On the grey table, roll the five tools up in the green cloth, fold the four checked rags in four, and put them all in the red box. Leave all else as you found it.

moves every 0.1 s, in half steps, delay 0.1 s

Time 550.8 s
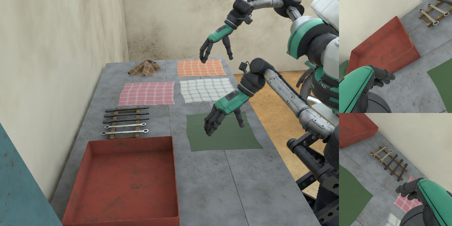C528 R547609565499600499402499483096t515488623i521606624m504606625r487607622l472604602e634570627 L541636473501600500598499518096t515512623i521394624m504394625r487393622l472396602e602610404

hold
B500498503
B499492512
B498483524
B497474536
B497466547
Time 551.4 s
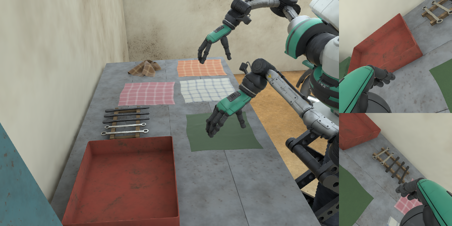C528 R544609564499600500402499478096t515488623i521606624m504606625r487607622l472604602e630570629 L543637472501600500597499522096t515512623i521394624m504394625r487393622l472396602e605610405

B497459557
B497453566
B496449573
B496445578
B497442581
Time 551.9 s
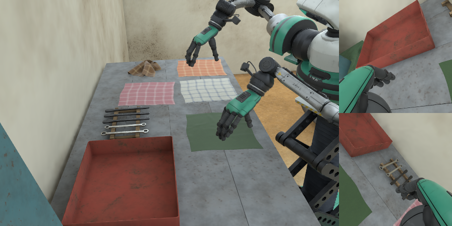C528 R531609559500600500410499457096t515488623i521606624m504606625r487607622l472604602e603570641 L550637469501600500590499543096t515512623i521394624m504394625r487393622l472396602e625610416

B497441583
B497442582
B497444579
B497448574
L500500498 B496453567
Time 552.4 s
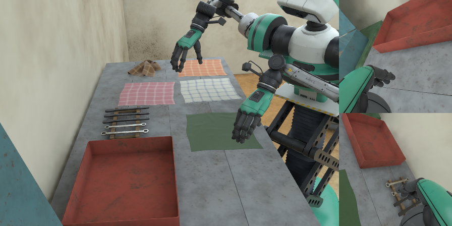C528 R515609547500600499427499432096t515488623i521606624m504606625r487607622l472604602e555570646 L560636467501600500573500568096t515512623i521394624m504394625r487393622l472396602e650610441

B496458559
R502498498 B497465549
B498473538
B498482526
B499491514
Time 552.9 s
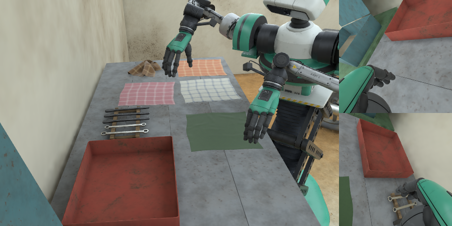C528 R509609540500600499438499421096t515488623i521606624m504606625r487607622l472604602e535570644 L566636467501600500562500579096t515512623i521394624m504394625r487393622l472396602e658610454

hold
hold
hold
hold
hold
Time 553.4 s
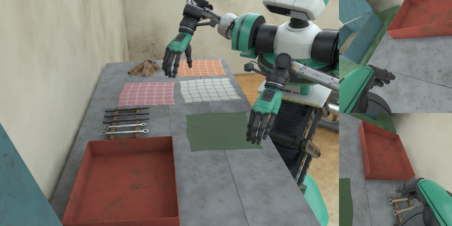C528 R509609538500600499439499421096t515488623i521606624m504606625r487607622l472604602e531570643 L567637466501600500560499580096t515512623i521394624m504394625r487393622l472396602e659610456

hold
Ri501500500r500487501l500497502
Ri502500500m501500500r500460494l502476507
Rm502500500r502439468l506444494
Ri502500500m502500500r503449451l507439465
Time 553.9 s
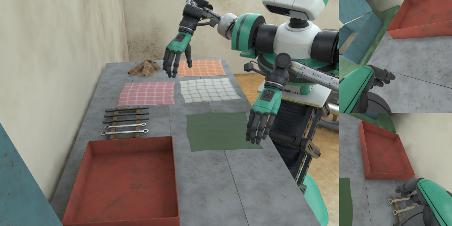C528 R509609538500600499439499421096t515488623i522605624m504606625r487579620l473590608e531570643 L567637466501600500560499580096t515512623i521394624m504394625r487393622l472396602e659610456

Rr502475452l504461454
Rr501495473l502490464
Rl500500488
Rt500501500i500497501m500499500l501501494
R494504499500498500500t500506501i500490501m500493500
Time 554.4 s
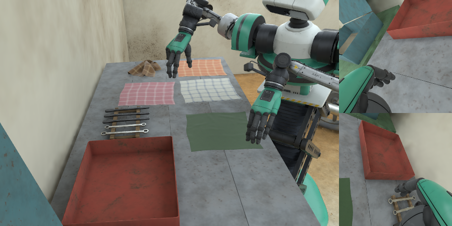C528 R509609538500600499439499421096t515488623i524605625m506606625r490540566l478538562e531570643 L567636466501600500560499580096t515512623i521394624m504394625r487393622l472396602e659610456

R489508496500496500500t500511501i500486501m500488500
R475518491500492500500t500515501i500488500m500488500
R462526485500486500500t500513501i500490500m500488500
R449534480500482500500t500512500i500489500m500488500
R443538477500480500500t500513500i500489500m500488500
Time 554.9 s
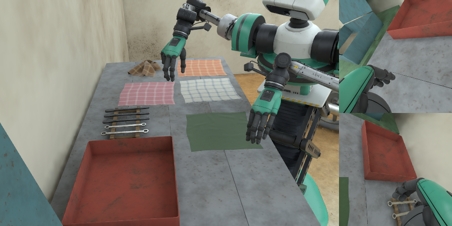C528 R503613536500600499445500416070t515504625i524588626m506591625r490540566l479539559e529573641 L567636466501600500560500580096t515512623i521394624m504394625r487393622l472396602e659610456

R441540477500480500500t500511500i500489500m500488500
R443540477500480500500t500510500i500488500m500488500e467550471
R443540479500480500500t500509500i500493500m500488500e477522473
R441540479500480502500t500509500i500494500m500495500e485482471
R441538479500480502500t500503500i500497500m500495500
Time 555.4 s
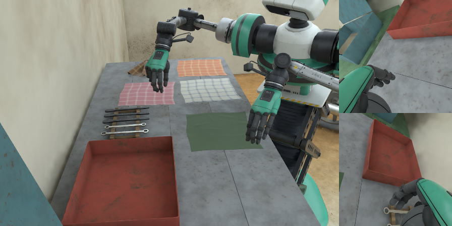C528 R488623531501600500461500408036t515520625i524571626m506572625r490540566l479539559e520584635 L567636466501600500560499580096t515512623i521394624m504394625r487393622l472396602e659610456

R441538477500480502500t500504500
R441538477498480500500t500504499i500496499m500496499r500500499
R441540477498480500500t500502500i500499500m500499500r501500500
R441540479498480502500r500500501
R441538479500480502500r500500501
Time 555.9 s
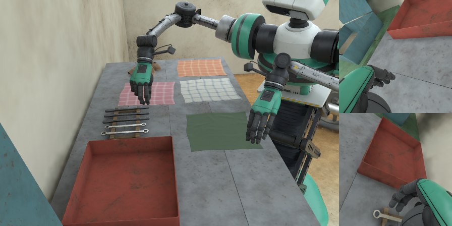C528 R471635525500600500480500402027t515526624i524568626m506568625r491540566l479539559e515575621 L567637466501600500560499580096t515512623i521394624m504394625r487393622l472396602e659610456

R441538479500480500500
R441538477500480500500
R447540480498482500500
R453538481498484502500
R462538487498488502500
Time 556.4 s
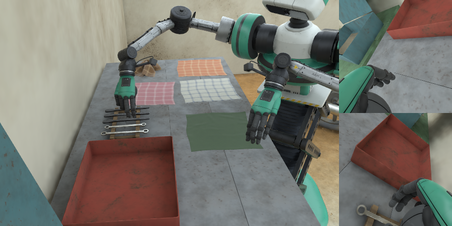C528 R458644520501600500495501400028t515525625i524568626m506568625r490540567l479539559e511578607 L567637466501600500560499580096t515512623i521394624m504394625r487393622l472396602e659610456

R471538490500490502500
R477538494
R479534494500494500500
R484526497
R490518498
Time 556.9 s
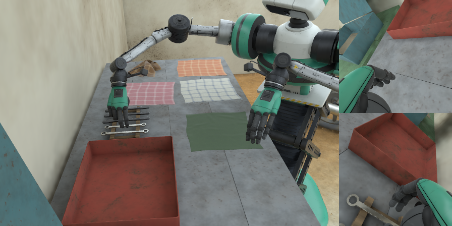C528 R451653518501600500502500400028t515525625i524568626m506568625r490540567l479539559e508584596 L567636466501600500560500580096t515512623i521394624m504394625r487393622l472396602e659610456

R494510499500500502500
hold
hold
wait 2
R500502502
R500508502
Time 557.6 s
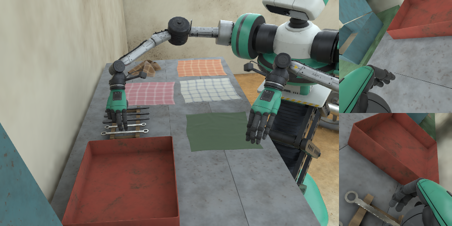C528 R450655517500600500503500400028t515525625i524568626m506568625r490540567l479539559e508586593 L567637466501600500560499580096t515512623i521394624m504394625r487393622l472396602e659610456

R500518500
R500526500
R500528500498498500500
R502528502
R502522502
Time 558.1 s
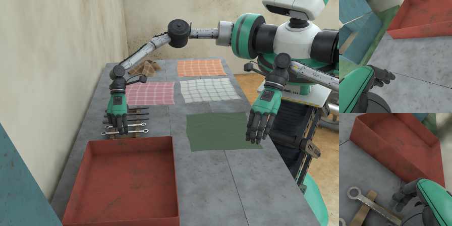C528 R450662518500600500503500400028t515525625i524568626m506568625r490540567l479539559e508590592 L567637466501600500560499580096t515512623i521394624m504394625r487393622l472396602e659610456

R500514502
R500506500
hold
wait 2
Rt500506500i500494500m500495500
hold
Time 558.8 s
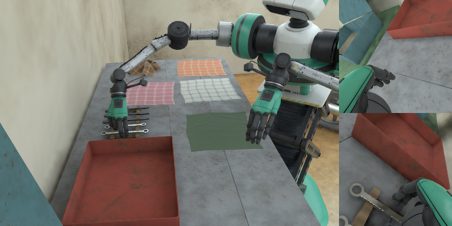C528 R450664518500600500503500400028t515525625i524568626m506568625r490540567l479539559e508591592 L567636466501600500560499580096t515512623i521394624m504394625r487393622l472396602e659610456

R500498500t500506500i500494500m500495500
Rt500506500i500494500m500495500
Rt500505500i500494500m500495500
Rt500505500i500493500m500495500
Rt500506500i500493500m500495500
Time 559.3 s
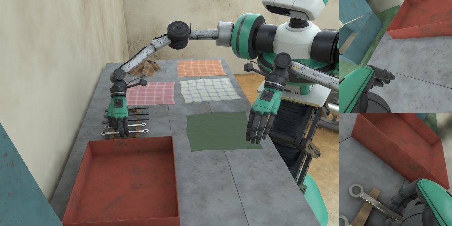C528 R450664518500600499503499400011t515534625i524559626m506560626r490540567l479539559e508591592 L567637466501600500560499580096t515512623i521394624m504394625r487393622l472396602e659610456

Rt500501499i499498499m500494499
Rt500507498i499495498m500498499r500500499
Rt501517494i498491496m500494496r500500497l500500498
Rt503527490i497487495m500491495
Rt503528488i497486494m499489494r500500497l501500497
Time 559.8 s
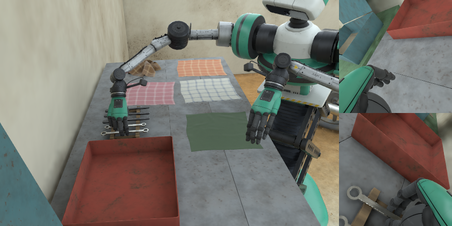C528 R450664518500600500503500400006t515535625i524556626m506557625r490540565l479539558e508591592 L567637466501600500560499580096t515512623i521394624m504394625r487393622l472396602e659610456

Ri496485494r500500497
Rm499488494r500500497l501501497
Rt504526489r500500497
Rr500500497l500500498
Rr500500497l500500498
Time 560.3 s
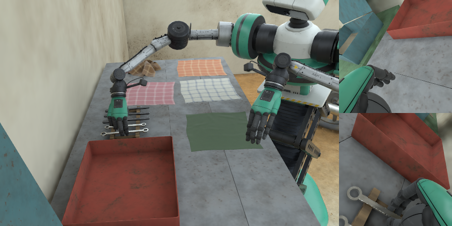C528 R450664518500600500503500400005t514536624i523556626m506557625r490540561l479540555e508591592 L567636466501600500560499580096t515512623i521394624m504394625r487393622l472396602e659610456

hold
hold
Ri498485494r499501498l500501499
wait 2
R502492500r500502499l500501499
R502482498
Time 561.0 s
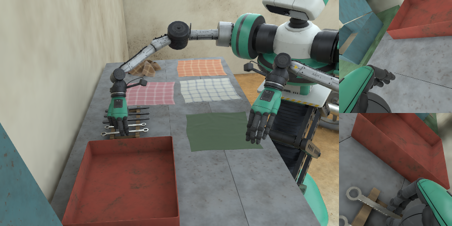C528 R450664518500600500503500400005t515536625i524556626m507557625r490541557l479541552e508591592 L567637466501600500560499580096t515512623i521394624m504394625r487393622l472396602e659610456

R502468500
R506460501502502500500
R514458501502506500500
R522462500500512500500
R534474502500520500500
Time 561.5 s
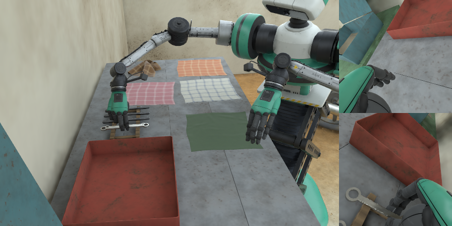C528 R451656518500600500502500400005t515536625i524556626m507557625r490542556l478542551e508586595 L567637466501600500560499580096t515512623i521394624m504394625r487393622l472396602e659610456

R548486505500528500500
R558494505500534500500e517452552
R562496504500536500500
R563498502500536500500t505527488r500501499
R563500502500536500500
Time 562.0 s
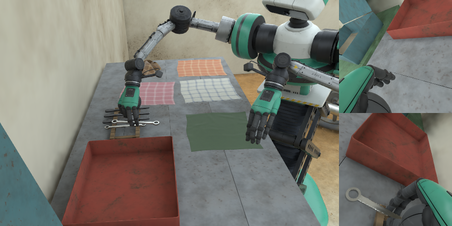C528 R463653518500600500477500403005t515536625i524556626m507557625r490542556l478542551e511576607 L567636467501600500560499580096t515512623i521394624m504394625r487393622l472396602e659610456

R562498504500536500500
R560496505500536500500
R548498505502530500500e552404428
R536498505502524498500e548428432
R529500506502520498500e535456454
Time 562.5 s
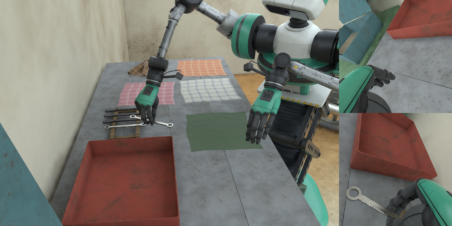C528 R478653519499600500450499413005t515536624i524556626m507557625r490543556l478542551e521553599 L567636466501600500560499580096t515512623i521394624m504394625r487393622l472396602e659610456

R528498503500520500500e525470474
R540502504500524498500e512488502
R553498502500530500500e493508537
R561500501500536500500e480524553
R561496501498538502500e477530545
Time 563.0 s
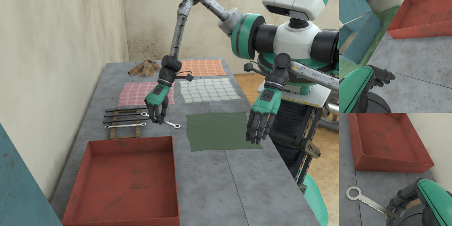C528 R489653520500600501432501427005t515536624i524556626m507557625r490543556l478542551e525549599 L567637466501600500560499580096t515512623i521394624m504394625r487393622l472396602e659610456

R560498503500538502500e479528525
R561498501500536502500e482524509
R561500501500536500500e485520495
R562500504500536500500e487518485
R562500504500536500500e484522479
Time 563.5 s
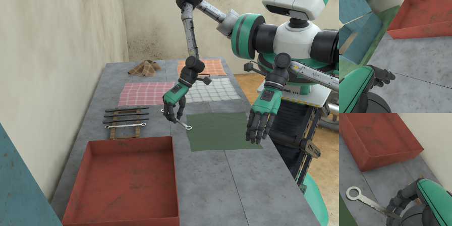C528 R504653520500600500412500453005t515536624i524556626m507557625r490543556l478542551e520555601 L567637466501600500560499580096t515512623i521394624m504394625r487393622l472396602e659610456

R562502504500534500500e481528472
R564508504500532498500e480530466
R569510503502530498500e480534457
R571514503502528500500e481538448
R569516503500526500500e484542446
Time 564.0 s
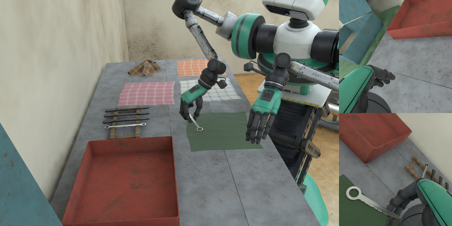C528 R521655521500600500402500480005t515536624i524556626m507557625r490543556l478542551e515563591 L567636467501600500560499580096t515512623i521394624m504394625r487393622l472396602e659610456

R561518501500522500500e488538447
R549522501500518500500e496528448
R532526502500512500500
R516530501
R506522499
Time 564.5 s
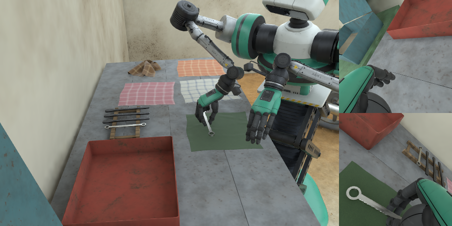C528 R533660522499600500400499497005t515536624i524556626m507557625r490543556l478542551e514569579 L567637466501600500560499580096t515512623i521394624m504394625r487393622l472396602e659610456

R502518500500500498500
hold
Rt505526489
hold
hold
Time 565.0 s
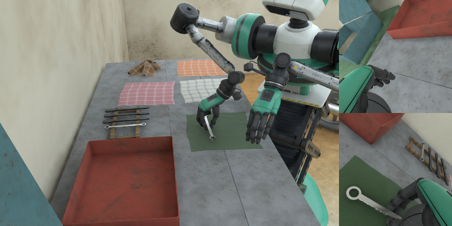C528 R534664522500600500400500497005t516536625i525556626m507557625r490543556l478542551e514570578 L567636466501600500560499580096t515512623i521394624m504394625r487393622l472396602e659610456

R500500502
hold
R500502500500502500500
R500504500
R500506500500502502500
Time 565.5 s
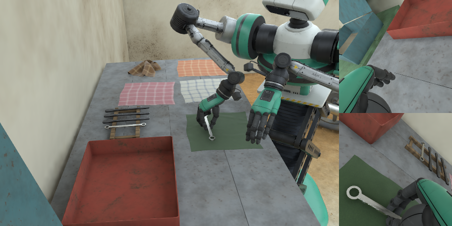C528 R534664522500600500400500498005t516536625i525556626m507557625r490543556l478542551e514570578 L567637466501600500560499580096t515512623i521394624m504394625r487393622l472396602e659610456

R500506502500502502500e496512497
R500506500498504500500e491520504
R500506500e491526506
R500508502500502500500e494520501
R500508502500502500500
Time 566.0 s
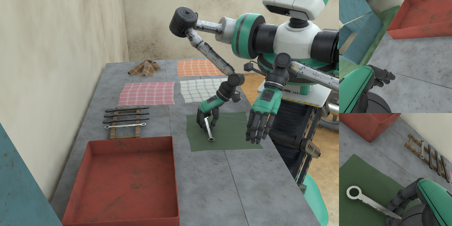C528 R533666522500600500400500500005t516536625i525556626m507557625r490543556l478542551e513575578 L567637467501600500560499580096t515512623i521394624m504394625r487393622l472396602e659610456

R500498500500500500500t502527489
R500498500500500500500
R500500500
L500500500
hold
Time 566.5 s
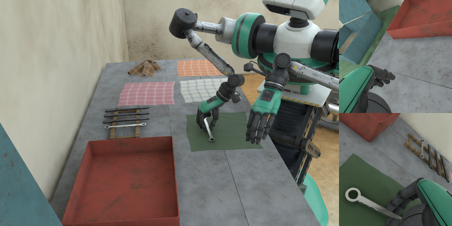C528 R533666522500600500400500500005t514536625i524555626m507557625r490543556l478542551e512575578 L567637466501600500560499580096t515512623i521394624m504394625r487393622l472396602e659610457

hold
Ri496485494
R502500500500502500500t503523491i497488495m499490495r500500501l500500501
Rt502509496i499498498m499498498r500499503l501499503
Rt501496500i500507500m500506500r500499506l501498507
Rt501493500i500509500m500507500r500498506l500498505
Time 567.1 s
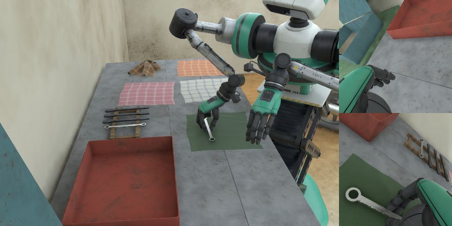C528 R534666522500600500400500501008t515536624i524558626m507559625r490542559l479540554e513575578 L567637466501600500560499580096t515512623i521394624m504394625r487393622l472396602e659610457

Rt500492500i500509499m500507500l500499503
Rt500492500i500507499m500504500r500500502l500500502
Ri500503500m500501500r500500502
Rt500498500i500499500
Rt500504500i500501501r500499503l500500502
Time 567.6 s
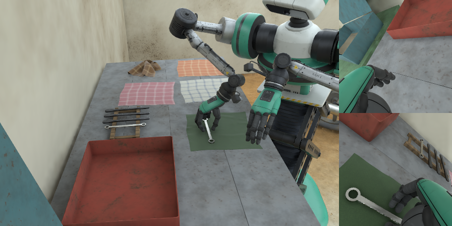C528 R534666522500600500400500501024t515527624i524567625m507565625r490541564l478539558e513575578 L567637466501600500560499580096t515512623i521394624m504394625r487393622l472396602e659610457

Rt501512498i499498499m499496499r500499500l501500500
Rt502519495i499495498m499493497r500500497l501500497
Rt500498500i500499500m500500501r500500499l501500500
Rt499491502i501500501m500503501r500500502
Rt499487503m500505502r500500502l500500502
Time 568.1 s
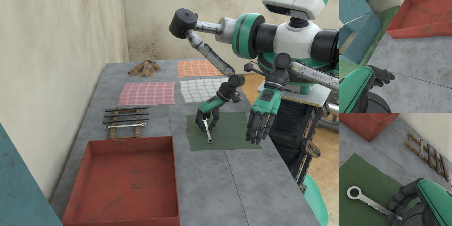C528 R534666522500600500400500501015t515533623i524565625m506563625r490540564l479539558e513575578 L567637466501600500560499580096t515512623i521394624m504394625r487393622l472396602e659610457

Rt500495501m500502500r500500502l500500501
hold
R500498500t500497500i500503500m500502500
R500492500t500496500i500504500m500503500
R500484500
R500470500
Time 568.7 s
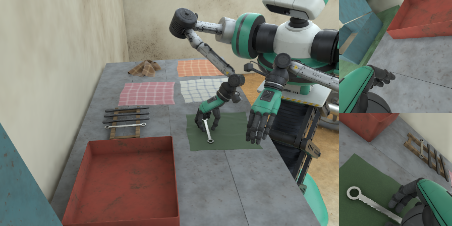C528 R533665522500600500400500501026t515526624i524567625m506567625r490540566l479539559e513574578 L567637466501600500560499580096t515512623i521394624m504394625r487393622l472396602e659610457

R498460500500498500500
R491458502500494500500
R481464503500488500500
R465476503500480500500
R450486507500472500500
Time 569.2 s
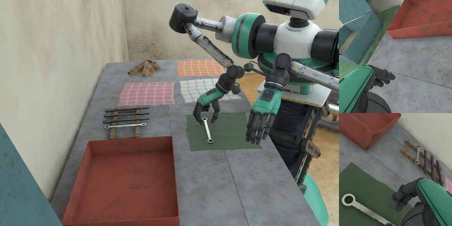C528 R532657522500600500400500497028t515525624i524568625m506568625r490540566l479539559e513571584 L567637466501600500560499580096t515512623i521394624m504394625r487393622l472396602e659610457

R442492507500466500500
R438494506500464500500
R436496506500464500500
R435496508500464500500e503542590
R437496508500464500500
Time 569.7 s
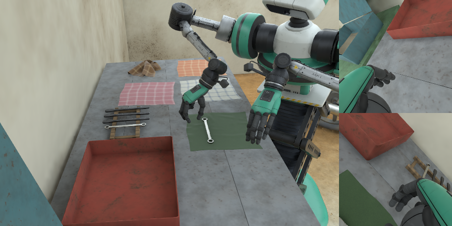C528 R515655524500600500406500466028t515525624i524568625m506568625r490540566l479539559e511576610 L567637466501600500560499580096t515512623i521394624m504394625r487393622l472396602e659610457

R438498506500464500500
R436496506500464500500
R437496508500462500500
R437496508500462500500
R436496506498462502500
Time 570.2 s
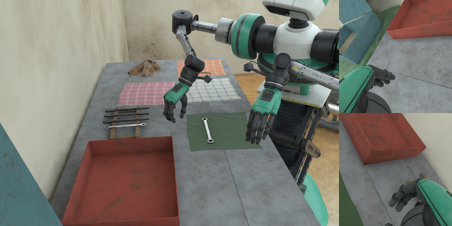C528 R499654526500600500422500438028t515525624i524568625m506568625r490540566l479539559e515587626 L567637466501600500560499580096t515512623i521394624m504394625r487393622l472396602e659610456

R436496506500464502500
R436496506500464500500
R435496508500464500500
R435498508500462500500
R435498508500462500500
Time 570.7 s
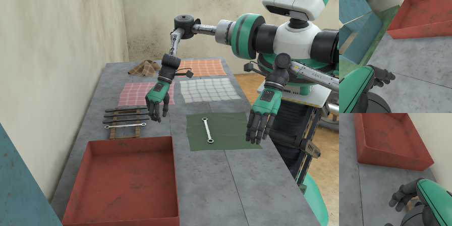C528 R484653527500600500442500418028t515525624i524568625m506568625r490540566l479539559e516591630 L567637466501600500560499580096t515512623i521394624m504394625r487393622l472396602e659610456

R435496508500462500500
R435494508500464500500
R437496508500464500500
R438498506500464500500
R438500506500464500500
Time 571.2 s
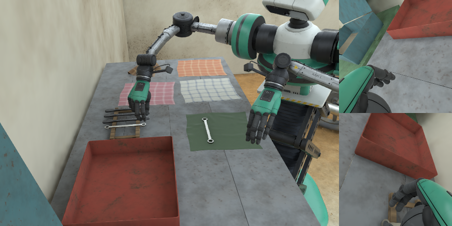C528 R467652529501600500474501403028t515525624i524568625m506568625r490540566l479539559e513586622 L567637466501600500560500580096t515512623i521394624m504394625r487393622l472396602e659610456

R442506503500466500500
R447514500498470502500
R453518499498476502500
R459520500500480500500
R469516500500484500500
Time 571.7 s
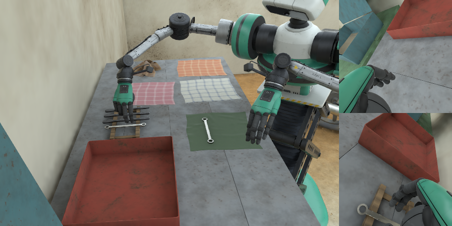C528 R454655530500600500498500400028t515525624i524568625m506568625r490540566l479539559e510586610 L567637466501600500560500580096t515512623i521394624m504394625r487393622l472396602e659610456

R482510501500488500500
R492504500
hold
hold
hold
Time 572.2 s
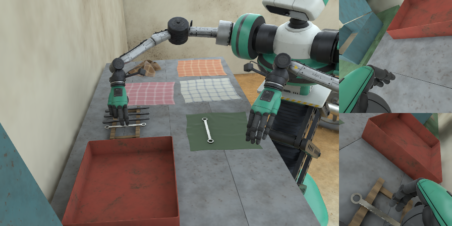C528 R449657530501600500507500400028t515525624i524568625m506568625r490540566l479539559e508589603 L567637466501600500560499580096t515512623i521394624m504394625r487393622l472396602e659610456

hold
hold
R500500502
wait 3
R500502500
R500506500
R500512500500500502500
R500516500
R502520500
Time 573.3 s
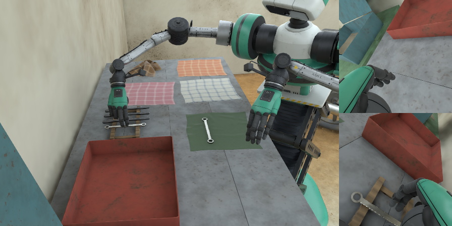C528 R449659530500600500506500400028t515525624i524568625m506568625r490540566l479539559e508589603 L567637466501600500560499580096t515512623i521394624m504394625r487393622l472396602e659610456

R502520500
R500516500
R500510500
hold
hold
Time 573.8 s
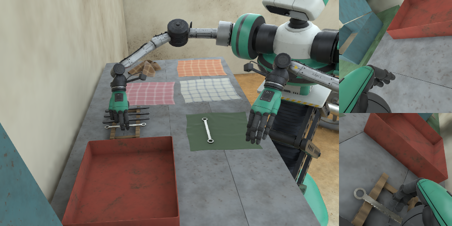C528 R449663530500600500506500400028t515525624i524568625m506568625r490540566l479539559e508591602 L567637466501600500560499580096t515512623i521394624m504394625r487393622l472396602e659610456

hold
Rt500505500i500495500m500495500
hold
Ri500495500
Rt500504500i500495500m500495500
Rt500503500i500495500m500495500
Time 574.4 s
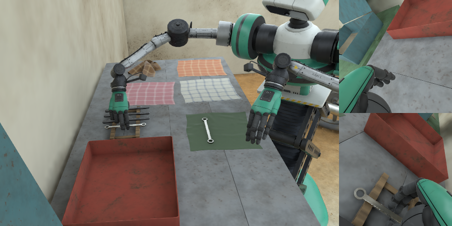C528 R449663530500600500506500400017t515530624i524563625m506563625r490540566l479539559e508591602 L567637466501600500560499580096t515512623i521394624m504394625r487393622l472396602e659610456

Rt500503500i500495500m500495500
Rt500504500i499495500m500495500
Rt500504500i499495500m500495500
Rt500504500i500494500m500495500
Rt500505499i500497499m500498499
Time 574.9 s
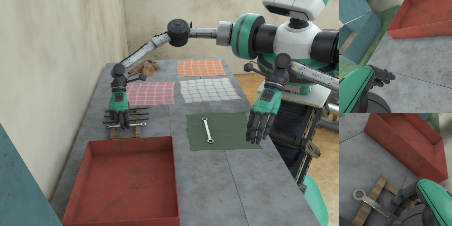C528 R449663530500600500506500400008t515533625i524556626m506556626r490540566l479539559e508591602 L567637466501600500560499580096t515512623i521394624m504394625r487393622l472396602e659610456

Rt501515495i498494497m500494496r500500497l500500498
Rt503524490i497490495m499491494
Rt503525489i497489495m499489494l501500497
Rt503525490i498487495m499488494r500500497
Rm499487494l501500498
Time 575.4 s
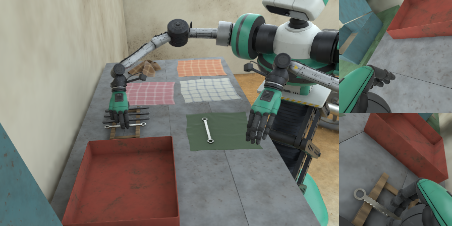C528 R449663530500600500506500400005t515536624i523556625m506556625r491540563l479539557e508591602 L567637466501600500560499580096t515512623i521394624m504394625r487393622l472396602e659610456

Rr500500497l500500498
Rr499500497l500500498
hold
R500492500r500501497l500501498
R502484500
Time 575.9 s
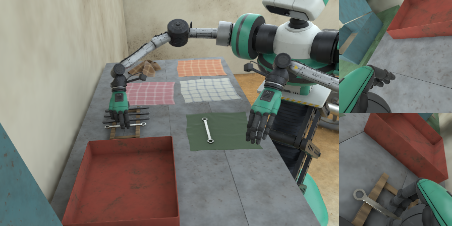C528 R449663530500600500506500400005t515535624i524556625m506556625r490540559l479540554e508591602 L567637466501600500560499580096t515512623i521394624m504394625r487393622l472396602e659610456

R504470501
R506460501500502500500m500488494r499501499l500501498
R515456499500506500500
R525462499500512500500
R541474498500522500500r500501499l500501499
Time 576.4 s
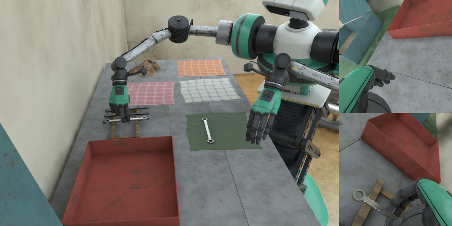C528 R452654530500600500502500400005t515535624i524556625m507556625r490541557l478541551e509586608 L567637466501600500560499580096t515512623i521394624m504394625r487393622l472396602e659610456

R553486498500530500500
R564494496500534500500
R566498494500536500500
R569498493500536498500
R569498493500536498500
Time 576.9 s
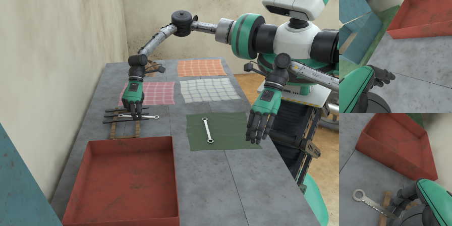C528 R467653529500600500474500404005t515535624i524556625m507556625r490542556l478542551e513585622 L567637466501600500560499580096t515512623i521394624m504394625r487393622l472396602e659610456

R568498495500538500500e513522539
R566498494500538500500
R566496496500538500500
R566496494500538500500
R566498494500538500500
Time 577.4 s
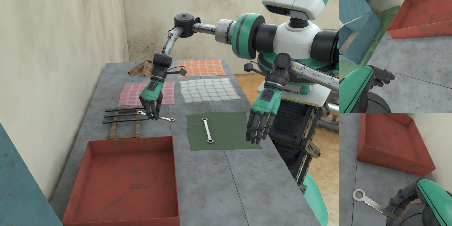C528 R482652527500600500447500415005t515535624i524556625m507556625r490542556l478542551e516589629 L567637467501600500560499580096t515512623i521394624m504394625r487393622l472396602e659610456

R564498494500538500500
R564496496500538500500
R566496494500538500500
R566498494500538500500
R566498494500538500500
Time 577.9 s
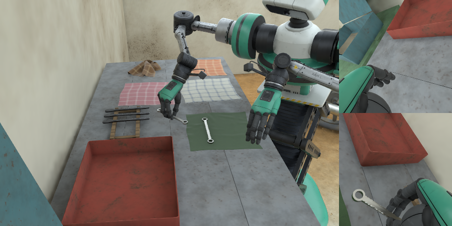C528 R499652526500600500422500437005t515535624i524556625m507556625r490542556l478542551e515586627 L567637467501600500560499580096t515512623i521394624m504394625r487393622l472396602e659610456

R566498496500538500500
R566498494500538500500
R566500494500536498500
R568502495500536498500
R568506495502534500500
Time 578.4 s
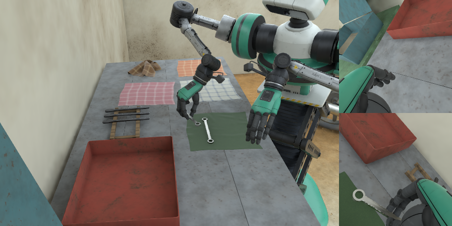C528 R518652524500600499405500468005t515535624i524556625m507556625r490542556l478542551e513571606 L567637466501600500560499580096t515512623i521394624m504394625r487393622l472396602e659610456

R570510495502532500500
R571514493500530500500
R568516495500528500500
R560520495500524498500e507514420
R548524495500520498500t504524490m498487493r500501500e497532440
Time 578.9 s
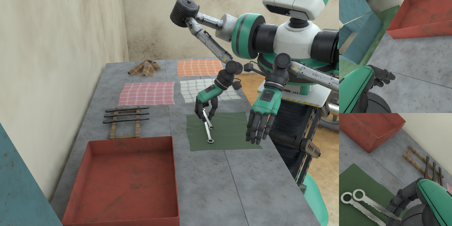C528 R535656523499600500400499493005t515535624i524555625m507556625r490542556l478542551e515566583 L567637466501600500560499580096t515512623i521394624m504394625r487393622l472396602e659610456

R529528497500514498500e496534458
R515528499
R504524499
R502516500
R500506502498500500500
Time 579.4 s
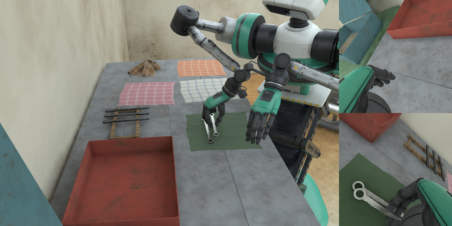C528 R539662522500600501400500499005t516535624i524556625m506556625r490543556l478542551e514572575 L567637466501600500560499580096t515512623i521394624m504394625r487393622l472396602e659610457

hold
hold
hold
R500500500
R500502500
R500504500500498500500
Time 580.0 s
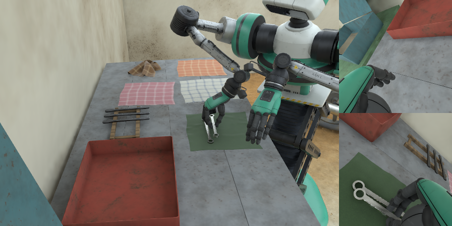C528 R539663522500600500400500499005t516535624i524556625m505556625r490543556l478542551e514572576 L567637466501600500560499580096t515512623i521394624m504394625r487393622l472396602e659610457

R500506500502496500500
R500508500502496500500
R500508500500496502500
R500508500
R500506500500498500500
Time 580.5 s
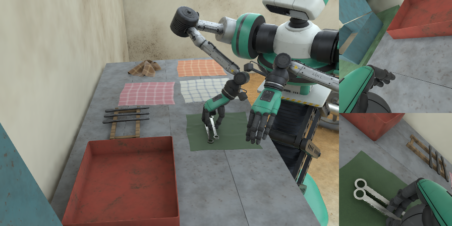C528 R539665522499600500400499496005t516535624i524556625m505556625r490543556l478542551e514573575 L567637466501600500560499580096t515512623i521394624m504394625r487393622l472396602e659610457

R500506500
R500504500
R500504500
hold
Rt502525490i496487495m500488494
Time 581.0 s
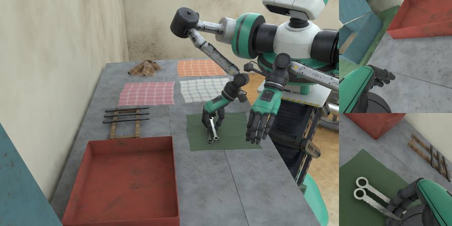C528 R539666522500600500400500496005t516535624i524556625m505555625r490543556l478542551e514573574 L567637466501600500560499580096t515512623i521394624m504394625r487393622l472396602e659610457

hold
hold
hold
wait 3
R500498502t502524490l500500501
Rt501515495i500494497m499495497r500498502l501499503
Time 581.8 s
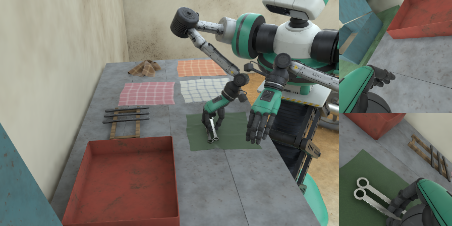C528 R539666522500600500400500496005t515535624i522556626m507555625r490543556l478542551e514573574 L567637466501600500560499580096t515512623i521394624m504394625r487393622l472396602e659610457

Rt500502499i501503499m499503499r500499504l501497505
R502496500t500495500i501507500m500507500r500498505l501498507
Ri500507500m500507500r500499504
Rt500494501i500505500m500506501l500500504
Rt500498500i500502500m500502500r500500502
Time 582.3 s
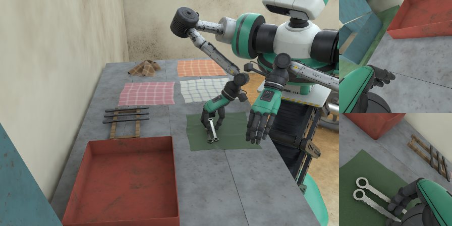C528 R539666522500600500400500496016t515531624i523563625m507562625r490541562l479540558e514573575 L567637466501600500560499580096t515512623i521394624m504394625r487393622l472396602e659610457

Rr500500502
Ri500499500r500500502
Rr500500502
Rr500500502
R500496500t500495500i500505500m500505500
R500490500
R500478500
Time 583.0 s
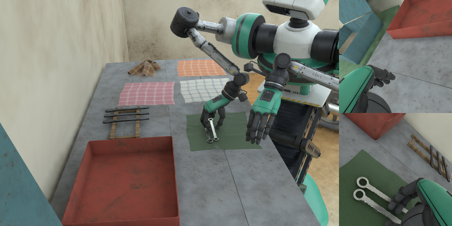C528 R539666522500600500400500496019t515530624i524564625m506564625r490540566l479539559e514573575 L567637466501600500560499580096t515512623i521394624m504394625r487393622l472396602e659610457

R500466500
R496460501500498500500
R487460504500492500500
R472468507500484500500
R455480512500476500500
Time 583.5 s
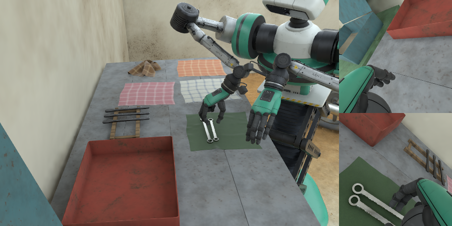C528 R538658522500600500400500494027t515526624i524568625m507568625r490540566l479539559e514569580 L567637466501600500560499580096t515512623i521394624m504394625r487393622l472396602e659610457

R440490515500470500500
R433494518500466500500
R431496520500464500500
R432496518500464500500
R432496518500464500500e509564614
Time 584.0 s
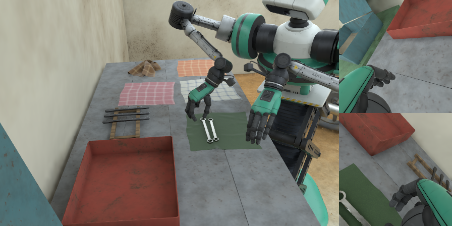C528 R523655526500600500405500468028t515526624i524568625m506568625r490540566l479539559e512573605 L567637466501600500560499580096t515512623i521394624m504394625r487393622l472396602e659610457

R432496518500464500500e517578605
R432498518500464500500
R432498518500464502500
R430496517500464502500
R430496517500464500500
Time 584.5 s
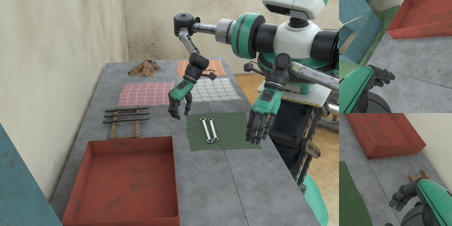C528 R504654531500600500422500438028t515526624i524568625m506568625r490540566l479539559e518595633 L567637466501600500560499580096t515512623i521394624m504394625r487393622l472396602e659610457

R430496517500464500500
R432498518500464500500
R432496518500464502500
R430496517500462502500
R430496517500462500500
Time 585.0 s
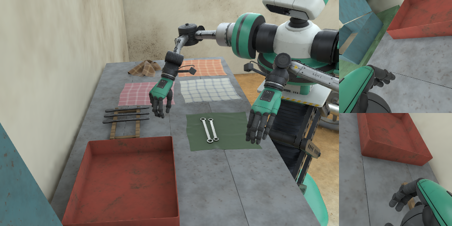C528 R486653536500600500445500417028t515526624i524568625m506568625r490540566l479539559e522603638 L567637466501600500560499580096t515512623i521394624m504394625r487393622l472396602e659610457

R429498519500464500500
R429498519500464500500
R429498519500464500500
R432496518500464500500
R434500516500466500500
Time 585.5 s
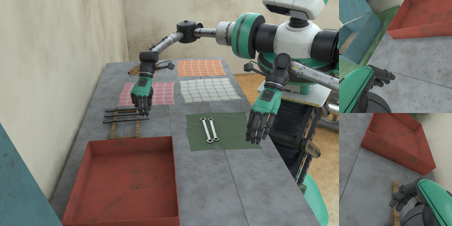C528 R468652540500600500474500403028t515526624i524568625m506568625r490540566l479539559e517593632 L567637466501600500560500580096t515512623i521394624m504394625r487393622l472396602e659610457

R437504512500468500500
R441510509500470500500
R449516502500472500500
R455518500498476502500
R466516498498482502500
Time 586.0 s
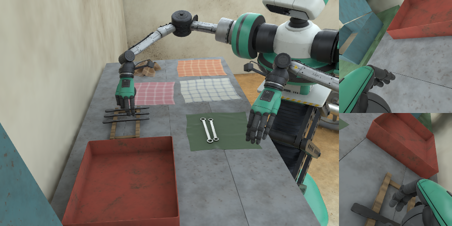C528 R454654543500600501498501400028t515526624i524568625m506568625r490540566l479539559e512585619 L567637466501600500560500580096t515512623i521394624m504394625r487393622l472396602e659610457

R476512499500488500500
R488506500500494500500
R496502501
hold
hold
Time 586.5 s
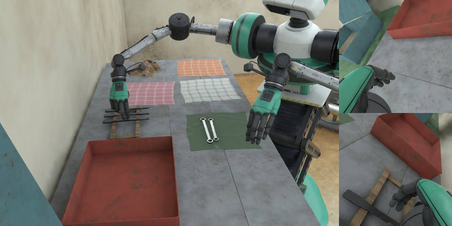C528 R449657542500600500508500400028t515526624i524568625m506568625r490540566l479539559e510586611 L567637466501600500560499580096t515512623i521394624m504394625r487393622l472396602e659610457

R500504500
R500508500
R500514500
R502518502
R502520502
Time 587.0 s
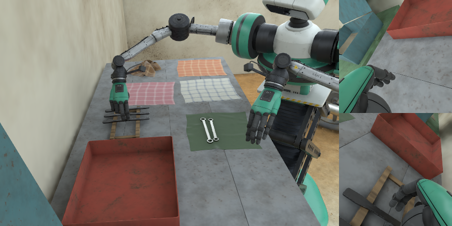C528 R448660542500600500507500400028t515526624i524568625m506568625r490540566l479539559e509587610 L567637466501600500560499580096t515512623i521394624m504394625r487393622l472396602e659610457

R500520502
R500516502
R500510502
hold
R500502500
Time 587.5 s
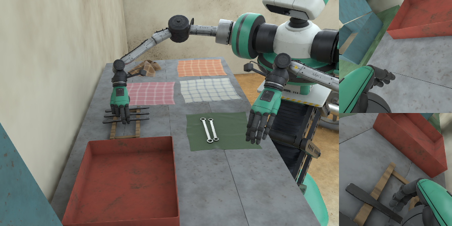C528 R448663543500600500507500400028t515526624i524568625m506568625r490540566l479539559e509588609 L567637466501600500560499580096t515512623i521394624m504394625r487393622l472396602e659610457

hold
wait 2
Rt500504500i500496500m500496500
hold
Ri500495500m500496500
Rt500503500i500495500m500496500
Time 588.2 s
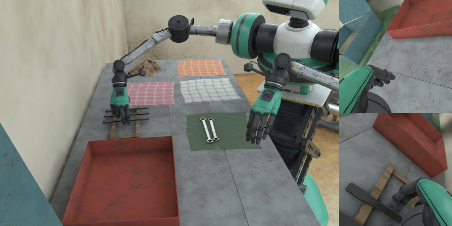C528 R448663543500600500507500400021t515529624i524565625m506565625r490540566l479539559e509588609 L567637466501600500560499580096t515512623i521394624m504394625r487393622l472396602e659610457

Rt500503500i500495500m500496500
Ri500495500m500495500
Rt500499500i500499500m499500500
Rt501511497i499495498m499496498r500500499l500500499
Rt502523492i498490496m499491495r500500497l500500497
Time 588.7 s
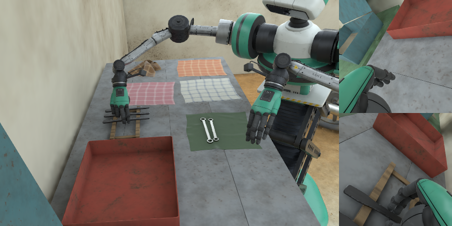C528 R448663543500600500507500400017t515529624i524561626m506562625r490540566l479539559e509588609 L567637466501600500560499580096t515512623i521394624m504394625r487393622l472396602e659610457

Rt503530487i498486494m500487493l501500497
Rt503528488i498486494m500487494r500500497
Ri498485494m499486494r500500497l501501498
Rt503527489l500500498
Rm499486494r500500497l500500498
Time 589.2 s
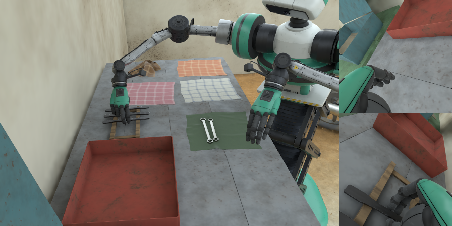C528 R448664543500600500507500400013t515533623i524560625m506561625r490540561l479540556e509588609 L567637466501600500560499580096t515512623i521394624m504394625r487393622l472396602e659610457

Rr500500497l500500498
R502498500
R502492500r500501498l500501498
R502484500
R502472500502498500500
R504462499r499501498l500501499
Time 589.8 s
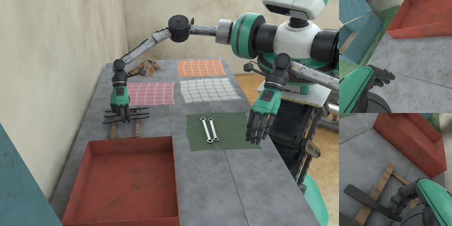C528 R449662543500600500507500400013t515532624i525560625m506561625r490541558l479541552e509588610 L567637466501600500560499580096t515512623i521394624m504394625r487393622l472396602e659610457

R511456496500504500500
R519460495500510500500
R532470494500518500500
R547482491500524500500
R558492486500530500500
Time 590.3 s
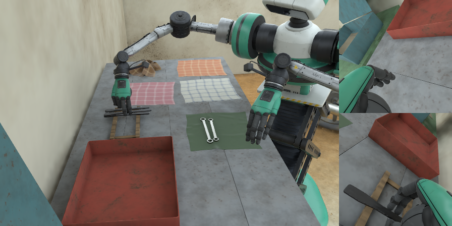C528 R453653542500600501499501400013t515532624i525560625m506561625r490542556l478542551e512584620 L567637466501600500560499580096t515512623i521394624m504394625r487393622l472396602e659610457

R562496483500534500500
R564498484500536500500
R565498482500534500500
R565498482500534500500
R564498484500536500500
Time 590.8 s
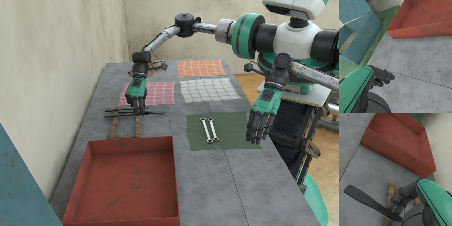C528 R469652537500600501471500404013t515532624i525560625m506561625r490542556l478542551e518593633 L567637466501600500560499580096t515512623i521394624m504394625r487393622l472396602e659610457

R562498483500538500500
R560496485500536502500
R560494485500536502500
R562496485500536500500
R564498486500536500500
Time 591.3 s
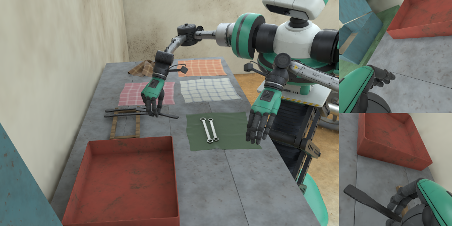C528 R483652534499600500445500416013t515532624i525560625m506561625r490542556l478542551e520603636 L567637466501600500560499580096t515512623i521394624m504394625r487393622l472396602e659610457

R564498486500536500500t504528488i496485494r500501500
R562498483500536500500e478418467
R562498483500536500500e479406451
R564500484500536498500
R562496483500536500500
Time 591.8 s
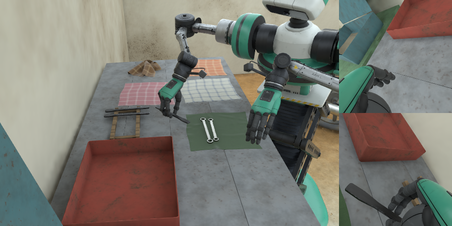C528 R501652529499600500420500440013t516532624i523560625m506561625r490543556l478542551e515583626 L567637466501600500560499580096t515512623i521394624m504394625r487393622l472396602e659610456

R562498485500536500500
R564498486500536500500
R564500486500534498500
R563502488500532500500
R565506490500530500500
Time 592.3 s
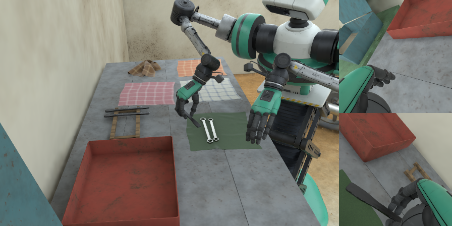C528 R517652525500600501406500467013t516532624i523560625m506561625r490543556l478542551e514567604 L567637466501600500560499580096t515512623i521394624m504394625r487393622l472396602e659610456

R567510492500528500500
R566512494500528500500e504492415
R564514494500526500500e501514419
R556518494500520498500e498522435
R544524496500516498500e498530445
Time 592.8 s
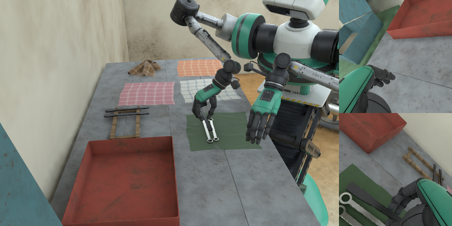C528 R532655523499600501401499488013t516532624i523560625m506561625r490543556l478542551e514565587 L567637466501600500560500580096t515512623i521394624m504394625r487393622l472396602e659610457

R525526499e494536466
R512528500498504500500e494532480
R502520500t502528488
R502514502
R500506500
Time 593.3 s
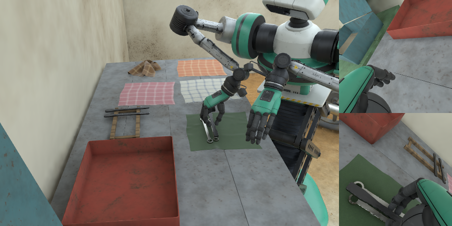C528 R538662523500600500400500496013t516532624i523560625m506561625r490543556l478542551e513572578 L567637466501600500560499580096t515512623i521394624m504394625r487393622l472396602e659610457

hold
hold
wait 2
R500500500500502500500
R500502498
R501506496
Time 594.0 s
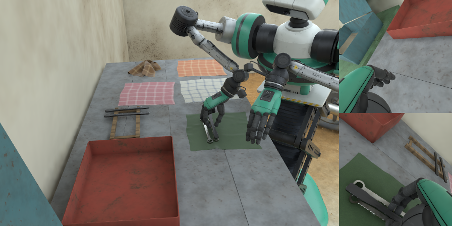C528 R538663523500600500400500497013t515532624i523560625m506561625r490543556l478542551e513573577 L567637466501600500560499580096t515512623i521394624m504394625r487393622l472396602e659610457

R501506496
R500508498
R500506500500502500500
R500506500
R500506500
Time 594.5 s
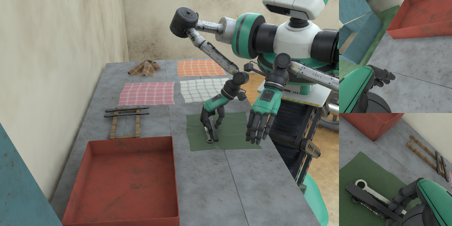C528 R538665522500600500400500498013t515532624i523560625m506561625r490543556l478542551e513574576 L567637466501600500560499580096t515512623i521394624m504394625r487393622l472396602e659610457

R500506500
R500504500
R500502500
hold
hold
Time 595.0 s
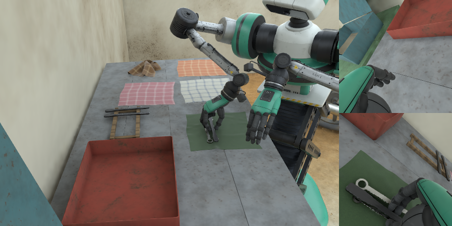C528 R538666522500600500400500498013t515532624i523560625m506561625r490543556l478542551e514574575 L567637466501600500560499580096t515512623i521394624m504394625r487393622l472396602e659610457

Rt500514495i499492497m500493497
Rt500501500i500499500m500499500
Rt500499500i500501500m500501500
Rt500499500i500502500m500502500
Rt500499499i500503500m500503500
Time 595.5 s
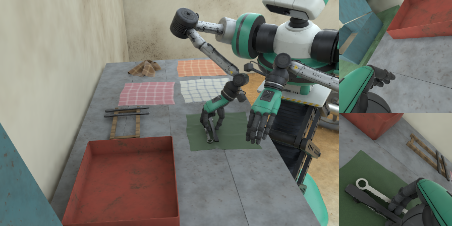C528 R538666522500600500400500498017t515529624i523562625m506562625r490543556l478542551e514574575 L567637466501600500560499580096t515512623i521394624m504394625r487393622l472396602e659610457

Rt500499500i500503500m500503500
Rt500498500i500503500m500503500
Rt500499500m500503500
R500498500
Rm500501500
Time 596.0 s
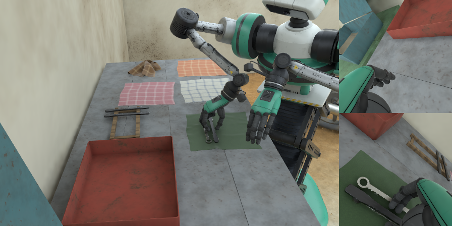C528 R538666522500600500400500498022t515528624i523565625m506565625r490543556l478542551e513574575 L567637466501600500560499580096t515512623i521394624m504394625r487393622l472396602e659610457

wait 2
Rr500499502l501498502
Rr500498506l500499503
Ri501501501m500501501l501498506
Rt500499501
Ri501501500r500500502l500500503
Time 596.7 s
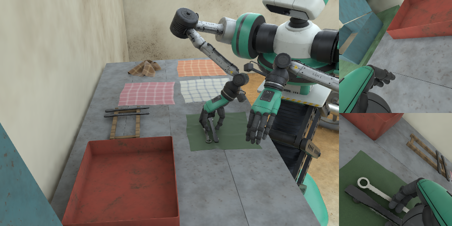C528 R538666522500600500400500498023t515528624i524566626m506566625r490541562l479539557e514574575 L567637466501600500560499580096t515512623i521394624m504394625r487393622l472396602e659610457

Rr500500502l500500502
R500498500t500498500i500503500m500503500r500500502
R500492500t500496500i500505500m500506500r500500502
R500486502r500500502l500500501
R502474502m500503500
R500464500
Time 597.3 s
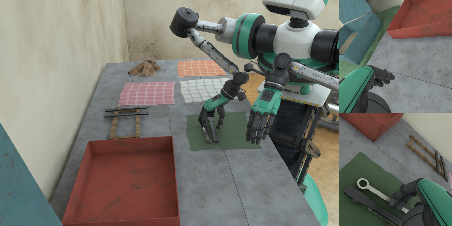C528 R538663522500600500400500498033t515523624i524571625m506572625r490540565l478539559e514573576 L567637466501600500560499580096t515512623i521394624m504394625r487393622l472396602e659610457

R494460501500496500500m500499500
R485462505500492500500
R469472514500484500500
R453482522500476500500
R438490527500468500500e486524615
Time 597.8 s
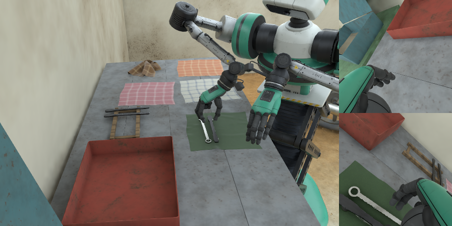C528 R532655524500600500401500487033t515523624i524571625m506571625r490540566l478539559e512570590 L567637466501600500560499580096t515512623i521394624m504394625r487393622l472396602e659610457

R432494528500464500500
R429498529500464500500
R431496530500464500500
R431496530500464500500
R431498530500464500500
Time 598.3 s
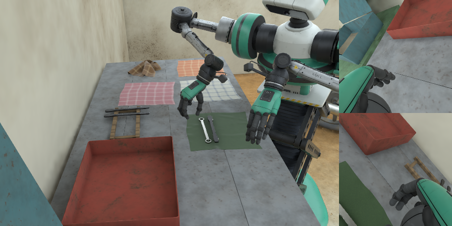C528 R516654531500600500408500460033t515523624i524571625m506571625r490540566l478539559e512580616 L567637466501600500560499580096t515512623i521394624m504394625r487393622l472396602e659610457

R431498530500464500500
R429498529500464502500
R430496527500462502500e548588556
R429496529502462500500
R429496529502464500500
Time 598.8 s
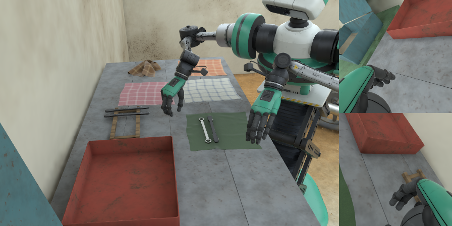C528 R496653539500600500428500431033t515523624i524571625m506571625r490540566l478539559e525608641 L567636466501600500560500580096t515512623i521394624m504394625r487393622l472396602e659610457

R427498529500464500500
R427496529500464502500
R427496529500464502500
R429496529500464500500
R429498529500462500500
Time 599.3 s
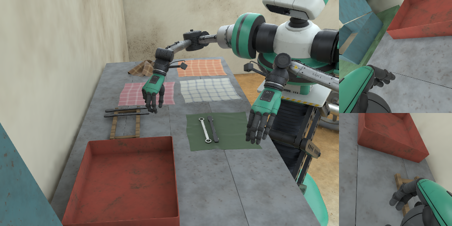C528 R478652547500600500452500412033t515523624i524571625m506571625r490540566l478539559e527612643 L567637466501600500560499580096t515512623i521394624m504394625r487393622l472396602e659610457

R429498529500462500500
R429498529500462500500
R430498527500464500500
R434500524500466500500
R439508519500470500500
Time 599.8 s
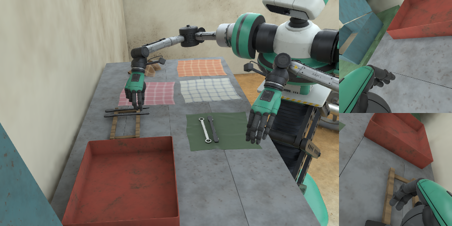C528 R461652554501600500483500402033t515523624i524571625m506571625r490540566l478539559e521601637 L567637466501600500560500580096t515512623i521394624m504394625r487393622l472396602e659610457

R444514514500472500500e465416447
R449518509500476502500
R459518502500480502500
R470512496500484502500
R482510499500490500500
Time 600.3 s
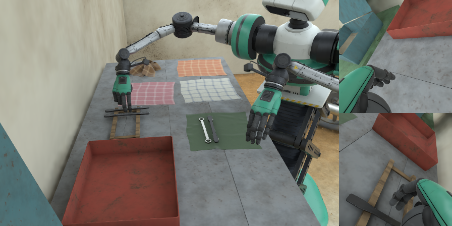C528 R449656555500600500501500400033t515523624i524571625m506571625r490540566l478539559e514588625 L567637466501600500560499580096t515512623i521394624m504394625r487393622l472396602e659611456

hold
R498500500
R500500500
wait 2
R500502500
R500506500
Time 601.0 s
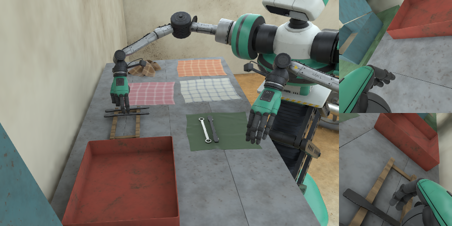C528 R448657555500600500504500400033t515523624i524571625m506571625r490540566l478539559e512586619 L567637466501600500560499580096t515512623i521394624m504394625r487393622l472396602e659611456

R500514500500498500500
R502520500
R502522502
R500520500
R500516500
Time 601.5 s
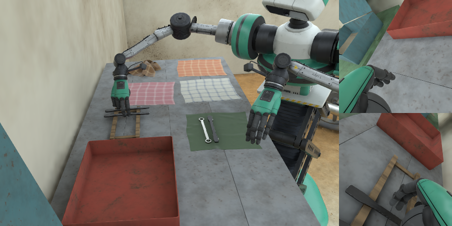C528 R448662555500600500505500400033t515523624i524571625m506571625r490540566l478539559e512588618 L567637466501600500560499580096t515512623i521394624m504394625r487393622l472396602e659611456

R500510500
R502506500498500500500
hold
hold
R500498500
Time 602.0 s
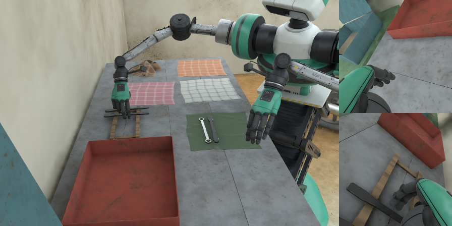C528 R448663555500600500505500400033t515523624i524571625m506571625r490540566l478539559e511588618 L567637466501600500560499580096t515512623i521394624m504394625r487393622l472396602e659611456

hold
Rt500505500i500495500m500495500
hold
Rt500505500i500495500m500495500
Rt500505500i500495500m500495500
Rt500505500i500495500m500495500
Ri500495500m500495500
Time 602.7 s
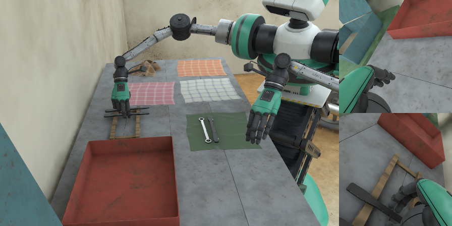C528 R448663555500600500505500400018t515530625i524563625m506563626r490540566l478539559e511588618 L567637466501600500560499580096t515512623i521394624m504394625r487393622l472396602e659611456

Rt500505500i500495500m500497500
Rt501506498i499497499m500497498
Rt502518494i498492497m499492496r500500498l501500498
Rt503529488i497487495m499487494r500500497
Rt503530487i498486494m499486493l501501497
Rt503530487i498485494m499485493r500500497
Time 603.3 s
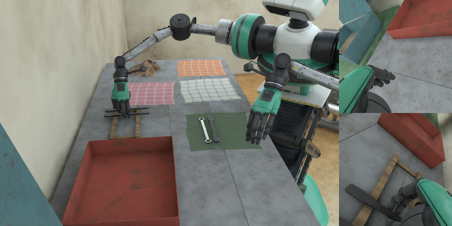C528 R448663555500600500505500400013t515533624i523561625m506561625r490540564l479539558e511588618 L567637466501600500560499580096t515512623i521394624m504394625r487393622l472396602e659611456

Rr500500497l501500498
Rm500485493l500500498
Rr500500497l500500498
hold
R500492500r500501497l500501498
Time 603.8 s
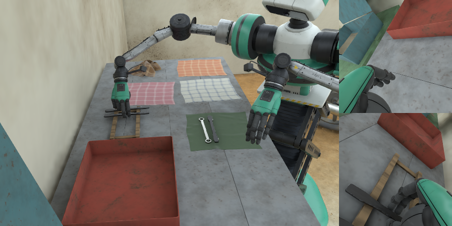C528 R448663555500600500505500400013t515533624i524561625m507561625r490540560l479540554e511588618 L567637466501600500560499580096t515512623i521394624m504394625r487393622l472396602e659611456

R502482500
R502468498
R504460499502502500500t504529487r500501498l500501498
R511456496502506500500
R520462492500512500500
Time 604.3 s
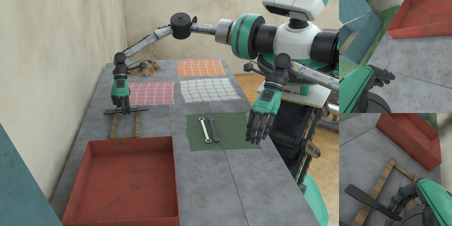C528 R448657555500600500504500400013t515533624i524561625m507562625r490542557l478542552e513587621 L567637466501600500560499580096t515512623i521394624m504394625r487393622l472396602e659611456

R532474484500520500500r499501499
R541486477500528500500
R550494471500534500500
R553496467500536500500e524568547
R553496465500536500500e522572535
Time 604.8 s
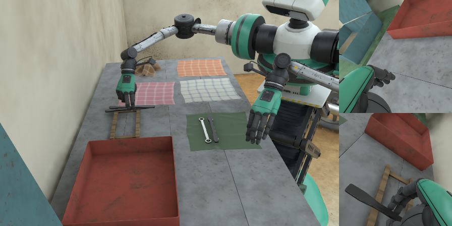C528 R458653550500600500482500402013t515533624i524561625m507562625r489542556l478542551e518596634 L567637467501600500560499580096t515512623i521394624m504394625r487393622l472396602e659611456

R553496469500538502500e520560524
R552498471500538502500e517546517
R550496471500538502500e512524512
R553498469500538500500e505510505
R553498469500538500500
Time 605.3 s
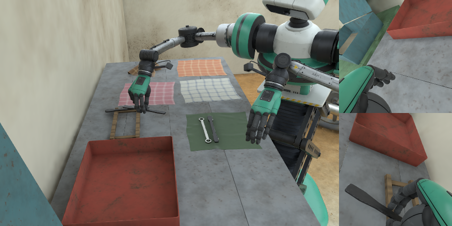C528 R471652542499600500452500412013t515533624i524561625m507562625r489542556l478542551e522606638 L567637466501600500560499580096t515512623i521394624m504394625r487393622l472396602e659610457

R553496469500538500500
R552498471500538500500
R552496471500536500500
R552496471500536500500
R552498471500538500500e474410454
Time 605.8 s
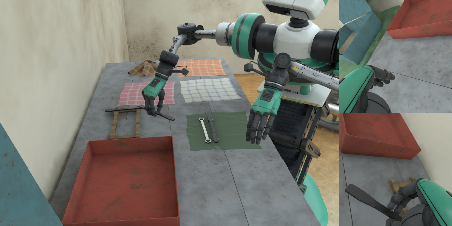C528 R483652535500600500429500430013t515533624i524561625m507562625r489542556l478542551e520600635 L567637466501600500560499580096t515512623i521394624m504394625r487393622l472396602e659610457

R552498471500538500500
R552498471500538500500
R553496469498538500500
R554500472498536500500
R557502476500536500500
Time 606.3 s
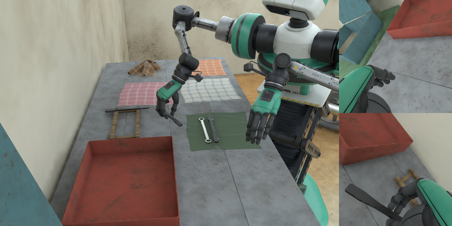C528 R496652527499600500410500457013t515533624i524561625m507562625r489542556l478542551e514578620 L567637466501600500560499580096t515512623i521394624m504394625r487393622l472396602e659610456

R561506481500532500500
R566510486500530500500
R567514490500528500500
R568518495500526500500
R560522495500522500500
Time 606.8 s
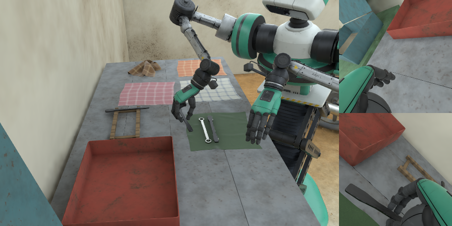C528 R512654523499600500401499483013t515533624i524561625m507562625r489542556l478542551e513567599 L567637466501600500560499580096t515512623i521394624m504394625r487393622l472396602e659610456

R548524495500518500500
R529526497500512498500
R514528501
R504524501
R500516500
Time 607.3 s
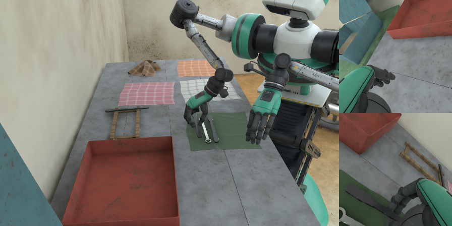C528 R522661522500600501400500497013t515533624i524561625m507562625r489542556l478542551e514567586 L567637466501600500560499580096t515512623i521394624m504394625r487393622l472396602e659610456

R500506500
hold
hold
R500500502498502502500
R500504502
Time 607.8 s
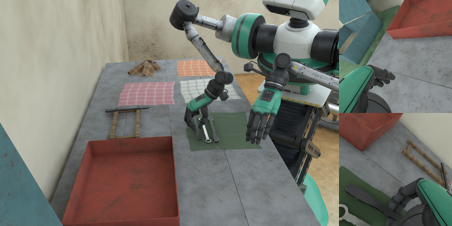C528 R522663522500600500400500497013t515533624i524561625m507562625r489542556l478542551e514568585 L567637466501600500560499580096t515512623i521394624m504394625r487393622l472396602e659610456

R502508502
R504510503500502500500
R506508503
R510506502500502500500
R514502501e497508495
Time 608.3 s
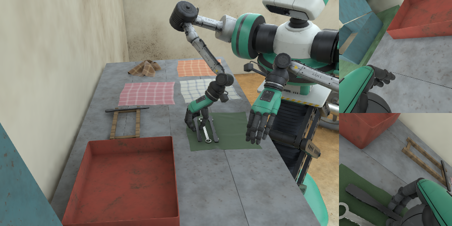C528 R523665522499600500400499498013t515533624i524561625m507562625r489542556l478542551e513569583 L567637466501600500560499580096t515512623i521394624m504394625r487393622l472396602e659610456

R514500501e494512501
R514498501e493514503
R512496500e496514499
R510492500
R506486499t505529488m498484493r500501500
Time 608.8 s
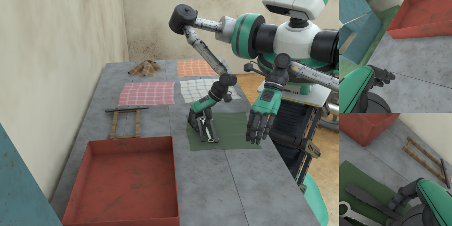C528 R526665522499600500400499499013t515533624i524561625m507562625r489542556l478542551e512572583 L567637466501600500560499580096t515512623i521394624m504394625r487393622l472396602e659610457

R504484499
R504484499
R510490500
R518494499t503530487m500486494
R523498498
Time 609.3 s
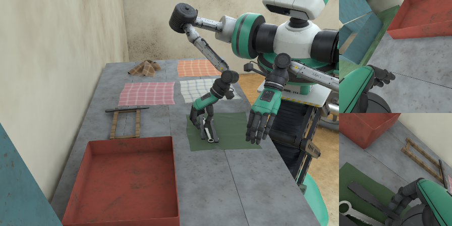C528 R528662522500600500400500499013t517533624i524561625m506560625r490543556l478542551e513571583 L567637466501600500560499580096t515512623i521394624m504394625r487393622l472396602e659610457

R522498500
R520498502
R514500501
R508500500
hold
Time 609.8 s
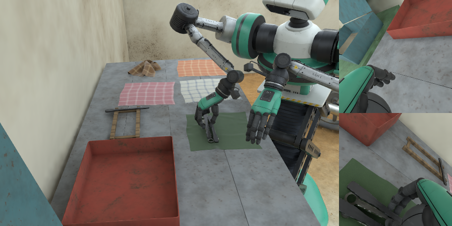C528 R533663522499600500400499499013t516533624i524561625m507561626r490543556l478542551e514570579 L567637466501600500560499580096t515512623i521394624m504394625r487393622l472396602e659610457

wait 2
R500498500500498500500
R498500500500496500500
R498502502500492500500
R498502502500490498500t502530487m498485493
R498502502500492498500
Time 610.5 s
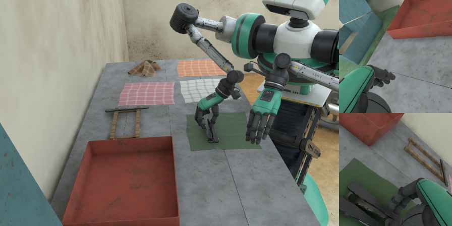C528 R532663522500600500400500496013t516533624i524561625m507561626r490543556l478542551e514570580 L567637466501600500560499580096t515512623i521394624m504394625r487393622l472396602e659610457

R498504500500494500500
R500504500
R500498500500500500500
hold
hold
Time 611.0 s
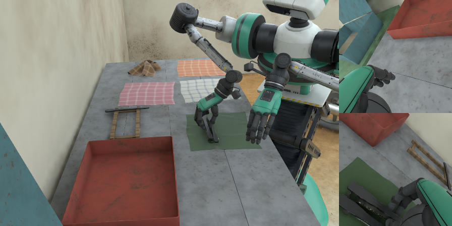C528 R532663522500600500400500492013t515533624i524561625m505561626r490543556l478542551e513570581 L567637466501600500560500580096t515512623i521394624m504394625r487393622l472396602e659610457

hold
hold
hold
R500498500500498500500t501523491i498489496m500489494
Rt500508498i499496499m500496499
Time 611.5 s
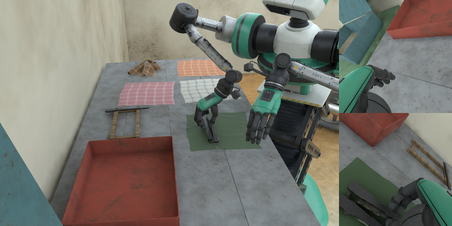C528 R532663522500600500400500492013t515533624i524561625m505561626r490543556l478542551e513570581 L567637466501600500560499580096t515512623i521394624m504394625r487393622l472396602e659610457

R500496502t500499500i500501500m500501500
Rt500499500i500501500m500501500
R502496500t500499500i500502500m500502500
Rt500498500i500502500m500502500
Rt500496500i500503500m500504500r500499502l500499501
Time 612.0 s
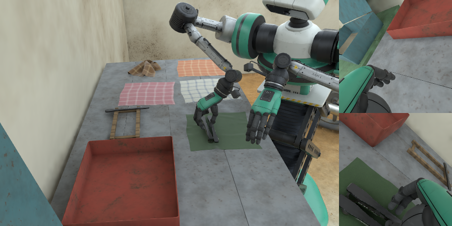C528 R532663522500600500400500491017t515531624i524563625m505563626r490543556l478542551e513570582 L567637466501600500560499580096t515512623i521394624m504394625r487393622l472396602e659610457

Rt500497500i500502500m501503500r501497503l501498505
Rr500499505l500499503
Rr500499503l501498506
Rr500501505
R500496500t500495500i500505500m501505499r500499505
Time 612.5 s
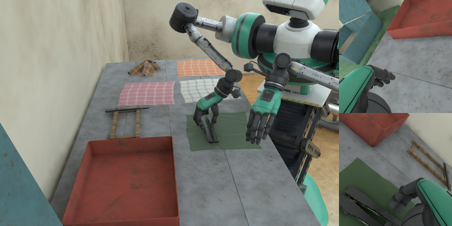C528 R532663522500600500400500491023t515528624i524565625m506566626r490541561l478540556e513570582 L567637466501600500560499580096t515512623i521394624m504394625r487393622l472396602e659610457

R500490500r500499505l500500502
R500480500i500505500
R500470500i500502500
R497462504500498500500
R491460506500496500500
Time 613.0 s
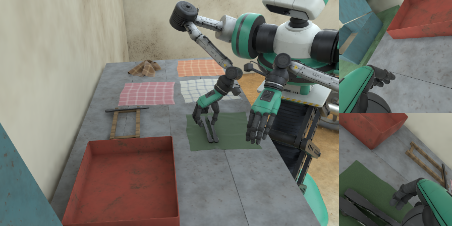C528 R532658522500600500400500491033t515523624i524571625m507571625r490540566l478539559e514568585 L567637466501600500560499580096t515512623i521394624m504394625r487393622l472396602e659610457

R477468514500490500500
R463480524502480500500
R449488531500472500500
R440494537500468500500
R435498541500466500500
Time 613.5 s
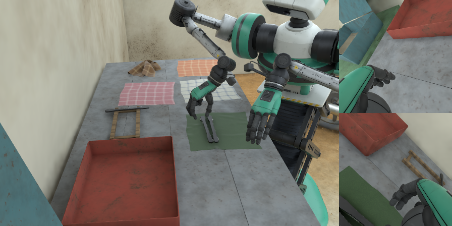C528 R523652527500600500403500476033t515523624i524571625m507571625r490540566l478539559e513571607 L567637466501600500560499580096t515512623i521394624m504394625r487393622l472396602e659610457

R435500543500464500500
R435500541500464500500
R436500539500464500500
R436500537500462500500e564666592
R436502539500462500500
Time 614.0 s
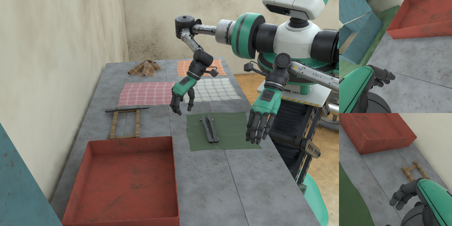C528 R507652537501600500415501447033t515523624i524571625m507571625r490540566l478539559e522606638 L567637467501600500560499580096t515512623i521394624m504394625r487393622l472396602e659610457

R433502542502464502500
R433500542502464502500
R433500542500464502500
R433500542500464500500
R433498540500464500500
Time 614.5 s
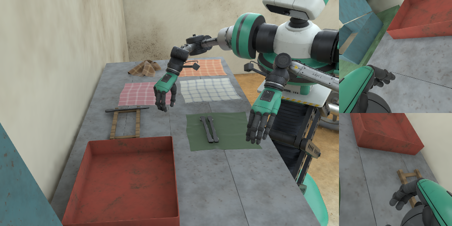C528 R490652548500600500436500423033t515523624i524571625m507571625r490540566l478539559e533620645 L567637466501600500560499580096t515512623i521394624m504394625r487393622l472396602e659610457

R431498540500464500500
R433500540500464502500
R433498540500464502500
R433498540502464500500
R431500542502464500500
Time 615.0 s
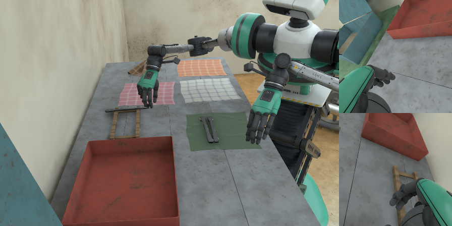C528 R473652558500600500463500407033t515523624i524571625m507571625r490540566l478539559e531619644 L567637466501600500560499580096t515512623i521394624m504394625r487393622l472396602e659610457

R433502540502464500500e467462481
R436504537500464500500e465452479
R440506527500466500500
R446512518500470500500
R453518511500474500500
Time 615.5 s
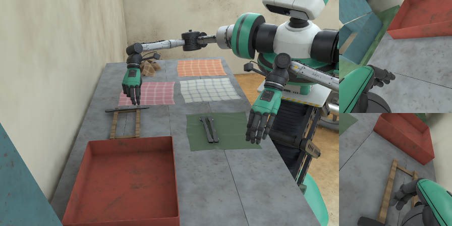C528 R457653567501600500493500400033t515523624i524571625m507571625r490540566l478539559e522606637 L567637467501600500560500580096t515512623i521394624m504394625r487393622l472396602e659610457

R455518512500478500500e459376445
R460514509500484502500e465404438
R474514499500488502500e476450445
R487508495
hold
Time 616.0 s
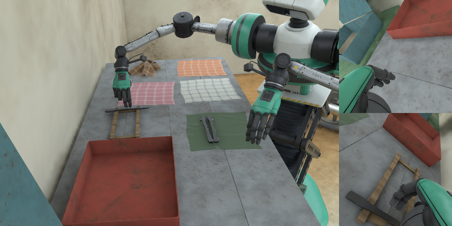C528 R448657568500600501508501400033t515523624i524571625m507571625r490540566l478539559e515587626 L567636466501600500560500580096t515512623i521394624m504394625r487393622l472396602e659610457

hold
hold
R500500500
hold
R500502500
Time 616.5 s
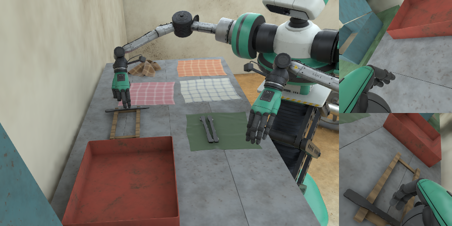C528 R447657568500600500509500400033t515523624i524571625m507571625r490540566l478539559e514587624 L567637466501600500560499580096t515512623i521394624m504394625r487393622l472396602e659610457

R500506500
R500512500e498508500
R500518500e496512499
R502522500
R502520500498498500500
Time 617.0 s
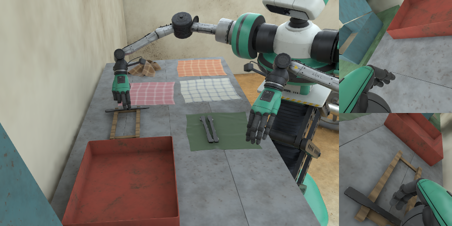C528 R447661568500600500509500400033t515523624i524571625m507571625r490540566l478539559e514588624 L567637466501600500560499580096t515512623i521394624m504394625r487393622l472396602e659610457

R502516500
R500510500
R500504500
hold
hold
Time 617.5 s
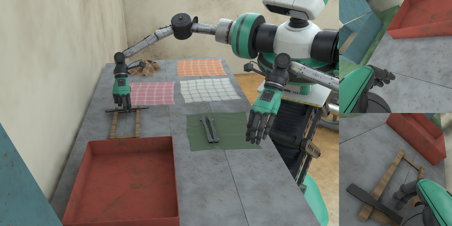C528 R447663568500600500510500400033t515523624i524571625m507571625r490540566l478539559e513589623 L567637466501600500560499580096t515512623i521394624m504394625r487393622l472396602e659610457

hold
Rt500506500i500495500m500496500
hold
Ri500495500m500496500
Rt500505500i500495500m500496500
Rt500504500i500495500m500496500
Rt500504500i500495500m500496500
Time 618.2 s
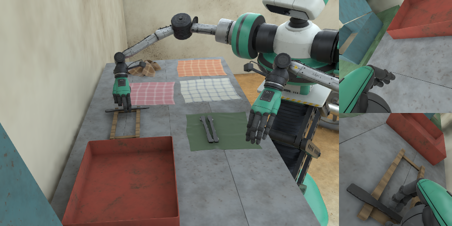C528 R447663568500600500510500400022t515529624i524565625m507566625r490540566l478539559e513589623 L567637466501600500560499580096t515512623i521394624m504394625r487393622l472396602e659610457

Rt500504500i500501500m500496500
Rt500500499m500495501
Rt501506498i499496499m500498499
Rt502518494i499489497m499493496r500500497l501500498
Rt503529489i498484495m499488493
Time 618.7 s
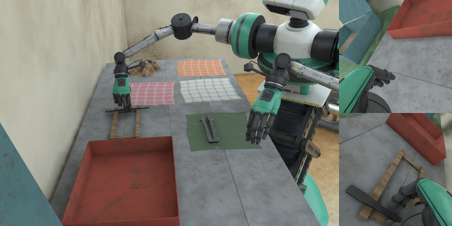C528 R447663568500600500510500400016t515531624i524562625m507562626r490540566l478539559e513589623 L567637466501600500560499580096t515512623i521394624m504394625r487393622l472396602e659610457

Rt503531487i498485494m499487493r500500497l501501497
Ri497485494m499487494r500500497
Rr500500497l501500498
Rt504529487r500500497l500500498
Rr500500497l500500498
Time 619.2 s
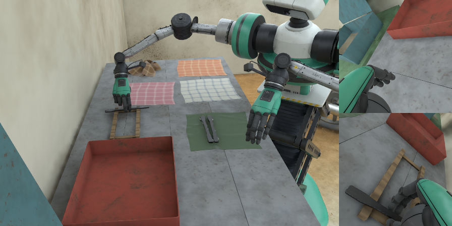C528 R447663568500600500510500400013t514534624i523561625m506562625r490540561l479540555e513589623 L567637466501600500560499580096t515512623i521394624m504394625r487393622l472396602e659610457

hold
R500498500r500501497l500501498
R500492500
R500484498
R502472498r500501499l500501498e505504517
R505462497502502500500e508506520
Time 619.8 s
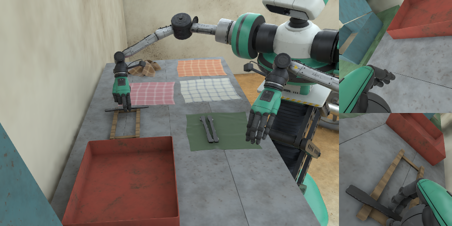C528 R447661568500600500510500400013t514534624i523561625m506562625r490541557l478541552e514589624 L567637466501600500560499580096t515512623i521394624m504394625r487393622l472396602e659610457

R511458494502506500500
R519460487500510500500i498484495r499501499
R534472480500518500500
R546484470500524500500
R556492462500530500500
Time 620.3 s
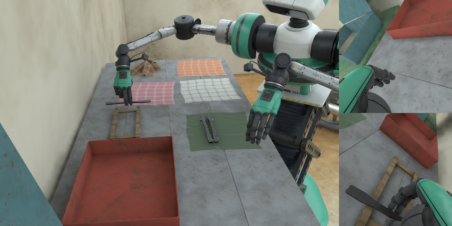C528 R452653565500600500500500400013t515534624i524561626m506562625r490542556l478542551e519598635 L567637466501600500560499580096t515512623i521394624m504394625r487393622l472396602e659610457

R558496460500534500500
R560498461500536500500
R560496461500536500500
R562496461500536500500
R562498461500536500500t504528488i497483493r500501500
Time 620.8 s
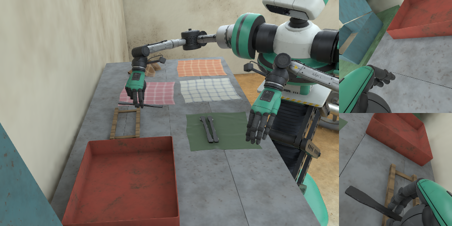C528 R467652555500600500471500404013t515534624i524561626m506562625r490542556l478542551e527612642 L567637466501600500560499580096t515512623i521394624m504394625r487393622l472396602e659610457

R562498461500536500500
R560496461500536500500
R560498461500536500500
R562498463500536500500
R562498463500536500500e483472491
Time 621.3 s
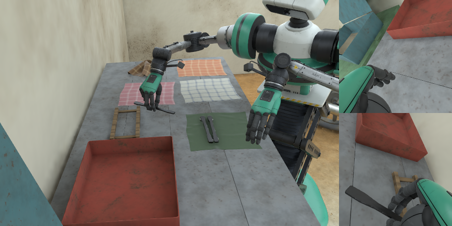C528 R482652545500600501443501418013t514534624i523561626m506562625r490543556l478542551e527613642 L567637466501600500560499580096t515512623i521394624m504394625r487393622l472396602e659610457

R560496461498536500500e473454481
R560498461500536500500e464440473
R562498461500536500500
R560498463500536500500
R560496463500536500500
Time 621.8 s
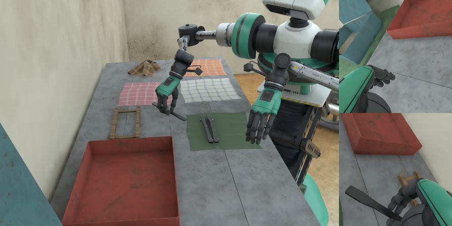C528 R498652535500600501420500440013t514534624i523561626m506562625r490543556l478542551e518596634 L567637466501600500560499580096t515512623i521394624m504394625r487393622l472396602e659610457

R560496463500536500500
R560498463500536500500e474398391
R562500465500536500500
R565502470498534500500
R565502478498530500500
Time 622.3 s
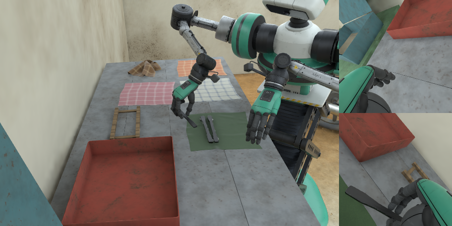C528 R513652525500600501406500467013t514534624i523561626m506562625r490543556l478542551e512572608 L567637466501600500560499580096t515512623i521394624m504394625r487393622l472396602e659610457

R568504486500528500500
R567506492500526500500e504488415
R566510494500524500500e502498423
R556516494500518498500
R544520496500514500500
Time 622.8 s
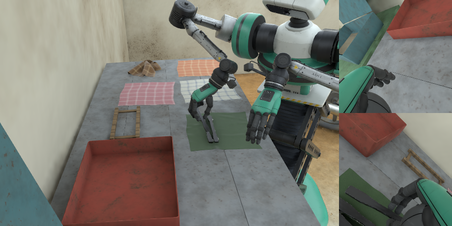C528 R530654522500600500401500489013t514534624i523561626m506562625r490543556l478542551e513568587 L567637466501600500560500580096t515512623i521394624m504394625r487393622l472396602e659610457

R525524499500510500500
R512524500
R504520501
R500514500
hold
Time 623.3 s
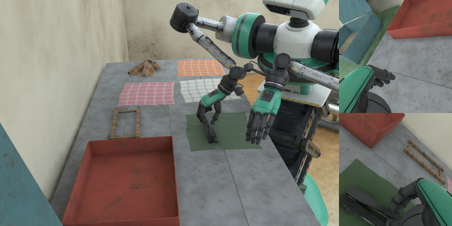C528 R535660522500600500400500495013t514534624i523561626m506562625r490543556l478542551e514570580 L567637466501600500560499580096t515512623i521394624m504394625r487393622l472396602e659610457

R500502500
hold
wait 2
R502500500500502500500
R502502500
R502504500500502500500
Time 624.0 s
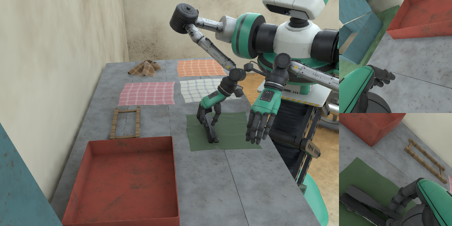C528 R535661522500600500400500496013t514534624i523561626m506562625r490543556l478542551e514570579 L567637466501600500560499580096t515512623i521394624m504394625r487393622l472396602e659610457

R502506500500502500500
R502506502500504500500
R502506502
R502506500
hold
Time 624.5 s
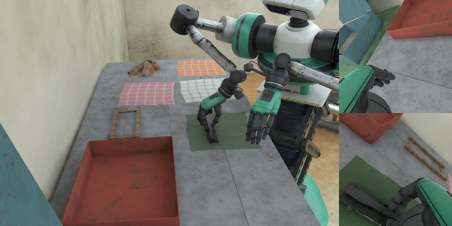C528 R535663522500600500400500498013t514534624i523561626m506562625r490543556l478542551e514571578 L567637466501600500560499580096t515512623i521394624m504394625r487393622l472396602e659610457

R500504500
R500504502
R500498500
hold
hold
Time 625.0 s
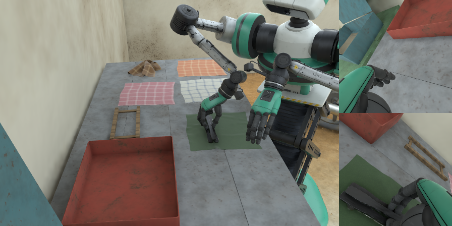C528 R535663522500600500400500498013t514534624i523561625m506562625r490543556l478542551e514571578 L567637466501600500560499580096t515512623i521394624m504394625r487393622l472396602e659610457

hold
hold
hold
hold
R500498502t503524491i498485494m500488495
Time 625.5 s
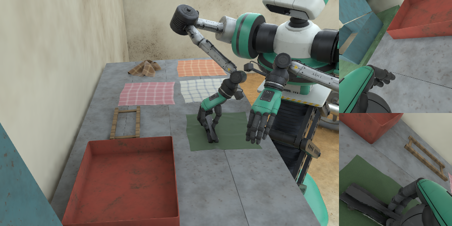C528 R535663522500600500400500498013t514534624i523561625m506562625r490543556l478542551e514571577 L567637466501600500560499580096t515512623i521394624m504394625r487393622l472396602e659610457

Rt501510497i499494498m500495498
Rt500499500i500501500m500501500
R500496500
Rt500499500i500502500m500502500
Rt500499500i500502500m500502500
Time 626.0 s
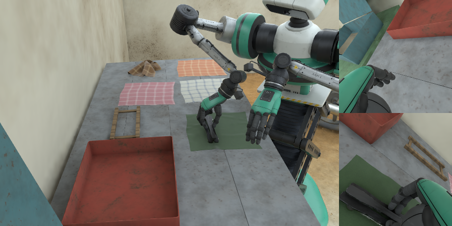C528 R535663522500600500400500498017t514531624i523563626m506564625r490543556l478542551e514571578 L567637466501600500560499580096t515512623i521394624m504394625r487393622l472396602e659610457

Rt500495500i500504500m500504500r500499502l500499501
Rt501496500m500503500r500497503l500499504
Rt501497500m500501500r500498506l501498506
Rr500499505l500500504
Rl500500502
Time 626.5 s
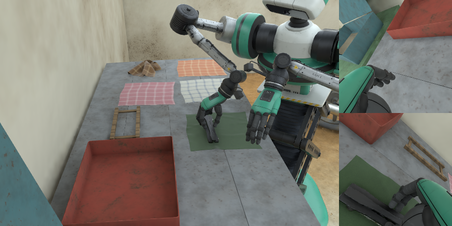C528 R535663522500600500400500498024t515527624i523566626m506567625r490540562l478540556e514571578 L567637466501600500560499580096t515512623i521394624m504394625r487393622l472396602e659610457

R502496500t500494500i500505500m500505500r500500502l500500502
R502492500t500491500i500509500m500509500r500500502
R500484500m500508500r500500502
R500476500r500500502l501500501
R500468500500498500500r500500502l501500501
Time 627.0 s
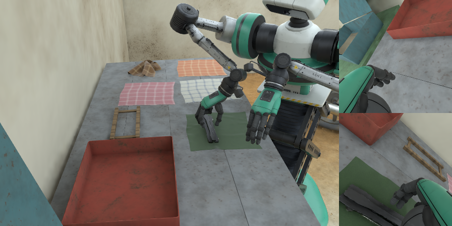C528 R535660522500600500400500498041t515519624i523575626m506575625r490540565l478540558e514570579 L567637466501600500560499580096t515512623i521394624m504394625r487393622l472396602e659610457

R500464502500494500500
R497462506500488500500l500499501
R492464509500480500500
R490466512500474500500
R487468514500470500500
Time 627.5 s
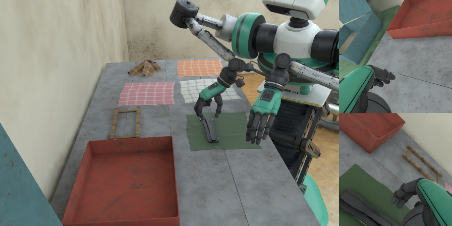C528 R534651523500600500401500485042t515518624i523575626m506575625r490540566l478539559e514566589 L567637466501600500560499580096t515512623i521394624m504394625r487393622l472396602e659610457

R487468514498468500500
R490474512500470498500
R493482507500480500500
hold
hold
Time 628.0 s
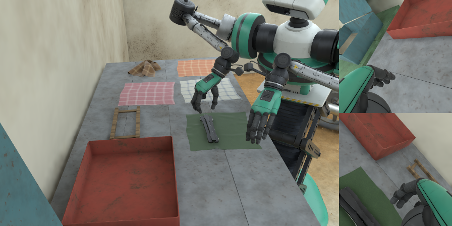C528 R532645526500600500406500465042t515518624i523575626m506575625r490540566l478539559e513568603 L567637467501600500560499580096t515512623i521394624m504394625r487393622l472396602e659610457

hold
hold
hold
B499503495
B497508485
B495515473
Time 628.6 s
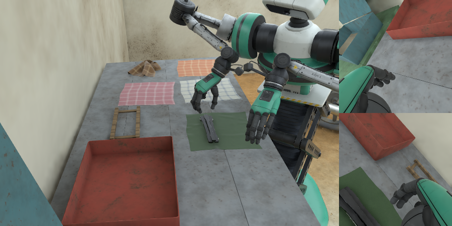C528 R532646527500600500406500467042t515518624i523575626m506575625r490540566l478539559e515568605 L566637467501600500562499579096t515512623i521394624m504394625r487393622l472396602e658610456

B493521463
B491527453
B489531443
B488536435
B487540428
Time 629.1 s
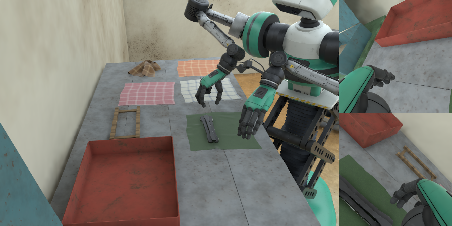C528 R539646540500600500401500484042t515518624i523575626m506575625r490540566l478539559e536568620 L562637476501600500574499567096t515512623i521394624m504394625r487393622l472396602e651610448

B487544422
B486546417
B486548415
B485548414
B486548415
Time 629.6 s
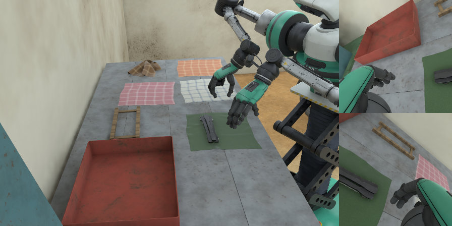C528 R555645559500600500401500513042t515518624i523575626m506575625r490540566l478539559e574568636 L559637490501600500590499543096t515512623i521394624m504394625r487393622l472396602e637610439

B486547417
B487545420
B487542425
B488538432
B489533440
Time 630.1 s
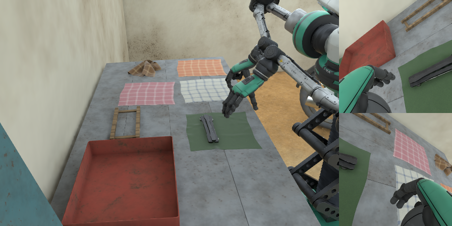C528 R575645571500600500408500539042t515518624i523575626m506575625r490540566l478539559e614568640 L560637504501600500599499517096t515512623i521394624m504394625r487393622l472396602e621610434

B490528449
B492523459
B494517470
B496510481
hold
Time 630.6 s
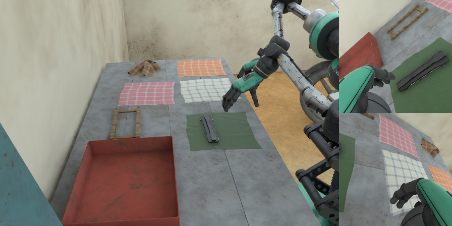C528 R585645575500600500414500550042t515518624i523575626m506575625r490540566l478539559e632568639 L562637510500600500600500504096t515512623i521394624m504394625r487393622l472396602e613610433

hold
hold
hold
hold
hold
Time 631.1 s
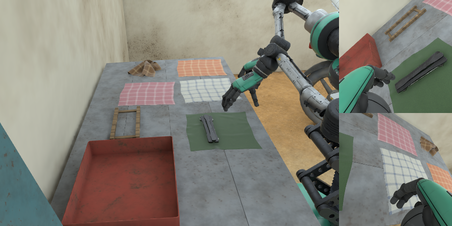C528 R586645576500600500414500551042t515518624i523575626m506575625r490540566l478539559e634568639 L562637511501600500600499503096t515512623i521394624m504394625r487393622l472396602e612610433

R499498504
R494496511500502500500
R488492522502504500500
R481490533502506498500e520500512
R475486546502506498500e530500516
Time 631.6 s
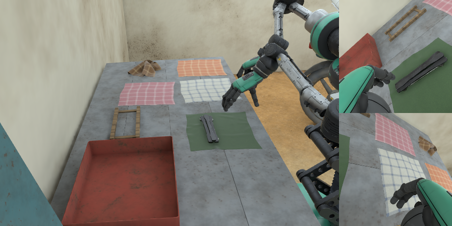C528 R583644580500600501415500553042t515518624i523575626m506575625r490540566l478539559e637569641 L562637511501600500600499503096t515512623i521394624m504394625r487393622l472396602e612610433

R473482556502508498500e537502521
R471480566500510498500e542510524
R472480574499510496500e546516525
R471482580497510495500e550522528
R474484583495508495500e552530528
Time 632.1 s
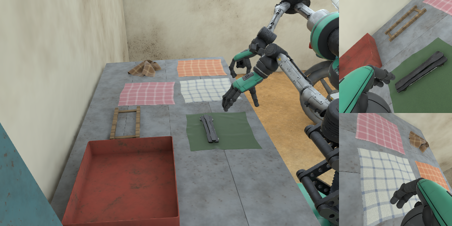C528 R577640595503600500419502559042t515518624i523575626m506575625r490540566l478539559e645570646 L562637511501600500600499503096t515512623i521394624m504394625r487393622l472396602e613610433

R476488583493506495500e548536525
R480494582489504494500e548548525
R481500578485500493500e543560522
R483510568483494493500e534566517
R482520554481490494500e524574511
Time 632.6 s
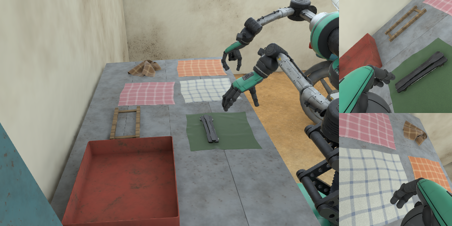C528 R572638615508599490421513560042t515518624i523575626m506575625r490540566l478539559e658582652 L562637511500600500600500503096t515512623i521394624m504394625r487393622l472396602e613610433

R477528536478484496500e513580507
R472534519476476497500e500582502 Le500502500
R465540500476470497500e483588493
R456536475475464501500e468584486
R452538454479458504500e455574479
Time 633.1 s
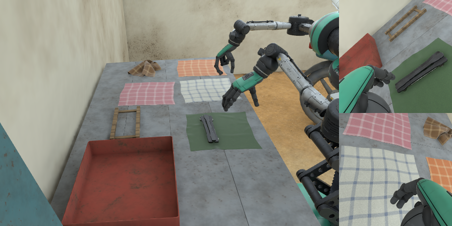C528 R564647619516594471411527536042t515518624i523575626m506575625r490540566l478539559e658606653 L562636511500600500600500503096t515512623i521394624m504394625r487393622l472396602e613610433

R445532437482454509500e446564473
R440522419486450512500e435554467
R438514407487448514500e426542462
R438506399491446517500e421530456
R439494393497446518500e420516452
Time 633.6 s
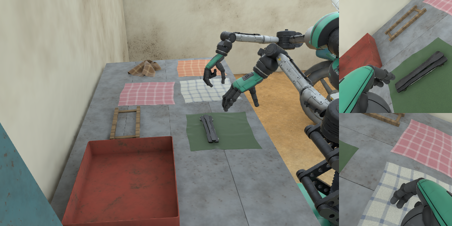C528 R550653601522592467403522495042t515518624i523575626m506575625r490540566l478539559e645618646 L562637511501600500600499503096t515512623i521394624m504394625r487393622l472396602e612610433

R443486392502446521500e420504450
R447478392504448523500e424492451
R452474397506450523500e430484452
R459470405510454522500e436476451
R463468414512458523500e442472452
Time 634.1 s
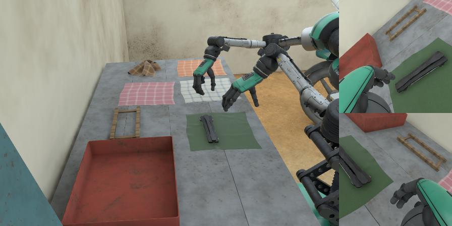C528 R535648572518597482415506448042t515518624i523575626m506575625r490540566l478539559e621617631 L562637511501600500600499503096t515512623i521394624m504394625r487393622l472396602e612610433

R467466425512462521500e449468456
R474470434513466519500e458468462
R478472443511470518500e466468467
R482474454511476516500e475472473
R486478465510482514500e480478476
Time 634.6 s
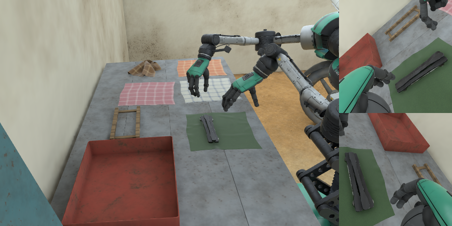C528 R529642557506600495431500427042t515518624i523575626m506575625r490540566l478539559e612611622 L562637511501600500600499503096t515512623i521394624m504394625r487393622l472396602e612610433

R491482474506486509500e485482483
R495488485503490507500
R497496493502496502500
R498496498
hold
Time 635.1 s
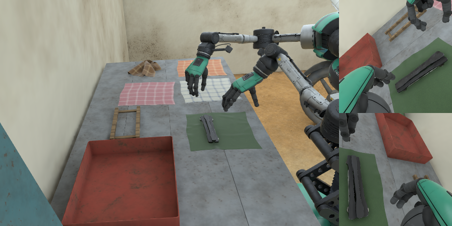C528 R526638553500600500438500422042t515518624i523575626m506575625r490540566l478539559e608607618 L562637511501600500600499503096t515512623i521394624m504394625r487393622l472396602e612610433

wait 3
Lr500502500
Li501500500m501500500r500520501l501508504
Li502500500r501552487l503537506
Li502500500m502500500r502563457l507561486
Lr502543447l506555457
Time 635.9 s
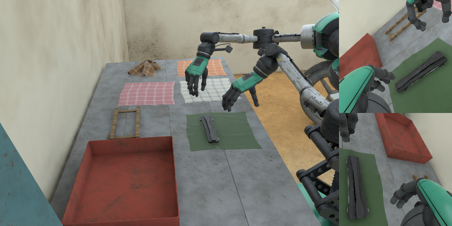C528 R526638553500600500438500422042t515518624i523575626m506575625r490540566l478539559e608607618 L562637511501600500600499503096t515512623i522395624m505394625r488417622l473408608e612610433

Lr502515460l505527453
Li501500500r501501486
Lr500500498l500499493
Rt500503500i500497500m500498500 L500500500t500498501i500506501m500503500r500500497l500500497
R500500500500498500500t500504500 L494502497500504500500t500492501i500511501m500508500
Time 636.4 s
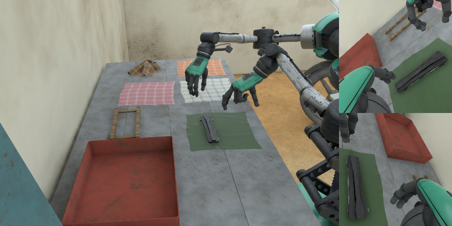C528 R526638553500600500438500422042t515518624i523575626m506575625r490540566l478539559e608607618 L562637511501600500600499503096t515512623i524395624m506394625r490460569l479461561e612610433

R498504500t501514498i500493499m500494499r500500498l501500498 L487504493500510500500t500489501i500514501m500512500
R496508497500496500500t500502500i500498500m500499500r500499500l501500500 L476508487500520500500t500488501i500512500m500512500
R495512495t500498500i500501500r500500501 L466512483500528500500t500488500i500511500m500512500
R493512495500496500500r500500501 L459516480500534500500t500488500i500511500m500512500
R493514495500494500500l500500501 L457516480502536500500t500488500i500512500m500512500
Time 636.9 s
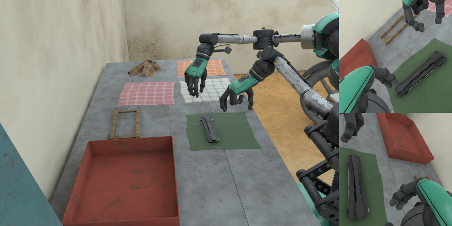C528 R526640552500600500440500420034t515523624i523572625m506572625r490540566l479539559e607608617 L556639508501600499599499488069t515496625i524414626m506411625r490460566l478461559e615611429

R493514495500494502500 L455516479502538502500t500488500i500512500m500512500
R493514495500494502500 L455516479502538502500t500489500i500505500m500511500
R493514495500494500500 L455516479500538502500t500492500i500504500m500505500e508498491
R493514495500494500500 L455516477500536500500t500498500m500504500e503496496
R495514495502494500500 L455516477500536500500t500501500i500501500m500501500
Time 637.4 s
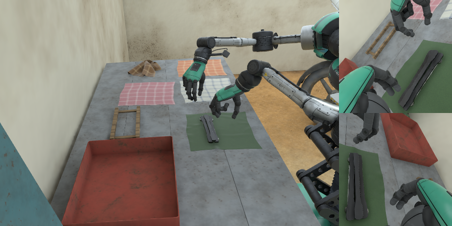C528 R524644551500600500444500417036t515521624i523573625m506573625r490540566l479539560e606609614 L546643504501600499591499459040t515481625i524426626m506426625r490460566l478461559e617612427

R495516495 L455518479502538500500t500495499i500504499m500505499r500500499
R493514495500494500500 L455516479502538502500t500498500i500501500m500501500r500499500
R493514495 L455516479502536502500t500494499i500503499m500502499r500500499
R493514497500494500500 L457518482500536502500t500501500i500498500m500498500r500500501
R493516497 L458518484500532502500
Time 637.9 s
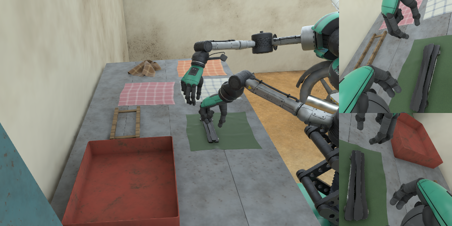C528 R522648550500600500448500415036t515521624i523573625m506573625r490540566l479539560e605610610 L533648498501600500571500430033t515477624i524430625m506429625r490460566l478461559e615613431

R495518495500496500500 L465520489500526502500
R494520497500496500500 L471522494500518500500
R496524497 L475524501500512500500
R496526497500498500500 L477526504500508502500
R496526497500498502500 L479526504500506502500r500500499
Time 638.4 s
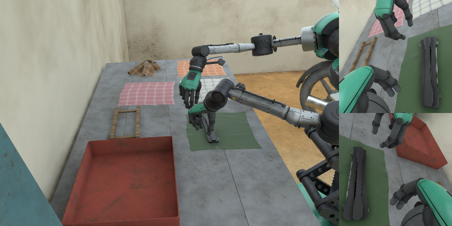C528 R520653549500600500450500413036t515521624i523573625m506573625r490540566l479539560e604612608 L526653496501600500558500418036t515479624i524428625m506427625r490460567l478461559e611614437

R494524497500496502500 L481526505500506500500
R496524497 L480524506500506500500
R497524495 L483524505
R498518498 L485518503500502502500
R498510498500498500500 L491510502500502502500
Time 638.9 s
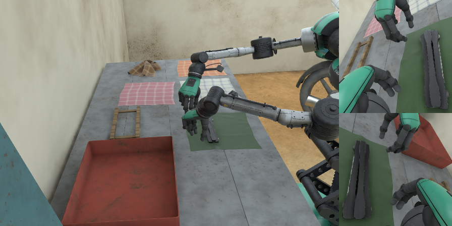C528 R519660548500600500452500412036t515521624i523573625m506573625r490540566l479539560e604615605 L520660498500600500553500415037t515479624i524428625m506427625r490460566l478461559e608615445

L496504501500502500500
L500500500
hold
hold
hold
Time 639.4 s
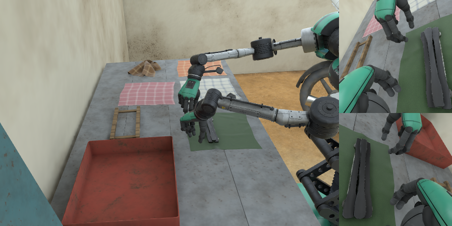C528 R519661548500600500453500412036t515521624i523573625m506573625r490540566l479539560e604615605 L519661498500600500552500415037t515479624i524428625m506427625r490460566l478461559e607615446

R500502500 L500502500
R502506500 L500504502
R502510500 L502510502
R502514502 L502514502
R502516502 L502516500
R502516500 L502514502500500502500
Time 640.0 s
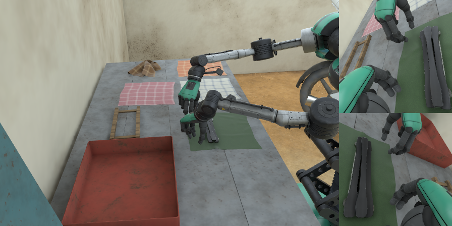C528 R519663548500600500453500412036t515521624i523573625m506573625r490540566l479539560e604616605 L520663498500600500552500415037t515479624i524428625m506427625r490460566l478461559e608617447

R502512500500502500500 L500512500
R502508500 L500508500
hold
hold
hold
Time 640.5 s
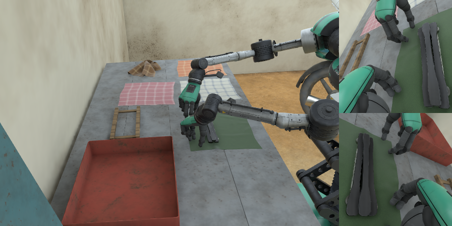C528 R519666548500600500452500412036t515521624i523573625m506573625r490540566l479539560e605617605 L520666498500600500552500415037t515479624i524428625m506427625r490460566l478461559e608617447

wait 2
R500502500 L500502500
R500504500 L500504500
R502506500 L502506500
R502506500 L502506500
L500506500
Ri501500500 L498506500
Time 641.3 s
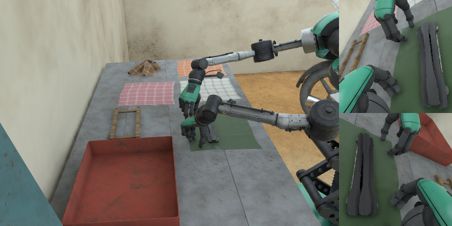C528 R519666548499600500452499412036t515521624i523573625m506573625r490540566l479539560e605617605 L520667498499600500552500415037t515479624i524428625m506427625r490460566l478461559e608618447

hold
R500506500 Lt500497500i500501500m500501500
Lt500492499i500503500m500503500r500499498l501499498
Rm500500501 Lt500487498i499505499m500505499r500500497
Li499505499m500505499r500500497l501499497
Lt500495499r500500497
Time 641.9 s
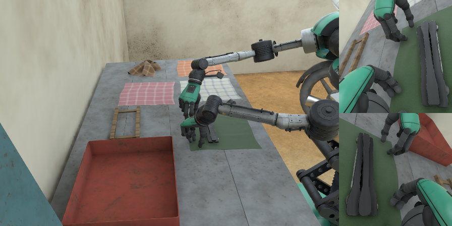C528 R519666548499600500452499412036t515521624i524572625m506572625r490540566l479539560e605617605 L520667498499600500552500415025t516471623i523430625m506431624r490460564l479460558e608618447

Lt500501500i500502500m500501500r500500497l500500498
Ri500500501 Lt500503501m500500501r500500497l500500498
Rt500501500i500499500m500498500 Lr500499498
R502508500t500504500i500495500m500495500 L502502500t500493499i500506499m500504499
R502508498i500494500 L502504502t501483495i499511498m500509497l500499499
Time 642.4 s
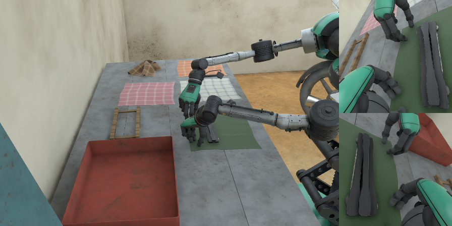C528 R519666548499600499452499412035t515522624i524572625m506572625r490540566l479539560e605617605 L520667498499600500552500415023t516470623i523432625m506433625r490459560l479460555e608618447

R505506497t500504500m500495500 L503504505t502477492i499513497m500512496r499499498l500499498
R505508497t500503500i500494500m500495500 L503504505t502482493i499513497m500510497
R505508497t500503501i500494500m500495500 L503504505i499510498m500507498r500499498l500499498
R505508497t500503501i500494500m500495500 L501504504t498518507i501493502m500494504r500501503l500501502
R498500502500500500500t500504500i500493500m500495500 L498500498t498513507i501498502m500498504r500502508l501502507
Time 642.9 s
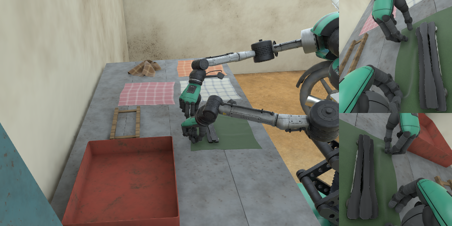C528 R520666547499600499452499412023t515527624i524565626m506565625r490540566l479539560e605617605 L520668500499600500553500415000t517450617i523442623m506445621r490458558l478459553e608619447

Rt500506500i500493500m500495500 Lt498510506i501498502
Rt500506500i499492500m500495500 Lt499500502m500502501r500500505
Rt500505500i499493500m500495500 L500504500t499497501i500503501m500504501
Rt500506500i499492499m500495500 Lt499496500i500504500m500504500
Rt500506500i500491499m500494500 Lt499495500i500505500m500505500
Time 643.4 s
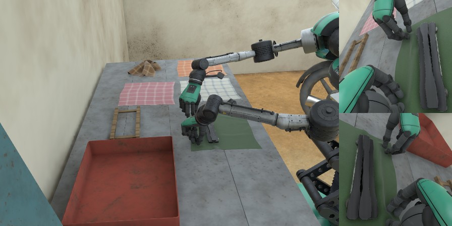C528 R520666547499600499452499412007t515534625i524556627m506557626r490540566l479539560e605617605 L520667499499600500553500415003t515460625i524441626m506444626r490460566l479461559e608618447

Rt500506500i500492498m500494500 Lt500495500i500506500m500505500
Rt500506500m500494500 Lt500495500i500505500m500505500
Rt500507499m500494499 Lt500494500i500506500m500505500
Rt500507499 Li500506499m500505499
Rt500508498i499498499 Lt500492497i499505498m500505498
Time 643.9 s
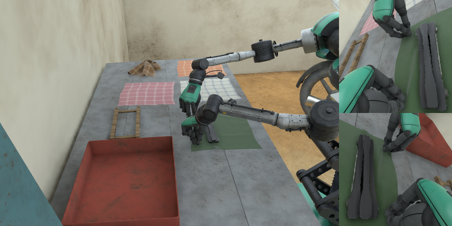C528 R520666547499600499452499412000t515540625i524548625m507549626r490540566l479539560e605617605 L520667499499600500553500415000t515457626i524448626m506450626r490460566l479461560e608618447

Rt502516494i497493497m499493496r500500498l500500498 Lt501481493i497510496m499509495r500500498l500500498
R500502500t503526488i495488495m498488493r500500497 Lt503470487i495513494m498514492r500500497
Rt504531485i495487494m497486492l501500497 Lt503466485i495515494m498515491r500500497l501500497
Rr500500497l501501497 Lr500500497
Ri498485493m498487492r500500497 Lt503469485r500500497l501500497
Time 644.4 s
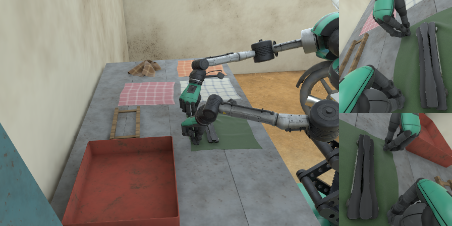C528 R520666547499600499452499412000t514542625i522547625m507547625r490540564l479539557e605618605 L520667499500600500553500415000t515455625i522449626m506454625r490460563l479461557e608618447

Ri496487494r500500497l501500498 Lr500500497
Rr500500497l500500498 Lr500500497l500500498
Ri495488494l500500498 Lr500500497l500500498
Rr500501497l500500498 Ll500500498
Rl500501498 Lr500499498l500499498
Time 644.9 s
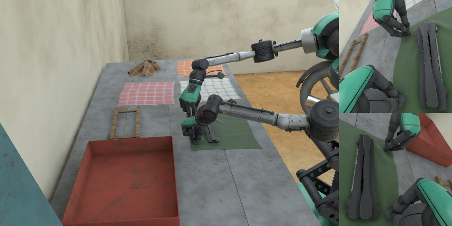C528 R520666547499600499452499412000t514542625i523546624m507547625r490540559l479540554e605618605 L520667499500600500553500415000t515455625i522449626m505454625r490460559l479461553e608618447

Rr500501498 L500504502
R500498500r500501498 L500502502
R500494500l500501499 L500498502r499499499l500499499
R500490500500500498500r499501499 L500492502
R500488500502500498500r499501499l500501499 L498488500l500499499
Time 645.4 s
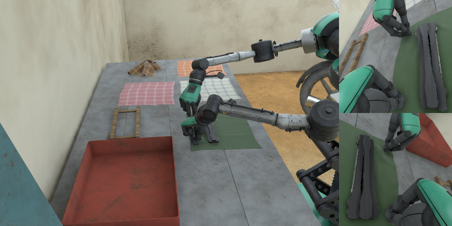C528 R520665547499600499452499412000t515543624i524546624m507547625r490541557l478541551e605617605 L520667499500600500553500415000t515455625i522449626m505454625r490459557l479459552e608618447

R500490500r500502499 L498486500i497516493r500499499
R502494500t501500500i500502501m500502500r500501500 L500490500
Rt501500500i500504501m500503500r500499504l501499503 Lr500498499
Rt500501500r500498506l501498506 Lt500502500i501500500m501496501r500500502l500500502
R500500500t501510497i498497499m499497498l501498505 Lr500501505l501501504
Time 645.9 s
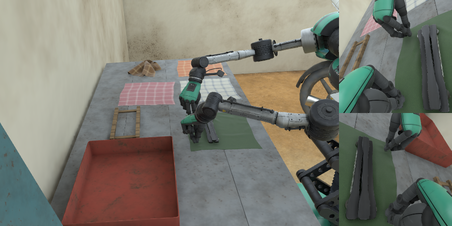C528 R520664547500600500452500412000t515542625i524550625m507550626r490542558l478541552e604616605 L520665499500600500552500415000t515454625i523449626m505454625r490457556l478459551e608618447

Rt501513495i498495498m499495497r500501498l500501498 Lr500502507l501502506
Rt500506498i499497499m500497499r500500497l500501498 Lr500501506l501502505
Rt500502499i500499499m500499499r500501498 Lt499497499i500502499m500500499r500501504l500501504
Rr500500502l500499502 Lt499498499
Rt500502499r500500502 Lm500499500r500500501
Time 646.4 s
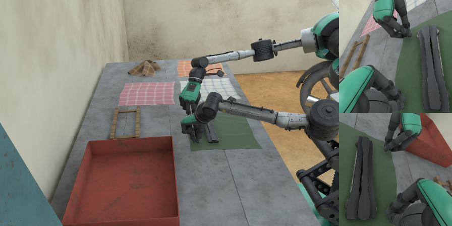C528 R520664547500600500452500412000t515543624i524551625m506551625r490542559l478541553e604616605 L520665499500600500552500415000t516457625i524449626m506451625r490460564l479461558e608618447

Rt500497500i500504501m500504501r500499503l501499502 Lt499504500i500496500m500494501r500500501
Rt500484501i501515502m500517502r500498503l501499503 L502500500500500498500t499516501i501485502m501482502r500500501l500500501
R500502500500498500500t500473500i501525501m500523501r500498504l501498503 L500502500t499525500i500477500m501474501r500500501
R500504500t500475500i500523499m500524499 L500502500t500524499m500478499
R502506500i499515498r500500502l500500502 L500502500i499485499m499486499
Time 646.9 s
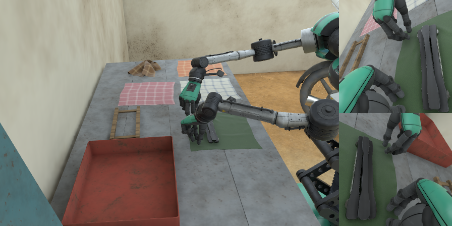C528 R520664547500600500453500412019t515530625i525564627m506565627r490540563l479539557e604616605 L520665499500600500553500415020t515470626i525436627m507435626r490460565l478461559e608617447

R502504500m500507499 L500502500i499492499
R500502500r500501501 L500504498
R500502500
Rr500500501
hold
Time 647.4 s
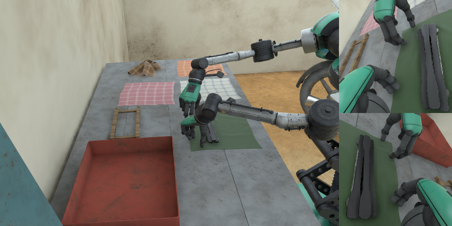C528 R520665547500600500453500412050t515514625i524579625m506579625r490540565l479539559e604617604 L520666499500600500553500415050t515485624i523421625m506421625r490460566l478461560e608618447

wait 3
R500500500
R500504500 L502504500
R500508498 L502508500
R502510498 L500510500
R502510500500500498500 L500508500
L500510500
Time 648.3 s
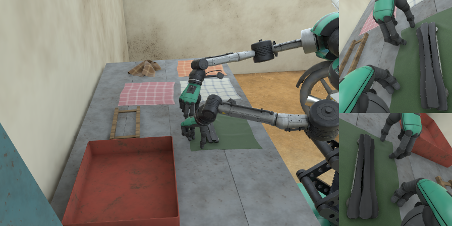C528 R520666547499600500453500412050t515514625i524579625m506579625r490540566l479539559e604617604 L520667499500600500552500415050t515486624i523421625m506421625r490460566l478461560e608618448

R500512500i500501501 L500512500
Rm500501501
hold
Lm501499500
Rt501501500i500502500
Lt501500501
Rm501502501 Lm500499501
Ri500503500
hold
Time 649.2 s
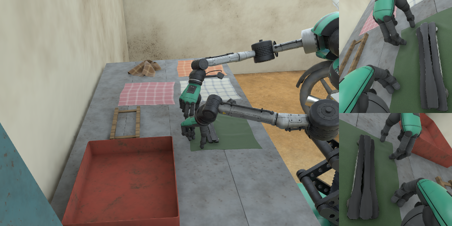C528 R520666547500600499453499412049t515514625i523578625m506579625r490540566l479539559e604618604 L520667499500600500553500415050t515486625i523421625m507421625r490460566l478461560e608618448

hold
Ri501502500
R500512502500500498500
R502512502498500500500t500501499m500502501 L500512500500500498500
L500512500498500498500
R500512500498500500500i500499500m500502501
R500512500 Lt502499499
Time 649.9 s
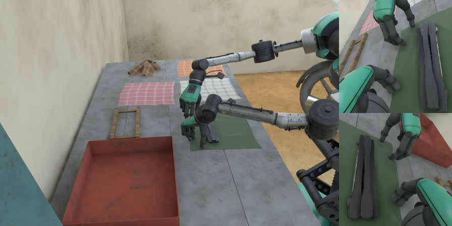C528 R520666547499600498453498412051t515514624i524581625m506579625r490540566l479539559e605618605 L520667499500600499552499415050t515486625i523421625m507421625r490460566l478461560e608618448

Ri499498500
Rt501501501 Lm500498501
hold
Rm500502501
Li501499501
Lt500501501
Lm499498501
Lt499500500
Rm500502500 Lt499500500i500499500
hold
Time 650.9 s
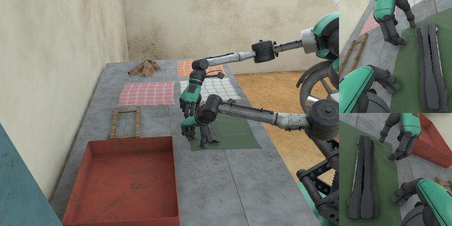C528 R520666547499600498453498412050t515515624i523579625m506580625r490540566l479539559e605618605 L520667499500600500553500415050t515485624i524421626m506421625r490460566l478461560e608618448

Rt501502500i500498500m500499500 Lt499499500i500502499m500501500
R500514498t501507500i500493500m500492500 L500512500t499493500i500506500m501507500
R501514496t501503500i500498500m500497500 L502512502t500490500i500505500m501510500
R503514494t501515498i500494499m500494498r500501498l500501499 L501512504500500498500t500495500i500505500m500505500
R503514494t502526495i499490498m500490497r500500497l501500497 L503514505t500496500i500505500m500505500
R503512494t503530492i499487497m500487496 L503514505t501499500i500501500m500501500
R501512494t503523493i499488498m500489497r500500497l501500497 L503514505t502487498i499505499m500506499r500500499l501500499
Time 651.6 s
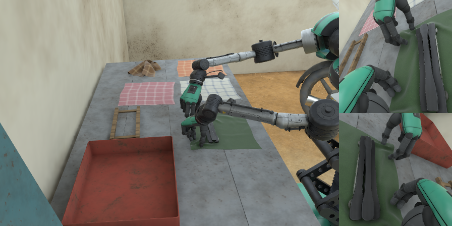C528 R521666546499600498453498412023t515532622i523570624m506570623r490540564l479539557e605618605 L521667500500600500553500415037t513480624i524428625m506429625r490460566l478461560e608619448

R503510496t502513496i499489498m500491498r500500497 L503514505t504475494i499511498m499511497r500500497l501500497
R505510497t500503500i500493499m500495500l500500498 L505512507t504470491i499514496m499513495
R502512500t499497503i500496500m500498501r500500497l500500498 Lt503479493i499513497m500511496r500500497
R502512502t499493504i501498501m500501502l500500498 L502510498t500495499i499508499m500504500r500500497l501500498
Rt499491504i500500501r500501497l500501498 Lt499507504i500503500m500499502l501499498
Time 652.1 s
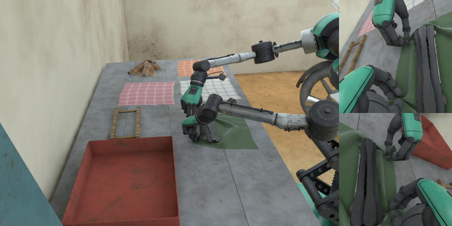C528 R521667544499600497453497412000t517546619i523560623m506560622r491540560l479539554e605619605 L521668502501600500552500415000t517452617i523438623m506442621r490460562l479461557e608619448

Rt499492504m500501502l500501498 L501510496t498510505i500502501r500500497l500499498
Rt499494502i500501501l500501499 Lt499509504m500499502r500500497l500500498
Rt499495502m500501501r499502500l500501500 Lt499506503i500501501m500499502l500500498
Rr499501501l500500502 Lt500504501r500499499l500499498
Rt500495502i501501501m500502501r499500503l500500503 Lt500503501l500499500
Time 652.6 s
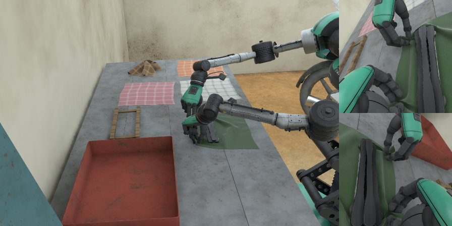C528 R521666544499600497453497412007t515538622i523561624m506561624r490542558l479541552e605619605 L521667502500600501553501415009t515463623i523438625m506441624r490460559l479460553e608619448

Rt500495502r500499503 Li500502500r500499502l500500502
Rt500494502r500499503l500499503 Lr500500503
Rt500499500i500499500m500499500r500500503 Lt500497500i500503500m500502500r500500503l500501503
R502514502t501508497i499494499m500494498r500500501l501500501 Lt501488496i499508498m500506498r500500501l500500501
R502512502t502518493i498490497m499490496r500501498l501501498 L501510496t502479491i499512496m500510495r499499499l500500499
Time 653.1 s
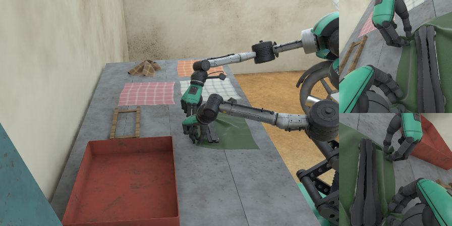C528 R521666544499600497453497412008t516538622i523561624m506561624r490541562l478540556e605619605 L521667502500600501553501415009t515464623i523438625m506442624r490459561l478460556e608619448

Rt502520491i498488496m499490495 Lt503478490i498514495m500511495r500500497l501499498
Ri499489496m499492496r500500497 Lt502485493l501499498
Rt502513494m500493497r500501497l500500498 Lt501487494r500499497l501499498
R501510504 L500510498t501486494i498511496m499509496l500500498
Rt502513494i498489496m500492497r500501497l500501498 Li498512496r499499498l500500498
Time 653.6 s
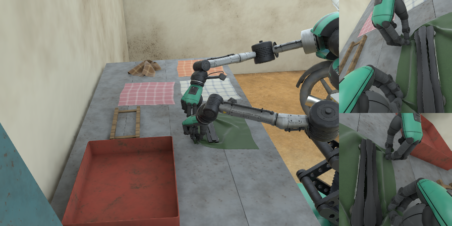C528 R521666544499600497453497412000t516547619i524558624m505556622r490541559l479541554e605619605 L521667502500600501553500415000t517453620i523442624m506446623r490459559l479459553e608619448

Rt502514494i497488496m500491497l500501498 Ll500499498
Rr500501498 Lt501485493i498512496m499510496r500499499l500499499
Li498513496r500499499
R499512504t502515493i498487496m499490496 Lm500510495
L501510496t502485493i498513495
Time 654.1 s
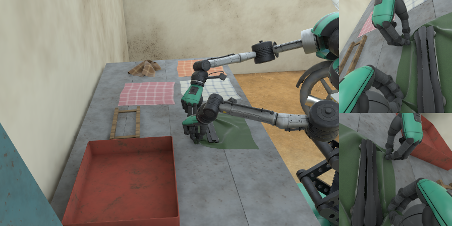C528 R522666544499600497453497412000t516547620i523558624m506556623r490543556l478542551e605619605 L521667502500600501553500415000t517452620i523445624m505448623r490457556l478458551e608619448

Rt502516492 Lt501486493m500509495
R501512504t502517492i498487495m499490495 Li498511495
L500510498
hold
Ri497487495m500490495
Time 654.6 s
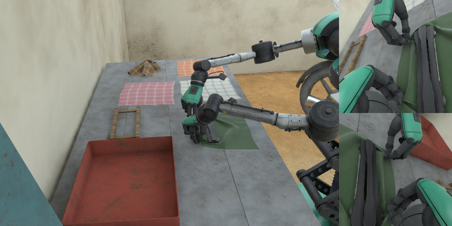C528 R521666544499600497453497412000t516547621i524556625m505555624r490543556l478542551e605619605 L521667502500600501553500415000t517450619i524445624m505449623r490457556l478458551e608619448

Rt502517492
hold
hold
Rm500489495
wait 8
R501508504 L502506498
R501504504504498499500 L502502498
R503496505505500497500 L504492499498500500500
R506486503505500497500 L507484497t501487494
R508478501504500499500t502518491 L510474500498500502500
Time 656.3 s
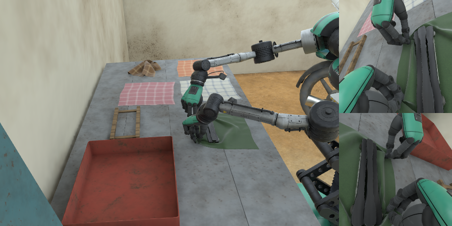C528 R522666545500600499453499412000t516546621i524556625m506555624r490543556l478542551e605618605 L522667502501600500553499415000t517450619i524445624m505449623r490457556l478458551e609619446

R512474500 L516474501
R516478501 L520476502m500509495
R520482502502500498500 L524482501i497512495
R524488501 L526488501
R526492501 L529492499
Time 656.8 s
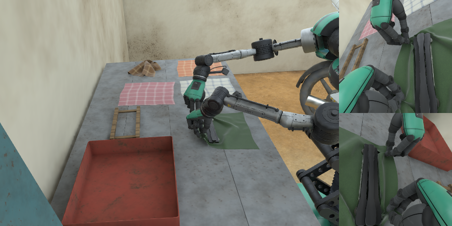C528 R525660545501600502453502412000t516546621i524556625m506555624r490543556l478542551e606617609 L526661502500600499553499415000t517449619i525445625m504451623r490457556l478458551e611618441

R531496500 L533496500
R532500502 L533500500i496513495
R530502502 L530504502
R526502501 L526504501
R520502500 L520504500t501487493
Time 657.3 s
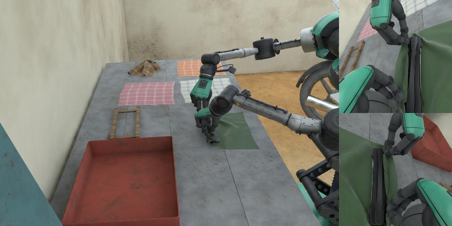C528 R532660545501600502453502412000t516546621i524556625m506555624r490543556l478542551e609618614 L533660502500600499553499415000t517448619i524445625m504451622r490457556l478458551e614620436

R514502501 L514502501
hold
R502500500
hold
hold
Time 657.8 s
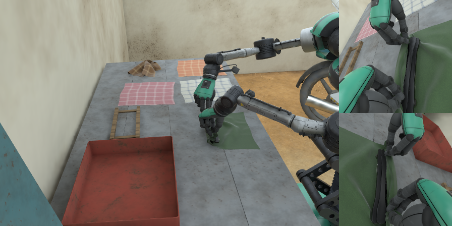C528 R535660545501600502453502412000t516546621i524556625m506555624r490543556l478542551e610618616 L536661502500600499553499415000t517448619i524445625m504451622r490457556l478458551e615620434

hold
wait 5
R504500501499500504500 L502498500500500502500
R506498501499500508500 L506498501500500508500
R508498501497500516500 L508498500499500514500
R510498500498500522500 L512498500500500520500
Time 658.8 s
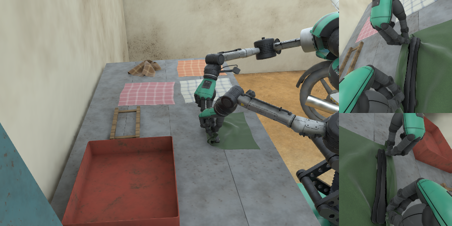C528 R535660545497600501453500412000t516546621i524556625m506555624r490543556l478542551e612619619 L537661502497600499553501415000t517448619i524445625m504451622r490457556l478458551e617621432

R514498501497500526500e525502537 L513498498501500525500e527502466
R515498499497500528500 L515498499501500529500
R516498501497500528500 L514496501501500529500
R516500501499500528500 L516498501499500528500
R514498501499500528500 L514498501499500528500
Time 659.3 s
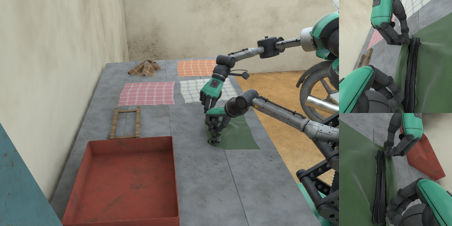C528 R537660545477597499454489412000t516546621i524556625m506555624r490543556l478542551e618620626 L539660502477597499551511415000t517448619i524445625m504451622r490457556l478458551e623622425

R515500499497500528500 L514502501499500528500
R516502499497500528500 L515504499501500529500
R516506501498500530500 L515504499501502529500
R516508501498500530500 L514506501499502528500
R516508501499500528500 L514508501499500528500
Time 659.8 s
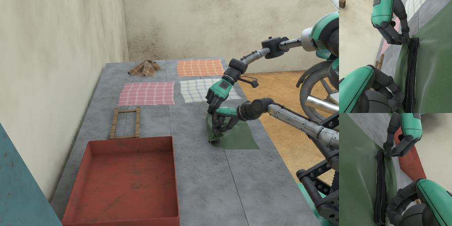C528 R540660545451587498459475412000t516546621i524556625m506555624r490543556l478542551e627624633 L541660502451587499546525415000t517448619i524444625m504451622r490457556l478458551e632626419

R514508501499500526500 L514508501499500526500
R512506500499500524500 L513506498499500524500
R510506500499500518500 L510504500501500518500
R506502501499500514500 L506504499500500512500
R504502501
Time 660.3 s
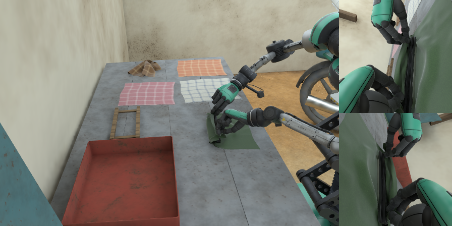C528 R543661545435576498464467413000t516546621i524556625m506555624r490543556l478542551e633628635 L544662502436576499540532415000t517448619i524444625m504451622r490457556l478458551e638631417

L500502500500500502500
L500500500
R500500500
hold
Rt501515494i497489496m500491496
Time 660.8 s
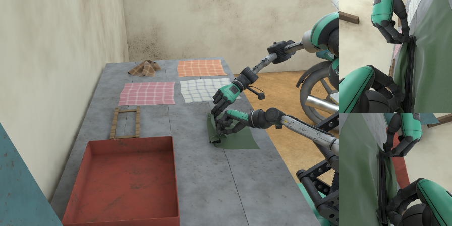C528 R543661545433574498465466413000t516546622i524556625m506555624r490543556l478542551e634630635 L544662502434575499539533414000t517448619i524444625m504451622r490457556l478458551e639632417

hold
Rt501511496i497491497m500493497
Rt500508497i498492497m499493497
Ri498491497
Rt500509496
Rt501510496
Rt501511495i498490496m500492496
hold
Rt500508497i498492497m500494497
Rt500506498i498493498m500495498
hold
Ri498493497
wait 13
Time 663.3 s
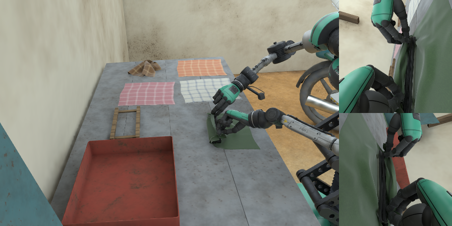C528 R543661545433574498465466413000t516546622i524556626m506555625r490543556l478542551e634630635 L544662502434575499539533414000t517448619i524444625m504451622r490457556l478458551e639631417

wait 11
L502500500
R502500500 L504500501
R504502501 L508500500
R506502501 L511502498
R508502501 L513502498
R510504502t500509496i498491497m499493497 L513504498
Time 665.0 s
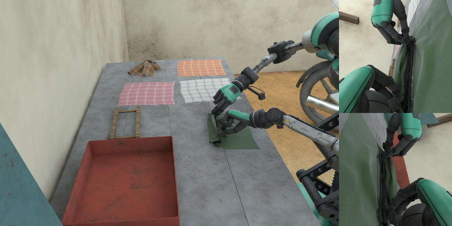C528 R544661546433574498465466413000t516546622i524556626m506555625r490543556l478542551e635630635 L545662502433575499539533414000t517448619i524444625m504451622r490457556l478458551e640632416

R510506502t501512495i497489496m499492496 L515504499
R510506502t501515493i497488495m499490495 L515504499
R510508502t502517492i497487495m500489495 L513504498
R507510503t502520490i497486494m500488494 L510506500
R504506503t502521490i497485494 L508504500
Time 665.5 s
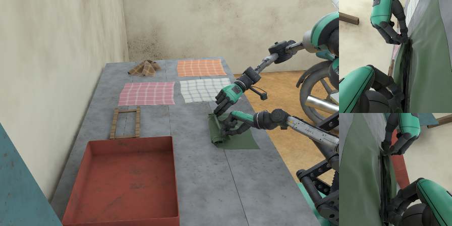C528 R546662546433574498466466413000t516546622i524556626m506554625r490543556l478542551e637630636 L549663501434575499539533414000t517448619i524444625m504451622r490457556l478458551e643632415

R502504502
hold
R500504502m498487493 L500502500
hold
Rm499487493
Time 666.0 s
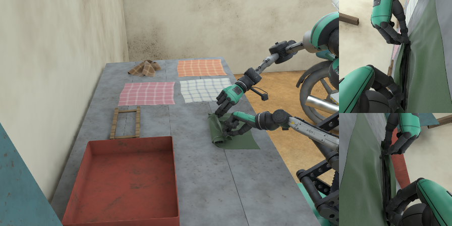C528 R547663546433574498466466412000t516546622i525555625m505554625r490543556l478542551e637630636 L550664501433575499539533414000t517448619i524444625m504451622r490457556l478458551e643633415

hold
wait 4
Rt502514493i496490496m501492495r500500501l500500501 Lt500494497i498510496m501504498r500501501l500501501
Rt500498499i498501498m502502498r500500504 Lt499508502i499500499m502494501r500501502l500500503
Rt500484502i499509500m502510500r500499506l501498504 Lt498521505i500492500m501485503r500503507l501503506
Rt500480503i499511500m502511501r500498508l501498507 Lt497524505i500491500m502483502r500502508l501502505
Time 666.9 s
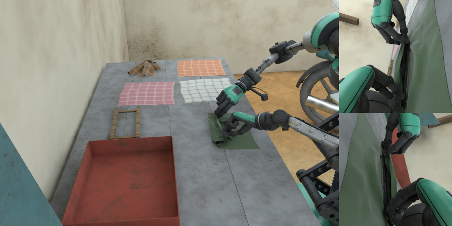C528 R547663546433574498465466412000t515546621i524556625m505556624r490543558l478542552e637630636 L549664501433575498539533414000t518449619i524443625m505450623r490458558l478459553e643632415

Rt500481503i499510501m501510502 Lt497525504m502484502l500501503
Rt500492501i500504500m500504501r500498503l500499504 Lt499510501i500496500m501494500r500499503l500500502
Rr500500502 Lt500502500m500499500r500500502
Rt500501500r500500501 Ll500500502
hold
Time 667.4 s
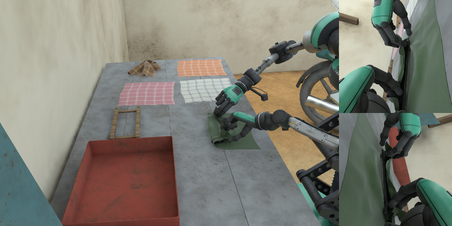C528 R547663546433574498465466413024t515527624i524566625m506566625r490541566l479539559e637630636 L549664501434575498539533414025t515473624i524434625m506433625r490460566l478461558e643632415

Li500499500m500499500l501500501
Lt501494499i499502500m500502500r500500499
Lt501488498i499505499m500504499r500500497l501500498
Lt502483495i499508498m500508497
Lt501489497m500506498r500500497l501500497
Lt500497500i500502500m500502500r500500497l501500498
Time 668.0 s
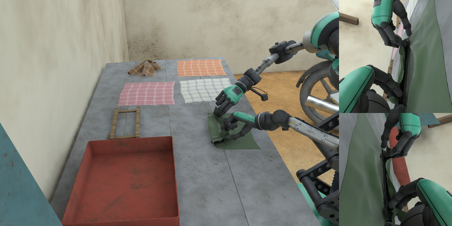C528 R547663546433574498465466413023t515528625i524566625m506566625r490541566l479539559e637630636 L549664501434575498539533414005t516460621i523440624m506439623r490460564l479461557e643632415

Lt499505502i500499501m500499501r500500497l500500498
Rt500497500i500503500m500503500 Lt499506502i500498501m500498501l500500498
R504498501t500493500i500507500m500507500 L504498499t499508502i500496501m500496501r500499500l501500500
R508496501 L509496498t499513502i501491501m500491502r500500502l500500502
R516494503 L515494497t499515502i501488501m500489502l500500503
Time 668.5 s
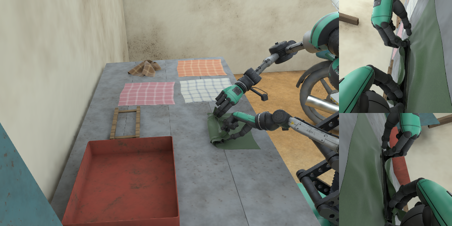C528 R547663546433574498465466412032t515523625i524570625m506571625r490541566l479539559e637630637 L550664501434575499539533414012t515465623i523438625m506437624r490460561l479461555e644632415

R519492506 L519492497t500513501m500491501r500500502l500500503
R523490506499500496500 L523490496500500498500t500507500r500500502l500500502
R523488506500500492500 L523488496499500494500i500498500r500500502l500500502
R524484504501500486500 L521484496501500486500r500500502
R522480504502500480500 L519480497500500480500
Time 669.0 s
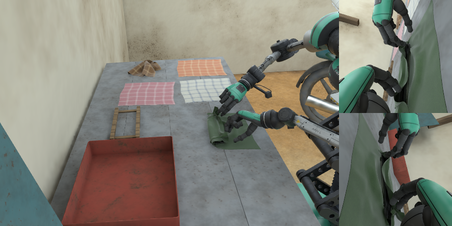C528 R552661547435576498464467413037t515521625i524573625m506573625r490541566l479539559e639627640 L555662500436577498541532414037t515479624i524427625m506427625r490460565l479461559e645629412

R519478506503500476500 L515478497500498478500
R519476506501500476500 L515476499501500476500
R519478506501500476500 L515478499501500476500
R516480503502498478500 L515480499500500480500
R512486502501498484500 L511486498501500484500
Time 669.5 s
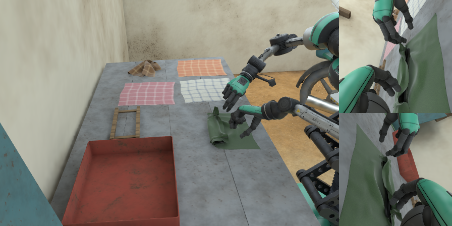C528 R558656549452588498459475412037t515521625i524573625m506573625r490541566l479539559e637620641 L560657500452588498547524415038t515479624i524427625m506427625r490460566l479461559e642623411

R506490501500500490500 L507490497500500490500
hold
R502498500500500498500
hold
hold
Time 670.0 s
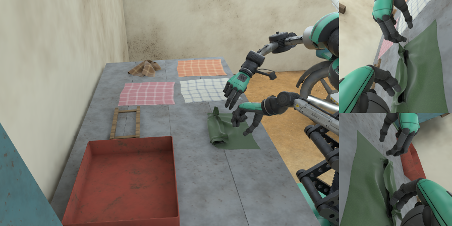C528 R560654549458591498458479412037t515521625i524573625m506573625r490541566l479539559e636619641 L561655499457590498548521415038t515479624i524427625m506427625r490460566l479461559e641622411

hold
R500500500498504498500t500501500i500499500m500498500 L500500500503496496500t500498500i500501500m500502500
R502502500499510494500 L502502498503490494500t501492499i499504499m500504499r500499499l500500499
R504504499496518489500e493502495 L505504497504482489500t500497500i500502500m500502500r499500500l500501500
R509504498494524487500 L505506495505476485500t500501500r500500501
R509504498495528485500 L505506495507472483500r500500501l500500501
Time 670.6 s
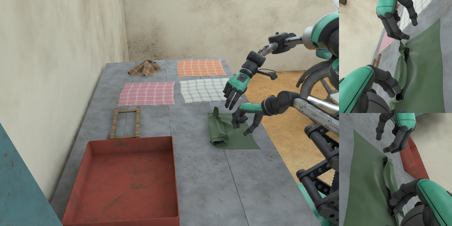C528 R560655549462593500449479416035t515522625i524572625m506571625r490541566l479539559e635620641 L562656499463593497556520420030t515475624i523429625m506429625r490460565l478461559e641623411

R510506500495530483500 L507506495508470481500m500499500e491504506
R510508500494532480500 L507508493508468481500
R510508500494532480500 L507508493508468481500
R508508500494532480500 L507508493508470481500
R508506500494532480500 L507506493508470481500
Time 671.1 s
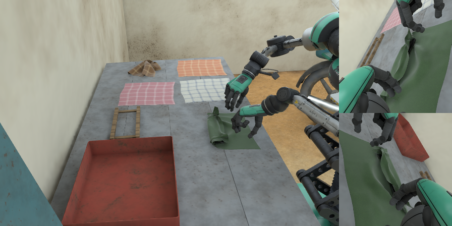C528 R563657549478598502426485434035t515522625i524572625m506571625r490541566l479539559e633623638 L564658497479598496578514439034t515478624i524429625m506428625r490460566l478461560e639625413

R510508500493532482500 L507508493506468481500
R510508500495530483500 L507508493506468481500
R510510500495528483500 L505510493508472481500
R508510500495524485500 L505510493507476483500
R506514499498518489500 L505514495504482489500
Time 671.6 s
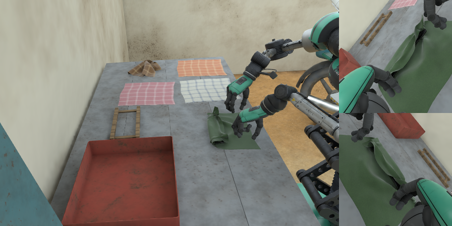C528 R566660549495600500410495457035t515522625i524572625m506571625r490541566l479539559e630626634 L566661496496600499593503462034t515478624i524429625m506428625r490460566l478461560e637628416

R504516499499510494500 L505516497501490494500
R504518501 L504520499500496498500
R504518501 L502518498
R502514500500500500500 L502514498
R502510500 L500510498
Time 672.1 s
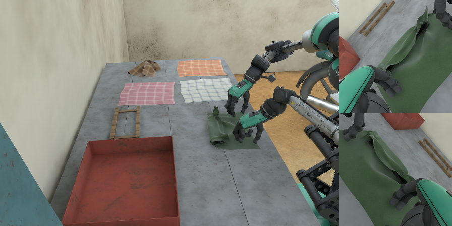C528 R568664549499600500407499463035t515522625i524572625m506571625r490541566l479539559e630628633 L567665495501600500595500469034t515478624i524429625m506428625r490460566l478461560e637629417

hold
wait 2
R500500500
R500504500 L502502500
R500508500 L502506500
R500510500 L500510500
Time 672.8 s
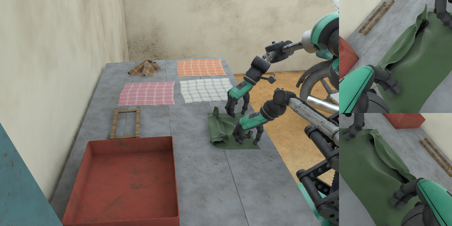C528 R568665549499600500407499463035t515522625i524572625m506571625r490541566l479539559e631629633 L567666495500600500595500469034t515478624i524429625m506428625r490460566l478461560e638630417

R500508500 L500510500
R500510500 L500510500
L500512500i500499500
Lt500500501
R498510500
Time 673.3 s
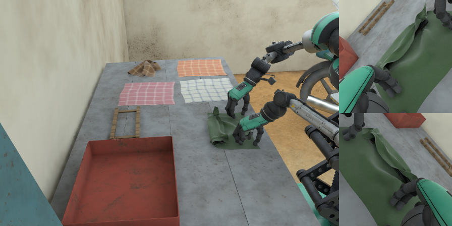C528 R568666549499600500407499463034t515522624i524572625m506571625r490541566l479539559e631629633 L567667495500600500595500469034t515478624i524429625m506429625r490460566l478461560e638630417

hold
hold
Rt500501500 Lt501501500
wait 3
Rt501501500
L500512500500500498500t501501501
R498510500500500498500m500501500 L500512500499500496500
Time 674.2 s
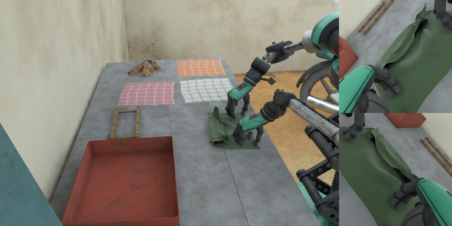C528 R568666549499600500407499463034t515522624i524572625m506571625r490541566l479539559e631629633 L567667495500600500595500469034t515478624i524429625m506428625r490460566l478461560e638630417

L500510500m500500501
R498510500500500498500
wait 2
Rt501502501i500500501
Lt502501500i500499501
hold
R500510500
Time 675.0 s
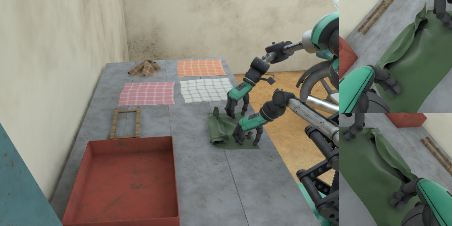C528 R568666548500600500407500463034t515522625i524571626m506572625r490541566l479539559e630629633 L567667495501600500595499469034t516478625i524429626m506429625r490460566l478461560e638630417

Li500498500
Lm500499500
Rt502502499
Ri499501500 Lt500501499
hold
L500510500500500500500
R500510502503502496500 Lt499500500m500499501
Rt500499500i500502500m500499500 L500510498t499497500i500501500m500501500
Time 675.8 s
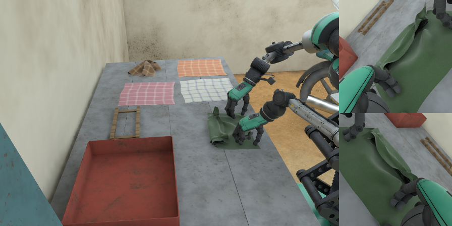C528 R568666548499600499407499463033t516524624i523571625m506572625r490541566l479539559e631629633 L567667495501600500595500469035t516479624i524429625m506429625r490460566l478461560e638630417

Lt500491499i500504499m500504499r500500498l501500498
R500512502500500498500t499499500i501502500 Lt501486497i499507498m500507498r500500497
Rt499499500 L500512500t501488498i499506499l501500497
L500510500t500495500m500503500r500500497l501500497
Lt499502501i500501501m500500501r500500497
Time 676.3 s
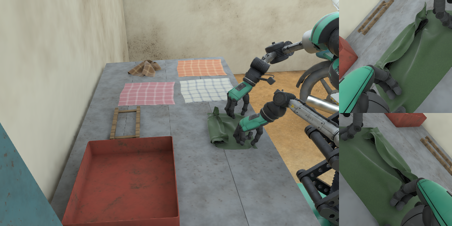C528 R567666548500600500407500463033t516523624i524571625m506571625r490541566l479539559e630629632 L567668495500600500595500469017t516466622i523434624m506435623r490460563l479461557e638630417

Rt498498501m500501501 Lt499504501r500500497l500500498
Lt499504501m500500501r500499497l500500498
Ri500503501 Lt500503501r499499499l500499499
Lt500503501l500499500
Rt498497500 Lr500500502l500500501
Rt499505500i500496500m500495500 L500510500t500497500i500503500m500502500r500500502l500500502
R498512502i500495500 L498512500500500500500t501487497i500508499m500507498r500500501l500500501
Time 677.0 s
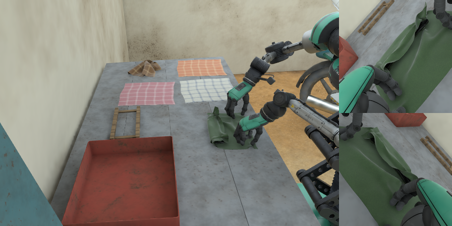C528 R567666548500600500407500463033t515523625i524572625m506571625r490541566l479539559e630629632 L567667495500600500595500469020t516469623i523435625m506435624r490459560l479460555e638630417

R496510501m500495500 L496512501t502477492i499513497m499511496r500499498l500499498
R494512499t500507499i500495500m500495500 L496510501500500500500t502478491i499513496m499511495
R492510499t500507499i500495500m500495500 L496510501t502485494i499511497m500508497r500499497
R492510499i500495500m500495500 L496510499t501492497m500505499r500499497l500499498
R494510499t500504500i500496500m500495500 L496510501i498508498l500499498
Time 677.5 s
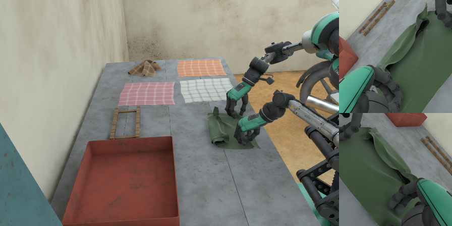C528 R566666548501600500407501463019t515529624i524564625m506562625r490541566l479539559e629630631 L566668495499600501595501469000t517451618i523444623m506446621r490458559l478459553e638631417

R498500500500500500500t500503500i500496500m500495500 L498500500500500500500t498514506i500495502m500495504r500502508l501502506
Rt500503500i500496500m500495500 Lt499509506i501498503m501498504
Rt500504500i500495500m500495500 Lt499507505i501499502m501499503
Rt500504500i500496500m500495500 Lt500499502i501501501m500503501
Rt500504500i500495500m500495500 Lt500497500i500504500m500504500l500500501
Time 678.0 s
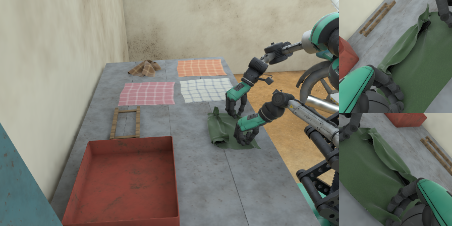C528 R566666548501600500407500463007t515534624i524557625m506555625r490541566l479539559e629630631 L566667495499600501595502469000t515459624i524444625m507445625r490460566l479461559e638631417

Rt500504500i500495500m500495500 Lt500496500i500505500m500505500
Rt500505500i500495500m500495500 Lt500496500i500505500m500505500
Ri500495500m500495500 Li500505499m500505500
Rt500505500i500494499 Lt500495500i500506499
Rt500507499 Lt501490496i498505498m499505497r500500499l500500499
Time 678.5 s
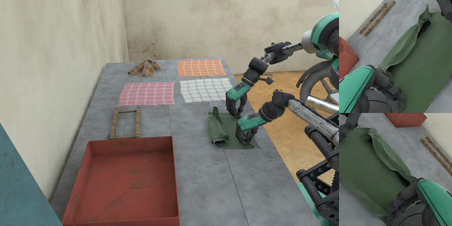C528 R566666548500600500407500463000t515537625i525552626m506549626r490541566l479539559e629629631 L566667495499600501595502469000t515458625i524449626m507451626r490460566l479461560e638630417

Rt500508498i499496499m500496498 Lt502479491i496510496m499509494r500500497l500500498
Rt501519493i497492497m499490495r500500498l500501499 Lt503467485i494516493m498516491l501500497
Rt503529487i495487494m498486491r500500497l501500497 Lm498515492r500500497
Rt503533484i494485493m497484490 Lr500500497l501499497
Rt503533485i494486494r500500497l501501497 Lr500500497
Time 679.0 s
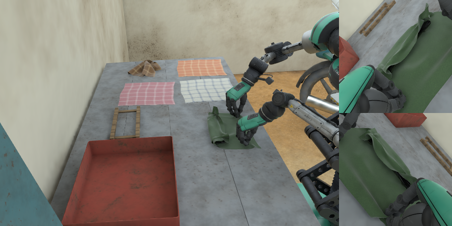C528 R566666548500600500407500463000t515538625i525548625m508549627r490541564l479539558e629629631 L566667495499600501595501469000t516454625i526451625m506455624r490460563l479461557e638630417

Ri493488494r500500497l501501498 Lr500500497l500500498
Ri494487494l500500498 Lr500500497l500500498
Ri495486494r500500497l500500498 Ll500500498
Ri493489495l500500498 Lr500499497l500499498
Rr500501497l500501498 Ll500499498
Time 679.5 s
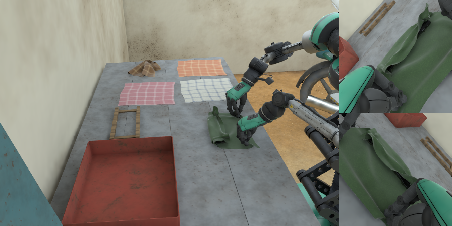C528 R566666548500600500407500463000t515539625i525547625m506549626r490540560l479540554e629629631 L566667495499600501595501469000t516452624i526451625m505456624r490460559l479460553e638630417

Rl500501498
Rr499501498 Lr499499499l500499499
Rr499501498l500501499
Rl500501499 Lr500498499l500499499
Rr500501499
Rr500501499 Lr500498499
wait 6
L500500500t502475488i493513494m499509494r500500501l500500501
L500496500498500498500t501489494i496505497m500499498r500502504
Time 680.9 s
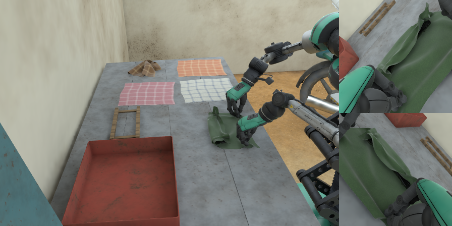C528 R566666548500600500407500463000t515539625i526546624m506549626r490543556l478542551e629630631 L566667495499600501595501469000t516452624i527452625m505456624r490457556l478458551e638630417

L500490502t499509500i498492500m501485502r500504505l501502505
L502486502498500498500t499520501i498488501m501484502r500502508l501502507
L502486502499500496500t499520501i498488500m501483502r500501506
L500488500i499491500m500487502r500500504l500501504
Lr500500502l500500502
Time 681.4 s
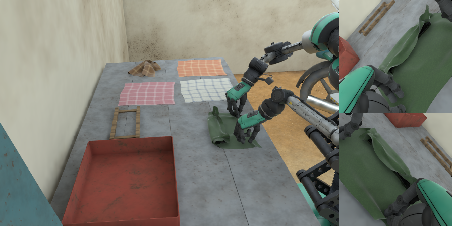C528 R566666548501600500407500463000t515539625i526546624m506549626r490543556l478542551e629629631 L566665495502600500595498469017t515469624i524438625m506437625r490460565l479460558e636630418

L500498500498500500500l500500501
Lr500500501
hold
hold
Lt500506500i500494500m500494500
L500502500t500511500i500489500m500489500
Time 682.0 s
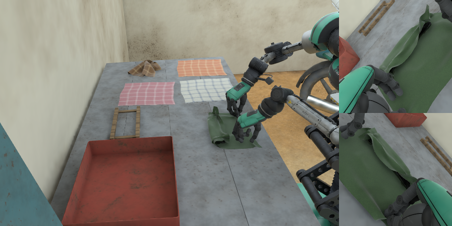C528 R566666548501600500407500463000t515539625i526546624m506549626r490543556l478542551e629629631 L566664495502600499595498469023t515472624i524434625m506434625r490460566l478461559e636630418

L500504498t500512500i500488500m500488500
L502504498
L502504498
L502504500t500501500
L500504500
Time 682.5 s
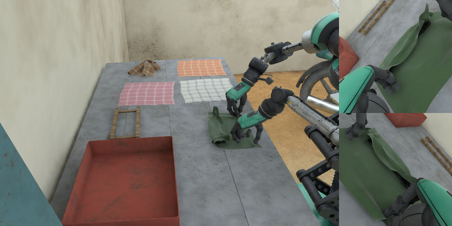C528 R566666548501600500407500463000t515539625i526546624m506549626r490543556l478542551e629629631 L566665495502600499595498469046t515484624i524423626m506422625r490460566l478461559e636630418

L500504500502502500500
L500504498
hold
L502502500
hold
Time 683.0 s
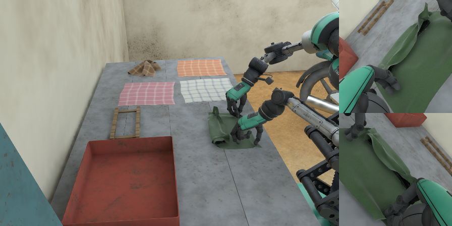C528 R566666548501600500407500463000t515539625i526546624m506549626r490543556l478542551e629629631 L566666495502600500595498468047t515484624i524423626m506422625r490460566l478461559e637630417

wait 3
L500504500
L500508500
L500510500
L500510500
L500512500
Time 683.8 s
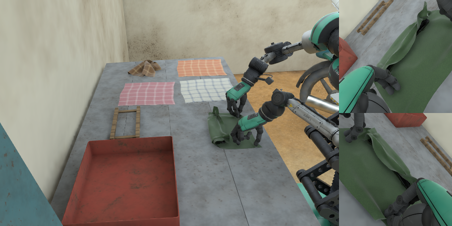C528 R566666548500600500407500463000t515539625i526546624m506549626r490543556l478542551e629629631 L567667495501600500595499468046t515484624i524423625m506423625r490460566l478461559e638630417

L500510500i499500500
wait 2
R500502500 Lm501499501
hold
Lt500499501
Li500499501
Lt500497500i500502500m500502500
L498510500t500492500i500508500m500508500
L496510499t500494500i500506500m500505500
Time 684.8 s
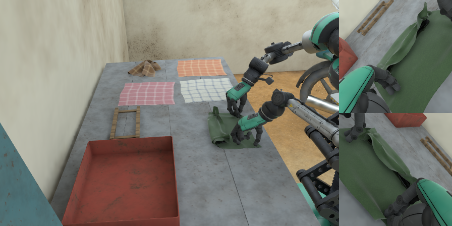C528 R566666548500600500407500463000t515539625i526546624m506549626r490543556l478542551e629629631 L566667495501600500595499468046t515484625i523424626m507423625r490460566l478461559e637630417

L496510499m500505500
L496510499t500494500i500506500m500505500
L494510501
L494510501t500493500
L494510499t501488497i500506498m500505498r500500499
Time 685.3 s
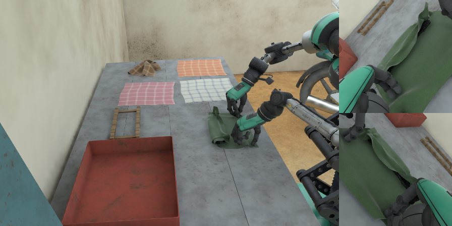C528 R566666548500600500407500463000t515539625i526546624m506549626r490543556l478542551e629629631 L565667495501600500595499468031t514478625i524431626m507432625r490460566l478461559e637631418

L496510499t502478494i499511497m499509497r500500497l500500497
L496510499t502479494m499509497l501500497
Lt501491497i499506499m500504499r500500497
Lt500502501i500502500m500500501r500500497l501499498
L502506498t499507503i500500501l501499498
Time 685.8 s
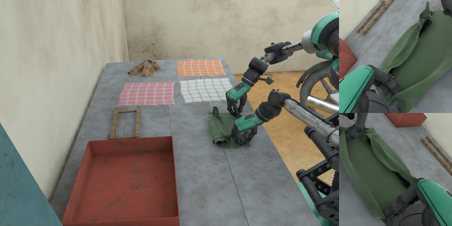C528 R566666548501600500407500463000t515539625i526546624m506549626r490543556l478542551e629629631 L564668496501600500595499468000t516456619i523440623m506442622r490460563l479461556e636631419

Lt499507503i500499501m500498501r500500497l500500498
Lt500506502m500499501r500499497l500500498
Lr500499499
Lt500503501l500500501
Lt500499500i500501500m500501500r500500502l500500502
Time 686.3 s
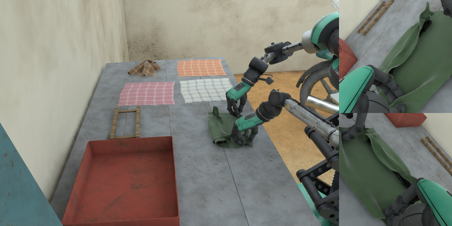C528 R566666548500600500407500463000t515539625i526546624m506549626r490543556l478542551e629629631 L564667495501600500595499468010t515465623i523440624m506440624r490459560l479460554e636631419

Lt501490497i500505499m500505498
Lt502480492i499510497m500510496r499499499l500500499
Lt502479491i498512496m500510495l500499498
Lr500499497
L500508498i498510497m499507497r500499497l501499498
Lt502486494l500499498
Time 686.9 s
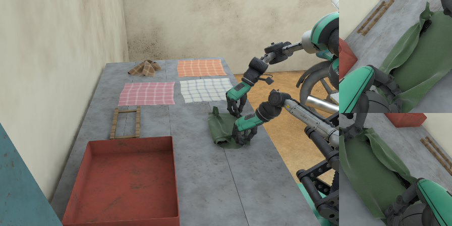C528 R566666548500600500407500463000t515539625i526546624m506549626r490543556l478542551e629629631 L564668496501600500595499468000t516455620i523443624m506445622r490458558l478459553e636631419

Li499511496m499508497
Lt502485494i499512496m500508497r500499499
L500508498t502484493
Lm500508497
Lt501483493i497512496m499509496
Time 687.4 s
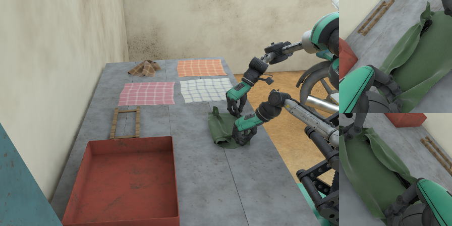C528 R566666548500600500407500463000t515539625i526546624m506549626r490543556l478542551e629629631 L564667495501600500595499468000t517456621i524444624m506447623r490457556l478458551e636631419

hold
Lt501482492i497513495
Lm500509496
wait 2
R498500500 L500506500t502481491i497514495m500509495
R498494502 L500502500
R494484501 L498492500498500500500
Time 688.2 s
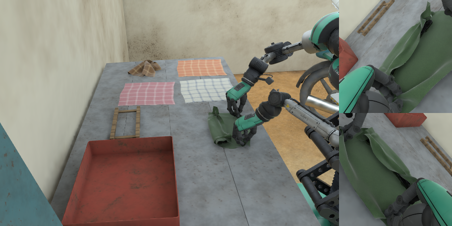C528 R566666548501600500407501463000t515539625i526546624m506549626r490543556l478542551e629629631 L564667495501600500595499468000t517455621i525444625m505449623r490457556l478458551e636631419

R492474500 L496480501
R490466500 L492468500
R488464500 L492464500
R484466499501500496500 L488466498499498496500
R480468500501500494500 L484472499499498494500
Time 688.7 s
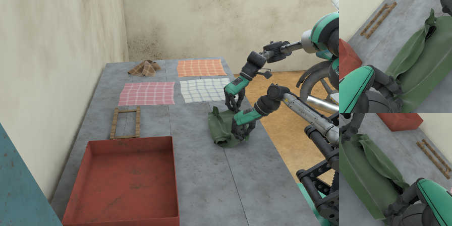C528 R563658548501600500407501463000t515539625i526546624m506549626r490543556l478542551e626627630 L562660495502600499595498469000t517455621i525444625m504449623r490457556l478458551e633629420

R474472499500500490500 L478476500500500490500t501481491
R469474500500500488500 L476478499500500488500i495514494
R467476500501500486500 L474480499501500486500
R467478500501500486500 L474480499501500486500i496515494m501509496
R465480500501500486500 L472482499501500486500
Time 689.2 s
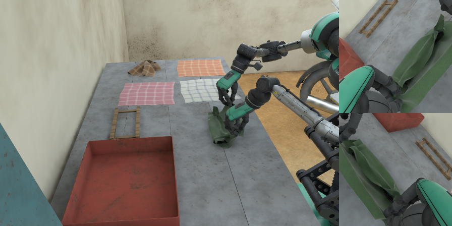C528 R556652548512599500408511463000t515539625i526546624m506549626r490543556l478542551e619625625 L556655495513599500594488469000t516454621i524444626m505449623r490457556l478458551e626627425

R465482500501500486500 L472486497501500486500
R464490499501500484500 L470492498501500484500m499510495
R462498499502500480500 L467496500500500480500t501480491
R460504498502500478500 L467502500500500478500i495515494
R458506498502500478500 L468504498500500478500
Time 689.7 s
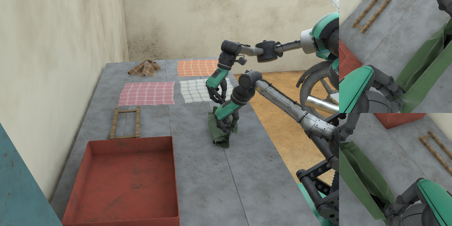C528 R548649548526596501410525463000t515539625i526546624m506549626r490543556l478542551e613622618 L550653495527596500591475469000t517454622i525444626m505449624r490457556l478458551e620625431

R460508498502500480500 L468506498500498480500t501480490i496516493m500510494
R462508499502500480500 L468506498500498480500i496517493
R464512499500500480500 L467510500502500480500i496517493
R464518499500502480500 L470514498502500480500
R465524500502502480500 L472518499500500480500
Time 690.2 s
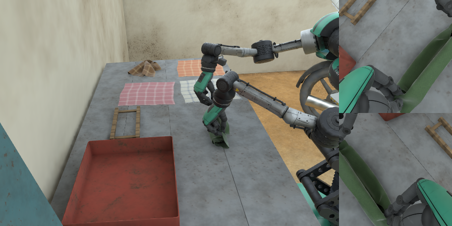C528 R538652547546589501418543463000t515539625i526546624m506549626r490543556l478542551e604617602 L541655495546589501584456469000t517454622i524443626m506449624r490457556l478458551e610620444

R467526500502500480500 L474520499500500480500
R471526501501500482500 L474520499499500482500
R473524501501500484500 L476520499499500484500
R478518500502500488500 L482516499500500488500
R484512499501500492500 L488510500500500492500
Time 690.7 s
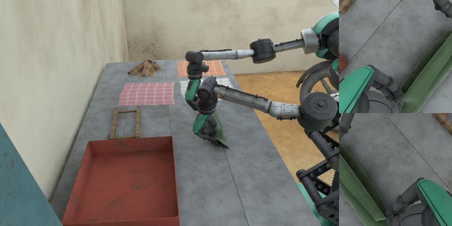C528 R532658547559581502425555463000t515539625i526546624m506549626r490543556l478542551e599612589 L536659495560580501576444469000t517454622i524443626m506449624r490457556l478458551e605615455

R492506500501500496500 L494504499499500496500
R498502502 L498500500500500498500
hold
hold
hold
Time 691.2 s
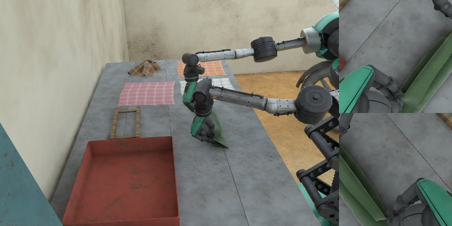C528 R530659547561579502427558463000t515539625i526546624m506549626r490543556l478542551e598607580 L535660494562578502575442468000t517454622i524443626m506449624r490457556l478458551e603612461

hold
hold
hold
hold
hold
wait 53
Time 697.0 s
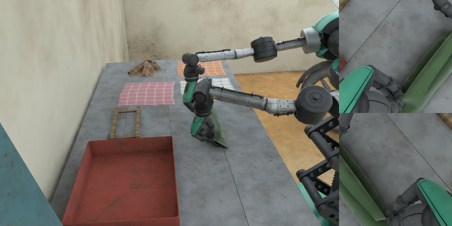C528 R530659547561579502427558463000t515539625i526546624m506549626r490543556l478542551e598607580 L535660494562578501575442468000t517454622i524443626m506449624r490457556l478458551e603612460

hold
R498500500 L500500500
R496500499 L496502499
R492500499 L492502499
R491502502e499460439 L490504498
Re502466447 L488504500
L488506500
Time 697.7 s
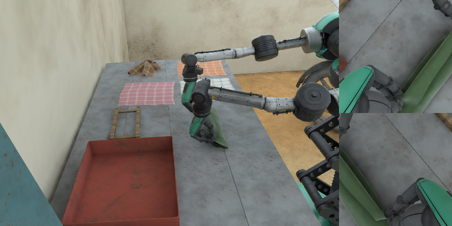C528 R529660548562579501427558463000t515539625i526546624m506549626r490543556l478542551e598601571 L533661494562578502575441468000t517454622i524443626m506449624r490457556l478458551e602610465

R500500502
hold
hold
hold
hold
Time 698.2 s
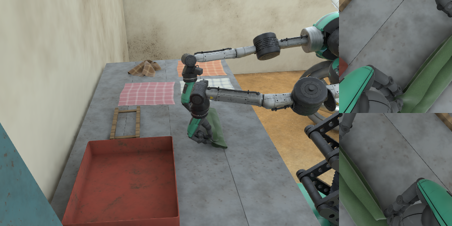C528 R529660548561579502427558463000t515539625i526546624m506549626r490543556l478542551e598601571 L532662494562578501575441468000t517454622i524443626m506449624r490457556l478458551e602608467

hold
R498500500t503528487i494491496m498487492r500500501l500500501e499516524 L498498500500500502500t501483492i497515494m500508495
R498500500499500504500t502512494i497501499m500500496r500500503l500500503e497532548 L498498500499500504500t499497498i498505498m500498499r500502504l500501501
R500504500501500506500t501493499i499516501m500514499r500498508l501498506 L498500498499500508500t498514502i499493499m500487501r500504505l500501504
R498498500500502512500t500486499i500518500m499518499r500498505l501498507 L498496500500500512500t497520502i499489499m500484501r500502505l501502505
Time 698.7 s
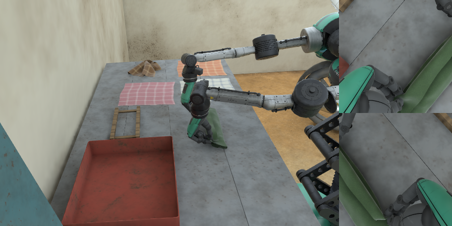C528 R528660547560580502426556463000t515540624i524551626m507551625r490542558l478542553e598606578 L532662494561580501576443469000t518454622i525443626m506448624r490458558l478459552e602610464

R500502500500502512500t500483500i499519499m499518500r500499503 L500498498500500512500t497522502i499488499m500484501
R498500500497500514500t500489501i499510500m500509501r500500502l500499503 L500496500501500515500t499511501i500493500m500493500r500500502
R496500499497500514500t500497500i500503500m500502500 L498498502501500515500m500498500r500500502l500500502
R496502501499500514500r500500502 L498498500501500515500t500499500r500500502
R496500499499500514500t500501500i500498500m500499500r500500502 L498496500499500514500t500499500r500500502l500500502
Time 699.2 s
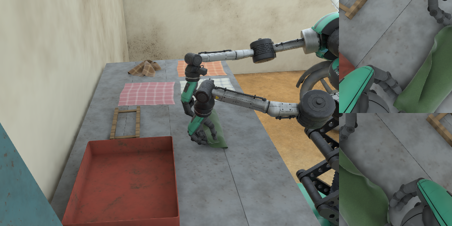C528 R527661547550586501420547464029t515525624i524569625m506569625r490541564l478539559e600612589 L531662494550586501582452469029t515475624i524432625m506431625r490460563l478460557e605616455

R498500500500500512500i500499500 L500498500499500514500r500500502
R498500500500500510500 L500498500500500510500r500500502
R498500500499500506500 L500498500501500506500l501501501
hold
L500500500
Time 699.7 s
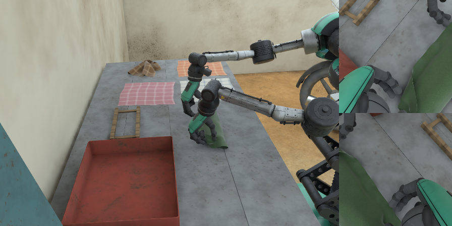C528 R526661547543590501416540464027t515526624i524568625m506568625r490541565l478539559e601615593 L530661494542591501586460468028t515474624i524432625m506432625r490460566l479461559e607618451

hold
hold
hold
hold
hold
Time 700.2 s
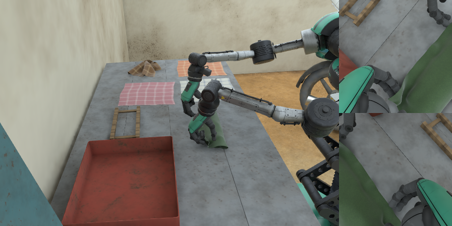C528 R526661547543590501416540464027t515526624i524568625m506568625r490541565l478539559e601615593 L530661494542591501586460468028t515474624i524432625m506432625r490460566l479461559e607618451

hold
R500494500501500504500t500496500i500504500m500503500 L500494500499500504500t500504500i500497500m500497500
R500490500500500508500t500491500i500509500m500509500 L500490500499498508500t500509500i500491500m500491500
R500482502499500514500 L498482500499498514500t500514500i500486500m500486500e509500475
R497474504498500520500t500494500 L496476501499496518500t500517500i500483500m500483500e510498471
R497470506499500524500i500502500 L495472503500496522500t500518500i500482500m500482500
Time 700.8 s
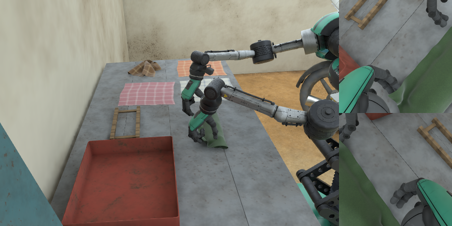C528 R525659548536593501413534464043t515518624i524576625m506576625r490541565l478539559e602615596 L529659494536593501589466469049t515485624i524421625m506421625r490460566l479461559e608619449

R502470511499498524500 L497472506499496524500t500514500m500487500
R508472520498498520500 L502476513498494522500
R517474530499500518500 L508480524497490518500
R525478541499500514500 L514486535497488514500
R531480551500500512500 L517488540500488512500
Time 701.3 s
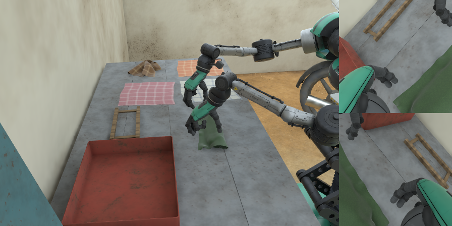C528 R527651553517599501408516463045t515516624i524577625m506577625r490541565l478539559e608618612 L529653498517598501596483477081t515502624i524406625m506405625r490460566l479461559e611620442

R534482555498500510500 L520490543498488512500
R534482555498500510500 L520492545498486510500
R535482553500500510500 L520492545498486510500
R535482553500500508500 L520492545498486510500
R535482553500500508500e546488558 L522492545498488510500
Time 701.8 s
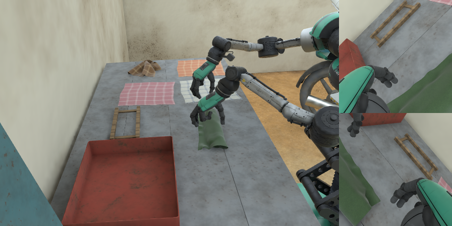C528 R535647566507600501407507463046t515516624i524577625m506577625r490541565l478539559e616619624 L533651508508600501599492487081t515502624i524406625m506405625r490460566l479461559e611622444

R534482555498500510500 L520492545498488510500
R535484553499500508500 L519494540498488510500
R533486549499500506500 L516498536499488508500
R533490543 L513506529499490504500
R529492538 L508512522500492502500
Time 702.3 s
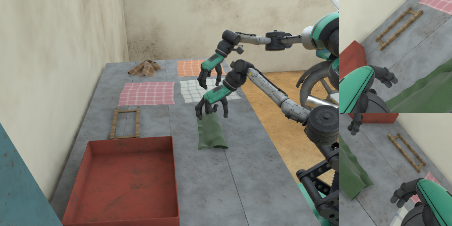C528 R543643579500600500407500463046t515516624i524577625m506577625r490541565l478539559e629616638 L537650518500600500600500498081t515502624i524406625m506405625r490460566l479461559e609623449

R528494536500498500500 L507516518500494500500
R525494531 L505514515500496500500
R520496524500500500500 L504510511500496500500
R513498517 L503506507e498496502
L502504502
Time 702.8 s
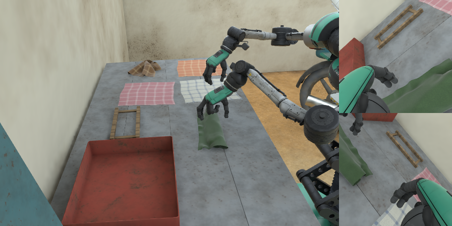C528 R549642587499600500407499463046t515516624i524577625m506577625r490541565l478539559e639612645 L539654522500600500600500503081t515502624i524406625m506405625r490460566l479461559e609625453

hold
R500498498
hold
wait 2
L500504500
L500508500
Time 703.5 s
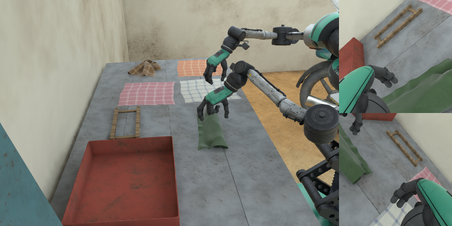C528 R549642587499600500407500463046t515516624i524577625m506577625r490541565l478539559e639612645 L539654522500600500600500503081t515502624i524406625m506405625r490460566l479461559e609624452

L502514500
L502518500
L502524500
L502526500500502500500
L502528500
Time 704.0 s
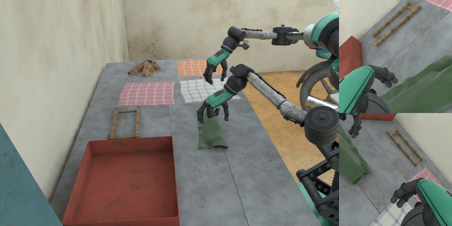C528 R549642587499600500407500463046t515516624i524577625m506577625r490541565l478539559e639612645 L539659523500600500600500503081t515502624i524406625m506405625r490460566l479461559e610627452

L500526498
L500526498
L500522500
L502516500
L502510500
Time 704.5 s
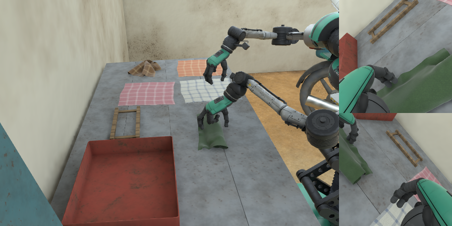C528 R549642587499600500407500463046t515516624i524577625m506577625r490541565l478539559e639612645 L539665522500600500600500502081t515502624i524406625m506405625r490460566l479461559e611629452

hold
L500502500500502500500
hold
hold
hold
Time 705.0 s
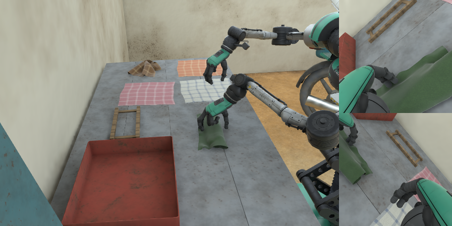C528 R549642587499600500407500463046t515516624i524577625m506577625r490541565l478539559e639612645 L539666522500600500600500501081t515502624i524406625m506405625r490460566l479461559e611629452

Lt500495500i500506500m500505500
hold
Lt500495500i500506500m500505500
Lt500495500i500506500m500505500
Lt500495500i500506500m500505500
Lt500495500i500506500m500505500
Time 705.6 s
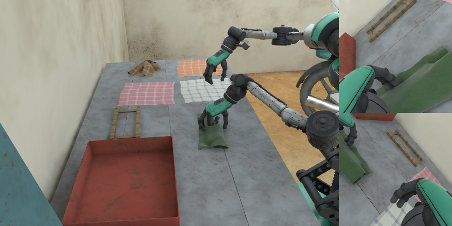C528 R549642587499600500407500463046t515516624i524577625m506577625r490541565l478539559e639612645 L539666522500600500600500501065t515494624i524415625m506413625r490460566l479461559e611629452

Lt500495500i500505500m500505500
Lt500495500i500505500m500505500
Lt500495500i500505500m500505500
Lt500496500i500505500m500505500
Lt500496500i500505500m500505500
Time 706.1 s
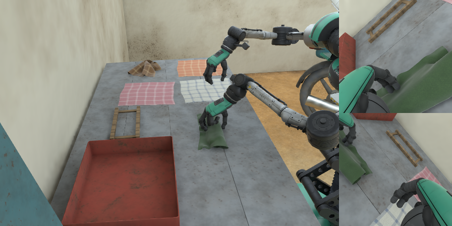C528 R549642587499600500407500463046t515516624i524577625m506577625r490541565l478539559e639612645 L539666522500600500600500501052t515488624i524423625m506420625r490460566l479461559e611629452

Lt500496500i500505500m500505500
Lt500495500i500504500m500505500
Lt500495500i500504500m500505500
Lt500495500i500504500m500505500
Lt500495500i500504500m500505500
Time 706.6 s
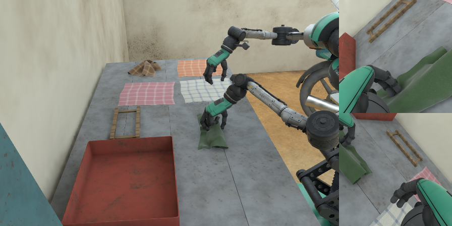C528 R549642587499600500407500463046t515516624i524577625m506577625r490541565l478539559e639612645 L539666522500600500600500501041t515484624i524429625m506427625r490460566l479461559e611629452

Lt500495500i500504500m500505500
Lt500494500i500505500m500505500
Lt500493500i500505500m500505500
Lt500498500i500506500m500506500
Li500507499m500507499
Li500508499m500502499
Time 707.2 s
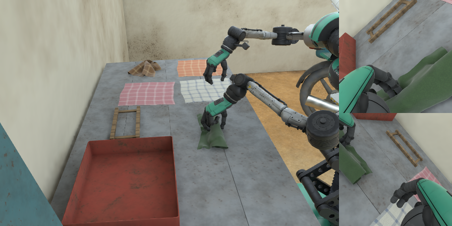C528 R549642587499600500407500463046t515516624i524577625m506577625r490541565l478539559e639612645 L539666522500600500600500501038t515486625i524433626m506433627r490460566l479461559e611629452

Li499508499
Lt501490499i499505499m500505498
Lt502479496i498510496m500510496r500499498l500499498
Lt503468492i497515494m499515494r500500497l500500497
Lt503465491i497517494m499516494
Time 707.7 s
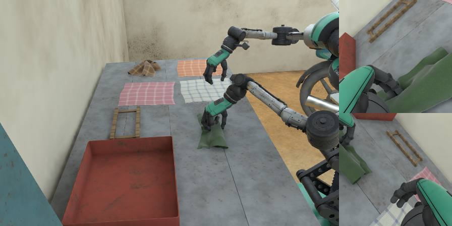C528 R549642587499600500407500463046t515516624i524577625m506577625r490541565l478539559e639612645 L539666522500600500600500501036t515486625i524435626m507434625r490459564l479461558e611629452

Lt503466491r500500497l501500498
Lr500500497l501499498
Lt503466491m499516494l501499498
Lt503466491i498517495r500500497l500500498
Lt503466491l500500498
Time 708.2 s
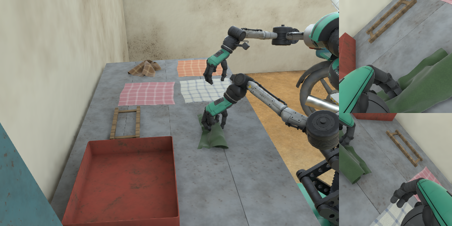C528 R549642587499600500407499463046t515516624i524577625m506577625r490541565l478539559e639612645 L539666522500600500600500501034t515484625i524435626m506435626r490460560l479460555e611629452

Lt503468492r500499497l500500498
Lm499514495l500499498
Lt503471491i498515495
Lt503471491i498512496m500515494r499499499l500499499
L500510498500500500500t503470491r499499499l500499499
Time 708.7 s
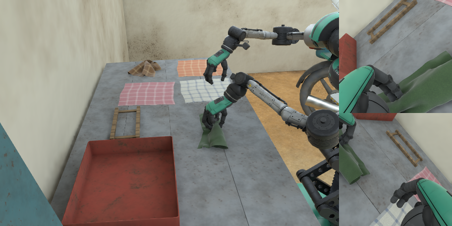C528 R550642587499600500407499463046t515516624i524577625m506577625r490541565l478539559e639612645 L539665523500600500600500501022t515478624i523443624m506439625r490459558l479459552e611629452

Li498513496m500516494
Lt503469490i498513495m499516493r500499499
Lt503468490i498514495m498517493
hold
hold
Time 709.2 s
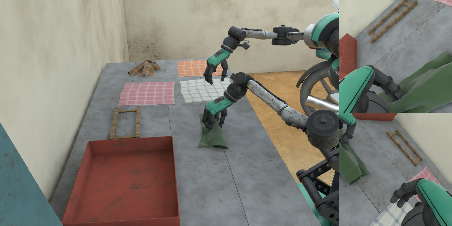C528 R550642587499600500407499463046t515516624i524577625m506577625r490541565l478539559e639612645 L539664523499600500600501502021t514478625i523444625m507441625r490458556l478458551e611629452

Lt504466489i497515494m498517492r500499499
hold
hold
hold
hold
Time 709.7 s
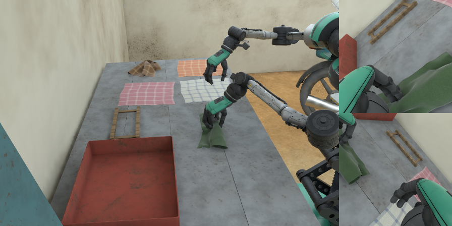C528 R550642587499600500407499463046t515516624i524577625m506577625r490541565l478539559e639612645 L539664523499600500600501501021t513479625i523445625m505441626r490457556l478458551e611629452

hold
hold
hold
hold
hold
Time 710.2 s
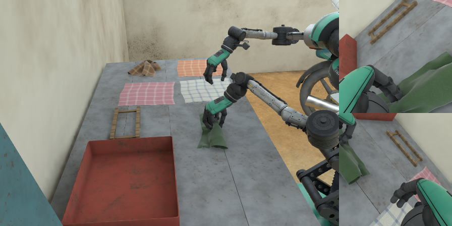C528 R550642587499600500407499463046t515516624i524577625m506577625r490541565l478539559e639612645 L539664523499600500600501501021t513479625i523445625m505441626r490457556l478458551e611629452

hold
hold
hold
hold
hold
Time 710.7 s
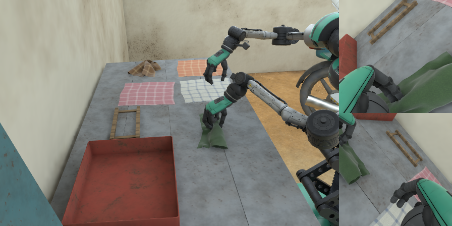C528 R550642587499600500407499463046t515516624i524577625m506577625r490541565l478539559e639612645 L539664523499600500600501501021t513479625i523445625m505441626r490457556l478458551e611629452

hold
hold
hold
hold
hold
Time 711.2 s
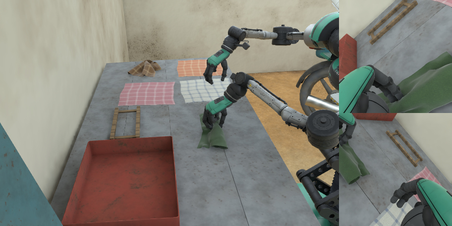C528 R550642587499600500407499463046t515516624i524577625m506577625r490541565l478539559e639612645 L539664523499600500600501501021t513479625i523445625m505441626r490457556l478458551e611629452

hold
hold
hold
hold
hold
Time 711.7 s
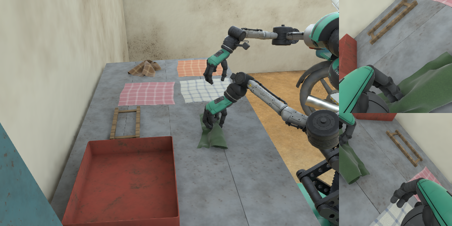C528 R550642587499600500407499463046t515516624i524577625m506577625r490541565l478539559e639612645 L539664523499600500600501501021t513479625i523445625m505441626r490457556l478458551e611629452

hold
hold
hold
hold
hold
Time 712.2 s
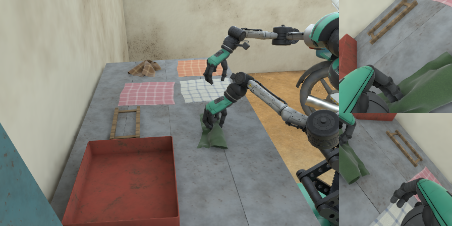C528 R550642587499600500407499463046t515516624i524577625m506577625r490541565l478539559e639612645 L539664523499600500600501501021t513479625i522445625m505441626r490457556l478458551e611629452

hold
hold
hold
hold
hold
hold
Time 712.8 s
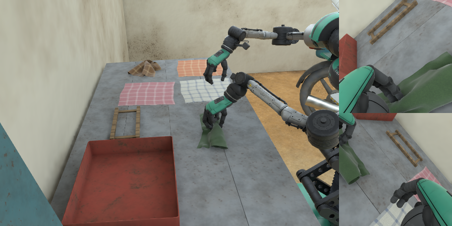C528 R550642587499600500407499463046t515516624i524577625m506577625r490541565l478539559e639612645 L539664523499600500600501501021t514479625i522445625m505441626r490457556l478458551e611629452

hold
hold
hold
hold
hold
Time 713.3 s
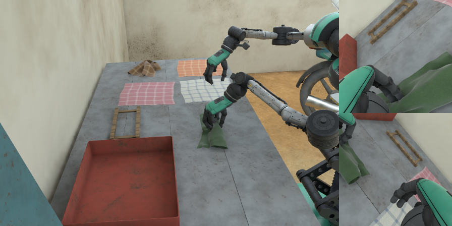C528 R550642587499600500407499463046t515516624i524577625m506577625r490541565l478539559e639612645 L539664523499600500600501501021t514479625i522445625m505441626r490457556l478458551e611629452

hold
hold
L500508498
L500506498
L500502498
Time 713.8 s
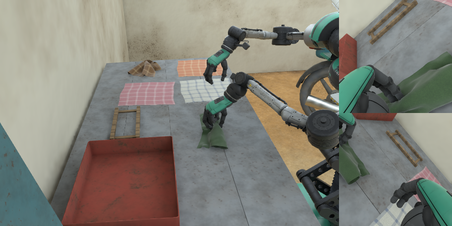C528 R550642587499600500407499463046t515516624i524577625m506577625r490541565l478539559e639612645 L539664523500600500600500501021t514479625i522445625m505441626r490457556l478458551e611629452

L500496498
R500500500 L500492498
L500488498
L502484500
L502484500
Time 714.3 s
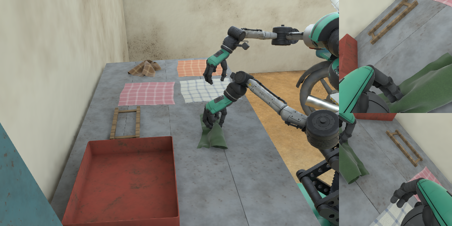C528 R549642587499600500407500463046t515516624i524577625m506577625r490541565l478539559e639612645 L539663522500600500600500501019t514477625i522445625m505441626r490457556l478458551e611629452

L502494500t503477491i499510496m500511495
L500492500t503479492m500508497
Li498510496
L500496498t502478492i497511496m501508497
Lt502478491i497513495m501509496
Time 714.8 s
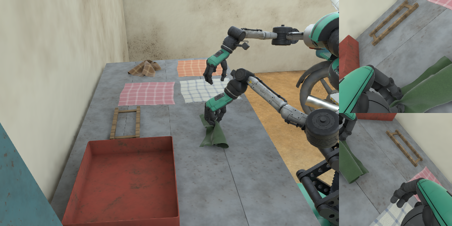C528 R549642587499600500407500463046t515516624i524577625m506577625r490541565l478539559e639612645 L539661522500600500600500501000t516463623i523449624m504452622r490457556l478458551e610628452

Lt502477491
Lt502476490i496514495m499511495
hold
Lt502475489m498512494
Lt503473489i493512495m499512494
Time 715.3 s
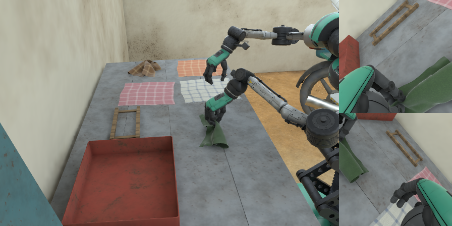C528 R549642587499600500407500463046t515516624i524577625m506577625r490541565l478539559e639612645 L539661522500600500600500501000t516464623i526453625m505453624r490457556l478458551e610628452

hold
Li493512494
Lt502471488m497513493
hold
Lt502475490i496508496m498508495r500500501
Lt500496498i501488503m500487501r500502503l501502502
L502498500t499522501i502467503m501466502r500501505l500501504
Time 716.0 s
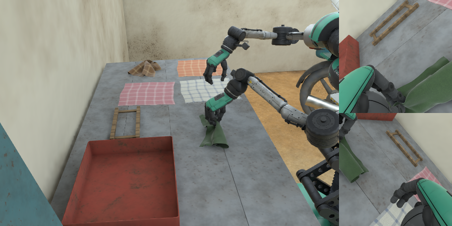C528 R549642587499600500407500463046t515516624i524577625m506577625r490541565l478539559e639612645 L539661522500600500600500501000t516464624i525450625m507452624r490458557l479459551e610628452

Lt499532501i501459501m500463502r500502506l500502505
Lt499532501i499473499m499472500l500501504
L500500500t500516499i497485497m499484498r500500502l500500502
Lr500500502l500500502
Lr500500502
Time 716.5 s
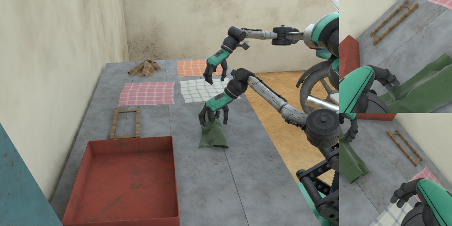C528 R549642587499600500407500463046t515516624i524577625m506577625r490541565l478539559e639612645 L540661522500600500600500501068t515495625i524413626m506412625r490459563l478460557e610628452

Li500499500m500499500
Lr500500502l501500502
hold
L500498500
L502498500
L502496500
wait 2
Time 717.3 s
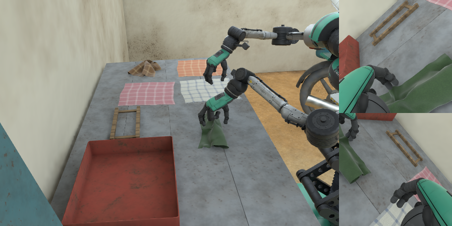C528 R549642587499600500407500463046t515516624i524577625m506577625r490541565l478539559e639612645 L540660522500600500600500501071t515496624i524410625m506410625r490459566l479461560e610628452

L502498500
L502496500
hold
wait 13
L502500500
L502504500
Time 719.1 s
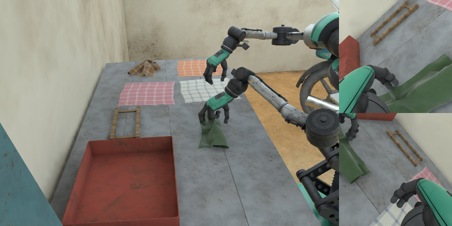C528 R549642587499600500407500463046t515516624i524577625m506577625r490541565l478539559e639612645 L540660522500600500600500501071t515496624i524410625m506410625r490459566l479461560e610628452

L502510500
L502514498500500498500
L502516498500502498500
L502518500
L502518500
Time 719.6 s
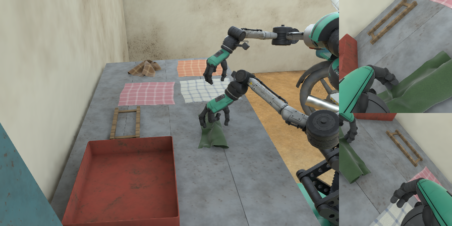C528 R549642587499600500407500463046t515516624i524577625m506577625r490541565l478539559e639612645 L540663522501600500600499500071t515496624i524410625m506410625r490459566l479461560e611629452

L502516500
L502512498e501498496
L502508500500502500500
L500502500
hold
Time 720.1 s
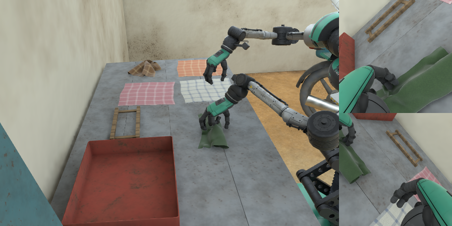C528 R549642587499600500407500463046t515516624i524577625m506577625r490541565l478539559e639612645 L541666522501600500600499500071t515496624i524410625m506410625r490459566l479461560e612629451

hold
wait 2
L502504500
L502508500
L500510500
L500512500
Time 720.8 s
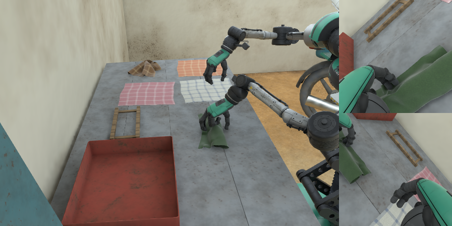C528 R549642587499600500407499463046t515516624i524577625m506577625r490541565l478539559e639612645 L541667522501600500600499500071t515496624i524410625m506411625r490459566l479461560e612630451

hold
L502512498498500498500m500499501
hold
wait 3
Lt500493500i500506500m500506501
L498512500t500488500i500511500m500511501
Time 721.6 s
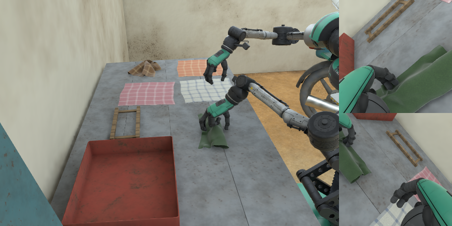C528 R550642587499600500407499463046t515516624i524577625m506577625r490541565l478539559e639612645 L541667522500600500600500500071t515496624i524410625m506411625r490459566l479461560e612630451

Lt500487500i500512500m500512501
L498512500t500488500i500512500m500512500
Lt500495500i500503500m500502500
L498514498t501481497i499509499m500508498r500500498l500500498
L498514498t503468492i499516497m500514496r500500497
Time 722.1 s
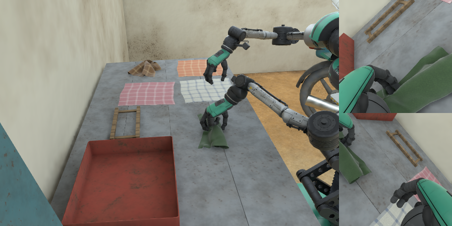C528 R550642587499600500407499463046t515516624i524577625m506577625r490541565l478539559e639612645 L540667523500600500600500500047t515485624i524422625m506422625r490459566l479461560e612630451

L498512498t503465489i498519496m499516495l501500497
L498512498t503469490i498518496m499516496r500500497
L496512499t502470491m499515497r500500497l501499498
Lt502472492i499517497m500514497l500500498
L496514497t502476493i499515497m500512497r500500497l500500498
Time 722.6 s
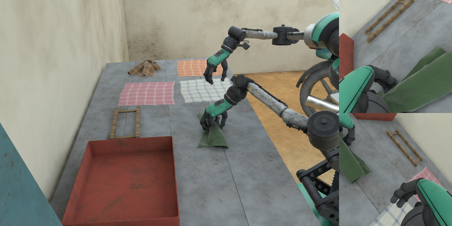C528 R550642587499600500407499463046t515516624i524577625m506577625r490541565l478539559e639612645 L540667523500600500600500499036t515477624i523426625m506427624r490459562l479460556e612630452

L496514497t501481496i500512499m500509498l500500498
Lt501486497i500509499m500507499r500500497l500499498
Lt500489498i500507499m500505499l500499498
Lt500491499i500505500m500503500r499499498l500499498
Lt500493500i500504500m500502500
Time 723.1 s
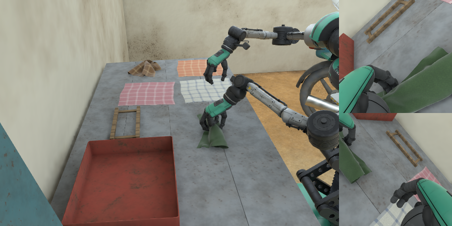C528 R550642587499600500407499463046t515516624i524577625m506577625r490541565l478539559e639612645 L539667523500600500600500500038t515480624i524428625m506428625r491459558l479459553e611630452

Lt500494500r499498500l500499500
Li500503500m500501500r500499502l500500502
Lt500495500r500500503l500501503
Li500502500r500501503
Lt500496500r500501503l501501502
Lt500496499l501501502
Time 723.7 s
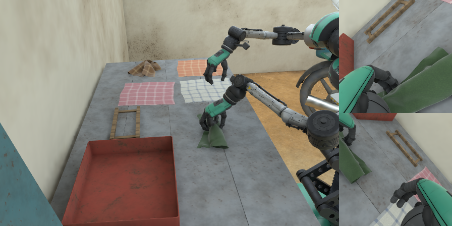C528 R550642587499600500407499463046t515516624i524577625m506577625r490541565l478539559e639612645 L539667523500600500600500500038t515481625i524428626m506428625r490459561l478460555e611629452

Lr500500502
Lt500497499r500500502l500500502
Lm500500501
hold
Lt500495500m500501500
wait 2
Lm500501500
Lm500500499
Lt500496500m500499500
hold
Lm500500501r500500501
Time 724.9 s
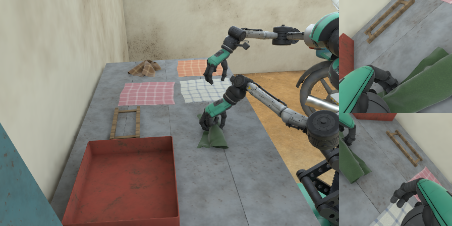C528 R550642587499600500407499463046t515516624i524577625m506577625r490541565l478539559e639612645 L539667523500600500600500500039t515481625i524428626m506428625r490459564l478460558e611629452

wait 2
Ll501500501
Lt500492498i500504499m500502499
Lt501483496i499508498m500507498r500500499l501500499
Lt502473493i498513497m500511496r500500497l500500498
Lt503468491i498515497m499513496
Lr500500497l500500498
Lr500500497l501499498
L500516498l501499498
Lr500499497l500499498
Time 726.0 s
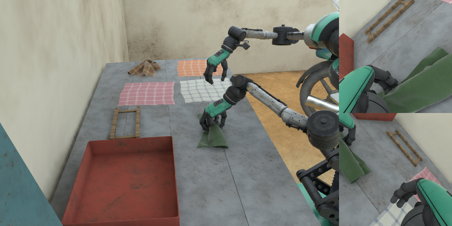C528 R550642587499600500407499463046t515516624i524577625m506577625r490541565l478539559e639612645 L539667523500600500600500499037t515480624i523428625m506428625r490459560l479460554e611630452

Ll500500498
Li499516496m500513496r500499497l500500498
Ll500499498
Lr500499498
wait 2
L500506500
L500510498
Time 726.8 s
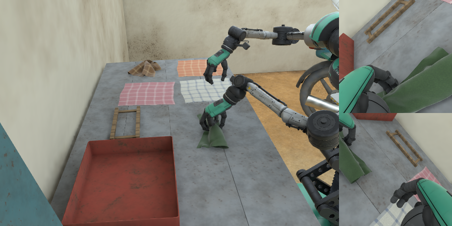C528 R550642587499600500407499463046t515516624i524577625m506577625r490541565l478539559e639612645 L539667523500600500600500500037t515480624i524428625m506429625r490457556l478458551e611630452

L500508498
L502504498
L502498498
L502494500
L500490500m499514495
L500484500t503469490
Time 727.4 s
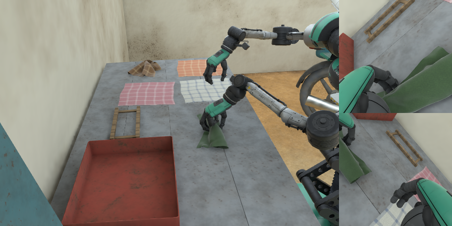C528 R549642587499600500407500463046t515516624i524577625m506577625r490541565l478539559e639612645 L539667522501600499600499500036t515479624i524428625m506428625r490457556l478458551e611629452

L500482500i498516496
L502482500
L500484500
L500484500i498516496
L502494500t502482494m500508498
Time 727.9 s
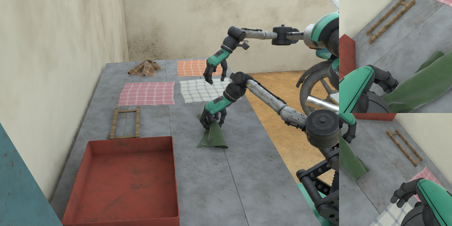C528 R549642587499600500407499463046t515516624i524577625m506577625r490541565l478539559e639612645 L539663522501600500600499500019t516468622i523434624m506435623r490457556l478458551e611628452

L500494500t501488497i499508498m500505499r499500501
Lt500493499i499506499m500503500l501501501
Lt500497500i500504500m500501501r500501503l501501502
Lr500501503l501501503
Li500502500m501501501r500501504l500501503
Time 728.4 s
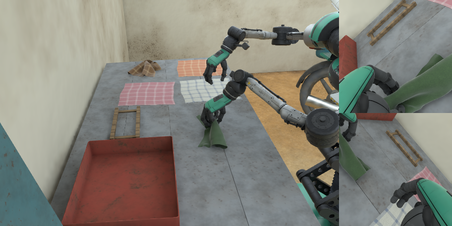C528 R549642587499600500407499463046t515516624i524577625m506577625r490541565l478539559e639612645 L539662522501600500600499500014t516465622i523437625m506436624r490458558l479459553e610628452

Lt500499500i500503500
Lt500497499i500504499m500503499
Lt500495499i500504499m500503499
Lt500494499m500503499
Lt500495499i499503499m500503499r500500499
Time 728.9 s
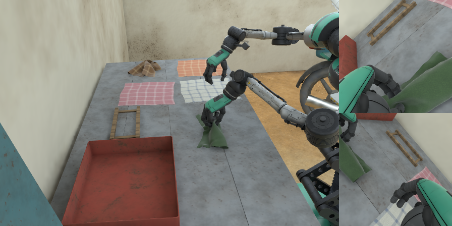C528 R549642587499600500407500463046t515516624i524577625m506577625r490541565l478539559e639612645 L539662522501600500600499500007t516462622i523441624m506439624r490459561l478460555e610628452

Lt500495499i499503500m500503500l501500499
Lt500495498i499504499m500504499
Lt501494498
Lt501493498i500505499m500504499r500499499
Lt501492498l500499499
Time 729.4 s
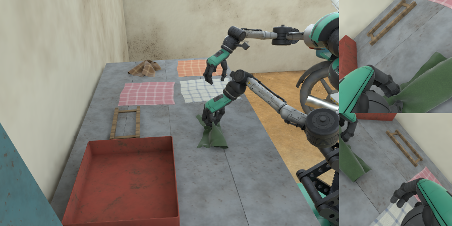C528 R549642587499600500407500463046t515516624i524577625m506577625r490541565l478539559e639612645 L539662522501600500600499500000t516458621i523443624m506443623r490459560l479460554e610628452

Lt501491497i499507498m499505499r500499499
Lt501489496i499508498m499506498r500500499
Lt501487495i499509497m499507497r500500499l500500499
Lt501486494i499510497r500500499
Lt502484493i498511496m500507497r500499498
Lt502483493m500508497l501499499
Lt502482492i497512495m500508496
Lt502480491m499509496
Lt502479490i497513494m499510495r500500499l500500499
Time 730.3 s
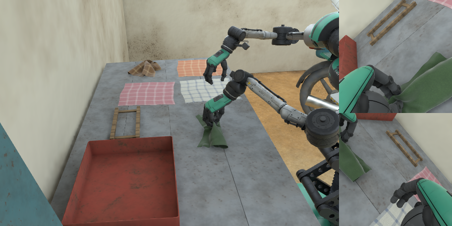C528 R549642587499600500407500463046t515516624i524577625m506577625r490541565l478539559e639612645 L539662522501600500600499500000t516457622i523444625m505446624r490457557l478458551e610628452

hold
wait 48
Lt501487494i498508497m500504497r500500501l500500501
Lt500505500i500495499m501492500r500503503l501502503
Lt499521502i500483500m501481501r500502505l501503505
Lt499526503i501481501m501480502r500502508l501502506
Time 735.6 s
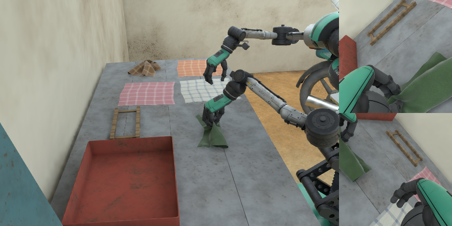C528 R549642587499600500407500463046t515516624i524577625m506577625r490541565l478539559e639612645 L539662522501600499600499500001t516458621i523442624m506442623r490459558l479460553e610628452

hold
Lt500509501l500500503
Li500499500r500500502
Ll500500501
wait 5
R497500493500500498500t500496500i500504500m500504500 L500496500t500504500i500496500m500496500
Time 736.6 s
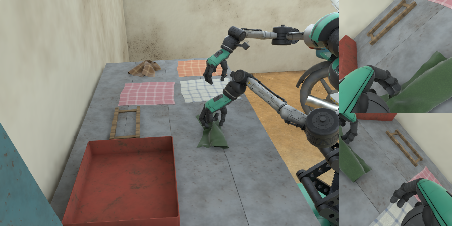C528 R549642587499600500407500463046t515516624i524577625m506577625r490541565l478539559e639612645 L539662522501600500600499500042t515482625i524425626m507425625r490460566l479461559e610628452

R495502485t500490500i500510500m500510500 L500492498t500509500i500491500m500491500
R487506471503500496500t500488500i500512500m500512500 L500486498500502498500t500514500i500486500m500486500
R483508462503500494500 L499482496
R478508453503500493500 L499476496501502496500
R479510451503500493500 L499476494501504496500
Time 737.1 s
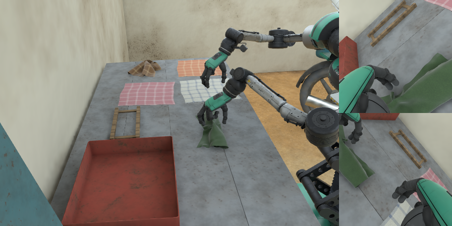C528 R546644580504600502407504463070t515504624i524589625m506589625r490541565l478539559e631616640 L539659522503600500600497499070t515495625i524411626m507411625r490460566l479461559e610626452

R478512447503500493500 L500476490501506494500
R478512445504500491500 L499478484500508492500
R481512441505500487500 L496482469498512487500
R481512439507500485500 L494488456495516481500
R483514438510500481500 L492492446496518477500
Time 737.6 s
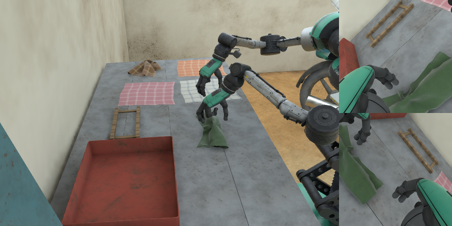C528 R541647566515599505408515463071t515504624i524589625m506590625r490541565l478539559e618618627 L539654516512599498599488490071t515496625i524410626m507410625r490460566l479461559e609623449

R484514436510500480500 L493492442497520475500
R484514436510500480500 L494496438495522475500
R483516438508500481500 L493498440495522475500
R485518448507500485500 L493502450496518479500
R489520461507500487500 L495510464497512485500
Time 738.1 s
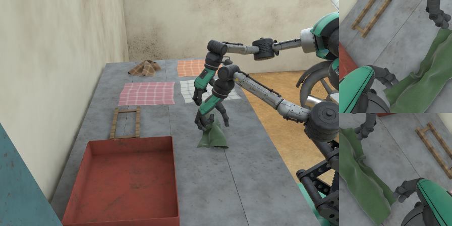C528 R537651551532594512413534465071t515504624i524589625m506590625r490541565l478539559e606617608 L537653501532594490590467474071t515496625i524410626m507410625r490460566l479461559e608619447

R494526477 L495518481498508491500
R496528487 L498524491e500500500
R497530495 L498528498e502504498
R497526495 L498526500
R498522498500500500500 L498522500
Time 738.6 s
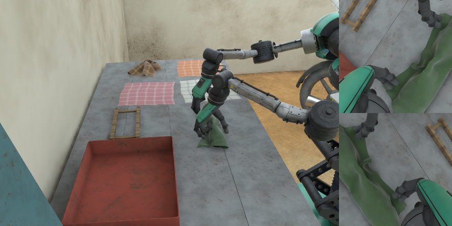C528 R536658547535593514414538466071t515504624i524589625m506590625r490541565l478539559e604618603 L537659498535593488588463471071t515496625i524410626m507410625r490460566l479461559e608619447

R500514498 L498514500
hold
hold
R500498500
L500500500
hold
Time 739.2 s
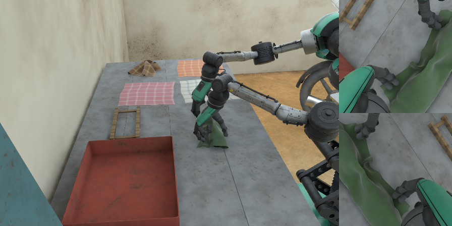C528 R536660547535593514414538466071t515504624i524589625m506590625r490541565l478539559e604619602 L536661498535593488588463471071t515496625i524410626m507410625r490460566l479461559e608620448

R500500500
R502502500 L502502500
R502504500 L504504501
R502506500 L504506501
R502508500 L502506500
R504506501 L502506500
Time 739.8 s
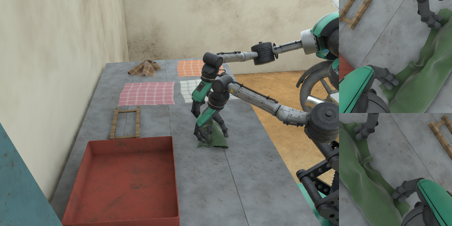C528 R536661547535593514414538466071t515504624i524589625m506590625r490541565l478539559e605619602 L537662498535593488588463471071t515496625i524410626m507410625r490460566l479461559e609620448

R502504500
hold
L500500500
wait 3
R502502500 L500502500
R502504500 L500504498
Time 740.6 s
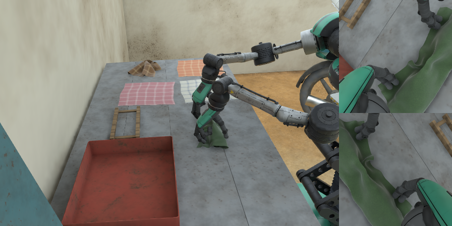C528 R536662547535593514414538466071t515504624i524589625m506590625r490541565l478539559e605620603 L537663498535593488588463471071t515496625i524410626m507410625r490460566l479461559e609621447

R500506500
R500508500 L502506498i499500499
hold
L500506500i499500500
R496508501 L494506497i500499500
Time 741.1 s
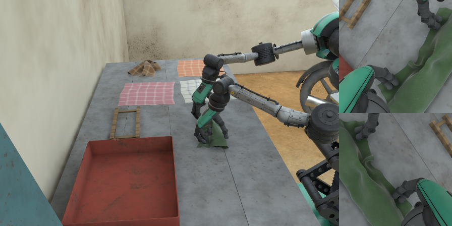C528 R536662547534593514414537465070t515504624i524589625m506589625r490541565l478539559e605620603 L537663498535593488588463471071t515496625i523411625m507410625r490460566l479461559e609621447

R489508502i500502500 L491506496
R485506503 L489506494m499499501
R483506505 L487506495i500497501
R483506505i500505500m500502500 L487506495
R483506505 L487506493i500496500m500497500
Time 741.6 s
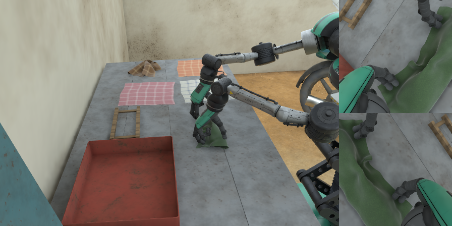C528 R534663547534593514414537465069t515504624i524587625m506589625r490541565l478539559e604619600 L535663498535593489588464471069t515496625i523413626m506412625r490460566l479461559e608620449

R483508505i500506500 L487508493i500495500m500497500
R483508505i500506500 L487508493i500494499
R483506505i500507500 L487508493m500497500
R483506505m500502501 L487508493i500494499
Ri500507499 L491508496i500494499
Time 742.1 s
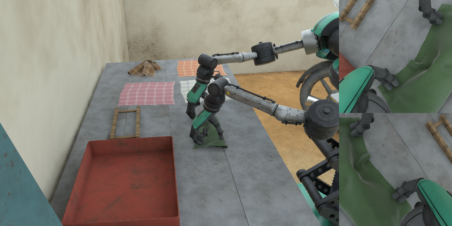C528 R531662548534593514414537465070t515504624i524588626m506590625r490541565l478539559e603618598 L532663497534593489588464471070t515496625i523412626m506411625r490460566l479461559e607619450

Rm500500501
Ri500507500m500501500
Ri500506500m500501500
Li501495500
R498510502 Lm500497500
R496510501m500500499 L496508497
R491510502i501506499 L493508497
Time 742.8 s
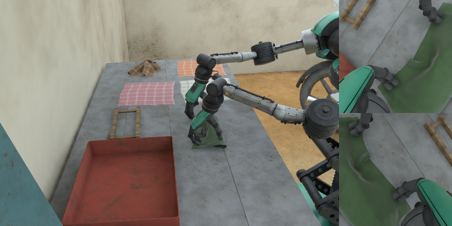C528 R529662548534593514414537465071t515504624i523590626m506590626r490541565l478539559e603618597 L531663496534593489589464471071t515496625i524410625m506410625r490460566l479461559e607619451

R487510504i501506499 L491508496m500498501
R485510505 L489510496i500495500
R485508503 L489510494
R485508503 L491510494
R485510503 L491510494m500498500
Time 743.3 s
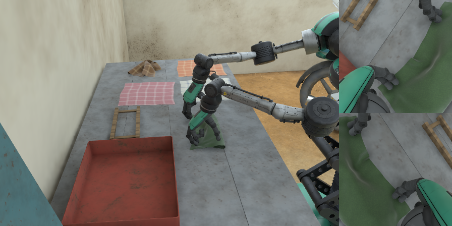C528 R526662549534593514414537465071t515504624i524589626m506590625r490541565l478539559e602616595 L529663495534593489589464471072t515496625i524410626m506410626r490460566l479461559e606618452

R485510503i500508499 L491510494
R485510503m500500501 L491510494
R485510503 L489510494
R487510504 Li499496500
hold
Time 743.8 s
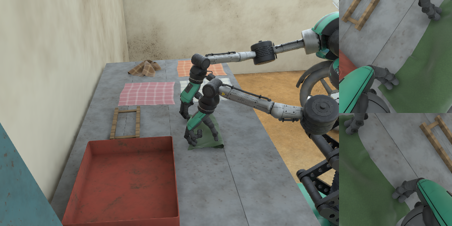C528 R523662549534593513414537465070t515504624i524589625m506589626r490541565l478539559e601615592 L527663495534593489588464470072t515496625i524410626m507410625r490460566l479461559e606617454

L496510497m500499500
Li499496499
hold
Ri499508499
Rm500501499
hold
Ri500507499 Lm499499500
Li500497500
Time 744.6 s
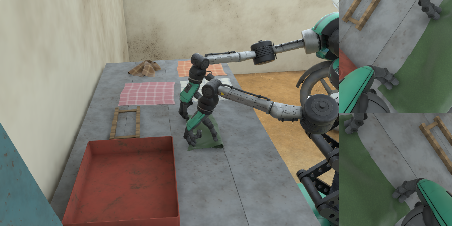C528 R523662549534593513414536465071t515504624i523590625m506590625r490541565l478539559e601615592 L527663495534593489589464470072t515496625i523410625m507410625r490460566l479461559e606617454

hold
hold
Rm500499501
hold
Lm501500500
Ri501506500
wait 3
Li500497500
hold
hold
R500506502t500502500i500502500 L500506498t500498500i500501500m499502500
R500502502t500508500i500498500m500497499 L500502498t500494500i500503500m499504500r500499499
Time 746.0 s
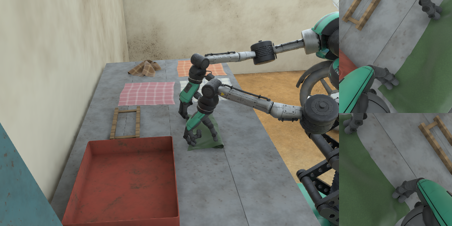C528 R523662549534593513414536465071t515504624i524590626m506589626r490541565l478539559e601615592 L527663495534593489589464471071t515496625i524410625m507410625r490460566l479461559e606617454

R500494502500502500500t500502500m500498500 L500494498t501484499i499508500m499508499r500500497l500499498
R503484505t500506500i500497500m500497500 L502484498500500500500t501473497i499514500m500514498l501500497
R507476505499504506500t500497500i500499500m500500501 L507476497501496506500t500504500i500499500m500498500r500500501l500500501
R513474505498508510500t500498500m500501500 L513476496502492511500l500500502
R523482506497512516500m500501500 L520480494503488515500l500500502
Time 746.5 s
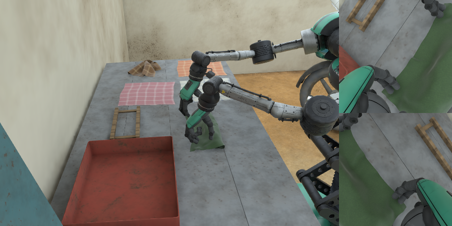C528 R524659550531594512411533468065t515507624i524587625m506587626r490541565l478539559e602616596 L528660494531594490590467473057t515487625i523415626m506415625r490460565l479461559e607617450

R529486508494516521500 L524484492504484521500
R533492510493520525500 L528490493504480523500
R535492509493520525500 L530492493505478525500
R533496508494518521500 L530496493506480523500
R529500508494516519500 L527500495505484519500
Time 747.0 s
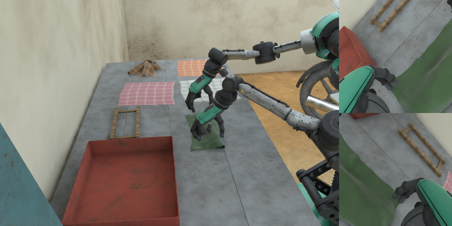C528 R531656552512599504402512482066t515507624i524588625m506588626r490541565l478539559e610622612 L533657493512599498598488488066t515494625i524413625m506412625r490460566l479461559e615624437

R525506507495514517500 L521506496501488515500
R522510504497512514500 L517510497500490510500
R514510503499508508500 L513510498501492506500
R508506500499504504500 L508506500501494504500
R504504501500502502500
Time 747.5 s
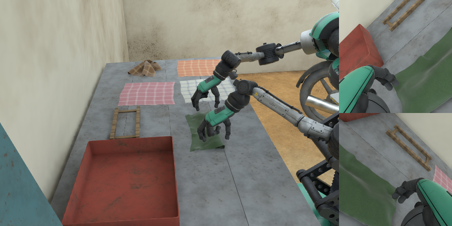C528 R535658553501600501400501490066t515507624i524588625m506588626r490541565l478539559e615626618 L537659492503600500600497496066t515494625i524413625m506412625r490460566l479461559e620627432

hold
L500502500
hold
hold
R500502498t500496500i500503500m500503500 L500502500t500503500i500497500m500497500
R500504498 L500506500
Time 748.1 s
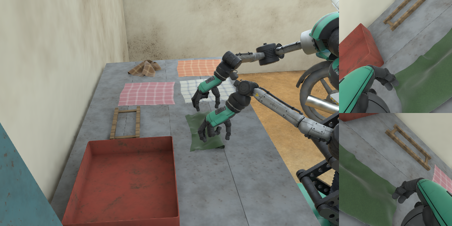C528 R535658553501600501400501491066t515506624i524588625m506588626r490541565l478539559e615626618 L537659492503600499600497496067t515494625i524413625m506412625r490460566l479461559e620627432

R500510498 L500510502i500497500
R498516498 L500516502500500502500
R498520498 L500520502
R497520495 L500522502500498502500
R497518495500502502500 L498518502
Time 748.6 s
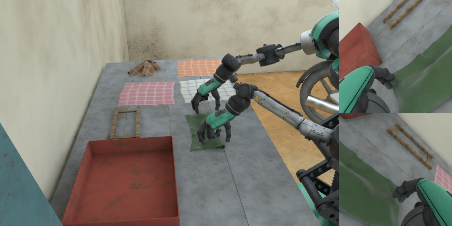C528 R535662552501600501400501491072t515503624i524590626m506591625r490541565l478539559e615627617 L537663492502600499600498496072t515496625i524409626m506409625r490460566l479461559e621629433

R498518498e500502500 L500516502
R500514500 L500512502e501500496
R498508500 L500510502
L500504500
hold
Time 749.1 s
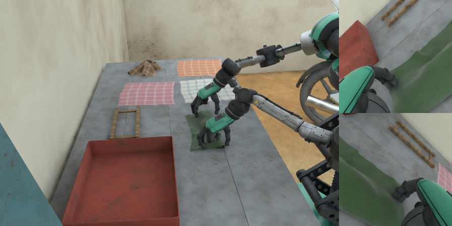C528 R534665552500600501400500492072t515503624i524590626m506591625r490541565l478539559e615628617 L536666493502600499600498497072t515496625i524409626m506409625r490460566l479461559e621629433

hold
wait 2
R502502500 L500500500
R502506500 L500504500
R500508500 L500508500
R500510500 L502510500
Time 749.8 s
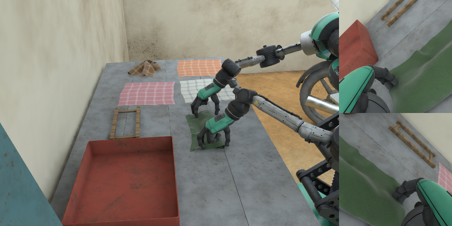C528 R534666552500600501400500492072t515503624i524590626m506591625r490541565l478539559e615628617 L537667493502600499600498497072t515496625i524409626m506409625r490460566l479461559e621629433

R500510500 L502510500
R502512500
L500510500m501500501
R500512502
hold
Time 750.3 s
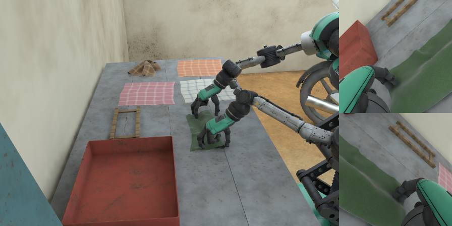C528 R534666551499600500400499492073t515503624i524591625m506590625r490541565l478539559e616629617 L536667493500600499600500497072t515497625i524409625m506410625r490460566l479461559e621630433

hold
Rm500501501
Rt500504500i500498500m500497501 Lt500498500i500502500m500503501
Rt500509500i500492500m500492500 Lt500493500i500508500m500508501
Rt500513500i500488500m500488500 L500510500501500496500t500489500i500512500m500512501
R502510500t500513500i500488500m500488500 Lt500489500i500511500m500512500
Rt500512500i500488500m500488500 Lt500490500i500512500m500512500
R500512500t500511500i500488500m500488500 Lt500490500i500512500m500512500
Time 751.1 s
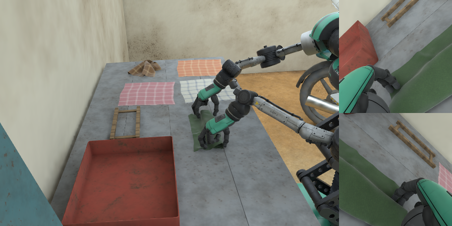C528 R534666551499600500400499492050t514513624i524579625m506577625r490541565l478539559e616629617 L536667493500600500600500497050t515486625i524421626m506422625r490460566l479461559e621630433

Rt501510500i500488500m500490500 Lt500491500i500512500m500511500
Rt501510500i500494500m500496500 L502512498t500490500i500506500m500505500
R500512502500500498500t501510500i500494500m500497500 Lt500496500i500504500m500504500
Rt501511498i499493499m500494499r500500499l500500499 Lt500495499
R500510502t502525493i498486496m500487495r500500497l501500497 Lt500492498i500505499m500503499
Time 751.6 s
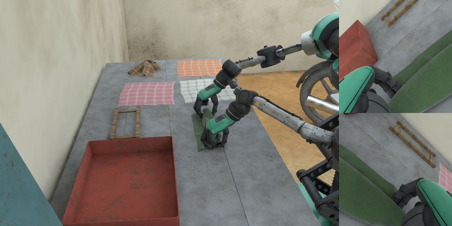C528 R534666551500600500400500492032t515521625i524569626m506568625r490541565l478539559e616629617 L537667493501600500600499497032t515478625i524431626m506432625r490460566l479461559e621630432

Rt504535487i497481494m499482493 Lt501480495i499511497m500509497r500500498l500500498
R500510500t503524491i498486496m499487495r500500497 Lt503472491i498516496m499513495r500500497
Rt501507498i500494499m500495500r500500497l501501497 Lt502479493i498512497l501500497
Rt500500501i500497501m500499502 Lt501492497i499506499m500504499r500500497
R500510502t499498502i500498501r500500497 Lt500503502i500503500m501499502r500500497l501499497
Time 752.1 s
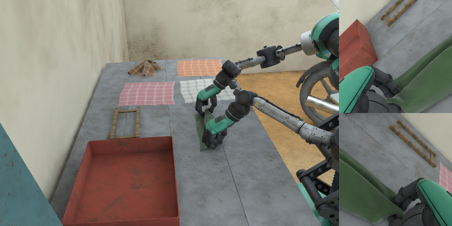C528 R534667551500600500400500492000t517541620i523557623m506554622r490541561l479540555e616629617 L537668493501600500600499497000t516455619i523442623m505444621r490460563l479461557e621630432

Rt499496502m500500502r500501497l500500498 L502510500t500506503i500502501m501498503
R502512500t499496502i501499501l500500498 L502512500t500507503i500501501m500498502r500500497l500500498
Rt499496501l500501499 Lt500505502l500500498
R504512501t500497501i501500501l500501500 Lt500504502m500500501r499499498l500499498
Rt500497501m501501501r500500501l500500501 Lt500503502i501500501m500499501l500499500
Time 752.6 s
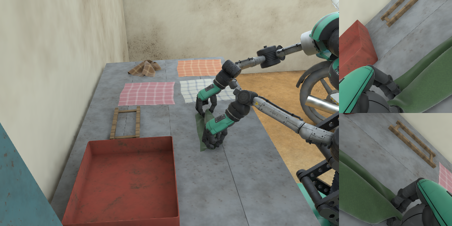C528 R534666551499600500400499492002t515536622i523554624m506553624r490541558l479540553e616629617 L536667493501600500600499497005t515462622i523443624m506442624r491460559l479460553e621630433

Rt500497501i500501501r500500503l500500502 Lt500503501i501499501r499499501l500500501
Rl500499503 L504514499m500499501r500500503l500501503
Rt500497501m500501501r500500503 L504512499i500499501
R502512500r500499503l500499502 Lt500502501r500500503l501501502
Rl501500502 Ll501500502
Lr500500502
Rr500500501
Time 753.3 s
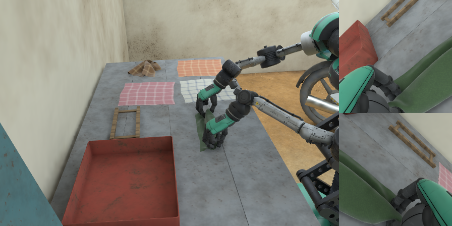C528 R534666551499600500400499492005t515534623i523555625m506554624r490540563l479540557e616629617 L537667493501600500600499497008t515466624i523443625m506442625r490459563l479460557e621630432

Rl500500501 Ll500500501
R502512500 Lm500501500r500500501
Rr500500501
hold
Rt500507498i500497499m500496499 Lt501491497i500505498m500504498
R502510500t502520492i498490496m499490495r499500498l500500498 L502512500t503478491i498511495m500510495r500500498l500500499
Rt504533484i497484493m498484491r500500497 L502510500t505466482i497517492m499516491r500500497l500500498
Rt505533483i497483492m498485491l501500498 Lt505469482i497517492m499514492
R502506502r500500497l501501498 Lr500500497l501499498
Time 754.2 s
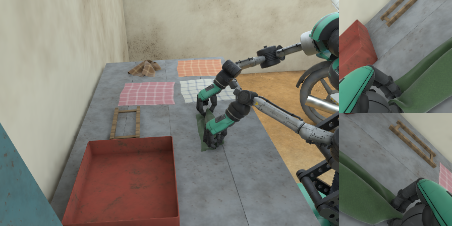C528 R534666551500600500400500492000t516539622i523552624m507550623r490540562l479540556e616629617 L537667493501600500600499497000t515458622i523446624m506447623r490459562l478460556e621630432

Rt505532482i497483492m498485491r500500497l501501498 Lr500500497l501499498
R500508502t505533482i500481491m498484491l500500498 L501508496t507470483m500513493l501499498
Ri499480491r500501497l500500498 Li501518492r500499497l500500498
Rt504533482m499485491l500500498 Lt507469483i501519492l500500498
Rm499485491l500501498 Lt505468482m497515492r500499498l500500498
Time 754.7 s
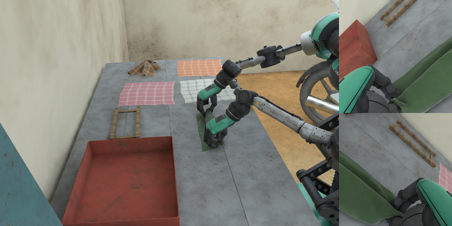C528 R535666551500600500400500492000t516540622i522553625m505548623r490541558l479540553e616629617 L537667493501600500600499497000t516458622i524447624m508448623r490459558l479459553e621630432

Rt504534481i496480491m499485491r499501498 Lt504467481m496516491r500499498l500499498
Rl500501499 Li493518492
R500508500m498484490r499501499l500501499 Lr499499499
Rt504536480i494480490r500502499
Rm498484490 Lt503467481
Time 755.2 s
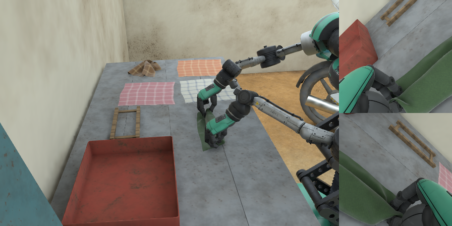C528 R535666552500600500400500492000t517539623i524551625m506547623r490542556l478542551e616629617 L537667493501600500600499498000t517457622i526448625m505454621r490458556l478458551e621630432

Lm499510494
Li493519491
hold
Rm498483489 Lt504466480m499511493
Li494521490
Li494521490m499512493
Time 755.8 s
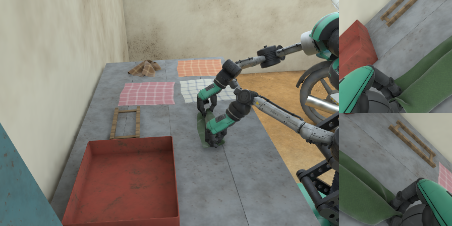C528 R535666552500600500400500492000t517540623i525551625m506547624r490543556l478542551e616629617 L537667493501600500600499497000t517456622i524447625m505454621r490458556l478458551e621630432

hold
hold
hold
hold
hold
hold
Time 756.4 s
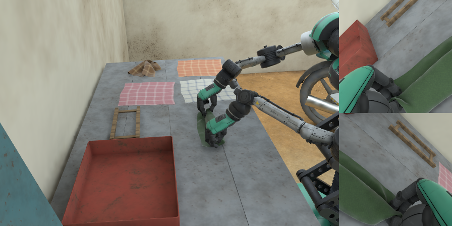C528 R535666552500600500400500492000t517540623i525551625m506547624r490543556l478542551e616629617 L537667493501600500600499497000t517456622i524447626m505455621r490458556l478458551e621630432

hold
hold
hold
hold
hold
Li494522489
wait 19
R500508500
R500506500 L500510498
R500504500 L500506498
R500500500 L500504498
R500498500 L500500498
R500494500 L500496498
R502492502 L500494498
R502490502 L500490500
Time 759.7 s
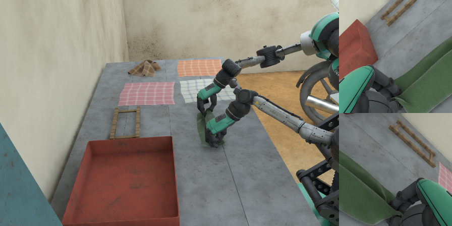C528 R535665552500600500400500492000t517540623i525551625m506547624r490543556l478542551e616628617 L537666492502600500600498497000t517455622i525446626m505455621r490458556l478458551e621629432

R502490502 L500490500
R500490500 L500490500
R500490500 L500492498
R500490500 L500490498
R502490502 L500492498
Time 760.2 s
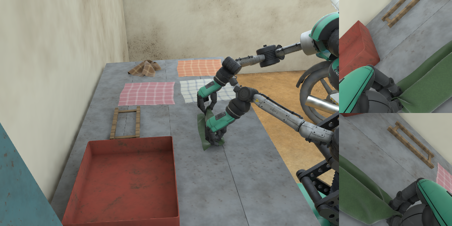C528 R535663552500600500400500492000t517540623i525551625m506547624r490543556l478542551e615628617 L537664492502600499600498497000t518455622i525446626m505455621r490458556l478458551e621629432

R502492502 L500492500
R500492502 L500494500
L500494500
hold
hold
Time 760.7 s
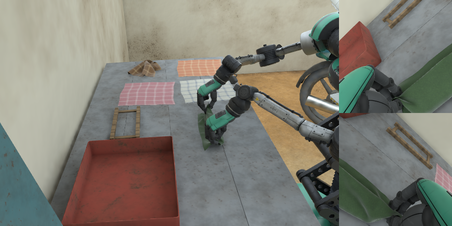C528 R535662552500600500400500492000t517540623i525551625m506547624r490543556l478542551e615627618 L537663492502600499600498497000t517455622i525446626m505455621r490458556l478458551e620628432

hold
hold
hold
hold
hold
hold
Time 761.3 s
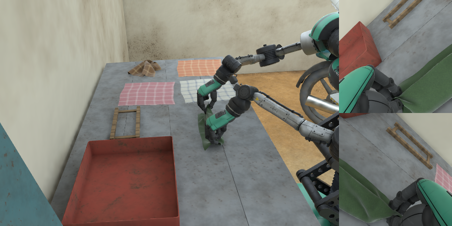C528 R535662552500600500400500492000t517540623i525551625m506547624r490543556l478542551e615627618 L537663492502600499600498497000t518455622i525446626m505455621r490458556l478458551e620628432

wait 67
L502498500
R502496500 L502496500
R502494500 L502494500
R500490500 L500492500
R500490500 L500490498
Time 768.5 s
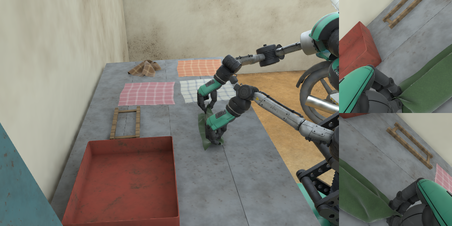C528 R535661552500600500400500492000t517540623i525551625m506547624r490543556l478542551e615627618 L537663492502600499600498497000t518454622i525445626m505456621r490458556l478458551e620628432

R500490500 L500488498
R502490500 L502488498
R502490500 L502490500
R502492502 L502492500
R502494502
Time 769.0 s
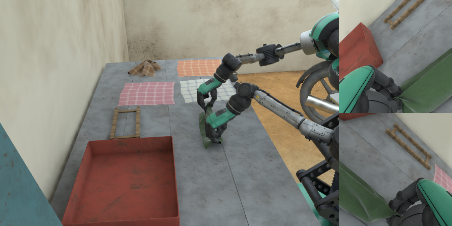C528 R535659552500600500400500492000t517540623i525552625m506547624r490543556l478542551e615627618 L537661492502600499600498497000t518454622i525445626m505456621r490458556l478458551e620627432

L500494500
hold
hold
hold
hold
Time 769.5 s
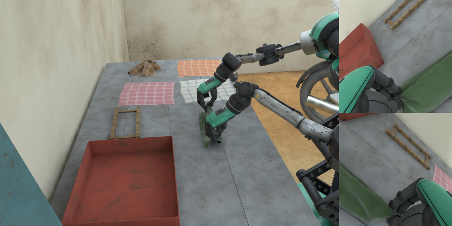C528 R535659552500600500400500492000t517540623i525552625m506547624r490543556l478542551e615626618 L537660492502600499600498497000t518454622i525445626m505456621r490458556l478458551e620627432

hold
L502498498
hold
L502496498
L502496500
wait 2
R502494500500500498500 L502496498500500498500
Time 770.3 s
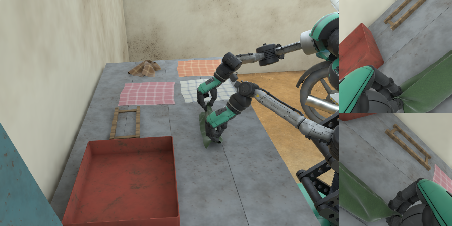C528 R535659552500600500400500492000t517540623i525552625m506547624r490543556l478542551e615626618 L537660492502600499600498497000t518454622i525445626m505456621r490458556l478458551e620627432

R502492500499500494500 L502494498501500496500
R504488501500500490500 L504490499501500492500
R506486501501500486500 L506486499500500488500
R507484503501500484500 L507484497501498486500
R507482503499500484500 L507484497501498484500
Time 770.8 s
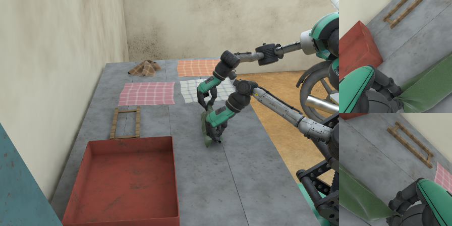C528 R536657553508600500401508492000t517540623i525552625m506547624r490543556l478542551e613625616 L538658492508600500600492497000t518454622i525445626m505456621r490458556l478458551e618626433

R507484503499500482500 L508484500501500482500
R508486501501500482500 L508484500501500482500
R510488502502500480500 L511488498501500482500
R512490502502500480500t504536480 L511490498500500480500
R512488502500500480500 L511490498500500480500
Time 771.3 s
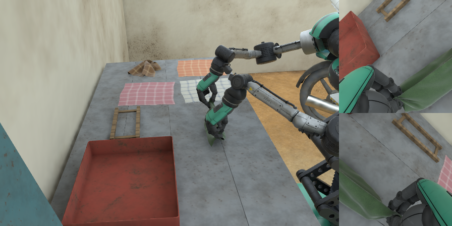C528 R539655553524597501403524492000t517540623i525552625m506547624r490543556l478542551e610622612 L541655492524597501597477498000t518454622i525445626m505456621r490458556l478458551e615623436

R509490504500500480500i493479490 L511490498500500480500
R509492504501500482500 L511492498501500482500
R509492504501500482500t504536479m498483489 L509492498501500482500
R507492503501500486500i493477489 L509494498501500486500
R506494503500500492500 L507494497500500492500
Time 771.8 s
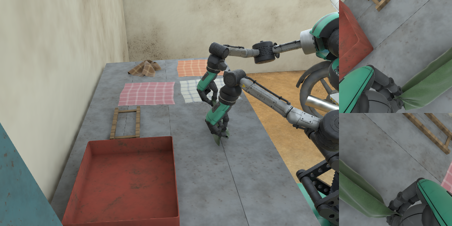C528 R542653553540592501409540492000t517541623i524553626m506547624r490543556l478542551e607620609 L544654492540592502592460498000t518454622i525445626m505457621r490458556l478458551e612621440

R504496503501500496500t504537479
Rm498483489 L500496498500500498500
hold
hold
Rm498483488
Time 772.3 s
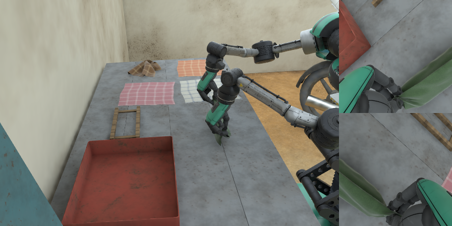C528 R542652553543590501410543492000t518541623i525553626m506546624r490543556l478542551e607620608 L544653492542591502591458498000t518453622i525444627m505458620r490458556l478458551e612621440

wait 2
R502500502500500500500 L503498496
R504500503500500498500 L505500497498500498500
R507504503501500496500 L507504497499500496500
R509506506501500494500 L509506496499500494500i493525488
R511508506501500492500 L509508496500500492500
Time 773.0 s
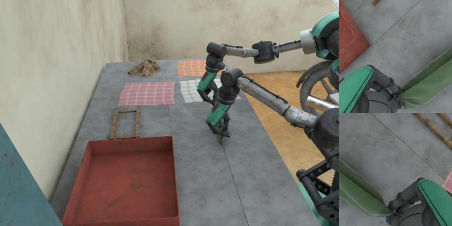C528 R543653553544590501411544492000t518541623i526553626m506546624r490543556l478542551e607620608 L545654491544590502590456498000t518453622i525444627m505458620r490458556l478458551e612621440

R509508506502500490500 L509508496500500490500
R505510505500502490500 L505508495500500492500
R499512504500502492500 L499510496500500492500m500503498
R495512503501500494500 L495512495499500494500
R491512504501500494500 L491512496499500494500
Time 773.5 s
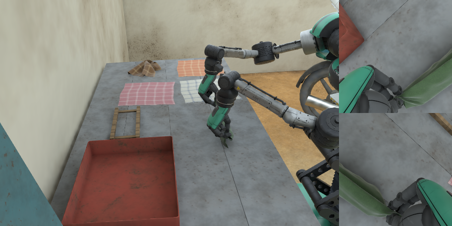C528 R545655554551586501414551492000t518541623i526553626m506546624r490543556l478542551e606620607 L547656491550586502586450497000t518453621i526444627m505463617r490458556l478458551e611621442

R489510504 L489510496499500496500
R487508504501500496500t503537478 L487508495499500496500
R485506503 L487508495
R485504503 L485506495
R485504503 L485504495
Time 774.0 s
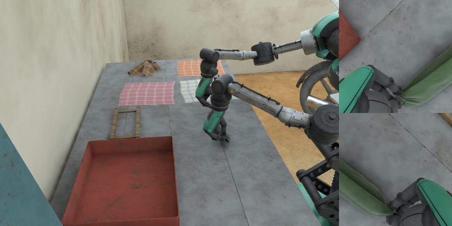C528 R541658554554584501416554492000t518541623i526553626m506546624r490543556l478542551e604619602 L544659491554584501584446497000t518453621i526444627m505463617r490458556l478458551e609620446

R485504503 L485502495
R483504503 L484504497
R483504503 L484504497
R483502503 L485504495500500500500
R485502503 L487502495
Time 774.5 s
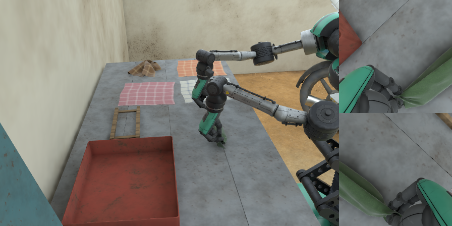C528 R538660553554584501416554492000t518541623i526553626m506546624r490543556l478542551e603618599 L539660491554584501584446497000t518453621i526444627m505463617r490458556l478458551e607619450

R489502504 L489502496
R493502505 L493500497
hold
R499498504
hold
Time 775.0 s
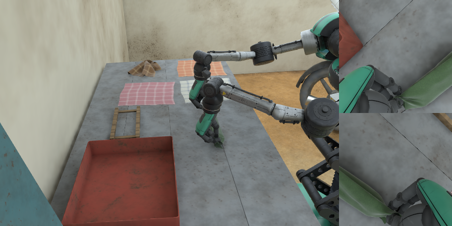C528 R535660554554584501416554492000t518541623i526553626m506546624r490543556l478542551e602617597 L537661491554584501584446497000t518453621i526444627m505463617r490458556l478458551e607618451

hold
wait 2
R499500504 L499500496500500502500
R497500504502500502500 L499502496499500504500
R496502501501500506500e502496509 L496504497499498506500
R496504501500500508500 L494506497499498508500
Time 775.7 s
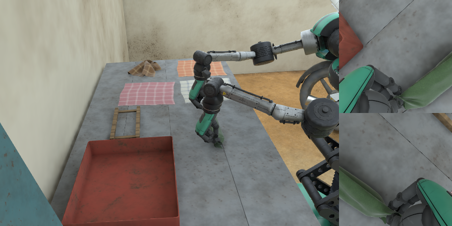C528 R535660553553585502416553492000t518541623i526553626m506546624r490543556l478542551e602617598 L537661491553585501585447497000t518453621i526444627m505463617r490458556l478458551e607619451

R496506501500500508500 L494506497498500510500
R496508501500500510500 L494506499500500510500
R494508499500502512500 L494506499500500512500
R496508499499502514500 L494508499499498514500e510506481
R498510500499500514500 L496508499499498514500e510508480
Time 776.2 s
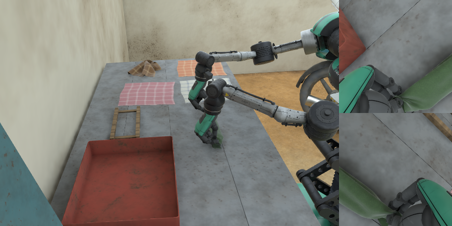C528 R533662553546589501411546493000t518541623i526552626m506546624r490543556l478542551e604619601 L535663491546589501589454497000t518453621i526444627m505463617r490458556l478458551e609620448

R498508498499500514500 L498508502499500514500e510508481
R498508500500500510500 L500508502500500510500
R498502498499500506500 L498504500500500508500
hold
R500500500500500502500
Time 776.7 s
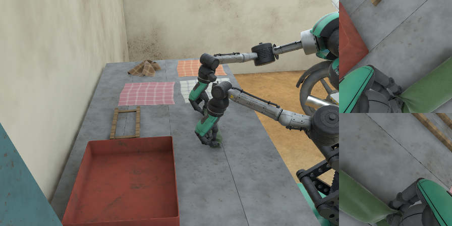C528 R532664553538592501408538493000t518541623i525552626m506546624r490543556l478542551e605621603 L534665491537593501593463498000t518452621i526444627m505463617r490458556l478458551e610622445

hold
hold
hold
hold
hold
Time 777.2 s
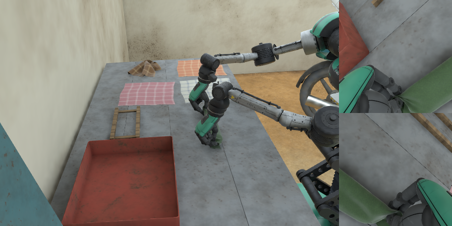C528 R532664553537593501408537493000t518541623i525552626m506546624r490543556l478542551e606621604 L534665491537593501593463498000t518452621i526444627m505463617r490458556l478458551e610622445

hold
Rt503536479m498483489 L502500500t502470482i492524489
Rt501525488i495486494m499492494r500498502l500499501 Lt500482490i495516493m500494503r500500502l500501501
Rt498504497i498502498m500508499r500496504l501498505 L500500500t498503500i497501498m501481507r500502507l501502505
Rt497490501i499511499m500518501r500499506l501499506 Lt497518503i499491499m501477507r500502506l500501505
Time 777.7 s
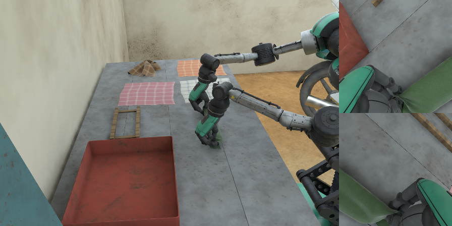C528 R532664553537593501408537493000t518541623i526553626m506547624r490542557l478541551e606621604 L534665491537593501593463498000t518451621i527444627m505461618r490458557l478459552e610622445

Rt496487501i498513499m499518501r500499505l500499504 Lt497522504i498491499m502474507l501501504
Rt497485502i498512499m500515502 Lt497521503i498492499m501483504r500500502l500500502
Rt499493501i499505500m500505501r500500502l500500502 Lt499508501i499497500m500494502r500500502l500500502
Rt500499500i500500501m501500500r500500502 Lt500501500l500500502
Ri501498501m500498500r500500502 Li500501500m500502500r500500502
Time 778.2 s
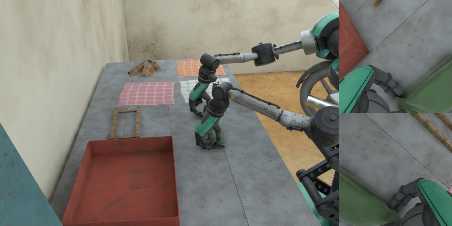C528 R532664553537593501408537493024t514527624i523567625m506567625r490540563l478540557e606621604 L534665491537593501593463498025t515473624i523434625m506433626r490459563l478460557e610622445

Rr500500502l500500501 Lt500498500r500500502l501500501
Rr500500502l500499501 Ll501500501
hold
Ll500501501
hold
Rt500499500i500501500m500501500 Lt500501500
Rt500494500i500506500m500506500 L502498498t500506500i500494500m500494500
R501496504499498504500t500488500i500512500m500512500 L503496496499502504500t500512500i500488500m500488500
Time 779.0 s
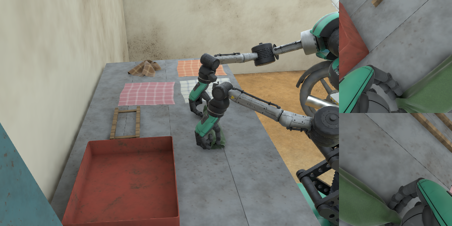C528 R532664553537593501408537493022t515528624i524565626m506565625r490540566l478539559e606621604 L534665491537593501593463498022t515472624i523435625m506435626r490460566l478461560e610622445

R502492509499496508500 L502490490500502508500t500511500
R503488515498496512500 L503486486500504512500
R507482518497494516500 L505480485501506515500
R508476522496490520500 L509476483501510518500
R511470527496486520500 L512468482502514521500
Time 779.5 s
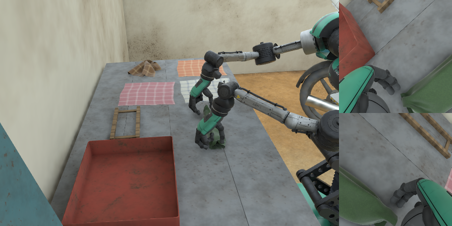C528 R533661557526596501404526487045t515517624i524577626m506577625r490540566l478539559e609622612 L535661488527596500596473493045t515483624i524423625m506423626r490460566l478461560e614623438

R513466529496482520500 L514464482502518521500
R516460532496480520500 L514460482503520519500
R518458532496480520500 L515458485502520521500
R516460532496480520500 L515458487502520521500
R515464529497480518500 L515464487503518519500
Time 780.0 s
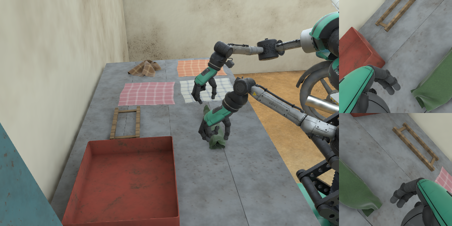C528 R536652564510600501404510473045t515517624i524577626m506577625r490540566l478539559e616622622 L537653484510600499597490479045t515483624i523423625m506423626r490460566l478461560e620623429

R512472525497484514500 L510470488501516515500
R507478518498490510500 L506480491502510509500
R504490509499494504500 L503490494501506504500
hold
hold
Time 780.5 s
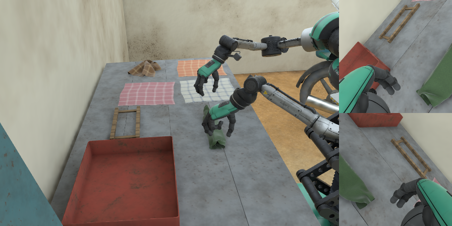C528 R537647568500600501407500463045t515517624i524577626m506577625r490540566l478539559e622620630 L539647482500600500595500468045t515483624i523423625m506423626r490460566l478461560e625622423

R500498500
B500497500
B500491500
B500481500
B501471501
B501461501
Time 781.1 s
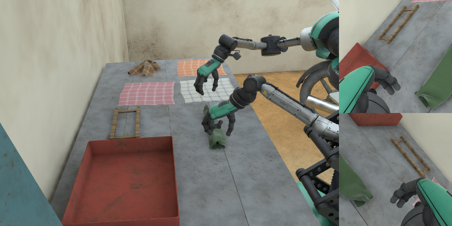C528 R537646571500600501407501463045t515517624i524577626m506577625r490540566l478539559e622620634 L539647485500600500595500469045t515483624i523423625m506423626r490460566l478461560e625622426

B501452501
B501445501
B502440501
B501436501
B501432501
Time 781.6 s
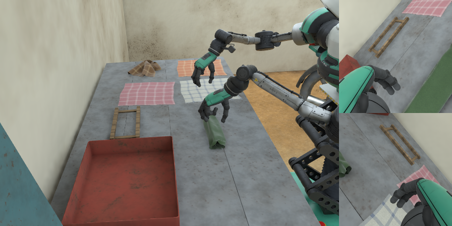C528 R536646599500600501407501462045t515517624i524577626m506577625r490540566l478539559e620620665 L537647513500600500595500469045t515483624i523423625m506423626r490460566l478461560e624622457

B501430501
B502431501
B502433501
B502436501
B501441501
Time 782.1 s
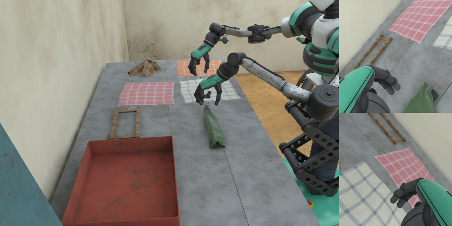C528 R534647633500600500407501462045t515517624i524577626m506577625r490540566l478539559e618620699 L536647547500600500595500469045t515483624i523423625m506423626r490460566l478461560e622622491

B501447501
B501455501
B501463500
B500473500
B500483500
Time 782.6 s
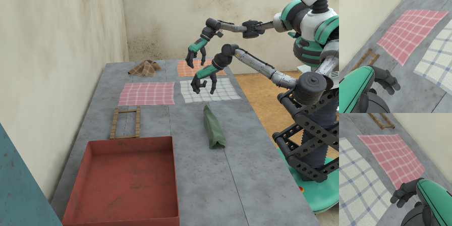C528 R532647655500600500408500462045t515517624i524577626m506577625r490540566l478539559e616620717 L534647569500600499595500470045t515483624i523423625m506423626r490460566l478461560e621622510

hold
hold
hold
hold
hold
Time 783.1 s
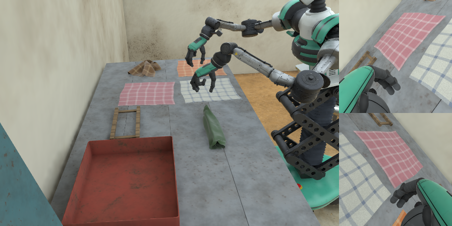C528 R532646658500600501408501462045t515517624i524577626m506577625r490540566l478539559e616620721 L534647572500600500595500470045t515483624i523423625m506423626r490460566l478461560e621622514

hold
hold
hold
R497504495 L497504506500498500500
R492508490500502500500 L493508515500496500500
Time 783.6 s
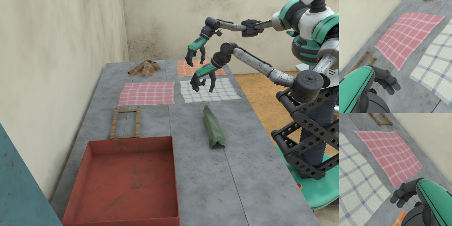C528 R532646658500600501408501462045t515517624i524577626m506577625r490540566l478539559e616620721 L534647572500600500595500470045t515483624i523423625m506423626r490460566l478461560e621622514

R485516483500506500500 L486516530500494500500
R478522476500508500500 L480522539500490500500
R475528469500508500500 L477528547500488498500
R474528467500508502500 L475530548500488498500
R472528466500508502500 L474530550500488500500
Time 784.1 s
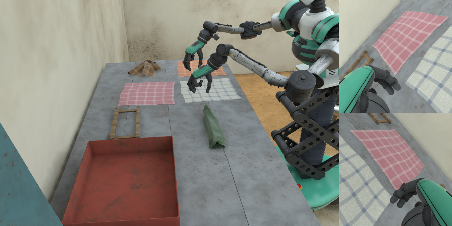C528 R527652653501600500406501467045t515517624i524577626m506577625r490540566l478539559e612623715 L530652581502600500597499477045t515483624i523423625m506423626r490460566l478461560e615625523

R474528467500508502500 L475530548500488500500
R477528471500508500500 L478528541500490500500
R480528478500506502500 L482528531500492500500
R487526485 L488526520
R492524490 L491526513
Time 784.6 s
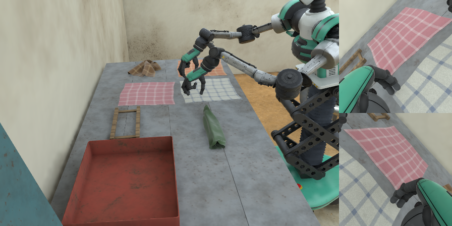C528 R521659646500600500404500473045t515517624i524577626m506577625r490540566l478539559e608626707 L524660591502600500599498485046t515483624i523423625m506423626r490460566l478461560e610627533

R493522493500500500500 L495524507
R495522495 L495520505
R496518497 L495516503
R498512498 L495510503
L500504502
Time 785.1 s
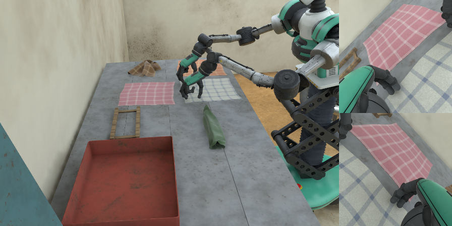C528 R519665644500600500404500473045t515517624i524577626m506577625r490540566l478539559e608628705 L523666593502600500599498485046t515483624i523423625m506423626r490460566l478461560e610629535

hold
R500498500
hold
hold
R500500500 L500502500
R500504500 L500504500
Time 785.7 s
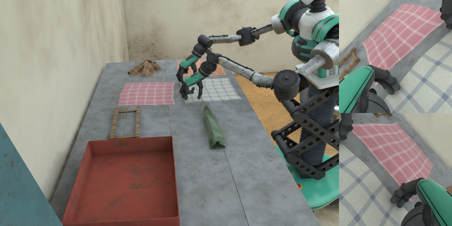C528 R519665644500600500404500473045t515517624i524577626m506577625r490540566l478539559e608628705 L522666593502600500599498485046t515483624i523423625m506423626r490460566l478461560e610629534

R502508500 L500508500
R502508500 L500508500
R500508500 L500508500
R500510500 L502510500
R500512500
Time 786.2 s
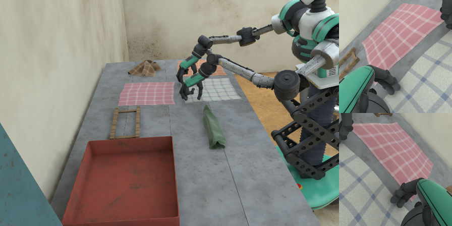C528 R519666644500600500404500473045t515517624i524577626m506577625r490540566l478539559e608628705 L522667593501600500599499485045t515483624i523423625m506423625r490460566l478461560e611629535

L500510500
hold
L500510500
Rm501500500
Rt501501500
Lt501499500i501500501
Rt501503500i500497499m500497500 Lt500496500i501502500m500502500
R504512501t500509500i500495500m500492500 L502510498t500494500i500508500m500508500
R506512501t500510500m499495500 L506512499498500498500i500505500m500505500
R506512501t500504500i500496500m500496500 L508512500t500495500i500505500m500505500
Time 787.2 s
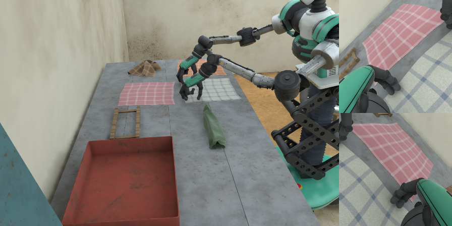C528 R520666644499600500404499473038t514520624i524574625m507572625r490540566l478539559e608628705 L523667593501600500599499485038t515480625i524427625m507427625r490460566l478461560e611630534

R506512501t501504500i500495500m500496500 L506512499t500495500i500505500m500505500
R506512501t501503500i500495500 L506512499
R508512501i500495500 L508512500t501493498m500503499
R507514503t501505499m500497499l501500500 L509512498t503476493i499511497m499510496r500500498l501499498
R507514503t502520494i498489497m499490496r500500498l501500498 L507512497t505465486i498518494m499516493r500500497
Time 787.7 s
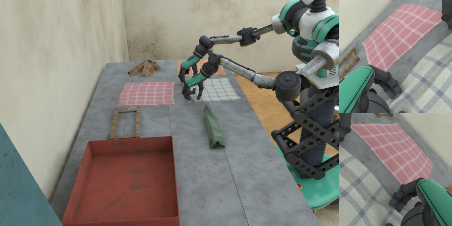C528 R521666644499600500404499473028t514526624i524570625m507568625r490540566l478539559e609629706 L524667593501600500599499485028t514475624i524431625m507433625r490460566l478461560e611630534

Rt504532488i498483495m499484494r500500497 Lt503474490i498515495m499512495l501499497
Rt503524491i498485496m499488496l501500497 L502508498t498518506i500493503m500492504r500500502l500500501
Rt501508497i499493498m500495499r500500497 Lt497526508i501490503m501488505r500500502
R500500500500500500500t500503500i499495500m500496500r500500497l501500498 L498502500500500500500t497529507i501489503m501487505
Rl500500498 Lt499511502i501490503m501494503r500500501
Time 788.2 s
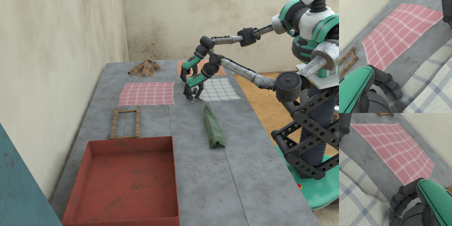C528 R522666644499600499404499472000t517545619i523561623m506558622r490540562l479539556e609629706 L525667593501600500599499485019t515470624i523436624m506435624r490460565l479461559e612630533

Rt500505499i499494499m500495499r500500497l500500498 Li500493502
Rt500507498i499493498m500493498l500500498 L500506498
Rt501508497i499492498r500501497l500501498 Lt501500500
Rt500504499i500494499m499495498l500501498 Lt501498499i501497500m500498500
Rt499500500i500496499m499497499r500501498 Lt500497500i501498500m500499500
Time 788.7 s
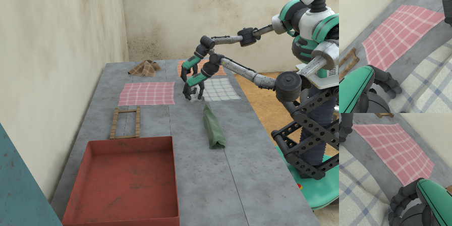C528 R522666644499600499404499472000t517544621i523559624m507557624r490541558l479540553e609629707 L525667594500600500599500485030t515476625i524430626m507432626r490460566l479461559e612630533

Rt499498502i500498500m500498500l500501499 Li501499500
Rt499500500i499497499m500497499r499501499 Lt500497500i500504500m500504500
R498506500t501510496i499493498m500493497r499501500 Lt500494500i500507500m500506500
Rt502520491i498488496m499489495 Li500507500
R500508502r500501500 Lt500495500i500508500m500506500
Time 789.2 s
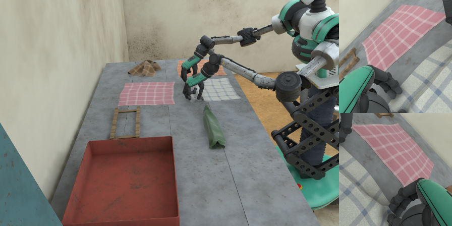C528 R522666644499600499404499472000t516542622i523557624m506556624r490542557l478541552e609629706 L525667593500600500599500485021t515471625i524435626m507436626r490460566l479461559e612630533

Rr500501499 L500510498t500495500i499508500m500506500
Rt502521491i498489496 Lt500495500i499508499m500506500
Rm500488494 Lt500495500i499509499m500506500
Ri498488495 Lt500494500i500508499m500506500
Rt502521490 Lt500494499i500507499m500506499
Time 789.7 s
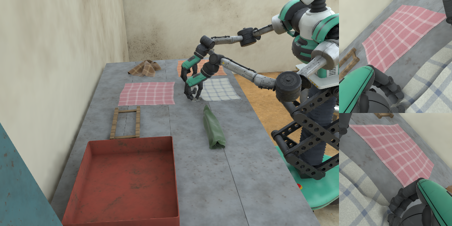C528 R522666644499600499404498472000t516542622i523557625m506556625r490543556l478541551e609629706 L525667594500600501599500485005t515464625i524445626m507445626r490460566l479461559e612630533

Ri498487495 Lt500494500i500507499m500506500
Lt500493500m500506500
R500510500 L500508498t500496499i499502499m499502499
Rl500501499 L500510498t501484494i497508497m499507496r500500498l500500499
Lt503473489i495513495m498513493r500500497l500500497
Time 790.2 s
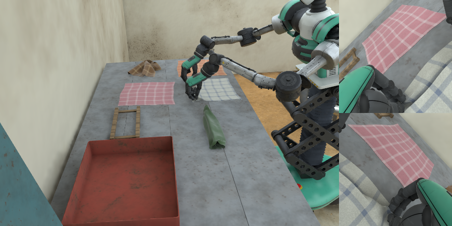C528 R522666644499600499404498472000t516542622i523557625m506556625r490543556l478541551e609629706 L525667594500600500599500485000t515462626i525450626m507449627r490460566l479461559e612630533

Lt504467485i495516493m498516491l501500497
Li495515493r500500497
R500508502 Lr500500497l501499498
Ll501499498
Lr500500497l500500498
Ll500500498
R500510502 Lr500499497l500500498
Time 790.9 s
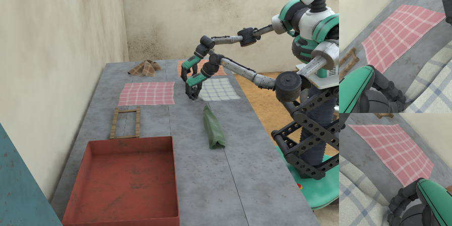C528 R522666644499600499404498472000t516542622i523557625m506556625r490543556l478542551e609629706 L525667594500600500599500485000t515459625i525452625m506450625r490460560l479460554e612630533

Lr500499497l500499498
Ll500499498
Lr500499498
Ll500499499
Lr500499499
R500508500 Lr500498499
R502506500 L502506498
R504502501 L505502497
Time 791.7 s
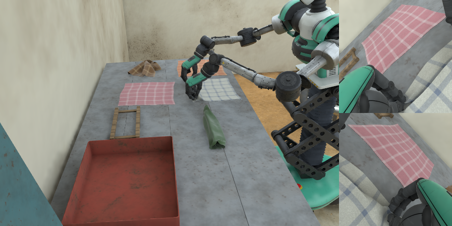C528 R522666644499600499404498472000t516542622i523557625m506556625r490543556l478542551e609629706 L525667594501600500599500485000t515459625i525452625m506450625r490457556l478458551e612630533

R506498503 L507498497
R508492501 L507492497
R508486501 L508486500
R508482501 L510484500
R508484501 L510486500
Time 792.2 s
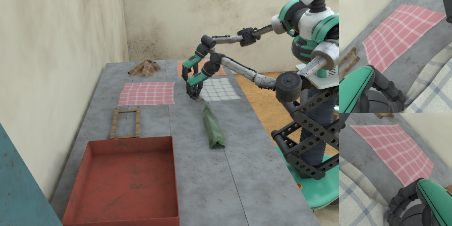C528 R523664644499600499404499472000t516542622i523558625m506555624r490543556l478542551e610629708 L526665594501600500599499485000t515459625i525452625m506450625r490457556l478458551e612630532

R506488501 L506488499
R504492501 L504492499
L502496498
R502498500
hold
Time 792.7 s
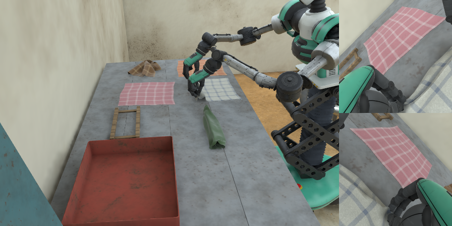C528 R524662644499600499404499472000t516542622i523558625m506555624r490543556l478542551e610628708 L528663593501600500599499485000t515459625i525452625m506450625r490457556l478458551e612630532

hold
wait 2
L500498500
R504496501 L504494501
R510492502500500502500 L510490500500500502500
R518486501499500504500 L518480499499500504500
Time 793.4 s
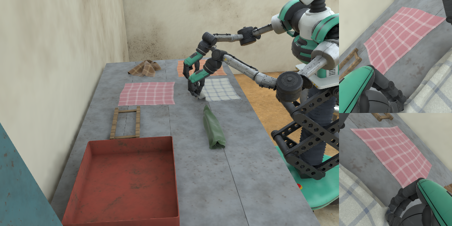C528 R525661644499600499404499472000t516542622i523558625m506555624r490543556l478542551e610628709 L528662594501600500599500485000t515459625i525452625m506450625r490457556l478458551e613630531

R524480503501500506500 L526472501499500506500
R528476503501500506500 L532466502499500506500
R532476504500500508500 L534466502499500506500
R532476504500500508500 L532464502499500506500
R532474504500502508500 L534464502499500506500
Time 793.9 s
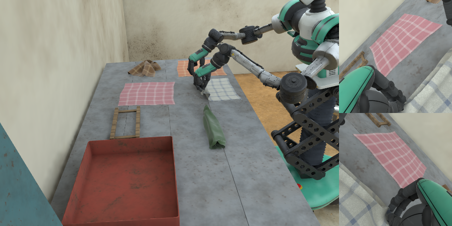C528 R532656644492600500404492472000t516542622i523558625m506555624r490543556l478542551e614628714 L536654594495600499599505486000t515459625i525452625m506450625r490457556l478458551e615629527

R534476504500502508500 L536466501499500506500
R536480505500500510500 L540472502499500504500
R538482505500500510500 L543476500499500504500
R540486505500500512500 L544482502501500506500
R540492504500500512500 L544490502500500508500e517498477
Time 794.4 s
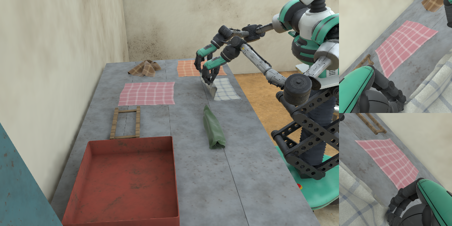C528 R541651645483599500405483473000t516542622i523558625m506556625r490543556l478542551e620628720 L545647595489599499598510486000t515459625i525452625m506450625r490457556l478458551e618629522

R538498505500500512500 L544500502499500508500
R536508505500500512500m499487494 L544510502499500508500
R534516504499500514500 L544520502500502508500
R534520504499500514500e534500525 L542526502500502510500
R534522504499500514500t502522490e534498525 L542528502498500510500
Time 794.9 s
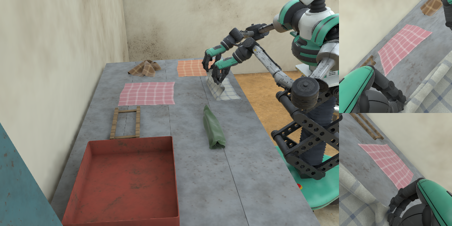C528 R549653646471596499408472473000t516542622i523558625m507555625r490543556l478542551e628628727 L556650595481598500597519485000t515459625i525452625m506450625r490457556l478458551e624631517

R532522504499500514500i498486495 L540530502499500508500
R530526504500500512500 L538532501499500508500
R528526505500500512500 L536534501499500508500
R528526505500500512500m499486493 L536536501499500506500
R526526505500500512500 L535534500499500506500
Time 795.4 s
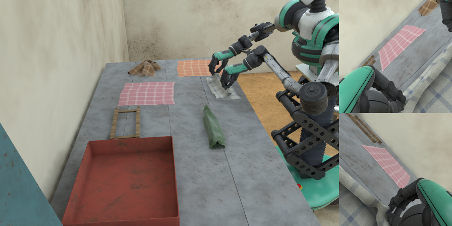C528 R557658646460592498412461473000t517542622i524558626m507555625r490543556l478542551e636629731 L565658596474597499596526485000t515458625i525452625m506450625r490457556l478458551e631635514

R524524504500500510500t501523490i497485494 L532530502501500506500
R518520503501500506500 L524524501
R512514502501500504500 L516518499500500502500
Rt500523489
Rt500524489i496484494m495485492
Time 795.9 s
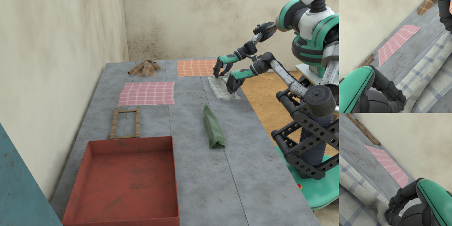C528 R561662647455589498414456473000t518543623i525558626m510555626r490543556l478542551e640630732 L571663596471596499595529486000t515459625i525452625m506450625r490457556l478458551e635637512

R497500504500502500500 L500502500
hold
hold
hold
hold
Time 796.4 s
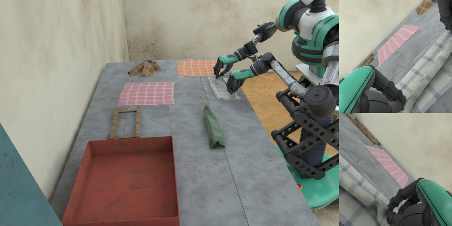C528 R561662647455589498414456473000t518546622i525558626m503548622r490543556l478542551e640630732 L571663596471596499595529486000t515459625i525452625m506450625r490457556l478458551e635637512

Rm502493496
R498500502 L498498498
R494496501 L494496497
R489492502500500498500i496483493 L488490498
R484486501m500492495 L480482498498500498500
R480482500501500496500 L474476499499500496500
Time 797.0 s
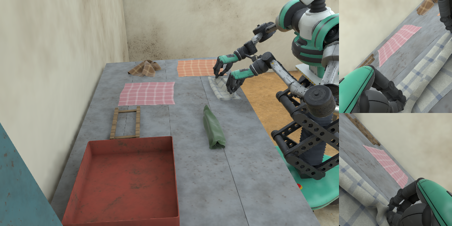C528 R559661647456590498414457473000t519546623i525558626m505548623r490543556l478542551e639630732 L569662596471596499595529486000t515459625i525452625m506450625r490457556l478458551e634636513

R476480499501500496500 L470472498
R474478499501500494500 L468472498501502496500e477484504
R474478499 L468470498e475482505
R476478499501502494500 L468470498500500498500
R476478499 L468470498498500498500
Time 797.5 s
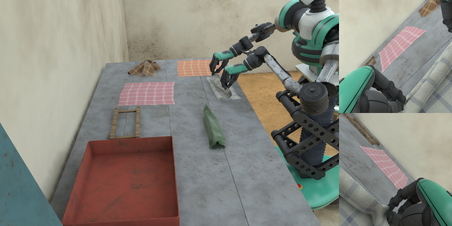C528 R554656646459591499412460473000t519546622i525558626m503547622r490543556l478542551e635630730 L563655596474596499595526485000t515459625i525452625m506450625r490457556l478458551e629634514

R476478499501500496500 L468472498
R474484499 L468478498500500498500
R472490497 L466486498500500500500
R468500498 L464496499499500504500
R468508498500500502500e488502490 L462504499501500506500
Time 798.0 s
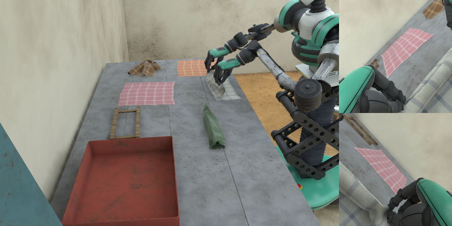C528 R547652646461592499411463473000t519546622i525558626m503547622r490543556l478542551e629630727 L554650595475597498596525485000t515459625i525452625m506450625r490457556l478458551e624632518

R466512498499500504500e490502490 L462510497500500508500
R468512498499500506500 L466512498500500508500
R474514497501500506500 L472514499498500510500
R486514499500500510500 L486516499500500512500
R502510500499500514500 L502514500499500518500
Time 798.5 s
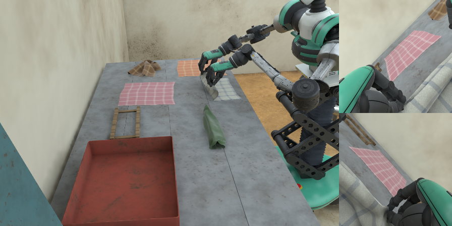C528 R540655645459591499412460473000t519546622i525558626m503547622r490543556l478542551e627631724 L545652595469595498594530485000t515459625i525452625m506450625r490457556l478458551e624632519

R518508501499500516500 L522514502500500520500
R528508501499500518500 L536516503500500522500
R532510502499500516500 L540518502500500520500
R532512502499500516500 L540520502499502518500
R530512504499500514500 L538520503499502514500e527508487
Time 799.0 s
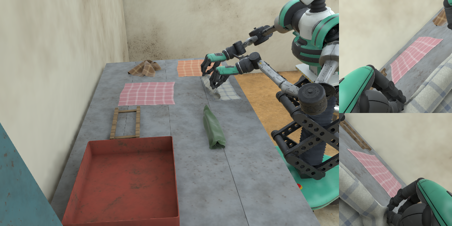C528 R543657646447585499418449474000t519546622i525558626m503547622r490543556l478542551e633634726 L550656595454589498588545485000t515459625i525452625m506450625r490457556l478458551e631636516

R530514502500500512500 L538522503500500510500
R528514503500500510500 L536522503500498510500
R526514503500500510500 L532522502500500508500
R522512502500500508500 L526518501499500508500
R516508501499500506500 L518512499
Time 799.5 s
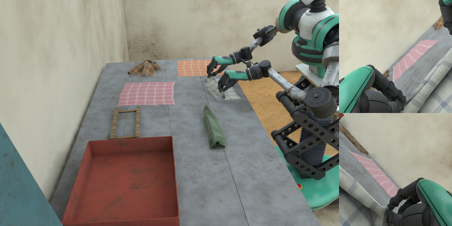C528 R551661646438578499425439474000t519546622i525558626m503547622r490543556l478542551e641636729 L559661596444583498582555485000t515459625i525452625m506450625r490457556l478458551e638640513

R508506501499500504500 L512508500500500502500
hold
R500500500
hold
hold
Rm502494496 Lt504470486
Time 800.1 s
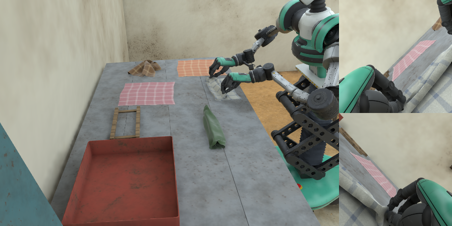C528 R552662646436577498426438474000t519546622i525558626m503547622r490543556l478542551e642636729 L561663596443582498581556484000t515459625i525452625m506451625r490457556l478458551e639640513

Rt499512494i497490496m502499499r500500502l501499502 Lt503480491i497506497m499506495r500501502l500501501
Rt497494500i498501498m502511502r500499504l501499503 Lt501500497i500493500m500492499r500502506l501501503
Rt496482502i499509499m500519503r500499506l501497506 Lt500514499i500485500m500483500r500504507l501503506
Rt495478502i499509499m501520503r500499504l501498506 Lt500518500i500483500m501482501r500502507l501502507
Rt496481502m500514502 Lt500517501i499484500
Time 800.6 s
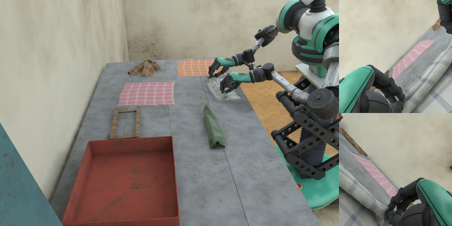C528 R552662646436577498426438474002t518541622i524560625m506556624r490542560l479541554e642636729 L561663596443582498581556484001t515460623i525445625m506443624r490459561l479460554e639640513

Rt499493500m500504500r500500502l500500503 Lt500507500i499492500m500496500r500499503
Rt500499500r500500502 Lt500501500i499498500r500500502l500500501
Rr500500502 Lm500501500l500500501
Rr500500502
hold
R500500500r500499501
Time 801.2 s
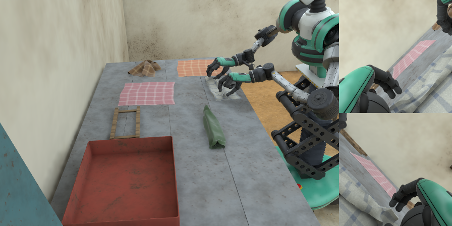C528 R552662646436577498426438474028t515525624i523568625m506568625r490541565l479539559e642636729 L561663596443582498581556484028t515475624i524432625m506432625r490460566l479461560e639640513

Rr500499501
hold
R502498500500500498500t500494500i500507500m500506500 Lt500506500i500494500m500493500
R504498501501500496500t500492500i500509500m500508500 L504498499500500498500t500508500i500491500m500491500
R508496501500500492500 L508496500500500492500
R514494503500500488500i500503500 L513494498501498486500t500504500i500496500
R520492502501500482500 L516492499501500482500
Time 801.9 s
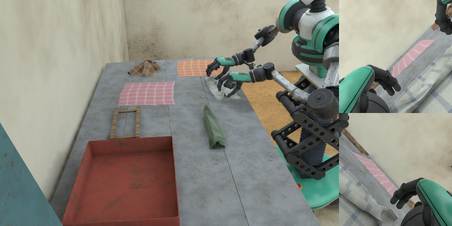C528 R553662646438578498425440474042t515519624i523576625m506575625r490540566l479539559e642636730 L562663596445584498583554484042t515481624i524424625m506424625r490460566l479461560e639640512

R522490502502500478500 L520492500502500480500
R522488502501500476500e486476510 L519490497500500480500
R518486503501498476500 L515488497500502478500
R513484505503496474500 L509484494501504476500
R509478508503494472500 L502478488501506476500
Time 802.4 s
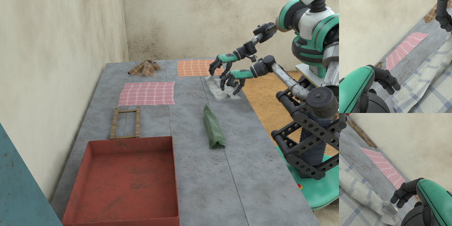C528 R559660647453588499415455473044t515517624i523577625m506576625r490540566l479539559e639631732 L567661596460592499591539485045t515483624i524423625m506423625r490460566l479461560e637638512

R504472509504490470500 L497472483499508475500e480466486
R500468512504488470500 L493468482499510475500
R498468512504486470500 L489466482499512475500
R498468512504488468500 L490466480499512475500
R498468510504488468500 L490466480499512475500
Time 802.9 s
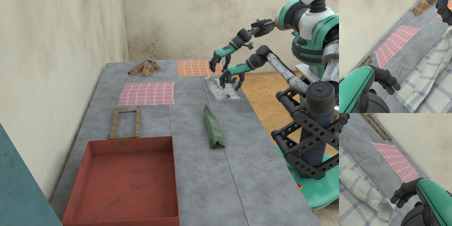C528 R560653650479598499409480463044t515517624i523577625m506576625r490540566l479539559e633622733 L567653591483598500596517477045t515483624i524423625m506423625r490460566l479461560e632629509

R499470508503488472500 L491470482498510477500
R499476506502490478500 L492474488499510482500
R499482506501494484500 L495482493501506486500
R499488504502496490500 L497488495500504492500
hold
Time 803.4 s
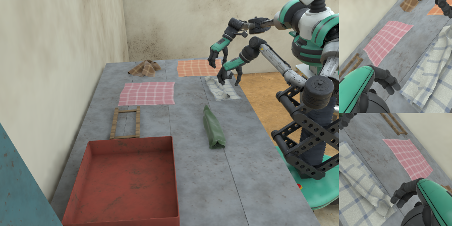C528 R561647652499600500410499456044t515517624i523577625m506576625r490540566l479539559e628619732 L566647588499600500595501469045t515483624i524423625m506423625r490460566l479461560e629625509

hold
hold
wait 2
L500502500
hold
hold
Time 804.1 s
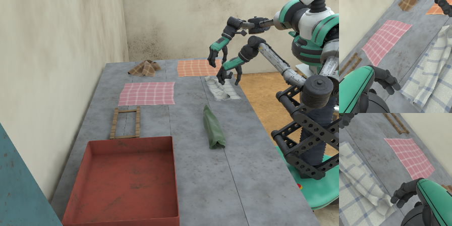C528 R561646651500600500411500455044t515517624i523577625m506576625r490540566l479539559e628619732 L565647588500600500595500469045t515483624i524423625m506423625r490460566l479461560e629625509

hold
R504504499500496500500t500505500i500496500m500495500 L504504501500504500500t500494500i500505500m500505500
R506510499500492500500 L507508503500508500500
R513518498500486500500t500505500i500496500m500495500 L513516509500516500500m500505500
R517524495500480500500t500501500i500501500m500499500 L516524513500524500500i500501500m500501500
R522530494500474500500t500507499i500497500m500497499r500500499 L522532514500530498500t501489498i499505499m500505498r500499498l500500498
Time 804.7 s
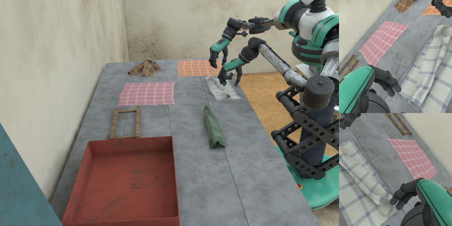C528 R563649651500600500414500449034t515522624i523572625m506571625r490540566l479539559e630620733 L567650589500600500592500461034t515477624i524428625m506428625r490460566l479461560e631626508

R522534494498472498500t500501500i500499500m500499500r500500501 L523534517500532498500t500498500i500501500m500502500r499500500l501500500
R522534494498472498500t500505499i500497500m500497499r500500499 L524534515500530500500t501490498i500505499m500506499r500500498l500500498
R521534496500476500500t501513497i499493499m500493498r500500497l500500498 L522534514500528500500t500506501i501499501m500498501r500500501l500500501
R517530495500480500500t500498500i500499500m500501500r500500501l500499500 L518530514500524500500m500498501
R515528497500486500500t500494501m500503501r500500501 L512528510500518500500m500497501
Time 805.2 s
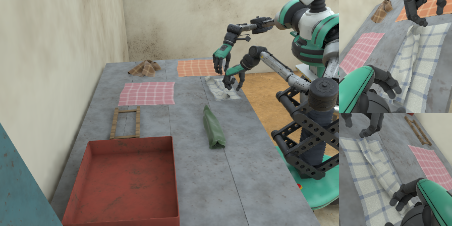C528 R568658650500600500428500431020t516532622i523568625m506566624r490540564l479539558e634620735 L573658593500600499579499439026t516472623i524431625m506432625r490460565l479461559e634627506

R509524498500492500500l500500501 L507524505i500499500
R506524499 L506522503
R502520498 L504520503
R502516498 L504518503
R502512498 L502512502
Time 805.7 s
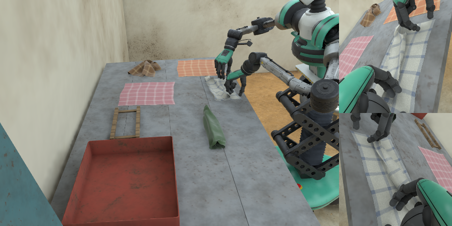C528 R569663649500600500431500427032t515523624i523570625m506570625r490540566l478539559e635621735 L574664594500600499575499434033t515477624i524430625m506430625r490460566l479461560e636629506

R500508498 L502508502
R500504500
hold
hold
hold
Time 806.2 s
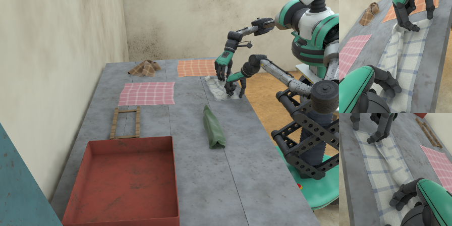C528 R570665649500600500431500427032t515523624i523570625m506570625r490540566l478539559e636622735 L575666594500600499575499434033t515477624i524429625m506430625r490460566l479461560e636630507

hold
hold
hold
L498500500
R500500500 L498500502
L498500502
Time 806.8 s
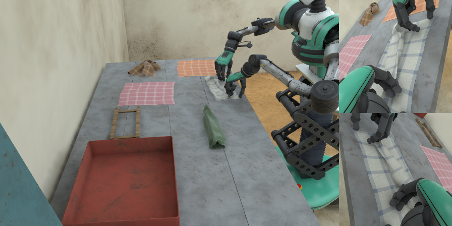C528 R570665649500600500431500427032t515523624i523570625m506570625r490540566l478539559e636622735 L574666595500600499575499434033t515477624i524429625m506430625r490460566l479461560e636630507

L498500502
L498500502
R500500500
hold
hold
R500502498 L500502500
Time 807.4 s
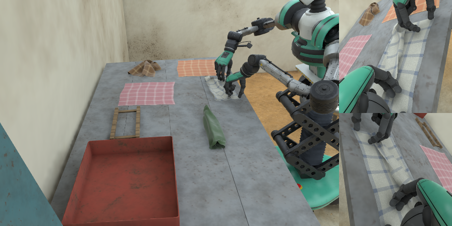C528 R569665649500600500431500427032t515523624i523570625m506570625r490540566l478539559e636622735 L574666595500600499575499434033t515477624i524429625m506430625r490460566l479461560e635630507

R500506498 L500506500
R500510500 L500510500
R500512500 L500512500
R502516502 L502514500
L500514500500500498500t500499500
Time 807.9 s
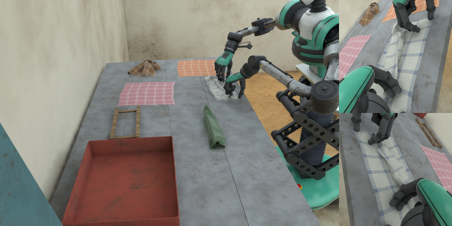C528 R569666649499600500431499427032t515523624i523570625m506570625r490540566l478539559e636622734 L574667595499600500575500434033t515477624i524430625m506430625r490460566l479461560e636630507

R500514502i500502501
Rt500505500i500499500m500498500r500500499 Lm500499500
Rt501510499i500496500m500496499r500500497l501500497 L500512498
R500514502500500498500t501514497i500495499m500494498
Rt501510498m500495499r500500497 Lm500499501
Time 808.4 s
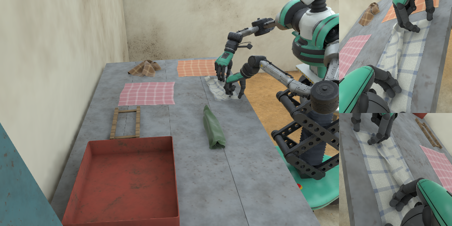C528 R569666648499600500431499427022t516530623i523568625m506566624r490540563l479539557e636622734 L574667595500600500575500434033t515477624i524429625m506430625r490460566l479461560e636630507

Rt500503500i500497500m500498500r500500497l501501498
R504512503t499497501l501501498 Lt501499501
Rt500498501r500500497l500500498 Lt501498500i500502500m500502500
R502514502t501508498i499493499m500495499r500501498l500501498 L498512500t501495500i500505500m500505500
R500514500500500498500t502519493i499488497m500490496 L496512501
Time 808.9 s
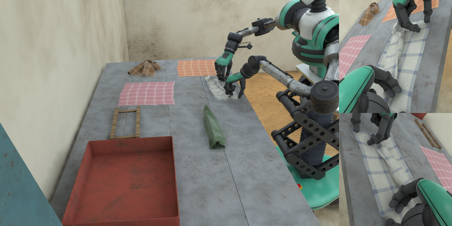C528 R569666648499600499431499427016t516534623i523566625m506564624r490540560l479540554e636622735 L574667595500600500575500434031t515477624i524431625m506431625r490460566l479461560e636630507

R498514500t502521492i499487496m500489496r500501498l500501498 L495512503498500498500i500505500m500505500
R498514500i499488497m500492497 Lt500495500i500505500m500504500
R498512502t501507497r499501498l500501498 L498512502
R498514502t500505498m500497500 L498512502t500498500i500501500m500499500
Rt500502500i499494499m500499501r500501498 Lt501490497i499506498m500505498r500500499l500500499
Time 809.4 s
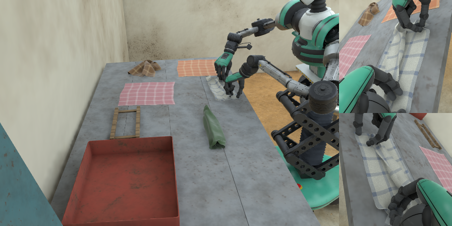C528 R569667647499600498431498427000t517547618i523559623m506554621r490542557l478542551e635623734 L573667596500600500575499434021t515472624i524436626m506436625r490460566l479461560e634631508

Rt499498502i499496500m500501502r500501499 Lt502479493i498511496m500510496r500500497l501500497
R500514502502500498500t499496503i500498500m500502502r500501499 Lt503474490i498514495m499513495
Rt499494503i500499501m500502502 Lt502481493r500500497
Rt499494503 Lt501493498i499508498m500503499r500500497l501500497
Rt499493502i500501501m500502501r500500501l500499501 Lt500502502i499505500m500501501
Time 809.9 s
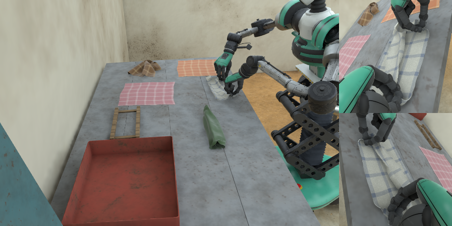C528 R568666647499600498431498427000t516544621i523557624m506555624r490543556l478542551e635623734 L573668596501600500575499434000t517450617i524443623m505447621r490460562l479461556e634631509

Rt499494502i500501501r500499503l500499503 Lt499506503i499504500m500499502r500500497
Rt499494502r500499504l501498503 Lt499507504i499503500m500499502r500500497l500500498
Rt500497502i500500501m500500501r500499504l501499503 Lt499503502i499505499m500501500
R501514504t500506499i499496499m500496499 Lt501493497i498509497m500506498r499499498l500499499
R501512504t502515494i499491497m499491496r500500499l500501500 Lt502484493i498513496m500509496l500499499
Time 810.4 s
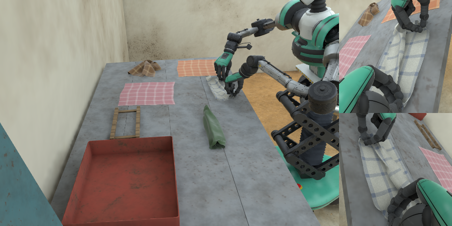C528 R568666647499600498431498427000t516543622i523557624m506556624r490541561l479540555e635623734 L573667596500600500575500434000t516455621i523443624m506446623r491460559l479461553e634631509

Rt502519491i498488496m499489495r500501497l500501498
R501510504t502516492 Lm500507497r500499499l500499499
Rr500501497l500501498 Lt501487494i497513495m499507497l500499499
Ri497488495m500493496l500501498 Lr500499499
Rt502514493 Lt501486493m499507496r500499499l500499499
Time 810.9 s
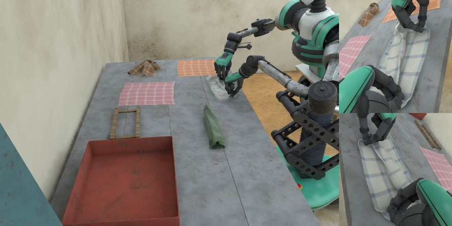C528 R568666647499600498431498427000t516550620i524555625m505551622r490542557l478541552e635623734 L573667596500600500575500434000t517451620i524445625m506451622r490459557l478459552e634631509

R501510504r500501499 L501508496i497514495m500507497
Ri498487495 Lr500499499
L501510496
Rm499493497 Lt501486493i497515494
hold
Lt501485493m499507497
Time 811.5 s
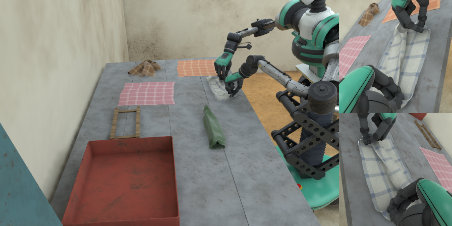C528 R568666647499600498431498427000t517550620i524555625m506550622r490543556l478542551e635623734 L573667596500600500575500434000t517451620i524445625m506452622r490457556l478458551e634631509

Rm500493497
Lm499507496
Ri497487495 Lt501484492i496515494m499507496
hold
R501506504 L503506496
R501502504t502514493 L501502496
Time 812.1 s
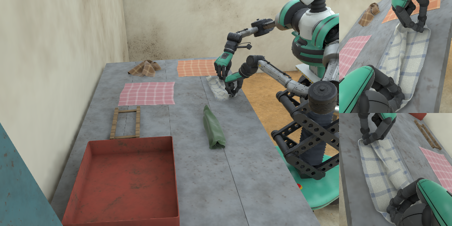C528 R568666647499600498431498427000t517550619i524555625m505548622r490543556l478542551e635623734 L573667596500600500575500434000t516450620i524446626m504454622r490457556l478458551e634631509

R499492504 L500492498i496516493
R500478502504500499500 L498480500
R500466498i497487495 L498466502
R500462498 L498462502
R498476500m500494497 L500476502
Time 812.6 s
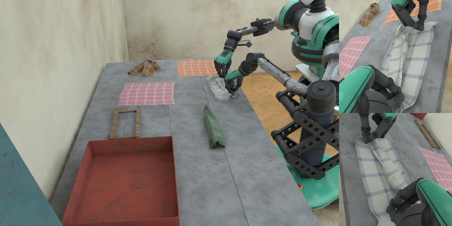C528 R569662647500600500431500427000t516551620i525554625m505547622r490543556l478542551e634622734 L572662596501600499575499434000t516449620i524446626m504456621r490457556l478458551e632630509

Rt502515493
hold
R500498500500502500500t502513494i496489495m501496497 L500500500500498500500t502488494i497514494m501503498
R498498500500506502500t500498499i498499498m501505500r500498502l500499501 L500498500500494500500t501501499i499504497m501495501r500501502l500501501
R494498499500512502500t498478503i499514501m501518503r500496505l501498505 L500498500500488502500t499519503i501488501m501482504r500502507l501502506
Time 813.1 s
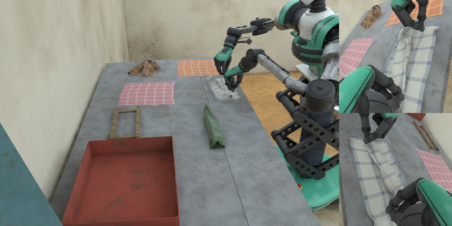C528 R568659647500600500431500428000t516551620i525554625m505547622r490543556l478542551e633622734 L572660596501600499576499435000t516449620i524446626m505456621r490457556l478458551e632629509

R490498500500520502500t497469503i501518501m500522503r500498508 L498498500502480502500t498528504i501484501m501476504r500502509l501502505
R488496500498528502500t497470504i501517501r500499507l500499504 L498498500502474502500i501485501
R486496499497534504500i500510500m500513501 L496496499502470502500i500492500m501488501r500500504l500500502
R484496499497534504500t500495501l500500502 L498496500502468502500
R482496499499536504500i499501500r500500501 L498496500502466502500l500500502
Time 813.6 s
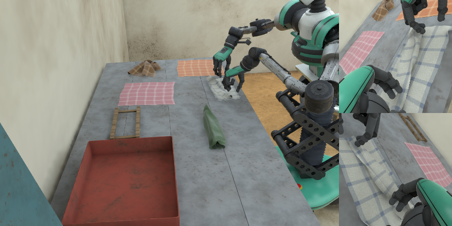C528 R565658647498600499417497445038t514520623i525574626m506571625r490540565l478540557e632624732 L571660596499600500588501452032t515476624i525429626m506430625r490460565l479460557e632632511

R482496499499536504500t501501501i499499500l500500502 L496496499499466504500i499500499l500500502
R484496499499536504500m501500500 L496496499499466504500
R484496499499534504500 L496496499502466502500
R484496499499534504500l501499501 L498498500502466502500l501501501
R484498499499534504500 L498500500500468502500
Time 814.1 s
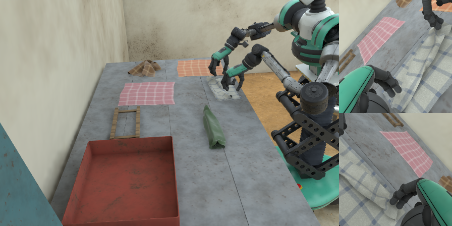C528 R561657647495600499404494473038t515520625i524573626m507574625r490540566l478540559e628629727 L570659596497600501598504480033t515477624i524429625m507429625r490460566l478460559e629635516

R484502499499528504500 L498502500500474502500
R486508499500520502500 L496508499500482502500
R490516500500512502500 L496516499500490502500
R496518499 L498518500500494500500
R498516500 L500514502500498500500
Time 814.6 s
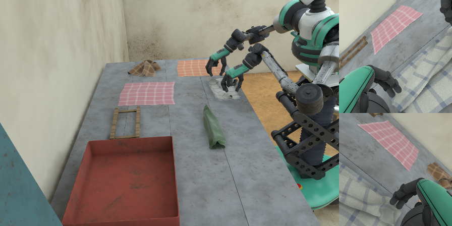C528 R557659647492600499401492491038t515520625i524573626m507574625r490540566l479539560e626632723 L570660596495600500600505497033t515477624i524429625m507429625r490460566l479461560e628638519

R498508500 L500508502
L500504500
hold
R500500500
hold
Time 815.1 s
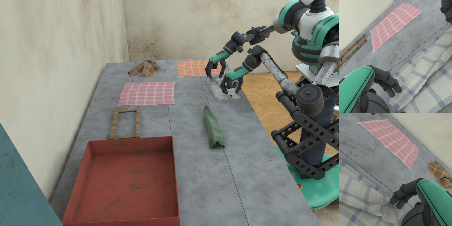C528 R557661647492600499401492492038t515520625i524573626m507574625r490540566l479539560e626632723 L570662596495600500600505498033t515477624i524429625m507429625r490460566l479461560e629638519

L500500500
R500508500 L500508500
R500516500 L500516500
R500524500 L500522500
R500524500 L500522500
R500520500 L500520500
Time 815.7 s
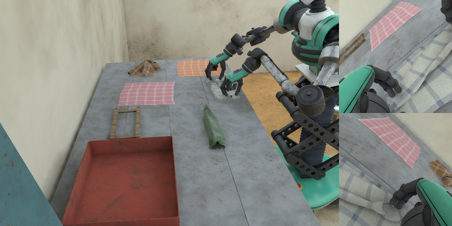C528 R556665647492600499401492492038t515520625i524573626m507574625r490540566l479539560e628634723 L569666596495600500600505498033t515477624i524429625m507429625r490460566l479461560e630639519

R500514500 L500514500
L498512500t501498500i500501500m500501500
Rt501499500 L498510500t501493499i499504499m500504499r500500498l500499498
Lt502487498i499506499m500507498r500500497l500500497
L498508500t502487498i499506499
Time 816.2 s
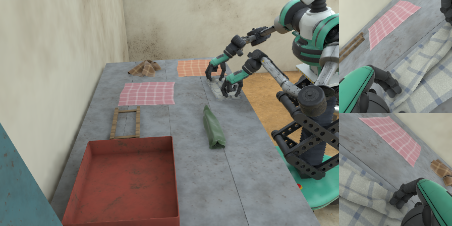C528 R557666647492600499401492492038t514521624i524573626m507574625r490540566l479539560e628634723 L570667596495600500600505498028t514474623i523432625m507431625r490460565l479461559e630640519

R500510500 L498506500t501493499r500500497l501500497
Lt500500501m500501500r500500497
Lt500503501i501500500m500500501l501499498
Lt500504501r500500497l500500498
Rt502499501i500501499 Lt499505501i501500501r500499498l500499499
Li500499501m500500501
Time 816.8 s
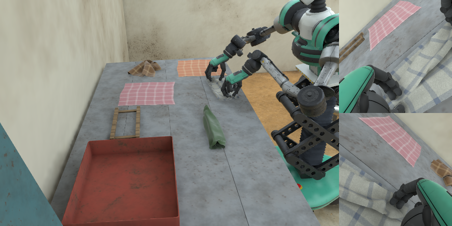C528 R557666647492600499401492492038t514520624i524573626m507574625r490540566l479539560e628634723 L569667596494600500600506498016t516466622i523436624m507435624r490460561l479460555e631640519

Rt502498501 Lt499505501r499499501l500500501
Lr499500502l500500502
Lr500500503l500501503
R500510500500500498500 Lt500503501
R498510500502500490500 L498508500499500496500m500499501r500500502
R498508500502500488500 L498508500499500494500t500503501l500500501
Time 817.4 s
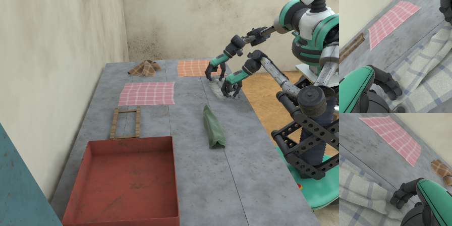C528 R557666647493600499401493492038t515521624i524574625m507574625r490540566l479539560e627634722 L569667596494600500600506498019t515469623i523435625m507435624r490459563l479461557e630640519

R498508500t502497500 Lr500500501
Ri500499501 L500508500501500496500t500503501r500500501
hold
Ri500500501 Ll501500501
Rt499501500m499501501
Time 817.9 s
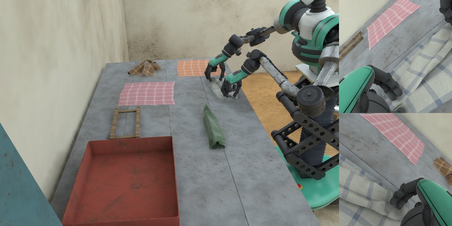C528 R556666647497600500400497491040t516518624i524573625m507573625r490540566l479539560e626634722 L569667596497600500600503498019t515470623i523436625m506436624r490459564l478461558e630640519

hold
Rt499499500i500503500m499503501
R500510502t499493500i500510500m500510501 L498508500499500496500t500506501i501495501m500495501r500500501
R498510502t499488500i501517500m500518501 L492508499499500494500t500515502i501485502m500485502l500500501
R494510501501502496500t499487500i501520499m500520500 L490508498t500522501i500478501m500478501r500500501
R492510500t500488500i501517499m500518500 L488508498t500521500i500478500m500479501r500501501
R492512500t500491499i500511498m500512499 L488510500t500519499i500482499m500482500
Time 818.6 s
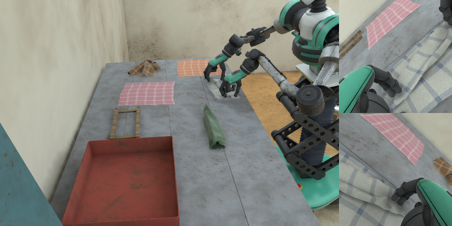C528 R556666647497600500400497492061t515510625i524587626m506586625r490540566l479539560e626634721 L568667596499600500600501498039t515480625i524426626m507425625r490459565l479461559e629640520

R494510501t501492499i500505499m500508500 L488510500t500517499i500487499m500487500
R496510501t500497500i500503500m500506500 L490510500t500515499i500492499m499489500
R496510501t501510501i500493502m500496501r500500499l500500499 L492508499t500513499i500496499
R494510499t501521499i499486502m500489500r500500497l500500498 L492508499t500511499i500503500
R494510499t502532496i499480501m500482499l501500497 L490508498t500499500i500504501m500500501
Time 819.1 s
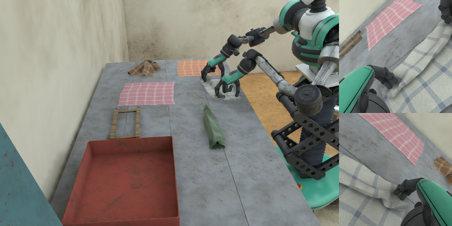C528 R554666647498600500400498492074t515506625i524595625m506595625r490540565l479539559e625634720 L565667596499600500600501498074t515496624i524406625m506408624r490460566l479461559e628639521

R494510501t502528496r500500497 L490508500t501485500i500509501m500508500r500499498l500500498
R496510501t501516497i499486499m500488499r500500497l501501497 L490508500t501472498i499512501m500513500r500500497
Rt499503500i499489499m500492500 Lt502470497i499513500m500513499l501500497
R500510500t499497501i500491499r500500497l500500498 L496510499t501481497i500510499m500511499r500500497
Rt499494502r500500497l500500498 Lt500494499i500509499m500508500r500500497l501499498
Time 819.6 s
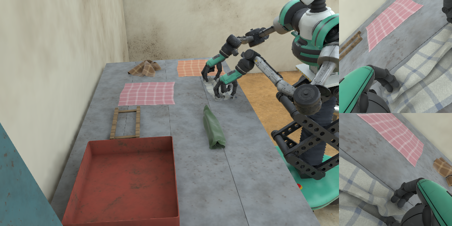C528 R553666647497600500400497492025t516536621i523577625m506575624r491540561l479540555e625634720 L563667596499600500600502498036t516471622i523418626m506421624r490460563l479461557e627639521

Rt499495502i500496500m500499501l500500498 L502508498t499502501i500508500m500506501r500500497l500500498
Rt499495501i500498500r499501499l500501499 Lt499505502i500505500m500503501r500500497l500500498
Rt500497501m500501501r499502500 Lm500502501l500500498
Rt500497501r499502501l500500501 Lt500503501i500503500m500502501r500499498
Rr500501502l500500502 Lt500502501i500502500m500501501r499498500l500499500
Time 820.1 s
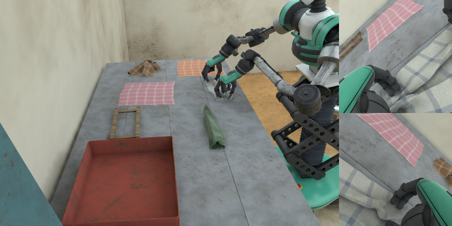C528 R553666647497600500400497492031t515528624i524574625m506574624r490541559l479540554e625634720 L563667596498600500600502498031t515472623i523425625m506428625r491460559l479460553e627639521

R502508500t500498501r500500502 Lt500503500i500501500
R500508500t500490501i500505501m501507501r500500502l500500502 L500508500t500510501i500495501m500494501r500500502l500500502
R498506500t500478501i500515501m501516501r500500503l501499504 L498506500t500521501i500485501m500483501r500502503l500500503
Rt500471500i500521500m500521501r500501503 Lt500527501i500480500m500477501r500503504l501502505
R496506501t500473499i500519499m500518500r500500502l501499503 L496506497t500524499i500481499m500479500r500502503
R496506501t500478498i500510499m500513499r500500502l500500502 L494506499t500518498i500487498m500484499r500500502
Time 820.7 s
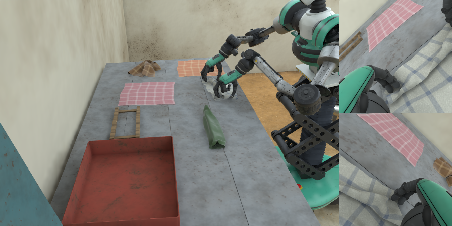C528 R553666647498600500400498492068t515508625i524591626m506591625r490542563l479539558e624634720 L563667596499600500600501498069t515494625i524410626m506412625r490461563l479461558e627639521

R496504501t500485498m500508500l500500501 L494506499t500512498i500495499m500488499r500499501l500500501
R496504499m500505500r500499501 L494504499t500508499i500501500m500490500r500499501
R494502499r500499501 L494504499t501500500r500499501
R494502499t500506501i500498500m500501500 L494502499t500495501m500497501r500499501
R494504501t500516503i500494501m500494501r500500499l500500499 L494502499t500490502i500504501m500504501
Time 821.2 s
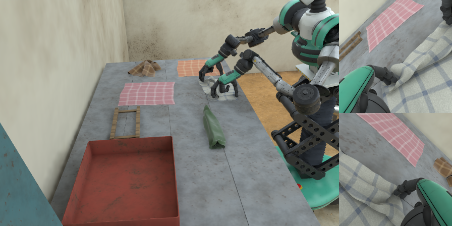C528 R551666647498600500400498492094t515489623i524597625m506600625r490541565l479539559e624634719 L562667596499600500600501498092t515508623i523404625m506398624r490460565l479461559e627639522

R494504501t500525503i500489502m500489501r500500497l500500497 L494502499t500484502i500507501m500510501r500499498l500499498
Rt500525501i499488501m500487500l501500497 L494504499t500480501i500510501m500512500r500500497l501500497
R496504499t501516501i500493501m500493500r500500497 L496504499t500486501r500500497l501500497
R494506501t501507499i500497499r500500497l501501498 L496504499t500494500i500505500m500507500r500500497l501499498
Ri500497499m500498500l501500498 Lt500498499i500504499m500505500r500500497l501500498
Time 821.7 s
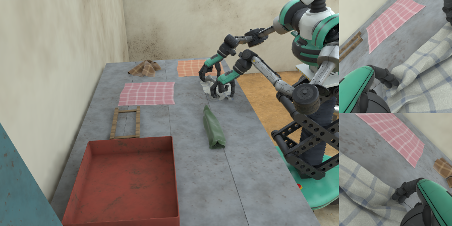C528 R551666647498600500400498492059t515513626i523585626m506588625r490540562l479539557e623634719 L561667596499600500600501498064t515489625i523413626m506408625r490460563l479461557e626639522

Rt500499499i500499499m500499500r500500497l500500498 Lt500501499i500502499m500503500l500500498
Rt500501500i500497500m500497500l500500498 Li500502499m500503500r500499498l500500498
Rt500502500i500497500m500497500r500501499l500501499 Lt500500499i500503500m500504500
Rt500501500r500501501l500501500 Lt500500499r499499500l500499500
R500502500t500509499i500495500m500495500l500500501 L500500500t500492499i500506500m500507500r499500502l500500501
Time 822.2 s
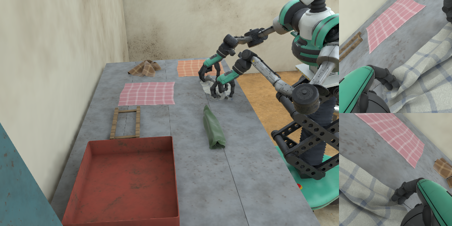C528 R550666647498600500400498492056t515512625i523582626m506585625r491541559l479540554e623634719 L560667596499600500600501498058t515488624i524417625m507413624r490459559l479460554e626639522

R502498498t501519497i500490499m500490499 L500498500t501481498i499511499m500512499r500500501
R502492498t502529494i499485498m499485497r499501499l500500499 L500490500t502472495i499516498m499516498r500499499l500500499
R504482499i499486497m499486497r499501497l500501498 L502482500t502475494i499515498m499515497r500499497l500499498
R504474499t499485502i501507501m500504501r500500502l500499502 L502474500t501481495i499513498m500513498
R506472499t498477504l500499503 L502474500t498517504i501494502m501498503r500501505l500501504
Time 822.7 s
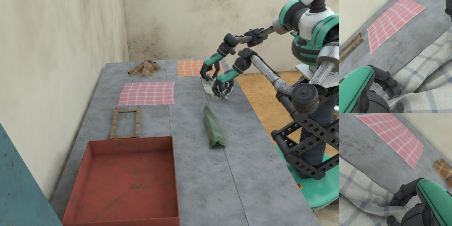C528 R551663647498600500400498492018t517536621i523568624m506570623r490542559l478540553e622634719 L560664596499600500600501498008t517458619i522436623m506433622r490458558l478459553e625638522

R502482498 L502484500r500502507l500501504
Rr500500502l500500502 Lr500500504
Ri500501500r500500502 Lt500508501r500500502l500500502
Rl501500502 Lr500500502
Rr500500502 Lr500500502l501500502
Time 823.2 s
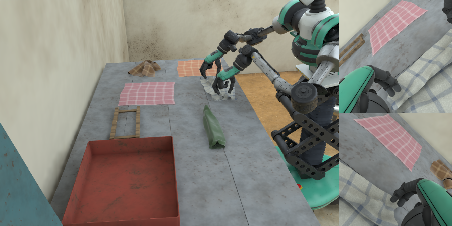C528 R551661647498600500400498492050t515514624i524579626m506579625r490541564l479539558e622633719 L560662596499600500600501498038t515480624i524427626m507428626r490460565l478460558e625638523

Rl501500502 Lt500497500i500502500m500502500l501501502
R504498499r500500502 L502498500t500495499m500503499
R508496500r500499501 L504496501t500499500m500502500
R515494499 L508492501t500496499i500503499m499503499
R523492496r500499501 L509492504500502500500t501489498i500507498m499506498r500500498l500499498
R532492494500496500500 L513492505500504500500t500500501i500501500m500499500r500501500l500499500
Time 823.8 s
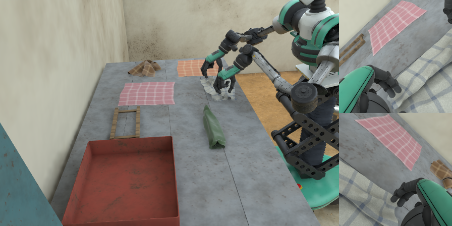C528 R554660646498600500400498492050t515514624i524579626m506579625r490540566l479539559e622633719 L562661596499600500600501497027t515473623i523432625m506432624r490459565l479461559e625638523

R538494493500494500500 L515494505500508500500i500498501r500500501
R542498494500490498500 L517496505500512498500l500500501
R544500492500488498500 L519500506500514498500
R542504492500488498500 L519502506500514498500
R538506493500490498500 L517504505500514498500t500501500
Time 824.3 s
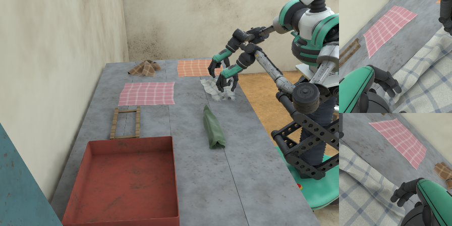C528 R564659644499600500401499484050t515514624i524579626m506579625r490540566l479539559e626633723 L566660597500600500599500488032t515476625i524430626m506429625r490459566l478461560e626637521

R530512493500492498500 L511506504500510498500
R519514495500494498500 L506510503500506500500
R509514498 L504510501
R504510501 L502508500500502500500
hold
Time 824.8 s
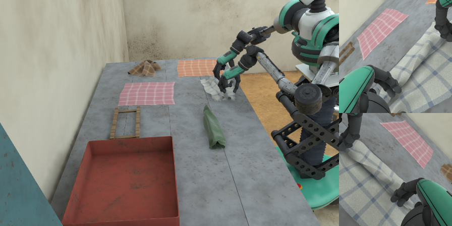C528 R568662643500600500402500480050t515514624i524579626m506579625r490540566l479539559e628633724 L568662598501600500598499482032t515477625i524430626m506429625r490459566l478461560e627638520

hold
hold
R498504500 L498504498
R498512500 L496514499
R498520500 L496524499
R496524499 L496528501
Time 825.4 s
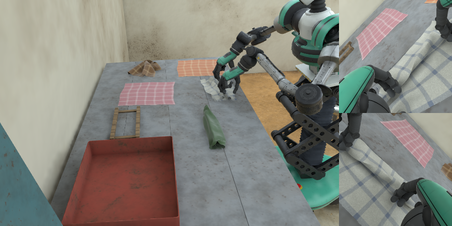C528 R568664643500600500402500480050t515514624i524579626m506579625r490540566l479539559e629634724 L567664598501600500598499482032t515477625i524430626m506429625r490459566l478461560e628638519

R496522499 L494526499
R498516500 L496518499
R500516500500500500500
R500514500 Lt500499500
R500512502 L498512500
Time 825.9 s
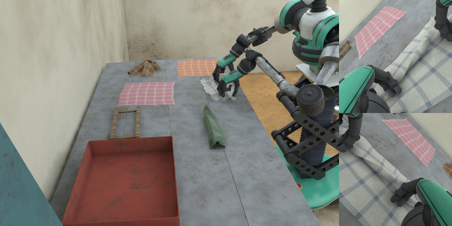C528 R568666643499600500402499480050t514514624i524579625m506579625r490540566l479539559e630635724 L567667598501600500598500482033t515477624i523430625m506429625r490459566l478461560e629639520

R500510502t502500501i500501500 L498510500
hold
Rm500500501
Rt502500501 Lt501498500i501499500
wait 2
Rt501504500i500495500m500495500 Lt500494500i500504500m500504500
R498512502500500498500t501510500i500490500m500490500 L498510498498500498500i500505500
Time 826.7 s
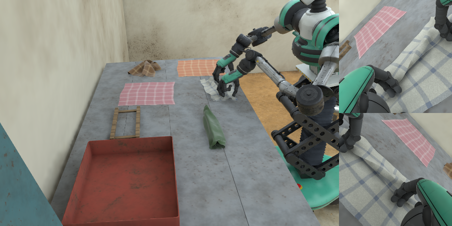C528 R568666643499600500402499480050t514514625i524580625m506579626r490540566l479539559e629634724 L567667598501600500598499482033t515478625i524430625m507430625r490459566l478461560e629639520

Rt501512500i500488500m500487500 Lm500505500
Rt501513500i500489500m500493500 Lt501491498i499504499m500503499r500500499
Rt501500499i500494500m500494500 L498512500t502481494i498509497m499508497r500500497l501500498
Rt501510498i499496499m500495499r500500499 Lt503473490i498513496m499512495
Rt502521494i499491497m500490496r500500497l500500498 Lt502479492i499510497m499509496r500500497l501500497
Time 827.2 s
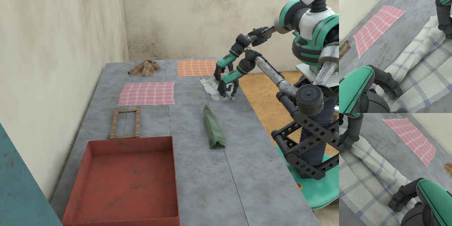C528 R567666643500600500402500479031t514520625i524566626m506566626r490540566l479539559e629635723 L566668598501600500598499482010t516463622i523439624m506438623r490459565l479461559e629639520

R502510502t503532491i498487496m499487495 L500508498t501492497i500505499m500504499r500500497
Rt503526491r500500497l501500497 Lt500497500i500503500m500501501r500500497l501500498
Rt501513496m500493498r500500497 Lt499501502i500501501m500499502r500500497l500500498
Rt500504500i500495500m500497500l501500498 Lt499504502i500500501r500500497l500500498
Rt500499501i500497500m500499501r500500497l500500498 L502510498t499504502i500500501m500499501l500500498
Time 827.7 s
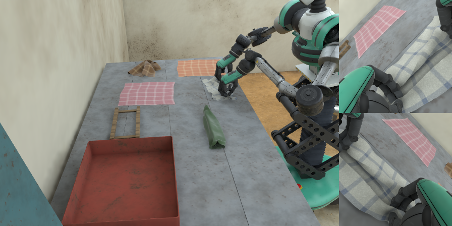C528 R567667643500600500402500479000t517544619i523557623m506555622r491540562l479539556e629635724 L566668598501600500598499482000t516457621i523443623m506442623r490460560l479460555e629639520

R500506502t499496502i500498500l500500498 Lt499504502i500499501r500499498l500499498
Rt499496502i500499500m500499501r500500497l500500498 Lt499504502m501498502
Rt499495502i500500501m501501501l500501498 Lt500504501i500498501r499499500l500499500
Rt499495502r499501499 Lr500500502l500500502
Rm500501501r499502500l500501500 Lt500504501r500500503
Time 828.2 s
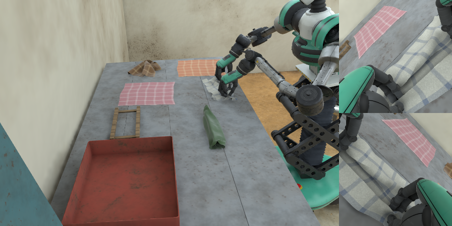C528 R567666643499600500402499480001t516539622i523556624m506555624r491540559l479540553e629635724 L566667598501600500598499482004t516461623i523443624m506442624r490459558l479459553e629639520

Rr499501502l500500502 Lr500500503l501501503
Rt500497501m500500501 Lt500503501r500500503
Rr500500503l500499502
Rt500498501r500500503l500499502 Lt500502501r500500502l500500501
Rt500506498i500496499m500496498r500500502 L500510498t500494498i500502500m500502499
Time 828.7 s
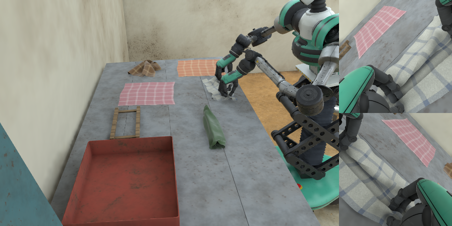C528 R567666643499600500402499480003t516537623i523556624m506555624r490541562l478540556e629635724 L566667598501600500598499482005t515462623i523443624m506442624r490459563l479460557e629639520

Rt501516494i499491497m499492496r500500499l501500499 L500508498t502485494i499507498m499507497r500500498l500500499
Rt502522490i498488495m499489494r500500497l501501498 Lt503478490i498511496m499510495l500500498
Lr500500497
R502506502r500501497l500501498 Lr500500497l501499498
Rt502520491r500501497l500501498 L500506498m500507497l501499498
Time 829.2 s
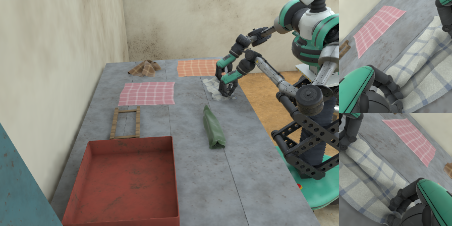C528 R567667643500600500402499480000t516541622i523554624m506552623r490541560l479540554e629635724 L566668598501600500598499482000t515458621i523444624m506445622r490459561l479460555e629639520

Ri498489496m500491495 Lt503481492i499510497m500508497r500499497l500499498
R502508502m499490495r500501498l500501498 Ll500500498
Rt502520491 L500508498i498511496r499499498l500500498
Rt502521491i497489496 L502508498498500498500t502480491m499509496r499499498l500499498
Rr500501499 Lt502479491i497512496
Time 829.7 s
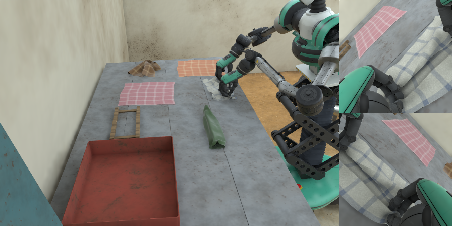C528 R567666643499600500402499480000t516541622i524553624m504551623r490542557l478542551e630635724 L566667598501600500598499482000t516457622i523445624m506445623r490458557l479459552e629639520

L500508498r500499499
Ri497488495m501490495
Lt503479490i498513495m499510495
Lt503478490
R500508502t502522490
R500504502 L500506498
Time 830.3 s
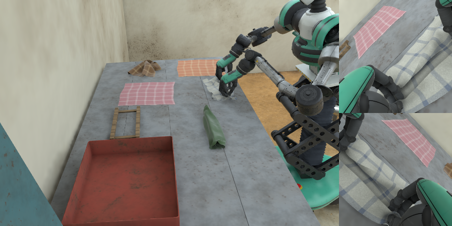C528 R567666643499600499402499479000t516541622i523554624m504551623r490543556l478542551e629635724 L566667598501600500598499482000t515457623i523445625m505446624r490457556l478458551e629639520

R500498502 L500500498m501510495
R498490502 L500492498
R496482501 L498482498t503478489
R496476501 L498474500i498514494m499511495
R496474501i497487495 L498472500
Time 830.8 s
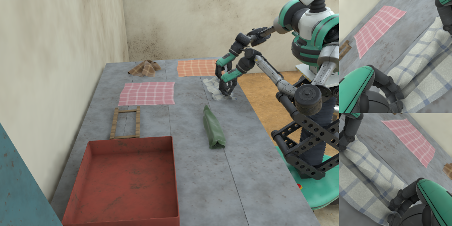C528 R567663643500600500402500480000t516541622i523554625m504551623r490543556l478542551e628634723 L566664598502600500598498482000t516457623i524445625m507446624r490457556l478458551e627638520

R496474501 L500474500
R496474499500500498500 L498474500t502477489i496513495
R496472499m501490495 L498474500
R496474499 L498474500
R498476502 L500476500i497514494
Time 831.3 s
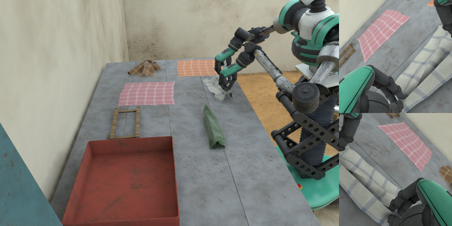C528 R566657643501600500402501480000t516541623i522554625m504550623r490543556l478542551e626633722 L566658598502600500598498482000t516457623i524445625m506447624r490457556l478458551e625637521

R498480502 L500480500i497514494
R498486502 L498486500
R498492500 L498492500
Lt502477489
Ri498486494
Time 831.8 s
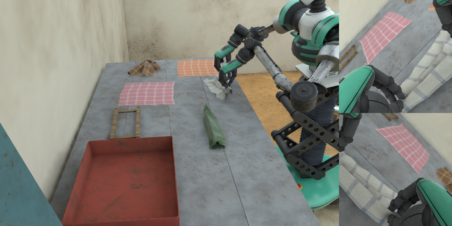C528 R565653643501600500402501480000t516541623i523553625m504550624r490543556l478542551e624632722 L565654598502600499598498482000t516457623i525445625m506447624r490457556l478458551e623636522

hold
hold
Rt502523490
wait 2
R500496502m501489494 L500496498
R498490502 L500490498
R496478501 L498478500
R494470499t502523489 L496470501
R492460499 L494460501
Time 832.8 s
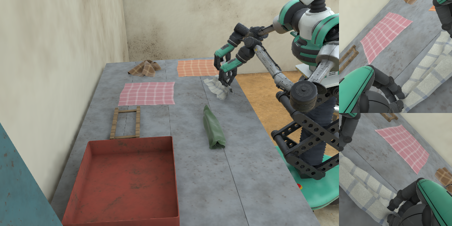C528 R565651643501600500402501480000t516541623i524553625m502549623r490543556l478542551e623631721 L565652598502600500598498482000t516457623i525445625m506447624r490457556l478458551e622635522

R490454500m503491495 L494456499
R488448500 L492448499
R488448500 L492448499
R488446500m498489494 L492446500
R488446500t501524489i496486494 L490448500
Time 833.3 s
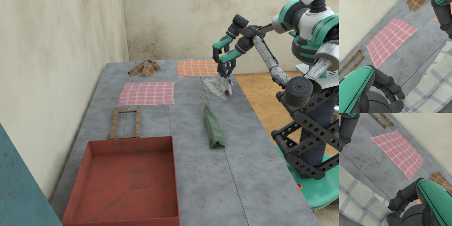C528 R562639643501600500402501480000t517541623i524553625m508550624r490543556l478542551e617627718 L563640598502600500598498482000t516457623i525445625m506447624r490457556l478458551e617630525

R484448499 L488448500e476470510
R480448500 L484448499
R476448499 L478448498
R472450499 L474448499
R465450500 L470450498
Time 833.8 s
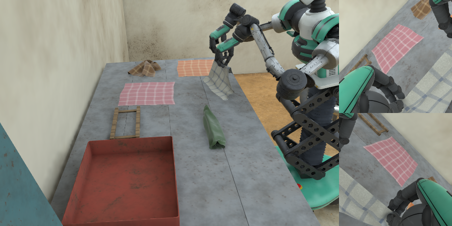C528 R557626643501600500402501479000t517541623i524553625m507550624r490543556l478542551e610622713 L559627598502600500598498482000t516457623i525445625m506447624r490457556l478458551e610623529

R464450499e473466481 L466450498
R462450499 L464450499e478458510
R464450499 L465450500e479448504
R464452499 L464452497e480452506
R462454499502502502500 L464456497e483462513
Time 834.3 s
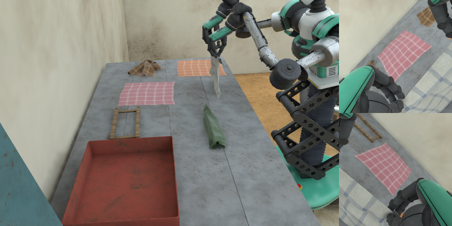C528 R549614642501600500402501479000t517541623i524553625m507550624r490543556l478542551e604616709 L551615598503600499598497482000t516457623i525445625m506447624r490457556l478458551e606615531

R458462498 L460462498
R455468500 L458468498
R453478499 L454478497
R451486499 L452486497
R447494498 L449494499
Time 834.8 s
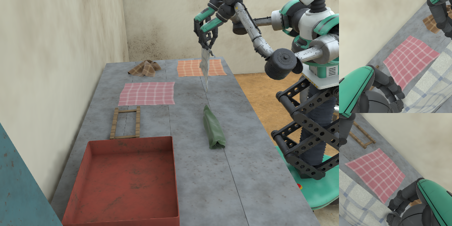C528 R538605642501600500402501480000t517541623i524553625m507550624r490543556l478542551e599609703 L540606597503600500598497482000t516457623i525445625m506447624r490457556l478458551e602607536

R445496498 L447496498
R447498500 L447498498
R451496499 L450498497
R457498500 L458500498
R465498500 L466498498
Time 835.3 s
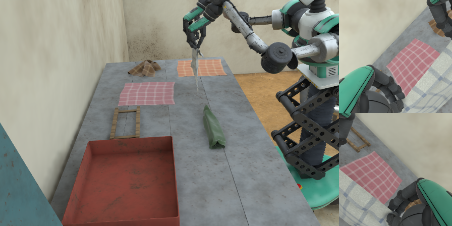C528 R523604642501600500402501480000t517541623i524553625m507550624r490543556l478542551e596604695 L526605597503600500598497482000t516457623i525445625m506447624r490457556l478458551e599602542

R476498499 L478500500
R486498499 L486500499
R492498500
L498498500
hold
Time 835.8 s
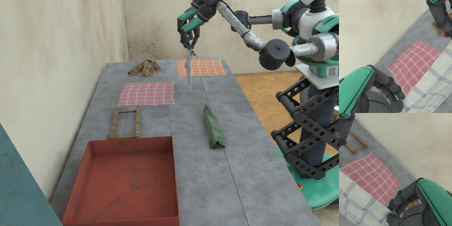C528 R519604642501600500402501480000t517541623i524553625m507550624r490543556l478542551e595603693 L522605597503600500598497482000t516457623i525445625m506447624r490457556l478458551e598601544

hold
hold
hold
hold
hold
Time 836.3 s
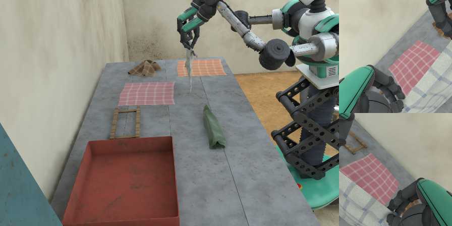C528 R518604642500600500402501480000t517541623i524553625m507550624r490543556l478542551e595603693 L521605597502600500598498482000t516457623i525445625m506447624r490457556l478458551e598601544

hold
R504504501 L502504498
R506510501 L504508499
R510518500 L508518500
R514526501 L514524501
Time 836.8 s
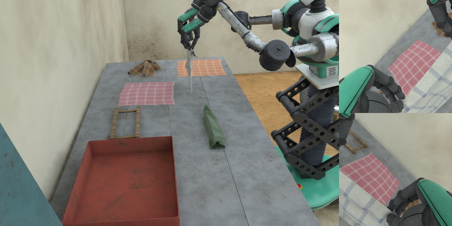C528 R519605642500600500402500480000t517541623i524553625m507550624r490543556l478542551e595603694 L522606597502600500598498482000t516457623i525445625m506447624r490457556l478458551e599602544

R522534500 L522534500
R528538501 L529536499
R534540502 L535540500
R538540501e519528530 L538540501
R542540502 L542540502
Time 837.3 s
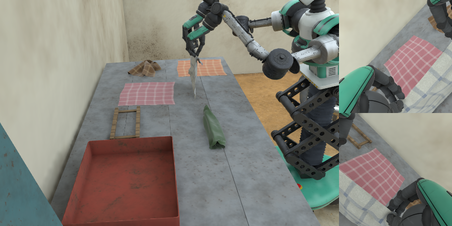C528 R526616642500600500402500480000t517541623i524553625m507550624r490543556l478542551e599612700 L529617597502600500598498482000t516457623i525445625m506447624r490457556l478458551e602611538

R544540502 L542540502
R544540502 L543540500e519526473
R542540502 L543540500e519524473
R542540502 L543538500e519524475
R542540502 L542542502
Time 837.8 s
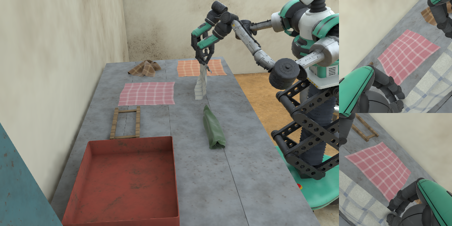C528 R537626642500600500402500480000t517541623i524553625m507550624r490543556l478542551e605619707 L540627597502600500598498482000t516457623i525445625m506447624r490457556l478458551e607618531

R542538502 L542540502
R542538502 L543540500
R544540502498498498500 L545538500
R544540502 L543540500
R542540502 L542540502
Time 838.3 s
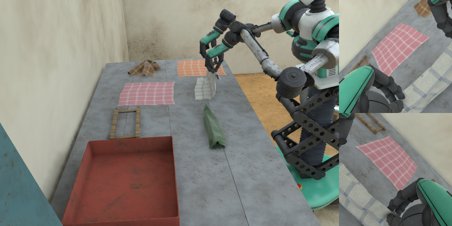C528 R548636643501600500402500480000t517541623i524553625m507550624r490543556l478542551e612625713 L551637598502600500598498482000t516457623i525445625m506447624r490457556l478458551e613625526

R542540502 L542540502
R542540502 L542540502
R544540502 L543540500
R542540502 L543540500
R542540502 L542540502
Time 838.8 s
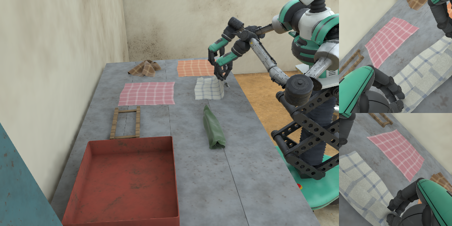C528 R559647643501600500402501480000t517541623i524553625m507550624r490543556l478542551e619630719 L562647598502600500598498482000t516457623i525445625m506447624r490457556l478458551e619630522

R542538502 L542540502
R542538502e528504522 L540538502
R538538501 L538538501
R532536502 L535536500
R526532501 L527534499e519506487
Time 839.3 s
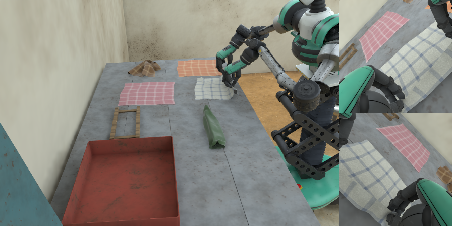C528 R568655643501600500402501480000t517541623i524553625m507550624r490543556l478542551e625631723 L571657598502600499598498482000t516457623i525445625m506447624r490457556l478458551e624634519

R522530502 L520530500e514504488
R516528501 L516528499e514504492
R512524502 L512524500
R508518501 L508518500
R506516501 L504516499
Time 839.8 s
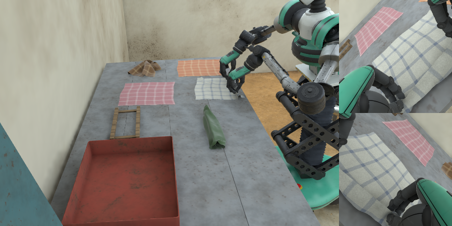C528 R573663643501600500402501480000t517541623i524553625m507550624r490543556l478542551e630633725 L576664598502600500598498482000t516457623i525445625m506447624r490457556l478458551e629636516

R502512500 L502510500
L500508500
R500502500
hold
hold
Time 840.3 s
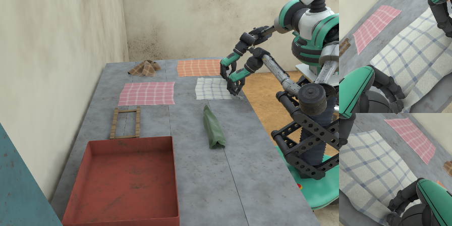C528 R573665643501600500402501480000t517541623i524553625m507550624r490543556l478542551e631634725 L576666598502600499598498482000t516457623i525445625m506447624r490457556l478458551e630636516

hold
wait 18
R504500501 L504500499
R508500501 L506498499
R516500501 L510498500
R524498501 L514498501
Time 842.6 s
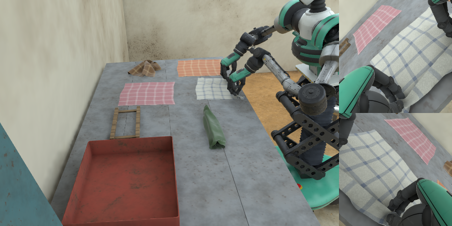C528 R574665643501600500402501480000t517541623i524553625m507550624r490543556l478542551e631633726 L576666598502600500598498482000t516457623i525445625m506447624r490457556l478458551e630636516

R528498501 L518500499
R530498502 L518498499
R530500502 L518498499
R526500501 L516498499
R520500500 L512500500
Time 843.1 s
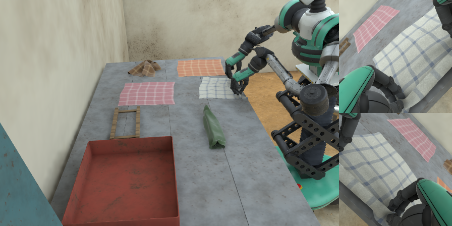C528 R581665643501600500402501480000t517541623i524553625m507550624r490543556l478542551e634633728 L581665598502600500598498482000t516457623i525445625m506447624r490457556l478458551e631637515

R512500500 L508498500
R506500499
hold
hold
hold
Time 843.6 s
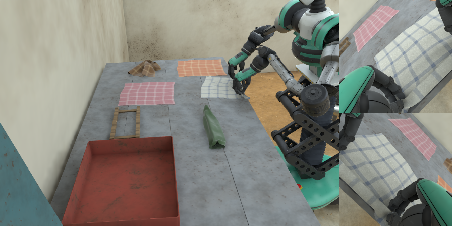C528 R583665643501600500402501480000t517541623i524553625m507550624r490543556l478542551e635633728 L582665598502600499598498482000t516457623i525445625m506447624r490457556l478458551e632637515

L500500500
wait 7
R498500502 L498500500
R494500501 L496500499
R486500499 L492500499
R478500498 L488502498
R474500497 L486502499
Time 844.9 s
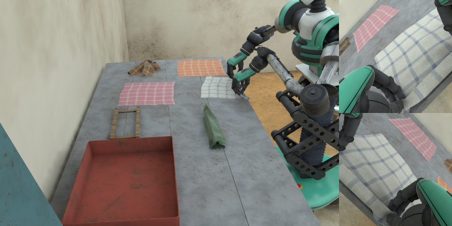C528 R580665643501600500402501480000t517541623i524553625m507550624r490543556l478542551e634634727 L581666598502600499598498482000t516457623i525445625m506447624r490457556l478458551e631637515

R472500499 L484502499
R472500499 L484500499
R472500499 L486502499
R474502497 L486502499
R476502497 L486502497
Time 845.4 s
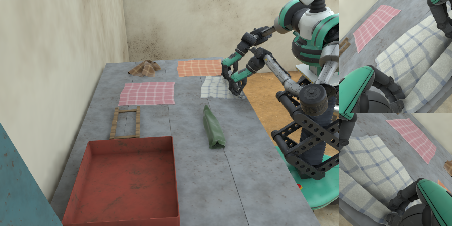C528 R573665643501600500402501480000t517541623i524553625m507550624r490543556l478542551e631634725 L577666598502600499598497482000t516457623i525445625m506447624r490457556l478458551e630637516

R482500499 L490500498
R488500500 L494500499
hold
hold
hold
R498496500 L500494500
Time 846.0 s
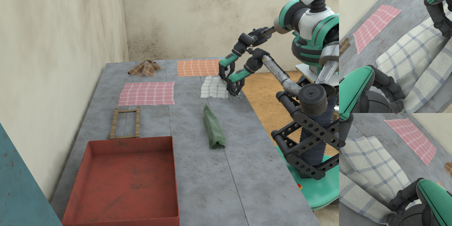C528 R571665642501600500402501480000t517541623i524553625m507550624r490543556l478542551e630635724 L575666598502600499598498482000t516457623i525445625m506447624r490457556l478458551e630637516

R498488502 L498488500
R496478501 L496478499
R496470501e486486499 L494470499
R494458501 L492458500
R492450500 L492450500
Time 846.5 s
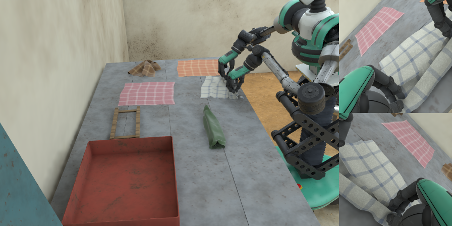C528 R570659643501600500402501480000t517541623i524553625m507550624r490543556l478542551e627633723 L574660598502600500598498482000t516457623i525445625m506447624r490457556l478458551e628635517

R492444500 L490444500e474478507
R492444500 L490442500
R492442500 L490440500
R490444500 L490442500
R487444502 L486442499
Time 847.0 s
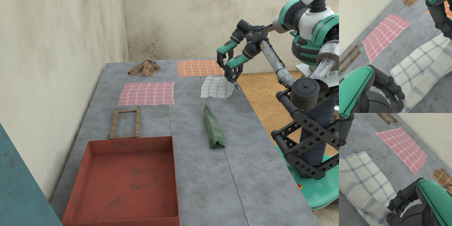C528 R568645643501600500402501480000t517541623i524553625m507550624r490543556l478542551e621629721 L571646598502600500598498482000t516457623i525445625m506447624r490457556l478458551e621630519

R484444501 L484444499
R478444500 L478444500
R472446499 L470446498
R464450499 L462450499
R455452500 L456452498
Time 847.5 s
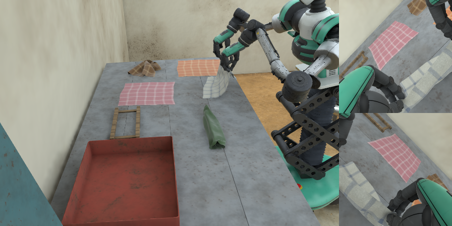C528 R562633643501600500402501480000t517541623i524553625m507550624r490543556l478542551e616626717 L566633598502600500598498482000t516457623i525445625m506447624r490457556l478458551e616626523

R451454499 L451454499
R449454499 L450452497
R449454499 L450454497
R449452499 L450454497
R449454499 L449454499
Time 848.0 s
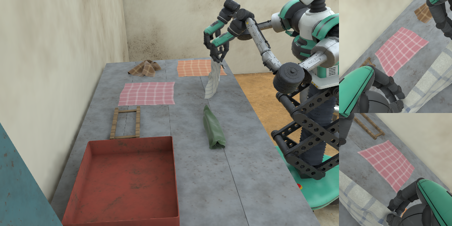C528 R549620642502600500402501479000t517541623i524553625m507550624r490543556l478542551e606619709 L552621597503600499598497482000t516457623i525445625m506447624r490457556l478458551e608618529

R449454499502502502500 L449454499
R447460500 L447458498
R447464498 L445464498
R445472498 L445472498
R443478499 L443480497
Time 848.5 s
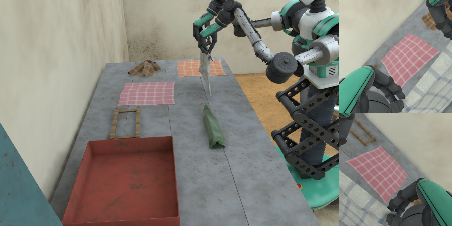C528 R535610642501600500402501480000t517541623i524553625m507550624r490543556l478542551e600611702 L538611597503600500598497482000t516457623i525445625m506447624r490457556l478458551e602610536

R441486499 L442488497
R439492499 L440494497
R439496499 L440496497e488474522
R439496499e486474475 L438496496
R439496499 L438498496
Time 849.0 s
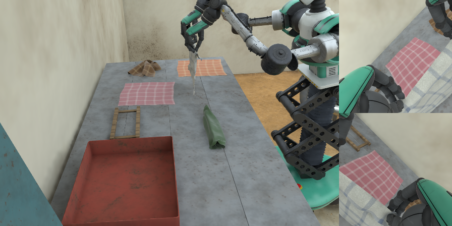C528 R521608641501600500402502480000t517541623i524553625m507550624r490543556l478542551e596607696 L525609597503600500598497482000t516457623i525445625m506447624r490457556l478458551e600605541

R439496499 L439500499
R439498499 L442498497
R443496499 L443498497
R451496499 L450498497
R462498499 L460498498
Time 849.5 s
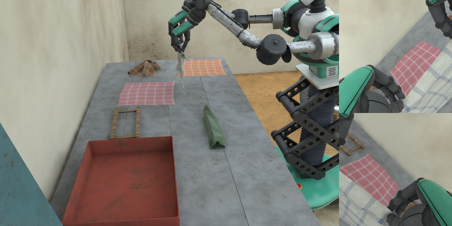C528 R505607641501600500402501480000t517541623i524553625m507550624r490543556l478542551e593598685 L509608596503600500598497482000t516457623i525445625m506447624r490457556l478458551e597596552

R472498499 L472498499
R482498501 L482500499
R492498500
hold
hold
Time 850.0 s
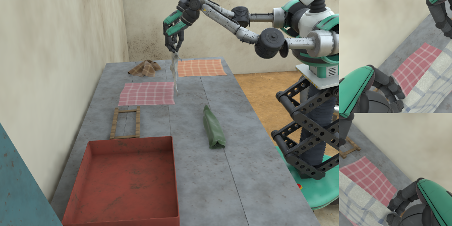C528 R501607641501600500402501480000t517541623i524553625m507550624r490543556l478542551e592595681 L504608596502600500598498482000t516457623i525445625m506447624r490457556l478458551e596593556

hold
hold
hold
hold
hold
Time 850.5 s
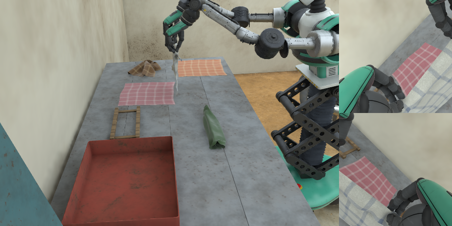C528 R501607641501600500402501480000t517541623i524553625m507550624r490543556l478542551e592595681 L504608596502600500598498482000t516457623i525445625m506447624r490457556l478458551e596593556

hold
hold
hold
hold
hold
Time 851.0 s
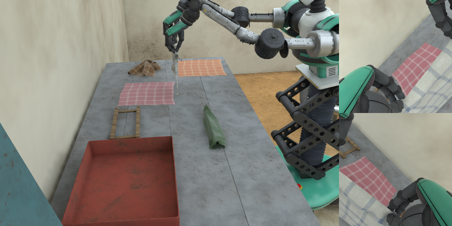C528 R501607641501600500402501480000t517541623i524553625m507550624r490543556l478542551e592595681 L504608596502600500598498482000t516457623i525445625m506447624r490457556l478458551e596593556

hold
hold
hold
hold
hold
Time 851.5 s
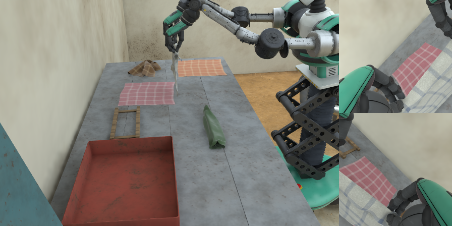C528 R501607641501600500402501480000t517541623i524553625m507550624r490543556l478542551e592595681 L504608596502600500598498482000t516457623i525445625m506447624r490457556l478458551e596593556

R502502500 L502500498
R506508499 L506504499
R512518500 L515508499
R516524499 L520512500
R521530498 L527516499
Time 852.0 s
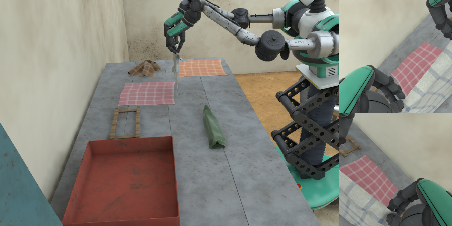C528 R503611641500600500402500480000t517541623i524553625m507550624r490543556l478542551e593599684 L507610596502600500598498482000t516457623i525445625m506447624r490457556l478458551e596596553

R525536497 L531520500
R531540498 L535524498
R535538500 L537526499
R536536501 L540528502
R538534501 L543530500e515530466
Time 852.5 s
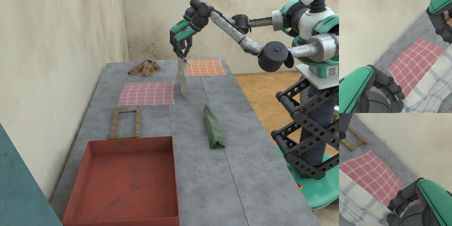C528 R510619640500600500402500480000t517541623i524553625m507550624r490543556l478542551e595607690 L514616596502600500598498482000t516457623i525445625m506447624r490457556l478458551e598604547

R540532502 L545534500e517530465
R542532502 L545534500
R542534502 L546536503
R542534502 L544534502
R542532502e518522532 L545536500
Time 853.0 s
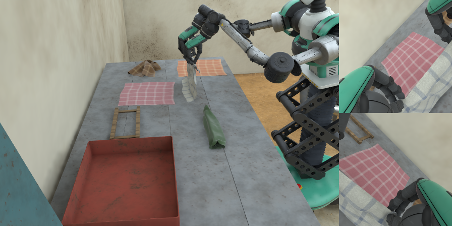C528 R521629641500600500402500480000t517541623i524553625m507550624r490543556l478542551e600617699 L527625596502600500598498482000t516457623i525445625m506447624r490457556l478458551e603614537

R542534502 L545534500
R542534502 L545534500
R540532502 L545534500
R542532502 L545536500
R542532502 L544536502
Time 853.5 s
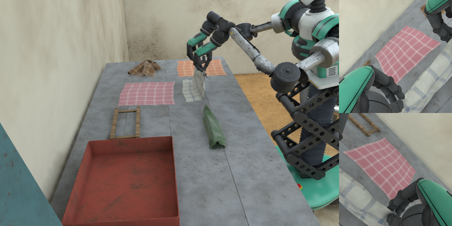C528 R531637641500600500402500480000t517541623i524553625m507550624r490543556l478542551e605623706 L538634596502600500598498482000t516457623i525445625m506447624r490457556l478458551e608622531

R542534502 L544536502
R540534502 L546536503
R540534502 L545534500
R542532502 L545534500e523514478
R542532502500498498500 L545534500
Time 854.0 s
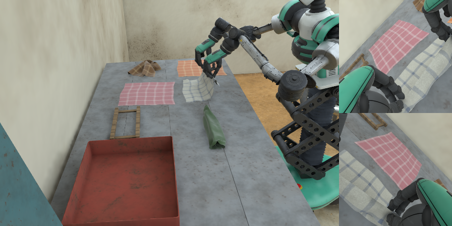C528 R542646641500600500402500480000t517541623i524553625m507550624r490543556l478542551e612628711 L549643597502600500598498482000t516457623i525445625m506447624r490457556l478458551e614627525

R542532502 L544534502
R538530503 L540534502
R538528503 L538530501
R536524501 L536528501
R535524500 L536526501
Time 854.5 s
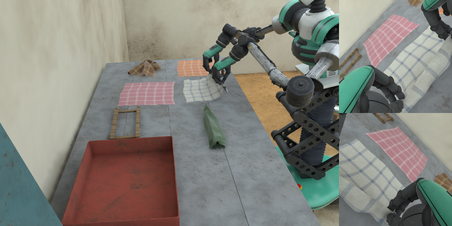C528 R552653642501600500402501480000t517541623i524553625m507550624r490543556l478542551e618631716 L559652597502600500598498482000t516457623i525445625m506447624r490457556l478458551e620631521

R532522502 L535526500
R534522502 L535526500
R534520502498500500500 L533526500
R532522502 L533526500
R532520502 L533526500
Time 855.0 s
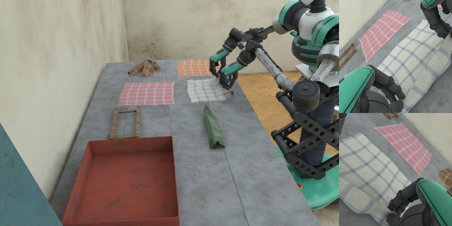C528 R560659642501600500402501480000t517541623i524553625m507550624r490543556l478542551e623633720 L568658597502600500598498482000t516457623i525445625m506447624r490457556l478458551e625634518

R530520502e515498515 L532526502
R528518501 L528524501
R524516501 L524520501
R518514501 L518518499
R514512501 L515514499
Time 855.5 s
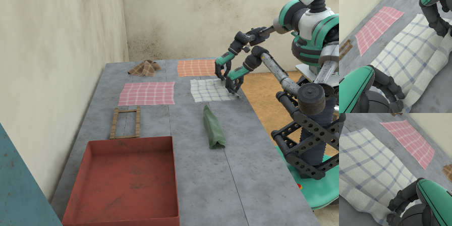C528 R567664642501600500402501480000t517541623i524553625m507550624r490543556l478542551e627634723 L575664598502600500598498482000t516457623i525445625m506447624r490457556l478458551e629636516

R510508502 L510510500
R506504501 L506506499m499511494
L502504500
hold
hold
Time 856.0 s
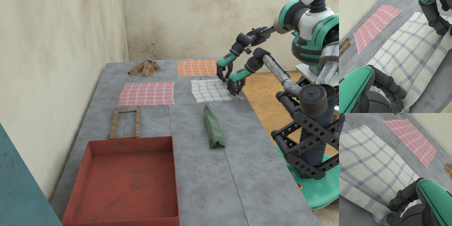C528 R568665642501600500402501480000t517541623i524553625m507550624r490543556l478542551e628634723 L576666598502600499598498482000t516457623i525445625m507447624r490457556l478458551e630637516

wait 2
R502500500t501520491i497489495m498492495 L502498498t501481491i497511495m498508496l500500501
R504502501t499502498i499503499m499507500r500498504l500500502 L504500499t500499498i499497499m499494500r500501502l501502502
R508502501t498481501i500518500m500522501r500497508l501497505 L506502499t499521501i499481500m500479501r500502507l500501504
R510502502t498473501i501523500m500527501r500498506l501498505 L508502500t499529502i500478500m500477501r500502509l500502505
R510502502t498473502i500523500m500524501l500499503 L510500500t499528502i500479500m500479501
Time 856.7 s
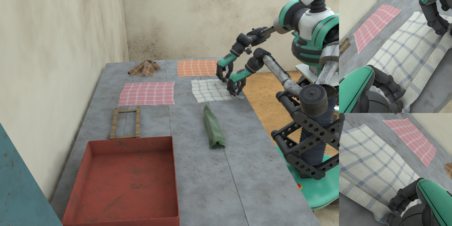C528 R569665642501600500402501480003t517540622i524558625m507557624r490541560l478541553e628634723 L576666598502600499598498482004t516459622i524440625m506440624r490459559l478460553e631637516

R510502500t499486500i499512500m499511500r500500502l500500502 L510502500t499514501i500490500m500490500r500500504l500500502
R510502500t500495500i499504500r500500502l500500502 L508502500l501500502
R510502500t500499500 L508502500
R510502502r500500502l500500502 L508500500
R510500502 L510500500l500500502
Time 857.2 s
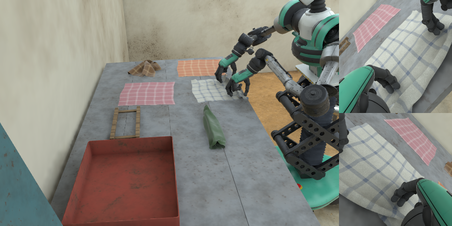C528 R571666642501600500402501480050t515514624i524580625m506579625r490540565l478540558e630634725 L579667597502600499598498482051t515486625i524420625m506420625r490459566l479460558e632637515

R510498502 L508500500e501494494
R510498502 L508500500
R508500501 L506498499
R506500501 L506500499
hold
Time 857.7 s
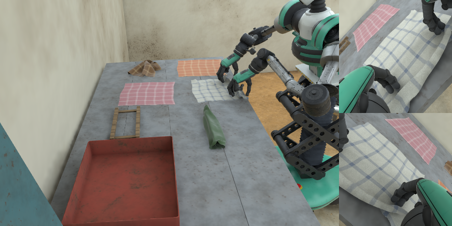C528 R573666643501600500402501480050t515514624i524579625m506579625r490540566l478540559e631634725 L581667597502600499598498482051t515486625i524420625m506420625r490459566l478460560e632637514

hold
hold
R500494500 L500494500
R500488500 L500488500
R498478500 L498478500
R496470499 L496470499
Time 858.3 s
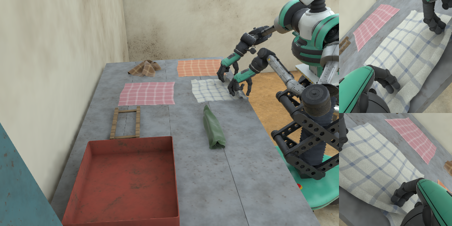C528 R574664643501600500402501480050t515514624i524579625m506579625r490540566l478540559e630633725 L581665597502600499598498482051t515486625i524420625m506420625r490459566l478460560e632636514

R494466501 L494466499
R489466502500502500500 L488468498500498500500
R481474505 L476476497500496500500
R471484505500504500500 L462484495500492500500
R462492505500506500500 L451492493500490500500
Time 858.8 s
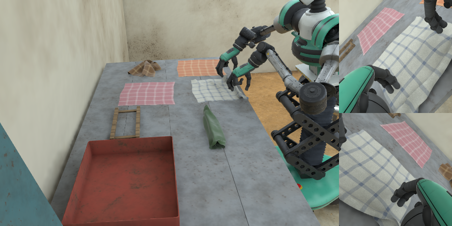C528 R571657643501600500402501480050t515514624i524579625m506579625r490540566l478540559e628632724 L578659597502600500599498483051t515486625i524420625m506420625r490459566l478460560e629635515

R456498506500508500500 L445498492500490500500
R456502508502506502500 L445500492500490502500
R462506505502506502500 L451504493500492502500
R471510503 L462510495502494502500
R477514502 L474512499
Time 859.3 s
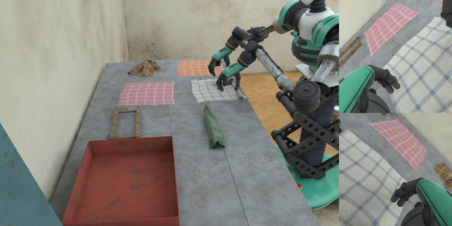C528 R560657645500600500401501486050t515514624i524579625m506579625r490540566l478540559e624633721 L564658595502600500600498492051t515486625i524420625m506420625r490459566l478460560e624635520

R485512501 L486512499m500501500
R492508500 L492508500
R498504500
hold
hold
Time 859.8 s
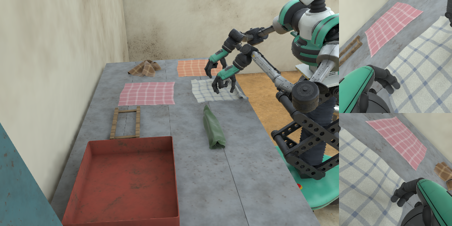C528 R558660645500600500401500486050t515514624i524579625m506579625r490540566l478540559e624633720 L561661595501600500600499492051t515486625i524420625m506421625r490459566l478460560e624635520

R500498500
hold
R500504500 L500506498
R500516500 L498516498
R500526500 L498524500
R500528500 L498528500
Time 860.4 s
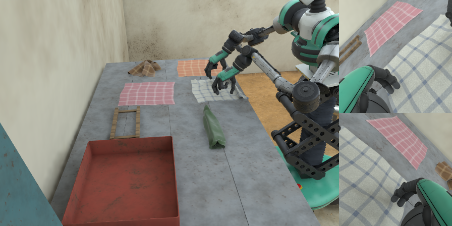C528 R557663645500600500401500486050t515514624i524579625m506579625r490540566l478540559e624634720 L561663595501600500600499492051t515486625i524420625m506421625r490459566l478460560e625636520

R500528500 L498528500
R500528500 L498528500
R500524500 L498522500
R500522500 L500520498
R500518500 L500516498t501499500m500499501
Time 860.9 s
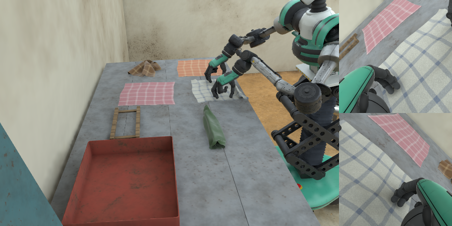C528 R557666645499600500401499487050t515514624i524579625m506579625r490540566l478540559e626635720 L560667595501600501600499492051t514486625i524420625m506421625r490459566l478460560e626637520

R500514500t501501501 L498514500i500501500
Rm501500501 L498512500
R500512500 L500510500
R500510500
Lt501498500m500498501
hold
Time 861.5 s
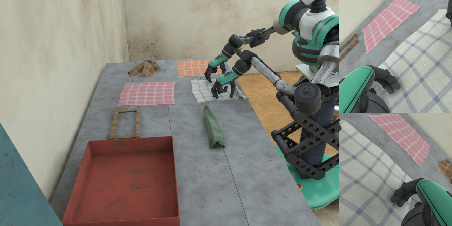C528 R557666645500600500401500487050t515514625i524579625m507579625r490540566l478540559e625635720 L560667595501600500600499492050t515486624i524421625m506421625r490459566l478460560e626637520

L500510498t502498500i499500500
hold
Rt501503500i500497501m500497501 Lt501496500i500503500m500502501
R500512500t500509500i500492500m500492500 Lt500491500i500508500m500508500
Rt500512500i500488500m500488500 Lt500488500i500512500m500512500
Rt500512500i500489500m500492500 Lt500488500i500511500m500511500
R500512500500500498500t501499500i500494500m500495500 Lt501493499i500502500m500502500
Rt501507498i500497499m500497499 L496512499t502482496i499507498m500506498r500500497l501500498
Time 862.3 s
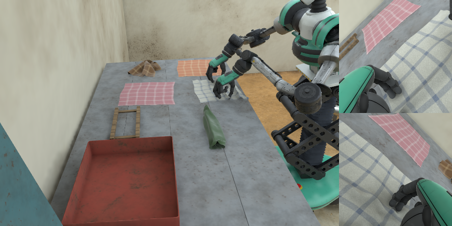C528 R558666645500600500401500487032t514521625i524568626m507568626r490540566l478540559e625635720 L561667595501600501600499492030t515477625i523432625m506433625r490459566l478460560e627637520

Rt502518495i499492497m499491497r500500498l501500498 Lt503472491i499512496m499511495
R500510500t503529492i498487496m499487495r500500497 Lt503474491i499513496m499512495r500500497l501500497
Rt503527492i498488497m499488496l501501497 Lt502483494i499510498m500509497r500500497
Ri499491498m500492497r500500497 Lt500496499i499505500m500504500r500500497l500500498
Rt501507498i500495499m500496499r500500497l500500498 Lt500500501i500503500m500501501r500500497l500500498
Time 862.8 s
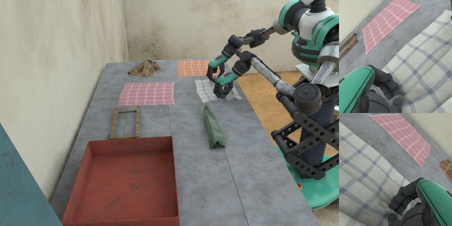C528 R557667645500600500401500486001t516542620i522558623m506557622r490540563l479540556e625636720 L560668595501600501600499492000t517455619i523442623m506443621r490460562l479460556e627637520

R500506502t500502500i500497500m500498500r500500497l500500498 Lt499503502i500502501m500500502r500500497l500500498
Rt500499501i500498501m500499501r500500497l500500498 Lt499505503l500499498
Rt499497502i500499501m500499501r500500497l500501498 L502506498498500498500t499506503i500500501m500499502r500499497l500499498
Rt499496502m500500501l500501498 Li500500501l500499498
Rt499496502m500500501r500501499 Lt500504502r500498499
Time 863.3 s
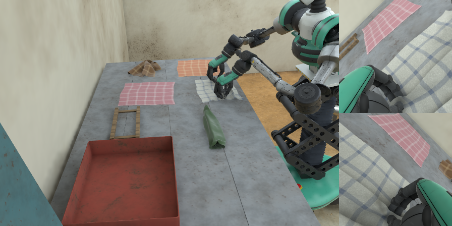C528 R557667645500600500401500487003t516538622i523557624m506557624r490540558l479541553e626635720 L560667595501600501600499492004t516461622i523442624m506443624r490459558l478459553e627637520

Ri501501501r499502500 Lr500499501l500500501
Rt500496501r499501501l500499502 Lt500503501r500500503l501501502
Rm500500501r500500503 Lr500501504l501501503
Rt500502499i500498500m500497499l501499503 Lt500496499i500503500m500502500
Rt501512496i499494498m500493497r500500501l501500501 Lt501486495i499507498m500507498r499500501l500500501
Rt502521491i498490496m499489495r500501498l500500499 Lt502477490i498511496m500511495r499499498l500499499
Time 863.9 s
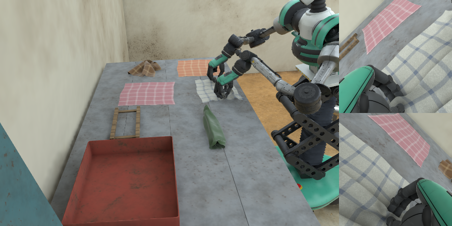C528 R557666645500600500401500487003t516537622i523555624m506556624r490541561l479540555e626635720 L560667595501600500600499492003t516462623i523444625m506443624r490459561l479460555e627637520

Rt502521491i498490496l500500498 Lt502479490i498511495m500510495l500500498
Rm499490495r500501497l500501498 Lr500499497l500499498
Rt503521491r500501497l500501498 L500506498r500499497l500499498
Ri498490496l500501498 Li498511496m499509496l500499498
Ri498489496m500489495 Li498512496r500499498l500499498
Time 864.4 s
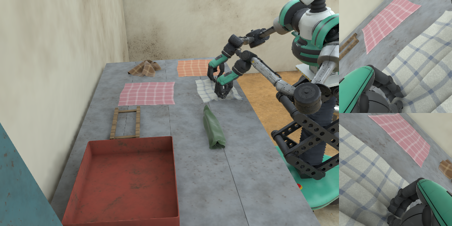C528 R557667645500600500401500487000t515539622i523554624m505554624r490542557l478541552e626635720 L560667595501600500600499492000t516457622i523445624m507446623r490458558l478459553e626637520

Rt503521491 Lt502480491m499510495
Rt503522491
Rr499501499 L502508500t503479491i498512495m499510495r500500499
Rt503523490m501489494
Ri498488495m501488494 Li498513495m499511495
Lt502478490
hold
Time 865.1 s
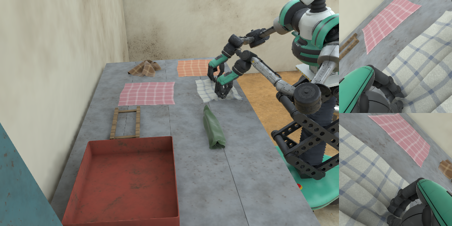C528 R557666645500600500401500487000t516539623i523554624m508554624r490543556l478541551e626635720 L560667595501600500600499493000t516458622i524446625m507447624r490457556l478458551e626637520

R502508500 Lm498511494
hold
hold
hold
hold
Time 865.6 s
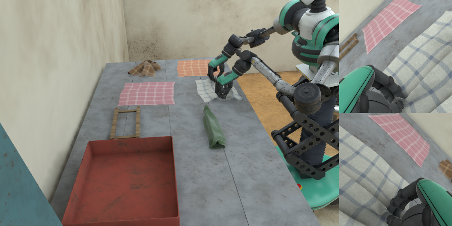C528 R557666645500600500401500487000t516539623i523554624m508554624r490543556l478541551e626635720 L560667595501600500600499493000t516457623i524446625m505448624r490457556l478458551e626637520

R502504500 L500504500
R500500500 L500500500
R500490500 L498490500
R498480500i497487495 L498480500
R498470500 L498472500
R498468500t502524489 L498468500
R498466500m497488494 L496466499
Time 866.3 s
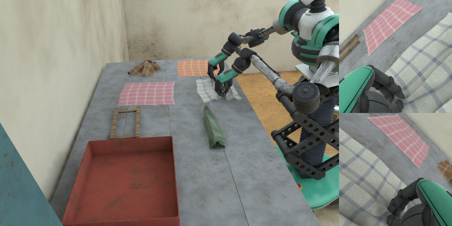C528 R557662645500600500401500487000t516539623i523554625m508553624r490543556l478541551e624634720 L560663594502600500600498492000t516457623i524446625m505448624r490457556l478458551e625636520

R498468500 L496468501
R498470500 L498472502
R498474500 L498472502
R498480500 L498478500
R498486500 L498486500
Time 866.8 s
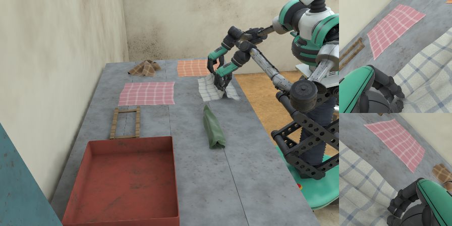C528 R556655645500600500401500486000t515539623i523554625m506553624r490543556l478541551e622633719 L559656595501600500600499492000t516457623i524446625m505448624r490457556l478458551e622634521

hold
hold
hold
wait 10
R500494500 L498494500
R498490502 L496490499
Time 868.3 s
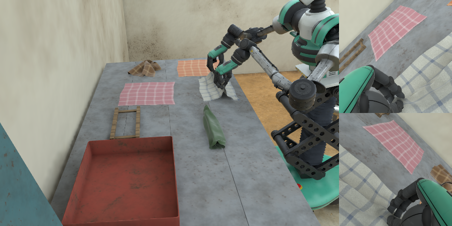C528 R556654645501600500401501486000t515539623i523554625m506553624r490543556l478541551e621632719 L559655595502600500600498492000t516457623i524446625m505448624r490457556l478458551e622634522

R494480501 L494480499
R490474500 L492474499
R488462500 L488462500
R486456499 L484456499
R484450499 L482450499
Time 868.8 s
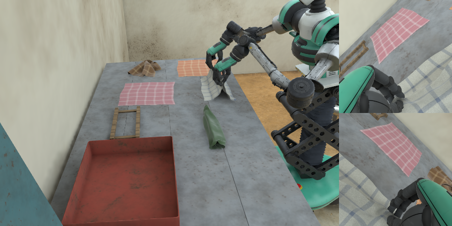C528 R554648645501600500401501486000t515539623i523554625m506553624r490543556l478541551e619631717 L557649594502600500600498492000t516457623i524446625m505448624r490457556l478458551e619632523

R482450501 L482450499
R478452500 L478454498
R472458499 L472458499500500502500
R465466500500500502500 L464466497e480476510
R457474500499502504500 L458474498499500504500e482478511
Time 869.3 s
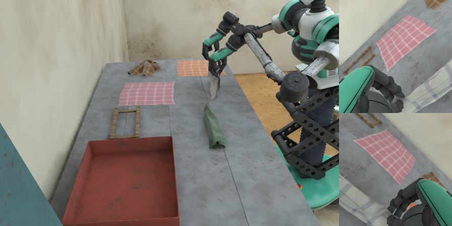C528 R548636645501600500401501486000t515539623i523554625m506553624r490543556l478541551e612626713 L550637594501600500600499492000t516457623i524446625m505448624r490457556l478458551e613626527

R449482499499500504500 L452482497501500504500e483482513
R445486498499500506500 L445486498501500506500
R441488499 L442488497501500506500
R441490499499500506500e481484482 L442490497501500506500
R441490499499500506500e481482482 L443490499501498506500
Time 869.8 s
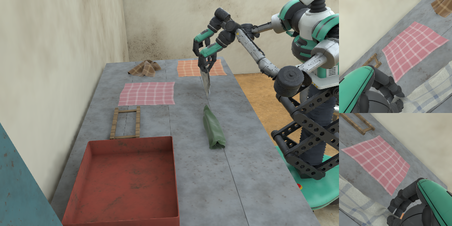C528 R534631645498600499401497487000t515539623i523554625m506553624r490543556l478541551e606623708 L537633593498600500600502492000t516457623i524446625m505448624r490457556l478458551e609622531

R445490498499500506500 L445490498499498506500
R454492497 L453490499499500506500
R464494499499500504500 L462492497
R474496499 L474496499501500504500
R484496501501502504500 L482496499
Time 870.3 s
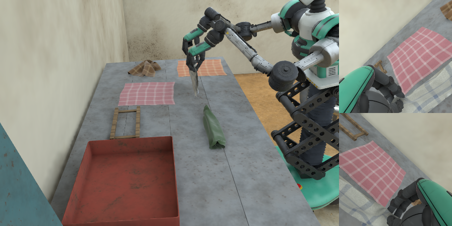C528 R522630644495600499401494486000t515539623i523554625m506553624r490543556l478541551e603620703 L525631593494600500600506493000t516457623i524446625m505448624r490457556l478458551e605619535

R492496500
R498498500500500502500
hold
hold
hold
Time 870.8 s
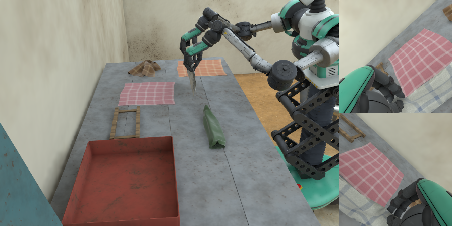C528 R521629644493600499401493487000t515539623i523554625m506553624r490543556l478541551e603620703 L523630593493600500600507493000t516457623i524446625m505448624r490457556l478458551e605619535

hold
hold
hold
hold
hold
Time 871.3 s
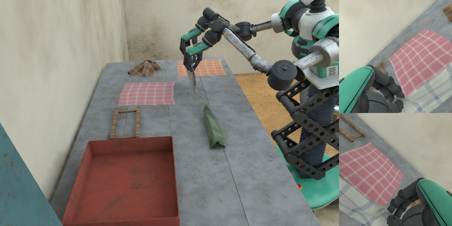C528 R521629644493600499401493487000t515539623i523554625m506553624r490543556l478541551e603620703 L523630593493600500600507493000t516457623i524446625m505448624r490457556l478458551e605619535

hold
R502502500 L502504500
R506508501500500502500 L504510501500500502500
R510520500499500506500 L510520500501500506500
R514528501499500508500 L514526501500500508500
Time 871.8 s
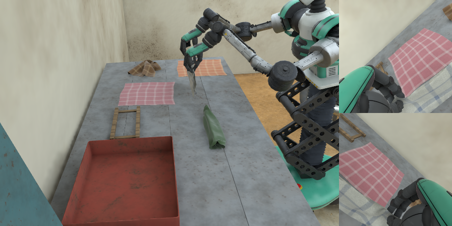C528 R521631644491600499401491487000t515539623i523554625m506553624r490543556l478541551e604621704 L524632593491600500599509493000t516457623i524446625m505448624r490457556l478458551e606621534

R520534500498500510500 L520534500500500510500
R526536501498500510500 L526536501502502511500
R535536500498500512500 L535538500502502513500
R540534502497500514500 L540534502501500515500
R544532502497500516500 L544532502501500515500e537524466
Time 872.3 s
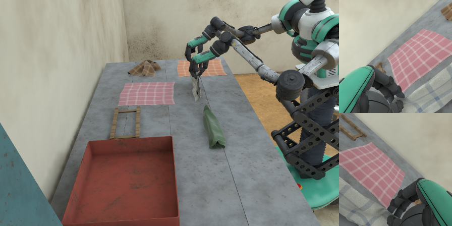C528 R528640645481598497403481487000t515539623i523554625m506553624r490543556l478541551e612628711 L530641593481598501598519493000t516457622i524446625m505448624r490457556l478458551e614629528

R546532503499500514500 L546530503501500515500e537520466
R549530501499500514500 L547530501501500515500
R549530501497500514500 L547532501501500515500
R547530501497498516500 L547530501501500515500
R546532503497498514500 L548530503501500515500
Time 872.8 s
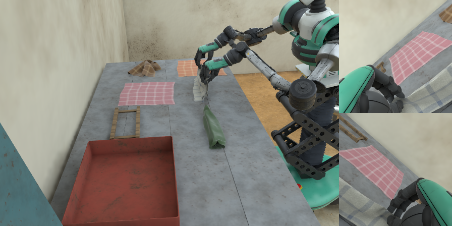C528 R539648645468595496406468488000t515539623i523555625m506553624r490543556l478541551e623634719 L541649593468595503594532493000t516457622i524446625m505448624r490457556l478458551e624634520

R547532501497500514500e543508529 L548530503501500515500
R547530501497500514500 L547532501501500515500
R547528501497500516500 L545530500501500515500
R546530503497500514500 L544530502501500515500
R542526502497500514500 L542526502501500515500
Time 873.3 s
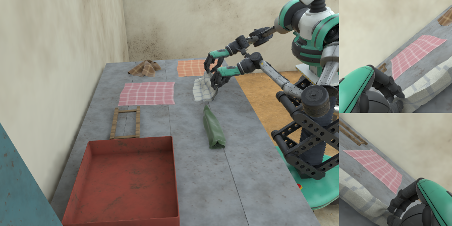C528 R550655645457590494411457488000t515539623i523555625m506553624r490543556l478541551e632635725 L552656594457590504590543493000t516457622i524446625m505448624r490457556l478458551e633638515

R538524501500500512500 L538524501500500512500e531508486
R535522500500500512500 L535520500500500510500e527506489
R533520500498500510500 L531520500500500510500e526506491
R530518502498500510500 L530520502502500511500e528508493
R530516502498500510500 L530520502500500510500e526508493
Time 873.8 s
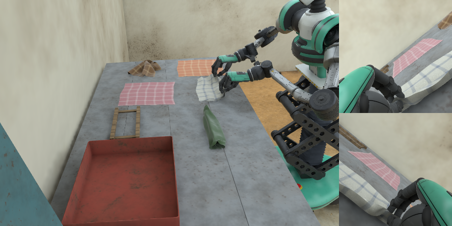C528 R559661645447585492416447489000t516539623i523555625m506553624r490543556l478541551e643637729 L561662594447585504584553494000t516457622i524446625m505448624r490457556l478458551e642641512

R526516501498500510500 L528516501500500510500e523506494
R522514500499500508500 L522514500500500508500
R516510501499500506500 L516510501501500506500
R512508502499500504500 L510508500
hold
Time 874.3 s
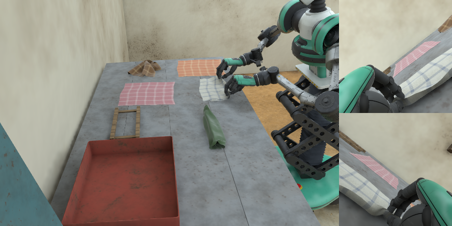C528 R564664646442581492420441489000t516539623i523555625m506553625r490543556l478541551e648637731 L566665594442581505581559494000t516457622i524446625m505448624r490457556l478458551e647642511

L502500500
hold
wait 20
R500494500500500498500 L500494500500500498500
R498488500503502494500 L498488500499500494500
R496478499505502487500 L496478499498498487500
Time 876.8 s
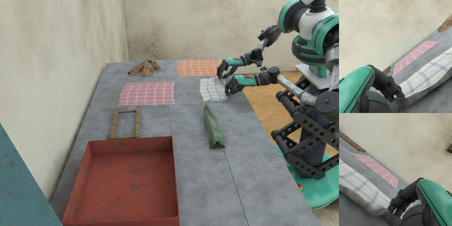C528 R564663646443582492419443489000t516539623i523555625m506553625r490543556l478541551e647637731 L566664594443582505582557494000t516457622i525446625m505448624r490457556l478458551e646642511

R496470499506500481500 L496470499497498481500
R494458499505500474500 L494458499497498473500
R494454499506502471500e447486488 L494452499496500469500
R494450499508502469500e443488481 L494450501496500469500
R496450497508500469500e443490477 L498450502496500469500
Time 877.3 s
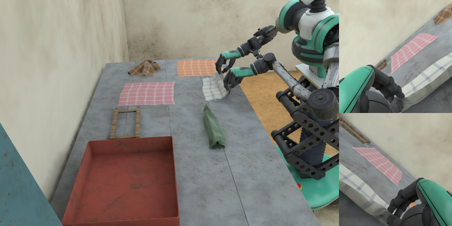C528 R563654646462593497408462488000t515539623i523554625m506553624r490543556l478541551e637635728 L566655594463593501592537493000t516457622i524446625m505448624r490457556l478458551e637640514

R498448498506500471500 L500448500495500471500
R502450500503500472500 L502450500497500473500
R504450501503500476500 L504450501499500475500
R506450499502500478500 L508452501500500478500e460480519
R508450500502500480500 L510452500502500480500
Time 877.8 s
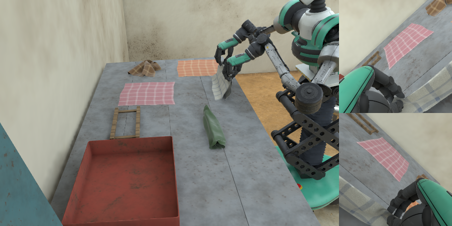C528 R565641646484599500402484487000t516539623i523554625m506553624r490543556l478541551e625632722 L567642594485599500599515493000t516457622i524446625m505448624r490457556l478458551e625635520

R508452500502500480500 L508452500499500482500
R508458500501500482500 L506456499499500482500
R506466501501500486500t503525489 L506464501501500486500e471474511
R504476501500500490500i498487495e479482494 L504476499500500490500e480472498
R502484500e485480501 L504484499499500494500e487474495
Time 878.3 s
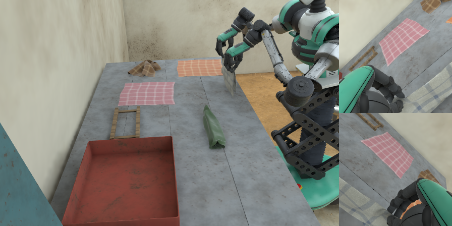C528 R567632646498600500401498487000t516539623i523554625m506553624r490543556l478541551e617629717 L569633594498600500600502493000t516457622i524446625m505448624r490457556l478458551e618629523

R502490500501500496500e491484502 L502492500e493486497
Ri497486494m500488494 L500496500500500498500
hold
hold
Rt502527488m496488494
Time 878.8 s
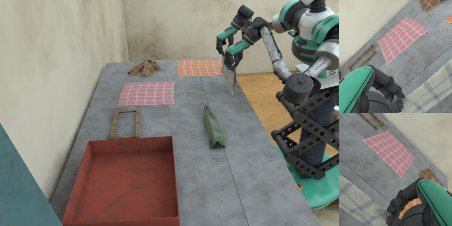C528 R567631646500600500401500487000t516538623i523554625m509552624r490543556l478541551e616627718 L570632594500600500600500493000t516457622i524446625m505448624r490457556l478458551e617628523

R500500500
hold
hold
hold
hold
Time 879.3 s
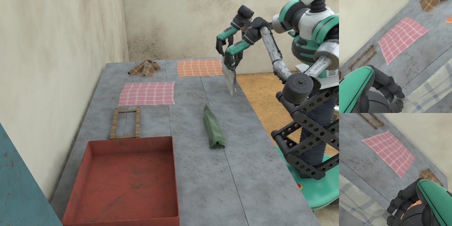C528 R567631646500600500401500487000t515538624i523554625m504552625r490543556l478541551e616627718 L570632594500600500600500493000t516457622i524446625m505448624r490457556l478458551e617628523

hold
hold
hold
hold
hold
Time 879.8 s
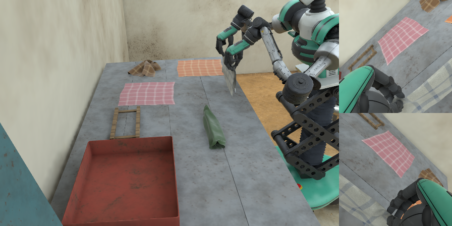C528 R567631646500600500401500487000t515538624i523554625m504552625r490543556l478541551e616627718 L570632594500600500600500493000t516457622i524446625m505448624r490457556l478458551e617628523

hold
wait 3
R498502500500500498500 L498504502
R494508501501500496500 L494508501501500496500e500490492
R488516500499500494500 L488516500501500492500e498482489
R484524499500500490500 L482520499500500490500e497486493
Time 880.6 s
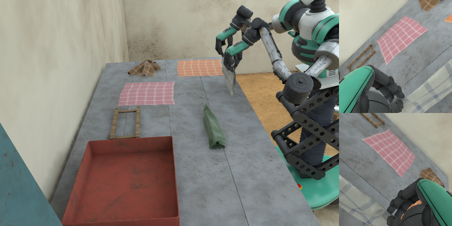C528 R566632646502600500401502487000t515538624i523554625m504552625r490543556l478541551e616627717 L568633594502600500600498493000t516457622i525446625m505448624r490457556l478458551e616626521

R476530499500500488500 L477530502500500488500
R469532500501500486500 L469532500501500486500
R465534502501500486500 L465534500501500486500
R462532499500500488500 L462532499500500488500
R460532498500502488500 L460530498500500488500
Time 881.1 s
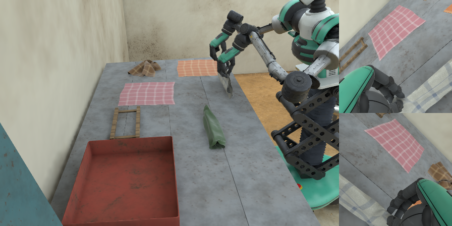C528 R559640646514599501402514487000t515538624i523554625m504552625r490543556l478541551e614629714 L561642594514599500599486493000t516457622i525446625m505448624r490457556l478458551e615627524

R458530498500502488500 L458528498500500488500
R458528498500500488500 L458528498502500488500
R458528498500500490500 L457530500502500488500
R458530498500500490500 L458530498500500490500
R457530500500500490500 L457530500500500490500
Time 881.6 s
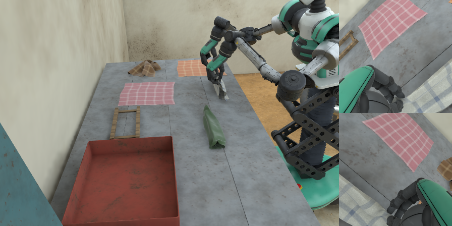C528 R548648645525597501404525487000t515538624i523554625m504552625r490543556l478541551e610629708 L551649594525597501596475492000t516457622i525446625m505448624r490457556l478458551e612627529

R457530500500500488500 L458530498500500490500
R460530498500500488500 L458530498500500488500
R460528498500500490500 L458528498500500490500
R460526498502500490500 L460528498500500490500
R464524499502500490500 L464524499500500490500
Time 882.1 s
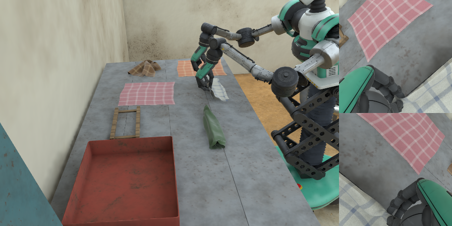C528 R538656645536593501407536487000t515538624i523553625m504552625r490543556l478541551e605628700 L540657593536593501593465492000t516457622i525446625m505448624r490457556l478458551e608626537

R465522500501500492500 L465522500501500492500
R467520500499500494500 L469520500501500492500
R469518500499500494500 L472518499499500494500
R472516499501500494500 L472516499499500494500
R474516499501500494500 L472516499501500494500
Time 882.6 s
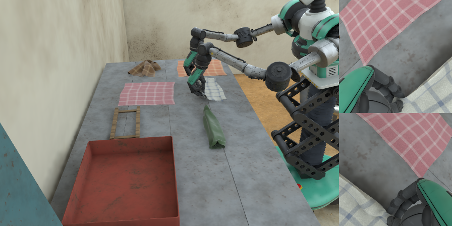C528 R531661645542591501410542487000t515538624i523553625m504552625r490543556l478541551e602626694 L533661593542591501590458492000t516457622i525446625m505448624r490457556l478458551e604623543

R476514499501502494500 L474514499501500494500
R480512500501502494500 L480512500501500496500
R484506499 L486508499498500498500
R490504500500500498500 L492504499498498498500
hold
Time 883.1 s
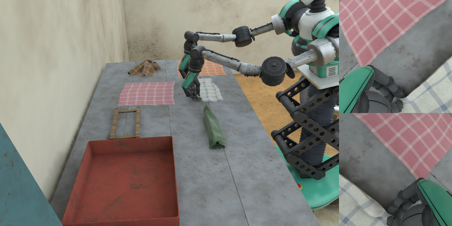C528 R526664645547588501412546488000t515538624i523553625m504552625r490543556l478541551e598622687 L528664593546589501588454492000t516457622i525446625m505448624r490457556l478458551e601620550

L500500500
hold
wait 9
R500498500t503525489i498488495m501489494 L498498500t502480491i496512495m500509495
R500496500t502513495i500497498m501499498r500499502l500500501 L498496500t501493496i498503498m501500498r500502502l500501501
R498494500t500495499i501510500m502512500r500499505l500499503 L498494500t499511501i499491500m502488501r500502506l501501504
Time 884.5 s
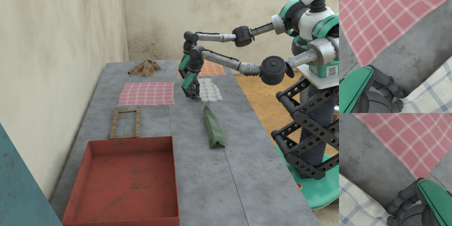C528 R525664645547588501412547488000t515538624i523553625m504552625r490543556l478541551e598622687 L528665593547588501588453493000t516457622i524446625m505448624r490457556l478458551e601620551

R496494499t500486501i501516501m502518501r500498509l501498505 L498492500t499519502i500485500m502483502r500502509l501502505
R494494499t499483502i500517501m501517501r500498507l501499504 L496492501t498522503i500485501m501483502l501502507
R494494499t499488501i500509500m501509500 L494494501t499513502i500491501m500491501
R490494500t500496500m500502500r500500502l500500502 L488494500m500497500r500500502
R484494499 L484496499t501500500
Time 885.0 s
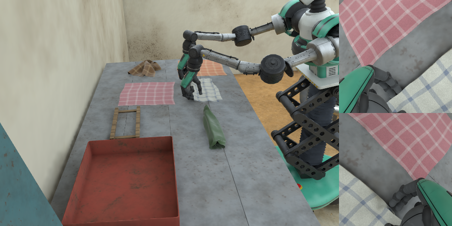C528 R524662645547588501413547488032t515524624i523571625m506571625r490540565l478540556e597620685 L526663593547588501588453493033t514477625i523430626m506429625r490460565l479461559e600618553

R480494498r500500501l500500502 L480496500i500501500m500501500
R480496500 L480496500
R484496499 L484496501
R488498500 L490498500
Rl501499501 L494498501
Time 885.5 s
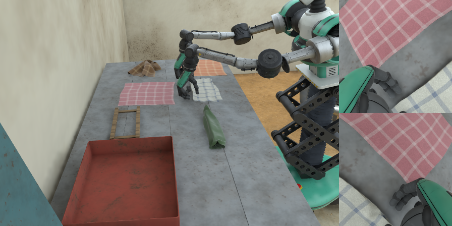C528 R520662644547588501413547488032t515524624i523570625m506570625r490540566l478540559e595616680 L522662593547588501588453493031t515476625i523430626m506430625r490460566l479461559e598614558

R498498500 L498498500
hold
hold
hold
R500494500500500502500t500494500i500506500m500506500 L500494500502502502500t500505500i500495500m500495500
R500486500499500506500t500489500i500511500m500511500 L500488500501504506500t500510500i500489500m500489500
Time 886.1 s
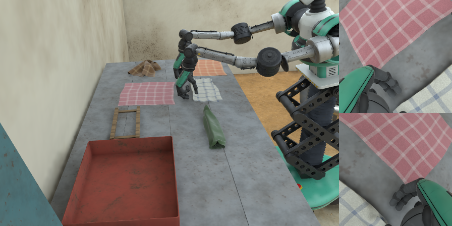C528 R519661644547588501412546487033t515523624i524571625m506571625r490540566l479539559e595616680 L521662593546589501588454492033t515477625i523430626m506429625r490460566l479461559e598614558

R500476500500498510500 L500476500502506511500t500511500i500489500m500489500
R500468500499498514500m500506500 L502468500503506515500
R502462502499500516500 L502464502503510515500
R505464507499500516500 L505466505503516515500
R512474514499500514500 L508476512506522513500e508504471
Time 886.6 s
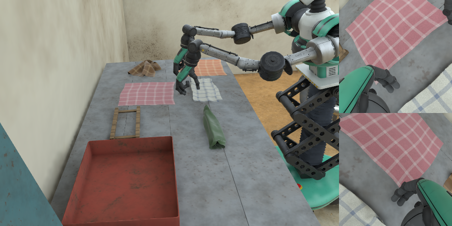C528 R519654645536593501407535487053t515513624i523581625m506581625r490540566l479539559e597618687 L521655594536593500592465484054t515488625i523419626m506418625r490460566l479461559e600616551

R515482519498500512500 L513486517506526511500e507508475
R520488524498500510500e517512548 L515494519507532507500
R521490526499500508500 L516498521505534507500
R523492529500500508500 L516498523507534507500
R521492528500500508500 L518498524507534507500
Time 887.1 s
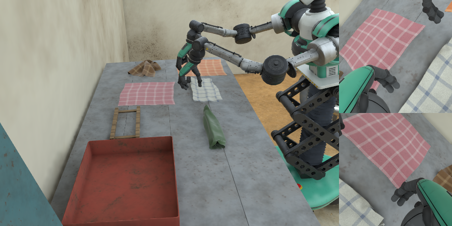C528 R523651651526596501404526487053t515513624i523581625m506581625r490540566l479539559e602622698 L524653598528596496587473458055t515488625i523419626m506418625r490460566l479461559e602619546

R521492528500500508500 L518498522507536507500
R521490526499500506500 L518498522505536507500
R523490527499500506500 L516498521505534507500
R523490529499498508500 L516498521505534507500
R523492529500498508500 L518498522507534507500
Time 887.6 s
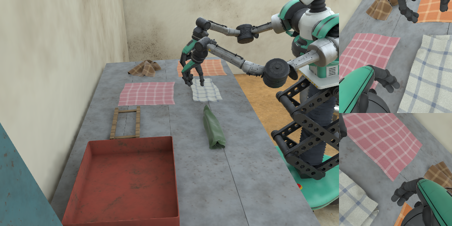C528 R528649657520598500403520487053t515513624i523581625m506581625r490540566l479539559e606624706 L528653603521598494573480434055t515488625i523419626m506418625r490460566l479461559e603621546

R521492528500500508500 L518498522507534507500
R523492527499500508500 L518498522507534507500
R523492527499500508500 L518498524505536507500
R521492528499500508500 L518498524505536507500
R521492528500500508500 L516498521505534507500
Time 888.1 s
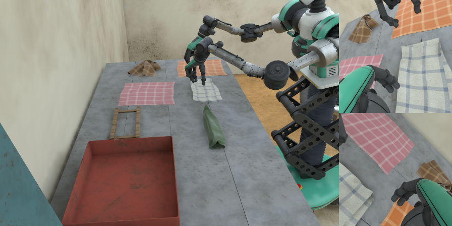C528 R533647664512599500402512486053t515513624i523581625m506581625r490540566l479539559e614625716 L532653609512599493550488414055t515488625i523419626m506418625r490460566l479461559e603623546

R521492528500500508500 L517500519507534507500
R523492527500500508500 L518500522507534505500
R523492529499500508500 L518500522505534505500
R523492529499500508500 L516498521505534507500
R521492526499500506500 L517500519505532507500
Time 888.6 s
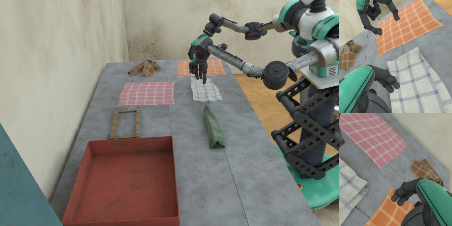C528 R539645672504600500401503486053t515513624i523581625m506581625r490540566l479539559e624625726 L536653615504600496520495402055t515488625i523419626m506418625r490460566l479461559e603624548

R520492524501500506500 L517504519505530505500
R514494521 L513510517503522505500
R513498519499500504500 L512516514504514503500
R509498516 L508524510502506502500
R506498511 L507526507
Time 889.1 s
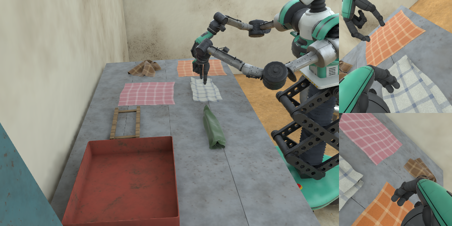C528 R542644678499600500401499487053t515513624i523581625m506581625r490540566l479539559e630623731 L539656619500600499503499400055t515488625i523419626m506418625r490460566l479461559e604626550

R503500507 L505520505
R503500505 L504512503
hold
L502502500
hold
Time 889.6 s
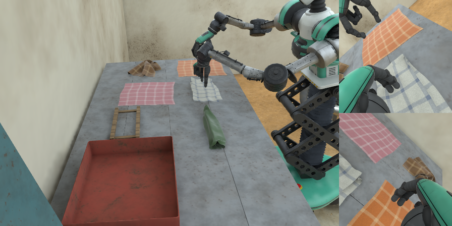C528 R543644679499600500401499486053t515513624i523581625m506581625r490540566l479539559e631623732 L540659620499600499503499400055t515488625i523419626m506418625r490460566l479461559e605628550

L500500500
hold
L500506502500502500500
L500516502
L499528504500504498500
L497530506
L497530506500504500500
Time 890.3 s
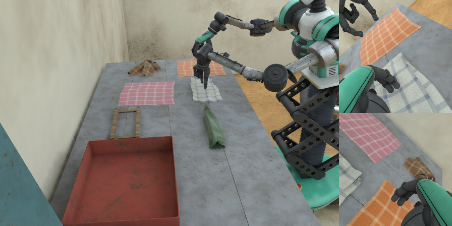C528 R543644679499600500401499486053t515513624i523581625m506581625r490540566l479539559e631623732 L540663621500600499501499400055t515488625i523419626m506418625r490460566l479461559e605629552

L497530506
L499526504500502500500
L500520500
L500516500t500499500i500498500
L500514500
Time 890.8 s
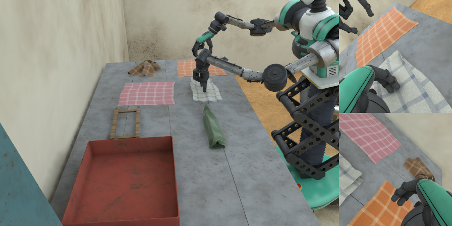C528 R543643679499600500401499486053t515513624i523581625m506581625r490540566l479539559e631622732 L539667622500600500499500400054t515489624i523420626m506420625r490460566l479461559e605629554

L500512500
L500510498i501497500m500498501
Lt500498500
Li501497500m500497501
hold
Lt500498500
Li500497500
Lt500496500i500502501m500501501
Lt500491500i500508500m500508500
Lt500488500i500512500m500512500
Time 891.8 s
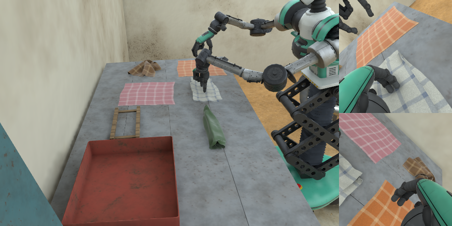C528 R543643679499600500401499486053t515513624i523581625m506581625r490540566l479539559e631623732 L539667622500600500499500400054t515488624i524419625m506419625r490460566l479461559e605629554

L500510498t500488500i500512500m500512500
Lt500492500i500507500m500503500
Lt501489498i499505499m500504499r500500499l500500499
Lt502479494i499511497m499510496r500500497l500500497
Lt503472490i498515496m499514495l501500497
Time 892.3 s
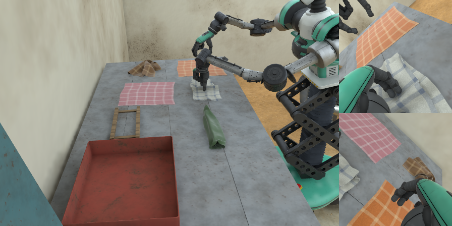C528 R543643679499600500401499486053t515513624i523581625m506581625r490540566l479539559e631623732 L539667622500600500499500400028t515474624i523431625m506431625r490460565l479461559e605629554

Lt502478492m499512496r500500497
Li499508498m500507498r500500497l501499498
Lt501494499i500505500m500505500l501500498
Lt500498500i500503500m500503500r500500497l500500498
Lt500501502i500502501m500502501r500500497l500500498
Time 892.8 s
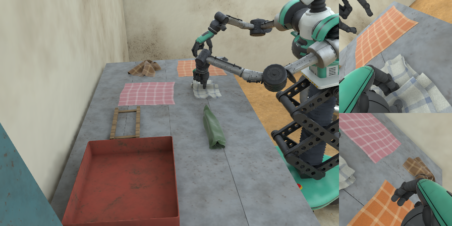C528 R543643679499600500401499486053t515513624i523581625m506581625r490540566l479539559e631623732 L539667622500600500499500400001t517457620i523441623m506441623r490460561l479460555e605629554

Lt499503502l500500498
Lt500496499i500505499m500505499r500499498l500499498
Lt501485494i499510497m500510496
Lt502483492i499511496m500510495l500499499
Lt502483493r499499499l500499499
Lt502482492m499510495
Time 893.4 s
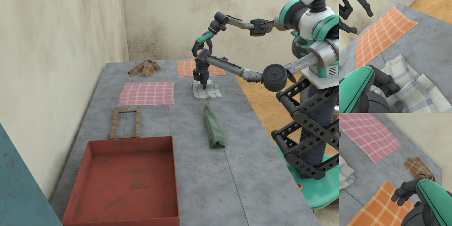C528 R543643679499600500401499486053t515513624i523581625m506581625r490540566l479539559e631623732 L539667622500600499499499400000t517458621i523443624m506444623r490459558l479459552e605629554

L500506498i498511496r500499499l500499499
Lr500499499
hold
Lm500511496r500499499
hold
Lt502481492
Li498512496m499511495
hold
L500500500500500500500t501480491
Li498513495m499512494
L500498498t502479491
L500488498
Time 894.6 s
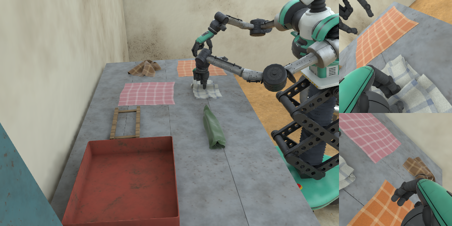C528 R543644679499600500401499486053t515513624i523581625m506581625r490540566l479539559e631623732 L539667622500600499499499400000t517459622i524444625m506445624r490457556l478458551e605629554

L500476498
L500468500
L500466500t501479490
L500466500m500512494
R500500500 L500464500
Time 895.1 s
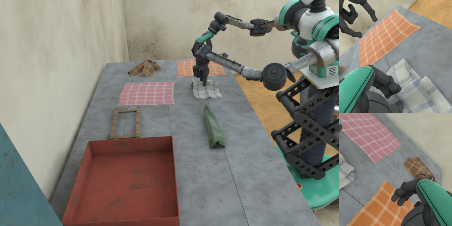C528 R543643679499600500401499486053t515513624i523581625m506581625r490540566l479539559e631623732 L539661622500600499499499400000t517459622i524444625m505445624r490457556l478458551e604628553

L500466500
L500470500
L502478500
L502484500
L500492500
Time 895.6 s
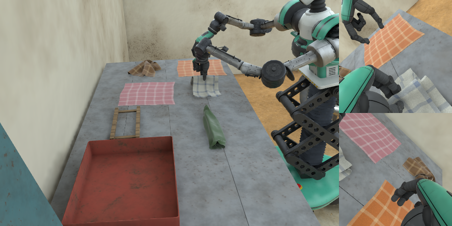C528 R543644679499600500401499486053t515513624i523581625m506581625r490540566l479539559e631623732 L539654622500600499499499400000t517459622i524444625m506445625r490457556l478458551e603625553

hold
hold
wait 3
L500494500
L500490498500498500500
L498480498500494500500
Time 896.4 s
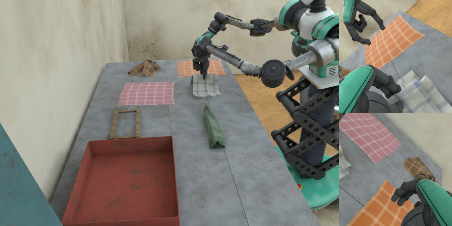C528 R543644679499600500401499486053t515513624i523581625m506581625r490540566l479539559e631623732 L539653622500600499499499400000t517459622i524444625m506445625r490457556l478458551e602624553

L499472496500492500500
L497462495500490500500
L497454495500488500500
L495450495500484500500
L495448495500484500500
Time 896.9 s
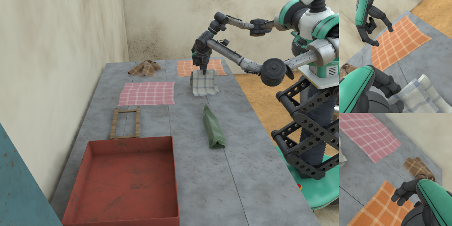C528 R543644679499600500401499486053t515513624i523581625m506581625r490540566l479539559e631623732 L538644621500600499508499400000t517459622i524444625m506446625r490457556l478458551e601621552

L495452495500482500500
L495458495500482500500
L493468493500478500500
L491474492502476500500
L490484490502472502500
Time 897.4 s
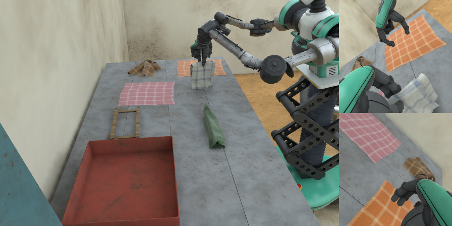C528 R543644679499600500401499486053t515513624i523581625m506581625r490540566l479539559e631623732 L537633619500600500525499403000t517459622i524444625m506446625r490457556l478458551e601618550

L490492490502470502500
L490496490502470502500
L489496492502470500500e503500482
L490496490500468500500
L489496492500468502500
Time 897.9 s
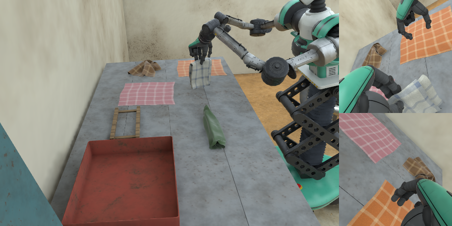C528 R543644679499600500401499486053t515513624i523581625m506581625r490540566l479539559e631623732 L534632617499600501547501412000t517459622i524444625m506446624r490457556l478458551e602619546

L490498490502468502500
L489498492502470502500
L489496492502470502500
L489496492500468502500
L490498490500468502500
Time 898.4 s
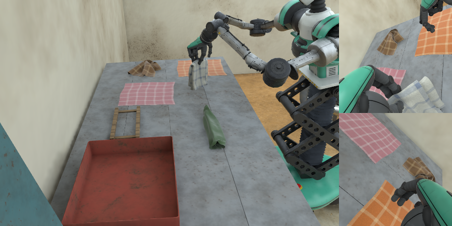C528 R543644679499600500401499486053t515513624i523581625m506581625r490540566l479539559e631623732 L531631615497600501571503430000t517459622i524444625m506446625r490457556l478458551e603620544

L490498490500468500500
L490496490502470500500
L489496492502470502500
L489496492502468502500
L489498492500468502500
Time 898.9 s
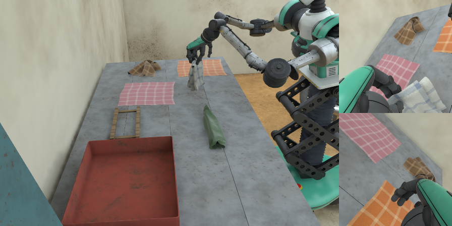C528 R543644679499600500401499486053t515513624i523581625m506581625r490540566l479539559e631623732 L528630613496600501586504449000t516459622i524444625m506445625r490457556l478458551e603620544

L489496492500468502500
L489498492500468502500
L489496492502470502500
L490496490502470500500
L490496490500470500500i497513495
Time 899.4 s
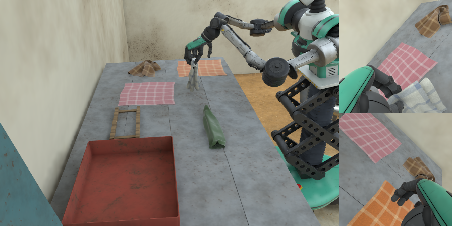C528 R543644679499600500401499486053t515513624i523581625m506581625r490540566l479539559e631623732 L525630610494600500597506475000t516458622i524444625m506445625r490457556l478458551e602619546

L491498492500470502500
L493498495500474502500
L495498495500480502500t502478490
L495498495500486500500
L496498497500492500500
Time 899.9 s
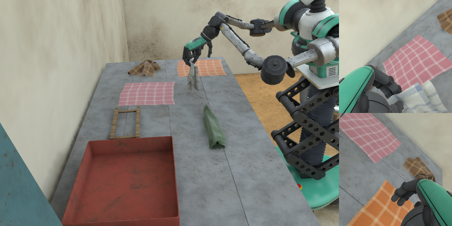C528 R543644679499600500401499486053t515513624i523581625m506581625r490540566l479539559e631623732 L523629608493600500600507499000t516459622i525445625m506445625r490457556l478458551e601618549

L498498500500496500500i496513494
hold
L502500500m499513493
hold
hold
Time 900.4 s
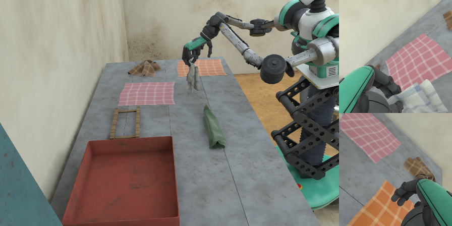C528 R543644679499600500401499486053t515513624i523581625m506581625r490540566l479539559e631623732 L522629608493600499600507503000t516458622i524444625m506445625r490457556l478458551e601618550

hold
hold
hold
hold
L502504498
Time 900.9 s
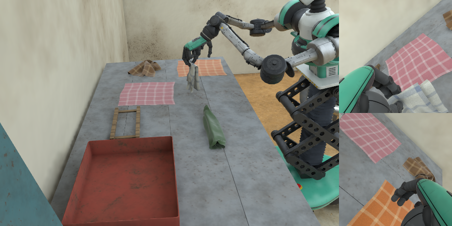C528 R543644679499600500401499486053t515513624i523581625m506581625r490540566l479539559e631623732 L522629608493600499600507503000t515458622i524444625m505445625r490457556l478458551e601618550

L504510499502500502500
L510520500501500506500
L514528501500500510500e512520478
L522534500500498512500
L529536499500498512500
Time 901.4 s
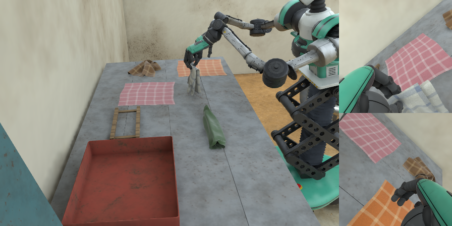C528 R543644679499600500401499486053t515513624i523581625m506581625r490540566l479539559e631623732 L525635608487599500599513503000t515458622i524444625m505445625r490457556l478458551e603623545

L539536499500500512500
L543534500499500514500
L544532502499500514500
L546532503499500514500
L546532503499500514500
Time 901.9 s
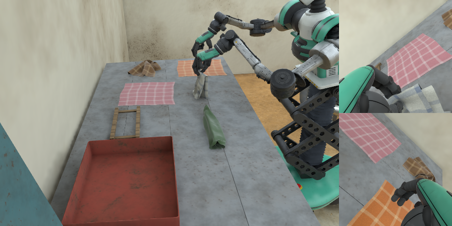C528 R543644679500600500401499486053t515513624i523581625m506581625r490540566l479539559e631623732 L535644608475597499597525503000t515458622i524444625m505445625r490457556l478458551e610631538

L549532501499500514500
L547530501499500514500
L547532501499500514500
L546532503499500514500e529518477
L546532503499500514500e528516479
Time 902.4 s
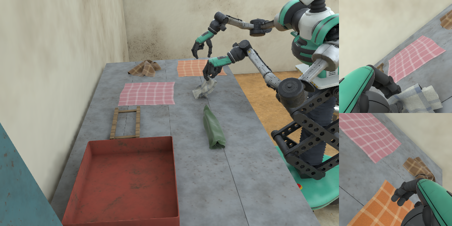C528 R543644679499600500401499486053t515513624i523581625m506581625r490540566l479539559e631623732 L545651608464593499593536503000t515458622i524444625m505445625r490457556l478458551e616637533

L546530503499500514500e528518481
L546530503499500514500e527520485
L542528502500500512500
L536524501500500512500
L535522500500500510500
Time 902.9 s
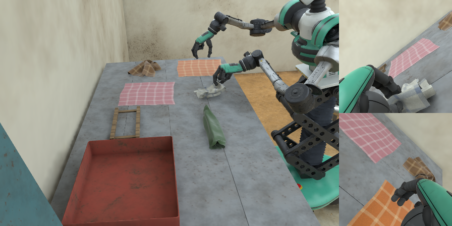C528 R543644679500600500401499486053t515513624i523581625m506581625r490540566l479539559e631623732 L557658609452587499587548503000t515458622i524444625m505445625r490457556l478458551e625642528

L533520500500500510500
L530520502500500510500
L528518501500500510500
L528518501498500510500
L524514501499498508500
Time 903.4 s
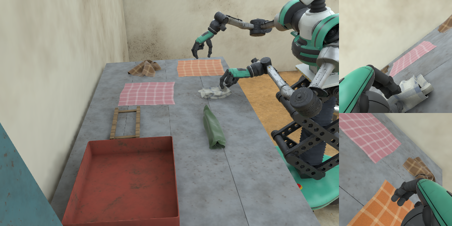C528 R543644679499600500401499486053t515513624i523581625m506581625r490540566l479539559e631623732 L564663609444583499583556502000t515458622i524444625m505445625r490457556l478458551e630646527

L518510501499498506500
L510506500e500500498
hold
hold
L502500500
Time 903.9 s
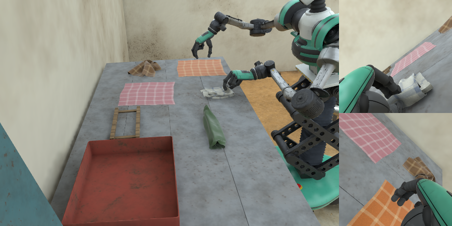C528 R543644679500600500401499486053t515513624i523581625m506581625r490540566l479539559e631623732 L566665609442581498581558503000t515458622i524444625m505445625r490457556l478458551e631646526

hold
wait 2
L500498500m500512494
L500496500t502488495i498507497m500505496r500501502l500501501
L502494500t500506501i500494500m501493500r500501503l501502505
L504494501t500518502i500485500m501484500r500502508l500501505
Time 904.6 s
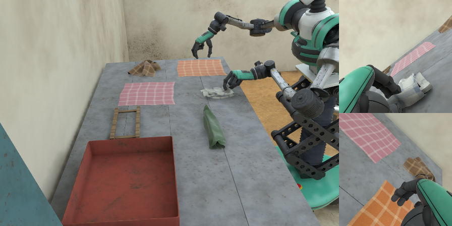C528 R543644679499600500401499486053t515513624i523581625m506581625r490540566l479539559e631623732 L567664609442581498581558503000t516458622i523444625m506444625r490458557l478459551e631646526

L504494501t499521502i501484500m501483501r500501505l501502507
L504494501m500488501
L504494501t500507500m500496500r500500502
L506494499i500499500
L512494500500502498500r500500502
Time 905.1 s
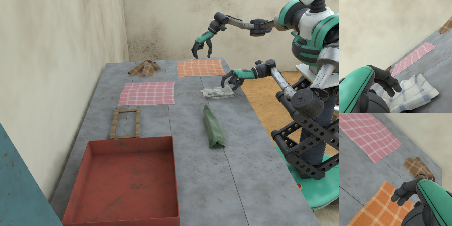C528 R543644679499600500401499486053t515513624i523581625m506581625r490540566l479539559e631623732 L568663609442581498581558503036t515479624i524428625m506428625r490460564l479461559e631646526

L518496499501502496500r500500502
L520498500501500496500
L522498500501500494500
L522498502
L520498500499500494500
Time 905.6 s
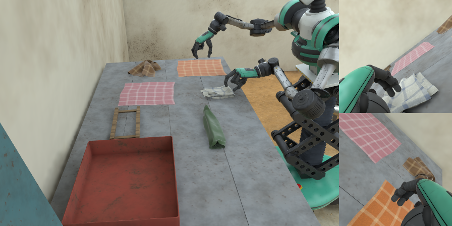C528 R543644679499600500401499486053t515513624i523581625m506581625r490540566l479539559e631623732 L572662609445583499583555502037t515479624i524428625m507428625r490460566l479461559e632647526

L516498501
L512498500
hold
hold
L500500500500500498500
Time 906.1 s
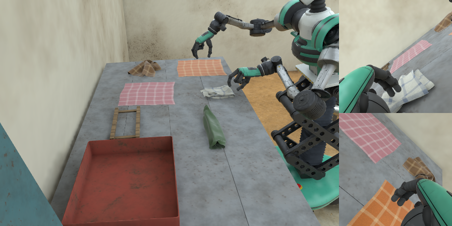C528 R543644679499600500401499486053t515513624i523581625m506581625r490540566l479539559e631623732 L576662609446584499584554502037t515479624i524428625m507428625r490460566l479461559e633648526

hold
hold
hold
L502492500500500498500t500506500i500493500m500493500
L502486498501500494500t500508500i500492500m500492500e490492500
L502474498500500488500
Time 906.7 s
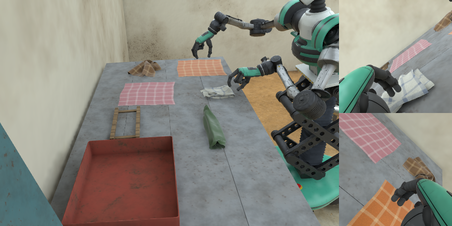C528 R543644679499600500401499486053t515513624i523581625m506581625r490540566l479539559e631623732 L576661609448585499585552502042t515482624i524424625m507424625r490460566l479461559e632647526

L501466496499500482500
L503458496501500476500
L503456494501500476500
L499458494501500476500
L490462490501502476500
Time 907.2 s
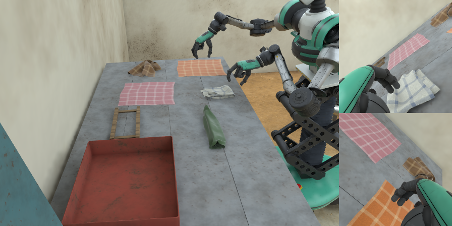C528 R543644679499600500401499486053t515513624i523581625m506581625r490540566l479539559e631623732 L577654609462592499592538503052t515487624i524420625m507420625r490460566l479461559e628646529

L472470485500504478500
L458476476498504479500e481478494
L446482472499506482500e482474488
L441484468499506482500
L437488468499508482500
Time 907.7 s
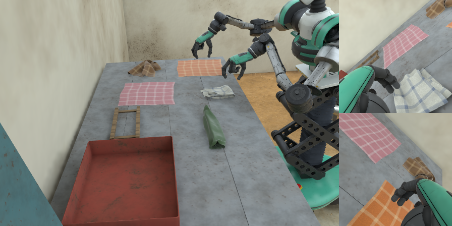C528 R543644679499600500401499486053t515513624i523581625m506581625r490540566l479539559e631623732 L568647604482598500598518499052t515487624i524420625m507420625r490460566l479461559e622640529

L437486470499508482500
L440486470501506484500
L448488474501506486500
L459490480500504490500
L472494487499502494500
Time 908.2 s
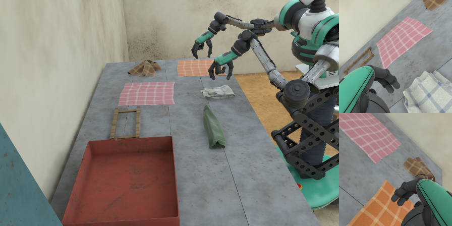C528 R543644679499600500401499486053t515513624i523581625m506581625r490540566l479539559e631623732 L554644596497600501600503493052t515487624i524420625m507420625r490460566l479461559e618636529

hold
L496498497500500500500
hold
hold
L500500500500500500500
B500497500
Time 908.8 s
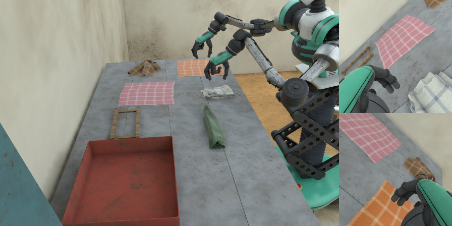C528 R543644679499600500401499486053t515513624i523581625m506581625r490540566l479539559e631623732 L552643595499600500600501492052t515487624i524420625m507420625r490460566l479461559e617635529

B500490500
B500479500
B500468499
B500458499
B500450499
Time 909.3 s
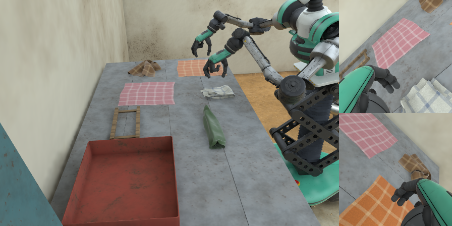C528 R542643688499600500401499487053t515513624i523581625m506581625r490540566l479539559e631623739 L551643604499600501600501492052t515487624i524420625m507420625r490460566l479461559e617635537

B500443499
B500439499
B500438499
B500439499
B500441499
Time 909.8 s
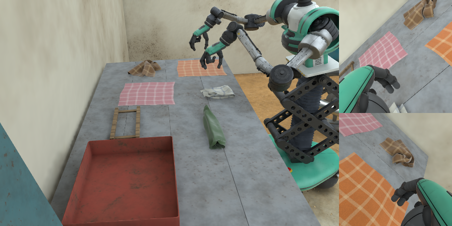C528 R542644718499600500401499487053t515513624i523581625m506581625r490540566l479539559e630623768 L550643635499600500600501492052t515487624i524420625m507420625r490460566l479461559e615635565

B500447499
B500454499
B500464499
B500474500
B500487500
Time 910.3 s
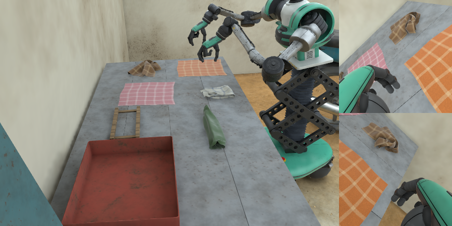C528 R541644743499600499401499487053t515513624i523581625m506581625r490540566l479539559e630623793 L549643659499600500600501492052t515487624i524420625m507420625r490460566l479461559e614635591

hold
hold
hold
hold
hold
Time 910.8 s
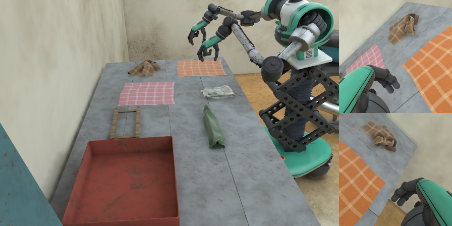C528 R541644744499600500401499487053t515513624i523581625m506581625r490540566l479539559e630623797 L549643660499600500600501492052t515487624i524420625m507420625r490460566l479461559e614635594

hold
hold
hold
hold
hold
R501504496t500501500i500499500m500499500 L499504504
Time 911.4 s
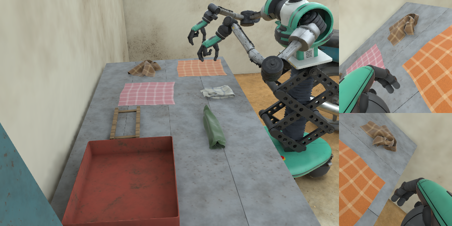C528 R541644744499600500401499487053t515513624i523581625m506581625r490540566l479539559e630623796 L549643660499600500600501492052t515487624i524420625m507420625r490460566l479461559e614635594

R502508488 L496510509
R504516476 L491518517
R504522468 L487526524500498500500
R505530462 L484532530500498498500
R506532458500502500500 L483536534
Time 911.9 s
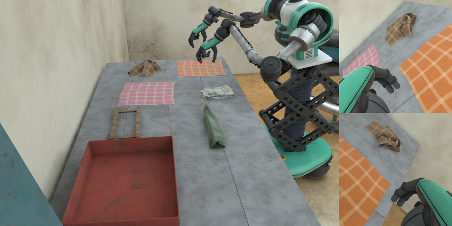C528 R542648738500600500401500487052t515513624i523580625m506580625r490540566l479539559e628626794 L547648665500600500600500493052t515487624i524420625m507420625r490460566l479461559e613636598

R506534456 L483536535500498500500
R506532456 L483536534500498500500
R505530460 L484534532
R505526464 L485530528500498500500
R505522474 L490522522
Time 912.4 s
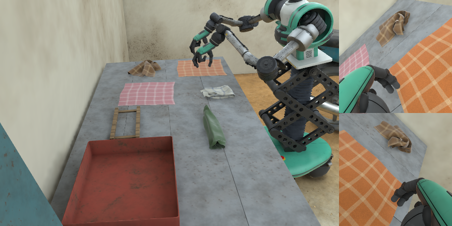C528 R543656728500600500401500488052t515513624i523580625m506580625r490540566l479539559e626631789 L543657673501600500600499494052t515487624i524420625m507420625r490460566l479461559e611639605

R503514482 L493514513
R501506492 L499506508500500500500
hold
hold
hold
R502506500500502500500 L500506498500502500500
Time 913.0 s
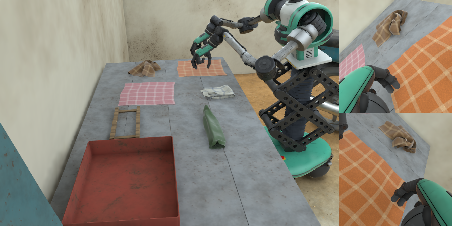C528 R543658726500600500401500488052t515513624i523580625m506580625r490540566l479539559e625632788 L542659675501600500600499494052t515487624i524420625m507420625r490460566l479461559e611639607

R502518500500506500500 L500518500500504500500
R504528503500508498500 L500528500500504500500
R504532503500510498500 L500532500500506500500
R504534503500510500500 L498532500500506500500
R504534503500510500500 L500532502500506500500
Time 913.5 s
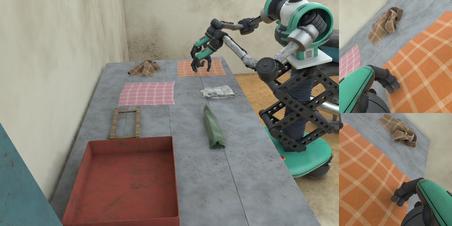C528 R544665726501600500400501495052t515513624i523580625m506580625r490540566l479539559e627634787 L542666675501600500599499490052t515487624i524420625m507420625r490460566l479461559e613641606

R502528502 L500526502
R502522502500504498500 L502518500500502500500
R502520502 Lm500499501
R502518502 L498514500t500500501i500500501
R502516502 Lt500501501
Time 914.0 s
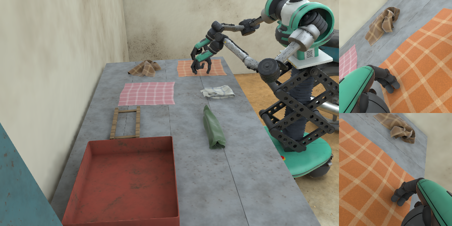C528 R544666726499600500400499498052t514514624i524580625m507581625r490540566l479539559e627635787 L541667675500600500599500488052t515487624i524420625m506420625r490460566l479461559e614642605

R502514502i500500501 L500512500
Rt502499501 L500512500
Lm500499501
R500514502m499500501
Lm500498501
Rt502498500 Li500499500
Rt501502500i500497500m500497500 Lt500497500i500503500m500502500
R502514502t501508500i500491500m500491500 Lt500492500i500509500m500508500
Rt501512500i500488500m500488500 L500512500t500488500i500512500m500512500
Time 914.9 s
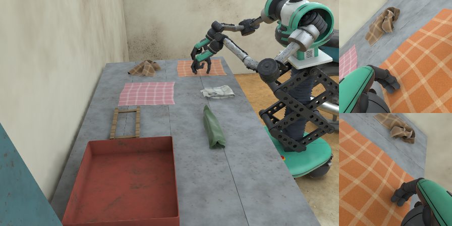C528 R544666726499600499400499498051t515514625i524580626m506580625r490540566l479539559e627635787 L541667675500600500599500488051t515486624i524420626m506420625r490460566l479461559e614642605

Ri500487500m500488500 Lt500488500i500512500m500512500
Rt500510500i500493500m500494500 Lt500490500i500506500m500505500
R500514502t500505500i500495500m500496500 Lt500496500i500505500m500503500
Rt500505500 Lt500500499i500503500
R500512502t501511497i499492498m500494498r500500499l500500499 Lt501489497i499508498m500507498r500500499l500499499
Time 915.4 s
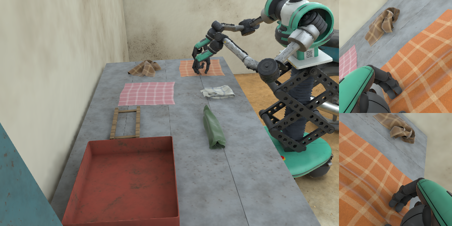C528 R544666726500600499400500498028t515524625i524568626m506567626r490540566l479539559e627635787 L542667675500600500599500488028t515475625i524432626m506433625r490460566l479461559e614642605

Rt502520494i499487496m499489496r500500497l500500497 Lt502479494i498513496m500511496r500500497l500500498
Rt501517495i499489497l501500497 Lt502477493i498514496m499511496l501500497
Rt500505498i500495499m500496499r500500497 Lt502486496i499509498r500500497l501500497
Rt500497501i500500501m500501501r500500497l501501498 Lt499514504i501490503m500491503r500500502l500500502
R500500500500500500500t500495502l500500498 L500500500500500500500t499519505i502488503m501489504r500500502l500500502
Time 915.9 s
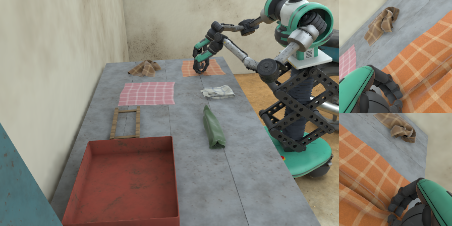C528 R544667726500600499400500498003t516539621i523557623m506557623r490540563l479539556e627635787 L541668675500600500599500488000t516457620i523443623m505444622r491460562l479461556e614642605

Rm500501501r500500497l500500498 Lt498519505i502487504m501489504
Rt500499501r500500497l500500498 Lt499508502i501489503r500500502l500500501
Rt500501500i500499500m500499500 Ll500500501
Rm500499500r500501498l500501499
Rl500501499 Lt500497500i501500500m500501500
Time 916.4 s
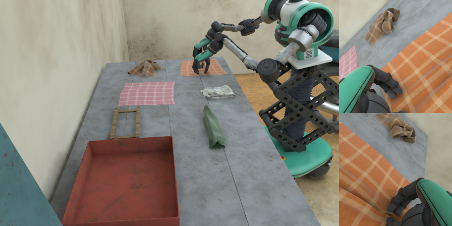C528 R544666726500600499400500498007t516536623i523557624m506558624r490540559l479540553e627635787 L541667676500600501599500488028t515475625i524432626m506433626r491460566l479461559e614642605

R498504500t500508498i499495499m500496499r500502500l500501500 Lt500492500i500508500m500506500
Rt502518493i498491497m500491496r500501500 Li500508499
R500506500t502521491i498489496m500490495r500501499l500501499 Lt500493499i499509499m500506499
Rt502520491i498489496m499491496r500501498 Lt500494499i499509499m500506499
R500508502 L500508500t500494500m500506500
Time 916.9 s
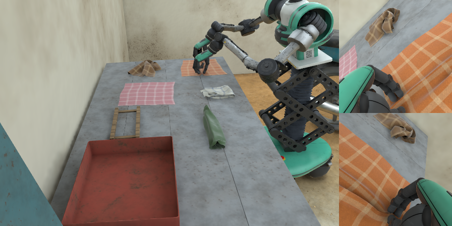C528 R544666726500600499400500498000t516540622i523555624m506554622r490542558l478541552e627635787 L541667676500600501599500488013t515467625i524440626m506439625r491460566l479461559e614642605

Rm499491497l500500499 Li500506500m500505500
Rt503520491i499488496m500491496r500501499 Lt500496500i500506500m500505500
Rt503521491m500490496 Lt500494500i500506500m500505500
R500510500 Lt500493500i500507499m500505500
Rt502522490i497488495m500490495 Lt500492499i500506498m500506500
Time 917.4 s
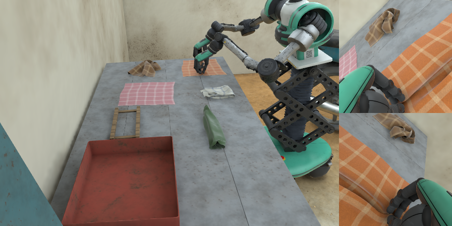C528 R543666726499600499400499498000t516539622i524554624m505553624r490543556l478541551e627635787 L541667676500600501599500488000t515462626i524448626m506447626r491460566l479461559e614642605

Rt502523490m500489495 Lt500496498m500507499
R502510500i497488495 L500508498t501487496i498506498m499506497r500500499
Lt502476491i496511496m498510494r500500497l500499498
R502508500t502524490i497487495 Lt504466484i494515493m498513491l501500497
L500506500t504466484r500500497l501500497
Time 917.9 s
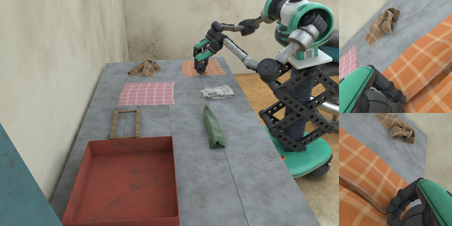C528 R543666726499600499400499498000t516539623i524553625m507553624r490543556l478541551e627635787 L541667676500600500599500488000t515461626i525451625m505449626r491460565l479461558e614642605

Lr499500497l501499498
Rt502525489m499489494 L500506500l500500498
Ri497486494m499488494 Lr500500497l500500498
Ll500500498
L500508500r500499497l500499498
Ll500499498
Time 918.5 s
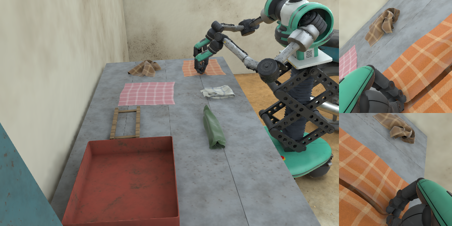C528 R544666726499600499400499499000t517539623i525553625m509553624r490543556l478541551e627635787 L541667676500600500599500488000t515459625i525451625m506450625r490460560l479461554e614642605

Rt502526489i495487495 Lr500499497l500499498
Lr500499498l500499498
Rm496488494
Rt502527488i494487494 Lr499499499l500499499
Rm497487493 L500506500r499499499
R500506502i495486494 L500504500
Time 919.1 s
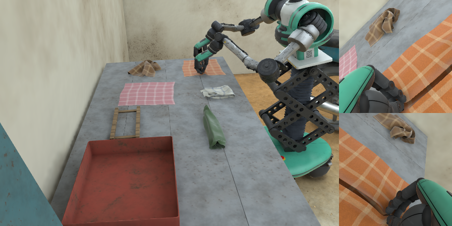C528 R544666726500600499400500498000t515539624i523553625m506552625r490543556l478541551e627635787 L541667675500600501599500488000t515459625i526451625m506450625r490458556l478458551e614642605

R500502502 L500500500r500499499
R500496502 L500494500
R500488500t502527488 L500486500r500499500
R502480500 L500478500t503469485
R502474500 L502474500
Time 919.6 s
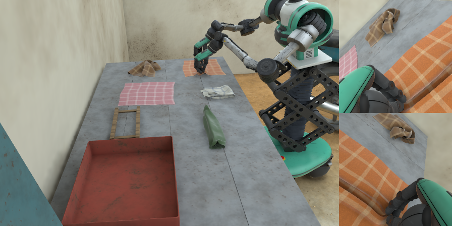C528 R544664726500600499400500498000t516539624i525552625m509552625r490543556l478541551e626635787 L541665676500600500599500488000t515459625i525452625m506450625r490457556l478458551e613641606

R502474500i495486494 L502476500
R500476500m496487493 L502478500
R500478500 L500480500
R500482500 L500482500
R500486500 L500486500
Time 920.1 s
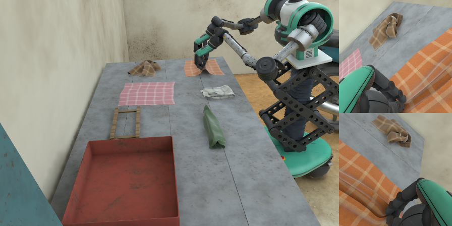C528 R544658726500600499400500498000t516539624i525551625m509552625r490543556l478541551e625634787 L541659676500600500599500488000t515459625i525452625m506450625r490457556l478458551e612639606

R500492500i495486494 L500492500
hold
Rt503528488 L500500498
Rt503528487
Rm496487493
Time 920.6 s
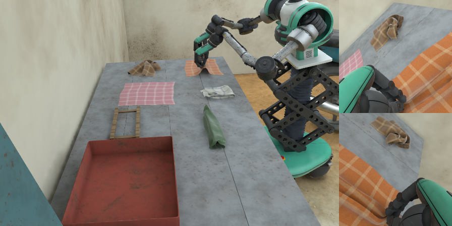C528 R544657726500600499400500498000t516541624i523545624m509552625r490543556l478541551e625633787 L541658676500600500599500488000t515459625i525452625m506450625r490457556l478458551e611639606

Rm496486493
hold
hold
hold
hold
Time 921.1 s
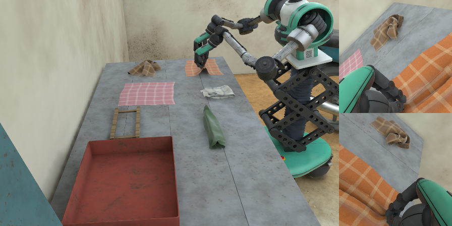C528 R544657726500600499400500498000t516540624i524546624m509552625r490543556l478541551e625633787 L541658676500600500599500488000t515459625i525452625m506450625r490457556l478458551e611639606

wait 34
R500502500 L500502500
R500506500 L500506500
R500512500 L500512500
R500516502 L500516500
R500522502 L498520500
R498524500 L498524500
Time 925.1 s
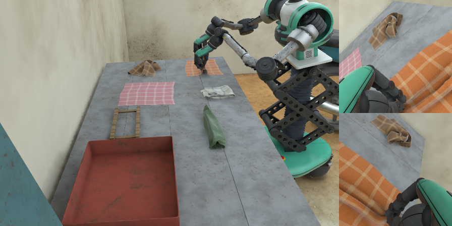C528 R544661726500600499400500498000t516540624i524546624m509552625r490543556l478541551e626634787 L541662676500600500599500488000t515459625i525452625m506450625r490457556l478458551e612640606

R498522500 L498524500
R498518500 L500520500
R500514500 L500514500
R500512500 L500510500
L498506500
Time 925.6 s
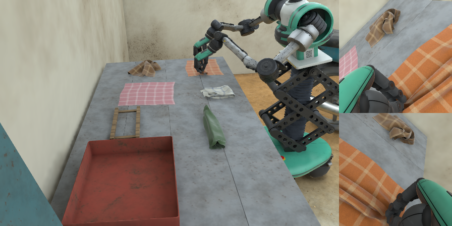C528 R543665726500600499400500498000t516540624i524546624m509552625r490543556l478541551e627635787 L541666676500600500599500488000t515459625i526452625m506450625r490457556l478458551e614642606

hold
L500500500
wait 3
R502504500t502523490i497494497m497489494 Lt503474488i495510495m500509494l500500501
R504504501t500505497i500507501m498503499r500498503l501498502 L502500498t501493496i499496500m501495499r500500503
R506504501500500498500t499484500i502524502m499518500r500498507l501498506 L504500499t500516499i500480501m500479500r500502505l501502505
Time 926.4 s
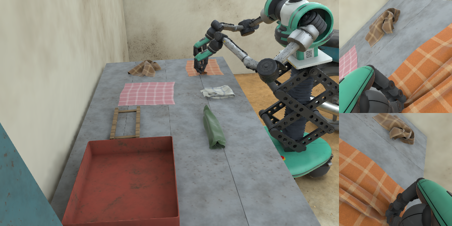C528 R543665726500600499400500498000t516541624i523548624m508553625r490543557l478541551e627635787 L541666676500600500599500488000t516458625i525449625m508448625r490457557l478458551e614642606

R506504501t499476501i502527502m499523501r500498508l501499505 L506500499500500498500t499526500i499477501m500479501r500503508l501503507
R506504501t499472501i500527500m498524500l500499503 L506500499t499528500i499478499m499477500l501502506
R508500501t500486500i499516499m499512500r500499503l500500502 L506500499498500498500t499515500i498487499m499489500r500501505l500501504
R508500500500500498500t500496500i498510499m499503500r500500502 L508500500i499494499m499495500r500500502
R508500500i499503500l500500502 L508498501
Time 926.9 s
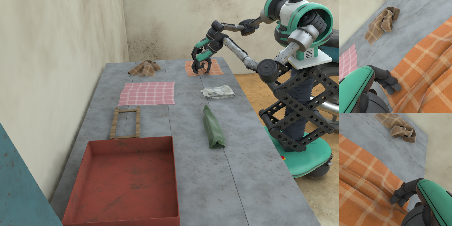C528 R545666726501600499400501498048t515515624i524579625m506579625r490540565l478539557e627636787 L542667675502600500599498488046t515484624i524424625m506422625r490460565l478461559e614642605

R506500499i500498500r500500501 L508498500500500498500t500499500r500500501
R508500500502500498500l500500502 L506500499
R508500500i501497501 L506500499
R508500500 L506500499500500498500
R506500501i500499500 L506500499
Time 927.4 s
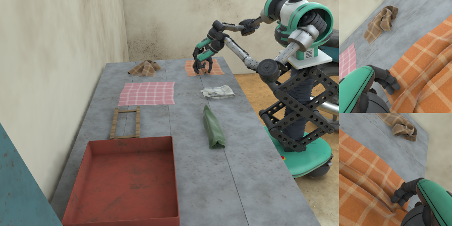C528 R547666726502600500400502498046t515516624i524578626m506577625r490540566l478539560e628635788 L544666675503600500599497488046t515484624i524423625m506422625r490460566l478461559e615642605

R504500501 L504500499
hold
hold
L502498500
hold
hold
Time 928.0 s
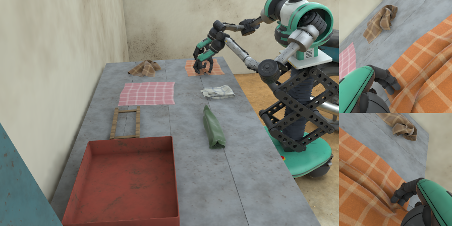C528 R547666726502600500400502498046t515516624i524577625m506577625r490540566l478539560e628635788 L545666675503600500599497488046t515484624i524423625m506422625r490460566l478461559e615643605

hold
R500500500499500494500 L498498500499500496500
R498498500500500488500 L496498499498500489500
R494496501501498482500 L494496501497498483500
R490494500500498478500 L491496502496498477500
R488494500501500474500 L491494502497498475500
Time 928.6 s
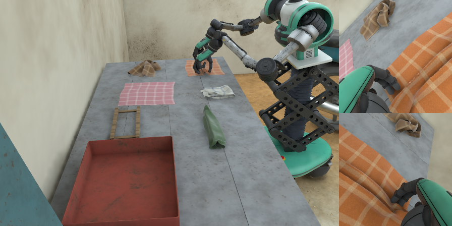C528 R547665726511599501401511498046t515516624i524577625m506577625r490540566l478539560e626635786 L545666675512599499599488489046t515484624i524423625m506422625r490460566l478461559e613641607

R488494500501500474500 L491494502497498475500
R490494500501498474500 L492494500499498475500
R492494500501498474500 L492494500499498475500e475472524
R492494500500500480500 L494496501498500479500e479472516
R494494499501500486500i500501501 L496496501498500487500
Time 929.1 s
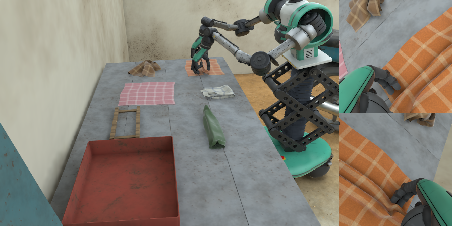C528 R545664726534594501406534497046t515516624i523577625m506577625r490540566l478539560e617633779 L543665675533594497594466491046t515483624i524423625m506423625r490460566l478461559e607636614

L498498500499500494500
L500498500
R502500500500500500500i500499500
hold
hold
hold
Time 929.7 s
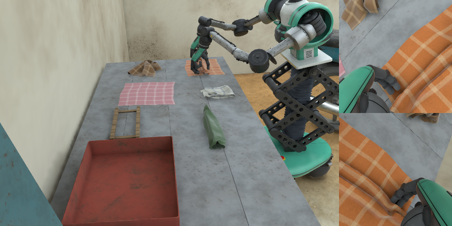C528 R545663726538593501408538497046t515516624i524577626m506577625r490540566l478539560e614633777 L543664675537593496592462491046t515483624i524423625m506423625r490460566l478461559e605633616

hold
R500502500 L500502500
R500504500
R500504500 L502504500
R496506499 L496504499
R484506499i500501500 L486504499
R475504501i500502500 L478504500
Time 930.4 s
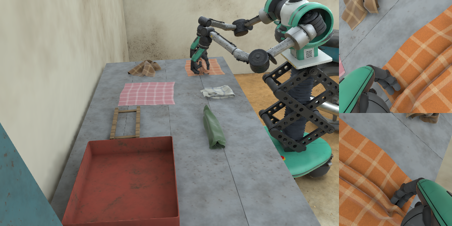C528 R544664726538593501407538497044t515516624i523574625m506576625r490540566l478539560e614633776 L542665675537593496592463491045t515483624i524424625m506424625r490460566l478461559e604633617

R469504502i501504500 L473502501i500498501
R469504502i501505500 L473502501m501499501
R471504501m500502500 L473502501
R471504501i501506500 L473504501i501496501m501498501
R469504500i500506501m500503501 L473504501
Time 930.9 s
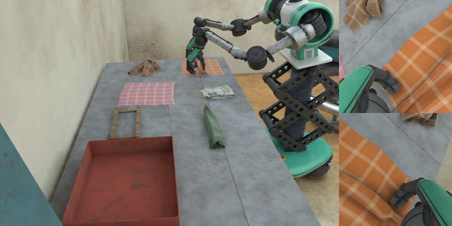C528 R537664726538593501408538497044t515516624i524575625m506576625r490540566l478539560e610631772 L536665676537593496592462491044t515484624i523425626m507424625r490460566l478461559e602630620

R469504500i500507501 L474504499i501495500
R469504502 L474504499m500497500
R469506502 L474504499i500494500m499497500
R469504502i501507500m501502500 L471502501
R471504501 L471502501
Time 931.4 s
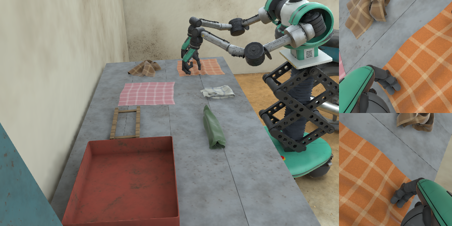C528 R530664727538593501407538497045t515516624i523576625m506577625r490540566l478539560e606629769 L530664676537593496592463491046t515484624i524424625m506423625r490460566l478461559e600627623

R471504501 L473504501
R469506500 L473504501
R469504502 L473504501
R475504501i501505501 L478504500i500495500
Rm499501501
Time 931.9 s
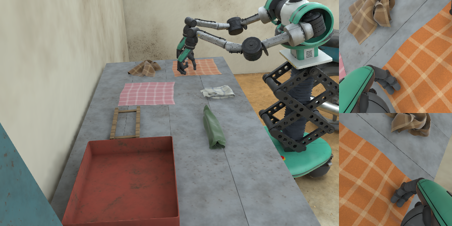C528 R523664727538593501408538496047t515516624i524578625m507578625r490540566l478539560e602626763 L523664676537593496592463491046t515484624i524423625m506422625r490460566l478461559e598621630

hold
Ri500505501 Lm500499501
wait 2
R500502502m500500499 L498500500i500497501m501500500
R500498502m500499499 L500496498
R500492502i500504500 L502490498
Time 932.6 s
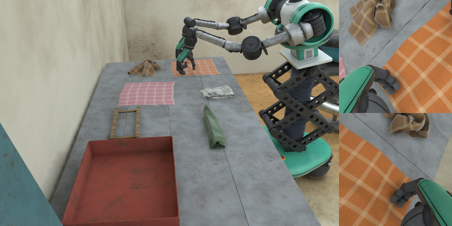C528 R522663727538593501407538496047t515516624i524578626m506578625r490540566l478539560e602626763 L523664676537593496592463491047t515483624i523421626m506422626r490460566l478461559e598621630

R502486502502500500500 L504486501i501500500
R510484502501498506500i500500499 L508484501499498506500i500502500m499500500
R516488501499496514500i500496500 L516488501499498514500i500503500
R522498500498496520500i500496500 L524498503502498521500
R524502501497494524500 L528504503504498523500i500502499
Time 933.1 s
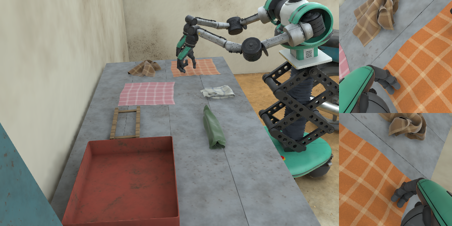C528 R524661727532595502405532495047t515516624i524579626m506578625r490540566l478539560e605628768 L524661676531595496595469492047t515484624i524421626m506422626r490460566l478461559e600625624

R526506503497494526500 L528506503501498525500
R526504503497494526500 L528504503501498525500
R526504503497494526500 L528504503501498525500
R524504501497494524500 L528506503502498523500
R520504502498494520500 L522506504503500519500
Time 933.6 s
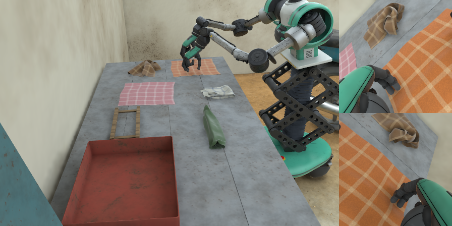C528 R529662728509600501401509490046t515516624i524578626m506577625r490540566l478539560e617634779 L530663677509600499599491494046t515484624i524423625m506422626r490460566l478461559e606635614

R514504501497496514500 L516502503502500513500
L506500501501500506500
L502500500
hold
hold
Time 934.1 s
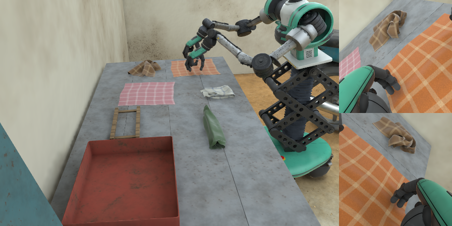C528 R531663728501600500401501488046t515516624i524578626m506577625r490540566l478539560e620635782 L533663678501600500600499494046t515484624i524423625m506422626r490460566l478461559e608637612

hold
R502504498 L502504500
R502512498 L504512501
R504520499 L504522501
R504522499 L504524499
R504520499 L504520499
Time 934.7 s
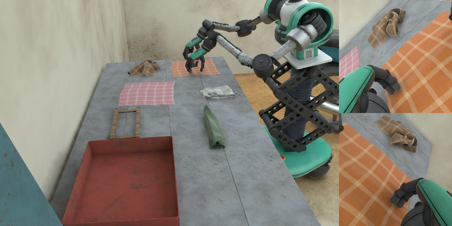C528 R532665727501600500401501488046t515516624i524578626m506577625r490540566l478539560e621636782 L533666678502600500600498494046t515484624i524423625m506422626r490460566l478461559e610639611

R502514498 L504514501
R502516498 Lm500501500
L502510500
R500514500 L500510500
R502512500i501499500 Lm501502501
Lt501501501i500500501
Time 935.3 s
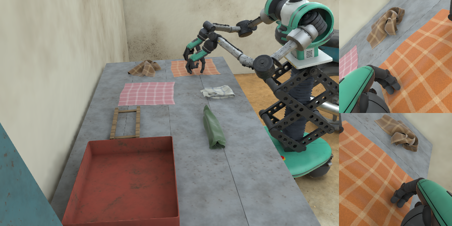C528 R532666727500600500401500488046t515517624i524578625m506577625r490540566l478539560e622636782 L534667678500600500600500494046t515483624i524423625m506423625r490460566l478461559e610639611

hold
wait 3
Rt500504500i500495500m500496500 L502512498t500495500i500506500m500506500
R504512499 L504512499
R508512500t500505500i500495500m500496500 L508510500t500494500
R508512501t501505500i500495500m500496500 L508510500t500498500i500502500m500501500
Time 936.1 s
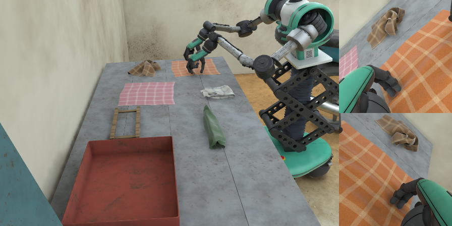C528 R533666727500600500401500488040t514519624i524574625m506574625r490540566l478539560e622636782 L534667678500600500600500493037t515480625i524427626m507429625r490460566l478461559e610639611

R508512501t501504500m500496500 L508510500t501488497i499507498m499506498r500500498l501500499
R508512501t502509498i499495499m500496499r500500499l501500499 L508512500t502478494i499513497m499511496r500500497l501499497
Rt502520495i499490498m500491497r500500497l501500497 Lt502478494i499513497m499511497
R504512501t503527492i498485497m500488496 Lt501488497i499508499r500500497
Rt502520494r500500497 Lt500500501i500502501m500501501r500500497l501500498
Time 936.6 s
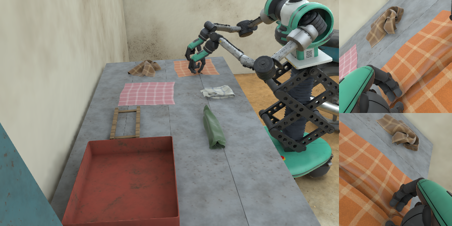C528 R534667727500600500401500488010t516538620i523564624m506564622r491540564l479539557e623636783 L536668678501600500600499494003t517458619i523440623m506440622r490460563l479460556e611640610

Rt501506499i500494500m500495500r500500497l501500498 Lt499506503l501500498
Rt500496503i500499501m500499502l501501498 L502506500t499507503m501499502r500500497l500500498
Rt499494503m500501502r500500497l501500498 Lt499506502l500500498
R502508500t499494503i500500501m500501501r499500497l500500498 Lr500499498l500499498
Rt499495502i501500501m500500501l500500498 Lt500503501i501499501m500500501r500498499l500499500
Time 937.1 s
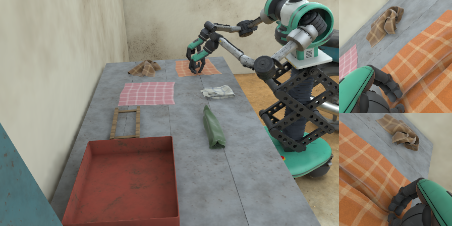C528 R534666727500600500401500488005t516540622i522559624m506560623r491540560l479540554e623636783 L536667678501600500600499494010t515465623i523440624m506440624r490460559l479460553e611640611

Rt499496502i501501501m500500501r499501498 Lt500503501r500499501l500500501
Rt500496501r500502500l500501500 Lt500503501i501498501m500499501r500500502l500501502
Rr500501501l500500501 Lt500503501i500498501r500500503l501501503
Rt500497501 Lr500500502l500500502
R502508500501500494500t500496501i500503501m500502501r500500502l500500502 L500508500499500496500t500504501i500497501m500498501r500500502l500500502
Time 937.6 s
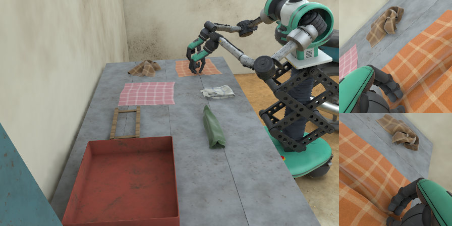C528 R534666727500600500401500488009t516536623i523559624m506560624r490541560l479540554e623636783 L536667678501600500600499494012t515467623i523441624m506440624r490459562l479460556e611640611

R500506502502500488500t499493501i501506501m500505501r500499503l500500502 L500506500498500489500t500506501i500494501m500495501r500500502l500500502
R498504502504500478500t499490501i501509501m500508501r500498504 L498502500498500479500t500508501i501491501m500492501r500501503
R496500501505500472500t500492501m500508501l500500502 L496500499497500473500m500492501r500501503l500500502
R494498501506500469500i500509501m500507500r500500502 L494498501498500469500i501492501m500493501r500500502
R494496501506500469500i500508501m500506500r500500502l500500502 L494496501498500469500i500493501m500494501r500500501
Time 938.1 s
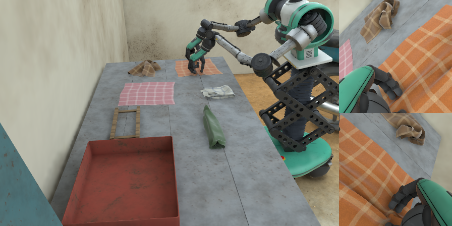C528 R534665727517599502402517488026t515526624i524566625m506567625r490539564l478540557e616634778 L536666678517599498598483494026t515474624i524434625m506433625r490460566l478460559e607636615

R494494501504500468500i500507501m500504501 L496494499498500469500i500493501
R496492501504500468500m500501501r500501502 L496494499498500469500i500494501l501501501
R496494501505500474500i500505501m500498500r500501501l501500501 L496494499499500475500m500498500
R496494501503500482500 L498496500499500482500e483472515
R498496502502500490500i500501501 L500496500500500490500m500501500
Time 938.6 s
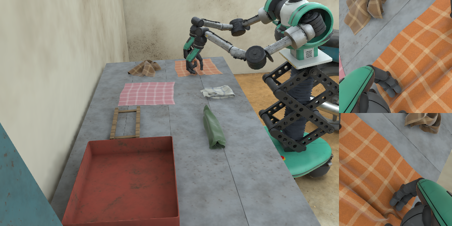C528 R534664728538592505408539489031t515525625i523571625m506570625r490540566l479540559e609630771 L536665678538593497592462494032t515475624i524429626m506428626r490460566l479461560e602631622

R500498500l500499501 L500498500499500496500i500499500m500502500
Ri500497500 Li500502500m500503500
Li500503500
Ri500497499 Li500503500
hold
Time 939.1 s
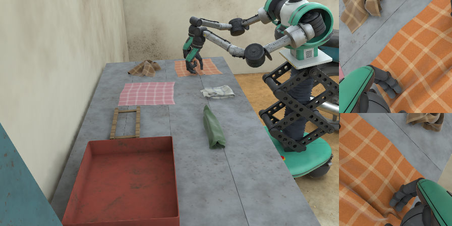C528 R534663728541591506410541489029t515525625i523569625m506569625r490540566l479539560e607629770 L536664678541591497591459494029t515475624i524431626m506431625r490460566l479461560e601628623

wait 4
R500502500 L500502500
R500504500 L500504500
R500506500
R494504499 L496504499
R484504499 L490504500
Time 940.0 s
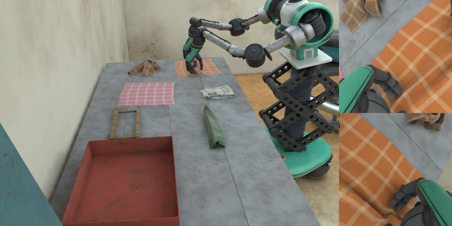C528 R534664728541591506410541489028t515525625i523568625m506569625r490540566l479539560e607630769 L535665678541591497591459494029t515475624i523432625m506431625r490460566l479461560e601628623

R476504499 L484502499
R474504499 L480502498
R474502499i501503501 L480502498m500499500
R474502499i501504501m500501501 L480502500i501497500
R474502499 L482502501
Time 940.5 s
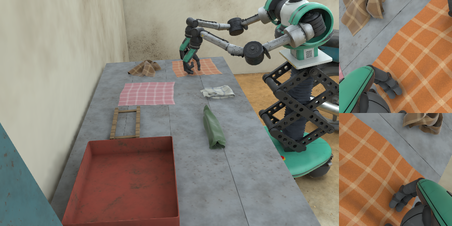C528 R527665727541591506410541489027t515525625i524566625m506568625r490540566l479539560e603627765 L531665677541591497591459494028t515475624i523433625m506432625r490460566l479461560e600625626

R474504499i501505501 L480502500i501496500
R473504501m501502501 L480502498
R473502501i501506502 L482502499i500496501m500498501
R482502501 L486502499
R490504498i500507502
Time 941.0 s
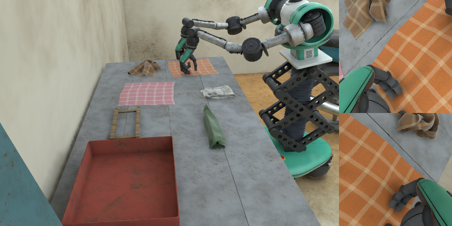C528 R521664727541591506410541489028t515525625i524567626m507569626r490540566l479539560e600624760 L527665677541591497591459494029t515475624i524432625m506431625r490460566l479461560e598622629

Ri500507501m500502500 Li500496501
Lm500498500
hold
R500504502i501508501
R500502502 L500502500
R500498502m499501500 L500498500i501496501
R502492500i501507500m499499500 L500492500
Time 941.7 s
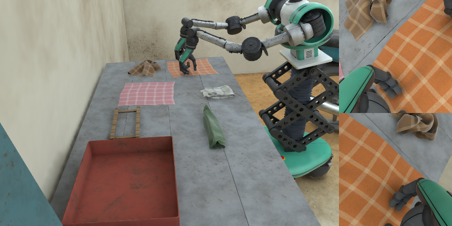C528 R521664727541591506410541489030t515525625i523569626m507570626r490540566l479539560e600624760 L526665677541591497591459494030t515475624i523431625m506430625r490460566l479461560e598622629

R502490500500500502500 L502490498500498502500m500501500
R506490501498498510500 L504490499500498510500i500499500
R510494500497496518500i500496500 L508494500501498518500i500503500
R512496500496496524500i499494500 L512498502502496523500
R514500501495496526500 L512500500501496527500i500503499
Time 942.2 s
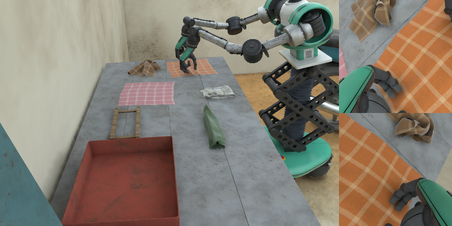C528 R522662727533594505407533487031t515525625i524573626m506569625r490540566l479539560e604627766 L527663677533594497594467496030t515475624i524429626m506431625r490460566l479461560e600626624

R514502501495496528500 L512502500501496529500
R515504499495494528500 L512502500501496529500
R514504501495494528500 L512504500501494527500
R512502500495496526500 L512504500501496525500
R510502500496498520500 L510504502503496519500
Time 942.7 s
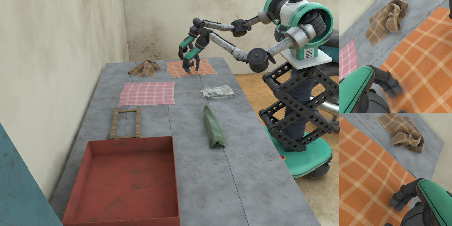C528 R524663727509600502402509482029t515525625i523569626m506569625r490540566l479539560e614634776 L529664677509600499600491500029t515475624i524431625m506431625r490460566l479461560e606635615

R506502499496498511500 L506502501502498513500
R504502499497498506500
hold
hold
hold
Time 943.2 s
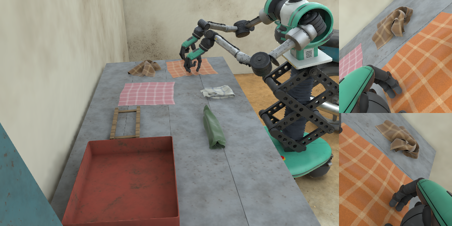C528 R525663727501600500402501481029t515525625i523569626m506569625r490540566l479539560e617635778 L530665678501600500600499501029t515475624i524431625m506431625r490460566l479461560e607636614

R500500500 L502500500
R502506500 L502506500
R502512500 L504512499
R502516498 L504514499
R502516498 L504512499
R502512498 L502510500
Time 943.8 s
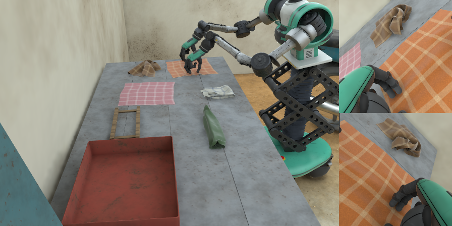C528 R525666727501600500402501481029t515525625i523569625m506569625r490540566l479539560e618636778 L530667678501600500600499501029t515475624i524431625m506431625r490460566l479461560e608637613

R504510501 L500508500
Rm501500500 L500508500
hold
Rt500499500i501499500 Li499500501
R500508500
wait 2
Rt500501500i500498500m500499500 L500508498t500499500i500502500m500501501
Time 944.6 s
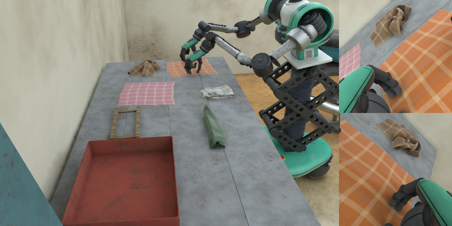C528 R525666727500600500402500481029t515525624i524569625m507569625r490540566l479539560e618636778 L530667678500600500600500500029t515475624i523432626m506431625r490460566l479461560e608637613

R502508500t500505500i500495500m500495500 L502508498498500500500t500495500i500506500m500505500
R504510501500500500500 L504508499498500502500
R506510501t500505500i500495500m499495500 L506508499t500495500m500505500
R508510501t501509498i499496499m499496499r500500499l500500499 L506508499t500492498i500505499m500504499r500500499l500500499
R506510501t502518494i498491497m499492496r500500497l501500497 L504508499t501482495i499510497m500508497r500500497l500500498
R504510501t503524491i498488496m500489495 L504510499t502478492i499512496m499510496l501500497
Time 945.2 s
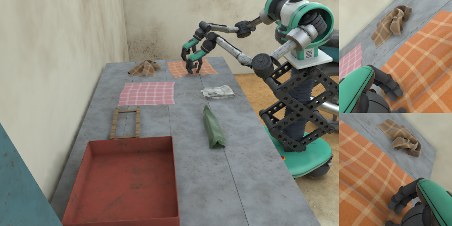C528 R527666727500600500402499481014t515533624i524562625m506562625r490540566l478539559e619636779 L531667678499600500600501500015t515468624i523438625m506438625r490460566l479461559e609638612

R504508501t501516494i499492497m500493497r500500497 Lt501486495i499508497m500506497r500500497
Rt500507498i500496499r500500497l501500497 L504506501t500498500i500503500m500502500r500500497l501499497
Rt500504499i500497500m500498500 Lt500502501i500501500m500500501r500500497
Rt500500501i500498501m500500501r500500497 L502506500t499504502i500500501m500499501r500500497l500500498
Rt499498501i500499500r500500497l500500498 Lt499505502m500499501r500500497l500500498
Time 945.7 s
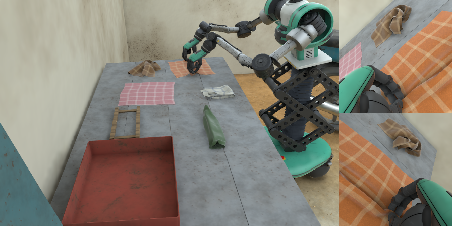C528 R527666727499600500402499481000t517543621i523558624m506557623r490540561l479539555e620636779 L532667678499600500600501500000t516457621i523444624m506443624r491460561l479460555e609638612

Rt499496501i500500501m500501501 Lt499505502r499499498l500499498
Rt499496501r499501498l500501499 Lr499498500l500499499
Rt499496502m500501501r499502500 Lt500503501l500500501
Ri501501501r499502501l500501501 Lr500500503l500500502
Rt500498501r500501502l500500502 Lt500503501m500499501l500501503
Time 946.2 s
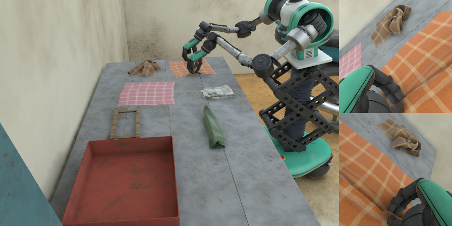C528 R527666727499600499402499481004t515538623i523557625m506558624r490541559l479540553e620636779 L532667678499600500600501500004t515462623i523444624m506442624r490459560l479460554e609638612

Rr500500503l500500503 Lr500501503
hold
Rt500500501m500499500r500499502l500499502 Lt500501500r500500502l501500502
Rt501508498i499497499m500495499 Lt501493498i500504499m500503499r500500501l501500501
R502508500t502517493i498492497m499491496r500500499l501500499 L502508500t502483493i499508497m500508496r500499498l500499499
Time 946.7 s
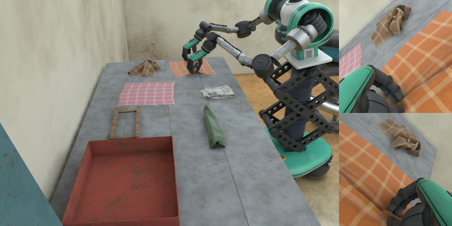C528 R527666727499600500402499481004t516538624i523557625m506558624r490541562l478540556e620636779 L532667678499600500600501500005t515462623i523444625m506442624r490460563l479461557e609638612

R502508500t503524488i498488495m499488494r500500497l501501498 L504508501t503476489i498512495m499511494r500500497l500500498
R504508503t503522490 Lm499510495l501500498
Rt503522490i498488496r500500497l500501498 Lt502481491r500500497l501499498
Rr500501497l500501498 Lm500504499l501499498
L500508500t502488495r500499497l500499498
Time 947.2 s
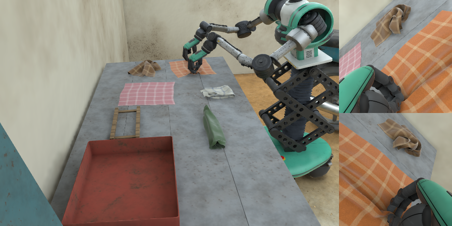C528 R528666727499600499402499481000t516542623i523556625m506554623r490541559l479541554e620636780 L532668678499600500600501500000t516450619i523447623m505451621r490459560l479460555e609639612

R502510502t503523490m500490496r500501498l500501498 Li498510496m500504498r500499497l500500498
Ri498487495l500501498 Lt502487494l500500498
R500510502502500498500t503523489r500501499 Li497511496m500505498l500499498
Rt503524489m499489495 Lr500499499
Rr499501499
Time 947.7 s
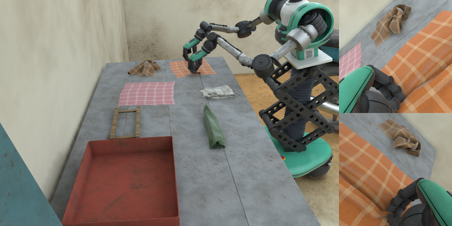C528 R527666727499600500402499481000t516541623i524555625m507554624r490542557l478542551e620636780 L532667678499600500600501500000t516450619i524447624m505451621r490458557l478459551e609639612

hold
Rt502525488i497486494m499489494 L500508500t502486493
R502508500 L500506500
R502502500 L500502500
R500496500i496487495 L500494500m500505497
R500488502 L500488500i497512495
R500480502 L502480500
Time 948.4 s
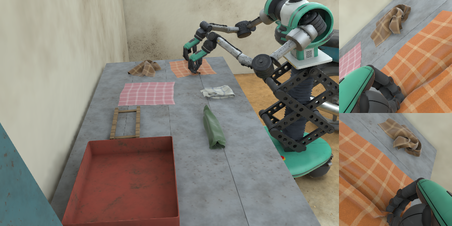C528 R528666727500600500402500481000t516541623i525554625m508553624r489543556l478542551e620636780 L532667678500600500600500500000t516450620i523447624m505451621r490457556l478458551e609638612

R502476500m498489494 L502476500r499499499
R502476500 L502476500
R500482500i497486494 L500482500t499508505i501503501m501497504r500503510l501503509
R500490500 L500490500t499507505m501498504
Li501504500m501499503r500502509
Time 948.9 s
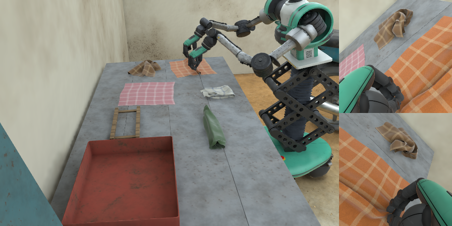C528 R528661728500600500402500481000t516541623i524554625m508553624r489543556l478542551e619635780 L533662678500600500600500500000t516451621i523446626m505451622r490458557l478459552e608637612

Lt500495498i498509497m500502499r500499501l500500501
Rt502526488 Li498508497m500502499r500500497l501500497
Ri495488495 Lt499501500i498505498m500499500r500500497l501500497
Lr500500497l501500497
Ri495487494m497488494 Lt499501500i499504499r500499498l500499498
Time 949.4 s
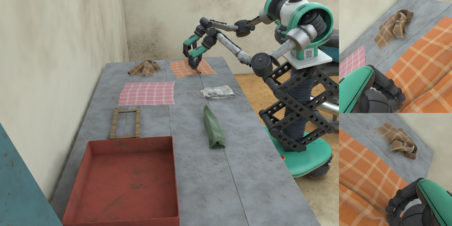C528 R528661727500600500402500481000t516541623i525554625m508553624r489543556l478542551e618635780 L533662678500600500600500500000t516453623i525447626m506451624r490460563l479461557e608637613

Lt499501500r500499498
Lm499499501
Ri497486494 Lt499501500m499498501l500499499
L500498500
Lt500501500i499503499
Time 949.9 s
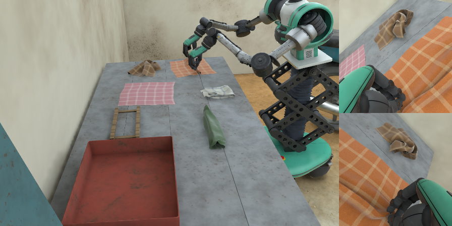C528 R528661727500600500402500481000t515541623i523554625m504552624r489543556l478542551e618635780 L533662678500600499600500500000t516454623i525447626m505451624r490459561l479460555e608637613

Lt500507501i500498500m500494502r500500501l500500501
L502502500t499516501i500489500m499485502r500500502
L504502501500498500500t499522501i501485500m499482501r500500504l500500503
L504502503t499518501i501481501m501484500
L504502503500498500500t500510500i499490499m501491500
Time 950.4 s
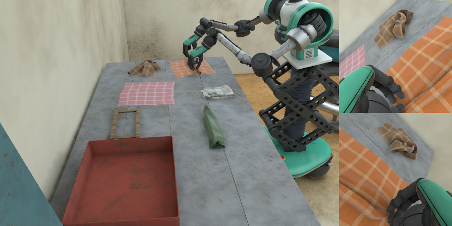C528 R528661727500600500402500481000t515541623i523554625m504552624r489543556l478542551e618635780 L533662678500600499600500501020t515470624i525436626m504436626r490459563l479460557e608637613

L502502502500498500500i499497499r500500502l500500501
L502502500i499501499m501500500
L502500500502498498500r500501501l500501501
L502500500t500499501i499501500
hold
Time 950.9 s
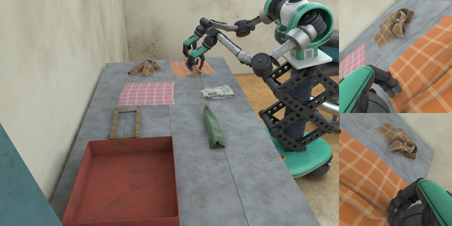C528 R528661727500600500402500481000t515541623i523554625m504552624r489543556l478542551e618635780 L533662678500600500600500503032t515477624i524430626m506430626r490459566l478460558e608637613

Ll501501501
hold
hold
L500506500
L500514500
L500524500
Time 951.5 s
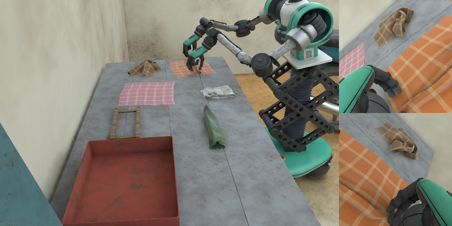C528 R528661727500600500402500481000t515541623i523554625m504552624r489543556l478542551e618635780 L533663678501600500600499503030t515476625i524431626m506430626r490460566l479461560e608637613

L500526500
L500522498
L500512500
L502510498
L502508498498500500500
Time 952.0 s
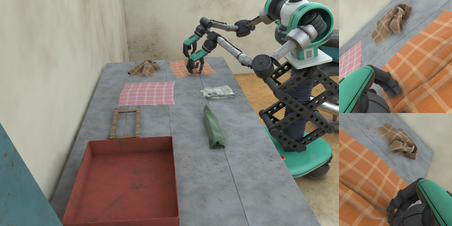C528 R528660727500600500402500481000t515541623i523554625m504552624r489543556l478542551e618635780 L533667678500600501600500503030t515476625i523431626m506431625r490460566l479461560e609639613

L500506498
L500506500m501500500
Lt499501500
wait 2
L502506498t500495500i500506500m500505500
L506506499
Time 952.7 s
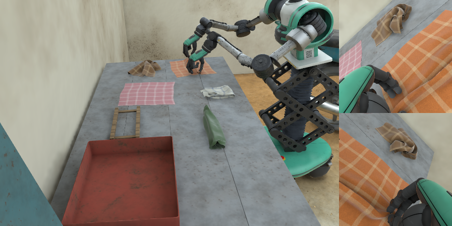C528 R528661727500600500402500481000t515541623i523554625m504552624r489543556l478542551e618635780 L533667678500600500600500503029t515475624i524432626m507431625r490460566l479461560e609639613

L508506500t500495500i500506500m499505500
L510506500t500495500i500504500m499504500
L510506500t501491497i499506498m499505498r500500499l500499499
L510506500t502481493i499511496m500510496r500500497l500500498
L508506500t502476491i498513495m500512495l501500497
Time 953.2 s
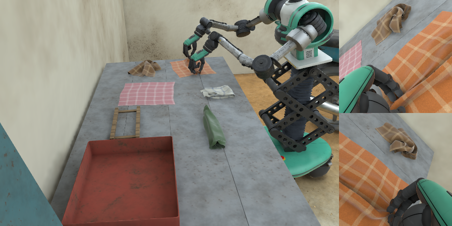C528 R528661727500600500402500481000t515541623i523554625m504552624r489543556l478542551e618635780 L535667678500600500600500503012t516466623i523440625m506439624r490460566l479461559e610640613

R500498500 Lt501483494i499509497m500508497r500500497l501500497
Lt500488496r500500497
Lt499491497i499506499m500504499r500500497l500500497
Lt498495499i499504500m500502500r500500497
Li499505499m500503499r500500497l500500498
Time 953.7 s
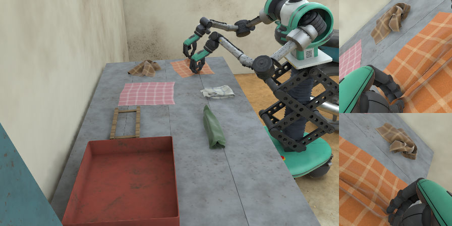C528 R528660727500600500402500481000t514543623i523554625m504552624r489543556l478542551e618635780 L536667678500600500600500503000t518458621i523444624m506443623r491460561l479461555e610640612

Lt500485494i499509497m499508497l500499498
Lt500481491i498512495m499510495r500499498
L502506498t500480491m499510496
Ll500499499
Lr499499499
L502506498i498513495m500510495l500499499
Lr499499499l500499499
Lr500499499
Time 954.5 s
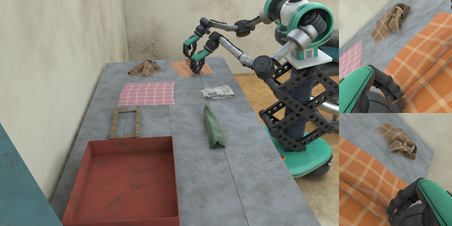C528 R528660727500600500402500481000t514543623i523554625m504552624r489543556l478542551e618635780 L536667678500600500600500503000t518458622i523444625m506445624r490458556l478458551e610640612

Lt501480490
Lm500511495r500498499
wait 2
L502502500t500479491
R500498500 L502500500
R502496500 L502494500i498514495
L500486498
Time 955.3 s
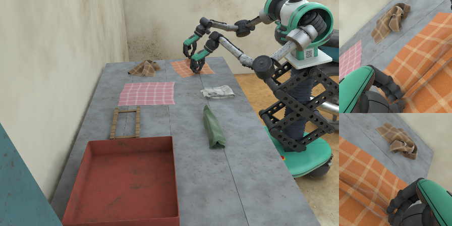C528 R528660727500600500402500481000t514543623i523554625m504552624r489543556l478542551e618635780 L536667678500600500600500503000t518458622i523444625m507445624r490457556l478458551e610640612

R502496500 L500478500t500478490m498511495
R504494501 L500476500i497514494m498512494
R504492501 L500476500
R504494501 L500476500t500477489
R502490498 L502474500
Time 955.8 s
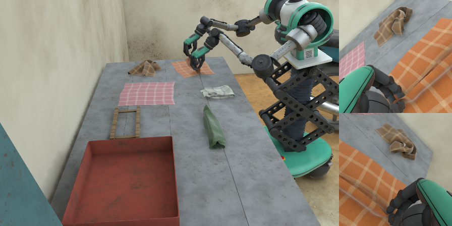C528 R529659727500600500402500481000t514543623i523554625m504552624r489543556l478542551e619634780 L536662678500600500600500503000t519459623i525445625m505446624r490457556l478458551e609638613

R504484499 L502472500
R504476499 L502468498
R504472501 L505466497
R504470501 L505468497
R504472501 L505472497
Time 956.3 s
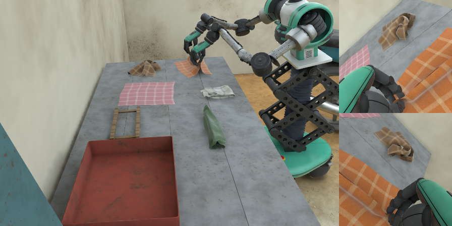C528 R529654727500600500402500481000t514543623i523554625m504552624r489543556l478542551e618633781 L537655678500600500600500503000t519459623i525445625m505446624r490457556l478458551e607636613

R504478499 L504478499
R502486500 L502484498
R502492500
L500496500
hold
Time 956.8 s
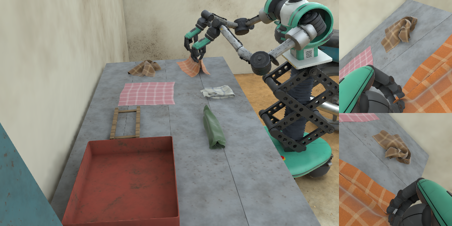C528 R530650727500600500402500481000t514543623i523554625m504552624r489543556l478542551e617632781 L537651678500600500600500503000t519459623i525445625m505446624r490457556l478458551e606635613

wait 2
R502496498 L502496498
R505490497 L505490497
R507480495 L507482493
R511472494500502500500 L510474492
R516464491 L512464490500502500500
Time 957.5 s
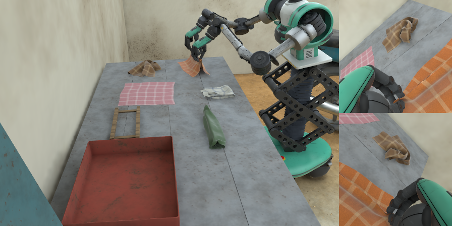C528 R531647727500600500402500481000t514543623i523554625m504552624r489543556l478542551e616631781 L538647677500600500600500503000t519459623i525445625m505446624r490457556l478458551e606634612

R521458488 L514458488
R521452488500502500500 L517454487500504500500e492482486
R521450488 L519452485
R521454486 L519454483
R526458482500502500500 L522460482500502500500
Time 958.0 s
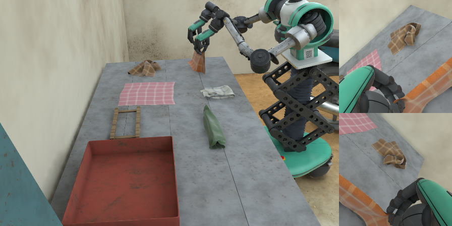C528 R537635723500600500402500482000t514543623i523554625m504552624r489543556l478542551e614628780 L543636673500600500600500501000t519459623i525445625m505446624r490457556l478458551e605631610

R528466479 L523466478
R531474475 L527474475500504500500
R534482470500502498500 L530482469
R539488467 L533490466500502498500
R541492465500502500500 L533494464500502498500
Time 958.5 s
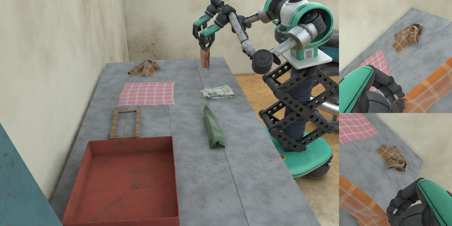C528 R545629716500600500401500484000t514543623i523554625m504552624r489543556l478542551e611628778 L549630667500600500600500499000t519459623i525445625m505446624r490457556l478458551e606631604

R541494465500502500500 L535496464e519496455
R541496465 L535494464500502500500e519484445
R542496463500502500500 L536494462500502500500e519478441
R542496463e487490493 L536496462e521478441
R542494463500502500500e486478499 L533496464500502498500e523474441
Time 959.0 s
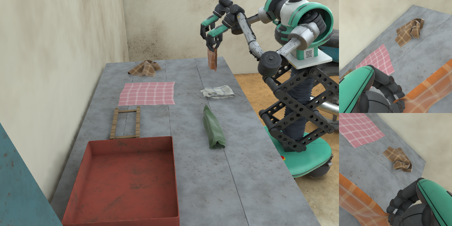C528 R554629708499600500401499486000t514543623i523554625m504552624r489543556l478542551e610629775 L557629658499600500600501497000t519459623i525445625m505446624r490457556l478458551e610629594

R539494467500502498500e485470501 L533494466498504498500e525470444
R539496467500502498500e484472499 L533494466e528470446
R534496472500502500500e486472499 L530496471500502500500e527476454
R527496477500502500500e487472502 L523498476e523482464
R517498485e491476502 L516498483e517488477
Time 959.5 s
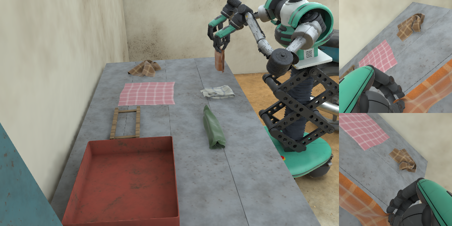C528 R564627699499600500401499488000t514543623i523554625m504552624r489543556l478542551e606621775 L566629649499600500600501495000t519459623i525445625m505446624r490457556l478458551e618621578

R512498490e493482503 L510498488500502498500
Re497490504 L505498495
hold
hold
hold
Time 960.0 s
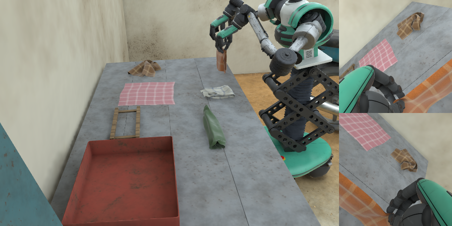C528 R565627698500600500401500488000t514543623i523554625m504552624r489543556l478542551e605618775 L567628648500600500600500494000t519459623i525445625m505446624r490457556l478458551e620621577

hold
hold
hold
hold
hold
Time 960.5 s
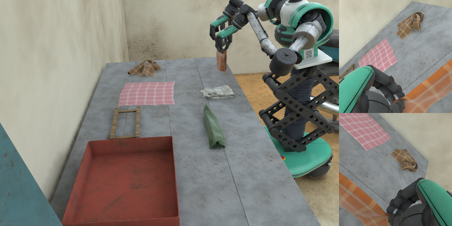C528 R565627698500600500401500488000t514543623i523554625m504552624r489543556l478542551e605618775 L567628648500600500600500494000t519459623i525445625m505446624r490457556l478458551e619621577

hold
hold
R498504500500500498500 L498504500
R496510499499500496500e501492506 L496510499500500498500
R492520500499500494500e502486513 L490520498499500494500
R487528502500500492500e502490509 L486526499500500490500
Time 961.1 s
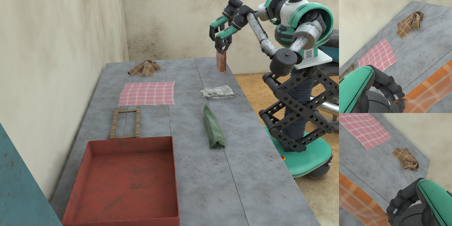C528 R565629698502600500401502488000t514543623i523554625m504552624r489543556l478542551e605617776 L566630648502600500600498494000t519459623i525445625m505446624r490457556l478458551e620621577

R480534500500500488500 L480534500500500488500
R474538499501500486500 L474536499500498488500
R467538500501500486500 L466538498500498488500
R464536499500500488500 L462536499500500488500
R460534498500500488500 L460534498500500488500
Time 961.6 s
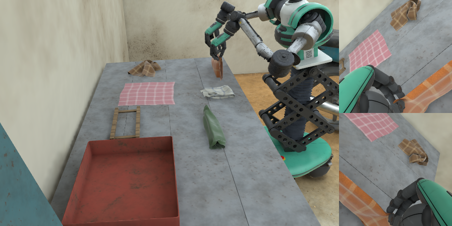C528 R558638698514599500402514488000t514543623i523554625m504552624r489543556l478542551e605619775 L559639648513599500599487495000t519459623i525445625m505446624r490457556l478458551e618624580

R458534498500500488500 L458532498500500488500
R458532498500500488500 L456532498500500488500
R457532500500500488500 L456532498500500488500
R457532500500500490500 L456530498500500490500
R456532498500500490500 L458530498500500490500
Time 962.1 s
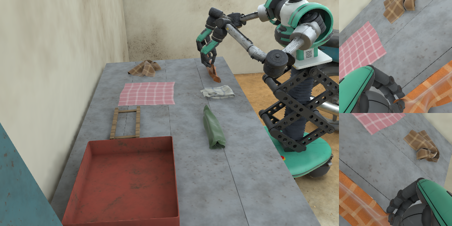C528 R548646697524597501404524488000t514543623i523554625m504552624r489543556l478542551e603620770 L550647647524597500597476495000t519459623i525445625m505446624r490457556l478458551e614625585

R458532498500500488500 L458532498500500488500
R458532498500500488500 L458532498500500488500
R457532500500500488500 L458532498500500488500
R459530500500500490500 L460530498502500490500
R462526499500502492500 L462528499502500490500
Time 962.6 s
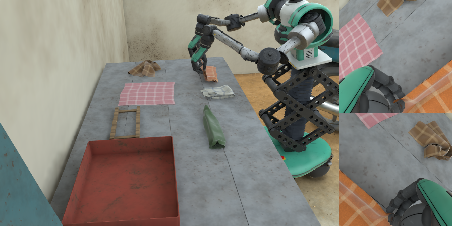C528 R537655697536593501407536488000t514543623i523554625m504552624r489543556l478542551e599620761 L538656647536593501593464494000t519459623i525445625m505446624r490457556l478458551e608625594

R465524500501502492500 L464524497500500492500
R467520500501500492500 L468520498499500494500
R470520498501500492500 L470520498499500494500
R470518498499500494500 L472518499501500494500
R472516499499500494500 L472518499501498494500
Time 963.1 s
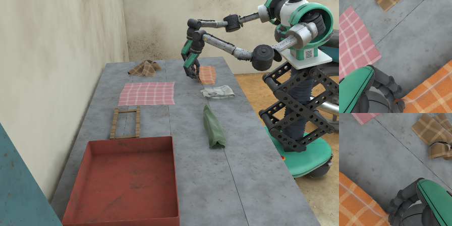C528 R529661697543590501411543489000t514543623i523554625m504552624r489543556l478542551e595619752 L530661647543590501590458494000t519459623i525445625m505446624r490457556l478458551e603623602

R473514501501500494500 L474516499499498494500
R478512500501500496500 L478512500499500494500
R484510501500500498500 L484508499
R492506500 L490506500
R496502499 L496502499500500500500
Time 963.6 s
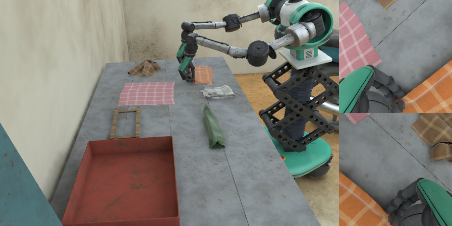C528 R524664697547588501412547489000t514543623i523554625m504552624r489543556l478542551e594617746 L525665646547588501588454494000t519459623i525445625m505446624r490457556l478458551e600620608

R500500500500500500500
hold
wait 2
R498498502t504520490i498489495m501491495r500500501 L500498500t499480491i496511495m500509495r500500501
Rt502506496i499499498m501501498r500500502l501498503 L498496500t498493497i497502498m501500498r500501502l501502502
R496494499t501489500i500510500m502511500r501498507l501498506 L496496499t497509501i499492500m501490501r500501505l500501504
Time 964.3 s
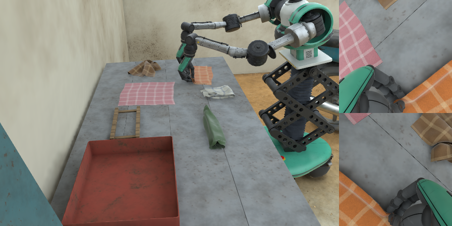C528 R524664697547588501412547489000t515543623i524554625m505553624r490543556l478542551e593617745 L525665646547588501588453494000t518459623i524445625m505446624r490457556l478458551e600620608

R496494499t500483502i500513501m501514501r500498508l501498507 L496494499t497515501i500488500m501487501r500502505l500502505
R492494499t500481503i500513501m501514502 L492494500t496517502i500488501m501488502r500501504l500501504
R488496500t499490501i500506500m501507501r500499503l500499503 L488494500t498510501i500493501m500494501l500500502
R484494499t500497500i500502500m500502500r500500502 L484496499i500498500m500499500r500500502l501500502
R480496500m500499500 L482498501t500499500i500501500r500500502
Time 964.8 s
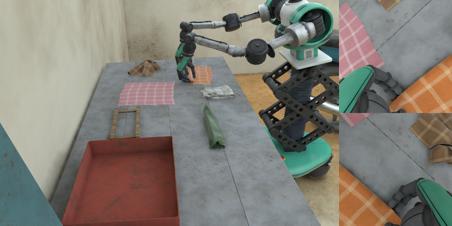C528 R521663697547588501412547489027t515526624i524568625m506568625r490540565l479539559e593615742 L523664646547588501588453494028t515474624i524432626m506432626r490459562l478460557e599618611

R480498498 L480498500t500499500r500500502l500500502
R480498500 L480498500r500500502l500500502
R484498499 L484498499
R488496500 L490498500
L494498499r500501501
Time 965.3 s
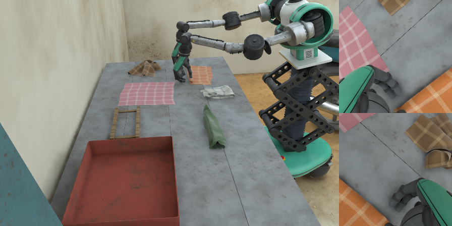C528 R517663696547588501413547488027t515526624i524568625m506567625r490540566l478539559e592611737 L518663646547588501588453494026t515474624i524433625m506432625r490459565l478461559e597615616

hold
hold
hold
R500500500
R500496500t500494500i500506500m500506500 L500496500500500502500t500506500i500494500m500494500
R500492500499498504500t500489500i500511500m500512500 L500490500499500504500t500511500i500488500m500489500
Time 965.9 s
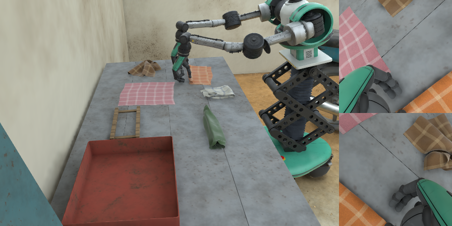C528 R516662696547588501412547489027t515526624i524568625m506567625r490540566l478539559e591610735 L518663646547588501588453494026t515474624i524433625m506432625r490460566l478461559e596614616

R500482498499496508500t500488500i500511500m500512500 L500482500501500506500t500512500i500488500m500488500
R502474500498494512500 L502472500500502510500
R502464498497490514500 L502464500499502514500
R505464497495488513500 L502460498501502516500e509500461
R505468493493484513500 L507464493501502515500
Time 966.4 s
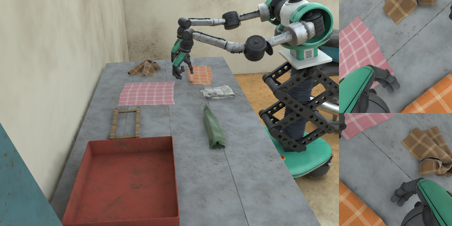C528 R516656696538593502409538482051t515513624i524580625m506580625r490540566l478539559e592612743 L517656646537593501593463493052t515486624i524420625m506420625r490460566l478461559e598615610

R510478490494478511500 L513472486500502512500
R515488485494472509500 L520482481500500510500
R518494481494468509500 L523486474500500510500
R520496479493468507500 L526488470500500508500
R521498477493466507500 L526490470500500508500
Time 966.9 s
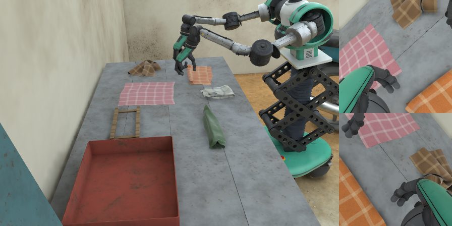C528 R519653692529596505413528459052t515513624i524580625m506580625r490540566l478539559e594615749 L522652641528596500596472493052t515486624i524420625m506419625r490460566l478461559e603618598

R520498479493466507500 L526490472500500508500
R520500479493466507500 L526490472500500508500
R520500479495466507500 L526490472500500508500
R520498479495466507500 L526490472499500508500
R520498479493466507500 L526490472499500508500
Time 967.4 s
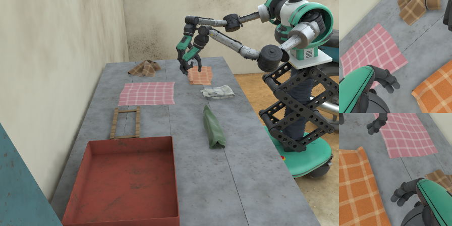C528 R524652687520598507428520433052t515513624i524580625m506580625r490540566l478539559e595618751 L528649634520598500598480493052t515486624i524420625m506419625r490460566l478461559e610621587

R522498480493466505500 L526490472500500508500
R520498479493466507500 L526492472500500508500
R520498479495466507500 L526490470500500508500
R520500479493466507500 L526490470500500508500
R522498480493466505500e502502500 L526490472500500508500
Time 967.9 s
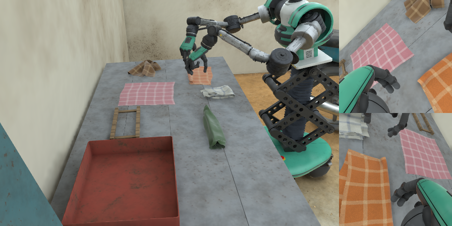C528 R528652682512599507450512414052t515513624i524580625m506580625r490540566l478539559e596621751 L534647627512599500599488493052t515486624i524420625m506419625r490460566l478461559e619622578

R522498480493466507500 L526490472499500508500
R520496481495466507500 L526490472499500508500
R520500479495466507500 L526490472500500508500
R520498479493466507500 L526490472500500508500
R520500481493468505500 L526492472500500508500
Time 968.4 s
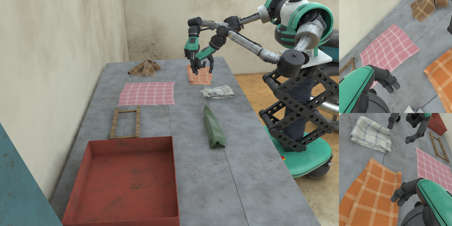C528 R533652677505600504475505403052t515513624i524580625m506580625r490540566l478539559e596622751 L539645620505600500600495493052t515486624i524420625m506419625r490460566l478461559e626621571

R519502483495470505500 L523492474499500508500
R517508483497476506500 L520494479499500506500
R515516485497484504500 L515494485
R512522488498492502500 L512498490
R510524492 L507498493
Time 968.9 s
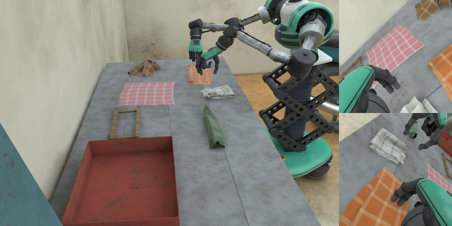C528 R537655672500600501496501400052t515513624i524580625m506580625r490540566l478539559e597624749 L544643615500600500600500493052t515486624i524420625m506419625r490460566l478461559e635619565

R507522495 L505500495
R505516497
R502508498 L502498498
hold
hold
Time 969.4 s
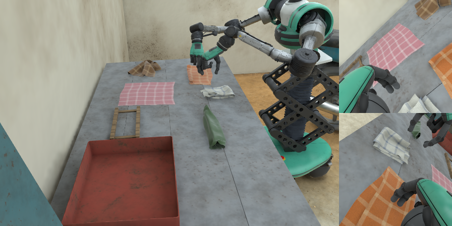C528 R538658671500600500496500400052t515513624i524580625m506580625r490540566l478539559e598626749 L545643614500600500600500493052t515486624i524420625m506419625r490460566l478461559e636618564

L500500500
hold
Rt500504500i500497500m500497500
R500502498500498500500t500506500i500495500m500495500
R500506498m500495500
R501510496500498500500t500507499m500497499r500500499
R499514496500496500500t500501500m500499500r500499500
R499514496t500505499i499496499m500496499r500500499
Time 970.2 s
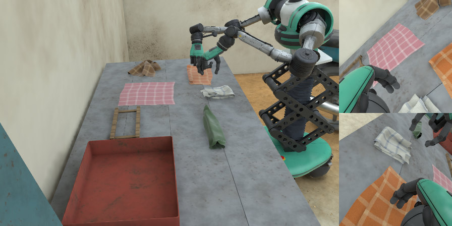C528 R538660671500600500497500400039t515521624i524575625m506575625r490540565l478539559e598627748 L545643614500600500600500493052t515486624i524420625m506419625r490460566l478461559e636618564

R499514496498496500500t500498501i500499500m500500501r500500501
R498512498
R500508498500498500500
Rt500499500i500501500
hold
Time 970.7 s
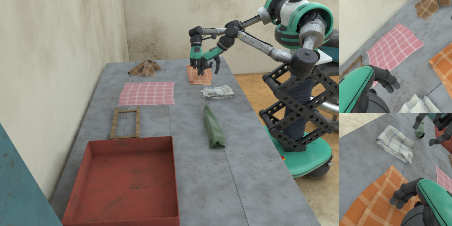C528 R538663670500600500500500400040t515519625i524574625m506575626r490540566l478539559e598627747 L545643614500600500600500493052t515486624i524420625m506419625r490460566l478461559e636618564

R500500500
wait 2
R500504500
R500510500
R500516502
R500520502
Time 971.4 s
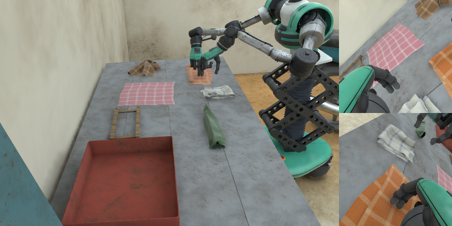C528 R538665670500600500500500400040t515519624i524574625m506575626r490540566l478539559e598628746 L545643614500600500600500493052t515486624i524420625m506419625r490460566l478461559e636618564

R500518500
R500516500
R500514502m500501500
R500512502
Rt500501500i500502500
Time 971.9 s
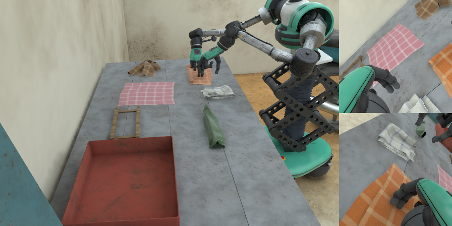C528 R538666670499600499500499400040t515518624i524574625m506574625r490540566l478539559e599628746 L545643614500600500600500493052t515486624i524420625m506419625r490460566l478461559e636618564

R500510502
Ri500502501
Rt500501500
R500510502500500498500m500501501
Rt500501500
Rm500501501
Rt500503500i500497500m500498500
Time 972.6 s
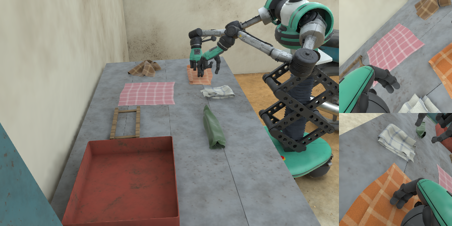C528 R538666670500600499500499400040t515519624i524574626m506574625r490540566l478539559e599628746 L545643614500600500600500493052t515486624i524420625m506419625r490460566l478461559e636618564

Rt500508500i500494500m500495500
Rt500505500
R500510502t500505500i500494500m500495500
Rt500505500i500494500m500495500
Rm500495500
Rt500505500
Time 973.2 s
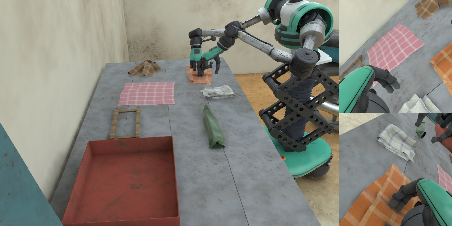C528 R537666670500600499500499400028t515525625i524568626m506568625r490540566l478539559e598628746 L545643614500600500600500493052t515486624i524420625m506419625r490460566l478461559e636618564

Rt501511497i499493498m500495498r500500499
Rt502521494i498488497m500491497r500500497l501500498
Rt502522492i498488496m499490496
Rt501512496i499493498m500494498r500500497l501501497
Rt500502500i500497500m500499500r500500497
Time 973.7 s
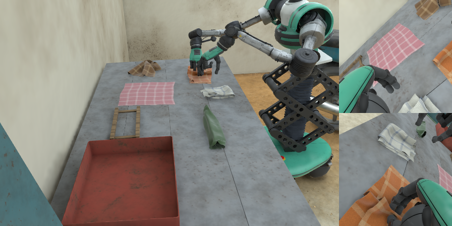C528 R537666670500600499500499400001t517542620i522557623m506558622r490540564l479539557e599628746 L545643614500600500600500493052t515486624i524420625m506419625r490460566l478461559e636618564

Rt499498502i500499501m500501501l501500497
Rt499496502i501500501m500501501r500500497l500500498
Rt499496502m500500501l500500498
Rt499496501r500501498
Rm500500501l500501499 L500500500
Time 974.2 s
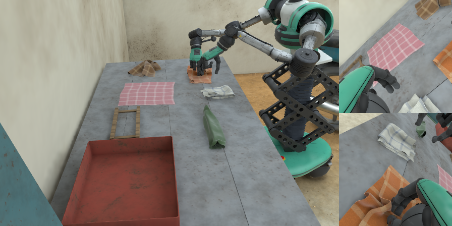C528 R537666670500600499500499400005t516538623i523557624m506558624r490541559l479540554e598628746 L545643614500600500600500493052t515486624i524420625m506419625r490460566l478461559e636618564

Rt500497501i500501501m500501501r500501500l500501501
Rt500497501r500501502l500500502
Rt500497501r500500503
Rl500499502
Rt500501500i500499500m500499500r500499502l501499502
Rt501510497i500495498m500495498r499500500l501500501
Rt502519493i499491497m500491496r500501498l500501498
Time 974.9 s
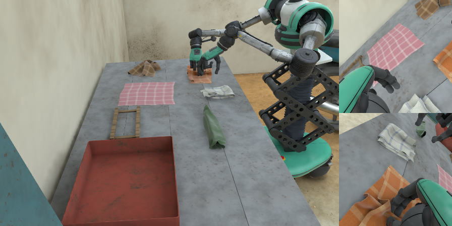C528 R537666670500600499500499400006t515536623i523556625m506558624r490541562l478539556e598628746 L545643614500600500600500493052t515486624i524420625m506419625r490460566l478461559e636618564

Rt503523490i498489496m499490495r500500497l500500498
Rr500500497l500500498
Ri498489496m499491496r500501497l501501498
R500506500m500491496r500501497l501501498
Rt502522490i498488495l500501498
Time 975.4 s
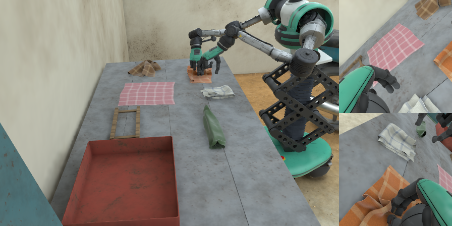C528 R538666670500600499500499400000t516540622i523555624m505555623r490541559l479540554e599628746 L545643614500600500600500493052t515486624i524420625m506419625r490460566l478461559e636618564

Rm500490495r500501498l500501498
Rt502523490
Rl500501499
Ri498488495r499501499
hold
Ri497487495
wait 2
Rm498490495
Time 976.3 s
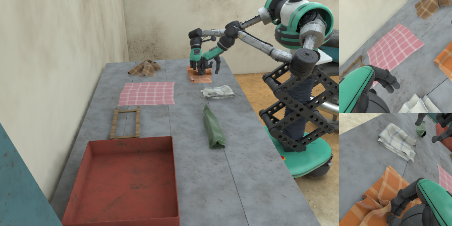C528 R538666670500600499500499400000t516540623i523555625m507555624r490543556l478542551e598628746 L545643614500600500600500493052t515486624i524420625m506419625r490460566l478461559e636618564

R500500500t502524489
hold
Rm499490495
R500496500
R500486500
R500476500
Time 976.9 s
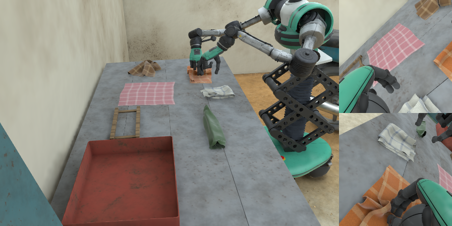C528 R538666670500600500500500400000t516540623i523555625m506554623r490543556l478542551e598628746 L545643614500600500600500493052t515486624i524420625m506419625r490460566l478461559e636618564

R500468500
R500466500
R500464500
R500462500500502500500
R500460500500504500500
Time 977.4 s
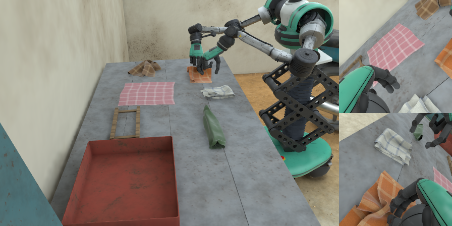C528 R537658670500600500500500400000t516540623i523555625m506554623r490543556l478542551e597625746 L545643614500600500600500493052t515486624i524420625m506419625r490460566l478461559e636618564

R498456502500506500500
R498454502500508500500
R496448501500510500500
R496448499500512500500
R496446499500514500500
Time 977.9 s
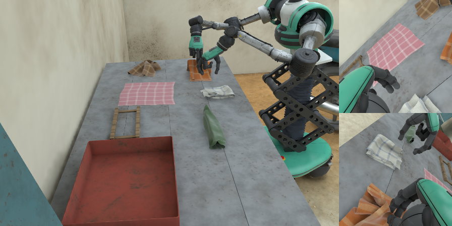C528 R537646670500600500493500400000t516540623i523555625m506554623r490543556l478542551e595621747 L545643614500600500600500493052t515486624i524420625m506419625r490460566l478461559e636618564

R496448499500514500500
R494454499500516500500
R494462499500518500500
R492472500500522502500
R490480500500526502500
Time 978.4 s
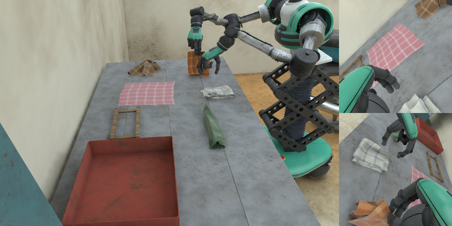C528 R536635670500600500481500402000t515540623i523555625m506554623r490543556l478542551e594617747 L545643614500600500600500493052t515486624i524420625m506419625r490460566l478461559e636618564

R490488500500528502500e500494512
R490492500500530502500e500494512
R490496500500532502500
R488496500498532502500
R488498500498532502500
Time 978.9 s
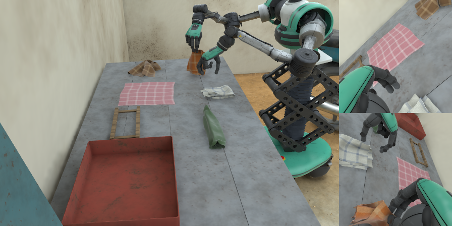C528 R532632670499600499454499411000t515540623i523555625m506554623r490543556l478542551e594616750 L545643614500600500600500493052t515486624i524420625m506419625r490460566l478461559e636618564

R488496500500530502500
R490496498500530502500
R490494498499532504500
R490496500497532504500
R488496500498532502500
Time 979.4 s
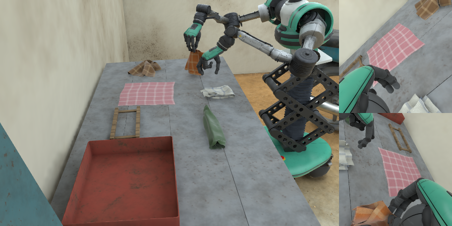C528 R529631670497600499432497427000t515540623i523555625m506554624r490543556l478542551e594616750 L545643614500600500600500493052t515486624i524420625m506419625r490460566l478461559e636618564

R488496500500532502500
R488494498500532502500
R490496500500532502500
R490496500500532502500
R488496500500532502500
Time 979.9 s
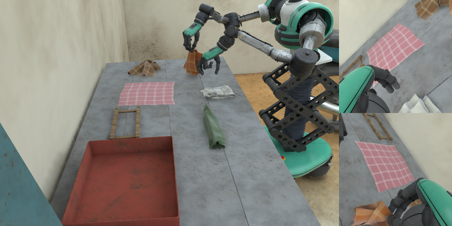C528 R526631670496600499414495449000t514540623i523555625m506554624r490543556l478542551e594615748 L545643614500600500600500493052t515486624i524420625m506419625r490460566l478461559e636618564

R488494500500532502500
R488494500498530502500
R490496500500530502500e495488485
R488496500500532502500e495486483
R488496500500532502500
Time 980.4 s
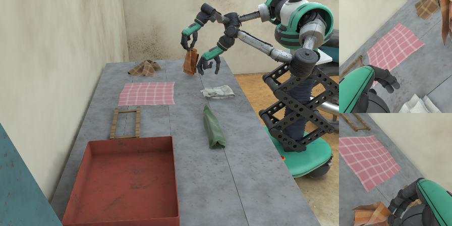C528 R523630670494600499404494474000t514540623i523554625m506554624r490543556l478542551e592613743 L545643614500600500600500493052t515486624i524420625m506419625r490460566l478461559e636618564

R490494498500528502500
R492496499500524502500
R494496499500518502500
R496498499500512502500
R498498500500506500500
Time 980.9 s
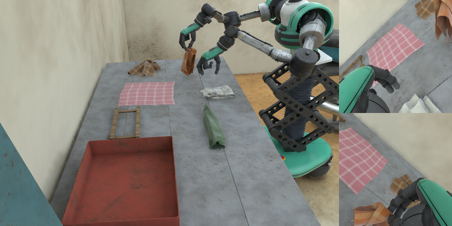C528 R521629669493600500400493495000t514540623i523554625m506554624r490543556l478542551e592612739 L545643614500600500600500493052t515486624i524420625m506419625r490460566l478461559e636618564

hold
hold
hold
hold
hold
R506500501
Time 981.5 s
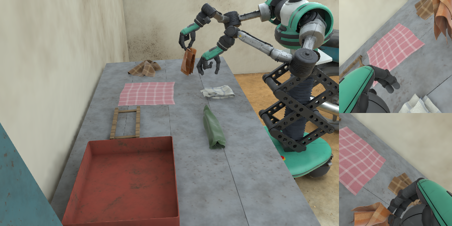C528 R520629669493600500400493497000t514540623i523554625m506554624r490543556l478542551e592611739 L545643614500600500600500493052t515486624i524420625m506419625r490460566l478461559e636618564

R512500502t504519492i498489496m500491496
R520500502t503516494i499491497m500493497
R526500501t503514495i499492497m500494497
R536500501500500498500t502513496m500494498
R542500502501500496500t502512496i499493498m500495498
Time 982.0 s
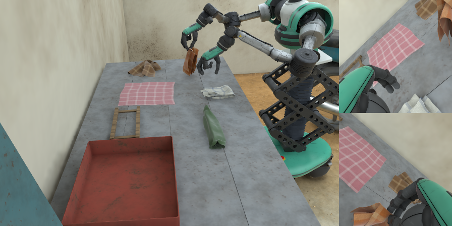C528 R525629670493600500400493497000t514540623i523554625m506554624r490543556l478542551e592613741 L545643614500600500600500493052t515486624i524420625m506419625r490460566l478461559e636618564

R548500503t502511496i499494498
R550500503e502498523
R553500502499500496500t502511497e499488526
R553500502m499495498e500490522
R553502502501500496500t501510497
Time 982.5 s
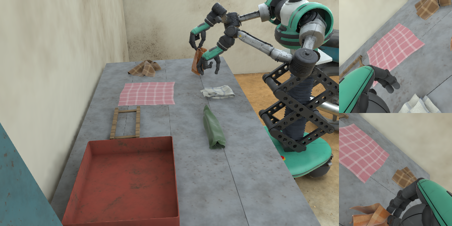C528 R536629670495600500400495497000t515539623i524553625m507555625r490543556l478542551e593614745 L545643614500600500600500493052t515486624i524420625m506419625r490460566l478461559e636618564

R551500501
R551500501501500496500
R553500502
R553500502501500496500
R551500501501500496500e501504506
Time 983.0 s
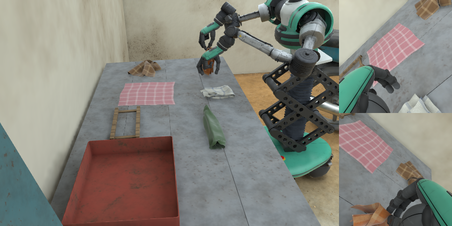C528 R549630671497600500400497497000t515540624i524554625m506555625r490543556l478542551e594616748 L545643614500600500600500493052t515486624i524420625m506419625r490460566l478461559e636618564

R548500503e500492510
R546500503501500496500e497482514
R540498502e498480512
R532500502e496484509
R522500500e497486507
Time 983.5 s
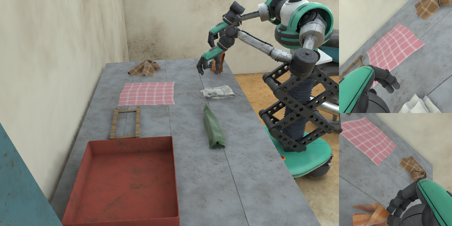C528 R562630671499600500400499497000t515540624i524554625m506555625r490543556l478542551e594613751 L545643614500600500600500493052t515486624i524420625m506419625r490460566l478461559e636618564

R514500501e497486506
Re499490504
R504498501
R502500500
hold
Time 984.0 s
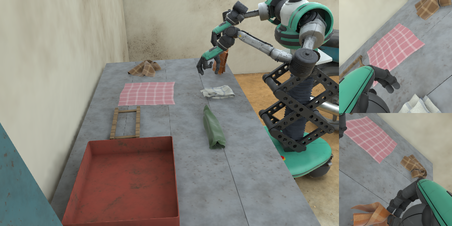C528 R565630671499600500400499497000t515540624i524554625m506555625r490543556l478542551e593611752 L545643614500600500600500493052t515486624i524420625m506419625r490460566l478461559e636618564

hold
hold
hold
hold
hold
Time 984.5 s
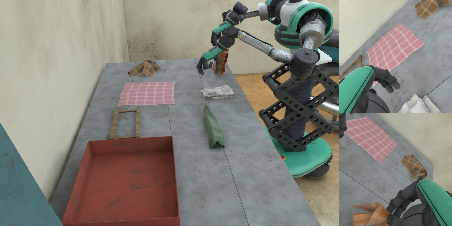C528 R564630671500600500400500497000t515540624i524554625m506555625r490543556l478542551e593611752 L545643614500600500600500493052t515486624i524420625m506419625r490460566l478461559e636618564

hold
hold
hold
hold
hold
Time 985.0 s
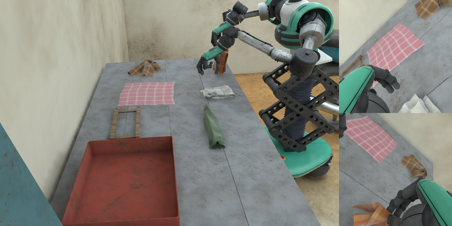C528 R564630671500600500400500497000t515540624i524554625m506555625r490543556l478542551e593611752 L545643614500600500600500493052t515486624i524420625m506419625r490460566l478461559e636618564

hold
hold
hold
hold
hold
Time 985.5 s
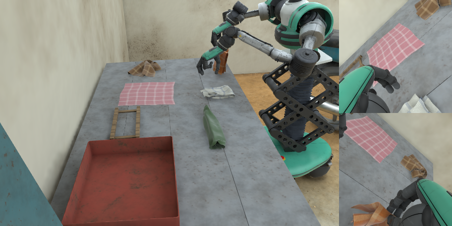C528 R564630671500600500400500497000t515540624i524554625m506555625r490543556l478542551e593611752 L545643614500600500600500493052t515486624i524420625m506419625r490460566l478461559e636618564

hold
hold
hold
hold
hold
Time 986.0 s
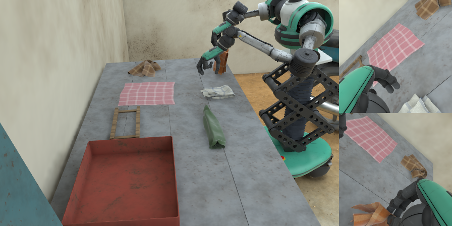C528 R564630671500600500400500497000t515540624i524554625m506555625r490543556l478542551e593611752 L545643614500600500600500493052t515486624i524420625m506419625r490460566l478461559e636618564

hold
hold
hold
hold
hold
R498502500498500498500e500494502
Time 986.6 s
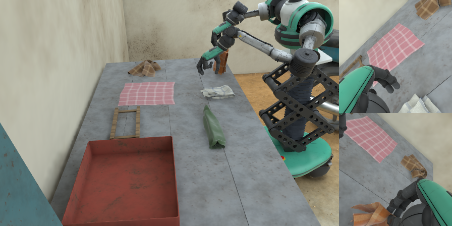C528 R564630671500600500400500497000t515540624i524554625m506555625r490543556l478542551e593611752 L545643614500600500600500493052t515486624i524420625m506419625r490460566l478461559e636618564

R494508499499500496500e499488504
R486514499499502494500e497484506
R480522500500502490500e499492504
R472528499500500490500
R468530498500500490500
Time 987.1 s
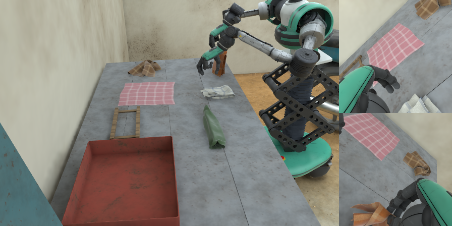C528 R561634671506600500400506497000t515539624i524554625m506555625r490543556l478542551e593609753 L545643614500600500600500493052t515486624i524420625m506419625r490460566l478461559e636618564

R465532500502500490500
R464532499501500492500
R464532499499500494500
R464532499499500494500
R464530499499500494500
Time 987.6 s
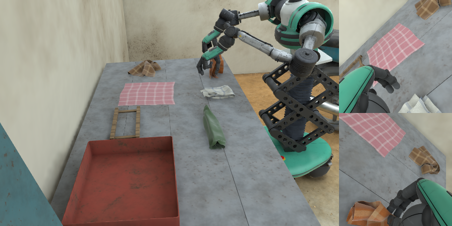C528 R552642671514599500401514497000t515539624i524553625m506555625r490543556l478542551e593612751 L545643614500600500600500493052t515486624i524420625m506419625r490460566l478461559e636618564

R462530499499500494500
R462530499499500494500
R462532499501500494500
R464532499501500494500
R464532499499500494500
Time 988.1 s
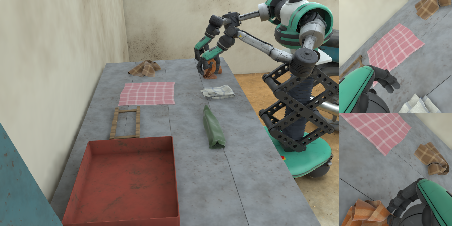C528 R542651670520598501402520497000t515539624i524553625m506555625r490543556l478542551e593614747 L545643614500600500600500493052t515486624i524420625m506419625r490460566l478461559e636618564

R464530499499500494500
R464528499499500496500
R464526499501500496500
R465524500501500496500
R468520498501500496500
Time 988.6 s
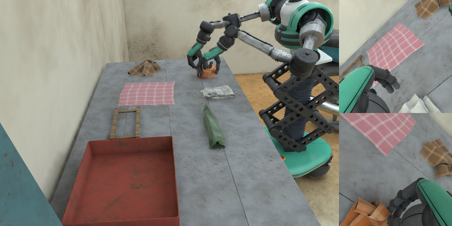C528 R533658670526597501403526497000t515539624i524553625m506555625r490543556l478542551e593615741 L545643614500600500600500493052t515486624i524420625m506419625r490460566l478461559e636618564

R470518498499502496500
R470516498499500496500
R471516501501500496500
R474514499501500496500
R478512500
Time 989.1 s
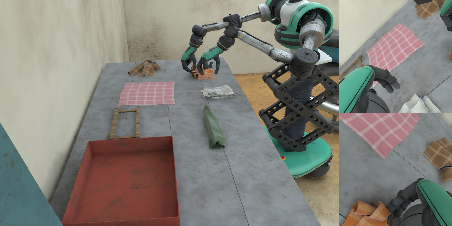C528 R526662670530595501405530497000t515539624i524553625m506555625r490543556l478542551e593614733 L545643614500600500600500493052t515486624i524420625m506419625r490460566l478461559e636618564

R484510499500500498500
R490506500
hold
hold
hold
R500500500
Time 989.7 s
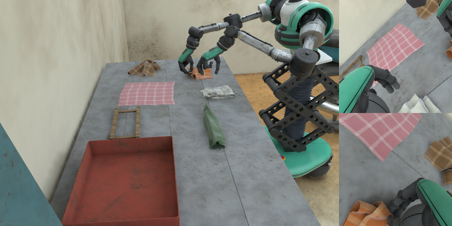C528 R523664670531595501405531497000t515539624i524553625m506555625r490543556l478542551e593613730 L545643614500600500600500493052t515486624i524420625m506419625r490460566l478461559e636618564

Rt501508497i499496498m500497498r500500501
R498498500t501499499i500504500m500504500r500499502l500500502
Rt501488500i500513500m500512500r500499505l501497505
R496496499t500484501i500516501m500515501r500498505l501497507
R494496501t500486501l501498506
R488494500i500506500r500500502
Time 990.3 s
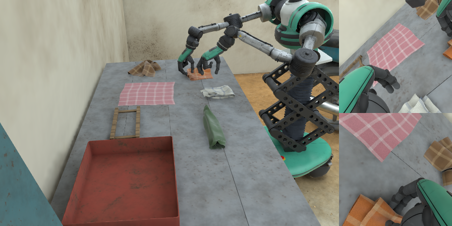C528 R522664670531595501405531497028t515526624i524568626m506569626r490541562l479539558e593612729 L545643614500600500600500493052t515486624i524420625m506419625r490460566l478461559e636618564

R484494499t500498500m500501500r500500502e497484485
R482496499r500500502l500500501e497478481
R482498501r500500502e500480478
R480496500r500500502e501480474
R484496499e501484474
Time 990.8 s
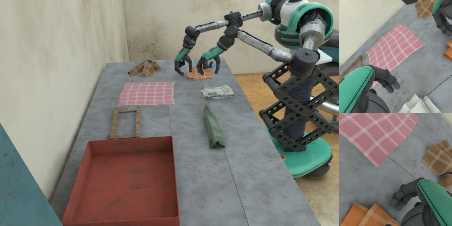C528 R518663670531595501405531497031t515524624i524570625m506570626r490541565l478539559e592608724 L545643614500600500600500493052t515486624i524420625m506419625r490460566l478461559e636618564

R486496499e502486480
R492498500r500499501
R496498501
hold
hold
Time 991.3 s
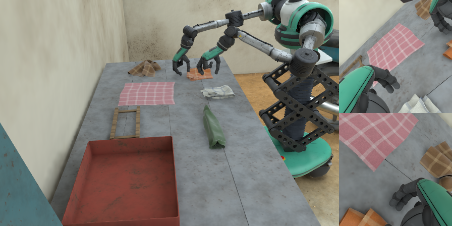C528 R516662670531595501405531497031t515524624i524570625m506570626r490540566l478539559e593606721 L545643614500600500600500493052t515486624i524420625m506419625r490460566l478461559e636618564

hold
R500496500t500497500i500503500m500503500 L500500502t500496500i500503500m500503500
R500490500500500502500t500494500i500506500m500506500 L497500504t501495500i500502500m500502500
R500480500499500504500 L494498509t501487498i500506499m500506499r500500498l501500498
R500472502499500504500 L490498512t500499500i500501500m500501500r500500501l501500500
R500466502499500506500e494484523 L487498514t500491499i500506499m500505499r500500499l500500499
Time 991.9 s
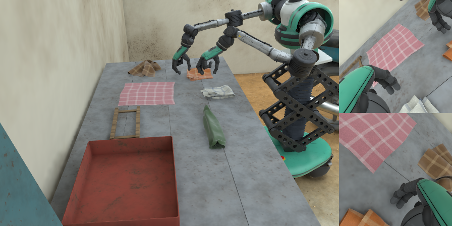C528 R516659669529596501404529497042t515518624i524575625m506576626r490540566l478539559e592605723 L544643615500600500600500493038t515478623i524425625m506424625r490460565l479461558e634619565

R502464502501500506500e493482525 L486500518t500505501i500499501m500500501r500500501l500500501
R502466509500500508500 L486500522i500499500
R505470517499500508500 L482500529
R503474535498498510500 L474498540
R507480548498496510500 L470498551
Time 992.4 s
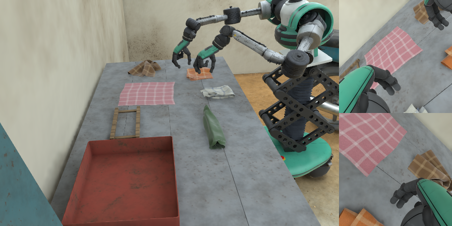C528 R516651673522598500402522497043t515518624i524576625m506576626r490540566l478539559e590603734 L539643621500600500600500493043t515482624i524424625m506424626r490460566l479461559e628621570

R512484557498496510500 L469502557
R513486559500496512500 L466500559
R511484561500496512500 L466500561
R511484561500494512500 L466500559
R511484561498494512500e518498575 L466500559502498500500
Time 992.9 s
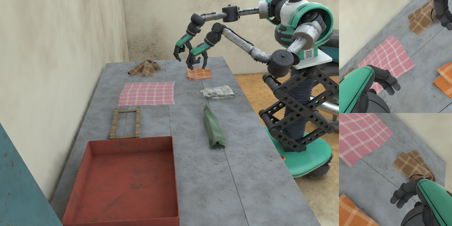C528 R518647688510599500401510493043t515518624i524576625m506576626r490540566l478539559e593604755 L530644636501600500600499493044t515482624i524424625m506424626r490460566l479461559e616624582

R513486561498494510500e521496571 L466500559
R512486557498496510500 L469500557
R511488551500496510500 L472500552
R507492538500498508500 L478500539
R505494525499498504500 L485500524
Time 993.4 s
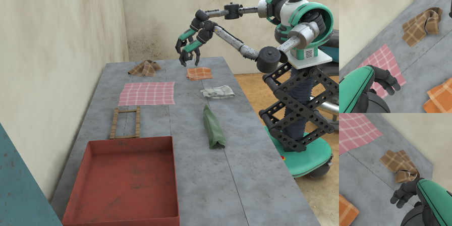C528 R520644701501600500401501489043t515518624i524576625m506576626r490540566l478539559e598604770 L523644650501600500600499494044t515482624i524424625m506424626r490460566l479461559e607623594

L494500509
R501498504
L500498500
L500500500
hold
B501503500
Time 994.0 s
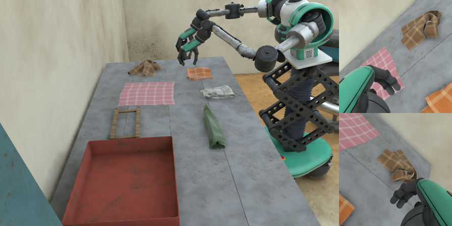C528 R520644703500600499401500489043t515518624i524576625m506576626r490540566l478539559e599604772 L522644651500600500600500494044t515482624i524424625m506424626r490460566l479461559e606623595

B506513500
B512526500
R498500491502500500500 B518539500
B522549500
B525556500
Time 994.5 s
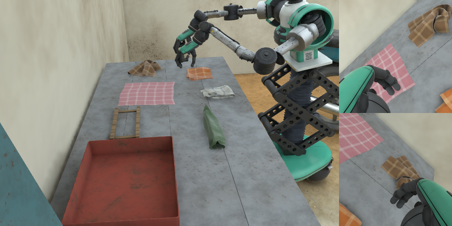C528 R514644688500600500401500489043t515518624i524576625m506576626r490540566l478539559e593604757 L516644637500600500600500494044t515482624i524424625m506424626r490460566l479461559e600623581

B526557500
B525555500
B522548499
B517539499
B512526500
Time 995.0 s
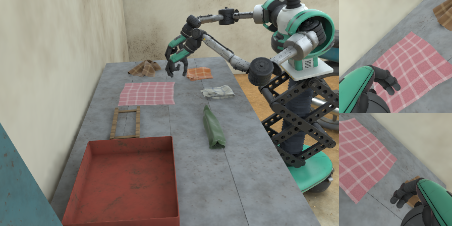C528 R504644664500600500401500489043t515518624i524576625m506576626r490540566l478539559e584604735 L505645612501600501600499494044t515482624i524424625m506424626r490460566l479461559e591623558

B506513500
R503498507 B505504500
B509503500
B516505500
B522507500
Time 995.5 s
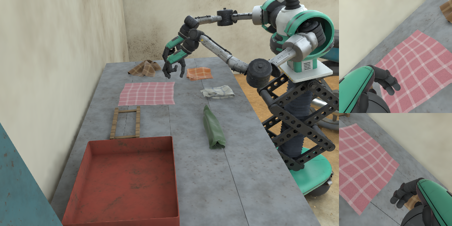C528 R501643659500600500401500489043t515518624i524576625m506576626r490540566l478539559e580604728 L502643608500600500600500494044t515482624i524424625m506424626r490460566l479461559e587623551

B527509500
B532511500
B534512500
B536512500
B535512500
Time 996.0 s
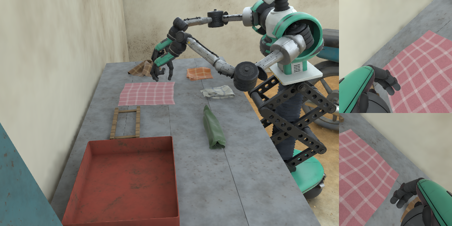C528 R483644652500600500401500489043t515518624i524576625m506576626r490540566l478539559e562604721 L485644601500600500600500494044t515482624i524424625m506424626r490460566l479461559e569623545

B534511500
B531510500
B527509500
B522507500
B515505500
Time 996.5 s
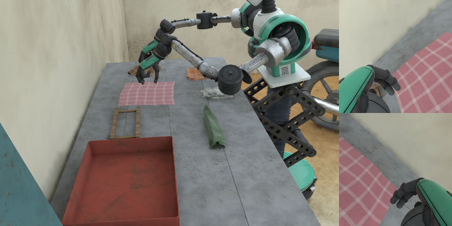C528 R468644647500600500401500489043t515518624i524576625m506576626r490540566l478539559e548604716 L470645595501600500600499494044t515482624i524424625m506424626r490460566l479461559e555623539

B508503500
hold
hold
hold
hold
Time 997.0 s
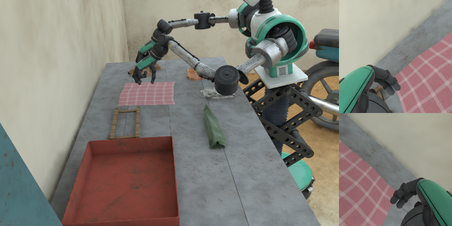C528 R467643646500600500401500489043t515518624i524576625m506576626r490540566l478539559e546604715 L468644595500600500600500494044t515482624i524424625m506424626r490460566l479461559e553623539

hold
R500506498 L498506500
R502512498500502500500 L498512498500502500500
R503526496500504500500 L498526498
R501536494500506500500 L494538497500504500500
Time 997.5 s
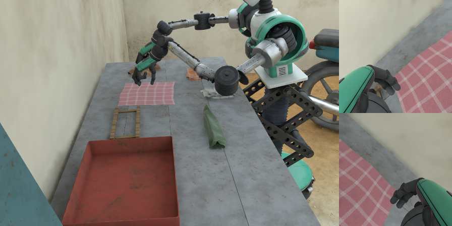C528 R467646646500600500400500490043t515518624i524576625m506576626r490540566l478539559e546606715 L468647594500600500600500493044t515482624i524424625m506424626r490460566l479461559e553624538

R499546494500508500500 L493548497500504500500
R499548494500510500500 L491548494500506500500
R501546492500508500500 L493548495
R503542493500506500500 L493542497500504502500
R501532496500506500500 L494534499500504502500
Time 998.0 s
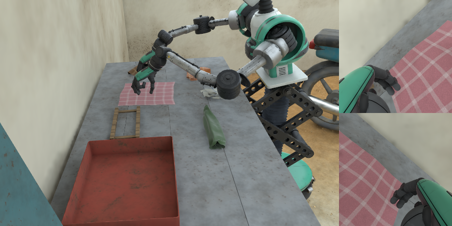C528 R467658644501600500400501497043t515518624i524576625m506576626r490540566l478539559e545611712 L466659593501600500599499489044t515482624i524424625m506424626r490460566l479461559e555628539

R500522498 L496522497
R500510498
hold
hold
hold
R500500500 L500502500
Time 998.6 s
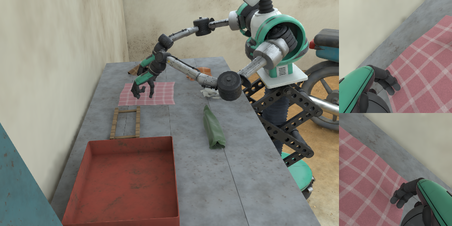C528 R467661644501600500400501499043t515518624i524576625m506576626r490540566l478539559e545612711 L465662593500600500599500488044t515482624i524424625m506424626r490460566l479461559e556629538

R502510500 L502512502
R504522501 L502524502
R506530501 L502530502
R504530501 L500528500
R502522500 L500520500
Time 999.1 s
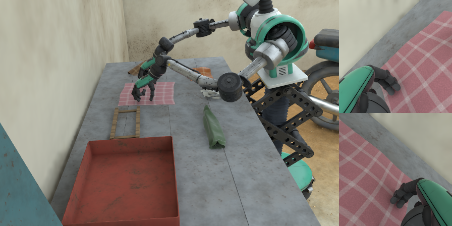C528 R467666644501600500400501498042t515518624i524576625m506575625r490540566l478539559e546614711 L465667593500600500599500488044t515482624i524424625m506424625r490460566l479461559e557631539

R502516500 L502514498
Ri500501500m500501500
R500514500 L500512498t500501500
R500512500t500499500
hold
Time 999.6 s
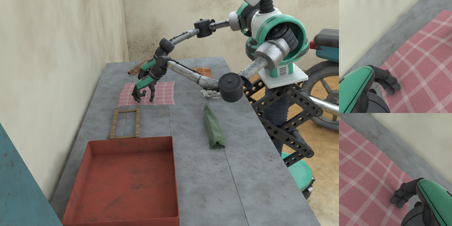C528 R468666644500600500400500499043t515518624i524576625m506576625r490540566l478539559e546615711 L465667593500600500599501488043t515482624i524424625m506424625r490460566l479461559e557631539

hold
Rt500505501i500495501m500495501 Lt500495500i500505500m500506500
Rt500511500i500490500m500490500 Lt500490500i500511500m500511500
Rt501506500i500498500m500498500 Lt500495500i500502500m500502500
Rt502519496i499492498m500492498r500500497l501500498 Lt501483497i499506499m500506498r500500498l500500498
Rt503528492i499488497m500488496 Lt503473492i499511497m500511496r500500497
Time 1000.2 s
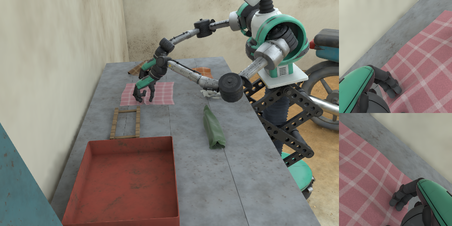C528 R468666644500600500400500499032t514523624i524570625m506570625r490540566l478539559e546615711 L466667593500600500599500488032t515477624i524430625m506431625r490460566l479461559e557631539

Rt503528491i499486497m500487496r500500497l501500497 Lt503472491i499513497m499513496l501500497
Ri499489498m500490497r500500497l501500497 Li499512497m499510496r500500497
R504510501t501508497i499493499m499494498 L500508498498500498500t501492497i499508498m500506498r500500497l501499498
Rt500506498i499494499m499495499r500500497l500500498 Lt501494499i499507499m500505499l500500498
R502512502t500502500i499496500m500497500r500500497l500500498 Lt500497500i499506499m500503500r500500497l500500498
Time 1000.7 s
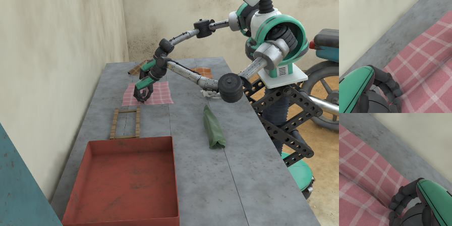C528 R467666644500600499400500499000t517545619i523560623m506559622r490540561l479539555e546615711 L465668593500600500599500487000t517454618i523439623m506442622r490460561l479460556e557631539

Rt500499501i500497500m500498500l500500498 L500510498t500500501i499505500m500503500l500500498
R502514502t500496502i500498500m500499500r500501497l500501498 L502512498t499502502i500503500m500502501r500499497l500499498
Rt499495503i500499501m500500501l500501498 Lt499505503i500502501m500501501l500499498
Rt499495502i500501501m500501501l500501499 L503514496t499505503m500500501l500499498
Rt499496501r500502500l500501500 L501514496t499504502i500500501r499498499l500499499
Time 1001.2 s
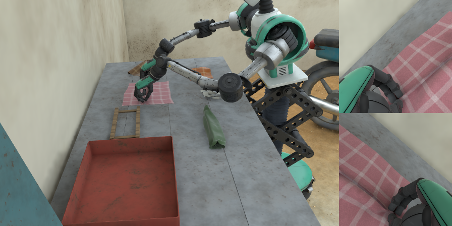C528 R467666644499600499400499498003t516540622i523558624m506558624r490540557l478540552e546615711 L465667593499600500599501487002t516458622i523441624m506443624r490459558l479459552e557632539

Rt500496501m500501501r500501502l500500502 Lt499503501r499499501l500500501
Rr500500503l501500503 Lt499511502i501493501m500493501r500501509l501502508
Rt500497501m500501501r500499504l501499503 Li501492501
Rt500496501i501502501l501499503 Lt500511501i501491501
Rm500502501r500500503 Lt500511501i501492501m500496501
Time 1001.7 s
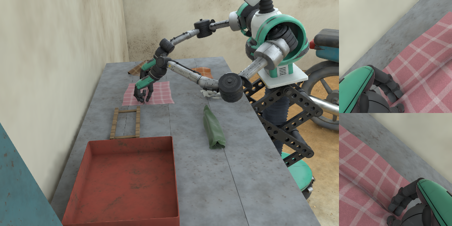C528 R467666644499600499400499498006t516538623i523558624m506559624r490541560l479540555e546615711 L465667593499600500599501487010t515464623i523439624m506438624r490460564l479461558e557632539

Rl500500502 Lt500511501
Lt499509502i500494502
Rt499497501r500500501l500500501 Lt499508502m501497502
hold
Lm501498501
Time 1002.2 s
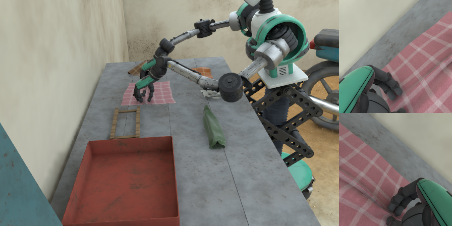C528 R468666644500600499400500499007t516537623i523559624m506559624r490541564l479539558e546615711 L465667593500600500599501487025t515473625i524433626m507435626r490460566l479461560e557631539

Rr500500501 Li501497501
L500516498t500503501i501498501
R500514500l500500501 L507514497
R496502499500500500500 L496502499500500500500i500498500m500499500
L494504501t499502500i500499500
Lt499500500i500501500m499501500
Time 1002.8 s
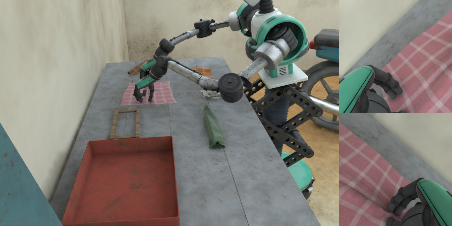C528 R467666644499600499400499499010t515535623i524559625m506560625r490541565l479539559e546615711 L465667593499600500599501487029t515476625i524432626m507434626r490460566l479461560e557631539

Lt499498500i500503500m499501500
Lt500496499i500503499
Lt500496499i500503499m500501499
Lt500496499
Lt500496500
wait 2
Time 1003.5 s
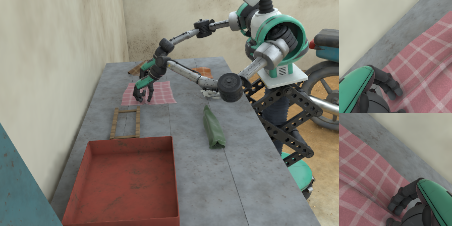C528 R467666644499600499400499499010t515535623i524560625m506560625r490541565l479539559e546615711 L465667593500600500599500487022t514472625i524436625m506435625r490460566l479461560e557631539

Lt500496499
R500504500t500505499i499498500m500498499 Lt500493499i500505500m500504500
R500506500t501512497i499495499m500494498r500500498l500500498 L502504498
Rt502519493i498491497m500491496r500500497 L504502499i500505500m500504500
Rt502517493i499492497m500492496l501501497 L504504499t500497500i499505500m500504500
R502506500t502515494i499492497m500493497r500500497 L504504501i499505500m500504500
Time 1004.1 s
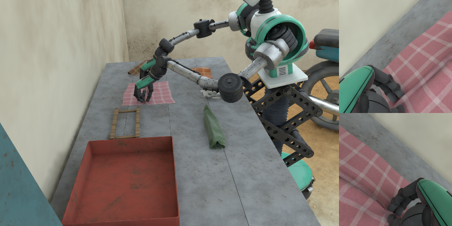C528 R467666644499600499400499499000t515541622i523557624m506557623r490541562l479540556e546615711 L466667593499600500599501487009t515465624i524441626m506440625r490460566l479461560e557632539

Rr500500497l501501498 L504506501t500497501i500506500m500504501
Rt502515494l500500498 Lt500497500i500506499m500504500
R500508500t502516494m499492497r500500497l500500498 Lt500496500i500506500m500505500
Rl500500498 Lt500495500i500506500m500505500
Rr499501498l500501498 L500506500i500506499m500505500
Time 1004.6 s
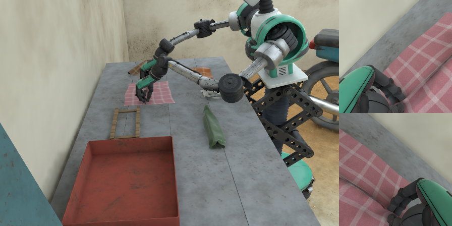C528 R467666644499600499400499499000t516541622i523557624m506557624r491541559l479540553e546615711 L466667593499600500599501488001t515462625i524447626m506446625r490460566l479461560e557632539

Rt502516493i498491497m499491496r499501498l500501498 Lt500499500i499503499m500506500
Lt500499499m500507499
Rr500501499 Lt500490497i498506498m500504498
Rt502517493i499491497r500502499 Lt502480494i497509497m499506496r500500497l500500498
Lt503472489i496512495m498510493l500500497
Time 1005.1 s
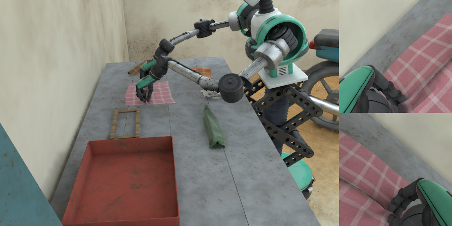C528 R467666644499600499400499499000t515541623i523556624m506556624r490542556l478541551e546615711 L466667593499600500599501488000t514464625i524450626m507449626r490460566l479461560e557632539

Lt503471488i496513494r500500497
Lr500500497l501500497
Lr500500497
Lt502474489r500500497l501499498
Lr500500497l500500498
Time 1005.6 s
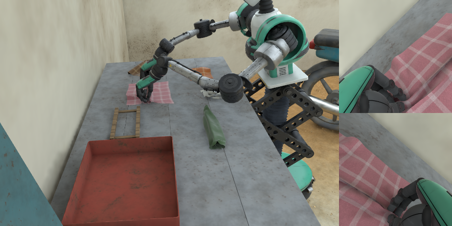C528 R467666644499600499400499499000t515541623i523556624m506556624r490543556l478541551e546615711 L466667593499600500599501488000t517460625i526449626m503454623r490460560l479460554e557632539

Ll500500498
R500504500 L500504500r500499497l500500498
R500500500 L500500500l500499498
R500494502 L498492500i494514494
R498486502 L498484502r499499499l500499499
R498476502i498490497 L498474502l500499499
R498472500 L500472500r499499499
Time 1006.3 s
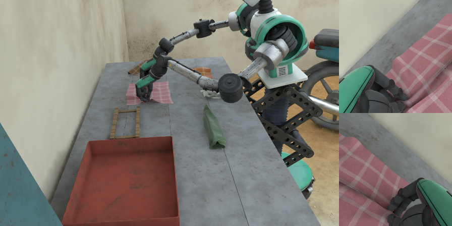C528 R467665644500600499400500499000t516541623i523557625m506556624r490543556l478541551e546614712 L466666593500600500599500488000t517460625i527448626m503454623r490459557l479460552e557631538

R498472500 L500472500r500499499l500499499
R498474500t502518492m500491496 L500474500
R498476500 L498476500r500499499
R498480502 L498478500
R498484502t502519492i498490496 L500484500
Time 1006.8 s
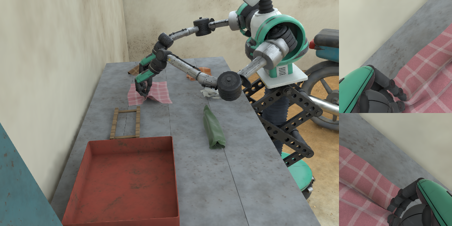C528 R466658644499600499400499499000t516541623i523556625m506555624r490543556l478541551e545612711 L466659593499600500599501487000t517460625i527448626m504454623r490458556l478458551e555629539

R500488500 L500488500
R500494500
Ri499489496
hold
hold
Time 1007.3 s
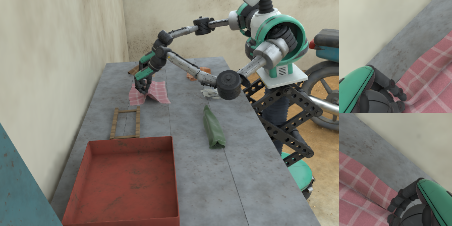C528 R466656644500600499400500499000t516541623i524556625m506555624r490543556l478541551e545611711 L465657593500600500599500487000t517460625i527448626m504454623r490457556l478458551e555628539

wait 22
R500494500 L500494500
R498488500 L500488500
R496478499500498500500 L496478499
R494470501 L494470499500498500500
R490460500500498500500 L494462499
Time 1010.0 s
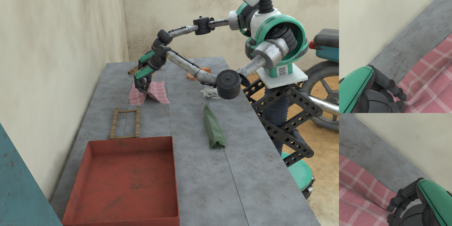C528 R465653644500600499400500498000t516541623i524556625m506555624r490543556l478541551e545610711 L465654593499600500599501488000t517460625i527448626m504454623r490457556l478458551e554627539

R490454500500496498500 L492456499
R488452500e493472495 L490452500500498500500
R488452500502496500500 L492452500
R488452500 L492454500500496500500
R488452500500496502500 L490454498
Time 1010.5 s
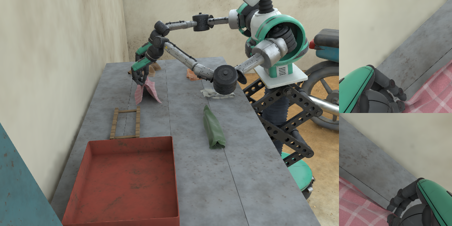C528 R462642644500600500400500495000t516541623i524556625m506555624r490543556l478541551e543604709 L463643593500600500599500489000t517460625i527448626m504454623r490457556l478458551e551622541

R486454499500494502500 L488454500500496502500
R484454501499494504500 L488454500499496504500
R484460501501494506500 L490460500499496506500
R486466499499494506500 L490466498501496506500
R490476498499496506500 L492476499
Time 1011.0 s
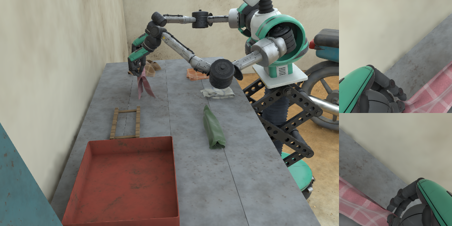C528 R458631644497600500401497490000t516541623i524556625m506555624r490543556l478541551e542600708 L460632593497600500600503493000t517460625i527448626m504454623r490457556l478458551e548617544

R494484499 L494484499499498504500
hold
R500496502500498500500
L502498500
hold
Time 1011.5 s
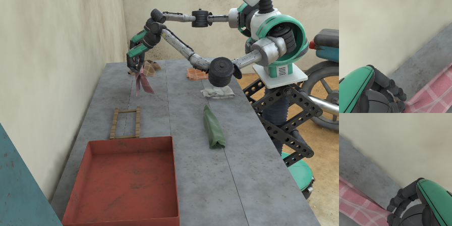C528 R457628644495600499401495488000t516541623i524556625m506555624r490543556l478541551e542600708 L459629593495600500600505494000t517460625i527448626m504454623r490457556l478458551e548616544

hold
hold
hold
hold
hold
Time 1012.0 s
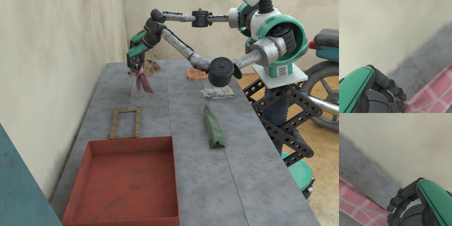C528 R457628644495600499401495488000t516541623i524556625m506555624r490543556l478541551e542600708 L459629593495600500600505494000t517460625i527448626m504454623r490457556l478458551e548616544

hold
hold
R502504498500500502500 L502504500
R504510499501500504500 L504510501502500502500e506504489
R510520500501500506500 L510520500501500506500
R514526501500502508500 L514528501500500510500
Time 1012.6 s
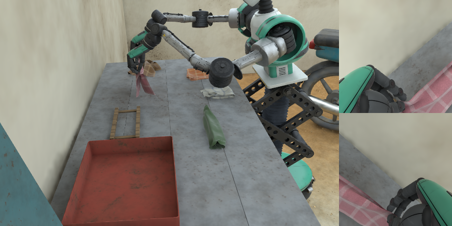C528 R458631644493600500401493488000t516541623i524556625m506555624r490543556l478541551e542601709 L459631593493600500600507494000t517460625i527448626m504454623r490457556l478458551e549617542

R520534502500502512500 L520536500500500512500
R526538501499500514500 L526538501500500512500
R534538502499500514500e520518534 L534536502499500514500
R540536502499500514500 L538534501499500514500
R545532500499500514500 L543534500499500514500
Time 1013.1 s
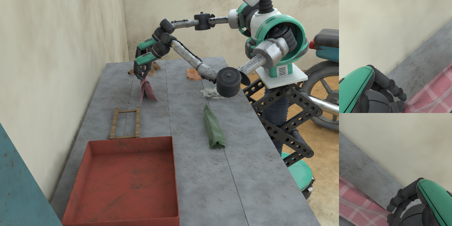C528 R464639644481598500402481489000t516541623i524556625m506555624r490543556l478541551e547606717 L466640593481598500598519494000t517460625i527448626m504454623r490457556l478458551e556626535

R547532501499498514500 L547532501499500514500
R546532503499500514500 L546532503499500514500
R546532503499500514500 L546532503499500514500
R547532501499500516500 L546532503499500514500
R545532500499500516500 L547532501499500516500
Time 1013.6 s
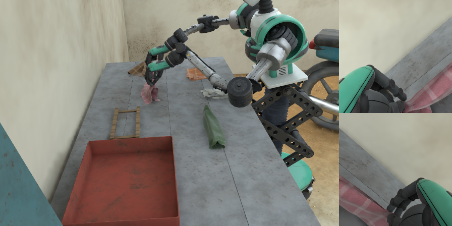C528 R475648644468595499406468489000t516541623i524556625m506555624r490543556l478541551e553612724 L477649594469595499595531494000t517460625i527448626m504454623r490457556l478458551e567633527

R547532501499500514500e523516521 L547532501499500516500e542514471
R546532503499500514500 L547532501499500514500
R544530502499500514500 L544530502499500514500
R545532500499500514500 L544530502499500514500
R540526502499500514500 L540528502499500514500
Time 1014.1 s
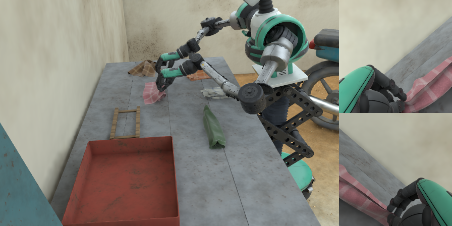C528 R486655645456590499411456489000t516541623i524556625m506555624r490543556l478541551e559618729 L488656594456590499590544494000t517459625i527448626m503454623r490457556l478458551e577637521

R538524501500500512500 L538524501500500512500
R535522500500500512500 L534522502500500510500
R533520500500500510500 L532520502500500510500
R530518502500500510500e511510506 L530520502500500510500
R530518502500500510500 L531518500500500510500
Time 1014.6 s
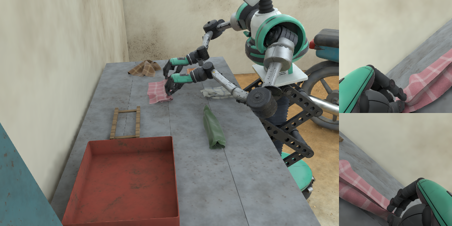C528 R494660645448585499415448489000t516541623i524556625m506555624r490543556l478541551e563622730 L496661595448585499585552494000t517459625i527448626m503454623r490457556l478458551e584639519

R528516501500500510500 L526516501500500510500
R524514501500500508500 L522514500499500508500
R516512501 L516512501499500506500
R510508500499500504500 L512508500499500504500
hold
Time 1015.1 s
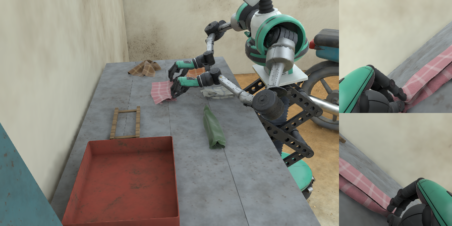C528 R500664645442581499419442489000t516541623i524556625m506555624r490543556l478541551e566625731 L501665595442581499581558494000t517459625i527448626m503454623r490457556l478458551e590641518

hold
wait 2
R500498500t501516493i498491496m499493496r500500501 Lt501479491i494511496m502504498r500500501l500500501
R502496500t500503498i499500498m500501499r500499502l500499501 L502498500t499494497i496501499m502494501r500502503l500500503
R504494501t499488501i500510500m500511501r500498505l501498506 L502496498t498511500i498488500m502481503r500502506l501502506
R504494501t499482502i500513501m501514501r500498509l500498505 L504494499t498518500i499483500m501478502r500502509l501503507
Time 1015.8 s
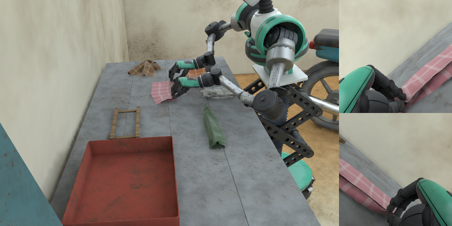C528 R500664645441581499420441489000t516541623i524557625m506556624r490543557l478541551e566625731 L502665595442581499581558494000t517458624i526447627m505452623r490458557l478458552e590641518

R504494501t499481502i500512501m500513501r500498507 L504492501t497521500i499483498m501478502
R504494501t500490501m500506500r500499505l500500502 L506492501t499512500i499490499m501490500
R508494500500500498500t500497500i500502500 L508494501500500498500t500504500i499497499m500498500l500500502e497492495
R514494501501500496500l501500502 L514496501l500500501
R518494499501500494500 L518496501501500496500t500499500i500501500
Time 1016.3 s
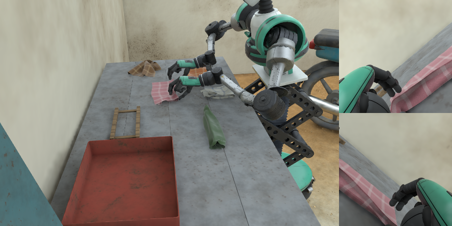C528 R502663645442581499419442489032t515523624i524570626m506570625r490540566l478539557e566624732 L503663595442582499581558494034t515477624i524429625m506429625r490460566l479461559e590640517

R522498500501500494500l500500502 L522496500499500494500
R522498500501498494500 L522496500499500494500
R522498502501498494500l500500501 L522498500499500494500
R518496501499500494500 L518498501499500494500
R514498501 L512498500
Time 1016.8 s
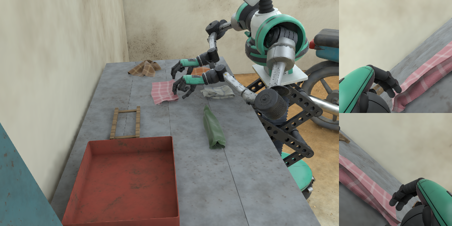C528 R507662645446584499416446488032t515523624i524570626m506570625r490540566l478539560e568624733 L509663595446584499584554494032t515477624i524430625m506430625r490460566l479461559e591639515

L506498499
hold
hold
hold
R500494500501500496500t500495500i500505500m500505500 L500494500501502496500t500505500i500495500m500495500
R500486502499500494500 L500486500501504494500
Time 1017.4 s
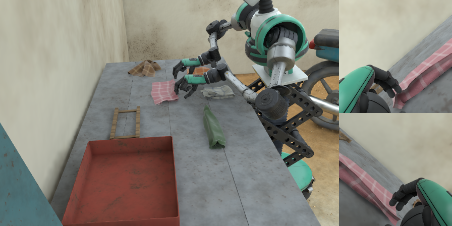C528 R508662645447585499416447489032t515523624i524570626m506570625r490540566l479539560e568624733 L510663595447585498585553494032t515477624i524430625m506430625r490460566l479461559e591639515

R499474504498500489500e493478507 L500474500502508488500
R501466504499500484500 L500466498503512484500
R499458504500498480500 L500458498502516480500
R499456506498498479500 L500456498502518480500
R496460509497500481500 L497462504499520482500
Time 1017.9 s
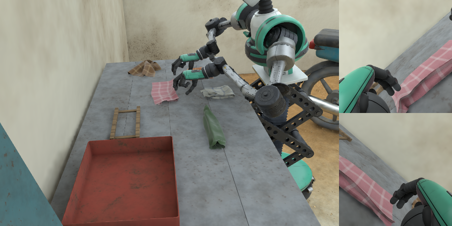C528 R509656646457590498411457489042t515519624i524575626m506575625r490540566l479539560e566619735 L510657595457590503589543487042t515481624i524425625m506425625r490460566l479461559e589634512

R493466517499500484500 L493470507499522484500
R485474526501500486500 L486482512496528487500
R480480533500500488500 L481492515494532491500
R479484535500500488500 L478500518493534493500e480480500
R477484536502500490500 L478500520493534493500
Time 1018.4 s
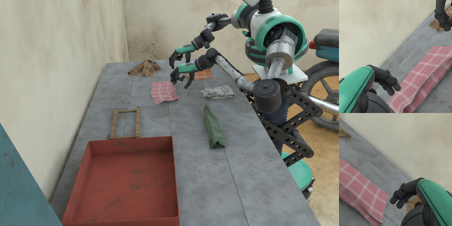C528 R506648652471596497405470489042t515519624i524575626m506575625r490540566l479539560e569611739 L508651597471595509588530464042t515481624i524425625m506425625r490460566l479461559e583626510

R476486538502500490500 L476500520493536493500
R476488538502500490500 L476502520493536493500
R476486538502500490500 L476502520493534495500
R477484536501500492500 L478502520493534495500
R476486538501500492500 L478502518491536494500
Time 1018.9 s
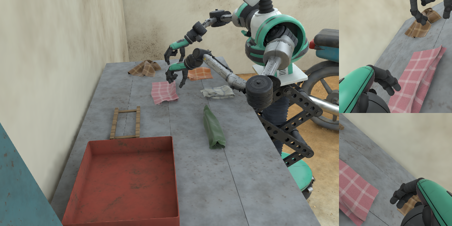C528 R501645660478598498403478488042t515519624i524575626m506575625r490540566l479539560e572607742 L503651602480597510576522439042t515481624i524425625m506425625r490460566l479461559e577624513

R476486538500500490500 L478500520493536493500
R476486538500500490500 L476500520493534493500
R475486536502500490500e503482505 L476502520493534493500
R476486538502500490500 L476502520491536494500
R476486538502500490500 L478502520491536494500
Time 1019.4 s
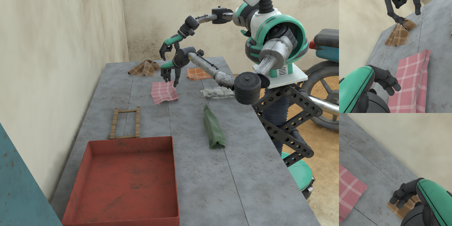C528 R495641671487599499402487488042t515519624i524575626m506575625r490540566l479539560e575603745 L497652608490599508553512416042t515481624i524425625m506425625r490460566l479461559e565623521

R476488538502500490500 L477500522493534495500
R477486536502500490500 L477502522493534495500
R477486536501500492500 L478502520493534495500
R477486536501500492500 L478502520491534492500
R479488535501500492500 L480504519493532495500
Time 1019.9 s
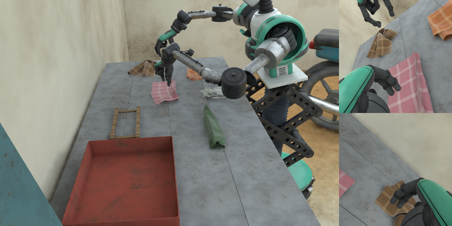C528 R490638679495600500401495488042t515519624i524575626m506575625r490540566l479539560e575602745 L492653612496600504528505404042t515481624i524425625m506425625r490460566l479461559e557622531

R482490529501500492500 L482508519495526495500
R486494522 L487518514496516497500
R489494514500500498500 L492524511498508500500
R494496509 L497530507
R497498506 L499528506
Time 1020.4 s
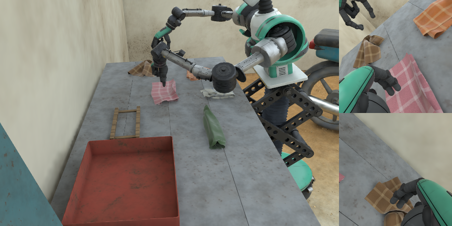C528 R486636686500600500401500488042t515519624i524575626m506575625r490540566l479539560e574601744 L488656616500600500509500400042t515481624i524425625m506425625r490460566l479461559e551621541

R497500506 L499520504
L498512502500500500500
L498506502
hold
hold
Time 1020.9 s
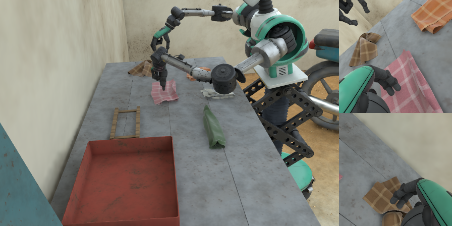C528 R485636687500600500401500488042t515519624i524575626m506575625r490540566l479539560e574601744 L487661617501600500508500400042t515481624i524425625m506425625r490460566l479461559e551623542

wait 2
L502502500
L502514500
L502526502
L504534503
L504532503
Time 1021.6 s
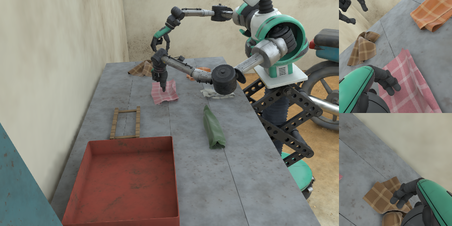C528 R485636687500600500401500488042t515519624i524575626m506575625r490540566l479539560e574601744 L488664618501600500508500400042t515481624i524425625m506425625r490460566l479461559e551625543

L502524502
L500514500
hold
L500512500
L500510500i500499501
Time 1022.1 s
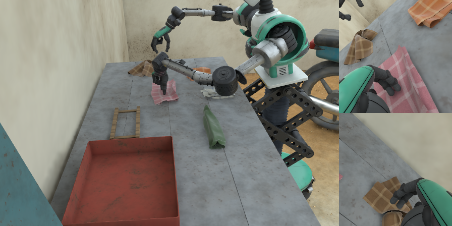C528 R485636687500600500401500488042t515519624i524575626m506575625r490540566l479539560e574601744 L488667618500600500508500400042t515482624i524426625m506425625r490460566l479461559e552626543

Lm500499501
L500508498
Lt500498501
Li499498500
Lt500498500m500498500
hold
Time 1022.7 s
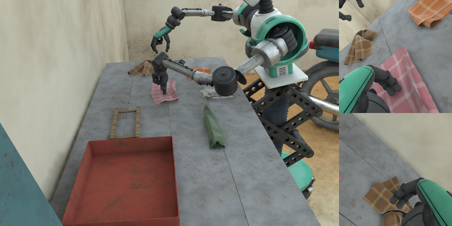C528 R485636687500600500401500488042t515519624i524575626m506575625r490540566l479539560e574601744 L488667618500600500508500400042t515482625i523425625m506425625r490460566l479461559e552626543

L500510500
L500510498t500494500i501505500m500506500
L501508494498500500500t500492500i501510500m500511500
L502508490t500495500i500502500m500501500
L502508490t501486497i499506499m500505498r500500498l500499498
L500508488t502478494i499510498m500508497r500500497l501500497
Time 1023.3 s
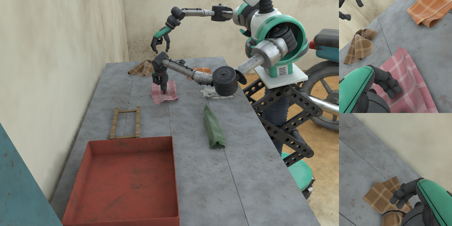C528 R485636687500600500401500488042t515519624i524575626m506575625r490540566l479539560e574601744 L488667617500600500508500400030t515475624i524429625m506430625r490460565l478461559e552626542

L500508488t502477493i499513497m500511497l501499497
L501506486r500500497l501499498
L502504488t501492498i499506499m500505499r500500497l501500498
L502504490t500496499l500500498
Lt500497500r500500497l500500498
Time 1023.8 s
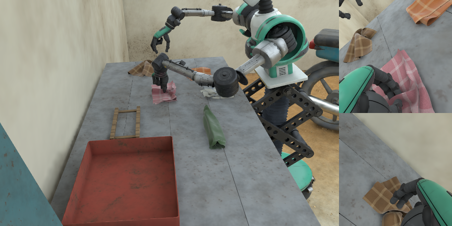C528 R485636687500600500401500488042t515519624i524575626m506575625r490540566l479539560e574601744 L488667615500600500508500400001t517456620i523440624m506440623r490460561l479460555e553626541

Lt500500501i500504500m500503500l500500498
L499506496t499503502i500502500m500501501r500499497l500499498
Lt499504502l500499498
Lt499504502i500501500m500500501
Lt499505502i500500501m500499501r499498500
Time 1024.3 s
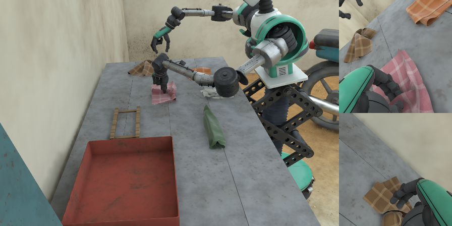C528 R485636687500600500401500488042t515519624i524575626m506575625r490540566l479539560e574601744 L488667615500600500508500400003t516459622i523441624m506441624r490459558l479459552e553626541

Lr500499502l500500502
Lr500500503l500501503
Lt500503501i501500500r500501503
Lr500501503l501501503
L501506496t500498500i500502500m500502500
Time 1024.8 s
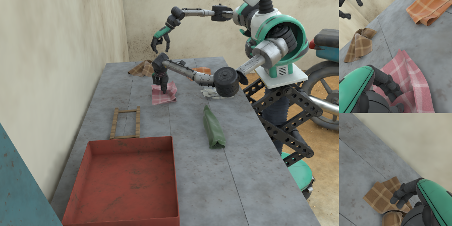C528 R485636687500600500401500488042t515519624i524575626m506575625r490540566l479539560e574601744 L488667615500600500508500400007t515462623i523441625m506440624r490459561l478460555e553626541

L501506494t501490496i499505498m500505498l501500500
Lt502482493i498509497m499509496r500499498l500499498
L499506494t502483493i499509497m499509497r500500497
L499504494m499507497l500500498
Lr500499497l500499498
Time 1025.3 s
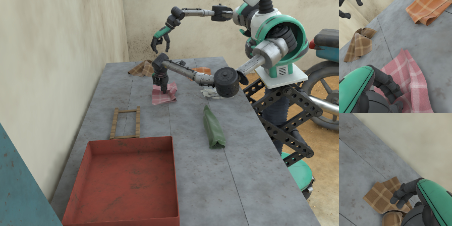C528 R485636687500600500401500488042t515519624i524575626m506575625r490540566l479539560e574601744 L488667614500600499508499400000t516458622i523443624m506445623r490459560l479460554e553626540

Lt502484493i498509497m500507497r500499497l500499498
Ll500499498
Lr499499498
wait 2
L500498498i499510497
L500496498
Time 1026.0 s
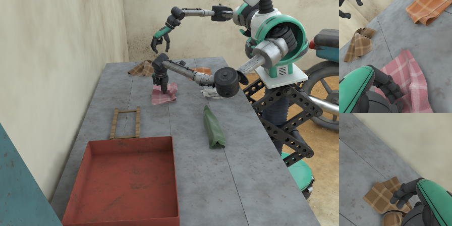C528 R485636687500600500401500488042t515519624i524575626m506575625r490540566l479539560e574601744 L488667614500600499508499400000t516458622i523443624m506445624r490458556l478459551e553626540

L498488498t502483493
L498478500m499507497
L500470500t502482493
L502470500m500508497
L502470498i498510496
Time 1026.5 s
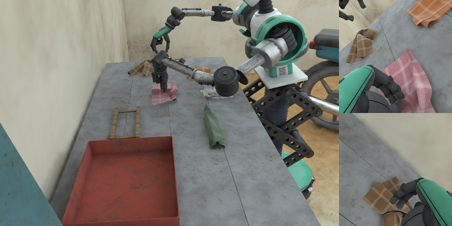C528 R485636687500600500401500488042t515519624i524575626m506575625r490540566l479539560e574601744 L488663614500600499508499400000t516458623i524444625m505445624r490458556l478459551e552624540

L500468500t502482492
L500466498
L503464496t502481492m499508496
L503464494
L503462494
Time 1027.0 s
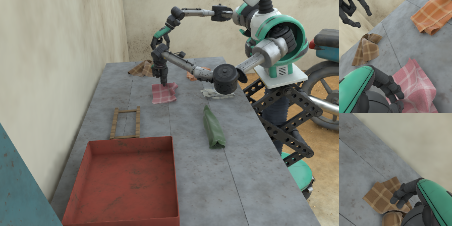C528 R485636687500600500401500488042t515519624i524575626m506575625r490540566l479539560e574601744 L489654613500600499508499400000t516458623i524444625m507445624r490458556l478459551e552621539

L505462495i497511496
L505466495m499509496
L503474494
L501482496
hold
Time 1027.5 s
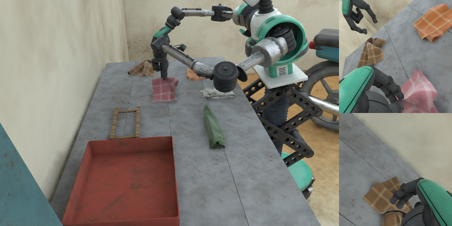C528 R485636687500600500401500488042t515519624i524575626m506575625r490540566l479539560e574601744 L489646612500600499508499400000t516459623i523444625m507446624r490458556l478459551e551618538

L502496500
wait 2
L500500500
hold
L500498500
L502492498500498500500
L505484497500494500500
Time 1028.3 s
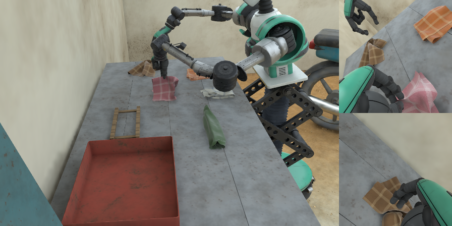C528 R485636687500600500401500488042t515519624i524575626m506575625r490540566l479539560e574601744 L489645612500600499509499400000t516459623i523444625m507446624r490458556l478459551e551618538

L505476493500490500500
L508466489500486500500
L510458488502482500500e509482475
L513456486502478500500
L513460484500478500500
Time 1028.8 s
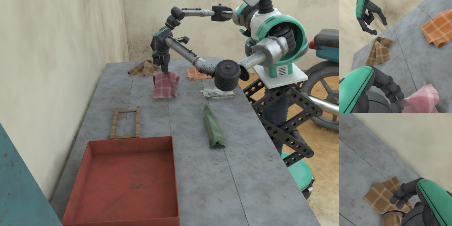C528 R485636687500600500401500488042t515519624i524575626m506575625r490540566l479539560e574601744 L491637609500600500522500402000t516459623i523444625m507446624r490458556l478459551e553615533

R500500500 L516470483500476500500
L516480481500474500500
L518488479500470500500
L521494477500470498500
L523496478500470500500
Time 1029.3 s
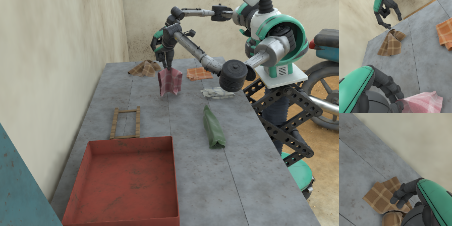C528 R485636687500600500401500488042t515519624i524575626m506575625r490540566l479539560e574601744 L496632604500600500544500410000t516459623i523444625m507446624r490458556l478459551e558614525

L523496478500470500500
L521496477500468500500
L521498477500468498500
L521498477500470500500
L521496477500470500500
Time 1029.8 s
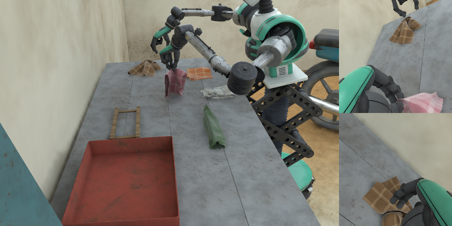C528 R485636687500600500401500488042t515519624i524575626m506575625r490540566l479539560e574601744 L500631599500600500565500424000t516459623i523444625m507445624r490458556l478459551e563613519

L521496477500470500500
L523496478500468500500
L523498478498470500500
L521498477498470500500
L521496477500470498500e520486481
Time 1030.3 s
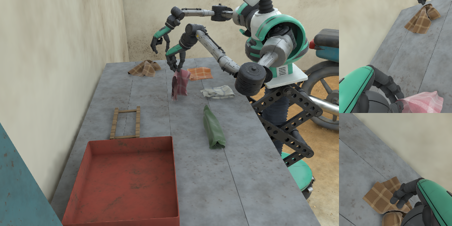C528 R485636687500600500401500488042t515519624i524575626m506575625r490540566l479539560e574601744 L506631593500600500584500446000t516458623i523444625m507445624r490458556l478459551e570612513

L521496477500468498500
L521496475500468500500
L521498477500470500500
L521496477500470500500
L521498477498468500500
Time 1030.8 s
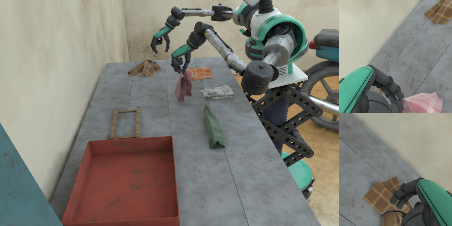C528 R485636687500600500401500488042t515519624i524575626m506575625r490540566l479539560e574601744 L511630587500600500596500471000t515458623i523444625m507445624r490458556l478459551e575609509

L521498477498468500500
L521496477500470500500
L520496479500472498500
L517498483500476498500
L512498488498482500500
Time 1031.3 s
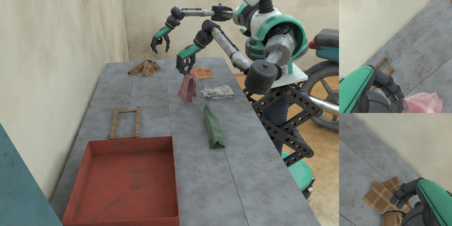C528 R485636687500600500401500488042t515519624i524575626m506575625r490540566l479539560e574601744 L516629581500600500600500497000t515458623i523444625m507445625r490458556l478459551e577608507

L508498491498488500500
L505498495
L502498498500498500500
hold
L500500500
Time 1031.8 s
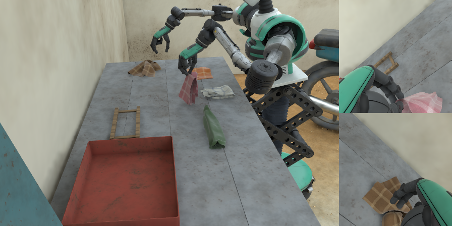C528 R485636687500600500401500488042t515519624i524575626m506575625r490540566l479539560e574601744 L517629580500600500600500503000t515458623i523444625m507445625r490458556l478459551e577608507

hold
hold
hold
hold
hold
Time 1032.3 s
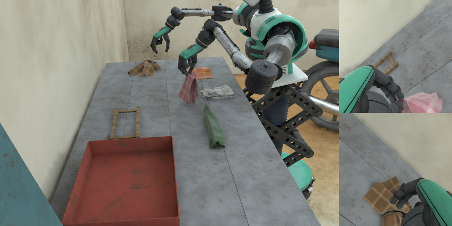C528 R485636687500600500401500488042t515519624i524575626m506575625r490540566l479539560e574601744 L517629580500600500600500502000t515458623i523444625m507445625r490458556l478459551e577608507

hold
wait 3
L498502500
L496508499500498498500
L492516499501498494500
L486522499501500492500
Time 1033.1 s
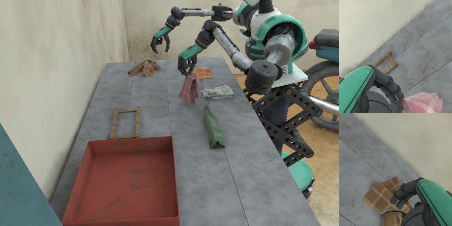C528 R485636687500600500401500488042t515519624i524575626m506575625r490540566l479539560e574601744 L517631580502600500600498503000t515458623i523444625m507445625r490458556l478459551e577608508

L480528500500500492500
L476532499500500492500
L472532499501500492500
L468530498501500492500
L466530498499498494500
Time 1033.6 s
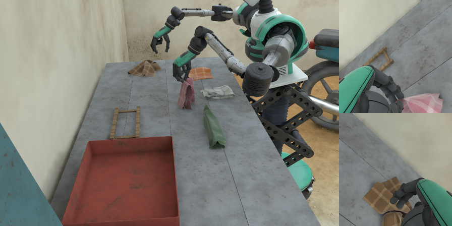C528 R485636687500600500401500488042t515519624i524575626m506575625r490540566l479539560e574601744 L511638580509600501600491503000t515458623i523444625m507445625r490458556l478459551e575611509

L464530499499500494500
L464530499501500494500
L464528499501500494500e483504513
L464528499501500494500
L464528499501500496500
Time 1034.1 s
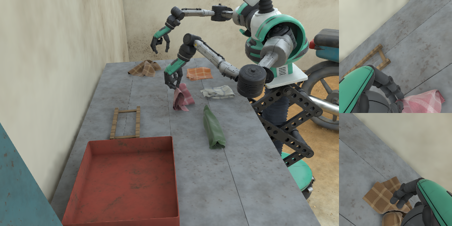C528 R485636687500600500401500488042t515519624i524575626m506575625r490540566l479539560e574601744 L501646580516599501599484503000t515458623i523444625m507445625r490458556l478459551e569614514

L464530499499500494500
L464530499499500494500
L464528499501500494500
L464528497501500494500
L464528497
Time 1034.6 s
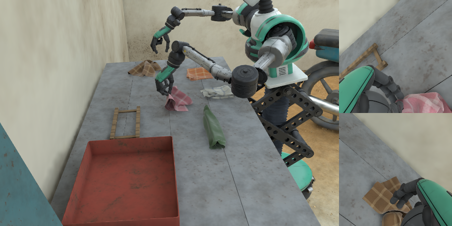C528 R485636687500600500401500488042t515519624i524575626m506575625r490540566l479539560e574601744 L493653579521598501598479503000t515458623i523444625m507445625r490458556l478459551e565616518

L466526498499498496500
L467524500499500494500
L469522500
L472520499501500496500
L472518499501500496500
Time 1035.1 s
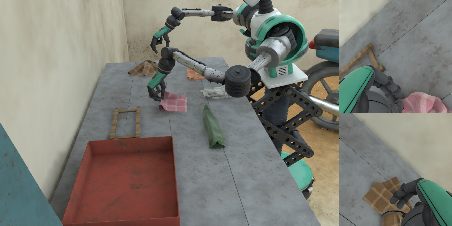C528 R485636687500600500401500488042t515519624i524575626m506575625r490540566l479539560e574601744 L484660579527596501596473503000t515459623i523444625m507445624r490458556l478459551e560618525

L472516499501500496500
L474516499501500496500
L476516499
L480514498498500498500
L486510499498500498500
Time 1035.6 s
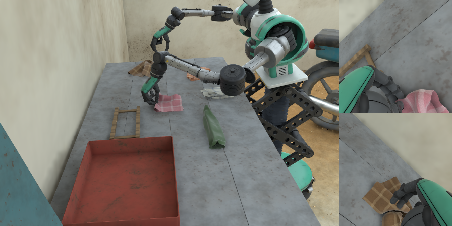C528 R485636687500600500401500488042t515519624i524575626m506575625r490540566l479539560e574601744 L478664579530595501595470503000t515459623i523444625m507445624r490458556l478459551e556619530

L492504499
L496502501
hold
L500500500
hold
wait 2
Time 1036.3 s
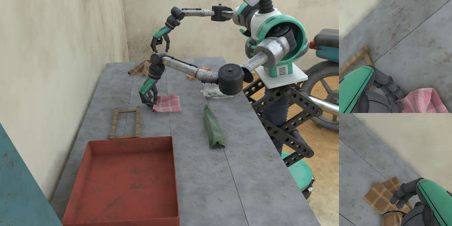C528 R485636687500600500401500488042t515519624i524575626m506575625r490540566l479539560e574601744 L476665579531595501595469503000t515459623i523444625m507445624r490458556l478459551e555619531

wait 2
L500498500t502484493i498509496m499507496
L498496500t501496498i499501499m499499499r500501502l500500502
L496496499t500510501i500492500m500490501r500502507l501503505
L496494499t500516501i501489500m500487501r500502509l501502505
L492494500t500517502i501488501m500488501l500501503
L488492500t500509500i500494500m500494500r500500504l500500502
L484494499t500503500i500498500m500499500l500500502
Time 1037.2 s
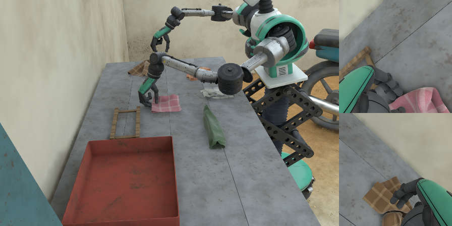C528 R485636687500600500401500488042t515519624i524575626m506575625r490540566l479539560e574601744 L475664579531595501595469503026t515473624i524433625m506432625r490460565l478461557e554618532

L484494499
L486494499l501500502
L490496500
hold
L498498500
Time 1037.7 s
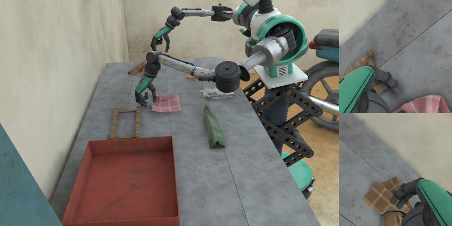C528 R485636687500600500401500488042t515519624i524575626m506575625r490540566l479539560e574601744 L472663579531595501595469503028t515475624i524432625m506432625r490460566l479461559e552618535

L500498500
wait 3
L500494500t500503500i500497500m500496500
L500488500502500502500t500508500i500492500m500492500
L500478500501502506500m500492500
L500472500500502508500
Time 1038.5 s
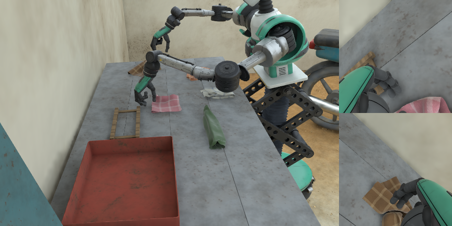C528 R485636687500600500401500488042t515519624i524575626m506575625r490540566l479539560e574601744 L471661579530595501595470503037t515479624i524427625m506427625r490460566l479461559e553617534

L500464500500502508500e503484486
L502462500500504508500
L505462507500506510500
L509464516500506510500
L517466528500510510500
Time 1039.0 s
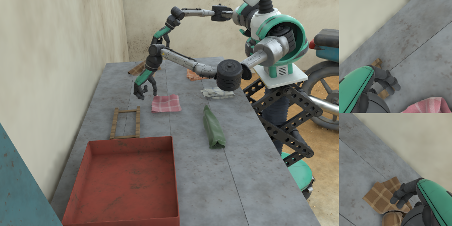C528 R485636687500600500401500488042t515519624i524575626m506575625r490540566l479539560e574601744 L471653580522598500598478499044t515483624i524424625m506424625r490460566l479461559e554614531

L525470541502512511500
L531472551502516511500
L534472555502516511500
L534472557502516511500
L534474557502516511500
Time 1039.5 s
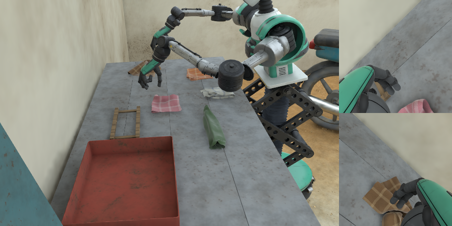C528 R485636687500600500401500488042t515519624i524575626m506575625r490540566l479539560e574601744 L478645591512599499598488487044t515483624i524424625m506424625r490460566l479461559e555615529

L534474557502518511500
L534474555502518511500
L533474553502516509500e493494505
L530476548502514509500e493492507
L524482537501510506500
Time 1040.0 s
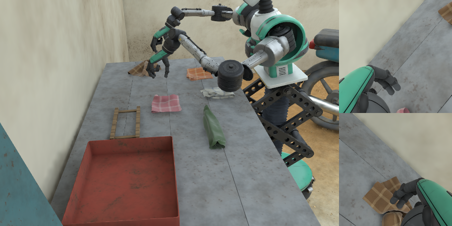C528 R485636687500600500401500488042t515519624i524575626m506575625r490540566l479539560e574601744 L485640604504600500597496474044t515483624i524424625m506424625r490460566l479461559e554615530

L516488525501508504500
L508496512
hold
hold
R497506495501502496500 L503500496500498500500
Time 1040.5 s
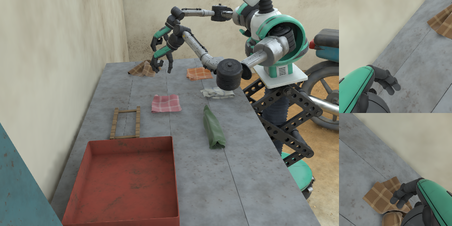C528 R485636687500600500401500488042t515519624i524575626m506575625r490540566l479539560e574601744 L488637609500600500595500469044t515483624i524424625m506424625r490460566l479461559e553614531

R492514490502504490500 L508500491
R483526483501506482500 L513502484500496500500
R476536477501506476500 L517502477500494500500
R471546470502508470500 L519504473500492500500
R471550468504508468500 L520504471500492500500
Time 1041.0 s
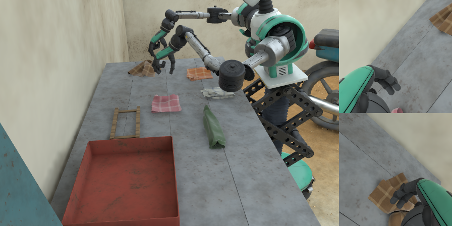C528 R481643683517598500402517493042t515519624i524575626m506575625r490540566l479539560e563603737 L492638605500600500596500473044t515483624i524424625m506424625r490460566l479461559e556615527

R473548470503508472500 L519504475498492500500
R478544477502506478500 L518502479498494500500
R485542485503504486500 L515500485
R489538492 L510500490500498500500
R493534495 L507500493
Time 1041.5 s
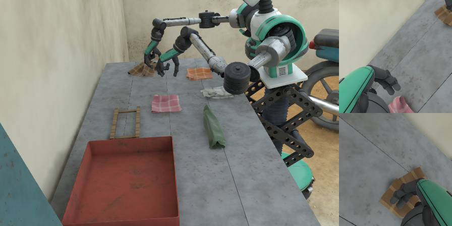C528 R476655677535594501406535497042t515519624i524575626m506575625r490540566l479539560e553607726 L496638600500600500597500477044t515483624i524424625m506424625r490460566l479461559e560615523

R494528497 L505500497
R497522495 L502498498
R498514498 L502498498
hold
hold
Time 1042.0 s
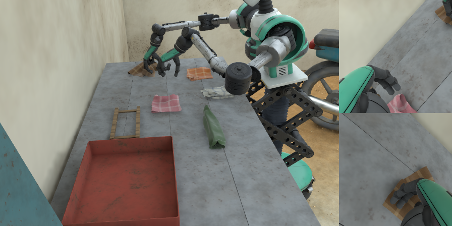C528 R475660677534594501406534497042t515519624i524575626m506575625r490540566l479539560e553609725 L496638600500600500597500477044t515483624i524424625m506424625r490460566l479461559e560615523

hold
R500504500
R500508500
R502512500
R502514500
R502514500498500500500
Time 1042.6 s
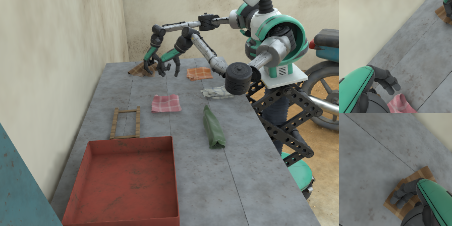C528 R475661677534594501406534497042t515519624i524575626m506575625r490540566l479539560e553609725 L496638600500600500597500477044t515483624i524424625m506424625r490460566l479461559e560615523

R500512500
hold
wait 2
R502500500
R502502500
R500504500
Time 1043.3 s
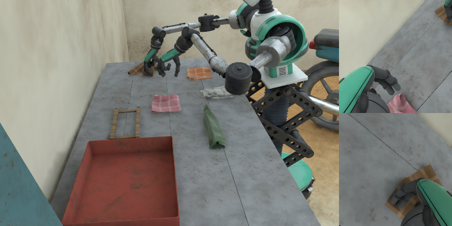C528 R475663677534594500406534497041t515519624i524575626m506575625r490540566l479539560e553610725 L496638600500600500597500477044t515483624i524424625m506424625r490460566l479461559e560615523

R500504500
R503504494
R509504485i500501500
R513504476500500498500
R515504472i500502500
R516504470
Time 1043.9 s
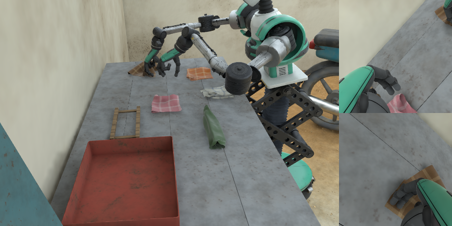C528 R477664674534594500406534497041t515518624i523573625m506575625r490540566l479539560e553611724 L496638600500600500597500477044t515483624i524424625m506424625r490460566l479461559e560615523

R516504470
R514504470i501503500 L500500500
R514504470
R516504470i501504500
R516504470i501504501
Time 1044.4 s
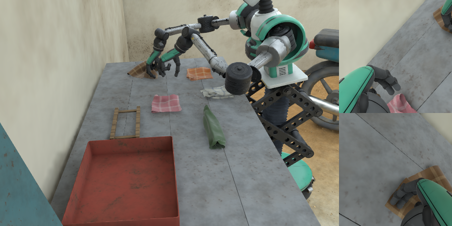C528 R480664668534594501406534497041t515518624i523574625m506575625r490540566l479539560e552612723 L496638600500600500597500477044t515483624i524424625m506424625r490460566l479461559e560615523

R515504472
R515504472
R516504470
R516506470
R513506472
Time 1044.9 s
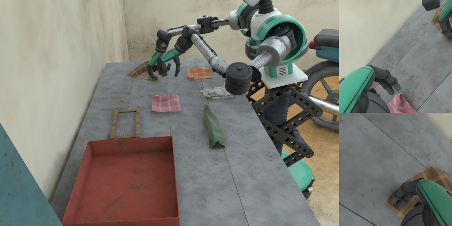C528 R483664660534594500406534497042t515518624i524575625m506575625r490540566l479539560e551612721 L496638600500600500597500477044t515483624i524424625m506424625r490460566l479461559e560615522

R515504472
R516504470
R516504470i501503501
R516504470
R516504470
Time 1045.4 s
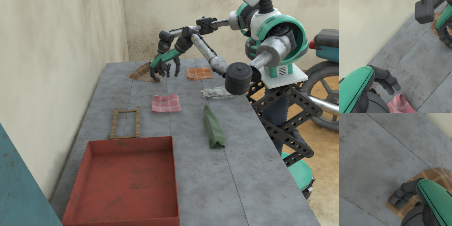C528 R486664653534594500406534497042t515518624i524575625m506575625r490540566l479539560e549613718 L496638600500600500597500477044t515483624i524424625m506424625r490460566l479461559e560615522

R513506476
hold
hold
hold
R502500498t500498500i501506500m500503500 L498500502t500502500i500498500m500498500
R504494499t500497500i501507500 L497500504
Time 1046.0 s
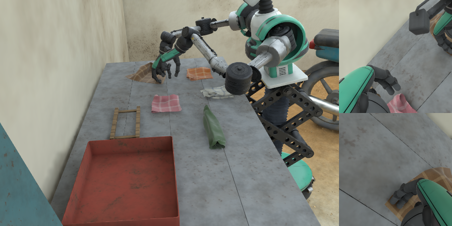C528 R488664650534594500406534497042t515518624i524575626m506575625r490540566l479539560e549614717 L496638600500600500597500477044t515483624i524424625m506424625r490460566l479461559e560615523

R504484501i500507500 L495502507
R502474502 L494502511
R502466502i499499500 L493502515
R504464503i500497500 L491502515
R503464505500500502500 L491504517
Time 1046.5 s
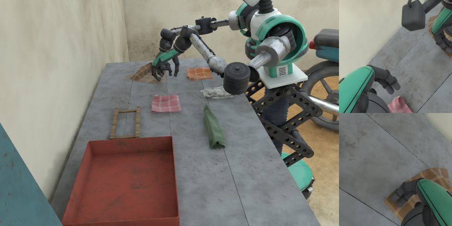C528 R489659650535594501406535497049t515516624i524582626m506578625r490540566l479539560e549612717 L495639602500600500597500477047t515484624i524422625m506422625r490460566l479461559e559615524

R504464511i500498500 L490506520
R505470525499498504500 L490506529500502500500
R507476538501496506500 L491506537
R506482552500496510500 L492508543500502500500
R507484558498496510500 L491510549500504500500
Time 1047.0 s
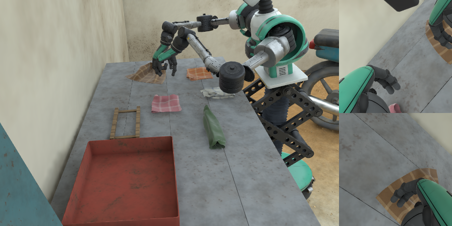C528 R490651656531595501405531496048t515515624i524579626m506578625r490540566l479539560e552609724 L492641609500600500597500476048t515484624i524422625m506422625r490460566l479461559e554616532

R508484565498496512500e544486555 L490510551e479500535
R510486563498494512500 L490510551500504502500e479498535
R510484563500494512500 L491510549
R510486563500494510500 L493510549502504500500
R508484563498496512500 L490508551
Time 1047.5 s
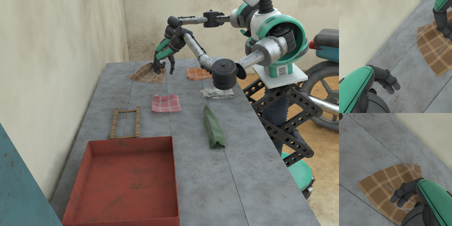C528 R491648670521598501403521492048t515515624i524579626m506578625r490540566l479539560e562607735 L490643620500600499596500474048t515484624i524422625m506422625r490460566l479461559e550617539

R508486563498496512500 L490510551500504500500
R508486563498496512500 L490510551
R508486565500494510500 L491510549500502502500
R508486565500494510500 L491510549502502502500
R509486561498494512500 L491510549502504500500
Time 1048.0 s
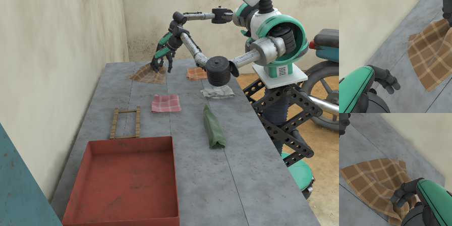C528 R493644688510600501401510487048t515515624i524579626m506578625r490540566l479539560e579603747 L487646634500600499596500471048t515484624i524422625m506422625r490460566l479461559e545618552

R509486559498496512500 L491510547500504500500
R508486554498496510500 L492508543
R507490540499498506500 L496506534
R503494525499498504500 L496504522502502500500
R502498513
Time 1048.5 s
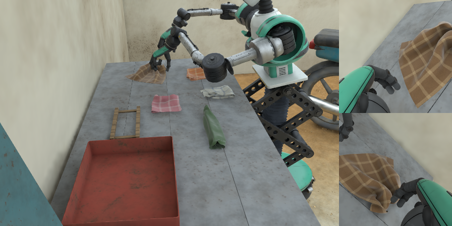C528 R495641700502600500401502484048t515515624i524579626m506578625r490540566l479539560e589600751 L485648644500600499595500469048t515484624i524422625m506422625r490460566l479461559e543617561

L500500502
Le498492498
hold
hold
hold
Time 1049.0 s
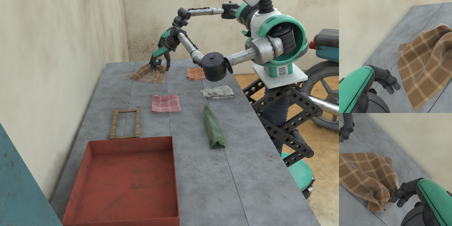C528 R495640702501600500401501483048t515515624i524579626m506578625r490540566l479539560e590599751 L485648646500600500595500468048t515484624i524422625m506422625r490460566l479461559e543617561

R498502498t500505500i500494500m500495500 L498502502500498500500
R494508497500498500500t500510500i500489500m500490500 L495506507500496500500
R489518496500494502500t500506499i500497499m500498499 L489512514500494500500
R485526495500492502500t501500500i500498500m500499500 L484518519500492500500
R481532494500492500500t500502500i500497500m500497500 L479522523500490500500
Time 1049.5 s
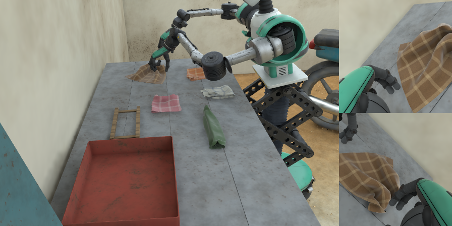C528 R493643701500600500402500481034t515523624i524572625m506572625r490540566l479539560e590600751 L483650647500600500596500471048t515484624i524422625m506422625r490460566l479461559e543617563

R479534494500490500500m500496501 L477524524500488500500
R479534492500490502500m500496500 L479524525500488500500
R483534495500492502500t500504499i500497499 L481526523500490502500
R487532495500494502500t501513497i499493498m500494498r500500498l500500498 L484526517500492502500
R491530496t500501500i500499500m500499500r500501500l501500500 L488524512500494500500
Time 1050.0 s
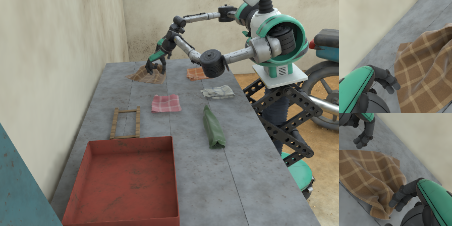C528 R488652700500600500404500473024t515528623i524565625m506567625r490540566l478539559e585604749 L478657654500600500598500481048t515484624i524422625m506422625r490460566l479461559e543618574

R494526497500498500500t500506499i499497500m500496499r500500499l500500499 L493522507
R498520498500498500500t499494502i500504501m500503501r500500501l500500501 L497520504
R500514498 L500516500
R500508500 L500510500
R500504500
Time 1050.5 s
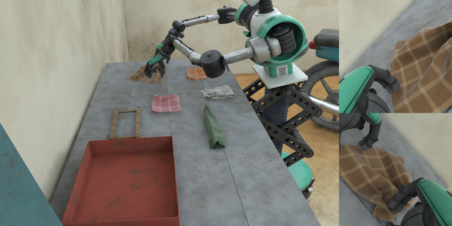C528 R487657699500600500404500471026t515526624i523567625m506568625r490540566l478539559e584605748 L477662655501600500598499482048t515484624i524422625m506422625r490460566l479461559e544619576

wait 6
L500498500
hold
hold
R500502500
R500506498
R502512498
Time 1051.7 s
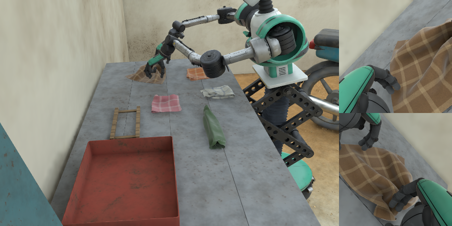C528 R487658699500600500404500471027t515526625i523567625m506568625r490540566l478539559e584605748 L477662655501600500598499482048t515484624i524422625m506422625r490460566l479461559e544619576

R502514498
R502516498
R502518498
R502518498e498498500
R500518498
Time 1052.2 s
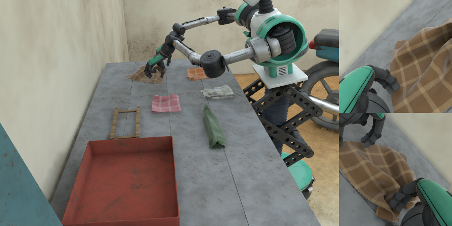C528 R487662699500600500404500471027t515526625i523567625m506568625r490540566l478539559e584606748 L477662655501600500598499482048t515484624i524422625m506422625r490460566l479461559e544619576

R500512498
R502510498
hold
hold
hold
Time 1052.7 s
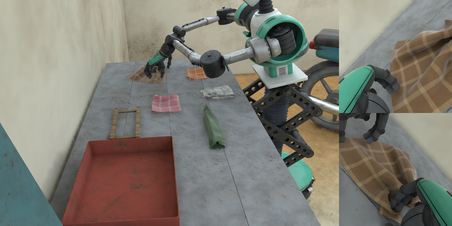C528 R487665699500600500404500471027t515526625i523567625m506568625r490540566l478539559e584606748 L477662655501600500598499482048t515484624i524422625m506422625r490460566l479461559e544619576

hold
Rt500507500i500495500m500495500
hold
Ri500495500
Rt500505500i500495500m500495500
Rt500505500i500495500
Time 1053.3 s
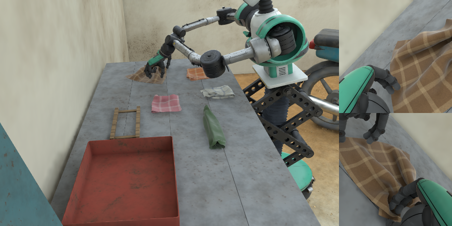C528 R488665699500600500404500471015t515533625i523562625m506563625r490540566l478539559e584606748 L477662655501600500598499482048t515484624i524422625m506422625r490460566l479461559e544619576

Ri500495500m500495500
Rt500505500i500494500m500495500
Rt500505500i500494500m500495500
Rt500506500i500493500m500495500
R500500500t501507500i500492499m500495500
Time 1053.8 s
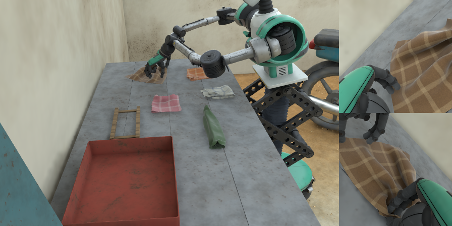C528 R487665699500600500404500471002t514538625i524555627m506556626r490540566l478539559e584606748 L477662655501600500598499482048t515484624i524422625m506422625r490460566l479461559e544619576

Rt501508499i500492498m500495500
Rt501507499m500493499
Rt501504498m500492498
Rt501511496i498495498m499495497
Rt503523492i496490496m499490494r500500498l501500498
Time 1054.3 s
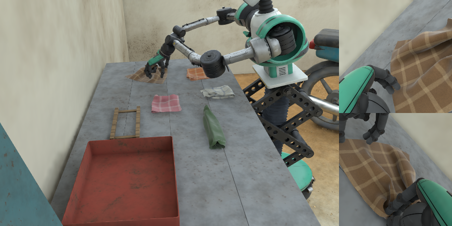C528 R487664699500600500404500471000t514537626i525550626m507553627r490540566l478539559e584606748 L477662655501600500598499482048t515484624i524422625m506422625r490460566l479461559e544619576

Rt504534486i495486494m498487492r500500497
Rt505536484i494485493m498485491l501500497
R498500500i494486494r500500497
Ri493489495r500500497l501500498
R498502498t503533485i493488494m496485492l500500498
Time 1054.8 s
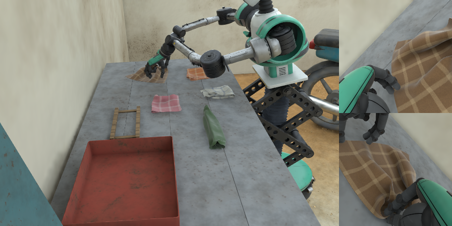C528 R487664698500600500404500471000t515541625i523549625m509553626r490540562l479539556e583606748 L477662655501600500598499482048t515484624i524422625m506422625r490460566l479461559e544619576

R498504500i496486493r500500497l500500498
Ri498485493l500500498
R498506502r500501497l500501498
R498506500l500501498
R498506498r500501498l500501498
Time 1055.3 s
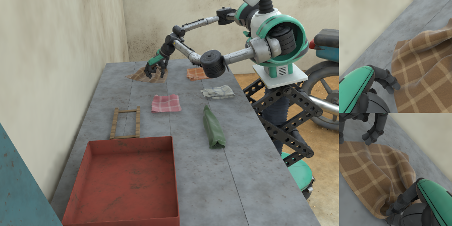C528 R487664699500600500404499472000t514540626i523548625m507553626r490540558l479540553e583606748 L477662655501600500598499482048t515484624i524422625m506422625r490460566l479461559e544619576

hold
Rr499501499l500501499
hold
Rr499501499
Rr500501499
Rr500502499
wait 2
L500506500
L498518500
L498528502
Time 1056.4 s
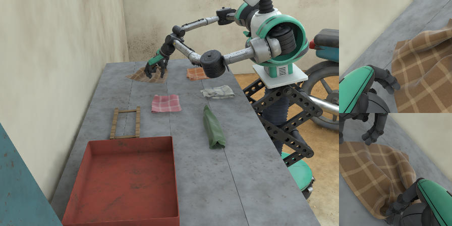C528 R487664698500600500404499472000t514540626i523548625m507553626r490543556l478541551e583607748 L477663655501600500598499482048t515484624i524422625m506422625r490460566l479461559e544620576

L498530502
L500524502
L500516500
L500512500
hold
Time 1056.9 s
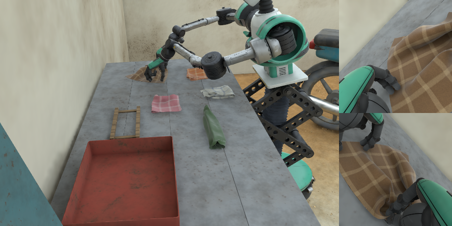C528 R487664698499600500404499472000t514540626i523548625m507553626r490543556l478541551e583607748 L476667655500600500598500482048t515484624i524422625m506422625r490460566l479461559e545622577

R498506500 L500510500
L500508500
Lt500500501
Li500499501m500499501
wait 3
Lt500497500i500504500m500502501
L502508498t500491499i500509499m500508500
L506508499t500488499i500513499m500512500
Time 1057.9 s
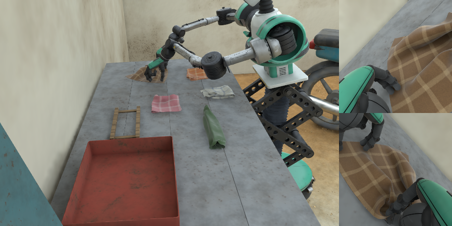C528 R487664698499600500404499472000t514540626i523548625m507553626r490543556l478541551e583607748 L477667655500600500598500482043t515482625i524425626m506424625r490460566l479461559e545622577

L509510498t500489500i500507500m500511500
L509508498t501497500i500505500m500505500
L509508498t501497500m500503500
L509510498t501497499i500503499
L509508498t501489497i499507498m500506498r500500498l500500498
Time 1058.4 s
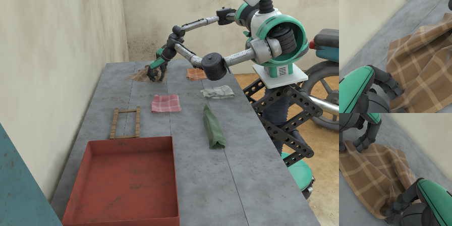C528 R487664698500600500404499472000t514540626i523548625m507553626r490543556l478541551e583607748 L478667655500600500598500482023t515472624i524434625m506434625r490460566l479461559e545622576

L509508498t502482494i499511497m500510496r500500497
L506508499t502482494i499510497m500509496l501500497
Lt501489497i499506499m500506499r500500497
Lt500498500i500502500m500501500r500500497l501499498
Lt500501501i500500501m500500501l500500498
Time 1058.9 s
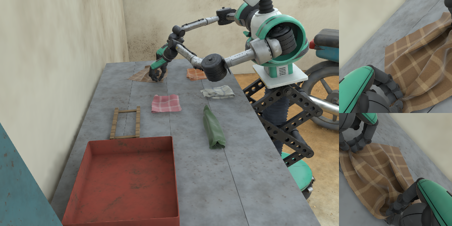C528 R487664698500600500404500472000t514540626i523548625m507553626r490543556l478541551e583607748 L480668655500600500598500482001t516459621i523443623m506443623r490460562l479461556e545623575

Lt500503502m500500501r500500497l500500498
Lt500504502m500499502l500500498
Lt499504502i500499501r500499498l500499498
Lt499504501l500499499
Lr500499500l500500501
Lt500504501r500500502l500500502
Li501499501r500500503l501501503
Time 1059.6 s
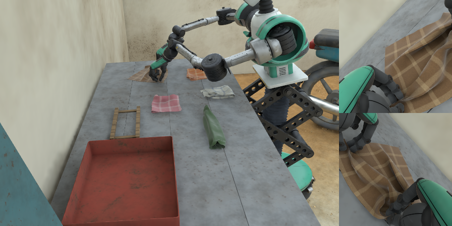C528 R487664698500600500404499472000t514540626i523548625m507553626r490543556l478541551e583607748 L480667654500600500598500482006t515463623i523443624m506443624r490459560l478460554e545623575

Lt500498500i500501500m500501500
L502506498t501489496i499506498m499506498
L504506499t502479492i498510497m499510496r500499498l500499498
L504506499t503479491i498510496m499510495
L504506499i499510496r500500497
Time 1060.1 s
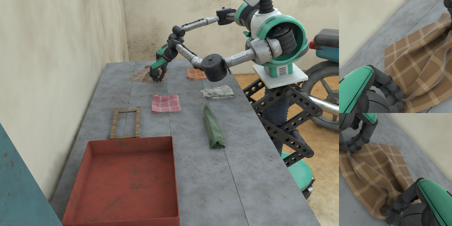C528 R487664698500600500404500472000t514540626i523548625m507553626r490543556l478541551e583607748 L480667654500600500598500482000t515460622i522445624m506446623r490459560l479460554e545623574

Lt503479491i499511496m500510496r500499497l500499498
Ll500499498
Lt503478490m500510495r500499498l500499498
Li497512496m499511495r500499498
Lt502477490
Ll500500499
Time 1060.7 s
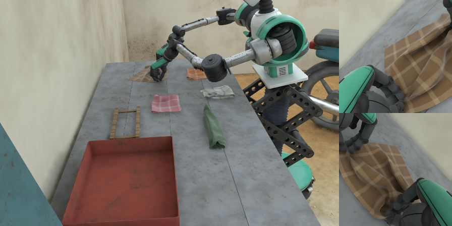C528 R487664698500600500404499472000t514540626i523548625m507553626r490543556l478541551e583607748 L481667654500600500598500482000t516461623i523446625m506447624r490457556l478458551e545623574

Li497512495
Lt503475489i497513495m499511494
hold
R500502500 L500504498
R500500500 L500502498
R498494500 L500494498
R498486500 L500484498m499512494
R500480498 L500476500
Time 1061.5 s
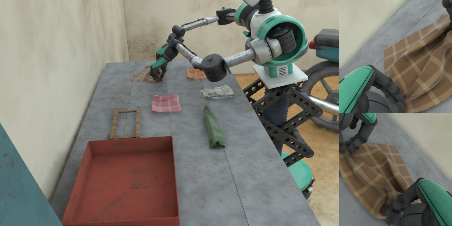C528 R486663698500600500404500471000t514541626i523549625m507553626r490543556l478541551e583606748 L481666654501600500598499482000t515461623i522446625m507447624r490457556l478458551e545623574

R500476498 L500474500i498514494
R500476500 L500474500t503474488
R500476500 L500474500
R500478500 L500474500
R500480500 L500476500
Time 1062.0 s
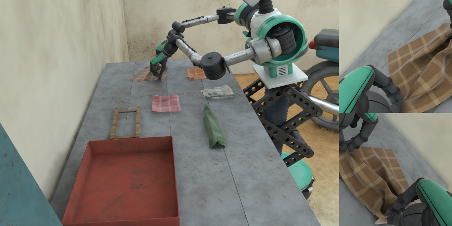C528 R487658698500600500404500471000t514541626i523549625m507553626r490543556l478541551e583605748 L481660654501600500598499482000t516461623i522446625m509448624r490457556l478458551e544621574

R500484502 L500482500
R500490500 L502488500
R500494500 L502494500
hold
hold
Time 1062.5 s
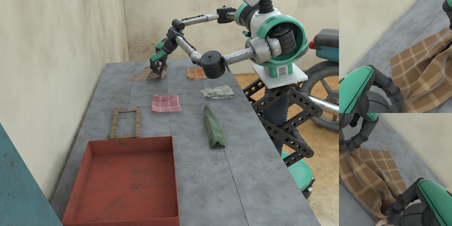C528 R486655698500600500404500471000t514541626i523549625m507553626r490543556l478541551e583605748 L481657654501600500598499482000t516461623i522446625m509448624r490457556l478458551e544619574

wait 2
R500496498 L500496498
R501492496 L501492496
R500484492 L500484492
R498476489500502500500 L500480488
R496468487 L501472484500498500500
R497462485500502500500 L503466482
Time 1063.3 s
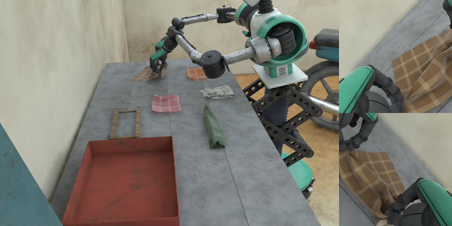C528 R486651697500600500404500472000t514541626i523549625m507553626r490543556l478541551e582604748 L481654653501600500598499482000t516461623i522446625m509448624r490457556l478458551e543618572

R497458483500502500500 L501462482
R497454481 L502462480
R495456481500502500500 L502460480500498500500e495480483
R495454481500502500500 L502460480
R495454483502504500500 L502462480
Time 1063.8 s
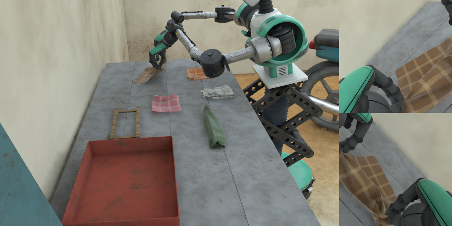C528 R485641692500600500404499474000t514541626i523549625m507553626r490543556l478541551e578603746 L481644648500600500599500484000t516461623i522446625m509448624r490457556l478458551e542614568

R497456481 L502462480500498500500
R495456481500502500500 L500460480
R494454480e478486490 L498460477500498502500
R490456478500502500500 L497460475
R488456475500504502500 L495460475500498502500
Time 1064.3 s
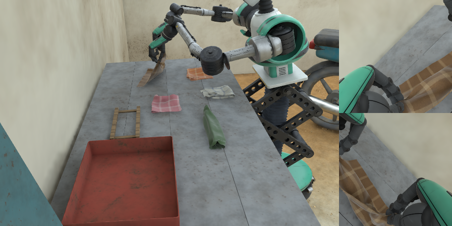C528 R484630688500600500403500475000t514541626i523548625m507553626r490543556l478541551e574602744 L481635643500600500599500485000t516461623i522446625m509448624r490457556l478458551e541612565

R485456473499504504500 L491460472499498504500
R483458472499504504500 L488462469499498504500
R479458470499502506500 L484460468501498504500
R478458467499502506500 L484462468501498504500e500478480
R478456465499502506500 L484462466501498506500
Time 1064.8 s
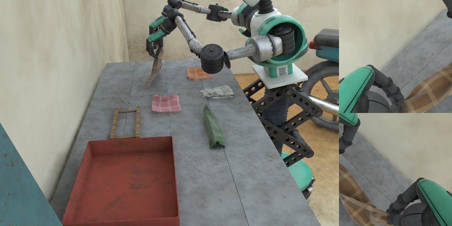C528 R479619681496600499402496478000t514541626i523548625m507553626r490543556l478541551e565599738 L478624635496600500599504487000t516461623i522446625m509448624r490457556l478458551e541607560

R480458468499504506500 L484460466501498506500
R480458468499504508500 L482460466501498506500
R478458467 L482460468501498506500
R478456467501502506500 L482460466499496506500
R478458467499504506500 L482462466501496506500
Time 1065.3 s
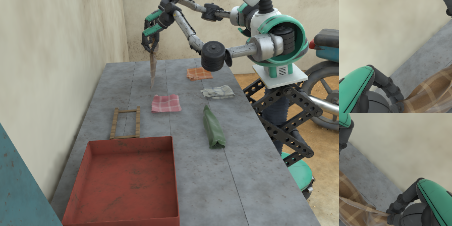C528 R473608672492600498402491481000t514541626i523548625m507553626r490543556l478541551e557596731 L473615627491600501599509489000t516461623i522446625m509448624r490457556l478458551e541603556

R477460469499504508500 L482464468501498506500
R475464471499502508500 L479466472501498506500
R470470476499502508500 L474470475501498506500
R463478479499502508500 L470478478500498508500
R459484482499502508500 L461486480500500508500
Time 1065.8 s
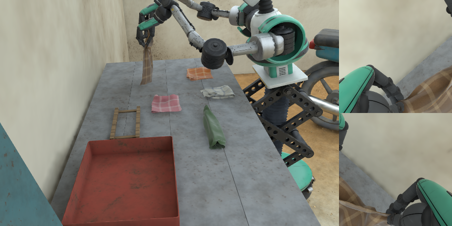C528 R466599665486599497402486483000t514541626i523548625m507553626r490543556l478541551e551593724 L467606619486599501599514491000t516461623i522446625m509448624r490457556l478458551e542600553

R456490486500502510500e484490477 L456490486500500510500
R453494489498502510500 L454494487500498510500
R451496491498502510500 L453498489500498510500
R451496491498500510500 L451498489500500510500
R451498489498500512500 L451498489500500510500
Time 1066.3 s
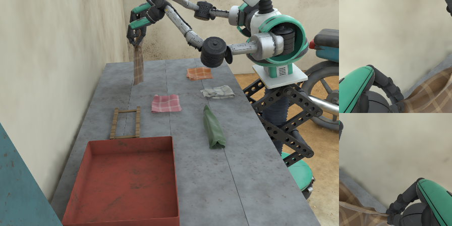C528 R455597662480598497403479485000t514541626i523548625m507553626r490543556l478541551e547591718 L456604616479598501597521492000t516461623i522446625m509448624r490457556l478458551e541599555

R453498491498502512500 L453498489502498511500
R455498489498502510500 L457498490502498511500e496492511
R461498493500500508500 L463498491e499490508
R469498494500500508500 L471498492501500506500
R478498496 L478498496501500506500
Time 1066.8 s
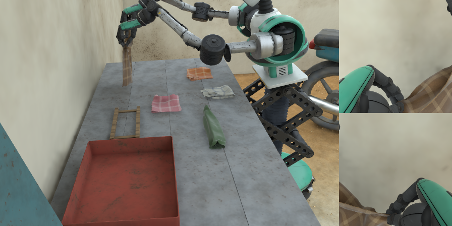C528 R443597659471596496405471485000t514541626i523548625m507553626r490543556l478541551e543591711 L444604613472596502596529493000t516461623i522446625m509448624r490457556l478458551e540597558

R486498497 L486498497
R494498497500500502500
hold
hold
hold
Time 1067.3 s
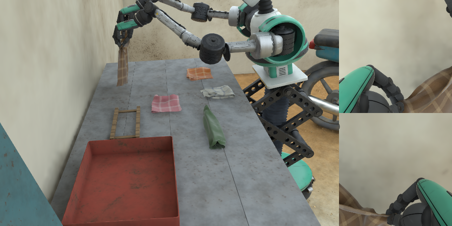C528 R440597659469595496406469485000t514541626i523548625m507553626r490543556l478541551e542591709 L441604613469595502595531493000t516461623i522446625m509448624r490457556l478458551e540597559

hold
hold
hold
hold
hold
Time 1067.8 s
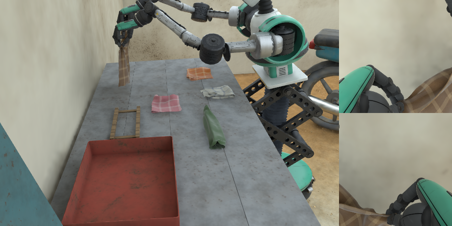C528 R440597659469595496406469485000t514541626i523548625m507553626r490543556l478541551e542591709 L441604613469595502595531493000t516461623i522446625m509448624r490457556l478458551e540597559

hold
hold
hold
hold
hold
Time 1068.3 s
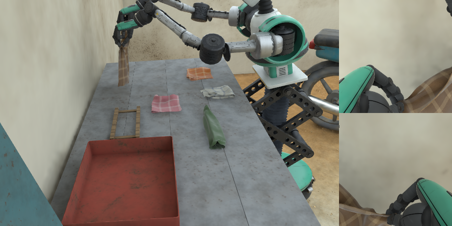C528 R440597659469595496406469485000t514541626i523548625m507553626r490543556l478541551e542591709 L441604613469595502595531493000t516461623i522446625m509448624r490457556l478458551e540597559

hold
hold
hold
hold
hold
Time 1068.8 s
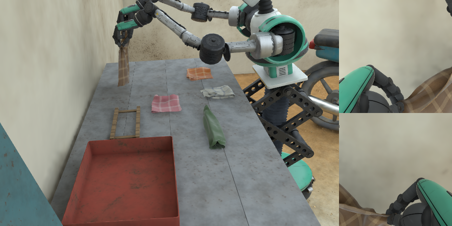C528 R440597659469595496406469485000t514541626i523548625m507553626r490543556l478541551e542591709 L441604613469595502595531493000t516461623i522446625m509448624r490457556l478458551e540597559

hold
hold
R502502502 L500500500
R503504505 L500502498
R502508509498500500500 L500506498
R502508511 L503510496
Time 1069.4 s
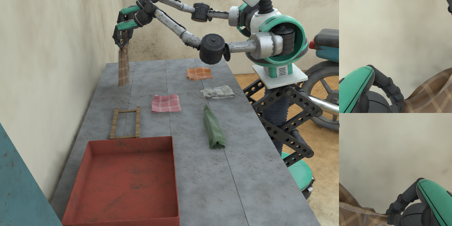C528 R440597660469595496406469485000t514541626i523548625m507553626r490543556l478541551e543592710 L441604613469595502595531493000t516461623i522446625m509448624r490457556l478458551e540597558

R504510513 L503510496
R504510513 L503510496
R504510511 L502506498
R503506507 L502506498
hold
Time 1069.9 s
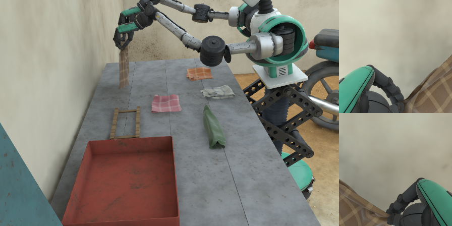C528 R441600662469595495406469486000t514541626i523548625m507553626r490543556l478541551e544594713 L442607612469595502595531493000t516461623i522446625m509448624r490457556l478458551e541599557

hold
hold
hold
hold
hold
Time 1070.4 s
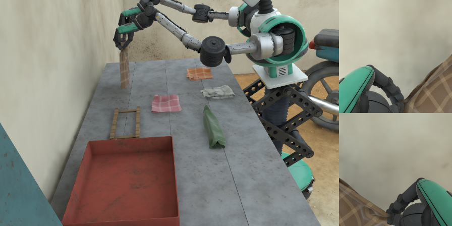C528 R441600663469595495406469486000t514541626i523548625m507553626r490543556l478541551e544594713 L442607612469595502595531493000t516461623i522446625m509448624r490457556l478458551e541599557

hold
hold
hold
hold
hold
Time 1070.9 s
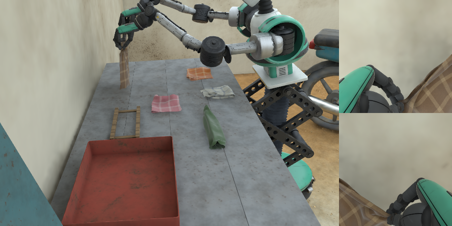C528 R441600663469595495406469486000t514541626i523548625m507553626r490543556l478541551e544594713 L442607612469595502595531493000t516461623i522446625m509448624r490457556l478458551e541599557

hold
hold
hold
R504504501 L502502498
R510508500 L506506499
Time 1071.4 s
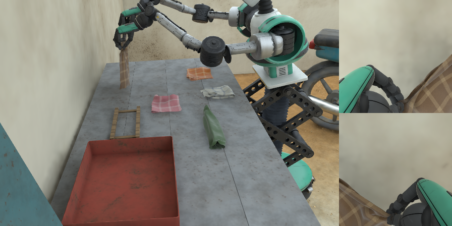C528 R441600663469595495406469486000t514541626i523548625m507553626r490543556l478541551e544594713 L442607612469595502595531493000t516461623i522446625m509448624r490457556l478458551e541599557

R516516501500502498500 L514512501500500498500
R522520500e509502518 L520516500
R531528500501500496500 L526522501501500496500
R536532501501500496500 L528528501499500496500
R538538501501500494500 L532530502499500494500
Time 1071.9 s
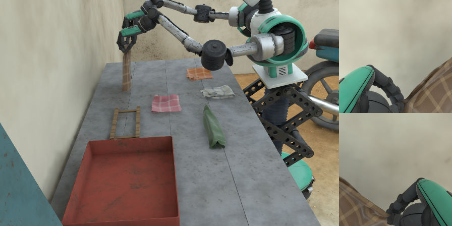C528 R447606663471596496405471486000t514541626i523548625m507553626r490543556l478541551e547596718 L447612612471596502595529493000t516461623i522446625m509448624r490457556l478458551e542603553

R538536501501500494500 L534530502499500494500
R542536502501500494500 L539532499
R545536500499500494500 L540534502499500496500
R545538500499498494500 L541534500499500494500
R544536502501498494500 L540534502499500494500
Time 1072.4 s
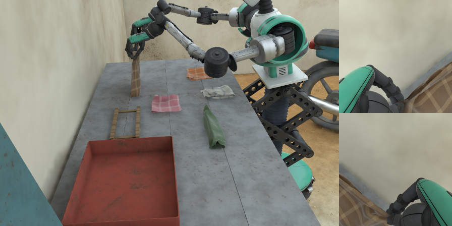C528 R458616663476597496404475486000t514541626i523548625m507553626r490543556l478541551e552601725 L456621612475597502597525493000t516461623i522446625m509448624r490457556l478458551e544609548

R544538502501500494500 L540534502501500494500
R545538500501500494500 L540534504501500494500e512514480
R545538500501500494500 L540534502499500494500
R546536503501500494500 L542534502499500494500
R546538503501500494500 L542536502499500494500
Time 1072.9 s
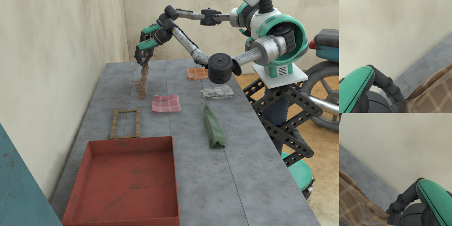C528 R469626663480598497403479485000t514541626i523548625m507553626r490543556l478541551e557604731 L467630613479598501598521493000t516461623i522446625m509448624r490457556l478458551e547613543

R544538502501500492500 L540534502499500494500
R542538502 L540534502499500494500
R545538500499500494500 L540536502499500494500
R545538500499500494500 L540536502499500494500
R545536500501500494500e521500518 L540534502499500494500
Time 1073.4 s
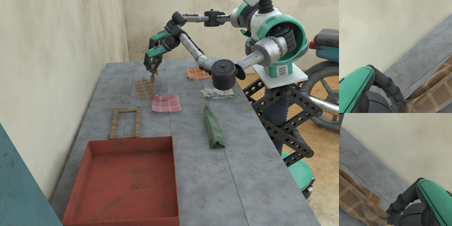C528 R479635663484599497402484486000t514541626i523548625m507553626r490543556l478541551e562606735 L476638613484599501598516493000t516461623i522446625m509448624r490457556l478458551e550618540

R545536500501500494500 L540534502501500494500
R544536502501500494500 L540534502501500494500
R544538502501500494500 L538534501499500494500
R540536502501500494500 L536532501499500494500e510508488
R536534501501500494500 L534532502499500494500
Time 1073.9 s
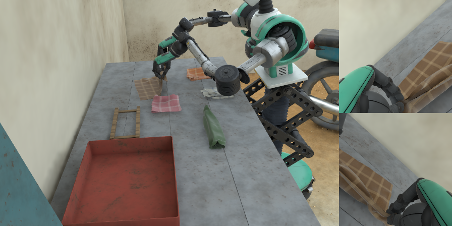C528 R492645664489599498402489486000t514541626i523548625m507553626r490543556l478541551e568608740 L487648614489599501599511493000t516461623i522446625m509448624r490457556l478458551e554623536

R535534500501500494500 L533532500499500494500
R533532500501500494500 L530530502499502494500
R531532500501500492500 L528530501499500494500
R530530502501500492500 L528530501499500494500
R530532502501500494500 L526530501499500494500
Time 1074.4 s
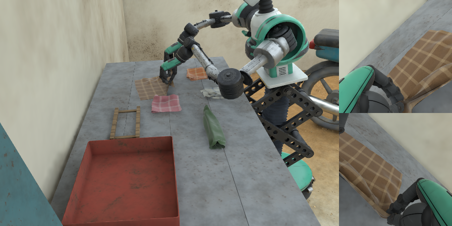C528 R499653664494600499401494486000t514541626i523548625m507553626r490543556l478541551e571609741 L495655614494600500600506493000t516461623i522446625m509448624r490457556l478458551e556625535

R528530501501500494500 L526528501499500494500
R526530501501500494500 L524528501499500494500
R524526501 L520526500
R520524500499500496500 L518524499501500496500
R515520499 L514520501501500496500
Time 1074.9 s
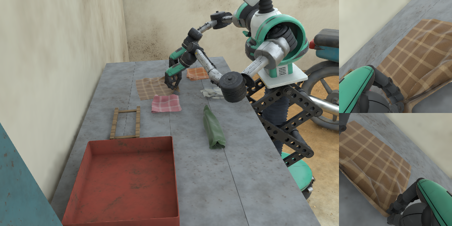C528 R506661664498600500401498486000t514541626i523548625m507553626r490543556l478541551e574611743 L501663614498600500600502493000t516461623i522446625m509448624r490457556l478458551e559629533

R510514500501500496500 L510516502
R508510501 L506512501
R504506501 L504508501
R502504500
hold
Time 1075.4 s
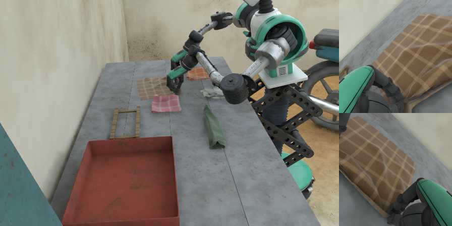C528 R508664664500600500401500485000t514541626i523548625m507553626r490543556l478541551e575612743 L503666614499600500600501493000t516461623i522446625m509448624r490457556l478458551e560630533

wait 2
Rt504529487i497488495m498487493r500500501 L502500500t502477490i499512495m497509495l500500501
R502498498t502513494i500500498m499497496r500499502l500499501 Lt501492496i501501498m498500498r500502504l500500503
R502500498t501494498i501513501m499509499r500499505l501498506 L504500499t500509500i502488500m499488500r500503508l501502506
R502500498t500487499i501517501m499512499r500498505l500498505 L506500499t499516501i501484500m499483501r500502506l501502507
R504500501t501485500i500517500m499513501 Lt499519502i500484501m499483502
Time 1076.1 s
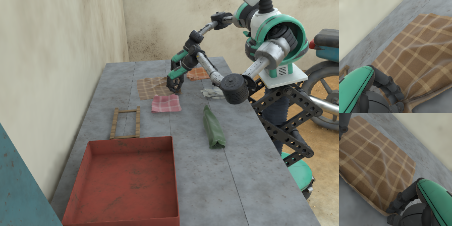C528 R508664664500600500401500486001t515540624i524555625m507557624r490542559l478540554e575612743 L503666614499600500600501493007t516463623i524441625m507441624r490460562l478460555e560630533

R504500501i500509500m499507501r500500502l500500502 L506500501t499511501i500492500m499492501r500500502l501501503
Rt500497500i499502499m499502500r500500502 L506500501t500503500i500498500r500500502l500500501
R502502500i500499500m500499500r500500502l501500502 L506500501t500499500i500501500l500500501
Rr500500502 L504500501r500500502
R502500500r500500502l501500502
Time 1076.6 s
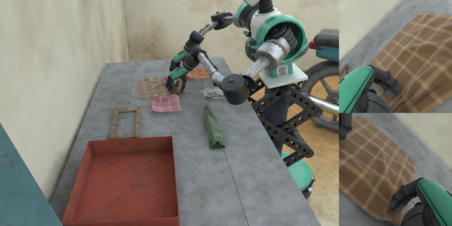C528 R509664664500600500401500486024t515527624i524566625m506566625r490541563l478539558e575612743 L504666614499600500600501493033t515477624i524430625m506430625r490460565l479461559e560630533

L502500498
Rr500499501
Rr500499501
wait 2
R500494500t500494500i500506500m500506500 L500496502t500506500i500494500m500494500
R500488500t500489500i500511500m500511500 L500490502t500507500i500493500
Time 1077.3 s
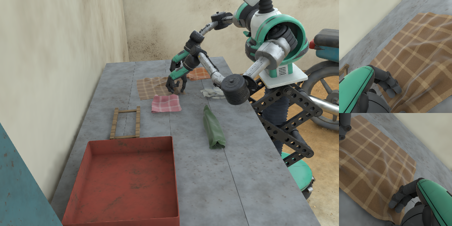C528 R509664664500600500401500486025t515527624i524567625m506567625r490540566l479539560e575612743 L505666614499600500600501493033t515477624i524429625m506429625r490460566l478461560e560630533

R500480500 L500480500e490488500
R500474500e497486504 L500472500
R498468500 L498466500
R494466501 L496466501
R484474499500498500500 L490474500500498498500
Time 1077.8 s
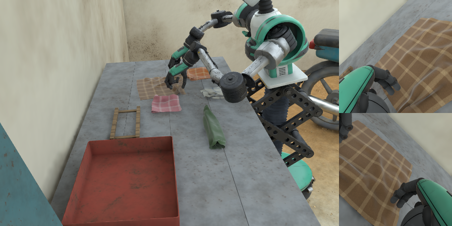C528 R508658664500600500401500486045t515517624i524577625m506577625r490540566l479539560e575610743 L504660614499600500600501493045t515483624i524423625m506424625r490460566l478461560e559628533

R472484497500496500500 L486482499500494498500
R456492494500494500500 L478490498500492500500
R449498492500492500500 L474498499500490500500
R444502493500492500500 L472502499498490500500
R444502493500492500500 L472502499498490500500
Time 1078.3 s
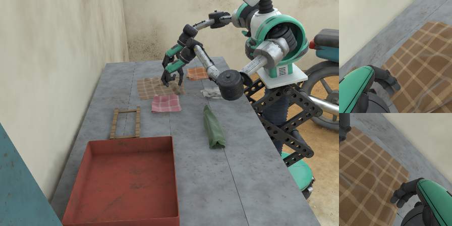C528 R498655663501600500402501480045t515517624i524577625m506577625r490540566l479539560e569610740 L499657614500600500600500500045t515483624i524423625m506424625r490460566l478461560e556627536

R444502493500492502500 L472502497500490500500
R446504494500492502500 L474504499500490498500
R452508495 L476506499500492500500
R462512497500496500500 L480510500500494500500
R474516497 L486514499
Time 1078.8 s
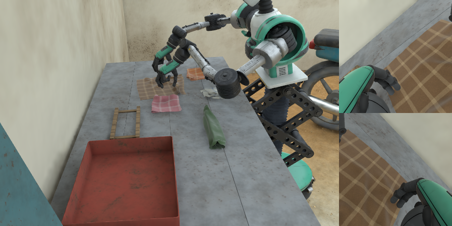C528 R485657662500600500403500475045t515517624i524577625m506577625r490540566l479539560e563612734 L492659614501600500600499507045t515483624i524423625m506424625r490460566l478461560e554627540

R484518499 L490516498500498500500
R492516499 L492514499
R496510501e498496500 L494510499
R498504502
hold
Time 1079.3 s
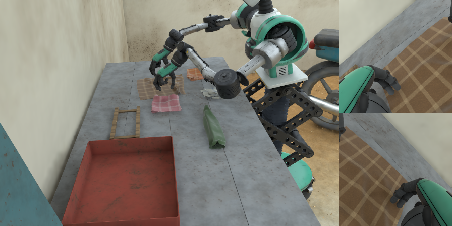C528 R482661662500600500403500474045t515517624i524577625m506577625r490540566l479539560e562612733 L490662613501600500600499508045t515483624i524423625m506424625r490460566l478461560e554628540

hold
R500502498 L502500500
R500512498 L500510500
R500526498 L498522500
R500532500 L496530499
R500532500 L496528499
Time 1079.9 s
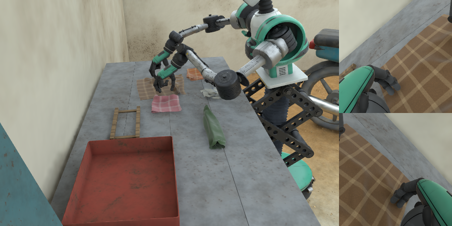C528 R482664661500600500403500474045t515517624i524577625m506577625r490540566l479539560e562613733 L490665613501600500600499508045t515483624i524423625m506424625r490460566l478461560e554629540

R500522500 L498520500
R502516500 L502512500
L502512500
R500512500
L500510500
Rm500501501
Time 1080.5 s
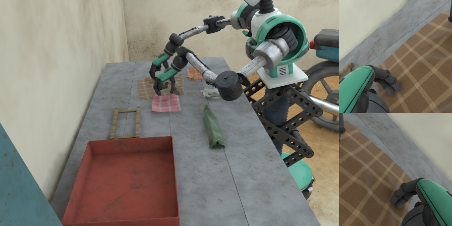C528 R482666661500600500403499474044t515517624i524576625m506576625r490540566l479539560e562615732 L490667613500600500600500508045t515483624i524423625m506424625r490460566l478461560e555630541

R502510500 Lm501500501
Rt500501501
Li500501501
Rm501502501 Lm500499501
R500512500t501500500
R502512500t501506499i500495500m500495500 L502510500t500494500i500506500m500505500
R504510501t500511499i500489500m500489500 L506510501t500489501i500511500m500511500
R508510501t501507499i500498500m500497500 L508510501t500496500i500504499m500503499
R509510504t501517497i499493499m500493498r500500498l500500498 L510510502t501485497i499510498m499508498r500500498l500500498
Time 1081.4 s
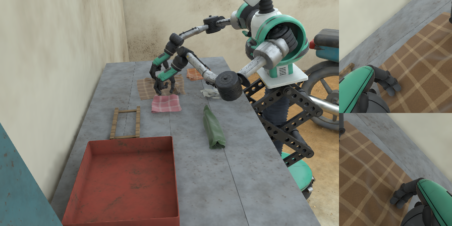C528 R482666661500600500403500474032t515523624i524571625m506570625r490540566l479539560e562615733 L490667614500600500600500508033t515477625i524429626m507430626r490460566l478461560e555630540

R511510504t503526492i498488497m499489496r500500497 L510510500t503474492i498515496m499512496r500500497l501500497
R509510504t503526492i498485497m499487496l501500497 L510508500t503472491i498517496m499515495
R510510502i499488497m500490497r500500497 L510508500t502482493r500500497l501499497
R512508502t501508497i500492498m500494498r500500497l501501497 L510506502500500500500t501491497i500507499m500506499r500500497
Rt500504499i500494499m500496500 L508506501t500495499i500505499m500504500l500500498
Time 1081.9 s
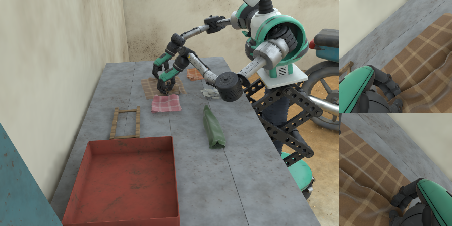C528 R484666662499600500403499474000t517547618i522561623m506559622r490540563l479539557e563615734 L492668614500600500600500508000t517456619i522441623m506442622r490460563l479460556e556631540

Rt499501501i500496500m500497501r500500497l500500498 L506506501t500499501i500504500m500502501r500500497l500500498
Rt499497502i500497500m500499501l500500498 Lt499501501i500503500l500500498
Rt498496503m500500501r500501497l500500498 Lt499503501m500501500r500500497l500499498
Rt498494503i500499501l500501498 Lt499504502i500502501m500501501r499499498l500499498
Rt499494502i500500501m500501501 Lt499505502i500500501m500500501
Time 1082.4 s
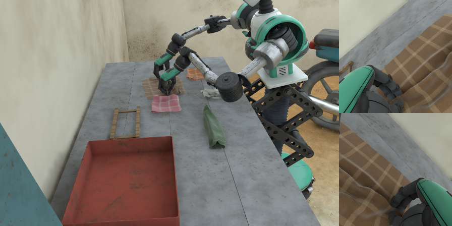C528 R485666662499600500403499474000t516544621i523559624m506558623r490541558l479540553e564615734 L493667614500600501600500508001t516459621i523443624m506442623r491460558l479459553e556631540

Rt499495502r499501500l500501500 Lt499505502m500499501r499498500l500500501
Rr500501502l500500501 Lr500499502l500501502
Rt500497501i500501501m500501501r500500503l500499503 Lr500500503l500501503
Rr500499503 Lr500501503l501501503
Rt500496501r500499503l501499503 Lt500502501r500501503
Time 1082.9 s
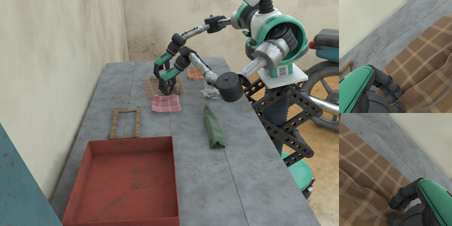C528 R485666662499600500403499474004t515539623i523559624m506559624r490542560l478540554e564615734 L493667614500600501600500508006t515463623i523443625m506442624r490459560l478460554e556631540

R504510503t500504499i500498500m500498500 Lt500495498i500502499m500503499r500500502
R506510501t501514495i499494498m500494497r500501500l501500500 L504508499t501485495i499507498m500507497r500499500
R506508501t503523490i498489496m500489495r500501498l500501498 Lt503476490i498511496m500511495r500499498l500499498
R506508501t503520490i499490496m500490495r500500497 L506506499r500500497
Rr500500497l500501498 Lt503479491i498511496m499509496r500500497
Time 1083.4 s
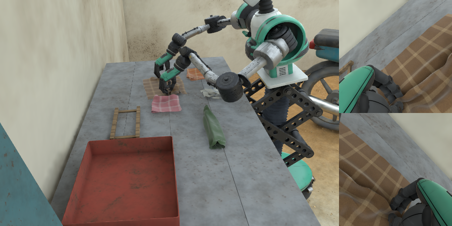C528 R486666662500600500403499474000t516544622i522556624m506556623r490542561l479540555e564615735 L493667614500600501600500508000t515459622i523445624m506445623r490459561l479460555e556631540

Rt502519491l500501498 Lr500499497l500499498
Rt502519491i498490496r500501497l500501498 L502506500t503479490i499512495m499510495l500499498
Rl500501498 Lt503478490i499513495r500499498l500499498
Lr500499498l500500498
Rr499501499
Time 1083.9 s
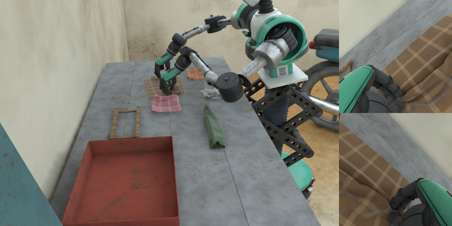C528 R486666662500600500403500474000t516544621i523556624m507556623r490542556l478542551e564615735 L494667614500600500600500508000t515458622i524445624m505446623r490457556l478458551e556631539

Lm500510495l500500499
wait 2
R504500501 L502500500
R504494501 L502492500
R504480501m499490496 L502480500i496513495
R506466501 L504466501
R510458502502502498500i498489496 L508458500t503478490m499511495
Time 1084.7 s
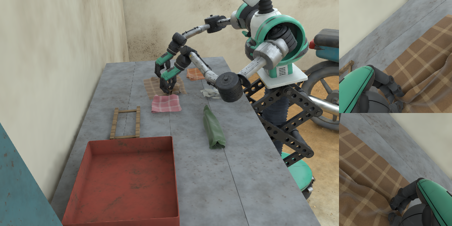C528 R487664662500600500403500474000t516544622i523556624m507555624r490543556l478542551e564614735 L494665614501600500600499508000t515458622i524445625m506446624r490457556l478458551e556630540

R514458503502504498500t502520491 L510456500498502500500
R514458501500506500500m499490495 L512460500
R514462501500506500500 L510464500
R512472502500506498500 L508472501500502500500
R508482501t502521490i498488496 L506482501
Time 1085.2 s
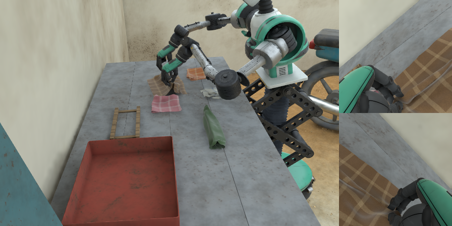C528 R490655662500600500403501478000t516544622i524556624m507555624r490543556l478542551e565611736 L497656614501600500600500507000t515458623i523445625m504447624r490457556l478458551e554628540

R504492501 L504492501
Rm499489495
Ri497488495
hold
Rt502522490m498488494
hold
R504496499 L502496500
R506492501500502500500 L504492501500502500500
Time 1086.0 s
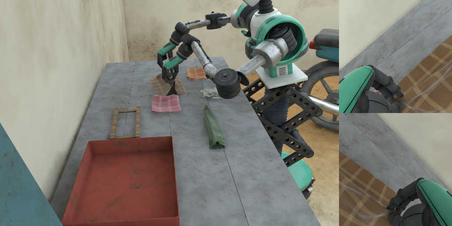C528 R491652663501600501402501479000t516544622i524555625m506555624r490543556l478542551e565610737 L497653614501600499600499506000t515458623i523445625m504447624r490457556l478458551e554627540

R512482502t502522489 L508482501
R520472504500504502500 L512472500500504500500
R526462505500504502500 L516462501500506500500e495482493
R529458506500506502500 L520458502500508500500
R529456506500506502500 L522456504500508500500
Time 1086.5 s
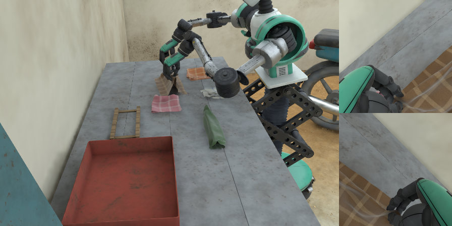C528 R495646664500600500402500482000t517544622i524556625m506555624r490543556l478542551e567608739 L500647615500600500600500503000t515458623i523445625m504447624r490457556l478458551e553624539

R532456504500506500500 L522456504500506500500
R529454506 L520454504500506500500
R529454506500504500500 L519454506500506500500
R527456507500504500500e507478507 L519454506500506500500
R526458505500504498500e505478507 L518458503500506500500
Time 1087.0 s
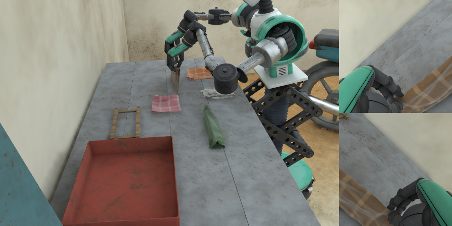C528 R503635665499600500401499487000t517544622i524556625m506555624r490543556l478542551e570603741 L505636616500600500600500497000t515458623i523445625m504447624r490457556l478458551e551620539

R520466504 L514466503
R514476503500502500500 L510476502500504500500
R508488501 L506488501
R504492501
hold
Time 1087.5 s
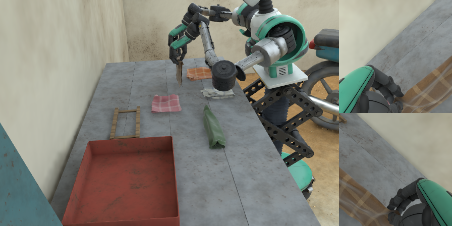C528 R507628666499600500401499488000t517544622i524556625m506555624r490543556l478542551e570601742 L508629616500600500600500494000t515458623i523445625m504447624r490457556l478458551e550618540

hold
hold
hold
hold
R500500500
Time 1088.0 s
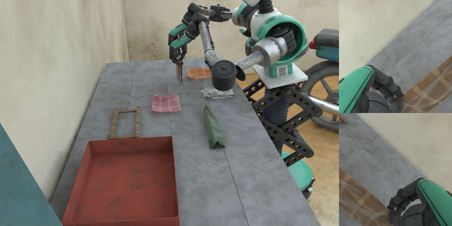C528 R507628666499600500401499488000t517544622i524556625m506555624r490543556l478542551e570601742 L508629616500600500600500494000t515458623i523445625m504447624r490457556l478458551e550618540

hold
hold
hold
hold
hold
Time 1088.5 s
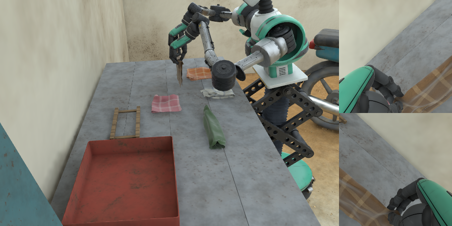C528 R507628666499600500401500488000t517544622i524556625m506555624r490543556l478542551e570601742 L508629616500600500600500494000t515458623i523445625m504447624r490457556l478458551e550618540

hold
hold
hold
hold
hold
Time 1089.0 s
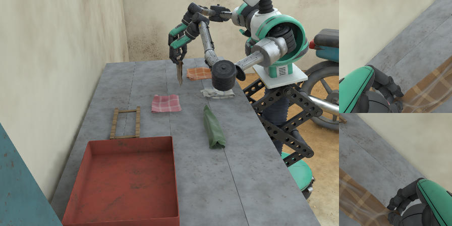C528 R507628666499600500401500488000t517544622i524556625m506555624r490543556l478542551e570601742 L508629616500600500600500494000t515458623i523445625m504447624r490457556l478458551e550618540

R498506500500500498500 L498504500500500498500
R494514501501500496500 L494512501501500496500
R485528501499500494500 L487526502501500494500
R477536502500500492500 L481536503501500492500
R469542502500500490500 L473540501500500492500
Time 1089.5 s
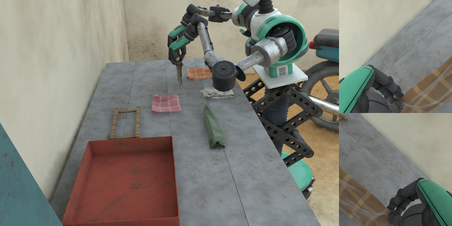C528 R505632666503600500401503488000t517544622i524556625m506555624r490543556l478542551e569603741 L506633617503600500600497494000t515458623i523445625m504447624r490457556l478458551e550620540

R463542501502500490500 L465540502500500492500e499504504
R459538500501500492500 L459540500501500492500
R458536498500500492500 L456536498501500492500
R456536498500500492500 L456536498501498492500
R456536498501500492500 L456536498500498492500
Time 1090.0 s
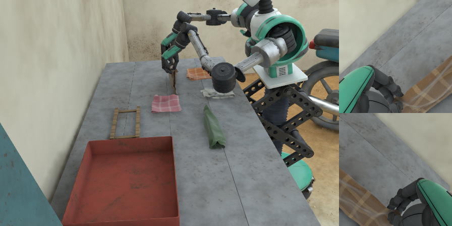C528 R495642666512599500401512488000t517544622i524556625m506555624r490543556l478542551e563607736 L497643617511599501599489494000t515458623i523445625m504447624r490457556l478458551e550622542

R456536498501500494500 L455536500500500492500
R455536500499500494500 L454536497501500492500
R455536500500502492500 L454536497501500494500
R456536498501500492500e473506470 L456536498501500494500
R456536498501500494500e473504468 L455534500499500494500
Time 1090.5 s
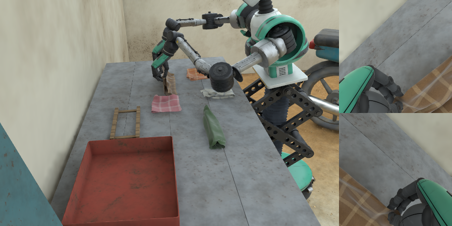C528 R484651666519598500403519489000t517545622i524556625m506555624r490543556l478542551e556610729 L485652616519598501598481494000t515458623i523445625m504447624r490457556l478458551e548623548

R453534499501500494500 L453534499501500492500
R453532499499500494500 L453532499501500494500
R454532497499500494500 L454532497501500494500
R456530498501500496500 L456530498499500496500
R458526498501500496500 L458526498501500496500
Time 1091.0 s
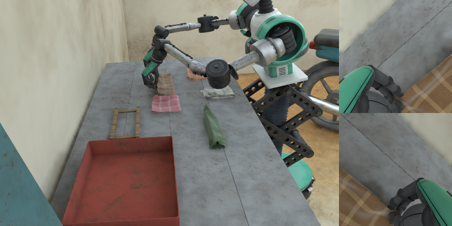C528 R472660665526597500404526488000t517545622i524556625m506555624r490543556l478542551e550612720 L474661616526597501596474494000t515458623i523445625m504447624r490457556l478458551e546621556

R467518500 L467518500500500498500
R480510500500502498500 L480512500i497513495
R492504500 L492504500500500500500
hold
L500498500t504477489i498514494
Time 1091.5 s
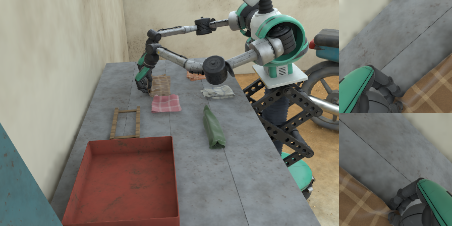C528 R466664665528596501405528489000t517545622i524556625m506555624r490543556l478542551e547613715 L468665616528596501596472494000t514459623i523445625m504448624r490457556l478458551e544620561

hold
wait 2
Rt501518491i497489496m499490495 Lt503480491i497511495m501508495r500500501l500500501
R500498500t500504497i498499498m500500498r500499504l501498502 Lt502494497i499501498m502498499r500502503l500500503
Rt499487501i499509500m500510500r500498508l501498506 L500498498t501510501i500490500m502488501r500502507l501502506
Rt499481502i500512500m500513501r500499506l501498507 Lt500517502i500486501m501485502r500501505l501502507
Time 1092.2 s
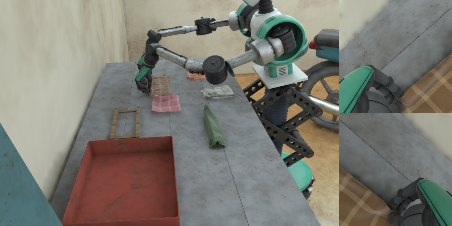C528 R466664665528596501405528489000t516544622i524557625m506556624r490542558l478541552e547613715 L468665616528596501596472494000t515458622i524445625m505445624r490458558l478458553e544620561

Rt499478503i500512501m500514502 L500498500t500519503i500486501m501486502r500501503
Rt499489502i500506501m500506501r500500502l500499502 Lt500510501i500493500m500493500r500500502l501501503
Rt500497500r500500502l500500502 Lt500503500m500498500r500500502l500500501
Li500501500r500500502l500500501
R500498500r500500501 Lm500501500r500500502
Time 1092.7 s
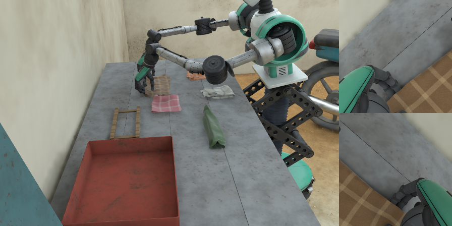C528 R466664665528596501405528489029t515525624i523569626m506569625r490541565l478539560e547612715 L468665616528596501596472494029t515475624i524431625m506431625r490459564l478461559e544620561

R498496500r500499501 L500498500
L498496500r500500502
R500496500
R500496500
L500498500
hold
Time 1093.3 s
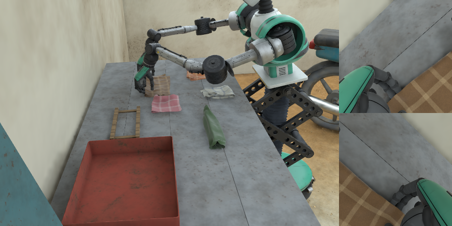C528 R466663665528596501405528489028t515525624i523569626m506569625r490540566l479539560e547612715 L467664616528596501596472494028t515475624i524432625m506432625r490459566l478461560e544620561

R500498498
hold
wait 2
R498498502 L498496500
R494496501 L492494499
R486492499500500502500 L486492499500500502500
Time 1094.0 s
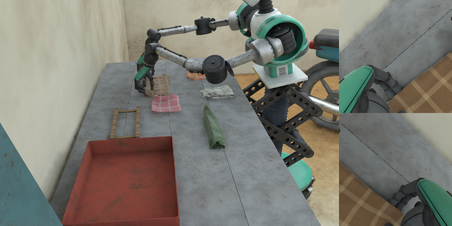C528 R466663665528596501405528489028t515525624i523569626m506569625r490540566l479539560e547612714 L467664616528596501596472494028t515475624i524432625m506432625r490459566l478461560e544620561

R482488499 L482490499
R482484501501498506500 L482484497499498506500
R484482501500498508500 L482480497499498508500
R488484500 L488482498499500508500
R492488499499500504500 L492488499
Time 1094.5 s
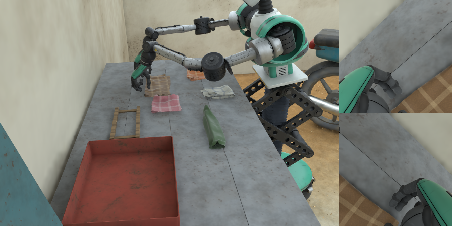C528 R461660665524597501404524488028t515525624i523569626m506569625r490540566l479539560e545611712 L462660615524597501597476495028t515475624i524432625m506432625r490459566l478461560e543617563

R496494499499500504500 L496496499500500502500
hold
L502500500
hold
hold
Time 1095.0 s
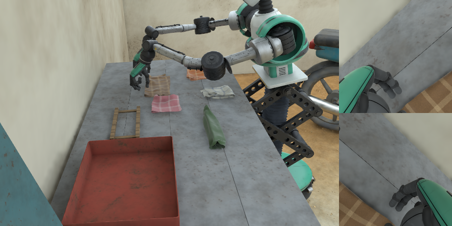C528 R460659665522598501403522488028t515525624i523569626m506569625r490540566l479539560e546611712 L462660615523597500597477495028t515475624i524432625m506432625r490459566l478461560e543617563

R502494498500496500500t500494500i500506500m500506500 L503494496502500502500t500506500i500494500m500494500
R507488495500490502500t500493500 L505488495501500504500t500510500i500490500m500490500
R510478492497482506500 L510478490501500506500t500509500
R514470490494474509500m500502500 L513470484499498508500e507498463
R514468488494468511500 L516466479500498510500e506498456
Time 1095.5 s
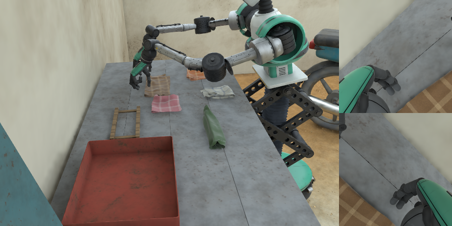C528 R461656664520598501404519479040t515519624i523574626m506575625r490540566l479539560e547610715 L463657614519598501598481495046t515484624i524423625m506422625r490459566l478461560e544617558

R517470485494466509500 L517470477500498510500
R518480481495464507500e509496516 L517478473500498510500
R518488479495462507500e508498514 L516484468499498508500
R521492477495462507500 L517488465499500506500
R521494477497464506500 L517492463499500506500
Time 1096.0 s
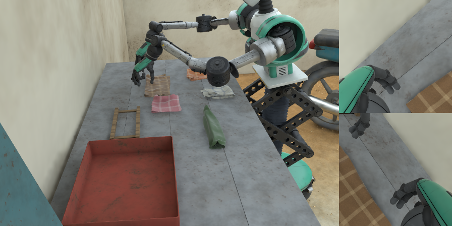C528 R465650660512599502413511453041t515519624i523575626m506575625r490540566l479539560e549610719 L466651608511599501599489497048t515485624i524422625m506422625r490459566l478461560e546618549

R521496477497464506500 L517492463501500506500
R519496475497464506500 L517492463501500506500
R521496477497464506500 L517494463499498506500
R521496475497462506500 L517492465499498506500
R521496477495462505500 L517492465499498506500
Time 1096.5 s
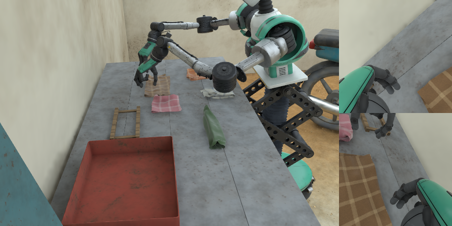C528 R470649654505600502434505425041t515519624i523575626m506575625r490540566l479539560e550612720 L471649597505600500600495497048t515485624i524422625m506422625r490459566l478461560e552620537

R519498477495464505500 L515494464501500506500
R519500477497464504500 L515498464499500506500
R519502475500464502500 L514500468499500504500
R517508475500462502500 L511504472
R517512475498462500500 L509506473
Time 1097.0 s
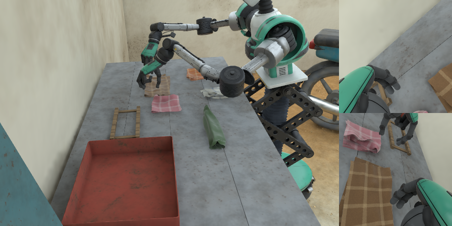C528 R474649648500600501458501409041t515519624i523575626m506575625r490540566l479539560e549614718 L474648589500600500600500498048t515485624i524422625m506422625r490459566l478461560e557621530

R517514477498462500500 L509510475e517496477
R517512475500464500500 L511512476
R515512476500466500500 L509510475
R514512478500468498500e487496473 L508508477
R511510484500476498500 L505506485
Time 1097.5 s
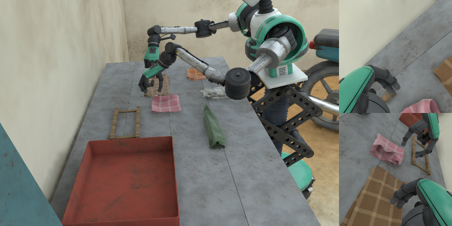C528 R478653641500600500492500400041t515519624i523575626m506575625r490540566l479539560e546615710 L476651582500600500600500498048t515485624i524422625m506422625r490459566l478461560e562621524

R508504489500484500500 L504504491
R505502495500492500500 L503502496
hold
hold
R500502500 L500502500t500497500i500503500m500503500
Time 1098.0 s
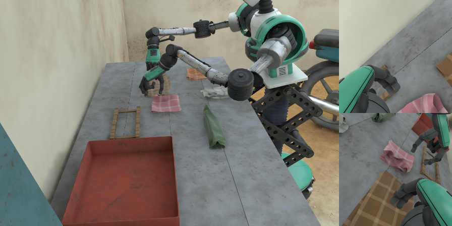C528 R480654639500600500503500400041t515519624i523575626m506575625r490540566l479539560e545615708 L477652581500600500600500498048t515485624i524422625m506422625r490459566l478461560e563621523

R498514500 L498512500500500498500t500495500i500505500m500505500
R498528502 L494526499501500496500t500495500
R498536502 L492534499499500494500t500496500i500505500m500505500
R498536502 L492536499499500494500t500499500i500501500m500501500
R498534502 L492534499499500494500t500493499i500503500m500504499r500500499l501500499
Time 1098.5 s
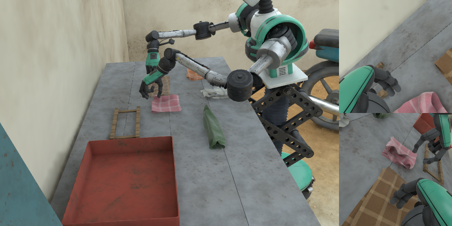C528 R479661639500600500503500400041t515519624i523575626m506575625r490540566l479539560e545618707 L476658580504600500600496498037t515479624i524428625m506428625r490459566l478461560e562623524

R498534502 L494536499499500494500t500499500i500501500m500501500r500501500l501500500
R498534502 L494538499501500494500t500494499i500503499m500503499r500500499
R498534502500498502500 L494540499501500494500t501487497i499508498m500507498r500500497l500500498
R500528502 L496528497t500501500i500499500m500499500r499500500l500501500
R499522504 L496516499r500500501l500500501
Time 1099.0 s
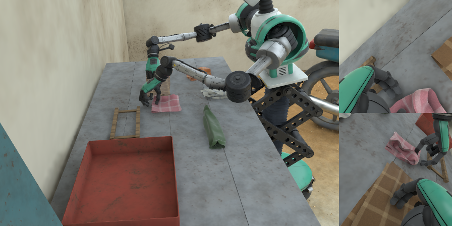C528 R479666639499600499503499400041t515518624i523574625m506574625r490540566l479539560e546620706 L475667580509600500600491497021t516469622i523434624m506433623r490460564l479461558e562625527

R499518504i500502500 L496510499
R499514504t500501501m500502501 L496512499
R499512504 Lt500502501i501496501m500498501
Ri501502501 Lt500502501i501495502m500498502
R498510502m501502501 L500510500t500502501i501493502m500497502
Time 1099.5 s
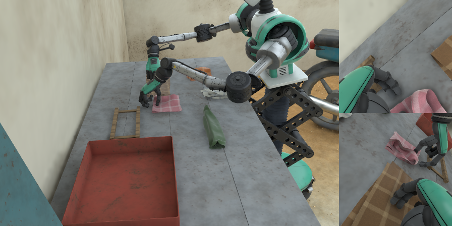C528 R479666640499600499503499400040t515519625i523575625m506575625r490540566l479539560e546620706 L474667580508600500600492497030t515476624i523433624m506431624r490460566l479461560e562626527

L500510500i501493502m500497502
L500510500i501492502
R500510502t499499500 Lt500502500i501492502m500496502
Li501491501
Rt499498500 Li501491501
Rm500502500 Lm501496501
Li501492501m501495501
R499510504t500506500i500495500m500494500 L500510500498500500500t500494500i500502501m500504501
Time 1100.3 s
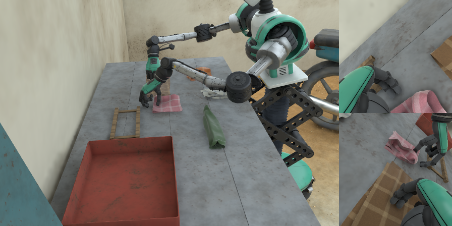C528 R479666640499600499503499400042t515519625i524575626m507576625r490540566l479539560e546620706 L475667580507600500600493498034t515479624i524430625m506430625r490460566l479461560e562626527

R499510506500500498500i500494500m500489500 L502510498500500502500i500504500m500505500
R498510510 L504510499500500502500t500494500i500505500
R498510510t500506500i500494500m500494500 L508510500t500496499m500502499
R500510510t500505500i500495500 L508508500t501488497i499508498m500505498r500500498l500500498
R500510510t500505499i500497499m499497499 L506508499t502480494i499510497m499509496r500500497l500500497
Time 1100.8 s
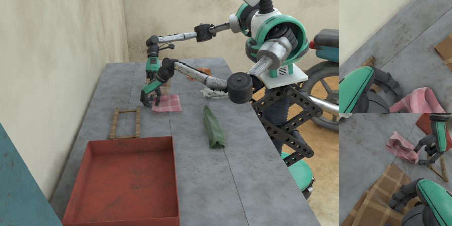C528 R479666641500600499503499400026t515525625i524567626m507566625r490540566l479539560e546620707 L475667580505600500600495498021t515471624i524435625m506435625r490460566l479461560e563626526

R500510512t501516496i499492498m499491497r500500498l500500498 L504508499t503478493i499511497m499510496
R500510510t502524492i498488496m499487495r500500497l501500497 L504506499t502486495m500507498r500500497l501500497
R499508508t502520493 L504506499t499514504i501492502m501493503r500500502l500500502
Rt501508497i499495499m500495499r500500497l501501497 Lt499518505i501491503m501492504l500500502
Rt500500501i500499501m500499501r500500497 Lt498520505i501490503m501491504r500500502
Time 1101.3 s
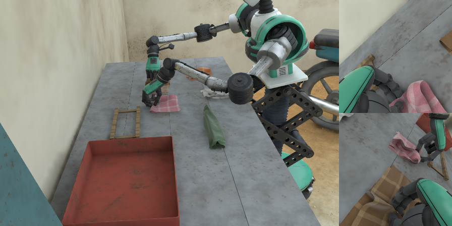C528 R478666643500600499503499400001t516542620i523559623m506557623r490540563l479540557e546620708 L476667580505600500600495498012t516464623i523438624m506437624r491460565l479461558e564626525

Rt500497502i500500501m500500501l500500498 Lt499516503i501492502m500495502r500500501l500500501
R500506502t500496502i501500501r500501497l500500498 Lt500511501
Rt500496502m500499501l500500498 Lt500507501m500497501
Rt500496501m500500501l500501498
Rr500501500l500501500 Lt501502501
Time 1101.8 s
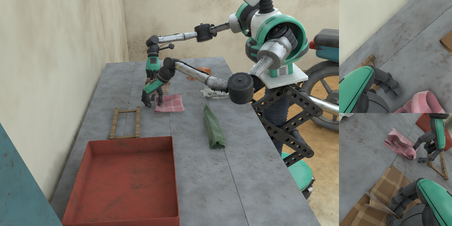C528 R479666643500600499503499400005t516537623i523558624m506556624r490541559l478541553e546620708 L476667580506600500600494498029t514477626i524433626m506434626r491460566l479461559e564626525

Rt500497501r500500502l500500501 Lt501500500i500498501m500498501
Rr500500503l501499502 Lt501499500
Rt500499501m500500501r500499503l501499503 Lt501494499i500502500m500503500
Rt500508498i500496500m500496499l501499502 Lt501491499i500507499m500506499
R499508504t502517493i499492497m500491496r500500499l500500499 L502510498t501491499i500508499m500507499
R499508506t502523490i498489496m499488494r500500497 L504508499t500493499m500506499
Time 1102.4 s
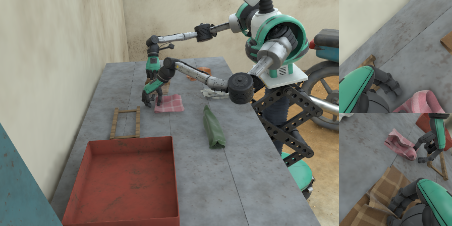C528 R479666643500600499503499400002t515539623i523557624m506555624r490541562l479540556e546620708 L476667580505600500600495498022t515473625i524436626m506438625r491460566l479461559e564626525

Ri498489496l500501498 Lt500499500i500505500m500505500
R499506506r500501497l501501498 L500506500i500505500m500505500
Rl501501498 Li500505500m500505500
R499508504t503522490m500488494r500501498l500501498 Li500505500m500505500
Ri498489496r500501498l500501498 Li500505500m500505500
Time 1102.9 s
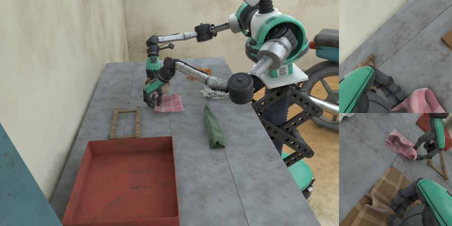C528 R478666643500600499503499400000t515540622i523556624m504554624r490542558l479541552e547620708 L477667580506600500600494498010t515471625i524446625m506447625r491460566l479461559e564626525

Li500505500m500505500
Rr499501499 Li500506499m500505500
R500508502 Lt501494499i499502499m500501499
Lt502483496i498506498m499505497r500500499l500500499
Lt503472491i496510496m498510494r500500497l501500497
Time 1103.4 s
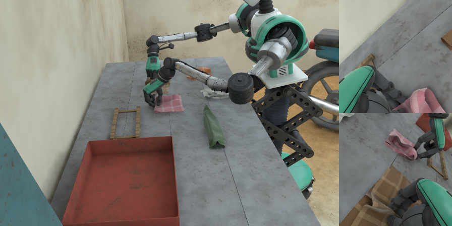C528 R479666643500600499503499400000t515540623i523555624m504554624r490543556l478542551e547620708 L477667580506600500600494498002t515469625i523453625m506451625r491460565l479461559e564626525

Lt504469488i496511495m498513493
Lt503469487i496512494r500500497
L500506500i498514493r500500497l500500498
Lm497512493l500500498
Li495513494r499500497l500499498
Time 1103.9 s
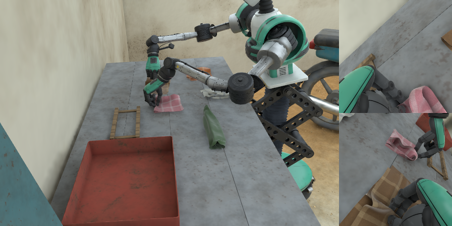C528 R479666643500600499503499400000t515540623i523555624m504554624r490543556l478542551e547620708 L477667580506600500600494498000t516467624i524453625m507452625r491460561l479461555e564626525

Lr499500497l501499498
Lm497513493l500499498
R500506502 L500504502t503469487m497514492r500499498l500499498
R500502502 L500500502
R500494502 L500494502r500499499l500499498
R500484502 L502484502t503468487r500499499
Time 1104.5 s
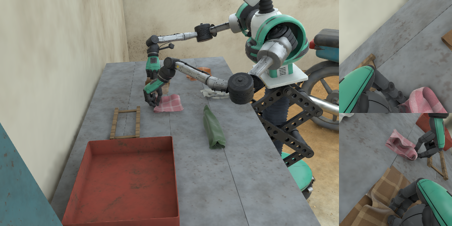C528 R479666643500600499503499400000t515540623i523555624m504554624r490543556l478542551e547620709 L477667580506600500600494498000t516467625i525454624m506453625r490459557l478459552e564626525

R500474502t503523490i498489495 L504474501
R502468500 L506468499r500499499
R502466500m501488494 L506468499r500498499
R502466500 L508466500500500502500
R500468500i498488495 L508468500
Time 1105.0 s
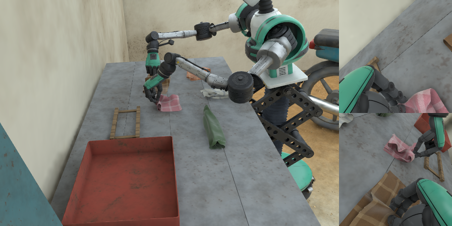C528 R479659644500600499503499400000t515540623i523555624m504554624r490543556l478542551e546618709 L478660580506600500600494498000t517465625i525453625m506455624r490457556l478458551e564624524

R500470498 L508472500
R502476498 L508478501
R502484500 L506484499
R500492500 L504490501
R500496500
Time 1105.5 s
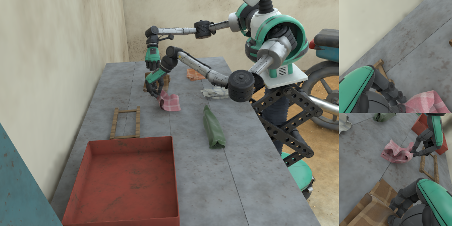C528 R479653644500600499503499400000t515540623i523555624m503554624r490543556l478542551e546616710 L480654580505600500600495498000t517465625i525453625m506455624r490457556l478458551e564623523

hold
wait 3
R500496500 L502496500
R500492500 L504490501500500502500
R502484500 L508482500
R504480499 L513476498501500504500
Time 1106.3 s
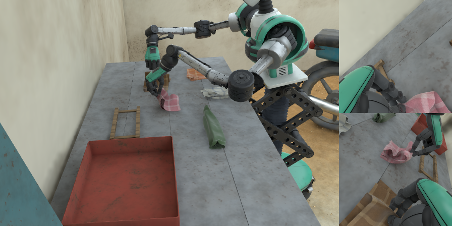C528 R479652644500600499503499400000t515540623i523555624m503554624r490543556l478542551e545615710 L480653580505600500600495498000t517465625i525453625m506455624r490457556l478458551e564622523

R502474500 L516472499501500504500
R502472498 L516470501501500504500
R502472498 L514470501499500504500
R502476498 L512472500499500504500
R502482500 L510480500
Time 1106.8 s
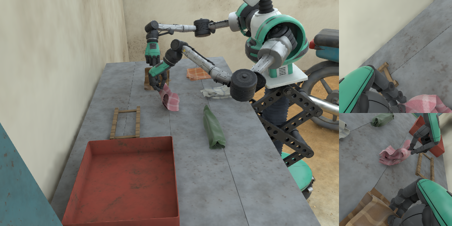C528 R479646643500600499503499400000t515540623i523555624m503554624r490543556l478542551e545613710 L484646580501600500600499498000t517465625i525453625m506455624r490457556l478458551e565620520

R502488500 L508486500
hold
hold
hold
hold
R502492500500502500500 L502492500
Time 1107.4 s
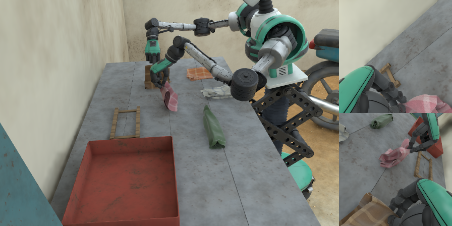C528 R479644643500600499503499400000t515540623i523555624m503554624r490543556l478542551e545612710 L485644580500600500600500498000t517465625i525453625m506455624r490457556l478458551e566620519

R502484500 L504484501
R504472501500504500500e499484508 L508472501
R504462499500506500500 L512462502e497482495
R504454499500508500500 L514456501
R506450499500508500500 L512452500
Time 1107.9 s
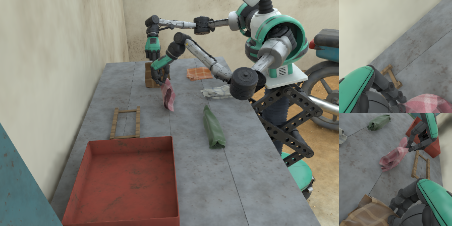C528 R480638643500600499500499400000t515540623i523555624m503554624r490543556l478542551e545609711 L487637580500600500600500498000t517465625i525453625m506455624r490457556l478458551e565617519

R506454501502508500500 L512454500500500500500
R504458501502506500500 L512456500
R504466501500504500500 L510468500
R504478499 L506478501
R502490500500502500500 L504488501
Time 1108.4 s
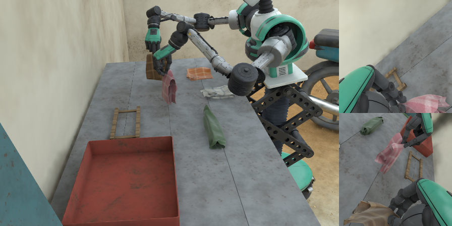C528 R481628643500600500495500400000t515540623i523555624m503554624r490543556l478542551e544606712 L489628580500600500600500498000t517465625i525453625m506455624r490457556l478458551e564614519

R500496500
hold
L500500500
hold
hold
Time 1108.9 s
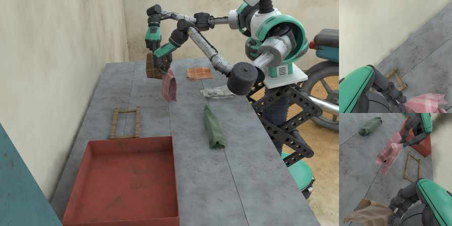C528 R481627643500600500494500400000t515540623i523555624m503554624r490543556l478542551e544605712 L489627580500600500600500498000t517465625i525453625m506455624r490457556l478458551e563614519

hold
hold
hold
hold
hold
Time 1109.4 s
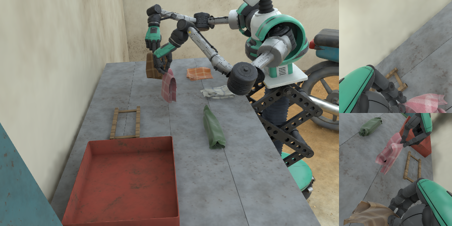C528 R481627643500600500494500400000t515540623i523555624m503554624r490543556l478542551e544605712 L489627580500600500600500498000t517465625i525453625m506455624r490457556l478458551e563614519

hold
hold
hold
hold
hold
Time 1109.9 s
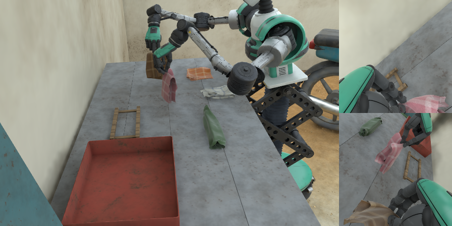C528 R481627643500600500494500400000t515540623i523555624m503554624r490543556l478542551e544605712 L489627580500600500600500498000t517465625i525453625m506455624r490457556l478458551e563614519

hold
hold
hold
hold
hold
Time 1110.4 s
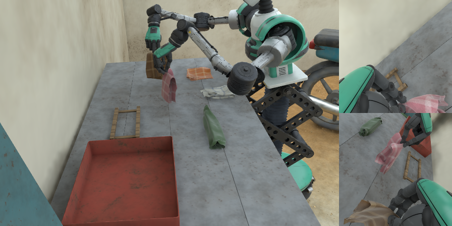C528 R481627643500600500494500400000t515540623i523555624m503554624r490543556l478542551e544605712 L489627580500600500600500498000t517465625i525453625m506455624r490457556l478458551e563614519

hold
hold
hold
hold
hold
R500496498500504500500 L500498500
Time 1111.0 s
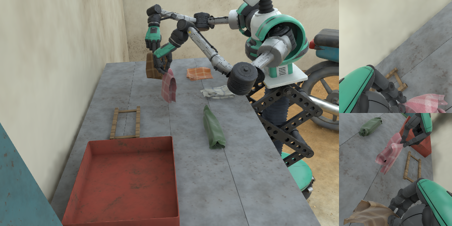C528 R481627643500600500494500400000t515540623i523555624m503554624r490543556l478542551e544605712 L489627580500600500600500498000t517465625i525453625m506455624r490457556l478458551e563614519

R500494498500510500500 L498494498
R501488496500518500500 L495490495
R501486494500524500500 L493486495
R500482492500530500500 L493484493
R500482492500532502500 L493482493
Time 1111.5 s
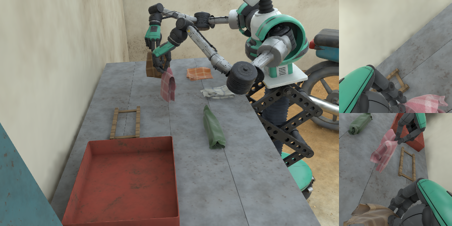C528 R481624642500600500478500403000t514540623i523555624m503554624r490543556l478542551e545605714 L488624579500600500600500498000t517465625i525453625m506455624r490457556l478458551e563613519

R500480492500534502500 L492482490500502500500
R500482492500534500500 L491482492
R500482492500534500500e504484511 L491482492
R500482492500532500500 L491482492
R499480494500532502500 L491482492
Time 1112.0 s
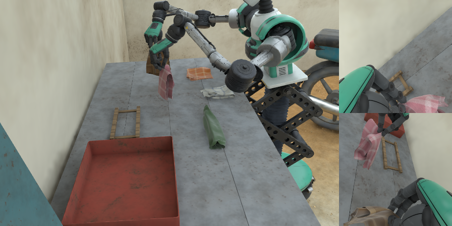C528 R481620640500600500453500412000t514540623i523555624m503554624r490543556l478542551e546603716 L486621577500600500600500497000t517465625i525453625m506455624r490457556l478458551e562611520

R500482492500532500500 L491484492
R500482492500534500500 L491484492
R500482490500534500500 L491484492500502500500
R502486490500534502500 L493486493
R500488490500534502500 L493488495
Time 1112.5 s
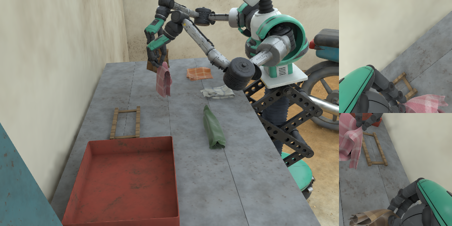C528 R481616638500600500429500429000t514540623i523555624m503554624r490543556l478542551e546599717 L484617575500600500600500496000t517465625i525453625m506455624r490457556l478458551e560609521

R500488488500532500500 L493488495
R500488488500532500500 L491486494
R500488488500532500500 L491488494
R500488488500534502500e492480486 L491488494
R500490488502534500500 L491488494500502502500
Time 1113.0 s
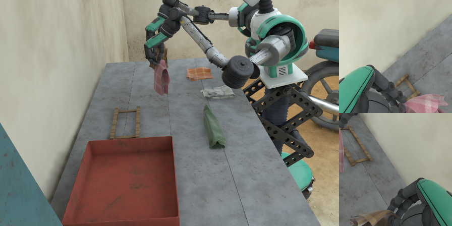C528 R480613635500600499411500455000t514540623i523555624m503554624r490543556l478542551e544596714 L481614574500600500600500496000t517465625i525453625m506455624r490457556l478458551e559608522

R500490488502534500500 L493488495
R500490490500534500500 L493488495
R502488488500532502500 L491488494
R502488490500532500500 L491488494
R502488488500532500500 L493488495
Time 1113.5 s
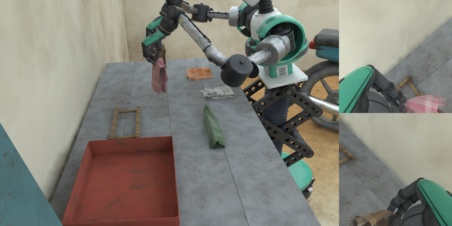C528 R481610632500600500402500483000t514540623i523555624m503554624r490543556l478542551e542592708 L479611572500600500600500495000t517465625i525453625m506455624r490457556l478458551e558606522

R500488490500532500500 L493490495
R500490488502528500500 L493490495
R500494492502522500500 L495492495
R501496496500514500500 L496494497
R500498498500508500500
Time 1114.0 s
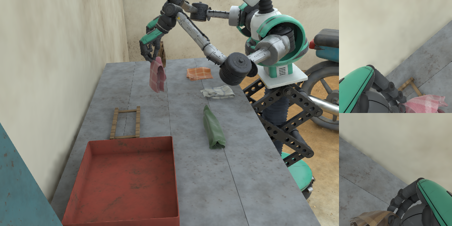C528 R480609630500600500400500504000t514540623i523554624m503554624r490543556l478542551e540589702 L477609571500600500600500495000t517465625i525453625m506455624r490457556l478458551e557605523

hold
L502498500
hold
R502498500
hold
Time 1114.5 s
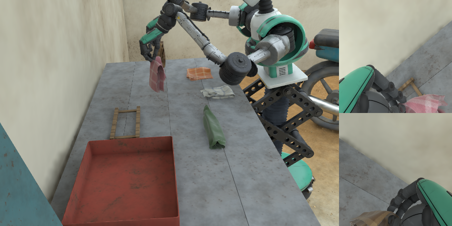C528 R480608630500600500400500506000t514540623i523554624m503554624r490543556l478542551e540589701 L477609571499600500600501495000t517465625i525453625m506455624r490457556l478458551e557605523

hold
hold
B500501500
B500505500
B501511501
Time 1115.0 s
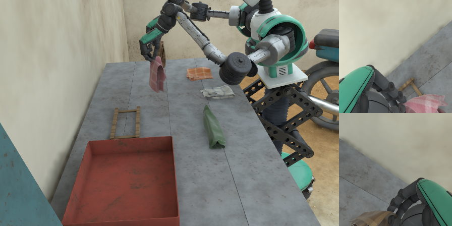C528 R481608630500600500400500506000t514540623i523554624m503554624r490543556l478542551e540589701 L477608571499600500600501495000t517465625i525453625m506455624r490457556l478458551e557605523

B501519501
B502526502
B502533502
B503538503
B503545503
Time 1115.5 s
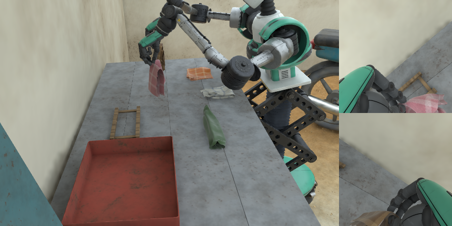C528 R480608617500600500400500505000t514540623i523554624m503554624r490543556l478542551e539589691 L477609558499600500600501496000t517465625i525453625m506455624r490457556l478458551e557605512

B504550504
B504556504
B504560505
B504564505
B504567505
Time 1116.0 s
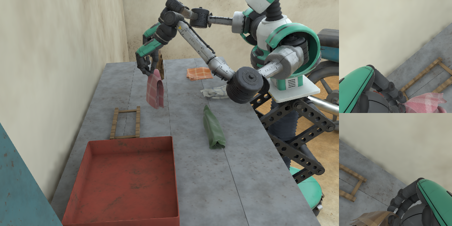C528 R479608584500600500400500504000t514540623i523554624m503554624r490543556l478542551e537589657 L477609525499600500600501497000t517465625i525453625m506455624r490457556l478458551e558605479

B504570505
B505572505
B505574505
B505574505
B505574505
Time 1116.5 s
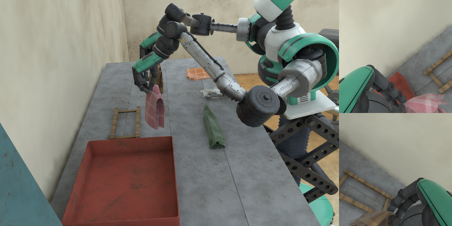C528 R479608544500600500400500502000t514540623i523554624m503554624r490543556l478542551e535589618 L478609486500600500600500499000t517465625i525453625m506455624r490457556l478458551e560605441

B505572505
B505571505
B504569505
B504566505
B504562505
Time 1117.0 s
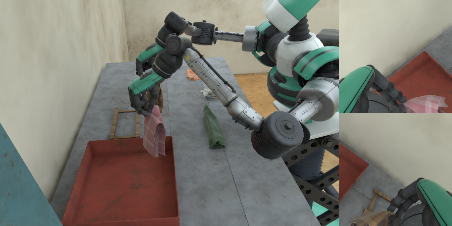C528 R479608510500600500400500500000t514540623i523554624m503554624r490543556l478542551e534589588 L479609451500600500600500501000t517465625i525453625m506455624r490457556l478458551e561605411

Rm502488494 B504557504
B504553503
B503547503
Rt504524489m499487493 B503542504
B502535503
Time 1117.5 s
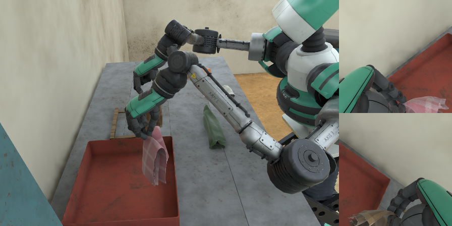C528 R479608480500600500400500499000t515540623i523554624m507554625r490543556l478542551e534589558 L480609422500600500600500502000t517465625i525453625m506455624r490457556l478458551e563605382

B502529502
B501522501
B501515501
hold
hold
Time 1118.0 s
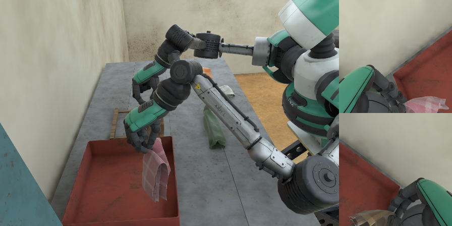C528 R480608467500600500400500498000t515540623i523554624m505554625r490543556l478542551e534589544 L481609408499600500600501503000t517465625i525453625m506455624r490457556l478458551e564605367

hold
hold
hold
hold
hold
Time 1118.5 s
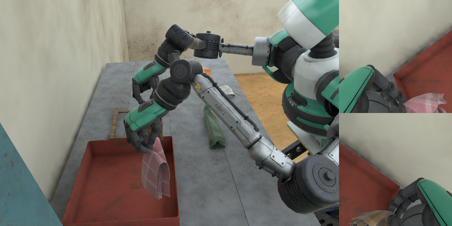C528 R480608468500600500400500498000t515540623i523554624m505554625r490543556l478542551e534589544 L481609409499600500600501503000t517465625i525453625m506455624r490457556l478458551e564605367

hold
hold
hold
hold
hold
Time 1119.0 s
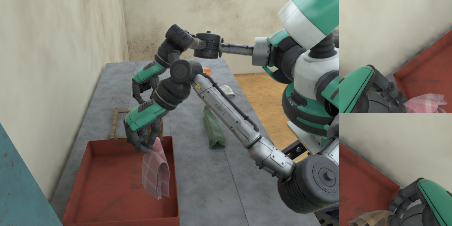C528 R480608468500600500400500498000t515540623i523554624m505554625r490543556l478542551e534589544 L481609409499600500600501503000t517465625i525453625m506455624r490457556l478458551e564605367

hold
hold
hold
hold
hold
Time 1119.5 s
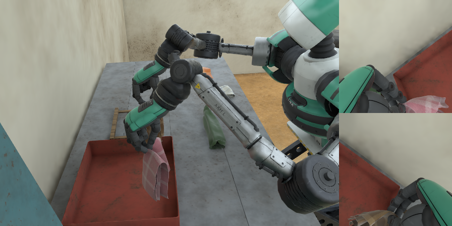C528 R480608468500600500400500498000t515540623i523554624m505554625r490543556l478542551e534589544 L481609409499600500600501503000t517465625i525453625m506455624r490457556l478458551e564605367

hold
hold
hold
hold
hold
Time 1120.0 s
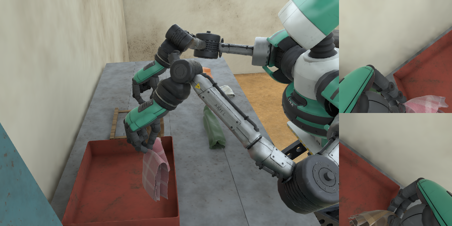C528 R480608468500600500400500498000t515540623i523554624m505554625r490543556l478542551e534589544 L481609409499600500600501503000t517465625i525453625m506455624r490457556l478458551e564605367

hold
hold
hold
hold
hold
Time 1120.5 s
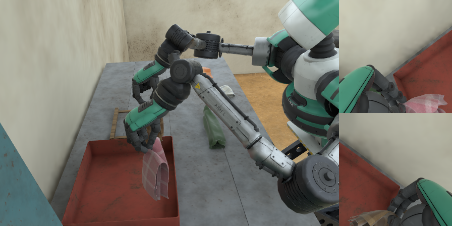C528 R480608468500600500400500498000t515540623i523554624m505554625r490543556l478542551e534589544 L481609409499600500600501503000t517465625i525453625m506455624r490457556l478458551e564605367

hold
hold
hold
hold
hold
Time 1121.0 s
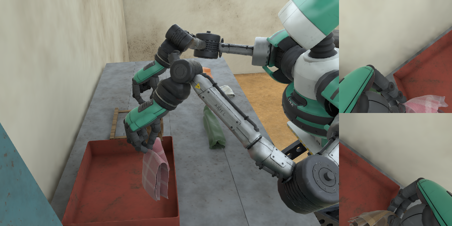C528 R480608468500600500400500498000t515540623i523554624m505554625r490543556l478542551e534589544 L481609409499600500600501503000t517465625i525453625m506455624r490457556l478458551e564605367

hold
hold
hold
hold
hold
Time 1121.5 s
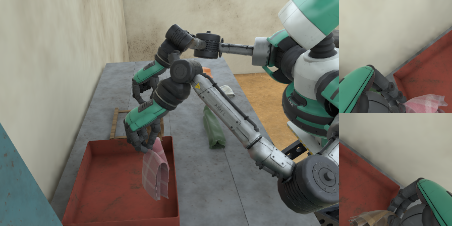C528 R480608468500600500400500498000t515540623i523554624m505554625r490543556l478542551e534589544 L481609409499600500600501503000t517465625i525453625m506455624r490457556l478458551e564605367

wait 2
R502506498
R505514495
R508528491
R510538488500498500500
R510548488
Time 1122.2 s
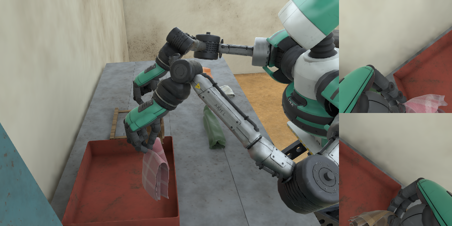C528 R481612467500600500400500498000t515540623i523554624m505554625r490543556l478542551e533592544 L481609409499600500600501503000t517465625i525453625m506455624r490457556l478458551e564605367

R512552488500498500500
R512554490
R511556494
R507556497500500498500
R498554498499500494500e502518502
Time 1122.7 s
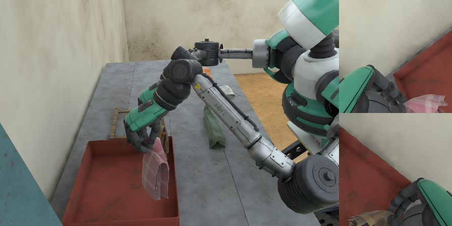C528 R484626464500600500400500497000t515540623i523554624m505554625r490543556l478542551e534599545 L481609409499600500600501503000t517465625i525453625m506455624r490457556l478458551e564605367

R486550497500500492500
R476546499500500492500
R467544500501500492500
R462540499500500492500
R458536498499500494500
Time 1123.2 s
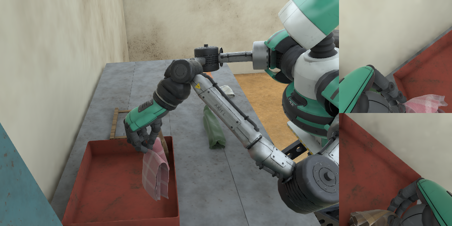C528 R478638464507600501400507497000t515540623i523554624m505554625r490543556l478542551e533603542 L481609409499600500600501503000t517465625i525453625m506455624r490457556l478458551e564605367

R458538498499500494500
R458536498501500496500
R455536500501500496500
R455536500501500496500
R455536500499500494500
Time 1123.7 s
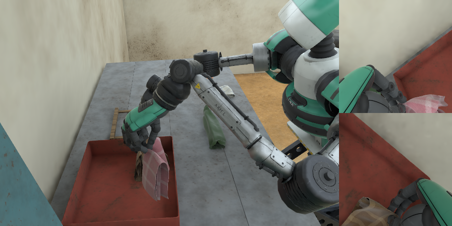C528 R467648464513599501401513497000t515540623i523554624m505554625r490543556l478542551e533606535 L481609409499600500600501503000t517465625i525453625m506455624r490457556l478458551e564605367

R456536498499500494500
R456534498499500496500
R454532497501500496500
R451528499501500496500
R454526497501500496500
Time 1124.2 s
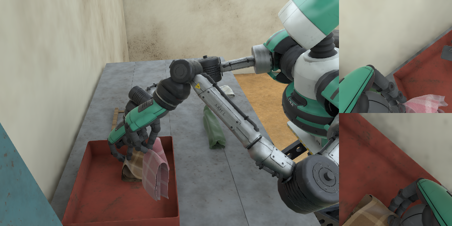C528 R456657463519598501402519497000t515540623i523554624m505554625r490543556l478542551e533607522 L481609409499600500600501503000t517465625i525453625m506455624r490457556l478458551e564605367

R456524498501500496500
R466516498501500496500
R480508498
R492502500
R496500501500502502500
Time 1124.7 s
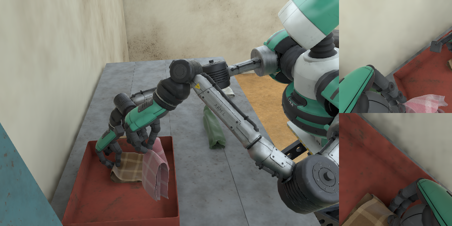C528 R448662463523597501403523497000t515540623i523554624m505554625r490543556l478542551e537602501 L481609409499600500600501503000t517465625i525453625m506455624r490457556l478458551e564605367

hold
hold
R500498498
hold
hold
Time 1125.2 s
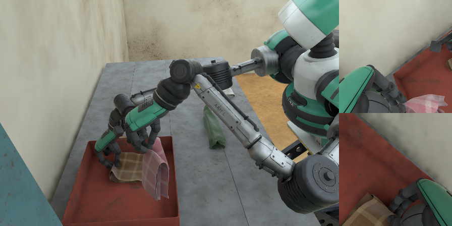C528 R448662463522597501403522497000t515540623i523554624m505554625r490543556l478542551e537602501 L481609409499600500600501503000t517465625i525453625m506455624r490457556l478458551e564605367

hold
hold
hold
hold
hold
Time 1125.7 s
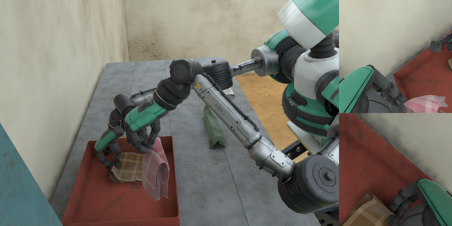C528 R448662463522597501403522497000t515540623i523554624m505554625r490543556l478542551e538602500 L481609409499600500600501503000t517465625i525453625m506455624r490457556l478458551e564605367

hold
hold
Rt503523490i498490496m500488494l499500500
R500498500t502512495i499497498m500496497r500500502l500499501
Rt501495500i501508501m501508500r500498506l501498506
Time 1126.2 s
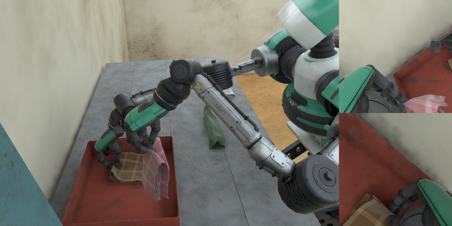C528 R448662463522597501403522497000t515540623i523555624m506554625r489543556l478542551e538602500 L481609409499600500600501503000t517465625i525453625m506455624r490457556l478458551e564605367

Rt500485501i501514501m500515500r500498505l501498507
Rt500483502i501514501m500515501r500498507
Ri500508501m500509501l500499504
Rt500495500l500500502
Rr500500502l501500501
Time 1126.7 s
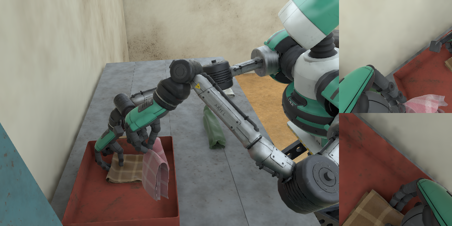C528 R448662463522597501403522497030t515524624i524569626m506569625r490540565l478539559e538602500 L481609409499600500600501503000t517465625i525453625m506455624r490457556l478458551e564605367

R500498500t500501500
R500496500e507494485
R500494500e508494481
Re497500507
Re488506532
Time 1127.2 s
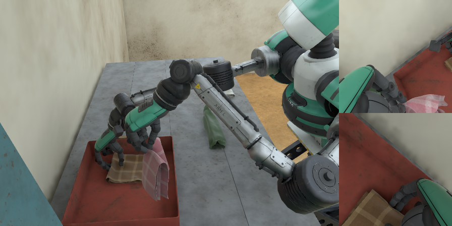C528 R448661463522597501403522497029t515525624i523569626m506569625r490540566l479539560e538601499 L481609409499600500600501503000t517465625i525453625m506455624r490457556l478458551e564605367

hold
hold
hold
R502498500
hold
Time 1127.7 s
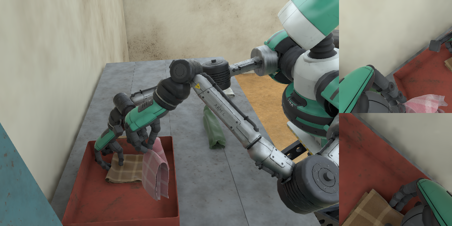C528 R448661463522597501403522497029t515525624i523569626m506569625r490540566l479539560e537602502 L481609409499600500600501503000t517465625i525453625m506455624r490457556l478458551e564605367

hold
hold
hold
hold
hold
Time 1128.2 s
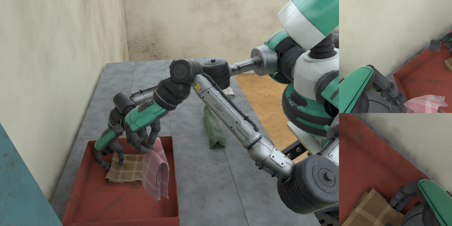C528 R448661463522597501403522497029t515525624i523569626m506569625r490540566l479539560e536602503 L481609409499600500600501503000t517465625i525453625m506455624r490457556l478458551e564605367

hold
hold
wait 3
R498498500500500502500e507496483
R494494501499500504500e511494474
R490488498501498506500e508492479
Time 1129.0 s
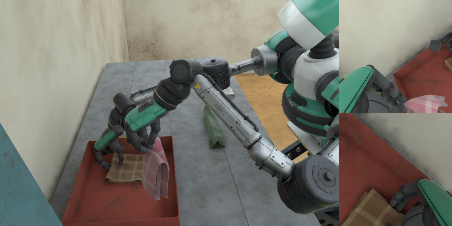C528 R447661463522598500402522497029t515525624i523569626m506569625r490540566l479539560e538601500 L481609409500600500600500503000t517465625i525453625m506455624r490457556l478458551e564605367

R484482499500498508500e503492496
R482472499500500510500e489498528
R487468502500500510500e479498557
R497468504499500508500
R505466505499500508500
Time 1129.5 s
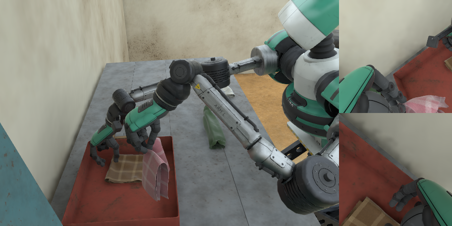C528 R444656463514599501401514497029t515525624i523569626m506569625r490540566l479539560e535601508 L481609409499600500600501503000t517465625i525453625m506455624r490457556l478458551e564605367

R509464504499500508500
R509464504499500506500
R509464504499500504500
R509466506501500504500
R509468506501500506500
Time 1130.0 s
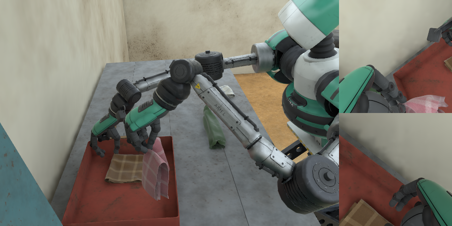C528 R445648464509600500400509497029t515525624i523569626m506569625r490540566l479539560e532599518 L481609409499600500600501503000t517465625i525453625m506455624r490457556l478458551e564605367

R509470506
R507476503499500504500
R504484501
hold
hold
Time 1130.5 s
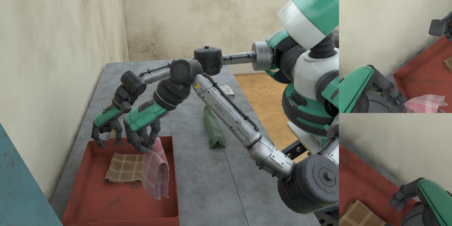C528 R447641465505600500400505497029t515525624i523569626m506569625r490540566l479539560e532597524 L481609409499600500600501503000t517465625i525453625m506455624r490457556l478458551e564605367

hold
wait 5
R505496507 L501506504
R510490512500500502500 L502514509
R518484524499498504500 L503528515
R525480531499498504500 L504536521
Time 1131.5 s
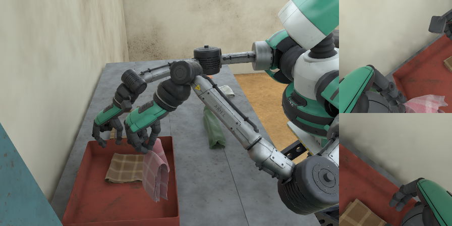C528 R448640466505600500400505497029t515525624i523569626m506569625r490540566l479539560e532597526 L481610410500600500600500502000t517465625i525453625m506455624r490457556l478458551e564606367

R529478540499498504500 L508546524
R531478542499498504500 L508550524
R532482545500496502500 L511554518
R533486543e514494564 L512554514500500498500
R533492543500496500500e515494560 L513554509
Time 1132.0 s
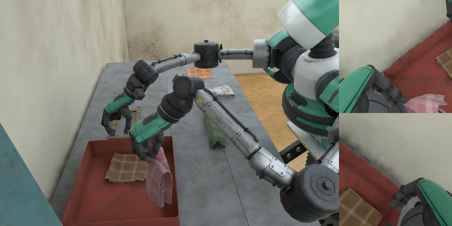C528 R455635476500600500400500494029t515525624i523569626m506569625r490540566l479539560e534596546 L483623415499600500600501503000t517465625i525453625m506455624r490457556l478458551e567613367

R533492543 L507554507501500496500
R529494540500498498500 L497554504500500492500
R524496535500498498500 L485552501500500490500
R519500528 L471548501500500492500
R516500523500498498500 L462542499501500492500
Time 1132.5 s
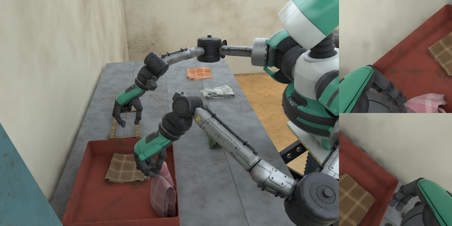C528 R462633485500600500400500492029t515525624i523569626m506569625r490540566l479539560e537596556 L483635417505600500600495503000t517465625i525453625m506455624r490457556l478458551e568617367

R515498519 L458538498501500494500
R513498517 L456536498501500494500
R513498517 L455536500499500494500
R513500517500498500500 L455536500499500494500
R513500517 L455538500499500496500
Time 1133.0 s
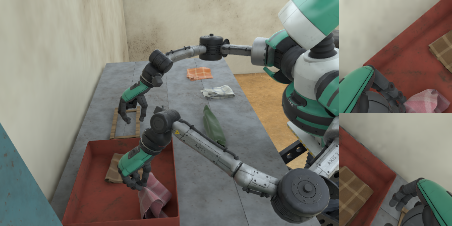C528 R466633491500600500400500491029t515525624i523569626m506569625r490540566l479539560e540597563 L472647416512599501599488502000t517465625i525453625m506455624r490457556l478458551e561619376

R511500516 L456538498501500496500
R511498516 L454536497501500496500
R512498514 L453534499501498496500
R510498512 L451534499499498494500
R506500509500498500500 L451532499499500494500
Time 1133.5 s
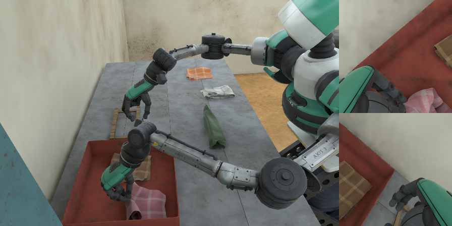C528 R469633494500600500400500491029t515525624i523569626m506569625r490540566l479539560e542597566 L462655416517599501599483503000t517465625i525453625m506455624r490457556l478458551e555618385

R505500507 L451528499499500496500
R505500505 L455526500499500496500
R503498505 L465518500
L478510500500500498500
L490504500
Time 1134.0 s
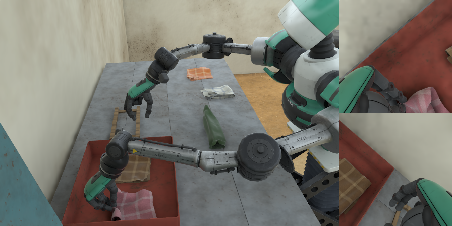C528 R470633496500600500401500490029t515525624i523569626m506569625r490540566l479539560e544597568 L450663416523597501597477503000t517465625i525453625m506455624r490457556l478458551e546611403

hold
hold
hold
hold
Lt502470487m498511493
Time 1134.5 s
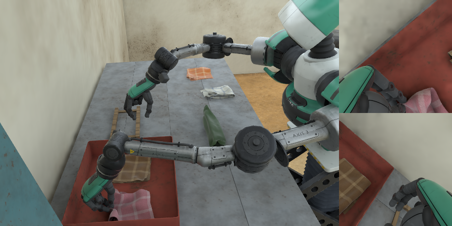C528 R470633496500600500401500490029t515525624i523569626m506569625r490540566l479539560e544597568 L449663416523597501597477503000t517465625i525453625m506455624r490457556l478458551e546610404

Lt501479492i496505498m499503497r500501502l500501501
Lt499496498i499492501m500488501r500501504l501501503
Lt498509500i499480501m500481501r500504507l501502507
Lt499512500i500481499m501477501r500502508l500501505
Lt499513501i500482498m501483501l500501503
Lt500506500i500492499m500493500l500500502
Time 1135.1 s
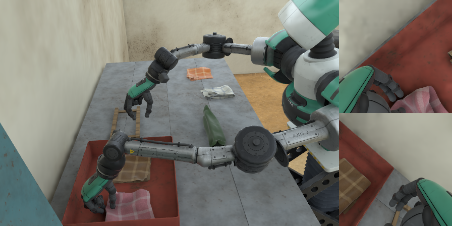C528 R470633496500600500401500490029t515525624i523569626m506569625r490540566l479539560e544597568 L449663416523597501597477503027t515474624i524433625m506432625r490460565l478460557e546610404

hold
Lr500500501l500500502
L500498500m500501500
hold
L500496500t500499500
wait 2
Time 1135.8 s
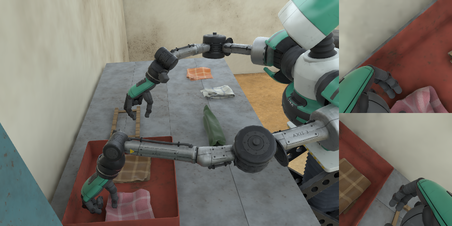C528 R470633496500600500401500490029t515525624i523569626m506569625r490540566l479539560e544597568 L449663416523597501597477503030t515475624i524431625m506431625r490460566l478461559e546610404

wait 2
L496498499500500502500
L494494499499500504500
L490488500499500506500
L485482501498500510500
L485476501500500510500
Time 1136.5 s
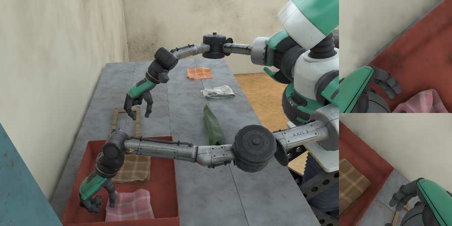C528 R470633496500600500401500490029t515525624i523569626m506569625r490540566l479539560e544597568 L447661416519598500598481503029t515475624i524431625m506431625r490460566l478461559e546609404

L492472500500500510500
L500468500500500510500
L506468501500500510500e512506459
L510466500500500508500
L512466500500500508500
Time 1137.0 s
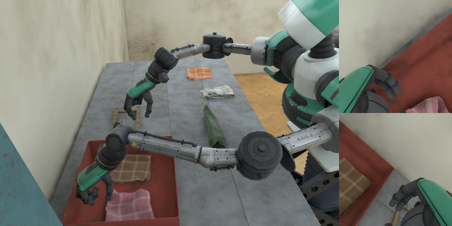C528 R470633496500600500401500490029t515525624i523569626m506569625r490540566l479539560e544597568 L446653416510599500599490503029t515475624i524431625m506431625r490460566l478461559e548610397

L512470500501500506500
L510472500499500506500
L508480501499500504500
L506488501
L504494501
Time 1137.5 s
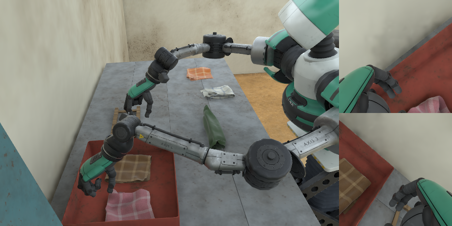C528 R470633496500600500401500490029t515525624i523569626m506569625r490540566l479539560e544597568 L448648416505600500600495503029t515475624i524431625m506431625r490460566l478461559e550611392

hold
hold
hold
L508490501500500502500t500507500i500494500m500493500
L520478504501500504500t500508500i500493500
L537464507501498506500
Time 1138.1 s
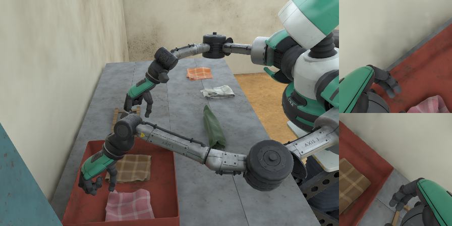C528 R470633496500600500401500490029t515525624i523569626m506569625r490540566l479539560e544597568 L450645416504600500600496503039t515480624i524426625m506426625r490460566l478461559e551612389

L555454512501498506500
L570454517501498506500
L579462521499498504500
L587478525500498502500e535510454
L592492530e534510458
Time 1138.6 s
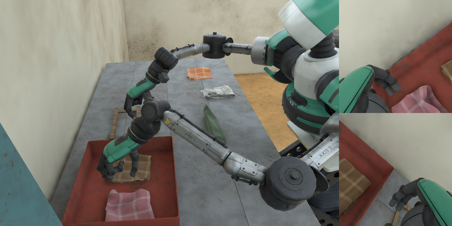C528 R470633496500600500401500490029t515525624i523569626m506569625r490540566l479539560e544597568 L467636421498600500600502505044t515483624i524424625m506424625r490460566l478461559e559615377

L594500530500498498500e534512462
L594500530e530512469
L594500530501498496500e530510473
L596500532e527508477
L596502532500498498500e524506480
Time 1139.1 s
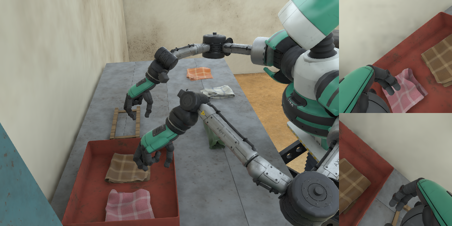C528 R470633496500600500401500490029t515525624i523569626m506569625r490540566l479539560e544597568 L491636428499600500600501507044t515483624i524424625m506424625r490460566l478461559e568618368

L596500532500498498500
L594500530500498498500
L594500530
L590502529501498496500
L581500525
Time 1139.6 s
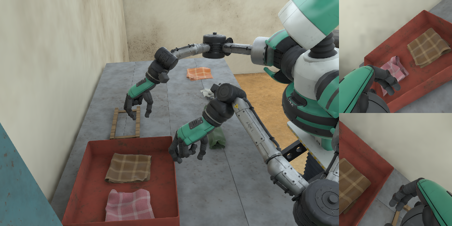C528 R470633496500600500401500490029t515525624i523569626m506569625r490540566l479539560e544597568 L514636436498600500600502509044t515483624i524424625m506424625r490460566l478461559e572620365

L561500520500498498500
L540500514
L519500508
hold
hold
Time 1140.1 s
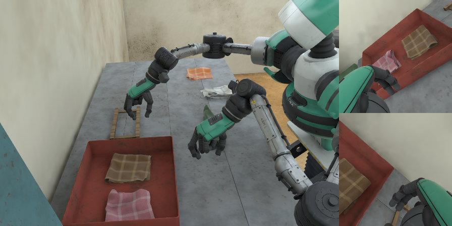C528 R470633496500600500401500490029t515525624i523569626m506569625r490540566l479539560e544597568 L523636439499600500600501510044t515483624i524424625m506424625r490460566l478461559e572621365

hold
hold
B499497500
B497492500
B495487499
B493482499
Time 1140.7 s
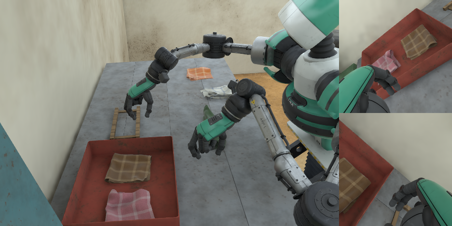C528 R470633498500600500401500490029t515525624i523569626m506569625r490540566l479539560e544597571 L524636440499600500600501510044t515483624i524424625m506424625r490460566l478461559e573621368

B492478499
B490474499
B489471498
B487466498
B486462498
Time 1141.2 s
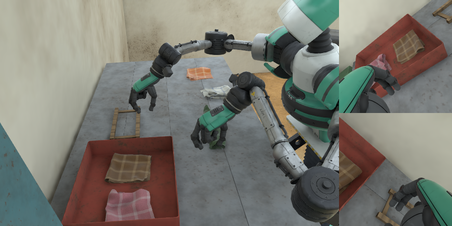C528 R473633510500600500400500490029t515525624i523569626m506569625r490540566l479539560e548597582 L527636452499600500600501509044t515483624i524424625m506424625r490460566l478461559e575621379

L502498502 B484458498
B484456498
B482453498
B481450497
B480447497
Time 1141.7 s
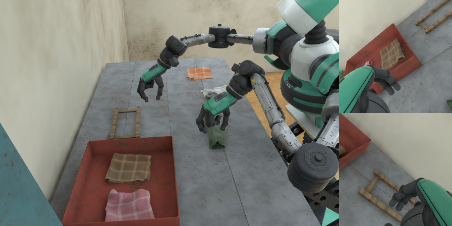C528 R479633533500600500400500491029t515525624i523569626m506569625r490540566l479539560e554597604 L532636475499600500600501509044t515483624i524424625m506424625r490460566l478461559e580621401

B480445497
B479443497
B478442497
B477441497
B477440497
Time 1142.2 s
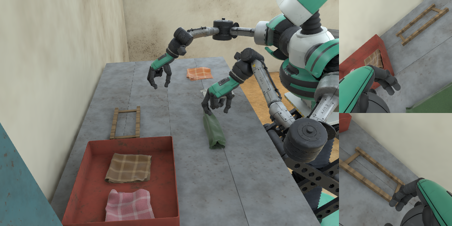C528 R488634567500600500400500492029t515525624i523569626m506569625r490540566l479539560e565597640 L541636508499600500600501507044t515483624i524424625m506424625r490460566l478461559e589621437

B477439497
B477439497
B477440496
B478441496
B478441497
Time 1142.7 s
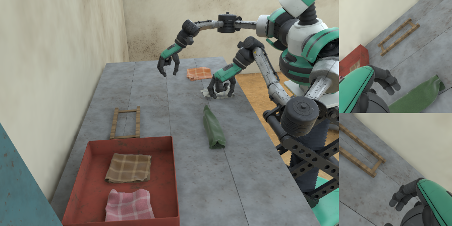C528 R498633600500600500400500493029t515525624i523569626m506569625r490540566l479539560e575597673 L550636541499600500600501506044t515483624i524424625m506424625r490460566l478461559e597621469

B478442497
B479444497
B480446497
B481448498
R500500498 B481450497
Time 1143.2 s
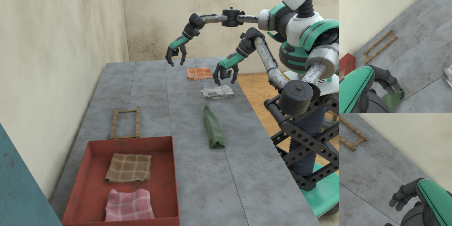C528 R506633628500600500400500494029t515525624i523569626m506569625r490540566l479539560e583597697 L557636568499600500600501505044t515483624i524424625m506424625r490460566l478461559e603621493

B482453497
B483456498
B485460498
B487464498
B488468498
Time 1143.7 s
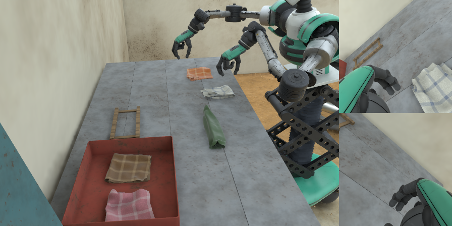C528 R515633655500600500400500495029t515525624i523569626m506569625r490540566l479539560e593597725 L565636595499600500600501504044t515483624i524424625m506424625r490460566l478461559e610621520

B489471499
B491475499
B493480499
B494484499
B495488499
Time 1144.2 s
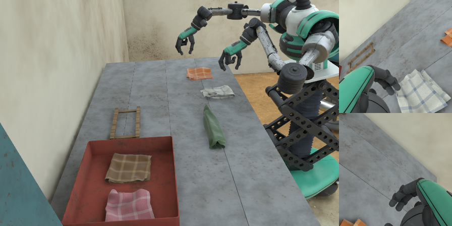C528 R519633669500600500400500496029t515525624i523569626m506569625r490540566l479539560e597597737 L569636608499600500600501504044t515483624i524424625m506424625r490460566l478461559e614621533

B497493500
hold
hold
hold
hold
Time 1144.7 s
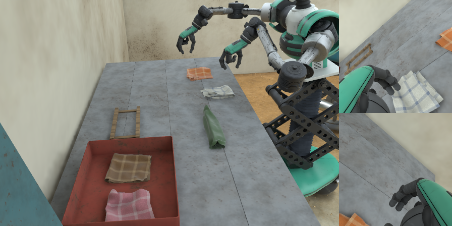C528 R520633671500600500400500496029t515525624i523569626m506569625r490540566l479539560e598597739 L570636610499600500600501504044t515483624i524424625m506424625r490460566l478461559e614621535

hold
hold
hold
R500508500t500499500 L500506498500500502500t500499500m500501500
R502518500500502498500 L502514498m500501500
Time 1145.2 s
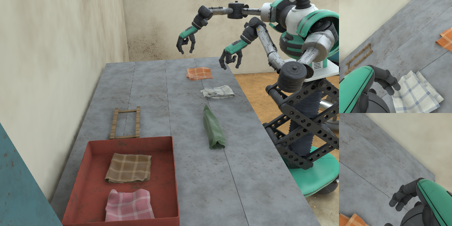C528 R520633672500600500400500496029t515525624i523569626m506569625r490540566l479539560e598597739 L570636611499600500600501504044t515483624i524424625m506424625r490460566l478461559e614621535

R504534501501504496500 L503528496499502506500t500491499i499503500m500503499r500500499l501500500
R504544499501504496500 L503540494500502508500t500498500i500502500m500502500r499500500l501500501
R504558499499504496500 L503552494500502510500t500496500i500502500m500502500
R504562499499506494500 L503554493500502512500t501488498i500507499m500507499r500500498l500500498
R504562501499506494500 L503554494500502512500t500499500i500501500m500501500r501500500l500501500
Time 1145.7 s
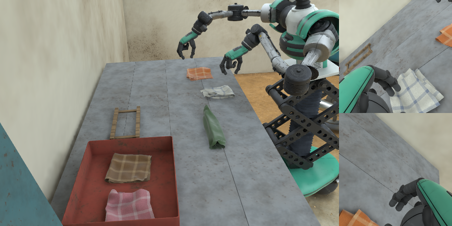C528 R521644671504600500400504499030t515524624i523569626m506569625r490540566l479539560e598602738 L570646609493600500600507503036t515478624i524426625m506427625r490460566l479461560e622624530

R504554501501504496500 L503548494500502510500t501490498i499505499m500505499r500500498l500500499
R502540500500504498500 L503536496501502506500t499508502i500498501m500497501r500500501l500500501
R502526500500502498500e498502498 L503522496
L502510498500500502500
Lt500503500
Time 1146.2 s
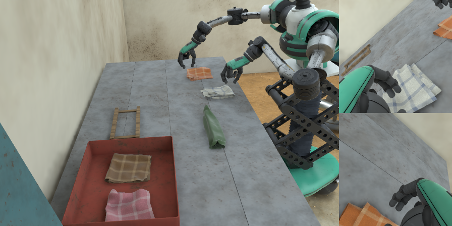C528 R521655671507600500400507502030t515524624i523569626m506569625r490540566l479539560e597605738 L571655608487599500599513501034t515477625i523428625m506428625r490460566l478461559e627626528

hold
hold
R500500500
R500508500 L500508500
R502524500 L500522500
R502536500 L500534500
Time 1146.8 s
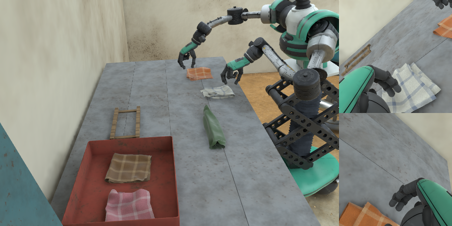C528 R521656672507600500400507502030t515524624i523569626m506569625r490540566l479539560e597605738 L571656608486599500599514501036t515479624i523428626m506428625r490460566l478461559e628627528

R502540500 L498536500
R500540500 L500528500
R502540498 L502520500
R502534500500502500500 L502514500
R502522500 L502510500
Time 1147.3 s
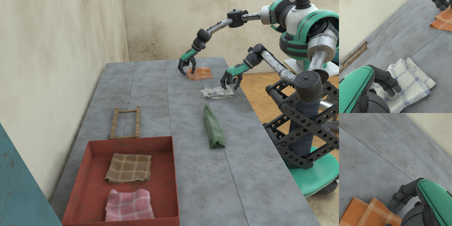C528 R521666671506600500400506502030t515524624i523568625m506569625r490540566l479539560e598609737 L571664608486599500599514501036t515479624i523428626m506428625r490460566l478461559e630629528

R504518501
R504514501i501502500 L498504502
R502512502 L496504501
R502510502i501502500
Rt500501500 L498502500
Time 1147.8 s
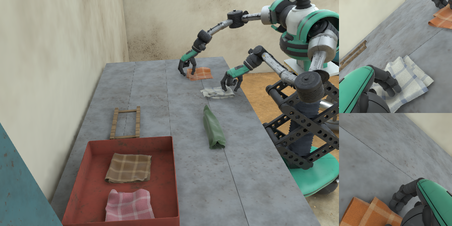C528 R521666671506600499400506503030t515524624i524568625m506569625r490540566l479539560e598609737 L571665608486599500599514501036t515479624i523428626m506428625r490460566l478461559e630629528

R502508500i500503501
L498502500
R502508500m500501500
hold
Ri501503501
hold
L500502500
R502508500500500500500m500499500 L500506502
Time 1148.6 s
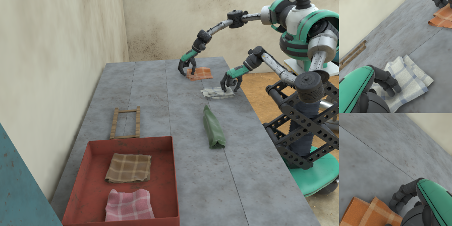C528 R521666671506600500400506503030t515524624i524569625m506570625r490540566l479539560e598609737 L570665608486599500599514501036t515479624i523428626m506428625r490460566l478461559e630629528

R502508500500500502500i501504501 L498508502
L498508500
L498510500
hold
L498508500
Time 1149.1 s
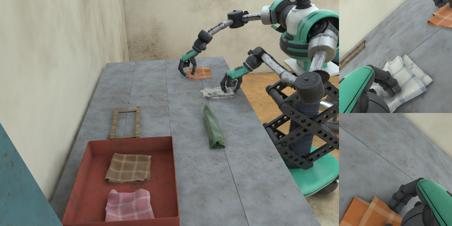C528 R522666671505600499400505503029t515525624i524569626m506569625r490540566l479539560e598609737 L571666608486599500599514501036t515479624i523428626m506428625r490460566l478461559e630630528

R500508500 L496506497
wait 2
Lt501500501
Ri500504500 L498504500
hold
Rt500499500 L498506500
Ri500503501 Lt501500500
Rt500499501
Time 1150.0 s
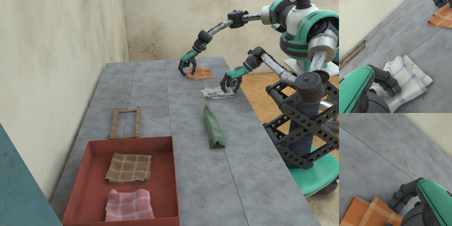C528 R522666671505600499400505503030t515525625i524570625m506569625r490540566l479539560e598610737 L570666608486599500599514501036t515479625i523428626m506428625r490460566l478461559e630630528

hold
Ri500502501
L498506500500500498500
Rt500498500 L498506500501500494500
L496506499499500494500t501500500
hold
Ri501502500 L498504500t501501499
Rt501499500
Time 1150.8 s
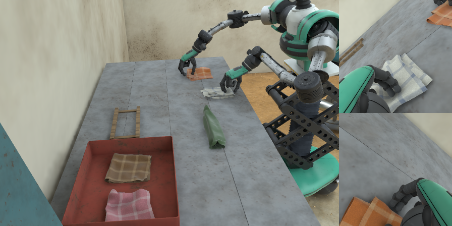C528 R521666671505600499400505503030t515524625i524569626m506569625r490540566l479539560e598609737 L570666608490599500599510501036t515479624i523428626m506428625r490460566l478461559e629630528

hold
L498504500
Lt500500501
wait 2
Rt500505500i500496500m500496500 L498506500500500498500t500496500i500505500m500505500
R502508500i500495500 L496504499501500494500t500495500
R504508501t500505500m500495500 L496504499499500494500i500506500m500505500
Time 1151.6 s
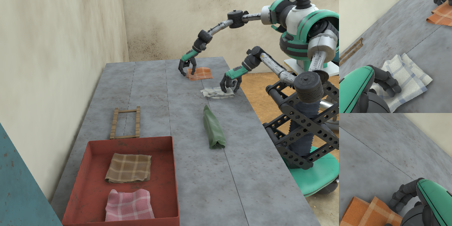C528 R522666672505600499400505503028t515525625i524569626m506567625r490540566l479539560e598609737 L570666608491600500600509501034t515479624i523430626m506430625r490460566l478461559e629629528

R504506501t500506500i499494500m500495500 Lt500495500i500506500m500505500
Ri500495500m500495500 L496502501t500496500i500506500m500505500
R502506502t500506500i500494500m500495500 Lt500495500i500506500m500505500
Rt500507499i500494500m500495500 L496502499t500495500i500506500m500505500
R502508502502500500500t500508499i500494500m500495500 Lt500495500i500506500m500505500
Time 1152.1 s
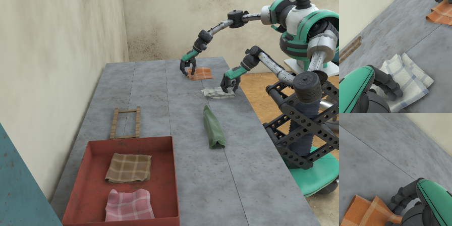C528 R522666671505600499400505503016t515529625i524560626m506560625r490540566l479539560e598609738 L570667608493600500600507501019t515472624i524439626m506438625r490460566l478461559e628630529

Rt500508499i500494500m500495500 L498504500t500495500i500507500m500505500
R500506502t500502500i500494500m500495500 Lt500495500i500507499m500505500
Ri500494499m500494499 Lt500495500i500508499m500505500
Ri499493499m500493499 L500506500t499494500i500507499m500505500
Ri499494498m500493499 Lt500494500i500506499m500505500
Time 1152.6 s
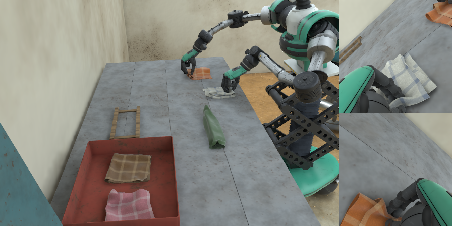C528 R522665671505600500400505503006t515531625i524551626m507554626r490540566l479539560e598609738 L569667608493600500600507501005t515466625i524448626m506445626r490460566l478461559e629630529

Rt500502499m500493499 Lt500493500i500505499m500506500
R502508500t500509498i499497499m499496498 L500506500t500496499i499503499m500502499
Rt502521494i498493498m499492495r500501498l500500498 L500504500t501484495i497508497m499507496r500500499l500500499
Rt503530489i496488495m498488492r500500497 Lt502472489i495512495m499513493r500500497l501500497
Rt504532487i496486494m498486492l501500497 Lt503465485i494515493m498517492
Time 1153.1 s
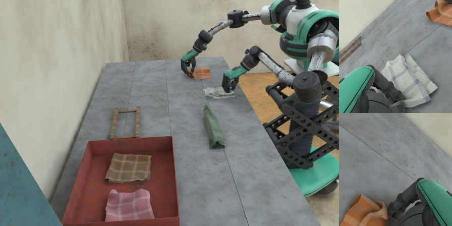C528 R522665671505600500400505503001t515534625i524549625m507551626r490540565l479539559e598609738 L569666608493600500600507501002t515465626i524451625m506447626r490460565l478461559e628630529

Rr500500497 Li495515493r500500497
Ri497485493r500500497l501501497 Lr500500497l501499498
Rt505531486 Ll501500498
Rt504532486m497486492r500500497l500500498 Lr500500497l500500498
Rm496486492l500500498 Lr500500497l500500498
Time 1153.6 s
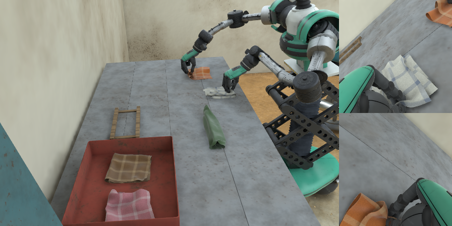C528 R522665672505600500400505503000t515535625i523549625m509550626r490540561l479540555e598609738 L569666608493600500600507501000t516465626i525451625m509450625r490460561l479460555e628630529

Rr500501497l500500498 Ll500500498
Rr500501497l500501498 Lr500499498l500499498
Rl500501498 Lr500499498
Rr500501498 Ll500499499
R500504500l500501499 L500502500r499499499l500499499
R502498500r500502499 L500496500
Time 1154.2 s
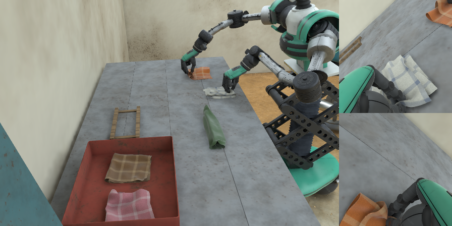C528 R522665672505600500400505503000t515535625i524549625m507551626r490541557l478541551e598609738 L569666608493600500600507501000t516465626i525451625m508450625r490459557l479459552e628630529

R502488500 L498488500r499499499l500499499
R502478500 L498478500t502465484r500498499
R504468501 L496470499
R506464501 L494466499500500498500
R508464501500498502500 L492464500
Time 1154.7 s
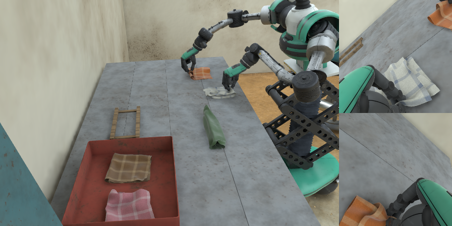C528 R523661672505600500400505503000t515535625i524549625m507551626r490543556l478542551e599608739 L569662608493600500600507501000t516465626i525451625m508451625r490457556l478458551e627628529

R508466500 L490466500500498498500
R510468500500500502500 L490468500501500496500
R510466500 L488466500501500496500
R510468500500500502500 L488468498
R508472501 L490470498500500498500
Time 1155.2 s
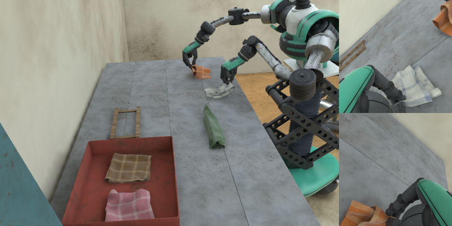C528 R525652672503600500400503502000t515535625i524549625m507551626r490543556l478542551e600605741 L566653608496600500600504501000t516465626i525451625m508451625r490457556l478458551e623626530

R506480501 L494480499
R504486499 L496486501
hold
hold
hold
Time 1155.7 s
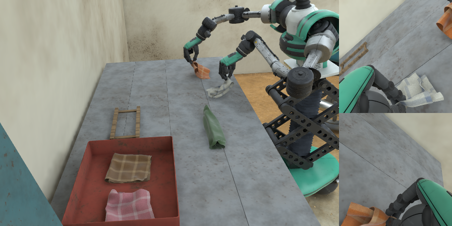C528 R526649672503600500400503502000t515535625i524549625m507551626r490543556l478542551e600604741 L565649608497600500600503501000t516465626i525451625m508451625r490457556l478458551e621625531

hold
hold
hold
R500498500500500502500
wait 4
R502496500 L498494500
R504488501e500488502 L494488501500500498500
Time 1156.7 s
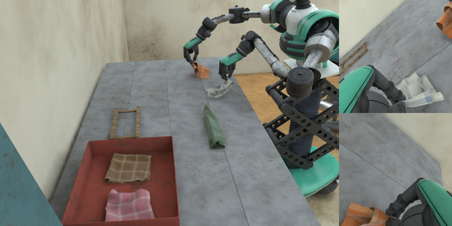C528 R526648672502600500400502502000t515535625i524549625m507551626r490543556l478542551e600604741 L565650608497600500600503501000t516465626i525451625m508451625r490457556l478458551e621625531

R508476500 L490474500
R512466500502500502500 L484464499498498498500e478484508
R516460499 L480454498498500498500
R516456499 L478452498499500496500
R515454497500500502500 L478450496
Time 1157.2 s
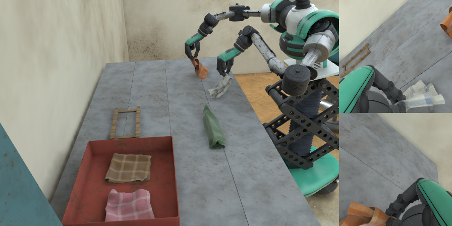C528 R529641672501600500400501502000t515535625i524549625m507551626r490543556l478542551e601600742 L561642608499600500600501501000t516465626i525451625m508451625r490457556l478458551e616622534

R511452494 L479450494500500498500
R510452492 L479450492
R508452489 L479452492500502500500
R506454489 L481454492
R508460489 L483458493500502500500
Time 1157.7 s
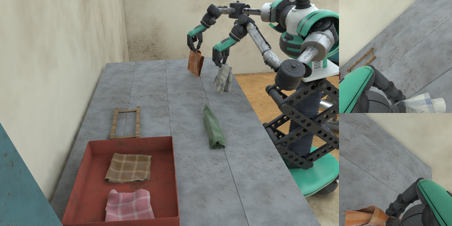C528 R532629670500600500400500502000t515535625i524549625m507551626r490543556l478542551e600597742 L556629606500600500600500501000t516465626i525451625m508451625r490457556l478458551e611618536

R505468493 L487468493
R503480494 L491480496
R501490496
hold
hold
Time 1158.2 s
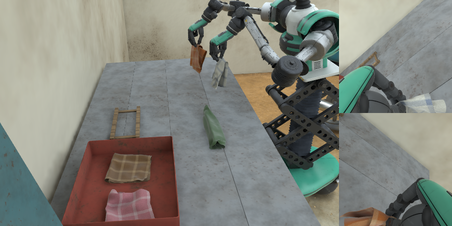C528 R532624668500600500400500502000t515535625i524549625m507551626r490543556l478542551e599595740 L553624605500600500600500500000t516465626i525451625m508451625r490457556l478458551e610616537

hold
hold
hold
hold
hold
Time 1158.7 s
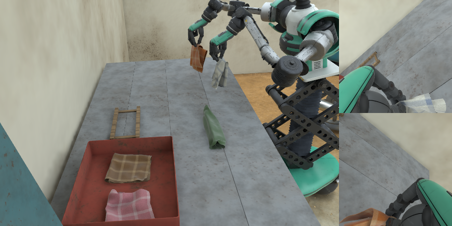C528 R532624668500600500400500502000t515535625i524549625m507551626r490543556l478542551e599595740 L553624605500600500600500500000t516465626i525451625m508451625r490457556l478458551e610616537

hold
hold
hold
hold
hold
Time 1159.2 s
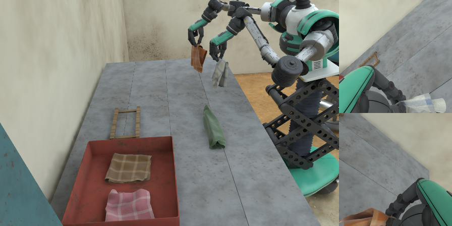C528 R532624668500600500400500502000t515535625i524549625m507551626r490543556l478542551e599595740 L553624605500600500600500500000t516465626i525451625m508451625r490457556l478458551e610616537

hold
hold
hold
hold
hold
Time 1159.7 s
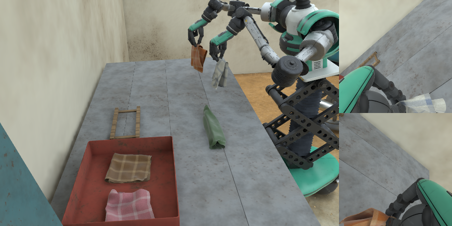C528 R532624668500600500400500502000t515535625i524549625m507551626r490543556l478542551e599595740 L553624605500600500600500500000t516465626i525451625m508451625r490457556l478458551e610616537

hold
hold
hold
hold
hold
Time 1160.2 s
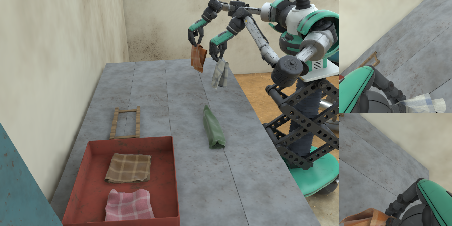C528 R532624668500600500400500502000t515535625i524549625m507551626r490543556l478542551e599595740 L553624605500600500600500500000t516465626i525451625m508451625r490457556l478458551e610616537

hold
hold
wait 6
R501496494 L495494495
R498490487 L488490488500502500500
R497482473e484484477 L478482477
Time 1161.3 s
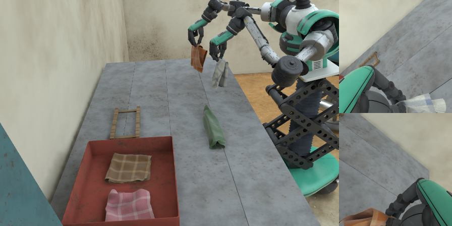C528 R532623667500600500400500502000t515535625i524549625m507551626r490543556l478542551e598595739 L552623605500600500600500500000t516465626i525451625m508451625r490457556l478458551e610615537

R495476460502502500500 L469478468500502500500
R493472452 L461472460500502500500
R492470448500504500500 L455468457
R492468448 L455466457500504502500
R494466448500502502500 L456466455
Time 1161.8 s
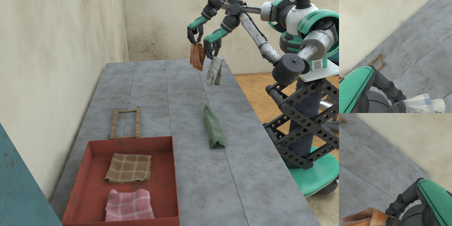C528 R531617657501600500400500504000t515535625i524549625m507551626r490543556l478542551e592590729 L543617596501600500600499498000t516465626i525451625m508451625r490457556l478458551e610612535

R494466448500502502500 L456466455
R494468448 L456468455500502500500
R493470450500502500500 L459470460
R494472456500502502500e488476455 L464472465500502502500
R496478467500502502500 L472478474500502502500
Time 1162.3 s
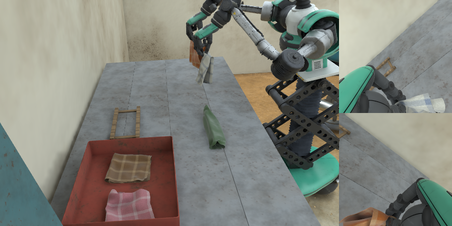C528 R529610645500600500400500506000t515535625i524549625m507551626r490543556l478542551e588587718 L533610586501600500600499496000t516465626i525451625m508451625r490457556l478458551e609608536

R498486479 L483486483
R500494492500502500500 L493492493
hold
R500498500 L500500500
hold
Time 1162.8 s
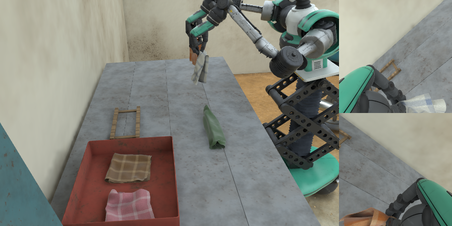C528 R528607640500600500400500507000t515535625i524549625m507551626r490543556l478542551e586584713 L529607582500600500600500495000t516465626i525451625m508451625r490457556l478458551e608606536

hold
hold
hold
hold
hold
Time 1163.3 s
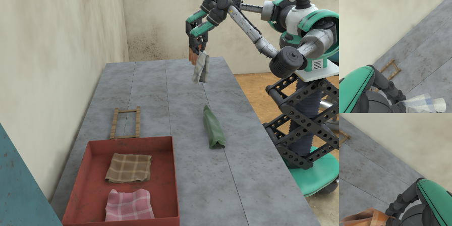C528 R528607640500600500400500507000t515535625i524549625m507551626r490543556l478542551e586584713 L529607582500600500600500495000t516465626i525451625m508451625r490457556l478458551e608606536

hold
B501503500
B503508500
R500500498 B505515501
B508522502
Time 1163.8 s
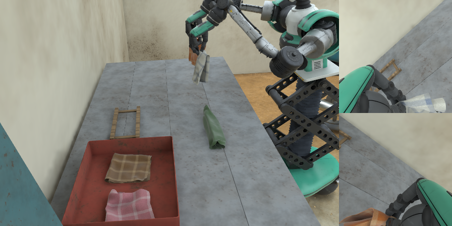C528 R528607639500600500400500507000t515535625i524549625m507551626r490543556l478542551e586584712 L529606581500600500600500495000t516465626i525451625m508451625r490457556l478458551e607606535

B510528502
B512534502
B514539502
B517545503
B518550503
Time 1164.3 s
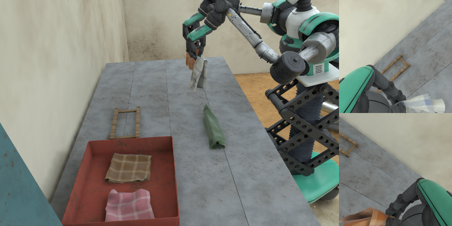C528 R523607623500600500400500506000t515535625i524549625m507551626r490543556l478542551e581584696 L524607565500600500600500496000t516465626i525451625m508451625r490457556l478458551e603606519

B519556504
B521560504
B523563504
B524566504
B525569504
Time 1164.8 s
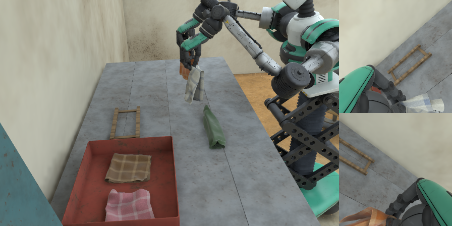C528 R514607588500600500400500505000t515535625i524549625m507551626r490543556l478542551e569584659 L516607530500600500600500497000t516465626i525451625m508451625r490457556l478458551e595606483

B525572504
B526573504
B526574505
B527574505
B526574505
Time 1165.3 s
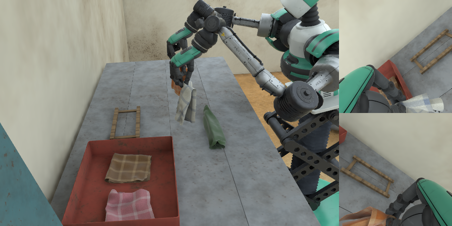C528 R503607549500600500400500503000t515535625i524549625m507551626r490543556l478542551e558584620 L506607490500600500600500499000t516465626i525451625m508451625r490457556l478458551e586606444

B526574505
B526572505
B525570504
B524568504
B523565504
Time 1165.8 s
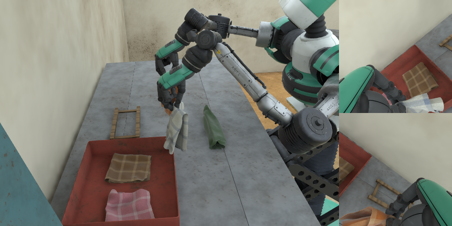C528 R493607509500600500400500502000t515535625i524549625m507551626r490543556l478542551e547584581 L497607450500600500600500500000t516465626i525451625m508451625r490457556l478458551e578606406

B522561504
B520557503
B519553503
B517547503
B515542503
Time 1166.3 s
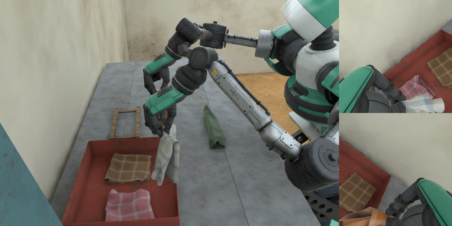C528 R486607476500600501400500501000t515535625i524549625m507551626r490543556l478542551e539584551 L491607418500600500600500502000t516465626i525451625m508451625r490457556l478458551e572606376

B513536502
B511530502
B509524502
B506518501
B504512501
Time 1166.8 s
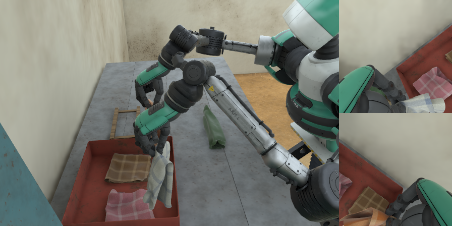C528 R482607459500600501400500500000t515535625i524549625m507551626r490543556l478542551e535584536 L487607401500600500600500502000t516465626i525451625m508451625r490457556l478458551e569606361

hold
hold
hold
hold
hold
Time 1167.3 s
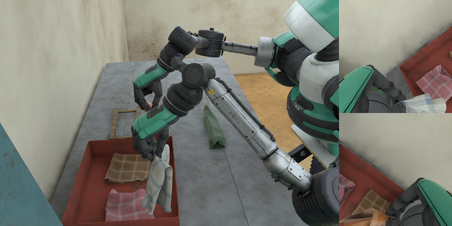C528 R482607457500600500400500500000t515535625i524549625m507551626r490543556l478542551e535584534 L487607399500600500600500502000t516465626i525451625m508451625r490457556l478458551e569606359

hold
hold
hold
hold
hold
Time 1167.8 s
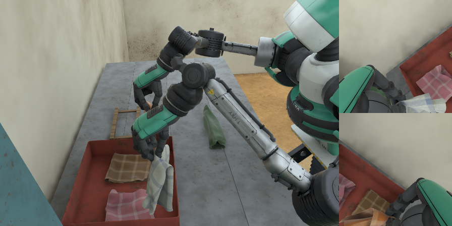C528 R482607457500600500400500500000t515535625i524549625m507551626r490543556l478542551e535584534 L487607399500600500600500502000t516465626i525451625m508451625r490457556l478458551e569606359

hold
hold
hold
hold
hold
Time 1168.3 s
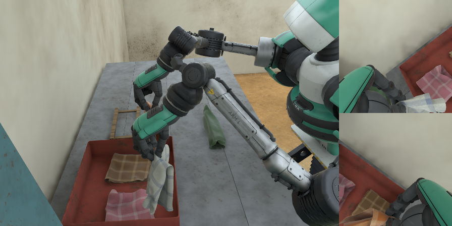C528 R482607457500600500400500500000t515535625i524549625m507551626r490543556l478542551e535584534 L487607399500600500600500502000t516465626i525451625m508451625r490457556l478458551e569606359

hold
hold
hold
hold
hold
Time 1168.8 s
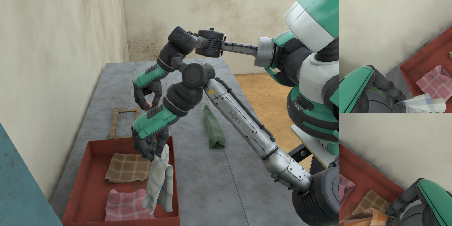C528 R482607457500600500400500500000t515535625i524549625m507551626r490543556l478542551e535584534 L487607399500600500600500502000t516465626i525451625m508451625r490457556l478458551e569606359

hold
hold
hold
hold
hold
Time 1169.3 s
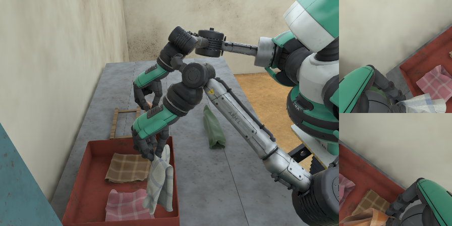C528 R482607457500600500400500500000t515535625i524549625m507551626r490543556l478542551e535584534 L487607399500600500600500502000t516465626i525451625m508451625r490457556l478458551e569606359

hold
hold
hold
hold
hold
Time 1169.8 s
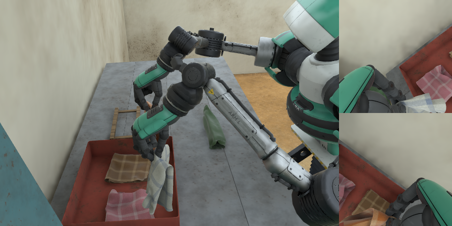C528 R482607457500600500400500500000t515535625i524549625m507551626r490543556l478542551e535584534 L487607399500600500600500502000t516465626i525451625m508451625r490457556l478458551e569606359

hold
hold
hold
hold
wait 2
R502506502
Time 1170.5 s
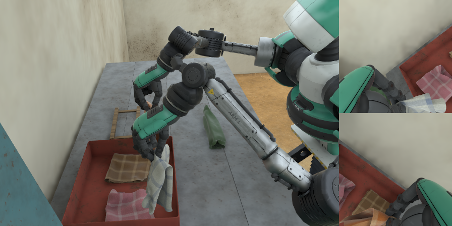C528 R482607457500600500400500500000t515535625i524549625m507551626r490543556l478542551e535584534 L487607399500600500600500502000t516465626i525451625m508451625r490457556l478458551e569606359

R501514506
R502526513
R501536518
R502546521
R502550521500502500500
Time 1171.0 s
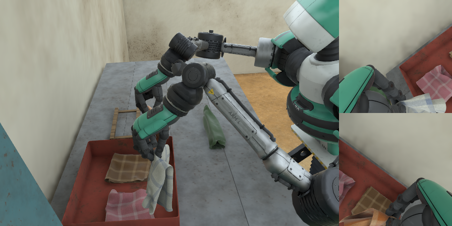C528 R482613460499600500400499500000t515535625i524549625m507551626r490543556l478542551e535587537 L487607399500600500600500502000t516465626i525451625m508451625r490457556l478458551e569606359

R505554515
R506554513
R504554509501500496500
R500552508499500494500e502518511
R491550504500500492500e501514504
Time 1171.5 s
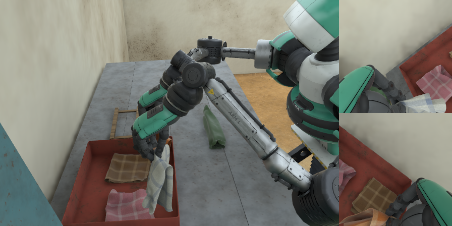C528 R483628463502600500400502501000t515535625i524549625m507551626r490543556l478542551e536594542 L487607399500600500600500502000t516465626i525451625m508451625r490457556l478458551e569606359

R483550503500500492500
R472544499501500492500
R464540497501500492500
R460536498500500492500
R457536500499500494500
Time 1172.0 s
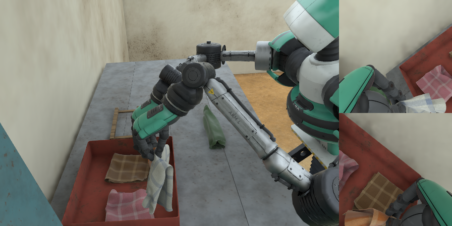C528 R477638463509600501400509501000t515535625i524549625m507551626r490543556l478542551e535598540 L487607399500600500600500502000t516465626i525451625m508451625r490457556l478458551e569606359

R455534500499500496500
R456536498501500496500
R458534498501500494500
R458536498501500494500
R455534500499500496500
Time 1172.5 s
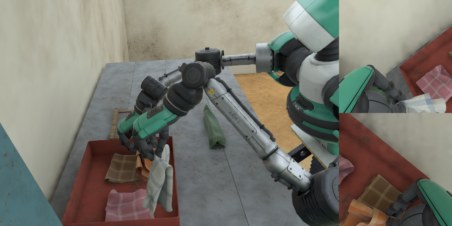C528 R465648463515599501401515501000t515535625i524549625m507551626r490543556l478542551e534602531 L487607399500600500600500502000t516465626i525451625m508451625r490457556l478458551e569606359

R455534500499500496500
R453530499499500494500
R452528497501500494500
R454524497501500496500
R458522496501500496500
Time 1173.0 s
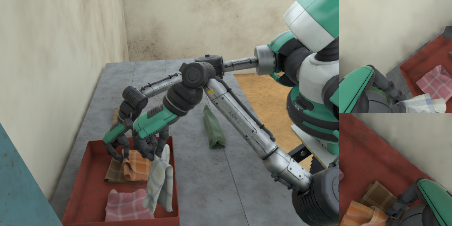C528 R453656463521598501402521500000t515535625i524549625m507551626r490543556l478542551e533604517 L487607399500600500600500502000t516465626i525451625m508451625r490457556l478458551e569606359

R468516498
R480508498
R490502500500500500500
hold
hold
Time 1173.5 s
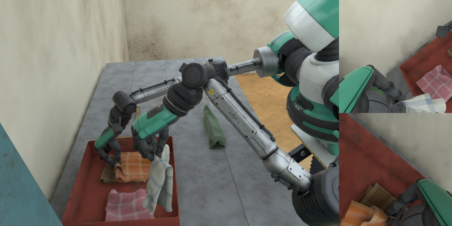C528 R448659463523597501403523501000t515535625i524549625m507551626r490543556l478542551e535603506 L487607399500600500600500502000t516465626i525451625m508451625r490457556l478458551e569606359

R500498500500500502500
hold
hold
R500500500
hold
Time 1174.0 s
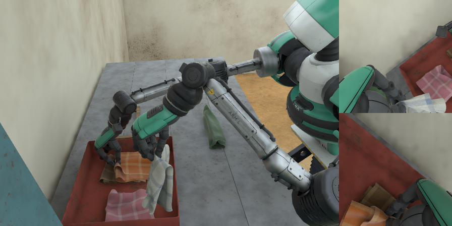C528 R448659463522597501403522500000t515535625i524549625m507551626r490543556l478542551e535603506 L487607399500600500600500502000t516465626i525451625m508451625r490457556l478458551e569606359

hold
Rt503528488i496489495m498488493
R500498500t501514495i499501499m499500497r500499502l501499503
Rt500496499i501515500m500513499r500498507l501498507
Rt500489500i502518500m501518500r500498506l500498505
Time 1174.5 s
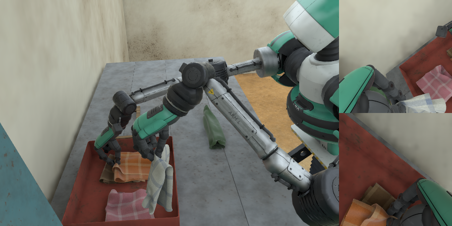C528 R448659462522597501403522500002t515537624i523553625m506554625r490541559l479541554e535603505 L487607399500600500600500502000t516465626i525451625m508451625r490457556l478458551e569606359

Rt500485500i501519499m500517500
Rt500490501i500510500m500509501r500500502l500500502
Rt500497500i500503500m500502500r500500502
hold
Rt500501500i500498500r500500502l500500501
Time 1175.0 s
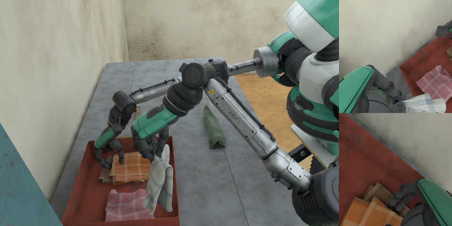C528 R448659462522597501403522500030t515524624i524570625m507569625r490540564l478540558e535603505 L487607399500600500600500502000t516465626i525451625m508451625r490457556l478458551e569606359

R500496500i500499500r500500502
hold
Rl501499501
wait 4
R496496501500500502500
R492492500499500504500
R485486501500500508500
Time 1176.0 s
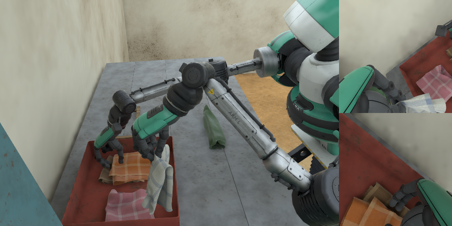C528 R448659462522598501402522500030t515524624i524569625m507569625r490540566l479539560e535603505 L487607399500600500600500502000t516465626i525451625m508451625r490457556l478458551e569606359

R483478503500502510500
R487470504500502512500
R493466505500500510500
R503464505500498508500
R507462505499498508500e493486549
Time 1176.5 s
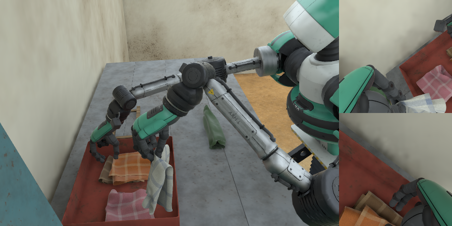C528 R444653463514599501401514501030t515524624i524569625m507569625r490540566l479539560e534601509 L487607399500600500600500502000t516465626i525451625m508451625r490457556l478458551e569606359

R511462506499498508500
R513462509499498506500
R513464507499500506500
R509466506499500506500
R507474503
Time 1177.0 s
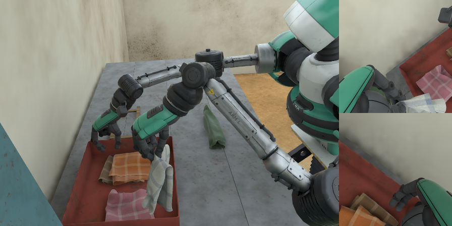C528 R446644465507600500400507500030t515524624i524569625m507569625r490540566l479539560e533598520 L487607399500600500600500502000t516465626i525451625m508451625r490457556l478458551e569606359

R506482503500498502500
hold
hold
R500498500
hold
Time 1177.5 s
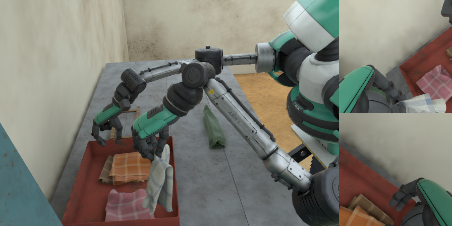C528 R447640465505600500400505499030t515524624i524569625m507569625r490540566l479539560e533597523 L487607399500600500600500502000t516465626i525451625m508451625r490457556l478458551e569606359

hold
R510498502t500494500i500506500m500506500 L501504506
R519496506t500489500i500512500m500512500 L499508514
R533490510500498502500t500484500i500516500m500516500 L499518526
R542486514499496504500t500483500i500516500m500516500 L499524536
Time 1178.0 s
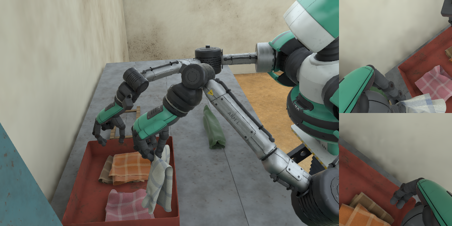C528 R451639466504600500400504498050t515515624i524580625m507580625r490540566l479539560e533597528 L487609401500600500600500502000t516465626i525451625m508451625r490457556l478458551e568607360

R552484518501496504500e508492563 L500532543500502500500
R557482519501496504500 L499532547
R560482517500496502500 L500534545
R560484517500496502500 L500534541
R557488519500496500500 L500538533500500498500
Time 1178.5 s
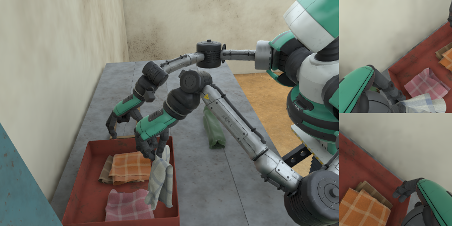C528 R464635470500600500400500495072t515503624i524590625m507590625r490540566l479539560e536596543 L487617412500600500600500502000t516465626i525451625m508451625r490457556l478458551e566611363

R560490517500496500500 L499540524
R560494517500496498500 L501542516501500496500
R560496517500494498500e518496542 L502546513501502496500
R559498519e519496540 L497544507501502492500
R559500519500496498500e519498538 L491544504500500490500
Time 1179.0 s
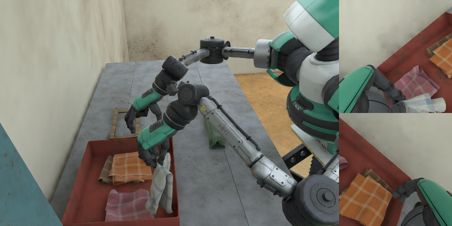C528 R479633475499600500400499491073t515503624i524590625m507590625r490540566l479539560e540596554 L486628416504600500600496501000t516465626i525451625m508451625r490457556l478458551e566616365

R556504517500496498500e519502538 L483542503500500490500
R552506516500496498500 L473542501500500490500
R546506515500496498500 L464538499500500492500
R542506512 L456536498499500494500
R541506512500496500500 L453536499501500496500
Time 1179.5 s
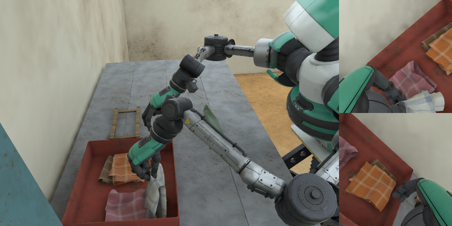C528 R492635479500600500401500488073t515503624i524590625m507590625r490540566l479539560e545597562 L479639417513599500599487501000t517465626i525451625m508451625r490457556l478458551e563617370

R541508512 L451538499501500496500
R540506514 L449538499501500496500
R541506512500498498500 L449536499499500496500
R539506511500496498500 L449536499499498496500
R539508511 L451536499501498496500
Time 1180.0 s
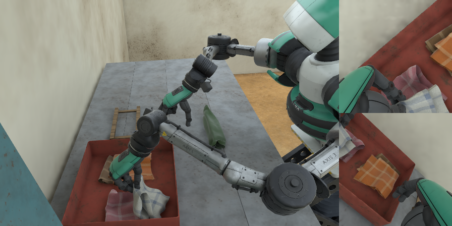C528 R502636482500600500401500486073t515503624i524590625m507590625r490540566l479539560e549598568 L467648416518598500598482501000t517465626i525451625m508451625r490457556l478458551e557617380

R537506511500498500500 L449536499500500498500
R533506510500498500500 L447532498500500498500
R527504509e512494512 L447528498
R523504506500498498500 L451526499500500500500
R517502505 L464518499
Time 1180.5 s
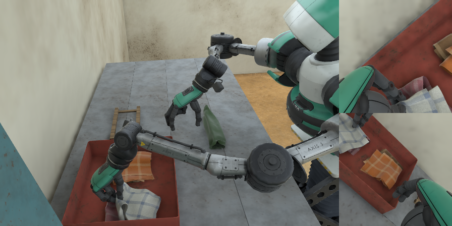C528 R510638484500600500401500484073t515503624i524590625m507590625r490540566l479539560e553598572 L454657416521598501598479501000t517465626i525451625m508451625r490457556l478458551e550612394

R512502502 L476510499498500500500
R506500501500498500500 L488504498
hold
hold
hold
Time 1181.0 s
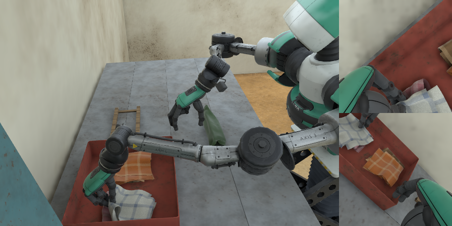C528 R511638484500600500401500483073t515503624i524590625m507590625r490540566l479539560e553598572 L451658416521598500598479501000t517465626i525451625m508451625r490457556l478458551e548609400

hold
hold
hold
L500498500
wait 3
Lt502469487i495513495m497509494l500500501
Lt500485494i499498500m498499498r500502503
Lt499503498i499487500m499486500r500501505l501502505
Lt498510499i498480501m499481501r500502506l501503507
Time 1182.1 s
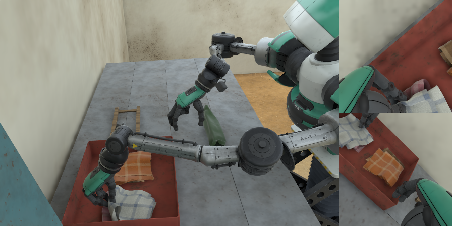C528 R511638484500600500401500483073t515503624i524590625m507590625r490540566l479539560e553598572 L451658416521598500598479501000t516465625i526450625m507449625r490458557l478458552e548609400

Lt499514500i500481499m499481501
Lt499510500i499488499m500491500r500500502l500501504
Li499497500m500498500r500500502
Lr500500502
L498498500t500499500i500501500r500500502
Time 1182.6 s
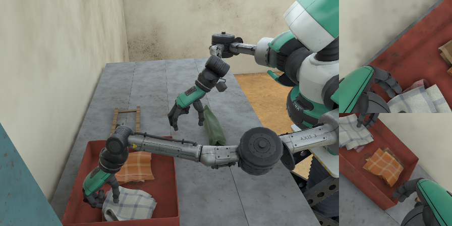C528 R511638484500600500401500483073t515503624i524590625m507590625r490540566l479539560e553598572 L451658416521598500598479501031t515476624i524430626m506430625r490459563l478461559e548609400

Lr500500502
hold
L498498500
hold
hold
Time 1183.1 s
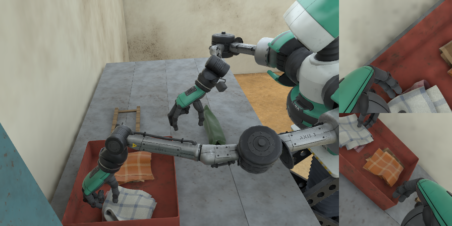C528 R511638484500600500401500483073t515503624i524590625m507590625r490540566l479539560e553598572 L451658416521598500598479501029t515475624i524431625m506431626r490459566l478461559e547607402

hold
hold
L498500500502500502500
L494498499501500506500
L488494500500500510500
L484488499500500512500
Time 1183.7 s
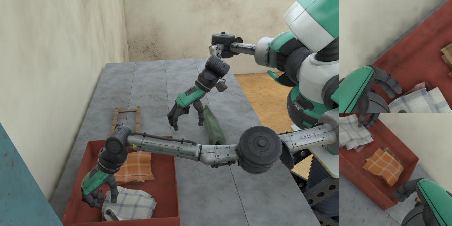C528 R511638484500600500401500483073t515503624i524590625m507590625r490540566l479539560e553598572 L449657416517598501598483501029t515475624i524431625m506431626r490459566l478461559e548608400

L482482499500500512500
L484476499500500512500
L492472500500500512500
L500470500500500510500
L506470499500498508500
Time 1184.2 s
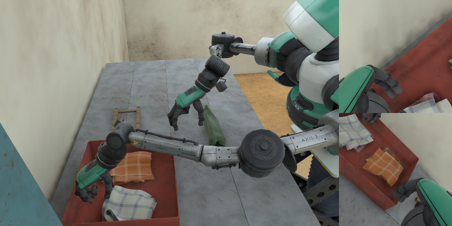C528 R511638484500600500401500483073t515503624i524590625m507590625r490540566l479539560e553598572 L446652416507600500600493501029t515475624i524431625m506431626r490459566l478461559e549609396

L510470502
L512468502499500504500e507496473
L510466502499500504500
L510470502499500504500
L510474502501500504500
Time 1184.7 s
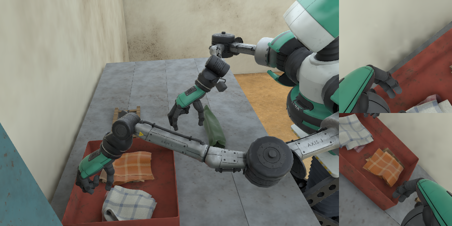C528 R511638484500600500401500483073t515503624i524590625m507590625r490540566l479539560e553598572 L448644416503600500600497502029t515475624i524431625m506431626r490459566l478461559e550609390

L508480500
L504486499
L502494500
hold
hold
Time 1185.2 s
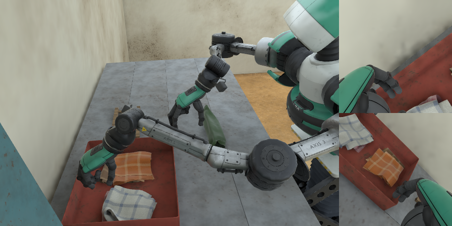C528 R511638484500600500401500483073t515503624i524590625m507590625r490540566l479539560e553598572 L449641416502600501600498502029t515475624i524431625m506431626r490459566l478461559e551609388

L512496502t500504500i500497500m500497500
L526490505500500502500t500509500i500491500m500492500
L548482507t500514500i500486500m500487500
L566476508500498502500t500517500i500483500m500483500
L581478511t500514500i500486500m500486500
L589480513t500509500i500492500
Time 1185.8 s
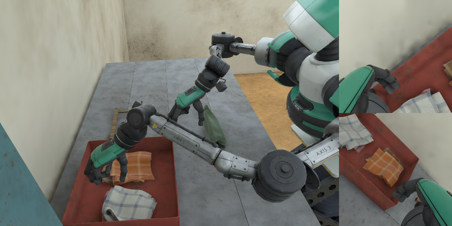C528 R511638484500600500401500483073t515503624i524590625m507590625r490540566l479539560e553598572 L459637418500600500600500502061t515491624i524415626m506415626r490459566l478461559e557614378

L595488514500498500500e539516446
L595496514
L597504514500498498500
L595506514
L595506514
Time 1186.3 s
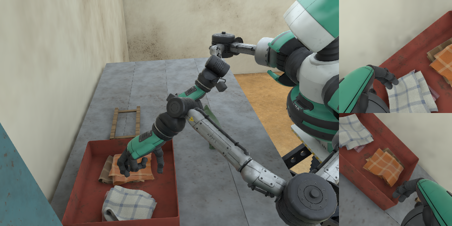C528 R511638484500600500401500483073t515503624i524590625m507590625r490540566l479539560e553598573 L480636421498600500600502504073t515497624i524410625m506409626r490459566l478461559e565618368

L597508514498498498500
L597508514e534506470
L595508514501498496500e532502471
L589506513501498496500
L581506511
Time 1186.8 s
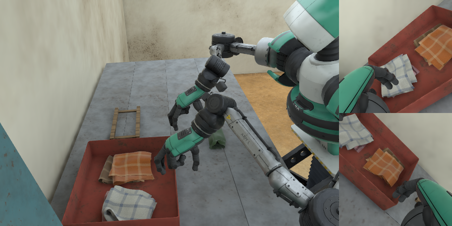C528 R511638484500600500401500483073t515503624i524590625m507590625r490540566l479539560e553598573 L507638424499600500600501506073t515497624i524410625m506409626r490459566l478461559e576621358

L561504510
L540504505
L518500503
L506500501
hold
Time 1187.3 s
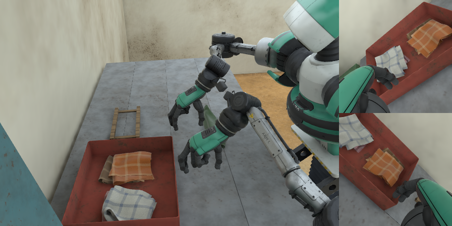C528 R511638484500600500401500483073t515503624i524590625m507590625r490540566l479539560e553598572 L518639426499600500600501506073t515497624i524410625m506409626r490459566l478461559e579622356

hold
hold
B498496499
B494489497
B489480496
B485472494
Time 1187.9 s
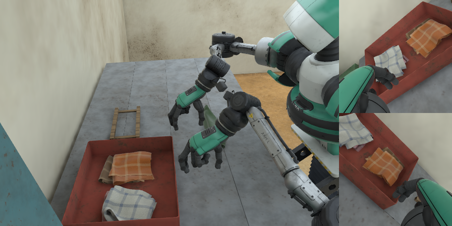C528 R512638487500600501401500483073t515503624i524590625m507590625r490540566l479539560e556598577 L519639429500600500600500506073t515497624i524410625m506409626r490459566l478461559e580622361

B481465492
B478460490
B476455490
B474452489
B473451489
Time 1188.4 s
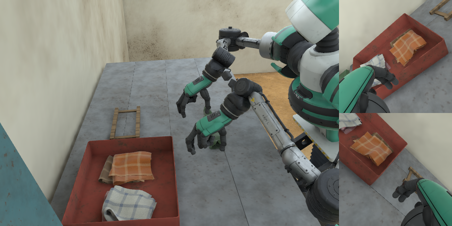C528 R521638512500600501401500486073t515503624i524590625m507590625r490540566l479539560e568598601 L526639453500600500600500503073t515497624i524410625m506409626r490459566l478461559e585622384

B473451489
B475453490
L500500498 B476457490
B479462491
B482467492
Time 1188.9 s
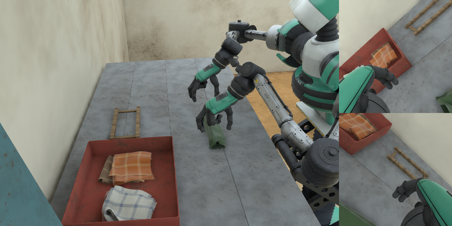C528 R533638541500600500401500490073t515503624i524590625m507590625r490540566l479539560e583598627 L536639482500600499600500499073t515497624i524410625m506409626r490459566l478461559e592622410

B487474494
B491483496
B496492498
hold
hold
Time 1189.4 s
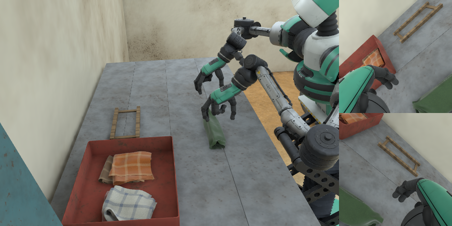C528 R538638553500600500400500492073t515503624i524590625m507590625r490540566l479539560e588598636 L540638494500600499600500497073t515497624i524410625m506409626r490459566l478461559e594622418

hold
hold
R500506502 L502506502
R498518500 L500518500
R496534499 L496534499
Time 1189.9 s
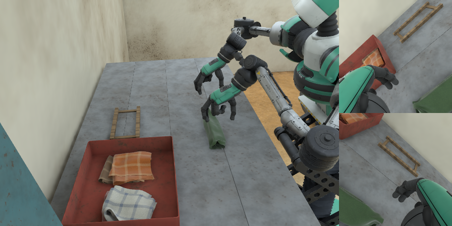C528 R538639552500600500400500492073t515503624i524590625m507590625r490540566l479539560e588599636 L540639493500600500600500497073t515497624i524410625m506409626r490459566l478461559e595622418

R494548501 L494546501
R493554503 L495554503
R493554503 L495554503
R496540501 L498542502
R498526502 L498526502
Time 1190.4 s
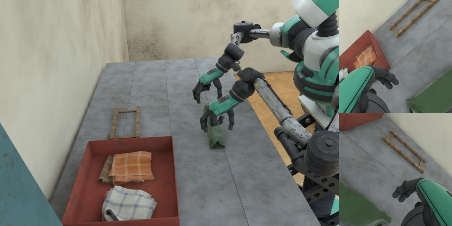C528 R536651552500600501400500492073t515503624i524590625m507590625r490540566l479539560e588604636 L539652493500600499600500497073t515497624i524410625m506409626r490459566l478461559e598626418

R500512500 L500510500
hold
L502500500
hold
hold
R500510500498500500500 L500510500500498500500
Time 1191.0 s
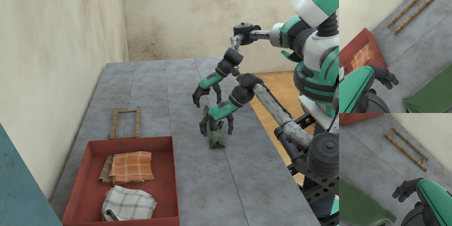C528 R536654552500600501400500492073t515503624i524590625m507590625r490540566l479539560e588605636 L538654494500600500600500497073t515497624i524410625m506409626r490459566l478461559e598627418

R500528500 L500530500
R500544500 L500546500
R500550500 L498550500
R498550498 L498550500
R500550498 L500550500502500500500
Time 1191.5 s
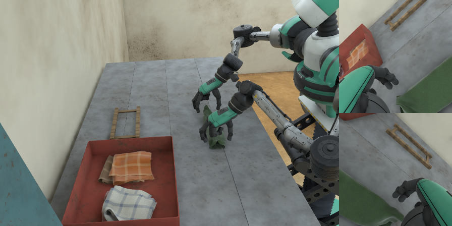C528 R536663552501600500400501492073t515503624i524590625m507590625r490540566l479539560e589609635 L538663494500600500600500498073t515497624i524410625m506409626r490459566l478461559e601630418

R500542498500500502500 L500542498
R500526500 L500526498
R502522502 L502520498m500499500
R502518502m500501501 L500514498
R502514502 L500512498
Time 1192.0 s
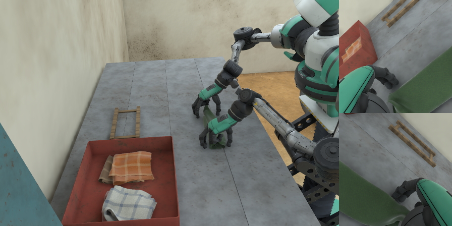C528 R535666552499600499400499492073t514503624i524590625m506590624r490540566l479539560e589610635 L538667494500600501600500498072t515496624i524410625m506409625r490459566l478461559e602631417

R502512502t501501500 L500510498
R502510502i500501500 L500508498t501501501
R502508502
Rm500501501 L500506498m500499501
Rt501501501
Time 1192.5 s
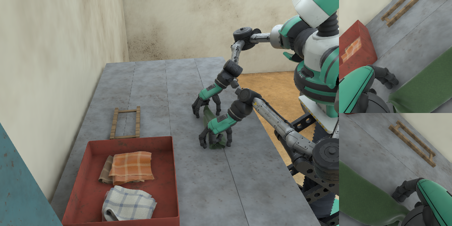C528 R536666552499600500400499492073t515503624i524591625m507591625r490540566l479539560e589610635 L538667494500600501600500498072t515497625i524410625m506410625r490459566l478461559e602631417

L502508500t500502500m500500501
Rm499502501 Lt500496500i500503500m500503500r500500499
Rt501500500 Lt500489500i499506500m500506499r500500497l501500497
Rt501501500i500497500m499498501 Lt501480499i499510500m500511499
Rt500507500i500491500m500492500 Lt502465495i499517499m499517497r500500497
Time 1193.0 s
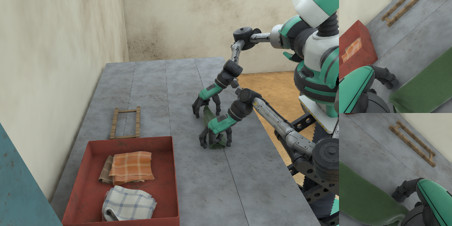C528 R536666552499600500400499491072t515503625i524591625m506591625r490540566l479539560e589610635 L539667494500600501600500498067t515495625i523414625m507413625r490459564l479461558e602631417

Rt500511500i500488500m500488500 L496506499t503456490i499520497m499520496r500500497l501499497
Ri500488500 Lt504458487i499522496m499521495
R500508502t500511500i500488500m500488500 L498504500t503473488i499521495m500520495r500500497
Rt501511500i500488500m500488500 Li499517496m500516497r500500497l500500498
Rt501511500i500495500m500488500 L500502500t500494499i499513497m500509499l500500498
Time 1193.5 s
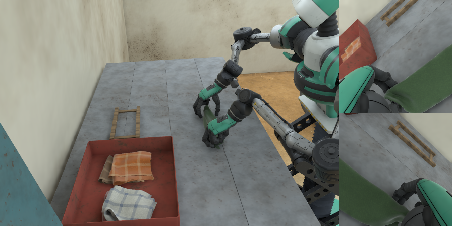C528 R535666552499600500400499492052t514509625i524574625m506579625r490540566l479539560e589610635 L538668493500600500600500498000t518449615i523438623m506442620r490459560l479460554e603631417

Rt501511500i500495500m500495500 L500506500t499499501i499510498m500505500r500499497l500500498
R500506502t500511500i500496500m500495500 Lt498504503i499507499m500502501l500499498
Rt500512500 Lt498510505i500504500m500499502r500499497l500499498
R498508502t500513500 Lt497512505i500503500m500498502
Rt502517497i499492498m500493498r500500499l500501499 Lt498510505r499498499l500499500
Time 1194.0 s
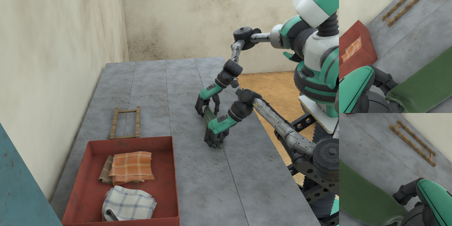C528 R536666552500600499400500492037t514515625i524567626m506568625r490540566l479539560e589610635 L538668493499600501600501498000t518454618i523440624m506444622r490459556l479459551e603631417

Rt503534490i498483495m499485494r500500497l500500497 Lt499506503i500501501r499499502l500500502
R498508502t504540485i497479493m499481492l501500497 Lt499504502i500500501m500499501r500500503l500500503
R498504500t502523491i498487496m499488496r500500497l501500497 Lr500501504l501501503
R500502500500500500500t500506499i499494499m500496500r500500497l501501497 Li501500500m500500501r500501504l501501503
R500504500t500499502i500497501m500500502 Lt500504501l501501503
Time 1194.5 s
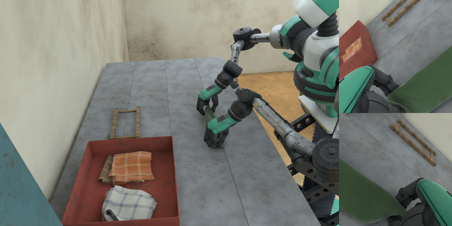C528 R536667552500600499400500492000t516540620i522555623m505554621r490540563l479539556e589610635 L538667494499600501600501498005t516462623i523442625m506442624r490458559l479460554e603631417

R500506500t499492503i501500502m501502503r500500497l500500498 L502508500r500501503
R500508500r500500497l500500498 L502506500l500500502
Ri501500501m500500501r499501498l500501499 Lt499505502r500501502
Rr499501500l500501500 Ll500500502
Rt499496502m500500501r499501502l500500502 Lr500500501
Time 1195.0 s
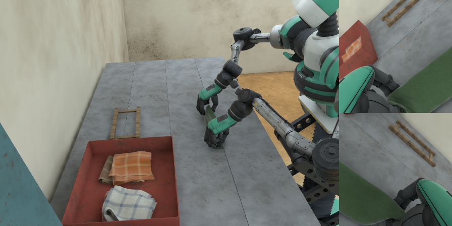C528 R535666552499600499400499492004t516534623i523552624m506555624r490541559l479541553e589610635 L538667494499600500600501498005t516462623i524442625m506443624r490460563l479460557e602631417

Ri501502501r500500503l500499503 Lr500500501
R504510501r500500503l500499503
Rt499497501i501501501r500500503
Rl500500502
Rm500499500
Rr500500501
hold
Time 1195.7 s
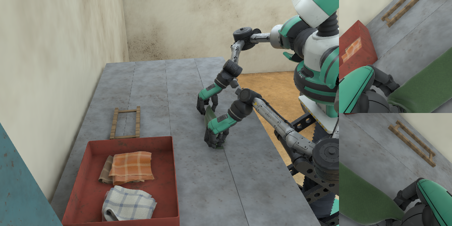C528 R535666552499600499400499492003t516535623i523552625m506554625r490541564l478540558e589610635 L538667494499600500600501498005t516462623i524442625m506442625r490460564l479460558e602631417

R504510501t500505499i499497499m500496499l501500500 Lt500497499i499504499m500503499
R504508501t501518493i498491496m499490495r500500498l501500499 Lt502483493i498510497m500510496r500499498l500500499
Rt503531485i496484492m499484491r500500497l501500498 Lt504471485i497517493m499516492r500500497l500500498
R502506500t504535481i495482491m499483490 L500504498t504469482i497517492m499515491
Rr500500497l501500498 Lm499514492r500500497l501499498
Ri495481491r500500497l500501498 Lt504471483i495517492m500510494r500500497l501499498
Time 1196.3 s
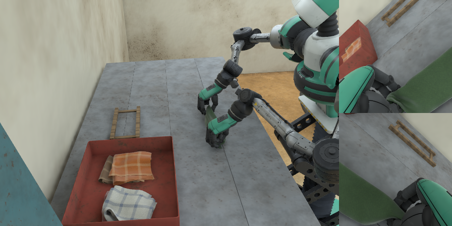C528 R535666552499600499400499492000t516538622i524550624m505550623r490541561l479540556e589610635 L538667493500600500600500498000t517455621i526446624m505452620r490460561l479460556e603631417

Rt505535481m500484490l500500498 Li494517493m500510495l501499498
Ri494481491m499483490r500501497l500500498 Lt504471483i496519492r500499497l500500498
Rl500501498 Ll500500498
R500506502t505536481i494480490m499483490r500501498l500501498 L498506498i501522491m500510495r500499498l500500498
Rt505537480i494479490m498482489r500501498 Ll500499498
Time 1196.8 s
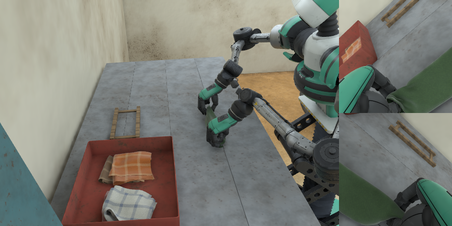C528 R536666552499600499400499492000t516537623i523550625m506549624r490541558l478541553e589610635 L538667494499600501600501498000t515456621i517443625m505453620r490459558l479459553e603631417

Rl500501499 Li501522490r499499499
Rr499501499l500501499 Lt502470482m500508495
Rt505538479i493479489m498482489 L500506502t502471483i494523490m500505497r500499499
Lr500499499
Lt502471483
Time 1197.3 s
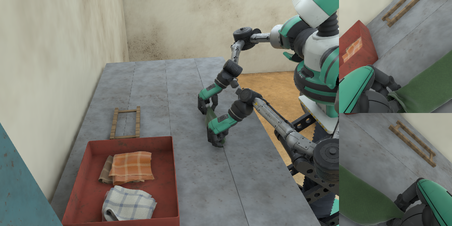C528 R535666552499600499400499492000t516537623i524549625m506549624r490542556l478542551e589610635 L538667493499600501600501498000t518453621i525443626m505462616r490458556l478458551e603631417

Rt505539479 Li494524489m500503499
Rm498482488 Lt503470482
hold
R502504502 L498506500i494525489
R502502502 L498504500
R500498502 L498498500
R500494502 L498494500t503469481m499503498
R502490502 L498488500
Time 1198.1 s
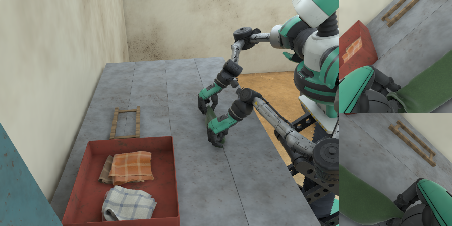C528 R536666552500600499400500492000t516537623i524549625m506549624r489542556l478542551e589610635 L538667493500600500600500498000t518452621i525443627m505463617r490457556l478458551e602631417

R502484502 L500484498i493526488
R502482502 L500482498
R500482502 L500484498
R500484502 L500484498
R500484502 L500484498
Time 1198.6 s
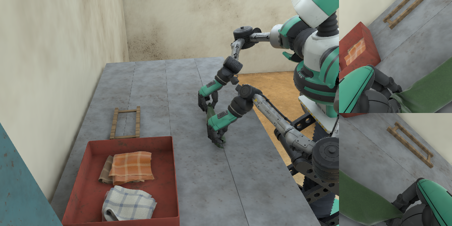C528 R536662552500600499400500492000t516537623i524549625m506549624r489542556l478542551e590609636 L538663493500600500600500498000t518451621i525442627m505463617r490457556l478458551e602630417

R500484502 L500484498
R499484504 L500484498
R500488502m498481488 L500488498
R500492502 L500492498
hold
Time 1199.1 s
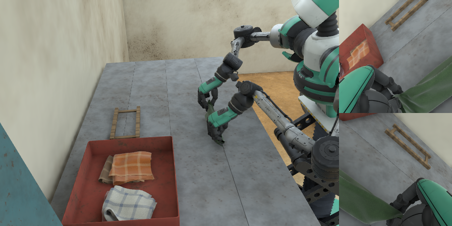C528 R536659553500600500400500492000t516537624i524549625m506549625r489542556l478542551e590608636 L538660493500600500600500498000t518451621i525442627m505463617r490457556l478458551e601629417

hold
R502498500
hold
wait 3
R500496500 L500496498
R500494500 L500494498
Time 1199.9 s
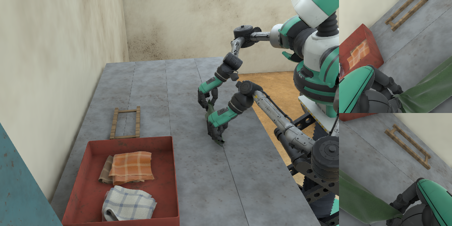C528 R536659553500600500400500492000t516537624i524549625m506549625r489542556l478542551e590608636 L538660493500600500600500498000t518451621i525442627m505463617r490457556l478458551e601629417

R500490502 L500490498
R502488502 L502488500
R502486502 L502486500
R502486502 L502486498
R500488502 L500488498
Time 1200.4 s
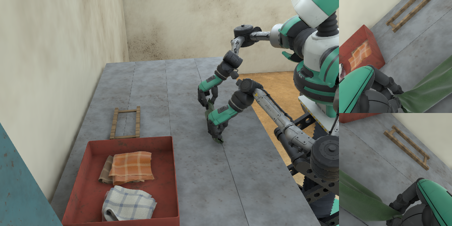C528 R536657553500600499400500492000t516537624i524549625m506549625r489542556l478542551e590607636 L538657493500600500600500498000t518451621i525442627m505463617r490457556l478458551e601629417

R500492500 L500490498
R500494500
hold
hold
hold
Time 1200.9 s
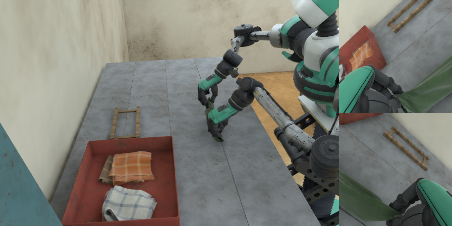C528 R535656553500600499400500492000t516537624i524549625m506549625r489542556l478542551e590607636 L538656492500600500600500498000t518451621i525442627m505463617r490457556l478458551e600628417

hold
hold
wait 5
B500501500
B501502500
hold
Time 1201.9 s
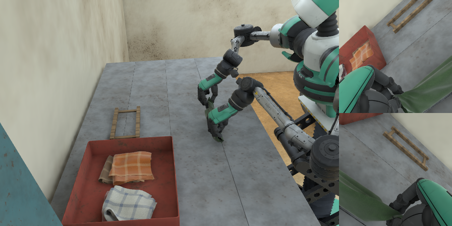C528 R535656553500600499400500492000t516537624i524549625m506549625r489542556l478542551e590607636 L538656492500600500600500498000t518451621i525442627m505463617r490457556l478458551e600628417

B501502500
B501503500
B501503500
B501503500
B501504500
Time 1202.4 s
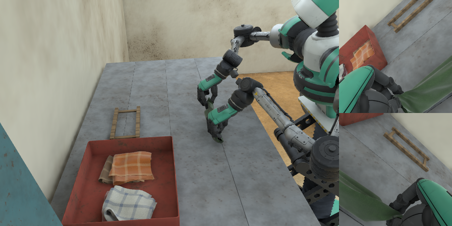C528 R535656551500600500400500492000t516537624i524549625m506549625r489542556l478542551e589607635 L538657491500600500600500498000t518451621i525442627m505463617r490457556l478458551e600628415

B502504500
B502504500
B502504500
B501505500
B502505500
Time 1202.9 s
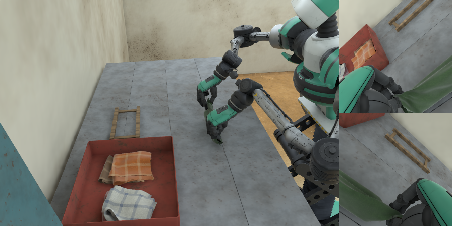C528 R534656549500600499400500492000t516537624i524549625m506549625r489542556l478542551e588607633 L537657489500600500600500498000t518451621i525442627m505463617r490457556l478458551e599628413

B502505500
B502505500
B502505500
B502505500
B502505500
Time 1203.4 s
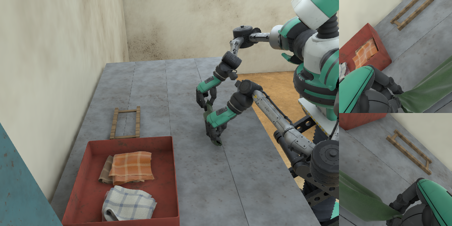C528 R533656547500600499400500492000t516537624i524549625m506549625r489542556l478542551e588607630 L536657487500600500600500498000t518451621i525442627m505463617r490457556l478458551e598628411

B502506500
B502506500
B502505501
B502505501
B502505500
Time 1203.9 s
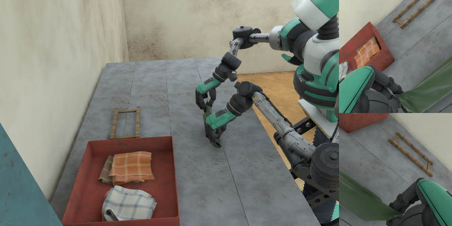C528 R532656544500600500400500492000t516537624i524549625m506549625r489542556l478542551e586607627 L535657483500600500600500498000t518451621i525442627m505463617r490457556l478458551e597628408

B502506499
B502505500
B502505500
B502505500
B502505500
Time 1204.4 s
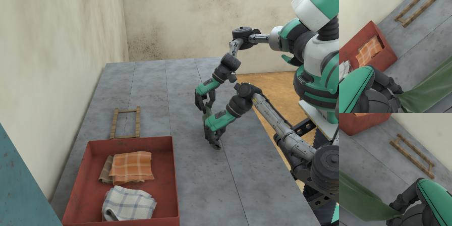C528 R531656541500600500400500492000t516537624i524549625m506549625r489542556l478542551e586607624 L534657481500600500600500498000t518451621i525442627m505463617r490457556l478458551e596628405

B502505500
B502504500
B502504500
B501504501
R502498502 B501504500
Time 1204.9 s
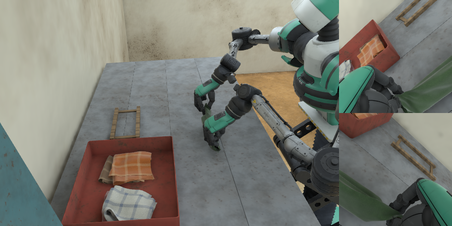C528 R530656539500600499400500492000t516537624i524549625m506549625r489542556l478542551e585607622 L533657478500600500600500498000t518451621i525442627m505463617r490457556l478458551e596628403

B501503500
B501503500
B501503500
hold
B501502500
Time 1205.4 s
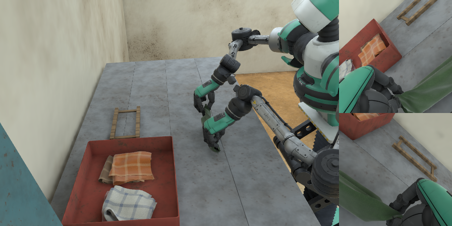C528 R530656537500600499400500492000t516537624i524549625m506549625r489542556l478542551e584607621 L533657477500600500600500498000t518451621i525442627m505463617r490457556l478458551e595628401

hold
hold
B500501500
hold
hold
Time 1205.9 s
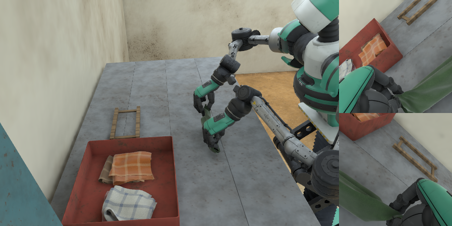C528 R530656537500600499400500492000t516537624i524549625m506549625r489542556l478542551e584607620 L533657476500600500600500498000t518451621i525442627m505463617r490457556l478458551e595628401

hold
hold
B501501500
hold
B501502500
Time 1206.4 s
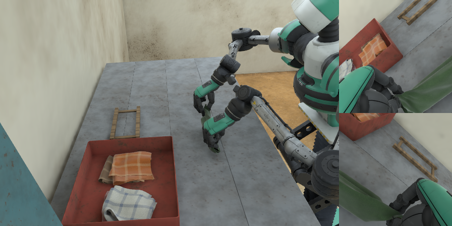C528 R530656537500600499400500492000t516537624i524549625m506549625r489542556l478542551e584607620 L533656476500600500600500498000t518451621i525442627m505463617r490457556l478458551e595628401

B501502500
B501503500
B501503500
B501503500
B501503500
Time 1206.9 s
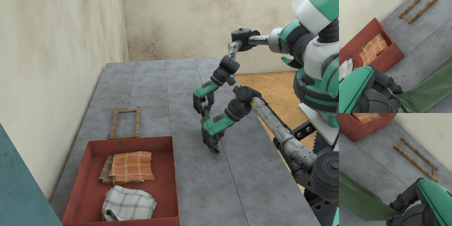C528 R529656535500600499400500492000t516537624i524549625m506549625r489542556l478542551e584607619 L532657475500600500600500498000t518451621i525442627m505463617r490457556l478458551e594628399

B501504500
B502504500
B502504500
B502505500
B502505500
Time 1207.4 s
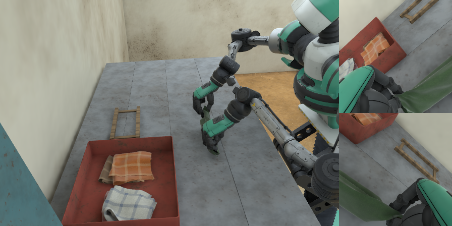C528 R528656533500600499400500492000t516537624i524549625m506549625r489542556l478542551e583607616 L531657473500600500600500498000t518451621i525442627m505463617r490457556l478458551e594628397

B502505500
B502505500
B502505500
B502505501
B502505501
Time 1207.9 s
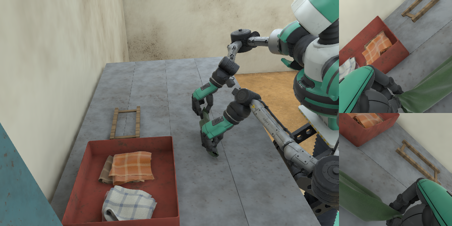C528 R528656531500600500400500492000t516537624i524549625m506549625r489542556l478542551e582607614 L531656470500600500600500498000t518451621i525442627m505463617r490457556l478458551e593628395

B502506500
B502506500
B502506500
B502505500
B502505500
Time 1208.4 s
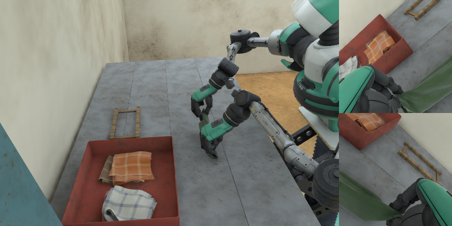C528 R527656528500600500400500491000t516537624i524549625m506549625r489542556l478542551e581607611 L530657467500600500600500498000t518451621i525442627m505463617r490457556l478458551e592628391

B502505500
B502505500
B502505500
B502505500
B502505500
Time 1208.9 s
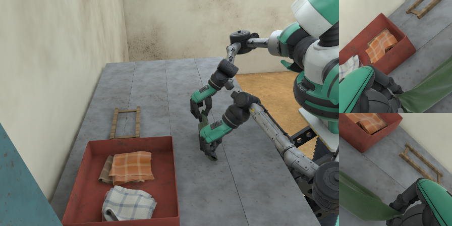C528 R526656525500600500400500491000t516537624i524549625m506549625r489542556l478542551e580607609 L529657465500600500600500498000t518451621i525442627m505463617r490457556l478458551e591628389

B502505500
B502505500
B502504500
B501504500
B501504500
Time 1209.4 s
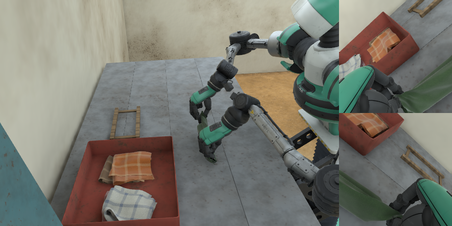C528 R525656523500600500400500491000t516537624i524549625m506549625r489542556l478542551e579607606 L528657462500600500600500498000t518451621i525442627m505463617r490457556l478458551e590628387

B501504500
hold
B501502500
B501502500
B501503500
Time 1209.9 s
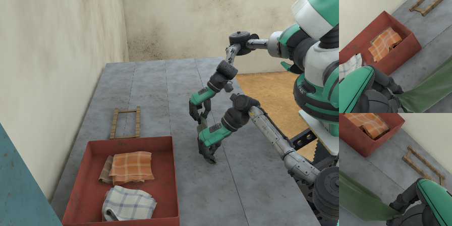C528 R524656521500600499400500491000t516537624i524549625m506549625r489542556l478542551e578607605 L527656461500600500600500498000t518451621i525442627m505463617r490457556l478458551e590628385

hold
B501502500
hold
hold
hold
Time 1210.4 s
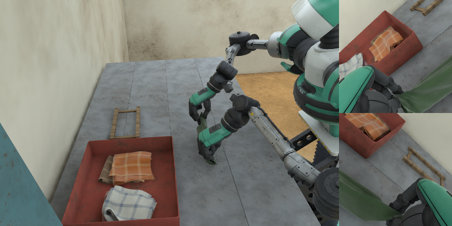C528 R524656520500600500400500491000t516537624i524549625m506549625r489542556l478542551e578607604 L527657460500600500600500498000t518451621i525442627m505463617r490457556l478458551e589628384

hold
hold
B500501500
hold
B501502500
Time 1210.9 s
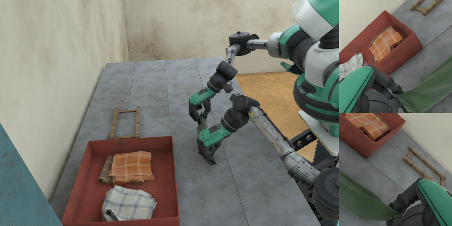C528 R524656520500600499400500491000t516537624i524549625m506549625r489542556l478542551e578607604 L527656460500600500600500498000t518451621i525442627m505463617r490457556l478458551e589628384

B501502500
B501503500
B501503500
B501503500
B501503500
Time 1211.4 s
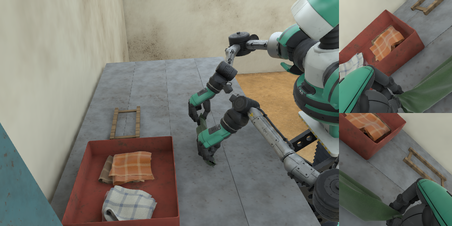C528 R524656519500600499400500491000t516537624i524549625m506549625r489542556l478542551e578607602 L527656458500600500600500498000t518451621i525442627m505463617r490457556l478458551e589628383

B502504500
B502504500
B502504500
B501504500
B502505500
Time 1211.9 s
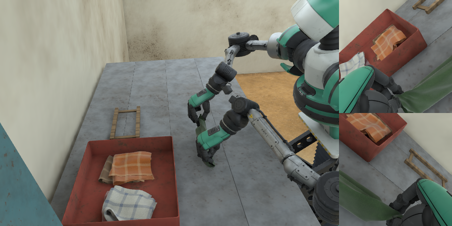C528 R523656517500600500400500491000t516537624i524549625m506549625r489542556l478542551e577607601 L526657456500600500600500498000t518451621i525442627m505463617r490457556l478458551e588628381

B502505500
B502505500
B502505500
B502505500
B502506500
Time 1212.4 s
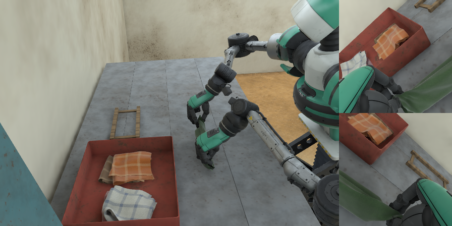C528 R522656514500600499400500491000t516537624i524549625m506549625r489542556l478542551e576607598 L525656454500600500600500498000t518451621i525442627m505463617r490457556l478458551e587628378

B502506500
B502506500
B502505500
B502505500
B502505500
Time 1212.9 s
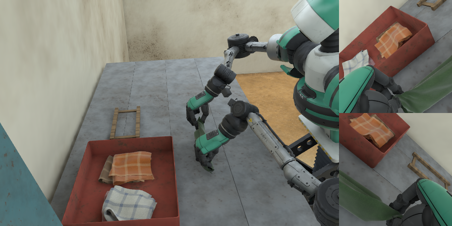C528 R521656512500600500400500491000t516537624i524549625m506549625r489542556l478542551e575607595 L524657451500600500600500498000t518451621i525442627m505463617r490457556l478458551e586628376

B502506501
B502506501
B502505500
B502505500
B502505500
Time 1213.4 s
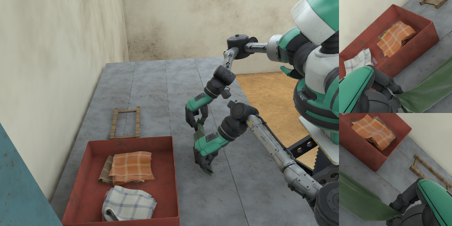C528 R520656508500600500400500491000t516537624i524549625m506549625r489542556l478542551e574607592 L523657448500600501600500498000t518451621i525442627m505463617r490457556l478458551e585628373

B502505500
B502504500
B502504500
B501504500
B501504500
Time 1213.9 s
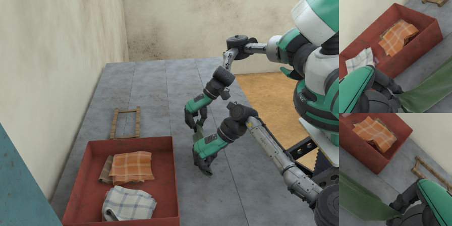C528 R519656506500600500400500491000t516537624i524549625m506549625r489542556l478542551e573607590 L522657446500600500600500499000t518451621i525442627m505463617r490457556l478458551e585628370

B501503500
B502503500
B501503500
hold
B501502500
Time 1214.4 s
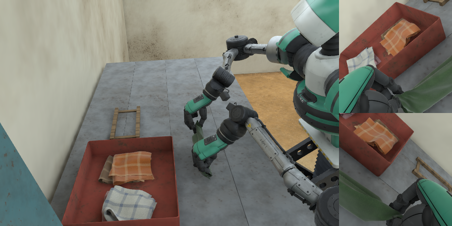C528 R519656505500600499400500491000t516537624i524549625m506549625r489542556l478542551e573607588 L522657444500600500600500499000t518451621i525442627m505463617r490457556l478458551e584628369

hold
hold
B500501500
hold
B500502500
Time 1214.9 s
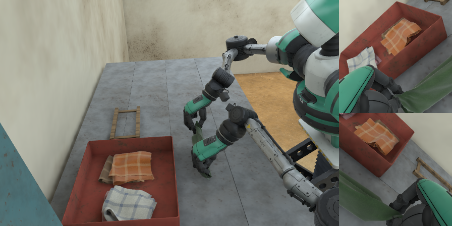C528 R518656504500600499400500491000t516537624i524549625m506549625r489542556l478542551e572607588 L521657443500600500600500499000t518451621i525442627m505463617r490457556l478458551e584628368

B502505500
B503508500
B503507500
hold
hold
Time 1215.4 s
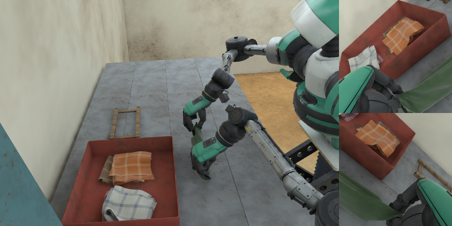C528 R517656501500600500400500491000t516537624i524549625m506549625r489542556l478542551e571607585 L520657440500600501600500499000t518451621i525442627m505463617r490457556l478458551e583628365

hold
R502498502 L502498502
hold
hold
hold
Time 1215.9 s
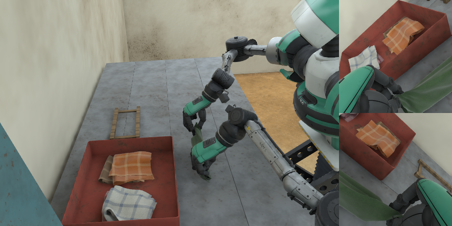C528 R518656501500600499400500491000t516537624i524549625m506549625r489542556l478542551e572607585 L521657441500600500600500499000t518451621i525442627m505463617r490457556l478458551e583628366

hold
hold
hold
hold
R500494498 L501492496
R501488496500500498500 L499486494500500498500
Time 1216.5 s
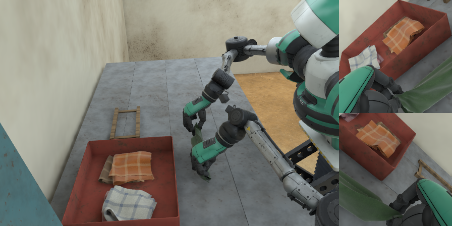C528 R518656501500600500400500491000t516537624i524549625m506549625r489542556l478542551e571607585 L521657441500600500600500499000t518451621i525442627m505463617r490457556l478458551e583628366

R500476492 L498478489
R498470487501500496500 L497470485501500496500
R497464483501500496500 L495464481499500496500
R495462481499500494500 L494460480499500494500
R494462480499500494500 L492462478499500494500
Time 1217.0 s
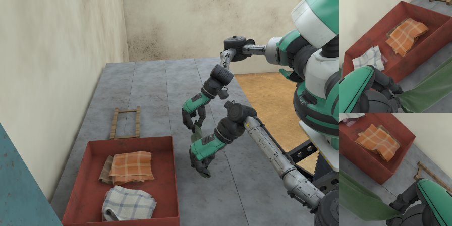C528 R517650498502600500400502491000t516537624i524549625m506549625r489542556l478542551e567605582 L520650438503600500600497499000t518451621i525442627m505463617r490457556l478458551e582625365

R492464478499500494500 L490464476501500494500
R489468473501500494500 L487470473501500494500
R485472471501500494500 L483472470501500494500
R481474470501500494500 L482474468499500494500
R481474470499500494500 L482474468499500494500
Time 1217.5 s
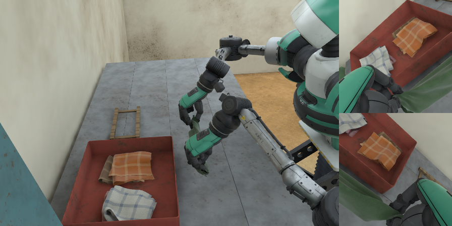C528 R514642492508600500401508491000t516537624i524549625m506549625r489542556l478542551e560603574 L516643431508600501600492498000t518451621i525442627m505463617r490457556l478458551e581622363

R481476470499500494500 L482476468
R481476470501500494500e476484467 L482474468501500496500
R479478472501500494500e478482467 L479478470501500494500
R477480473501500496500 L477480471499500494500
R472486474499500496500 L472486474499500494500
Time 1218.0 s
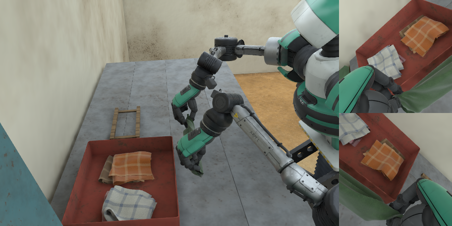C528 R509637484514599500401514492000t516537624i524549625m506548625r489542556l478542551e554599566 L511638424513599501599487498000t518451621i525442627m505463617r490457556l478458551e581618362

R468490478499500494500 L468490476499500494500
R466494477499500494500 L466494475501500494500
R464494477501500496500 L464494475501500496500m500504498
R463494479501500496500 L464494477501498496500
R463494479501500496500 L466494477499498496500
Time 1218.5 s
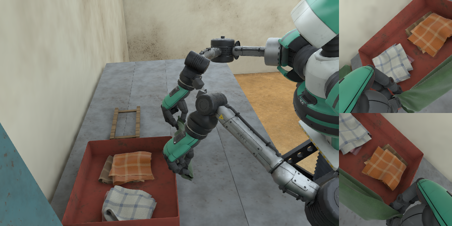C528 R502635478518598500402518492000t516537624i524549625m506548625r489542556l478542551e551599558 L504636418518598501598482498000t518451621i525442627m505463617r490457556l478458551e578617364

R465498481499500496500 L466496477499500494500
R465500481499500496500 L465500479
R466508485499500496500 L466506483499500496500
R466514487501500496500 L468512486499500496500
R469520492501500496500 L469516490501500496500
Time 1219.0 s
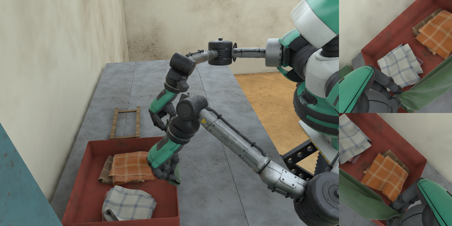C528 R492636473523597500403523491000t516537624i524549625m506548625r489542556l478542551e547599548 L494637413524597501597476498000t518451621i525442627m505464617r490457556l478458551e572616369

R471520494 L473518493500500498500
R478516498498500498500 L481516494
R486510499 L489508496
R496502501500500500500 L494502499500500500500
R500500502
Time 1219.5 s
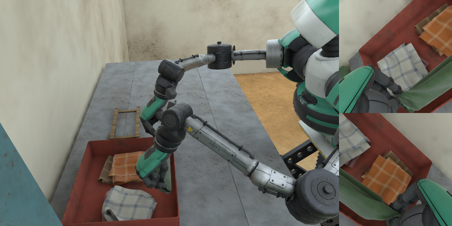C528 R487640471526597500404526491000t516537624i524549625m506548625r489542556l478542551e546600544 L489641411526597501597474498000t518451621i525442627m505464617r490457556l478458551e570617371

hold
hold
hold
hold
R500500502 L502500498
R500504502 L502504498
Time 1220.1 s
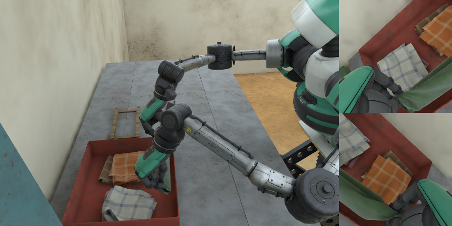C528 R486640471526597500404526491000t516537624i524549625m506548625r489542556l478542551e546600543 L489641411526597501597474498000t518451621i525442627m505464617r490457556l478458551e570617371

R502508502 L502508498
R502510500 L500508498
R502510500 L500510500
R502510502 L500510500
R502510502e499498504 L502510500
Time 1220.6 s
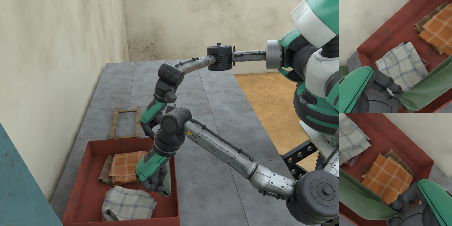C528 R486643471526597500404526491000t516537624i524549625m506548625r489542556l478542551e546601543 L489644411526597501597474498000t518451621i525442627m505464617r490457556l478458551e570618371

R502510502 L502508498e503498494
R502510500 L502508498
R502508500 L500506498
R502510502 L502510500
R500510502 L500510500
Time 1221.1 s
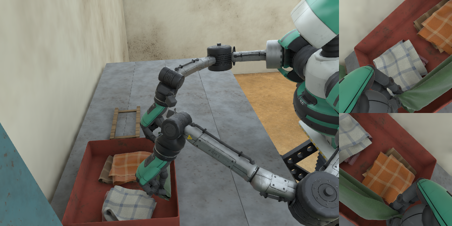C528 R487646471526597500404525491000t516537624i524549625m506548625r489542556l478542551e546602544 L489647411526597501597474498000t518451621i525442627m505464617r490457556l478458551e571618371

R500512502 L500510500
R502510500 L500510500
R502510500 L502510498
R502508500 L502510498
R500510502 L502508498
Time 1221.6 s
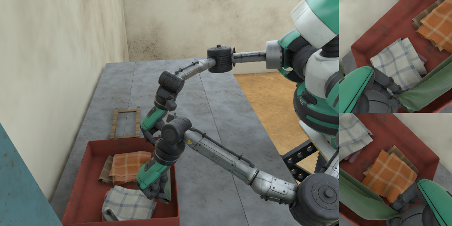C528 R486649471526597500404526491000t516537624i524549625m506548625r489542556l478542551e546603544 L489650411526597501597474498000t518451621i525442627m505464617r490457556l478458551e572619371

R502510502 L500508500
R502510502 L500510500
R502510500 L500510500
R500510500 L502510500
R500510500 L500508500
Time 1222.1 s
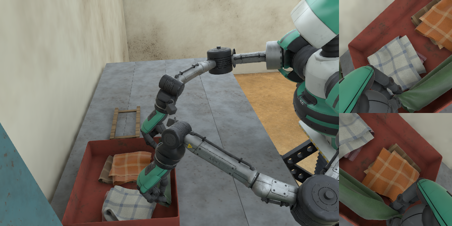C528 R486652471526597500404526492000t516537624i524549625m506548625r489542556l478542551e546605544 L489653411526597501597474498000t518451621i525442627m505464617r490457556l478458551e572621370

R500510502 L500510500
R500510502 L500510500
R500510502 L500510500
R500508500 L500508500
R500510500 L500508500
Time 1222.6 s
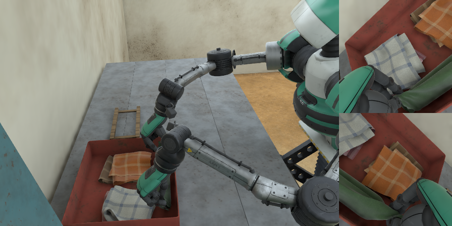C528 R486655471526597500404526492000t516537624i524549625m506548625r489542556l478542551e547606544 L488656411526597501597474498000t518451621i525442627m505464617r490457556l478458551e573622371

R500510500 L500510500
R500510500 L500510500
R500510500 L498510500
R500510500 L498510500
R498510502 L498510500
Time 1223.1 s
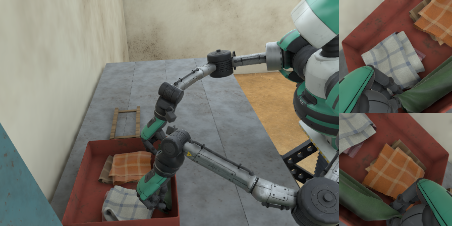C528 R486659471526597500404526492000t516537624i524549625m506548625r489542556l478542551e547607543 L488659411526597501597474498000t518451621i525442627m505464617r490457556l478458551e573623371

R498508502 L500510500
R500508500 L500508500
R500506500 L500506500
hold
hold
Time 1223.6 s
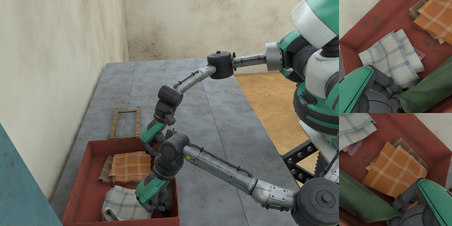C528 R485661471526597500404526492000t516537624i524549625m506548625r489542556l478542551e547608543 L487661411526597501597474498000t518451621i525442627m505464617r490457556l478458551e573624371

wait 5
L502498498
hold
hold
hold
hold
R502498500
hold
R502500500 L500500500
R500504500 L500504500
R500506498 L502506502
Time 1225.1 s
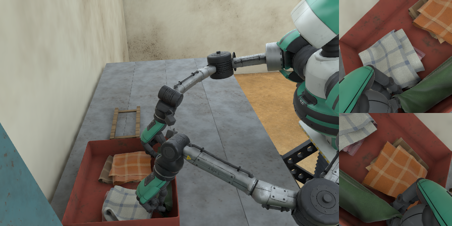C528 R485661471526597500404526492000t516537624i524549625m506548625r489542556l478542551e547609543 L487661411526597501597474498000t518451621i525442627m505464617r490457556l478458551e573624371

R500508498 L502508502
R500506498 L502506502
R500506498 L500506502
L500504502
R502502498
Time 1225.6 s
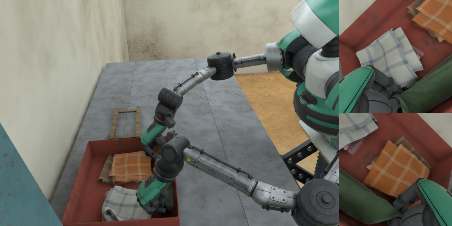C528 R485663471526597500404526492000t516537624i524549625m506548625r489542556l478542551e547609542 L487663411526597501597474498000t518451621i525442627m505464617r490457556l478458551e573624372

hold
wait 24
Rt505539479m498482488r500501500 Lt502472482m500502498
Rt503529487i495487494m499490493r500500502l501499501 Lt501482490i495519492m500495502r500501502l500501501
Rt500509497i499503499m500504499r500499504l501499503 Lt498503499i497505496m501482506r500501503l501503503
R500498500t499494501i500513501m501515501r500499506l501498507 Lt497519503i499493499m501475508r500502508l501502507
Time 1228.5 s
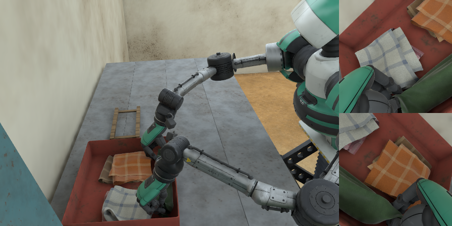C528 R485663471526597500404526492000t516537624i523549625m506549625r490543556l478542551e547610542 L487664411526597501597474498000t518451621i525442627m505463617r490457556l478458551e573624372

Rt500490501i502516501m502516501r500499504l501498506 Lt497522504i499493498m501475507r500501505
Rt499487501i501514499m501515501 Lt497524505i499493499m502479505
Rt500494500i500506499m500505500r500500502l500499502 Lt499509501i500497499m501493501r500500502l500500502
Rt500499500i500500499r500500502l500500502 Lt500501500i500500501r500501503
Rm500498500 Li500501501m500503500r500500502
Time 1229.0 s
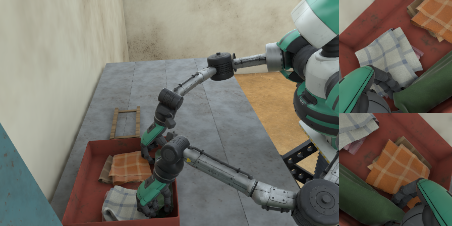C528 R485663471526597500404526492024t515528624i524567625m507567625r490541563l479539558e547610542 L487664411526597501597474498025t514474625i524434625m507433625r490459564l479461559e573624372

Rr500500502 L500498500r500500502l500500501
R500498502m500499500
Rr500499501 L500496500
Rr500499501
hold
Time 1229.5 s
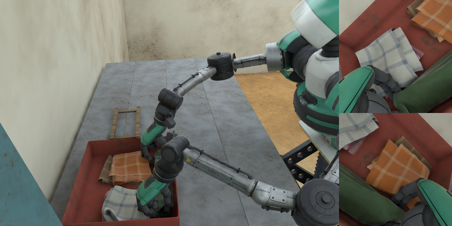C528 R485663471526597500404526492021t515529624i524565625m506565625r490541565l479539560e547610542 L487663411526597501597474498021t515472624i524435626m507435626r490460566l478461560e573624372

hold
hold
hold
hold
hold
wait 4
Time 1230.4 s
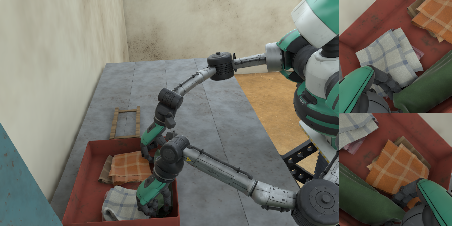C528 R485663471526597500404526492021t515529624i524565625m506565625r490540566l479539560e547609542 L487663411526597501597474498021t515472624i524435626m507436626r490460566l478461560e573624372

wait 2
R502498500 L502498498
R502496502502500500500 L501498496498500500500
R501494506504500501500 L501496492494500499500
R500492508506500501500 L501494492494500499500
R500492510508500500500 L502492490494500501500
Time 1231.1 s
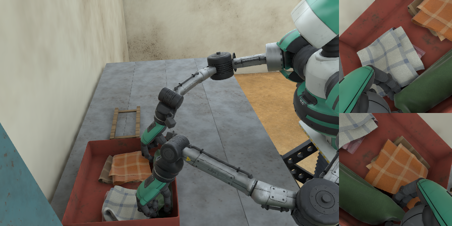C528 R485662472525597503404525492021t515529624i524565625m506565625r490540566l479539560e547609543 L488663410526597499597474499021t515472624i524435626m507436626r490460566l478461560e573624372

R500494510508500500500 L502492490492500500500
R502494509506500499500 L502492490492500499500
R502492509506500501500 L501494492494500499500
R500492510506500501500 L500494492494500499500
R500492508506500499500 L501492492494500501500
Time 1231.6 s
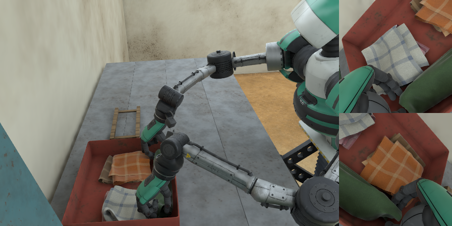C528 R485660474525596508404526494021t515529624i524565625m506565625r490540566l479539560e547607542 L488661408526596493596474500021t515472624i524435626m507436626r490460566l478461560e572623371

R500492508506500499500 L501490492494500501500
R501490506 L501490492
R500490508504500501500 L501490492496500499500
R501488506504500501500 L501490494496500499500
R503488505e498486502 L503488496
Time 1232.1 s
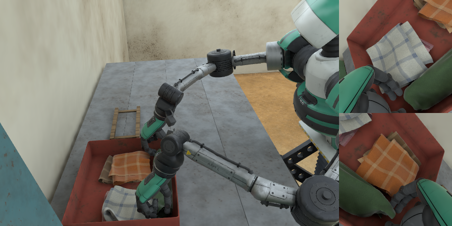C528 R485658477525596512404526495021t515529624i524565625m506565625r490540566l479539560e546606542 L488659405526596489596474502021t515472624i524435626m507436626r490460566l478461560e572621371

R504488503 L503488496
R501488504 L501486496
R501488504 L500486498
R500486502 L500486500
R500486502 L502488500
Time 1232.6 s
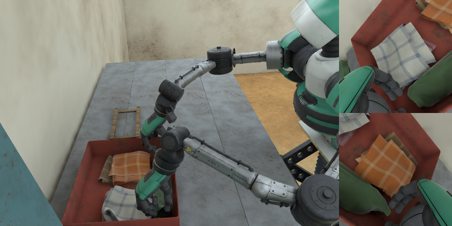C528 R486655477525596513404526495021t515529624i524565625m506565625r490540566l479539560e546604543 L488656405526596489596474502021t515472624i524435626m507436626r490460566l478461560e572620371

R502486500 L502488500
R502486500 L502488498
R502486500498500500500 L502486498502500500500
R502486502 L502486498
R502488502 L500486500
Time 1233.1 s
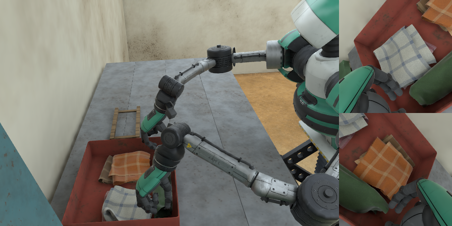C528 R486652477525596512404526495021t515529624i524565625m506565625r490540566l479539560e546603544 L489653405526596489596474501021t515472624i524435626m507436626r490460566l478461560e572620370

R500488500 L500486500
R500488500498500500500 L500486500502500500500
R500486498 L502486500
R502486500498500500500 L502488500
R502486500 L502488500502500498500
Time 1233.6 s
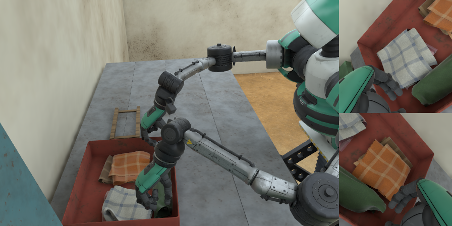C528 R486649477525596511404526494021t515529624i524565625m506565625r490540566l479539560e546601544 L489649405526596490597474501021t515472624i524435626m507436626r490460566l478461560e572619370

R502488500498500500500 L502488500
R500488500 L500486500502500500500
R500488500498500500500 L500486500502500500500
R502486500498500500500 L502486500
R502486500 L502486500502500500500
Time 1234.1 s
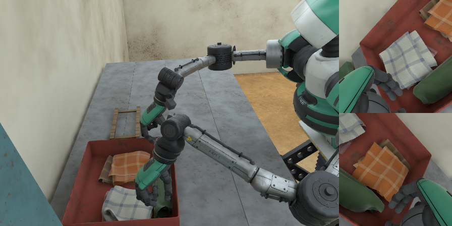C528 R486646477526596509404526494021t515529624i524565625m506565625r490540566l479539560e546601545 L489646405527596492596473501021t515472624i524435626m507436626r490460566l478461560e571618370

R502486500498500502500 L502486500
R500486500 L500486498502500500500
R500486500498500500500 L500488500
R500486500 L500488500502500500500e499490496
R502490500498500500500 L502490500
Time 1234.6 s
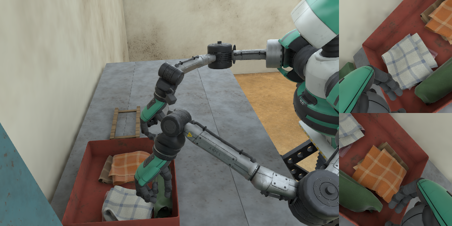C528 R486642477526596508404526493021t515529624i524565625m506565625r490540566l479539560e546600545 L489643405526596494597474500021t515472624i524435626m507436626r490460566l478461560e571616370

R502492500 L502490500
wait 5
L500500500
hold
hold
Rt500499500i500501500m500501500 L498500500
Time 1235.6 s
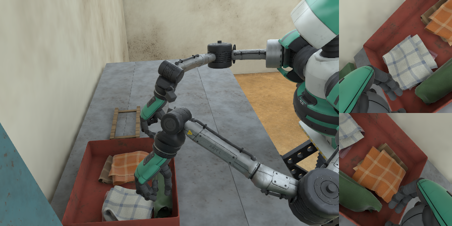C528 R486642477525596507404526493021t515529624i524565625m506565625r490540566l479539560e546599546 L489642405526596494597474500021t515472624i524435626m507436626r490460566l478461560e571616370

R505494505498500502500t500493500i500506500m500507500 L492500500500500502500
R514488513497500504500t500488500i500512500m500512500 L482498501499500504500
R526478525497502507500t500484500i500516500m500516500 L465496502499500508500
R534470535496502511500t500482500i500518500m500517500e519488561 L451496503498500512500
R542464545493502513500t500482500i500518500m500518500 L438498505497500516500
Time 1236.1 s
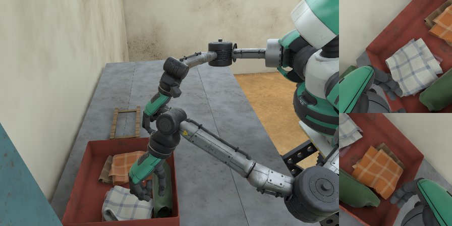C528 R491638482520598505402521493054t515513624i524582625m507582625r490540566l479539560e549599554 L482642405522597493598478500021t515471624i524435626m507436626r490460566l478461560e568615373

R546462547493502513500t500485500i500514500m500514500 L434498504495500517500
R550464548493500513500m500509500 L436504504495500517500
R554468549496500511500 L442508503495500517500
R558472548498500512500 L449516502495500515500
R559476546498500512500 L455520504495500513500
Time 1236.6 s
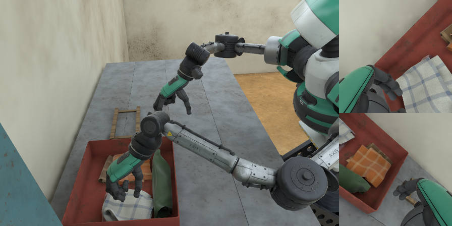C528 R503630493508600500401508493083t515498624i524596625m507596625r490540566l479539560e558597572 L466644406509599489600491501021t515471624i524435626m507436626r490460566l478461560e562615380

R555482545500500510500 L461522503496502511500
R549484542500500508500 L465520503498502512500
R539488530501500506500 L473516503
R525492519 L484510501499500506500
R513496509500500500500 L492504500
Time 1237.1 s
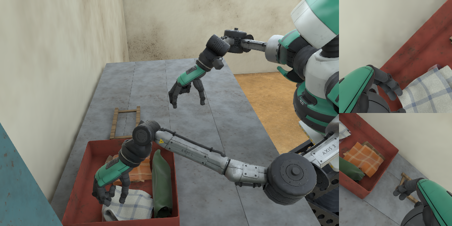C528 R514626502500600500400500494083t515497624i524596625m507596625r490540566l479539560e567597583 L458648406501599487600499500021t515471624i524435626m507436626r490460566l478461560e560616384

L498502500
R500500500
hold
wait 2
L500502500
L500514500
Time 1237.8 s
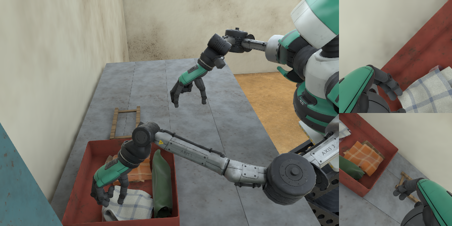C528 R514626502500600500400500494083t515497624i524596625m507596625r490540566l479539560e568597583 L458649406501599487600499500021t515471624i524435626m507436626r490460566l478461560e560616384

L500528500498500500500
L500536500
L500532500
L502526500
L502520502
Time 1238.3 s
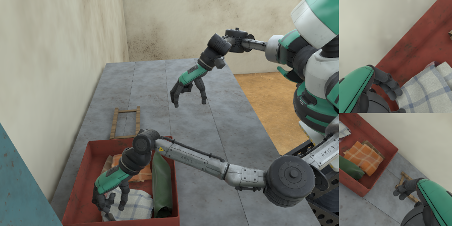C528 R514626502500600500400500494083t515497624i524596625m507596625r490540566l479539560e568597583 L458656406501599486600499500021t515471624i524435626m507436626r490460566l478461560e561619385

L500520502
L500520502
hold
L500500500
L500498500
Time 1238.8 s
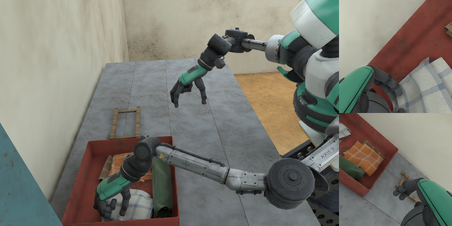C528 R514626502500600500400500493083t515497624i524596625m507596625r490540566l479539560e568597583 L458660407501599486600499500021t515471624i524435626m507436626r490460566l478461560e561620385

L500502500
hold
L500504498
hold
L502502498
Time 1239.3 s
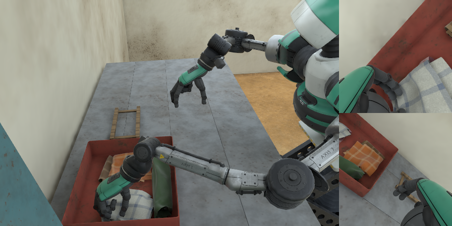C528 R514626502500600500400500494083t515497624i524596625m507596625r490540566l479539560e568597583 L457661407501599486600499500021t515471624i524435626m507436626r490460566l478461560e561621385

L502502500
L500504500
hold
L500502500
L500502500
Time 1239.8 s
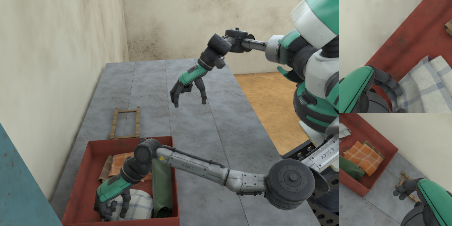C528 R514626502500600500400500494083t515497624i524596625m507596625r490540566l479539560e568597583 L457661407501599486600499500021t515471624i524435626m507436626r490460566l478461560e561621385

L500504498
hold
hold
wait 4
L502502500
L500506500
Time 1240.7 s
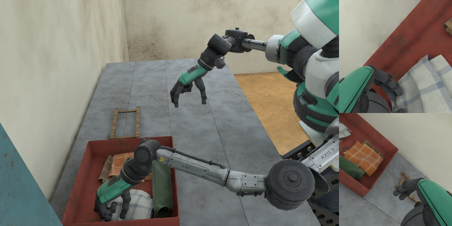C528 R514626502500600500400500494083t515497624i524596625m507596625r490540566l479539560e568597583 L457662406501599486600499500021t515471624i524435626m507436626r490460566l478461560e561621385

L500510498
L500508498
L502506498
Lm499499499
L500504500i500499499
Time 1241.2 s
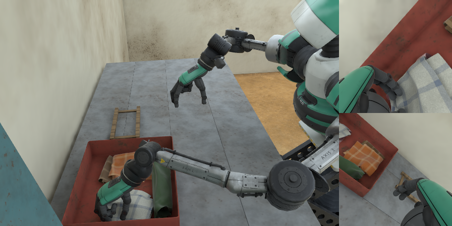C528 R514626502500600500400500494083t515497624i524596625m507596625r490540566l479539560e568597583 L458663406501599486600499500021t515471624i523436626m507436626r490460566l478461560e562622385

hold
L500504500
Lm500499501
Lt501496499
L500504498t501491498i500502500m500502500r500500498l501500498
Lt501486496i499504499m500505498r500500497l501500497
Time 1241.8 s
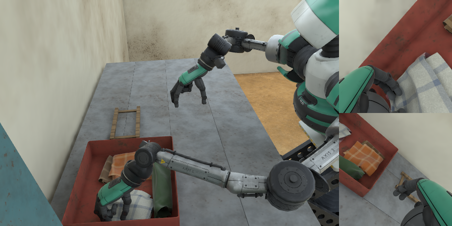C528 R514626502500600500400500494083t515497624i524596625m507596625r490540566l479539560e568597583 L458664406500599486600499500020t515470624i523435624m506435625r490460566l478461560e562622385

Li499504499
Lt500495499i500502500r500500497l501500497
Lt500503501i500500501m500499501r500500497
Lt499513504i501495502m501495503r500500502l500500502
Li501494502m501494503r500500502
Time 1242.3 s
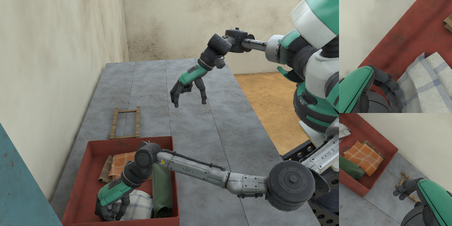C528 R514626502500600500400500494083t515497624i524596625m507596625r490540566l479539560e568597583 L458664406501599486600499500006t516460622i523439624m506439624r490460561l479461556e562622385

Lm501494502
Li501496501r500500502l500500502
Lt500503500i501496501
Lt500503500
Lt500504500m500498501
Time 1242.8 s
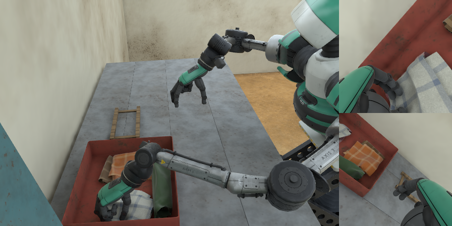C528 R514626502500600500400500493083t515497624i524596625m507596625r490540566l479539560e568597583 L458664406500599486600499500020t515470624i524435626m507434626r490460566l479461560e562622385

L500498500
L500492500
L500482500m499500500
L500466502t500499500i500498500
L502454502502500500500i500501499m500501499
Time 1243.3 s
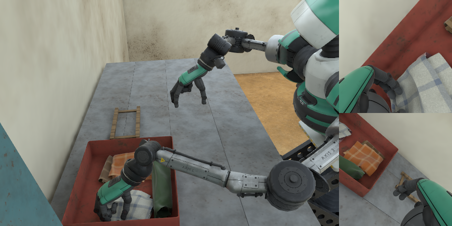C528 R514626502500600500400500494083t515497624i524596625m507596625r490540566l479539560e568597583 L458661406501599486600499500025t515473624i524433626m506433626r490460566l479461560e562621385

L503446505504500501500i500502499m500502499
L505446505506502501500i500502499
L505448507
L506456503504500501500
L504468503
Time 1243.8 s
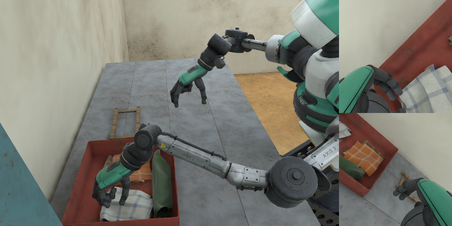C528 R514626502500600500400500494083t515497624i524596625m507596625r490540566l479539560e568597583 L459648408500599490600500499022t515471624i524435625m506435625r490460566l479461560e561617383

L504482501502500498500
hold
hold
hold
L506492501502500500500t500506500i500494500m500494500
L515482505t500511500i500489500m500488500
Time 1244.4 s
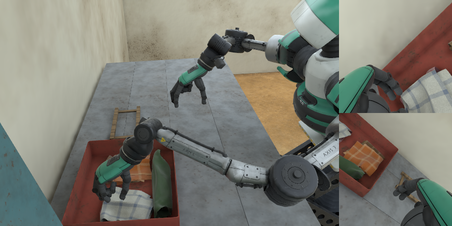C528 R514626502500600500400500494083t515497624i524596625m507596625r490540566l479539560e568597583 L459646408501600491600499499022t515472624i524435625m506435625r490460566l479461560e561617383

L531470508504500501500t500516500i500484500m500484500
L543460510504500501500t500518500i500483500m500482500
L553452512506500501500t500519500i500482500m500482500
L558448515506500499500t500516500i499485500m500485500e523492466
L564454518506500499500
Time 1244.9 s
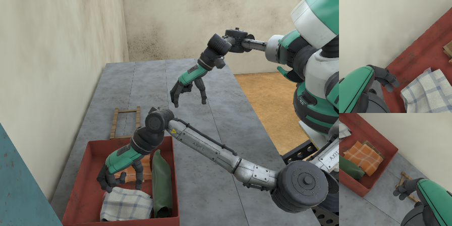C528 R514626502500600500400500493083t515497624i524596625m507596625r490540566l479539560e568597583 L467638410499600494600501499065t515493624i524413625m506413625r490460566l479461560e564617378

L567462521t500504500
L573476524504500499500i500499500
L576484527
L578490527
L578490527
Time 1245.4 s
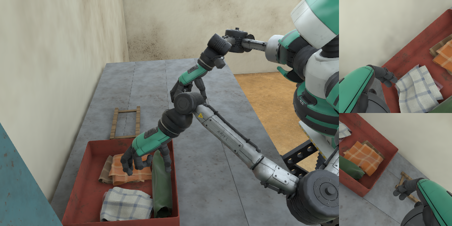C528 R514626502500600500400500493083t515497624i524596625m507596625r490540566l479539560e568597583 L486629416499600498600501499084t515502624i523404625m506404625r490460566l479461560e573617368

L578492529503500496500
L578492529e524498478
L578492527502500498500
L578492527502500498500
L574492526
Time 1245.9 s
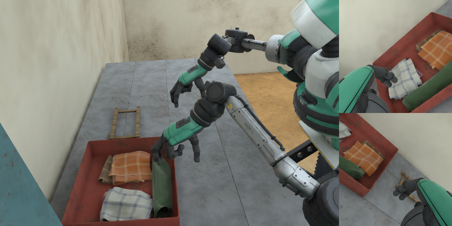C528 R514626502500600500400500493083t515497624i524596625m507596625r490540566l479539560e568597583 L506627423499600499600501500084t515502624i523404625m506404625r490460566l479461560e579618363

L567492525
L550494518
L532496512
L515498505502500498500
L506500503
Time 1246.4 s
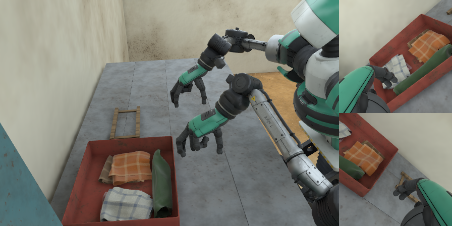C528 R514626502500600500400500494083t515497624i524596625m507596625r490540566l479539560e568597583 L518626427499600500600501500084t515502624i523404625m506404625r490460566l479461560e581618362

hold
hold
hold
hold
hold
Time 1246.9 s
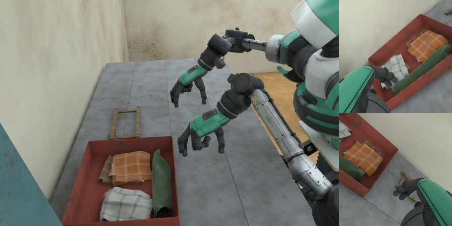C528 R514626502500600500400500494083t515497624i524596625m507596625r490540566l479539560e568597583 L519626428500600500600500500084t515502624i523404625m506404625r490460566l479461560e581618362

hold
hold
hold
hold
hold
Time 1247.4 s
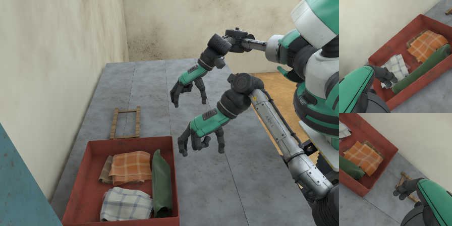C528 R514626502500600500400500493083t515497624i524596625m507596625r490540566l479539560e568597583 L519626428500600500600500500084t515502624i523404625m506404625r490460566l479461560e581618362

done
